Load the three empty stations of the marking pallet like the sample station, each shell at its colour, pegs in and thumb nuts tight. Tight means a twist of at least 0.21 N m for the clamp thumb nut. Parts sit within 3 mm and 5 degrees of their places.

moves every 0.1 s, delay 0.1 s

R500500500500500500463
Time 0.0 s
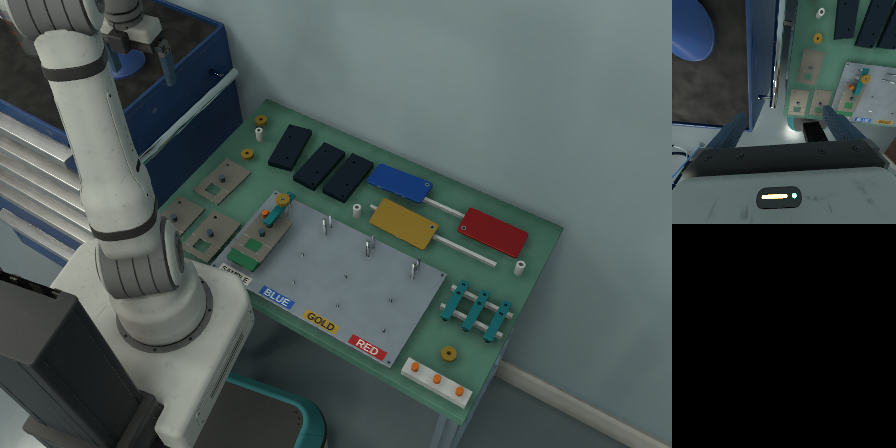C554 R406712495500600501593500464110e419612414

R501500500
R503500501
R511500504
R522500508
R535500513
R546500516
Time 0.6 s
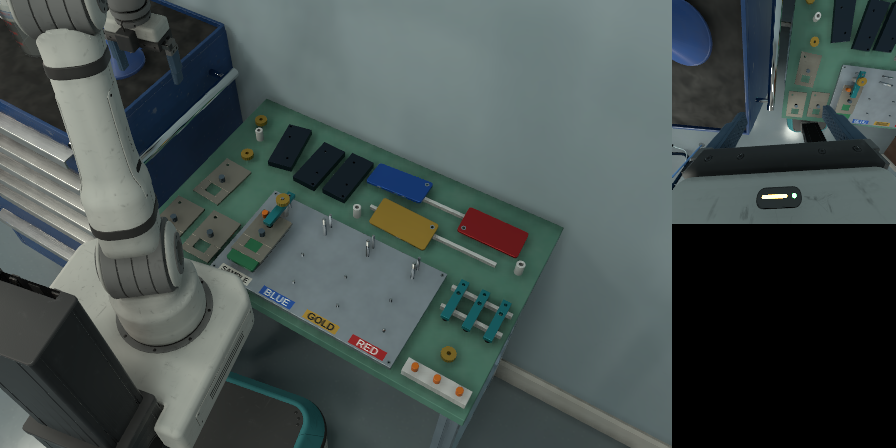C554 R413712498500600501593500464101e421612416

R553500519
R556500520
R557500521
R557500520
R557500520500501500500
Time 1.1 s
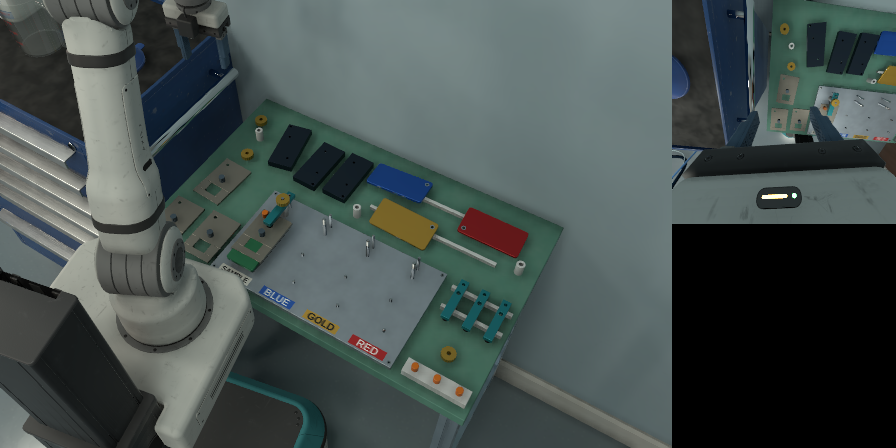C554 R438712507500600500593501464073e428615423

R557501521
R553506519
R548512517500500499500
R537519513
R525525509
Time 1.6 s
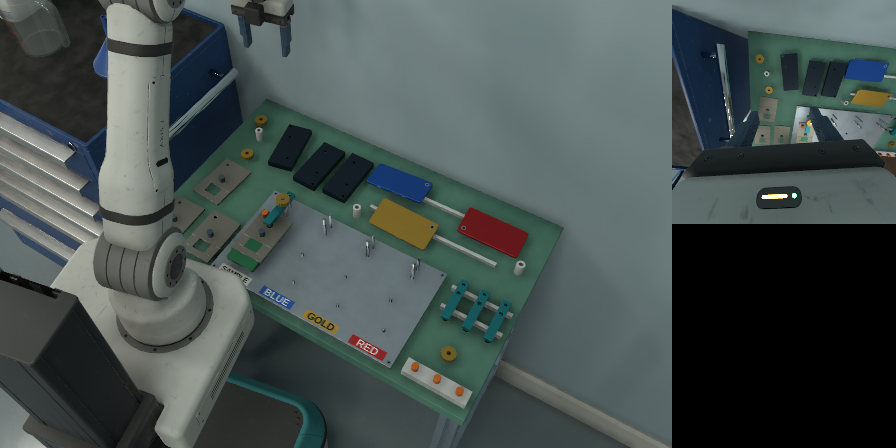C554 R467714516499600500593501464073e439622435

R513522505
R505514502
R501506500
hold
hold
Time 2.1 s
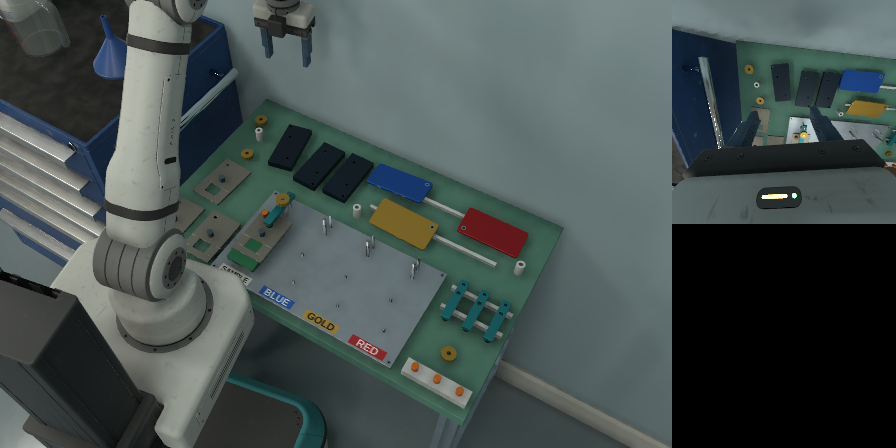C554 R474723519500600500593500464073e444626441

R499500500
R499501500
R500505500e500505500
R500511500e500511500
R500516500e500517500
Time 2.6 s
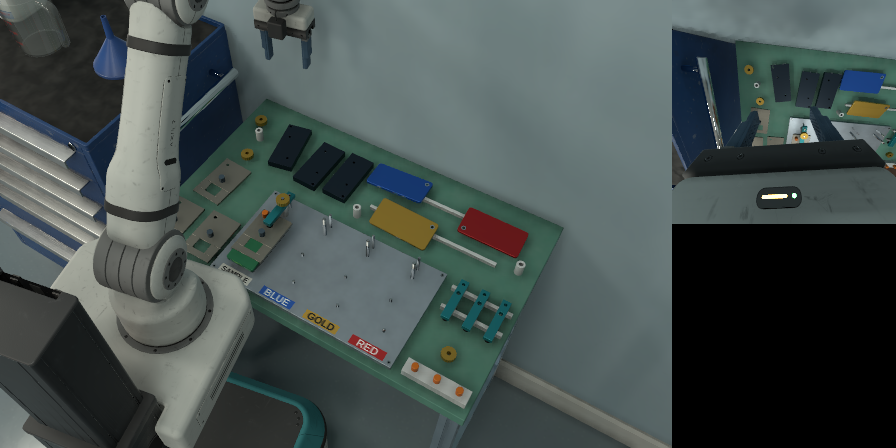C554 R474725519500600500593500464073e444627441

R500520500e500520500
R500524499e500522501
R500527499e500523502
R500524500e500522501
R500521500e500521500
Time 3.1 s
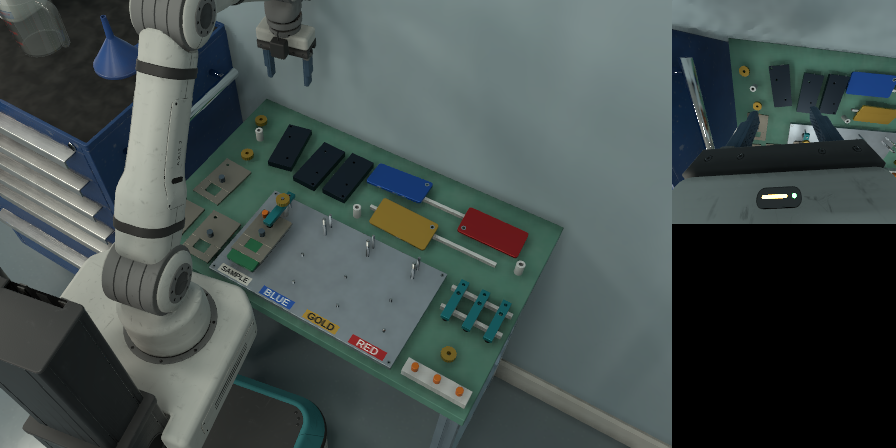C554 R474738519500600500593500464073e444640442

R500520500e500521500
R500521500e500521500
R500520500e500521500
R500520500e500521500
R500520500e500521500
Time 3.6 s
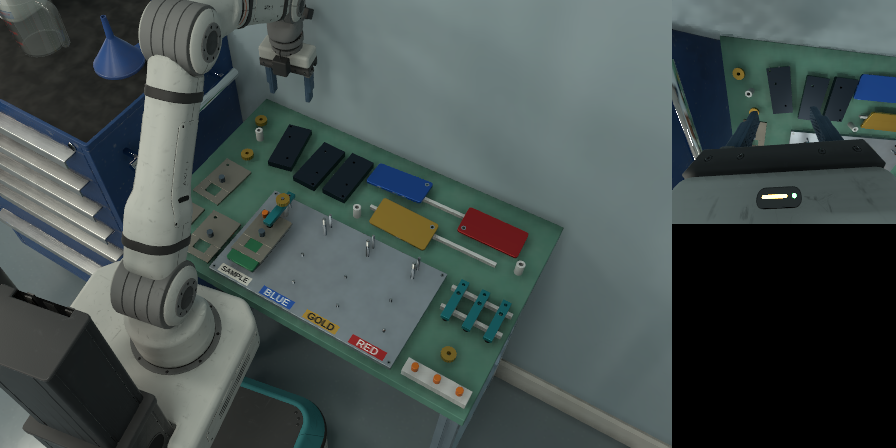C554 R474749519500600500593500464073e444651441

R500521500e500521500
R500520500e500521500
R500520499e500521500
R500521500e500521500
R500521500e500521500
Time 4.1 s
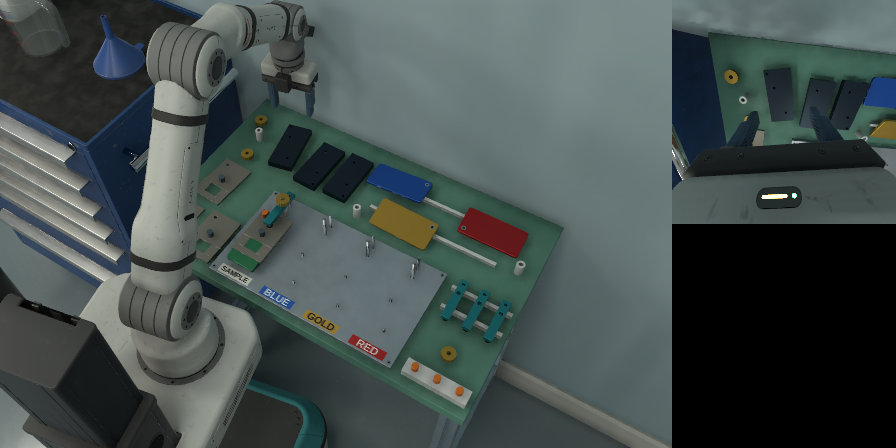C554 R474761519500600500593500464073e444662441

R500520500e500521500
R500520500e499521500
R500520500e499521500
R500521500e500521500
R499520499e500521500
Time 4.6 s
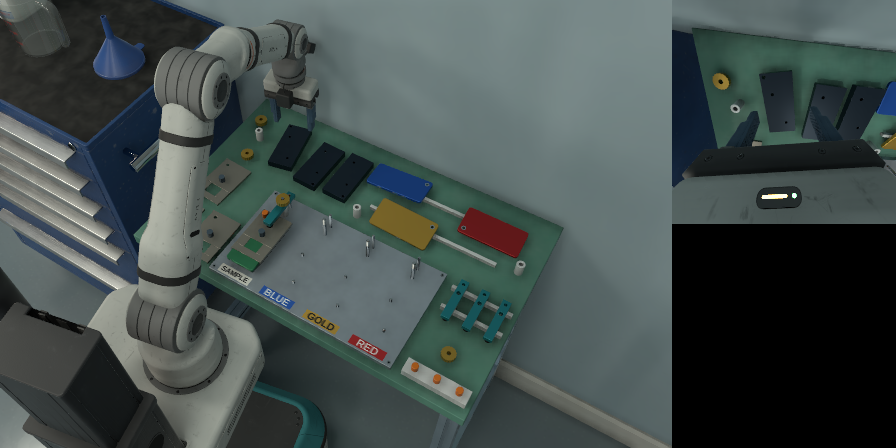C554 R474772519500600500593500464073e444673441

R499519499e499520499
R500515500e499519498
R500510500e499514499
hold
hold
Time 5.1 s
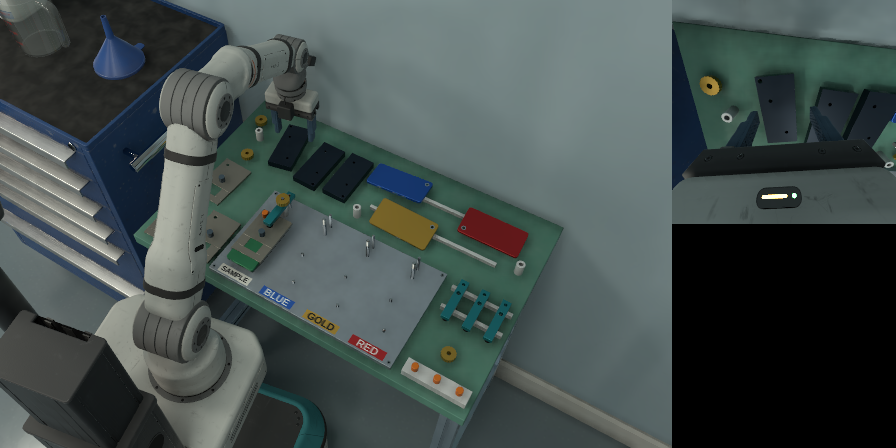C554 R474778519500600500593500464073e443681441

hold
hold
hold
R497502498
R494505497
R492508496
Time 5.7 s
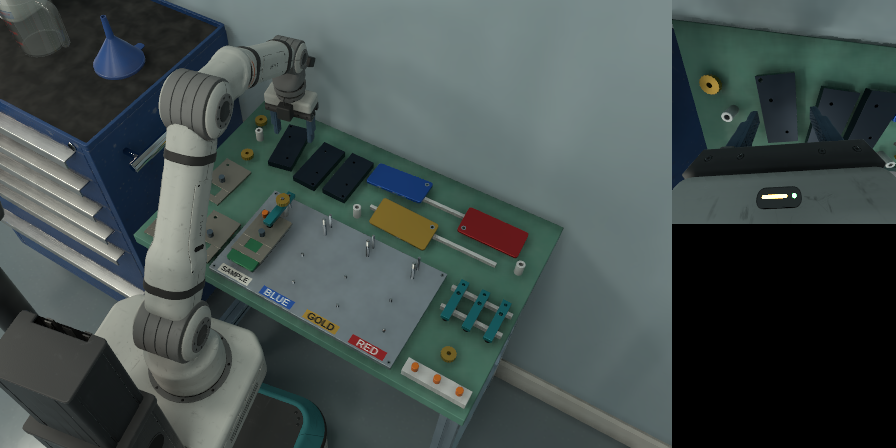C554 R473779518500600500593500464073e443681441

R493510496
R496512497
R499513499
R500513500
R500511500
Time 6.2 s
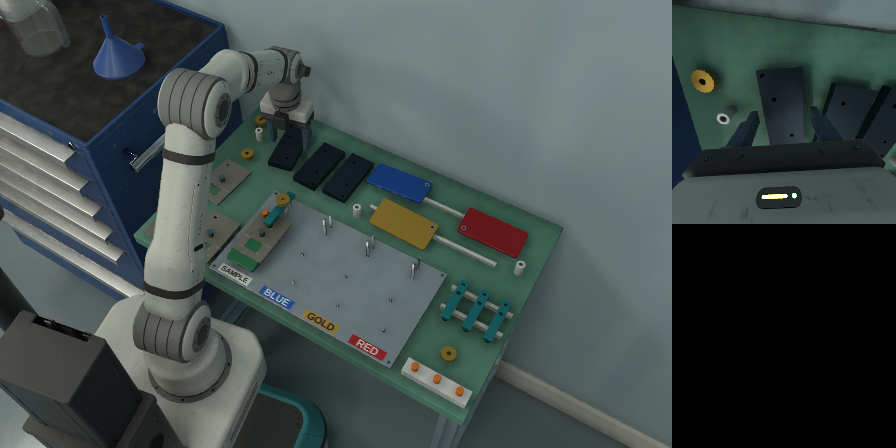C554 R471785517500600500593500464073e443681442

R500508500
R500506500
R500504499
R500503500
R500501500
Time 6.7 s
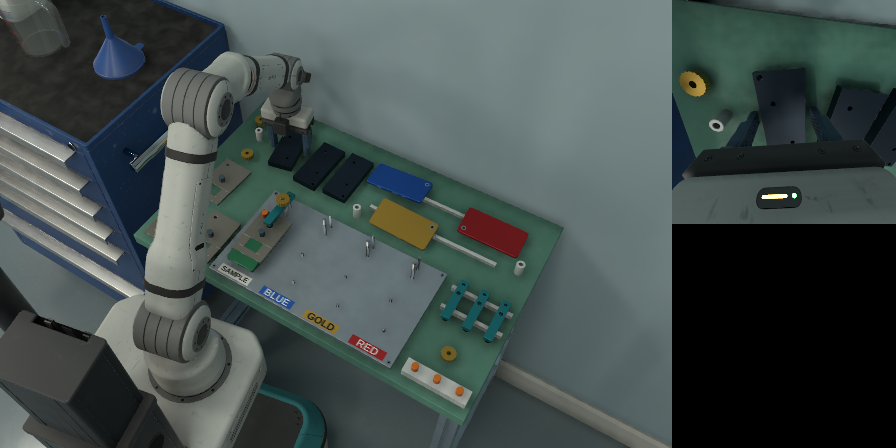C554 R471789517500600500593500464073e443682443

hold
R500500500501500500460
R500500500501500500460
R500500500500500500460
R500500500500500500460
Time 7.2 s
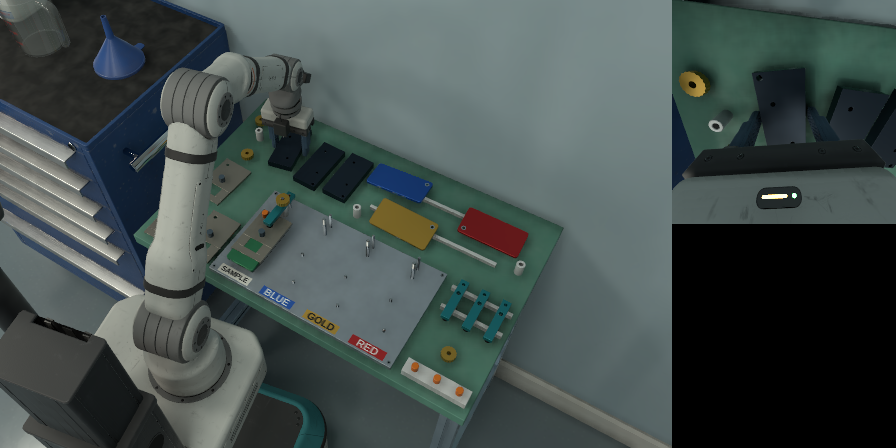C554 R471789517500600501593501464062e443682443

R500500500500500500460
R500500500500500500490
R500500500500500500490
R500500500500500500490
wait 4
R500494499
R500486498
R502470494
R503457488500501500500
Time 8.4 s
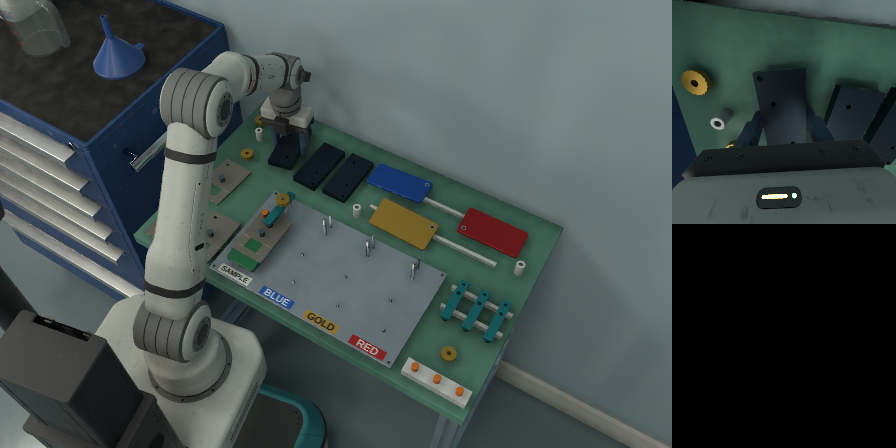C554 R471787517500600500593500464059e443681442

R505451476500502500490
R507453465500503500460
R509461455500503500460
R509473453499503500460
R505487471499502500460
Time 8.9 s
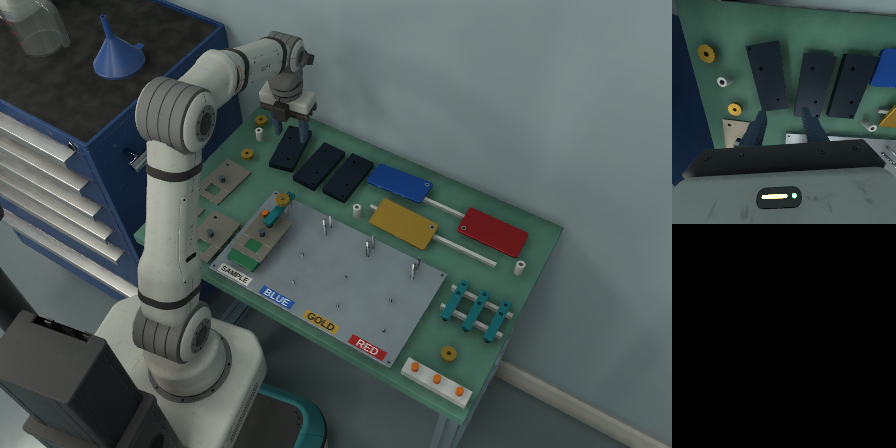C554 R474762500500600501592501460041e438669419

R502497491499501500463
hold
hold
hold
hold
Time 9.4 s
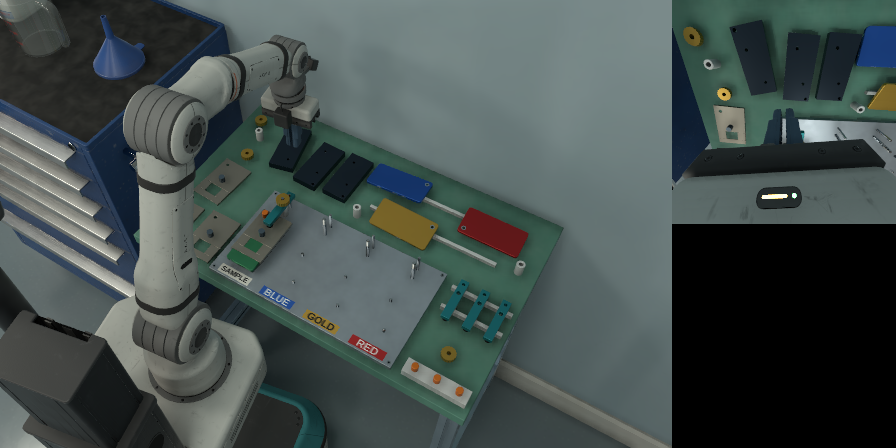C554 R475761495500600500591500458000e437668417

hold
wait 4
R499502502500500500540
R499506507500499500540
R497514518500498500540
R494524528500497500540
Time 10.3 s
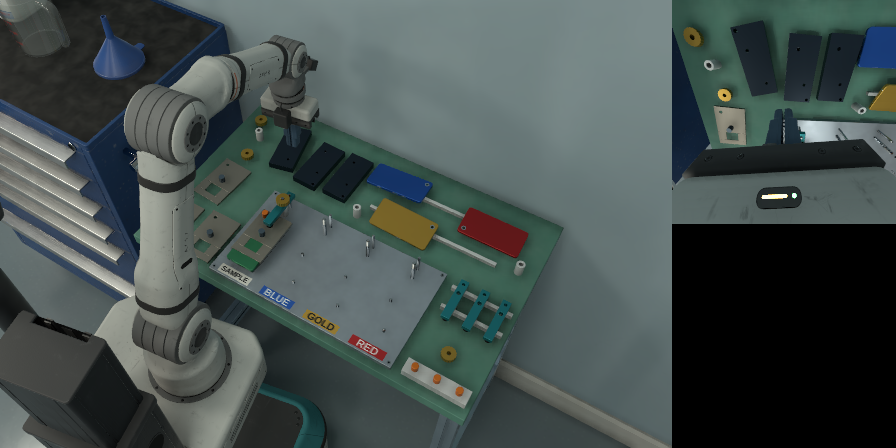C554 R475762497500600500591500459011e438670421

R492532536500496500540
R492535537500495500540
R493533531501496500539
R495529522501498500500
R498519511501499500500
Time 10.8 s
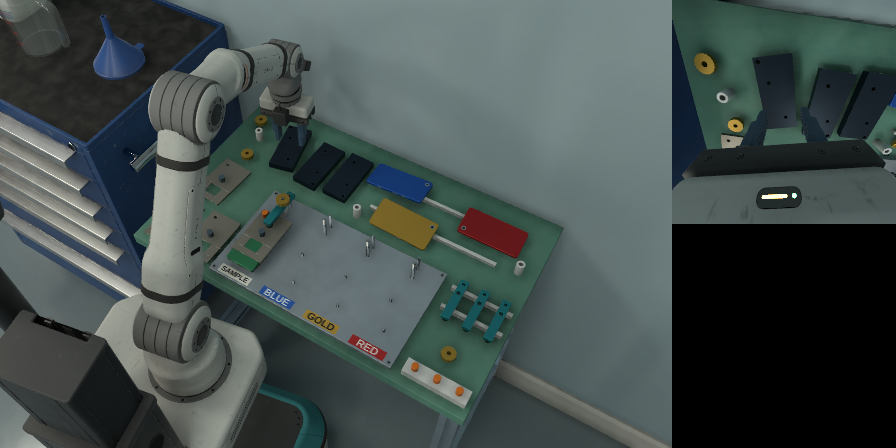C554 R471777513500600500594500465051e442677436

R500510504
R500503500
hold
hold
hold
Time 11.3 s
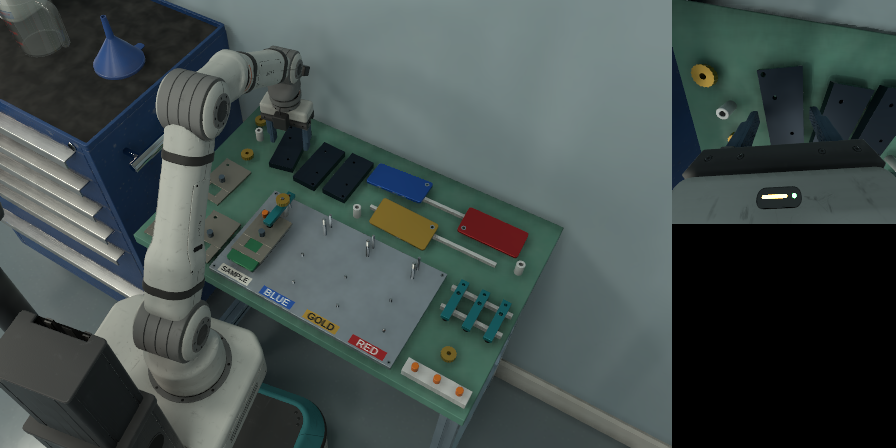C554 R471783516500600501594500466072e442680440

hold
R500502500
R500504500
R500507500
R500509500
R500509500
R500508500
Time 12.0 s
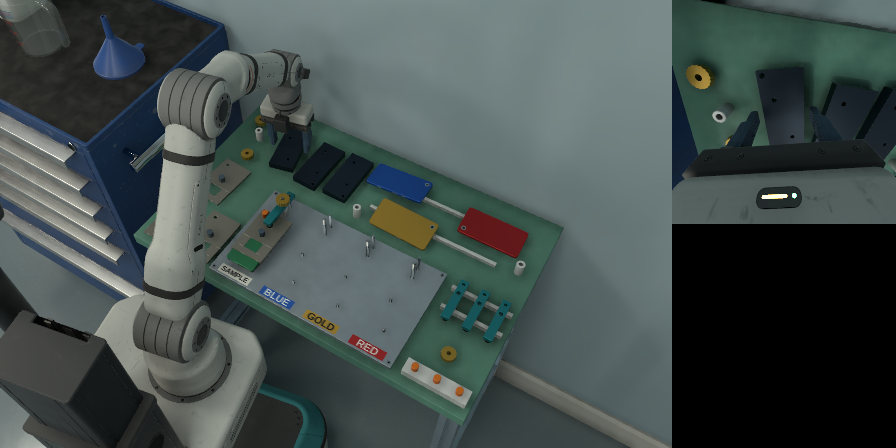C554 R471786516500600501594500466072e443681442

R500506500
R500504500
hold
hold
R500499500500500500460
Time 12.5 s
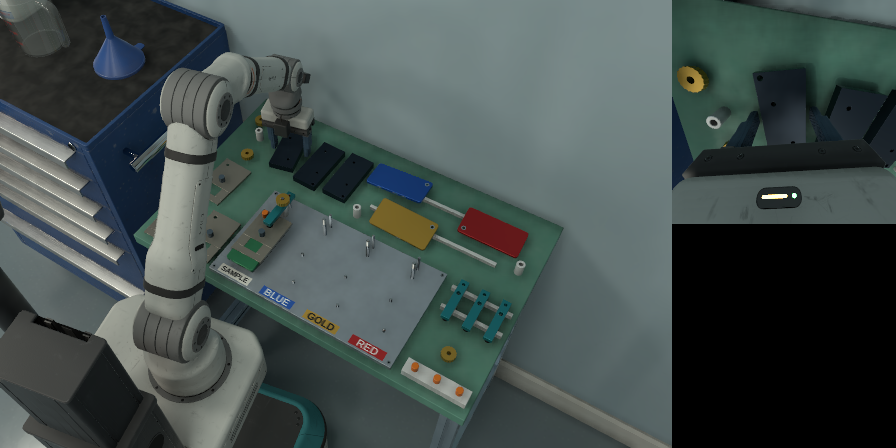C554 R471789516500600501594500466072e443682442

R500500500500500500460
R500500500500500500460
R500500500500500500460
R500499500500500500460
R500499500500500500490
R500499500500500500490
R500499500500500500490
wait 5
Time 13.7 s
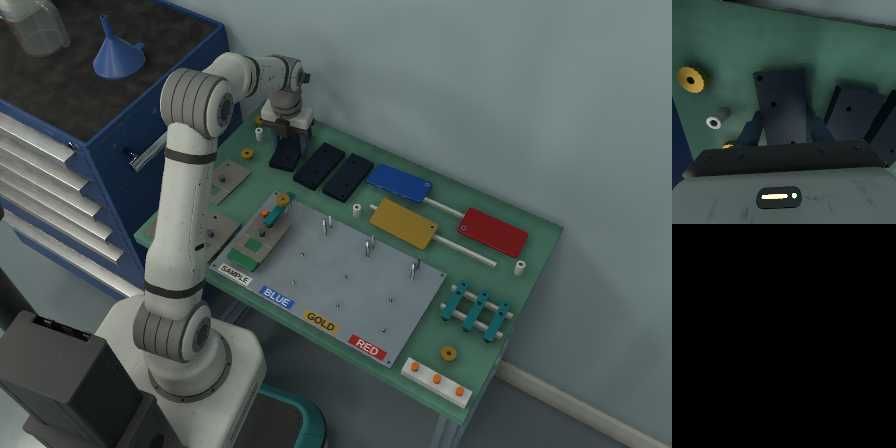C554 R471789516500600501594500466059e443682442

R500499499
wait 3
R500493500
R500485499
R501470494
R503458487500501500500
R506450476500502500500
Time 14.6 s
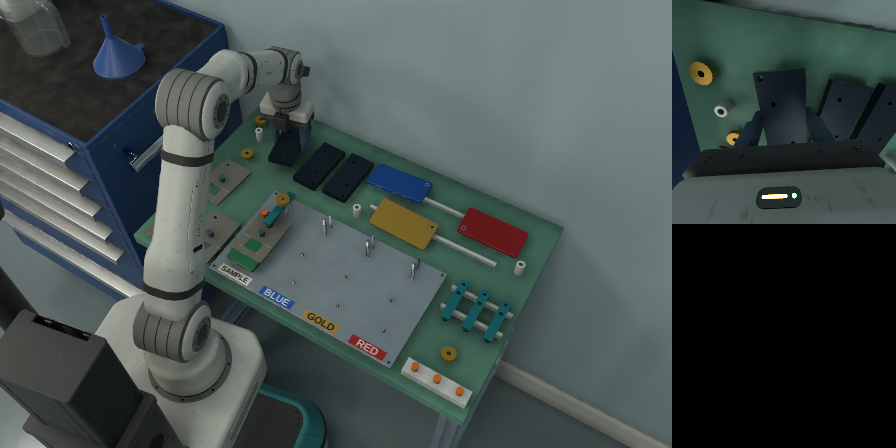C554 R471780515500600501594500466059e442679439

R507451466500503500500
R509459456500504500500
R510470449500504500500
R510483445500505500500
R509493442499505500500
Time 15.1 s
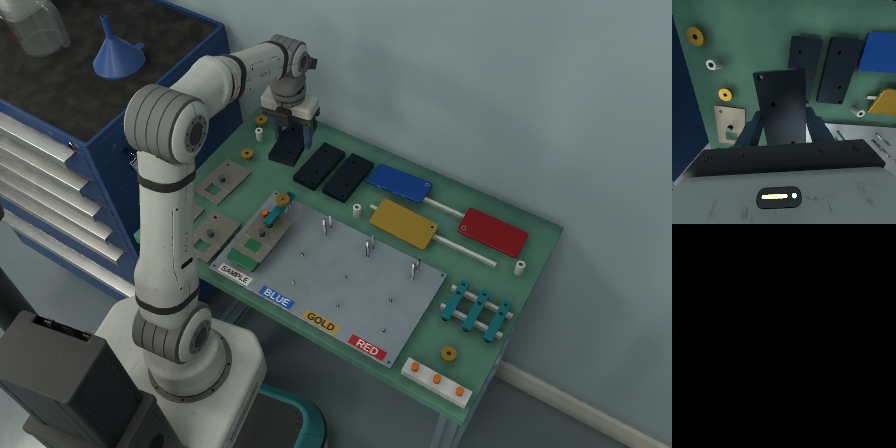C554 R476760490500600502591501459059e436667413

R508498440499504500500
R508499438499504500500
R506500435499505500500
R505502433499505500500
R503509434499505500500
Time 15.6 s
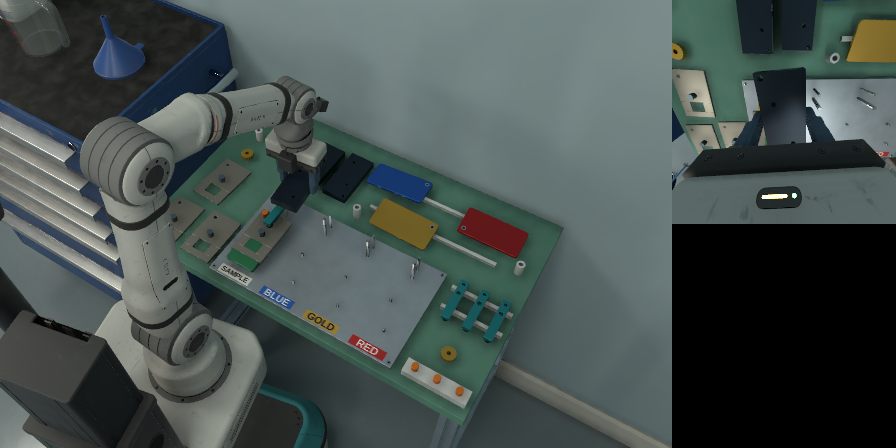C554 R479760457500600501587501451059e426663391

R501517437499504500500
R500527448499503500500
R499533460499503500500
R500534476
R500530488
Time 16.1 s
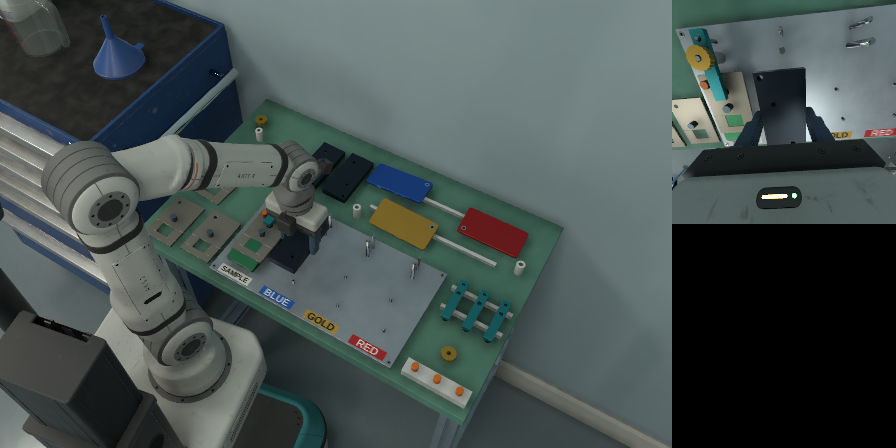C554 R479774433500600501584501446059e420663385

R500520496
R499510499
R500503500
hold
hold
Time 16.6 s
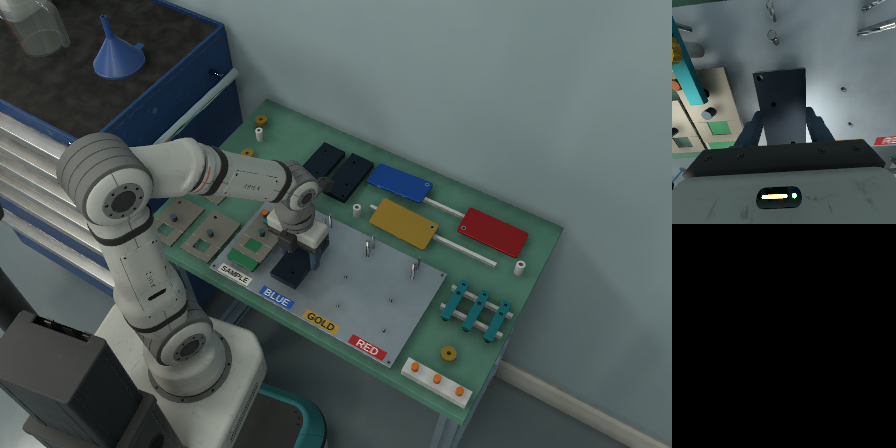C554 R479780432500600500584500446059e423663387

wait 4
R499502499
R498505499
R498506500
R499506501500500499500
R500505500
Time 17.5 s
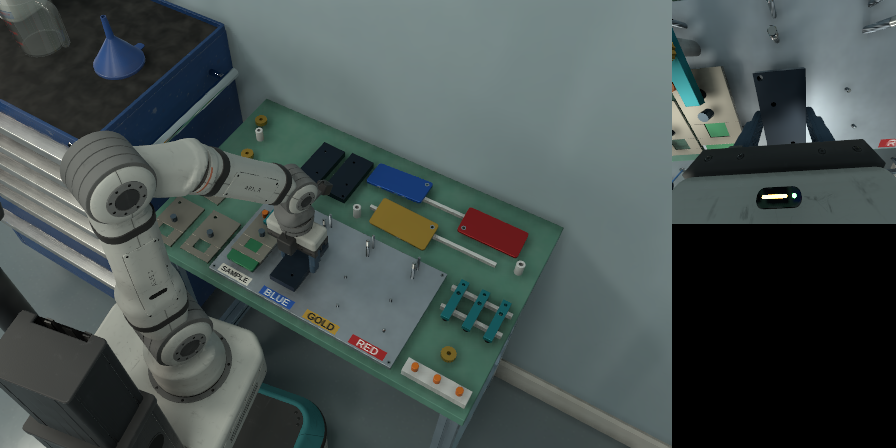C554 R478783432500600500584500446059e425663388

R500503500
R500503500
R499503500
R499503499
R499503499
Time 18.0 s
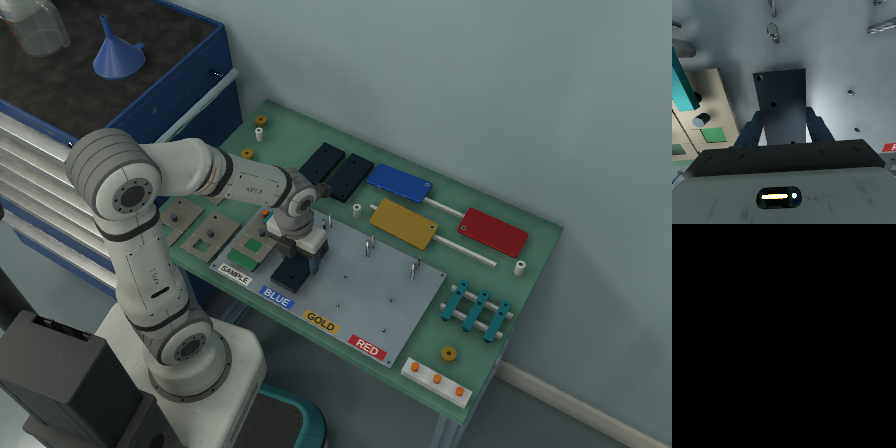C554 R478785432501600501584500446059e426663389

hold
R499501499
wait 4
R499499499500500500510
hold
hold
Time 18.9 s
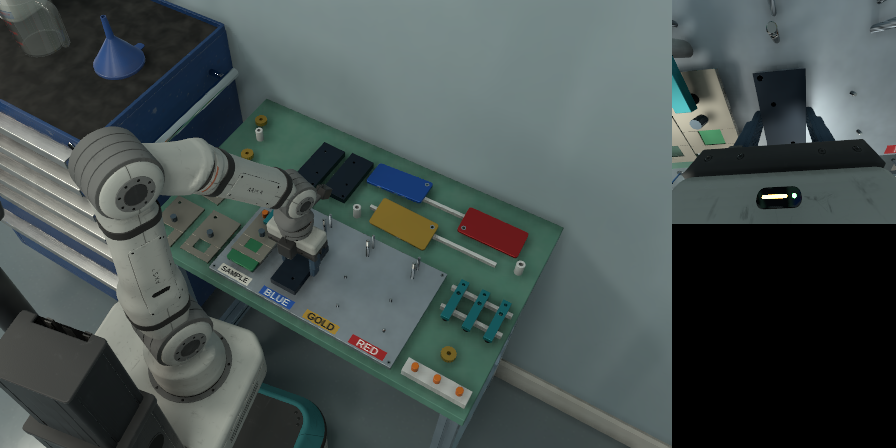C554 R478786432501600501584499446059e426663390

hold
R500499500
R501494500
R501485502
R502471509
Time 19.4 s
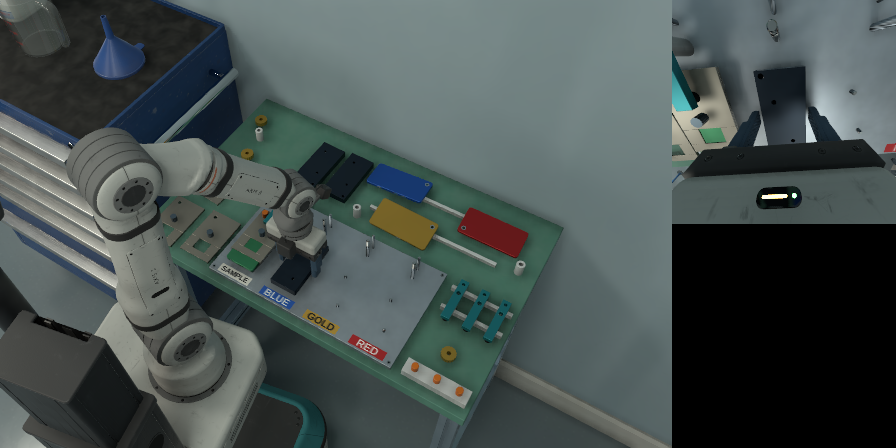C554 R478784432501600501584500446069e424663388

R504461519
R508464535
R510475550500501501500
R511488561
R511496566
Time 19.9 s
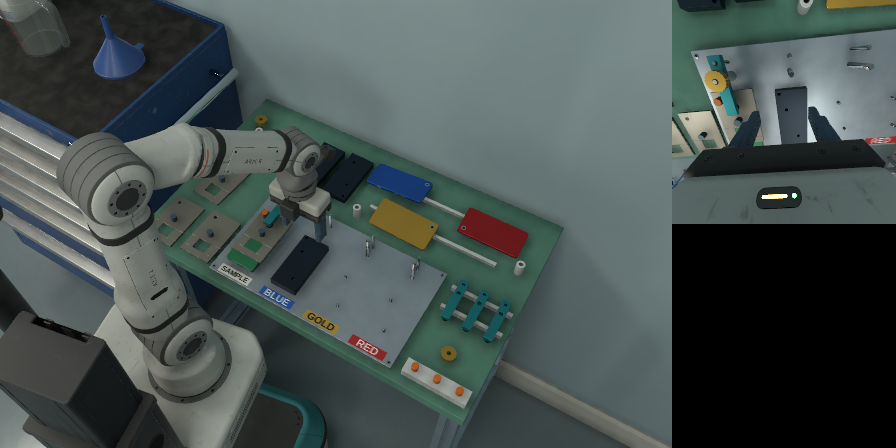C554 R482768449501600500584500446069e428663393

R509500567500501500500
R508502565
R506503562501501500500
R505506559
R503516553501501500500
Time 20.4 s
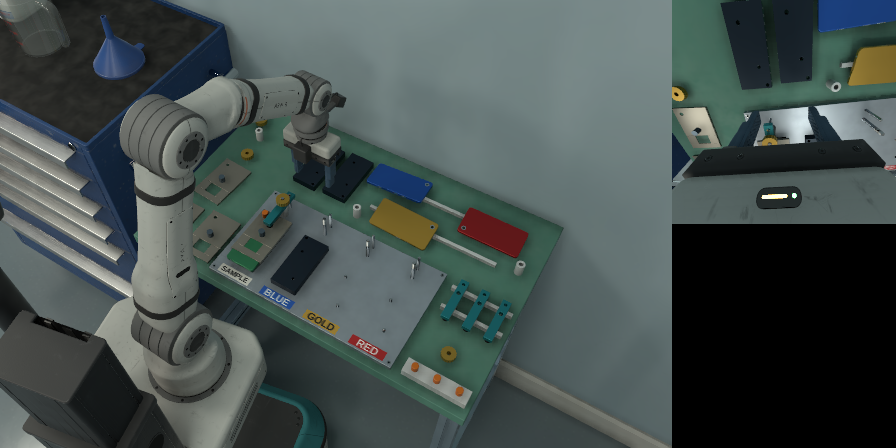C554 R486768483500600500583500444069e442669416

R503525546
R502531534
R501531521
R501523510
R501513503
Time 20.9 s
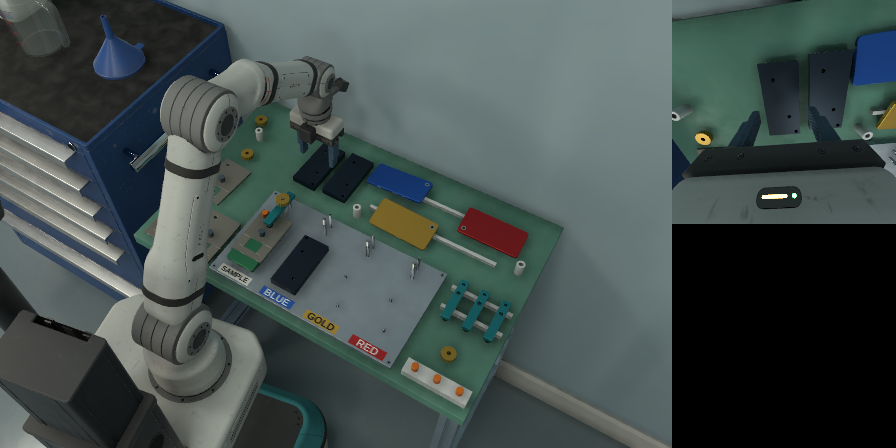C554 R488781501500600500583500444069e448677432

R500505500
hold
hold
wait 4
R500501500
R500504500
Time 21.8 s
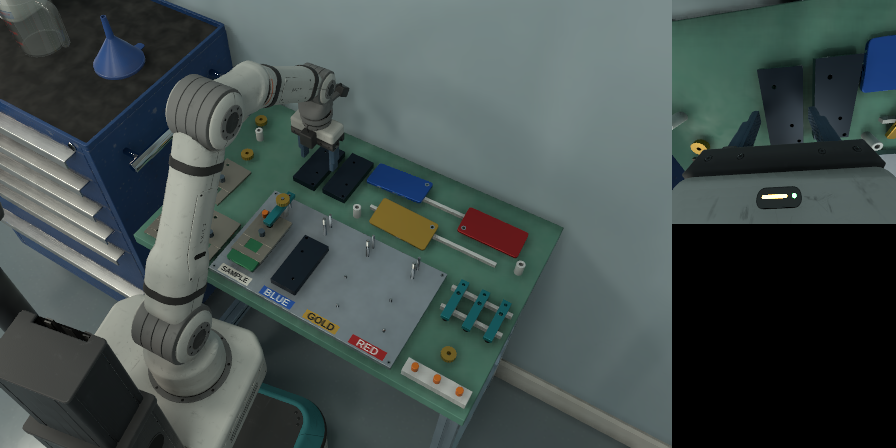C554 R488783502500600501583500444069e448677433

R500507500
R500509500
R500509500
R500508500
R500505500
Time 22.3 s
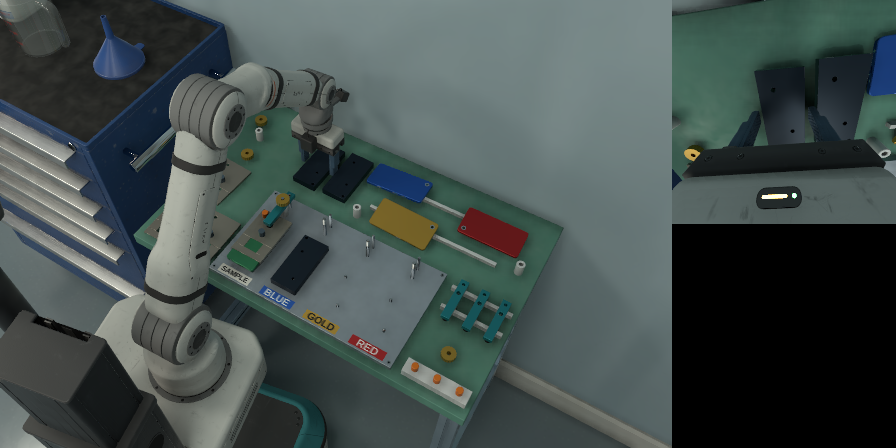C554 R488788502500600501583500444069e449678434

R500503500
hold
hold
R500500500500501500460
R500500500500501500460
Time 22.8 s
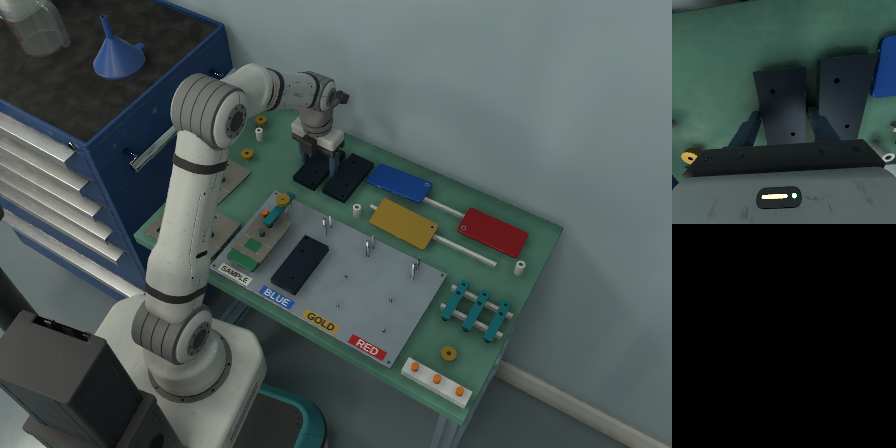C554 R488788502500600501582500443069e450679435

R500500500500500500460
R500499500500499500460
R500499500500500500460
R500499500500500500490
R500499500500500500490
R500499500500500500490
hold
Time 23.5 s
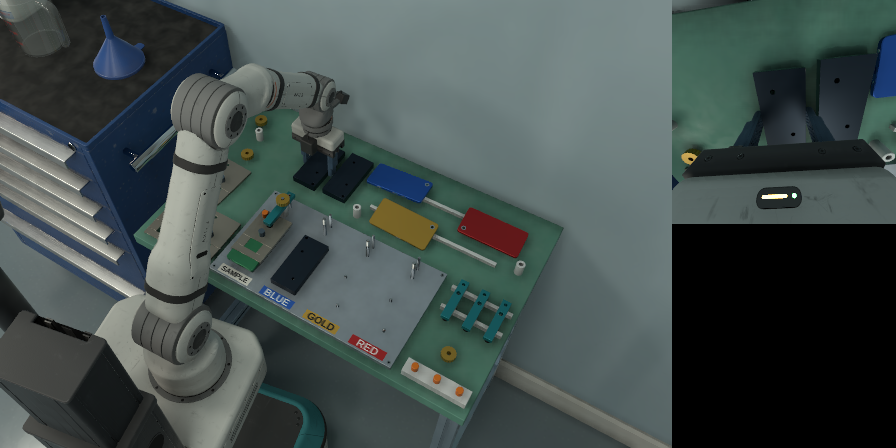C554 R488788502500600501582500443059e450679435

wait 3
R500494499
R500486498500501500500
R501471495500505500500
R502458490500511500500
R504453481500521500500
R505456472500530500500
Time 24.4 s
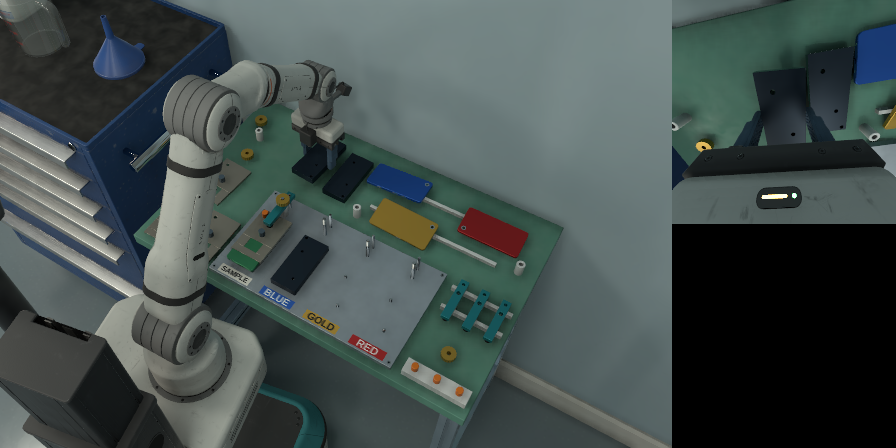C554 R488775499500600501575500434059e446673426

R506470465500537500500
R506483461500541500500
R506494459500543500500
R507497459500544500500
R507499459499544501500
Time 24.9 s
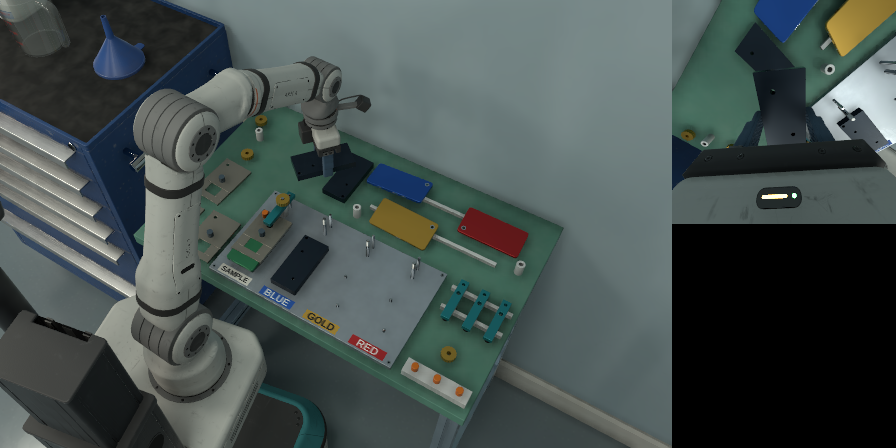C554 R491765479501600501513501401059e440667410

R507499459499544501500
R507499458499544500500
R507498458500544499500
R507498459500544499500
R506499459499544500500
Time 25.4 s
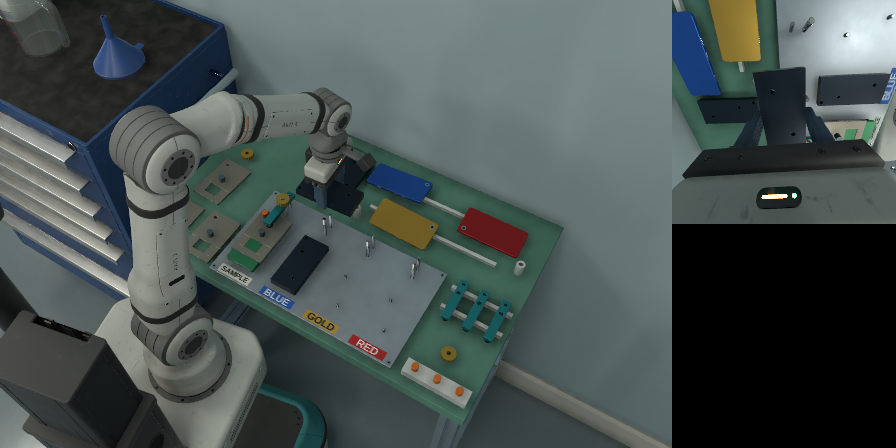C554 R495765457501600501437501422059e435664398

R506499459499544500500
R507499459500544500500
R507498459500544500500
R507499459499544500500
R507502460499542500500
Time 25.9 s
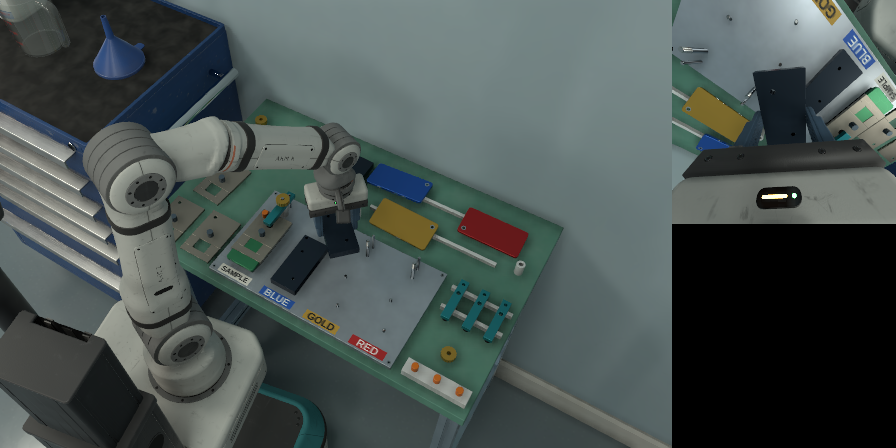C554 R498765437500600501401500485059e430663392

R507506462500540500500
R505515469500533500500
R504524477499525500500
R502529486499515500500
R501527493499507500500
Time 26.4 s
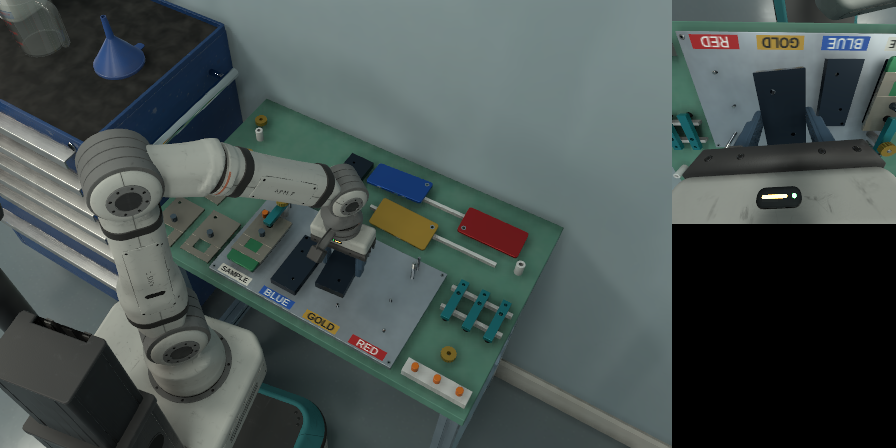C554 R500773419500600500414500551059e430663390

R500519498
R500510500
hold
hold
hold
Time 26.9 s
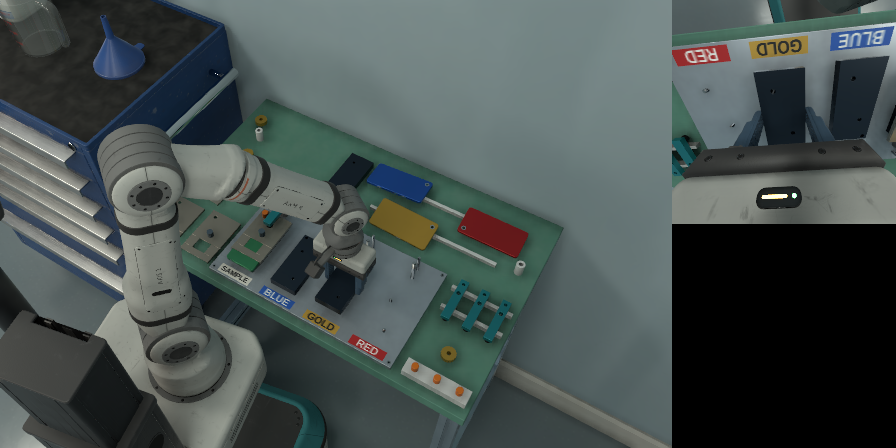C554 R500780418500600500416500554059e434663392

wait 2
R500501500
R499503499501500499500
R499503499
R499502499
R499503500
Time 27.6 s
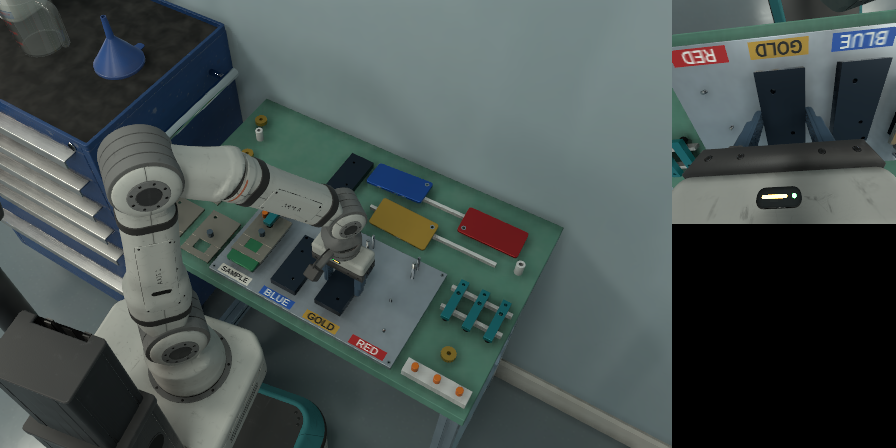C554 R500782418501600501416501554059e434663392

R499504500
R500503500
R500503500
R500503500
R500503500
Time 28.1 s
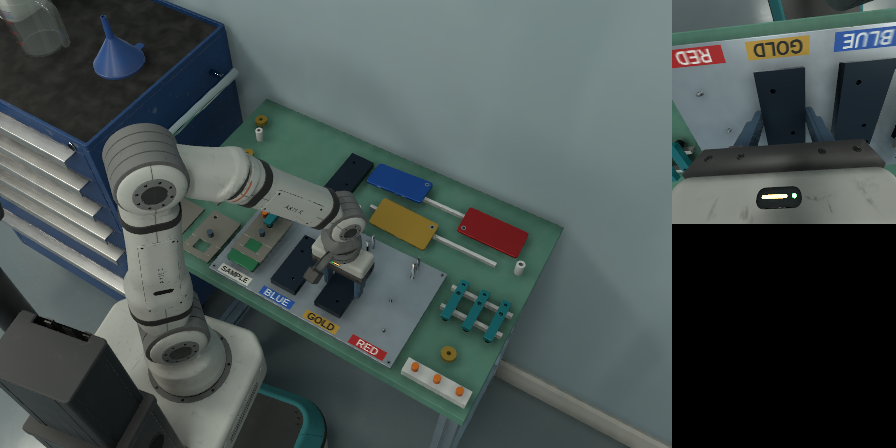C554 R500784418501600501416501554059e436664392

hold
R500500500
hold
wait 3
R500499500500500500510
hold
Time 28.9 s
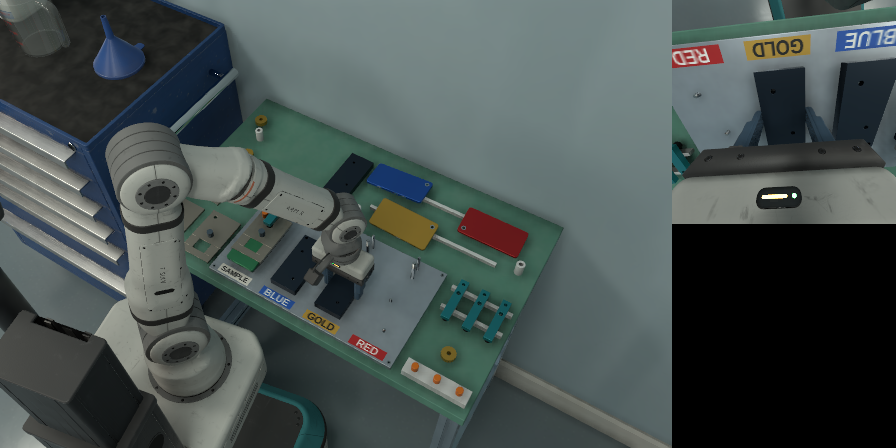C554 R500785418501600501416501554061e436664393

hold
hold
hold
R500495501500499500500
R500487503500496500504
R500473510500488500500
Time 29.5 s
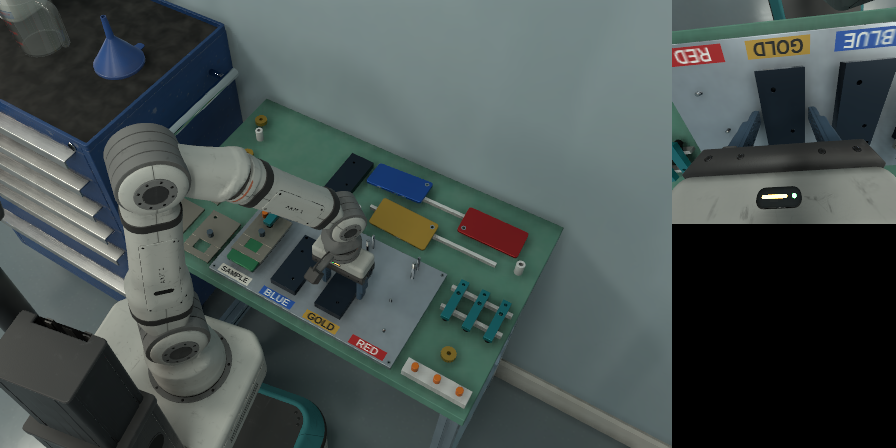C554 R500782418501600501414501552069e435663392

R500462517500479500500
R501465525500470500500
R501475531500462500500
R502488535500458500500
R501496536500457500500
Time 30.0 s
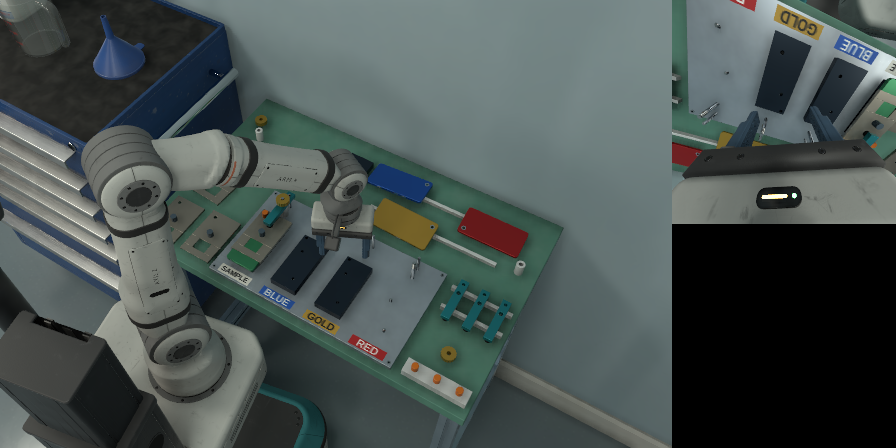C554 R501768432501600501400501496073e431663392

R501500536500456500500
R501500536500456500500
R501500535500456500500
R502500535500456500500
R502500536500456500500
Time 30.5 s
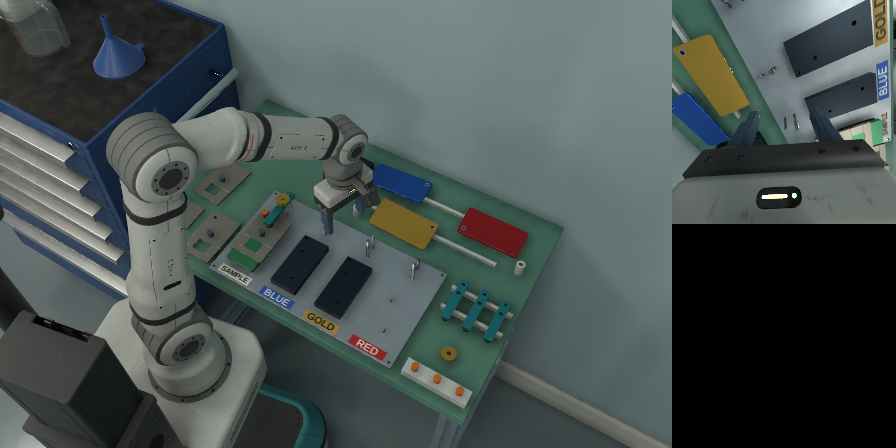C554 R502768451501600500434501425073e438665400

R501500536500456500500
R501500536500456501500
R501500535501456501500
R501501536501456500500
R501501536500456500500
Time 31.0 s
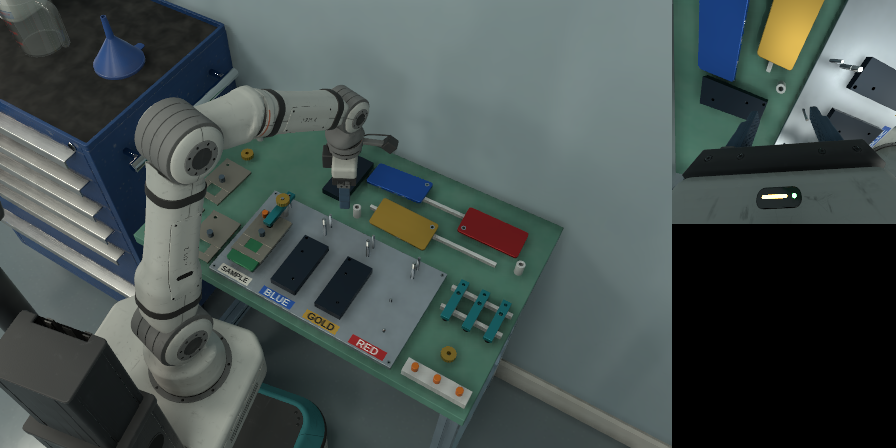C554 R502768470501600501509501400073e445668410

R501503536500456500500
R501507535501457500500
R501515532501460500500
R501525527500465500500
R500530520500475500500
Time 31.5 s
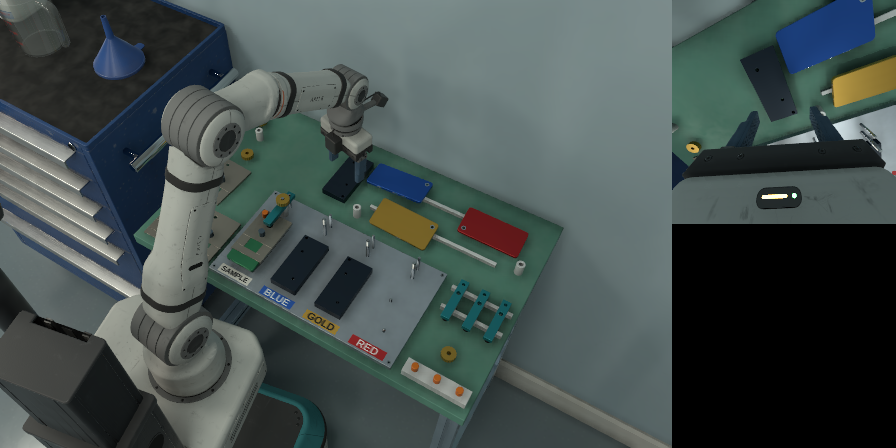C554 R503774487500600500574500433073e452674423

R500528512500484500500
R500519505501492500500
R500511502
hold
R500501500
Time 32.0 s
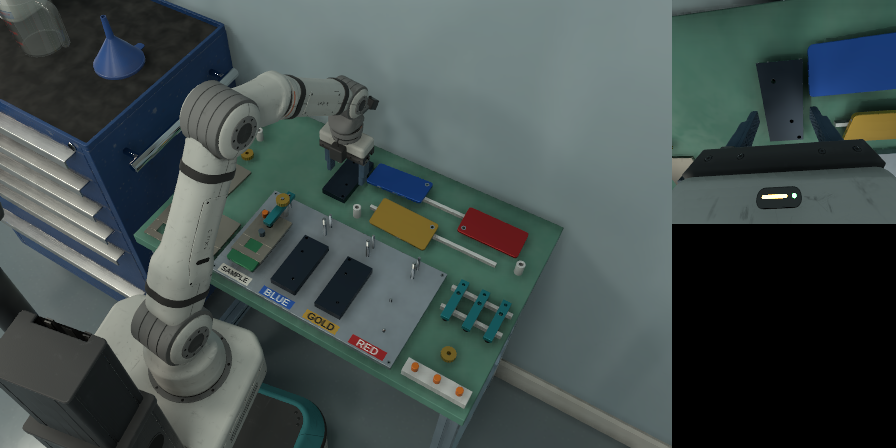C554 R503783491500600501584500445073e455677428

hold
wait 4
R500502500
R500504500
R500507500
R500509500
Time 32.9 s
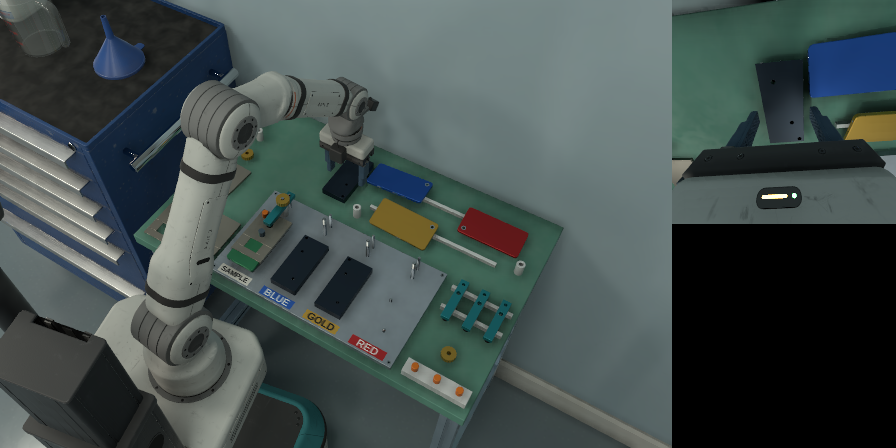C554 R503784491500600501583500445073e455677428

R500509500
R500508500
R500505499
R500503499
hold
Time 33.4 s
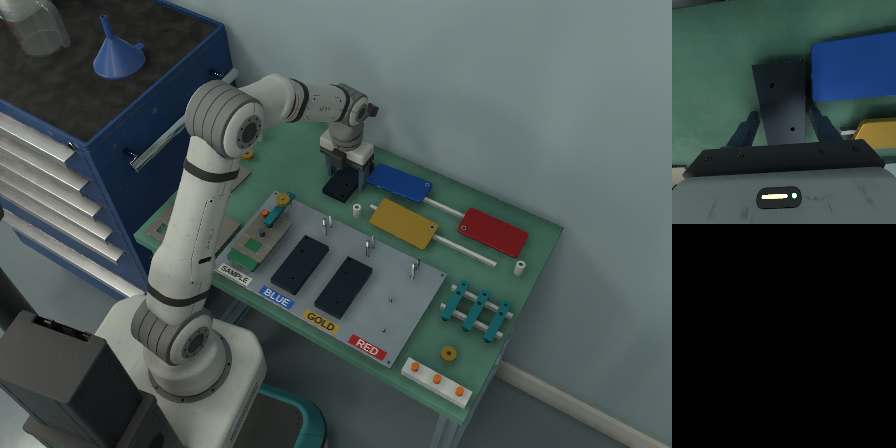C554 R503788491500600501583500445073e456678430

hold
R500500500500500500460
R500500500500500500460
R500500500500500500460
R500500500500500500460
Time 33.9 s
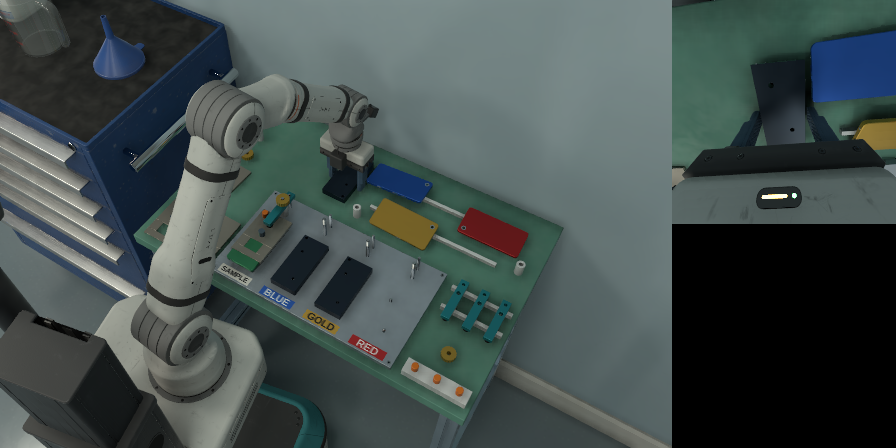C554 R503788491500600501583500445059e456678430

R500500500500500500490
R500500500500500500490
R500500500500500500490
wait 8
R500495500
R500486500
R500469499500502500500
R501456496500505499500
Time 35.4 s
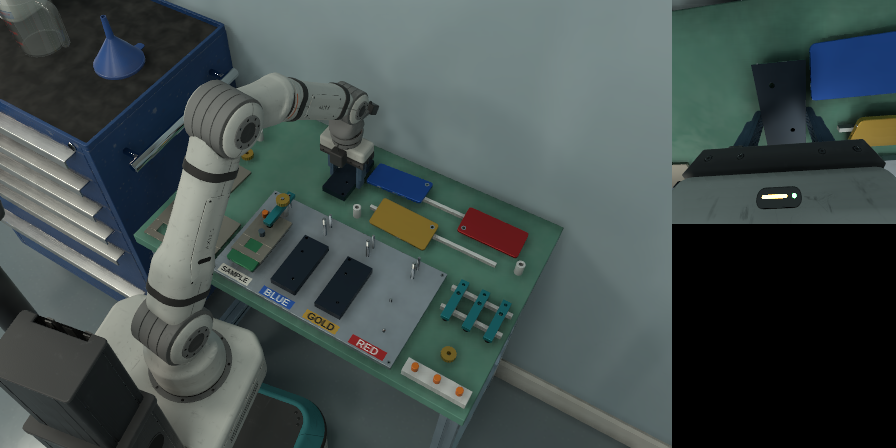C554 R503785491500600501583500445059e456678429

R504451488500513499500
R506456479500522500500
R508471469500532501500
R509487462500540500500
R510496457499544500500
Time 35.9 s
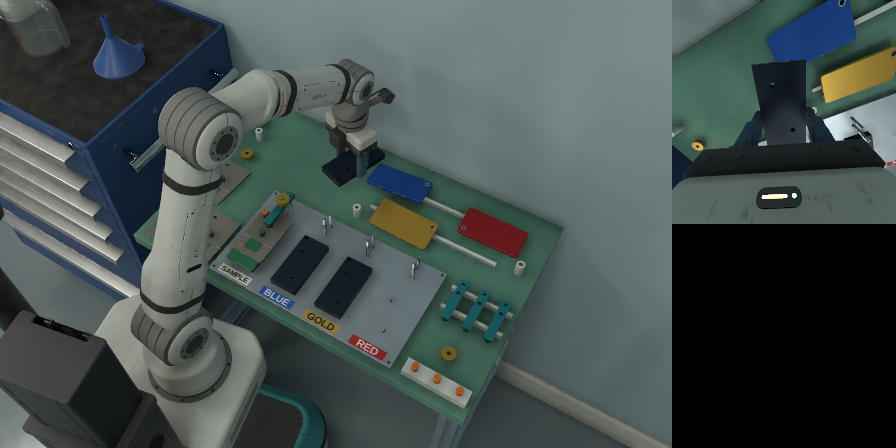C554 R506765478500600501549500413059e449670415

R511497456499545500500
R511498457500546500500
R511499457500546500500
R511499456500546500500
R511499456499546499500
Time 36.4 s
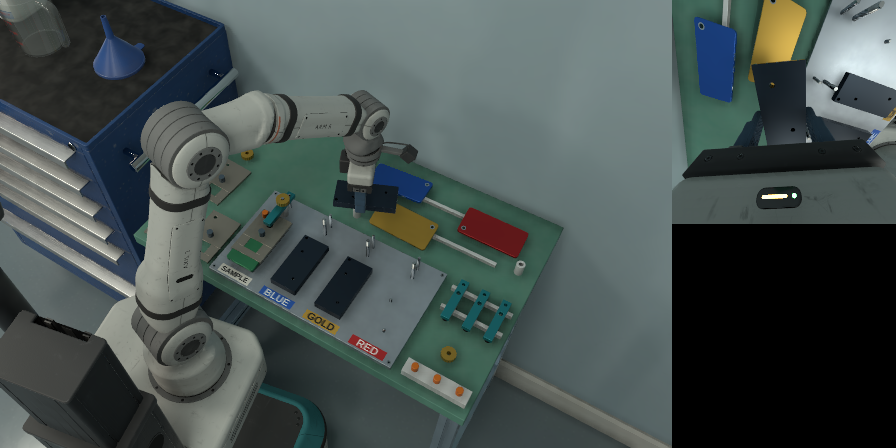C554 R511765457500600501475501403059e446667406

R510499456499546499500
R510499457500545500500
R511498456500545500500
R511499456499546500500
R511499457499546499500
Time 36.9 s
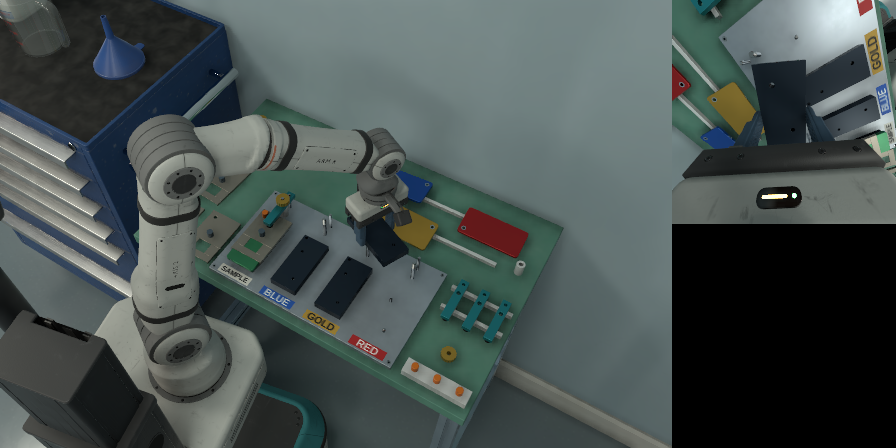C554 R517765431500600500407500462059e442665396

R511499457499545499500
R511500457499545500500
R510504459500543500500
R508514465500536500500
R506523473499528499500
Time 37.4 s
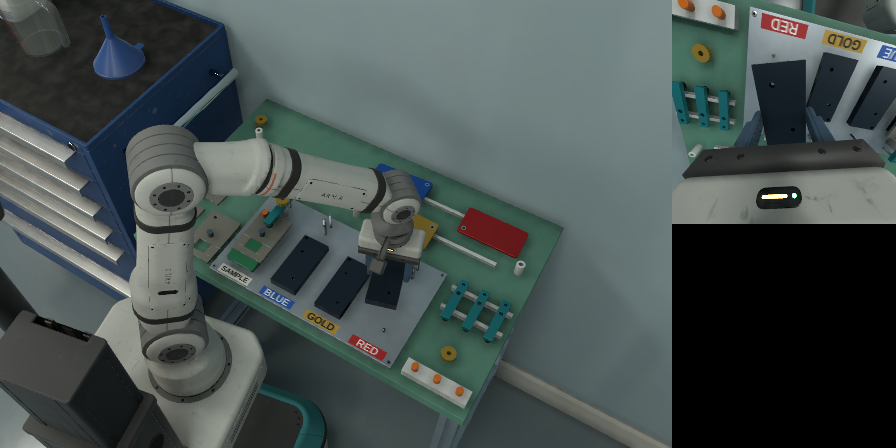C554 R522766412501600500406500533059e442665392

R505529484499517500500
R502529492499508500500
R500521497500503500500
R499511500
R500503500
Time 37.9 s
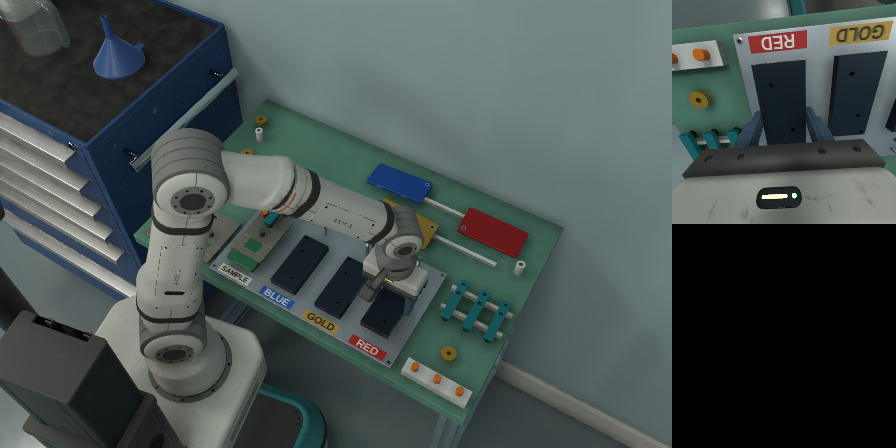C554 R523780405501600500416501554059e449666392

hold
R500499500
hold
hold
R500501500
R500504500
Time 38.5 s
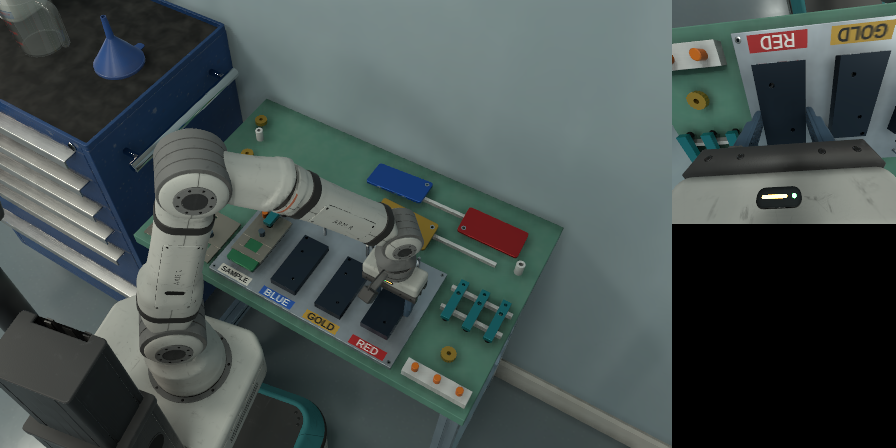C554 R523780405501600500416501554059e450667392

R500505500500500499500
R499505500
R499504500
R500504500
R500503500
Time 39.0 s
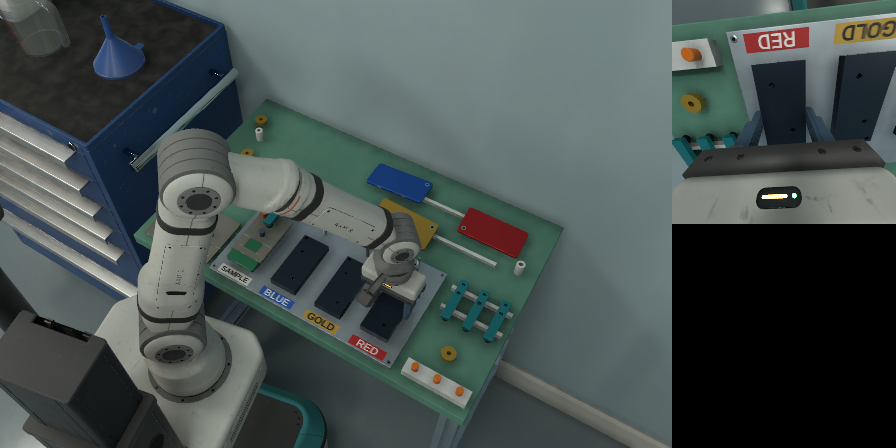C554 R523784405502600500416501554059e451667393

R500503500
R500503500
R500503500
R500502500
hold
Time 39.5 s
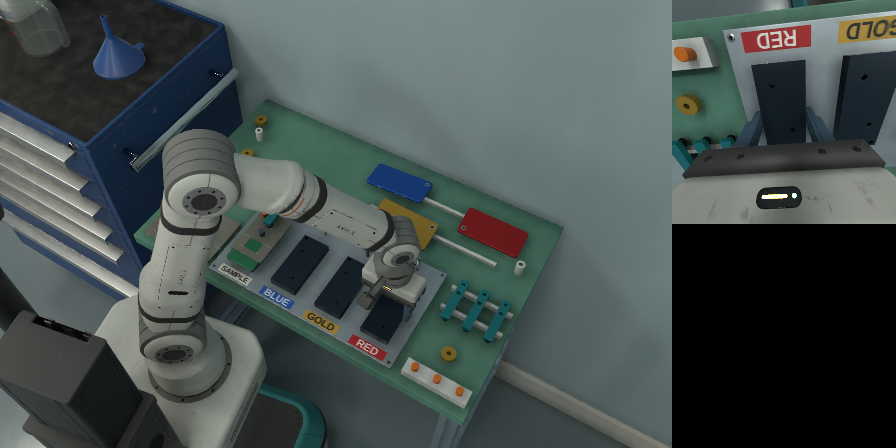C554 R523786405501600500416501554059e453667393

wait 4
R500500500500500500510
hold
hold
hold
R500499500
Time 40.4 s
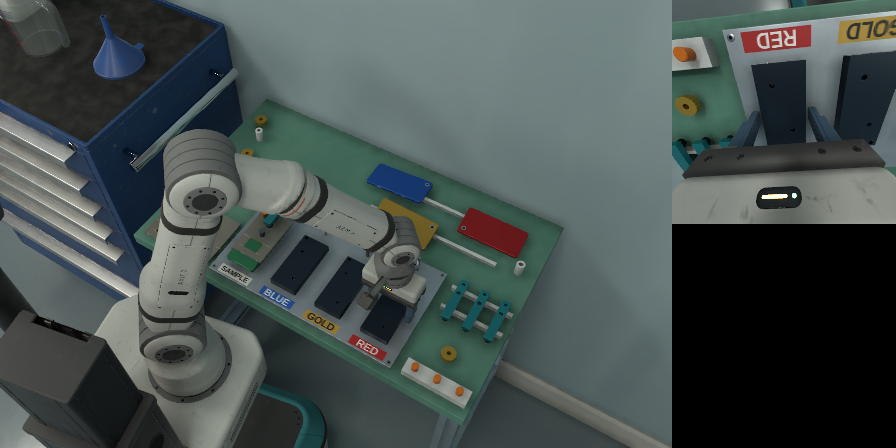C554 R523786405501600500416501554069e453667393

R500494500
R500486502500499499513
R501471508500496499500
R502460517499491500500
R504461531499483501500
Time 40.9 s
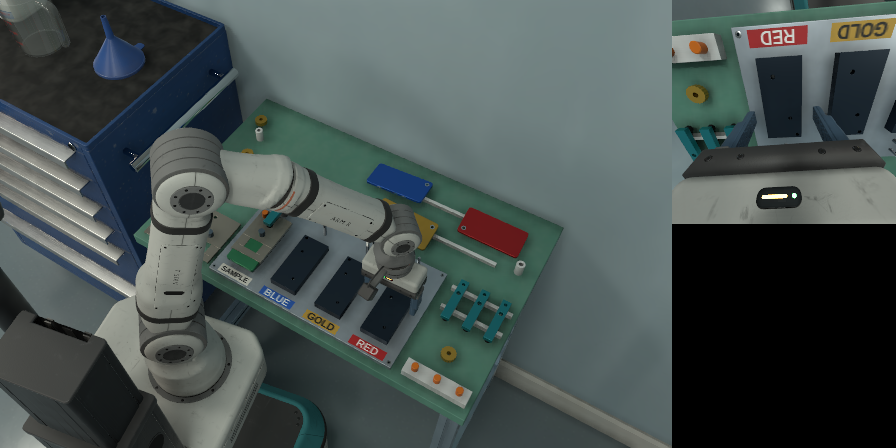C554 R524775409502600499412502548082e447666393

R505470544498476501500
R506483554498470501500
R507494560498467501500
R507500562498465501500
R507501563499465501500
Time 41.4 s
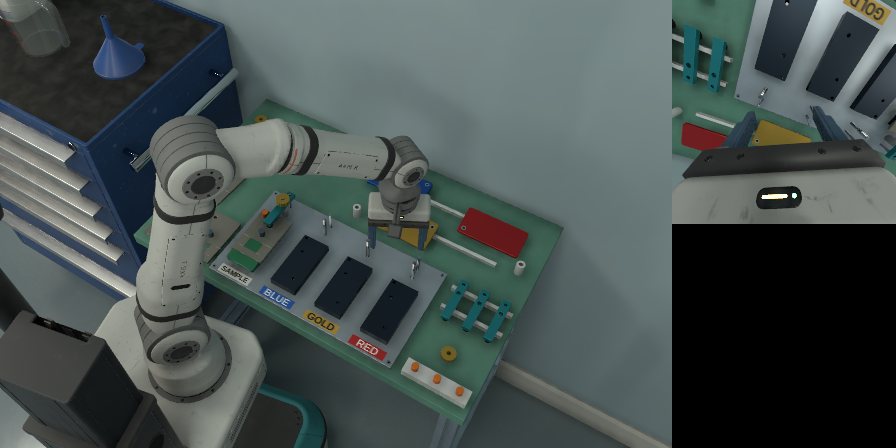C554 R527766437502600496400502496082e452668402

R507500563499465501500
R507501562499465502500
R507503562498466502500
R507506561498466502500
R506516558499468502500
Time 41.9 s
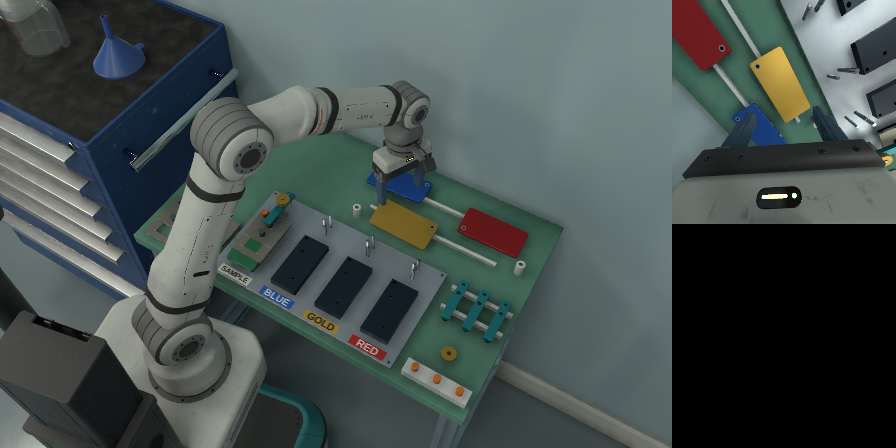C554 R531767470502600493422497437082e463677419

R506525550499472502500
R504530536500480501500
R503530523500487500500
R502522511500494500500
R501513504500498500500
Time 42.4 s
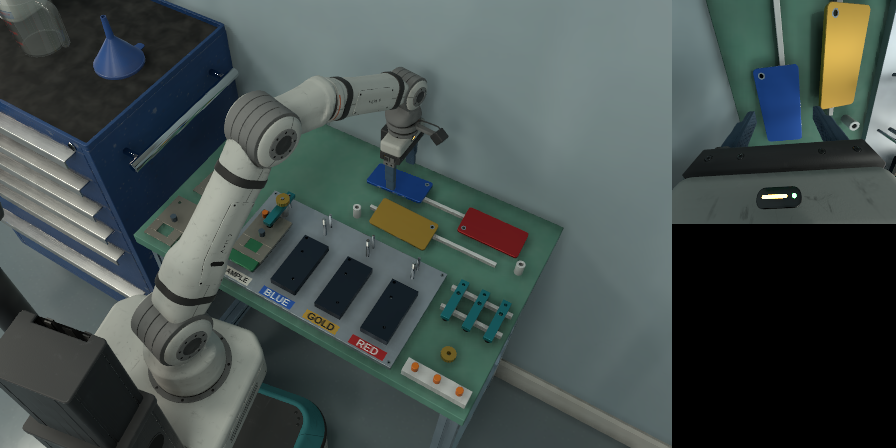C554 R534780487502600492447494415082e470687433

hold
R500500499501500500500
R500500500
hold
hold
hold
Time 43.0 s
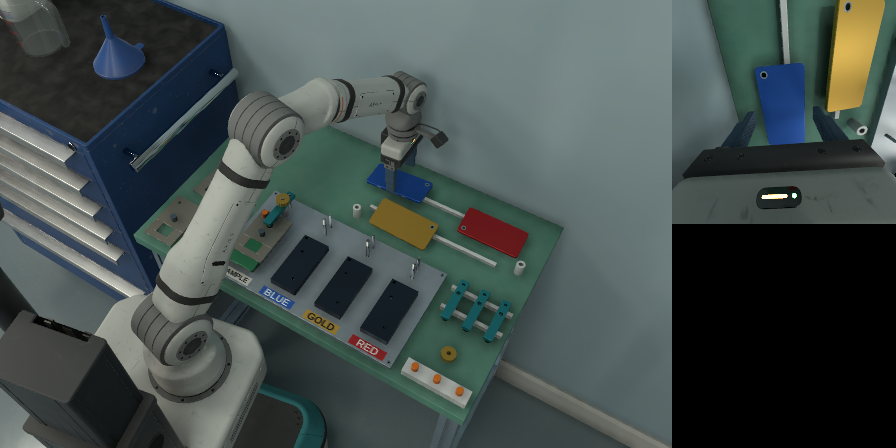C554 R534782487502600493448495415082e470687433

hold
R500502499
R500505499
R500508500
R499511500
R499511500
R500510500
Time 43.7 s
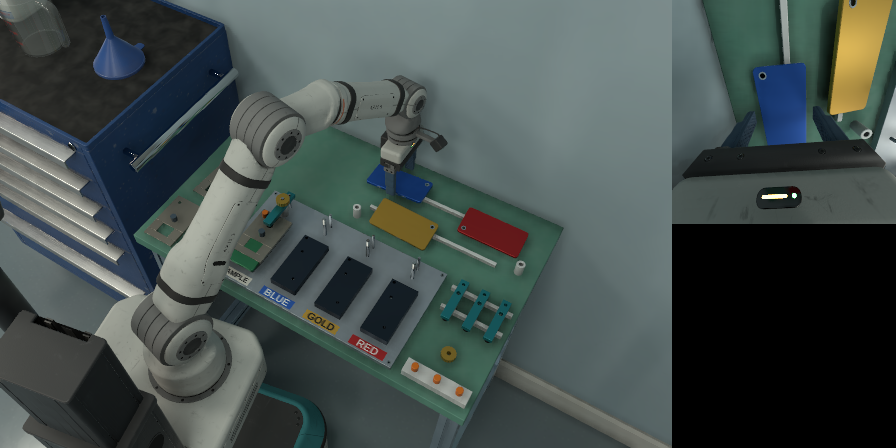C554 R533786487502600492448495415082e471689434

R500507500
R500504500
hold
R500501499500500500460
R500501499500500500460
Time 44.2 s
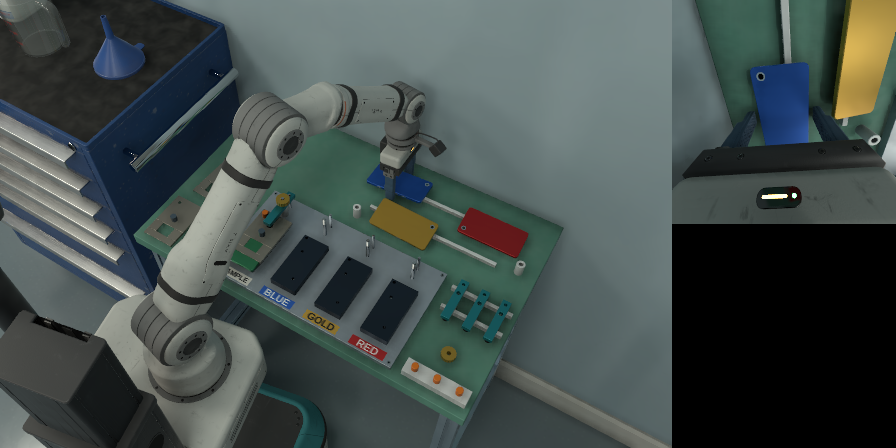C554 R533788487502600493448495415082e472689434

R500501500500500501460
R500501500499500501460
R500500500499500500460
R500501499500500500490
R500501499500500500490
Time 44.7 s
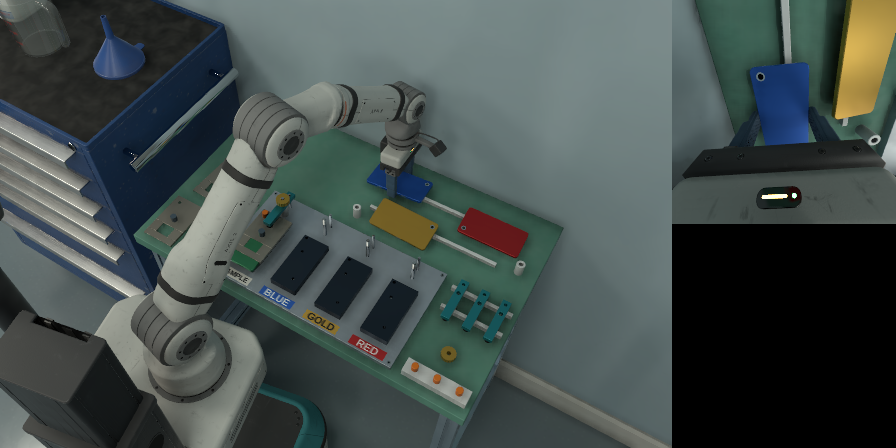C554 R533788487502600492448495415067e472689435

R500500499499500500490
hold
hold
R500501500500500500500
hold
hold
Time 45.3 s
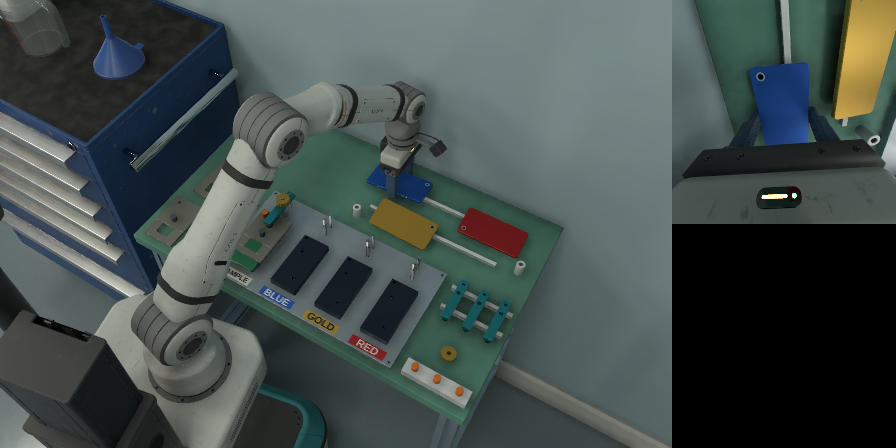C554 R533788487502600493448495415067e472689434

R500495500
R499488499500499500500
R496474496500496500500
R491462491500493501500
R483455482501486501500
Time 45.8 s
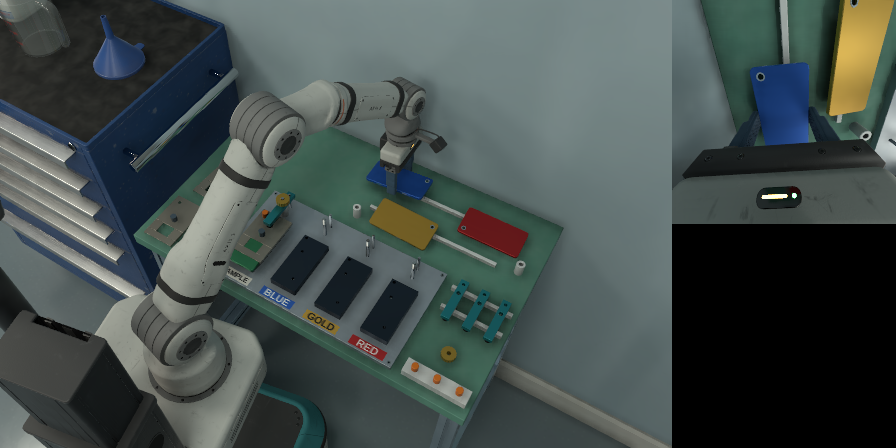C554 R532781486502600493451495413067e468685431

R474457474501479502500
R466468466501473502500
R462481462500470503500
R460492459500468503500
R460497459501467503500
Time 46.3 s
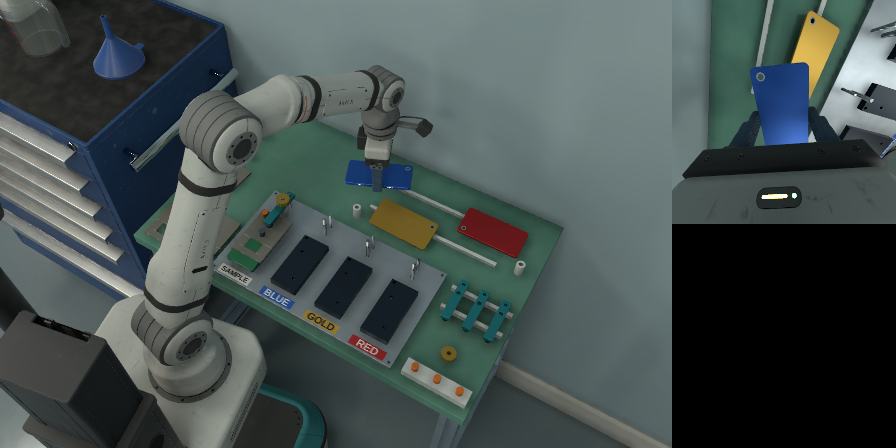C554 R516765470502600495493495400067e451670413

R460499458501467502500
R460499458501467502500
R459500458501467502500
R459501459501467502500
R461503461501469502500
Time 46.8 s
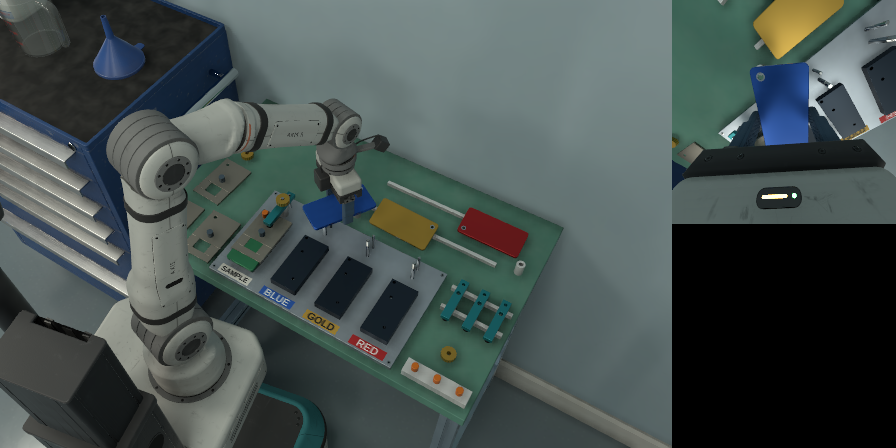C554 R494765448501600498552498415067e430663393

R465508464501471501500
R472517470501476501500
R479525478501483501500
R488528488500490501500
R494526494500495500500
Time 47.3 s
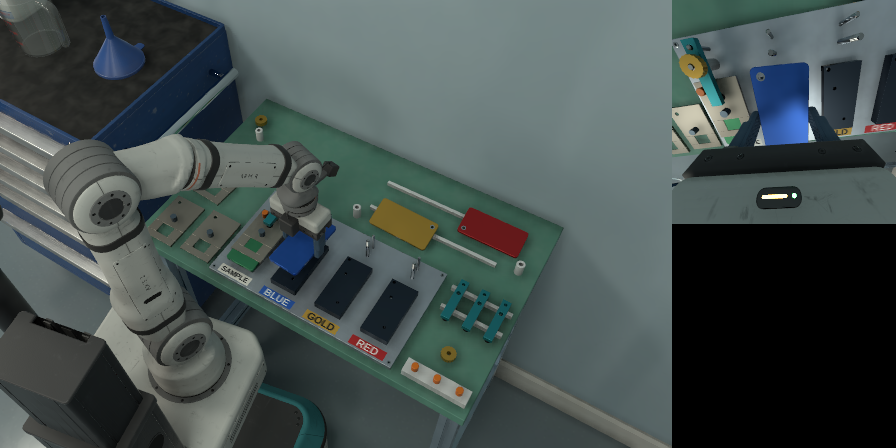C554 R480772434500600501582501443067e420663384

R498518498
R500510500
hold
hold
hold
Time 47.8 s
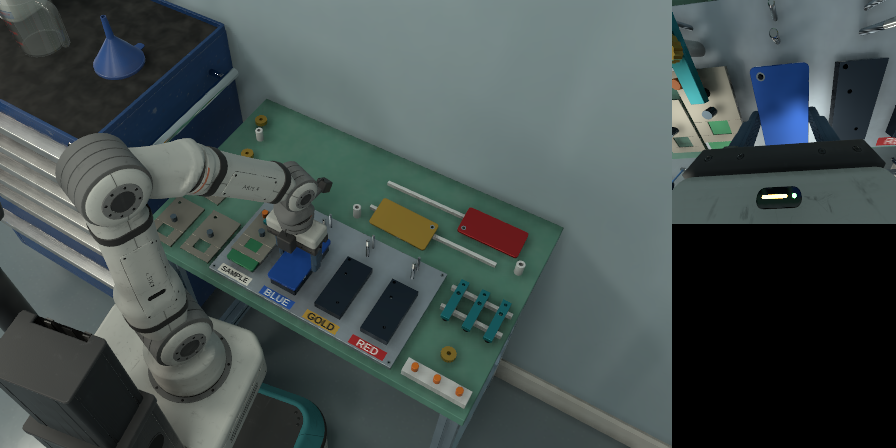C554 R478780432500600501584501446067e423663387

hold
hold
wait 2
R500502500
R500505500
R500506500
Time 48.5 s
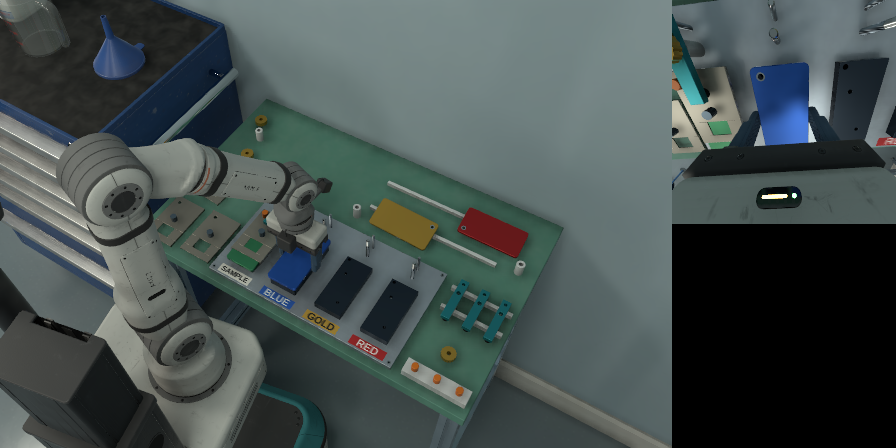C554 R478781432500600501584501446067e423663387

R500505500
R500504500
R500504500
R500504500
R500503500
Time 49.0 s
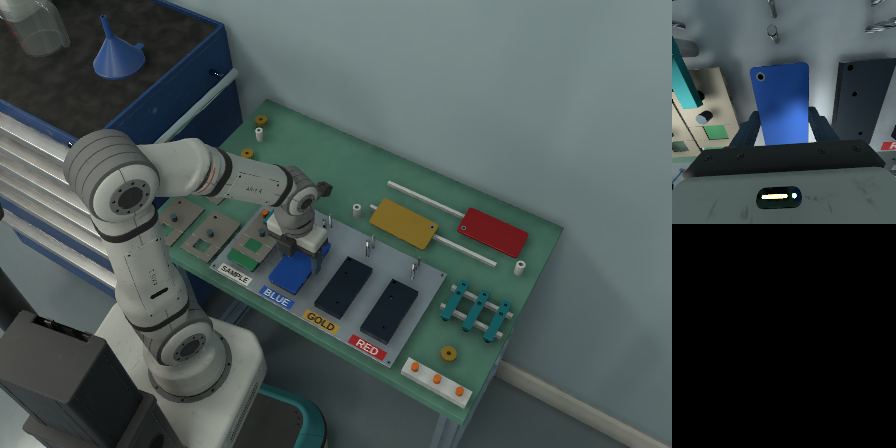C554 R478784432500600501584501446067e425663389

R500502500
hold
R500501499
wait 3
R500500500
R500500500500500500511
hold
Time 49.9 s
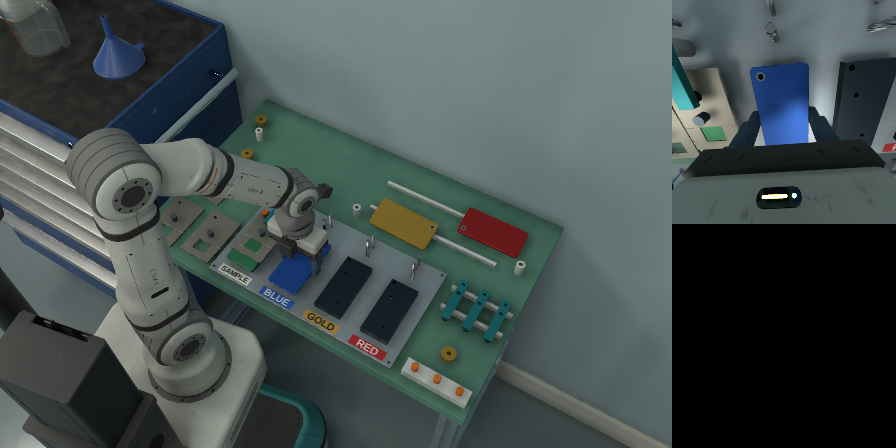C554 R478784432500600501584501446067e426663389

hold
hold
R500499500
R500495500
R501488501500501499500
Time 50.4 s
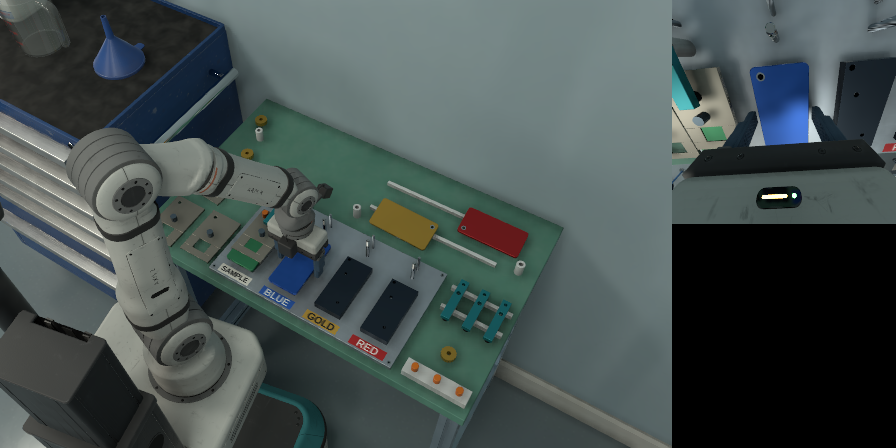C554 R478784432499600501584501446078e425663389

R506474504500505499500
R513463507501510500497
R525464512501519500500
R536472517502528499500
R546485523503536499500
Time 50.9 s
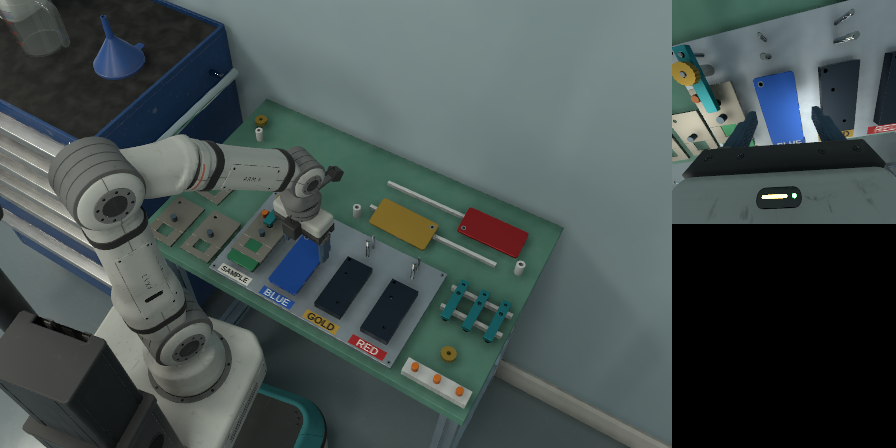C554 R484771435501600502575501434075e422663386

R551495525503541500500
R553500526504543500500
R553501526504544500500
R551501524505544500500
R550504524505543500500
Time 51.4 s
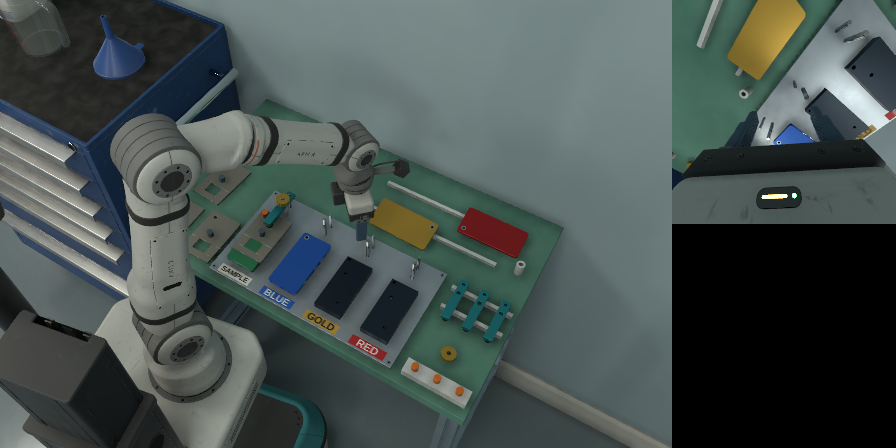C554 R513767448504600507503507400075e444666401

R545512521505539500500
R537520518505533501500
R527526512504523501500
R516526507502514500500
R507519504501507499500
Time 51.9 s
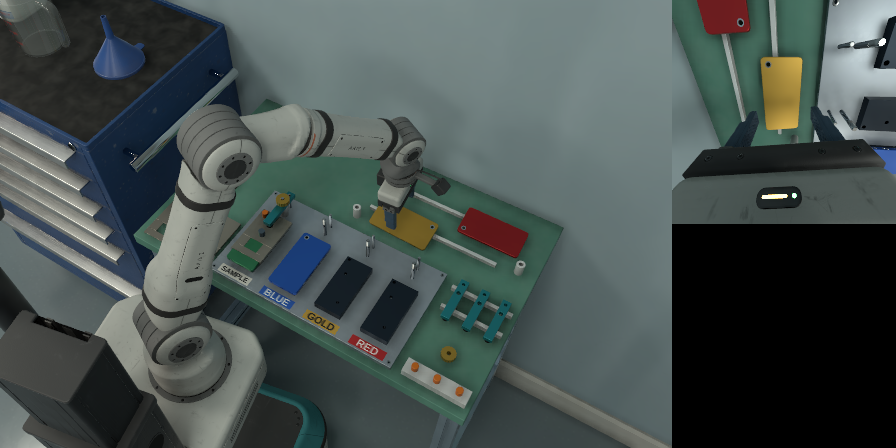C554 R532775457507599511447513416075e460673410

R502510502
hold
R500501500
R500500500
hold
hold
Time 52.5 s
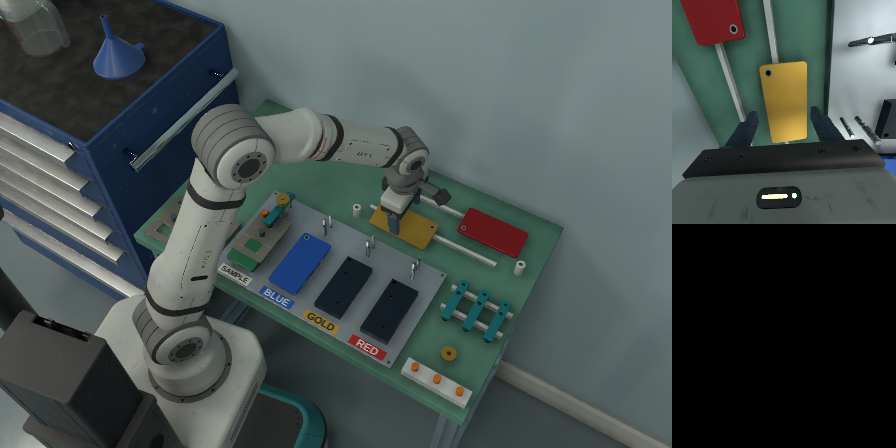C554 R534779458508599511444514418075e461673411

R500502500
R500505500
R500509500500500501500
R500511499
R501512499
R500512500
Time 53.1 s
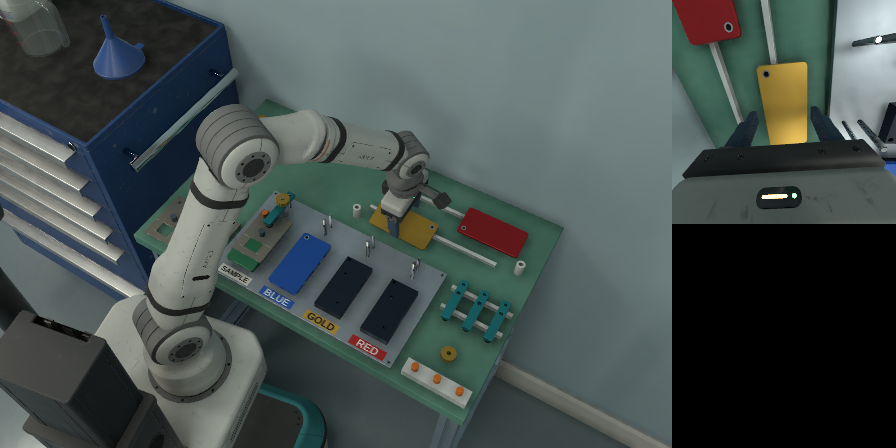C554 R534783458507599511444513418075e463674412

R500510501
R500507500
R500504500
R500502500
R500501500
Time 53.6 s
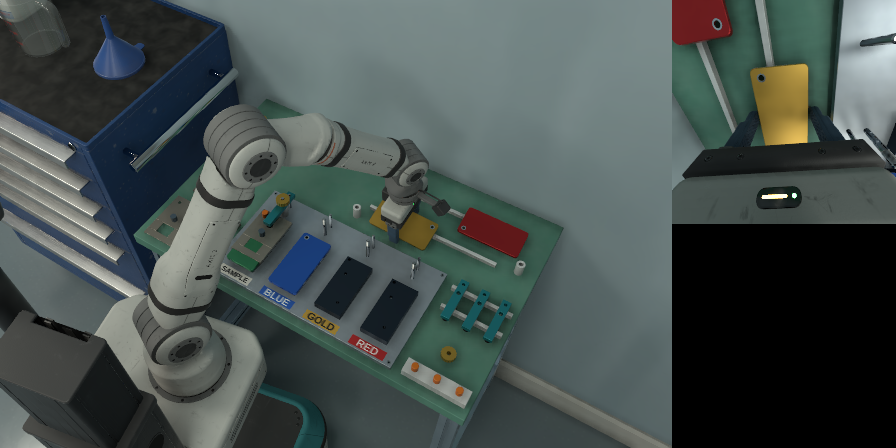C554 R534787458507599511444513418075e465676413

R500501500500500500460
R500501500500500500460
R500501500500500500460
R500501501500500500460
R500501501500500500490
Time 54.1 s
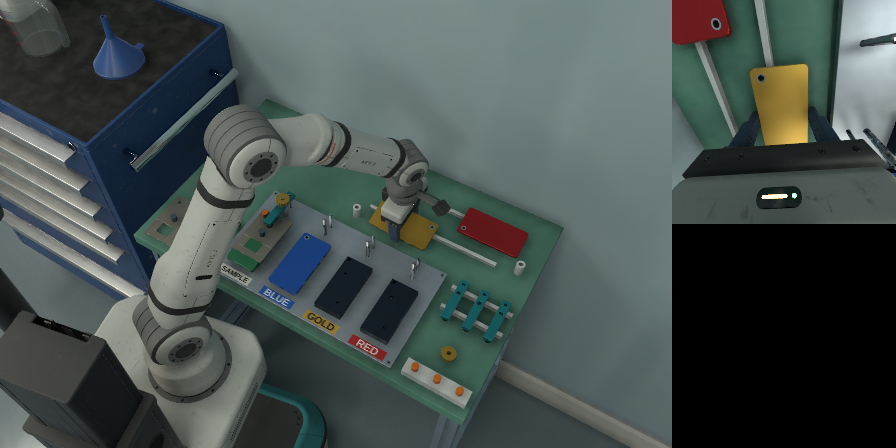C554 R534788458507599511444513418067e465676413

R500501500500500500490
R500501500501500500490
hold
R500501500500500500500
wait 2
R500496500
R499488499500499500500
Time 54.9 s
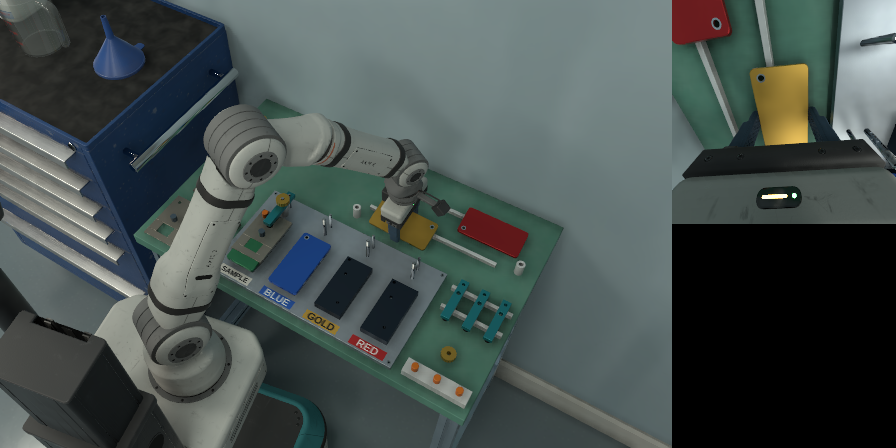C554 R534787458507599511444513418067e465675413

R497473496499495499500
R493461491498490498500
R486455483496481498500
R480458475495472497500
R474470468493464497500
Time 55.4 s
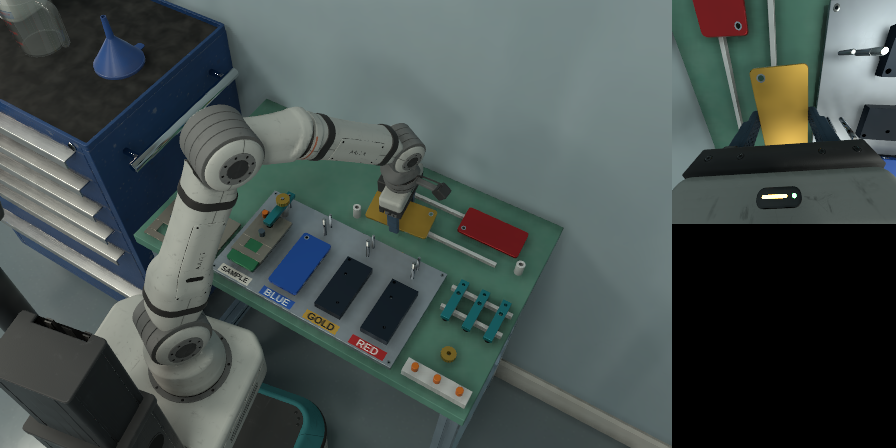C554 R529771453508599509463511408067e452669404

R470484463492459497500
R469494461491457497500
R468499460491456498500
R468500461490456499500
R469501462490457500500
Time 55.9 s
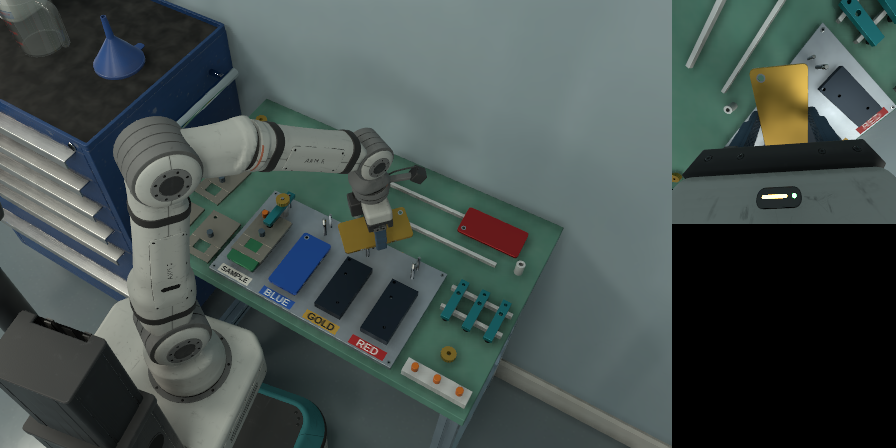C554 R513765433510599501537497407067e433663393

R473503466491461500500
R477508471492468501500
R484517480494477501500
R490526488497486501500
R495529494499494500500
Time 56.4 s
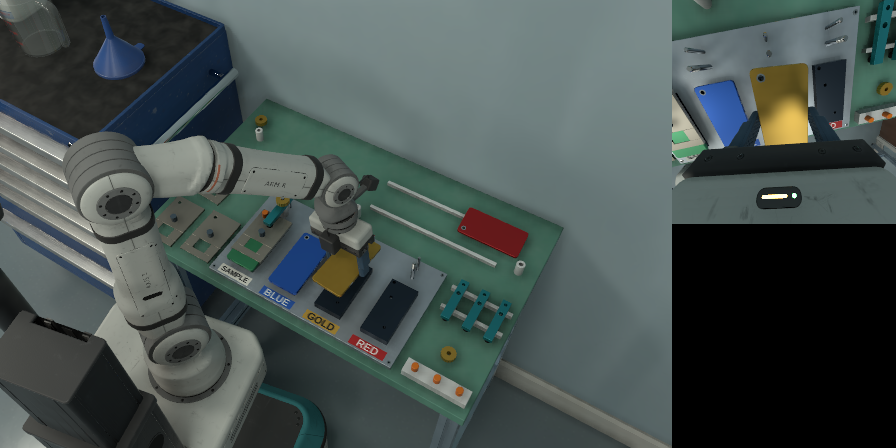C554 R502768420511599494581487442067e424663388

R498527498
R500519500
R500511500
R500503500500500500500
hold
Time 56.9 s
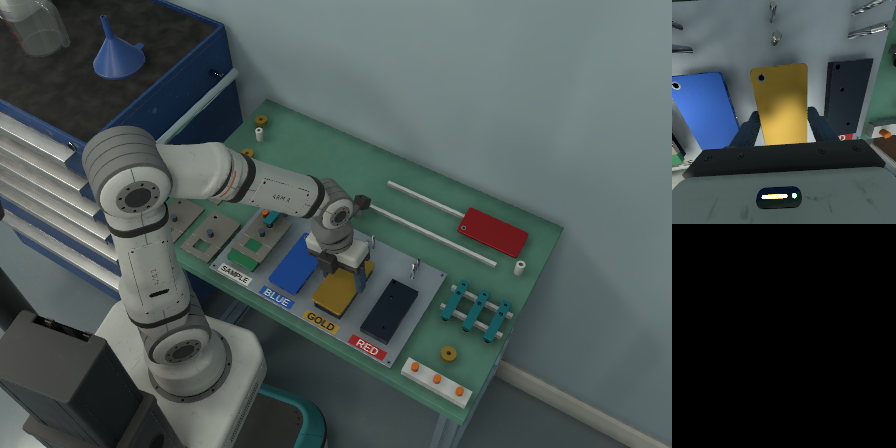C554 R500780418512599494584487447067e430663391

hold
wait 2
R500502500499500499500
R500503500498500497500
R500504501498500496500
R500504501498500497500
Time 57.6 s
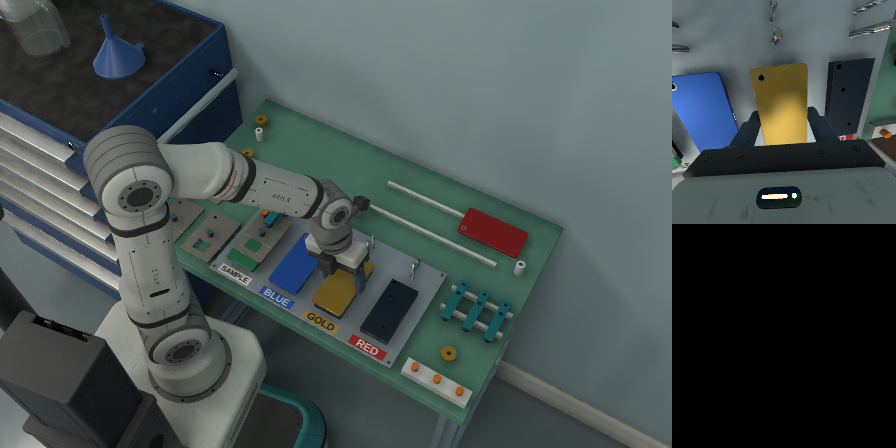C554 R501781418513599492583485447067e430663391

R500504500499500498500
R500504500
R500504499
R500504500
R500502500
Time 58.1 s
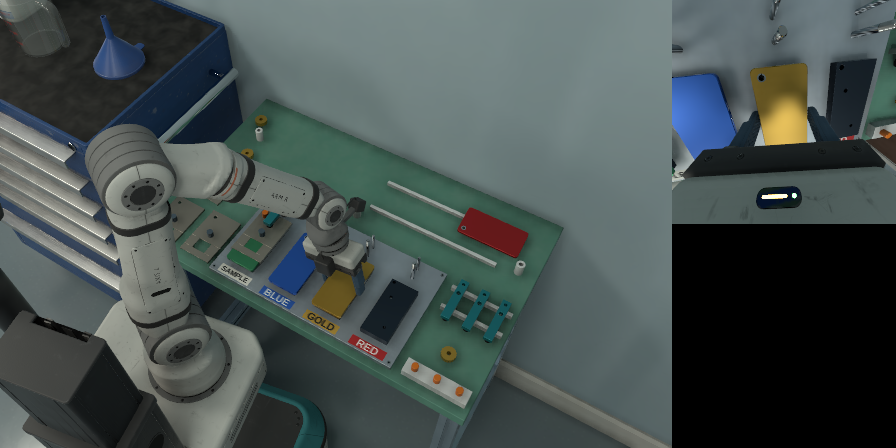C554 R501784418517598491583481447067e431663392

R500501500
hold
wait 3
R500500500500500500511
hold
hold
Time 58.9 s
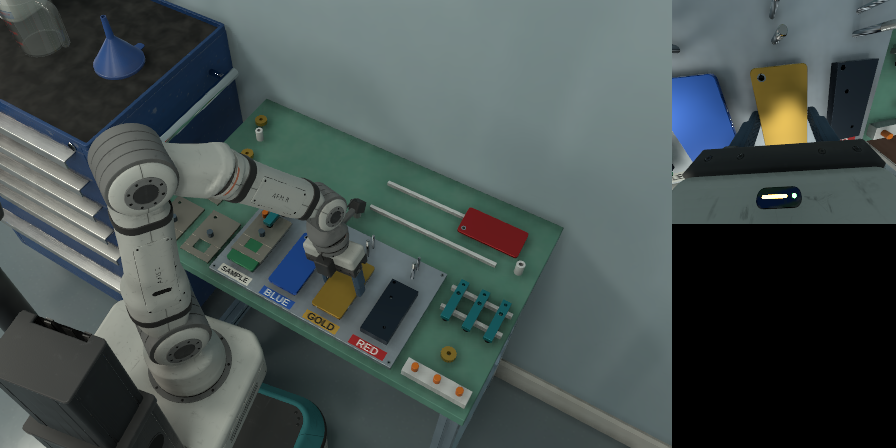C554 R501784418517598490583481447067e432663392

hold
R500499500
R500495500
R501488501500500500504
R506474503501503500500
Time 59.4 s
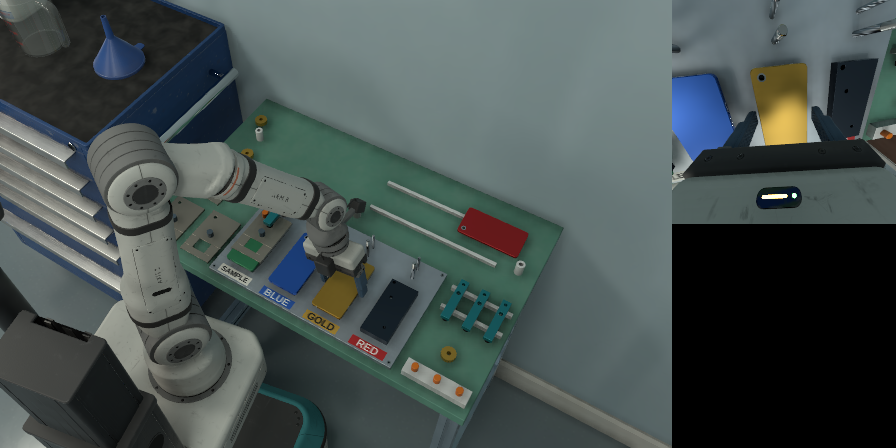C554 R501783418517598490583481447081e430663391

R513463505502507500500
R524462510504513501500
R535470515505519501500
R546484520506524501500
R551494522507528501500
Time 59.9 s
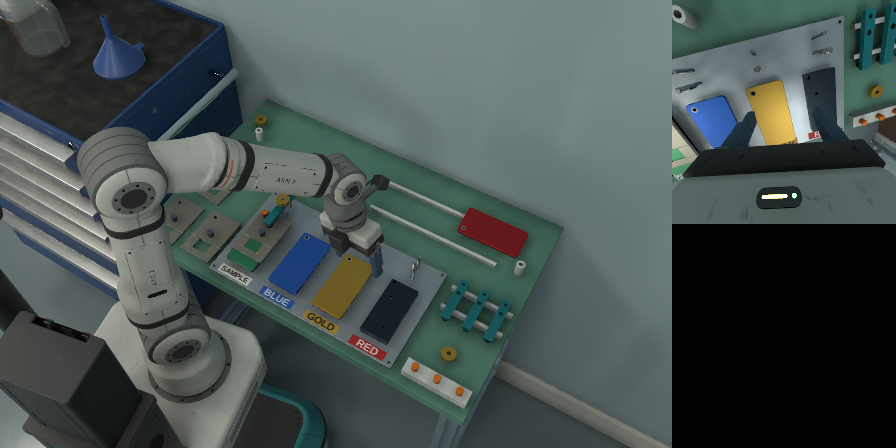C554 R510767422515599493572485432082e430663391

R554500523508529501500
R554500523508529501500
R554500523507530502500
R554501523507530503500
R554501523507530503500
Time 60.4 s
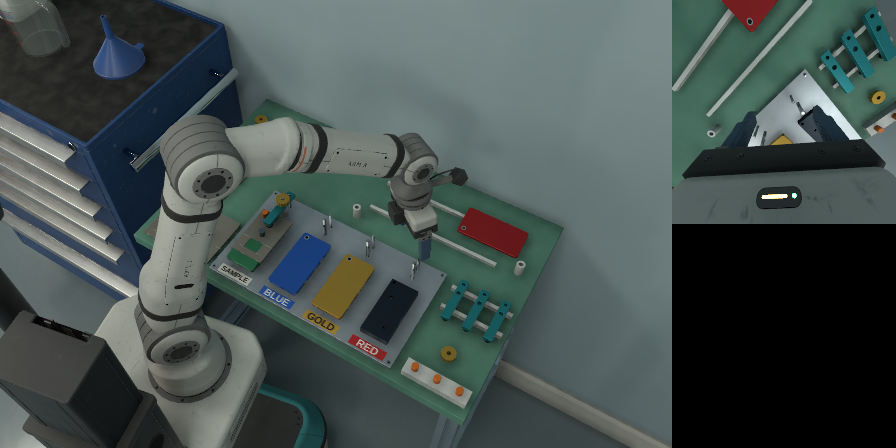C554 R541765435509600500522498402082e461671403

R554501523506529503500
R554503524506529503500
R553508523506529504500
R547517520505526504500
R540526517504522503500
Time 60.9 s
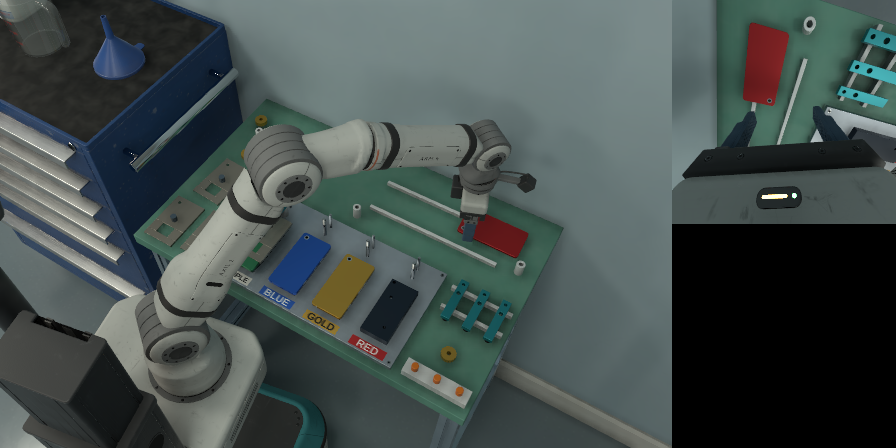C554 R569767447503600508469509405082e486688411

R529530513503516502500
R518527507502510501500
R508519503501505500500
R503510501
hold
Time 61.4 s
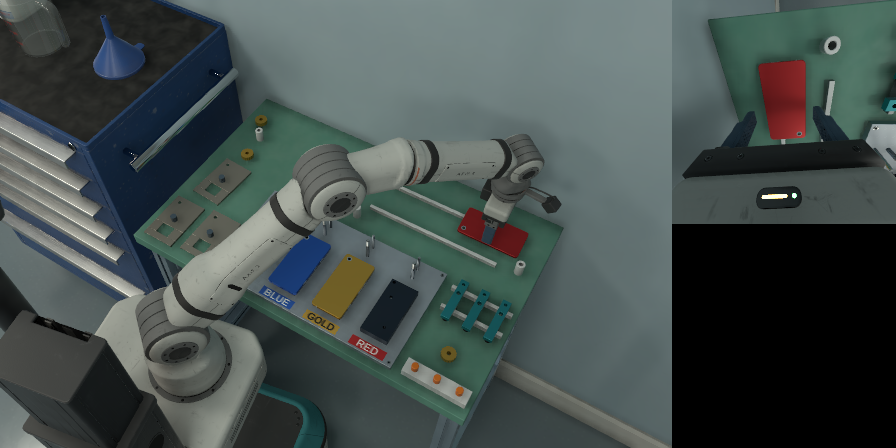C554 R581780451502599511449511415082e495699414

hold
hold
hold
hold
R499502500
R499504500
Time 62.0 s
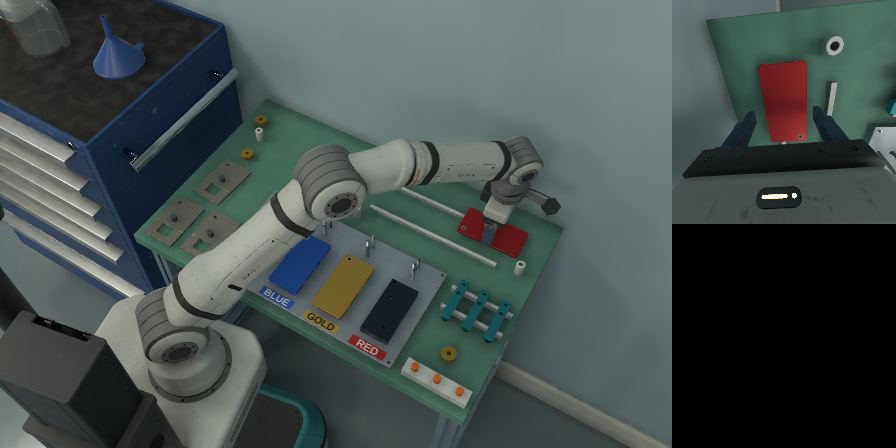C554 R581781451502599511449511415082e495699414

R500507500
R500509500
R499511500
R499510500
R500508500
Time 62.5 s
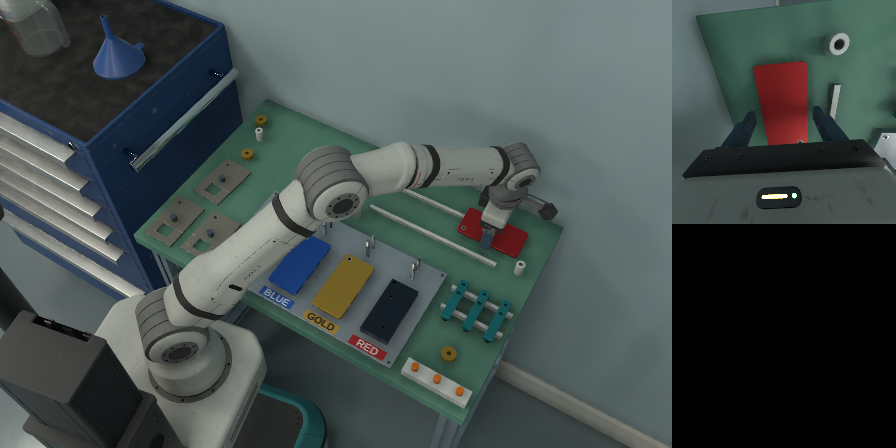C554 R580785451502599511449511415082e496700415

R501506500
R500504500
R500503500
hold
hold
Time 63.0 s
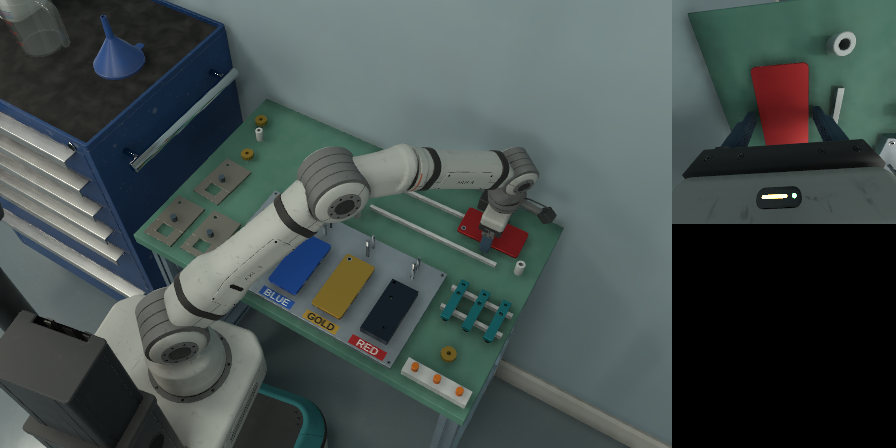C554 R581787452502599511449511415082e497701415

R500500500500500501460
R500500500500500500460
R500500500500500500460
hold
R500500500500500500460
R500500500500500500490
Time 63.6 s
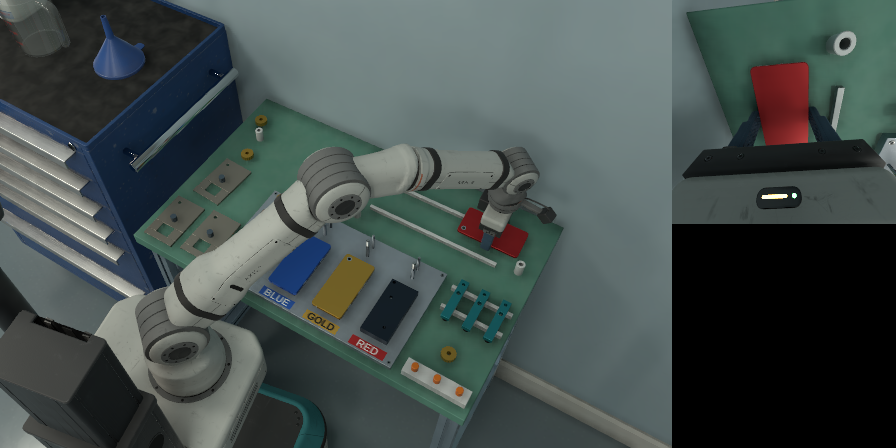C554 R581787452502599511449510415068e497701415

R500500500500500500490
R500500500500500500490
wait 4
R500494500
R500487499
R499473498
R497462497500503500500
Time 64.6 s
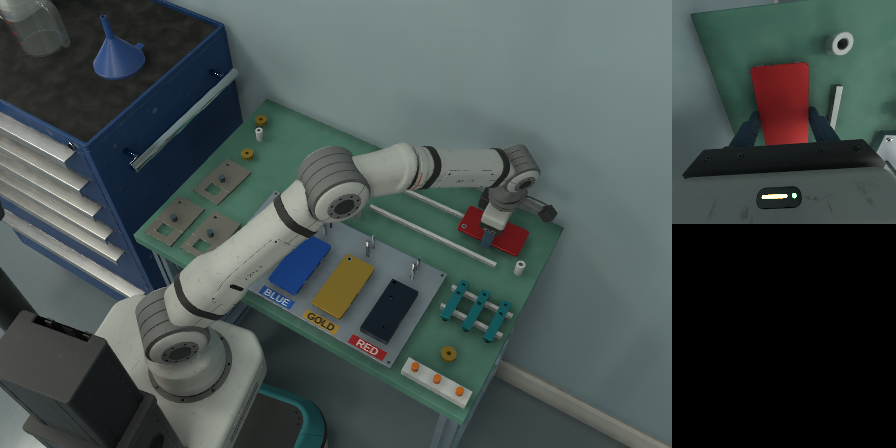C554 R580785452502599511449510415067e496700415

R489457491500509501500
R480462484499515502500
R470475475499523503500
R462488468498530504500
R457496463498534504500
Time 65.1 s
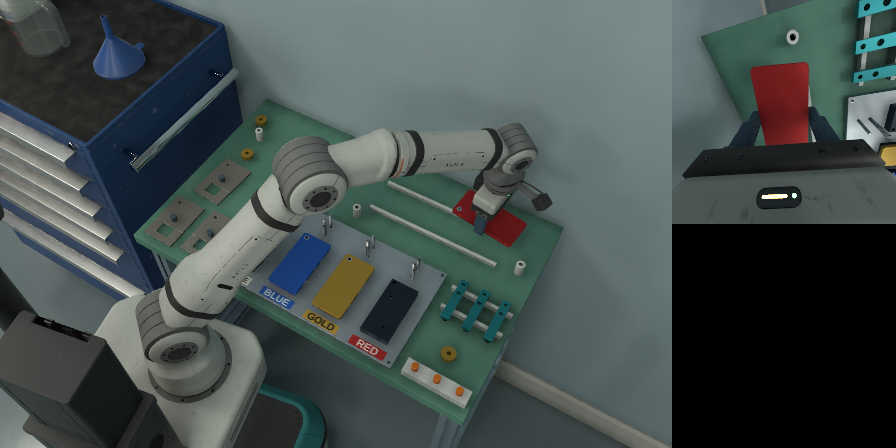C554 R570767443502600510427508432067e482685408

R455498462498536504500
R454499462497537503500
R454500461497537503500
R454500461497536503500
R454500461497536503500
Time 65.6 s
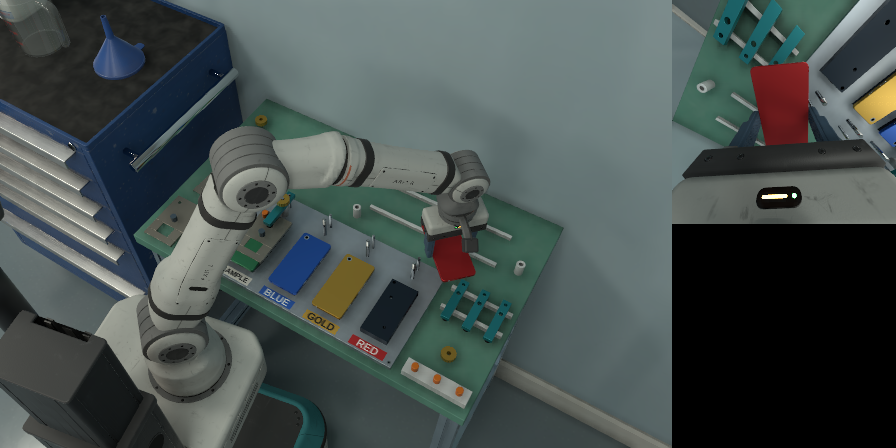C554 R546766423501600505400502491067e461671397

R456501463497535502500
R459503465497533501500
R466511472498527501500
R475519479498520501500
R486525488499512501500
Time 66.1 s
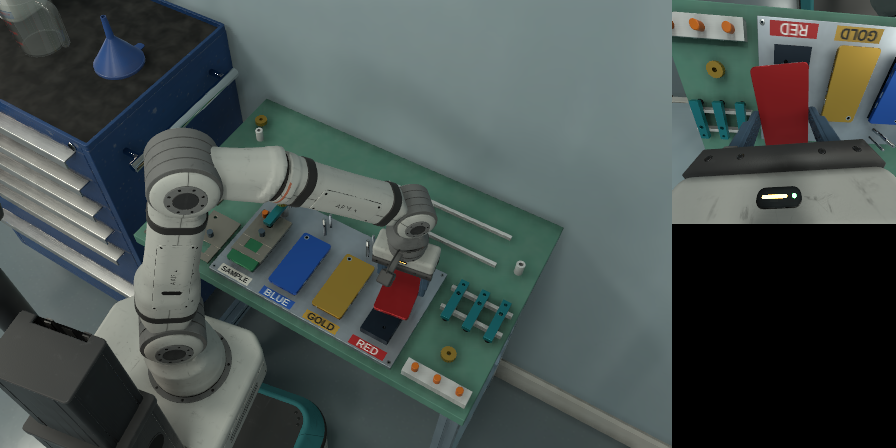C554 R526769407501600501410500544067e446666392

R494525494
R498519498500502500500
R499510499
R500503500
R500501500
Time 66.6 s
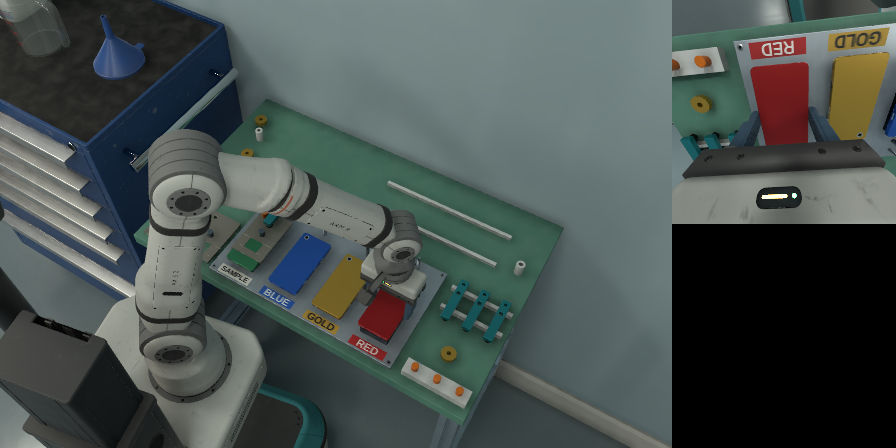C554 R522779404500600500416500554067e449666391

hold
hold
hold
R500502500
R500504500
R500505500
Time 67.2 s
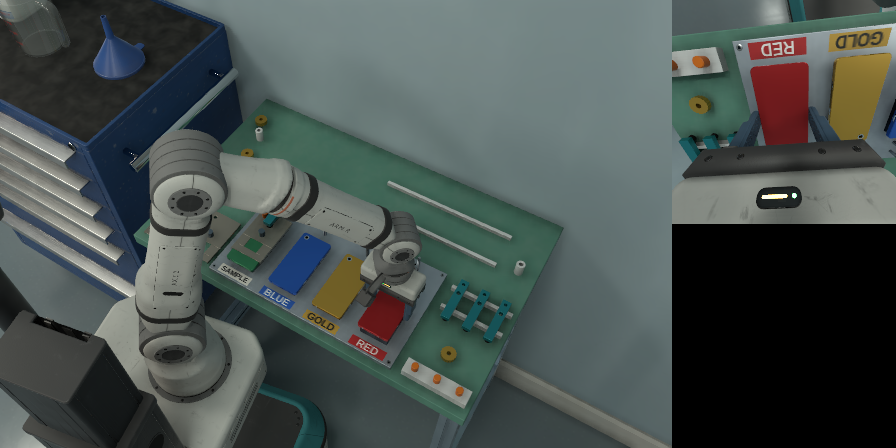C554 R522781404500600501416500554067e449666392

R500505501
R500505501500499501500
R501504500
R501503500500500500500
R500503500
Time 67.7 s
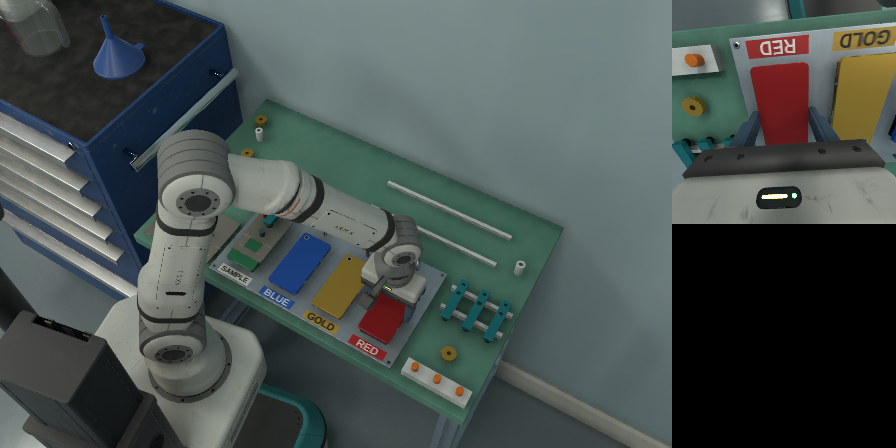C554 R522783404499600501415499553067e451667392

R499503500
hold
R500501500
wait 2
R500500500
R500500500500500500511
hold
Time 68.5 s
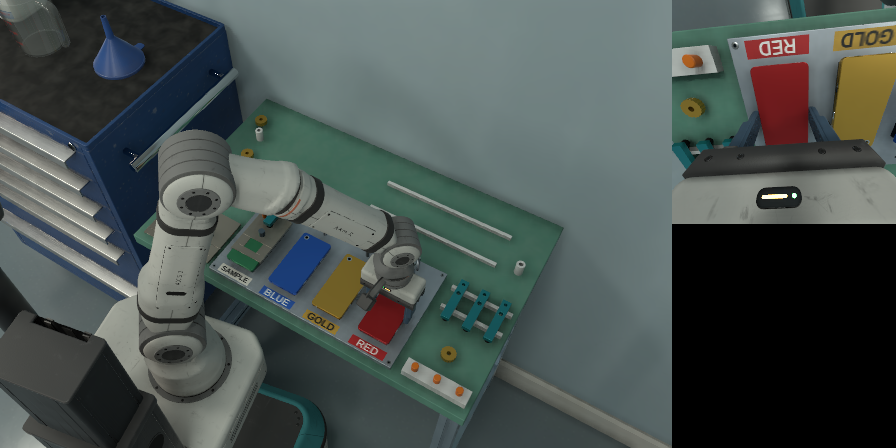C554 R522784404500600500415500553068e452667392

hold
hold
R500498500
R500493501
R500487504500500500503
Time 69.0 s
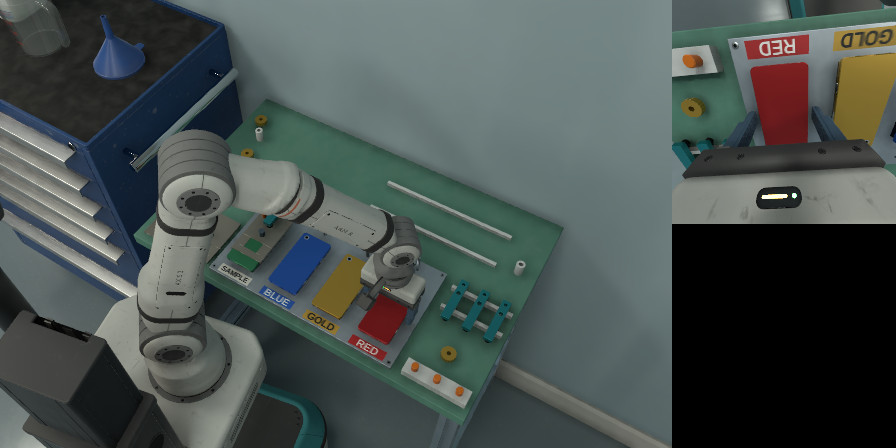C554 R522783404500600500415500553078e451667392

R500484511
R498485518
R493491527
R487497534
R476500537
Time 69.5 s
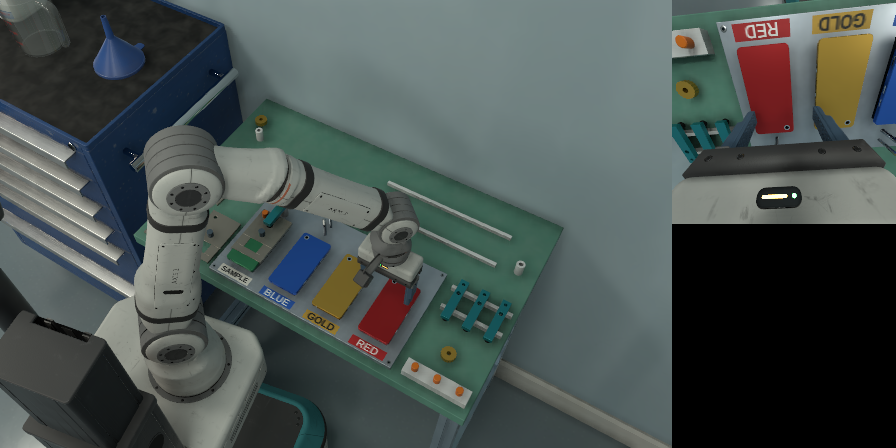C554 R519777415500600500415500553081e447666394

R463500536
R448499531
R437499525500500500500
R434500516
R438501509
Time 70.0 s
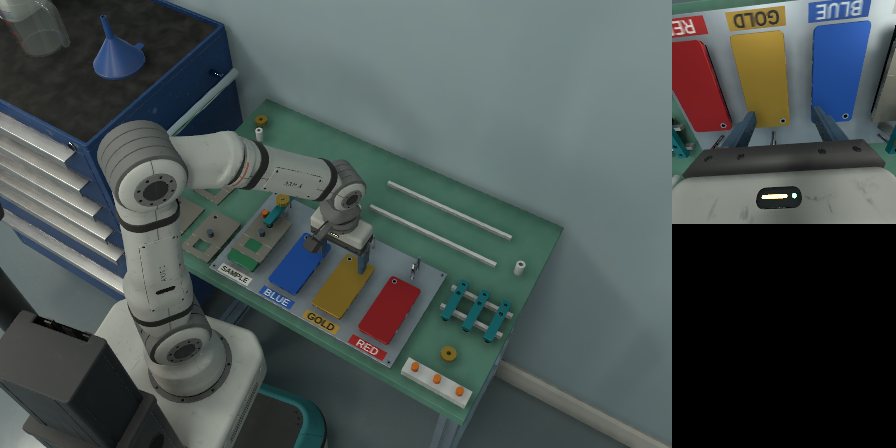C554 R493777431501600499415501553081e430663391

R454502504
R470504501
R485507500
R494508499
R499505500500500500500
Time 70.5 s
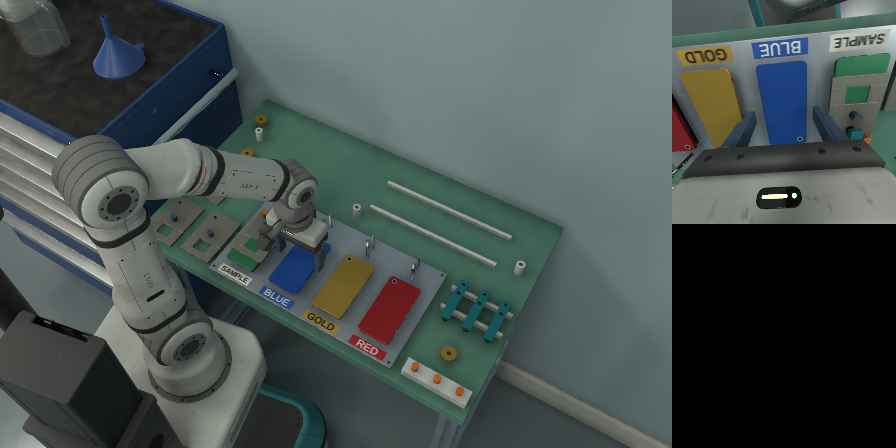C554 R478780432500600500415500553081e422663387

hold
hold
hold
hold
R500502500
R499504500
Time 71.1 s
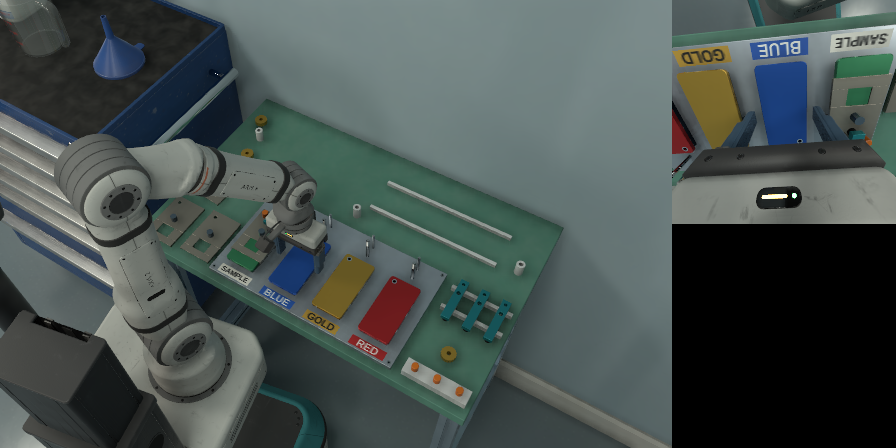C554 R478780432501600500415500553081e423663387

R499507500
R499508500
R500509500
R500508499
R500506500
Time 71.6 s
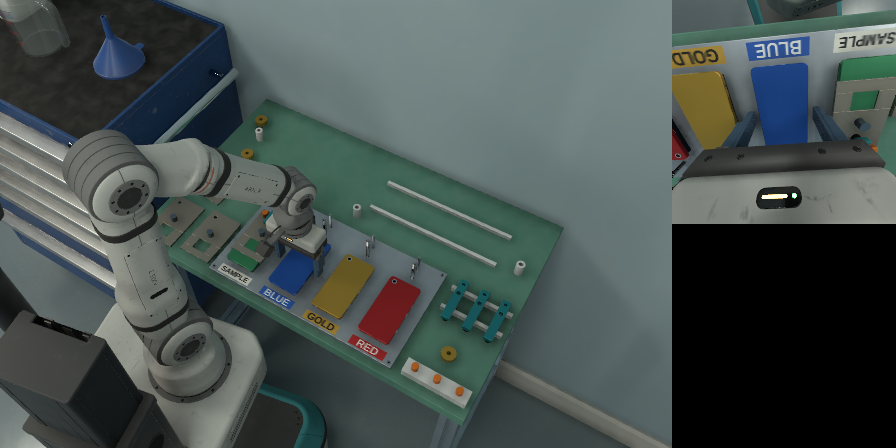C554 R478785432500600500415500553081e425663389

R500503500
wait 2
R500500500500500500460
R500500500500500500460
R500500500500500500460
R500500500500500500460
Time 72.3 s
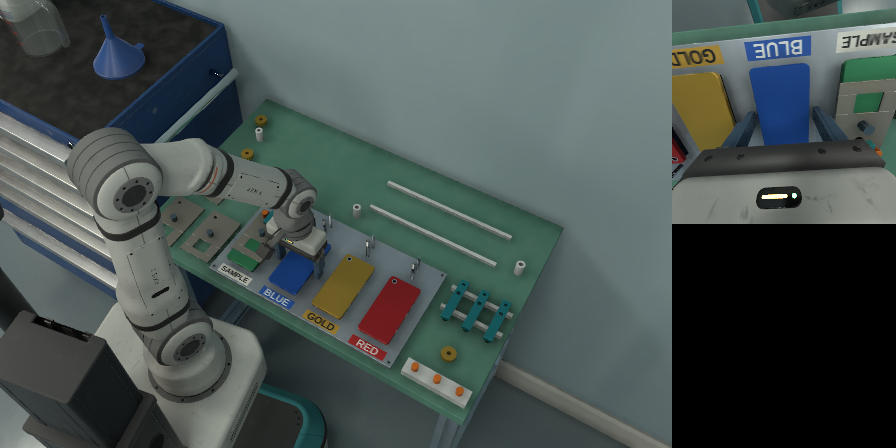C554 R478785432500600500415500553075e426663390

R500500500500500500460
R500500500500500500490
R500500500500500500490
R500500500500500500490
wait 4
R500495500
R500490500
R500489500
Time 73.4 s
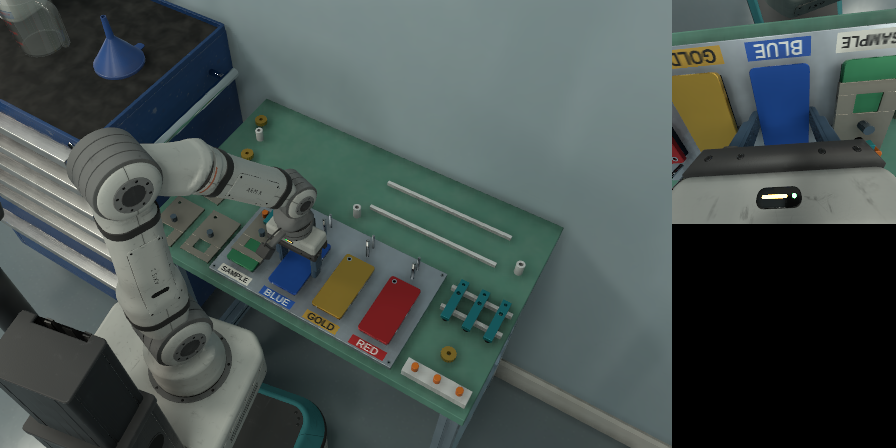C554 R478784432500600500415500553067e425663388

R500492500
R500495500
hold
hold
R500500501
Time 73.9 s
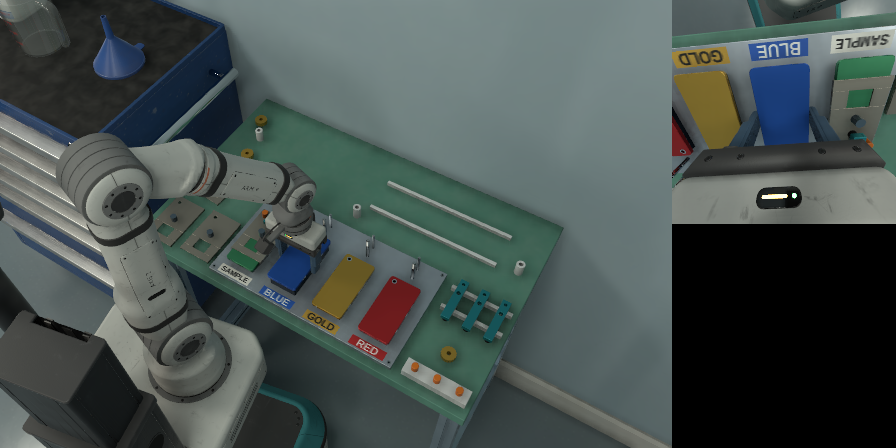C554 R478781432500600500415500553067e423663387

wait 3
R500502500
R500505500
R500506500501500500500
R500506500
R500505500
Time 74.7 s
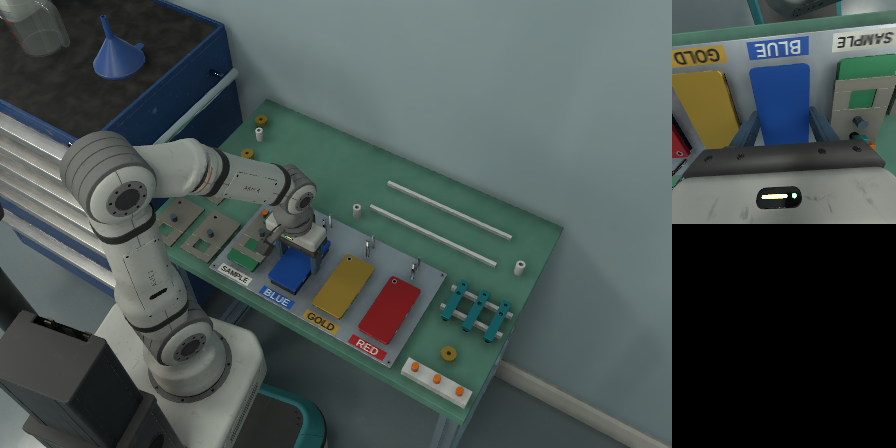C554 R478783432500600501415500553067e425663388

R500504500
R500503500
R500503500
R500502500
R500501500
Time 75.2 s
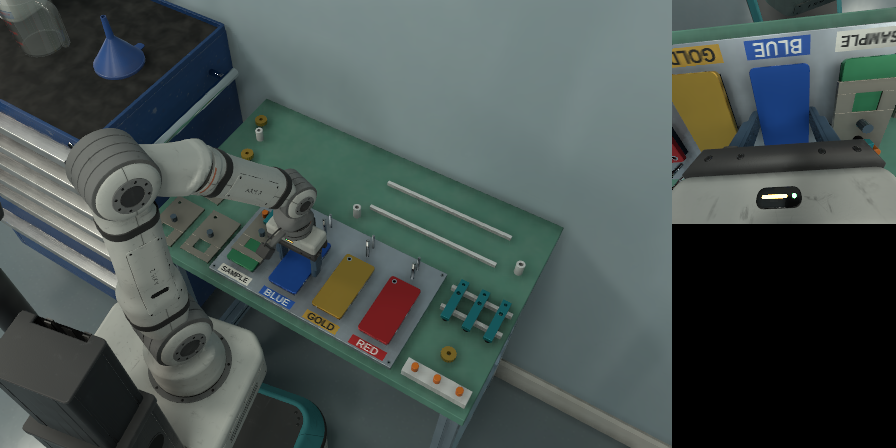C554 R478785432500600501415500553067e426663390

R500501500
hold
hold
R500500500
R500500500501500500511
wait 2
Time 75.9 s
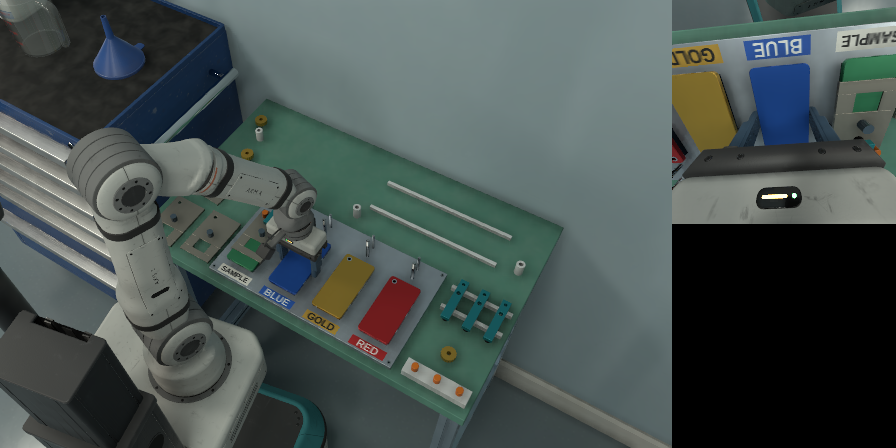C554 R478785432500600501415500553068e426663390

hold
R500498500
R500494500
R500487502500499500460
R501473507499497500460
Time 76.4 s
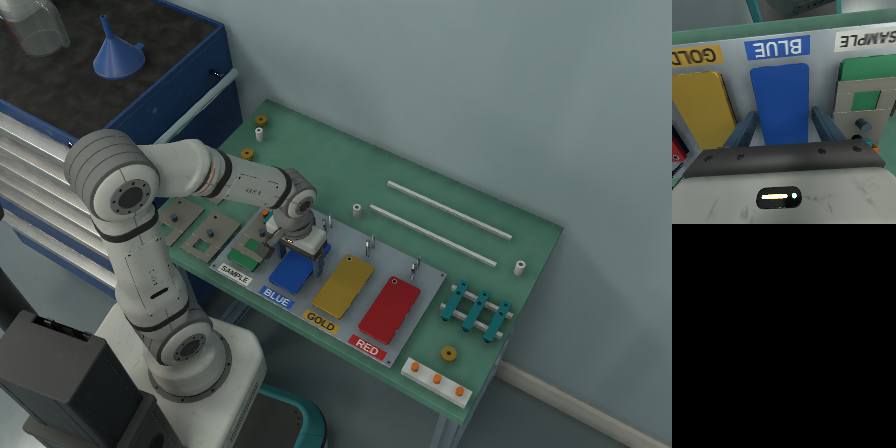C554 R478783432500600501415500553078e424663388

R502461515499494499460
R501462528498489499460
R499471539497484499462
R494485549495480499500
R484495552495478499500
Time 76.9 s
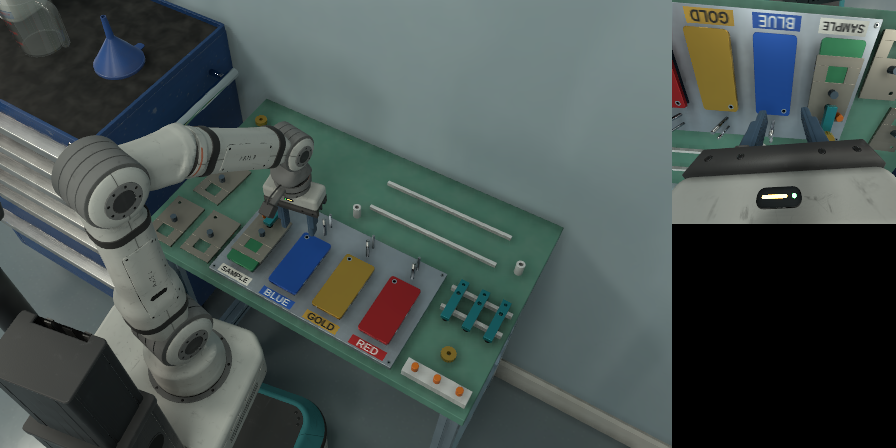C554 R478767446503600497407503536044e422663386

R472500548495477500500
R462501539496477500500
R452500525495477500500
R445501513495477501500
R440503497495477501500
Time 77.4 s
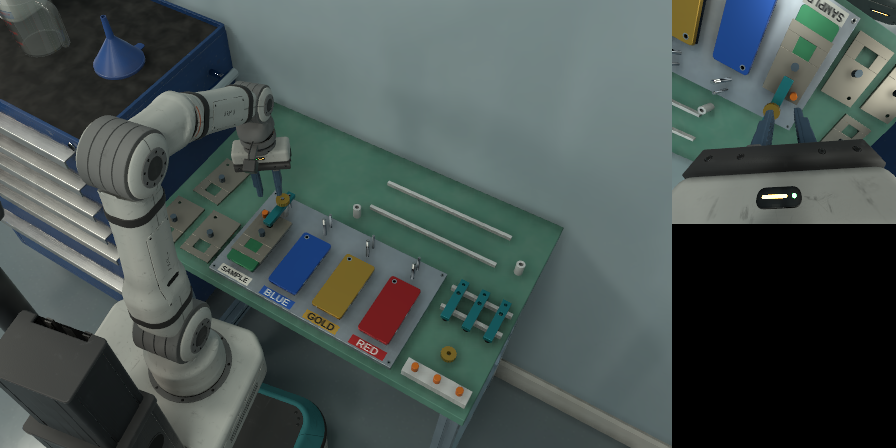C554 R457767466507599488401506490028e426663397

R440507484495477502500
R446515475495479502500
R456525472495482502500
R469530476496487502500
R481529483497492502500
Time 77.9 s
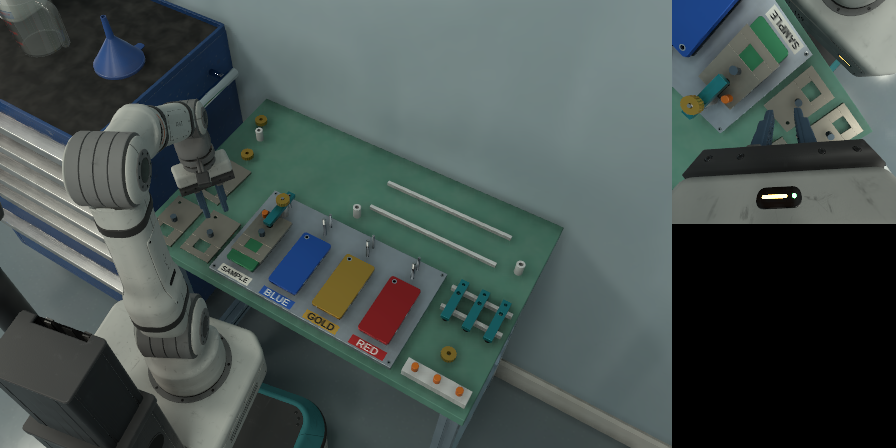C554 R433774457511598483409503458028e423663392

R492521491
R497512496500499501500
hold
hold
hold
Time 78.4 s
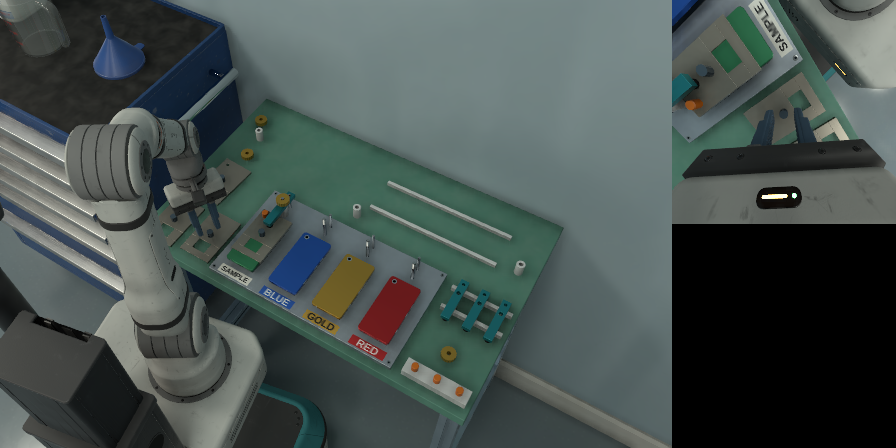C554 R429782454510598482411501453028e423663395

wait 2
R500502500
R501505500
R501507501
R500509500
R500509500
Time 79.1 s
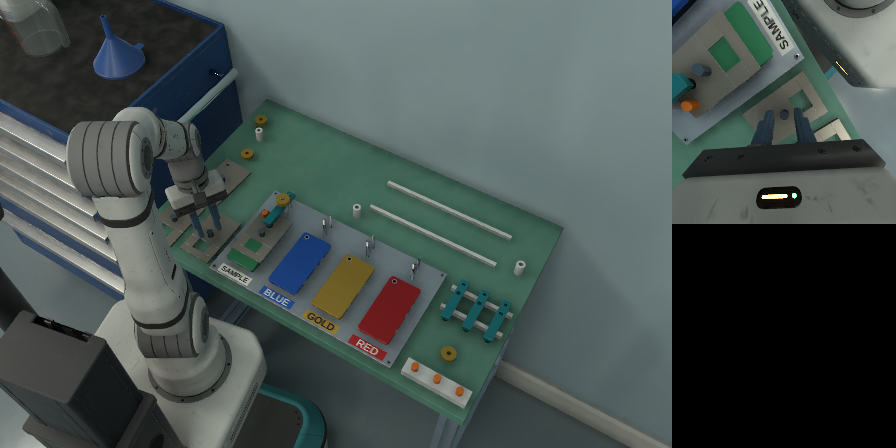C554 R429785454510598482411501454028e423663398

R500508500
R500505500
R500503500
hold
hold
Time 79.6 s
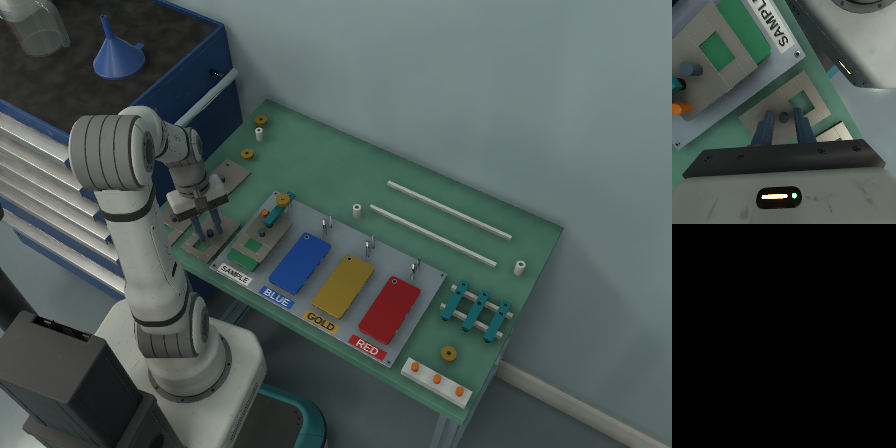C554 R430787454510598482411501453028e423663400

R500500500500500500472
hold
hold
hold
hold
hold
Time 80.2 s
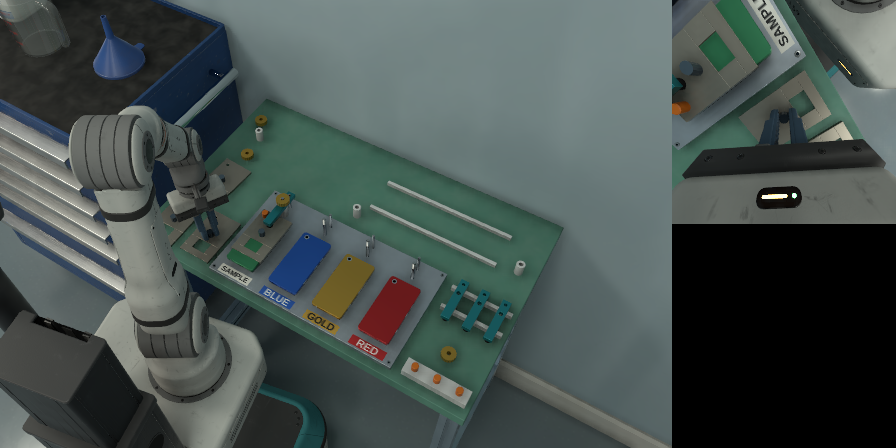C554 R429787454510598482411500453013e423663400

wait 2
R501494500
R502487501
R506473505
R512461511
R524457519
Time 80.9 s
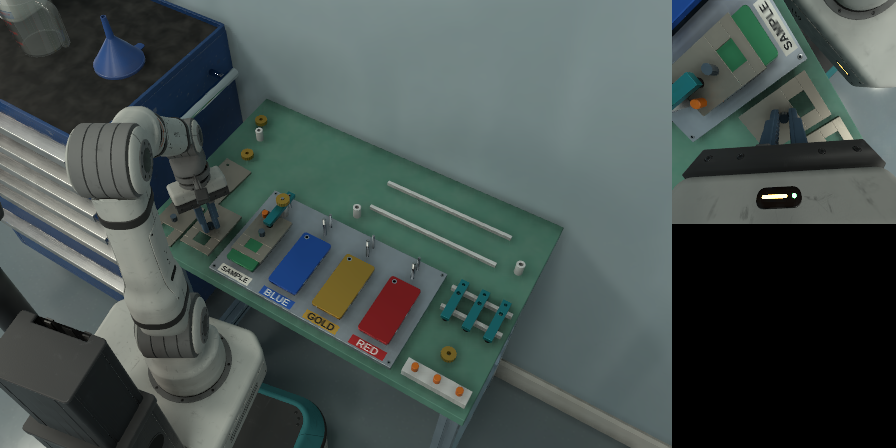C554 R432777456510598482411500454013e423663393

R537463525
R550478525
R558491521
R561498509
R559500497
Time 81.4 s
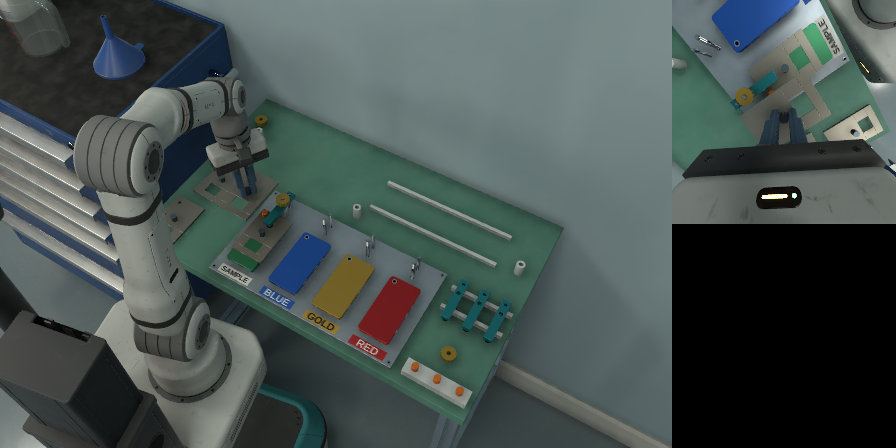C554 R458766466509598482411500454013e427664400

R552500481
R545500469
R534500458
R524500452
R513500452
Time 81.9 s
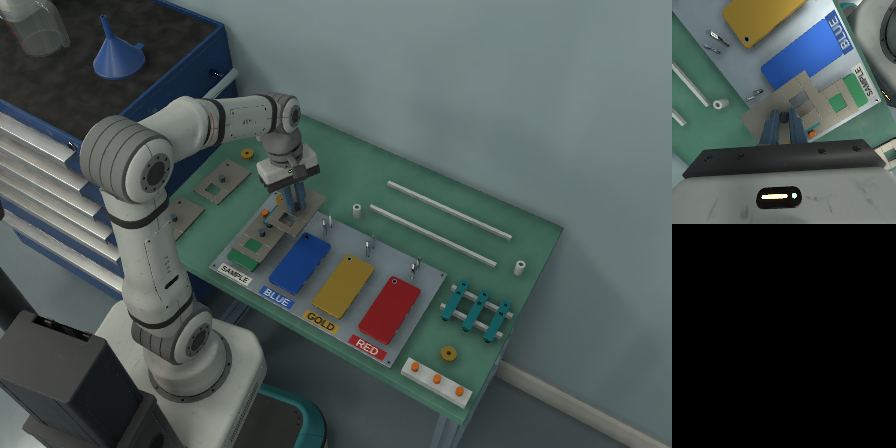C554 R478766451510598482411500454013e429663396

R506501458
R501506470
R499512481
R499520491
R499523496
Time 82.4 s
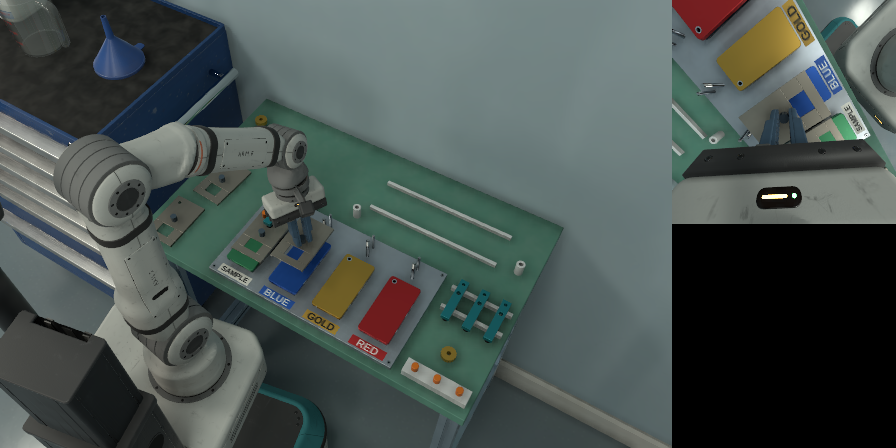C554 R480771435510598482411501454013e424663388

R500518499
R500511500
hold
hold
hold
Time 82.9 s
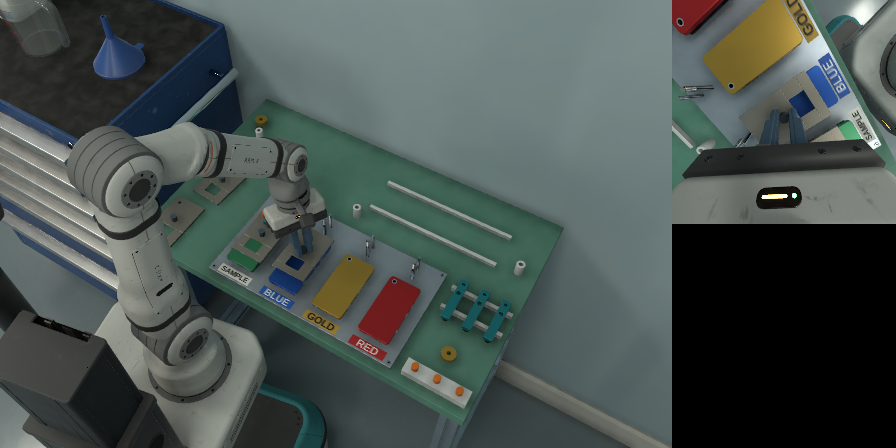C554 R480777435510598482411501454013e426663391

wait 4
R499502500
R499505500
R500506500
R500505500
R500504500
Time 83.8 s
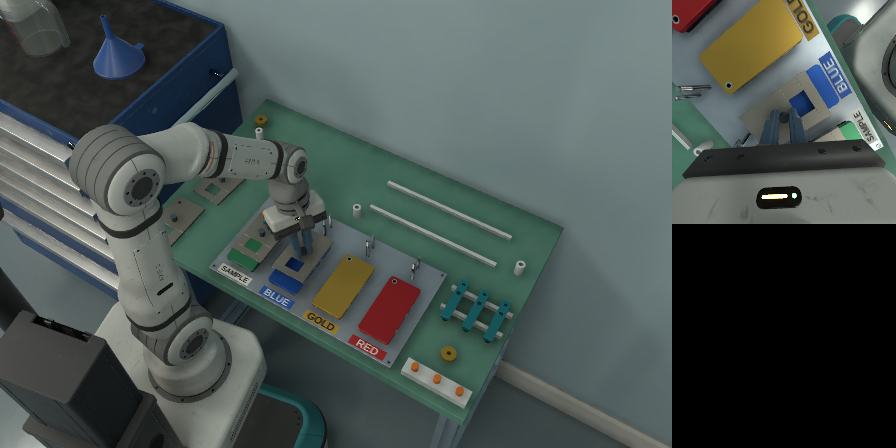C554 R480779435510598482411501453013e427663392

R500503500
R500503500
R500502500
R500502500
hold
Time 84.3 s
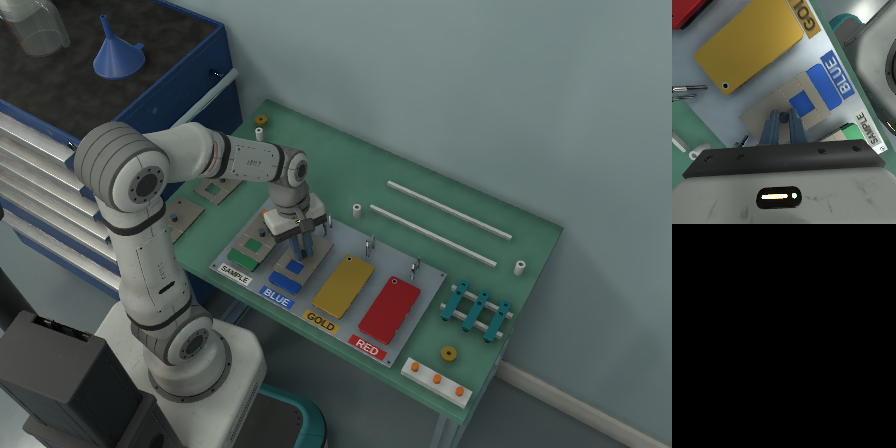C554 R480781435510598482411501454013e428663393

hold
hold
hold
hold
R500500500500500500511
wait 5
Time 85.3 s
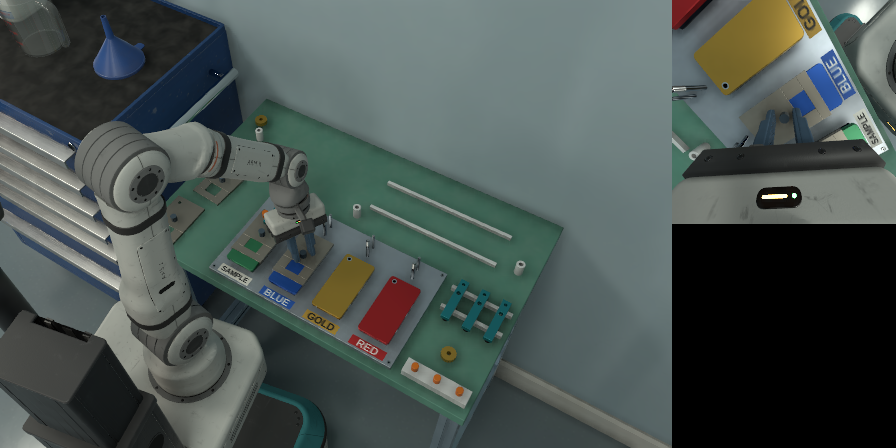C554 R480781435510598482411501454024e428663393

R500499500
R500494500
R500486501500499500504
R500474507500496501500
R500467515500491502500
R498473528500484504500
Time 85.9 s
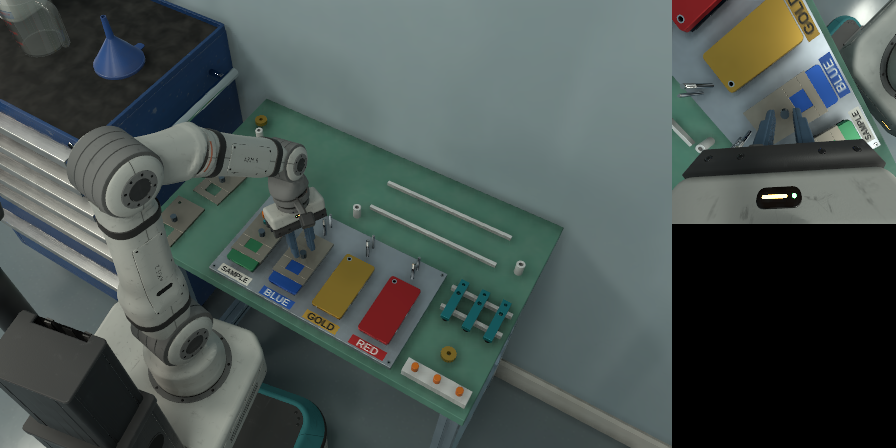C554 R480773437510598482413500450028e425663389

R495484540500476506500
R489494551499470507500
R481499556500467507500
R471501556501466506500
R463501553501466506500
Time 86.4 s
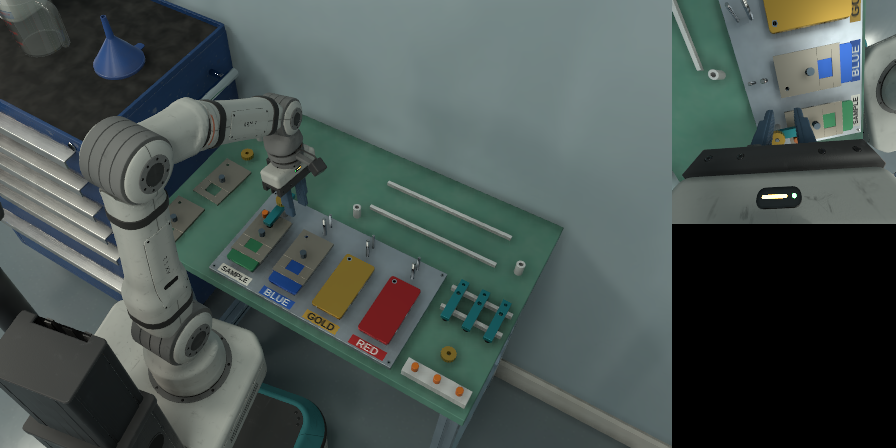C554 R474767461508599486448492415028e430664400

R454501546501465506500
R447501537502465506500
R441500525502465506500
R438500515502465506500
R437500503502465505500
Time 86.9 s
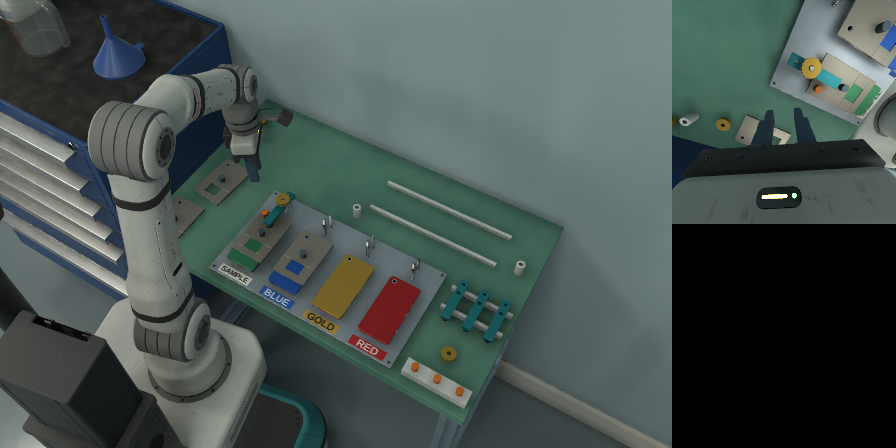C554 R448767480505600492510491401028e427664406

R438501492502465505500
R441502481503465504500
R447506474503466504500
R455515470502468504500
R465525471502472503500
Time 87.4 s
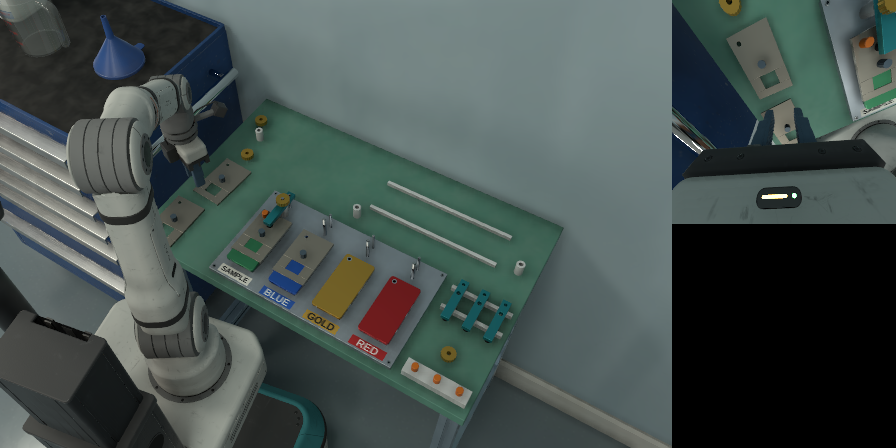C554 R418769474502600498567497426028e422663395

R477531478501480502500
R486529484501488501500
R494521492500494501500
R498512496
hold
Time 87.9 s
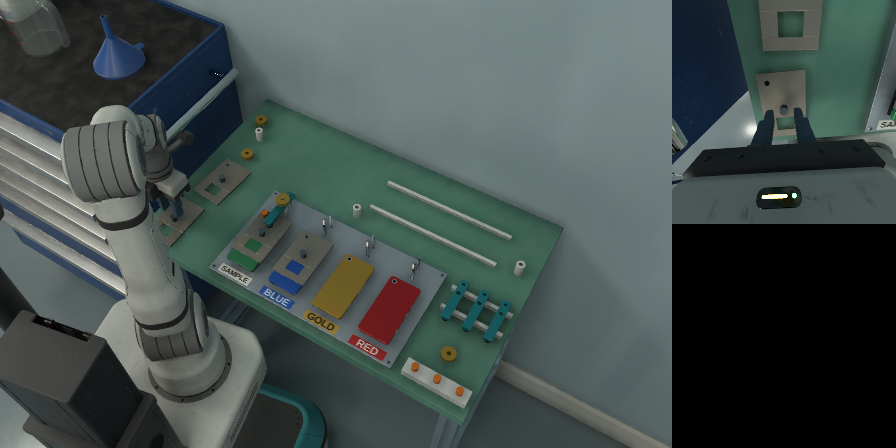C554 R408782465500600500585500447028e421663397

R500501500
hold
hold
hold
R500502500
R500504500
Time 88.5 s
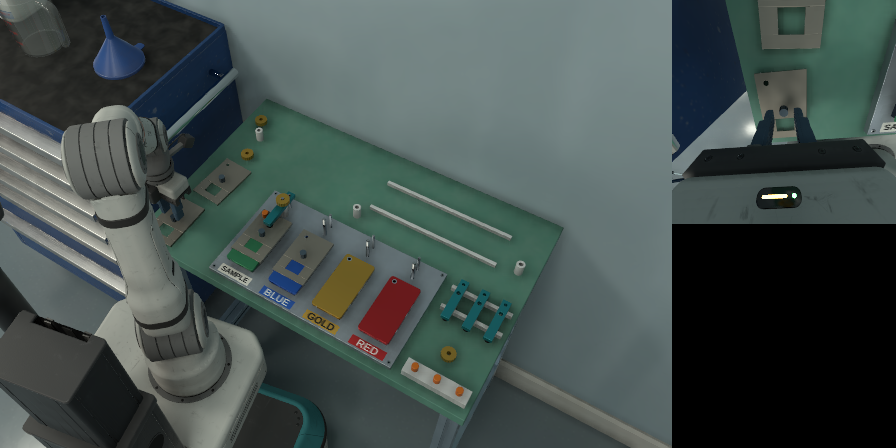C554 R408783465500600500585500447028e421663397

R500507500
R500509500
R500509500
R500507500
R500505500
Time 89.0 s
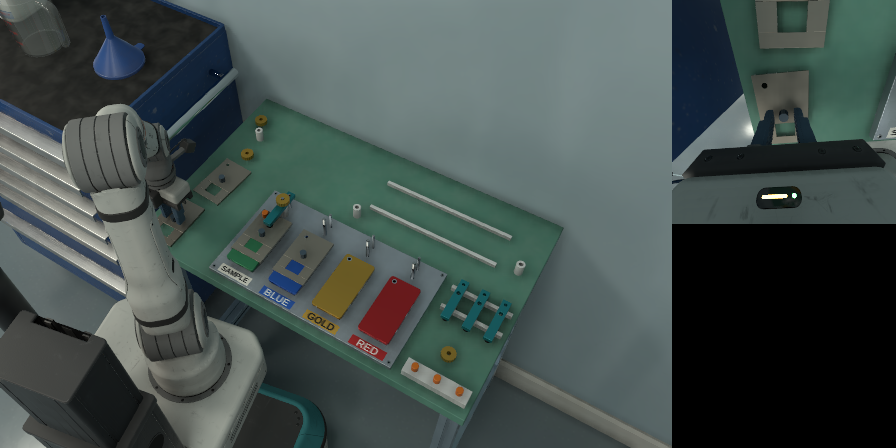C554 R408787465500600500585500447028e421663400

R500503500
hold
hold
R500500500501500500472
hold
hold
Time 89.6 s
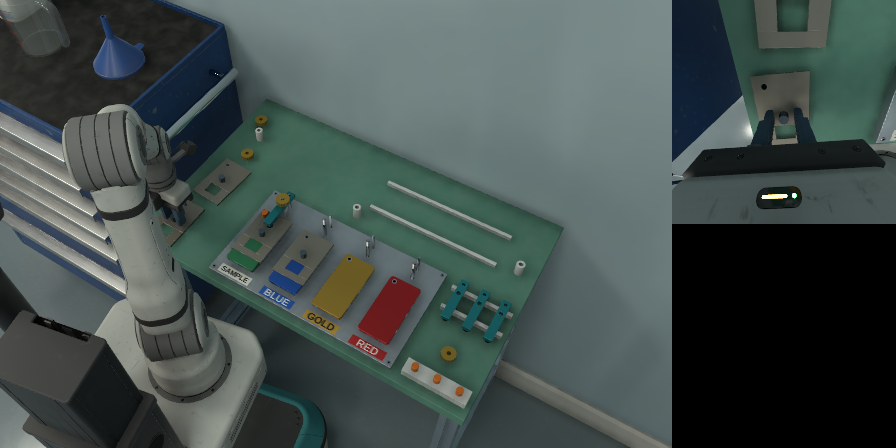C554 R408788465500600501585501447026e420664401

hold
hold
hold
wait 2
R500494500
R501487501
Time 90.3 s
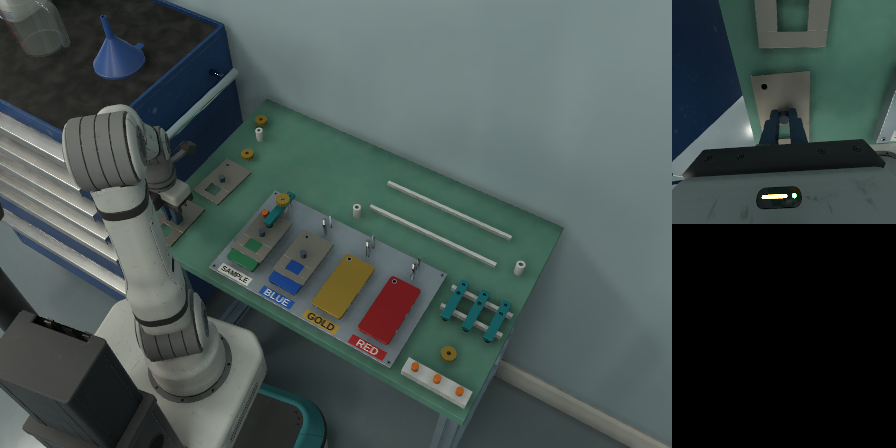C554 R408787465500600501585501447013e421664400

R504472504
R509459509
R519454516
R529458522
R540472526
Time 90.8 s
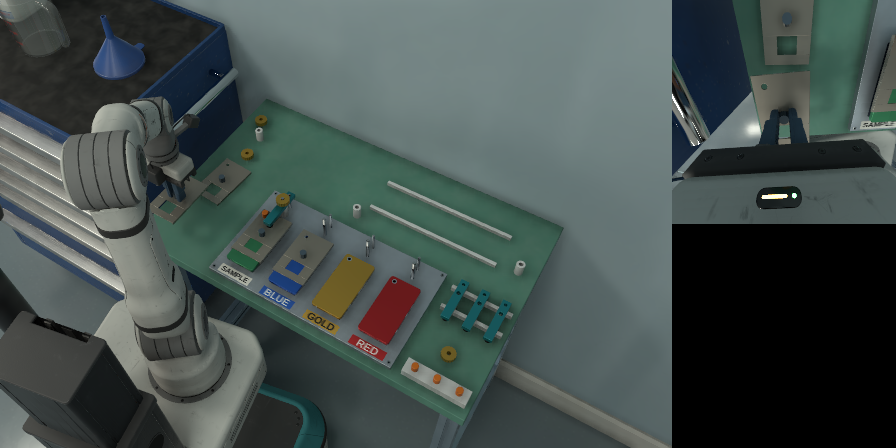C554 R416768471500600501585501447013e423663391

R549486526
R557496523
R563499518
R567500510
R570501502
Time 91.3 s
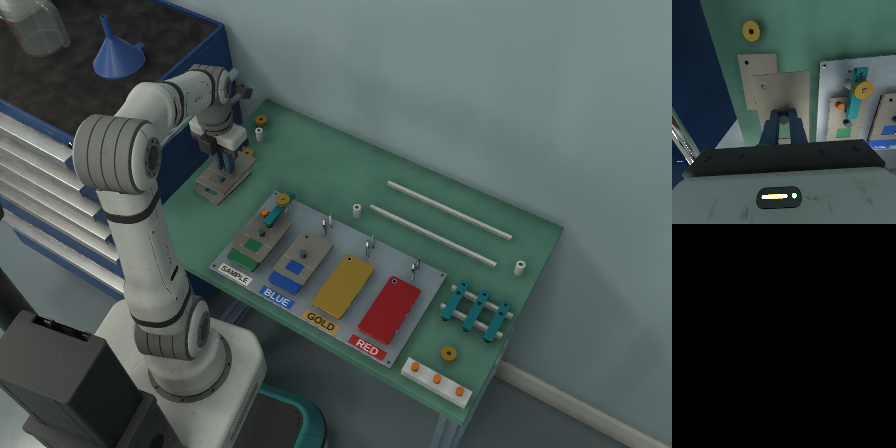C554 R446764481499600501585501447013e426664401

R571501492
R570500483
R567500474
R563500466
R556500458
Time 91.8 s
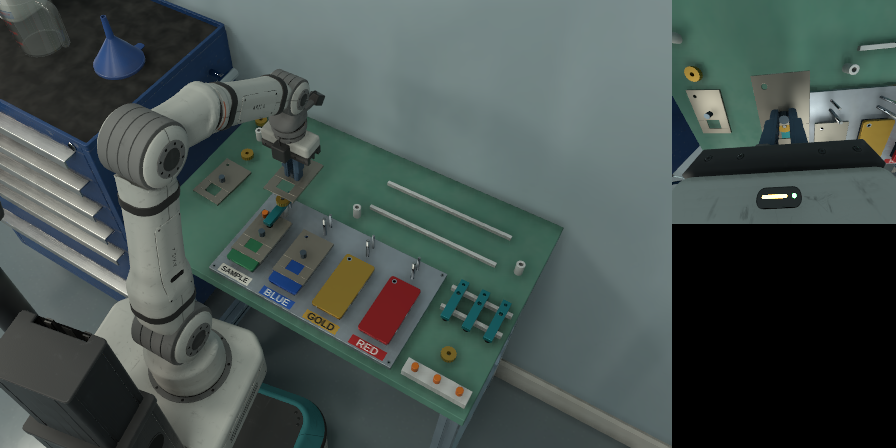C554 R482764471499600501585501447013e434664403

R548500453
R539500449
R532500447
R523500446
R516500446
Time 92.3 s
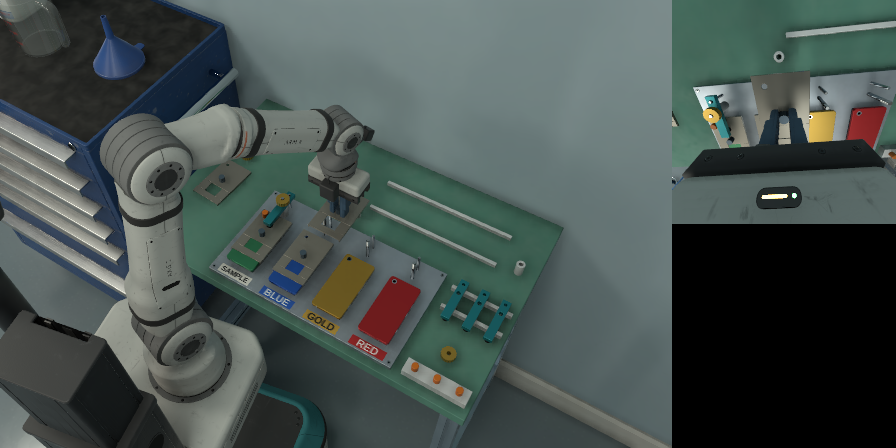C554 R501764444500600502585501447013e434664395

R508501449
R503503454
R500511464
R498519474
R498526484
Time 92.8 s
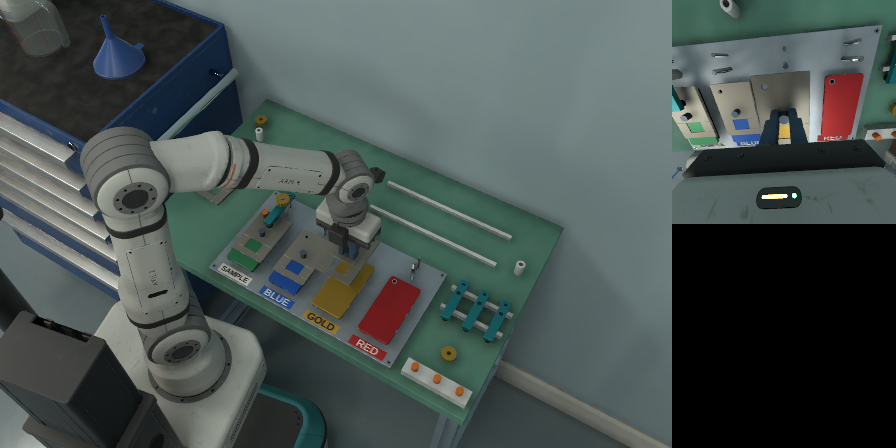C554 R502768423500600501585500447013e430663390

R499526492
R500520497
R499511499
R499504500
hold
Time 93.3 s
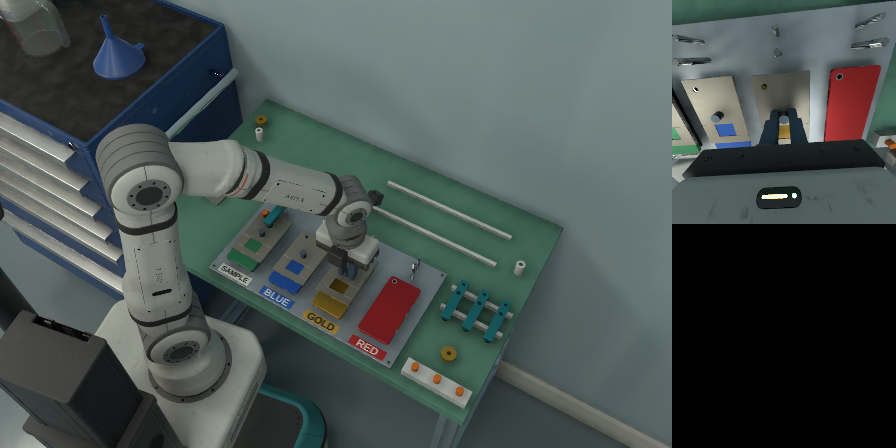C554 R502777421500600501585500447013e434663392

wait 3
R500501500
R500504500
R500505499
R500505499501501500500
R500504500
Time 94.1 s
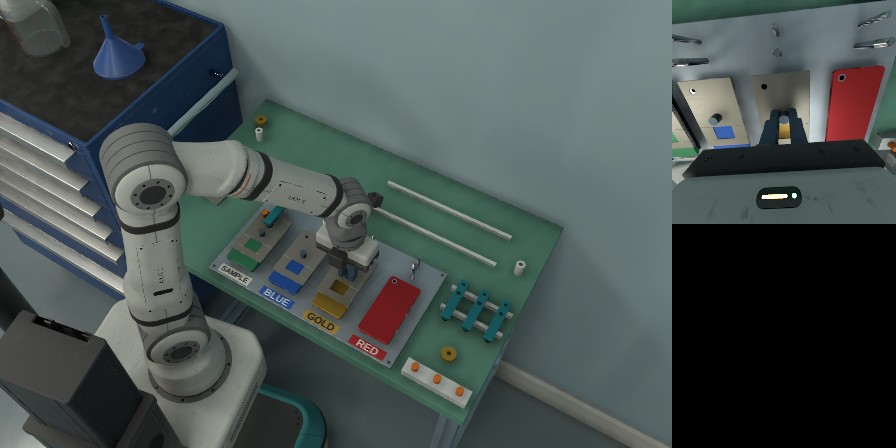C554 R502779421500600501585500447013e435663392

R500503500500500500500
R500503500
R500503500
R500502500
hold
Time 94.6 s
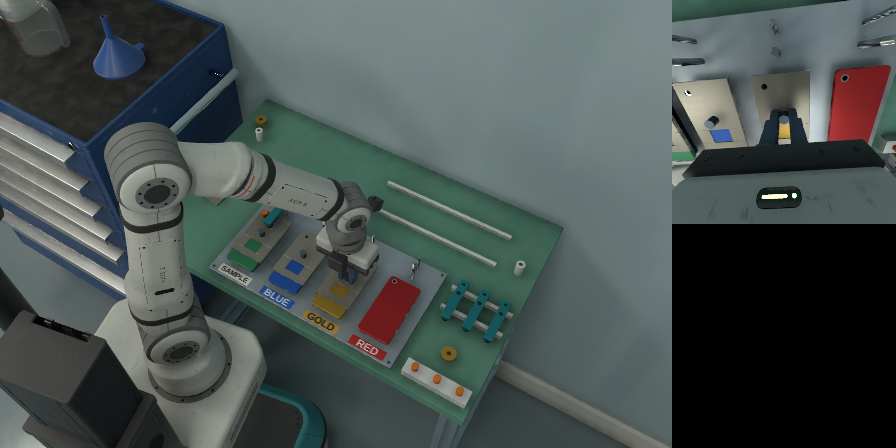C554 R502781421500600501584500446013e436664393

R500500500
hold
hold
hold
R500500500501500500511
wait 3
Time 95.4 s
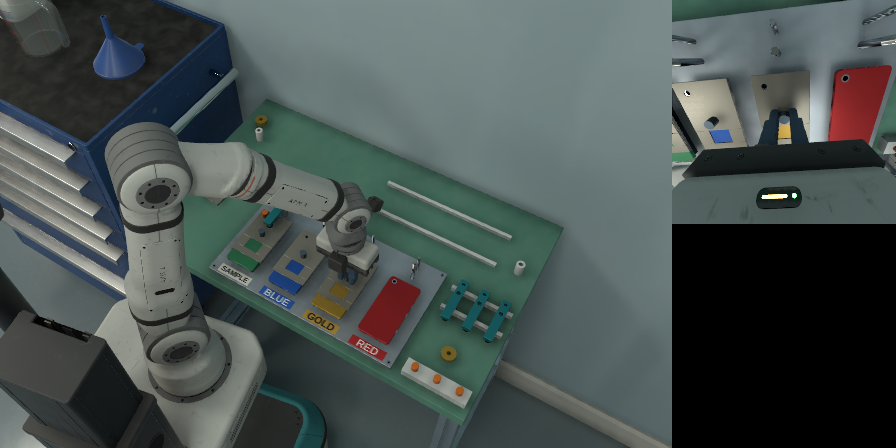C554 R502781421501600502584500446023e436664393

R500499500
R500494500
R499487501500500500504
R495475505500498500500
R490467510500496500500
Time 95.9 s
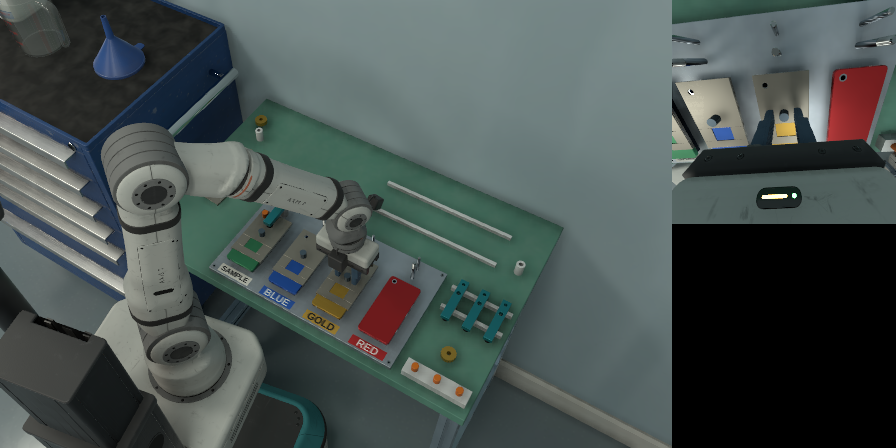C554 R502778421500600502584501447028e432663391

R481471519499492500500
R473482527499489500500
R465492535500486500500
R460498539500485501500
R458500542500484501500
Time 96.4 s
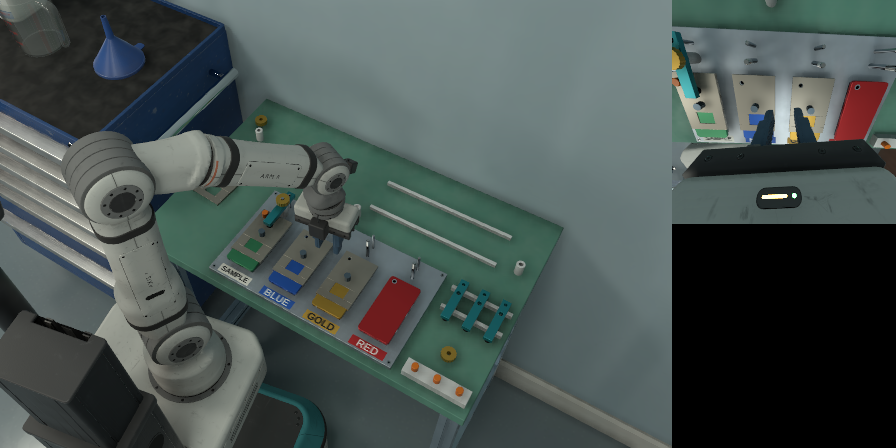C554 R491767433501600501592499460028e424663387

R458500543501483501500
R457500542501483501500
R457501542501483500500
R457501543500483500500
R457500543500483501500
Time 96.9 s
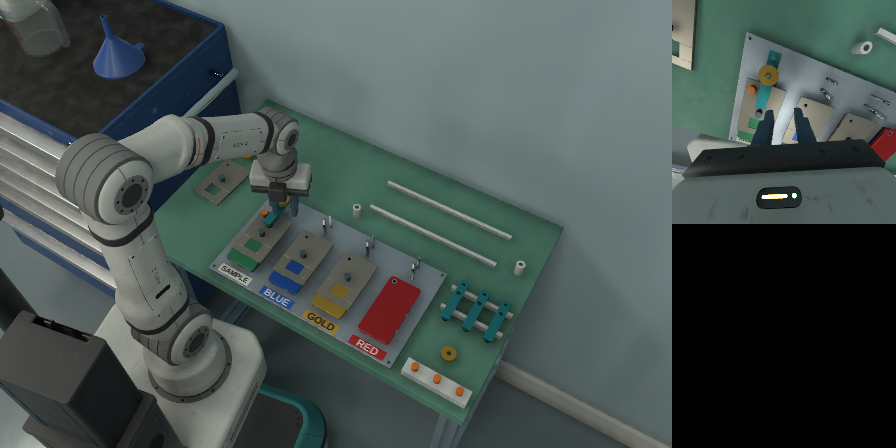C554 R467767457501600501600499493028e424663389

R458501543500483501500
R458502543501483501500
R457504543501484501500
R458508542501484501500
R462518538500485501500
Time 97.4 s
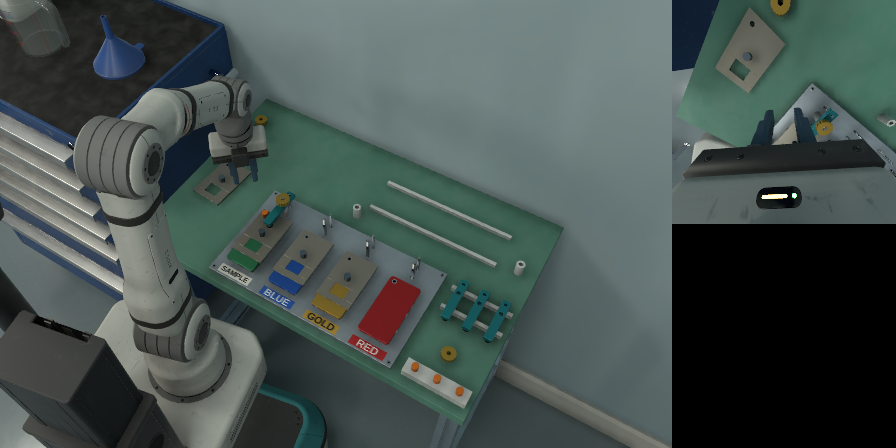C554 R445768480501600500597499523028e426664403

R467527532500487501500
R477531523500491501500
R485528515501494501500
R493520507
R497511502
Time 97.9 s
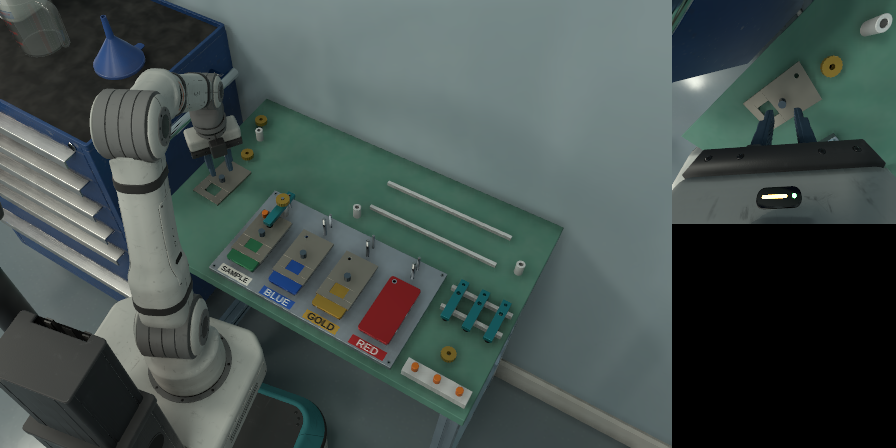C554 R433779492500600500592500539028e426667417

R500504500
hold
hold
R500500500
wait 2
R500502500
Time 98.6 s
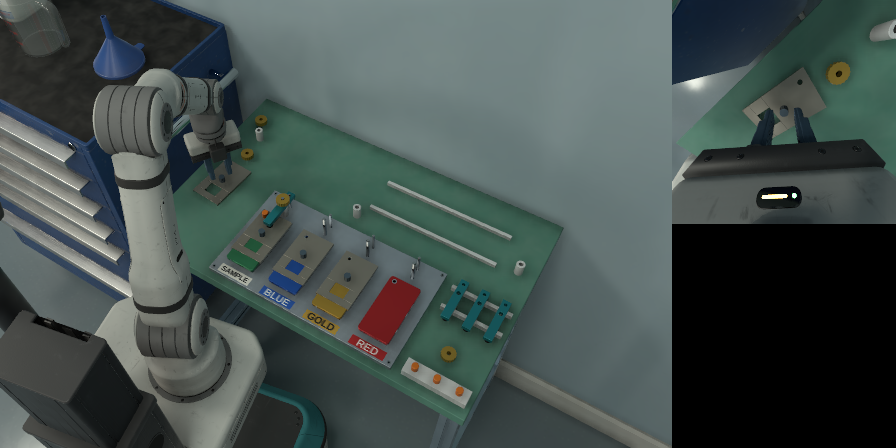C554 R432782493500600501592500540028e426668419

R500504500
R500507500
R500509500
R500509500
R500507500
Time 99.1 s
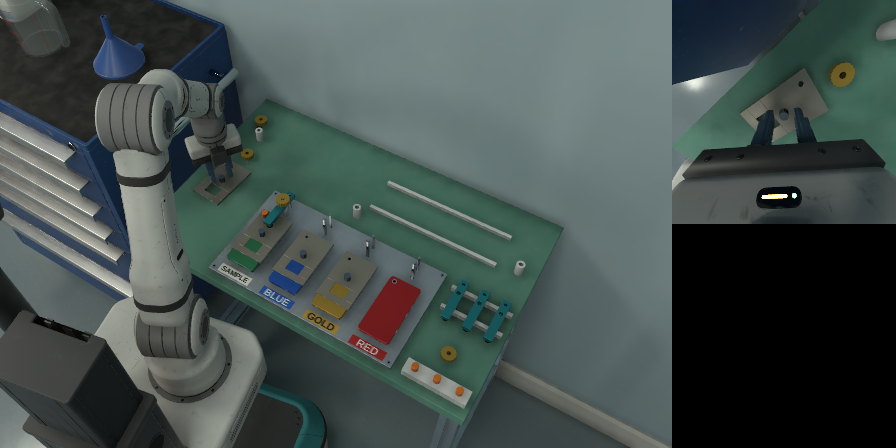C554 R432786493500600501592500540028e426669421

R500505499
R500503499
hold
R500500500
R500500500500500500472
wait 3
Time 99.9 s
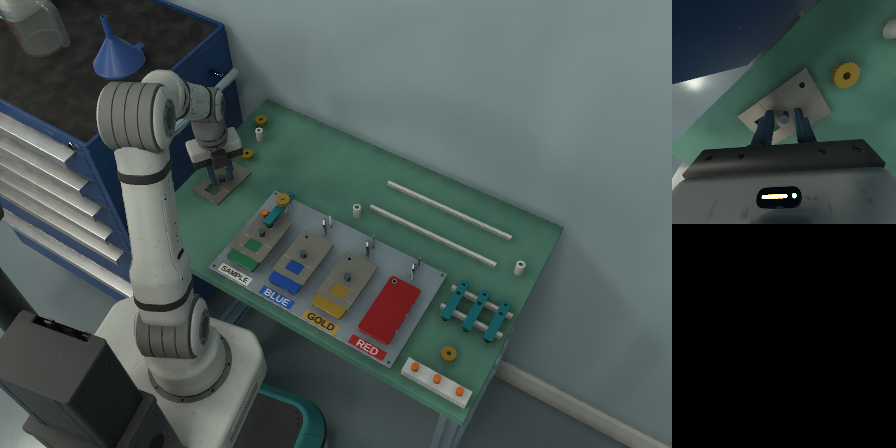C554 R432788493500600501592500540028e426669422

hold
hold
hold
hold
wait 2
R500495500
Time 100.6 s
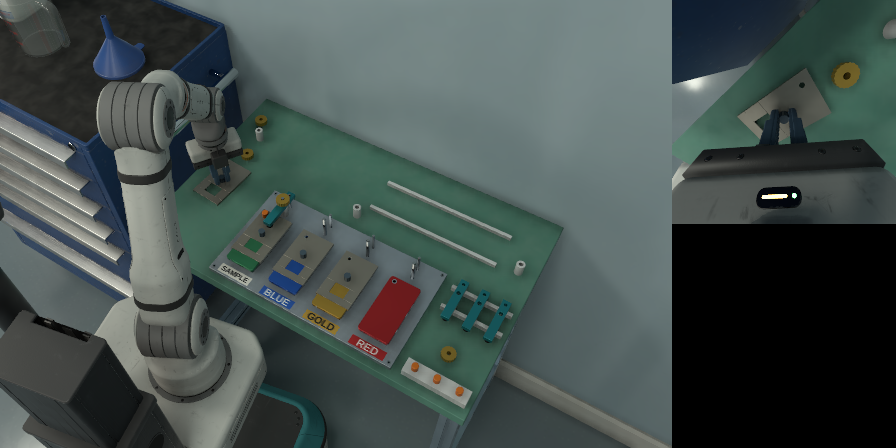C554 R432788493500600501592500540013e426669422

R501487499
R505473496
R510461491
R520457482500499500500
R529462474
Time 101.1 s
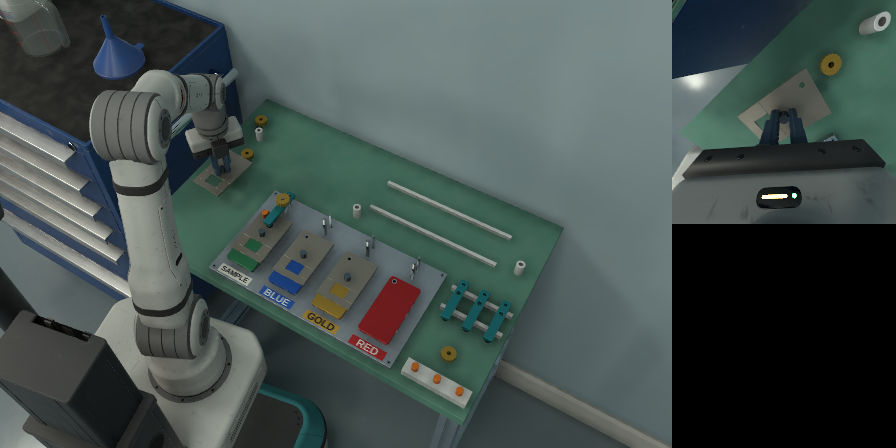C554 R436773489500600501591500541013e426665411

R537476467
R542489463
R544497460499499499500
R545499459
R545500459500499499500
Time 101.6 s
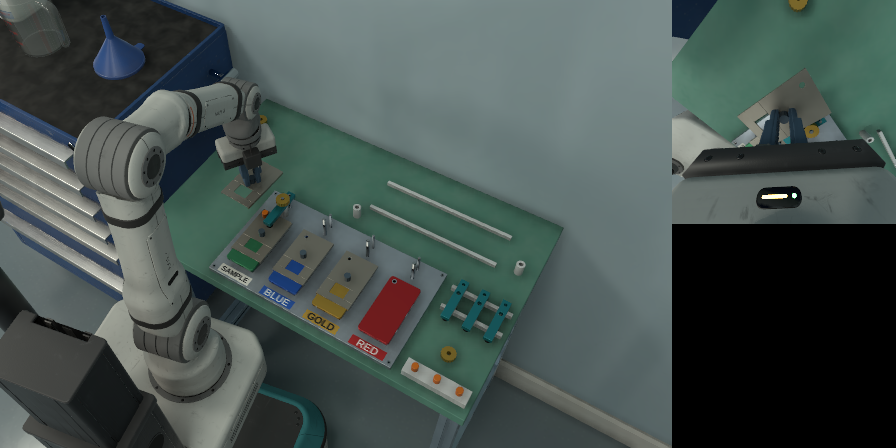C554 R457766469500600501591500542013e426663394

R545500460500499500500
R544500460
R545500460499499499500
R545500459
R545500459499499499500
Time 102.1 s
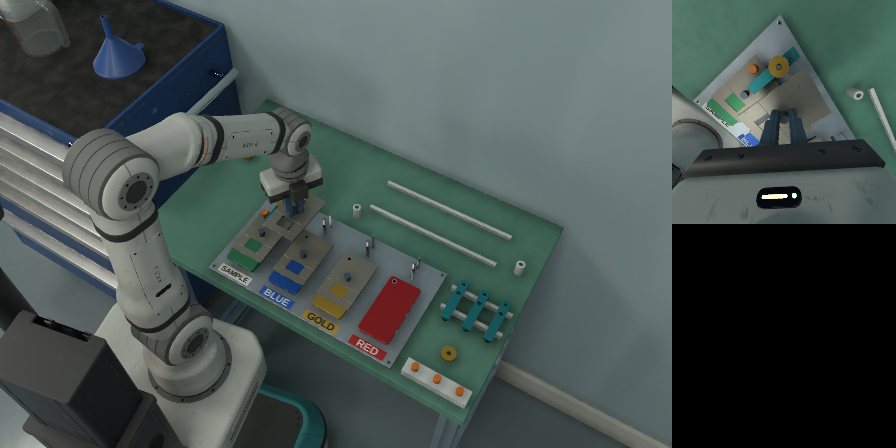C554 R480766448499600501590500543013e425663389

R545500459
R545500460499499499500
R545500460
R545501459499499500500
R545501459500498500500
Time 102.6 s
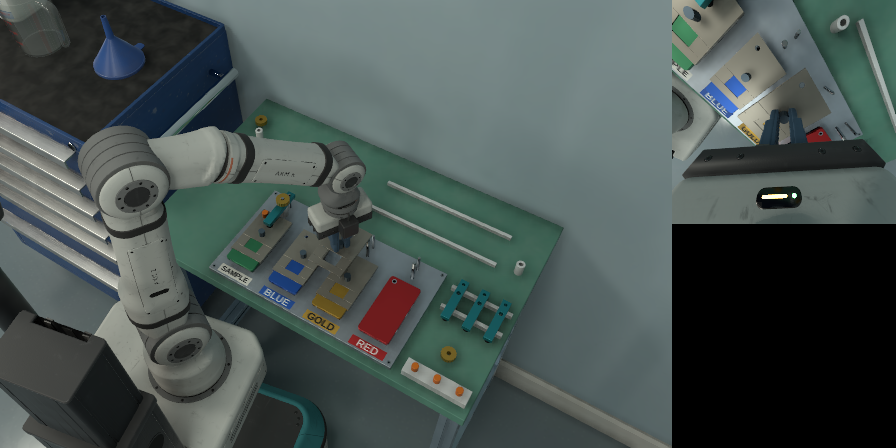C554 R503766426499600501589500545013e431663391

R544502460
R540507464
R535514469
R525520478499499499500
R516523486
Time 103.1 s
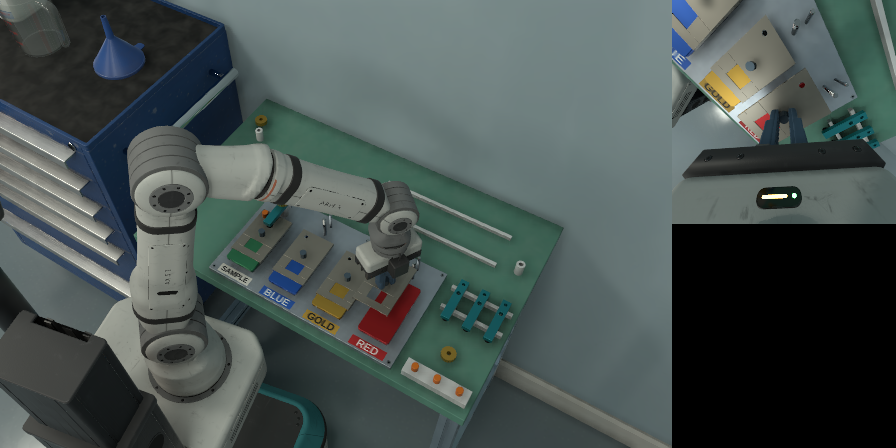C554 R521770410499600501589500546013e442665392

R507519493
R503511497
R501504500
hold
R500500500
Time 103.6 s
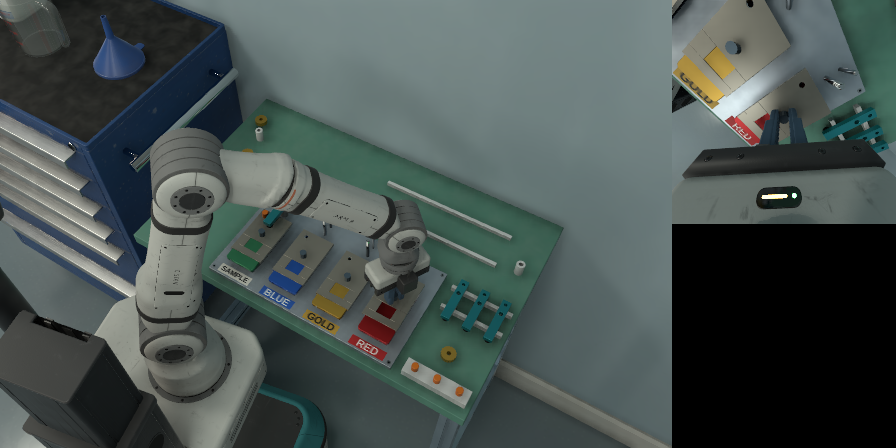C554 R524777407500600500588500547013e449666392

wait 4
R500502500
R499504500
R499505500
R500505500
R500505500
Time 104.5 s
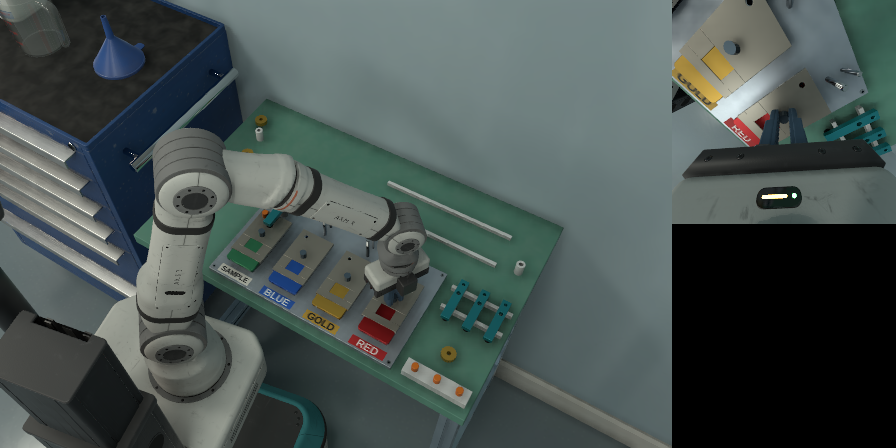C554 R524779407500600500588500547013e451667393

R500504500
R500502500
R500502500
R500502500
hold
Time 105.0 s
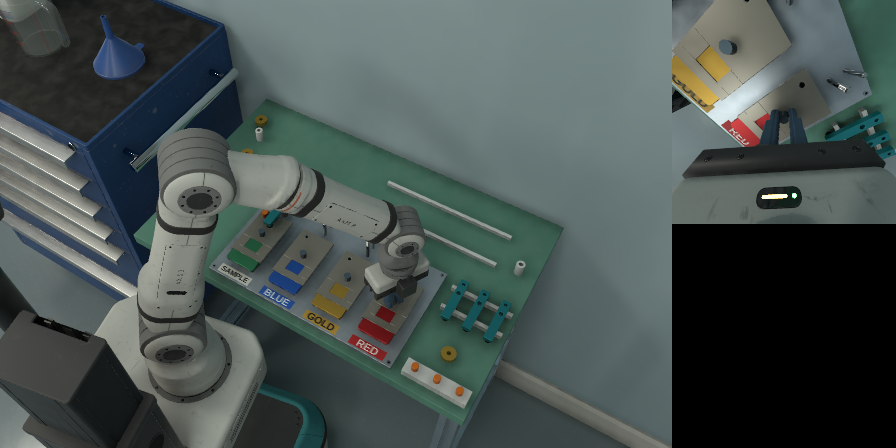C554 R524781407500600500588500547013e452667393

hold
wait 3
R500500500500500500511
hold
hold
hold
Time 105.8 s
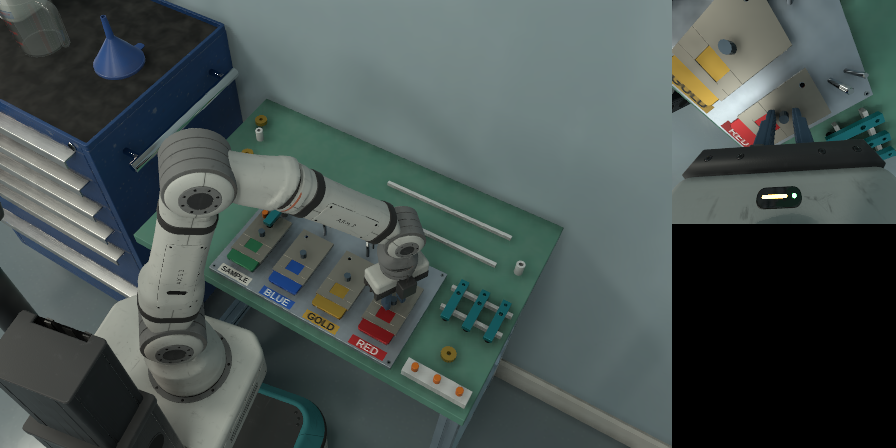C554 R524781407500600500588500547024e452667393

R500498500
R500493500
R501486498500501500504
R503483493500502500500
R507484485500504500500
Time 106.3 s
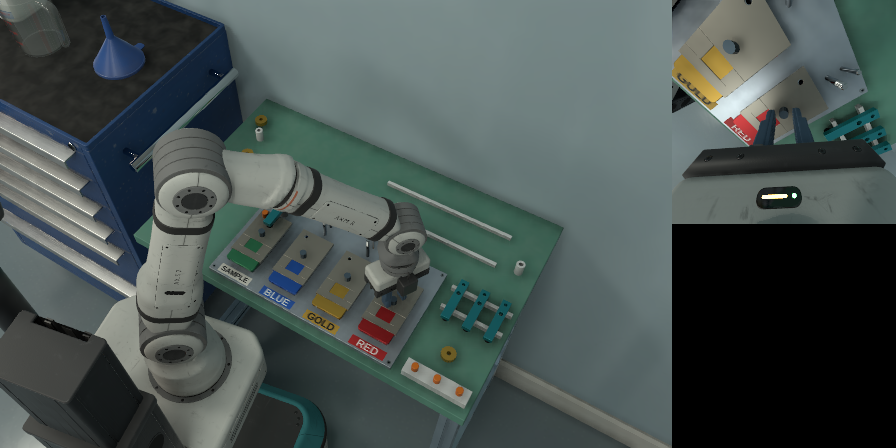C554 R524777406500600500589500546026e450666392

R513490472500507500500
R519496459500510500500
R523500450500513500500
R525500446500514500500
R524500448499513500500
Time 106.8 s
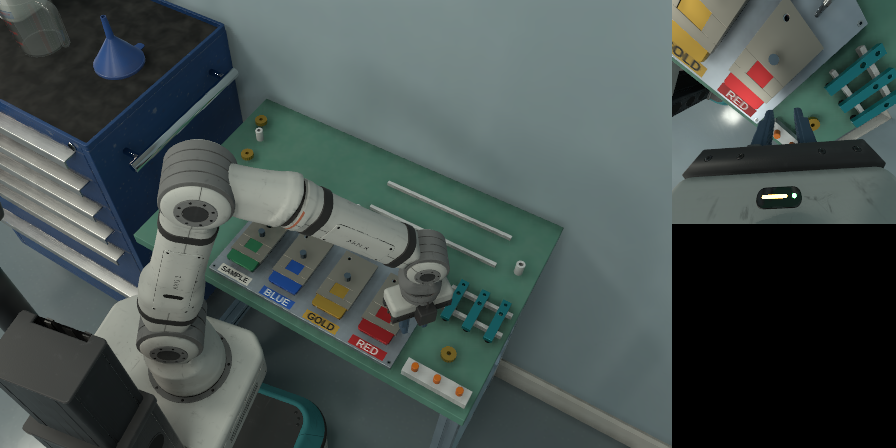C554 R534774384500600501596500528028e455668386

R522502453499512500500
R516507466499509500500
R510512478499506500500
R505513490
R502511496
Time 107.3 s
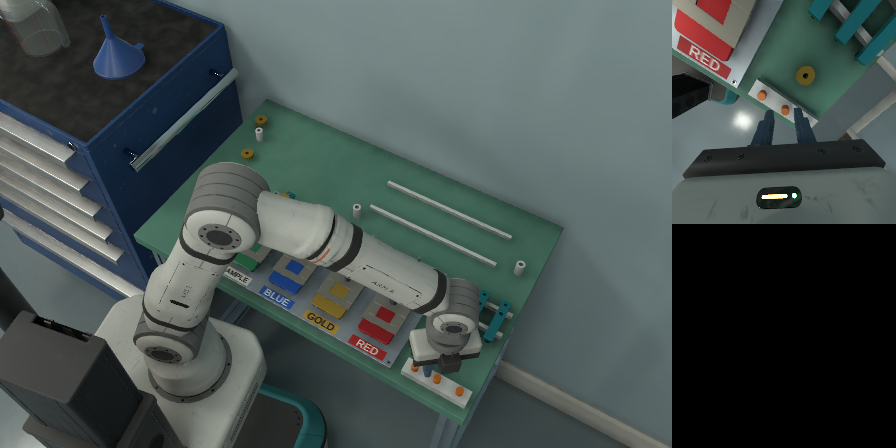C554 R541778368500600500599500514028e464671381

R500506499500500499500
hold
hold
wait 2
R500501501
R500504501
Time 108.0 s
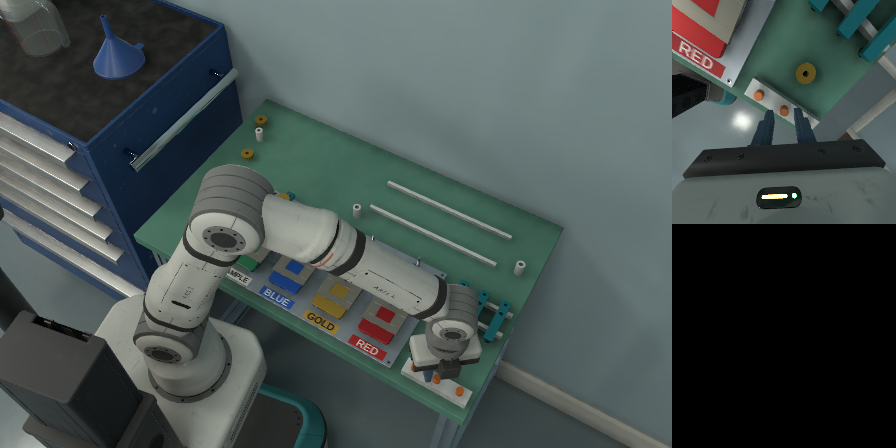C554 R541779368501600500599499514028e464672381

R500507500
R500509500
R500509500
R500508500
R500505500
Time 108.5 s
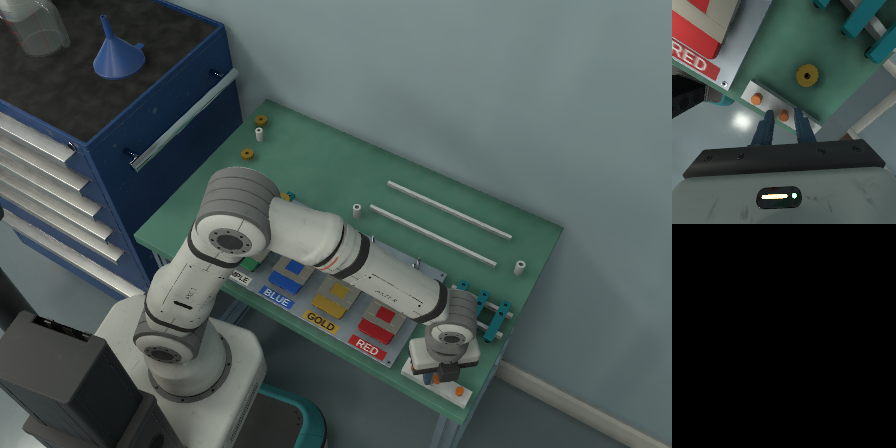C554 R541784368501600500599499514028e466673380

R500503500
hold
hold
R500500500500500500472
hold
hold
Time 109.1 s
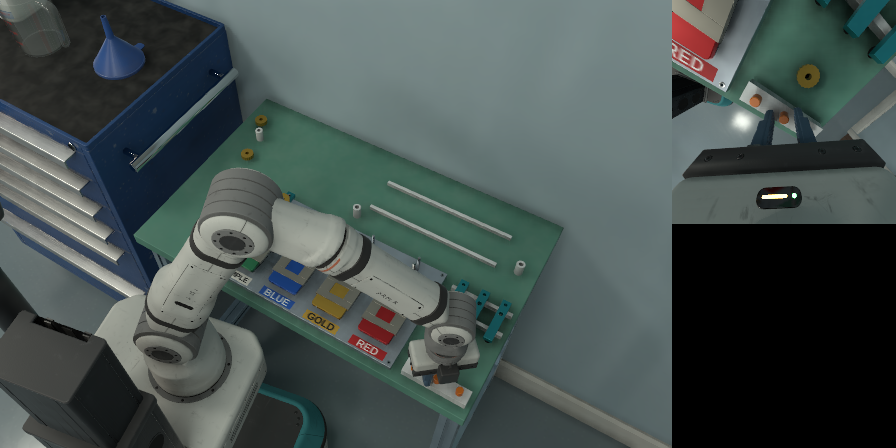C554 R541784368501600500599499514028e467673380

hold
hold
hold
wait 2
R500494500
R500486500
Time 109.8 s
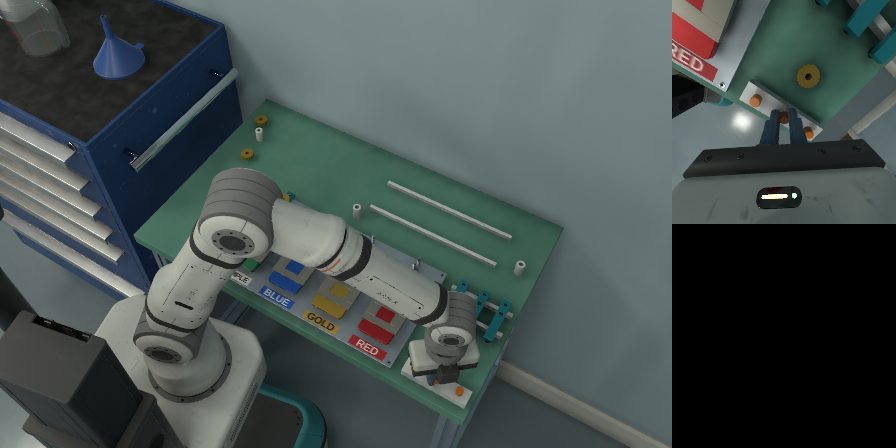C554 R541784368500600500599499514013e466673380

R499472502
R496463505500498500500
R490467513500495500500
R483479522500491501500
R474491534500487501500
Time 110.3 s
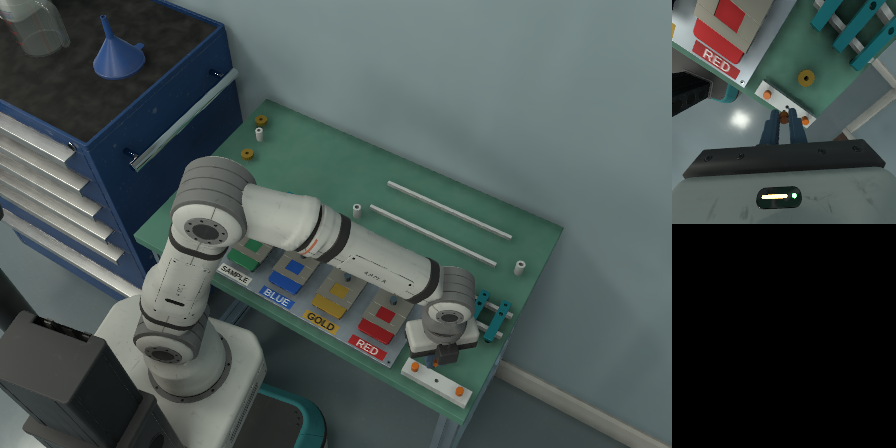C554 R537769373500600500598500521013e456668383

R467497542500484500500
R463499547500482500500
R462499548501482501500
R462500549501482501500
R462500549501481500500
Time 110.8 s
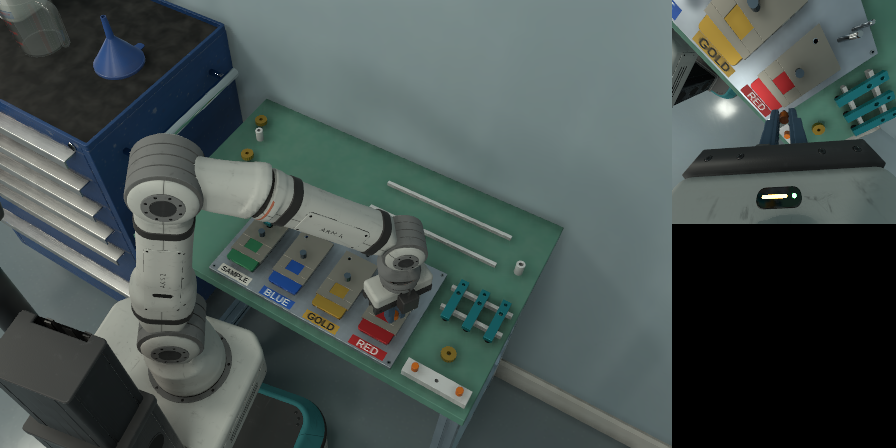C554 R519769398500600500587500550013e439664389

R462500549501481500500
R462500549501481501500
R462500549500482501500
R462500549500482501500
R461500549501481501500
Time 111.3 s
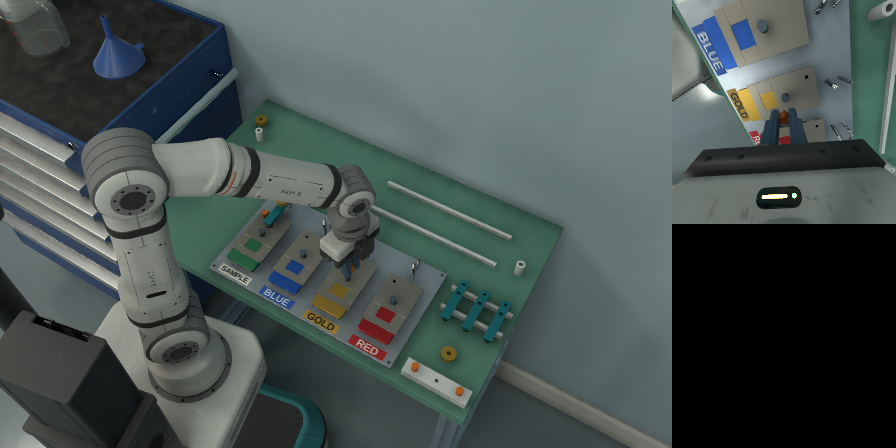C554 R501769421501600499568500574013e429663390

R462500548501481501500
R465501544501483500500
R470502539501485500500
R478507529501489501500
R486512519501493501500
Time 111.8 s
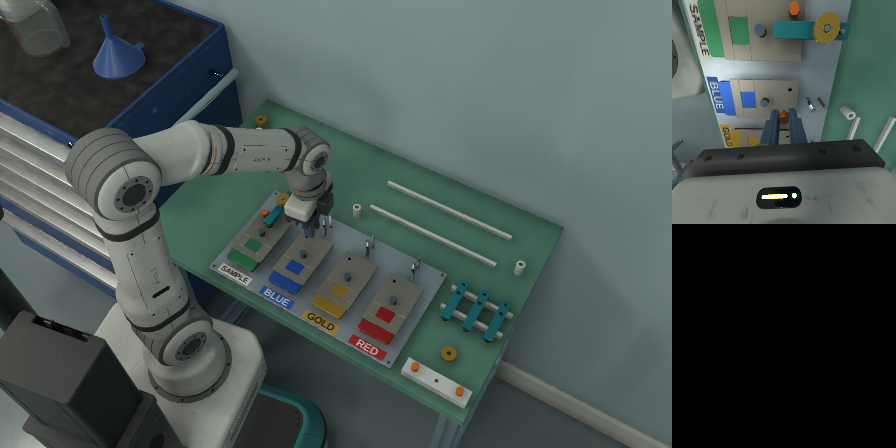C554 R483769444501600499542500591013e426663390

R494513510
R498510504
hold
R500502500
hold
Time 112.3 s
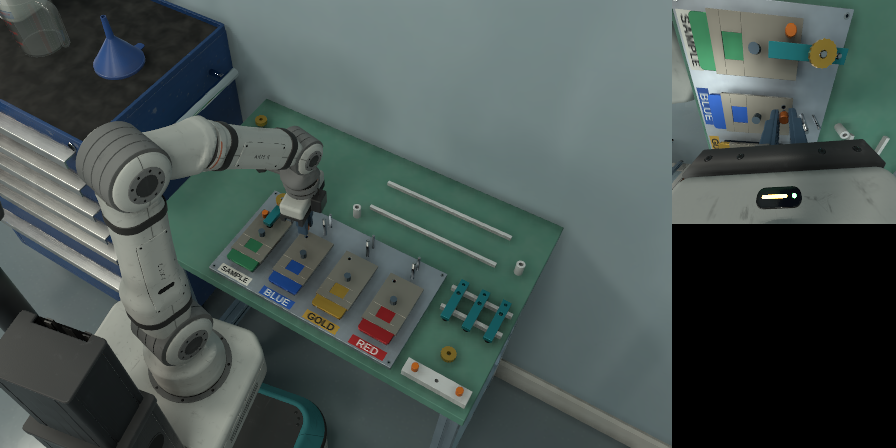C554 R481774448500600500538500592013e428663393

hold
hold
R500502500
R500505500
R500507499
R499506499
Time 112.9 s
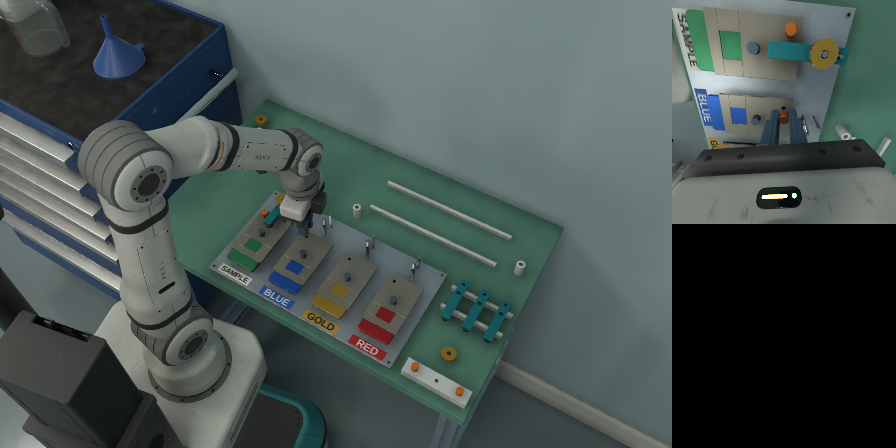C554 R481776448500600500538500592013e429663393

R500505500
R500504501
R500504500
R500505500
R500505500
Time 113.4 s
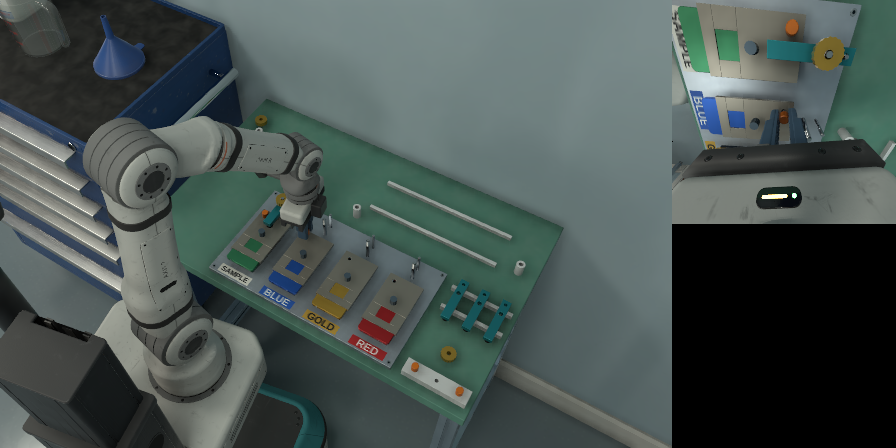C554 R481779447500600500538500592013e431663395

R500506500
R500505500
R500505500
R500503500
R500502500
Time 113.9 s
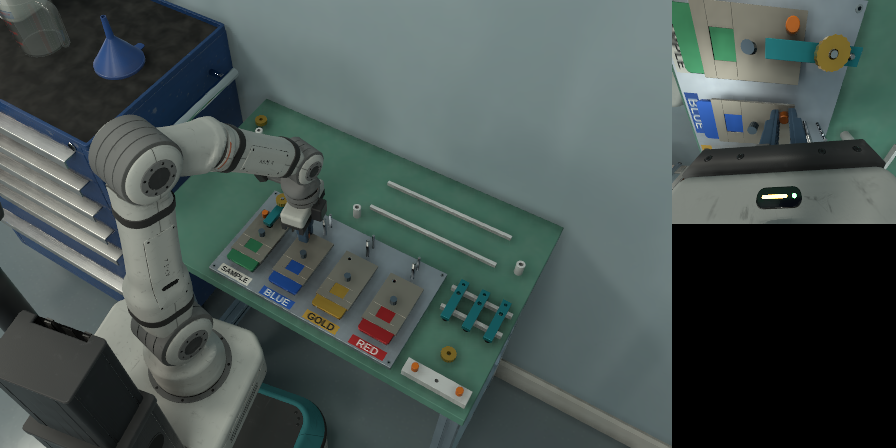C554 R481781448500600500538500592013e432663396

hold
hold
hold
R500501500
R500500500500500500511
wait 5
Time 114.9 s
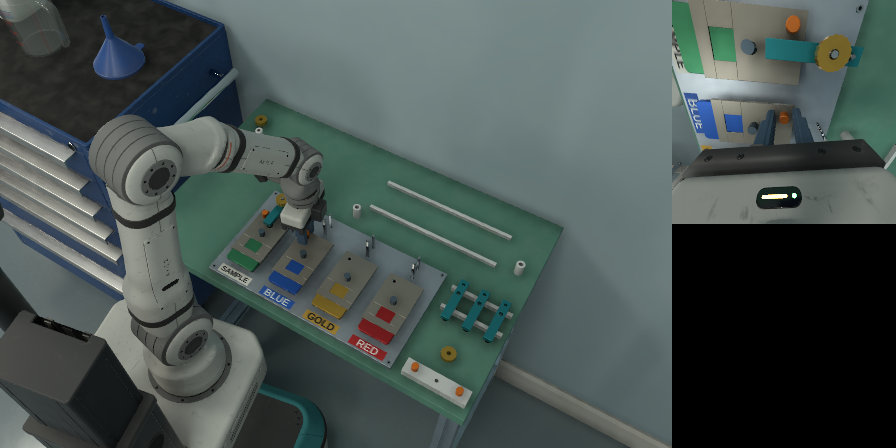C554 R481781447500600500538500592024e432663396

R500499500
R500493500
R501487499500500500504
R504483494500502500500
R509484488500504500500
R516489478500507500500
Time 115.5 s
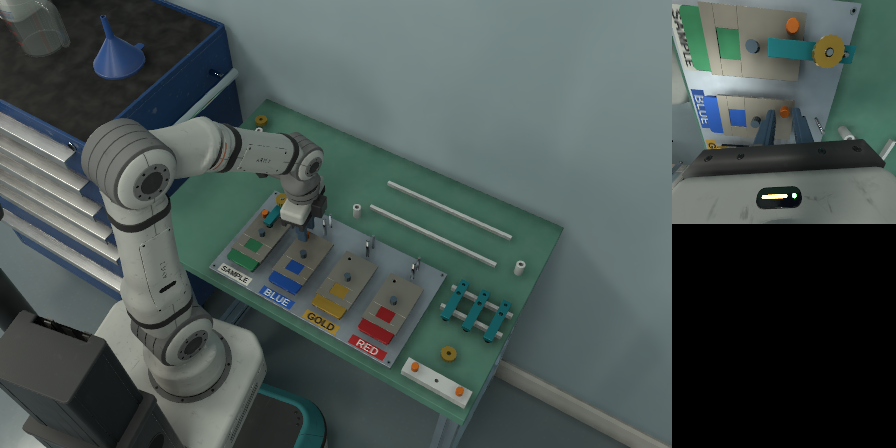C554 R482776446500600500540500592028e428663392

R523496468500511500500
R530500459500514500500
R533500454500516500500
R535500451499517500500
R535500451499517500500
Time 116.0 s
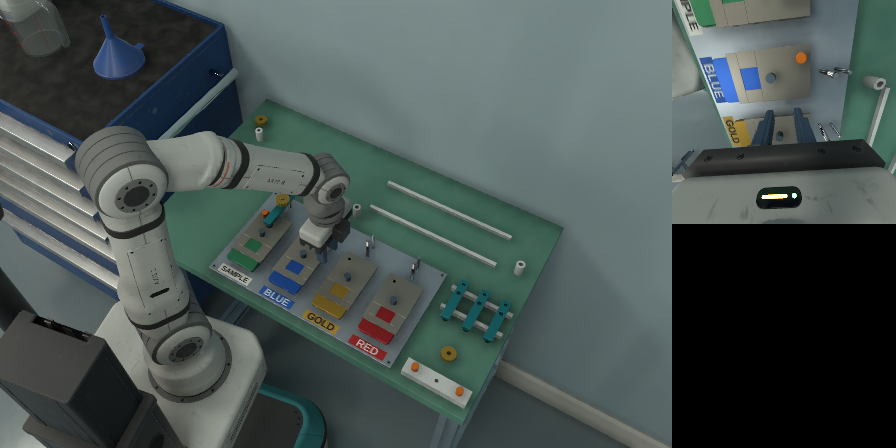C554 R494774429500600501557499582028e428663390

R535500451499517499500
R535500450499517499500
R536500450499517500500
R536501451499517500500
R536500451499517500500
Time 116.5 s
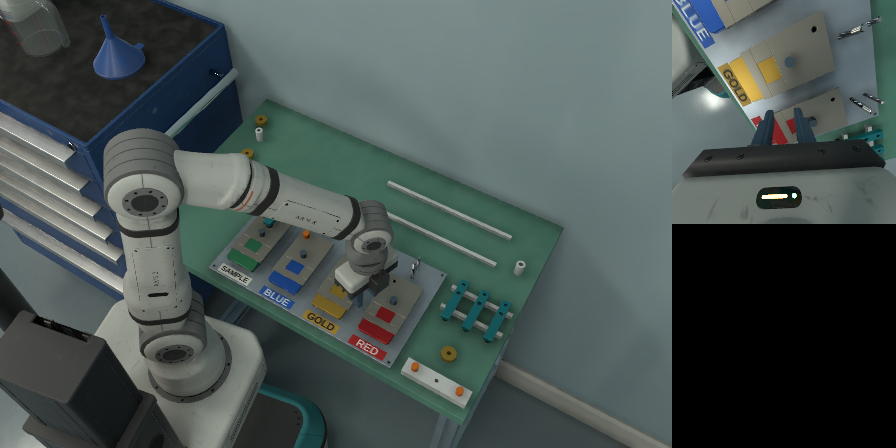C554 R514774400500600501582500558028e440664389

R534500451499516499500
R532501455499515499500
R527502462498513500500
R520508473499510500500
R513513483499506500500
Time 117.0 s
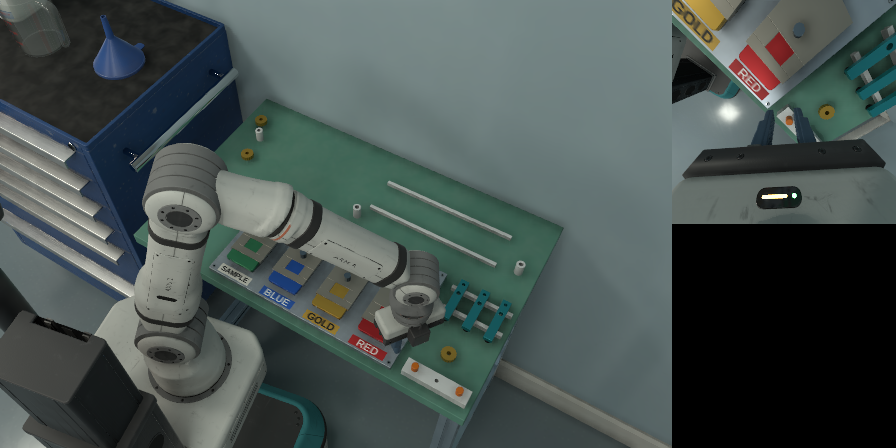C554 R530774377500600500594500534028e453667384

R506513492
R503510497499501499500
hold
R500501500500500500500
hold
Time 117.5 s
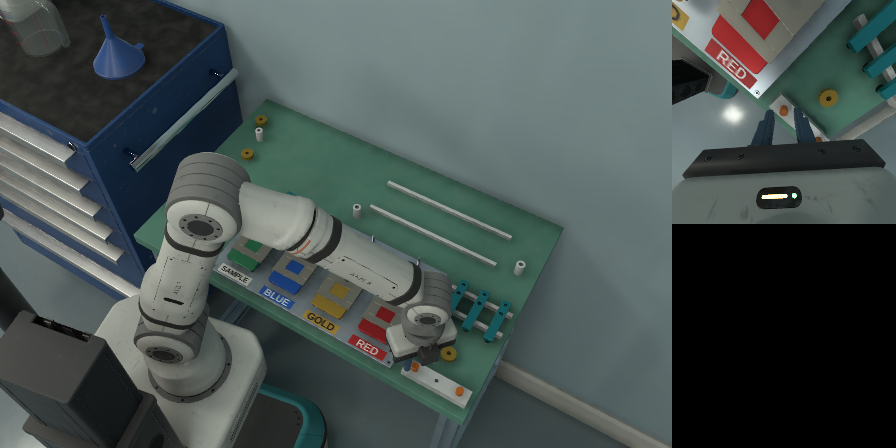C554 R532779374500600500595500531028e456668383

hold
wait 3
R500502500
R500504500
R500507500
R499509500
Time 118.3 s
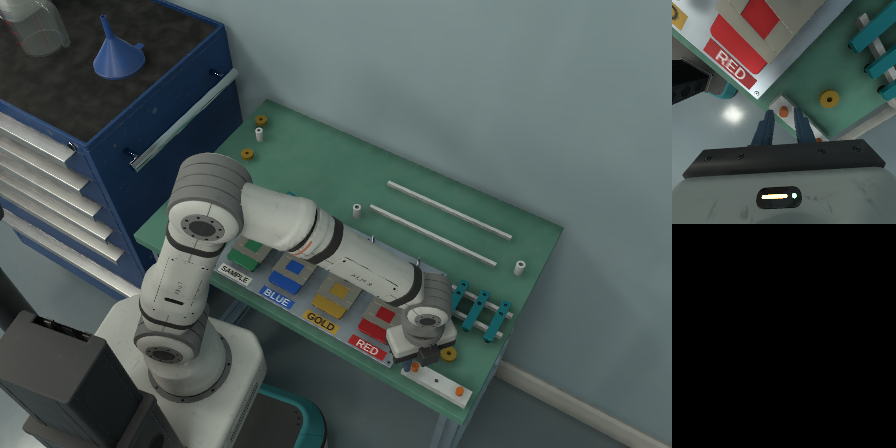C554 R532781374500600500595500531028e457669383

R499509500
R500508500
R500506500
R500504500
hold
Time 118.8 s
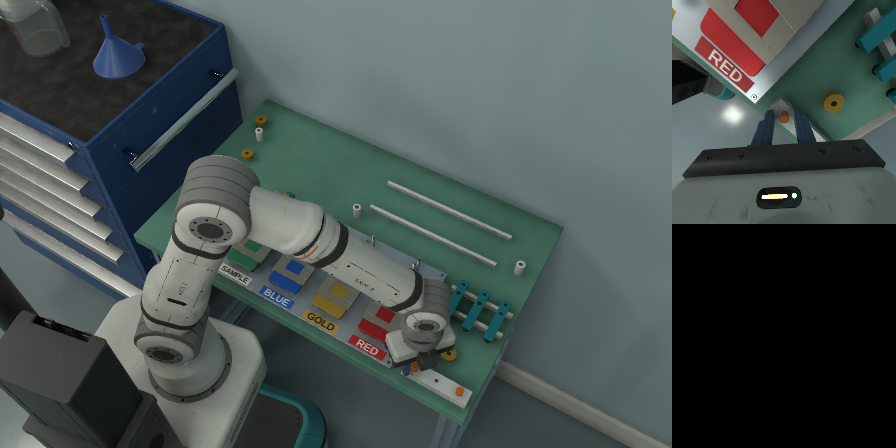C554 R532785374500600500595500531028e459670383

hold
R500500500500500500472
hold
hold
hold
hold
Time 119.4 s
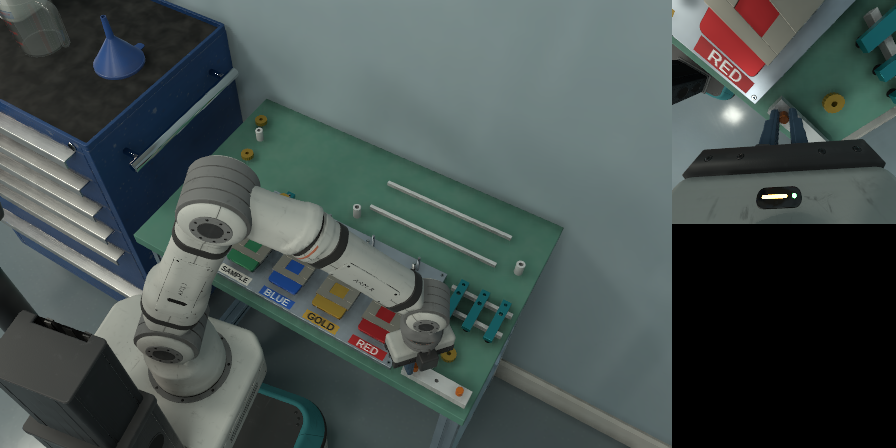C554 R532785374500600500595500531013e459670383

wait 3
R500495500
R500488501
R500476502
R498468504500499500500
R494472511500496500500
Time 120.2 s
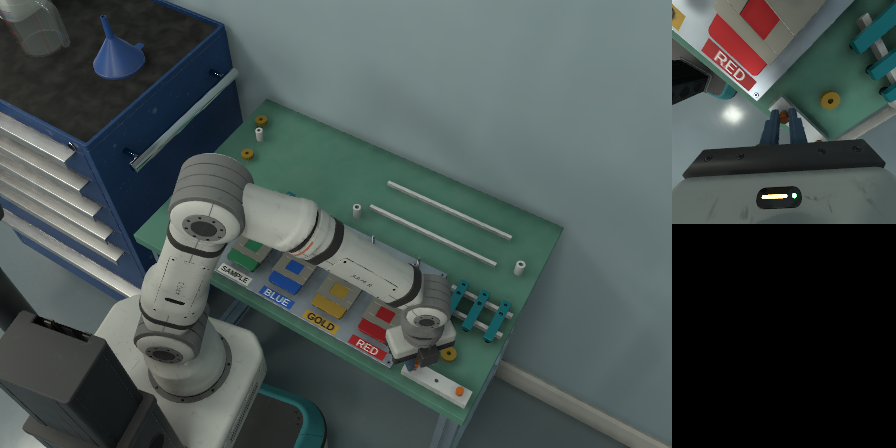C554 R532780374500600500595500531013e456668383

R490483520500493500500
R484494532500489500500
R479498542500486500500
R476500548500484500500
R475500551501483501500
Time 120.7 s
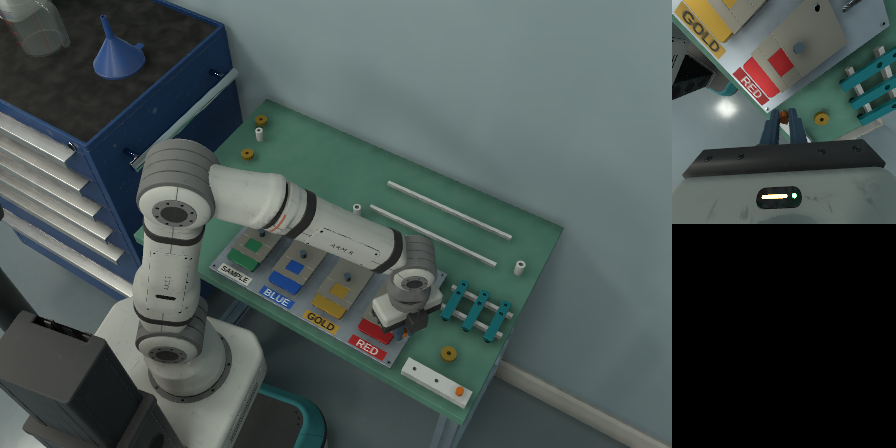C554 R525771388501600499589500545013e446665387

R474500552501482501500
R474500552501482500500
R474500552501482500500
R474500550501483500500
R477500546501484501500
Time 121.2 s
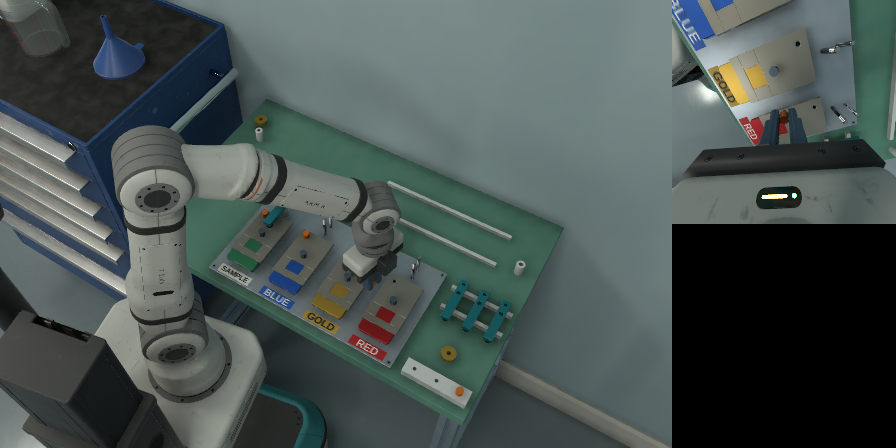C554 R511771418501600499568500573013e436664392

R481500539501487501500
R487503528501491501500
R491505517501494500500
R496507508
R499507503500499500500
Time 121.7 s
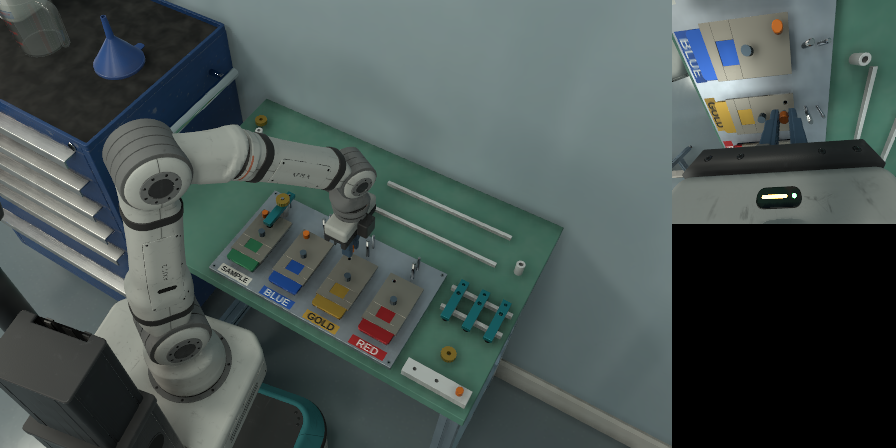C554 R503773433500600500553500585013e436664395

R500505500
hold
hold
hold
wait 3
R500502500
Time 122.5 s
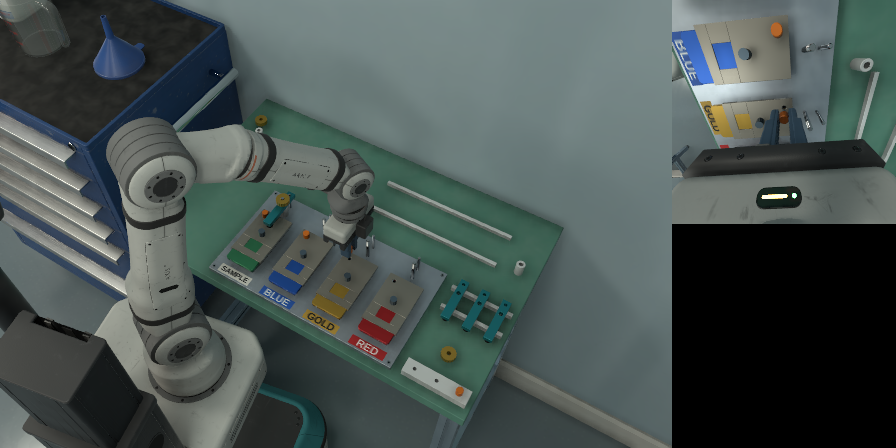C554 R503774433500600500553500585013e437664395

R500504500
R500506500
R500506500
R500505500
R500504500
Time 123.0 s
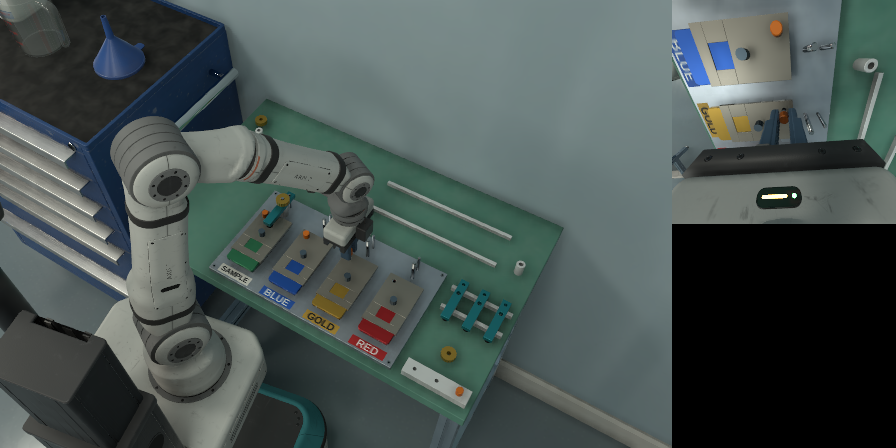C554 R503777433500600500553500585013e438664396

R500504500
R500505500
R500505500
R500505500
R500505500
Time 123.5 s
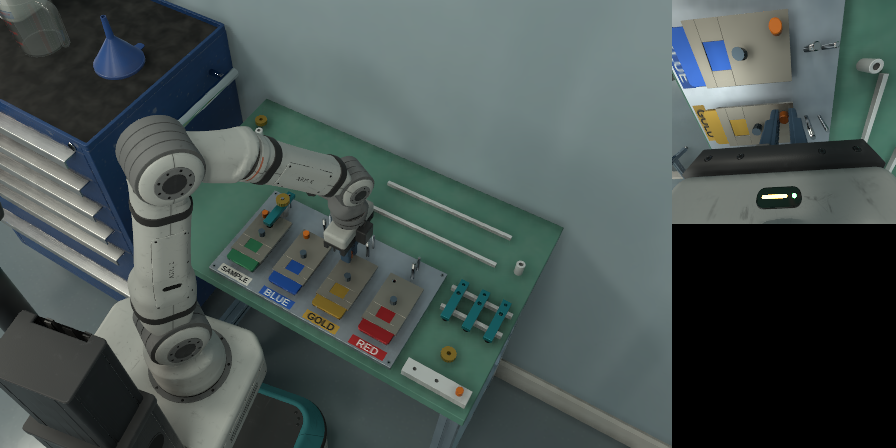C554 R503779433500600500553500585013e439664397

R500505500
R500504500
hold
R500501500
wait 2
R500500500
R500500500500500500511
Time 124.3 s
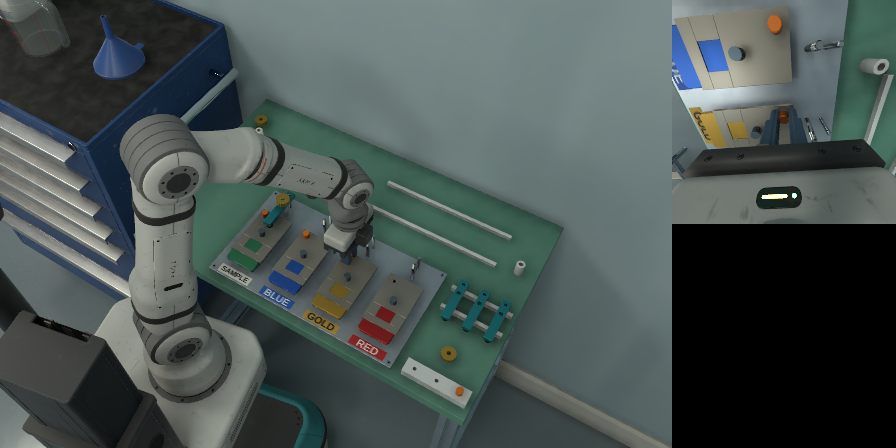C554 R503781433500600500553500585013e441665397

hold
hold
hold
R500499500
R500494500
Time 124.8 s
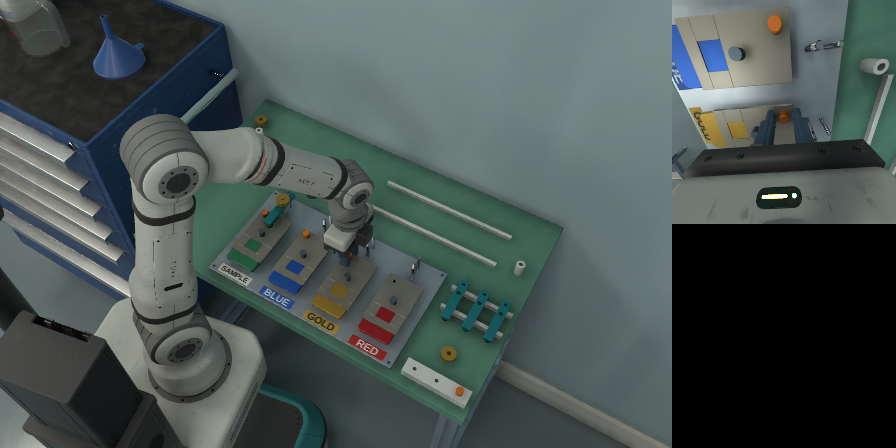C554 R503781433500600500553500585024e441665397

R501488499500500500504
R504483495500502500500
R508482489500503500500
R515488479500506500500
R521496469500509500500
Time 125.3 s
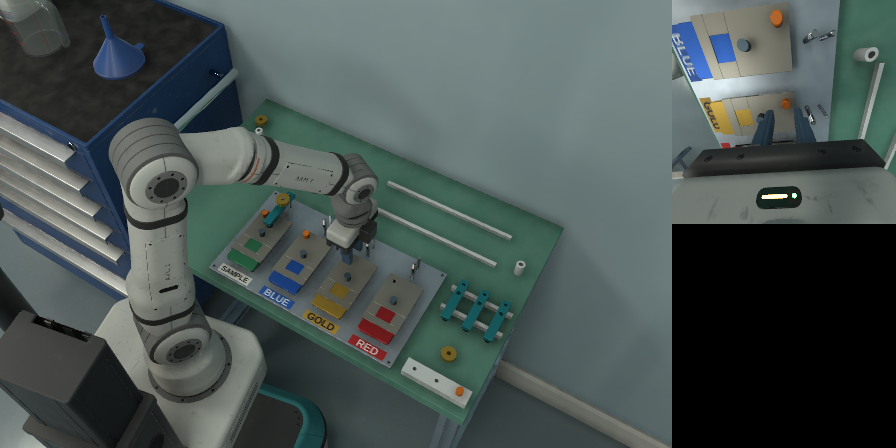C554 R506774428500600500557499582028e438664394

R527500460500511500500
R531500455500513500500
R533500453499513500500
R534500452499513500500
R533500451499514500500
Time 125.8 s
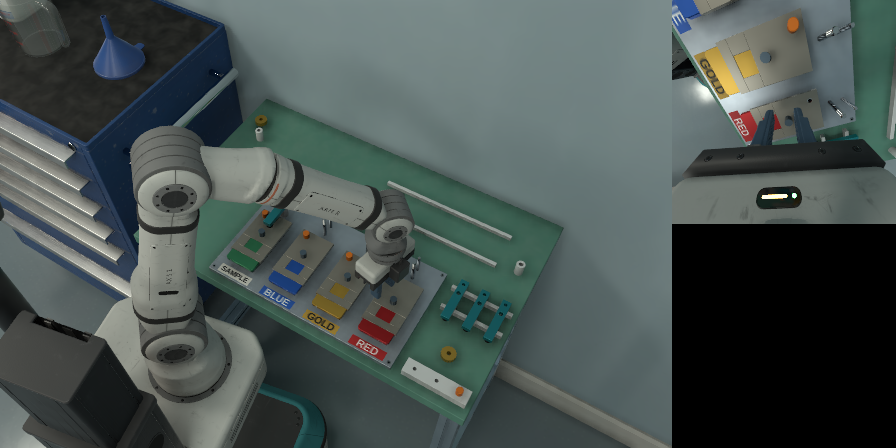C554 R522774405500600501574500567028e446665391

R533500451499514500500
R534500451499514499500
R534500452499514499500
R533500452499513500500
R533501453499513500500
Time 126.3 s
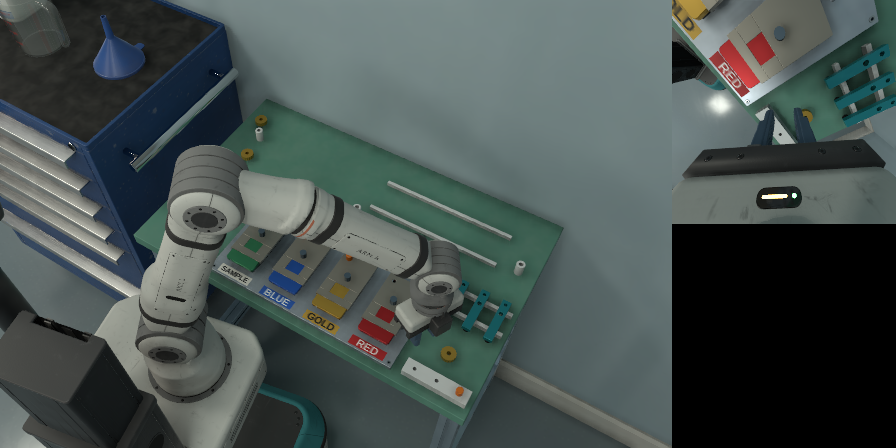C554 R537773382500600500588500548028e456668386

R530501457500512499500
R525502464500510499500
R518508474499507500500
R511514484499505500500
R505513493
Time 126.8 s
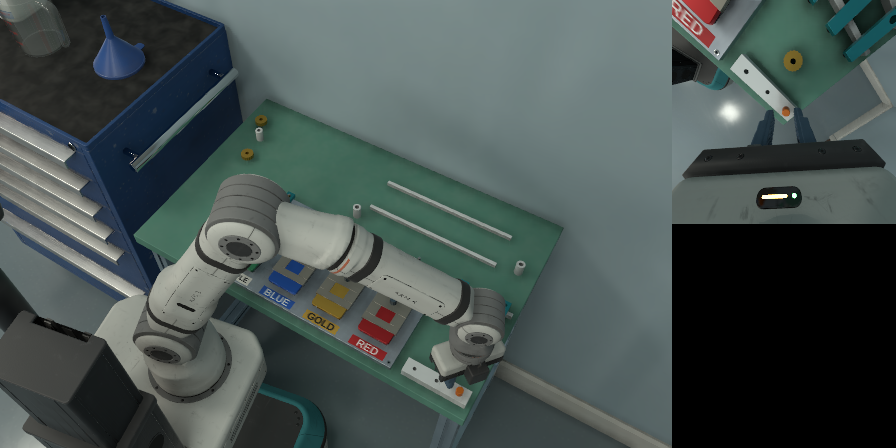C554 R550776363500600500595500532028e469674379

R502508498
R501504500
R500502500
hold
hold
hold
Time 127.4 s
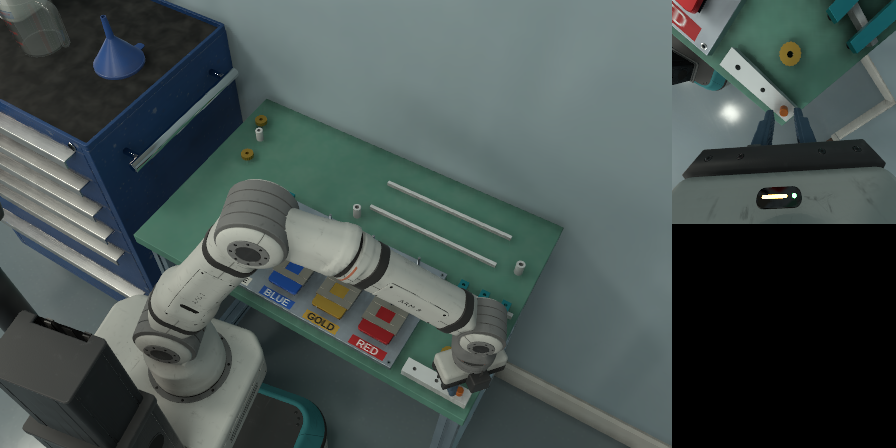C554 R551779362500600500595500531028e472676378

R500502500
R500504500
R499507500
R499509500
R500509500
R500508500
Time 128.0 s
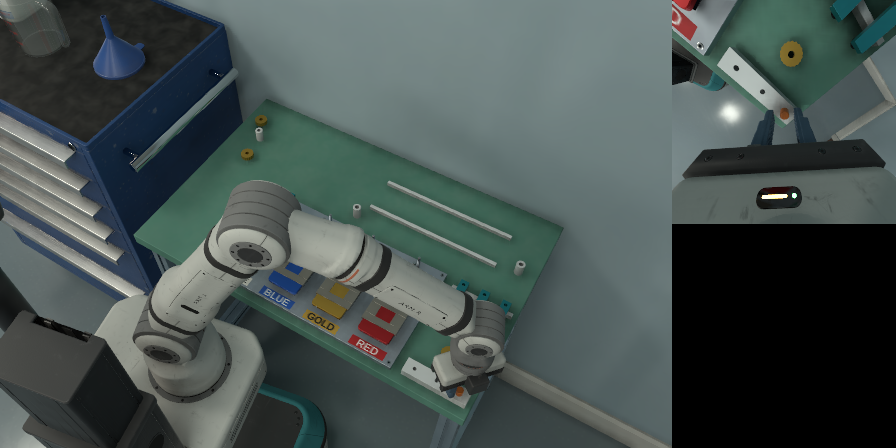C554 R551782362500600500595500531028e473677378

R500505500
R500503500
hold
hold
R500500500500500500472
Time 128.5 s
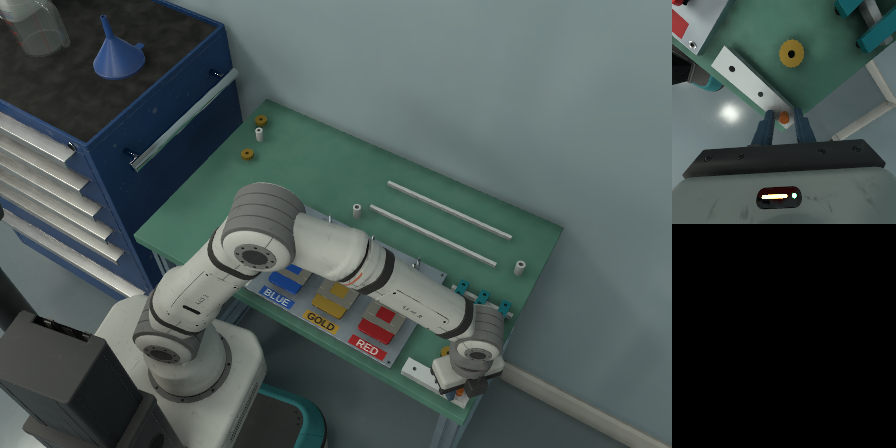C554 R551784362500600500595500531028e474677377

hold
hold
hold
hold
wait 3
R500493500
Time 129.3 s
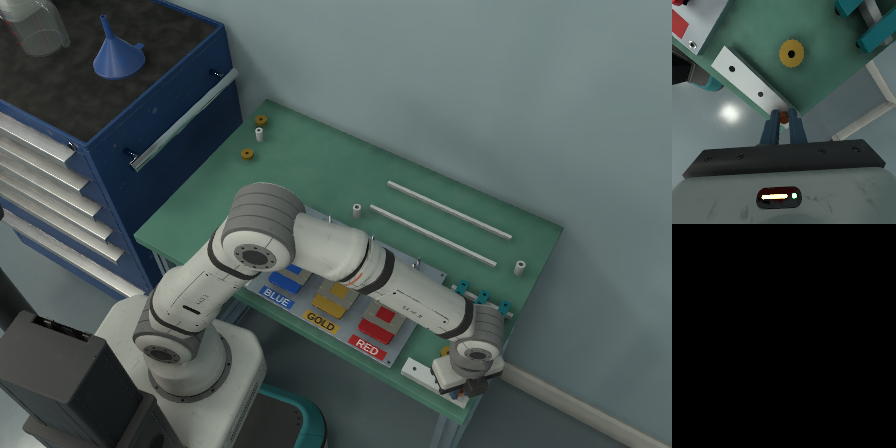C554 R551784362500600500595500531013e474677377

R500485500
R499474502
R498467506500499500500
R493474517500496500500
R487486528500492500500
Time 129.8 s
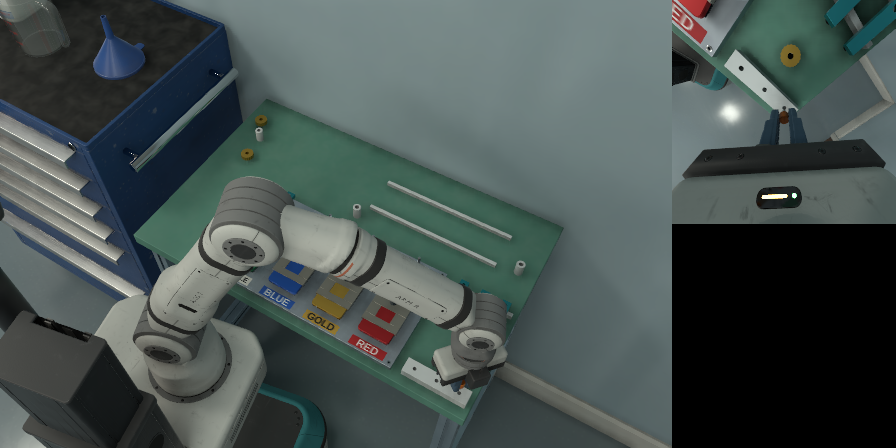C554 R550773364501600500595499532013e467673380

R481495541500489500500
R477498550500487500500
R475500555500486501500
R474500556501485501500
R473500557501485500500
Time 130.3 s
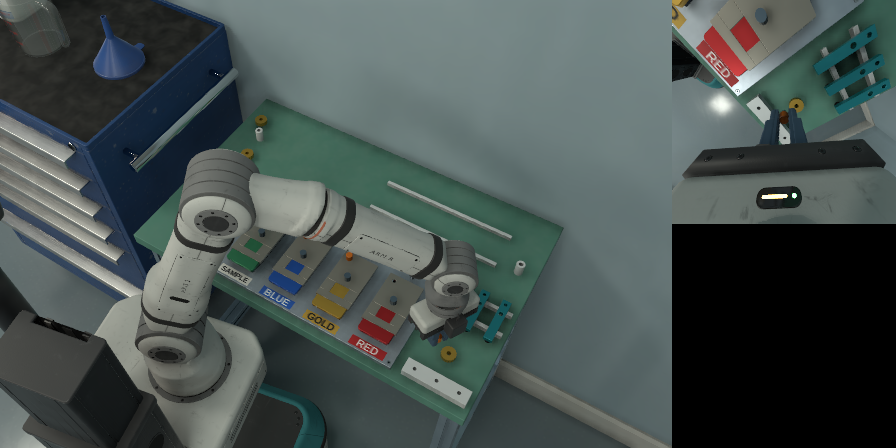C554 R541771385501600499587500549013e459669387

R473500556501485500500
R476500553501486500500
R479500546501488501500
R484502534500491501500
R490504522500494500500
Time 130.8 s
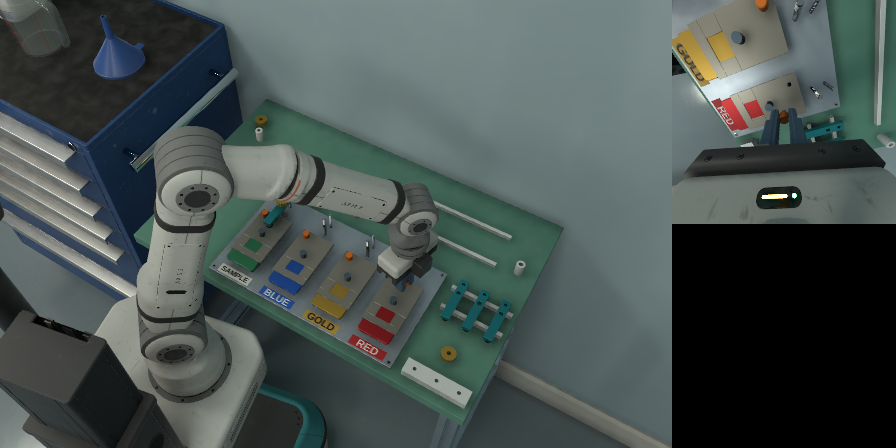C554 R528771413501600500571500570013e450667394

R496507511501497500500
R499507504
R500505501
R500502500
hold
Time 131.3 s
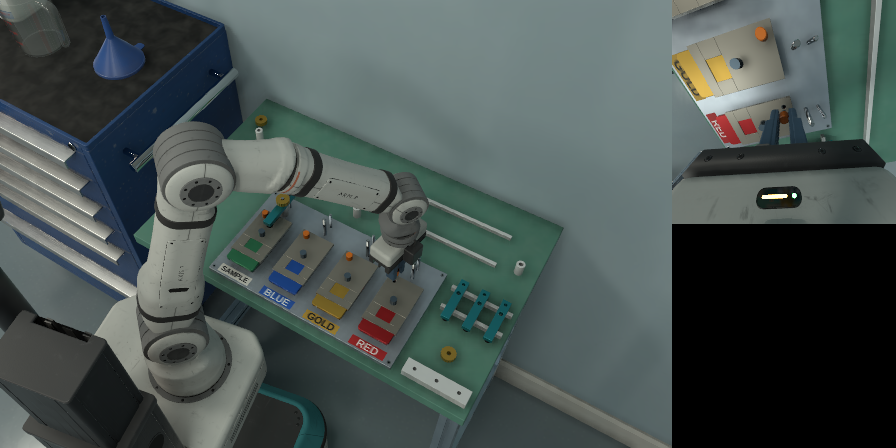C554 R525774419500600500567500574013e450667396

hold
hold
R500502500
R500505500
R500506499
R500506499
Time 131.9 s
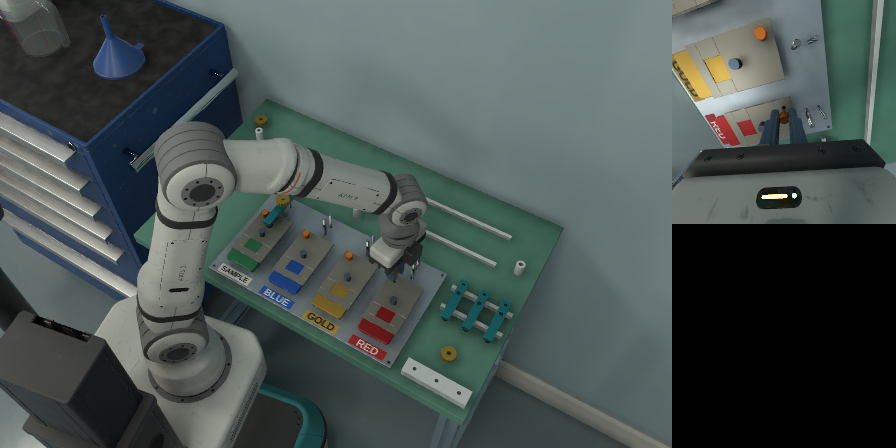C554 R525776419500600500567500574013e451667396

R500505500
R500504500
R500504500
R500505500
R500506500
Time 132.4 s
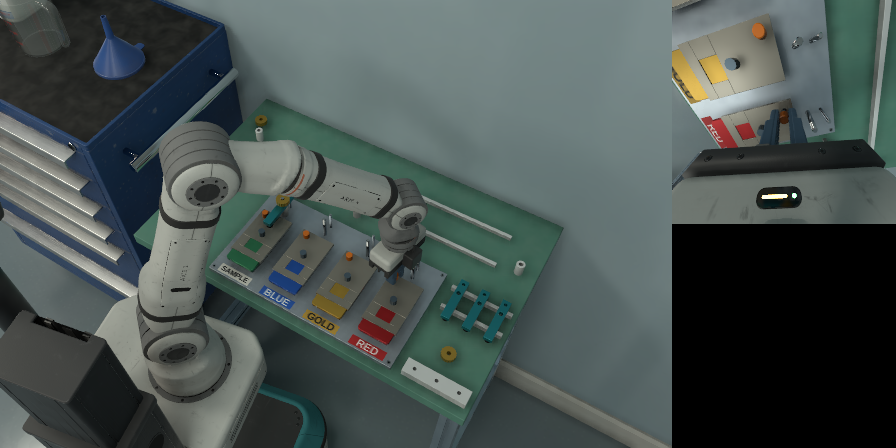C554 R525778419500600500567500574013e453668397

R500506500
R500505500
R500504500
R500503500
R500502500
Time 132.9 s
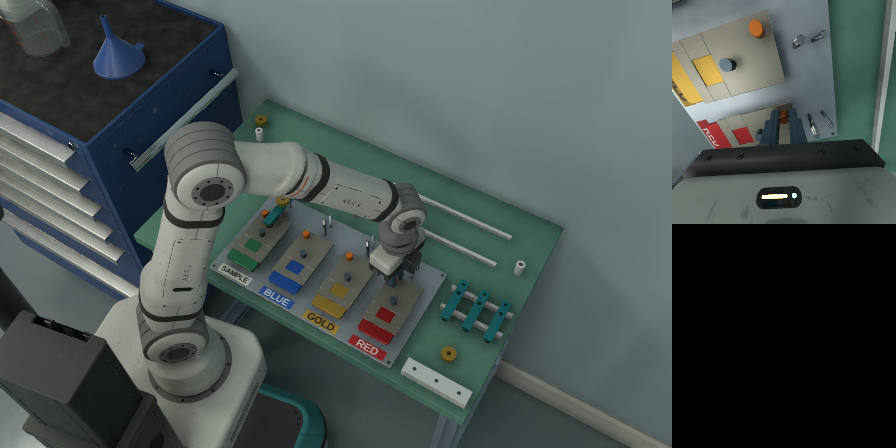C554 R525781419500600500567500574013e454668397

hold
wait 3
R500500500500500500511
hold
hold
hold
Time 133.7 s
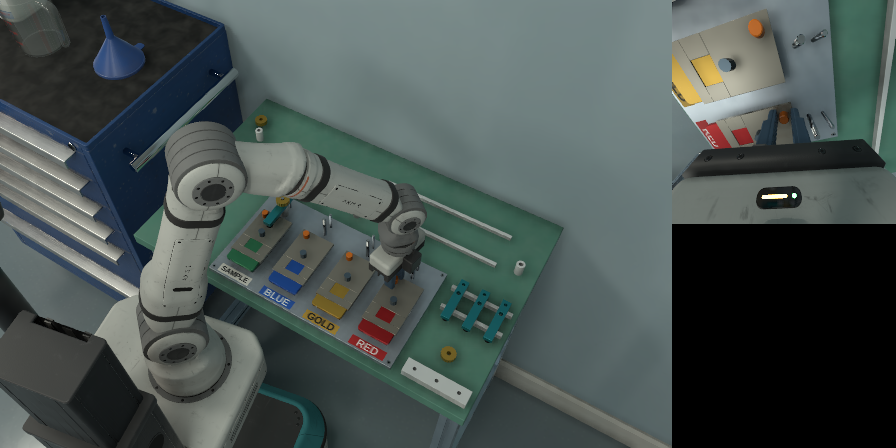C554 R525781419500600500567500574024e454668397

R500499500
R500494500
R499487501500499500508
R498475506500498500500
R496466514500496500500
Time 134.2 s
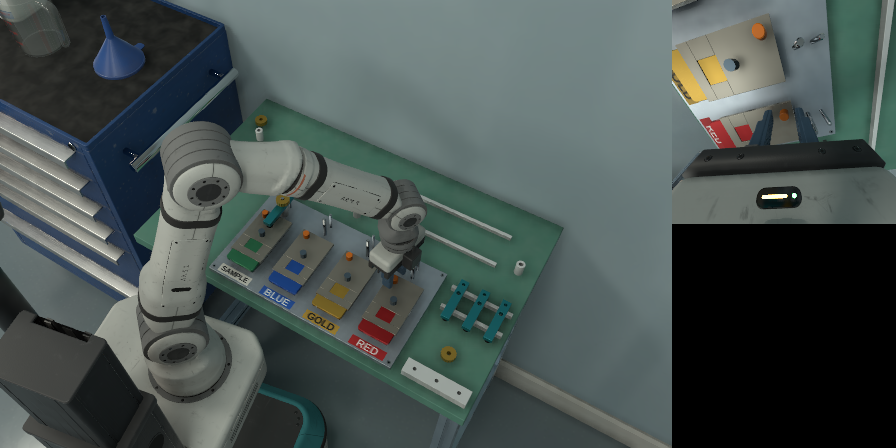C554 R525777419500600500567500574032e453668397

R491471526500492500500
R486482537500488500500
R482493547500485500500
R480498552500484500500
R480501555500483500500
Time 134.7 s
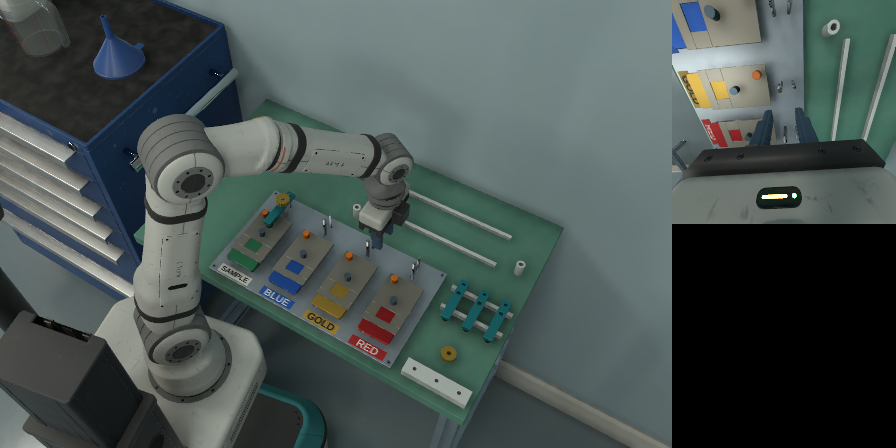C554 R518767440501600500548500587032e446666400

R480504555500483501500
R481511550501484501500
R484520543501486500500
R489526531501490500500
R493527519501494500500
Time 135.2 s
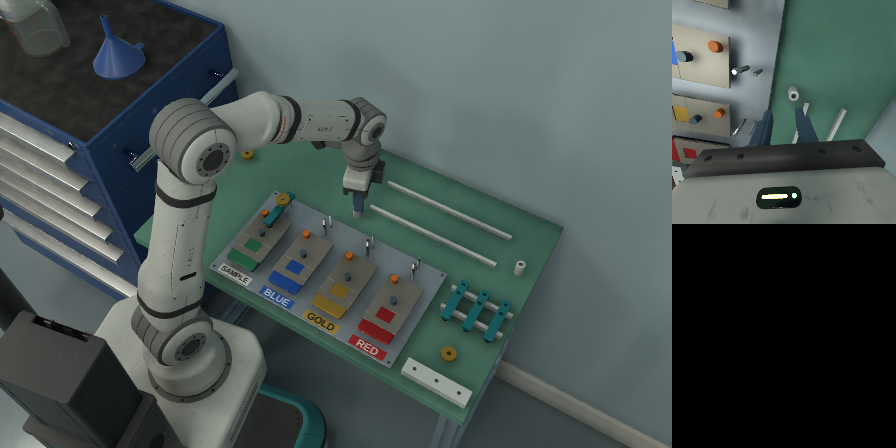C554 R509774464501600500524500597032e449669411

R496519508
R498510503500499500500
hold
R500502500
hold
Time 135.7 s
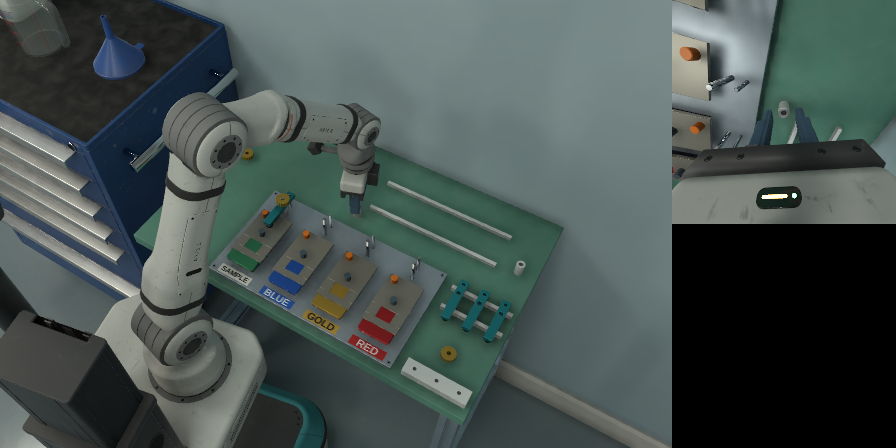C554 R508780467500600500521500598032e451671414

hold
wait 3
R500502500
R501505500
R501508500
R500510500
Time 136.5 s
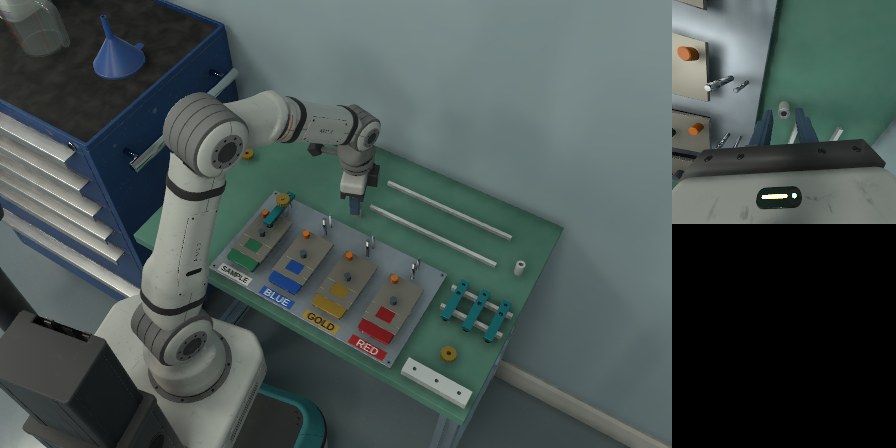C554 R508781467501600500521500598032e452671415

R500511500501500500500
R500510500
R500506500
R500503500
hold
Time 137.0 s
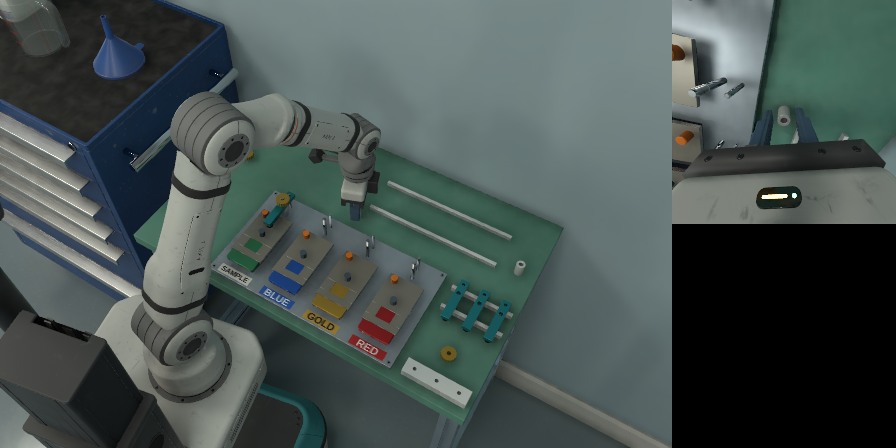C554 R508786467500600501521499598032e454672416

hold
R500500500500500500468
hold
hold
hold
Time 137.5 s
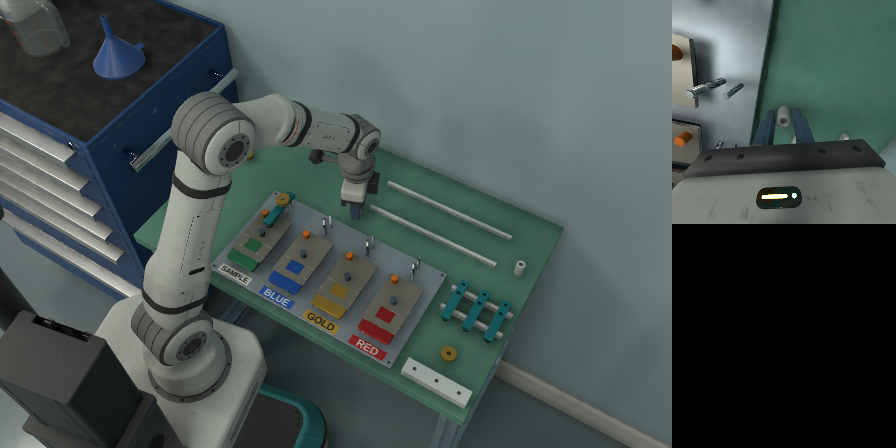C554 R508786467500600501521499598020e454672416

hold
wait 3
R500494500
R499487499500499500500
R495474495500494500500
R489462491500488500500
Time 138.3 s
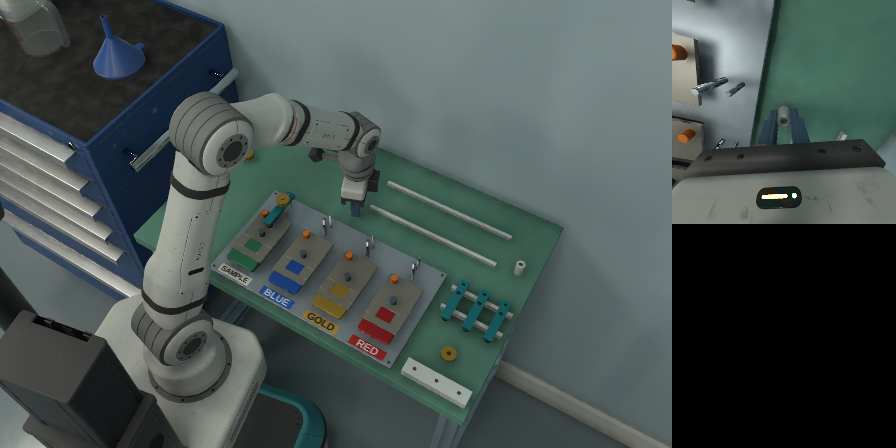C554 R508782466500600501520499598017e451670414

R481456484500479500500
R475459478499471500500
R472472475499467501500
R472485476499468501500
R478497482500475501500
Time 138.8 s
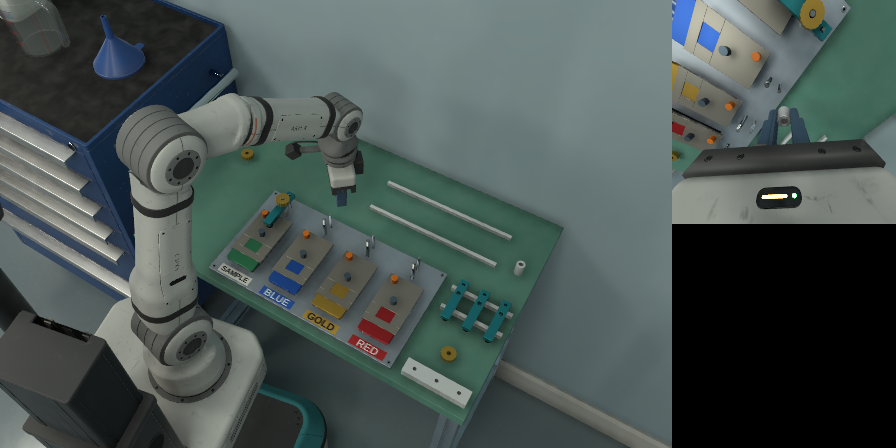C554 R496764456501600500474500597017e435664398

R485503488500483500500
R493507494500491500500
R497507498
R500505499
hold
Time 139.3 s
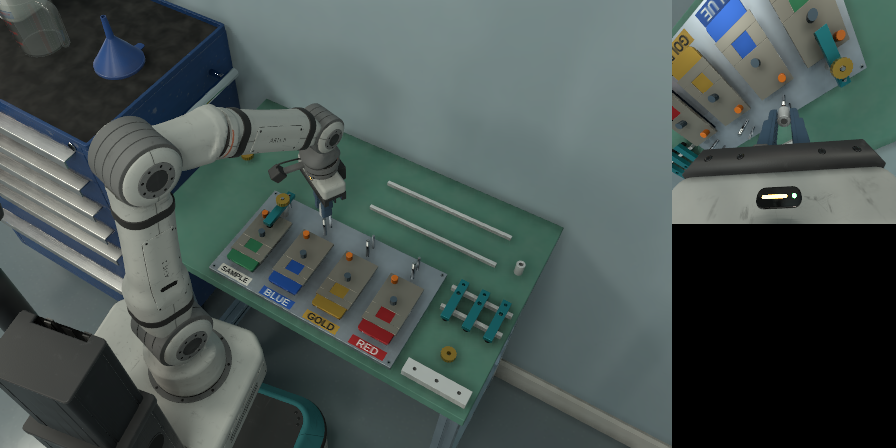C554 R491766452500600500454500589017e432663396

R500500500
hold
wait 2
R500502500
R500504500
R500506500
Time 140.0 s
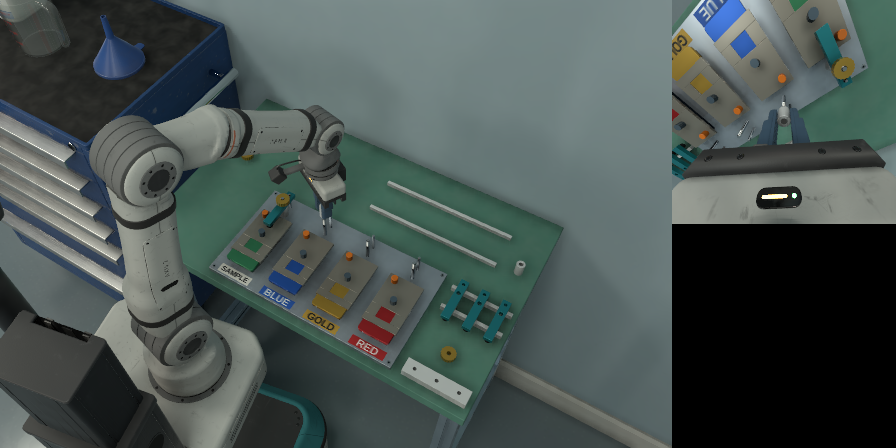C554 R491767452500600500454500589017e432663396

R500506500
R500505500
R500504500
R500504500
R500506500
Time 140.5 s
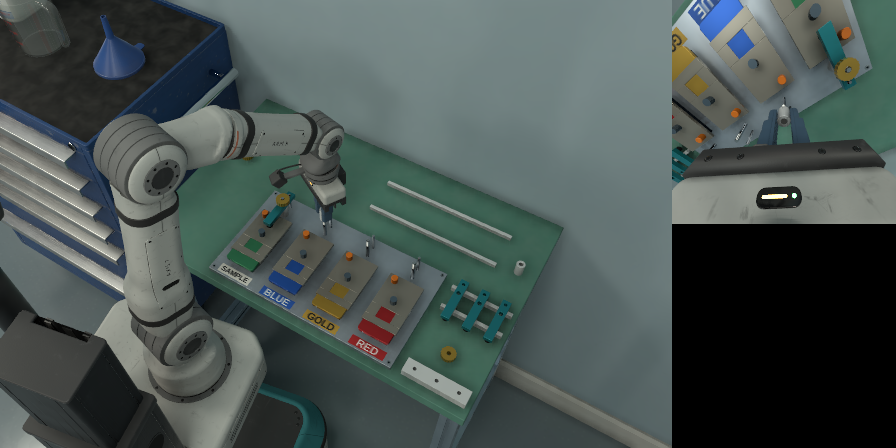C554 R491769452500600500454500589017e433664397

R500509500
R500512500
R500514500
R500516500
R500517500
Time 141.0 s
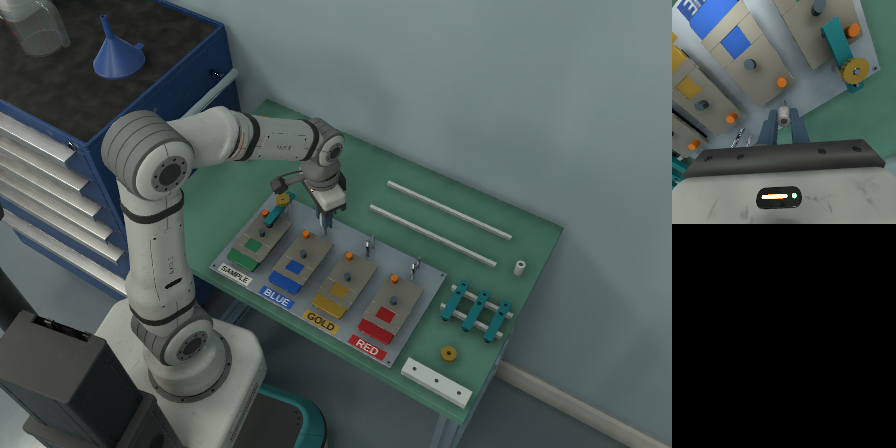C554 R491776452500600500454500589017e436664400

R500516500
R500513500
R500510500
R500507500
R500504500
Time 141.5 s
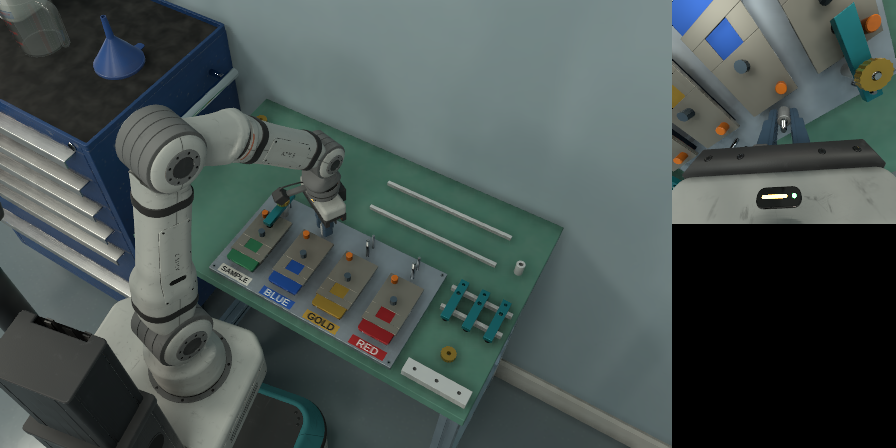C554 R491783452500600500454500589017e439665403

hold
hold
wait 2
R500500500500500500511
hold
hold
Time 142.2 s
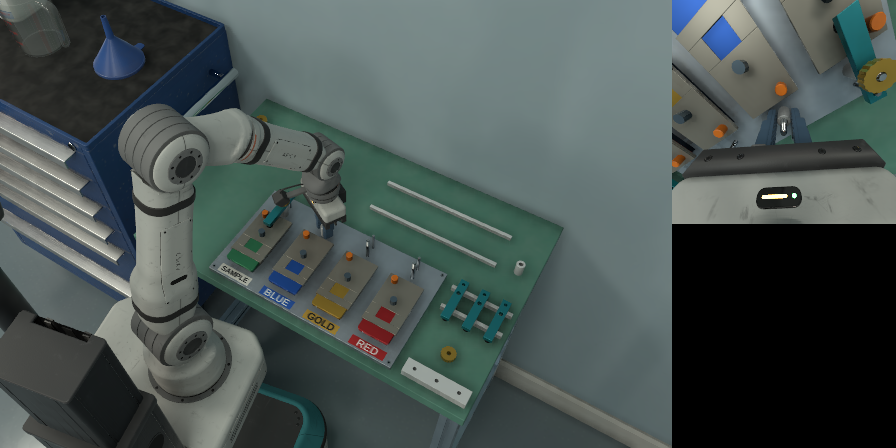C554 R491783452500600500454500589028e440665403

hold
R500498500
R500493500
R500486500
R500472500
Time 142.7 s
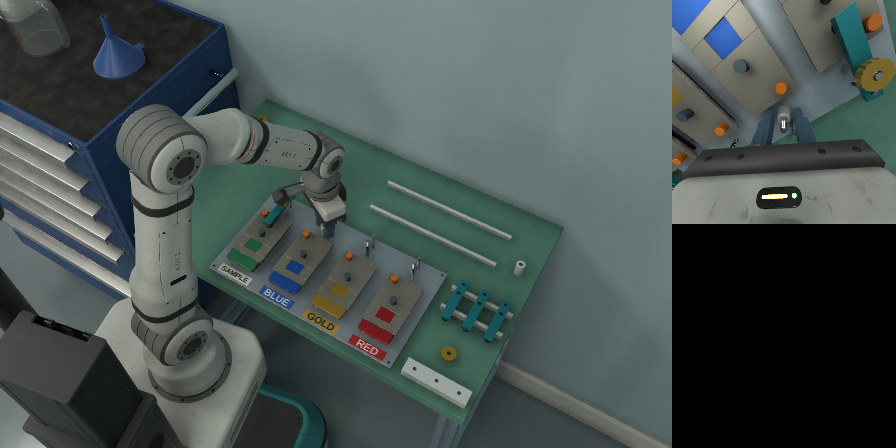C554 R491781452500600500454500589028e438665402

R499461502500500500504
R496466507500503500500
R492479515499506500500
R485491529499511501500
R478498540500516501500
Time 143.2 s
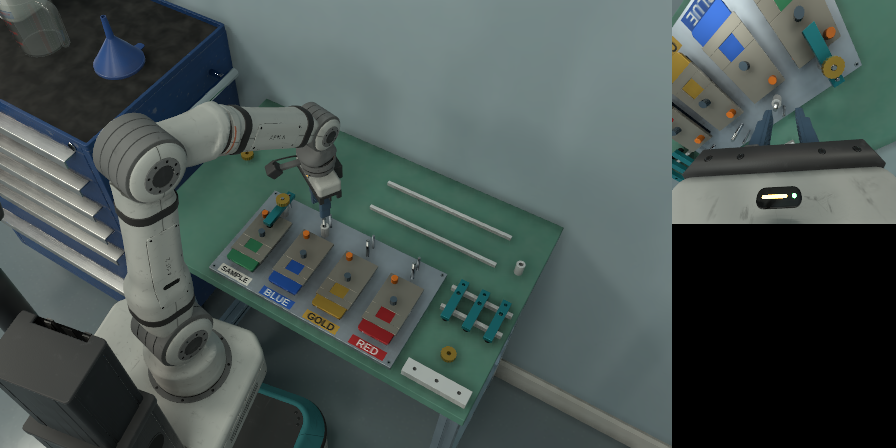C554 R487767459500600500462500592032e433664399

R474500549500520500500
R471500554500522500500
R469500556501523500500
R469501556501523500500
R469500556501523500500
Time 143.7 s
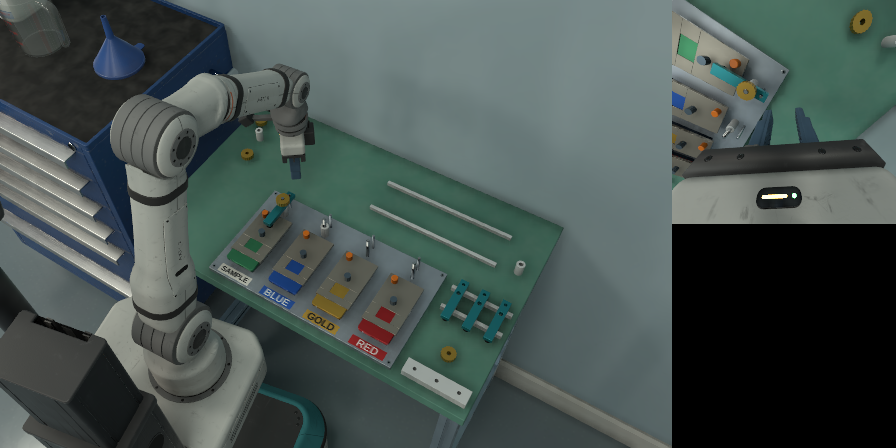C554 R473767487501600500500500600032e436667413

R470501557501523501500
R470501557501523501500
R470503555500522501500
R472510552500521500500
R475518546501519500500
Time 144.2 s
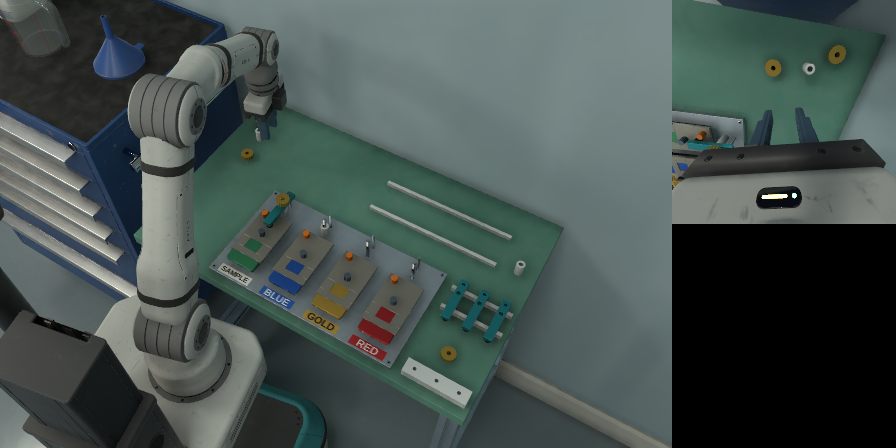C554 R457768516500600500540500592032e435675434

R482525534501514500500
R488527521501509500500
R495522510
R498512504
R500505500501501501500
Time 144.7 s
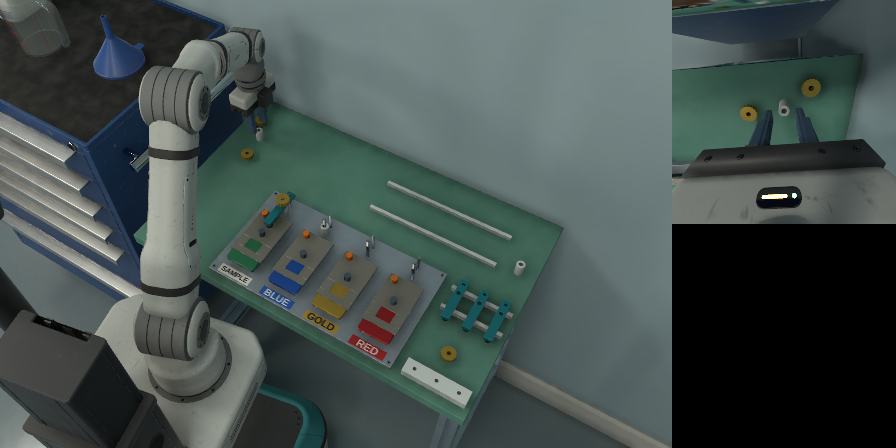C554 R452779527500600500553500585032e434681445

hold
R501500500500500500500
hold
hold
hold
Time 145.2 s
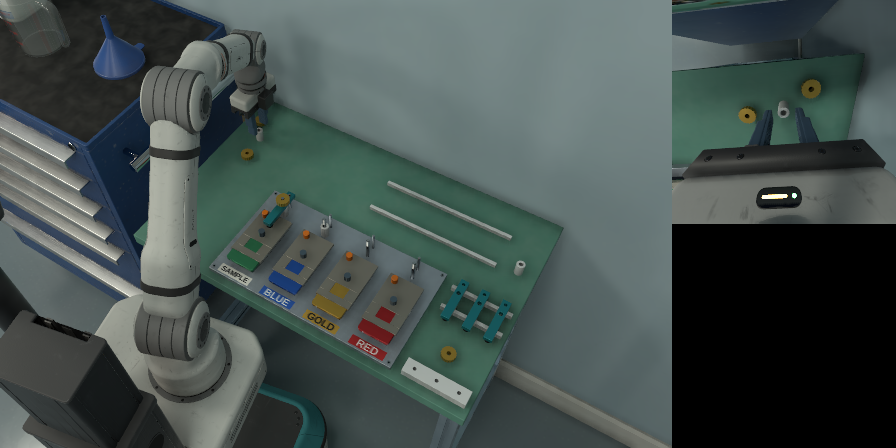C554 R452780527500600500553500585032e435682445

R500502500
R500504500
R500508500
R500510500
R500511500
R500510499
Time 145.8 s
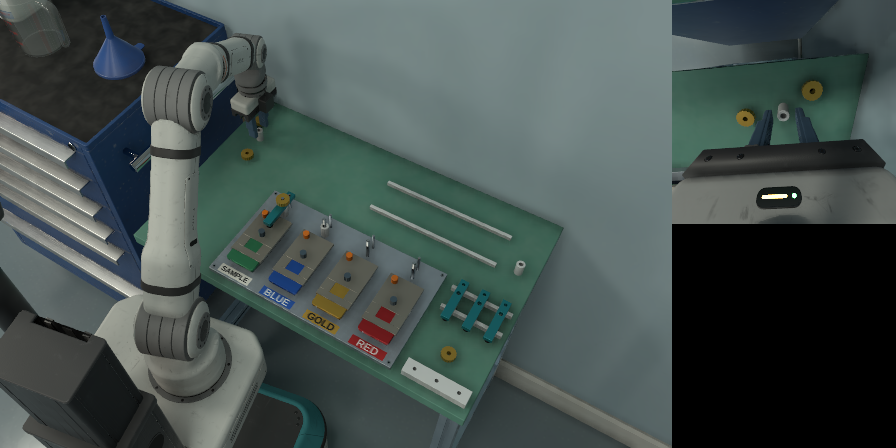C554 R452783527500600501553500585032e435682446

R500507499
R500503500
R500501500
R500500500500500500468
hold
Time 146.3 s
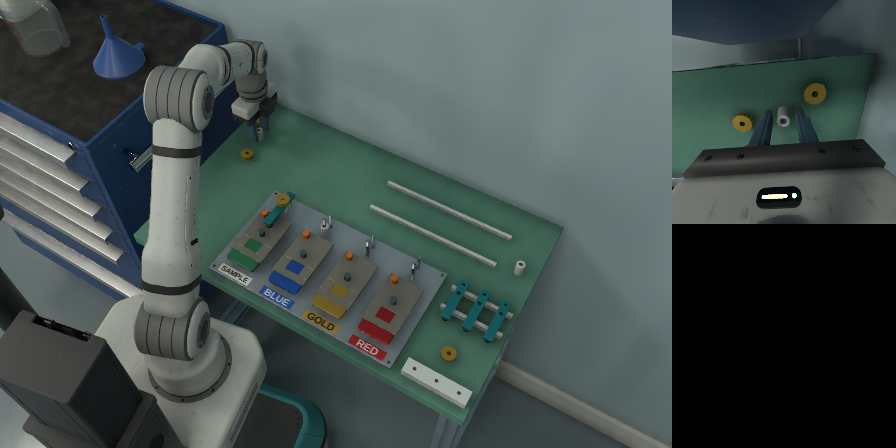C554 R452786527500600500553500585032e435683447

hold
hold
hold
hold
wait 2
R500494500
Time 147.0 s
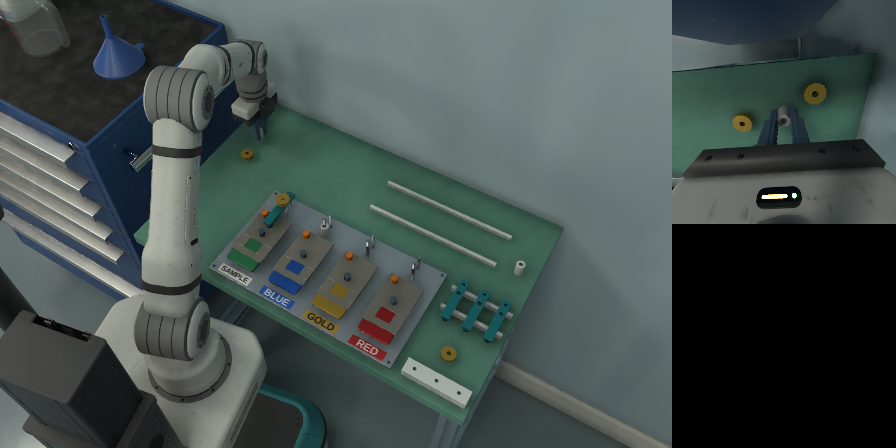C554 R452786527500600500553500585017e435683447

R501486498500501500500
R504471493500503500500
R509459487500505500500
R518454476500509500500
R525459465500514500500
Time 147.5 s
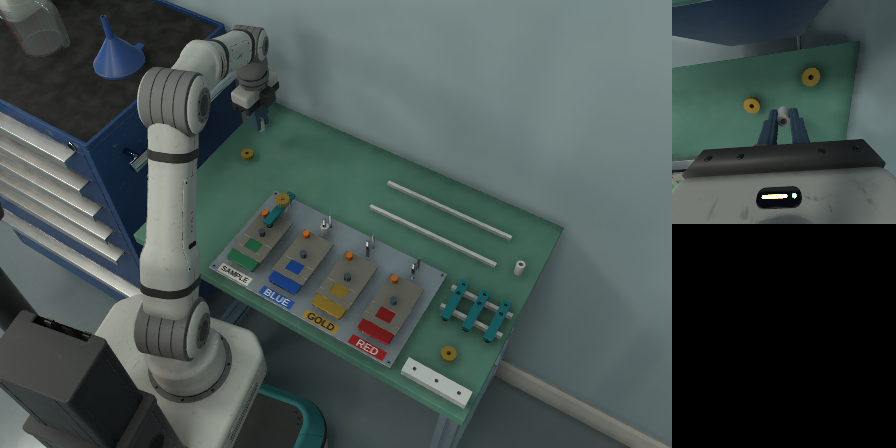C554 R456770521500600501560499580017e435677437

R531474456500518500500
R534488451499519500500
R536496450499520500500
R537499449499520500500
R537500449499521499500
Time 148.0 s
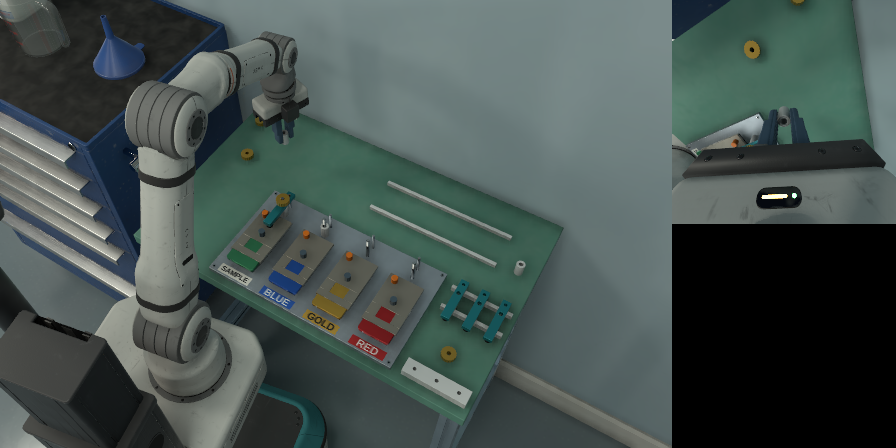C554 R471763498499600501582500558017e437670421

R537501449499521499500
R536500449499520500500
R536500449500520500500
R537501449499520499500
R537501449499520499500
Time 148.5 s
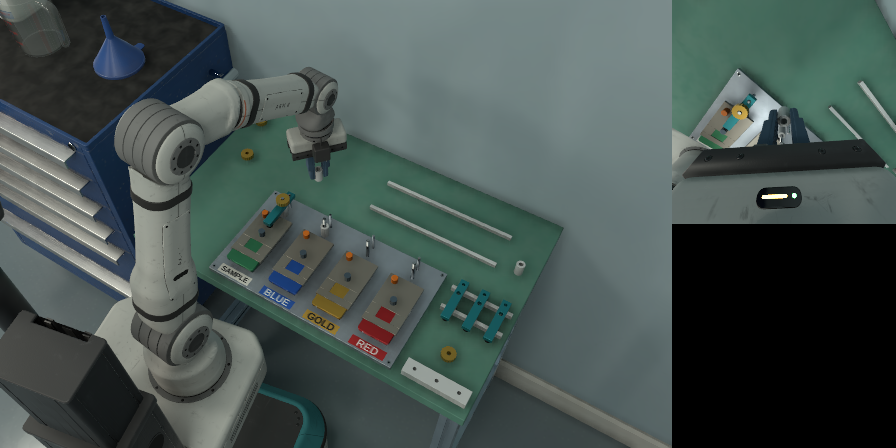C554 R492763468500600501598500520017e438665404

R537501449499520500500
R536500450499520500500
R534500453499519499500
R530501459499517499500
R522503470500512500500
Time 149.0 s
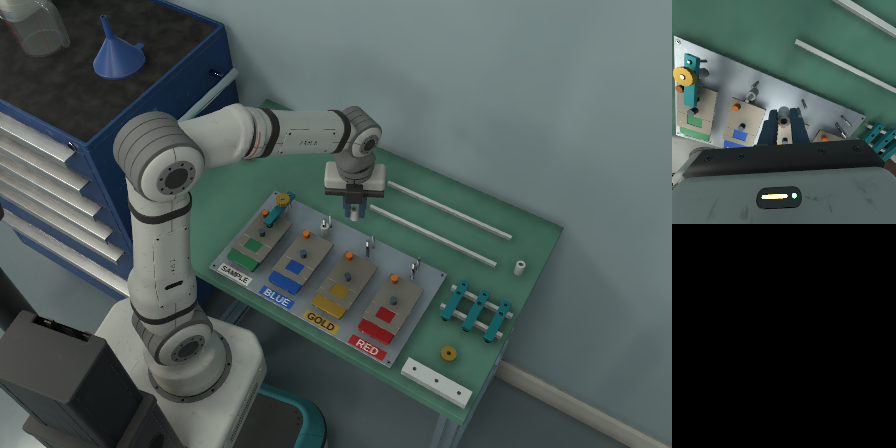C554 R509763443500600501599500486017e439664398

R514505481500507500500
R507507491499504499500
R503508497
hold
R500502500
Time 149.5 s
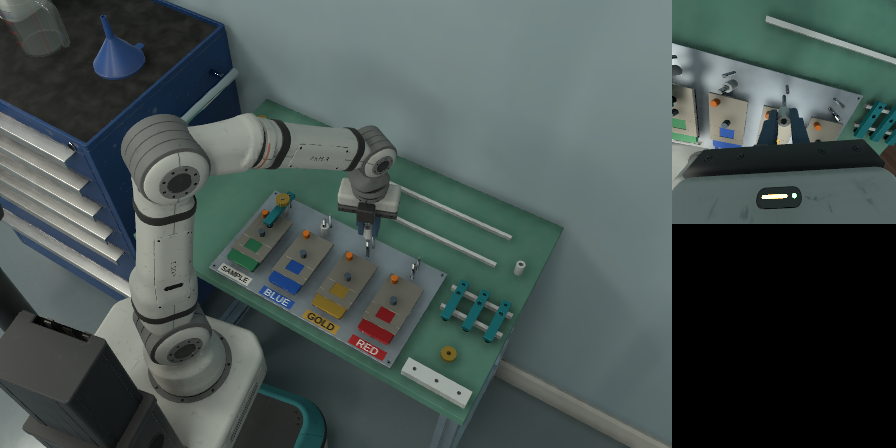C554 R513766438501600500598499478017e441665398

hold
hold
hold
R500502500
R500505500
R500506500
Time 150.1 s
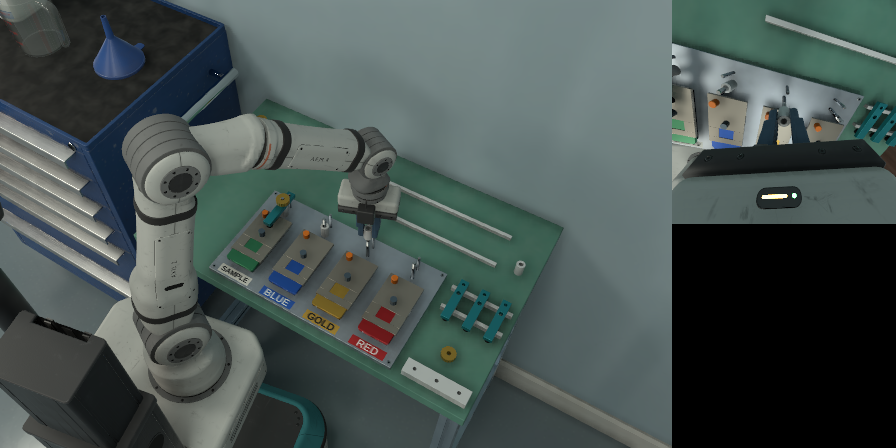C554 R513767438501600500598499479017e442665398

R500506500
R500505499
R500504500
R500504500
R500506500
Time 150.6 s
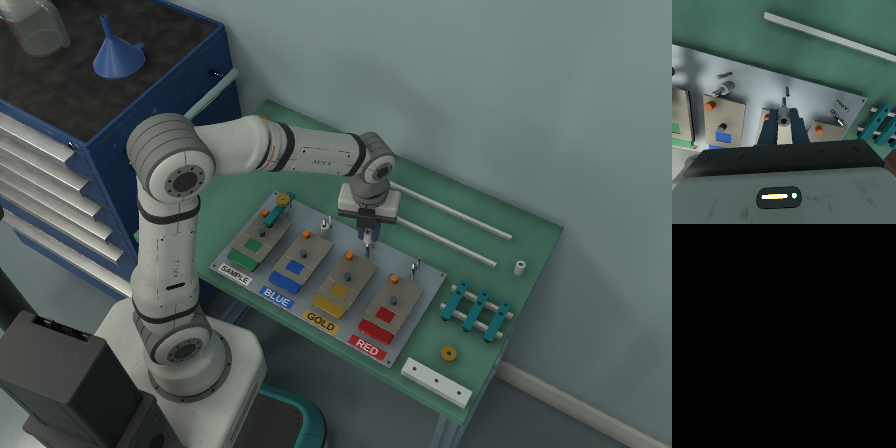C554 R513770438501600500598499479017e443665398

R500509500
R500511500
R500514500
R500516500
R500517500
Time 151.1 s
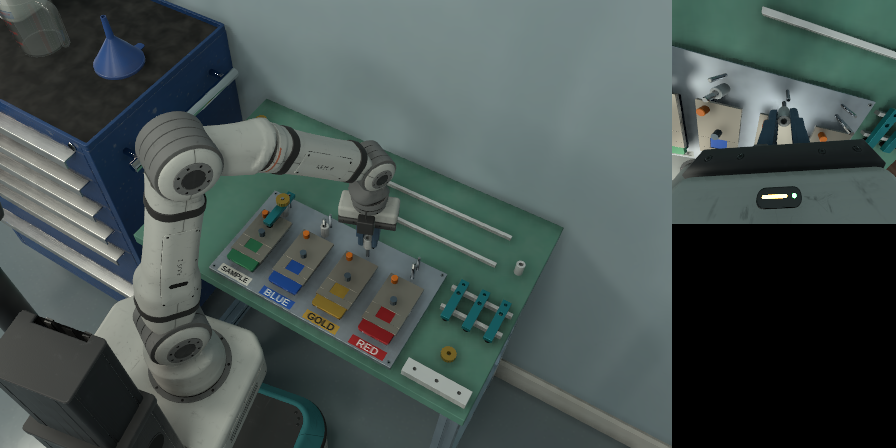C554 R513775438501600500598499479017e445666400

R500516500
R500513500
R500510500
R500507500
R500504500
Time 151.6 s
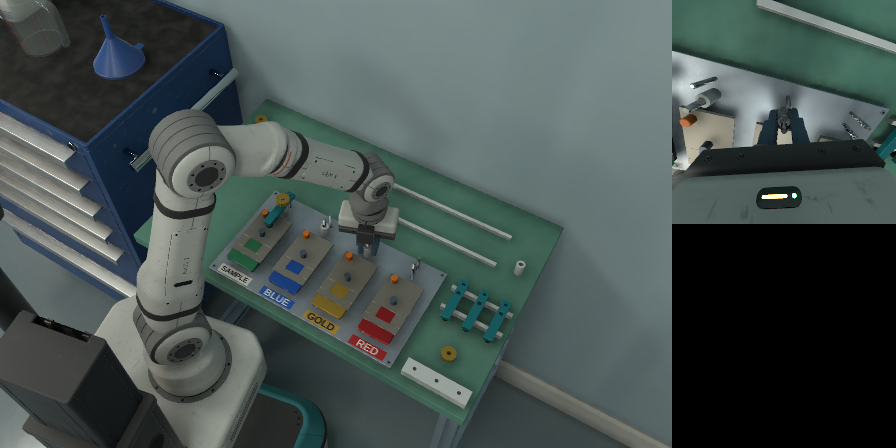C554 R513783438501600500598499479017e449667402

hold
R500501500
hold
hold
R500500500
R500500500500500500511
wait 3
R500498500
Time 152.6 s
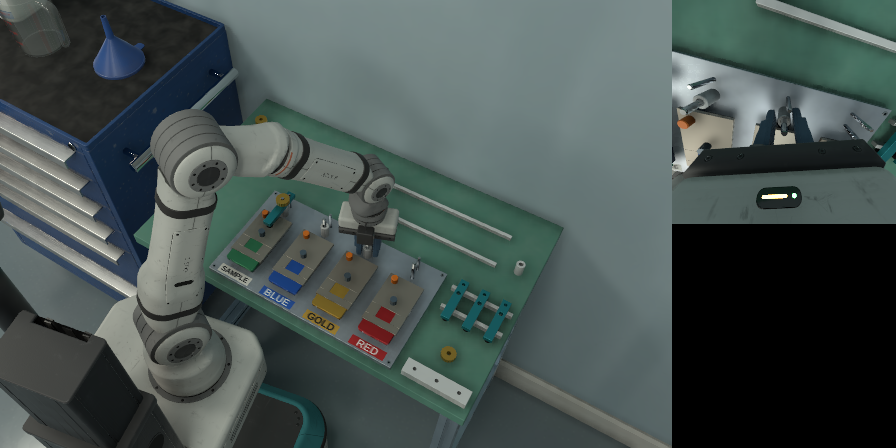C554 R513783438501600500598499479028e449667402

R500494500
R500487500
R500473500
R502463500500500500504
R507466499
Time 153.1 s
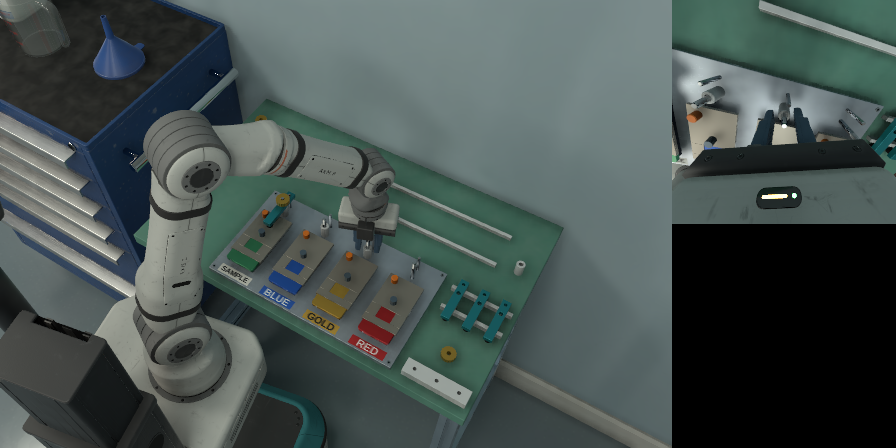C554 R513775438501600500598499479028e444666399

R514477498500502501500
R527489497500504501500
R540497495500505500500
R551501494500506500500
R557501493500507500500
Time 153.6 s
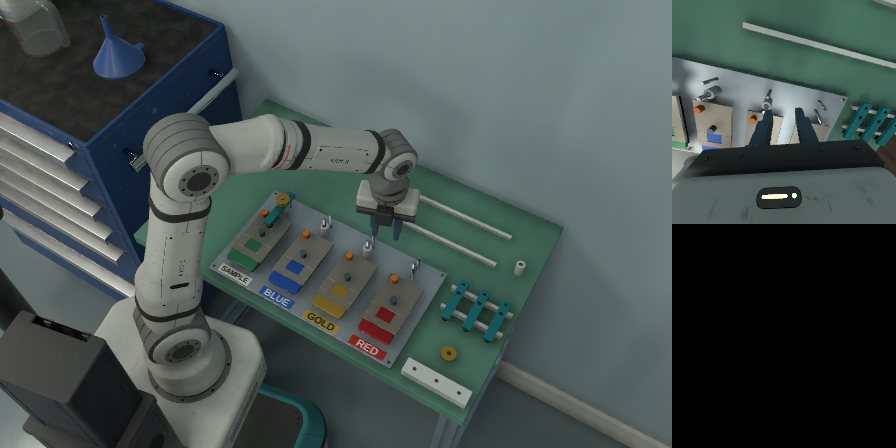C554 R524766437500600501597500474032e449667400

R560500493500508500500
R561500493500508499500
R561500493500508499500
R560501493500508499500
R560501493500508499500
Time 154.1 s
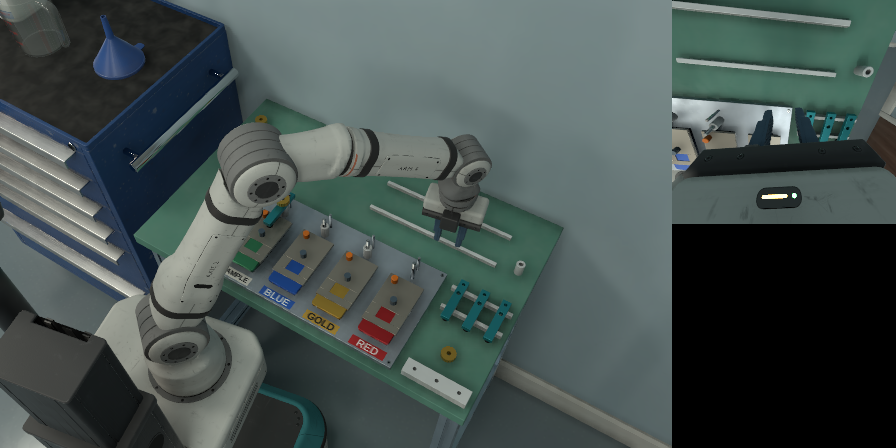C554 R558766432500600501591500459032e477680405

R559503493500508500500
R555511493500507500500
R547520494500506499500
R534525496499504499500
R521526498500503499500
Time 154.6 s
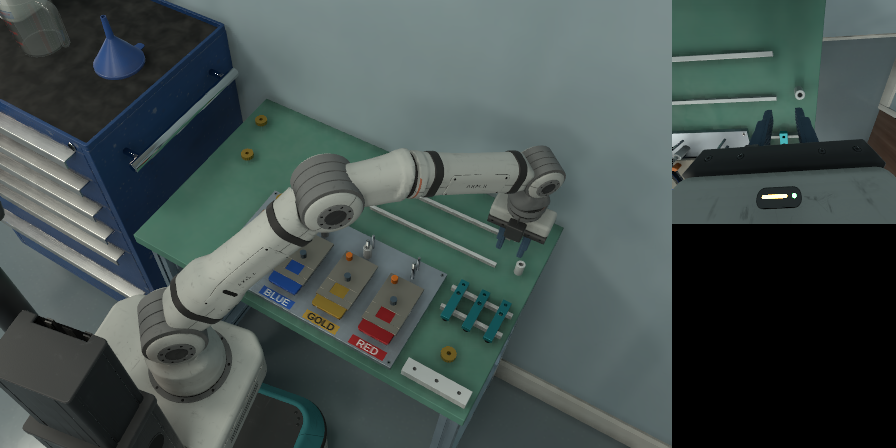C554 R586772428500600501585500448032e499700406

R510520499
R504511500
hold
R500501500
hold
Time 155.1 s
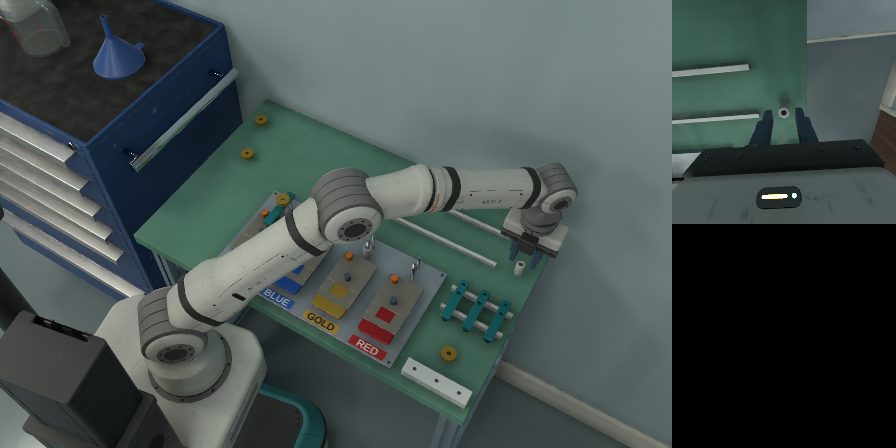C554 R590779428500600501584500446032e502704407

hold
hold
R500502500
R499505500
R499509500
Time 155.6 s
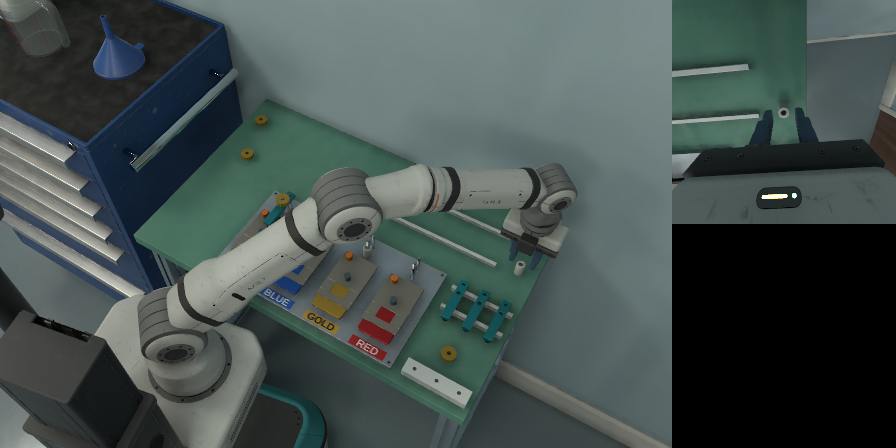C554 R590780428501600501584500447032e502704406

R499510500
R500511500
R500509500
R500507500
hold
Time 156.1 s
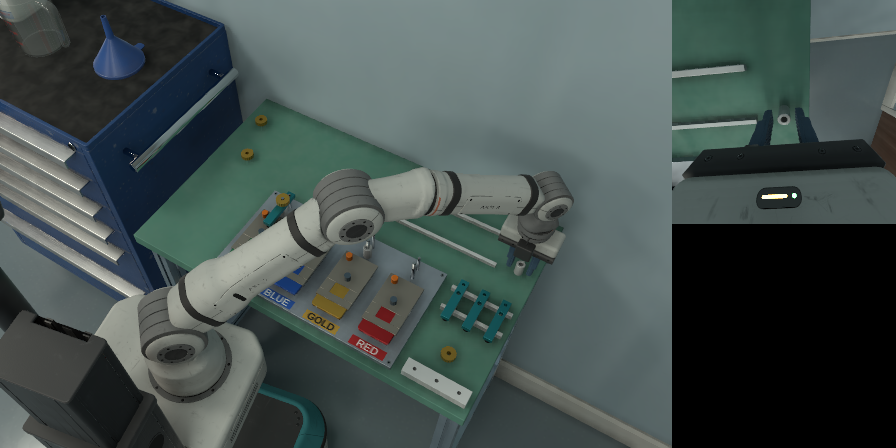C554 R590785428501600501585500447032e502705407

R500502500
R500500500499500500468
hold
R500500500500500500500
hold
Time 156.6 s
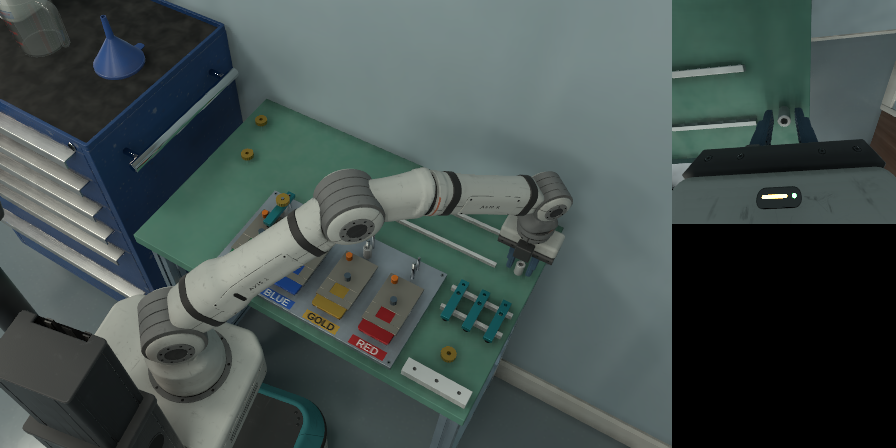C554 R590785428501600500585499447026e502705407

hold
hold
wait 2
R500494500
R498485500
R492470499
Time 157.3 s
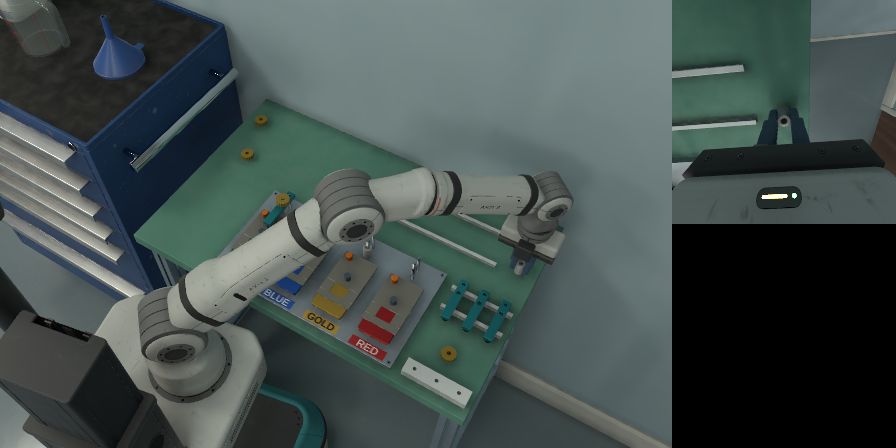C554 R590784428501600500585500447017e502705407

R484459499
R470455497
R457459496
R446472496
R440487496
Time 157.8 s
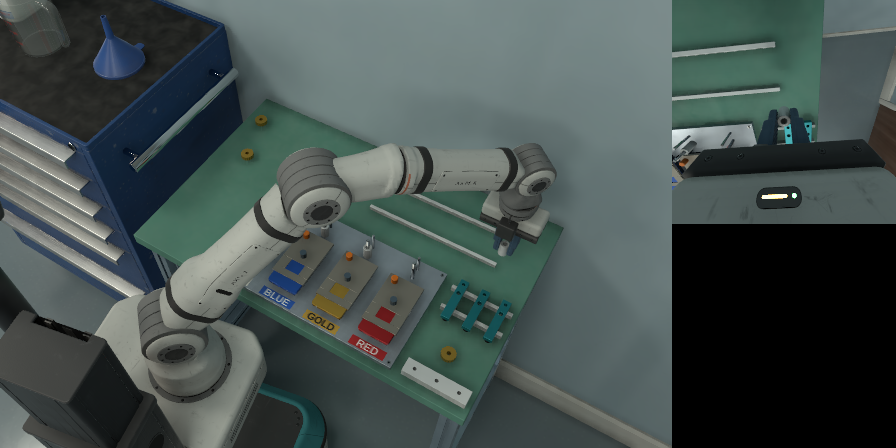C554 R575764427501600500584499446017e489690404

R438497495
R438499494
R442500495
R449501496
R463502497
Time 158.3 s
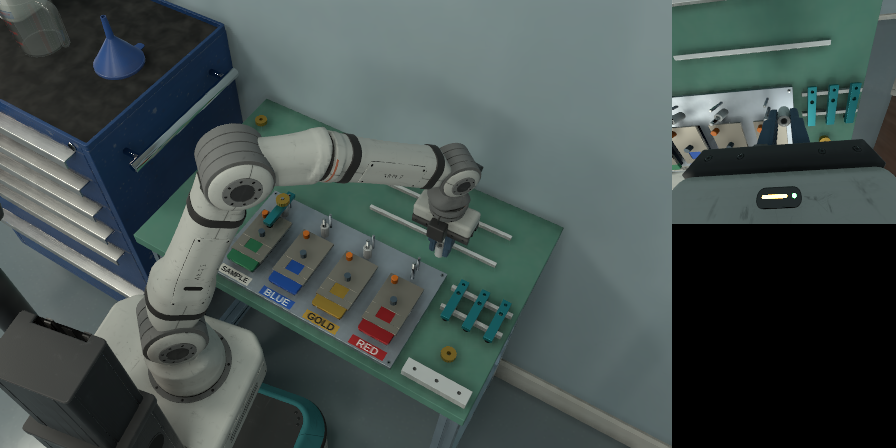C554 R541763424501600500585499447017e459670399

R477504498
R489507500
R496508500
R499505500
R500502500
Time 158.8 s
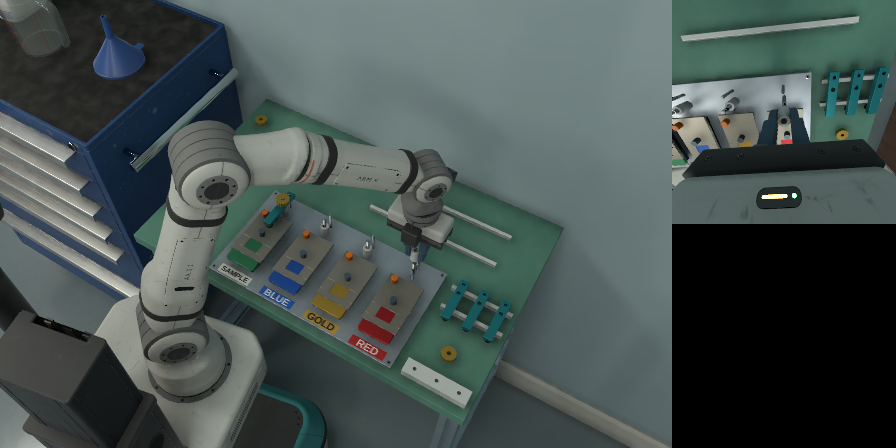C554 R535766424501600500584500447017e455668398

hold
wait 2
R500502500
R500505500
R500506500
R500506500
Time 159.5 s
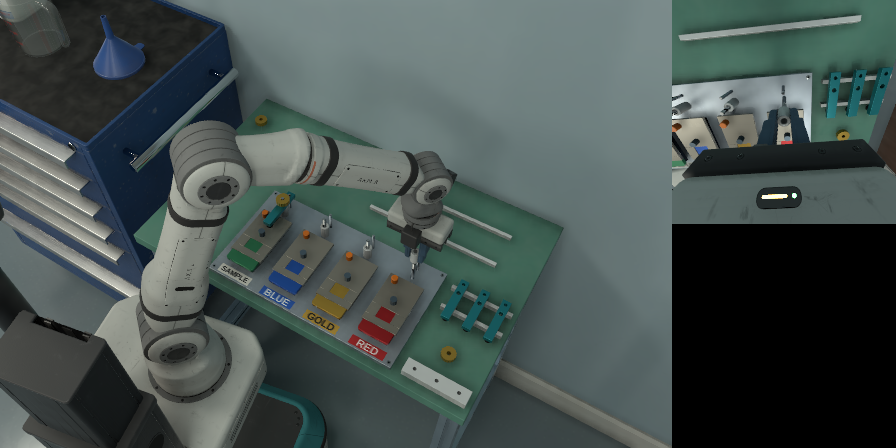C554 R535767424501600500585500447017e456669398

R500505500
R500504500
R500504500
R500506500
R500509500
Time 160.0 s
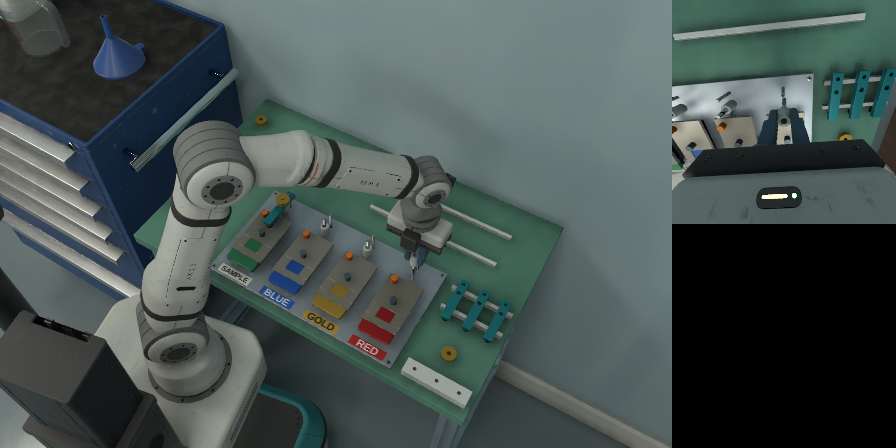C554 R535770424501600500585500447017e457669398

R500512500
R500515500
R500516500
R500516500
R500516500
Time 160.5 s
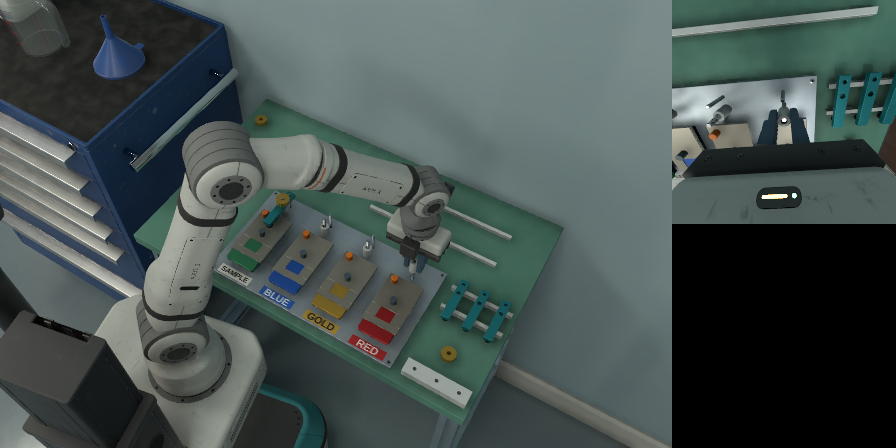C554 R535776424501600500585500447017e460670399

R500514500
R500510500
R500506500
R500504500
R500502500
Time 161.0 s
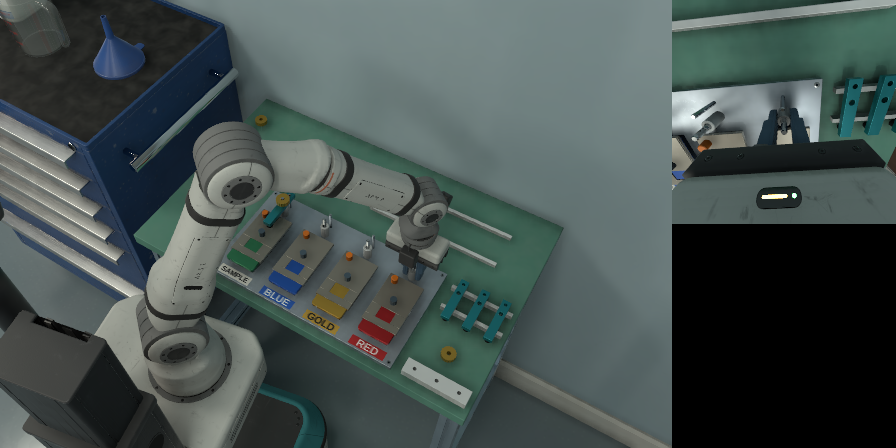C554 R535783424501600500585500447017e463672400

hold
hold
R500500500
R500500500500500500511
hold
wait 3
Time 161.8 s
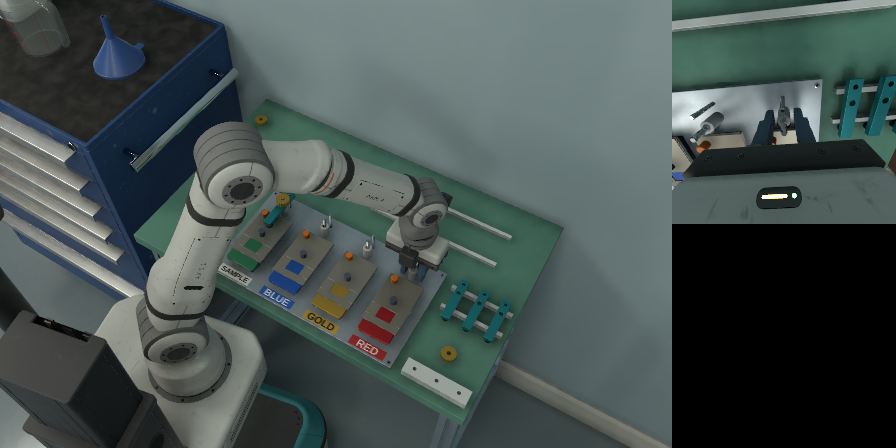C554 R535783424501600500585500447028e463672400

R500499500
hold
R500494500
R500488500
R500474500
R501464499500500500504
R505465496
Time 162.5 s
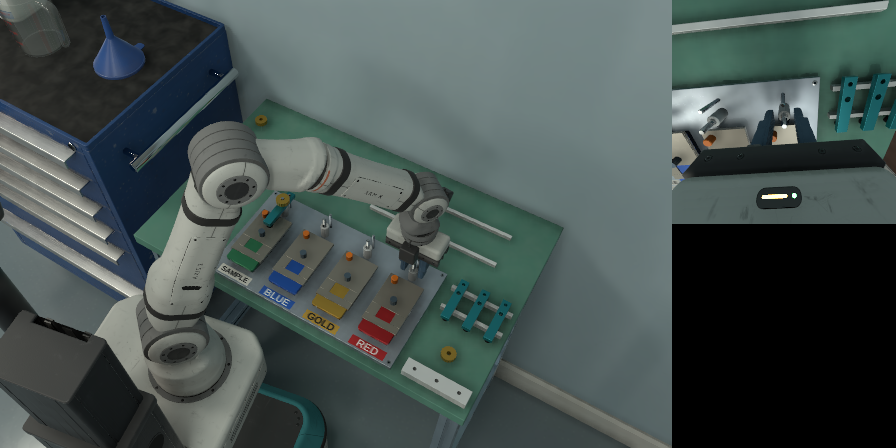C554 R535775424501600500585499447028e458670399

R511475492
R521490486
R529504479
R533518476
R533526476
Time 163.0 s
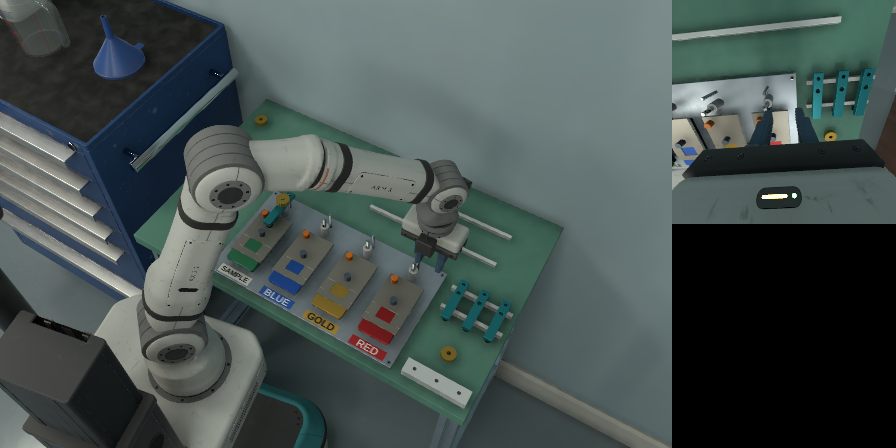C554 R543767418501600501584500447032e461671397

R526529481
R517527487
R507518494
R503510498
hold
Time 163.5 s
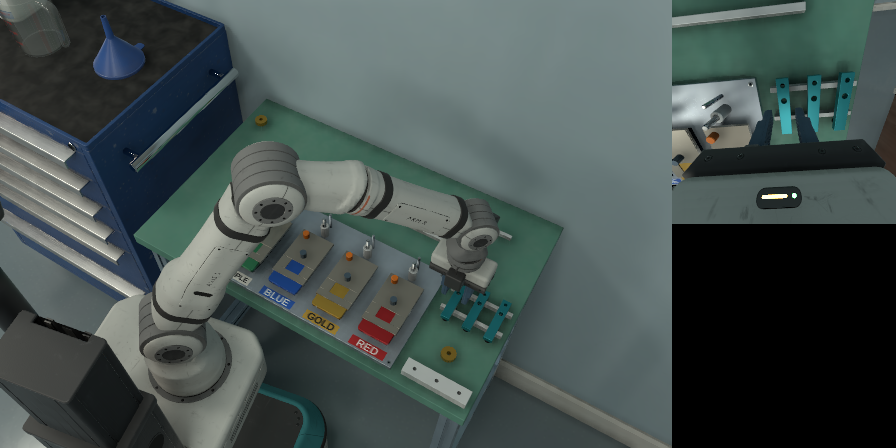C554 R555781409500600500585500447032e475678396

hold
hold
hold
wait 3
R500502500
R500504500
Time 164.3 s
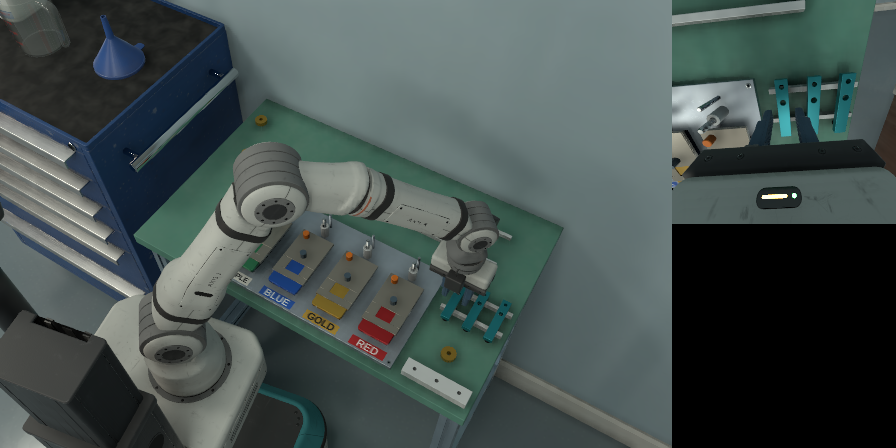C554 R555781409501600500585499447032e475678396

R500507500
R500509500
R500509500
R500508500
R500506500
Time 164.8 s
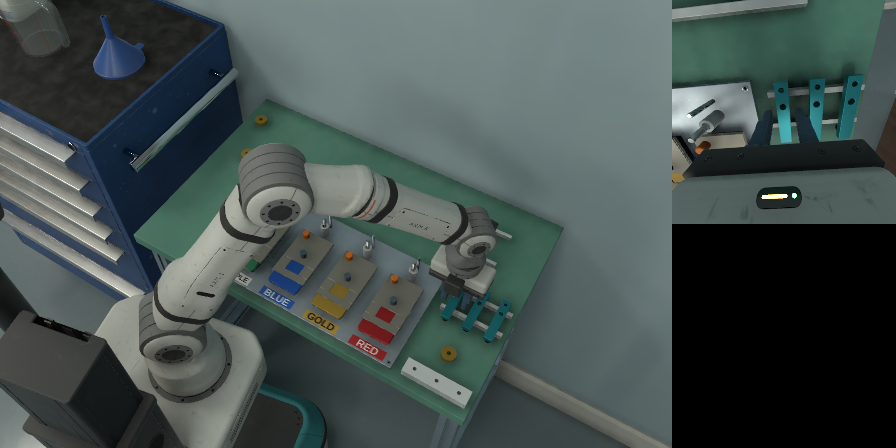C554 R555786409501600500585500447032e477679396

hold
R500501500
R500500500500500500468
hold
hold
hold
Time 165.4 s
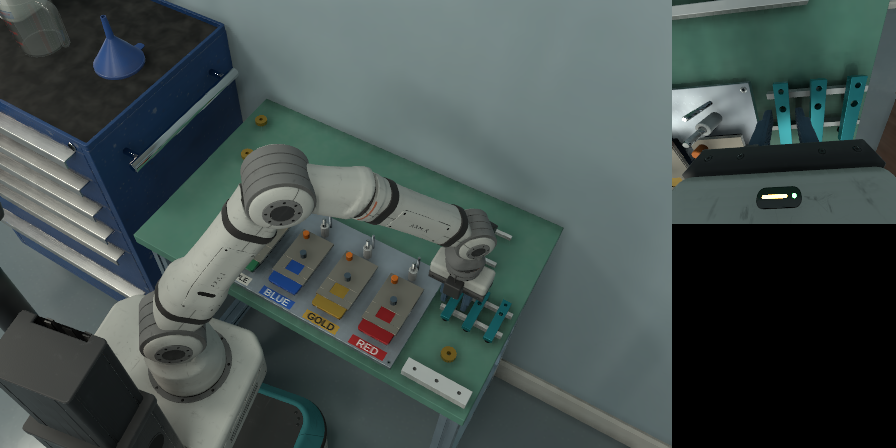C554 R555787409501600500585500447023e477679397

hold
hold
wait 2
R500495500
R499487500
R494472503
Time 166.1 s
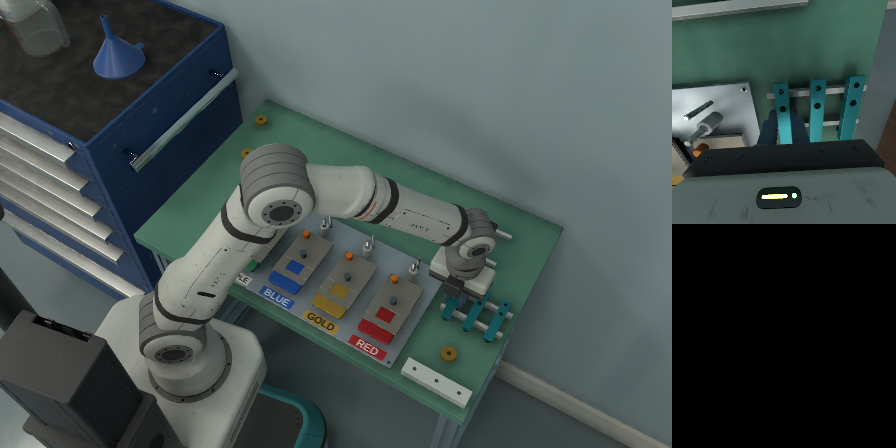C554 R555785409501600500585500447017e476678396

R487461508
R476459514
R466466520
R456480525
R450492529
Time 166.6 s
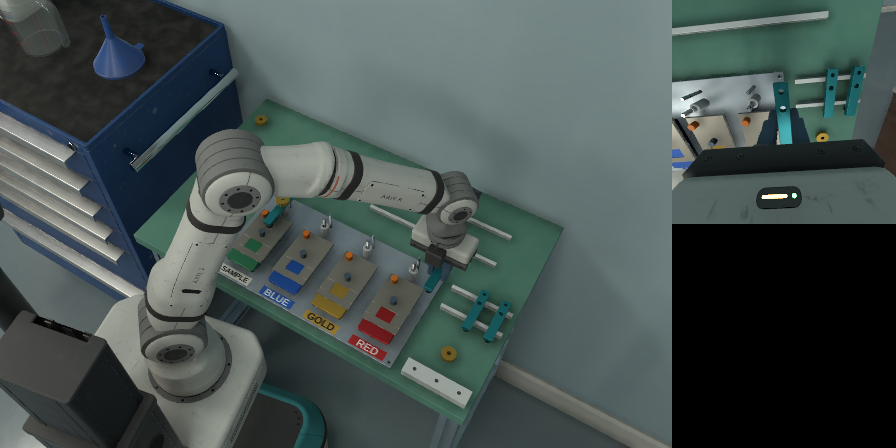C554 R543768417501600500585499447017e463671397

R448498530
R448499530
R448500530
R448500530
R447500530
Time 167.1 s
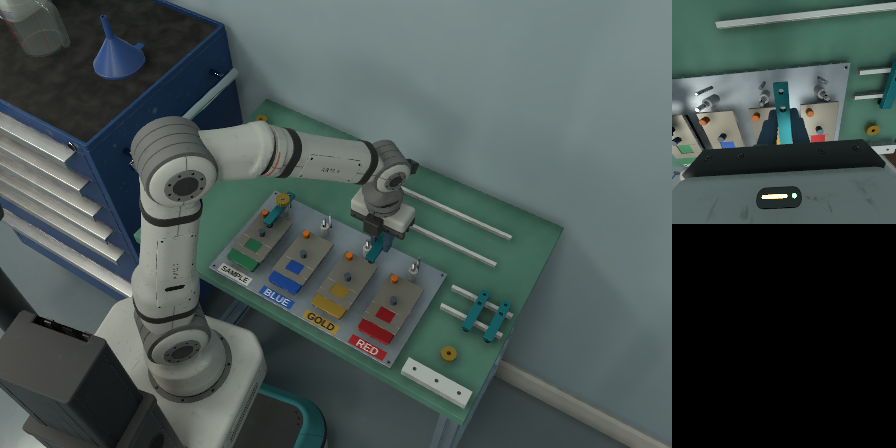C554 R513767434501600500584499446017e441665396

R448500530
R453500528
R460501524
R471503517
R482505511
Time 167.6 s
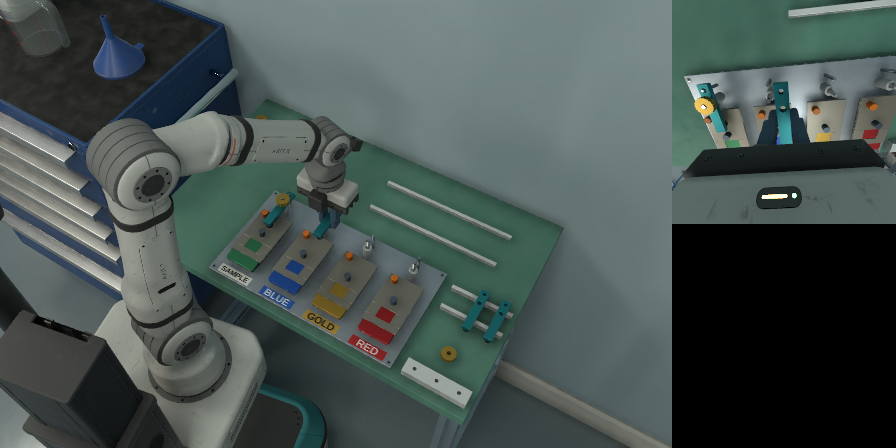C554 R491768447501600500585499447017e431663394

R492506505
R497507502
R499505500
R500502500
hold
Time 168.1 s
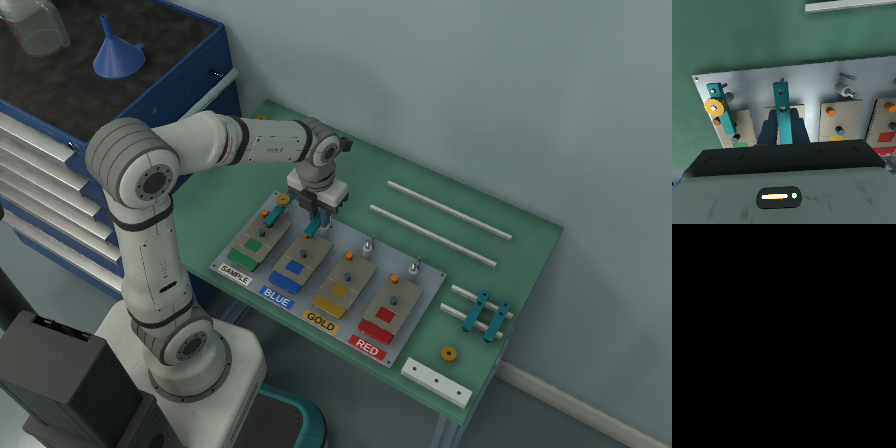C554 R489770449501600501585500447017e431663395

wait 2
R500502500
R500505500500500501500
R500506500
R500506500
R500504500
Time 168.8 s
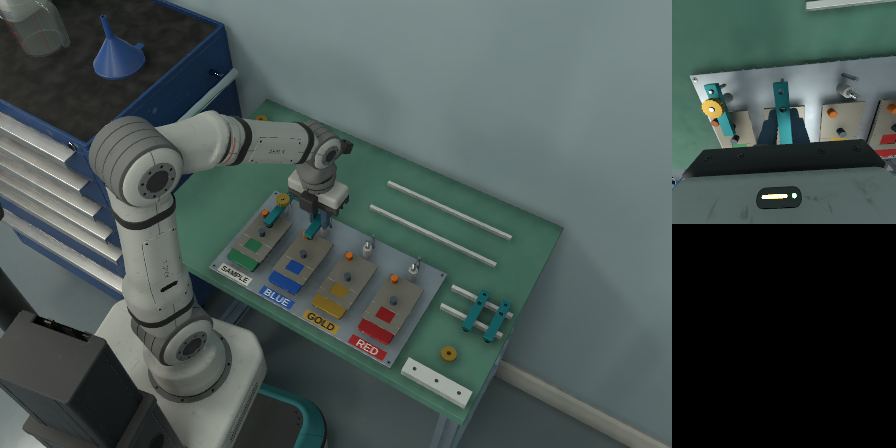C554 R489772449500600501585501447017e432663396

R500504500
R500504500
R500505500
R500506500
R500507500
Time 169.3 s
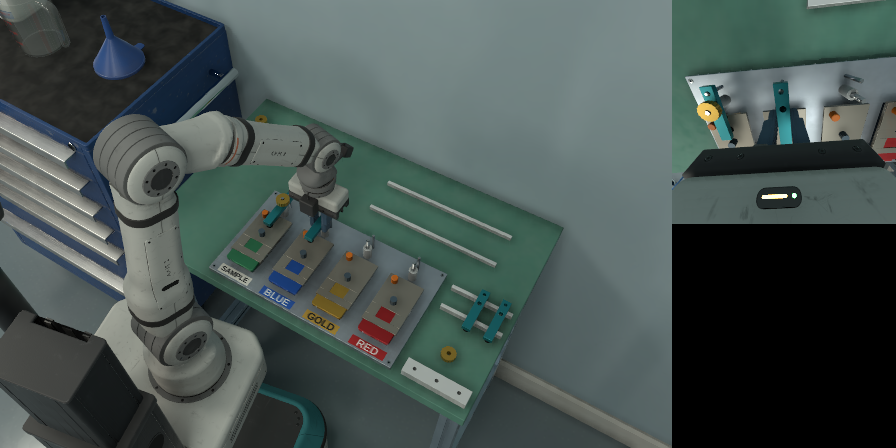C554 R489775449500600501585501447017e434664397

R500507500
R500506500
R500505500
R500504500
R500504500
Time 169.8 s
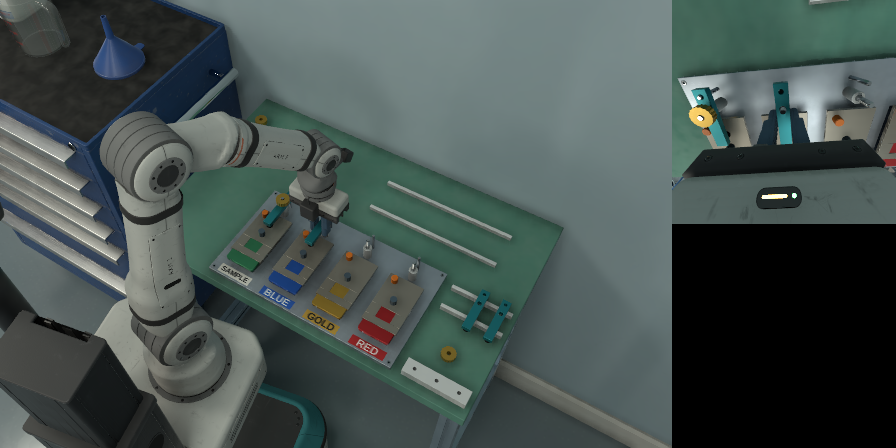C554 R489778449500600501585501447017e435664398

R500504500
R500503500
R500502500
hold
hold
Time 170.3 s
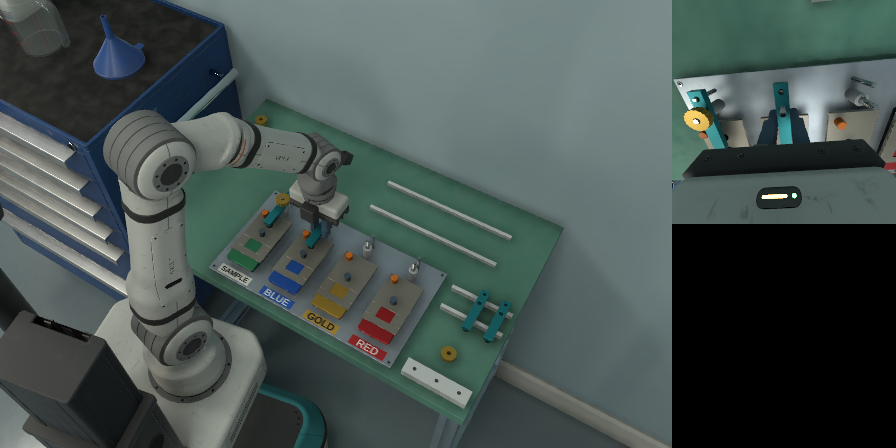C554 R489780449500600501585500447017e436664399

hold
R500500500
R500500500500500501511
hold
R500500500500500500500
hold
R500498499
R500493500
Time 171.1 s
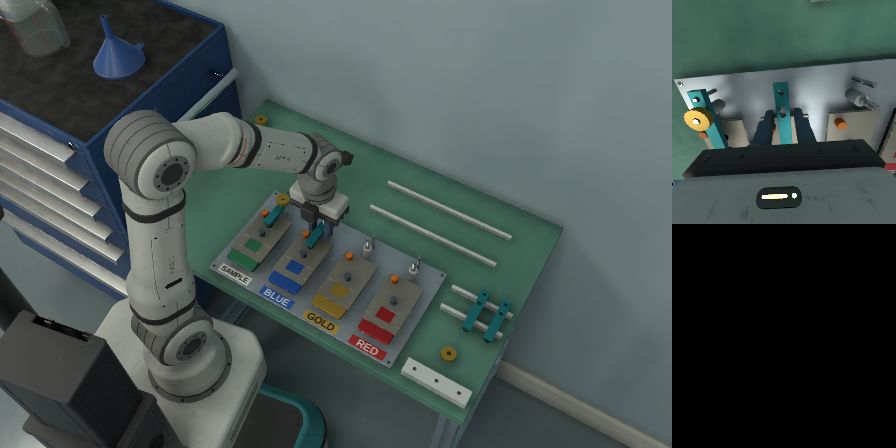C554 R489780449499600501585501447028e436664399

R501486500
R502477499
R506472497500500500504
R515480491
R526491485
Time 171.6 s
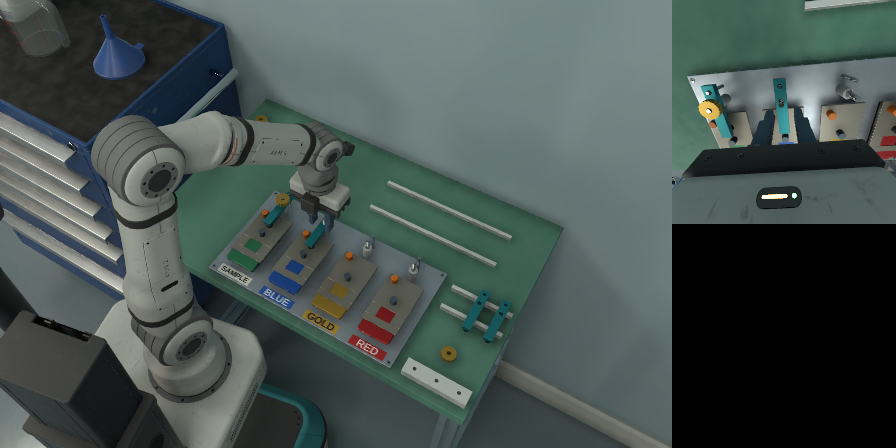C554 R490771448500600501585501447028e432663395

R538498478
R546499473
R552500470
R554501469
R554501468
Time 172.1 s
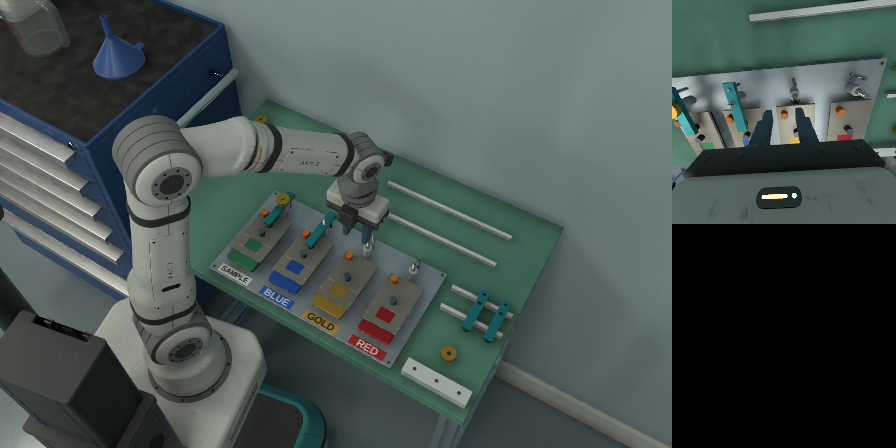C554 R513768435499600501585501447032e443665397

R554500468
R555500468
R555500468
R554501469499500498500
R553503469
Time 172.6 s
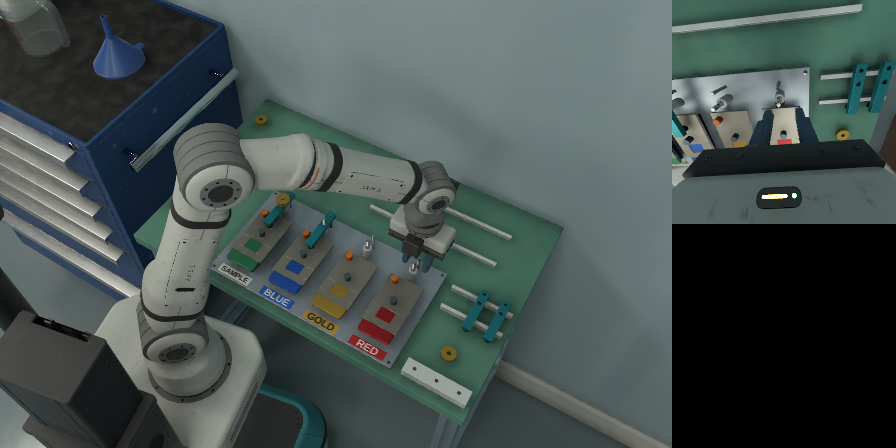C554 R541768417499600501585501447032e462671396

R550510471
R544519475
R532526482
R520527489
R510521495
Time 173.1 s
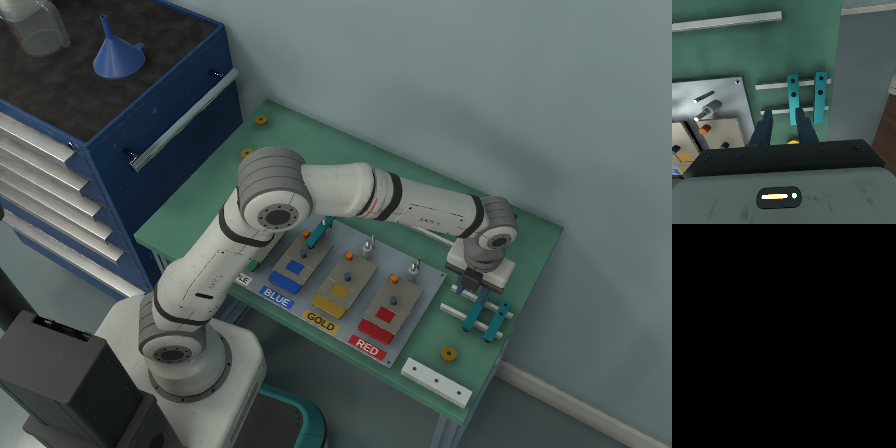C554 R563777404500600500585500447032e480681394

R504512498
hold
R500501500
hold
hold
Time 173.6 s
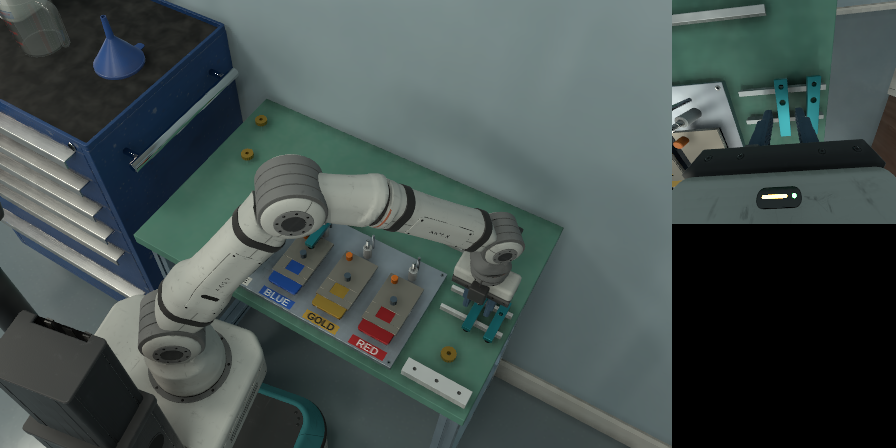C554 R564781403501600500585499447032e482682394

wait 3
R500502500
R500504500
R500507500
R499509500
R500510500
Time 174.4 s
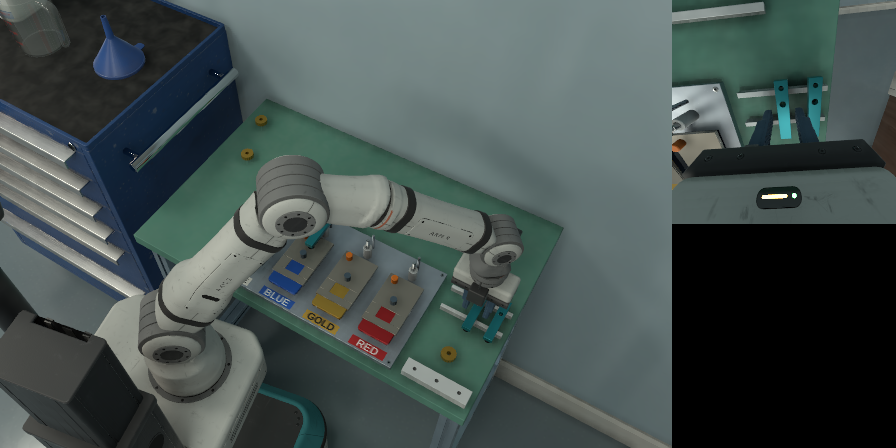C554 R564784403501600500585499447032e483683394

R500509500
R500506500
R500503500
hold
hold
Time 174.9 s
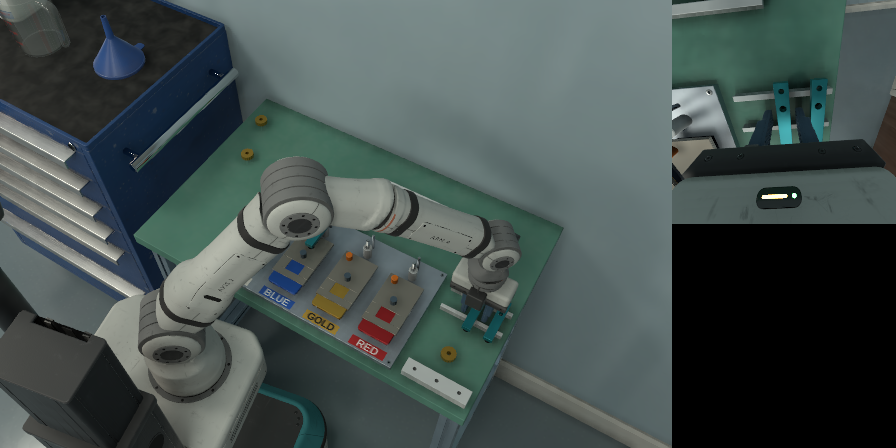C554 R564787403501600500585500447032e484683394

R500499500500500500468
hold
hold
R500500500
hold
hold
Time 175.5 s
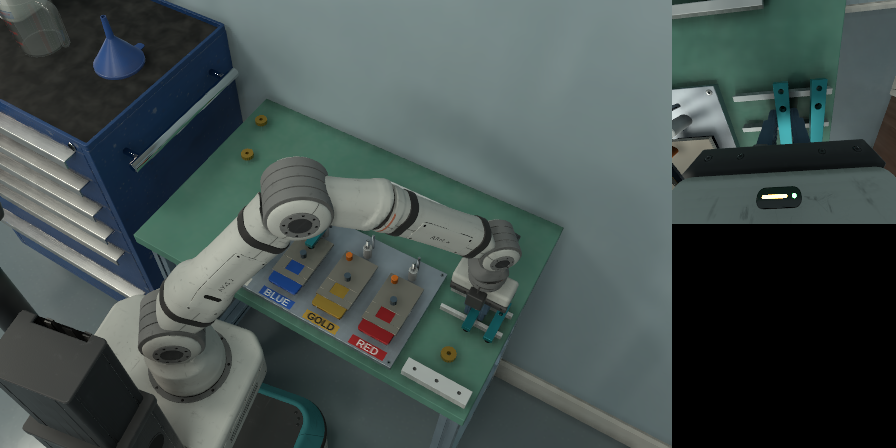C554 R564787403501600500585500447017e484683394

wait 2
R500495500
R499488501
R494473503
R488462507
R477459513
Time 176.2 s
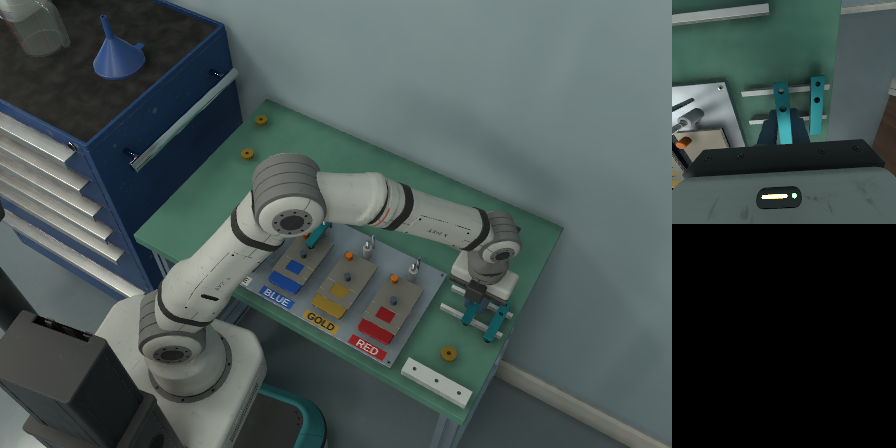C554 R563779404501600500584499446018e481681394

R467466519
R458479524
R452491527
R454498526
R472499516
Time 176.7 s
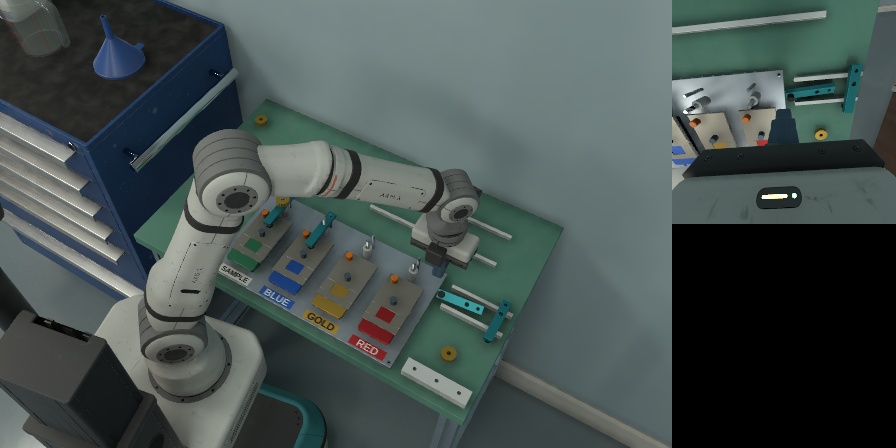C554 R540767417501600500585499447000e459670397

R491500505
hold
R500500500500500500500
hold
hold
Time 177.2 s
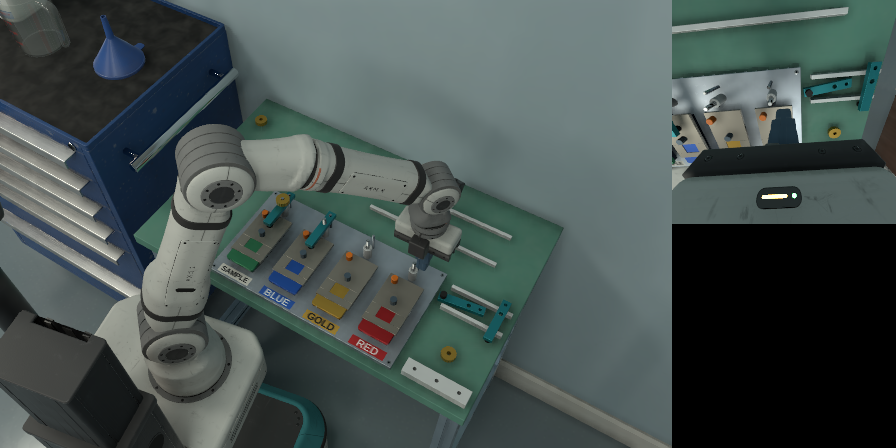C554 R538767419501600500585499447000e457669397

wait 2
R500500500499500500500
R501500499498500501524
R503499498494499503500
R506499496489498505500
R508500495484497508500
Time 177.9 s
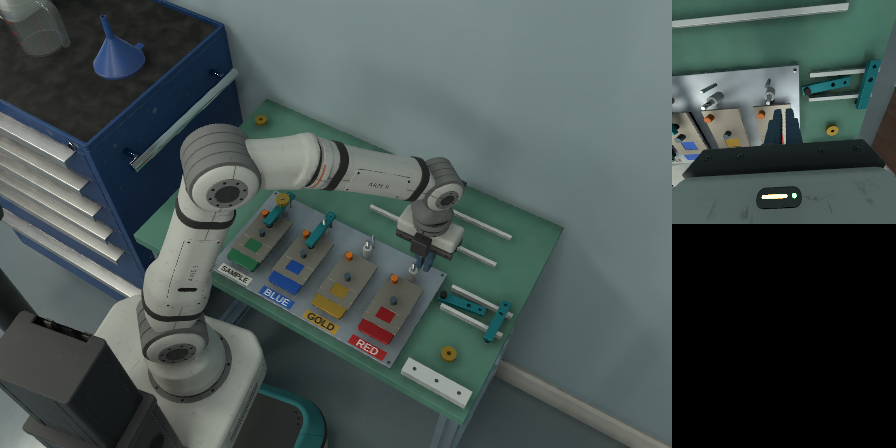C554 R539767418497600491585498448014e460671399

R509500494480497510500
R510499493478496511500
R511498493477496512500
R511501493477497512500
R511506493477497512500
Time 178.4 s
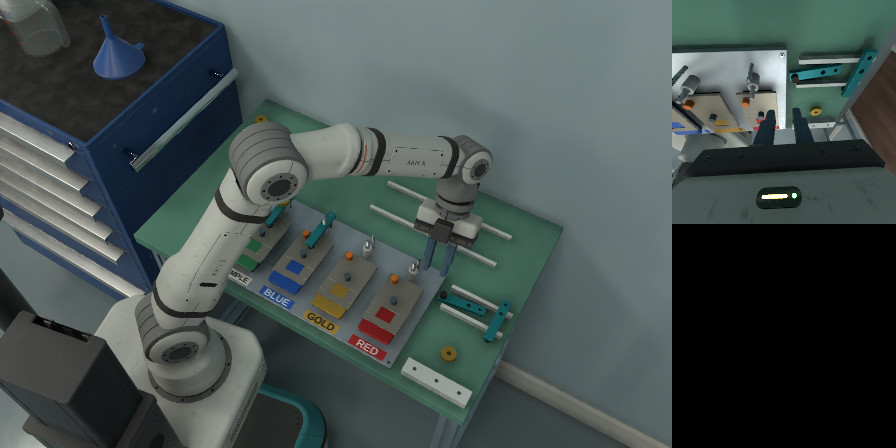C554 R545766414479586454589497454024e477682409

R510515494479497512500
R509523494482497511500
R506528496487498508500
R503527498492499504500
R501519499496500502500
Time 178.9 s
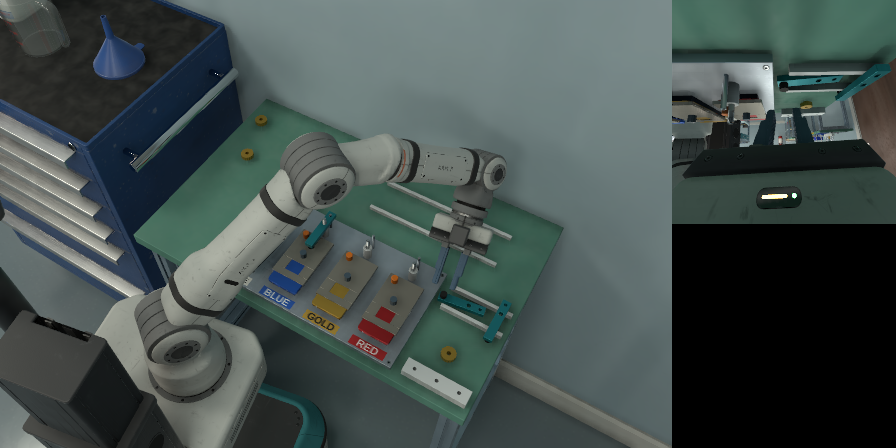C554 R549776412469566432591500458024e490695418

R500510499
R500504499
hold
hold
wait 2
R500502500
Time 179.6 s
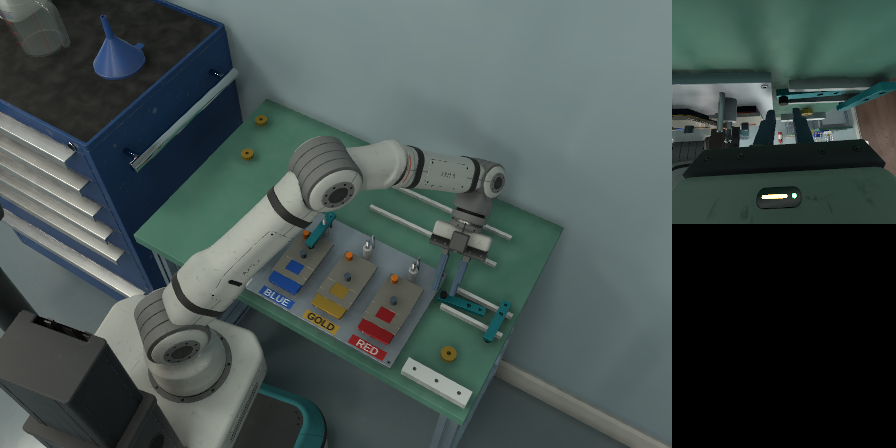C554 R549780412468564431591500458024e494699419

R500505500
R499507499
R499508499
R500506500
R501504500
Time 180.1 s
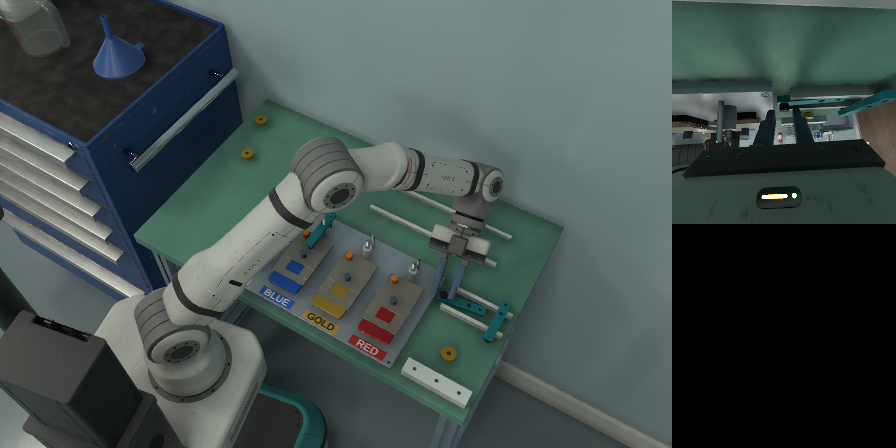C554 R549784411468564431591500458024e494700420

R500502500
hold
R500501500500499500476
hold
hold
hold
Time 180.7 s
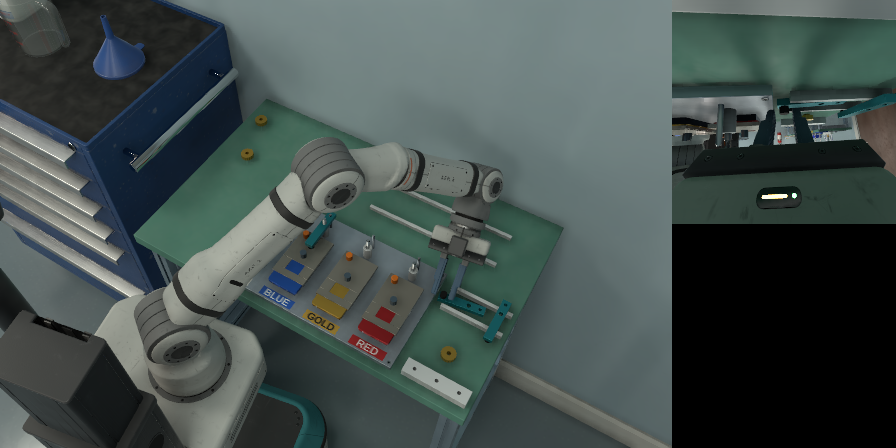C554 R549784412468564430591500458017e494700420

hold
hold
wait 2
R500497499
R500493499
R500484500
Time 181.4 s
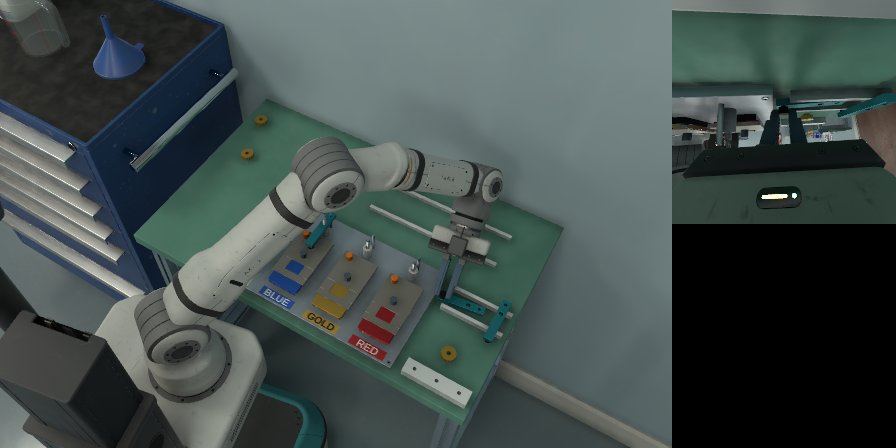C554 R549783411468564430591500459013e494700420

R500478500501500500500
R501477499503498499500
R501481497505495498500
R502488494512488495500
R504496491519482494500
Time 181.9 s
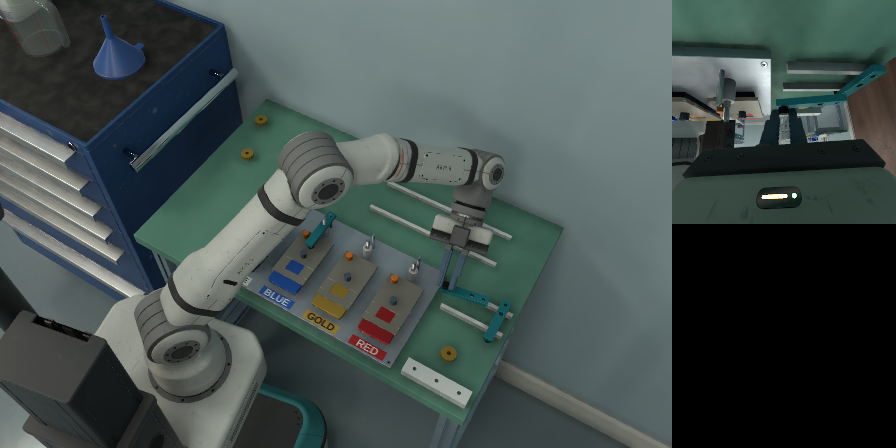C554 R549774411474569433593500464013e490694417

R505499487526476494500
R507501486530473496500
R507500486532471498500
R508501487533471501500
R508501487532470505500
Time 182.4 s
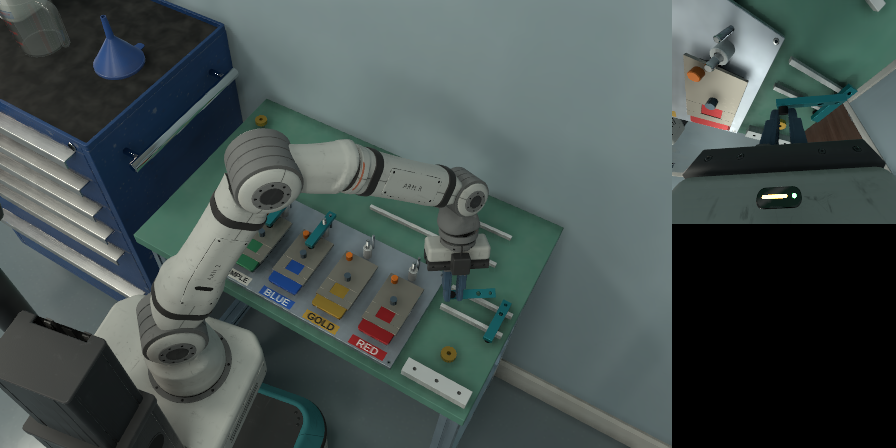C554 R552774403504597477599500515013e470675398

R508501487531470509500
R508502488530470513500
R507503488529470516500
R507503489527470518500
R506503490523472520500
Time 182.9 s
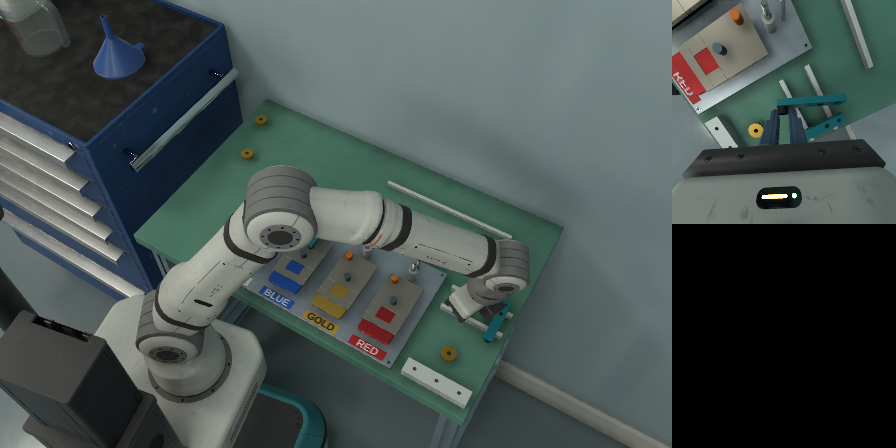C554 R556775397478594527576499565013e484684385

R504506491518476519500
R502510493513481516500
R501513496508488511500
R500514499504494506500
R500510500501497502500
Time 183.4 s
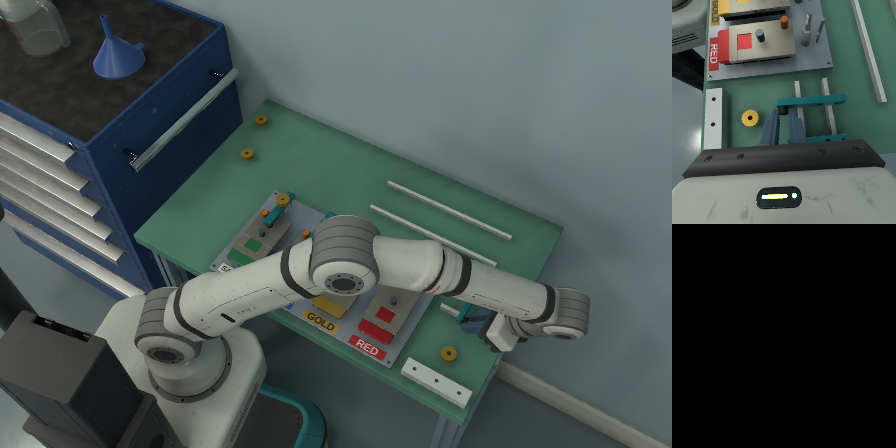C554 R558780393448578535554499584013e502702381

R500505500
R500502500
hold
hold
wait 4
R500502500501500501500
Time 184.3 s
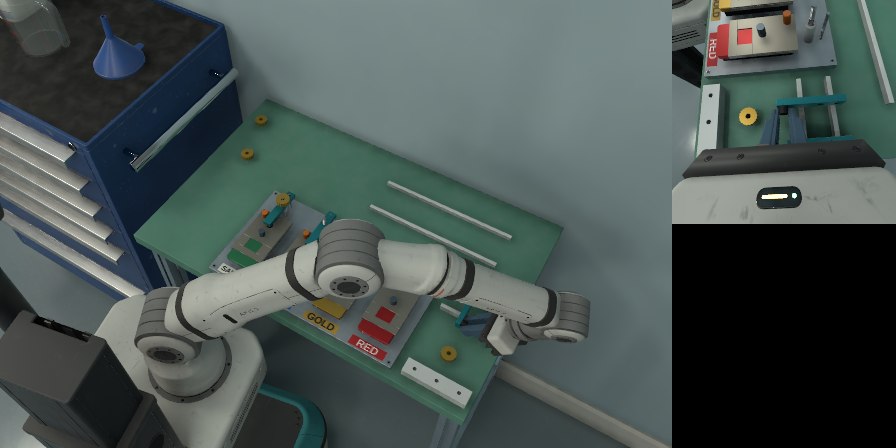C554 R558782393448578534553499585013e503702381

R500505500502500501500
R500506500503500502500
R500505500503500502500
R500505500
R500504500
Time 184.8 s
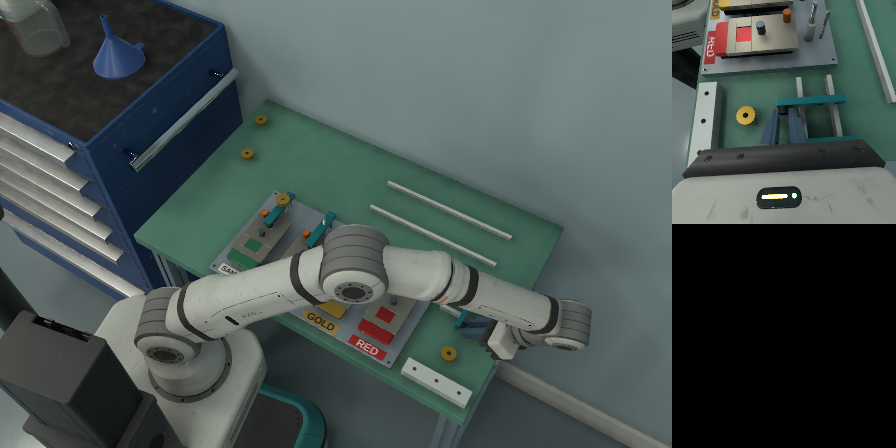C554 R558784393446575537553497584013e505705380

hold
R500501500
hold
hold
R500500500
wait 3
R500500500500500500511
hold
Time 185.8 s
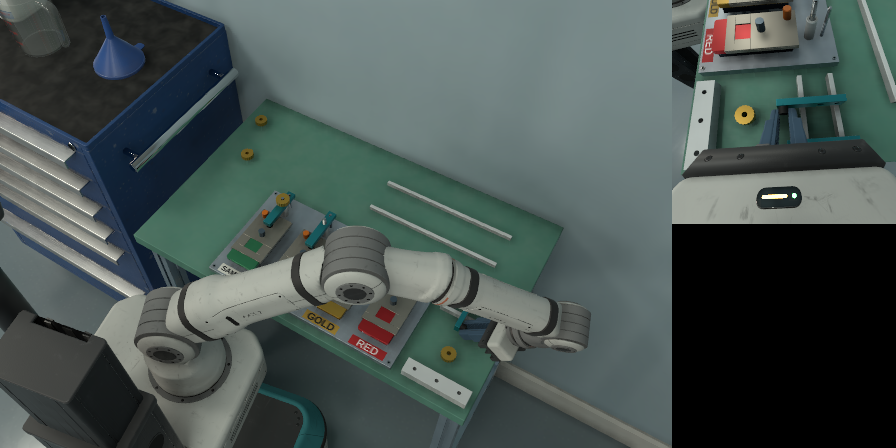C554 R558785393446575537553497584013e505705380

hold
hold
R500498500
R500493500500500499500
R500486501498500497540
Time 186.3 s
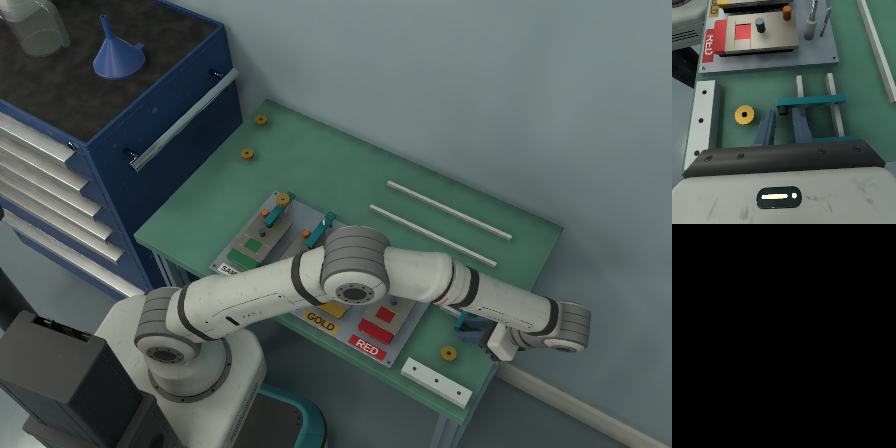C554 R558784393446576537553497584024e504705380

R500479502496500493540
R501476503493500489540
R501484504490500485540
R501495505487501481540
R501501506486501479540
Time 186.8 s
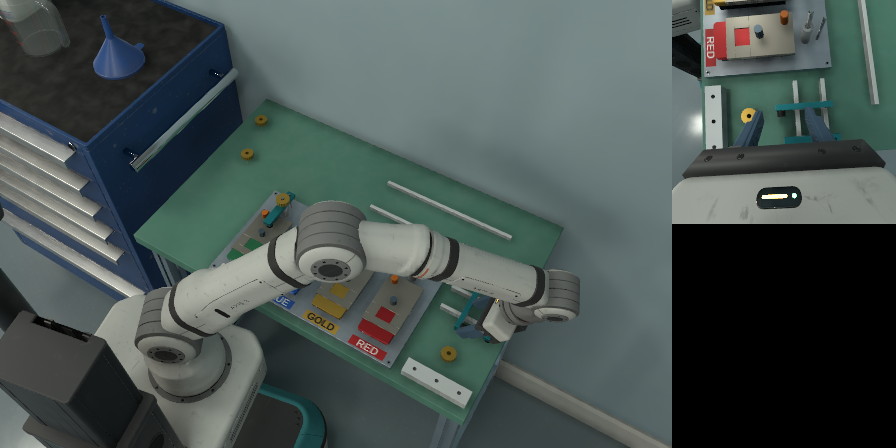C554 R558776395465590525553498585068e493691385

R502501505486500478540
R503501505486500477500
R503500505485500477500
R502500505485500477500
R503500505485500478500
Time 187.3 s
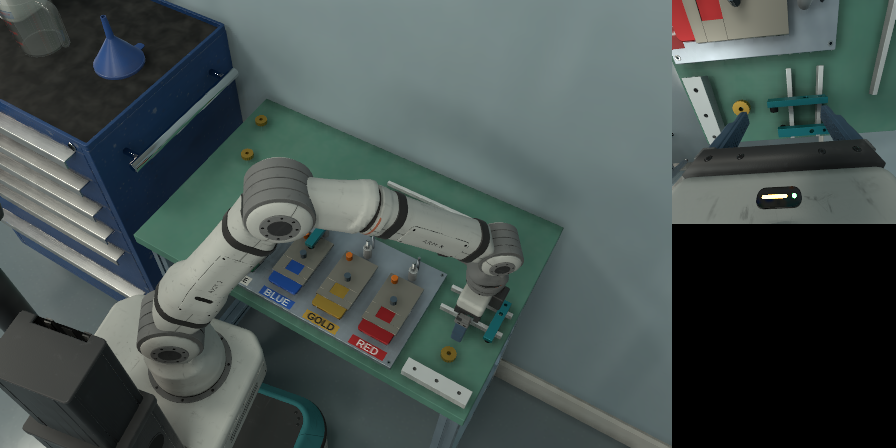C554 R559777398500600501553499585108e478679390

R502499505486501478500
R502498506486501477500
R502497506485500477500
R502496506486500478500
R502497506487500480500
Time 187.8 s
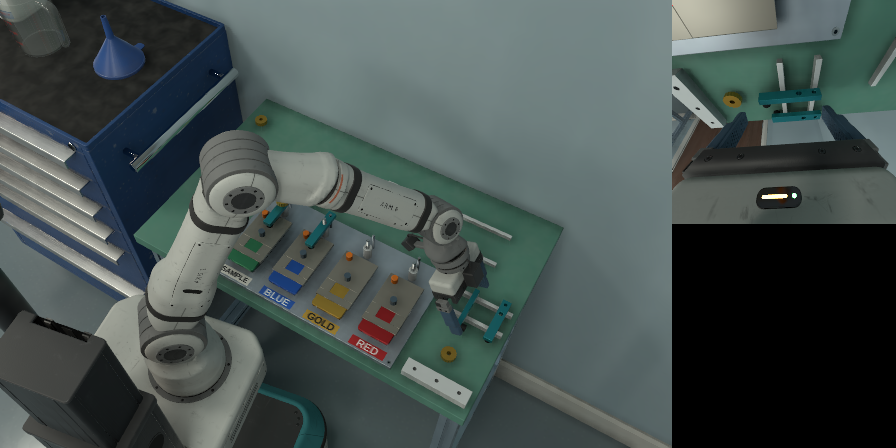C554 R560776400539589475554500584108e465672397

R501497505488500482500
R501499504491500486500
R501501502495500491500
R501504500498500495500
R501507500499500498500
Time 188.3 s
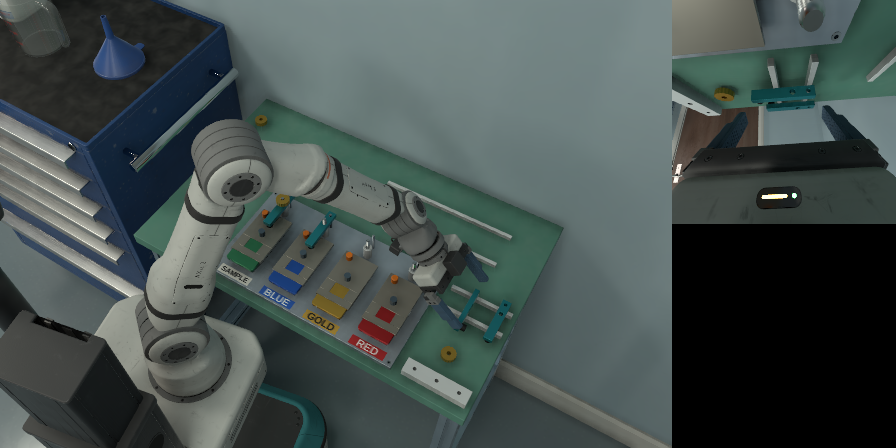C554 R561776403560571462554500584108e462672402

R500505500
hold
hold
hold
hold
R501502500
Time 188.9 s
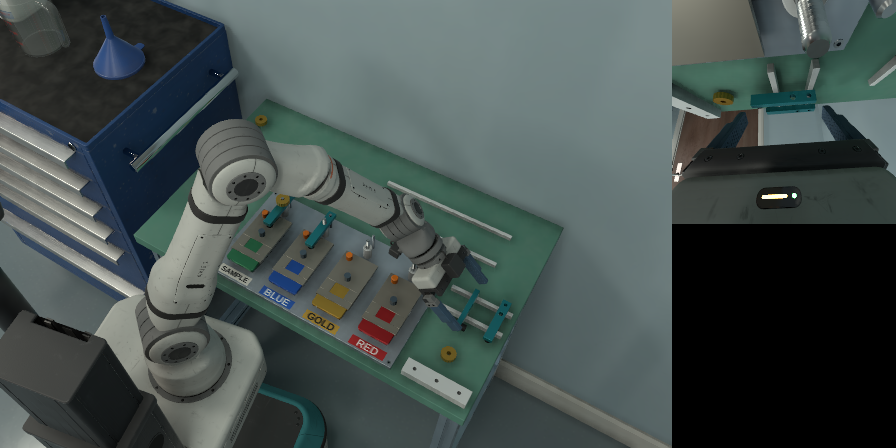C554 R561778403560571462554500584108e463672402

R501505501
R501508501
R500511500
R500511500499500500500
R500510500
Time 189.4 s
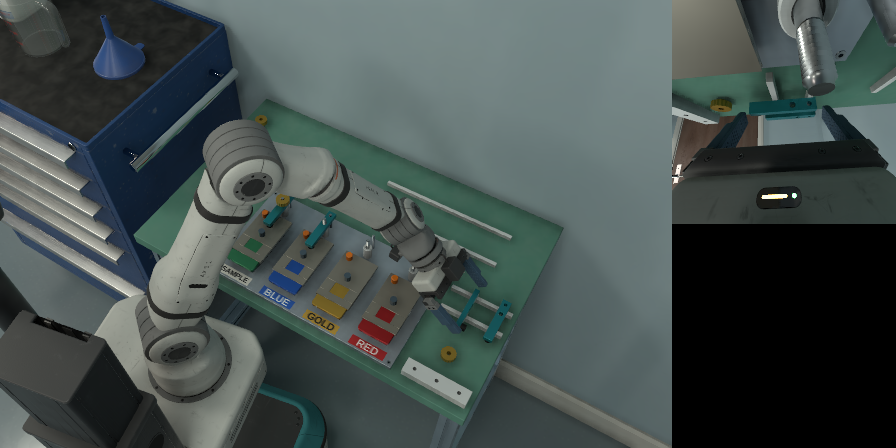C554 R561782403560570462554500584108e466674403

R500507500
hold
R500501500
hold
R500500500500500500460
R500500500500500500460
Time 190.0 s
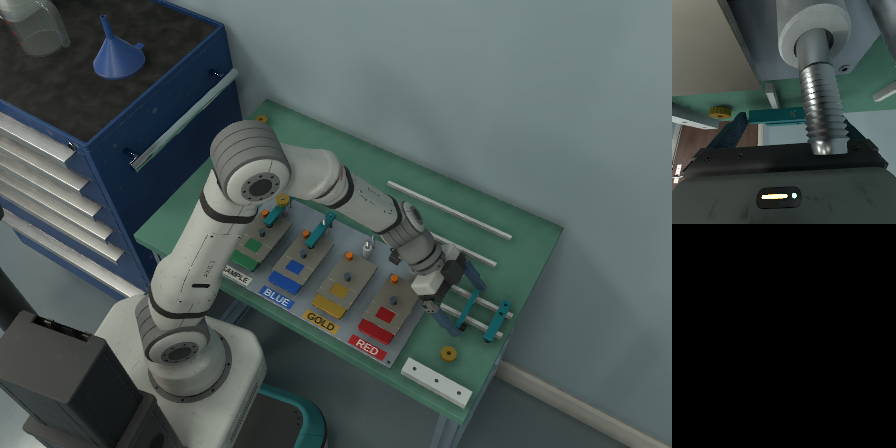C554 R561784403560570461554501584108e468675404

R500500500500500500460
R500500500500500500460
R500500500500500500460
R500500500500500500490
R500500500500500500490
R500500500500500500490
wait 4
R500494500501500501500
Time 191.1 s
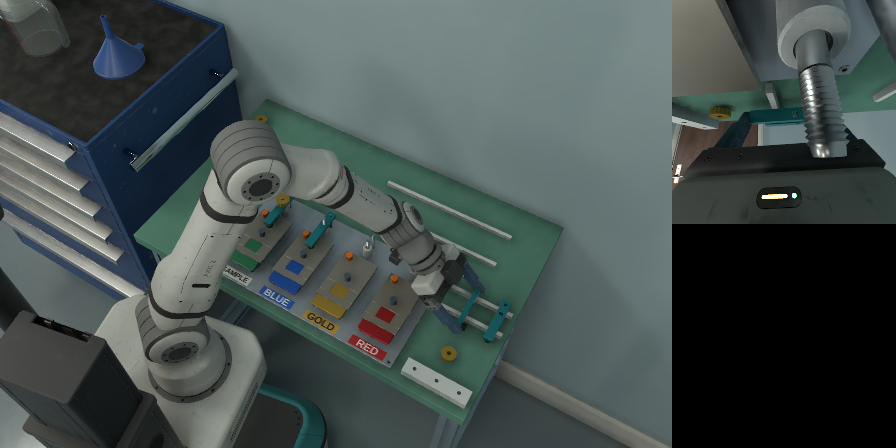C554 R561784403560570461554501584095e468675404

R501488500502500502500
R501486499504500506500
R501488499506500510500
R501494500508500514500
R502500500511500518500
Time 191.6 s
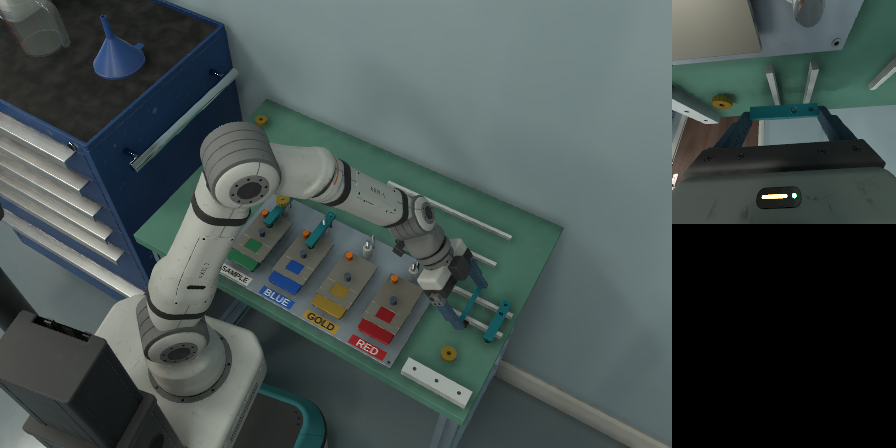C554 R562779403549581468554501584095e465673400

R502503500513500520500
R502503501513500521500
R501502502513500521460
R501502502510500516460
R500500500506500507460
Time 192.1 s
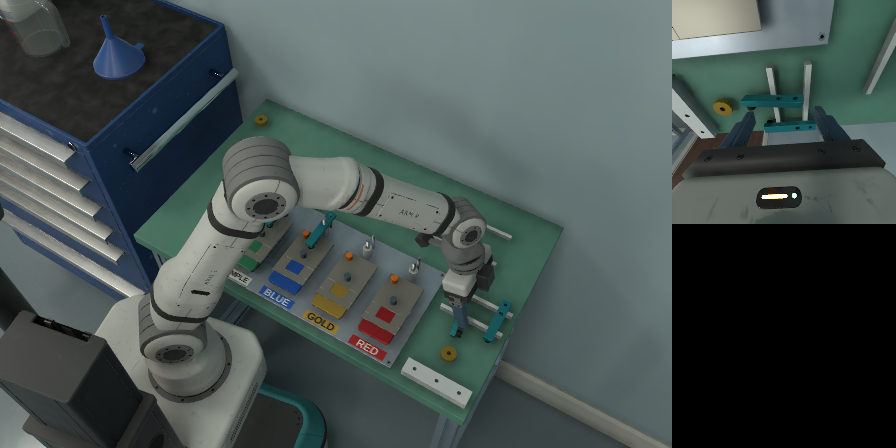C554 R563780403518598488554501584080e473677396

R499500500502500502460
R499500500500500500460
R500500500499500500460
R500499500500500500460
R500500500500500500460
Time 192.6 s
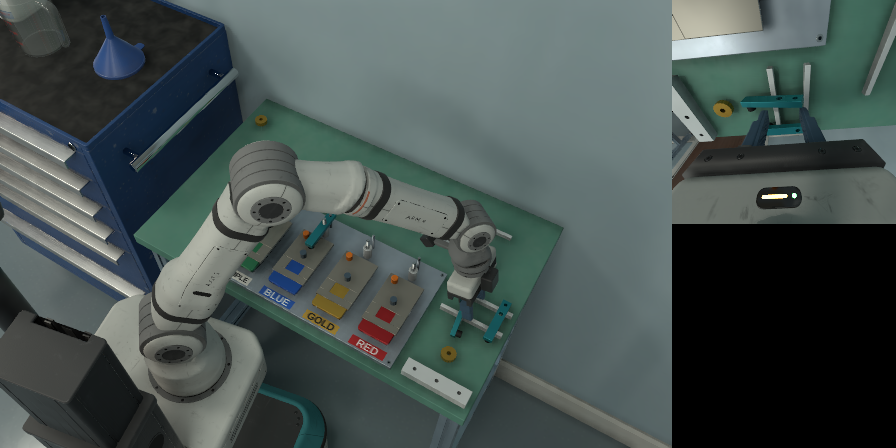C554 R562780403516598489554501584039e474677396

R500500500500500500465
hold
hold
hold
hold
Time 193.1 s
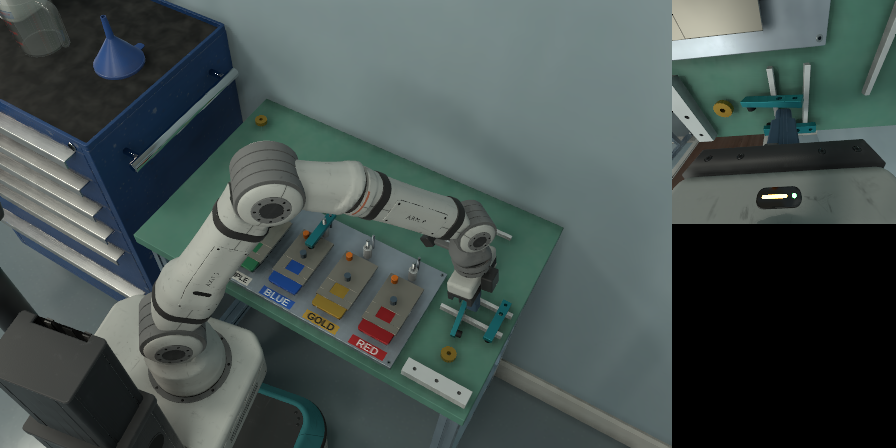C554 R563780403516598489554500584000e474677396

hold
R500494500500500499500
R500488500499500498540
R498482499499499494540
R498480499498499490540
R496484497497499484540
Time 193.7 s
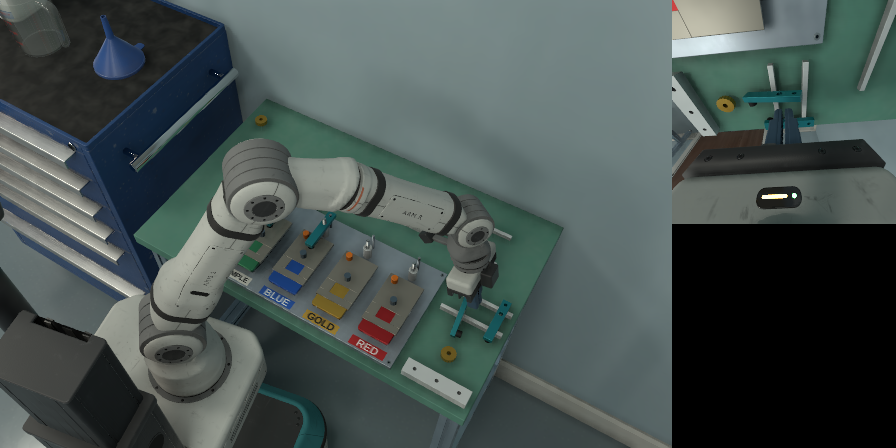C554 R562775403522597488553498585012e468673395

R496492497496498480540
R495497497495498479540
R495497498495498480540
R495497498496498482540
R495497498497498484540
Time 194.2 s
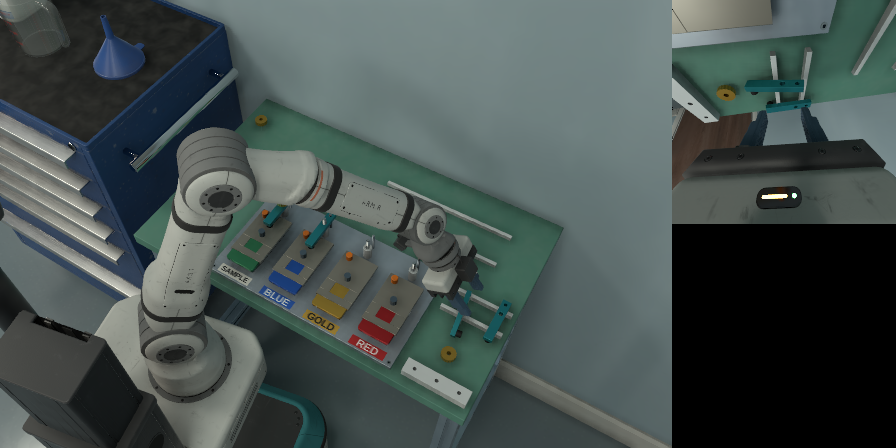C554 R560771401554582482548488587057e455668395

R497498499497499486540
R498499500498499490539
R499500500499500494500
R500502500
R500504500500500499500
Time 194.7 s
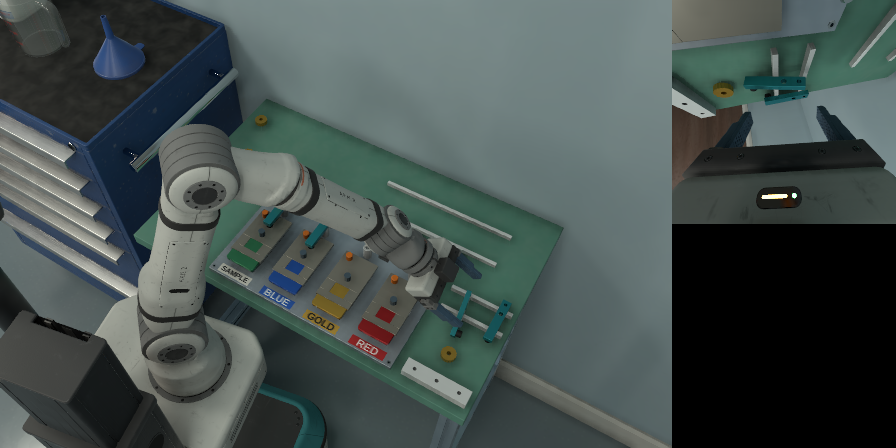C554 R558770401569570480544482588102e452667395

hold
hold
hold
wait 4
R500502500
R500506500499500500500
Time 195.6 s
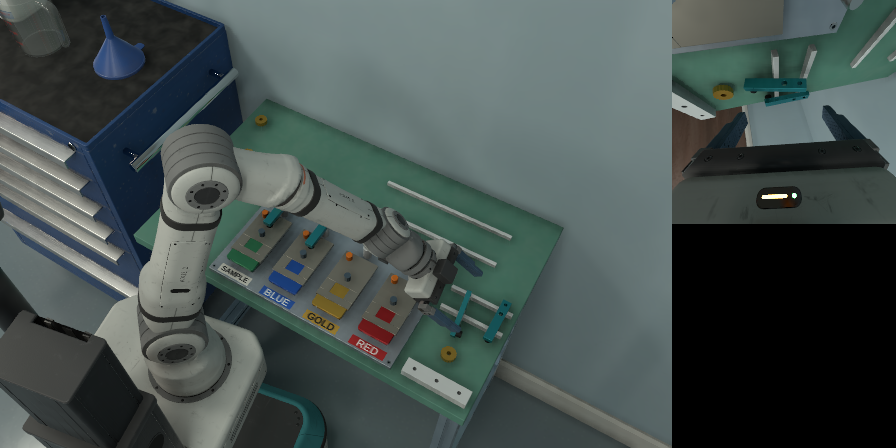C554 R558771401569569480543482588109e453667395

R501510500
R501513500500500501500
R500515500
R500515500
R500515501
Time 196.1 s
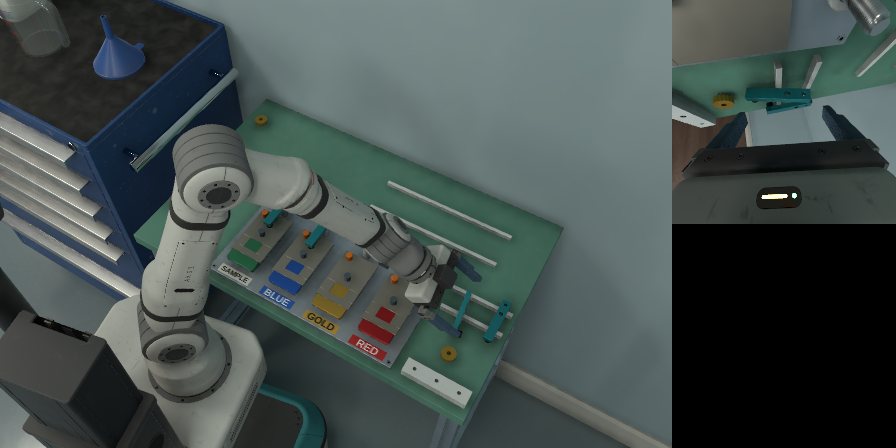C554 R559777401569570480543483588109e457669396

R500515500
R499512500
R499509500
R500505500
R500503500
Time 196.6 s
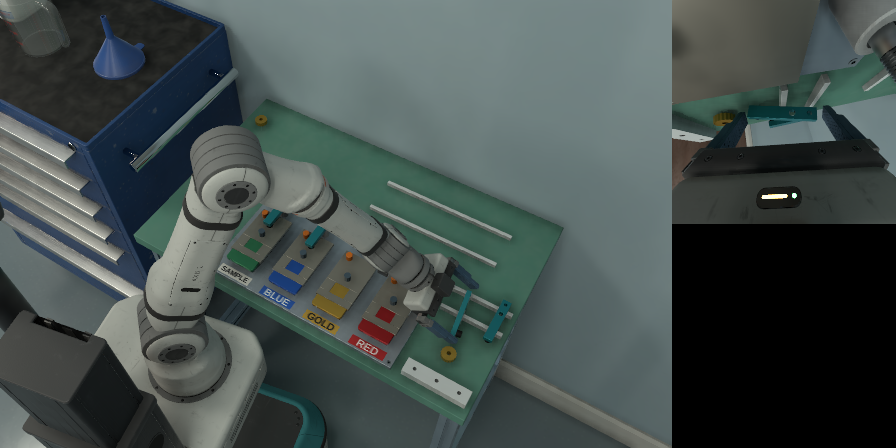C554 R559784401569570480543483588109e462671398

R500502499
hold
hold
R500499500500500500460
R500499500500500500460
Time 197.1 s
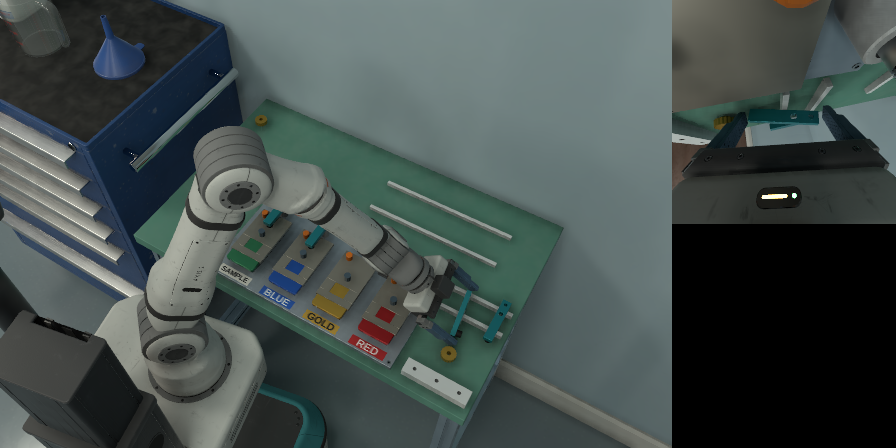C554 R559784401569570480543483588108e463671398

R500500500500500500460
R500500500500500500460
R500500500500500500490
R500500500500500500490
R500500500500500500490
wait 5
R500498500
R500496500
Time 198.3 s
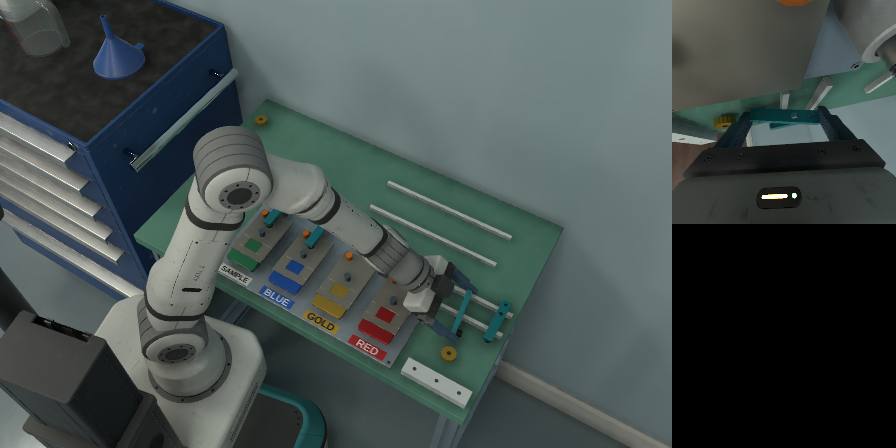C554 R559784401569570480543483588095e462671398

R500490501499501501500
R500485500498502502500
R500487500497503506500
R500493500496504510500
R500499501498504515500
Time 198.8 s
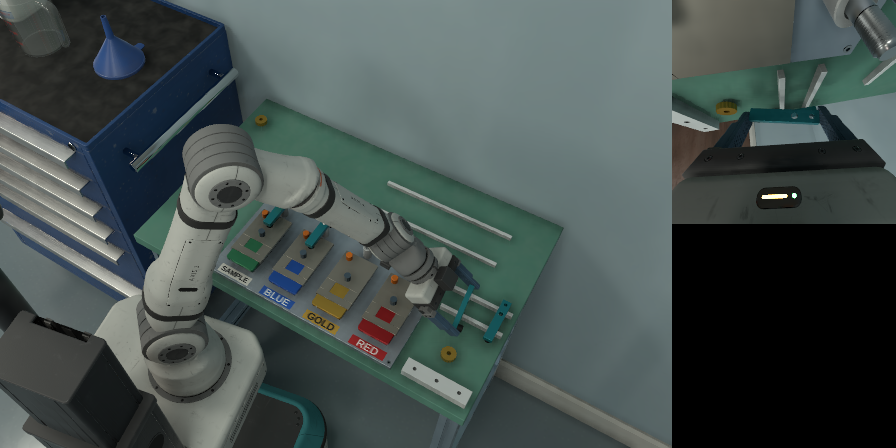C554 R559779401563573475547489587095e459670398

R500501502500504518500
R500501502502504521500
R499501503504504524500
R499502504508504528500
R499502505512504530500
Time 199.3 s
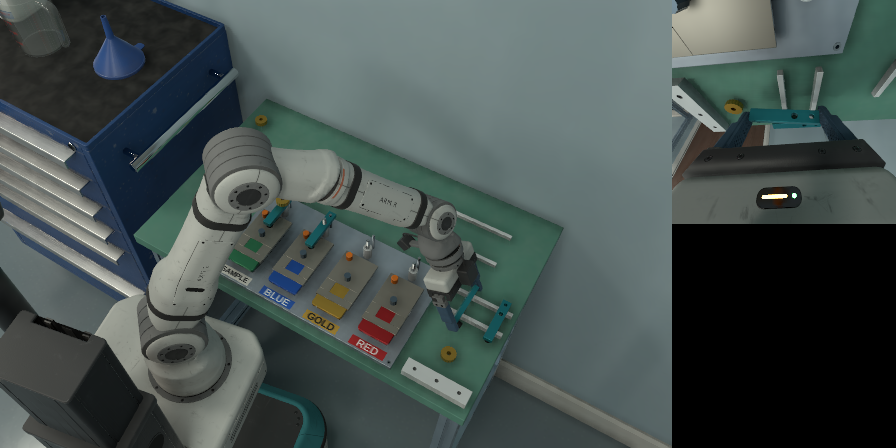C554 R558779402525594476555507583095e469674398

R499502507517502531500
R498501507521500530500
R499501506523500529500
R499500506522500529500
R499501506522500530500
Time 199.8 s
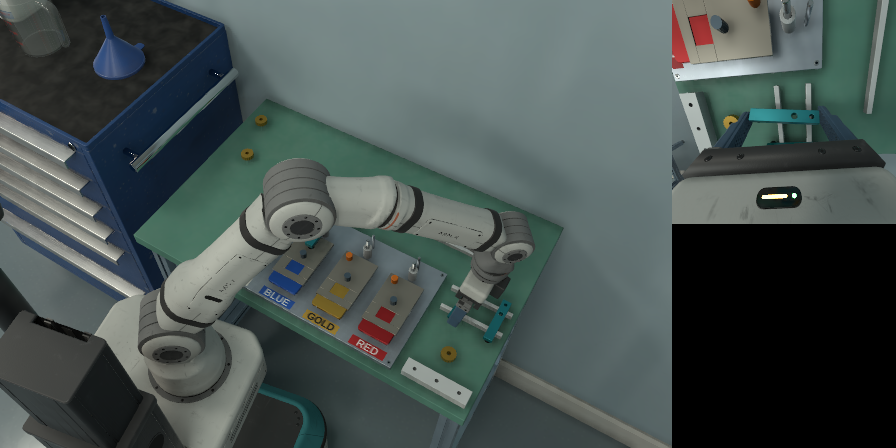C554 R558780406472595511552505585095e489688393

R498501506522500529500
R498504504519500526500
R498507503516500522500
R499508502509501514500
R499507500503501506500
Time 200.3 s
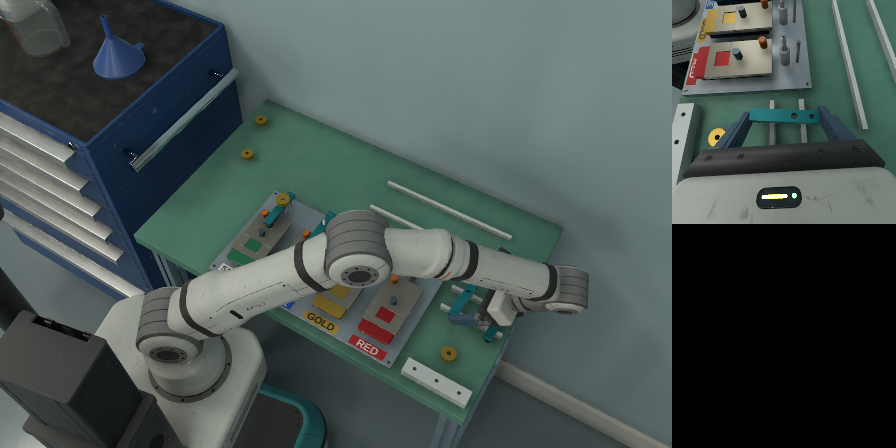C554 R558782408438569538551499586095e507709387

R498503500500500501500
hold
hold
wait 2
R500502500
R500504500
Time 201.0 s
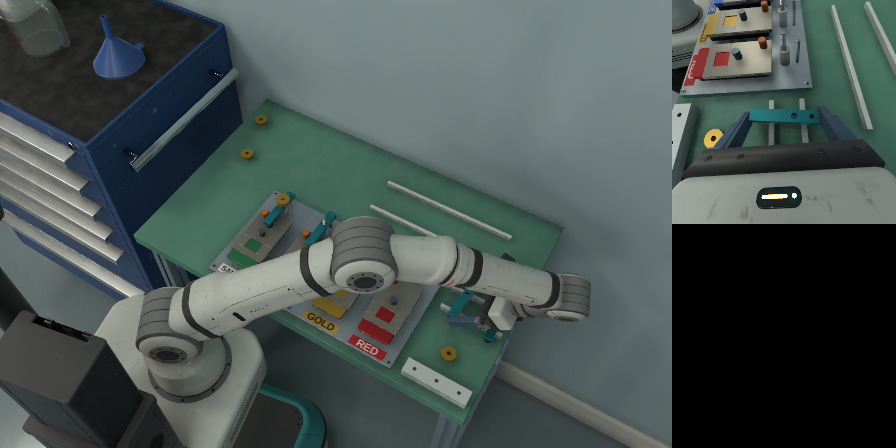C554 R557783408437568538551499586095e508709387

R499505500
R499505500
R500504500
R500504500
hold
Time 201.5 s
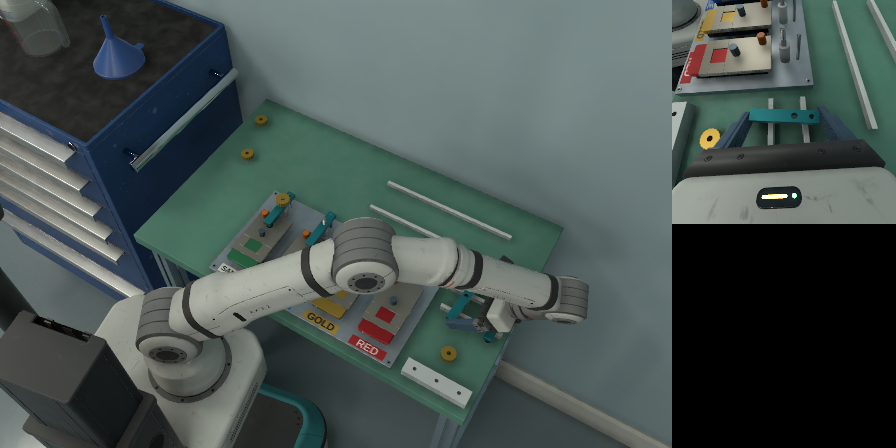C554 R557785408437568538551500586095e508710387

R500502500
hold
hold
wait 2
R500500500500500500511
hold
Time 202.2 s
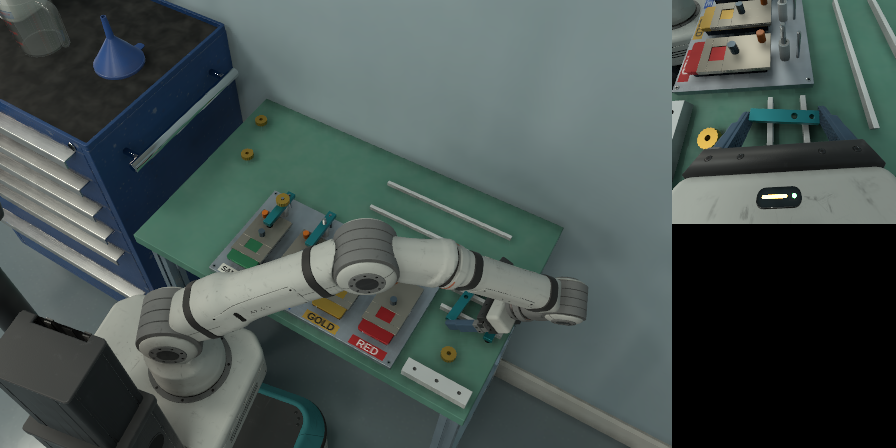C554 R557786408437568538551499586095e509710387

hold
hold
R500499500
R500495500499501500500
R500488500497503500460
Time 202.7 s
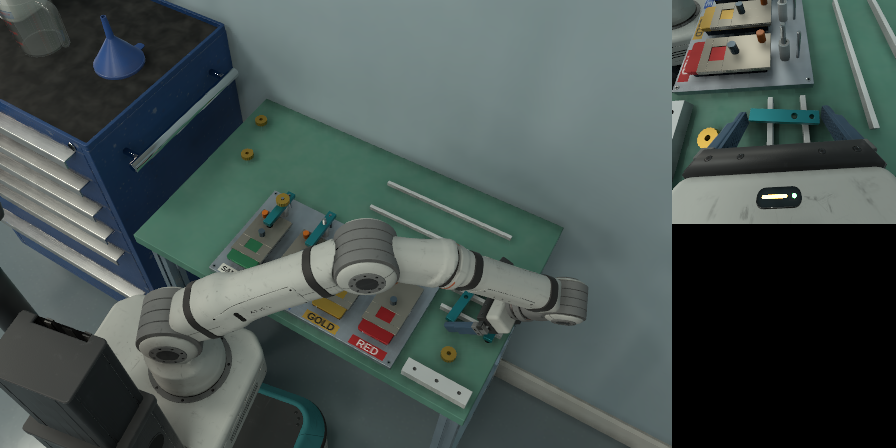C554 R557785408438568538551500586106e508710387

R500477500491507499460
R500470500484513498460
R500475500478520498460
R500486500473527497460
R500496499471533495460
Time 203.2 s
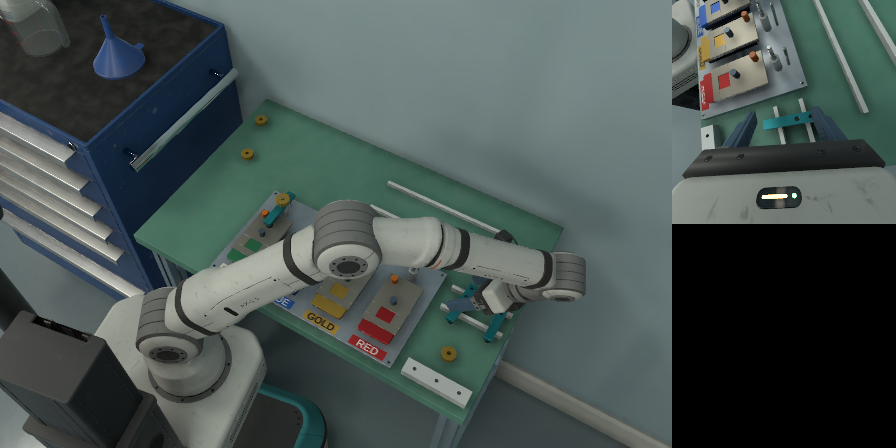C554 R557775408450581531574522563071e499698389

R500500499471536493460
R501502499473538492500
R501502500476539491500
R500501499479540489500
R501501499481540488500
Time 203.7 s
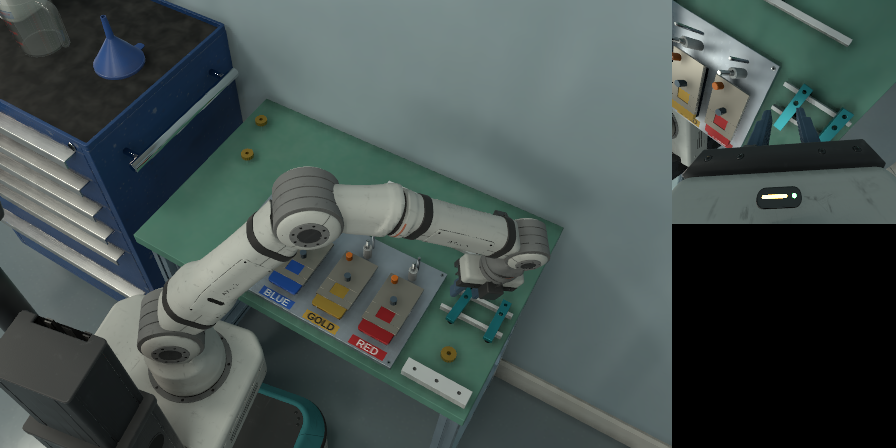C554 R557775408479597514597522488031e484684393

R501501499485537488500
R501503499489531489500
R500508499493522492500
R500514500496513495500
R500514500498507497500
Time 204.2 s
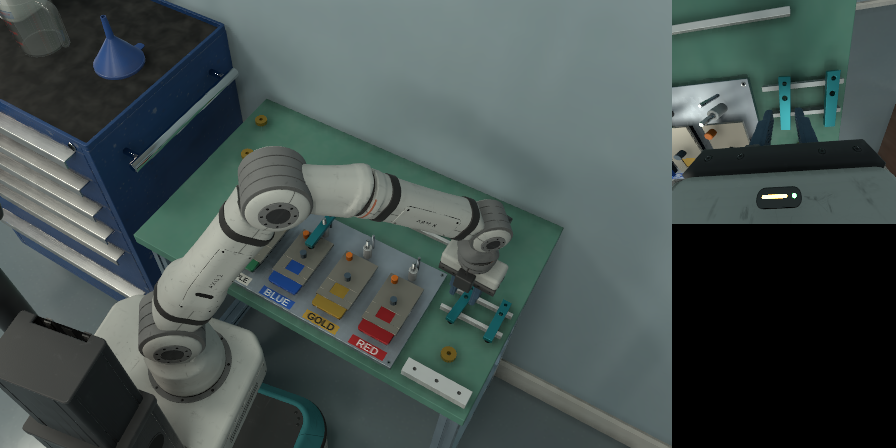C554 R558778408499600501582502442031e477678395

R500509500
R500504500
hold
hold
hold
hold
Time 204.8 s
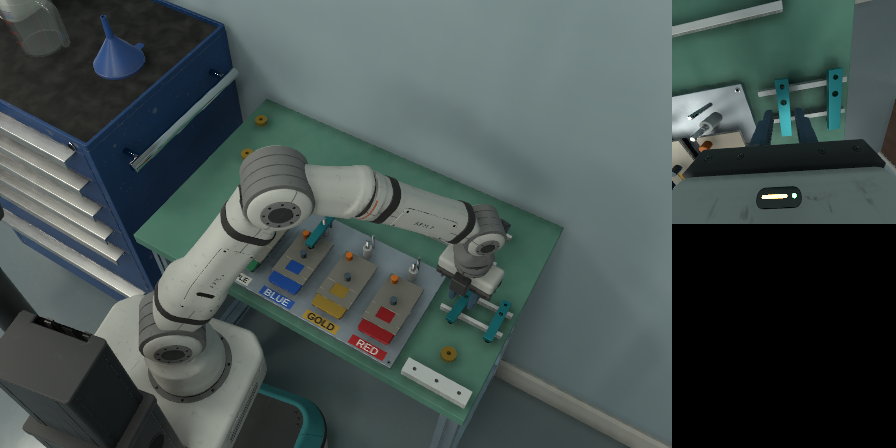C554 R558781407501600500579500439031e477679396

R500502500
R501504500
R501507499
R500509499
R500509500
R500508500
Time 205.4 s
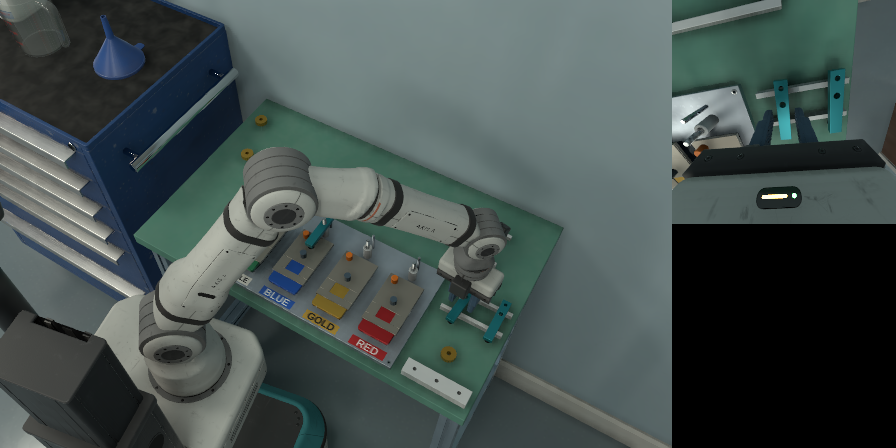C554 R558785407500600500579500439031e479680396

R500506500
hold
R500501500
R500500500500500500469
hold
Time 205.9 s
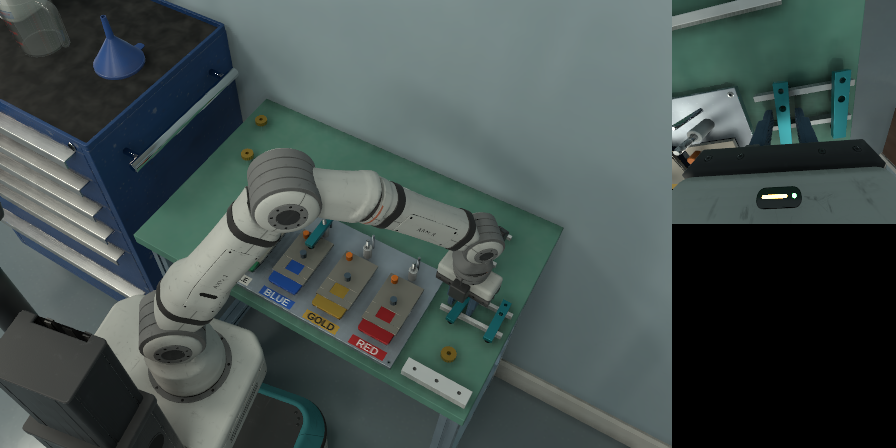C554 R558787407500600500579500439031e480680396

hold
hold
hold
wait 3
R500494500
R499486501
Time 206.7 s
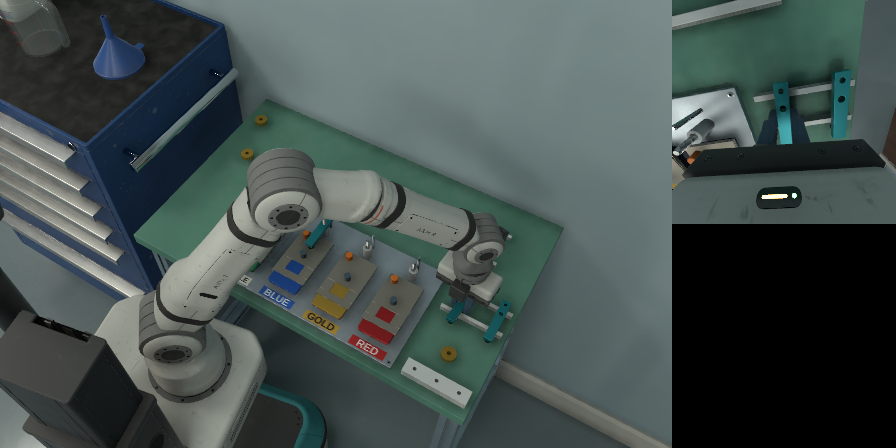C554 R558787407500600500579500439017e479680396

R493471504
R486460508500499500500
R474459514500498500500
R462468521500498501500
R453481526500497501500
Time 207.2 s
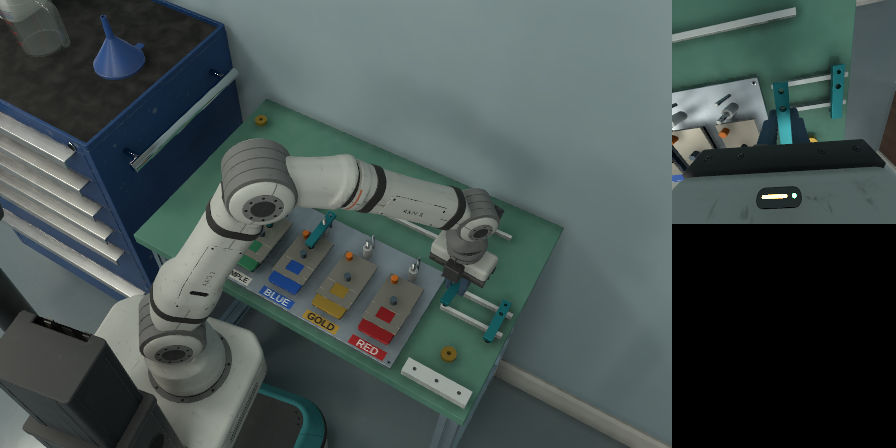C554 R550770412501600500580499441017e465672396

R448492529500497501500
R446499530500497500500
R447500530500497500500
R450500528501497501500
R457501524501498501500
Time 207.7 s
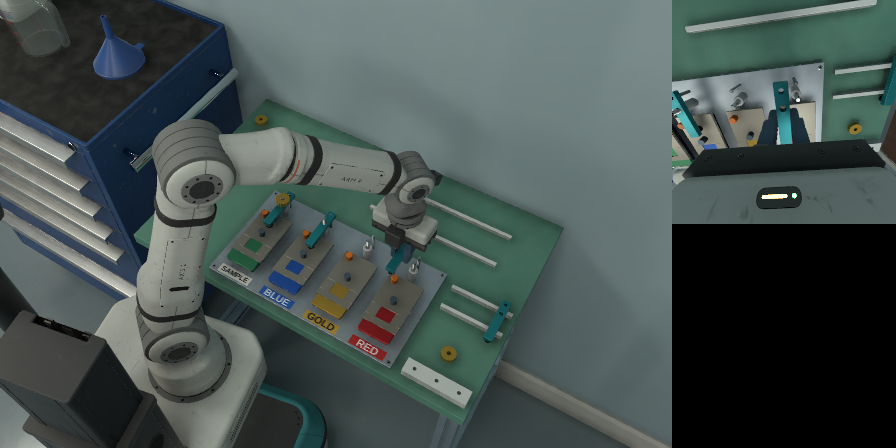C554 R526767426501600500583499444017e448666397

R468502517
R480504511500499501500
R490507506
R497508503
R500505500
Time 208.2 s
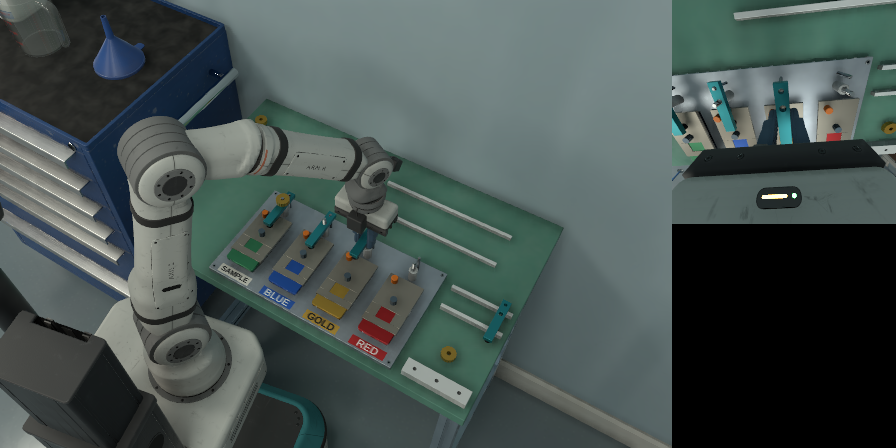C554 R511769434500600500585500447017e440665397

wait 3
R500500500
hold
hold
R500502500
R499504500
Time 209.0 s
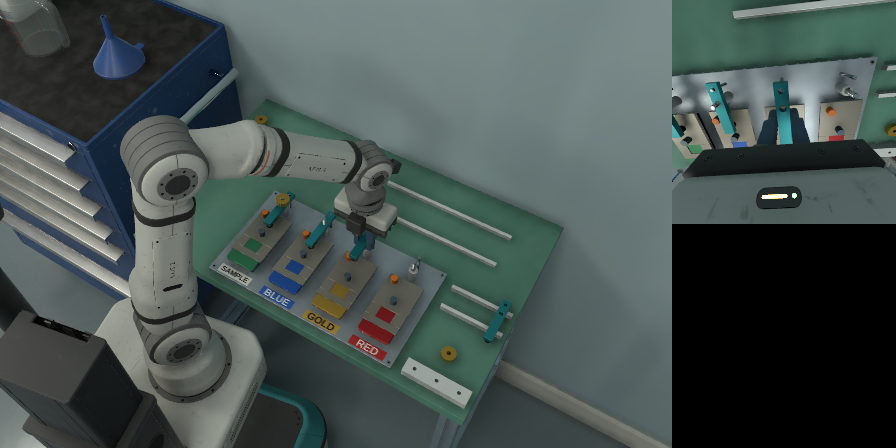C554 R511771434500600500585500447017e441665397

R499506501501500501500
R500506501
R501505500
R500504499
R499504500
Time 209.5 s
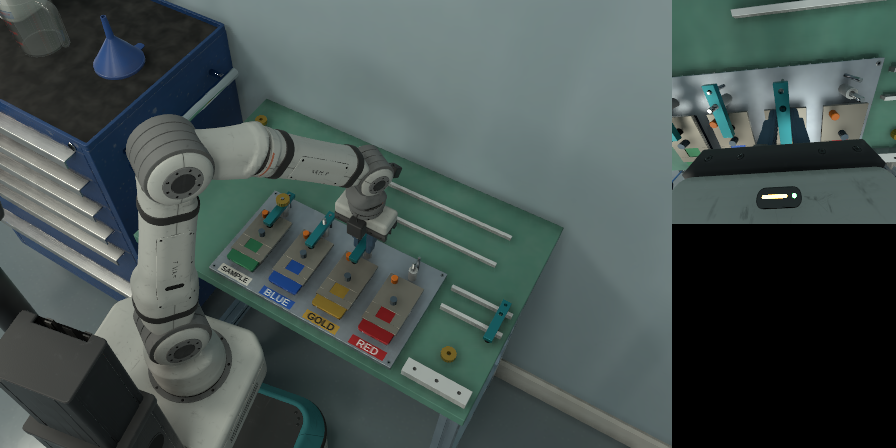C554 R511774435499600501584501447017e443665398

R500505500
R500506500
R500506500
R500506500
R500506500
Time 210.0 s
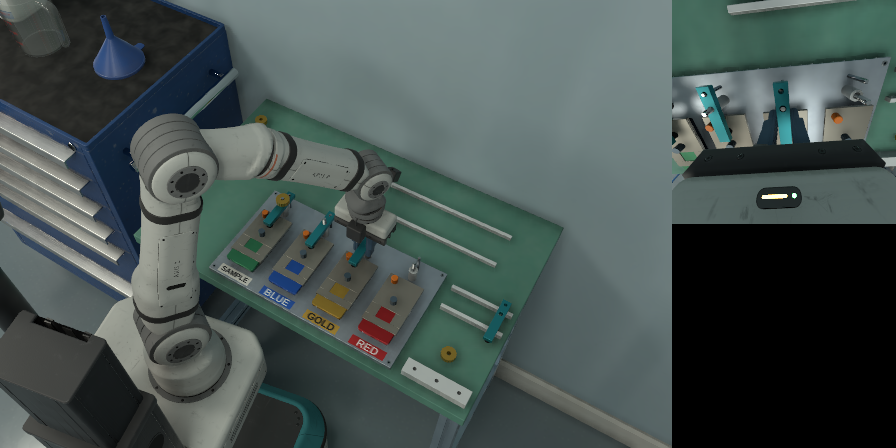C554 R511777435499600501585501447017e444666398

R500506500
R500505500
R500504500
R500504500
R500503500
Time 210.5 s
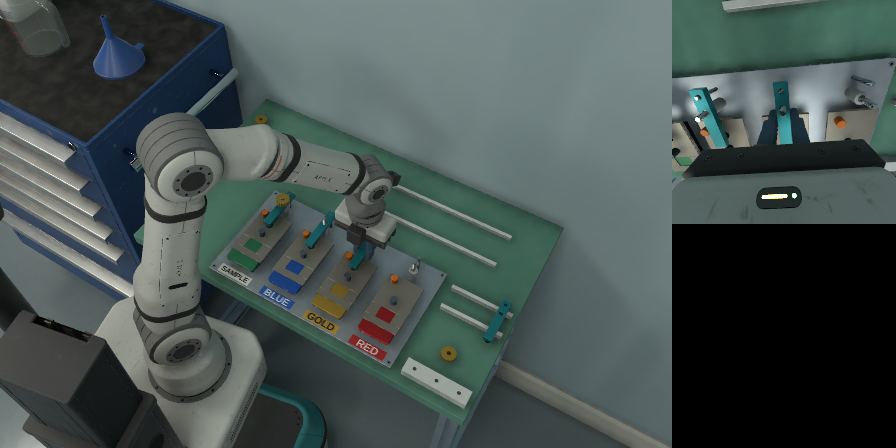C554 R511779435499600501585501447017e445666399

R500502500
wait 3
R500500500
R500500500500500500511
hold
hold
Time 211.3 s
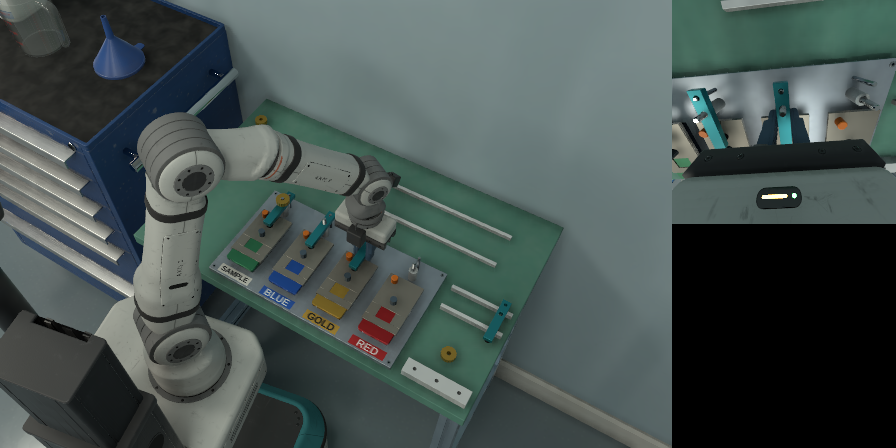C554 R511780435499600501585501447017e446666399

hold
R500499500
R500493500
R500486500
R502477499
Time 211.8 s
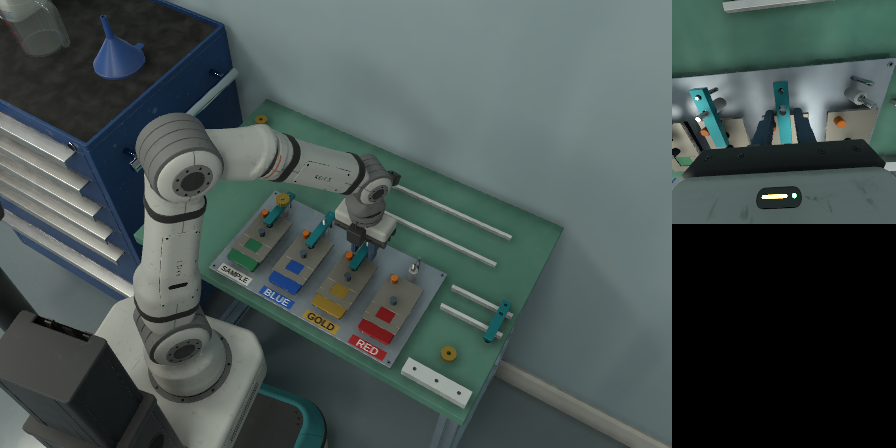C554 R511777435499600501585501447028e444666398

R505472497500500500504
R514479492
R525491486
R538499479
R546499474
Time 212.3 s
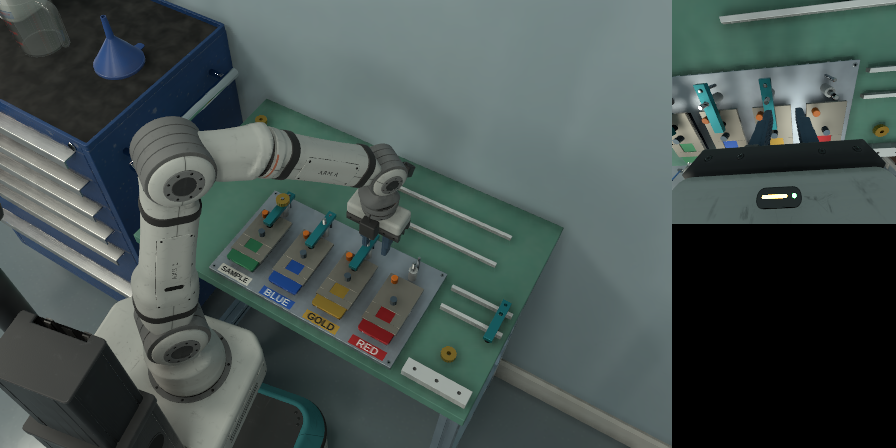C554 R518769430499600501585501447032e444665397

R550500470
R553500469499500499500
R554500469
R554500470
R554501469
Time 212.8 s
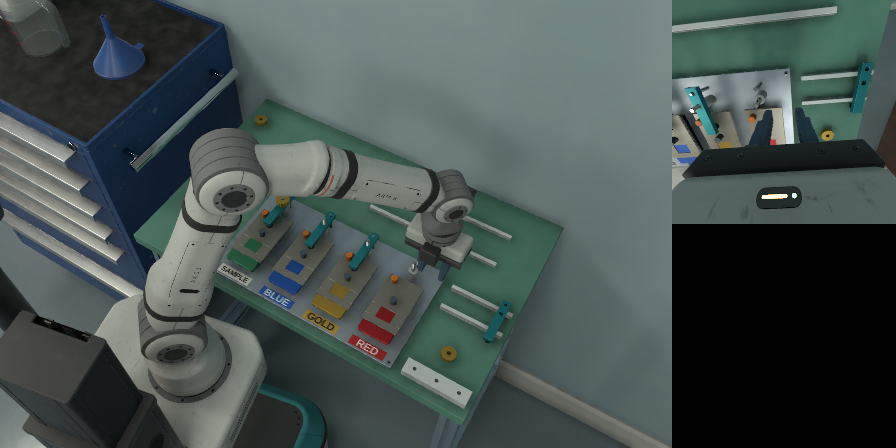C554 R545768414499600501585501447032e461671396

R553503469
R549511472
R542519476
R531526483
R519527489
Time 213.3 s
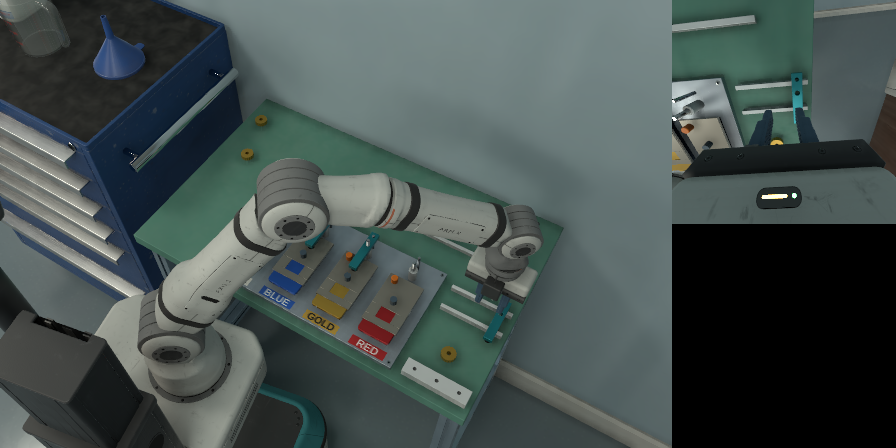C554 R570774399499600501585501447032e482682393

R509520495
R503511499
R500505500500500499500
hold
hold
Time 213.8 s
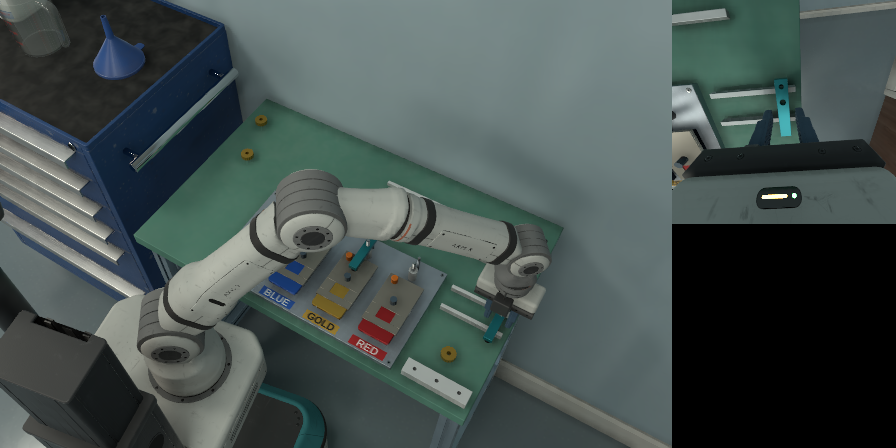C554 R574781397500600500584500447032e489687392

hold
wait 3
R500502501
R500504501
R500507500
R500509500
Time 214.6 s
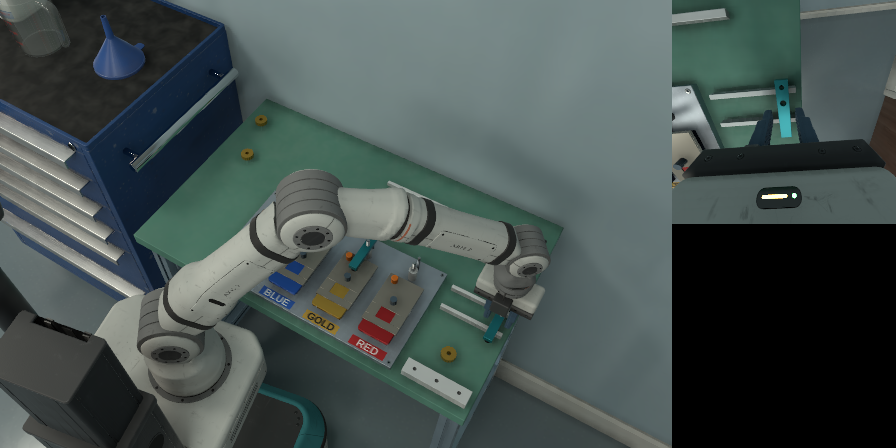C554 R574782397500600500584500446032e489687392

R500509500
R500508500
R500505500
R500503500
hold
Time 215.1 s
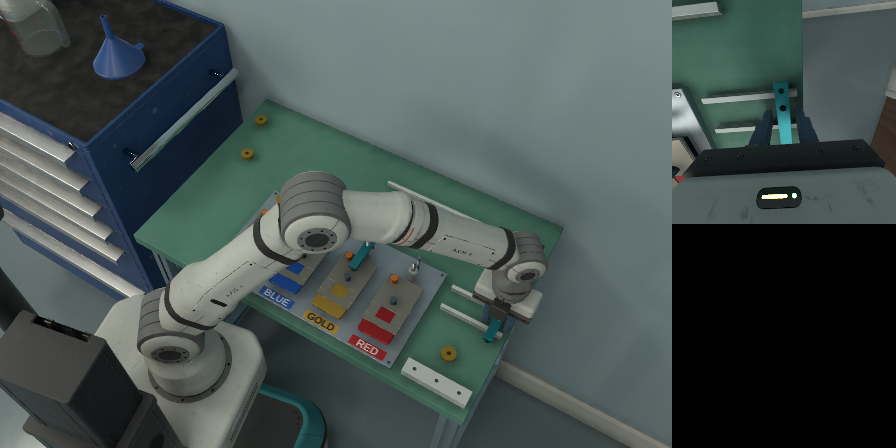C554 R574786397500600501584500447032e490689392

R500501500500500500468
hold
hold
hold
hold
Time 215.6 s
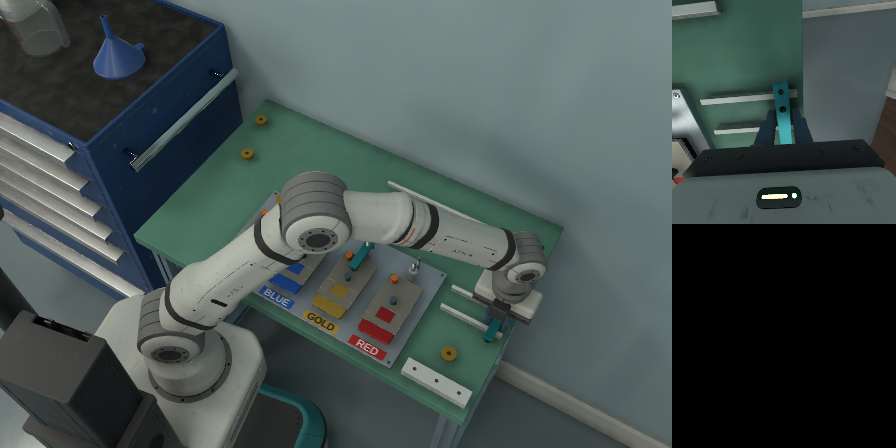C554 R574787397500600501584500446018e490689392

hold
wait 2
R500495500
R499488501
R495474503
R489463506
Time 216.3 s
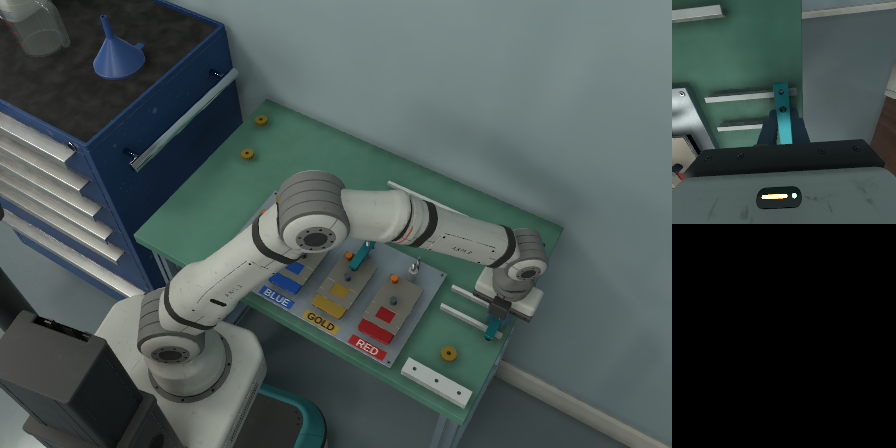C554 R573782398500600501584500446017e488687392

R479460512
R469465517
R459477522
R453489525
R451497527
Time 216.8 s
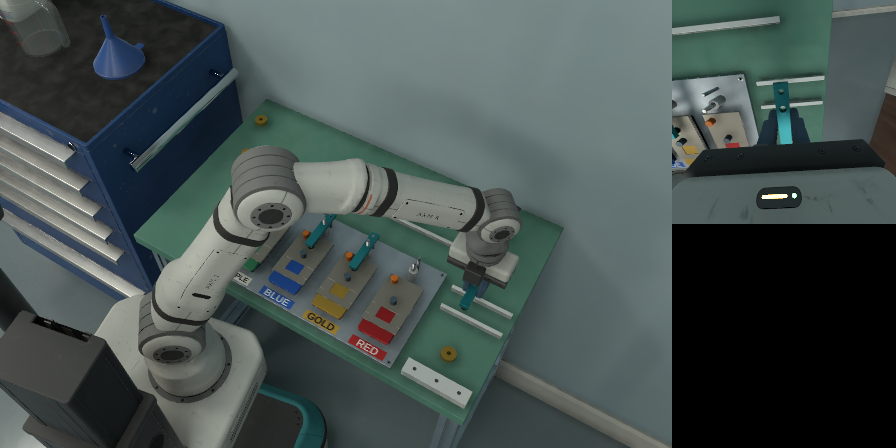C554 R556767408501600500585499447017e470675395

R451499527
R456500524
R463501520
R474503514
R484504509
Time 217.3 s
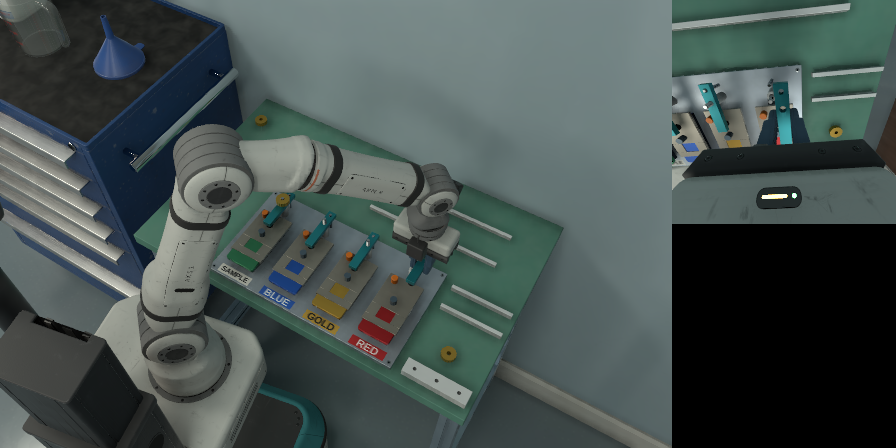C554 R535768419501600500584500447017e455668396

R493506504
R497507501
R499505500
hold
hold
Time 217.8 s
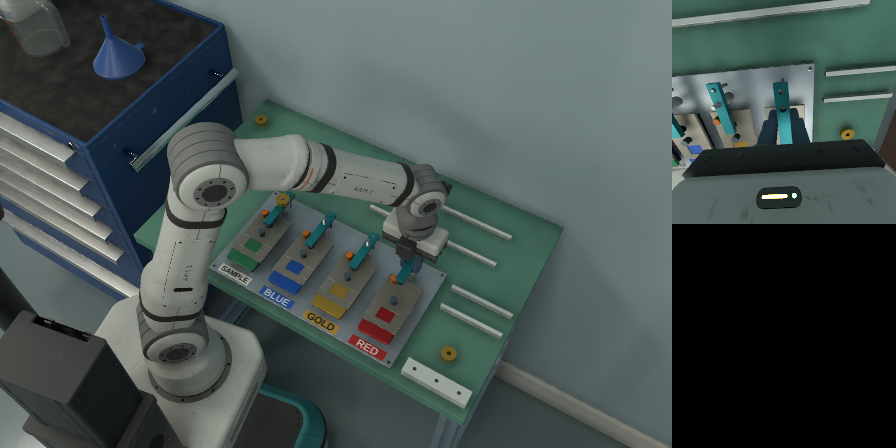C554 R533770420500600501584500446017e455668397

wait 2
R500502500
R501505500
R501506500
R500505500
R500504500
R500504500
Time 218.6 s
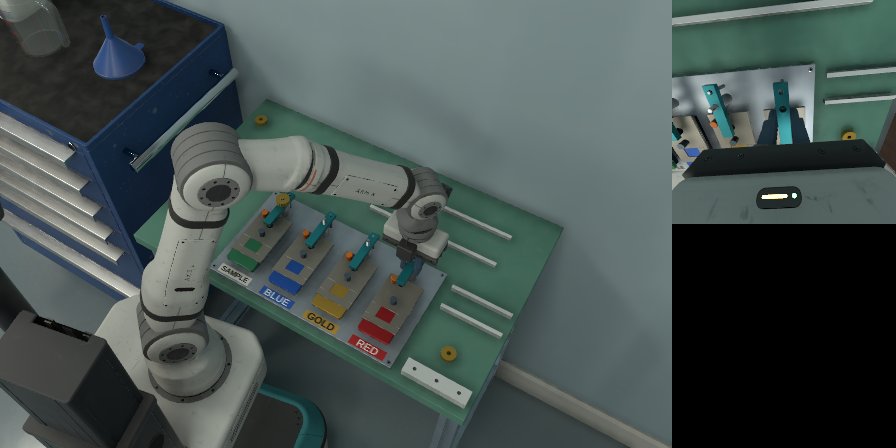C554 R533772420500600501584500446017e456669397

R500505500
R500505500
R500506500
R500506500
R500506500
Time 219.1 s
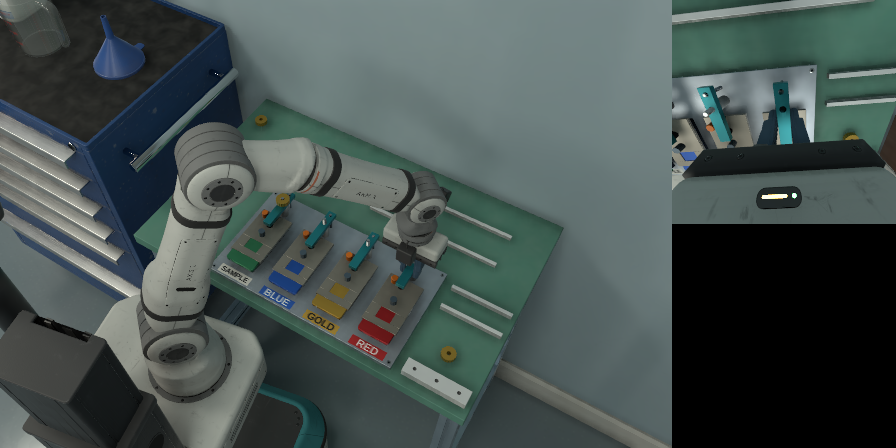C554 R533776421500600501584500446017e457669398

R500506500
R500506500
R500505500
R500504500
R500504500
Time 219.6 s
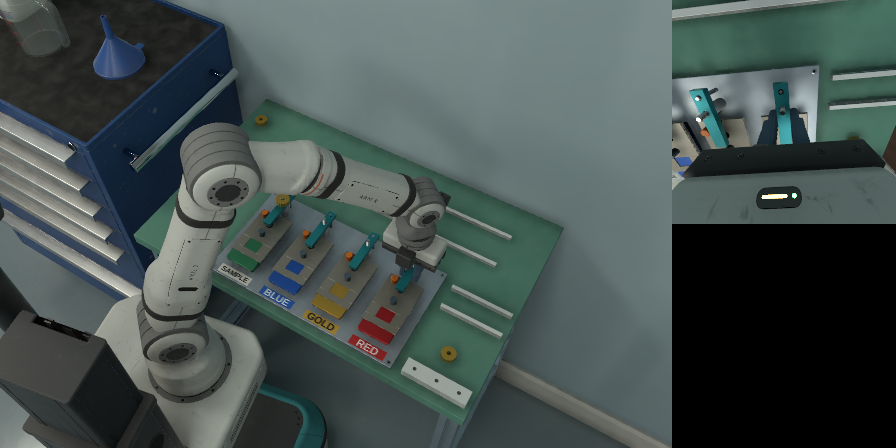C554 R533779421500600501584500447017e459670398

R500503500
R500502500
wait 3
R500500500
R500500500500500500511
hold
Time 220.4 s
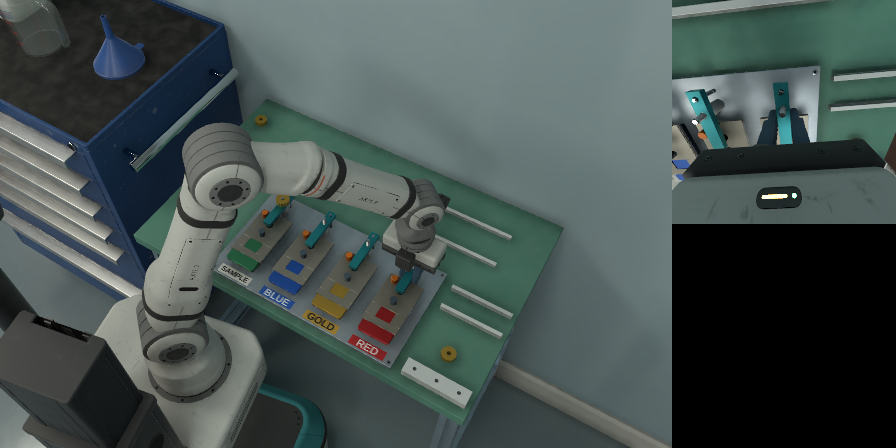C554 R533780421500600501584500446017e459670398

hold
hold
R500498500
R500493500
R500485500
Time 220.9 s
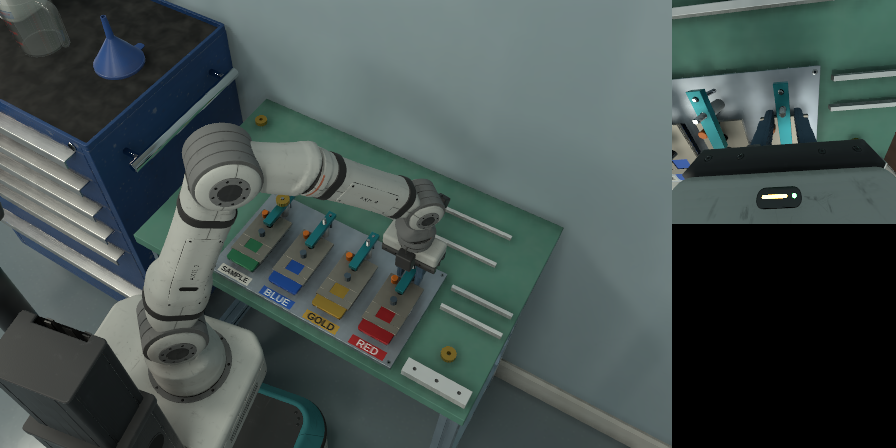C554 R533779421500600501584500447028e459670398

R499475502500499500500
R496469506500498500515
R489476515500494500500
R482488525500490500500
R474497537500486500500
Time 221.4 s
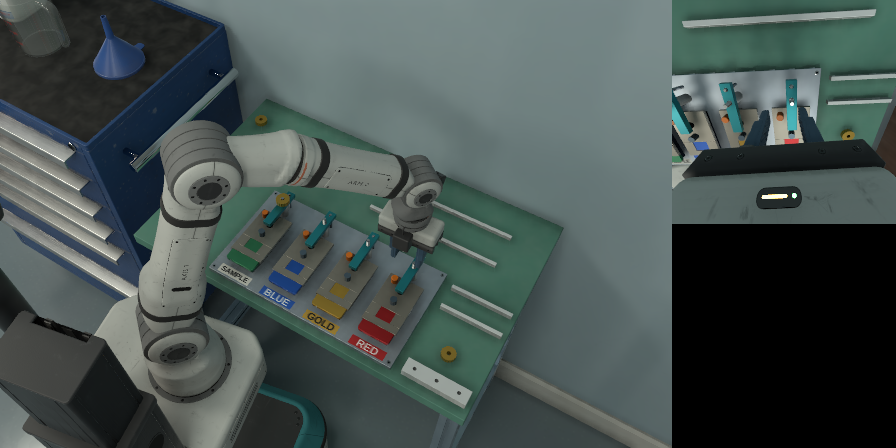C554 R529767427501600501589500454043e451667398

R468499546500483500500
R465499550500481500500
R464500552500480501500
R464500552500480501500
R463500553501480500500
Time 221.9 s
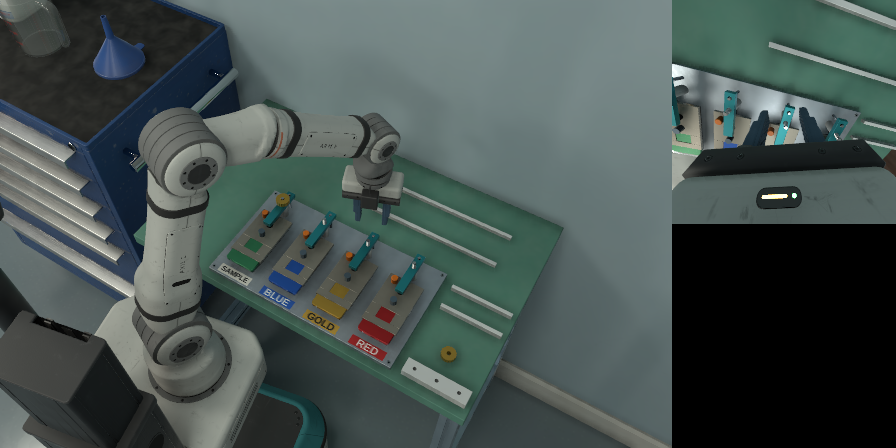C554 R511767453500600500599500486043e445667404

R463500552501480500500
R463500552501480501500
R464500553500480501500
R464500553500480500500
R463500552501480500500
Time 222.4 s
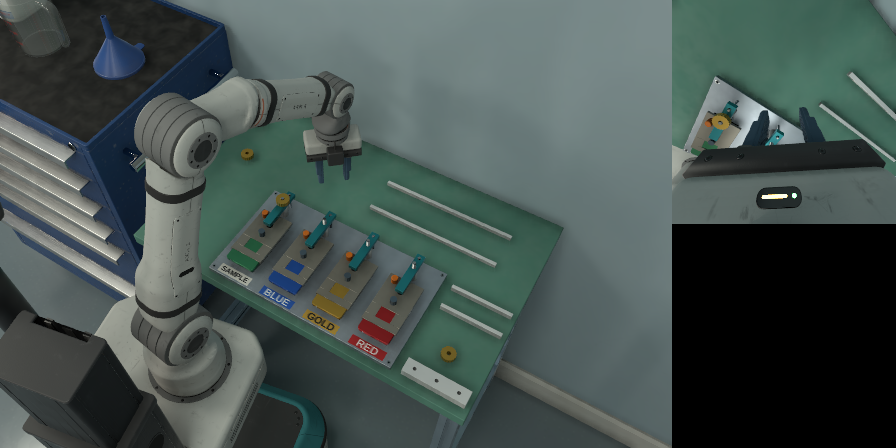C554 R492767481501600500597499523043e442668414

R463501552501480501500
R464500553501480501500
R464501553501480501500
R463500552501481500500
R463501552500481500500
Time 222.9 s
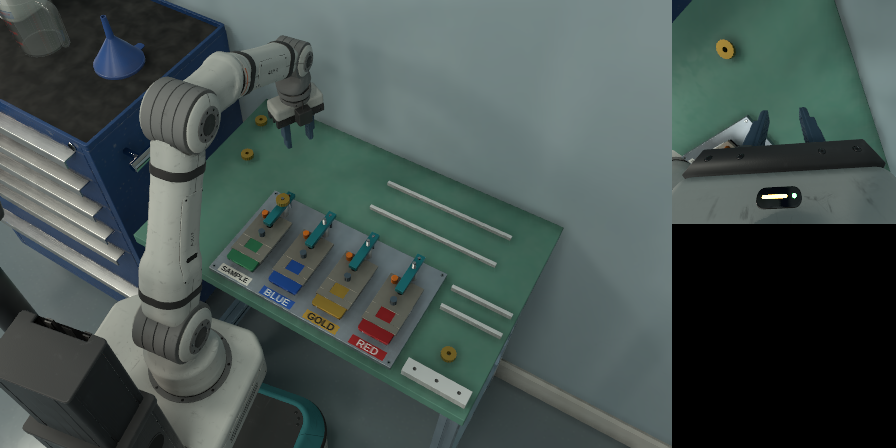C554 R473767508500600500583499556043e440673429

R464503553500480501500
R465508552501480501500
R467517548501482500500
R470527542501484500500
R478532532501488501500
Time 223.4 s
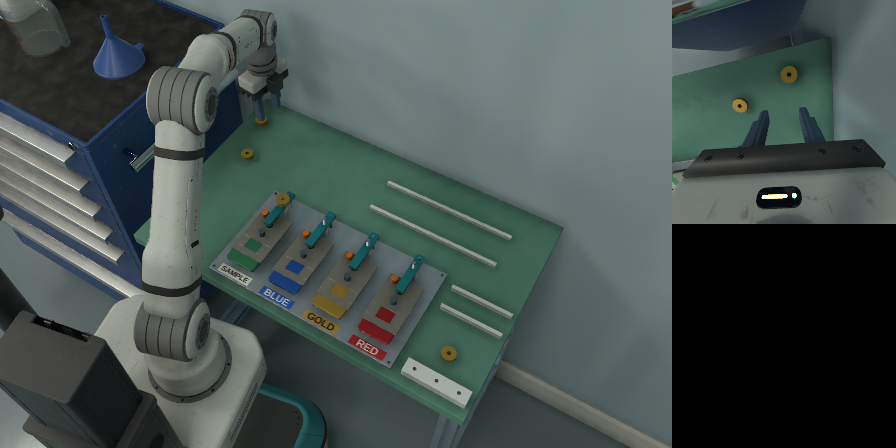C554 R456773534500600500560500580043e436685449

R486531520501492501500
R494522509
R498513504
R500504501500500500500
R500501500
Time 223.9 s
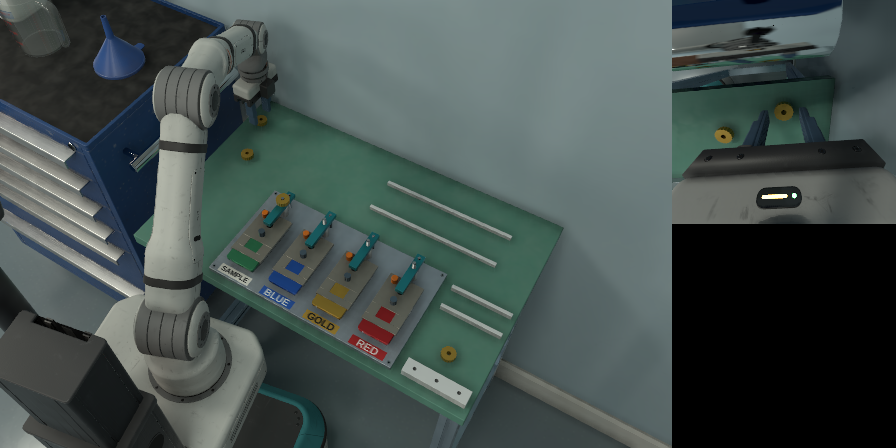C554 R452783540500600500554500584043e436691456

hold
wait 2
R500502499
R500504499
R500506500
R500508500
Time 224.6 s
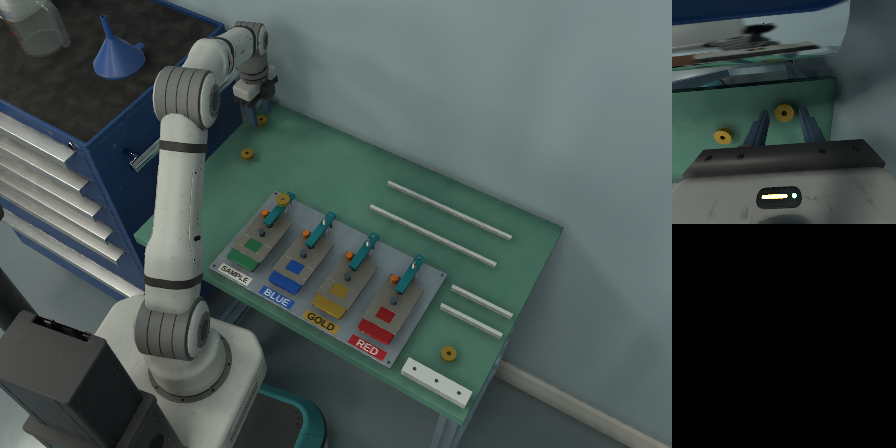C554 R452784540500600500554500584043e436691456

R500509500
R500507499
R500505500
hold
R500501500
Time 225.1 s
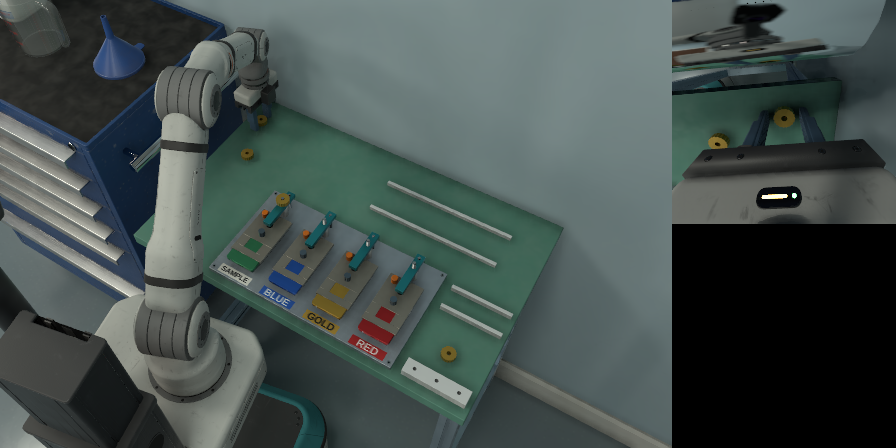C554 R452788540500600500554500584043e436692457

R500500499500500500460
R500500499500500500460
R500500500500500500460
R500499500500500500466
hold
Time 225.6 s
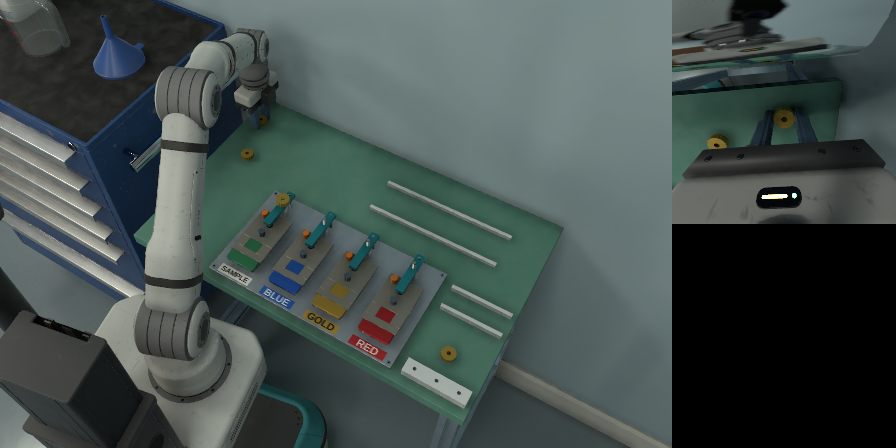C554 R452789540500600500554500584028e436692457

hold
R500500500
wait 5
R500493500
R501485498500499500500
R503470493501497500500
R507459485500496500500
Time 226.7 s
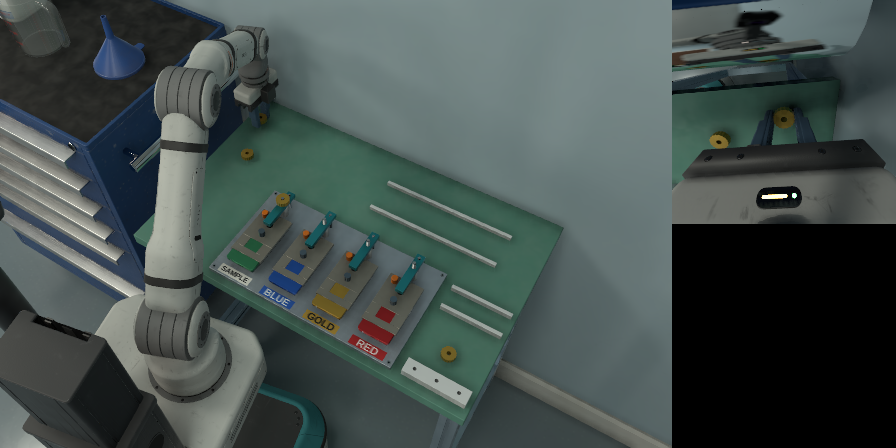C554 R452786539500600500553500585028e436691456

R513454472500492500500
R519459460500489500500
R523473450500486500500
R525488445499484500500
R527497443499483500500
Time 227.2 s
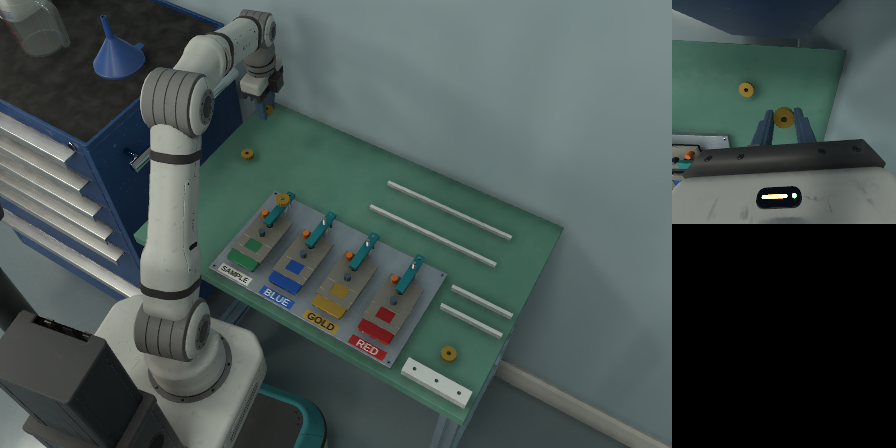C554 R459766523500600501538499592028e436677438

R527499442499484499500
R526500442499484499500
R526500443499483500500
R527500443500483500500
R527500442500484500500
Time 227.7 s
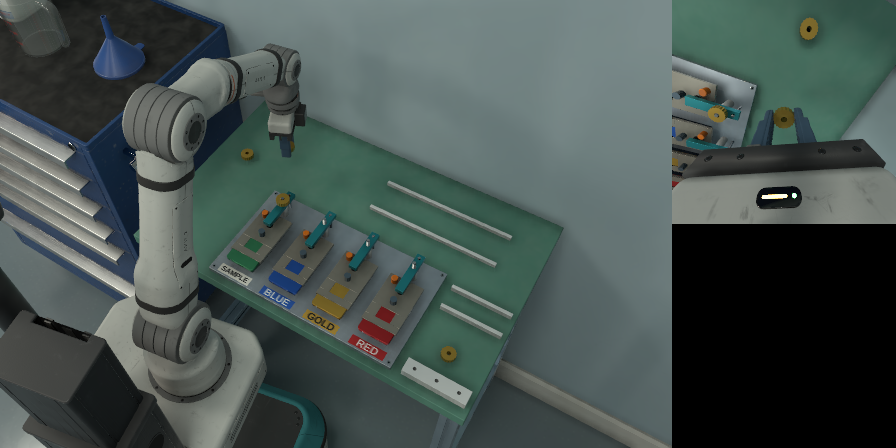C554 R473766493500600501509499600028e437668417

R527500442499484499500
R527500444499484499500
R524500448499485500500
R521501454499487500500
R516502466499490499500
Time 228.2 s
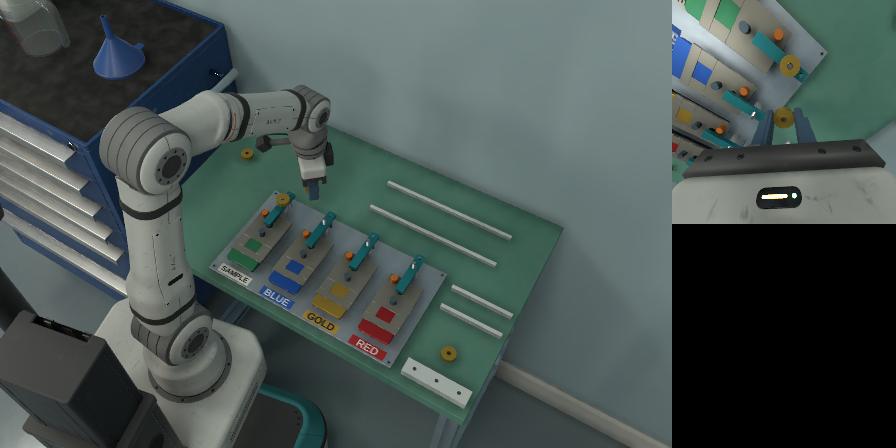C554 R486766463500600501480499598028e434664400

R511504478500493499500
R506507489
R502508496
R501505500499500500500
hold
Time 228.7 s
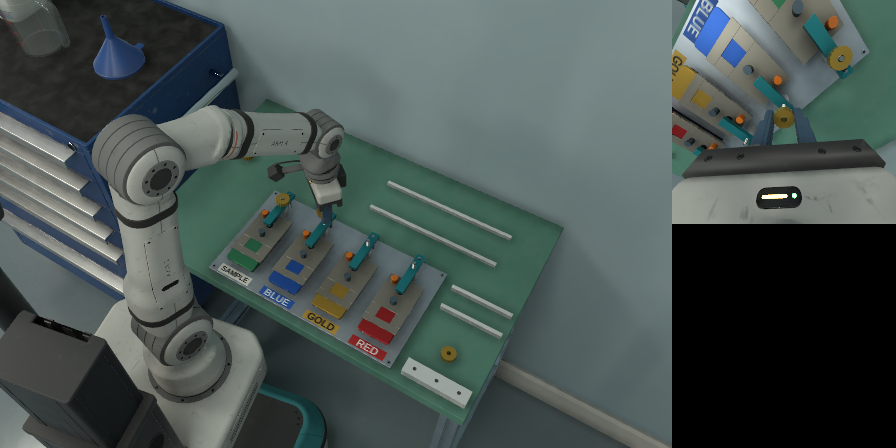C554 R491769452500600501470500595028e433664397

R500500500
hold
hold
hold
R500502500
R500504500
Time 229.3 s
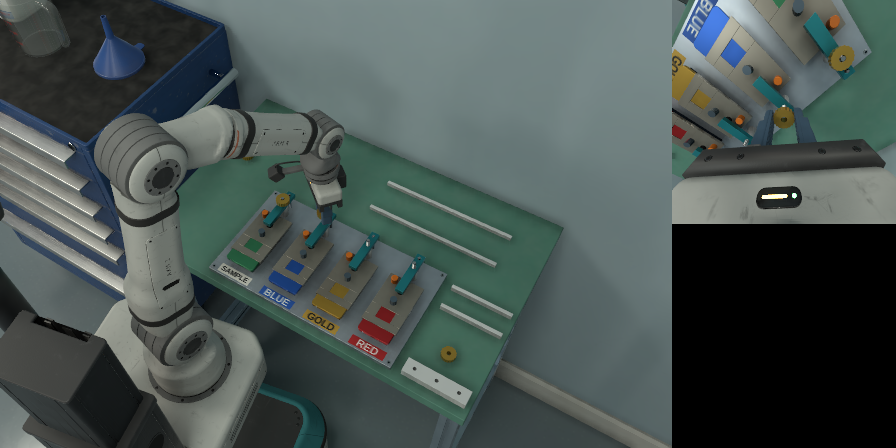C554 R491769452500600500470500595028e433664397

R500506500
R499506500
R499505500
R500503500
R500503500
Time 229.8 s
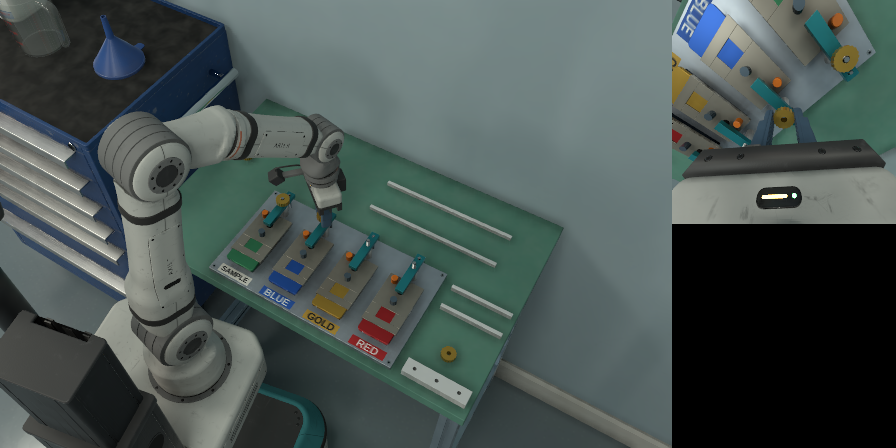C554 R490772452500600500470500595028e434664398

R500504500
R500505500
R500505500
R500504500
R500503500
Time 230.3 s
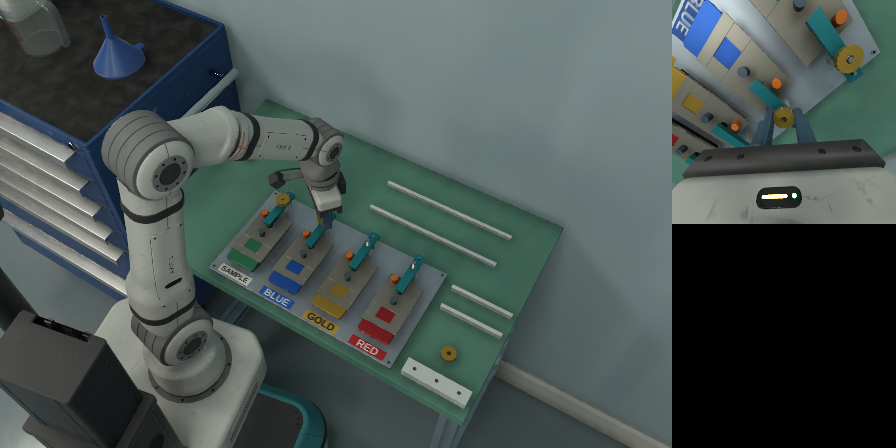C554 R491774452500600500469500595028e435664399

hold
hold
hold
R499501500500510500500
R499501500500523500500
R499501500500538500500
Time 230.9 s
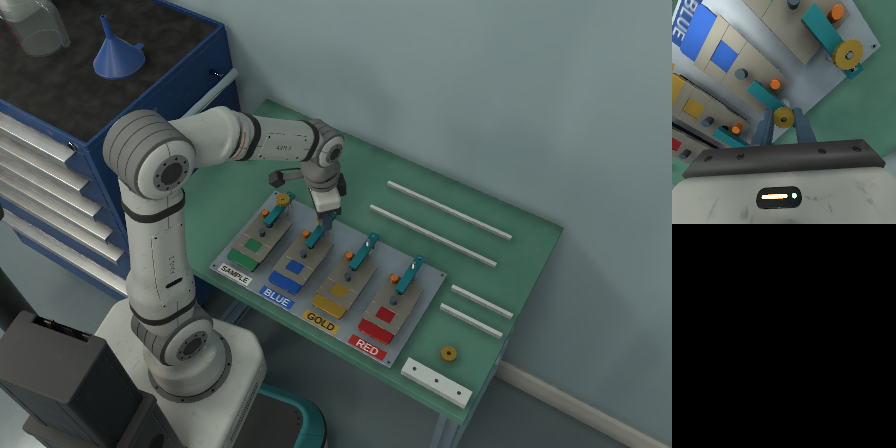C554 R491775452500600500479500598028e435664399

R499501500500549500500
R499501500500555500500
R499501500500556500500
R500501500500556500500
R500500500500556500500
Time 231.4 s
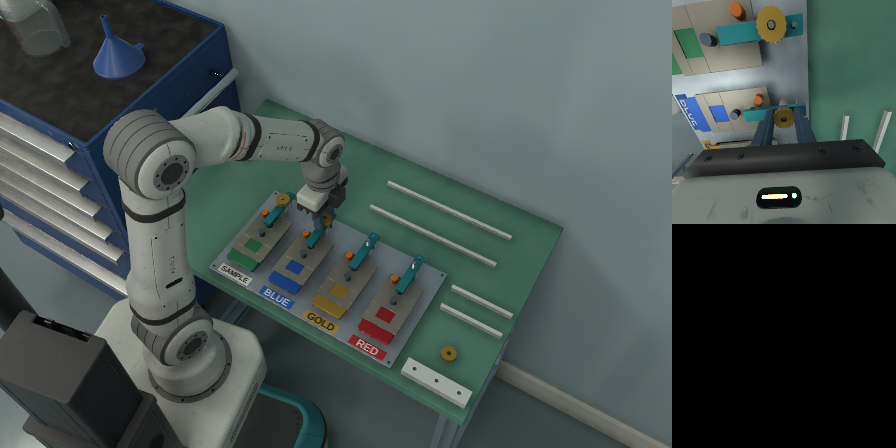C554 R491775452500600500564500577028e436664399

R500500500500556500500
R500501500500555500500
R500501500500555500500
R500501500500556500500
R500501500500556500500
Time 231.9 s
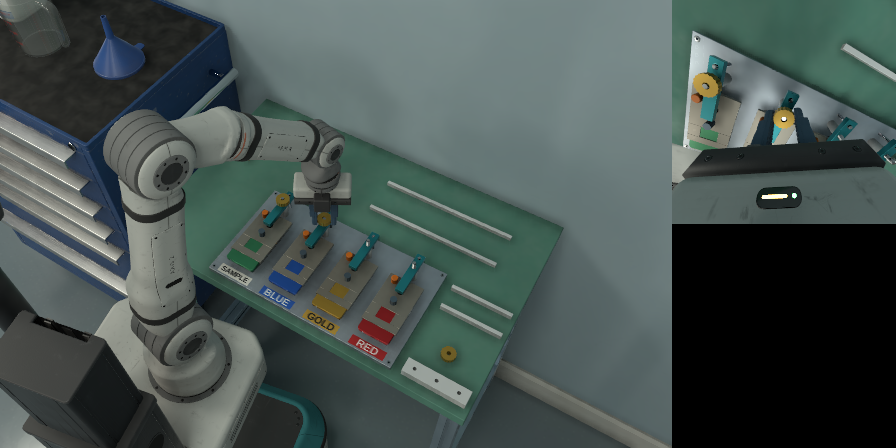C554 R491775452500600501597500476028e436664399

R500501500500555500500
R500501499500555500500
R500501499500555500500
R500501499500555500500
R500500499500555500500
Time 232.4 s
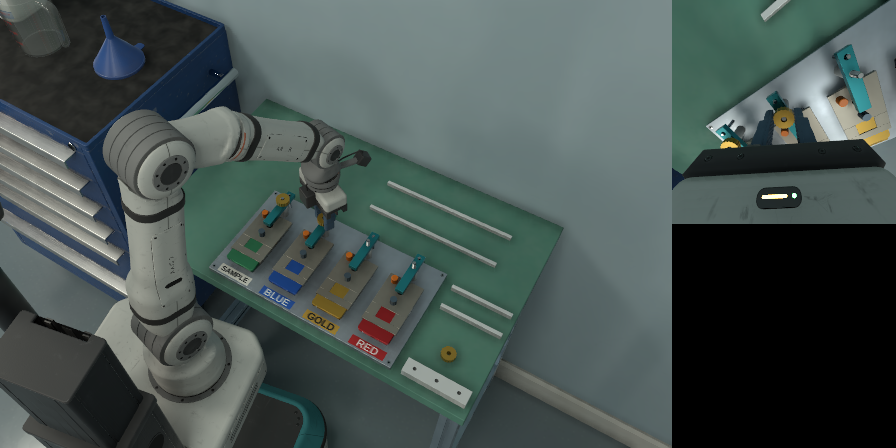C554 R491775452500600501541501409028e436664399

R500500499499556500500
R500501499499556500500
R500501499500555500500
R499501499500555500500
R499501499500555500500
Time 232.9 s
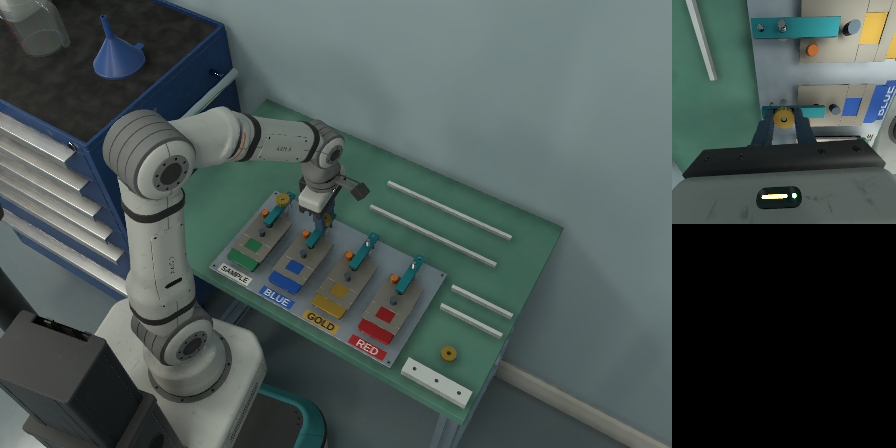C554 R491775452501600500436501423028e435664399

R499501499500555500500
R499501499500555500500
R499501499500555500500
R499501499500556500500
R499501499500553500500
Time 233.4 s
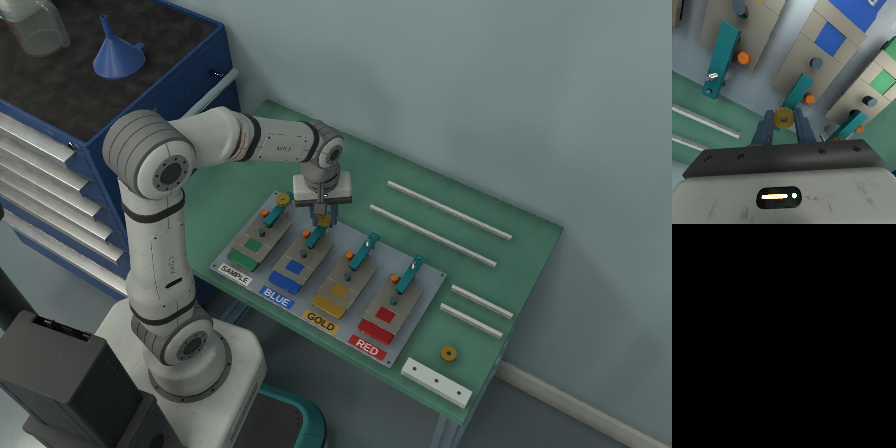C554 R491775452501600500401501514028e435664399

R499501499500541500500
R499501499500526500510
R499501499500513500500
R500500500
hold
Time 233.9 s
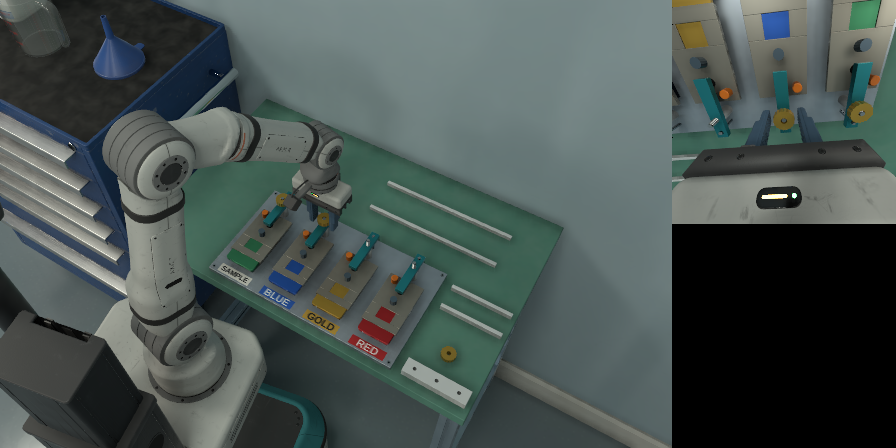C554 R491775452501600500416500555038e435664399

R500499500500498500500
R500498500500489500500
R500496500500477500500
R500496500500462500500
R500498500500449500500
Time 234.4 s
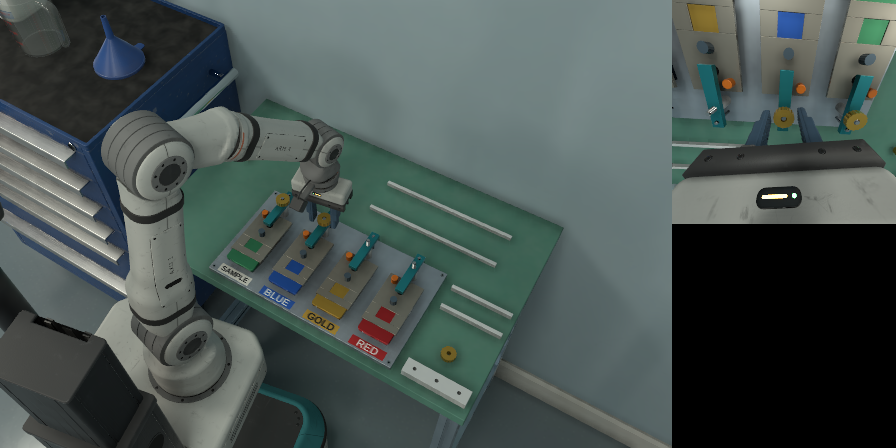C554 R491774452501600500406501534038e435664399

R501500500500443500500
R501500500500442500500
R501500500500443500500
R500500500500443500500
R500500500500442500500
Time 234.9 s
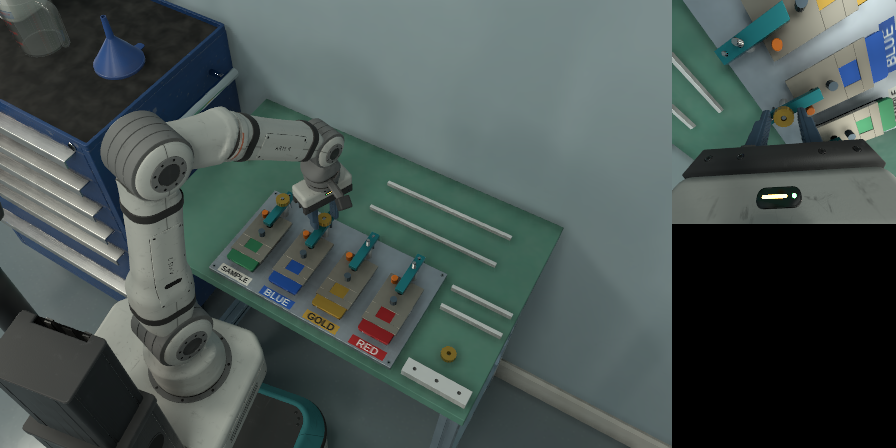C554 R491774452501600501430501429038e435664399

R500500500499442500500
R500500500499442500500
R500500501500442500500
R500499501500443500500
R500499500500443500500
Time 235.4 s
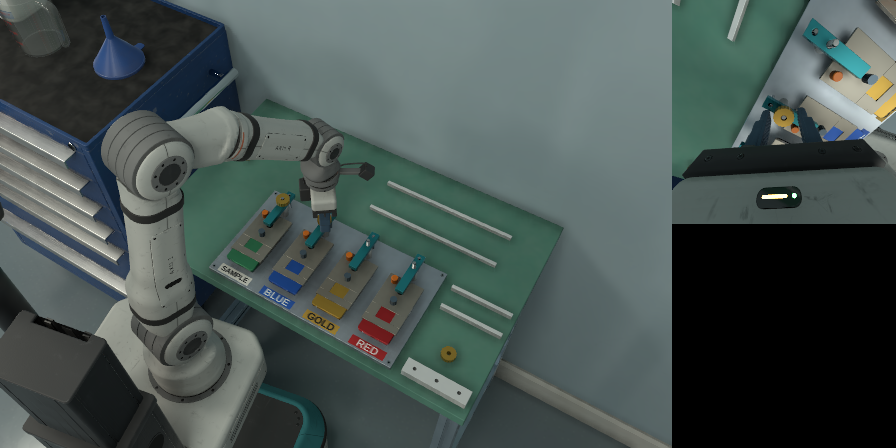C554 R491774452501600500518500402038e435664399

R500500500500442500500
R500500500500442500500
R500500501500442500500
R499500501500442500500
R499500500500442500500
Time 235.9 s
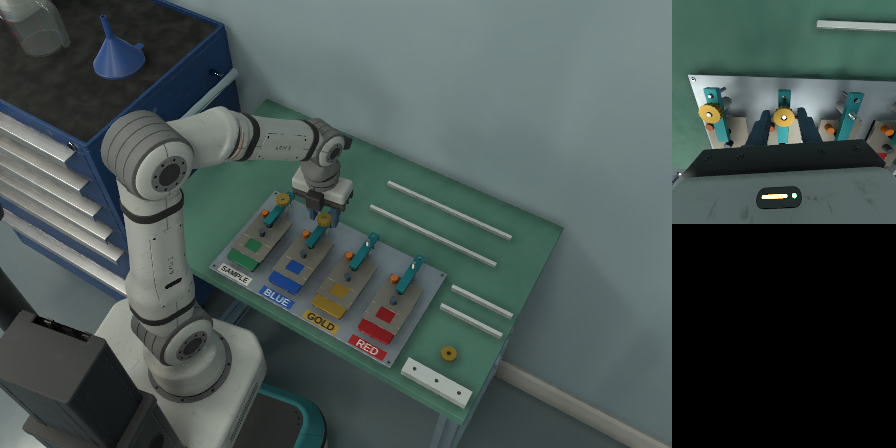C554 R491774452501600501597500477038e435664399

R499500499500443500500
R500500499500443500500
R500500500500442500500
R500500500500442500500
R500500500500442500500
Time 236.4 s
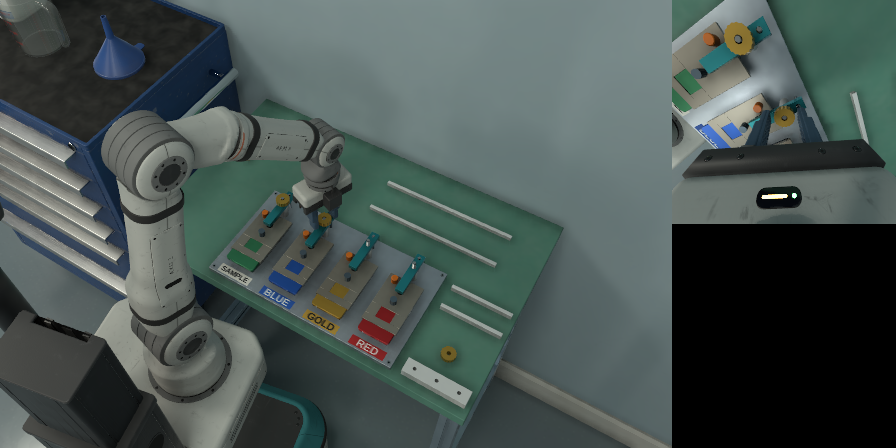C554 R491774452500600501568500574038e435664399

R500500500500442499500
R500500500500442499500
R499499499500443500500
R500499499500445500500
R500500499500458500500
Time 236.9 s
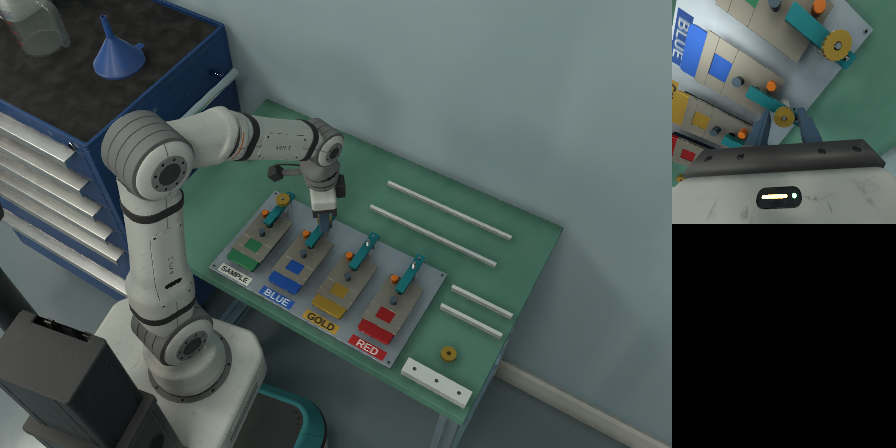C554 R490774452500600500480500598038e435664399

R500500500500474500462
R500500500500487500500
hold
hold
hold
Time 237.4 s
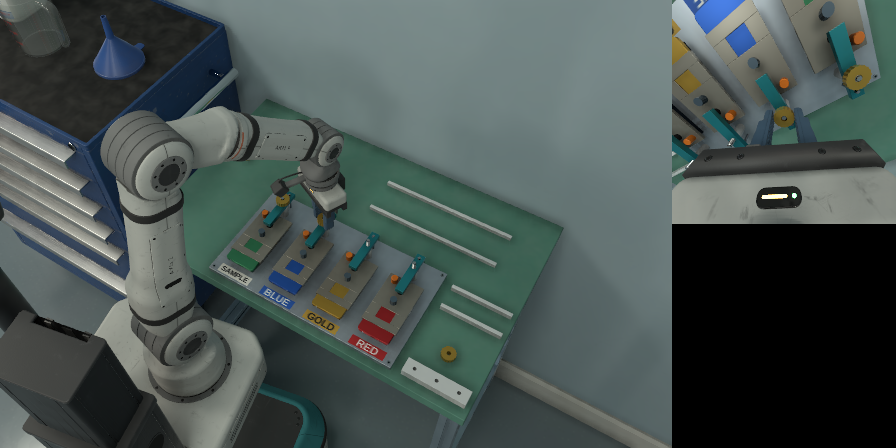C554 R491774452500600500448500585029e435664399

hold
R500500500500511500500
R500500500500524500500
R500500500500539500500
R500500500500551500500
R500500500500556500500
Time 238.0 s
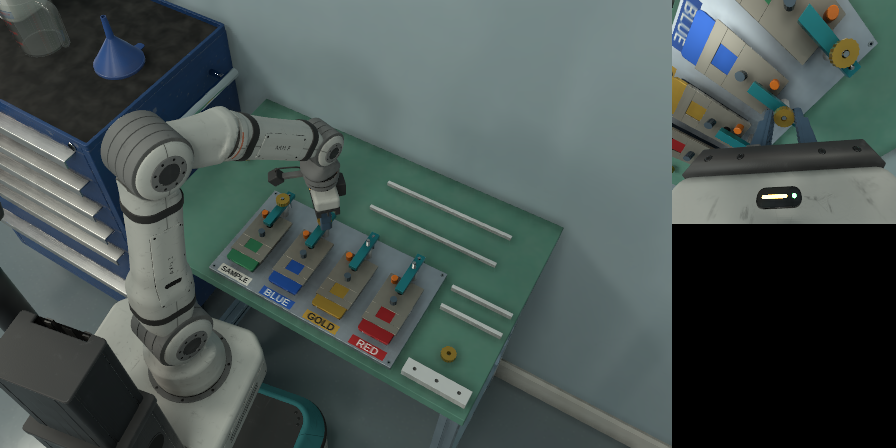C554 R490774452500600500498500600029e435664399

R500500500500557500500
R500500500500558500500
R500500500500558500500
R500500500500558500500
R500500499500558500500
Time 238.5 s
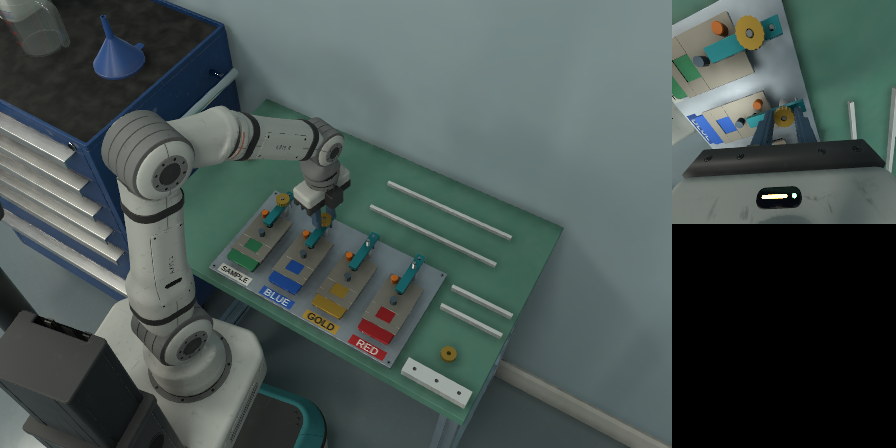C554 R491774452500600500586500551029e435664399

R500500499500558500500
R500500499500558500500
R500500499500558500500
R500500500500558500500
R500500499500557500500
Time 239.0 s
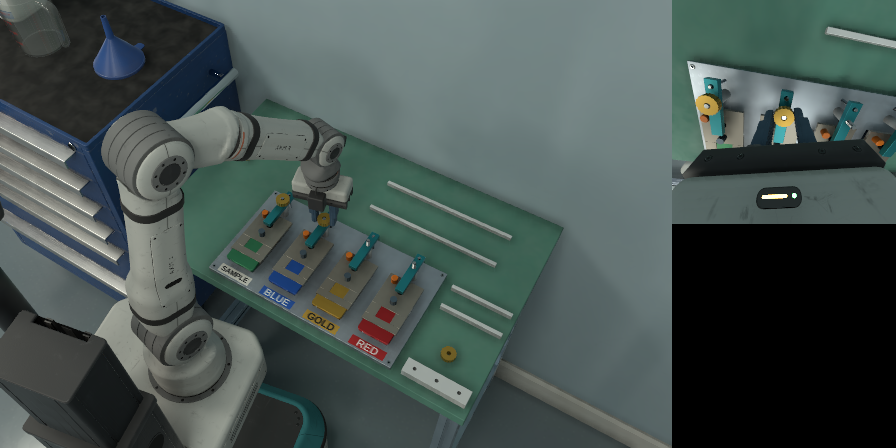C554 R491774452501600500592500460028e435664399

R500500499500557500500
R500500499500558500500
R500500499500558500500
R500500499500558500500
R500500499500558500500
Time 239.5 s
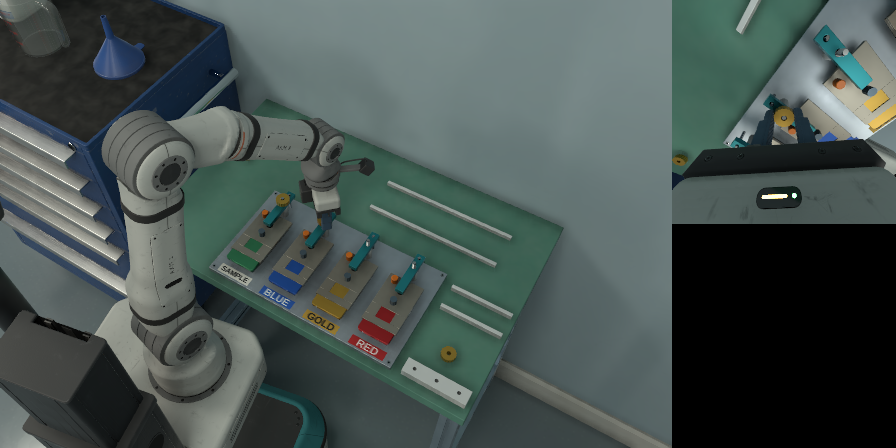C554 R491774452501600500500500400028e435664399

R499500499500558500500
R499500499500558500500
R499500499500558500500
R499500499500558500500
R499500499500557500500
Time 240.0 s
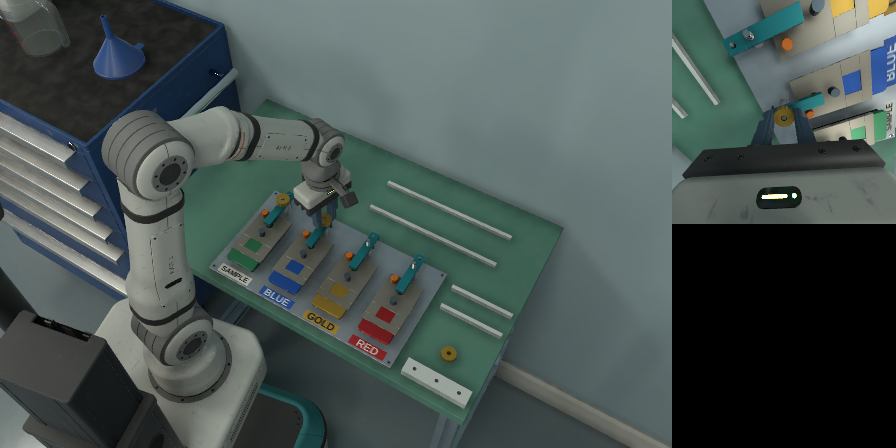C554 R491774452501600500413501451028e435664399

R499500499500557500500
R499500499500558500500
R499500499500556500500
R499500500500542500500
R499500500500526500510
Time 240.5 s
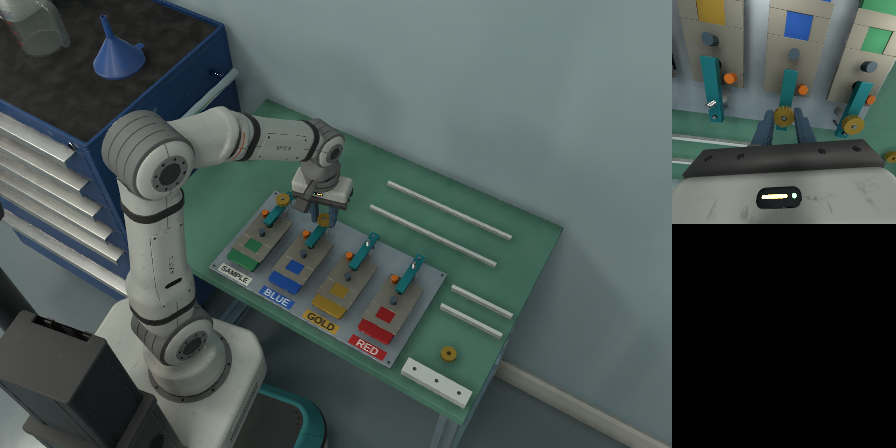C554 R491774452500600500410500544028e435664399

R499500499500513500500
hold
R500500500
R500500501500498500500
R500500500500489500500
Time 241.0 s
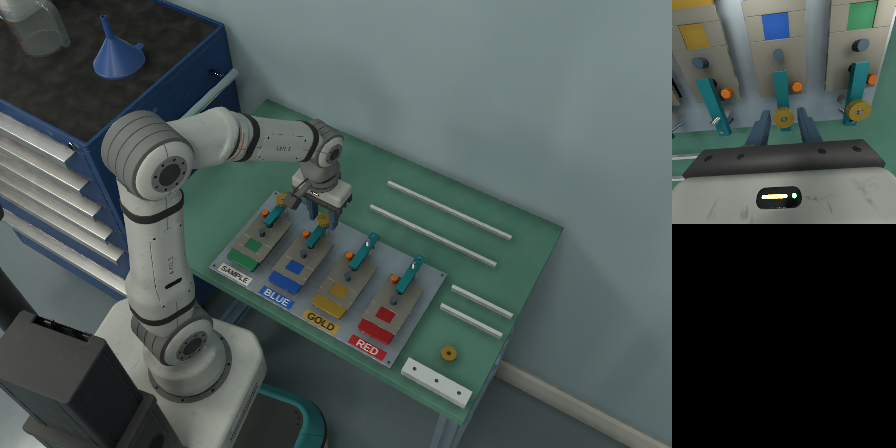C554 R491774452500600500416500554038e435664399

R500500500500477500500
R501500500500462500500
R501499500500450500500
R501499500500444500500
R500500500500442500500
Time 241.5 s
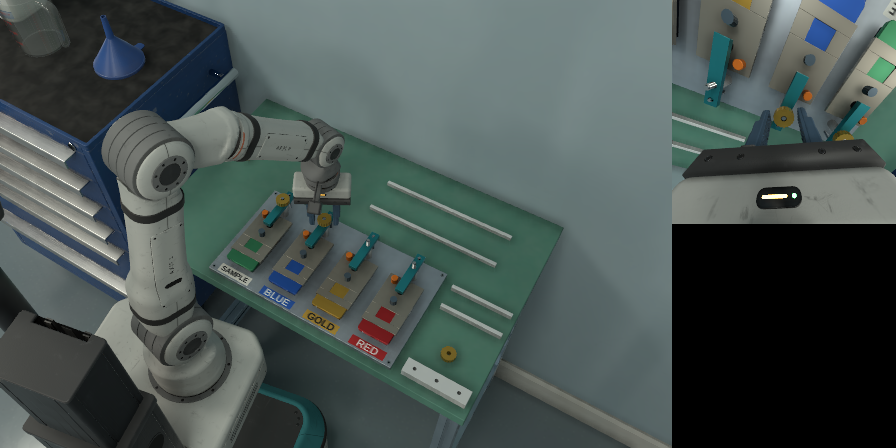C554 R491774452500600500400500495038e435664399

R500500500500442500500
R500500500500442500500
R501500500500442500500
R500500500500442500500
R500500501500442500500
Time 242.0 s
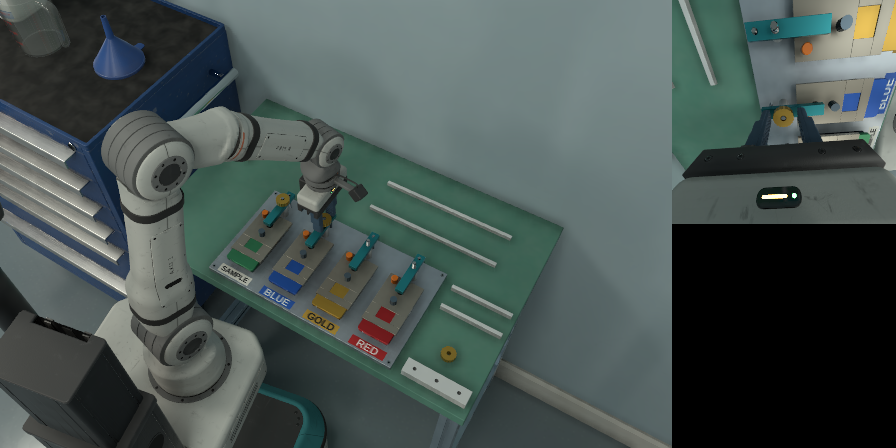C554 R491774452501600500466501406038e435664399

R500500501500443500500
R500500501500443500500
R500499500500442500500
R500499500500442500500
R500500500500442500500
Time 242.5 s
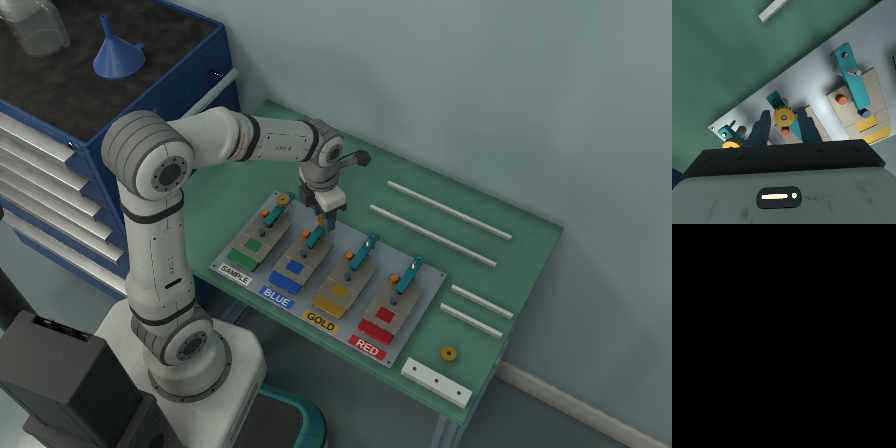C554 R491774452501600501565500424038e435664399

R500500500500442500500
R499500500500442500500
R499500500500443500500
R500500500500443500500
R500500500500442500500
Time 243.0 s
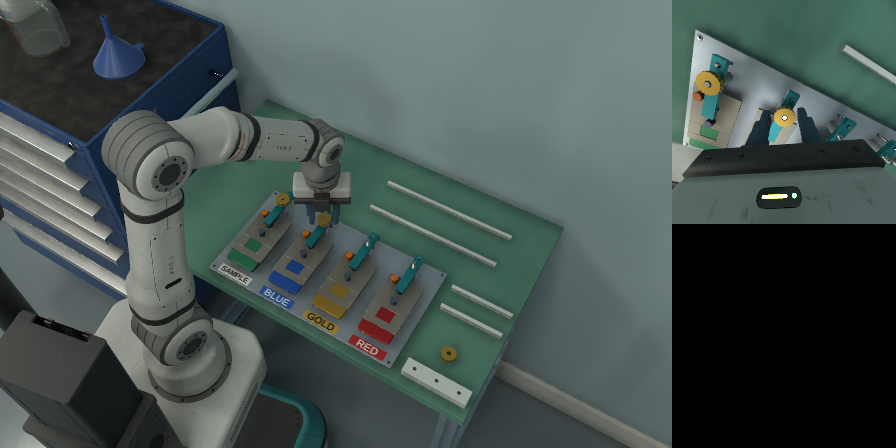C554 R491774452500600501598500519038e435664399

R500500500500442499500
R499500500500442499500
R499500500500442500500
R500500499500442500500
R500500499500443500500
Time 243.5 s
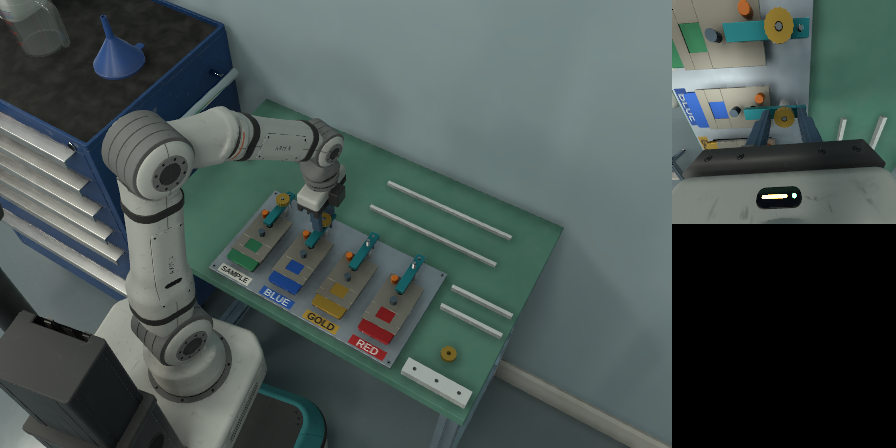C554 R491774452500600500531500595038e435664399

R500499499500443500500
R500499500500445500500
R500500500500458500500
R500500500500473500462
R500500500500487500500
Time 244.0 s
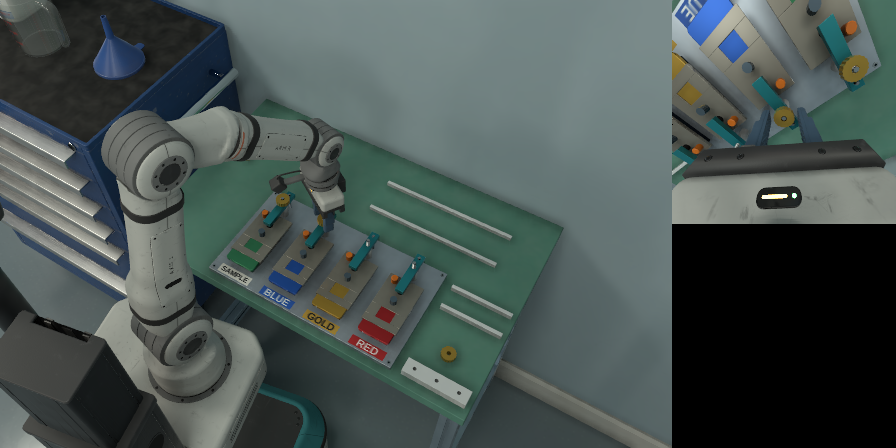C554 R490774452500600500451500587036e435664399

hold
hold
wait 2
R500500500500511500500
R500500500500524500500
R500500500500539500500
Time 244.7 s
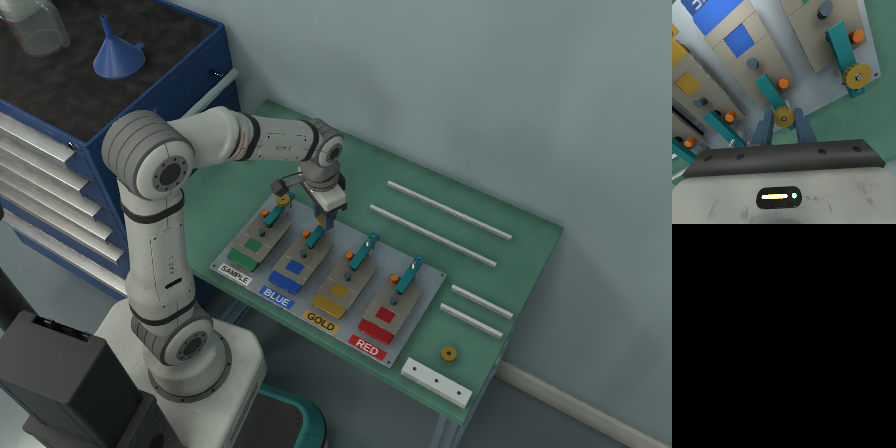C554 R491774452500600500457500590029e435664399

R500500500500550500500
R500500500500556500500
R500500500500558500500
R500500500500558500500
R500500500500558500500
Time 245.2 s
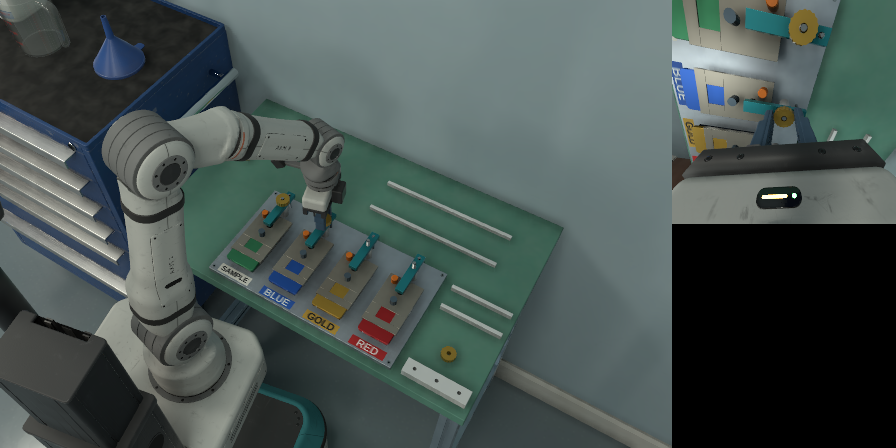C554 R490774452500600500539500592029e435664399

R500500500500558500500
R500500500500557500500
R500500499500557500500
R500500499500558500500
R500500499500558500500
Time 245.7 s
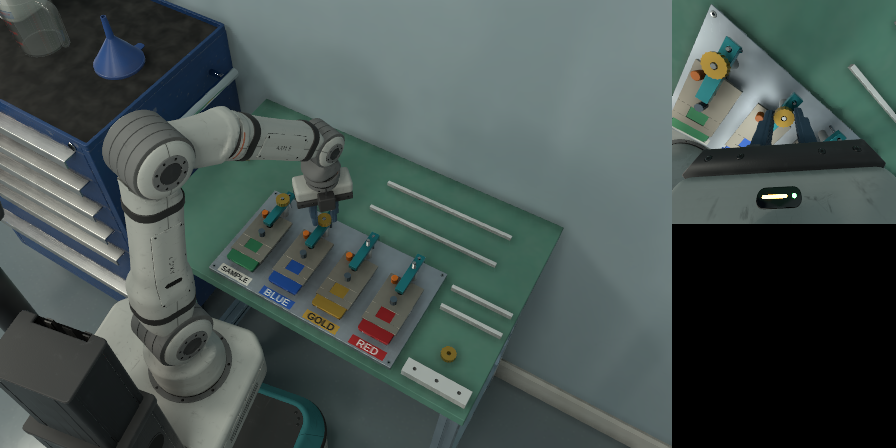C554 R491774452500600501600500502029e435664399

R500500499500558500500
R500500499499558500500
R500500499500558500500
R500500499500558500500
R499500499500558500500
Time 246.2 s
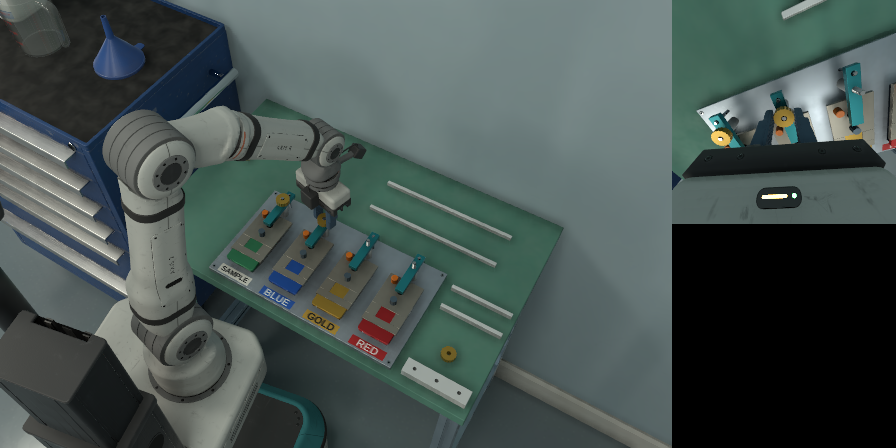C554 R491774452501600501550500413029e435664399

R499500499500558501500
R499500499500557500500
R499500499500557500500
R499500499500558500500
R499500499500558501500
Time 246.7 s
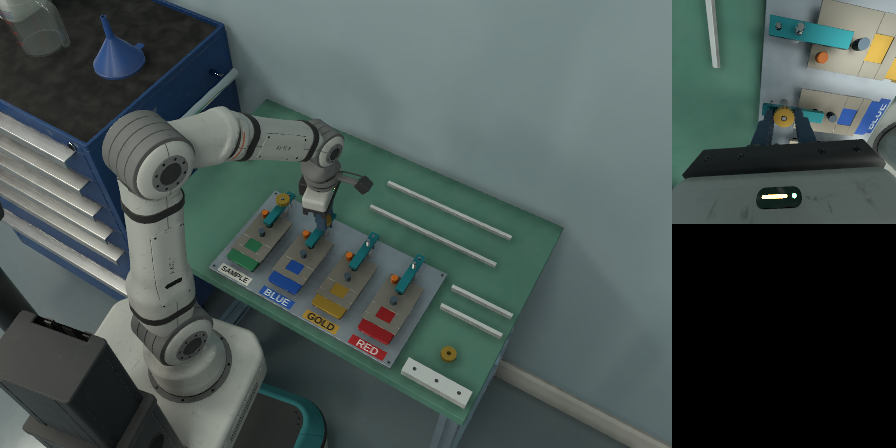C554 R491774452501600500459501409029e435664399

R499500499500558500500
R499500499500558500500
R499500499500558500500
R499500500500558500500
R499500500500555500500
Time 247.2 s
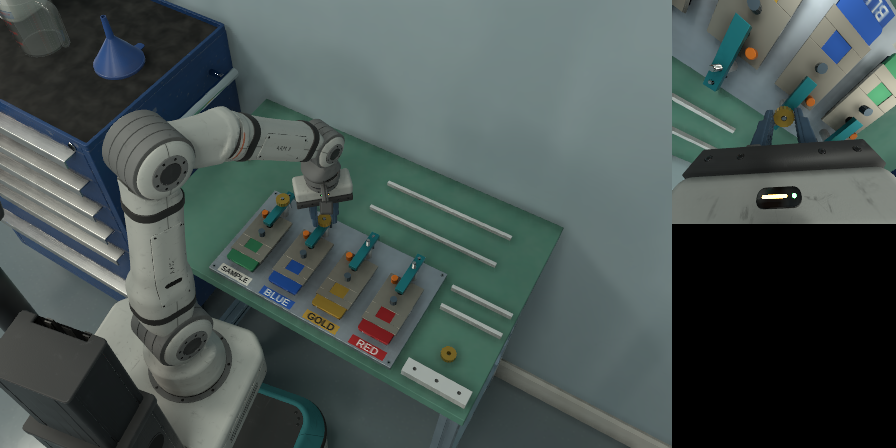C554 R491775452500600500400500502029e435664399

R499500500500542500500
R499500500500527500510
R499500500500513500500
hold
hold
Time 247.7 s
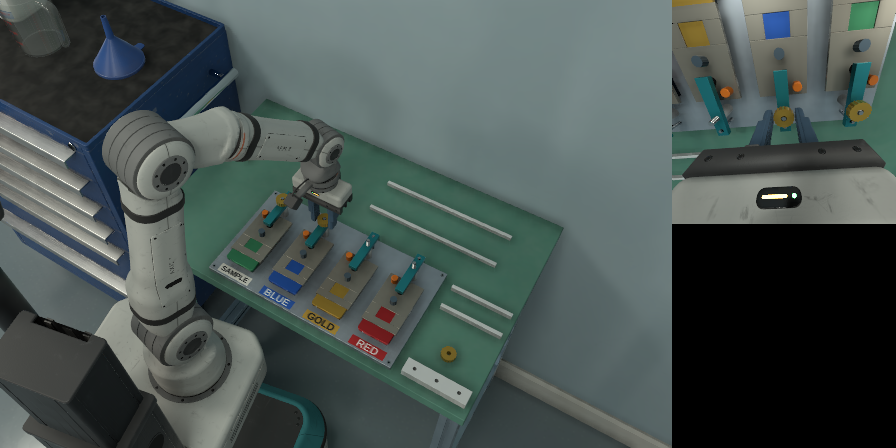C554 R490775452500600500416500554039e435664399

R501500500500498500500
R501500500500489500500
R500500500500477500500
R500499500500462500500
R500499499500450500500
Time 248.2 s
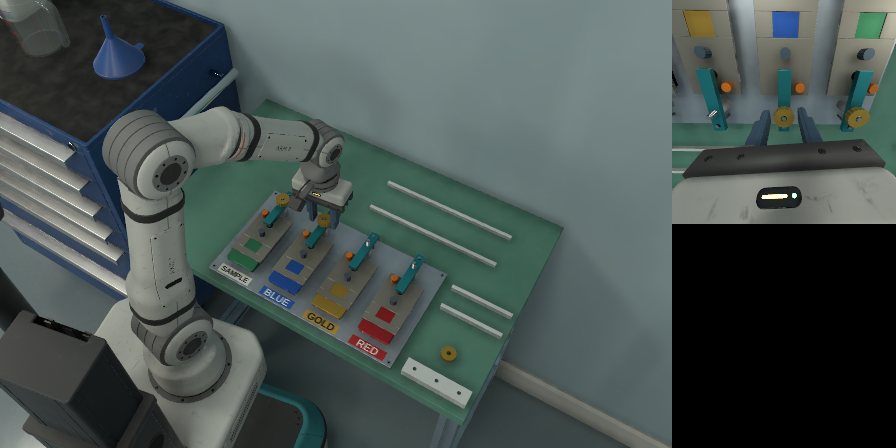C554 R491775452500600500406500533039e435664399

R501500499500444500500
R501500500500442500500
R500500501500442500500
R500500501500442500500
R500500500500442500500
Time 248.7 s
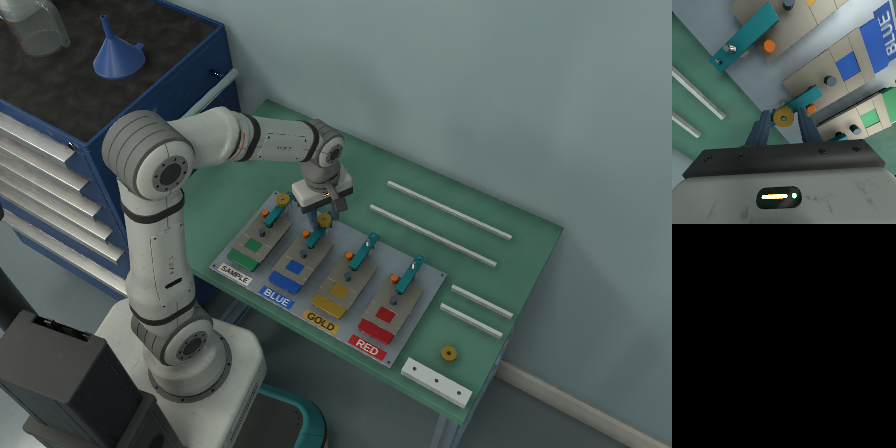C554 R491775452501600500417501445039e435664399

R501500500500442500500
R500500500500443500500
R500500501500443500500
R500500501500442500500
R500500500500442500500
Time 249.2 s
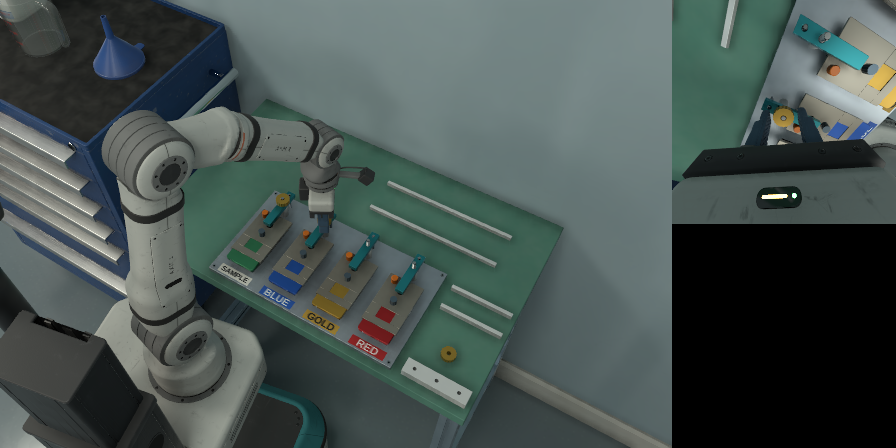C554 R491775452501600501517501401039e435664399

R500500500500442500500
R500499500500442500500
R500499501499442500500
R499500500500443500500
R499500500500443500500
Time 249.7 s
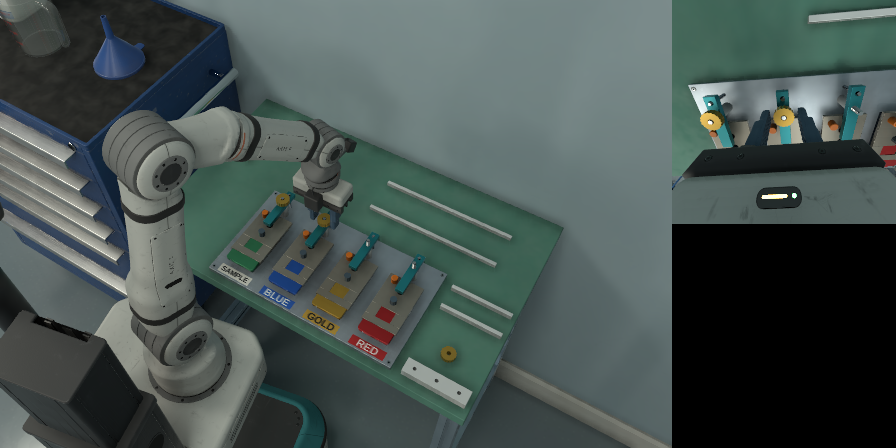C554 R491774452500600500594500467039e435664399

R500500500500442500500
R500500500500442500500
R500500500500442500500
R499499499500442500500
R499500500500442500500
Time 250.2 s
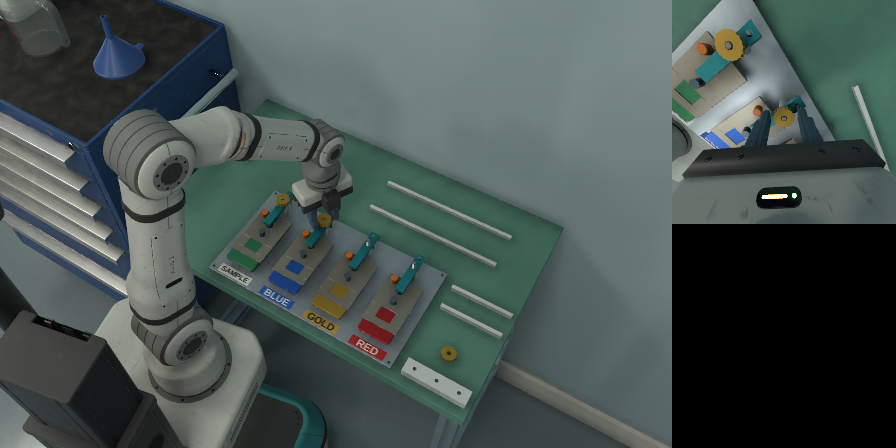C554 R491775452500600500575500566039e435664399

R500500500500443500500
R500500499500443500500
R500500499500442500500
R500500499501445500500
R500500500501458500500
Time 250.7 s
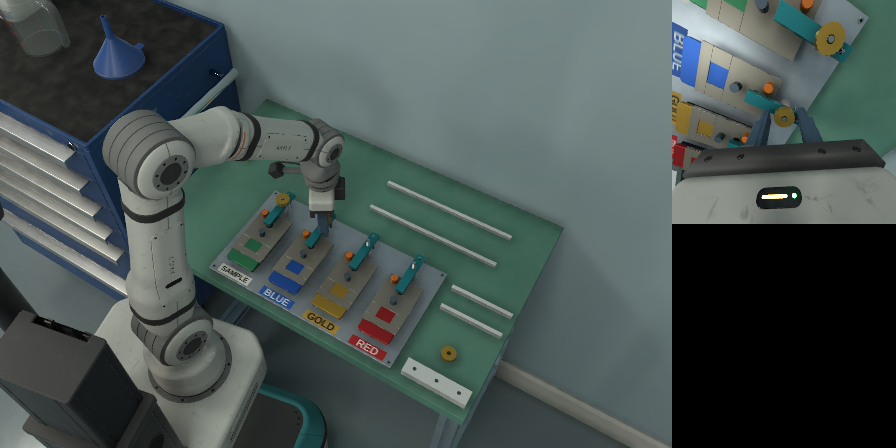C554 R490775452500600500480500598039e435664399

R500499500500473500461
R500500500500487500500
hold
R500500500500500500500
hold
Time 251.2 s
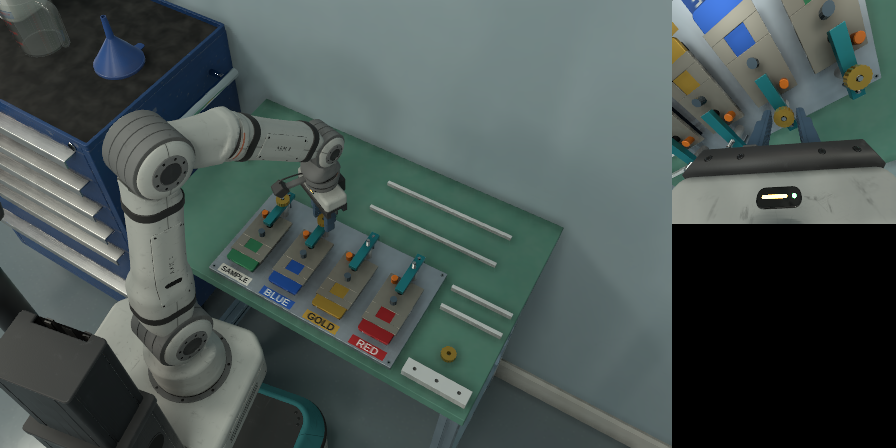C554 R491775452500600500448500585030e435664399

hold
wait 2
R500499500500511500500
R500499500500523500500
R500500500500539500500
R500500500500551500500
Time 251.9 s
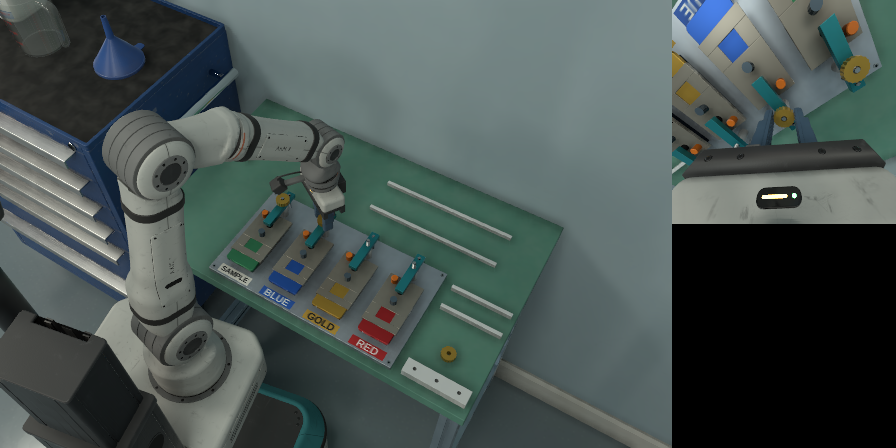C554 R491775452500600500462500593029e435664399

R500500500500556500500
R500500500500557500500
R500500500500558500500
R500500500500558500500
R500500500500558500500
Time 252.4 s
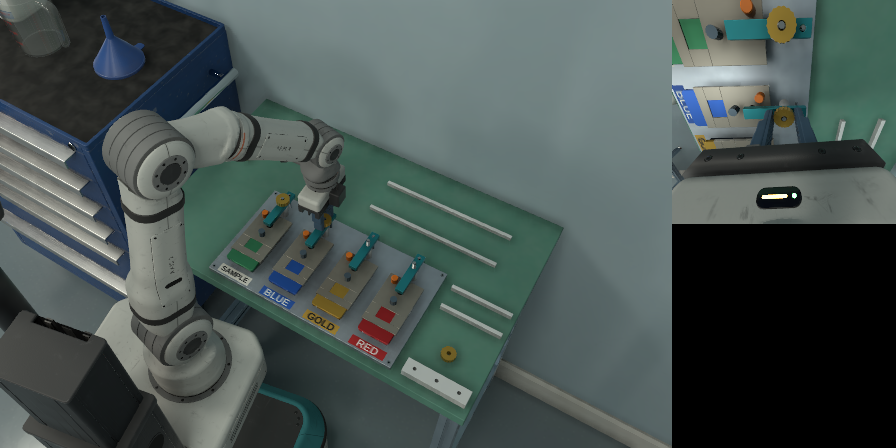C554 R491775452500600501557499582029e435664399

R500500500500558500500
R500500499500558500500
R500500499500558500500
R500500499500558500500
R500500499500558500500
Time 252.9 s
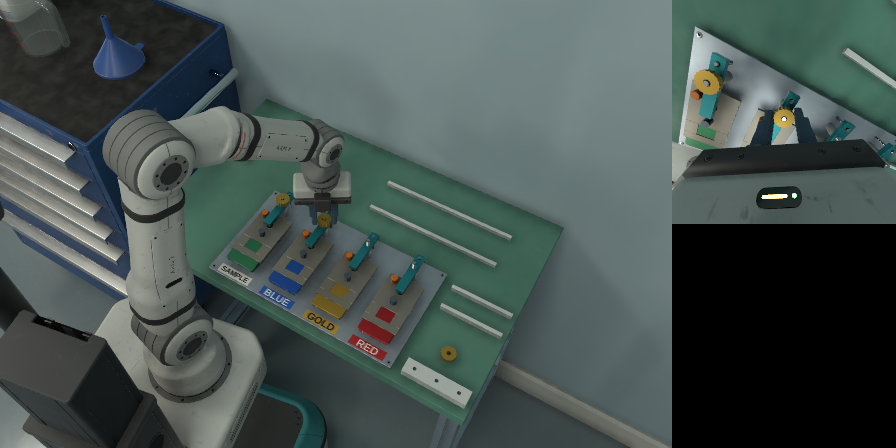C554 R491775452501600501598499480029e435664399

R500500499500558500500
R500500499500557500500
R500500499500557500500
R499500499500558500500
R499500499500558500500
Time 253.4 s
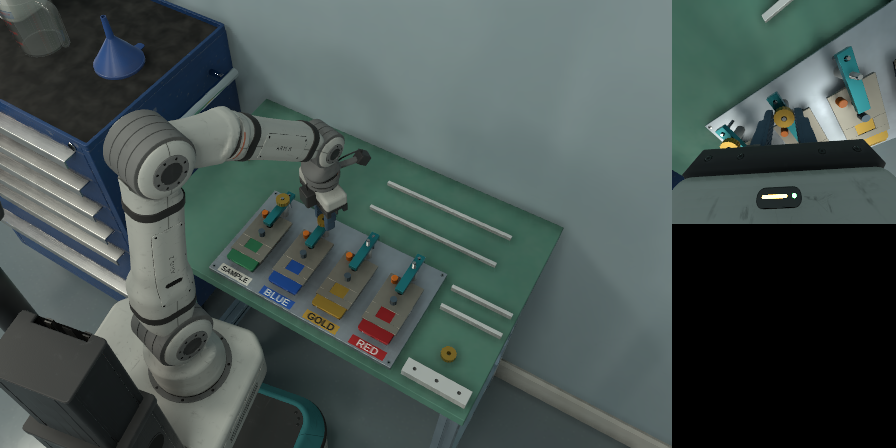C554 R491775452501600500541500409029e436664399

R499500499500558500500
R499500499500558501500
R499500499500558500500
R499500499500558500500
R499500499500558500500
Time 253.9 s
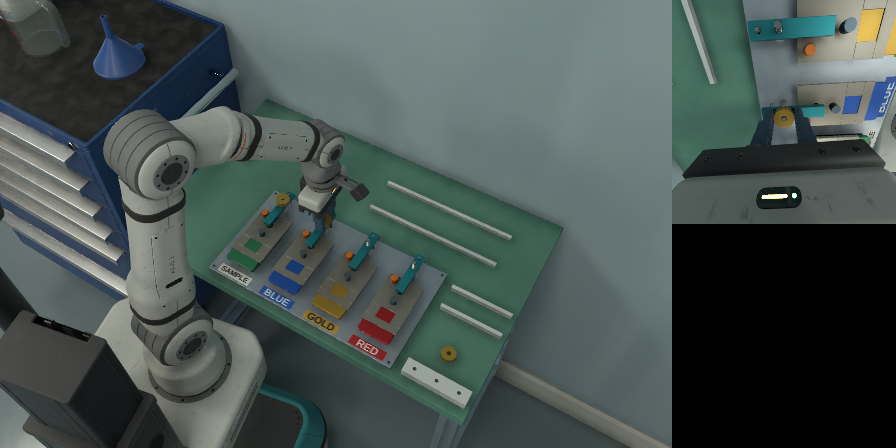C554 R491775452501600500432500426029e436664399

R499500500500558500500
R499500500500558500500
R499500500500557500500
R499500500500555500500
R499500500500542500500
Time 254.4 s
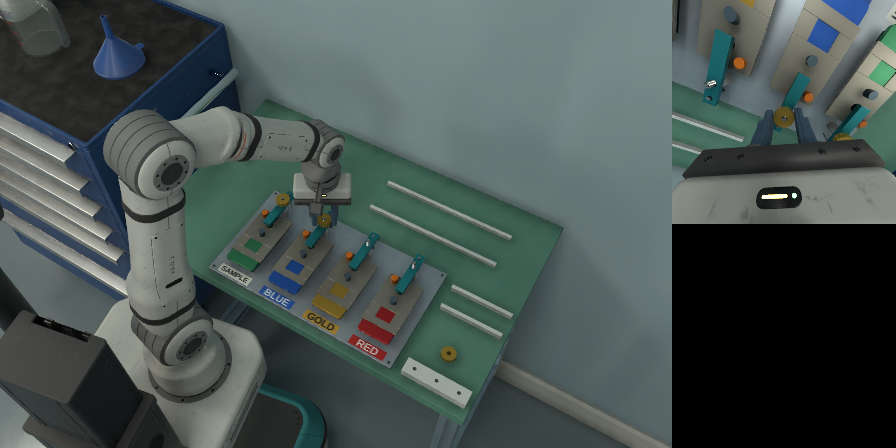C554 R491775452500600500402500522029e436664399

R499499500500527500510
R500499500500513500509
hold
R500500500
R500500500500498500500
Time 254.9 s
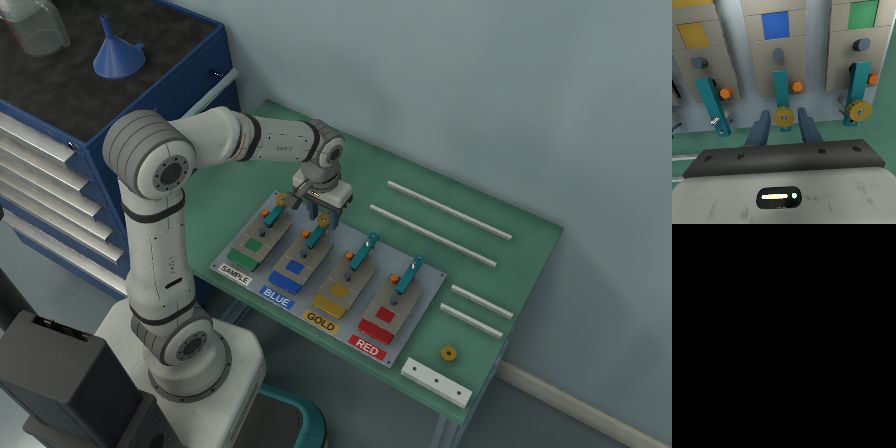C554 R491775452500600500416500554038e436664399

R500500500500489500500
R500500500500478500500
R500500500500463500500
R500500500500451500500
R501500500500445500500
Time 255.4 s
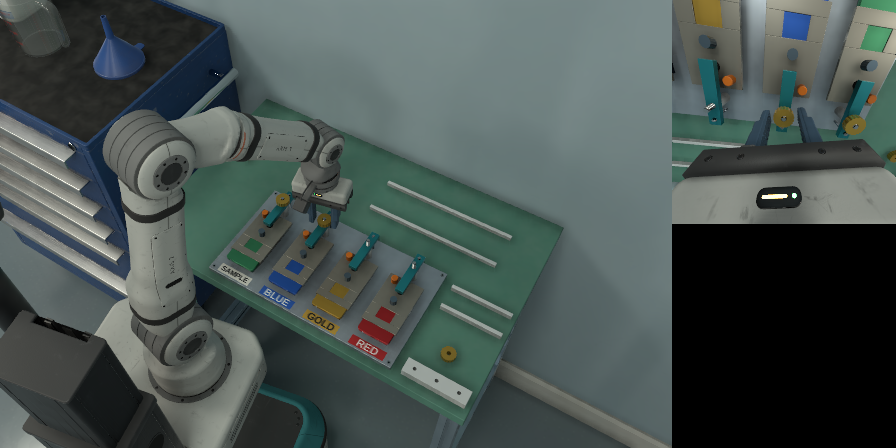C554 R491775452500600500401500516038e435664399

R501500500500444500500
R501500500500444500500
R500500500500444500500
R500499500500445500500
R500499500500445500500
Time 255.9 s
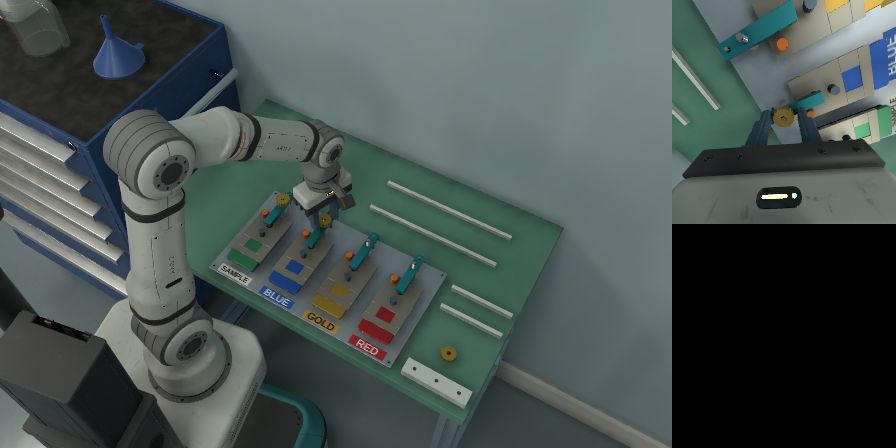C554 R491775452501600500427500431038e436664399

R500500500500444501500
R500500500500444501500
R500500501500444500500
R500500501500445500500
R500500501500445500500
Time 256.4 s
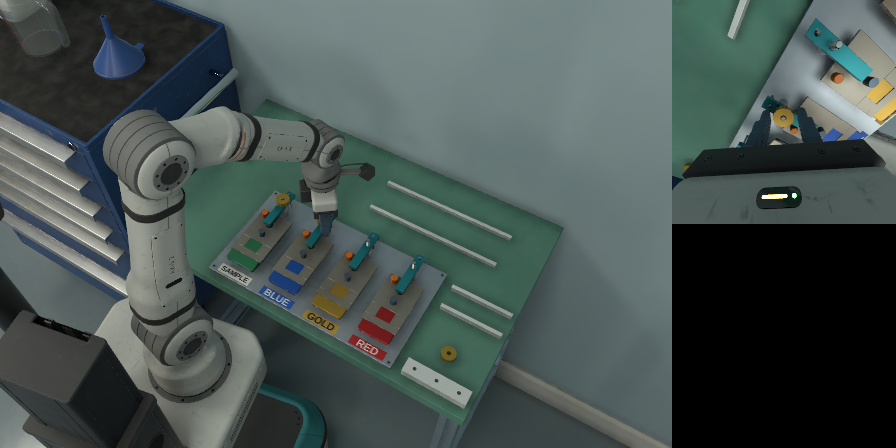C554 R491775452501600500530500405038e436664399

R500500500500444500500
R500500500500444500500
R500500500500444500500
R500500500500444500500
R499499500500447500500
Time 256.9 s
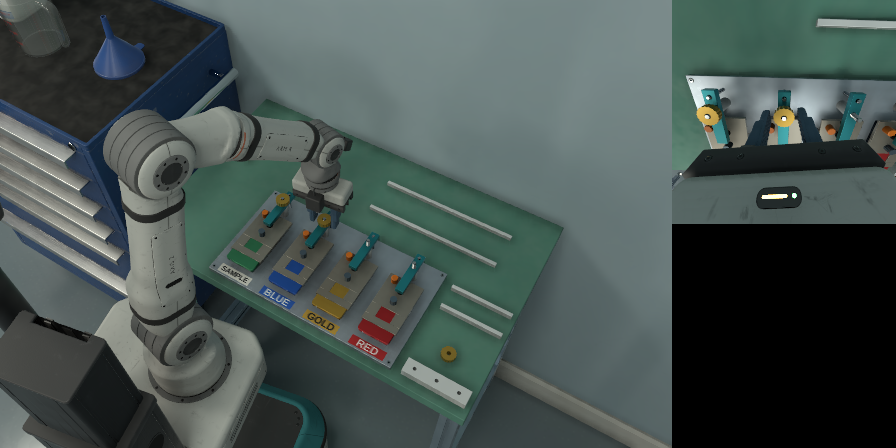C554 R491775452500600500597500476038e436664399

R499499500500460500500
R500500500500474500462
R500500500500487500500
hold
hold
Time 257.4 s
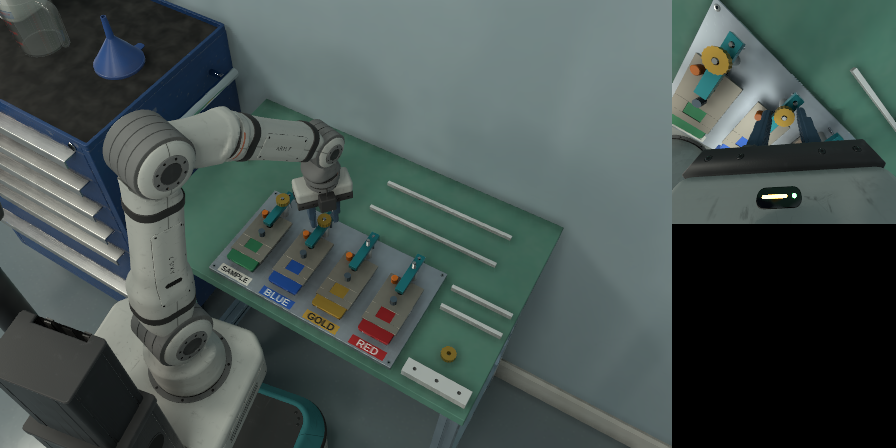C554 R491775452500600500596500529029e435664399

hold
hold
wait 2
R500500500500511500500
R500500500500523500500
R500500500500536500500
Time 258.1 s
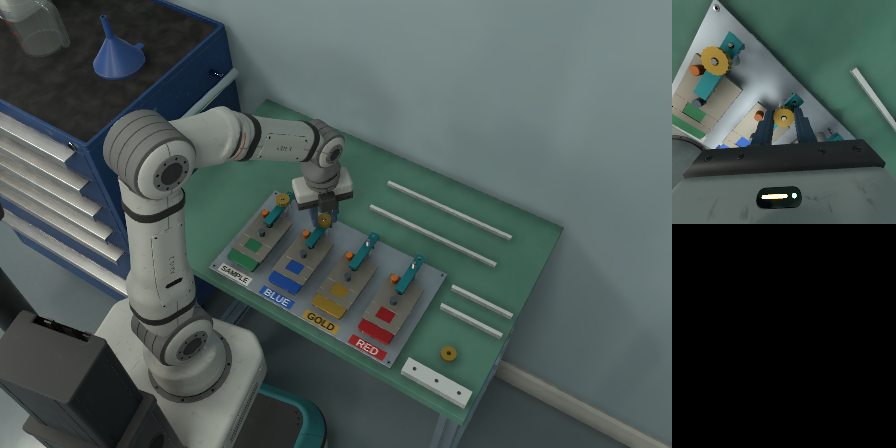C554 R491775452500600501598500519029e436664399

R500500500500545500500
R500500500500549500500
R500500500500550500500
R500500500500551500500
R500500499500551500500
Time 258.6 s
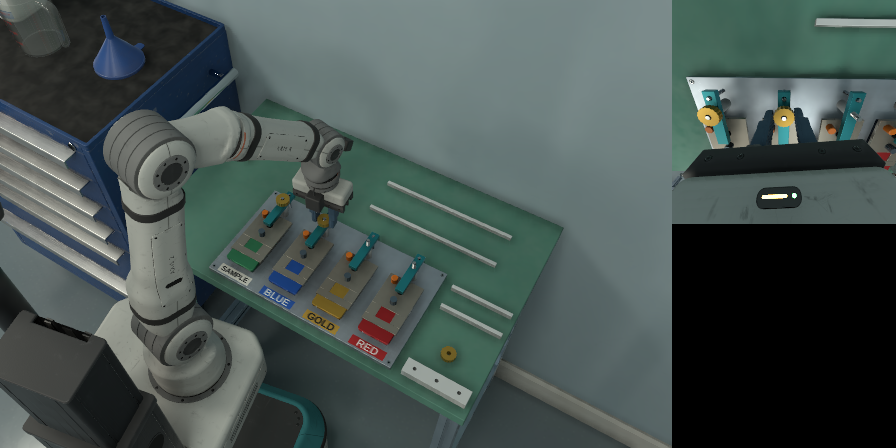C554 R491775452501600501580500440029e436664399

R500500499500551500500
R500500499500551500500
R500500499500551500500
R500500499500550500500
R500500499500547500500
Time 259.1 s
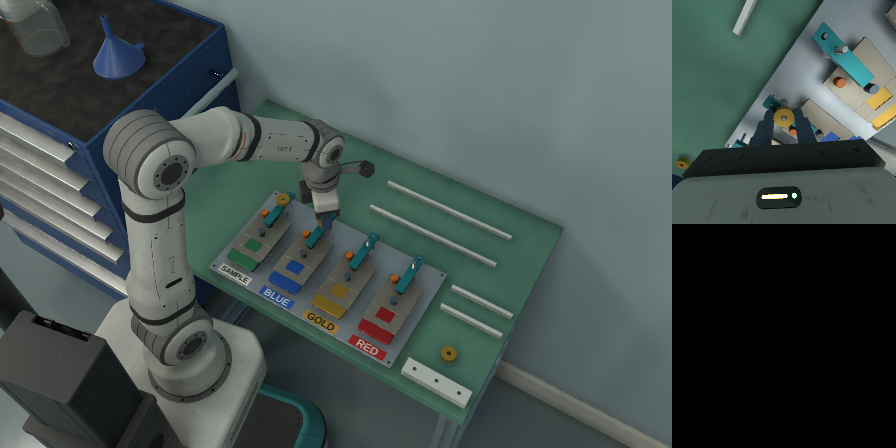C554 R491775452501600500508500400029e436664399

R500500499500544500500
R500500499500540500500
R500500499500537500500
R499500499500534500500
R499500499500531500500
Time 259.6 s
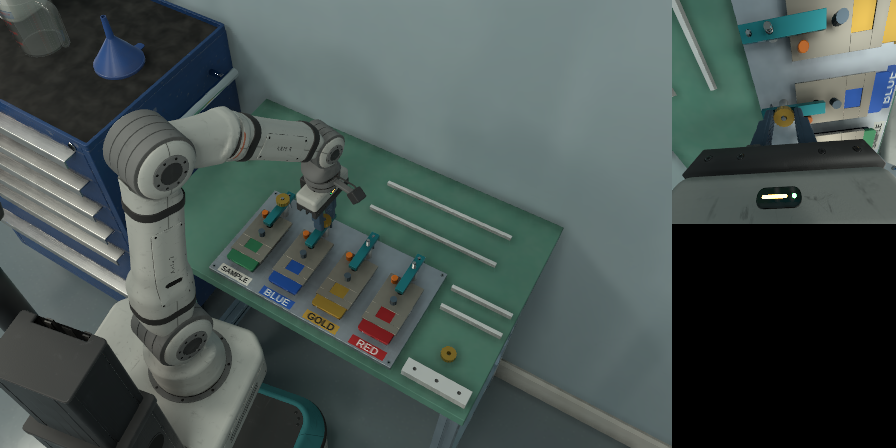C554 R491775452501600500436501423029e436664399

R499500499500527500500
R500500499500525500500
R499500499500522500500
R499500499500517500500
R499500500500510500500
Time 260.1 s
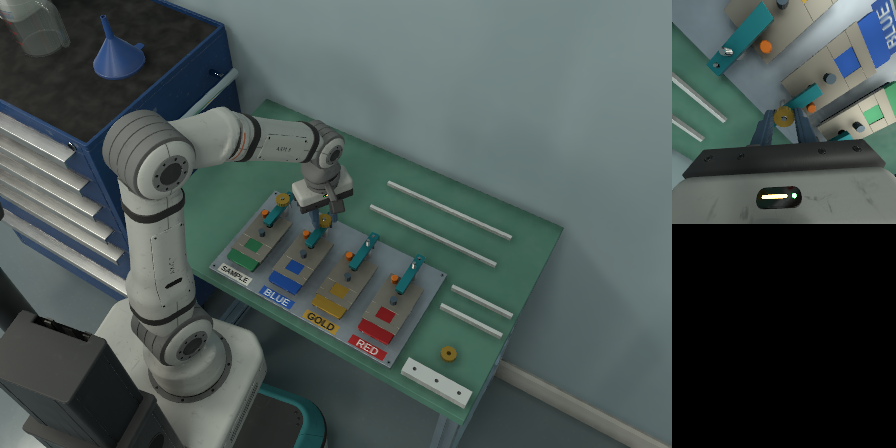C554 R491775452501600500406501465029e435664399

hold
hold
hold
hold
R499500499500510501500
R499500499500521501500
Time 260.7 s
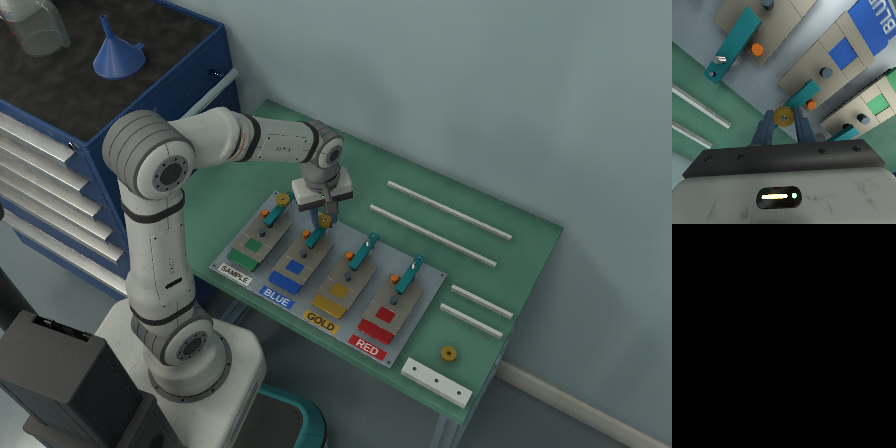C554 R491775452501600500404501471028e435664399

R499500499499536500500
R499500500499545500500
R499500500500543500500
R499500500500534500500
R499499500500524500500
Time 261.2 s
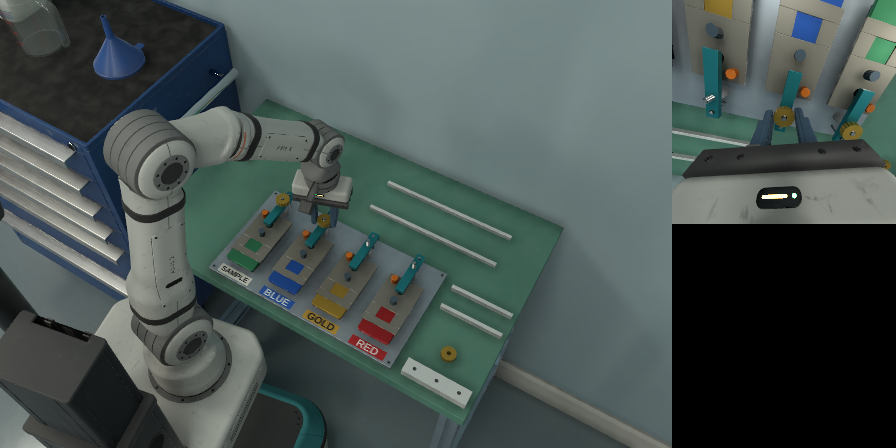C554 R491775452500600500406500535029e435664399

R500499500500517500500
R499499500500510500500
hold
hold
hold
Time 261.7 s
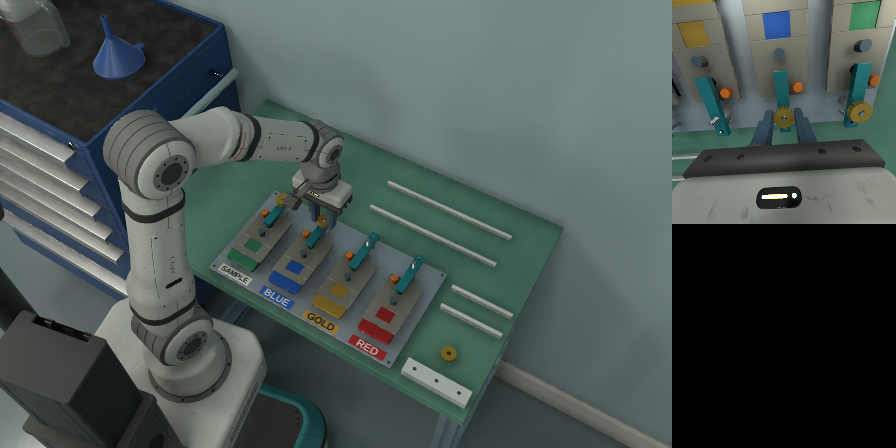C554 R491775452500600500415500553029e435664399

hold
R500500500500501500510
hold
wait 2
R500499500500494500500
R500499500500484500500
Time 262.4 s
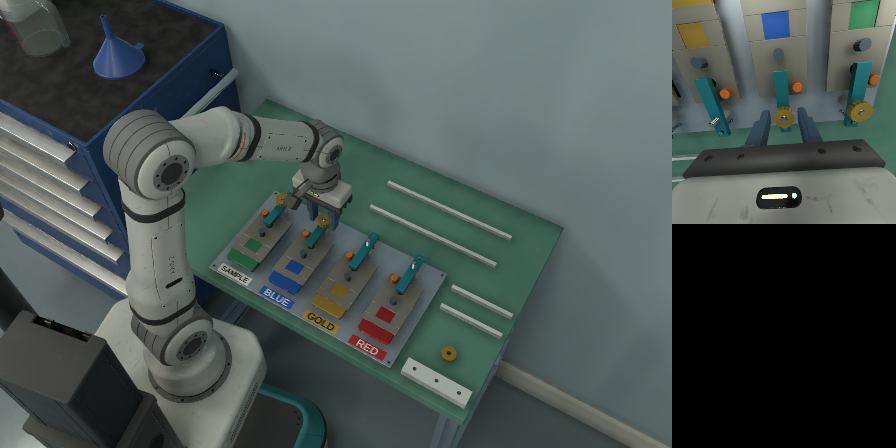C554 R491775452500600500416500554039e435664399

R500500500500471500500
R500500500500458500500
R500500500500451500500
R501500500500449500500
R501500500500448501500
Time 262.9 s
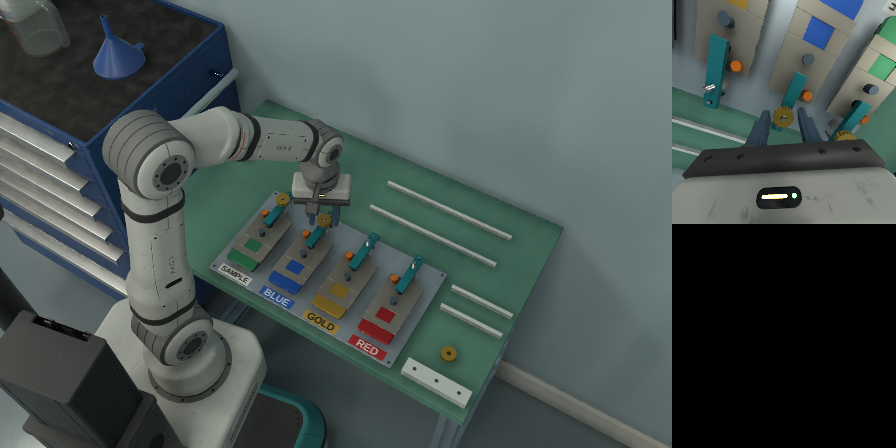C554 R491775452501600500400501499039e435664399

R501500500500448501500
R500500500500448500500
R500500500500448500500
R500499500500448500500
R500500500500448500500
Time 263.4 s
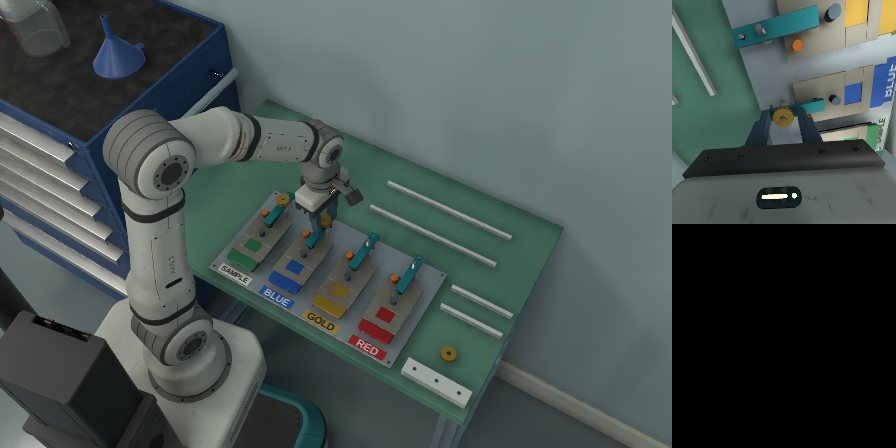C554 R491775452501600500443500418039e436664399

R500500501500448500500
R500500501500448500500
R500500500500455500500
R500500500500468500500
R500500500500482500461
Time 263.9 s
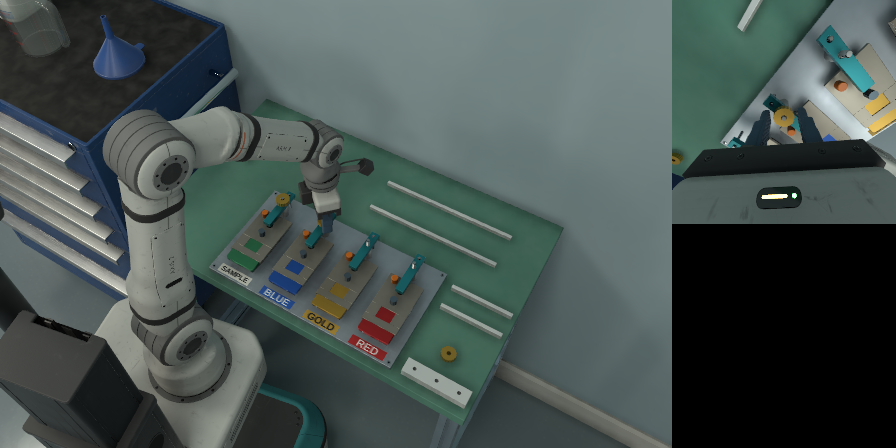C554 R491775452501600500531500405039e435664399

R500500500500493500500
R500499500
hold
R500499500500500500500
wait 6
R501498500
hold
hold
R501498500500510500500
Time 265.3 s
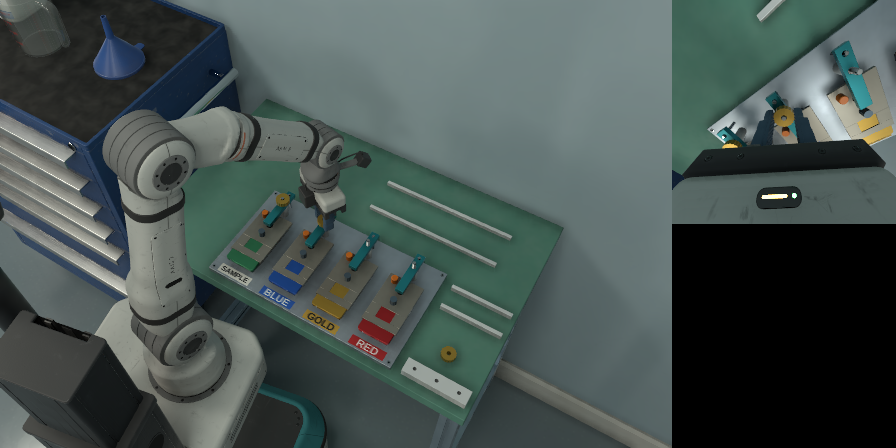C554 R491775452501600500546500411028e435664399

R501498500500521500500
R500498499500536500500
R500499499500546500500
R500499499500543500500
R500500499500533500500
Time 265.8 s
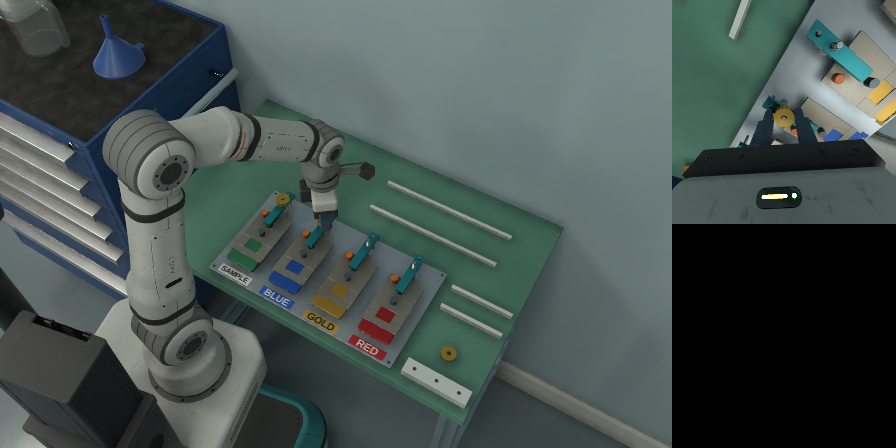C554 R491775452501600500493500400029e435664399

R500500499500523500500
R500500499500517500500
R500500499500510500500
hold
hold
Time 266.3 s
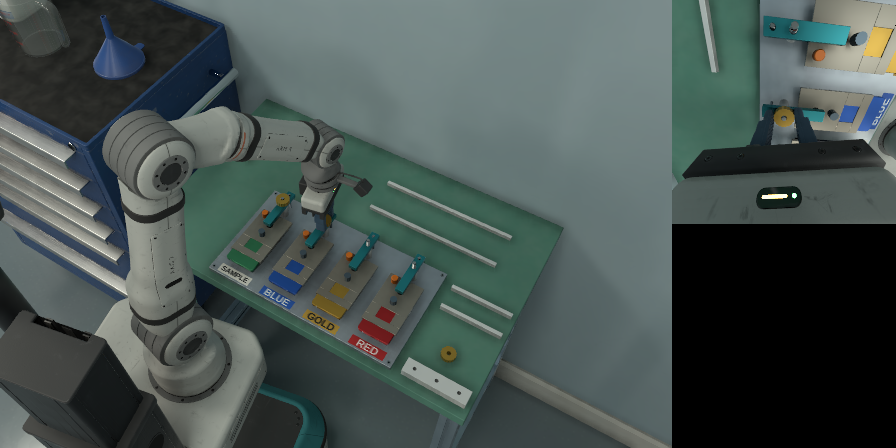C554 R491775452501600501462501407029e435664399

hold
hold
R499500499500501500510
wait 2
R500499500
hold
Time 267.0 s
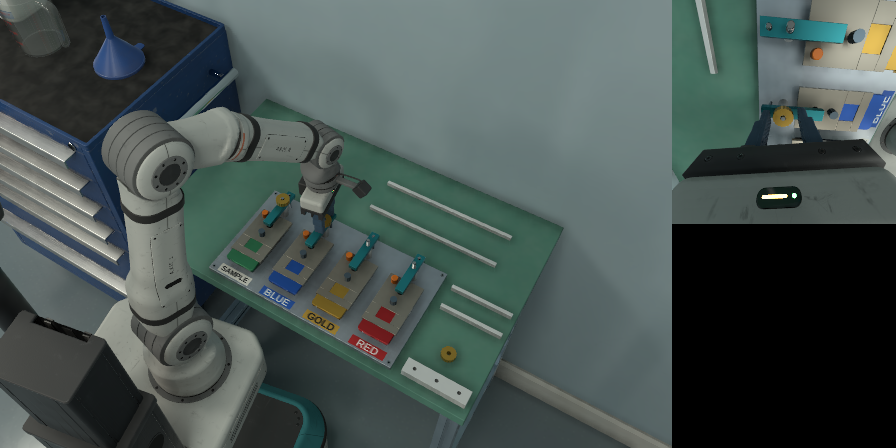C554 R491775452501600501461501408039e435664399

hold
R499497501500499500500
R498491502500497500500
R495485507500492500504
R490481513500484500500
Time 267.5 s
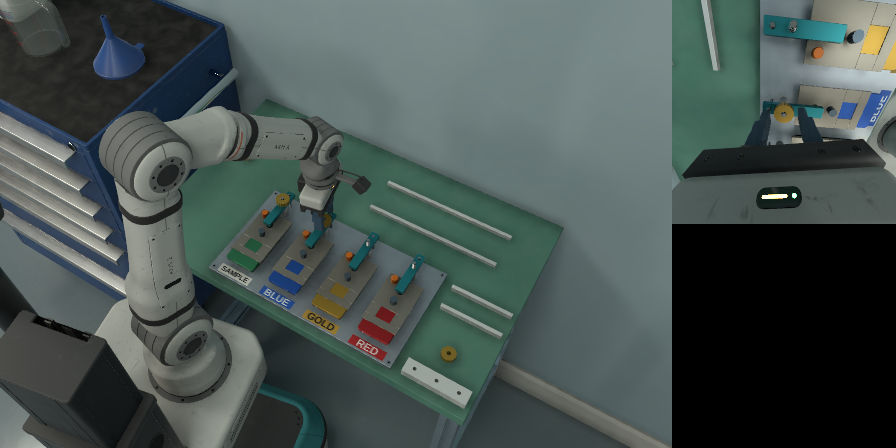C554 R490772452501600500464501407039e434664398

R484484522499475500500
R478492529499466500500
R474499534500460501500
R472500536500457501500
R471499537500456501500
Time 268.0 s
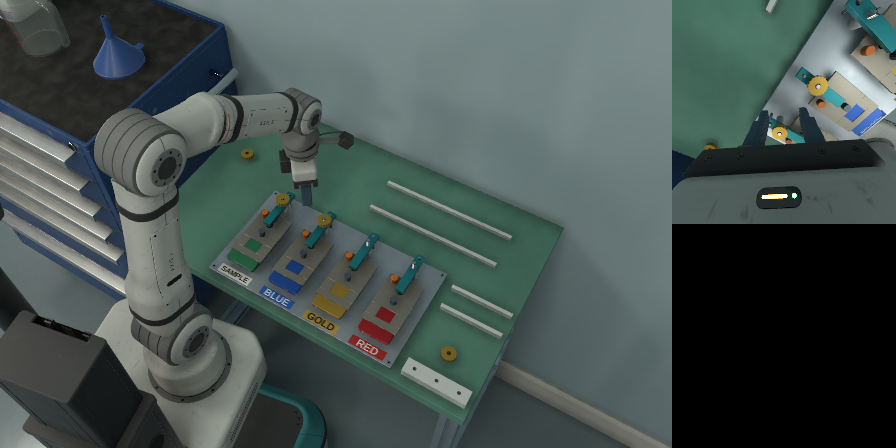C554 R480767466501600500520500402043e433664400

R470500537500456501500
R471500537501456501500
R471500537501456500500
R471500537501457500500
R471500537500457501500
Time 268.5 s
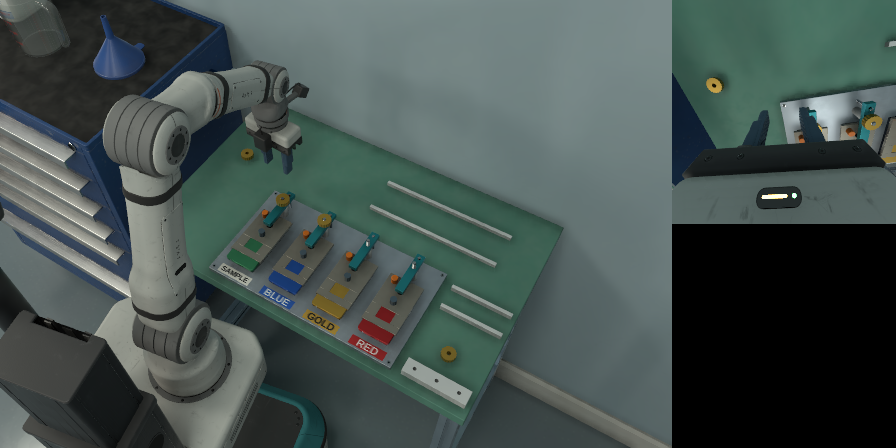C554 R465767486501600500585499447043e433666409

R471502537500456501500
R471506537501456501500
R472514535501459500500
R476524531501463500500
R481531524500471500500
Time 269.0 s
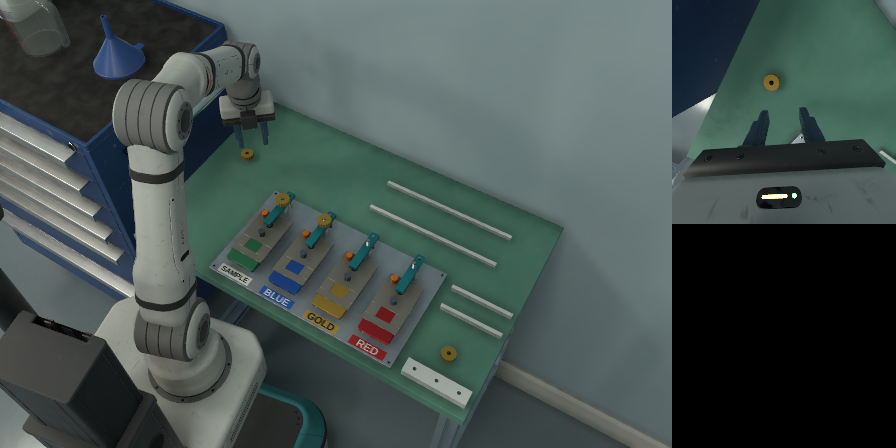C554 R450771506501600500598499522043e432670424

R487531516500480501500
R493524509501489501500
R497514504501496500500
R499506500
R500502499500500500500
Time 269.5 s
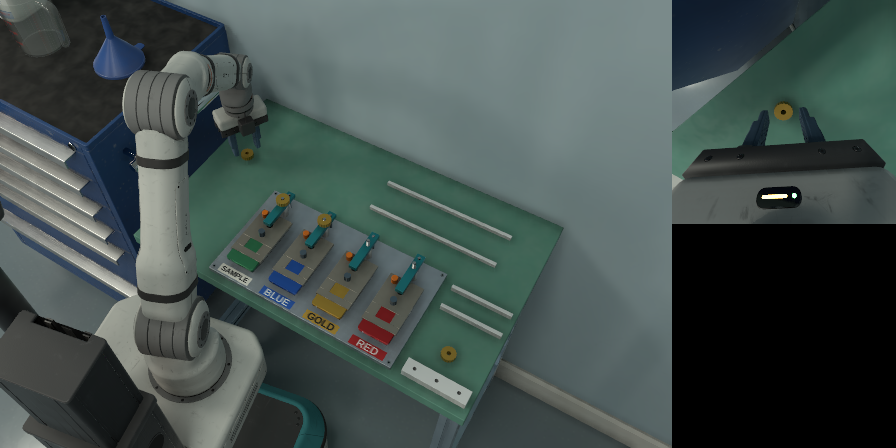C554 R445783512500600500589500546043e431675435

hold
hold
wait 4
R500501500
R500504500
R500507500
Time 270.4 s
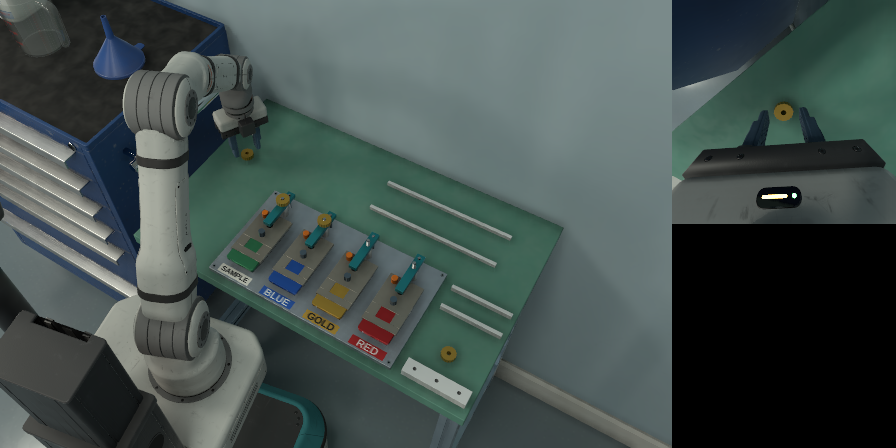C554 R445784512500600501589500546043e431675436

R500508500
R500508500
R500508500
R500505500
R500503500
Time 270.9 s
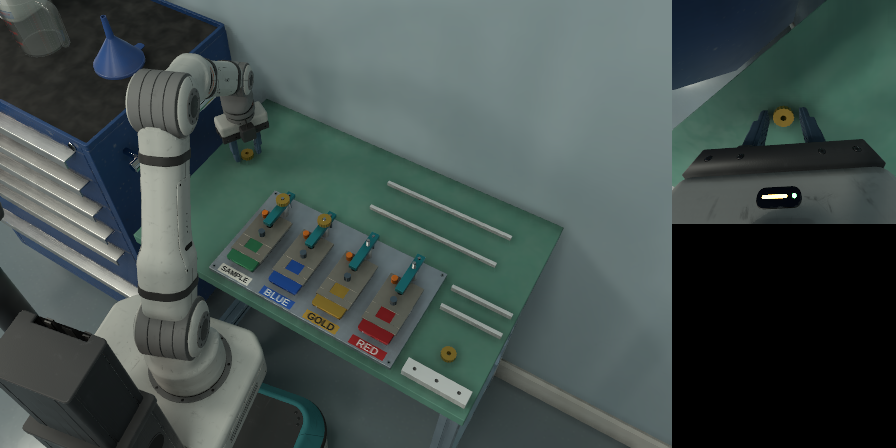C554 R445788512500600500589500546043e432676437

hold
R500500500500500500460
R500499500500500500460
R500499500500500500460
R500500500500500500466
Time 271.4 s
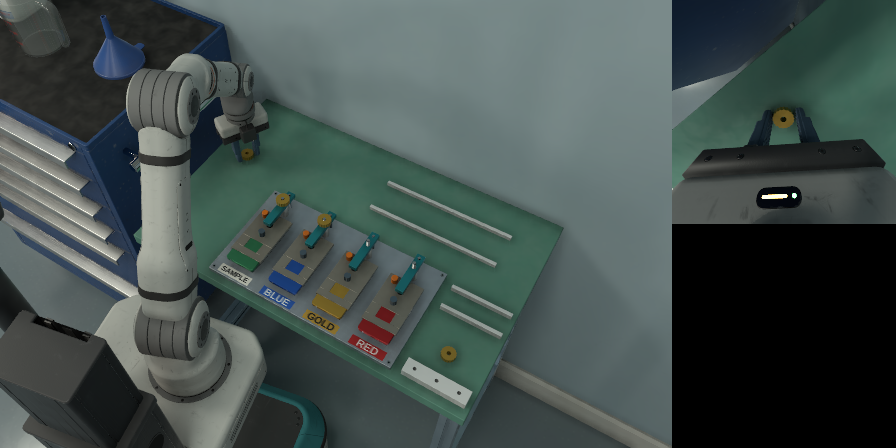C554 R445788512500600500589500546030e432677438

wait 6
R500501499
hold
hold
R500496499
R501488498500499500500
R504473496500497500500
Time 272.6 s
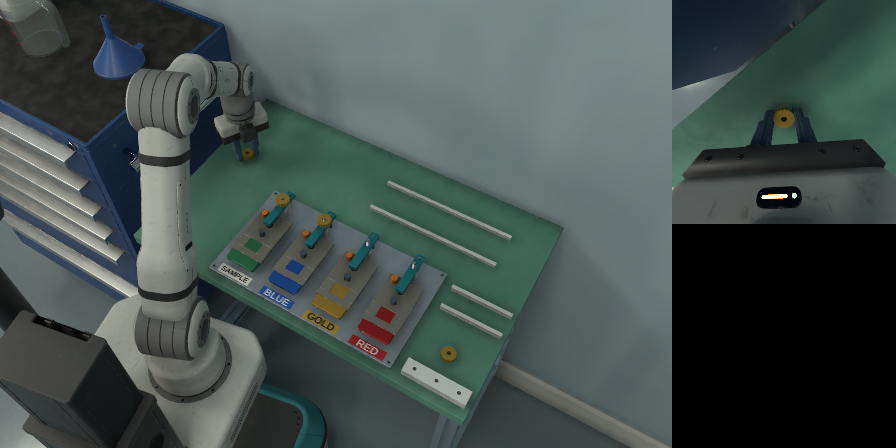C554 R445786512500600501588500547029e432676436

R509461491500495500500
R518456481500491500500
R527459471500487500500
R534471464500483500500
R538484460500481500500
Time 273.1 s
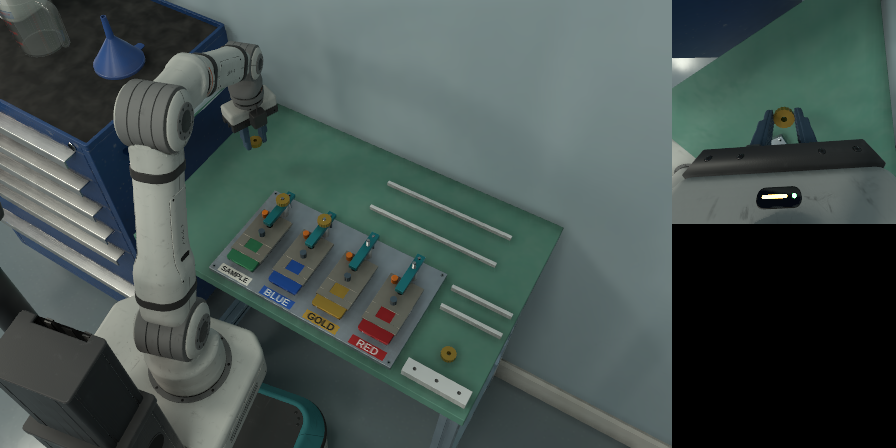C554 R454768502500600501580499560029e432670423

R540494457499480500500
R541498456499479499500
R541500456499479499500
R541501456500479499500
R541501456500479500500
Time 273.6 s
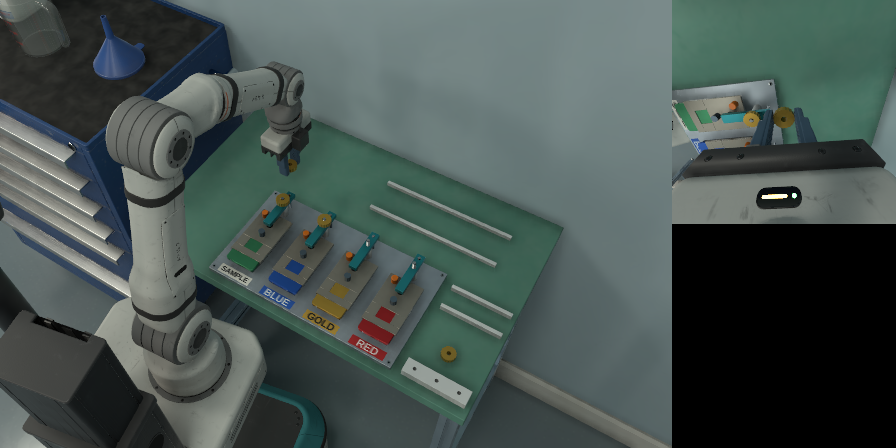C554 R477766477500600501549499587029e434665406

R541500456499479499500
R542500457499479499500
R541501456499479499500
R541500456500479499500
R540500457500480499500
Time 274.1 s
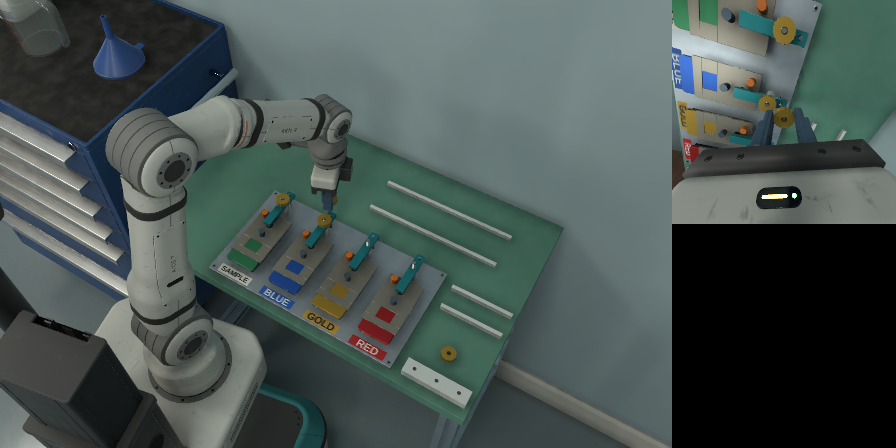C554 R496766456500600501516499599029e436664400

R537500461499482500500
R532501467499484500500
R523503477499488499500
R514505485500493499500
R507507493500496499500
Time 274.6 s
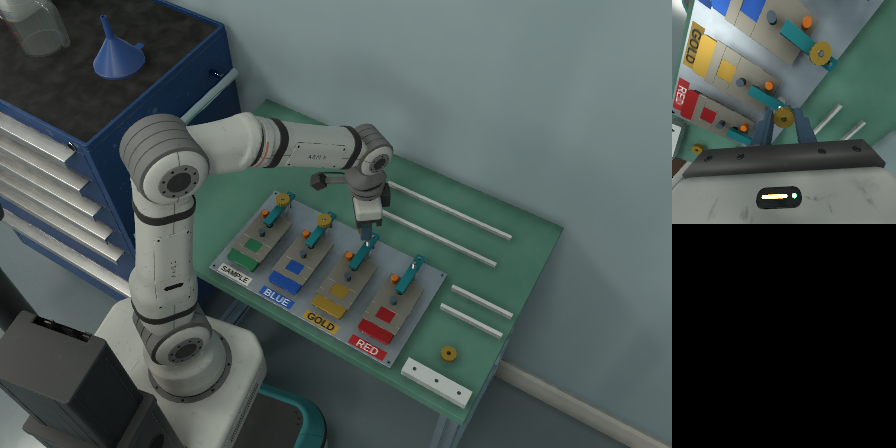C554 R511766439500600500488500599029e441665398

R503508497
hold
hold
hold
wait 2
R500502500
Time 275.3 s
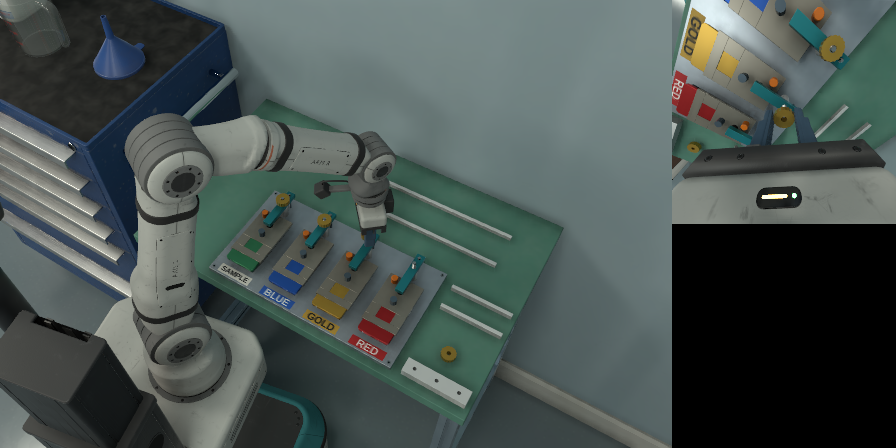C554 R513769438501600500486500599029e442665398

R500504501
R500506501
R500506500
R500505500
R500504500
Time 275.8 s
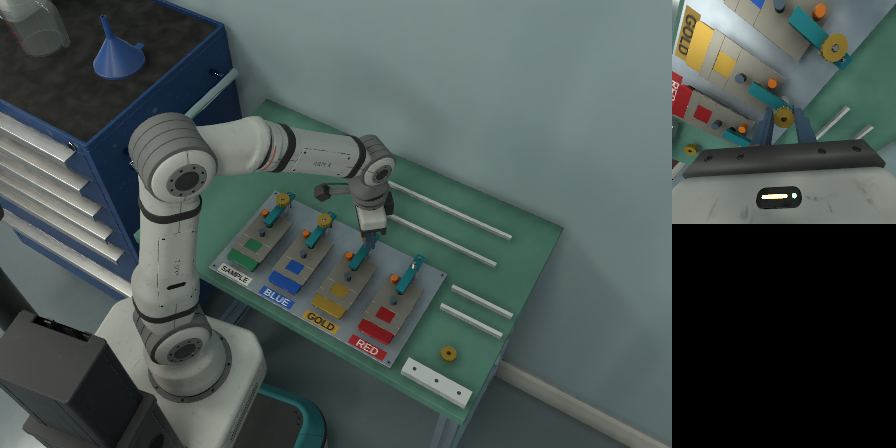C554 R513771438501600500486500599029e443665399

R500504500
R500504500
R500505500
R500505500
R500504500
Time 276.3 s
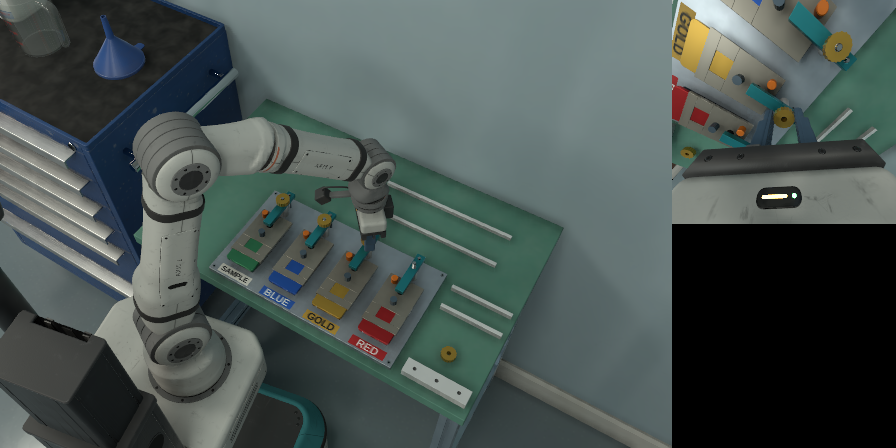C554 R513774438501600500486500599029e445666400

R500502500
hold
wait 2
R500501500500511500500
R500501500500523500500
R500501500500538500500
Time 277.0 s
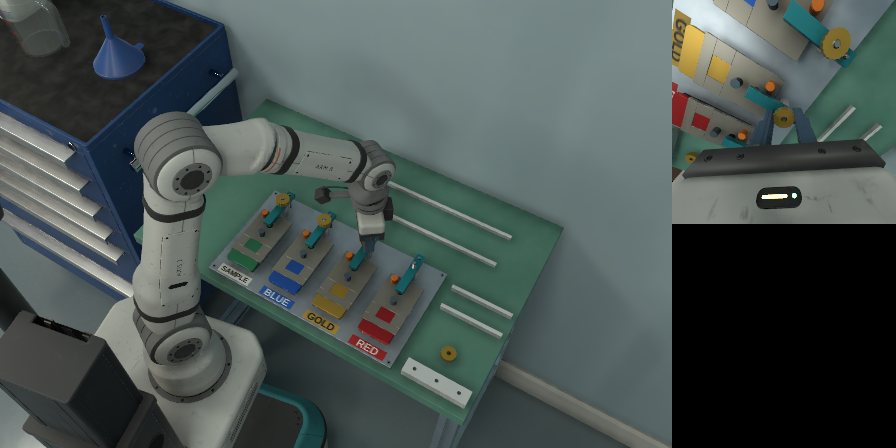C554 R513774438501600500497500600029e445666400

R500501501500550501500
R500501501500556501500
R500501501500557500500
R501501501500557500500
R501501500500556500500
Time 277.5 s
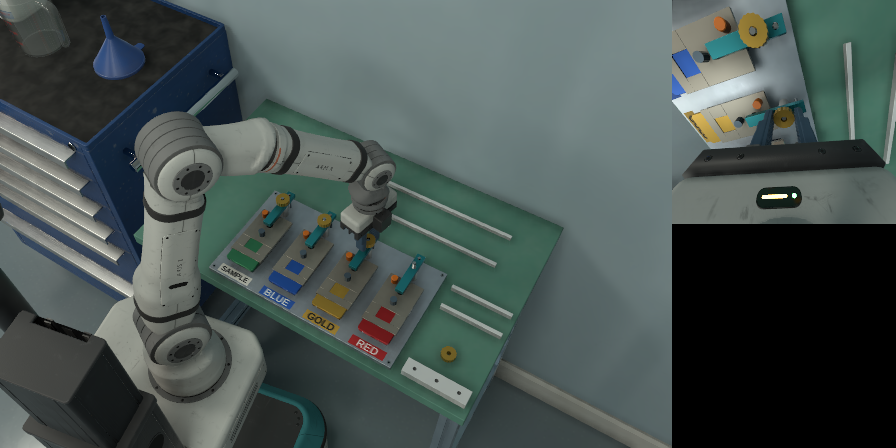C554 R513774438500600501577499563029e445666400

R501501500500556500500
R501501500500557500500
R501501500500557500500
R501501500500557500500
R501501500500557500500
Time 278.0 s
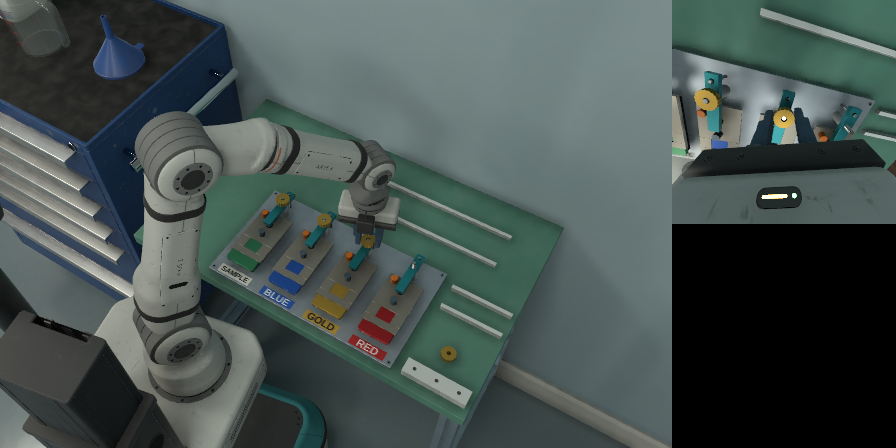C554 R513774438501600500591500458029e445666400

R501501500500557500500
R501501499500557500500
R501501499500557500500
R501501499500557500500
R501501499500557500500
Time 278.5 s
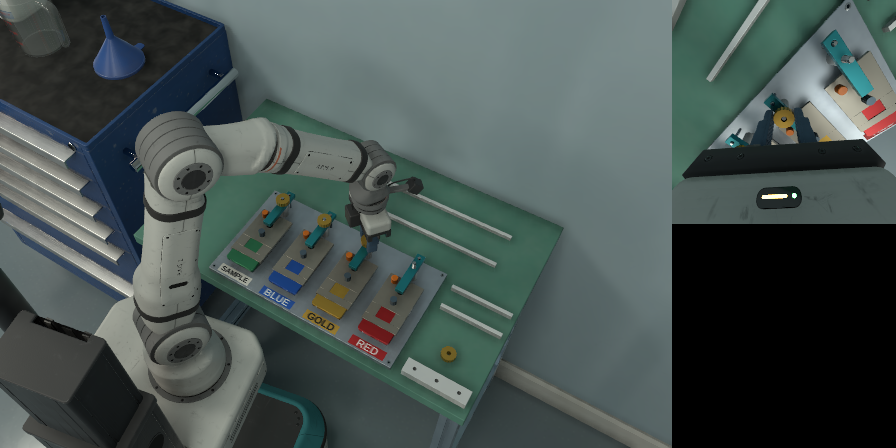C554 R513774438501600500510500401029e445666400

R500501499500557500500
R500501499500557500500
R500501499500557500500
R500501499500557500500
R500501499500557500500
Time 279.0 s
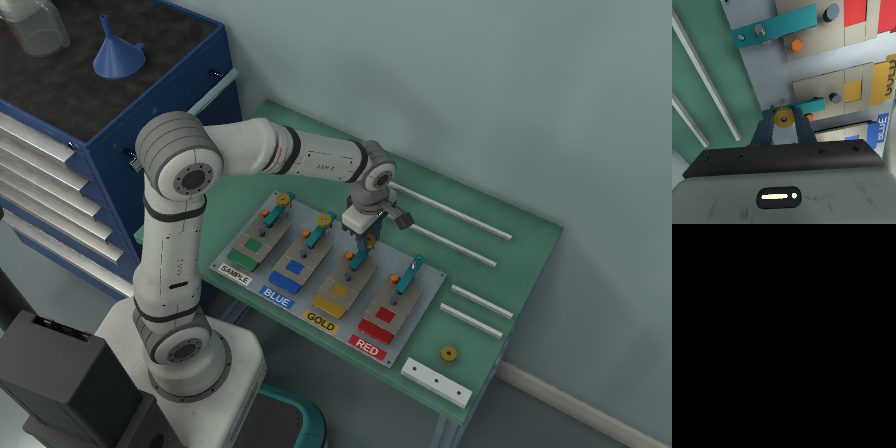C554 R513774438501600500427500432029e445666400

R500501499500557500500
R500501499500557500500
R499501500500557500500
R499501500500557500500
R499501500500554500500
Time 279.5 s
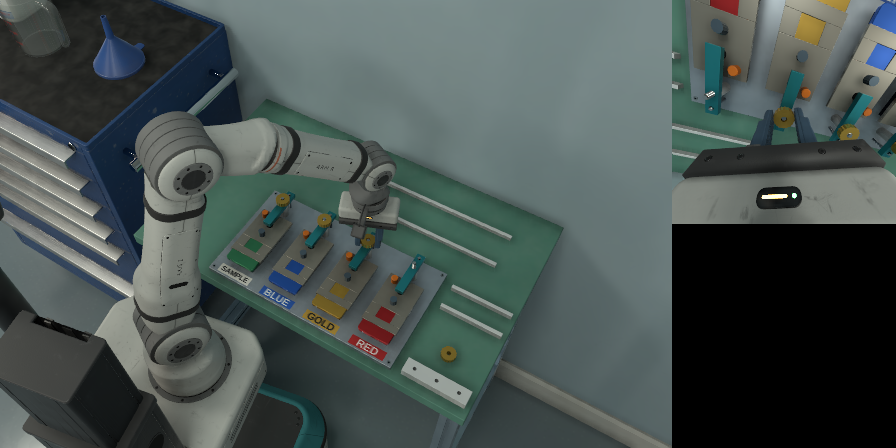C554 R513775438500600500407500537029e445666400

R500501500500542500500
R500501500500527500510
R500501500500514500509
hold
hold
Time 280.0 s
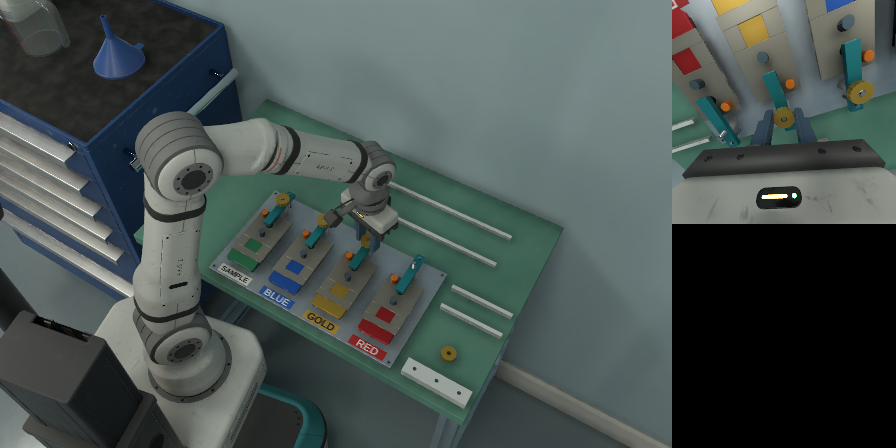C554 R513775438500600500432500574034e445666400

R500499500500498500500
R500498500500489500500
R500497500500478500500
R500497500500462500500
R501499500500449500500
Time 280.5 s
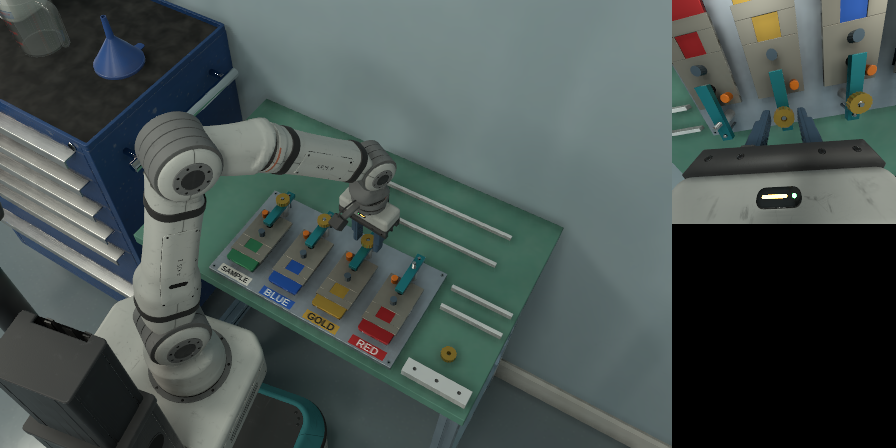C554 R513774438500600500418500557038e445666400

R501500500500444500500
R500500499500443500500
R500500499500442500500
R500500500500442500500
R501500501500442500500
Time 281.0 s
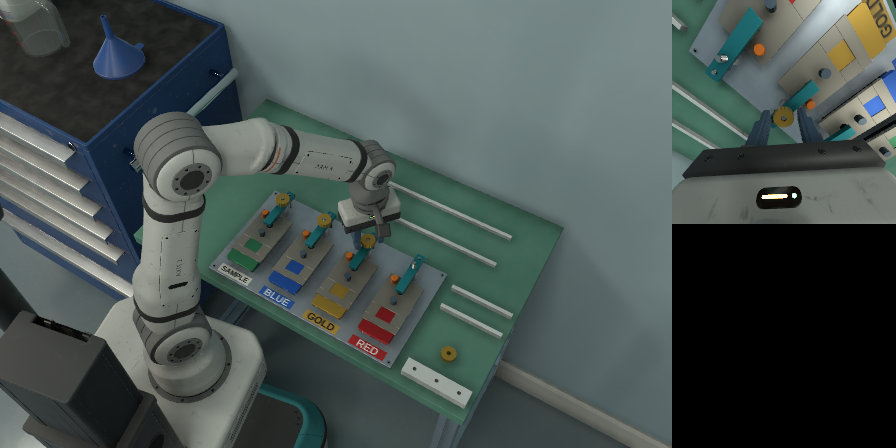C554 R513774438501600500414500449038e445666400

R501499501500442500500
R500500500500442500500
R500500500500443500500
R500500500500443500500
R500500501500442500500
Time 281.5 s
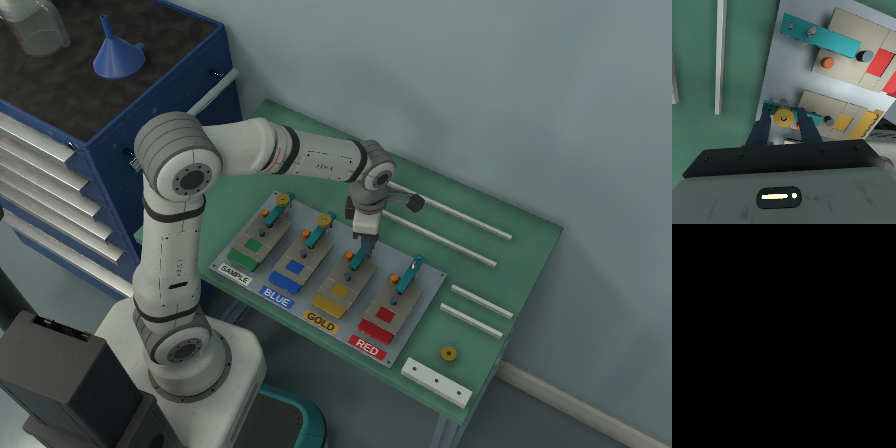C554 R513774438501600500502500400038e445666400

R500500501500442500500
R500500500500442500500
R500500500500442500500
R499500500500442500500
R499499500500443500500
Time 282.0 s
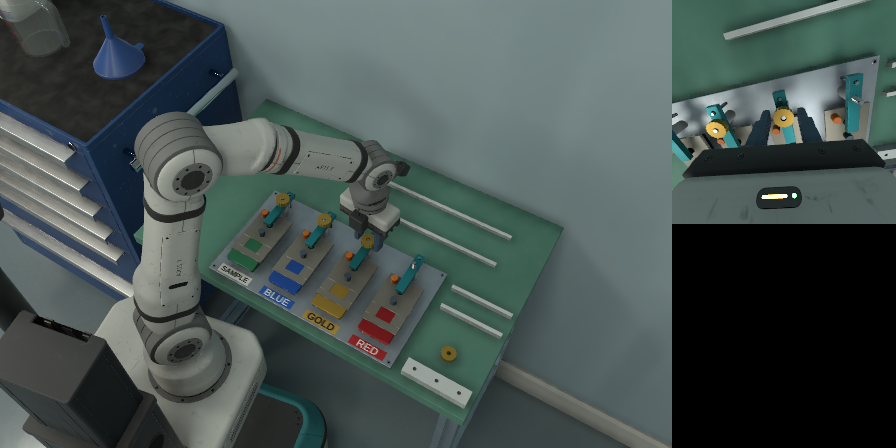C554 R513774438501600501588500453038e445666400

R500499500500443500500
R500500500500442500500
R499500500500442500500
R499500500500442500500
R500500500500442500500
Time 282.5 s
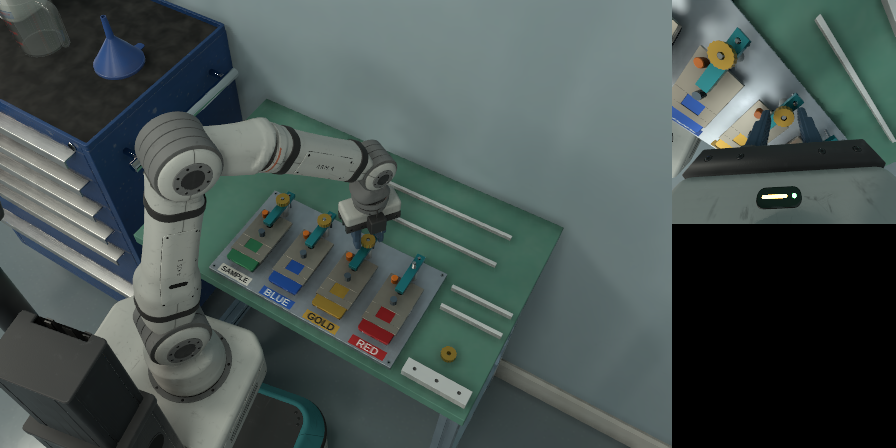C554 R513774438500600501584500554038e445666400

R500500500500442500500
R499500499500443499500
R499500499500443499500
R500500499500445500500
R501500500500458500500
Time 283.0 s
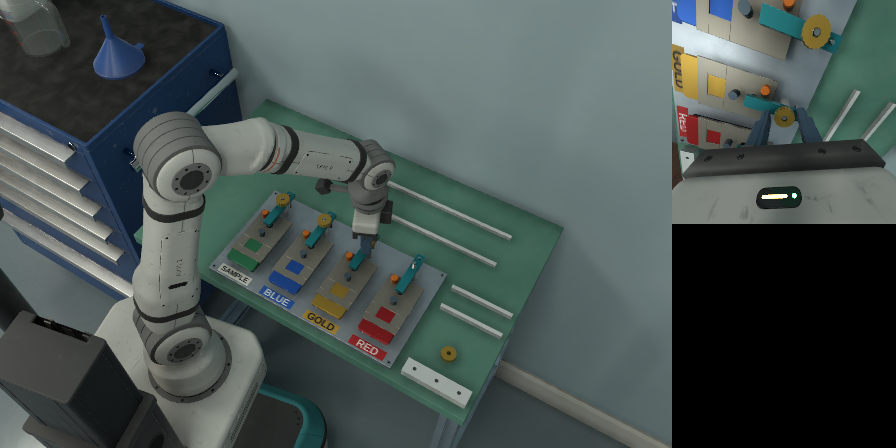C554 R513774438500600500506500600038e445666400

R500500500500473500462
R500499500500487500500
hold
R500500500
hold
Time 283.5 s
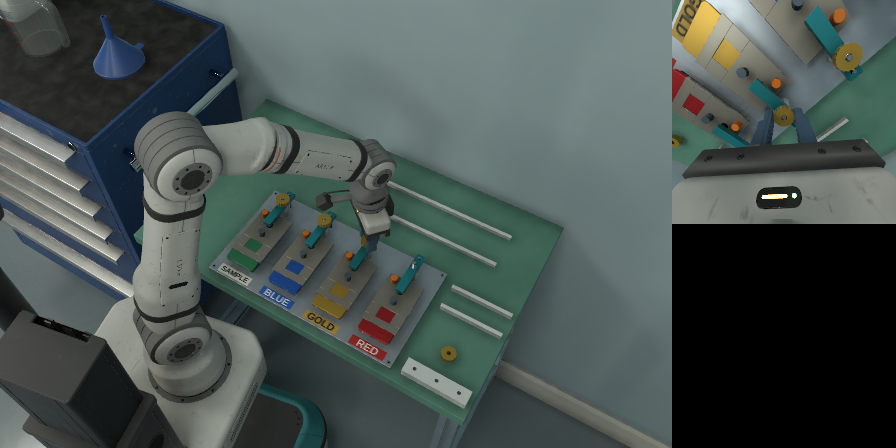C554 R513774438500600500471500596028e445666400

hold
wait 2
R500500500500511500500
R500500500500523500500
R500500500500539500500
R500500500500551500500
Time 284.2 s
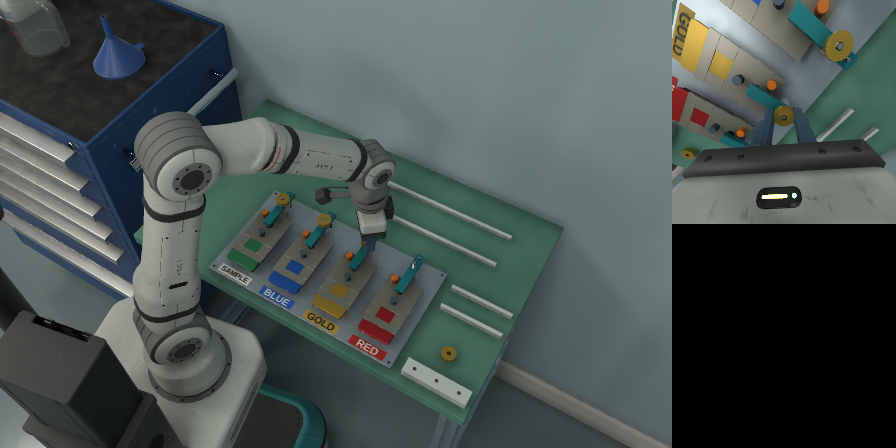C554 R513774438500600500503500600028e445666400

R500500500500556500500
R500500500500557500500
R500500501500558500500
R500500501500558500500
R500500501500558500500
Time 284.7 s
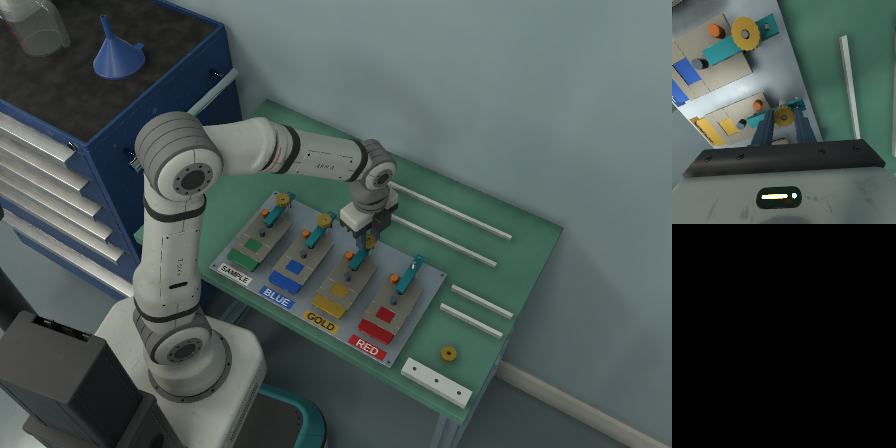C554 R513774438500600500588500547028e445666400

R501500500500558500500
R501500500500558500500
R501500500500558500500
R501500500500557499500
R501500500500557499500
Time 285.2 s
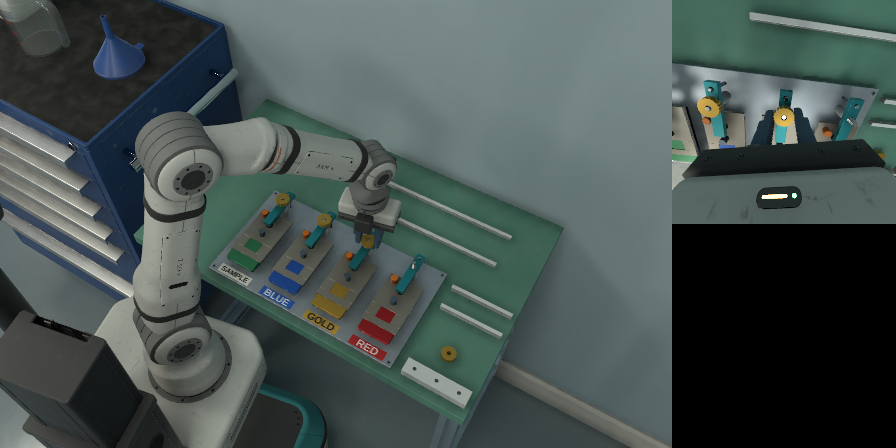C554 R513774438500600500585500447028e445666400

R501500500500558500500
R501500500500558500500
R501500500500558500500
R501500499500558500500
R501500499500558500500
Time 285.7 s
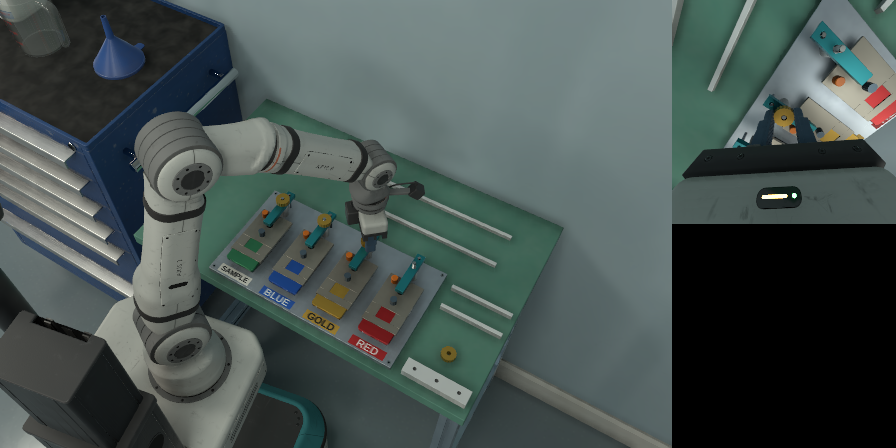C554 R513774438500600500506500400028e445666400

R501500499500558500500
R500500499499558500500
R500500499499557500500
R500500499500557500500
R500500499500558500500
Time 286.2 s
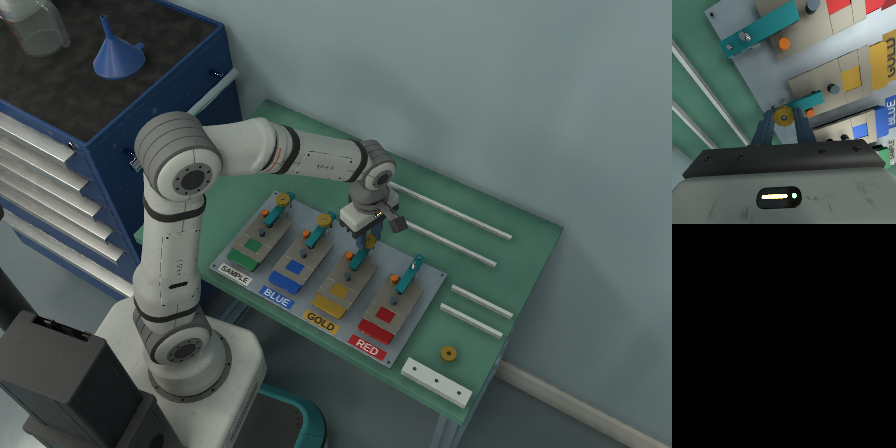C554 R513774438501600500411501455028e445666400

R500500499499558500500
R500500499499558500500
R500500499500558500500
R500500500500555500500
R500500500500542500500
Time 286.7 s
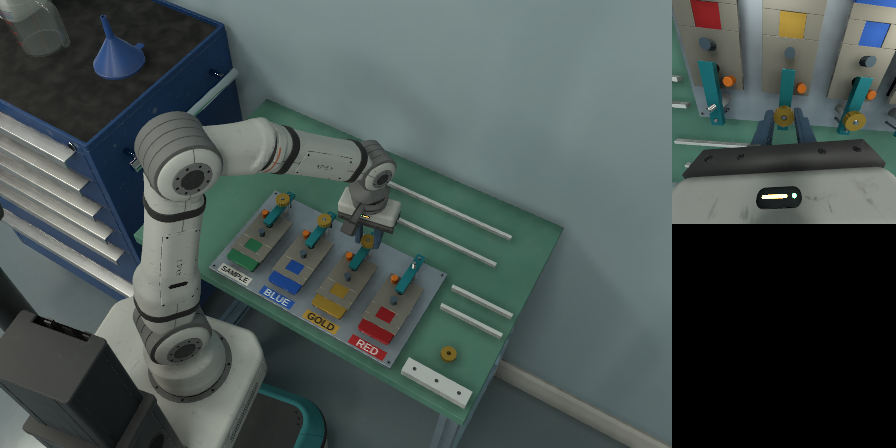C554 R513774438500600500416500555028e445666400

R500500500500527500510
R500500500500513500500
hold
hold
R500500500500498500500
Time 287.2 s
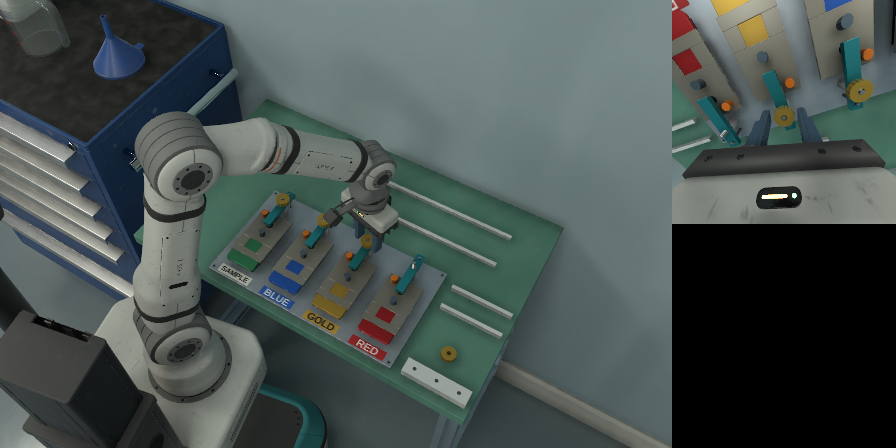C554 R513774438500600500433500574038e445666400

R500500500500489500500
R500500499500477500500
R500500499500462500500
R500500500500450500500
R500500500500444500500
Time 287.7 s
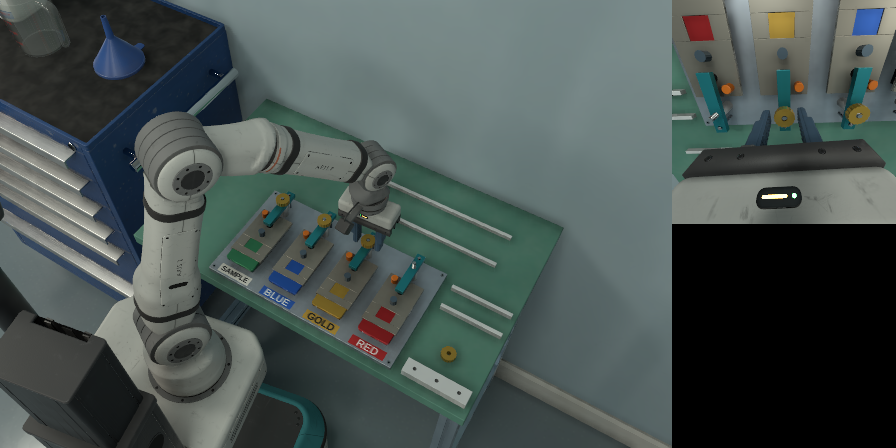C554 R513774438500600500408500540038e445666400

R501500500500442500500
R501500500500442500500
R501500500500442500500
R500500500500442500500
R500499500500442500500
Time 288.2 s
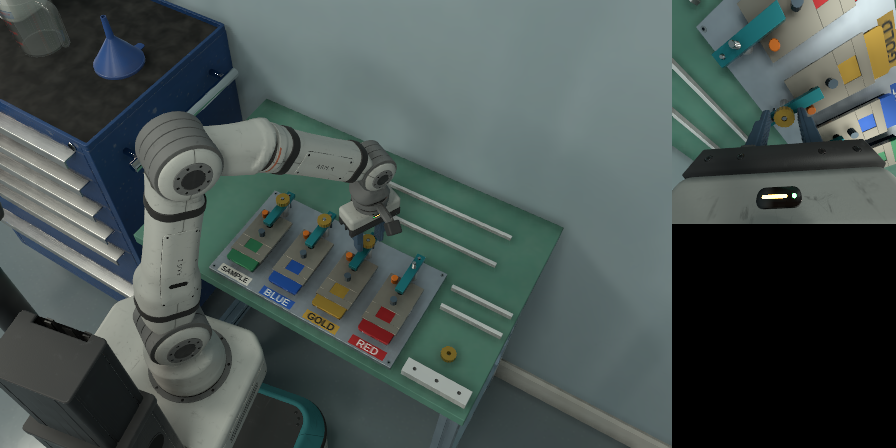C554 R513774438501600500427501432038e445666400

R500499501500443500500
R500500501500443500500
R500500500500442500500
R500500500500442500500
R500500500500442500500
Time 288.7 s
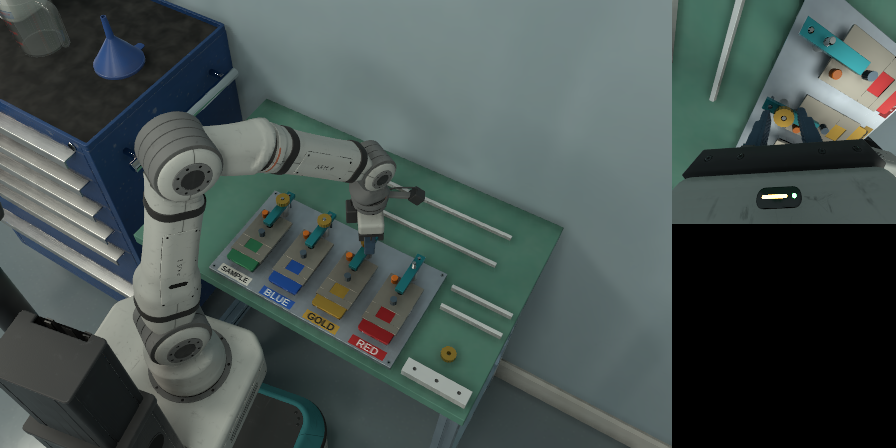C554 R513774438501600501523500403038e445666400

R500500501500442500500
R500500501500443500500
R500500500500443500500
R500500500500442500500
R499499500500442500500
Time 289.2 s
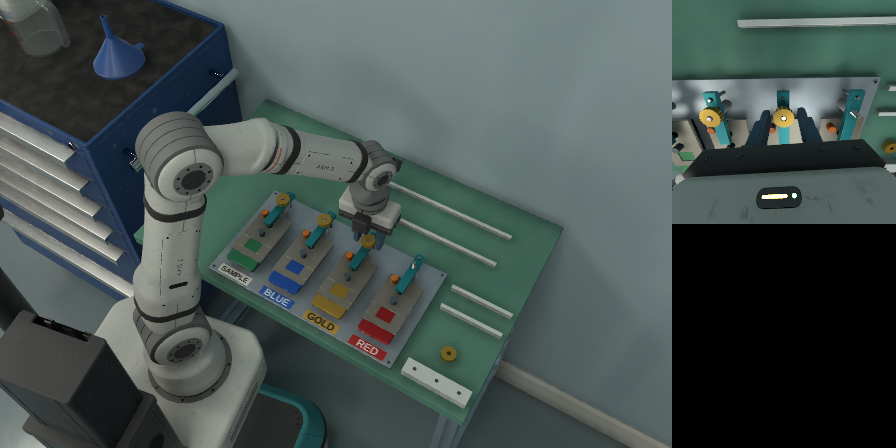C554 R513774438500600501596500473038e445666400

R499500500500442500500
R499500500500442500500
R500500500500442500500
R500500500500443499500
R499500499500443499500
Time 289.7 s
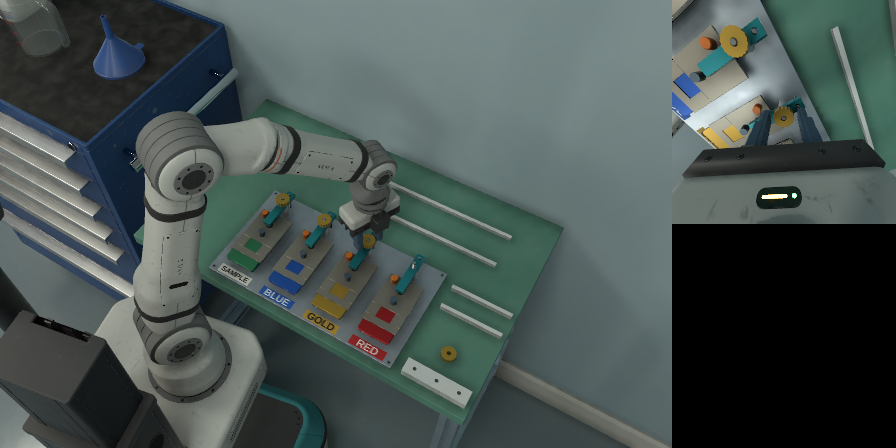C554 R513774438500600500571500570038e445666400

R499500499500442500500
R500499500500442500500
R501500500500445500500
R500500499500458500500
R500500499500474500462
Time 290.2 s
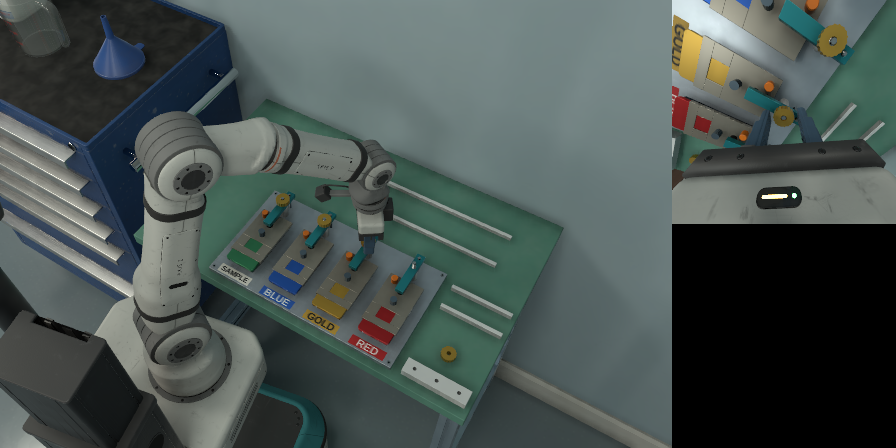C554 R513774438500600500488500599038e445666400

R500499500500487500500
hold
R500500500
hold
hold
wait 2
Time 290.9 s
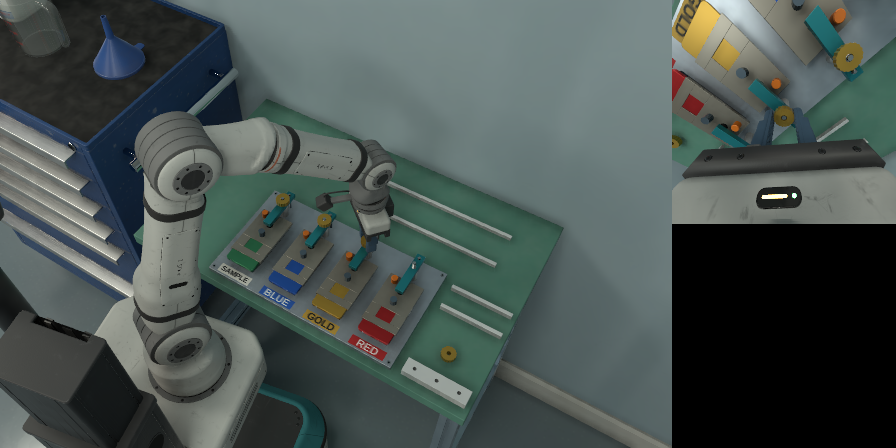C554 R513774438500600500471500596028e445666400

R500500500500511500500
R500500500500524500500
R500500500500539500500
R500500500500550500500
R500500500500556500500
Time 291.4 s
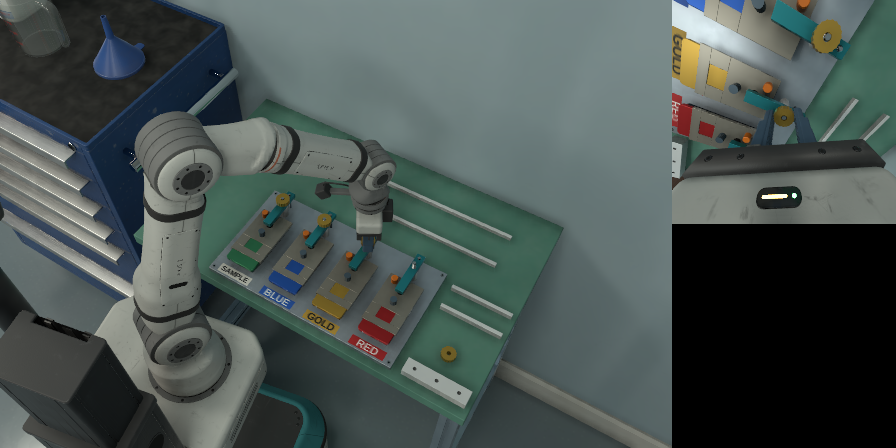C554 R513774438500600500523500597028e445666400

R500500500500558500500
R500500500500558500500
R500500500500558500500
R501500500500558500500
R501500500500557500500
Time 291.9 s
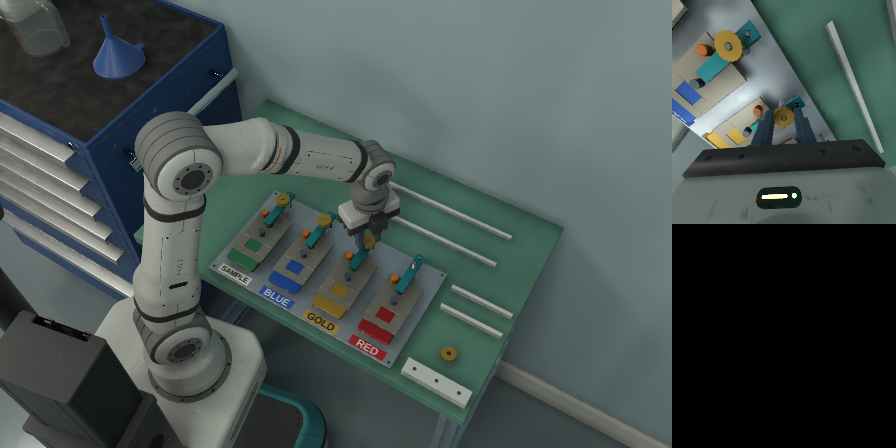C554 R513774438500600501596500528028e445666400

R501500500500557500500
R501500500500558500500
R501500500500558500500
R501500500500558500500
R501500500500558500500
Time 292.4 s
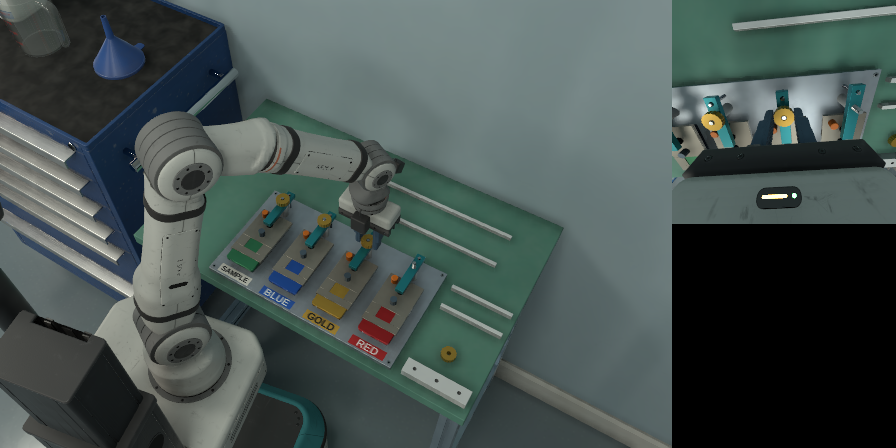C554 R513774438501600500572500430028e445666400

R501500500500558500500
R501500499500558500500
R501500499500558500500
R500500499500558500500
R500500499500557500500
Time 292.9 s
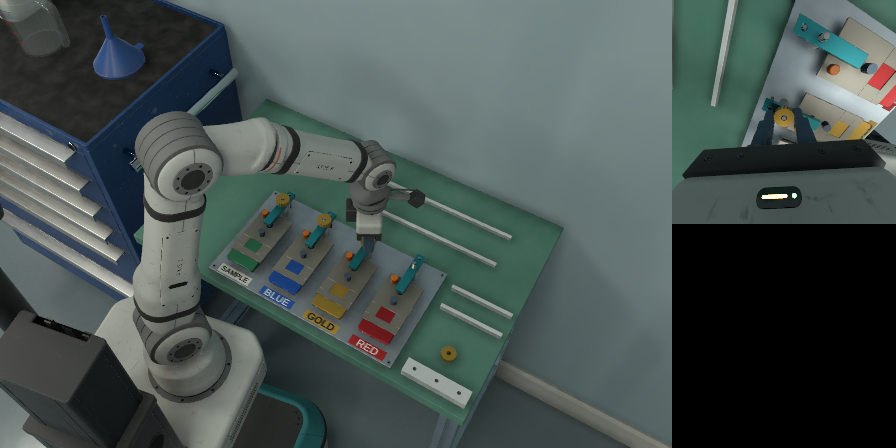C554 R513774438501600500474500403028e445666400

R500500499500557500500
R500500499500558500500
R500500499500558500500
R500500499500558500500
R500500499500558500500
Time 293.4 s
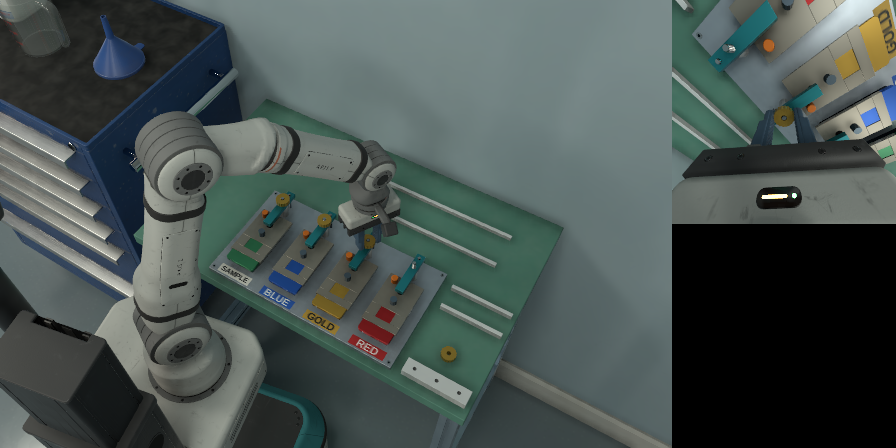C554 R513774438501600500403501475028e445666400

R500500499500558500500
R500500500500558500500
R500500500500555500500
R500500500500542500500
R500500500500527500510
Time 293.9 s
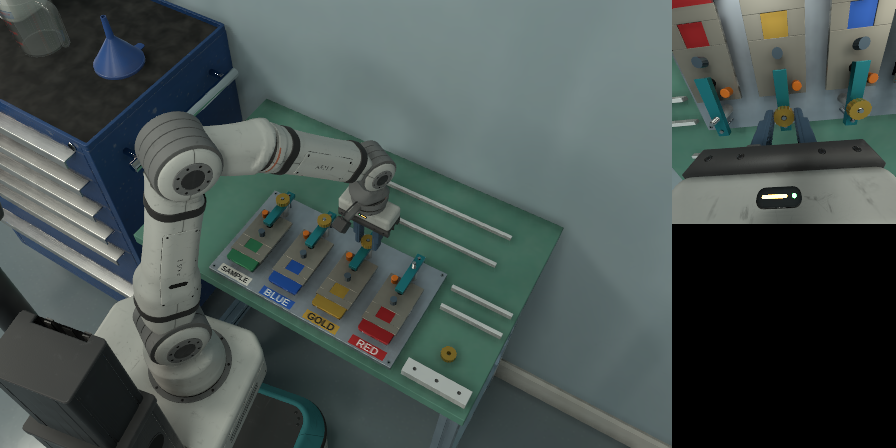C554 R513774438500600500424500565028e445666400

R500500500500513500500
hold
hold
R500500500500498500500
R500500500500489500500
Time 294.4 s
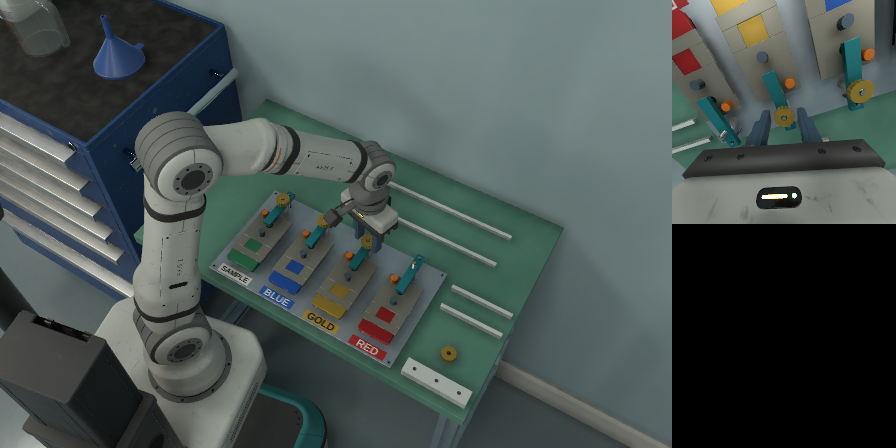C554 R513774438500600500432500573038e445666400

R500500500500477500500
R500500499500462500500
R500500499500450500500
R500500500500444500500
R501499500500442500500
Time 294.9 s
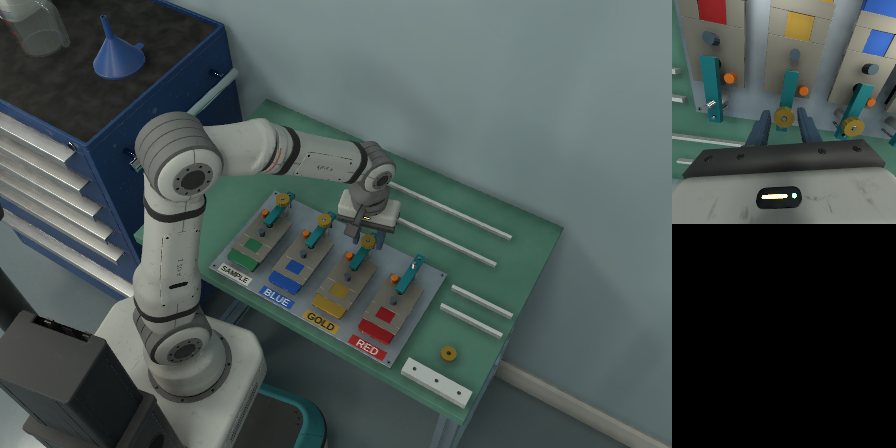C554 R513775438501600500402500520038e445666400

R501499500500442500500
R501500500500442500500
R500500501500442500500
R500500501500442500500
R500500500500443500500
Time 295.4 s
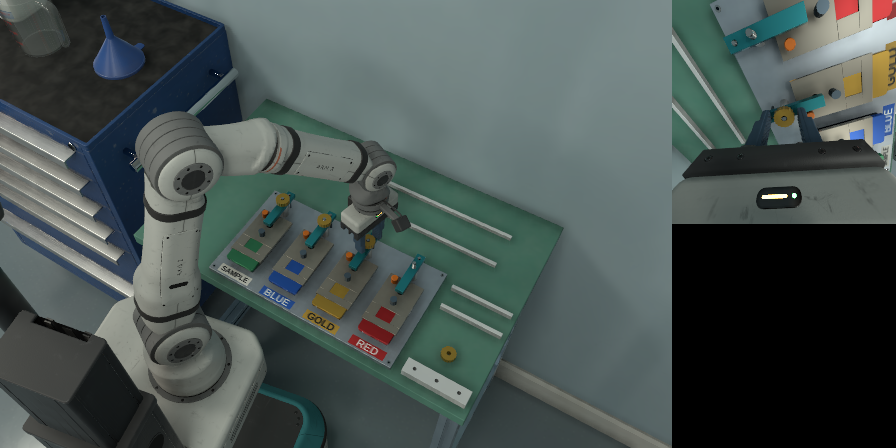C554 R513774438501600500443501418038e445666400

R500500500500443500500
R500500500500442500500
R500500501500442500500
R500500500500442500500
R500500500500442500500
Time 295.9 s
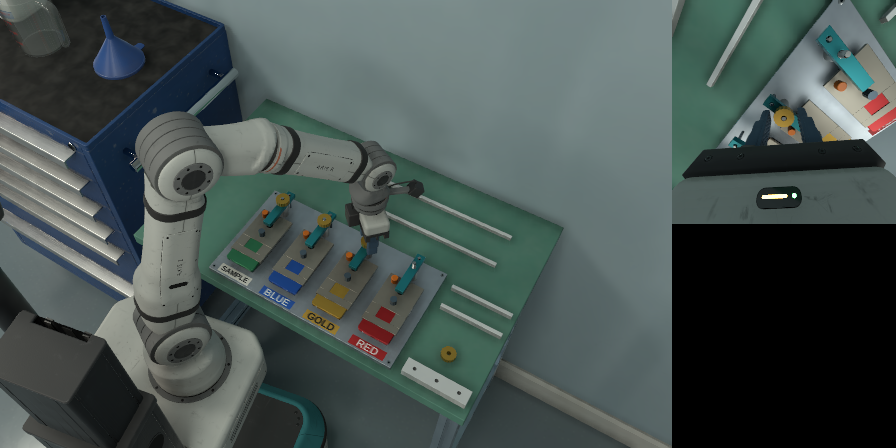C554 R513775438501600501543500410038e445666400

R500500500500443500500
R500500501500443500500
R500499501500442500500
R499499500500442500500
R499500500500442500500
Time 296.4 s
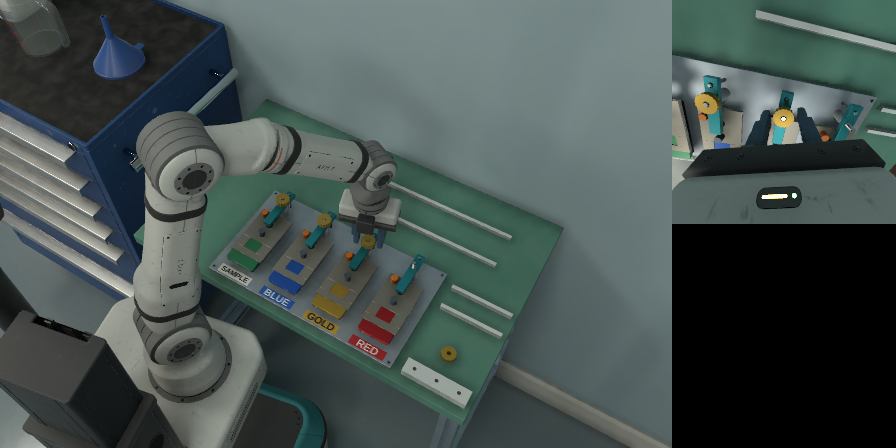C554 R513774438500600501599500483038e445666400

R499500500500442500500
R500500500500442500500
R500500499500443500500
R499500499500443500500
R499500499500442500500
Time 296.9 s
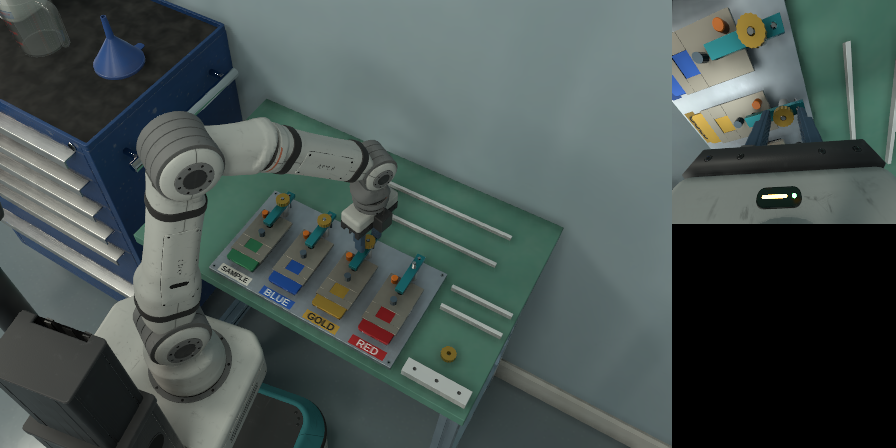C554 R513774438500600500555500583038e445666400

R500500499500442500500
R500500500500445500500
R500500500501458500500
R500500500501473500462
R500500499500487500500
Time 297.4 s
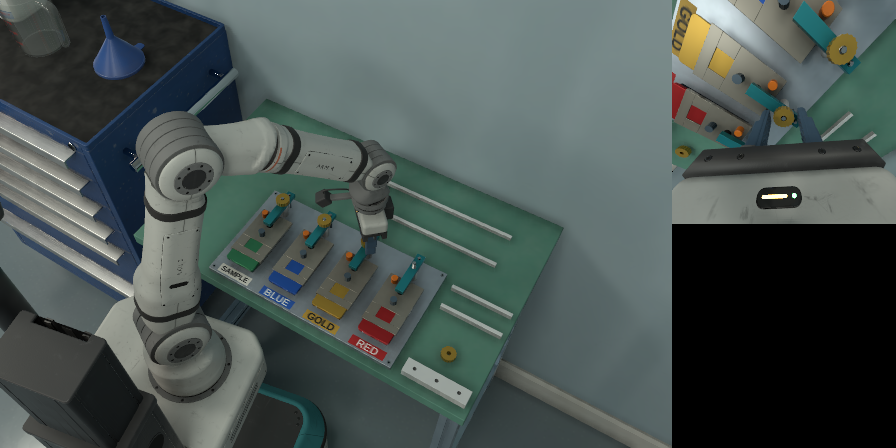C554 R513775438500600500475500597038e445666400

hold
R500499500
hold
hold
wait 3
R500499500500511500500
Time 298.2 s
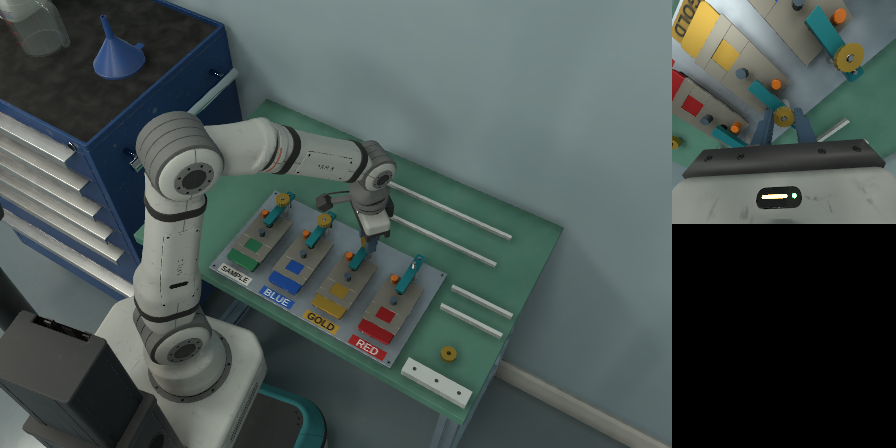C554 R513775438500600500471500596029e445666400

R500499500500524500500
R500499500500539500500
R500499500500550500500
R500499500500556500500
R501499500500558500500
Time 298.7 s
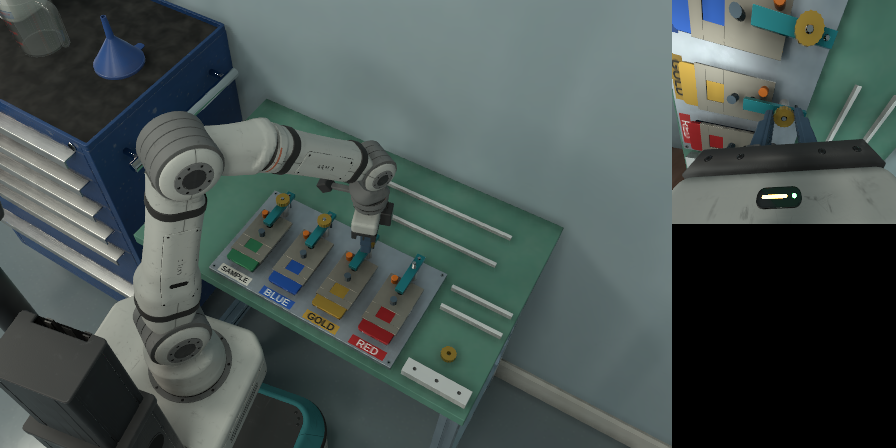C554 R513775438500600500543500590029e445666400

R501499500500558500500
R501499500500558500500
R501499500499558500500
R501499500499558500500
R501499500500557500500
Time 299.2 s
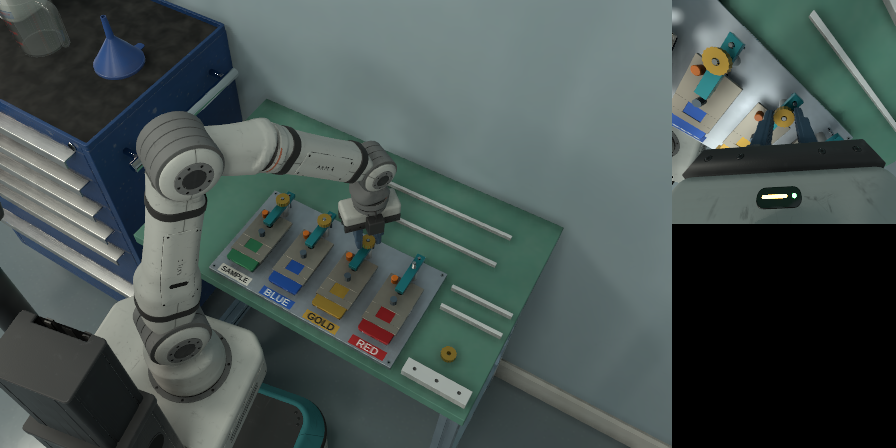C554 R513775438500600500600500507029e445666400

R501499500500557500500
R501499500500558500500
R501499499500558500500
R501499499500558500500
R500499499500558500500
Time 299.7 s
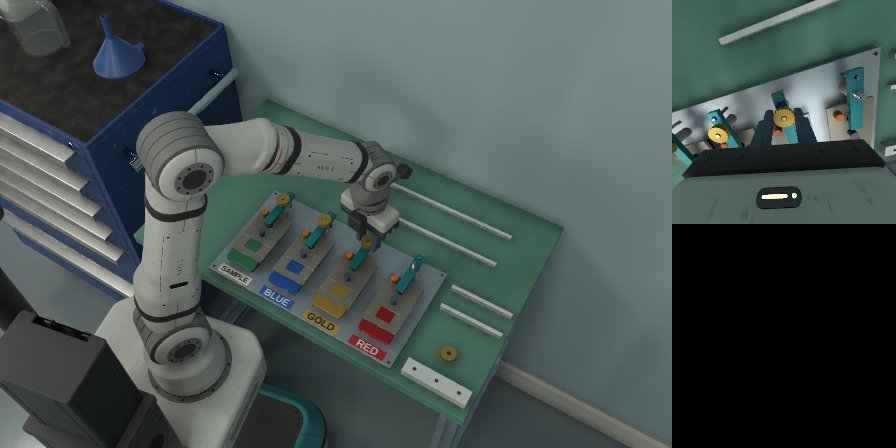C554 R513775438500600501555500417029e445666400

R500499499500558500500
R500499499500558500500
R500499499500558500500
R500499499500558500500
R500499499500557500500
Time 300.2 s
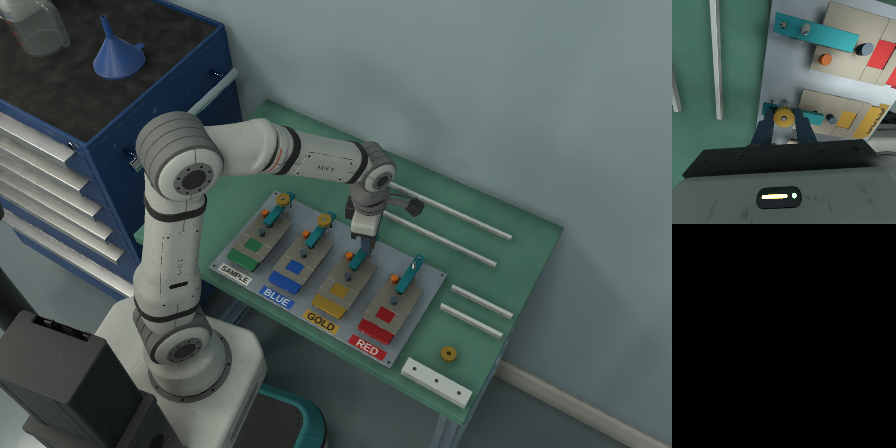C554 R513775438501600501454501411029e445666400

R500499499499557500500
R500499499500558500500
R500499500500558500500
R500499500500558500500
R500499500500558500500
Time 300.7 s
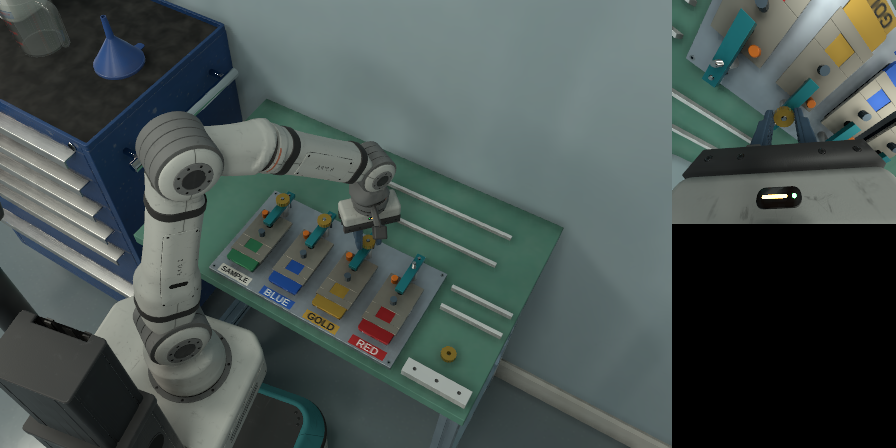C554 R513775438501600500400501496029e445666400

R500499500500558500500
R500499500500555500500
R500499500500542500500
R500499500500527500510
R500499500500513500509
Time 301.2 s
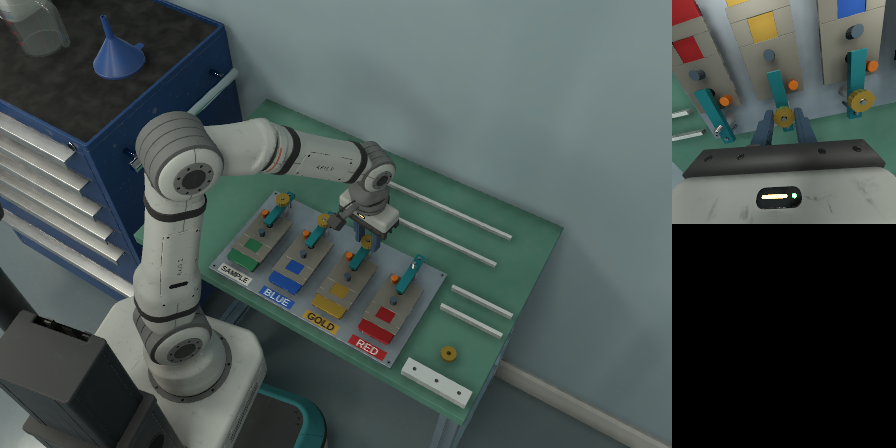C554 R513775438500600500430500571029e445666400

hold
hold
R500500500500498500500
R500500500500489500500
R500500500500478500500
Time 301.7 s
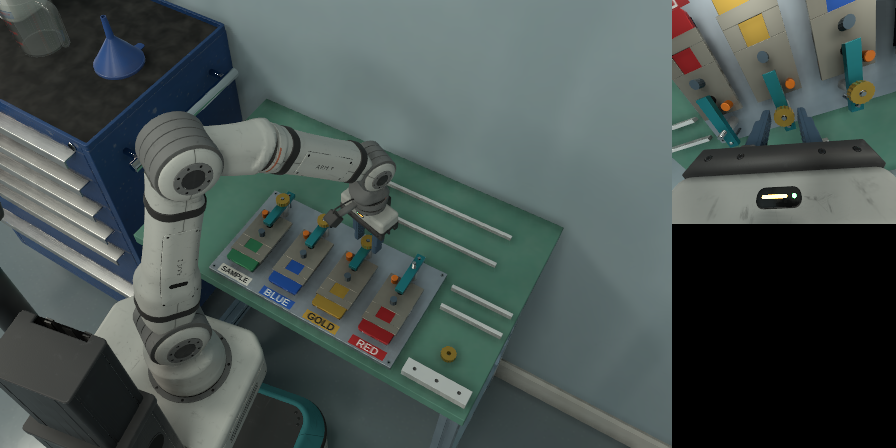C554 R513775438501600500428500569038e445666400

R500500500500463500500
R500500499500452500500
R500500499500447500500
R501500500500446500500
R501500500500446500500
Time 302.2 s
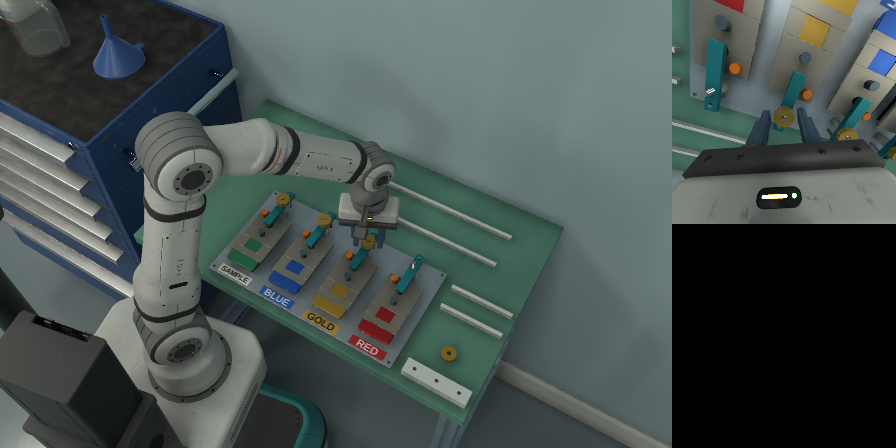C554 R513775438501600500400501503038e445666400

R500500500500445500500
R500500500500445500500
R500500501500446500500
R501500501500446500500
R500500500500446500500
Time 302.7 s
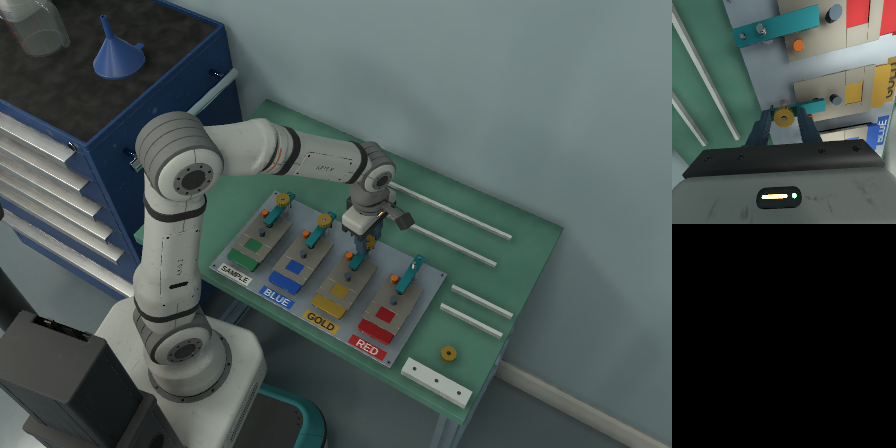C554 R513775438501600500452501412038e445666400

R500500500500446500500
R500499500500445500500
R500499501500445500500
R500500500499446500500
R500500500499446500500
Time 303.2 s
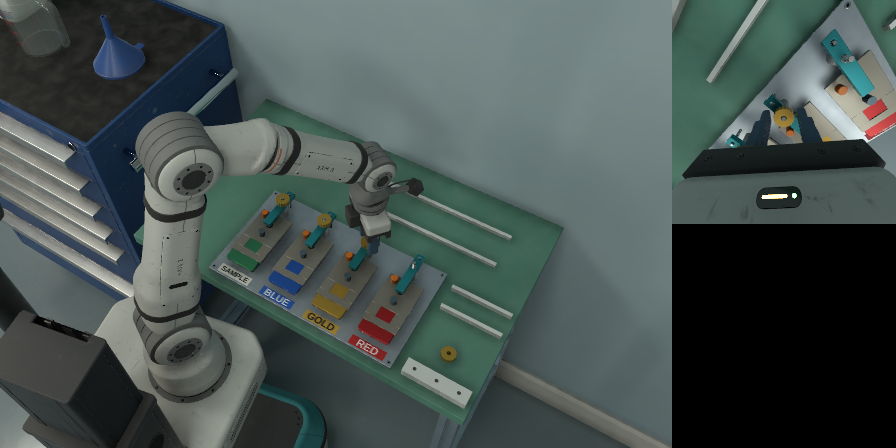C554 R513775438501600500547500412038e445666400

R500500501500446500500
R499500501500445500500
R499500500500448500500
R500500500500460500500
R500500500500474500462
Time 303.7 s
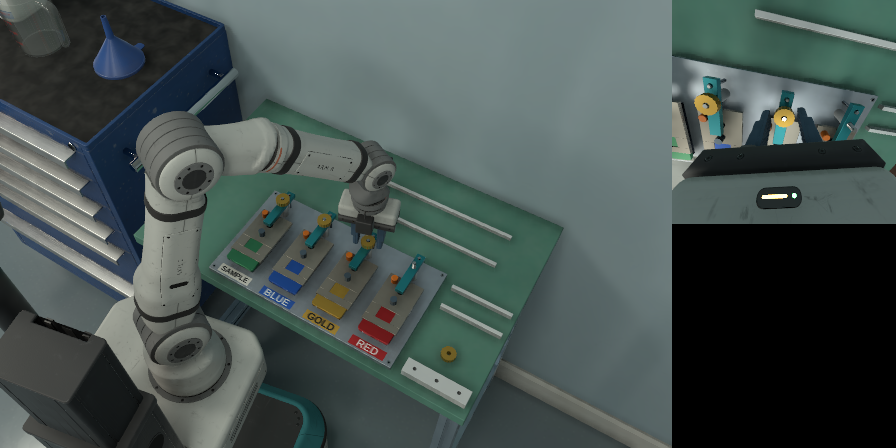C554 R513775438500600500598500479038e445666400

R500500500500487500500
hold
hold
hold
hold
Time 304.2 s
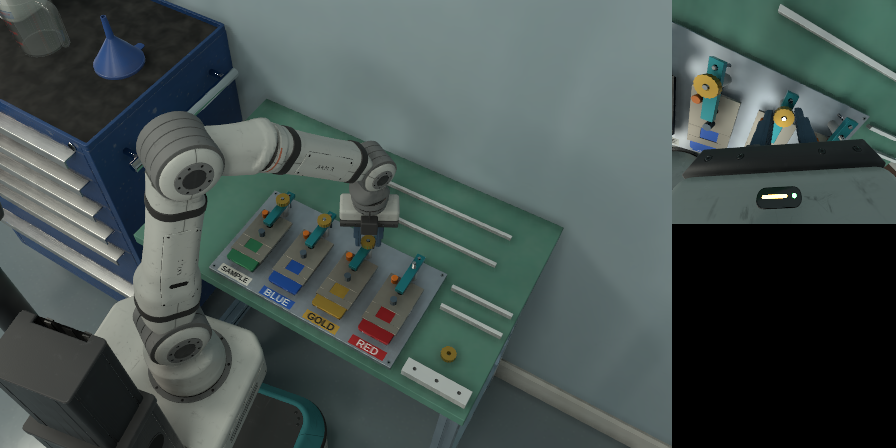C554 R513775438500600500600500495029e445666400

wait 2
R500500500500511500500
R500500500500523500500
R501500500500535500500
R501500500500543500500
R501500499500547500500
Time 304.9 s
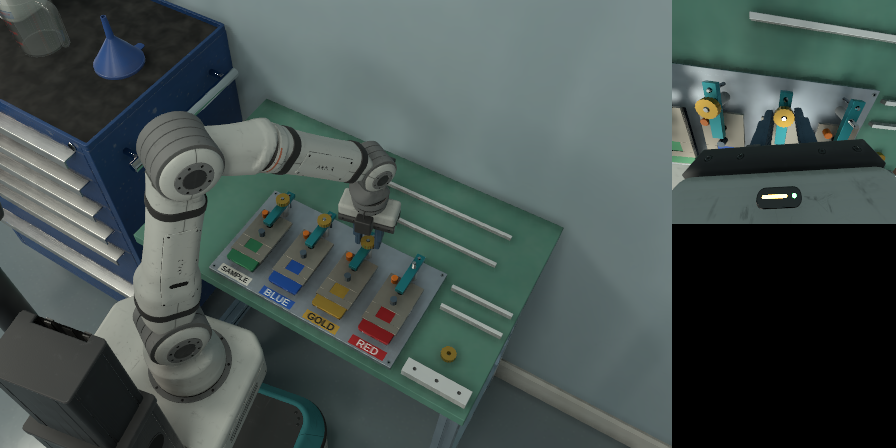C554 R513775438500600500587500451029e445666400

R501500499500548500500
R500500499500549500500
R500500499500549500500
R500500499500548500500
R500500499500548500500
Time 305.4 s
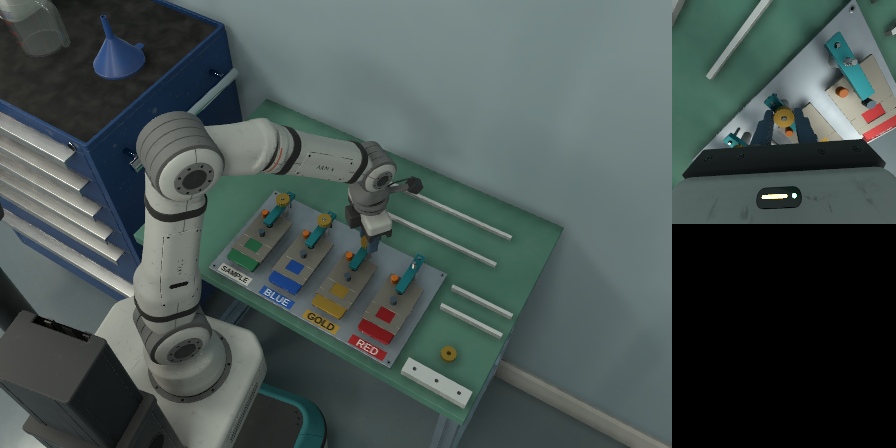C554 R513775438501600500517500401029e445666400

R500500499500549500500
R500500499500548500500
R500500499500546500500
R500500499500544500500
R500500500500540500500
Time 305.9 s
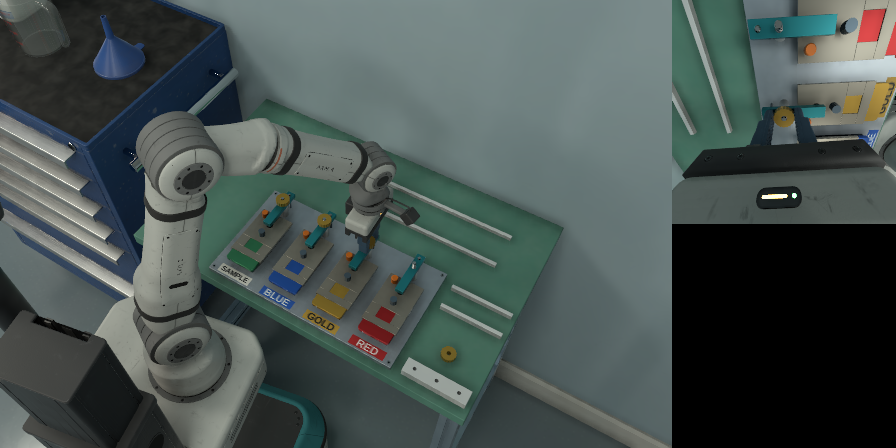C554 R513775438501600500437501423029e445666400

R500500500500537500500
R500499500500534500500
R500499500500530500500
R500500500500526500500
R500499500500525500500
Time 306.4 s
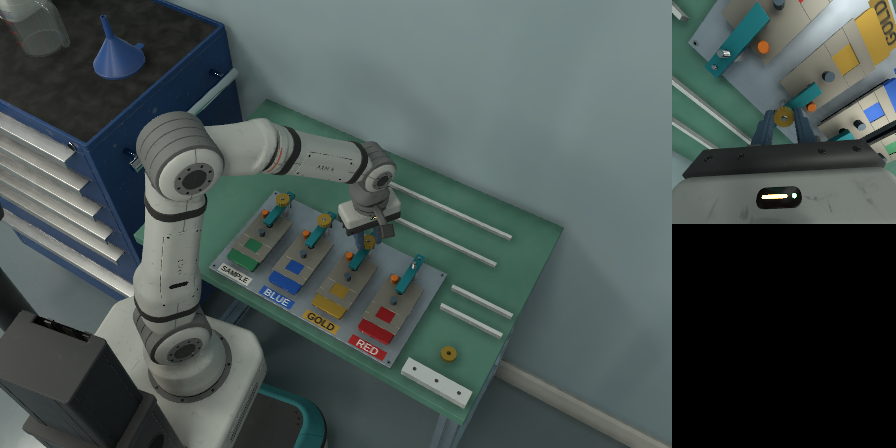C554 R513775438501600500406500466028e445666400

R500499500500522500500
R500500500500518500500
R500500500500511500500
R500500500500505500500
hold
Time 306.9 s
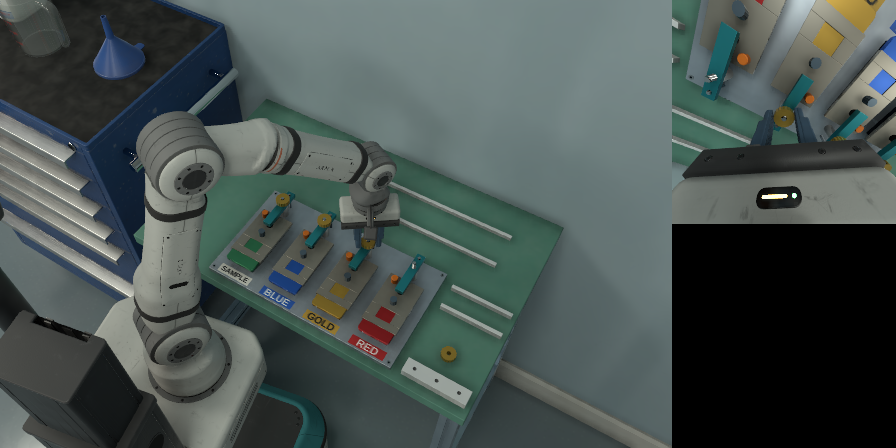C554 R513775438500600500400500495029e445666400

hold
hold
R500500500500510500500
R500500500500522500500
R500500500500536500500
R500500500500545500500
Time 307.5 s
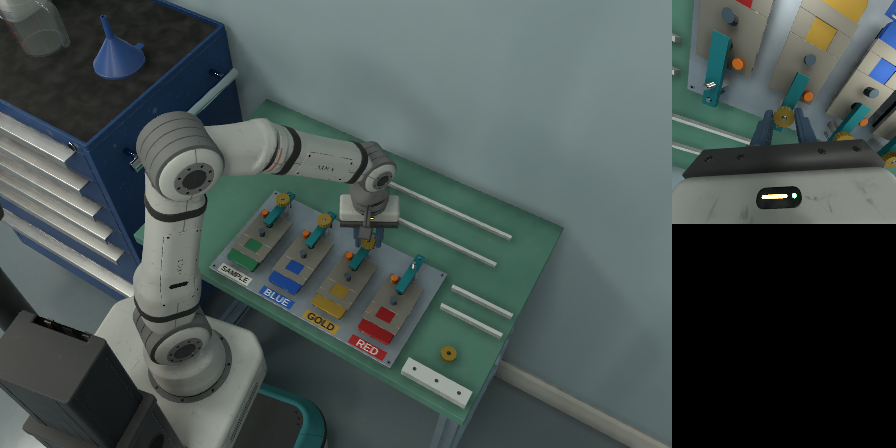C554 R513775438500600500400500510030e445666400

R500500500500542500500
R500500500500533500500
R500499500500524500500
R500499500500517500500
R500499500500510500500
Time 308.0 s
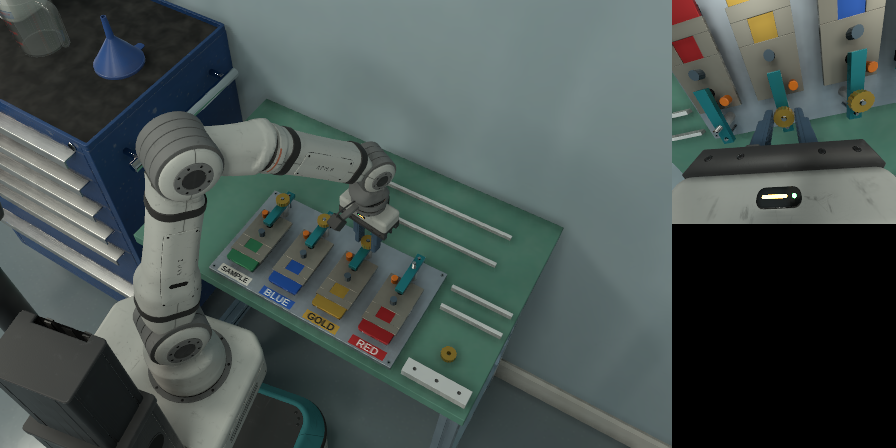C554 R513775438500600500426500568030e445666400

hold
hold
hold
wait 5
R500499500500502500500
R500499500500503500500
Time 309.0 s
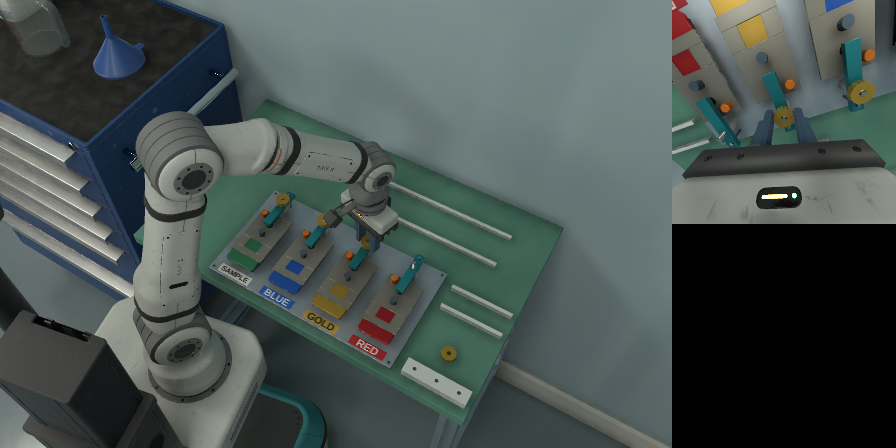C554 R513775438500600500433500574029e445666400

R500499500500503500500
hold
hold
R500499500500500500510
hold
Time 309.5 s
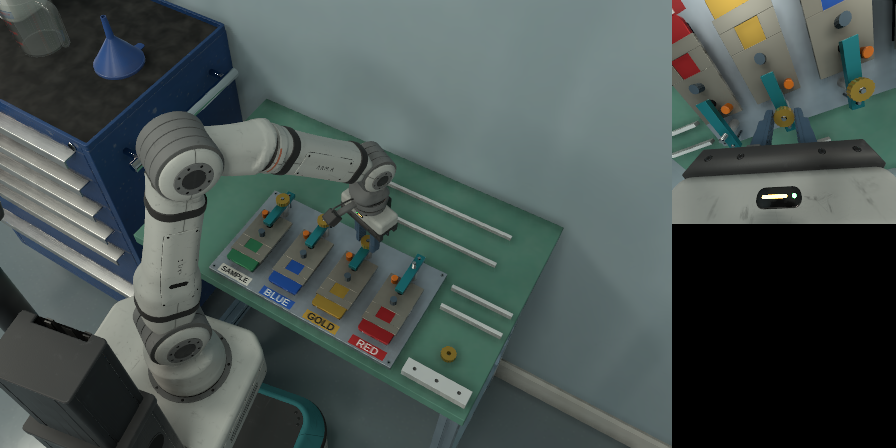C554 R513775438500600500435500576029e445666400

hold
hold
R500499500
R501494499500498500500
R503488496500496500505
R507483489500489500500
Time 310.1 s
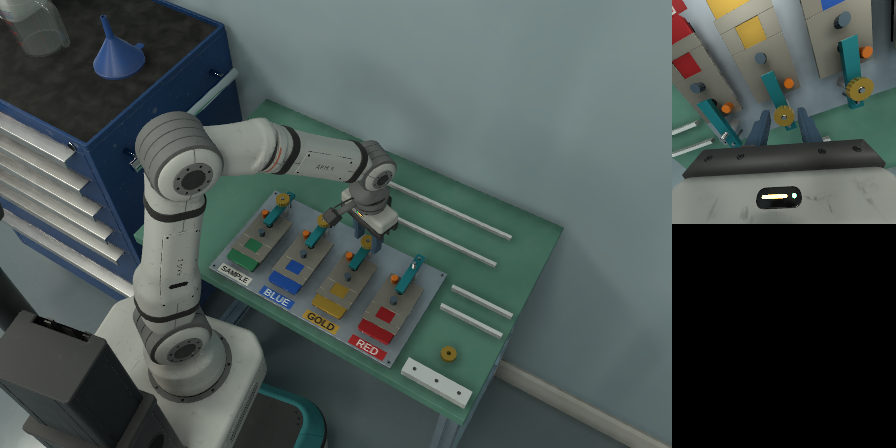C554 R513773437500600500434500575039e444666399

R512482482500481500500
R518488473500472500500
R523495466500465500500
R526499461500460500500
R527500460500457500500
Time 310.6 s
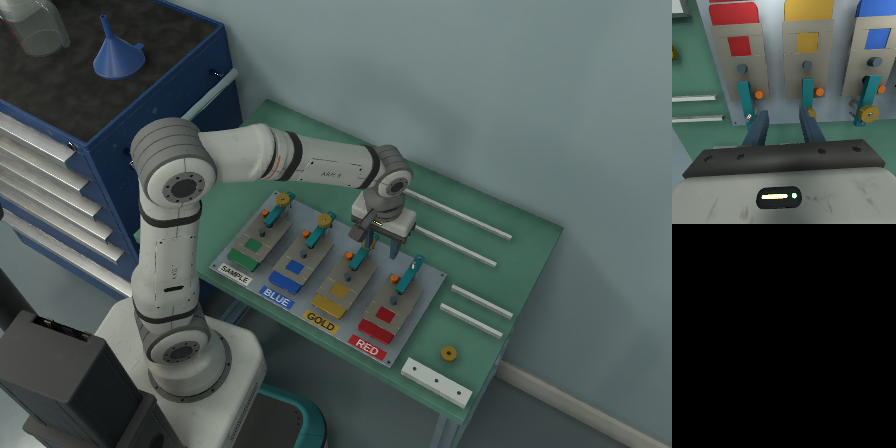C554 R520767426500600500410500544044e444665396

R526501459499457500500
R527500459499457499500
R527500459500456499500
R527501460500456500500
R527505460499457500500
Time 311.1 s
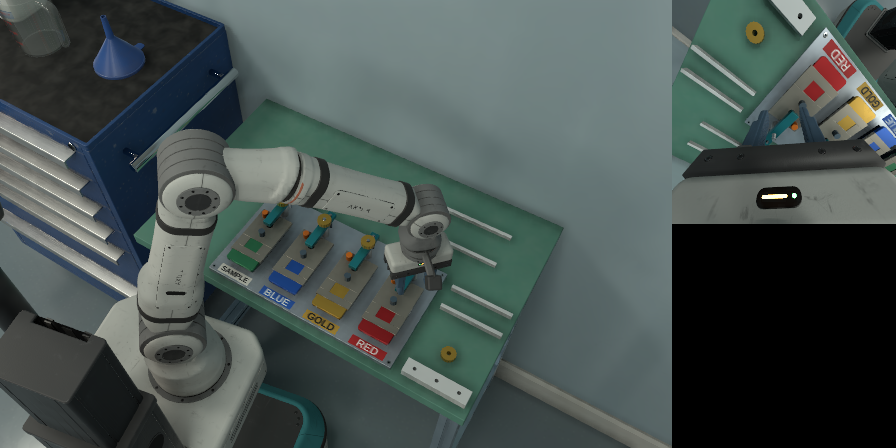C554 R535767402501600501408501460044e454668391

R526511461499458499500
R523520464500462499500
R520528469500468500500
R515530479499477500500
R509527487499485499500
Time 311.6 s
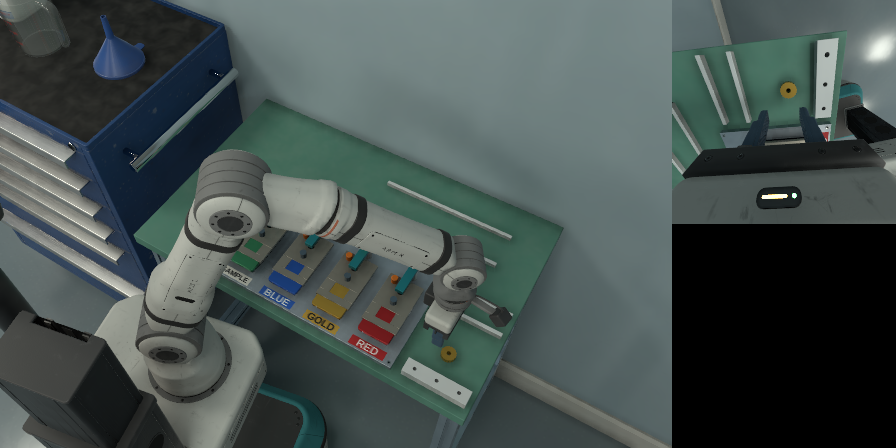C554 R547775385501600501450501414044e465672387

R503519494
R501510498500498500500
R500503500
hold
hold
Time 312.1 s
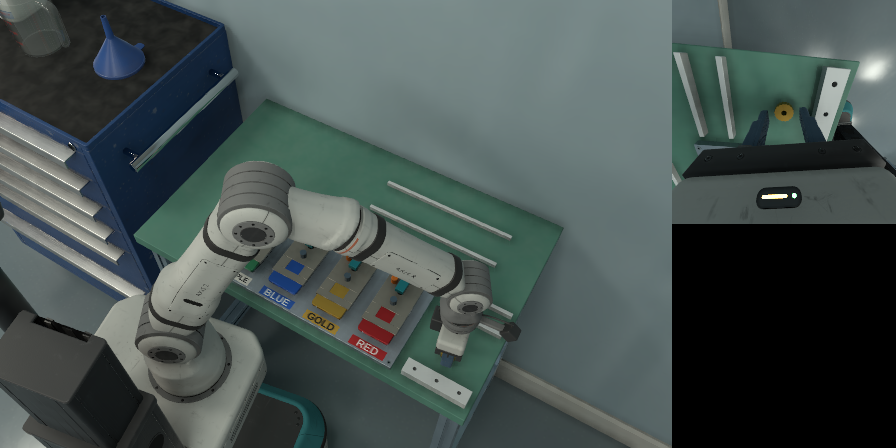C554 R549784381501600500462500407044e471675385

R500500500
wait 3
R500501500
R500504500
R500507500
R500508501
R499508501
R499508500
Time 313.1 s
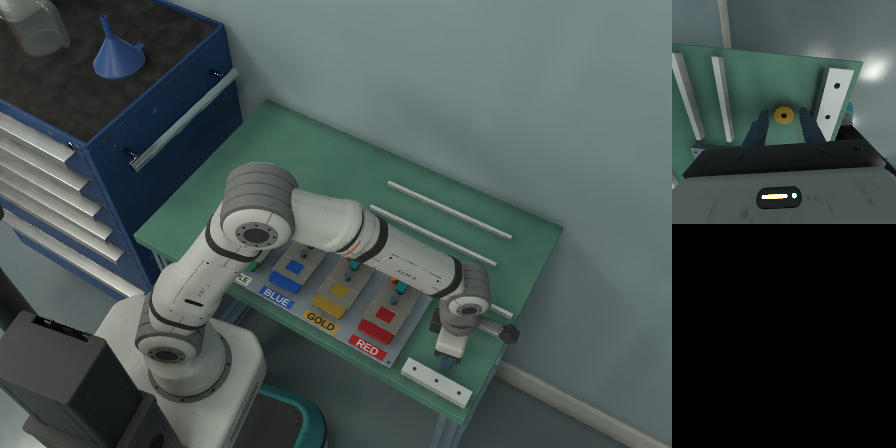C554 R549786382501600500462500408044e473676385

R500506499
R500503500
R500501500
R500500500500500500460
R500500500500500500460
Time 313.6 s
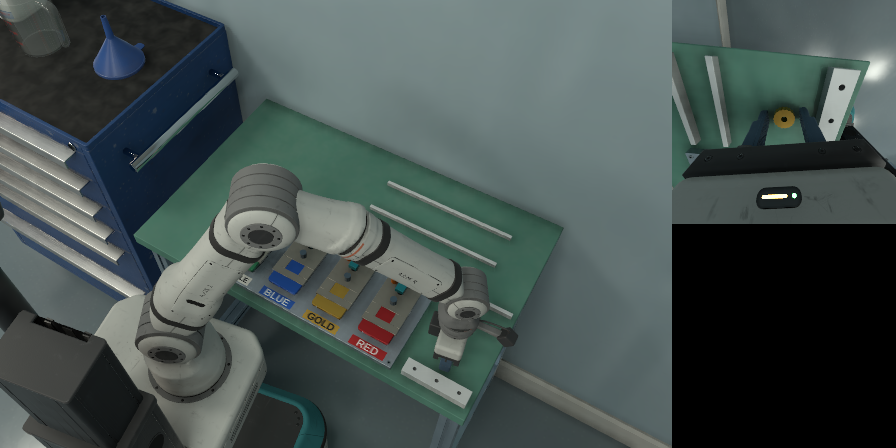C554 R549789382501600500462500408044e474676385

R500500500500500500460
R500500500500500500463
hold
hold
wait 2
R500494500
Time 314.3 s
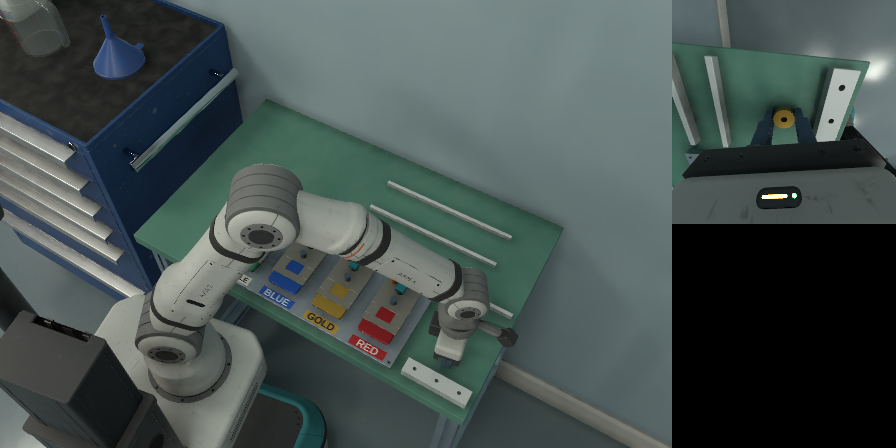C554 R549789382501600500462500408029e474676385

R500486501500498500500
R498471505500494500500
R497459510500488500500
R494454519500478500500
R491459527500469500500
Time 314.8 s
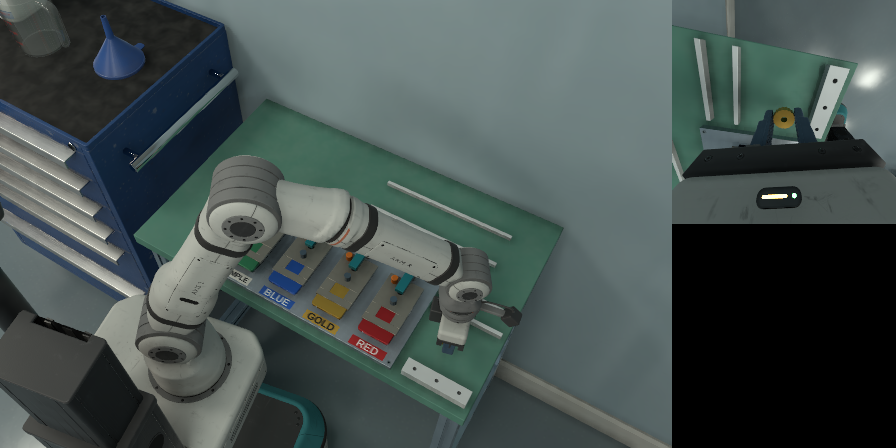C554 R548775384501600500474500403029e468673386

R489474534500461500500
R488487537500456500500
R487497539500454500500
R486499539500454500500
R486500538500455501500
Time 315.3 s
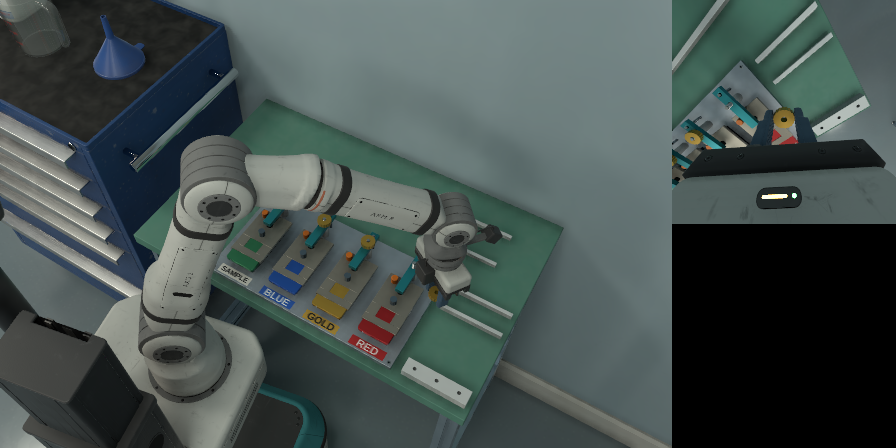C554 R541766405501600500555499417029e457669393

R487500537500455501500
R488500535501458500500
R489500531501464500500
R492501522501473500500
R495504514500483500500
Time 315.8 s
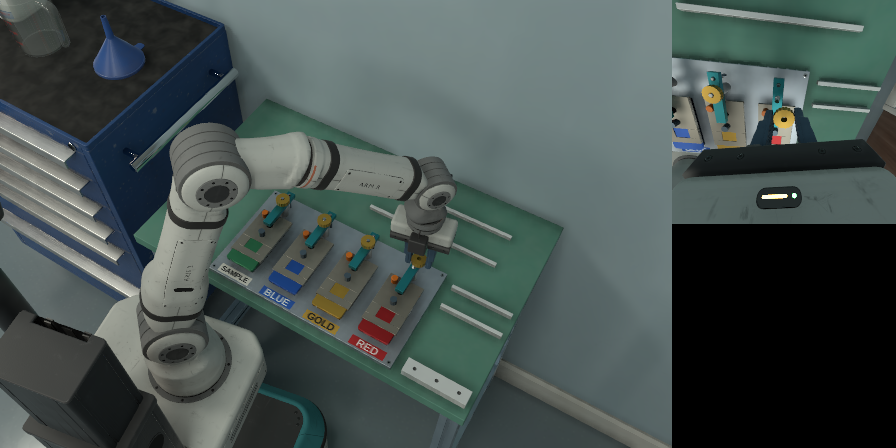C554 R536766422501600500596499471029e455668397

R498506507500492500500
R500507503500497500500
R500505500
hold
hold
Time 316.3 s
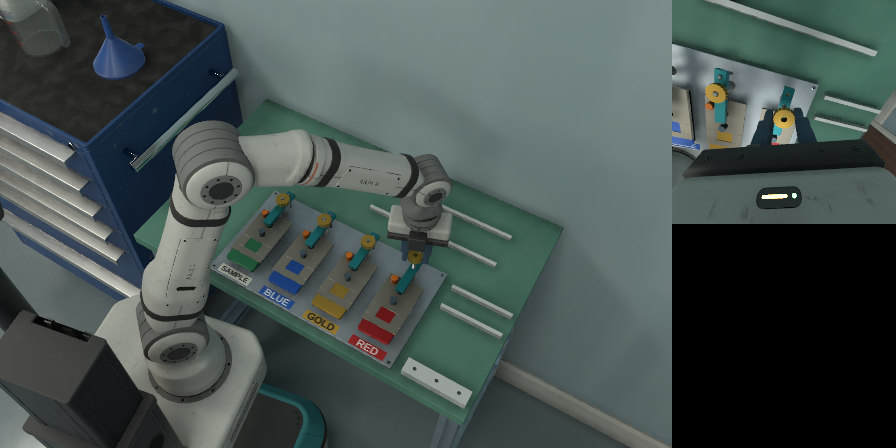C554 R535769424501600500598499479029e456669398

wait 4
R500502500
R500505500
R500506500
R500506500
R500505500
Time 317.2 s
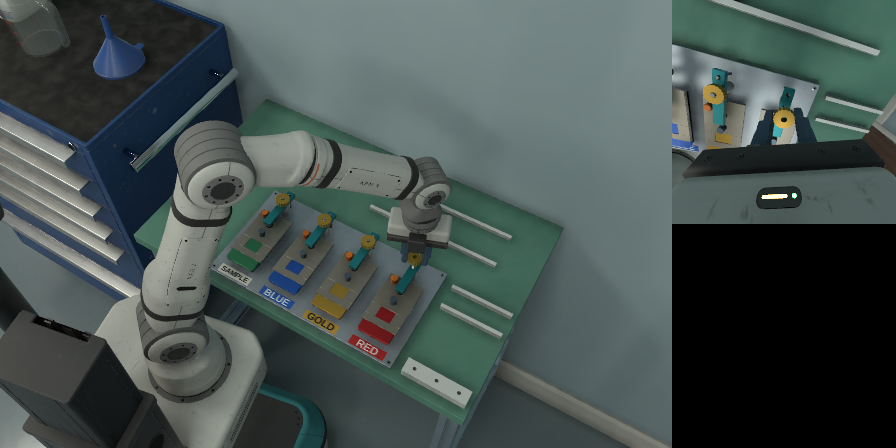C554 R535771424501600500598499479029e457669399

R500504500
R500504500
R500504500
R500504500
R500504500
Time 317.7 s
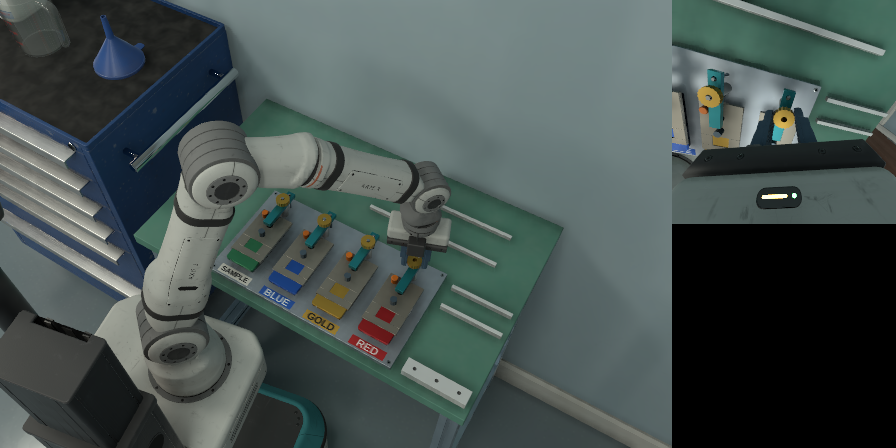C554 R535773424501600500598500479029e458670399

R500503500
R500503500
hold
hold
hold
R500501500500511500500
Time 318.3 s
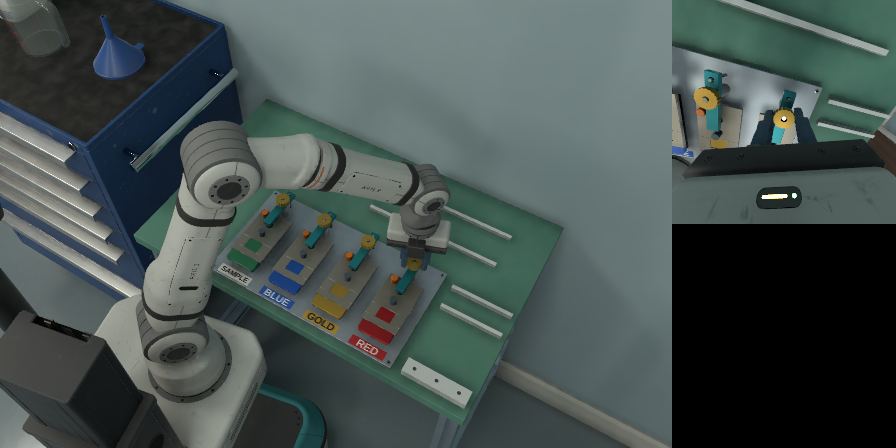C554 R535774424501600500598499479029e459670399

R500500500500523500500
R500500500500538500500
R501500500500549500500
R501500500500554500500
R501500500500554500500
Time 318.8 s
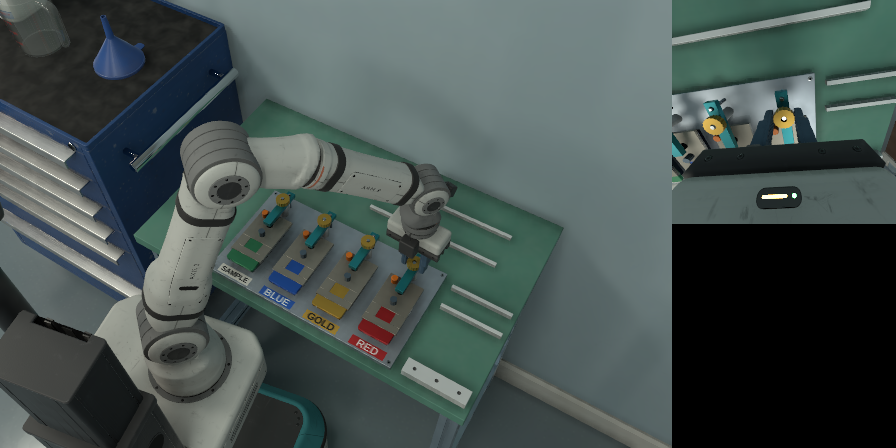C554 R535774424501600500575500434029e459670399

R500500500500555500500
R500500500500555500500
R500500500500555500500
R500500500500555500500
R500500500500555500500
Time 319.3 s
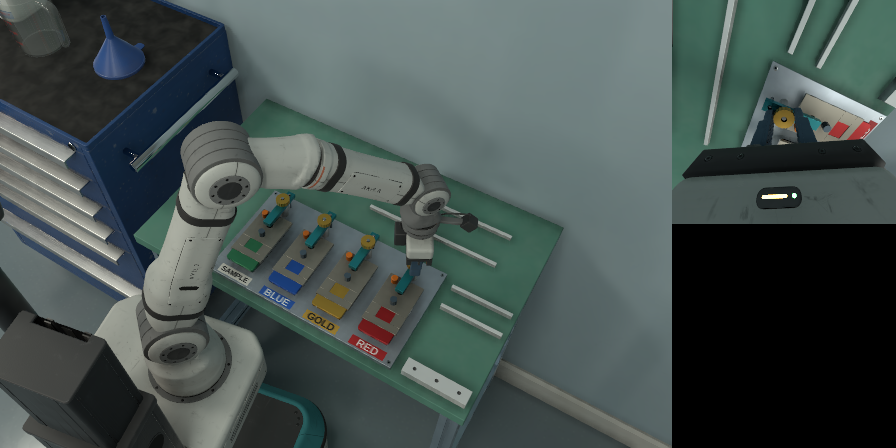C554 R535774424501600500475500403029e459670399

R500500500500555500500
R500500500500555500500
R500500500500555500500
R500500500500555500500
R500500500500555500500
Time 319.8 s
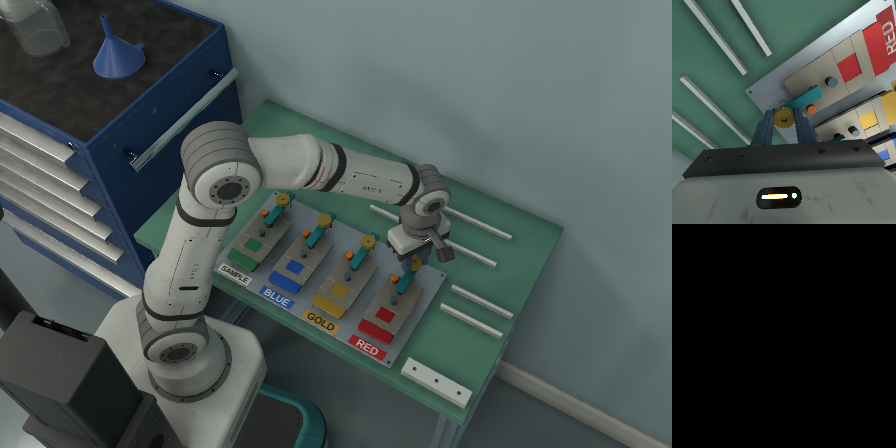C554 R535775424500600500408500460029e459670399

R500500500500555500500
R500500500500555500500
R500500500500555500500
R500500500500553500500
R500500500500541500500
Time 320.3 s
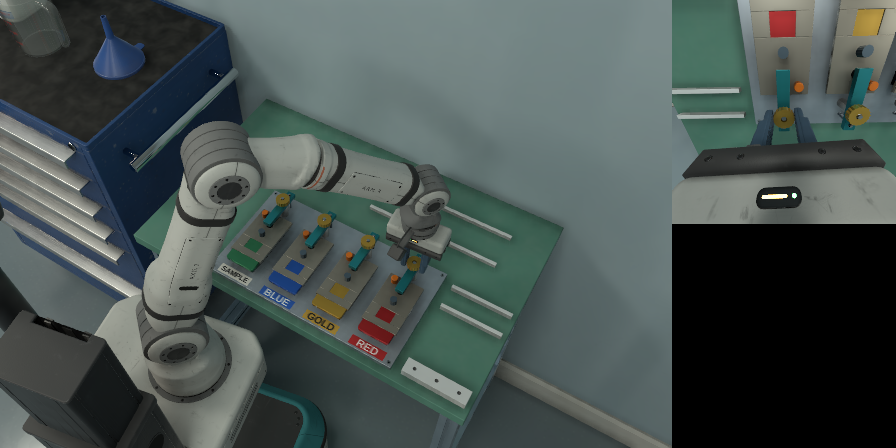C554 R535775424500600500423500564029e459670399

R500500500499526500510
R500500500499512500500
R500500500500504500500
hold
R500500500500498500500
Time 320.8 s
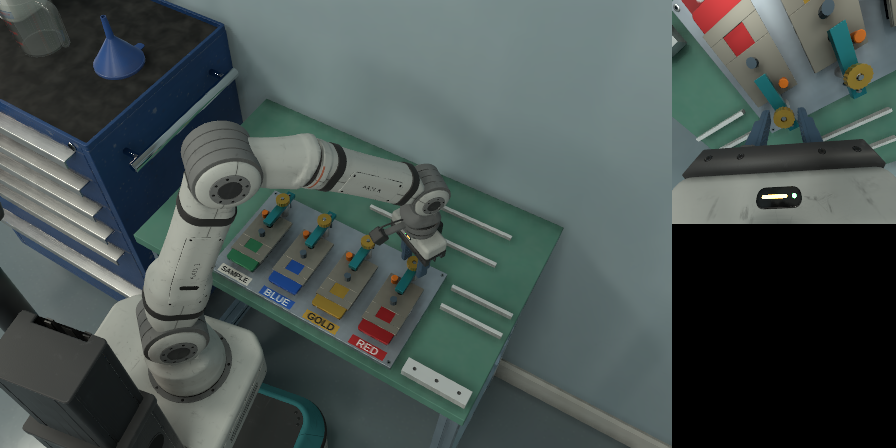C554 R535775424500600500449500586039e459670399

R500498500500489500500
R500496500500477500500
R500497500500462500500
R500499500500450500500
R500500500500444500500
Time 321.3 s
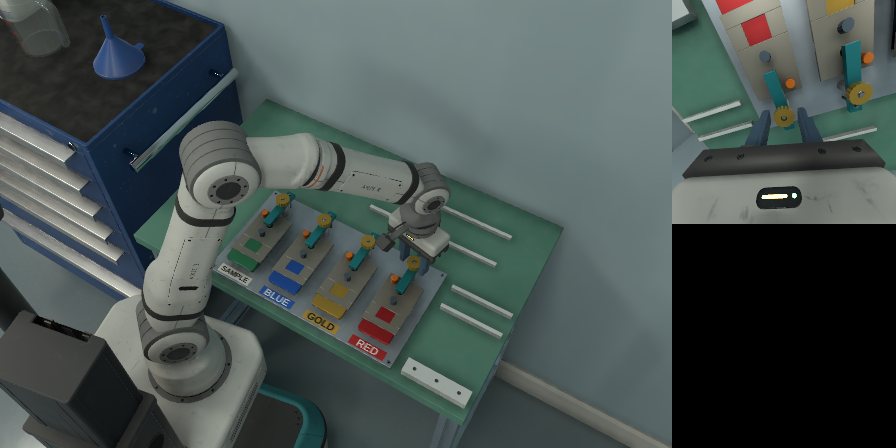C554 R535774424500600499418501557039e458670399

R501499499500442500500
R501499499500442500500
R501500500500442500500
R500500501500442500500
R500500500500442500500
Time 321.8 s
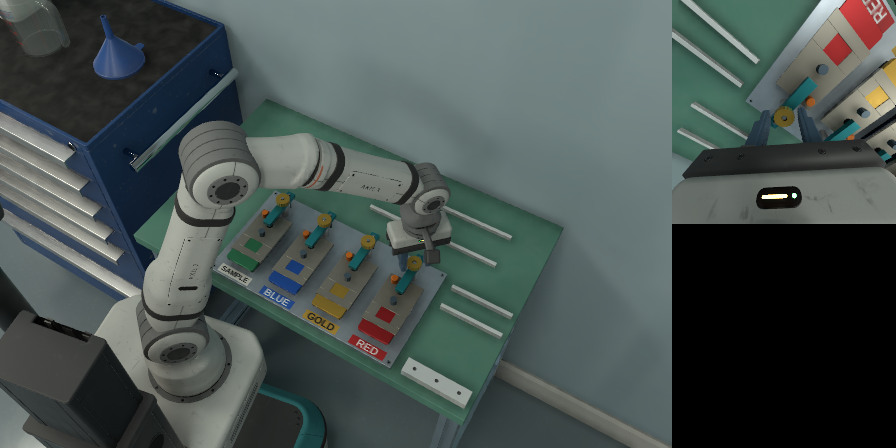C554 R535774424501600500410501457039e458670399

R500500500500442500500
R500500500500443501500
R500500501500443501500
R500500501500442500500
R500500500500442500500
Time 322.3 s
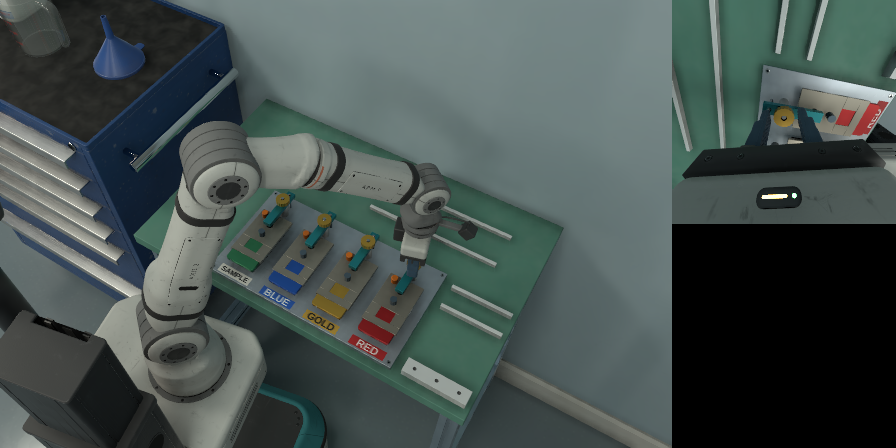C554 R535774424501600500493500400039e458670399

R500499500500442500500
R500500500500442500500
R500500501500442500500
R500500501500443500500
R500500500500443500500
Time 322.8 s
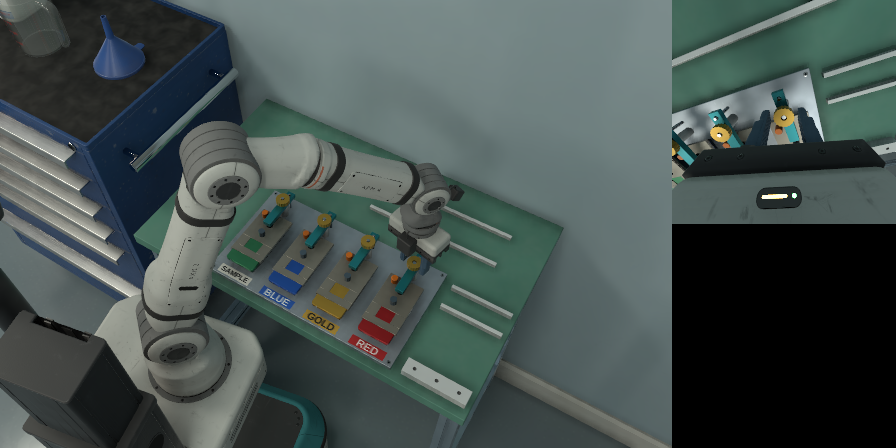C554 R535774424500600500584500445039e459670399

R499500500500442500500
R499500500500442500500
R499499500500442500500
R500499500500442500500
R500500500500442500500
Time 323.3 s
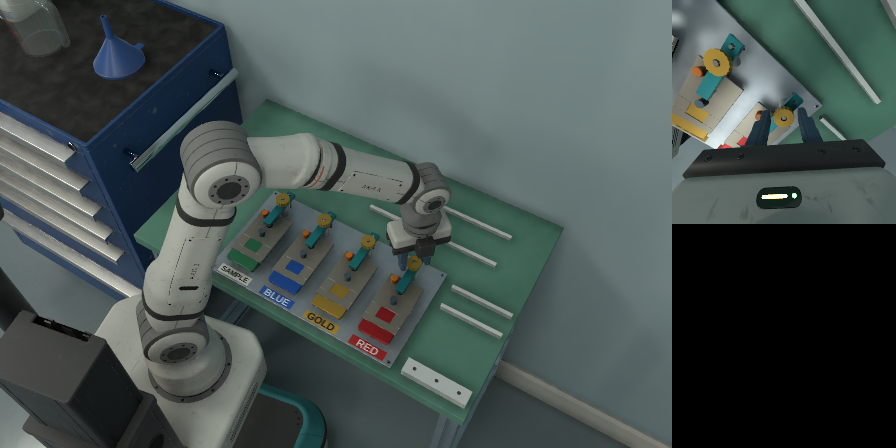C554 R535774424500600500593500536039e458670399

R500500499500443500500
R499500499500443500500
R499500499500445500500
R500500500500458500500
R500500500501473500461
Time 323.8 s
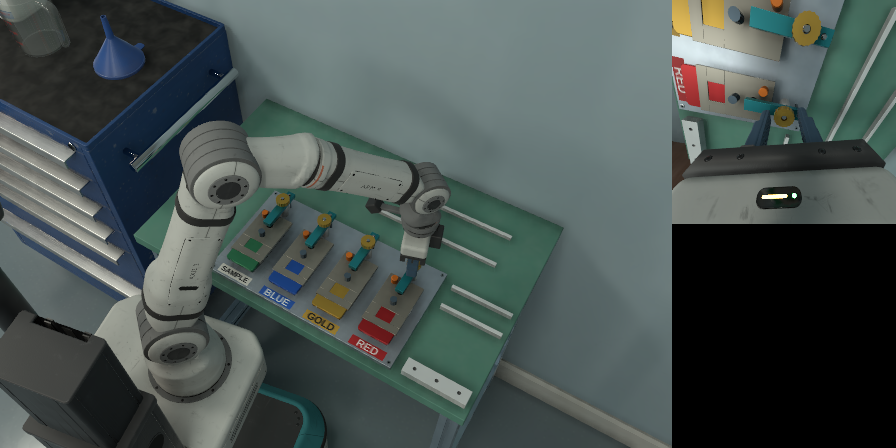C554 R535774424500600499508501600039e458670399

R500500500501487500500
hold
hold
hold
hold
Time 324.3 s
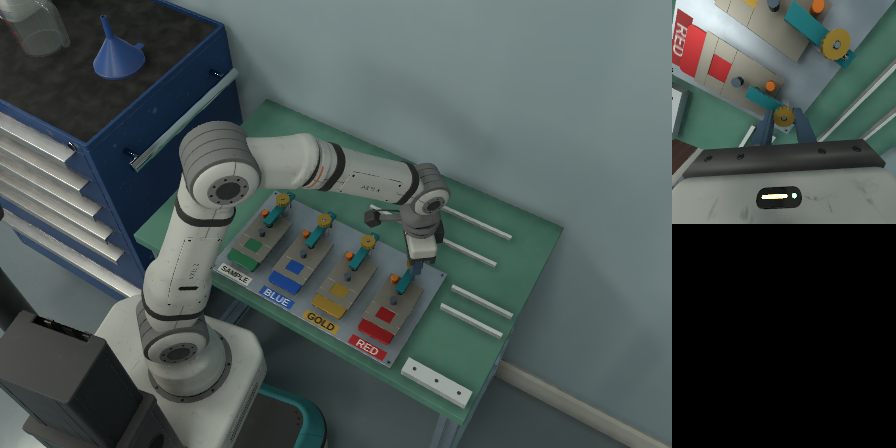C554 R535774424500600500491500600028e458670399

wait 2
R500499500500511500500
R500499500500523500500
R500499500500539500500
R500500501500551500500
R501499501500556500500
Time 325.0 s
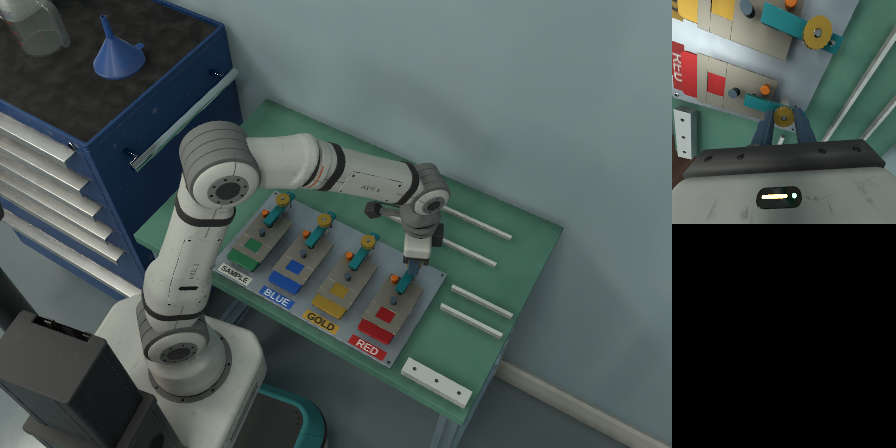C554 R535774424500600500533500595028e458670399

R501499500500557500500
R501499500500558500500
R501499500500558500500
R501499500500558500500
R501499500500558500500
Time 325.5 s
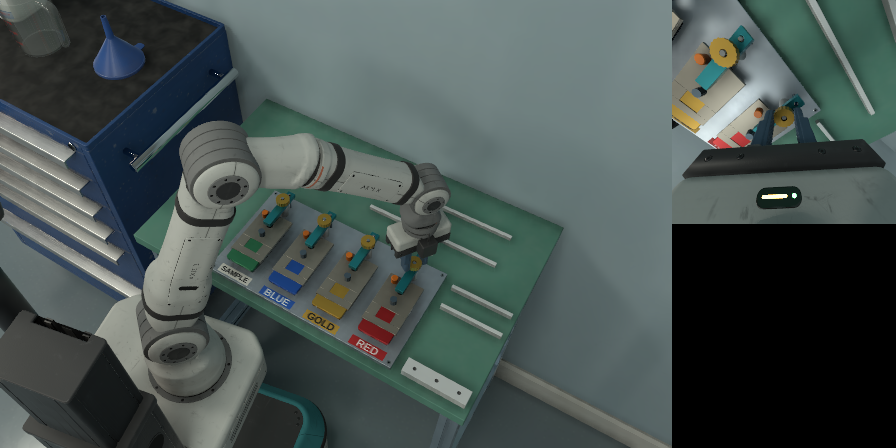C554 R535774424500600501596499529028e458670399

R501499500500558500500
R501500500500558500500
R501500500500558500500
R500500500500557500500
R500499499500557500500
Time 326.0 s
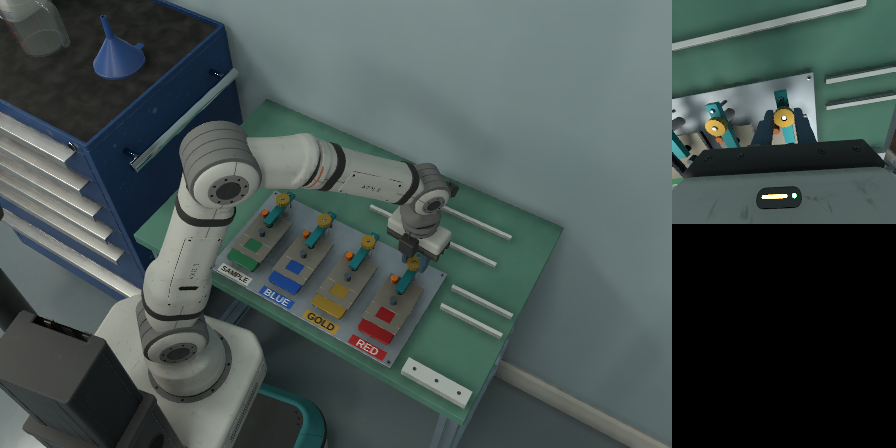C554 R535774424501600500572500431028e458670399

R500499499500558500500
R500499499500558500500
R500499499500558500500
R500499500500558500500
R500499500500558500500
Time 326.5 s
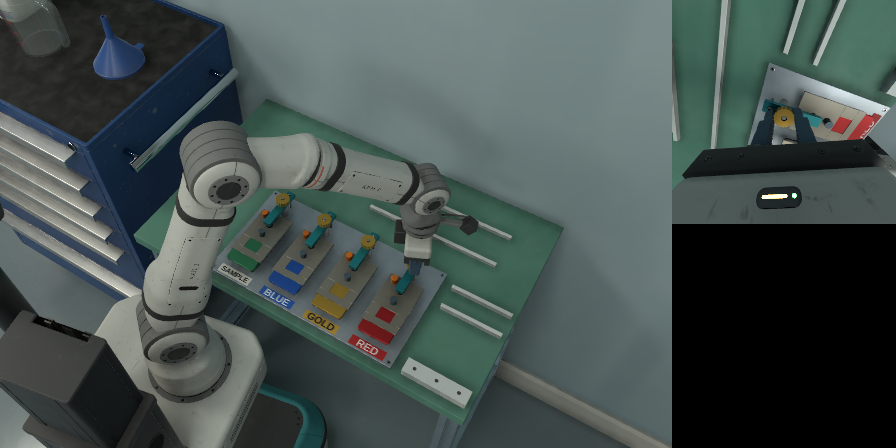C554 R535774424501600500475500403028e458670399

R500499500500558500500
R500499500500558500500
R499499500500558500500
R499499500500558500500
R500500500500557500500
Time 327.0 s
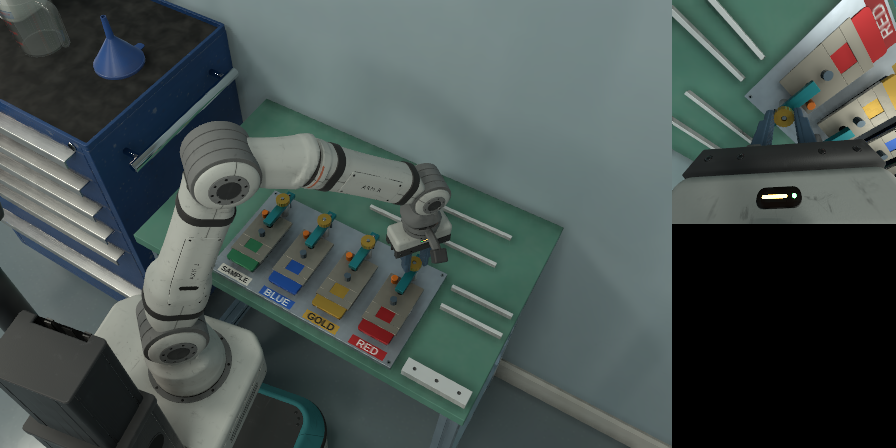C554 R535774424500600500403500474028e458670399

R500500500500557500500
R500500500500558500500
R500500501500556500500
R500499501500542500500
R500499500500526500510
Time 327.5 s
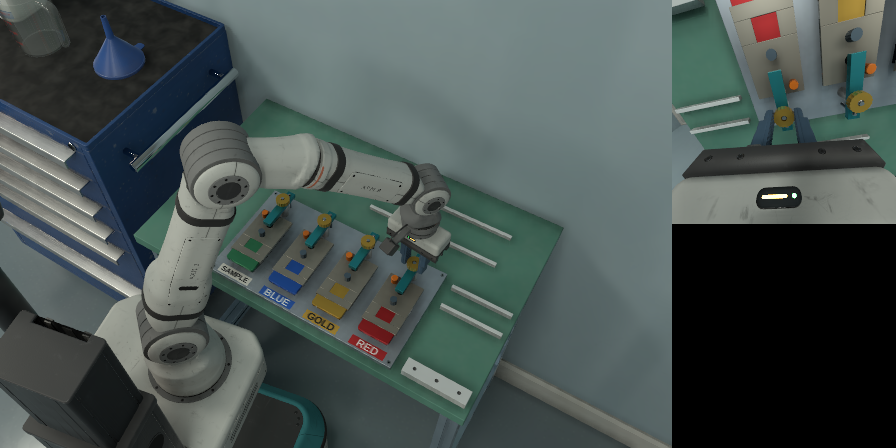C554 R535774424500600500429500570028e459670399

R500499500500513500500
hold
hold
R500500500500498500500
R500500500500489500500
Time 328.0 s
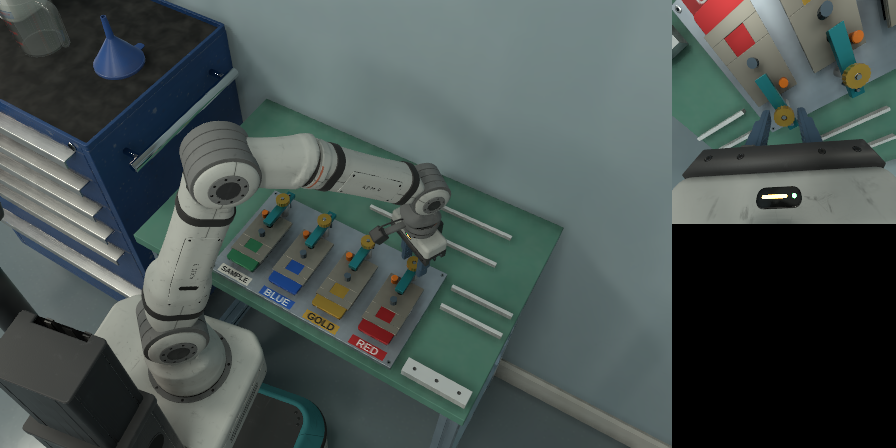C554 R535774424500600500448500586038e458670399

R500500500500477500500
R500500500500462500500
R500500500500450500500
R500500500500444500500
R501500500500442500500
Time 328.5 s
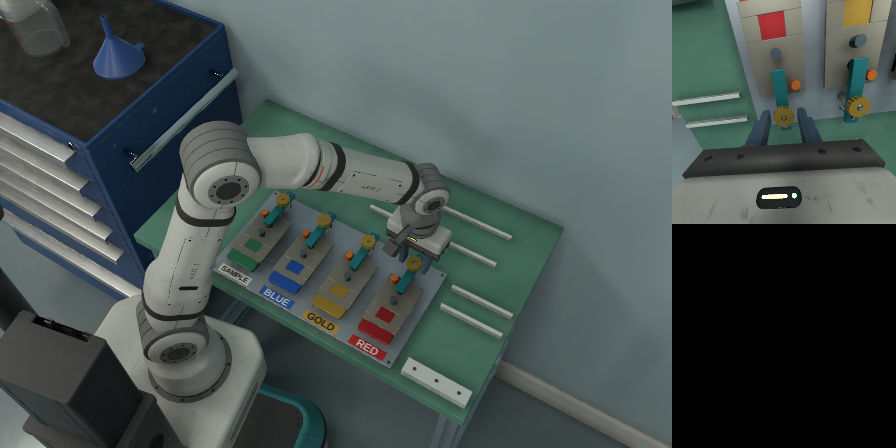C554 R535774424500600500413500549038e458670399

R501500500500442500500
R501500500500442500500
R500500500500442500500
R500500500500442500500
R500500500500442500500
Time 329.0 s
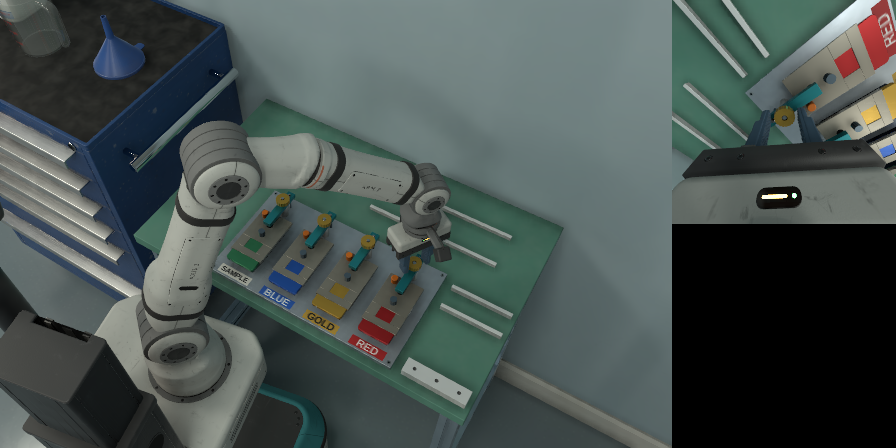C554 R535774424501600500421501439038e458670399

R500500500500443500500
R500499500500443500500
R500499500500442500500
R500500501500442500500
R500500501500442500500
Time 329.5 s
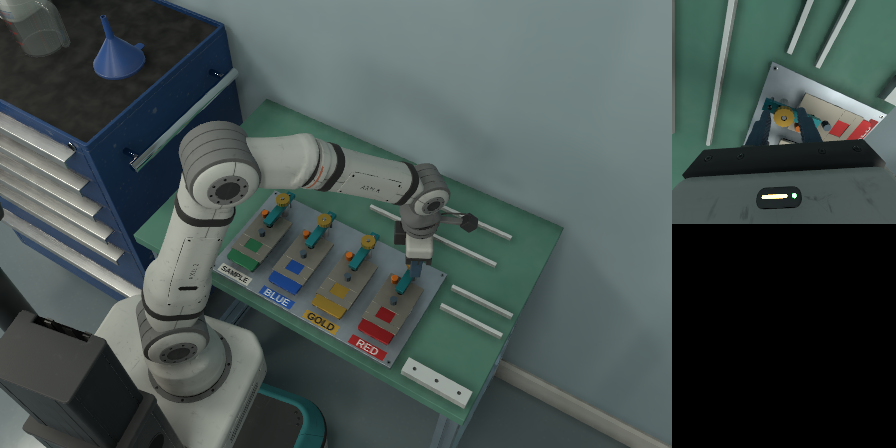C554 R535774424501600500514500401038e458670399

R500500500500442500500
R500500500499443500500
R499500500499443500500
R499500501500442500500
R499500500500442500500
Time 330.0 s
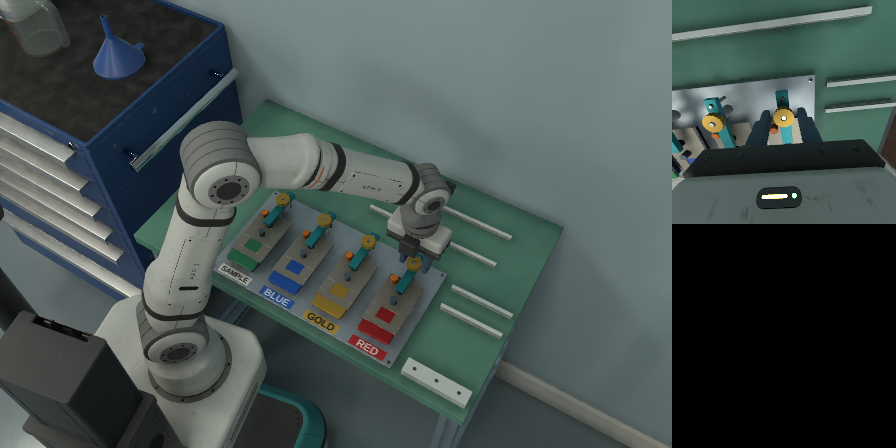C554 R535774424501600500593499464038e458670399

R500500500500442500500
R500499500500442500500
R500499500500442500500
R500500499500443500500
R500500500500443500500
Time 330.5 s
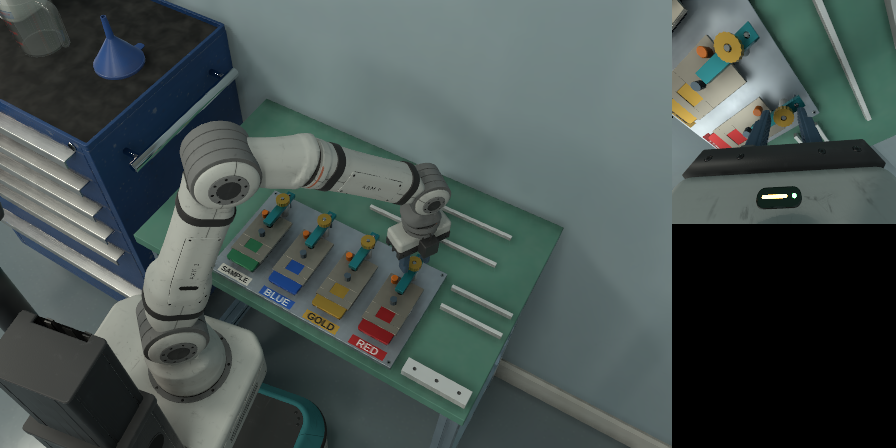C554 R535774424500600500583500555038e458670399

R500500500500442500500
R499500500500445500500
R499500499500458500500
R500500499500473500462
R500500500500487500500
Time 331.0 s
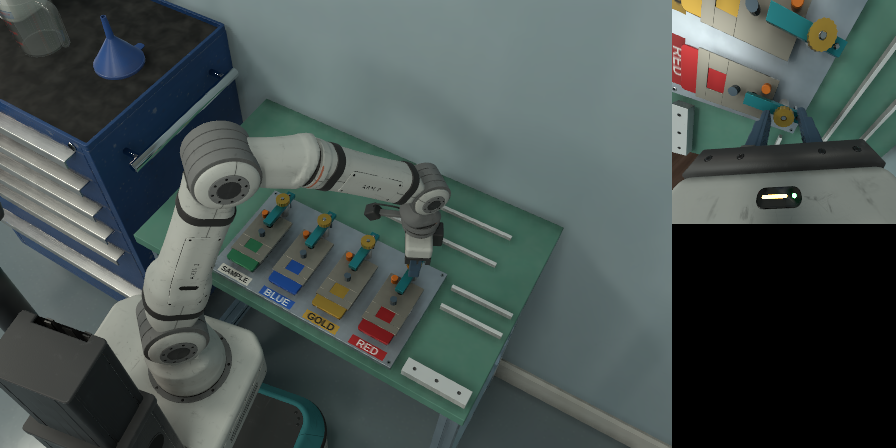C554 R535774424500600500502500600038e458670399

hold
hold
hold
hold
R500499500500511500500
R500499500500524500500
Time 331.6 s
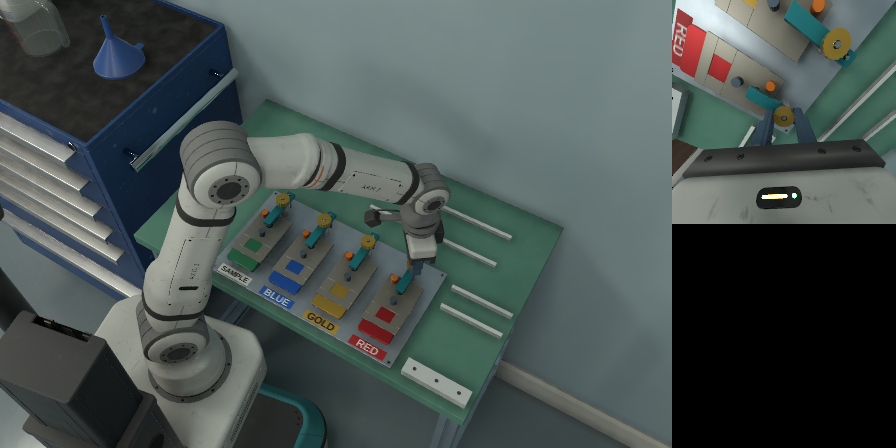C554 R535774424500600500491500600029e458670399

R500499500500539500500
R500500501500550500500
R500500501500556500500
R500500501500558500500
R501500500500558500500
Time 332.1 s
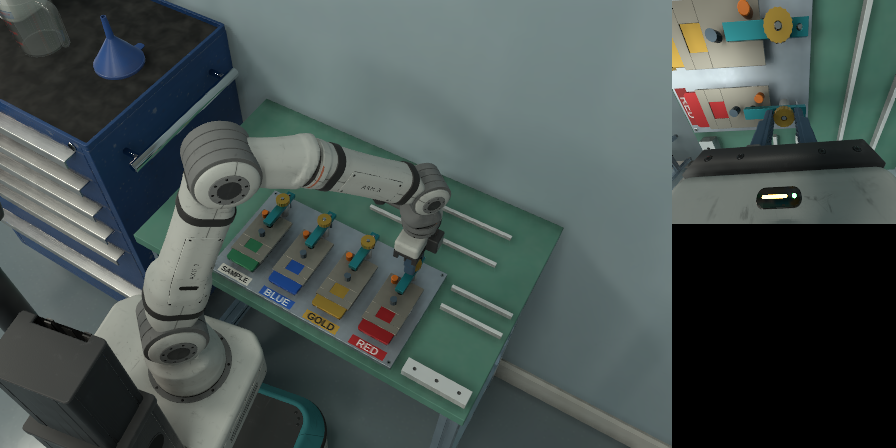C554 R535774424500600500560500580029e459670399

R501500500500558500500
R501500500500558500500
R501500500500558500500
R501500500500557500500
R501500500500557500500
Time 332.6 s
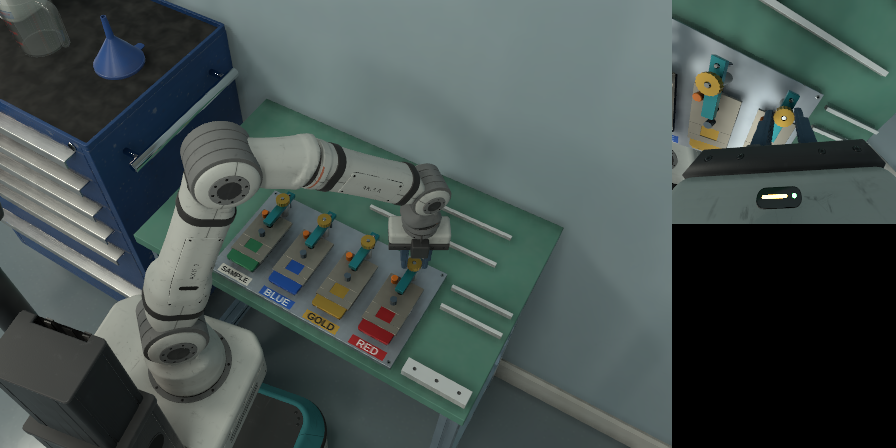C554 R535774424500600501599500487029e459670399

R501500500500558500500
R501500500500558500500
R500500500500558500500
R500500499500558500500
R500500499500558500500
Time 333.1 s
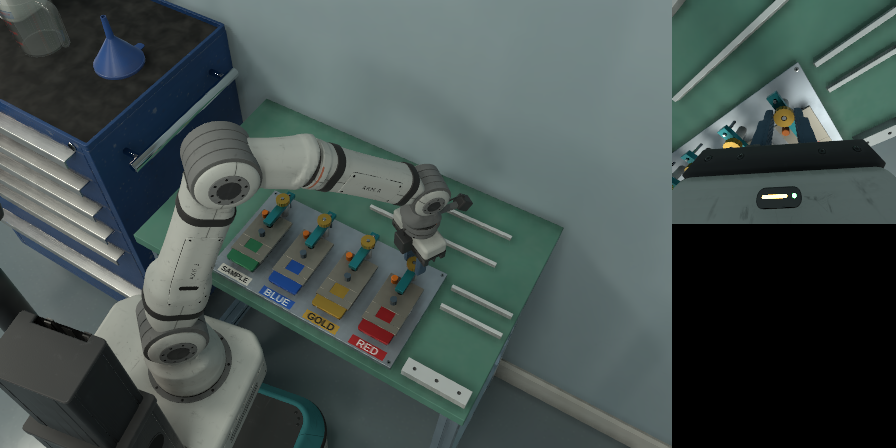C554 R535774424501600500528500404029e459670399

R500500499500558500500
R500500500500558500500
R500500500500558500500
R500500500500557500500
R500500500500557500500
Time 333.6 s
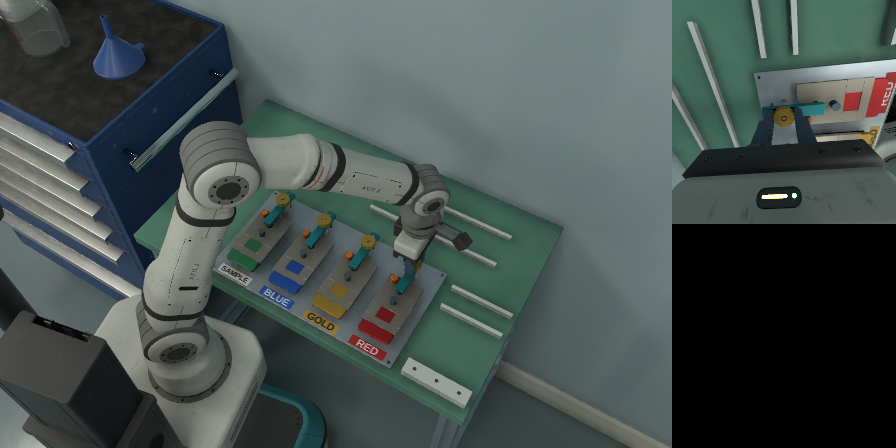C554 R535774424501600500437501422029e458670399

R500500500500558500500
R500500500500558500500
R500500500500558500500
R500499500500558500500
R500499500500558500500
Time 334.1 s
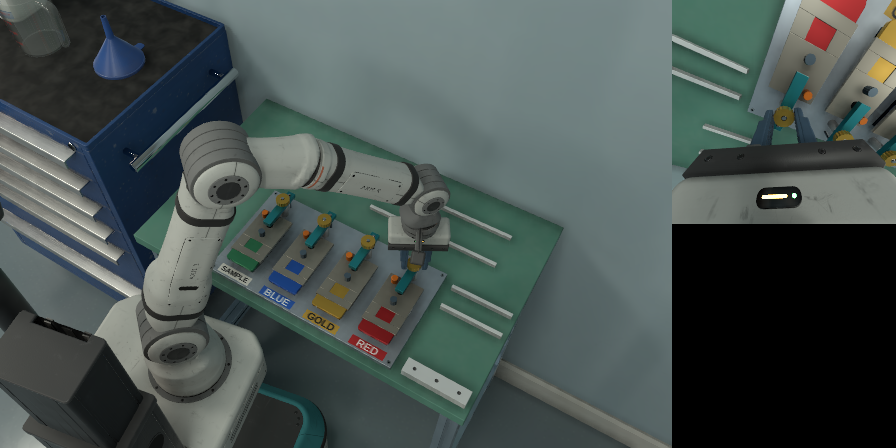C554 R535774424501600500403501526029e458670399

R500500500500555500500
R500500500500542500500
R500500500500527500510
R500500500500513500509
hold
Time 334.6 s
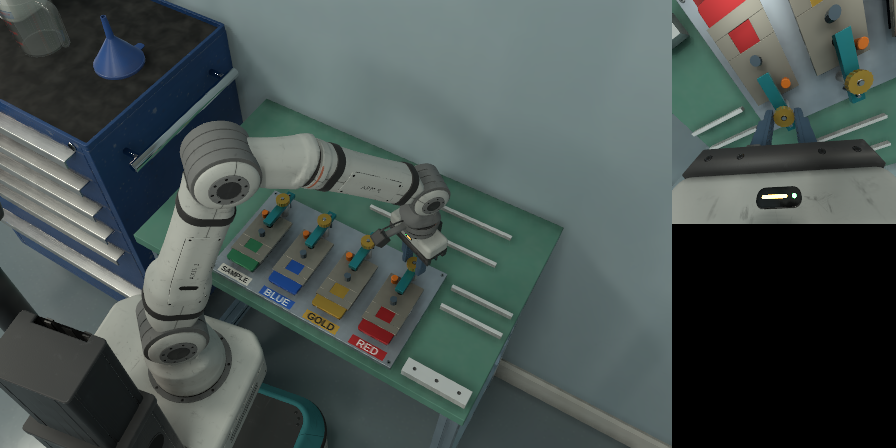C554 R535774424500600500445500584031e459670399

hold
R500499500500498500500
R500499500500489500500
R500500500500477500500
R500500500500462500500
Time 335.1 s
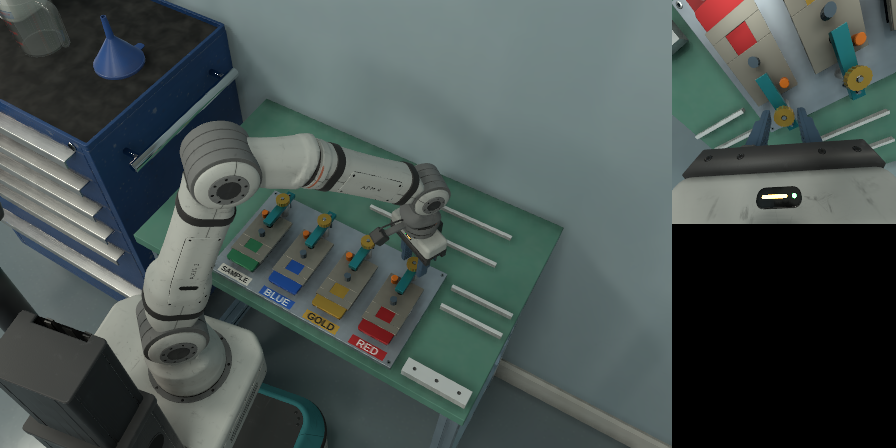C554 R535774424500600500443500582038e458670399

R500500500500450500500
R500500500500444500500
R500500500500442500500
R501500500500442500500
R501499500500442500500
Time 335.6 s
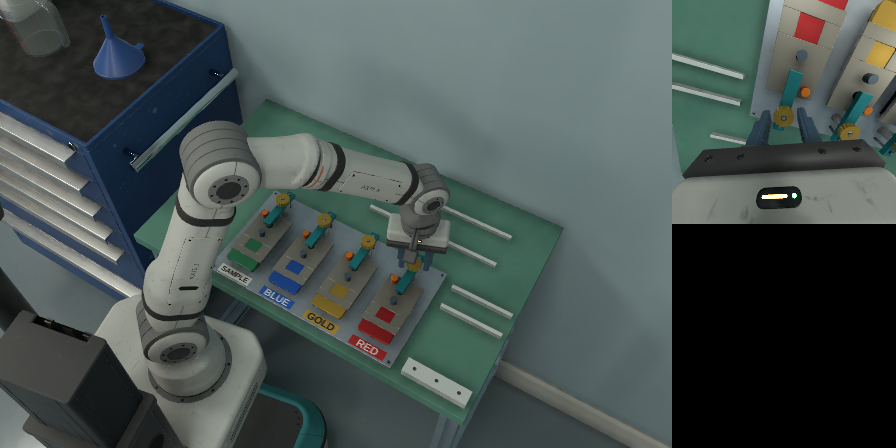C554 R535774424501600500400501498038e458670399

R501500500500442500500
R500500500500442500500
R500500500500443501500
R500500500500443500500
R500500500500442500500
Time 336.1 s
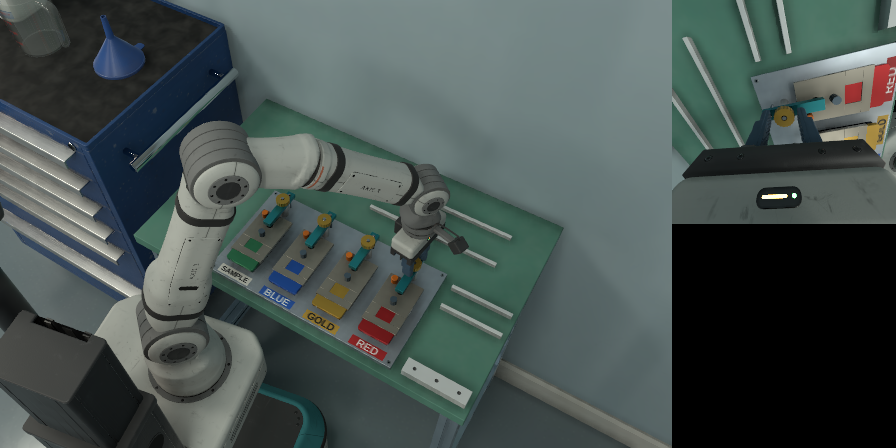C554 R535774424501600500452500412038e459670399

R500499500500442500500
R500500501500442500500
R500500501500442500500
R500500500500442500500
R500500500500443500500
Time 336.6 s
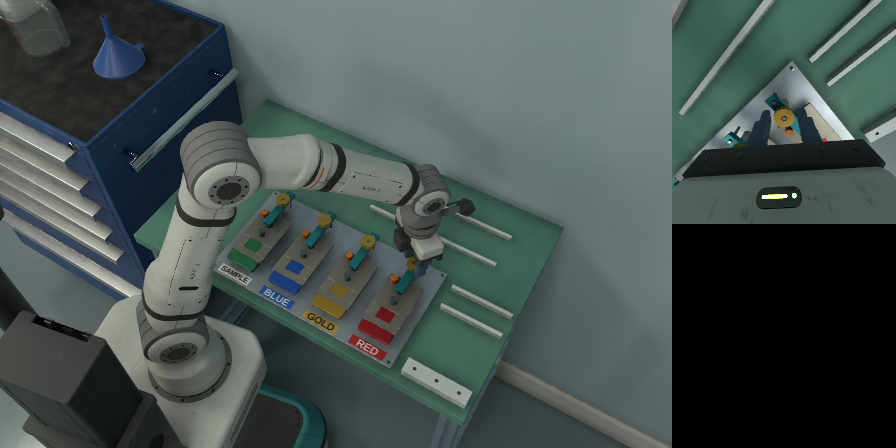C554 R535774424501600501545500410038e459670399

R499500500500443500500
R499499501500442500500
R500499500500442500500
R500500500500442499500
R500500500500442499500
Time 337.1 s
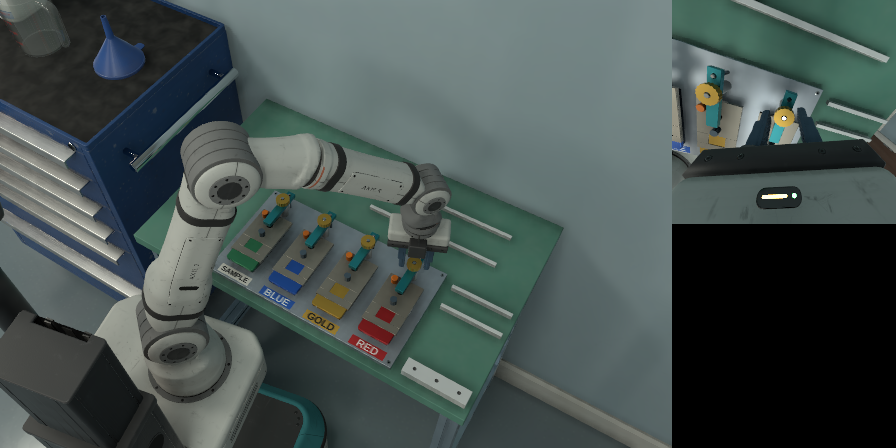C554 R535774424500600501600500495038e459670399

R499500500500442500500
R499500500500443500500
R500500499500443500500
R500500499500442500500
R500500500500445500500
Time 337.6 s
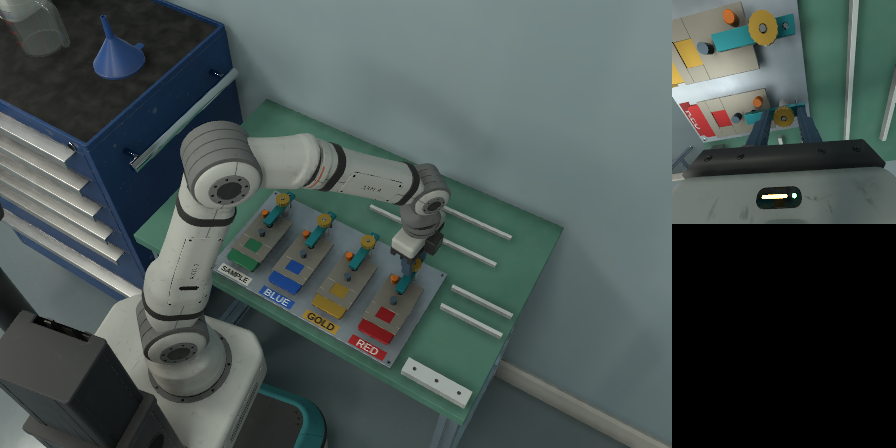C554 R535774424500600500554500584038e459670399

R500500500500458500500
R500499500500473500462
R500500500500487500500
hold
hold
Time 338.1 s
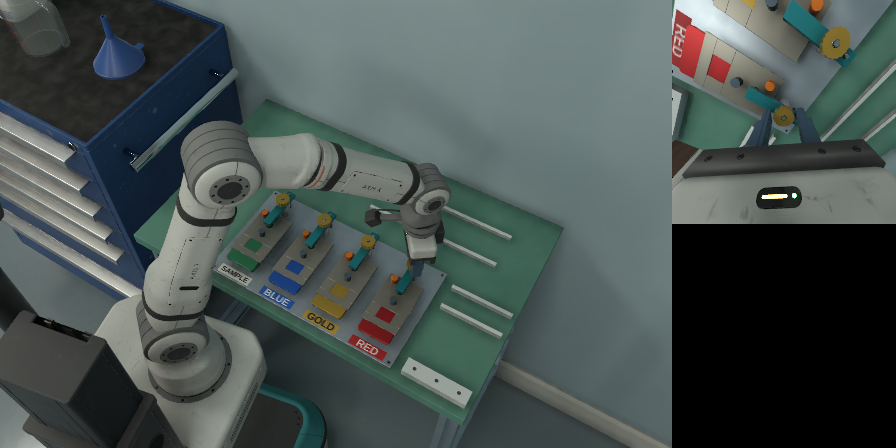C554 R535774424500600500491500600031e459670399

hold
hold
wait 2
R500500500500511500500
R500500500500524500500
R500500500500539500500
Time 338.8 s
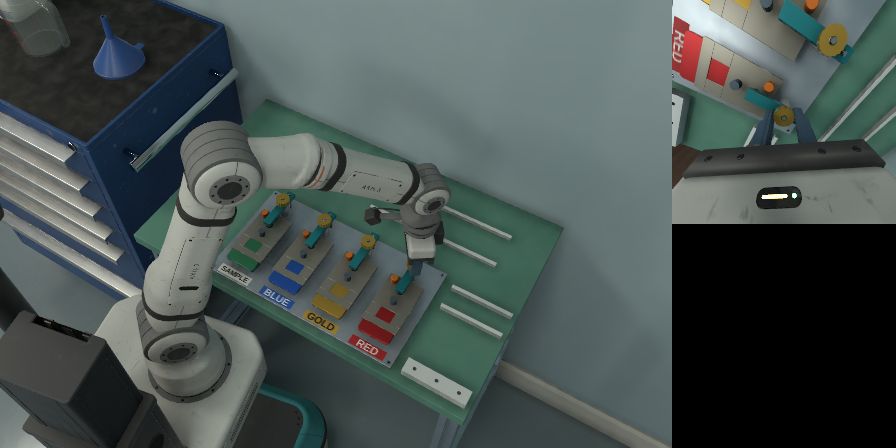C554 R535774424500600500507500600029e459670399

R500500501500550500500
R500500501500556500500
R500500501500558500500
R500500501500558500500
R500500501500558500500
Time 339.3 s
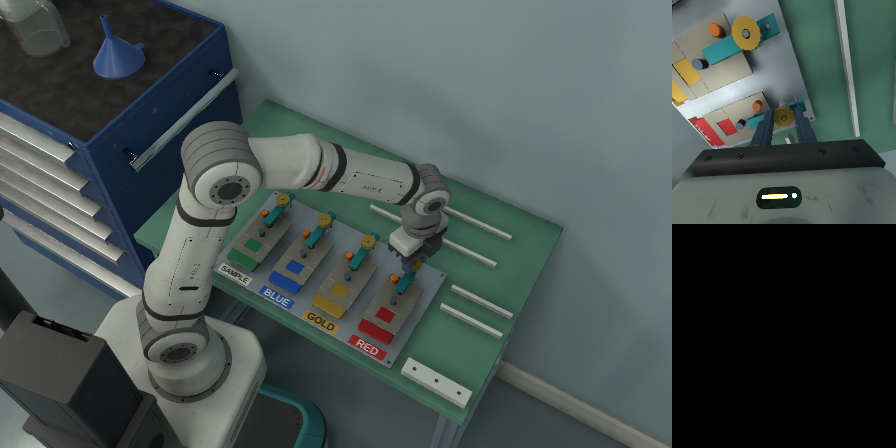C554 R535774424500600500588500548029e459670399

R501500501500558500500
R501500500500557500500
R501500500500557500500
R501500500500558500500
R501500500500558500500
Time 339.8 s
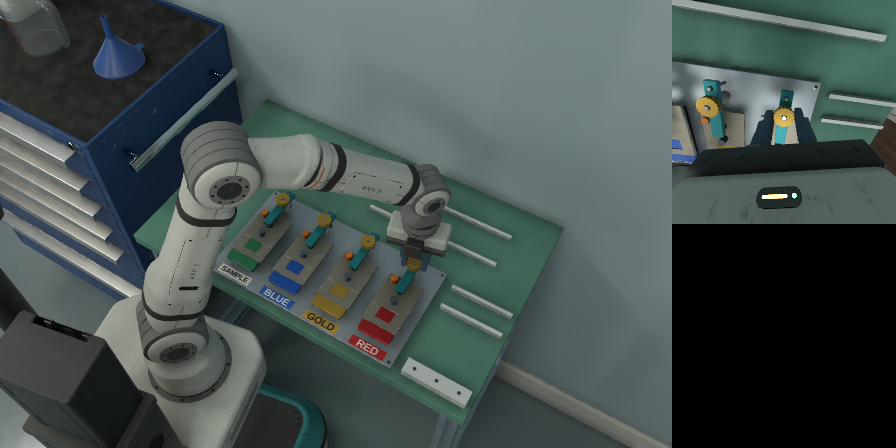C554 R535774424500600501585500448029e459670399

R501500500500558500500
R501500500500558500500
R501500500500558500500
R501500500500558500500
R500500500500558500500
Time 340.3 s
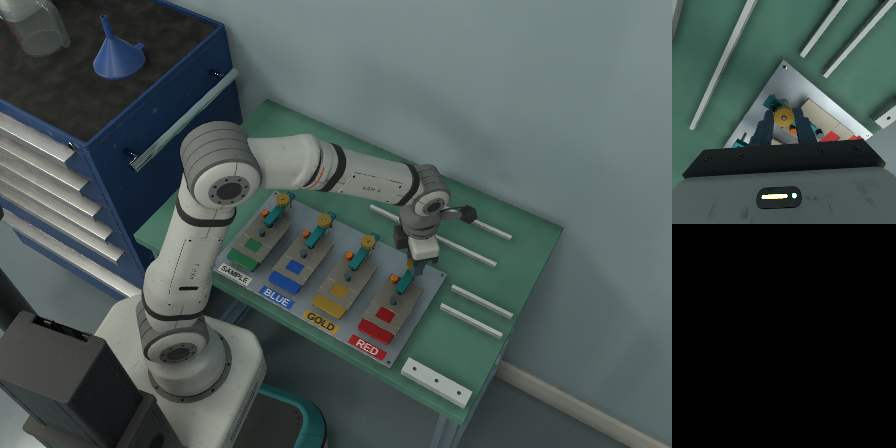C554 R535774424501600501507500400029e459670399

R500500500500557500500
R500500499500557500500
R500500499500558500500
R500500500499558500500
R500500500499558500500
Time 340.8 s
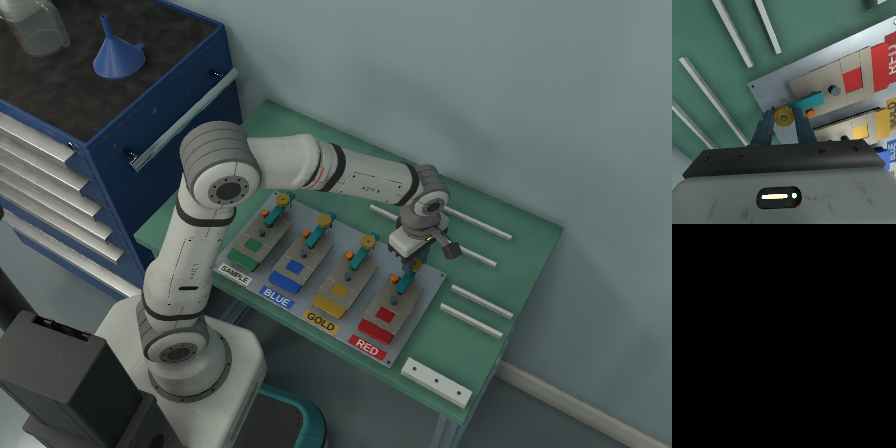C554 R535774424501600500411501454029e459670399

R500500500500558500500
R500500500500558500500
R500500500500558500500
R500500500500558500500
R499500500500555500500
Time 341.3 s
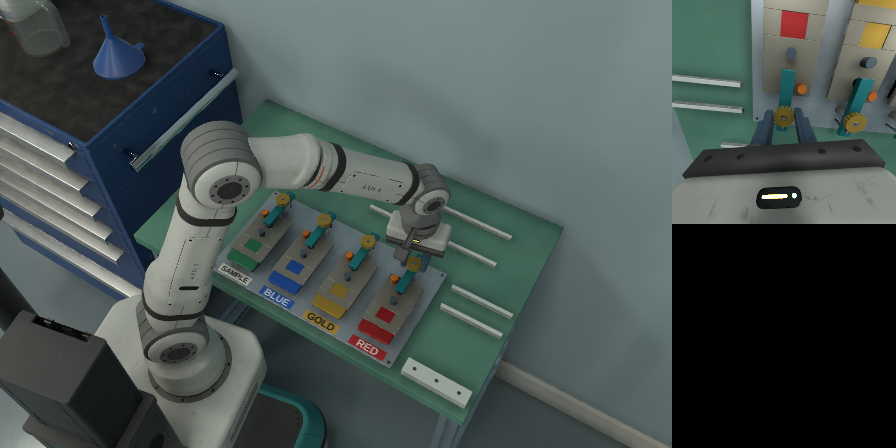C554 R535774424500600499417501555029e459670399

R500500500500542500500
R500500500500526500510
R500500500500513500509
hold
hold
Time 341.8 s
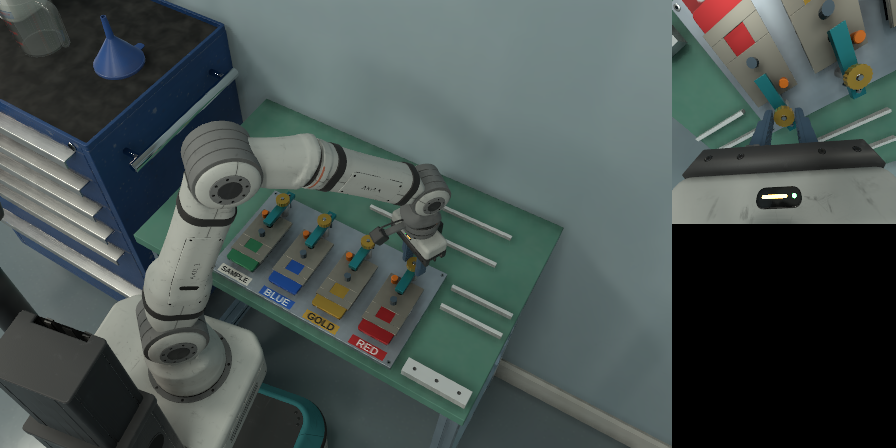C554 R535774424500600500449500586038e459670399

R500500500500498500500
R500500500500489500500
R500500500500477500500
R500500500500463500500
R500499500500451500500
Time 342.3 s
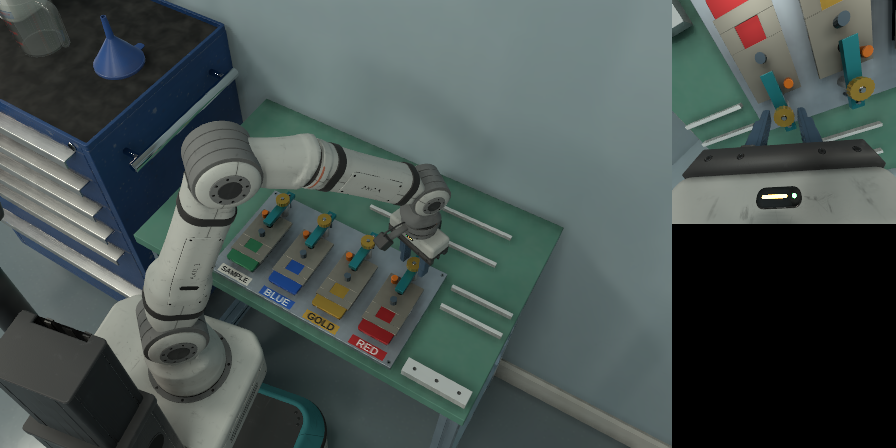C554 R535775424500600499424501565038e459670399

R500499500500445500500
R500500500500444500500
R501500499500444500500
R501500499500444500500
R500500500500445500500
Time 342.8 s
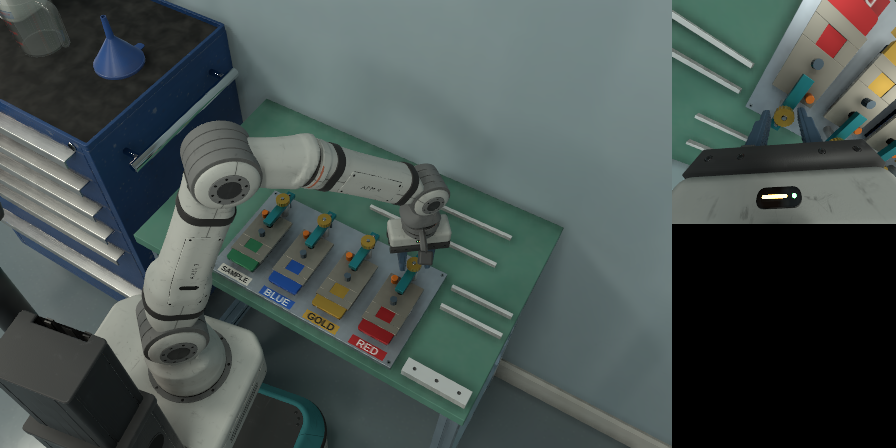C554 R535774423501600499405501470038e459670399

R500500501500445500500
R500500500500444501500
R500500500500444501500
R500500500500444500500
R500499501500444500500
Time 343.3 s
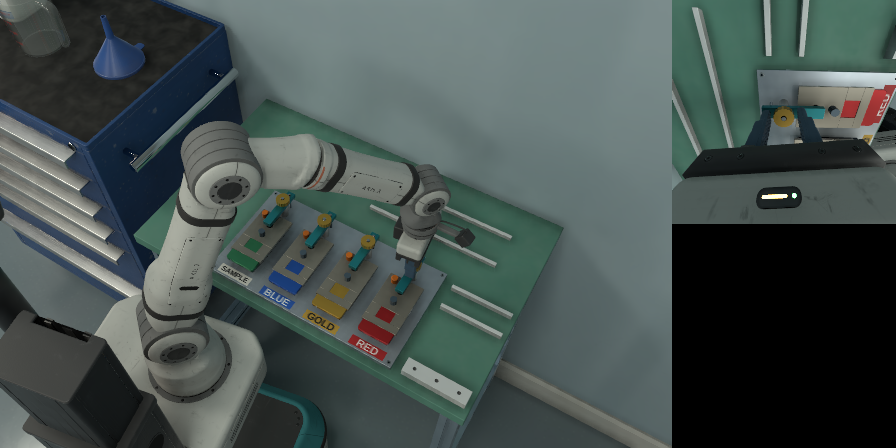C554 R535775424501600500475500403038e459670399

R500499501500444500500
R500500501500445500500
R500500500500445500500
R500500500500444500500
R500500500500444500500
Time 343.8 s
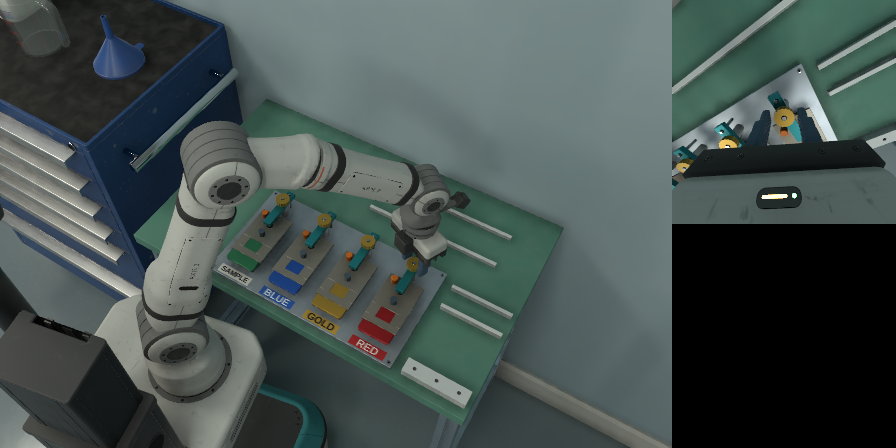C554 R535774424501600501570500428038e459670399

R500500500500444500500
R499500500500444500500
R499500500500444500500
R499500500500444500500
R500500500500445500500
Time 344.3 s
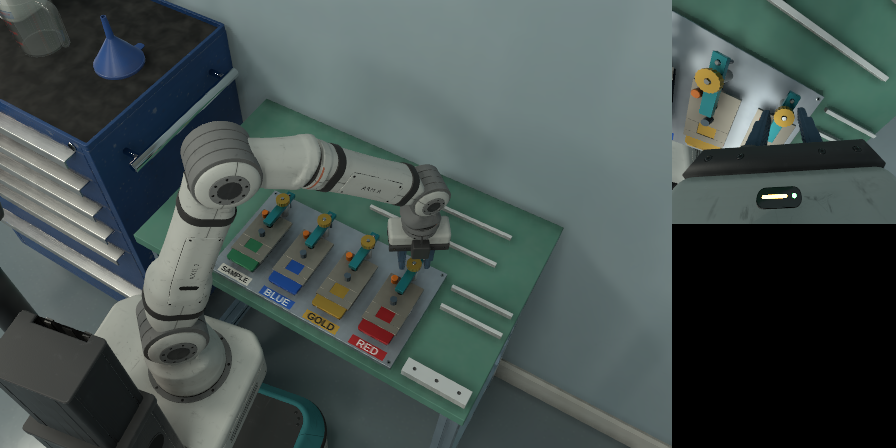C554 R535775424500600501599500512038e459670399

R500500500500445500500
R500499500500444500500
R500499500500444500500
R500500500500447500500
R500500499500459500500
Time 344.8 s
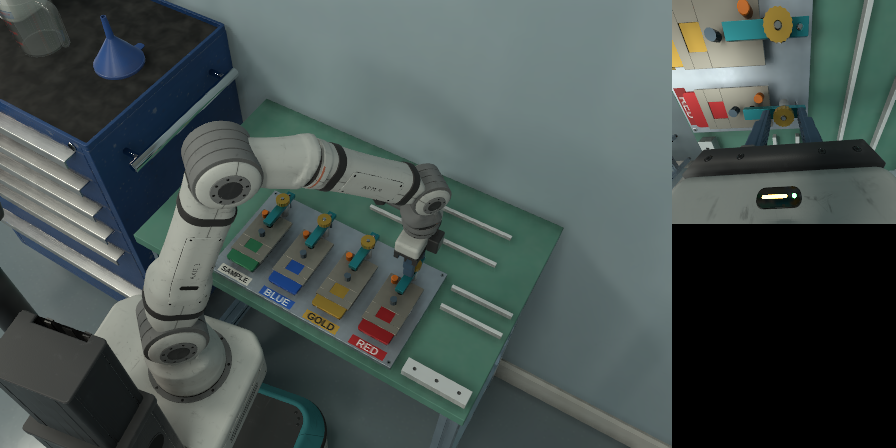C554 R535774424500600500542500591038e459670399

R500500499500474500462
R500500500500488500500
R500500500500496500500
hold
hold
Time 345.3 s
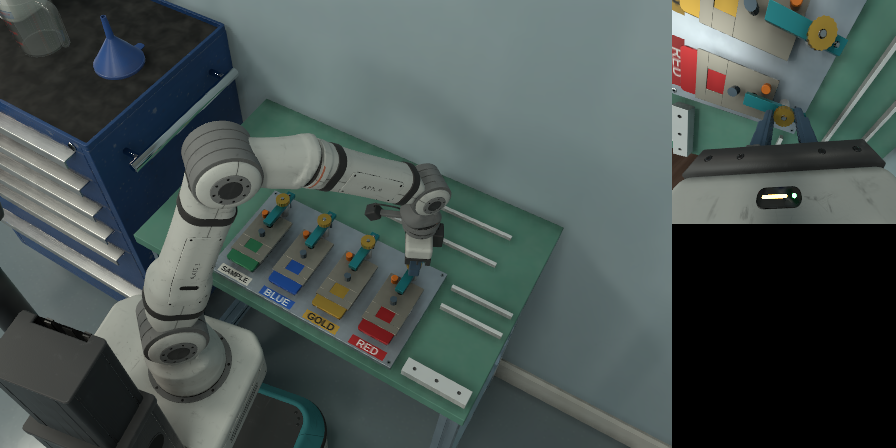C554 R535775424500600499509501600029e459670399

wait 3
R500500500500511499500
R500500500500523499500
R500500501500537500500
R500500501501547500500
R500500501501552500500
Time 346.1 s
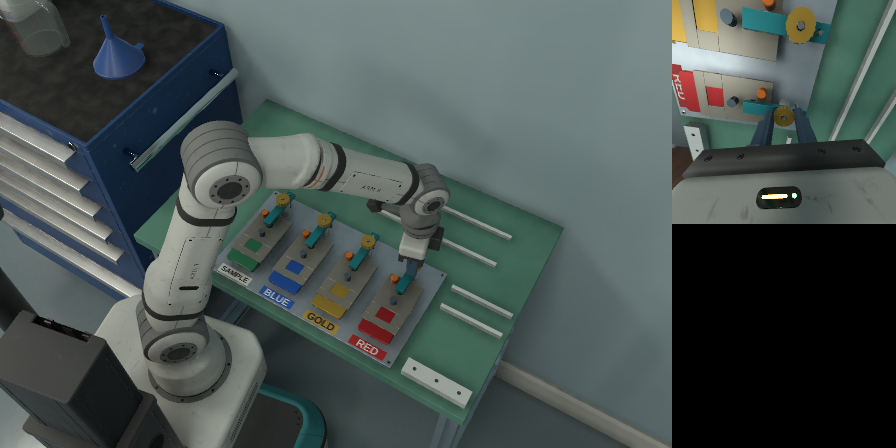C554 R535775424500600500548500588029e459670399

R500500501500553500500
R500500501500553500500
R500500501500553500500
R500500500500553500500
R501500500500553500500
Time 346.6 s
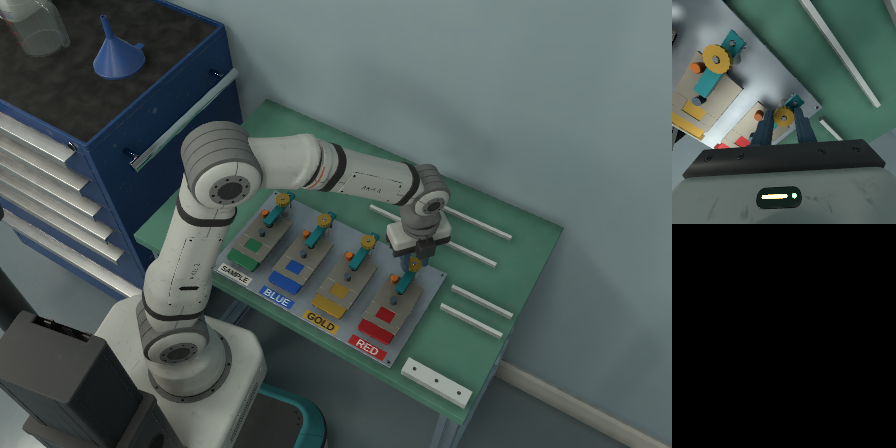C554 R535775424500600500599500511029e459670399

R501500500500553500500
R501500500500553500500
R501500500500553500500
R501500500500553500500
R501500500500553500500
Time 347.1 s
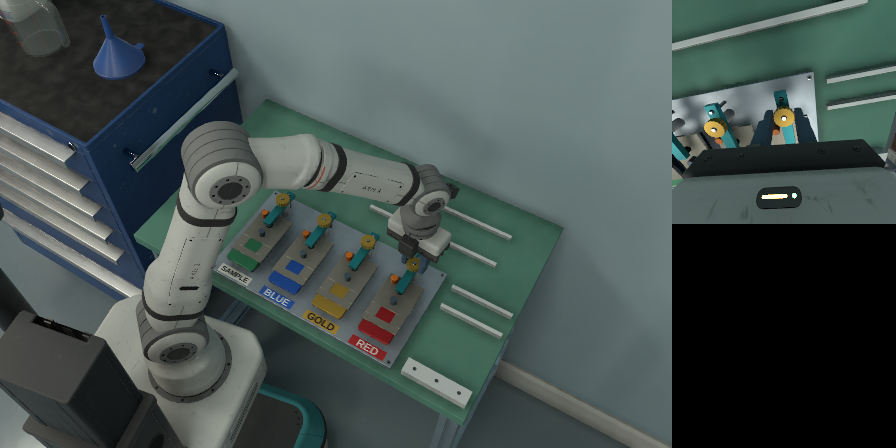C554 R535775424500600500572500431029e459670399

R501500500500553499500
R501500500500553499500
R500500500500553500500
R500500500500553500500
R500500500500553500500
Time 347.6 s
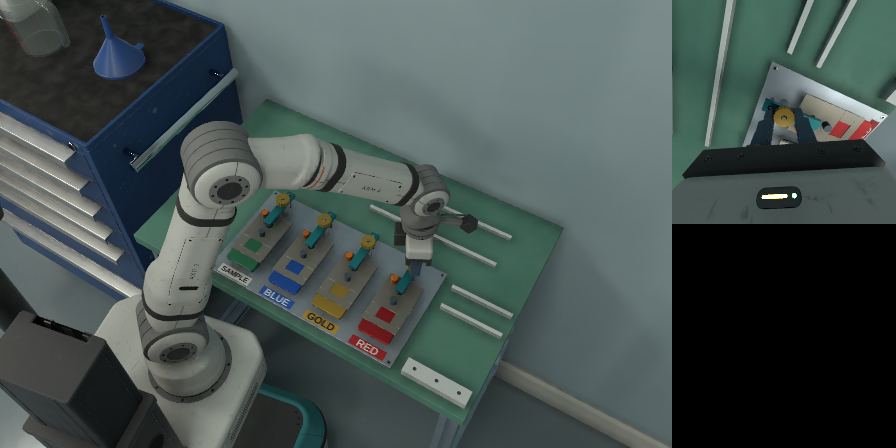C554 R535775424501600500484500401029e459670399

R500500500500549500500
R500500500500545500500
R500500500500540500500
R500500500500537500500
R500500500500533500500
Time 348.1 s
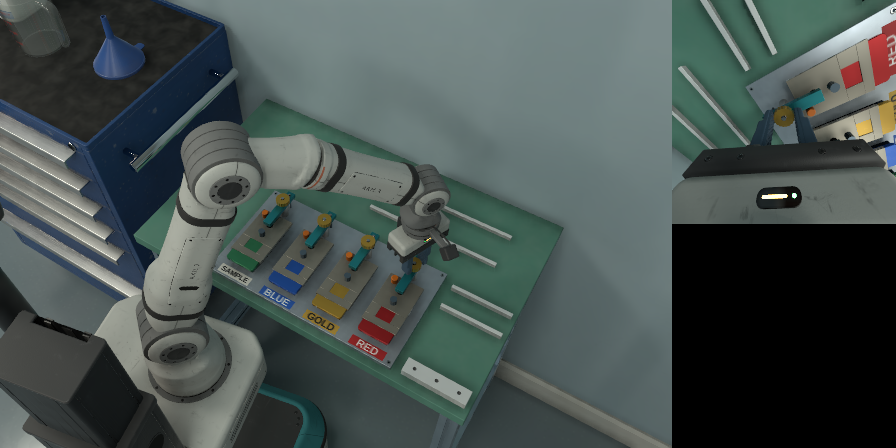C554 R535775424501600500411500454028e459670399

R500499500500530500500
R500499500500528500500
R500499500500525500500
R500500500500522500500
R500500500500518500500
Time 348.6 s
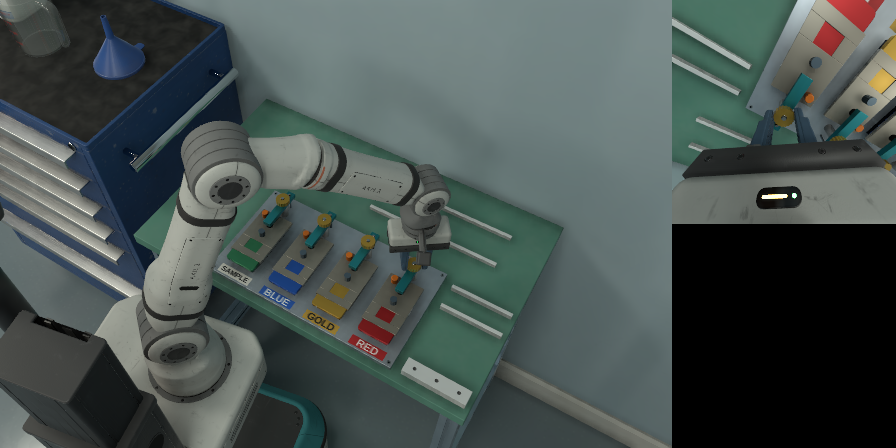C554 R535775424500600500400500498029e459670399

R500500500500511500500
hold
hold
hold
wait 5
R500500500500505500500
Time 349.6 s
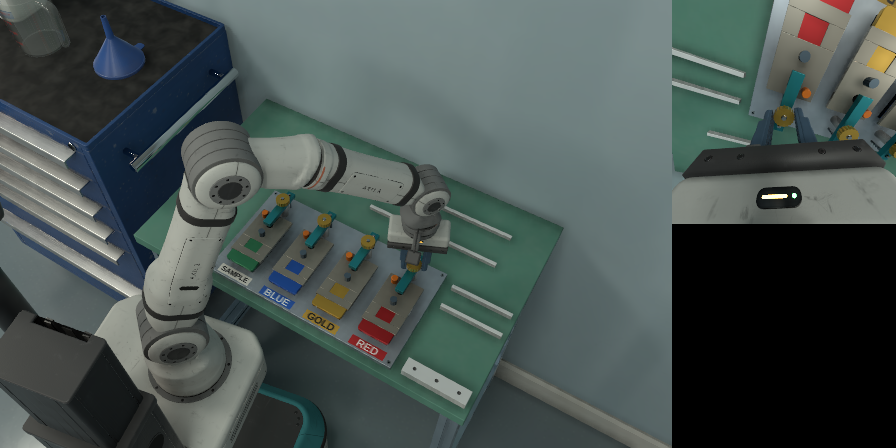C554 R535775424500600500401500515029e459670399

R500500500500510500500
hold
hold
R500500500500501500500
hold
R500500500500502500500
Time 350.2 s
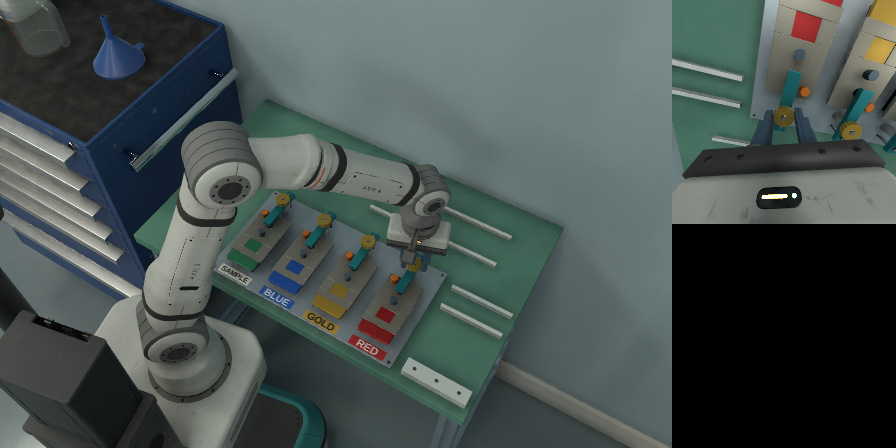C554 R535775424500600500403500523029e459670399

R500500500500505500500
R500500500500509500500
hold
R500500500500503500500
hold
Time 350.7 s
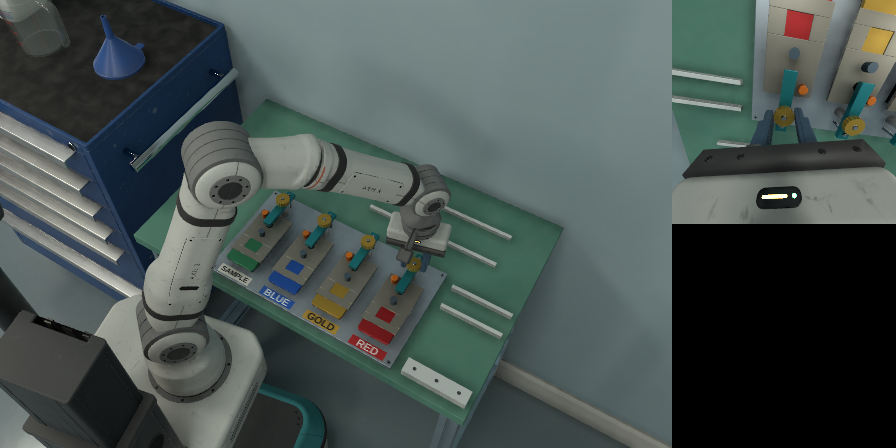C554 R535775424500600500405500532029e459670399

hold
R500500500500505500500
R500500500500509500500
R500500500500507500500
hold
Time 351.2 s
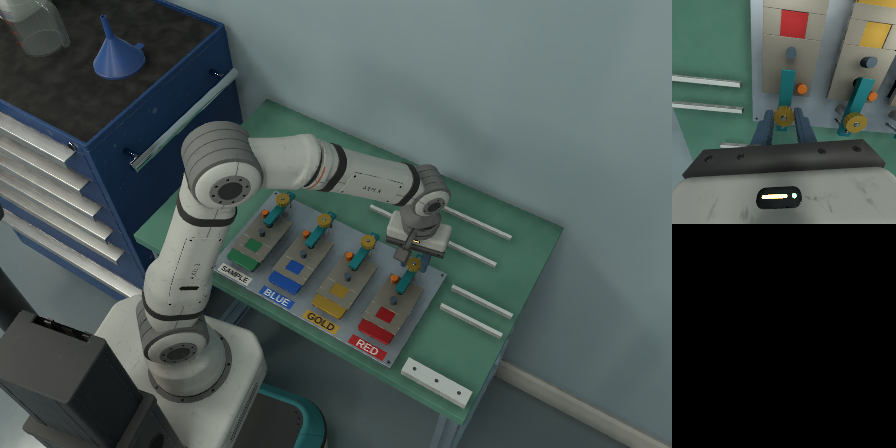C554 R535775424500600500408500539029e459670399

hold
R500500500500505500500
R500500500500509500500
R500500500500507500500
hold
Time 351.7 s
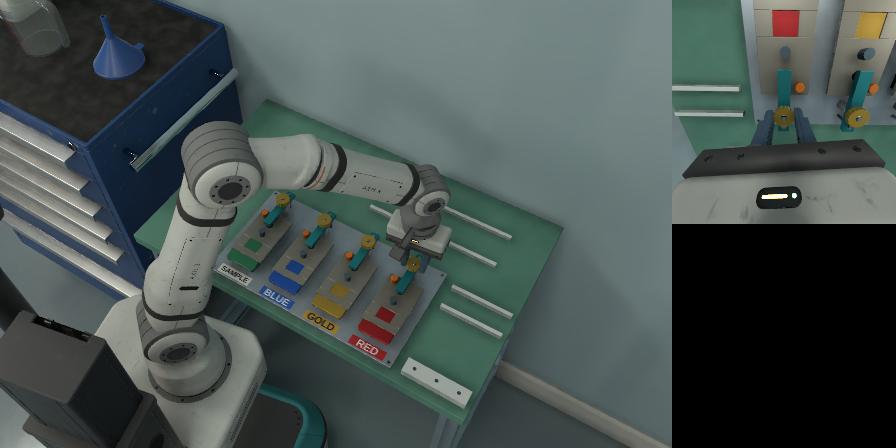C554 R535775424500600500412500547028e459670399

hold
R500500500500506500500
R500500500500510500500
R500500500500508500500
hold
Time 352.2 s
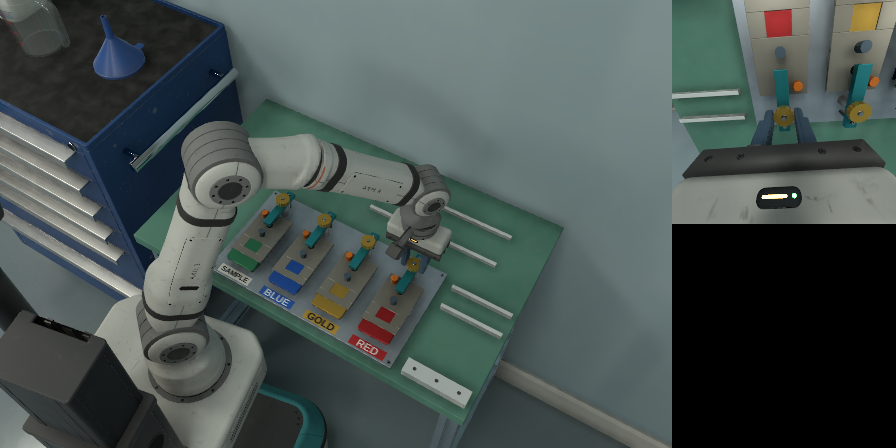C554 R535775424500600500415500553028e459670399

hold
R499500500500514500500
R499500500500526500500
R499500500500530500500
R499500500500528500500
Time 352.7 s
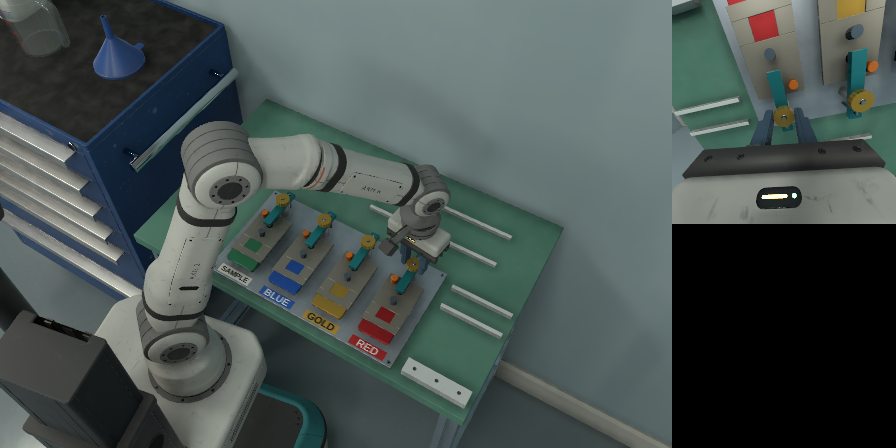C554 R535775424500600500427500569030e459670399

R500500500500518500500
hold
R500500500
R500500500500500500500
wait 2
R500500500500500500511
hold
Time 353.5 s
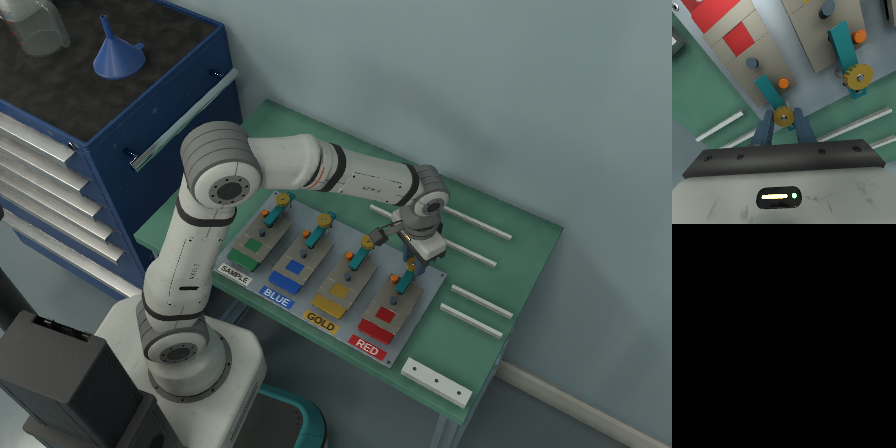C554 R535775424500600500448500586028e459670399

hold
hold
hold
hold
R500498500
R500496500
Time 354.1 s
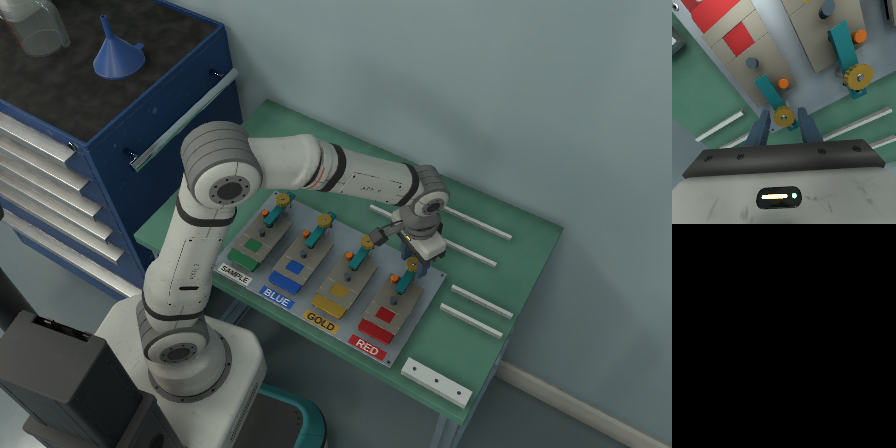C554 R535775424500600500448500586039e459670399

R500488500
R500478500
R499469500500500500540
R497465499
R492462497
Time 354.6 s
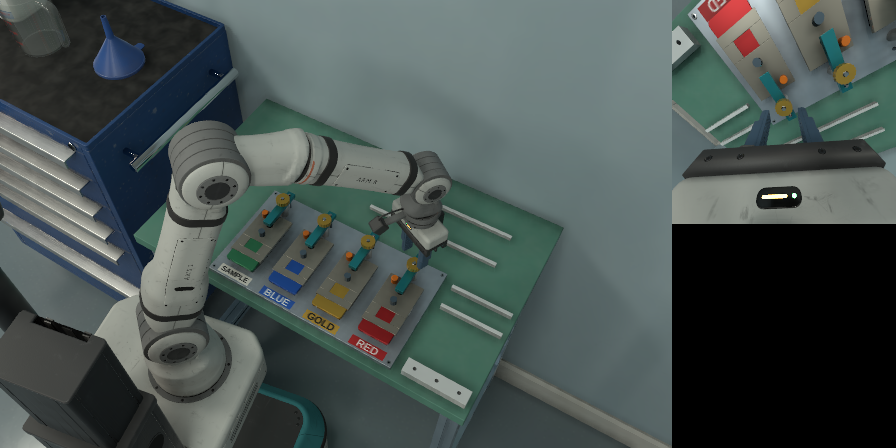C554 R534762424500600500448500586039e453668397

R483462494
R478463493
R477466492
R481473493
R488484496
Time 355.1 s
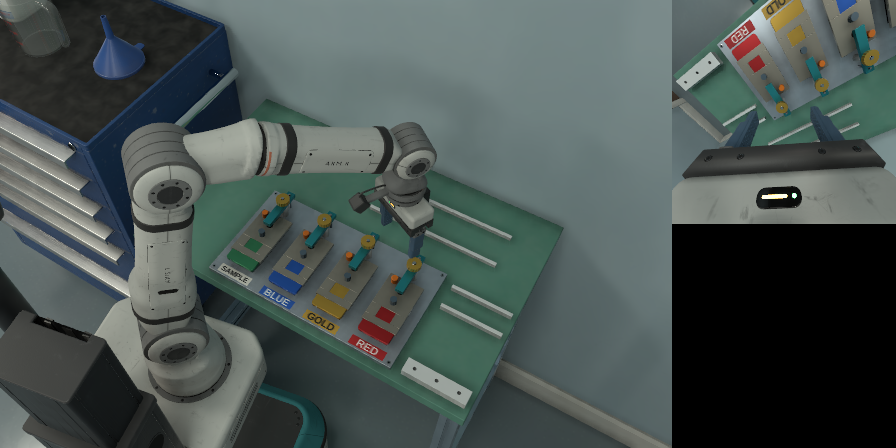C554 R524744420501600500448500586079e438664392

R495493498
hold
hold
hold
hold
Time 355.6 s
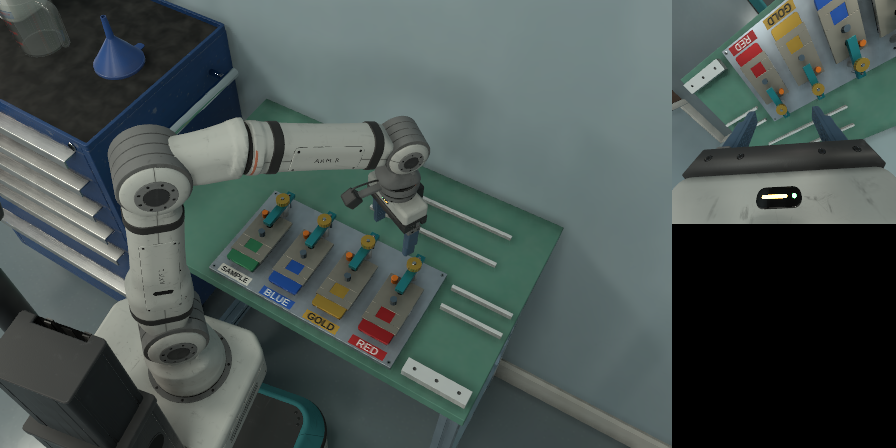C554 R523743420500600500448500586079e437664392

hold
hold
hold
hold
hold
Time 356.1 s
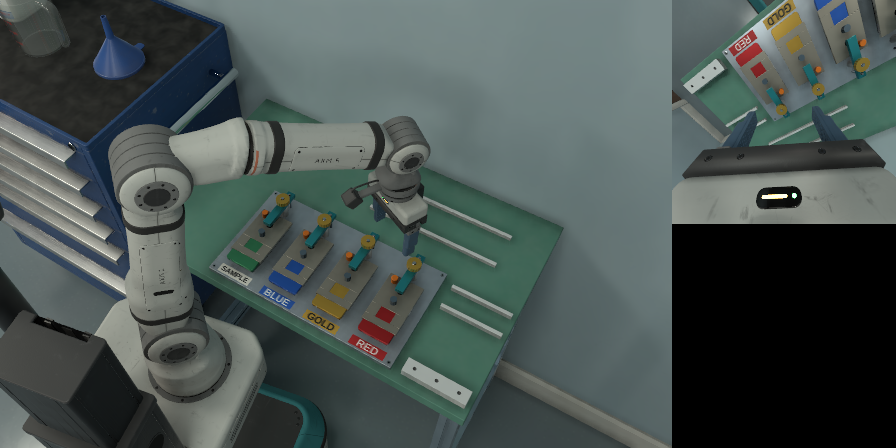C554 R523743420500600500448500586079e437664392

done
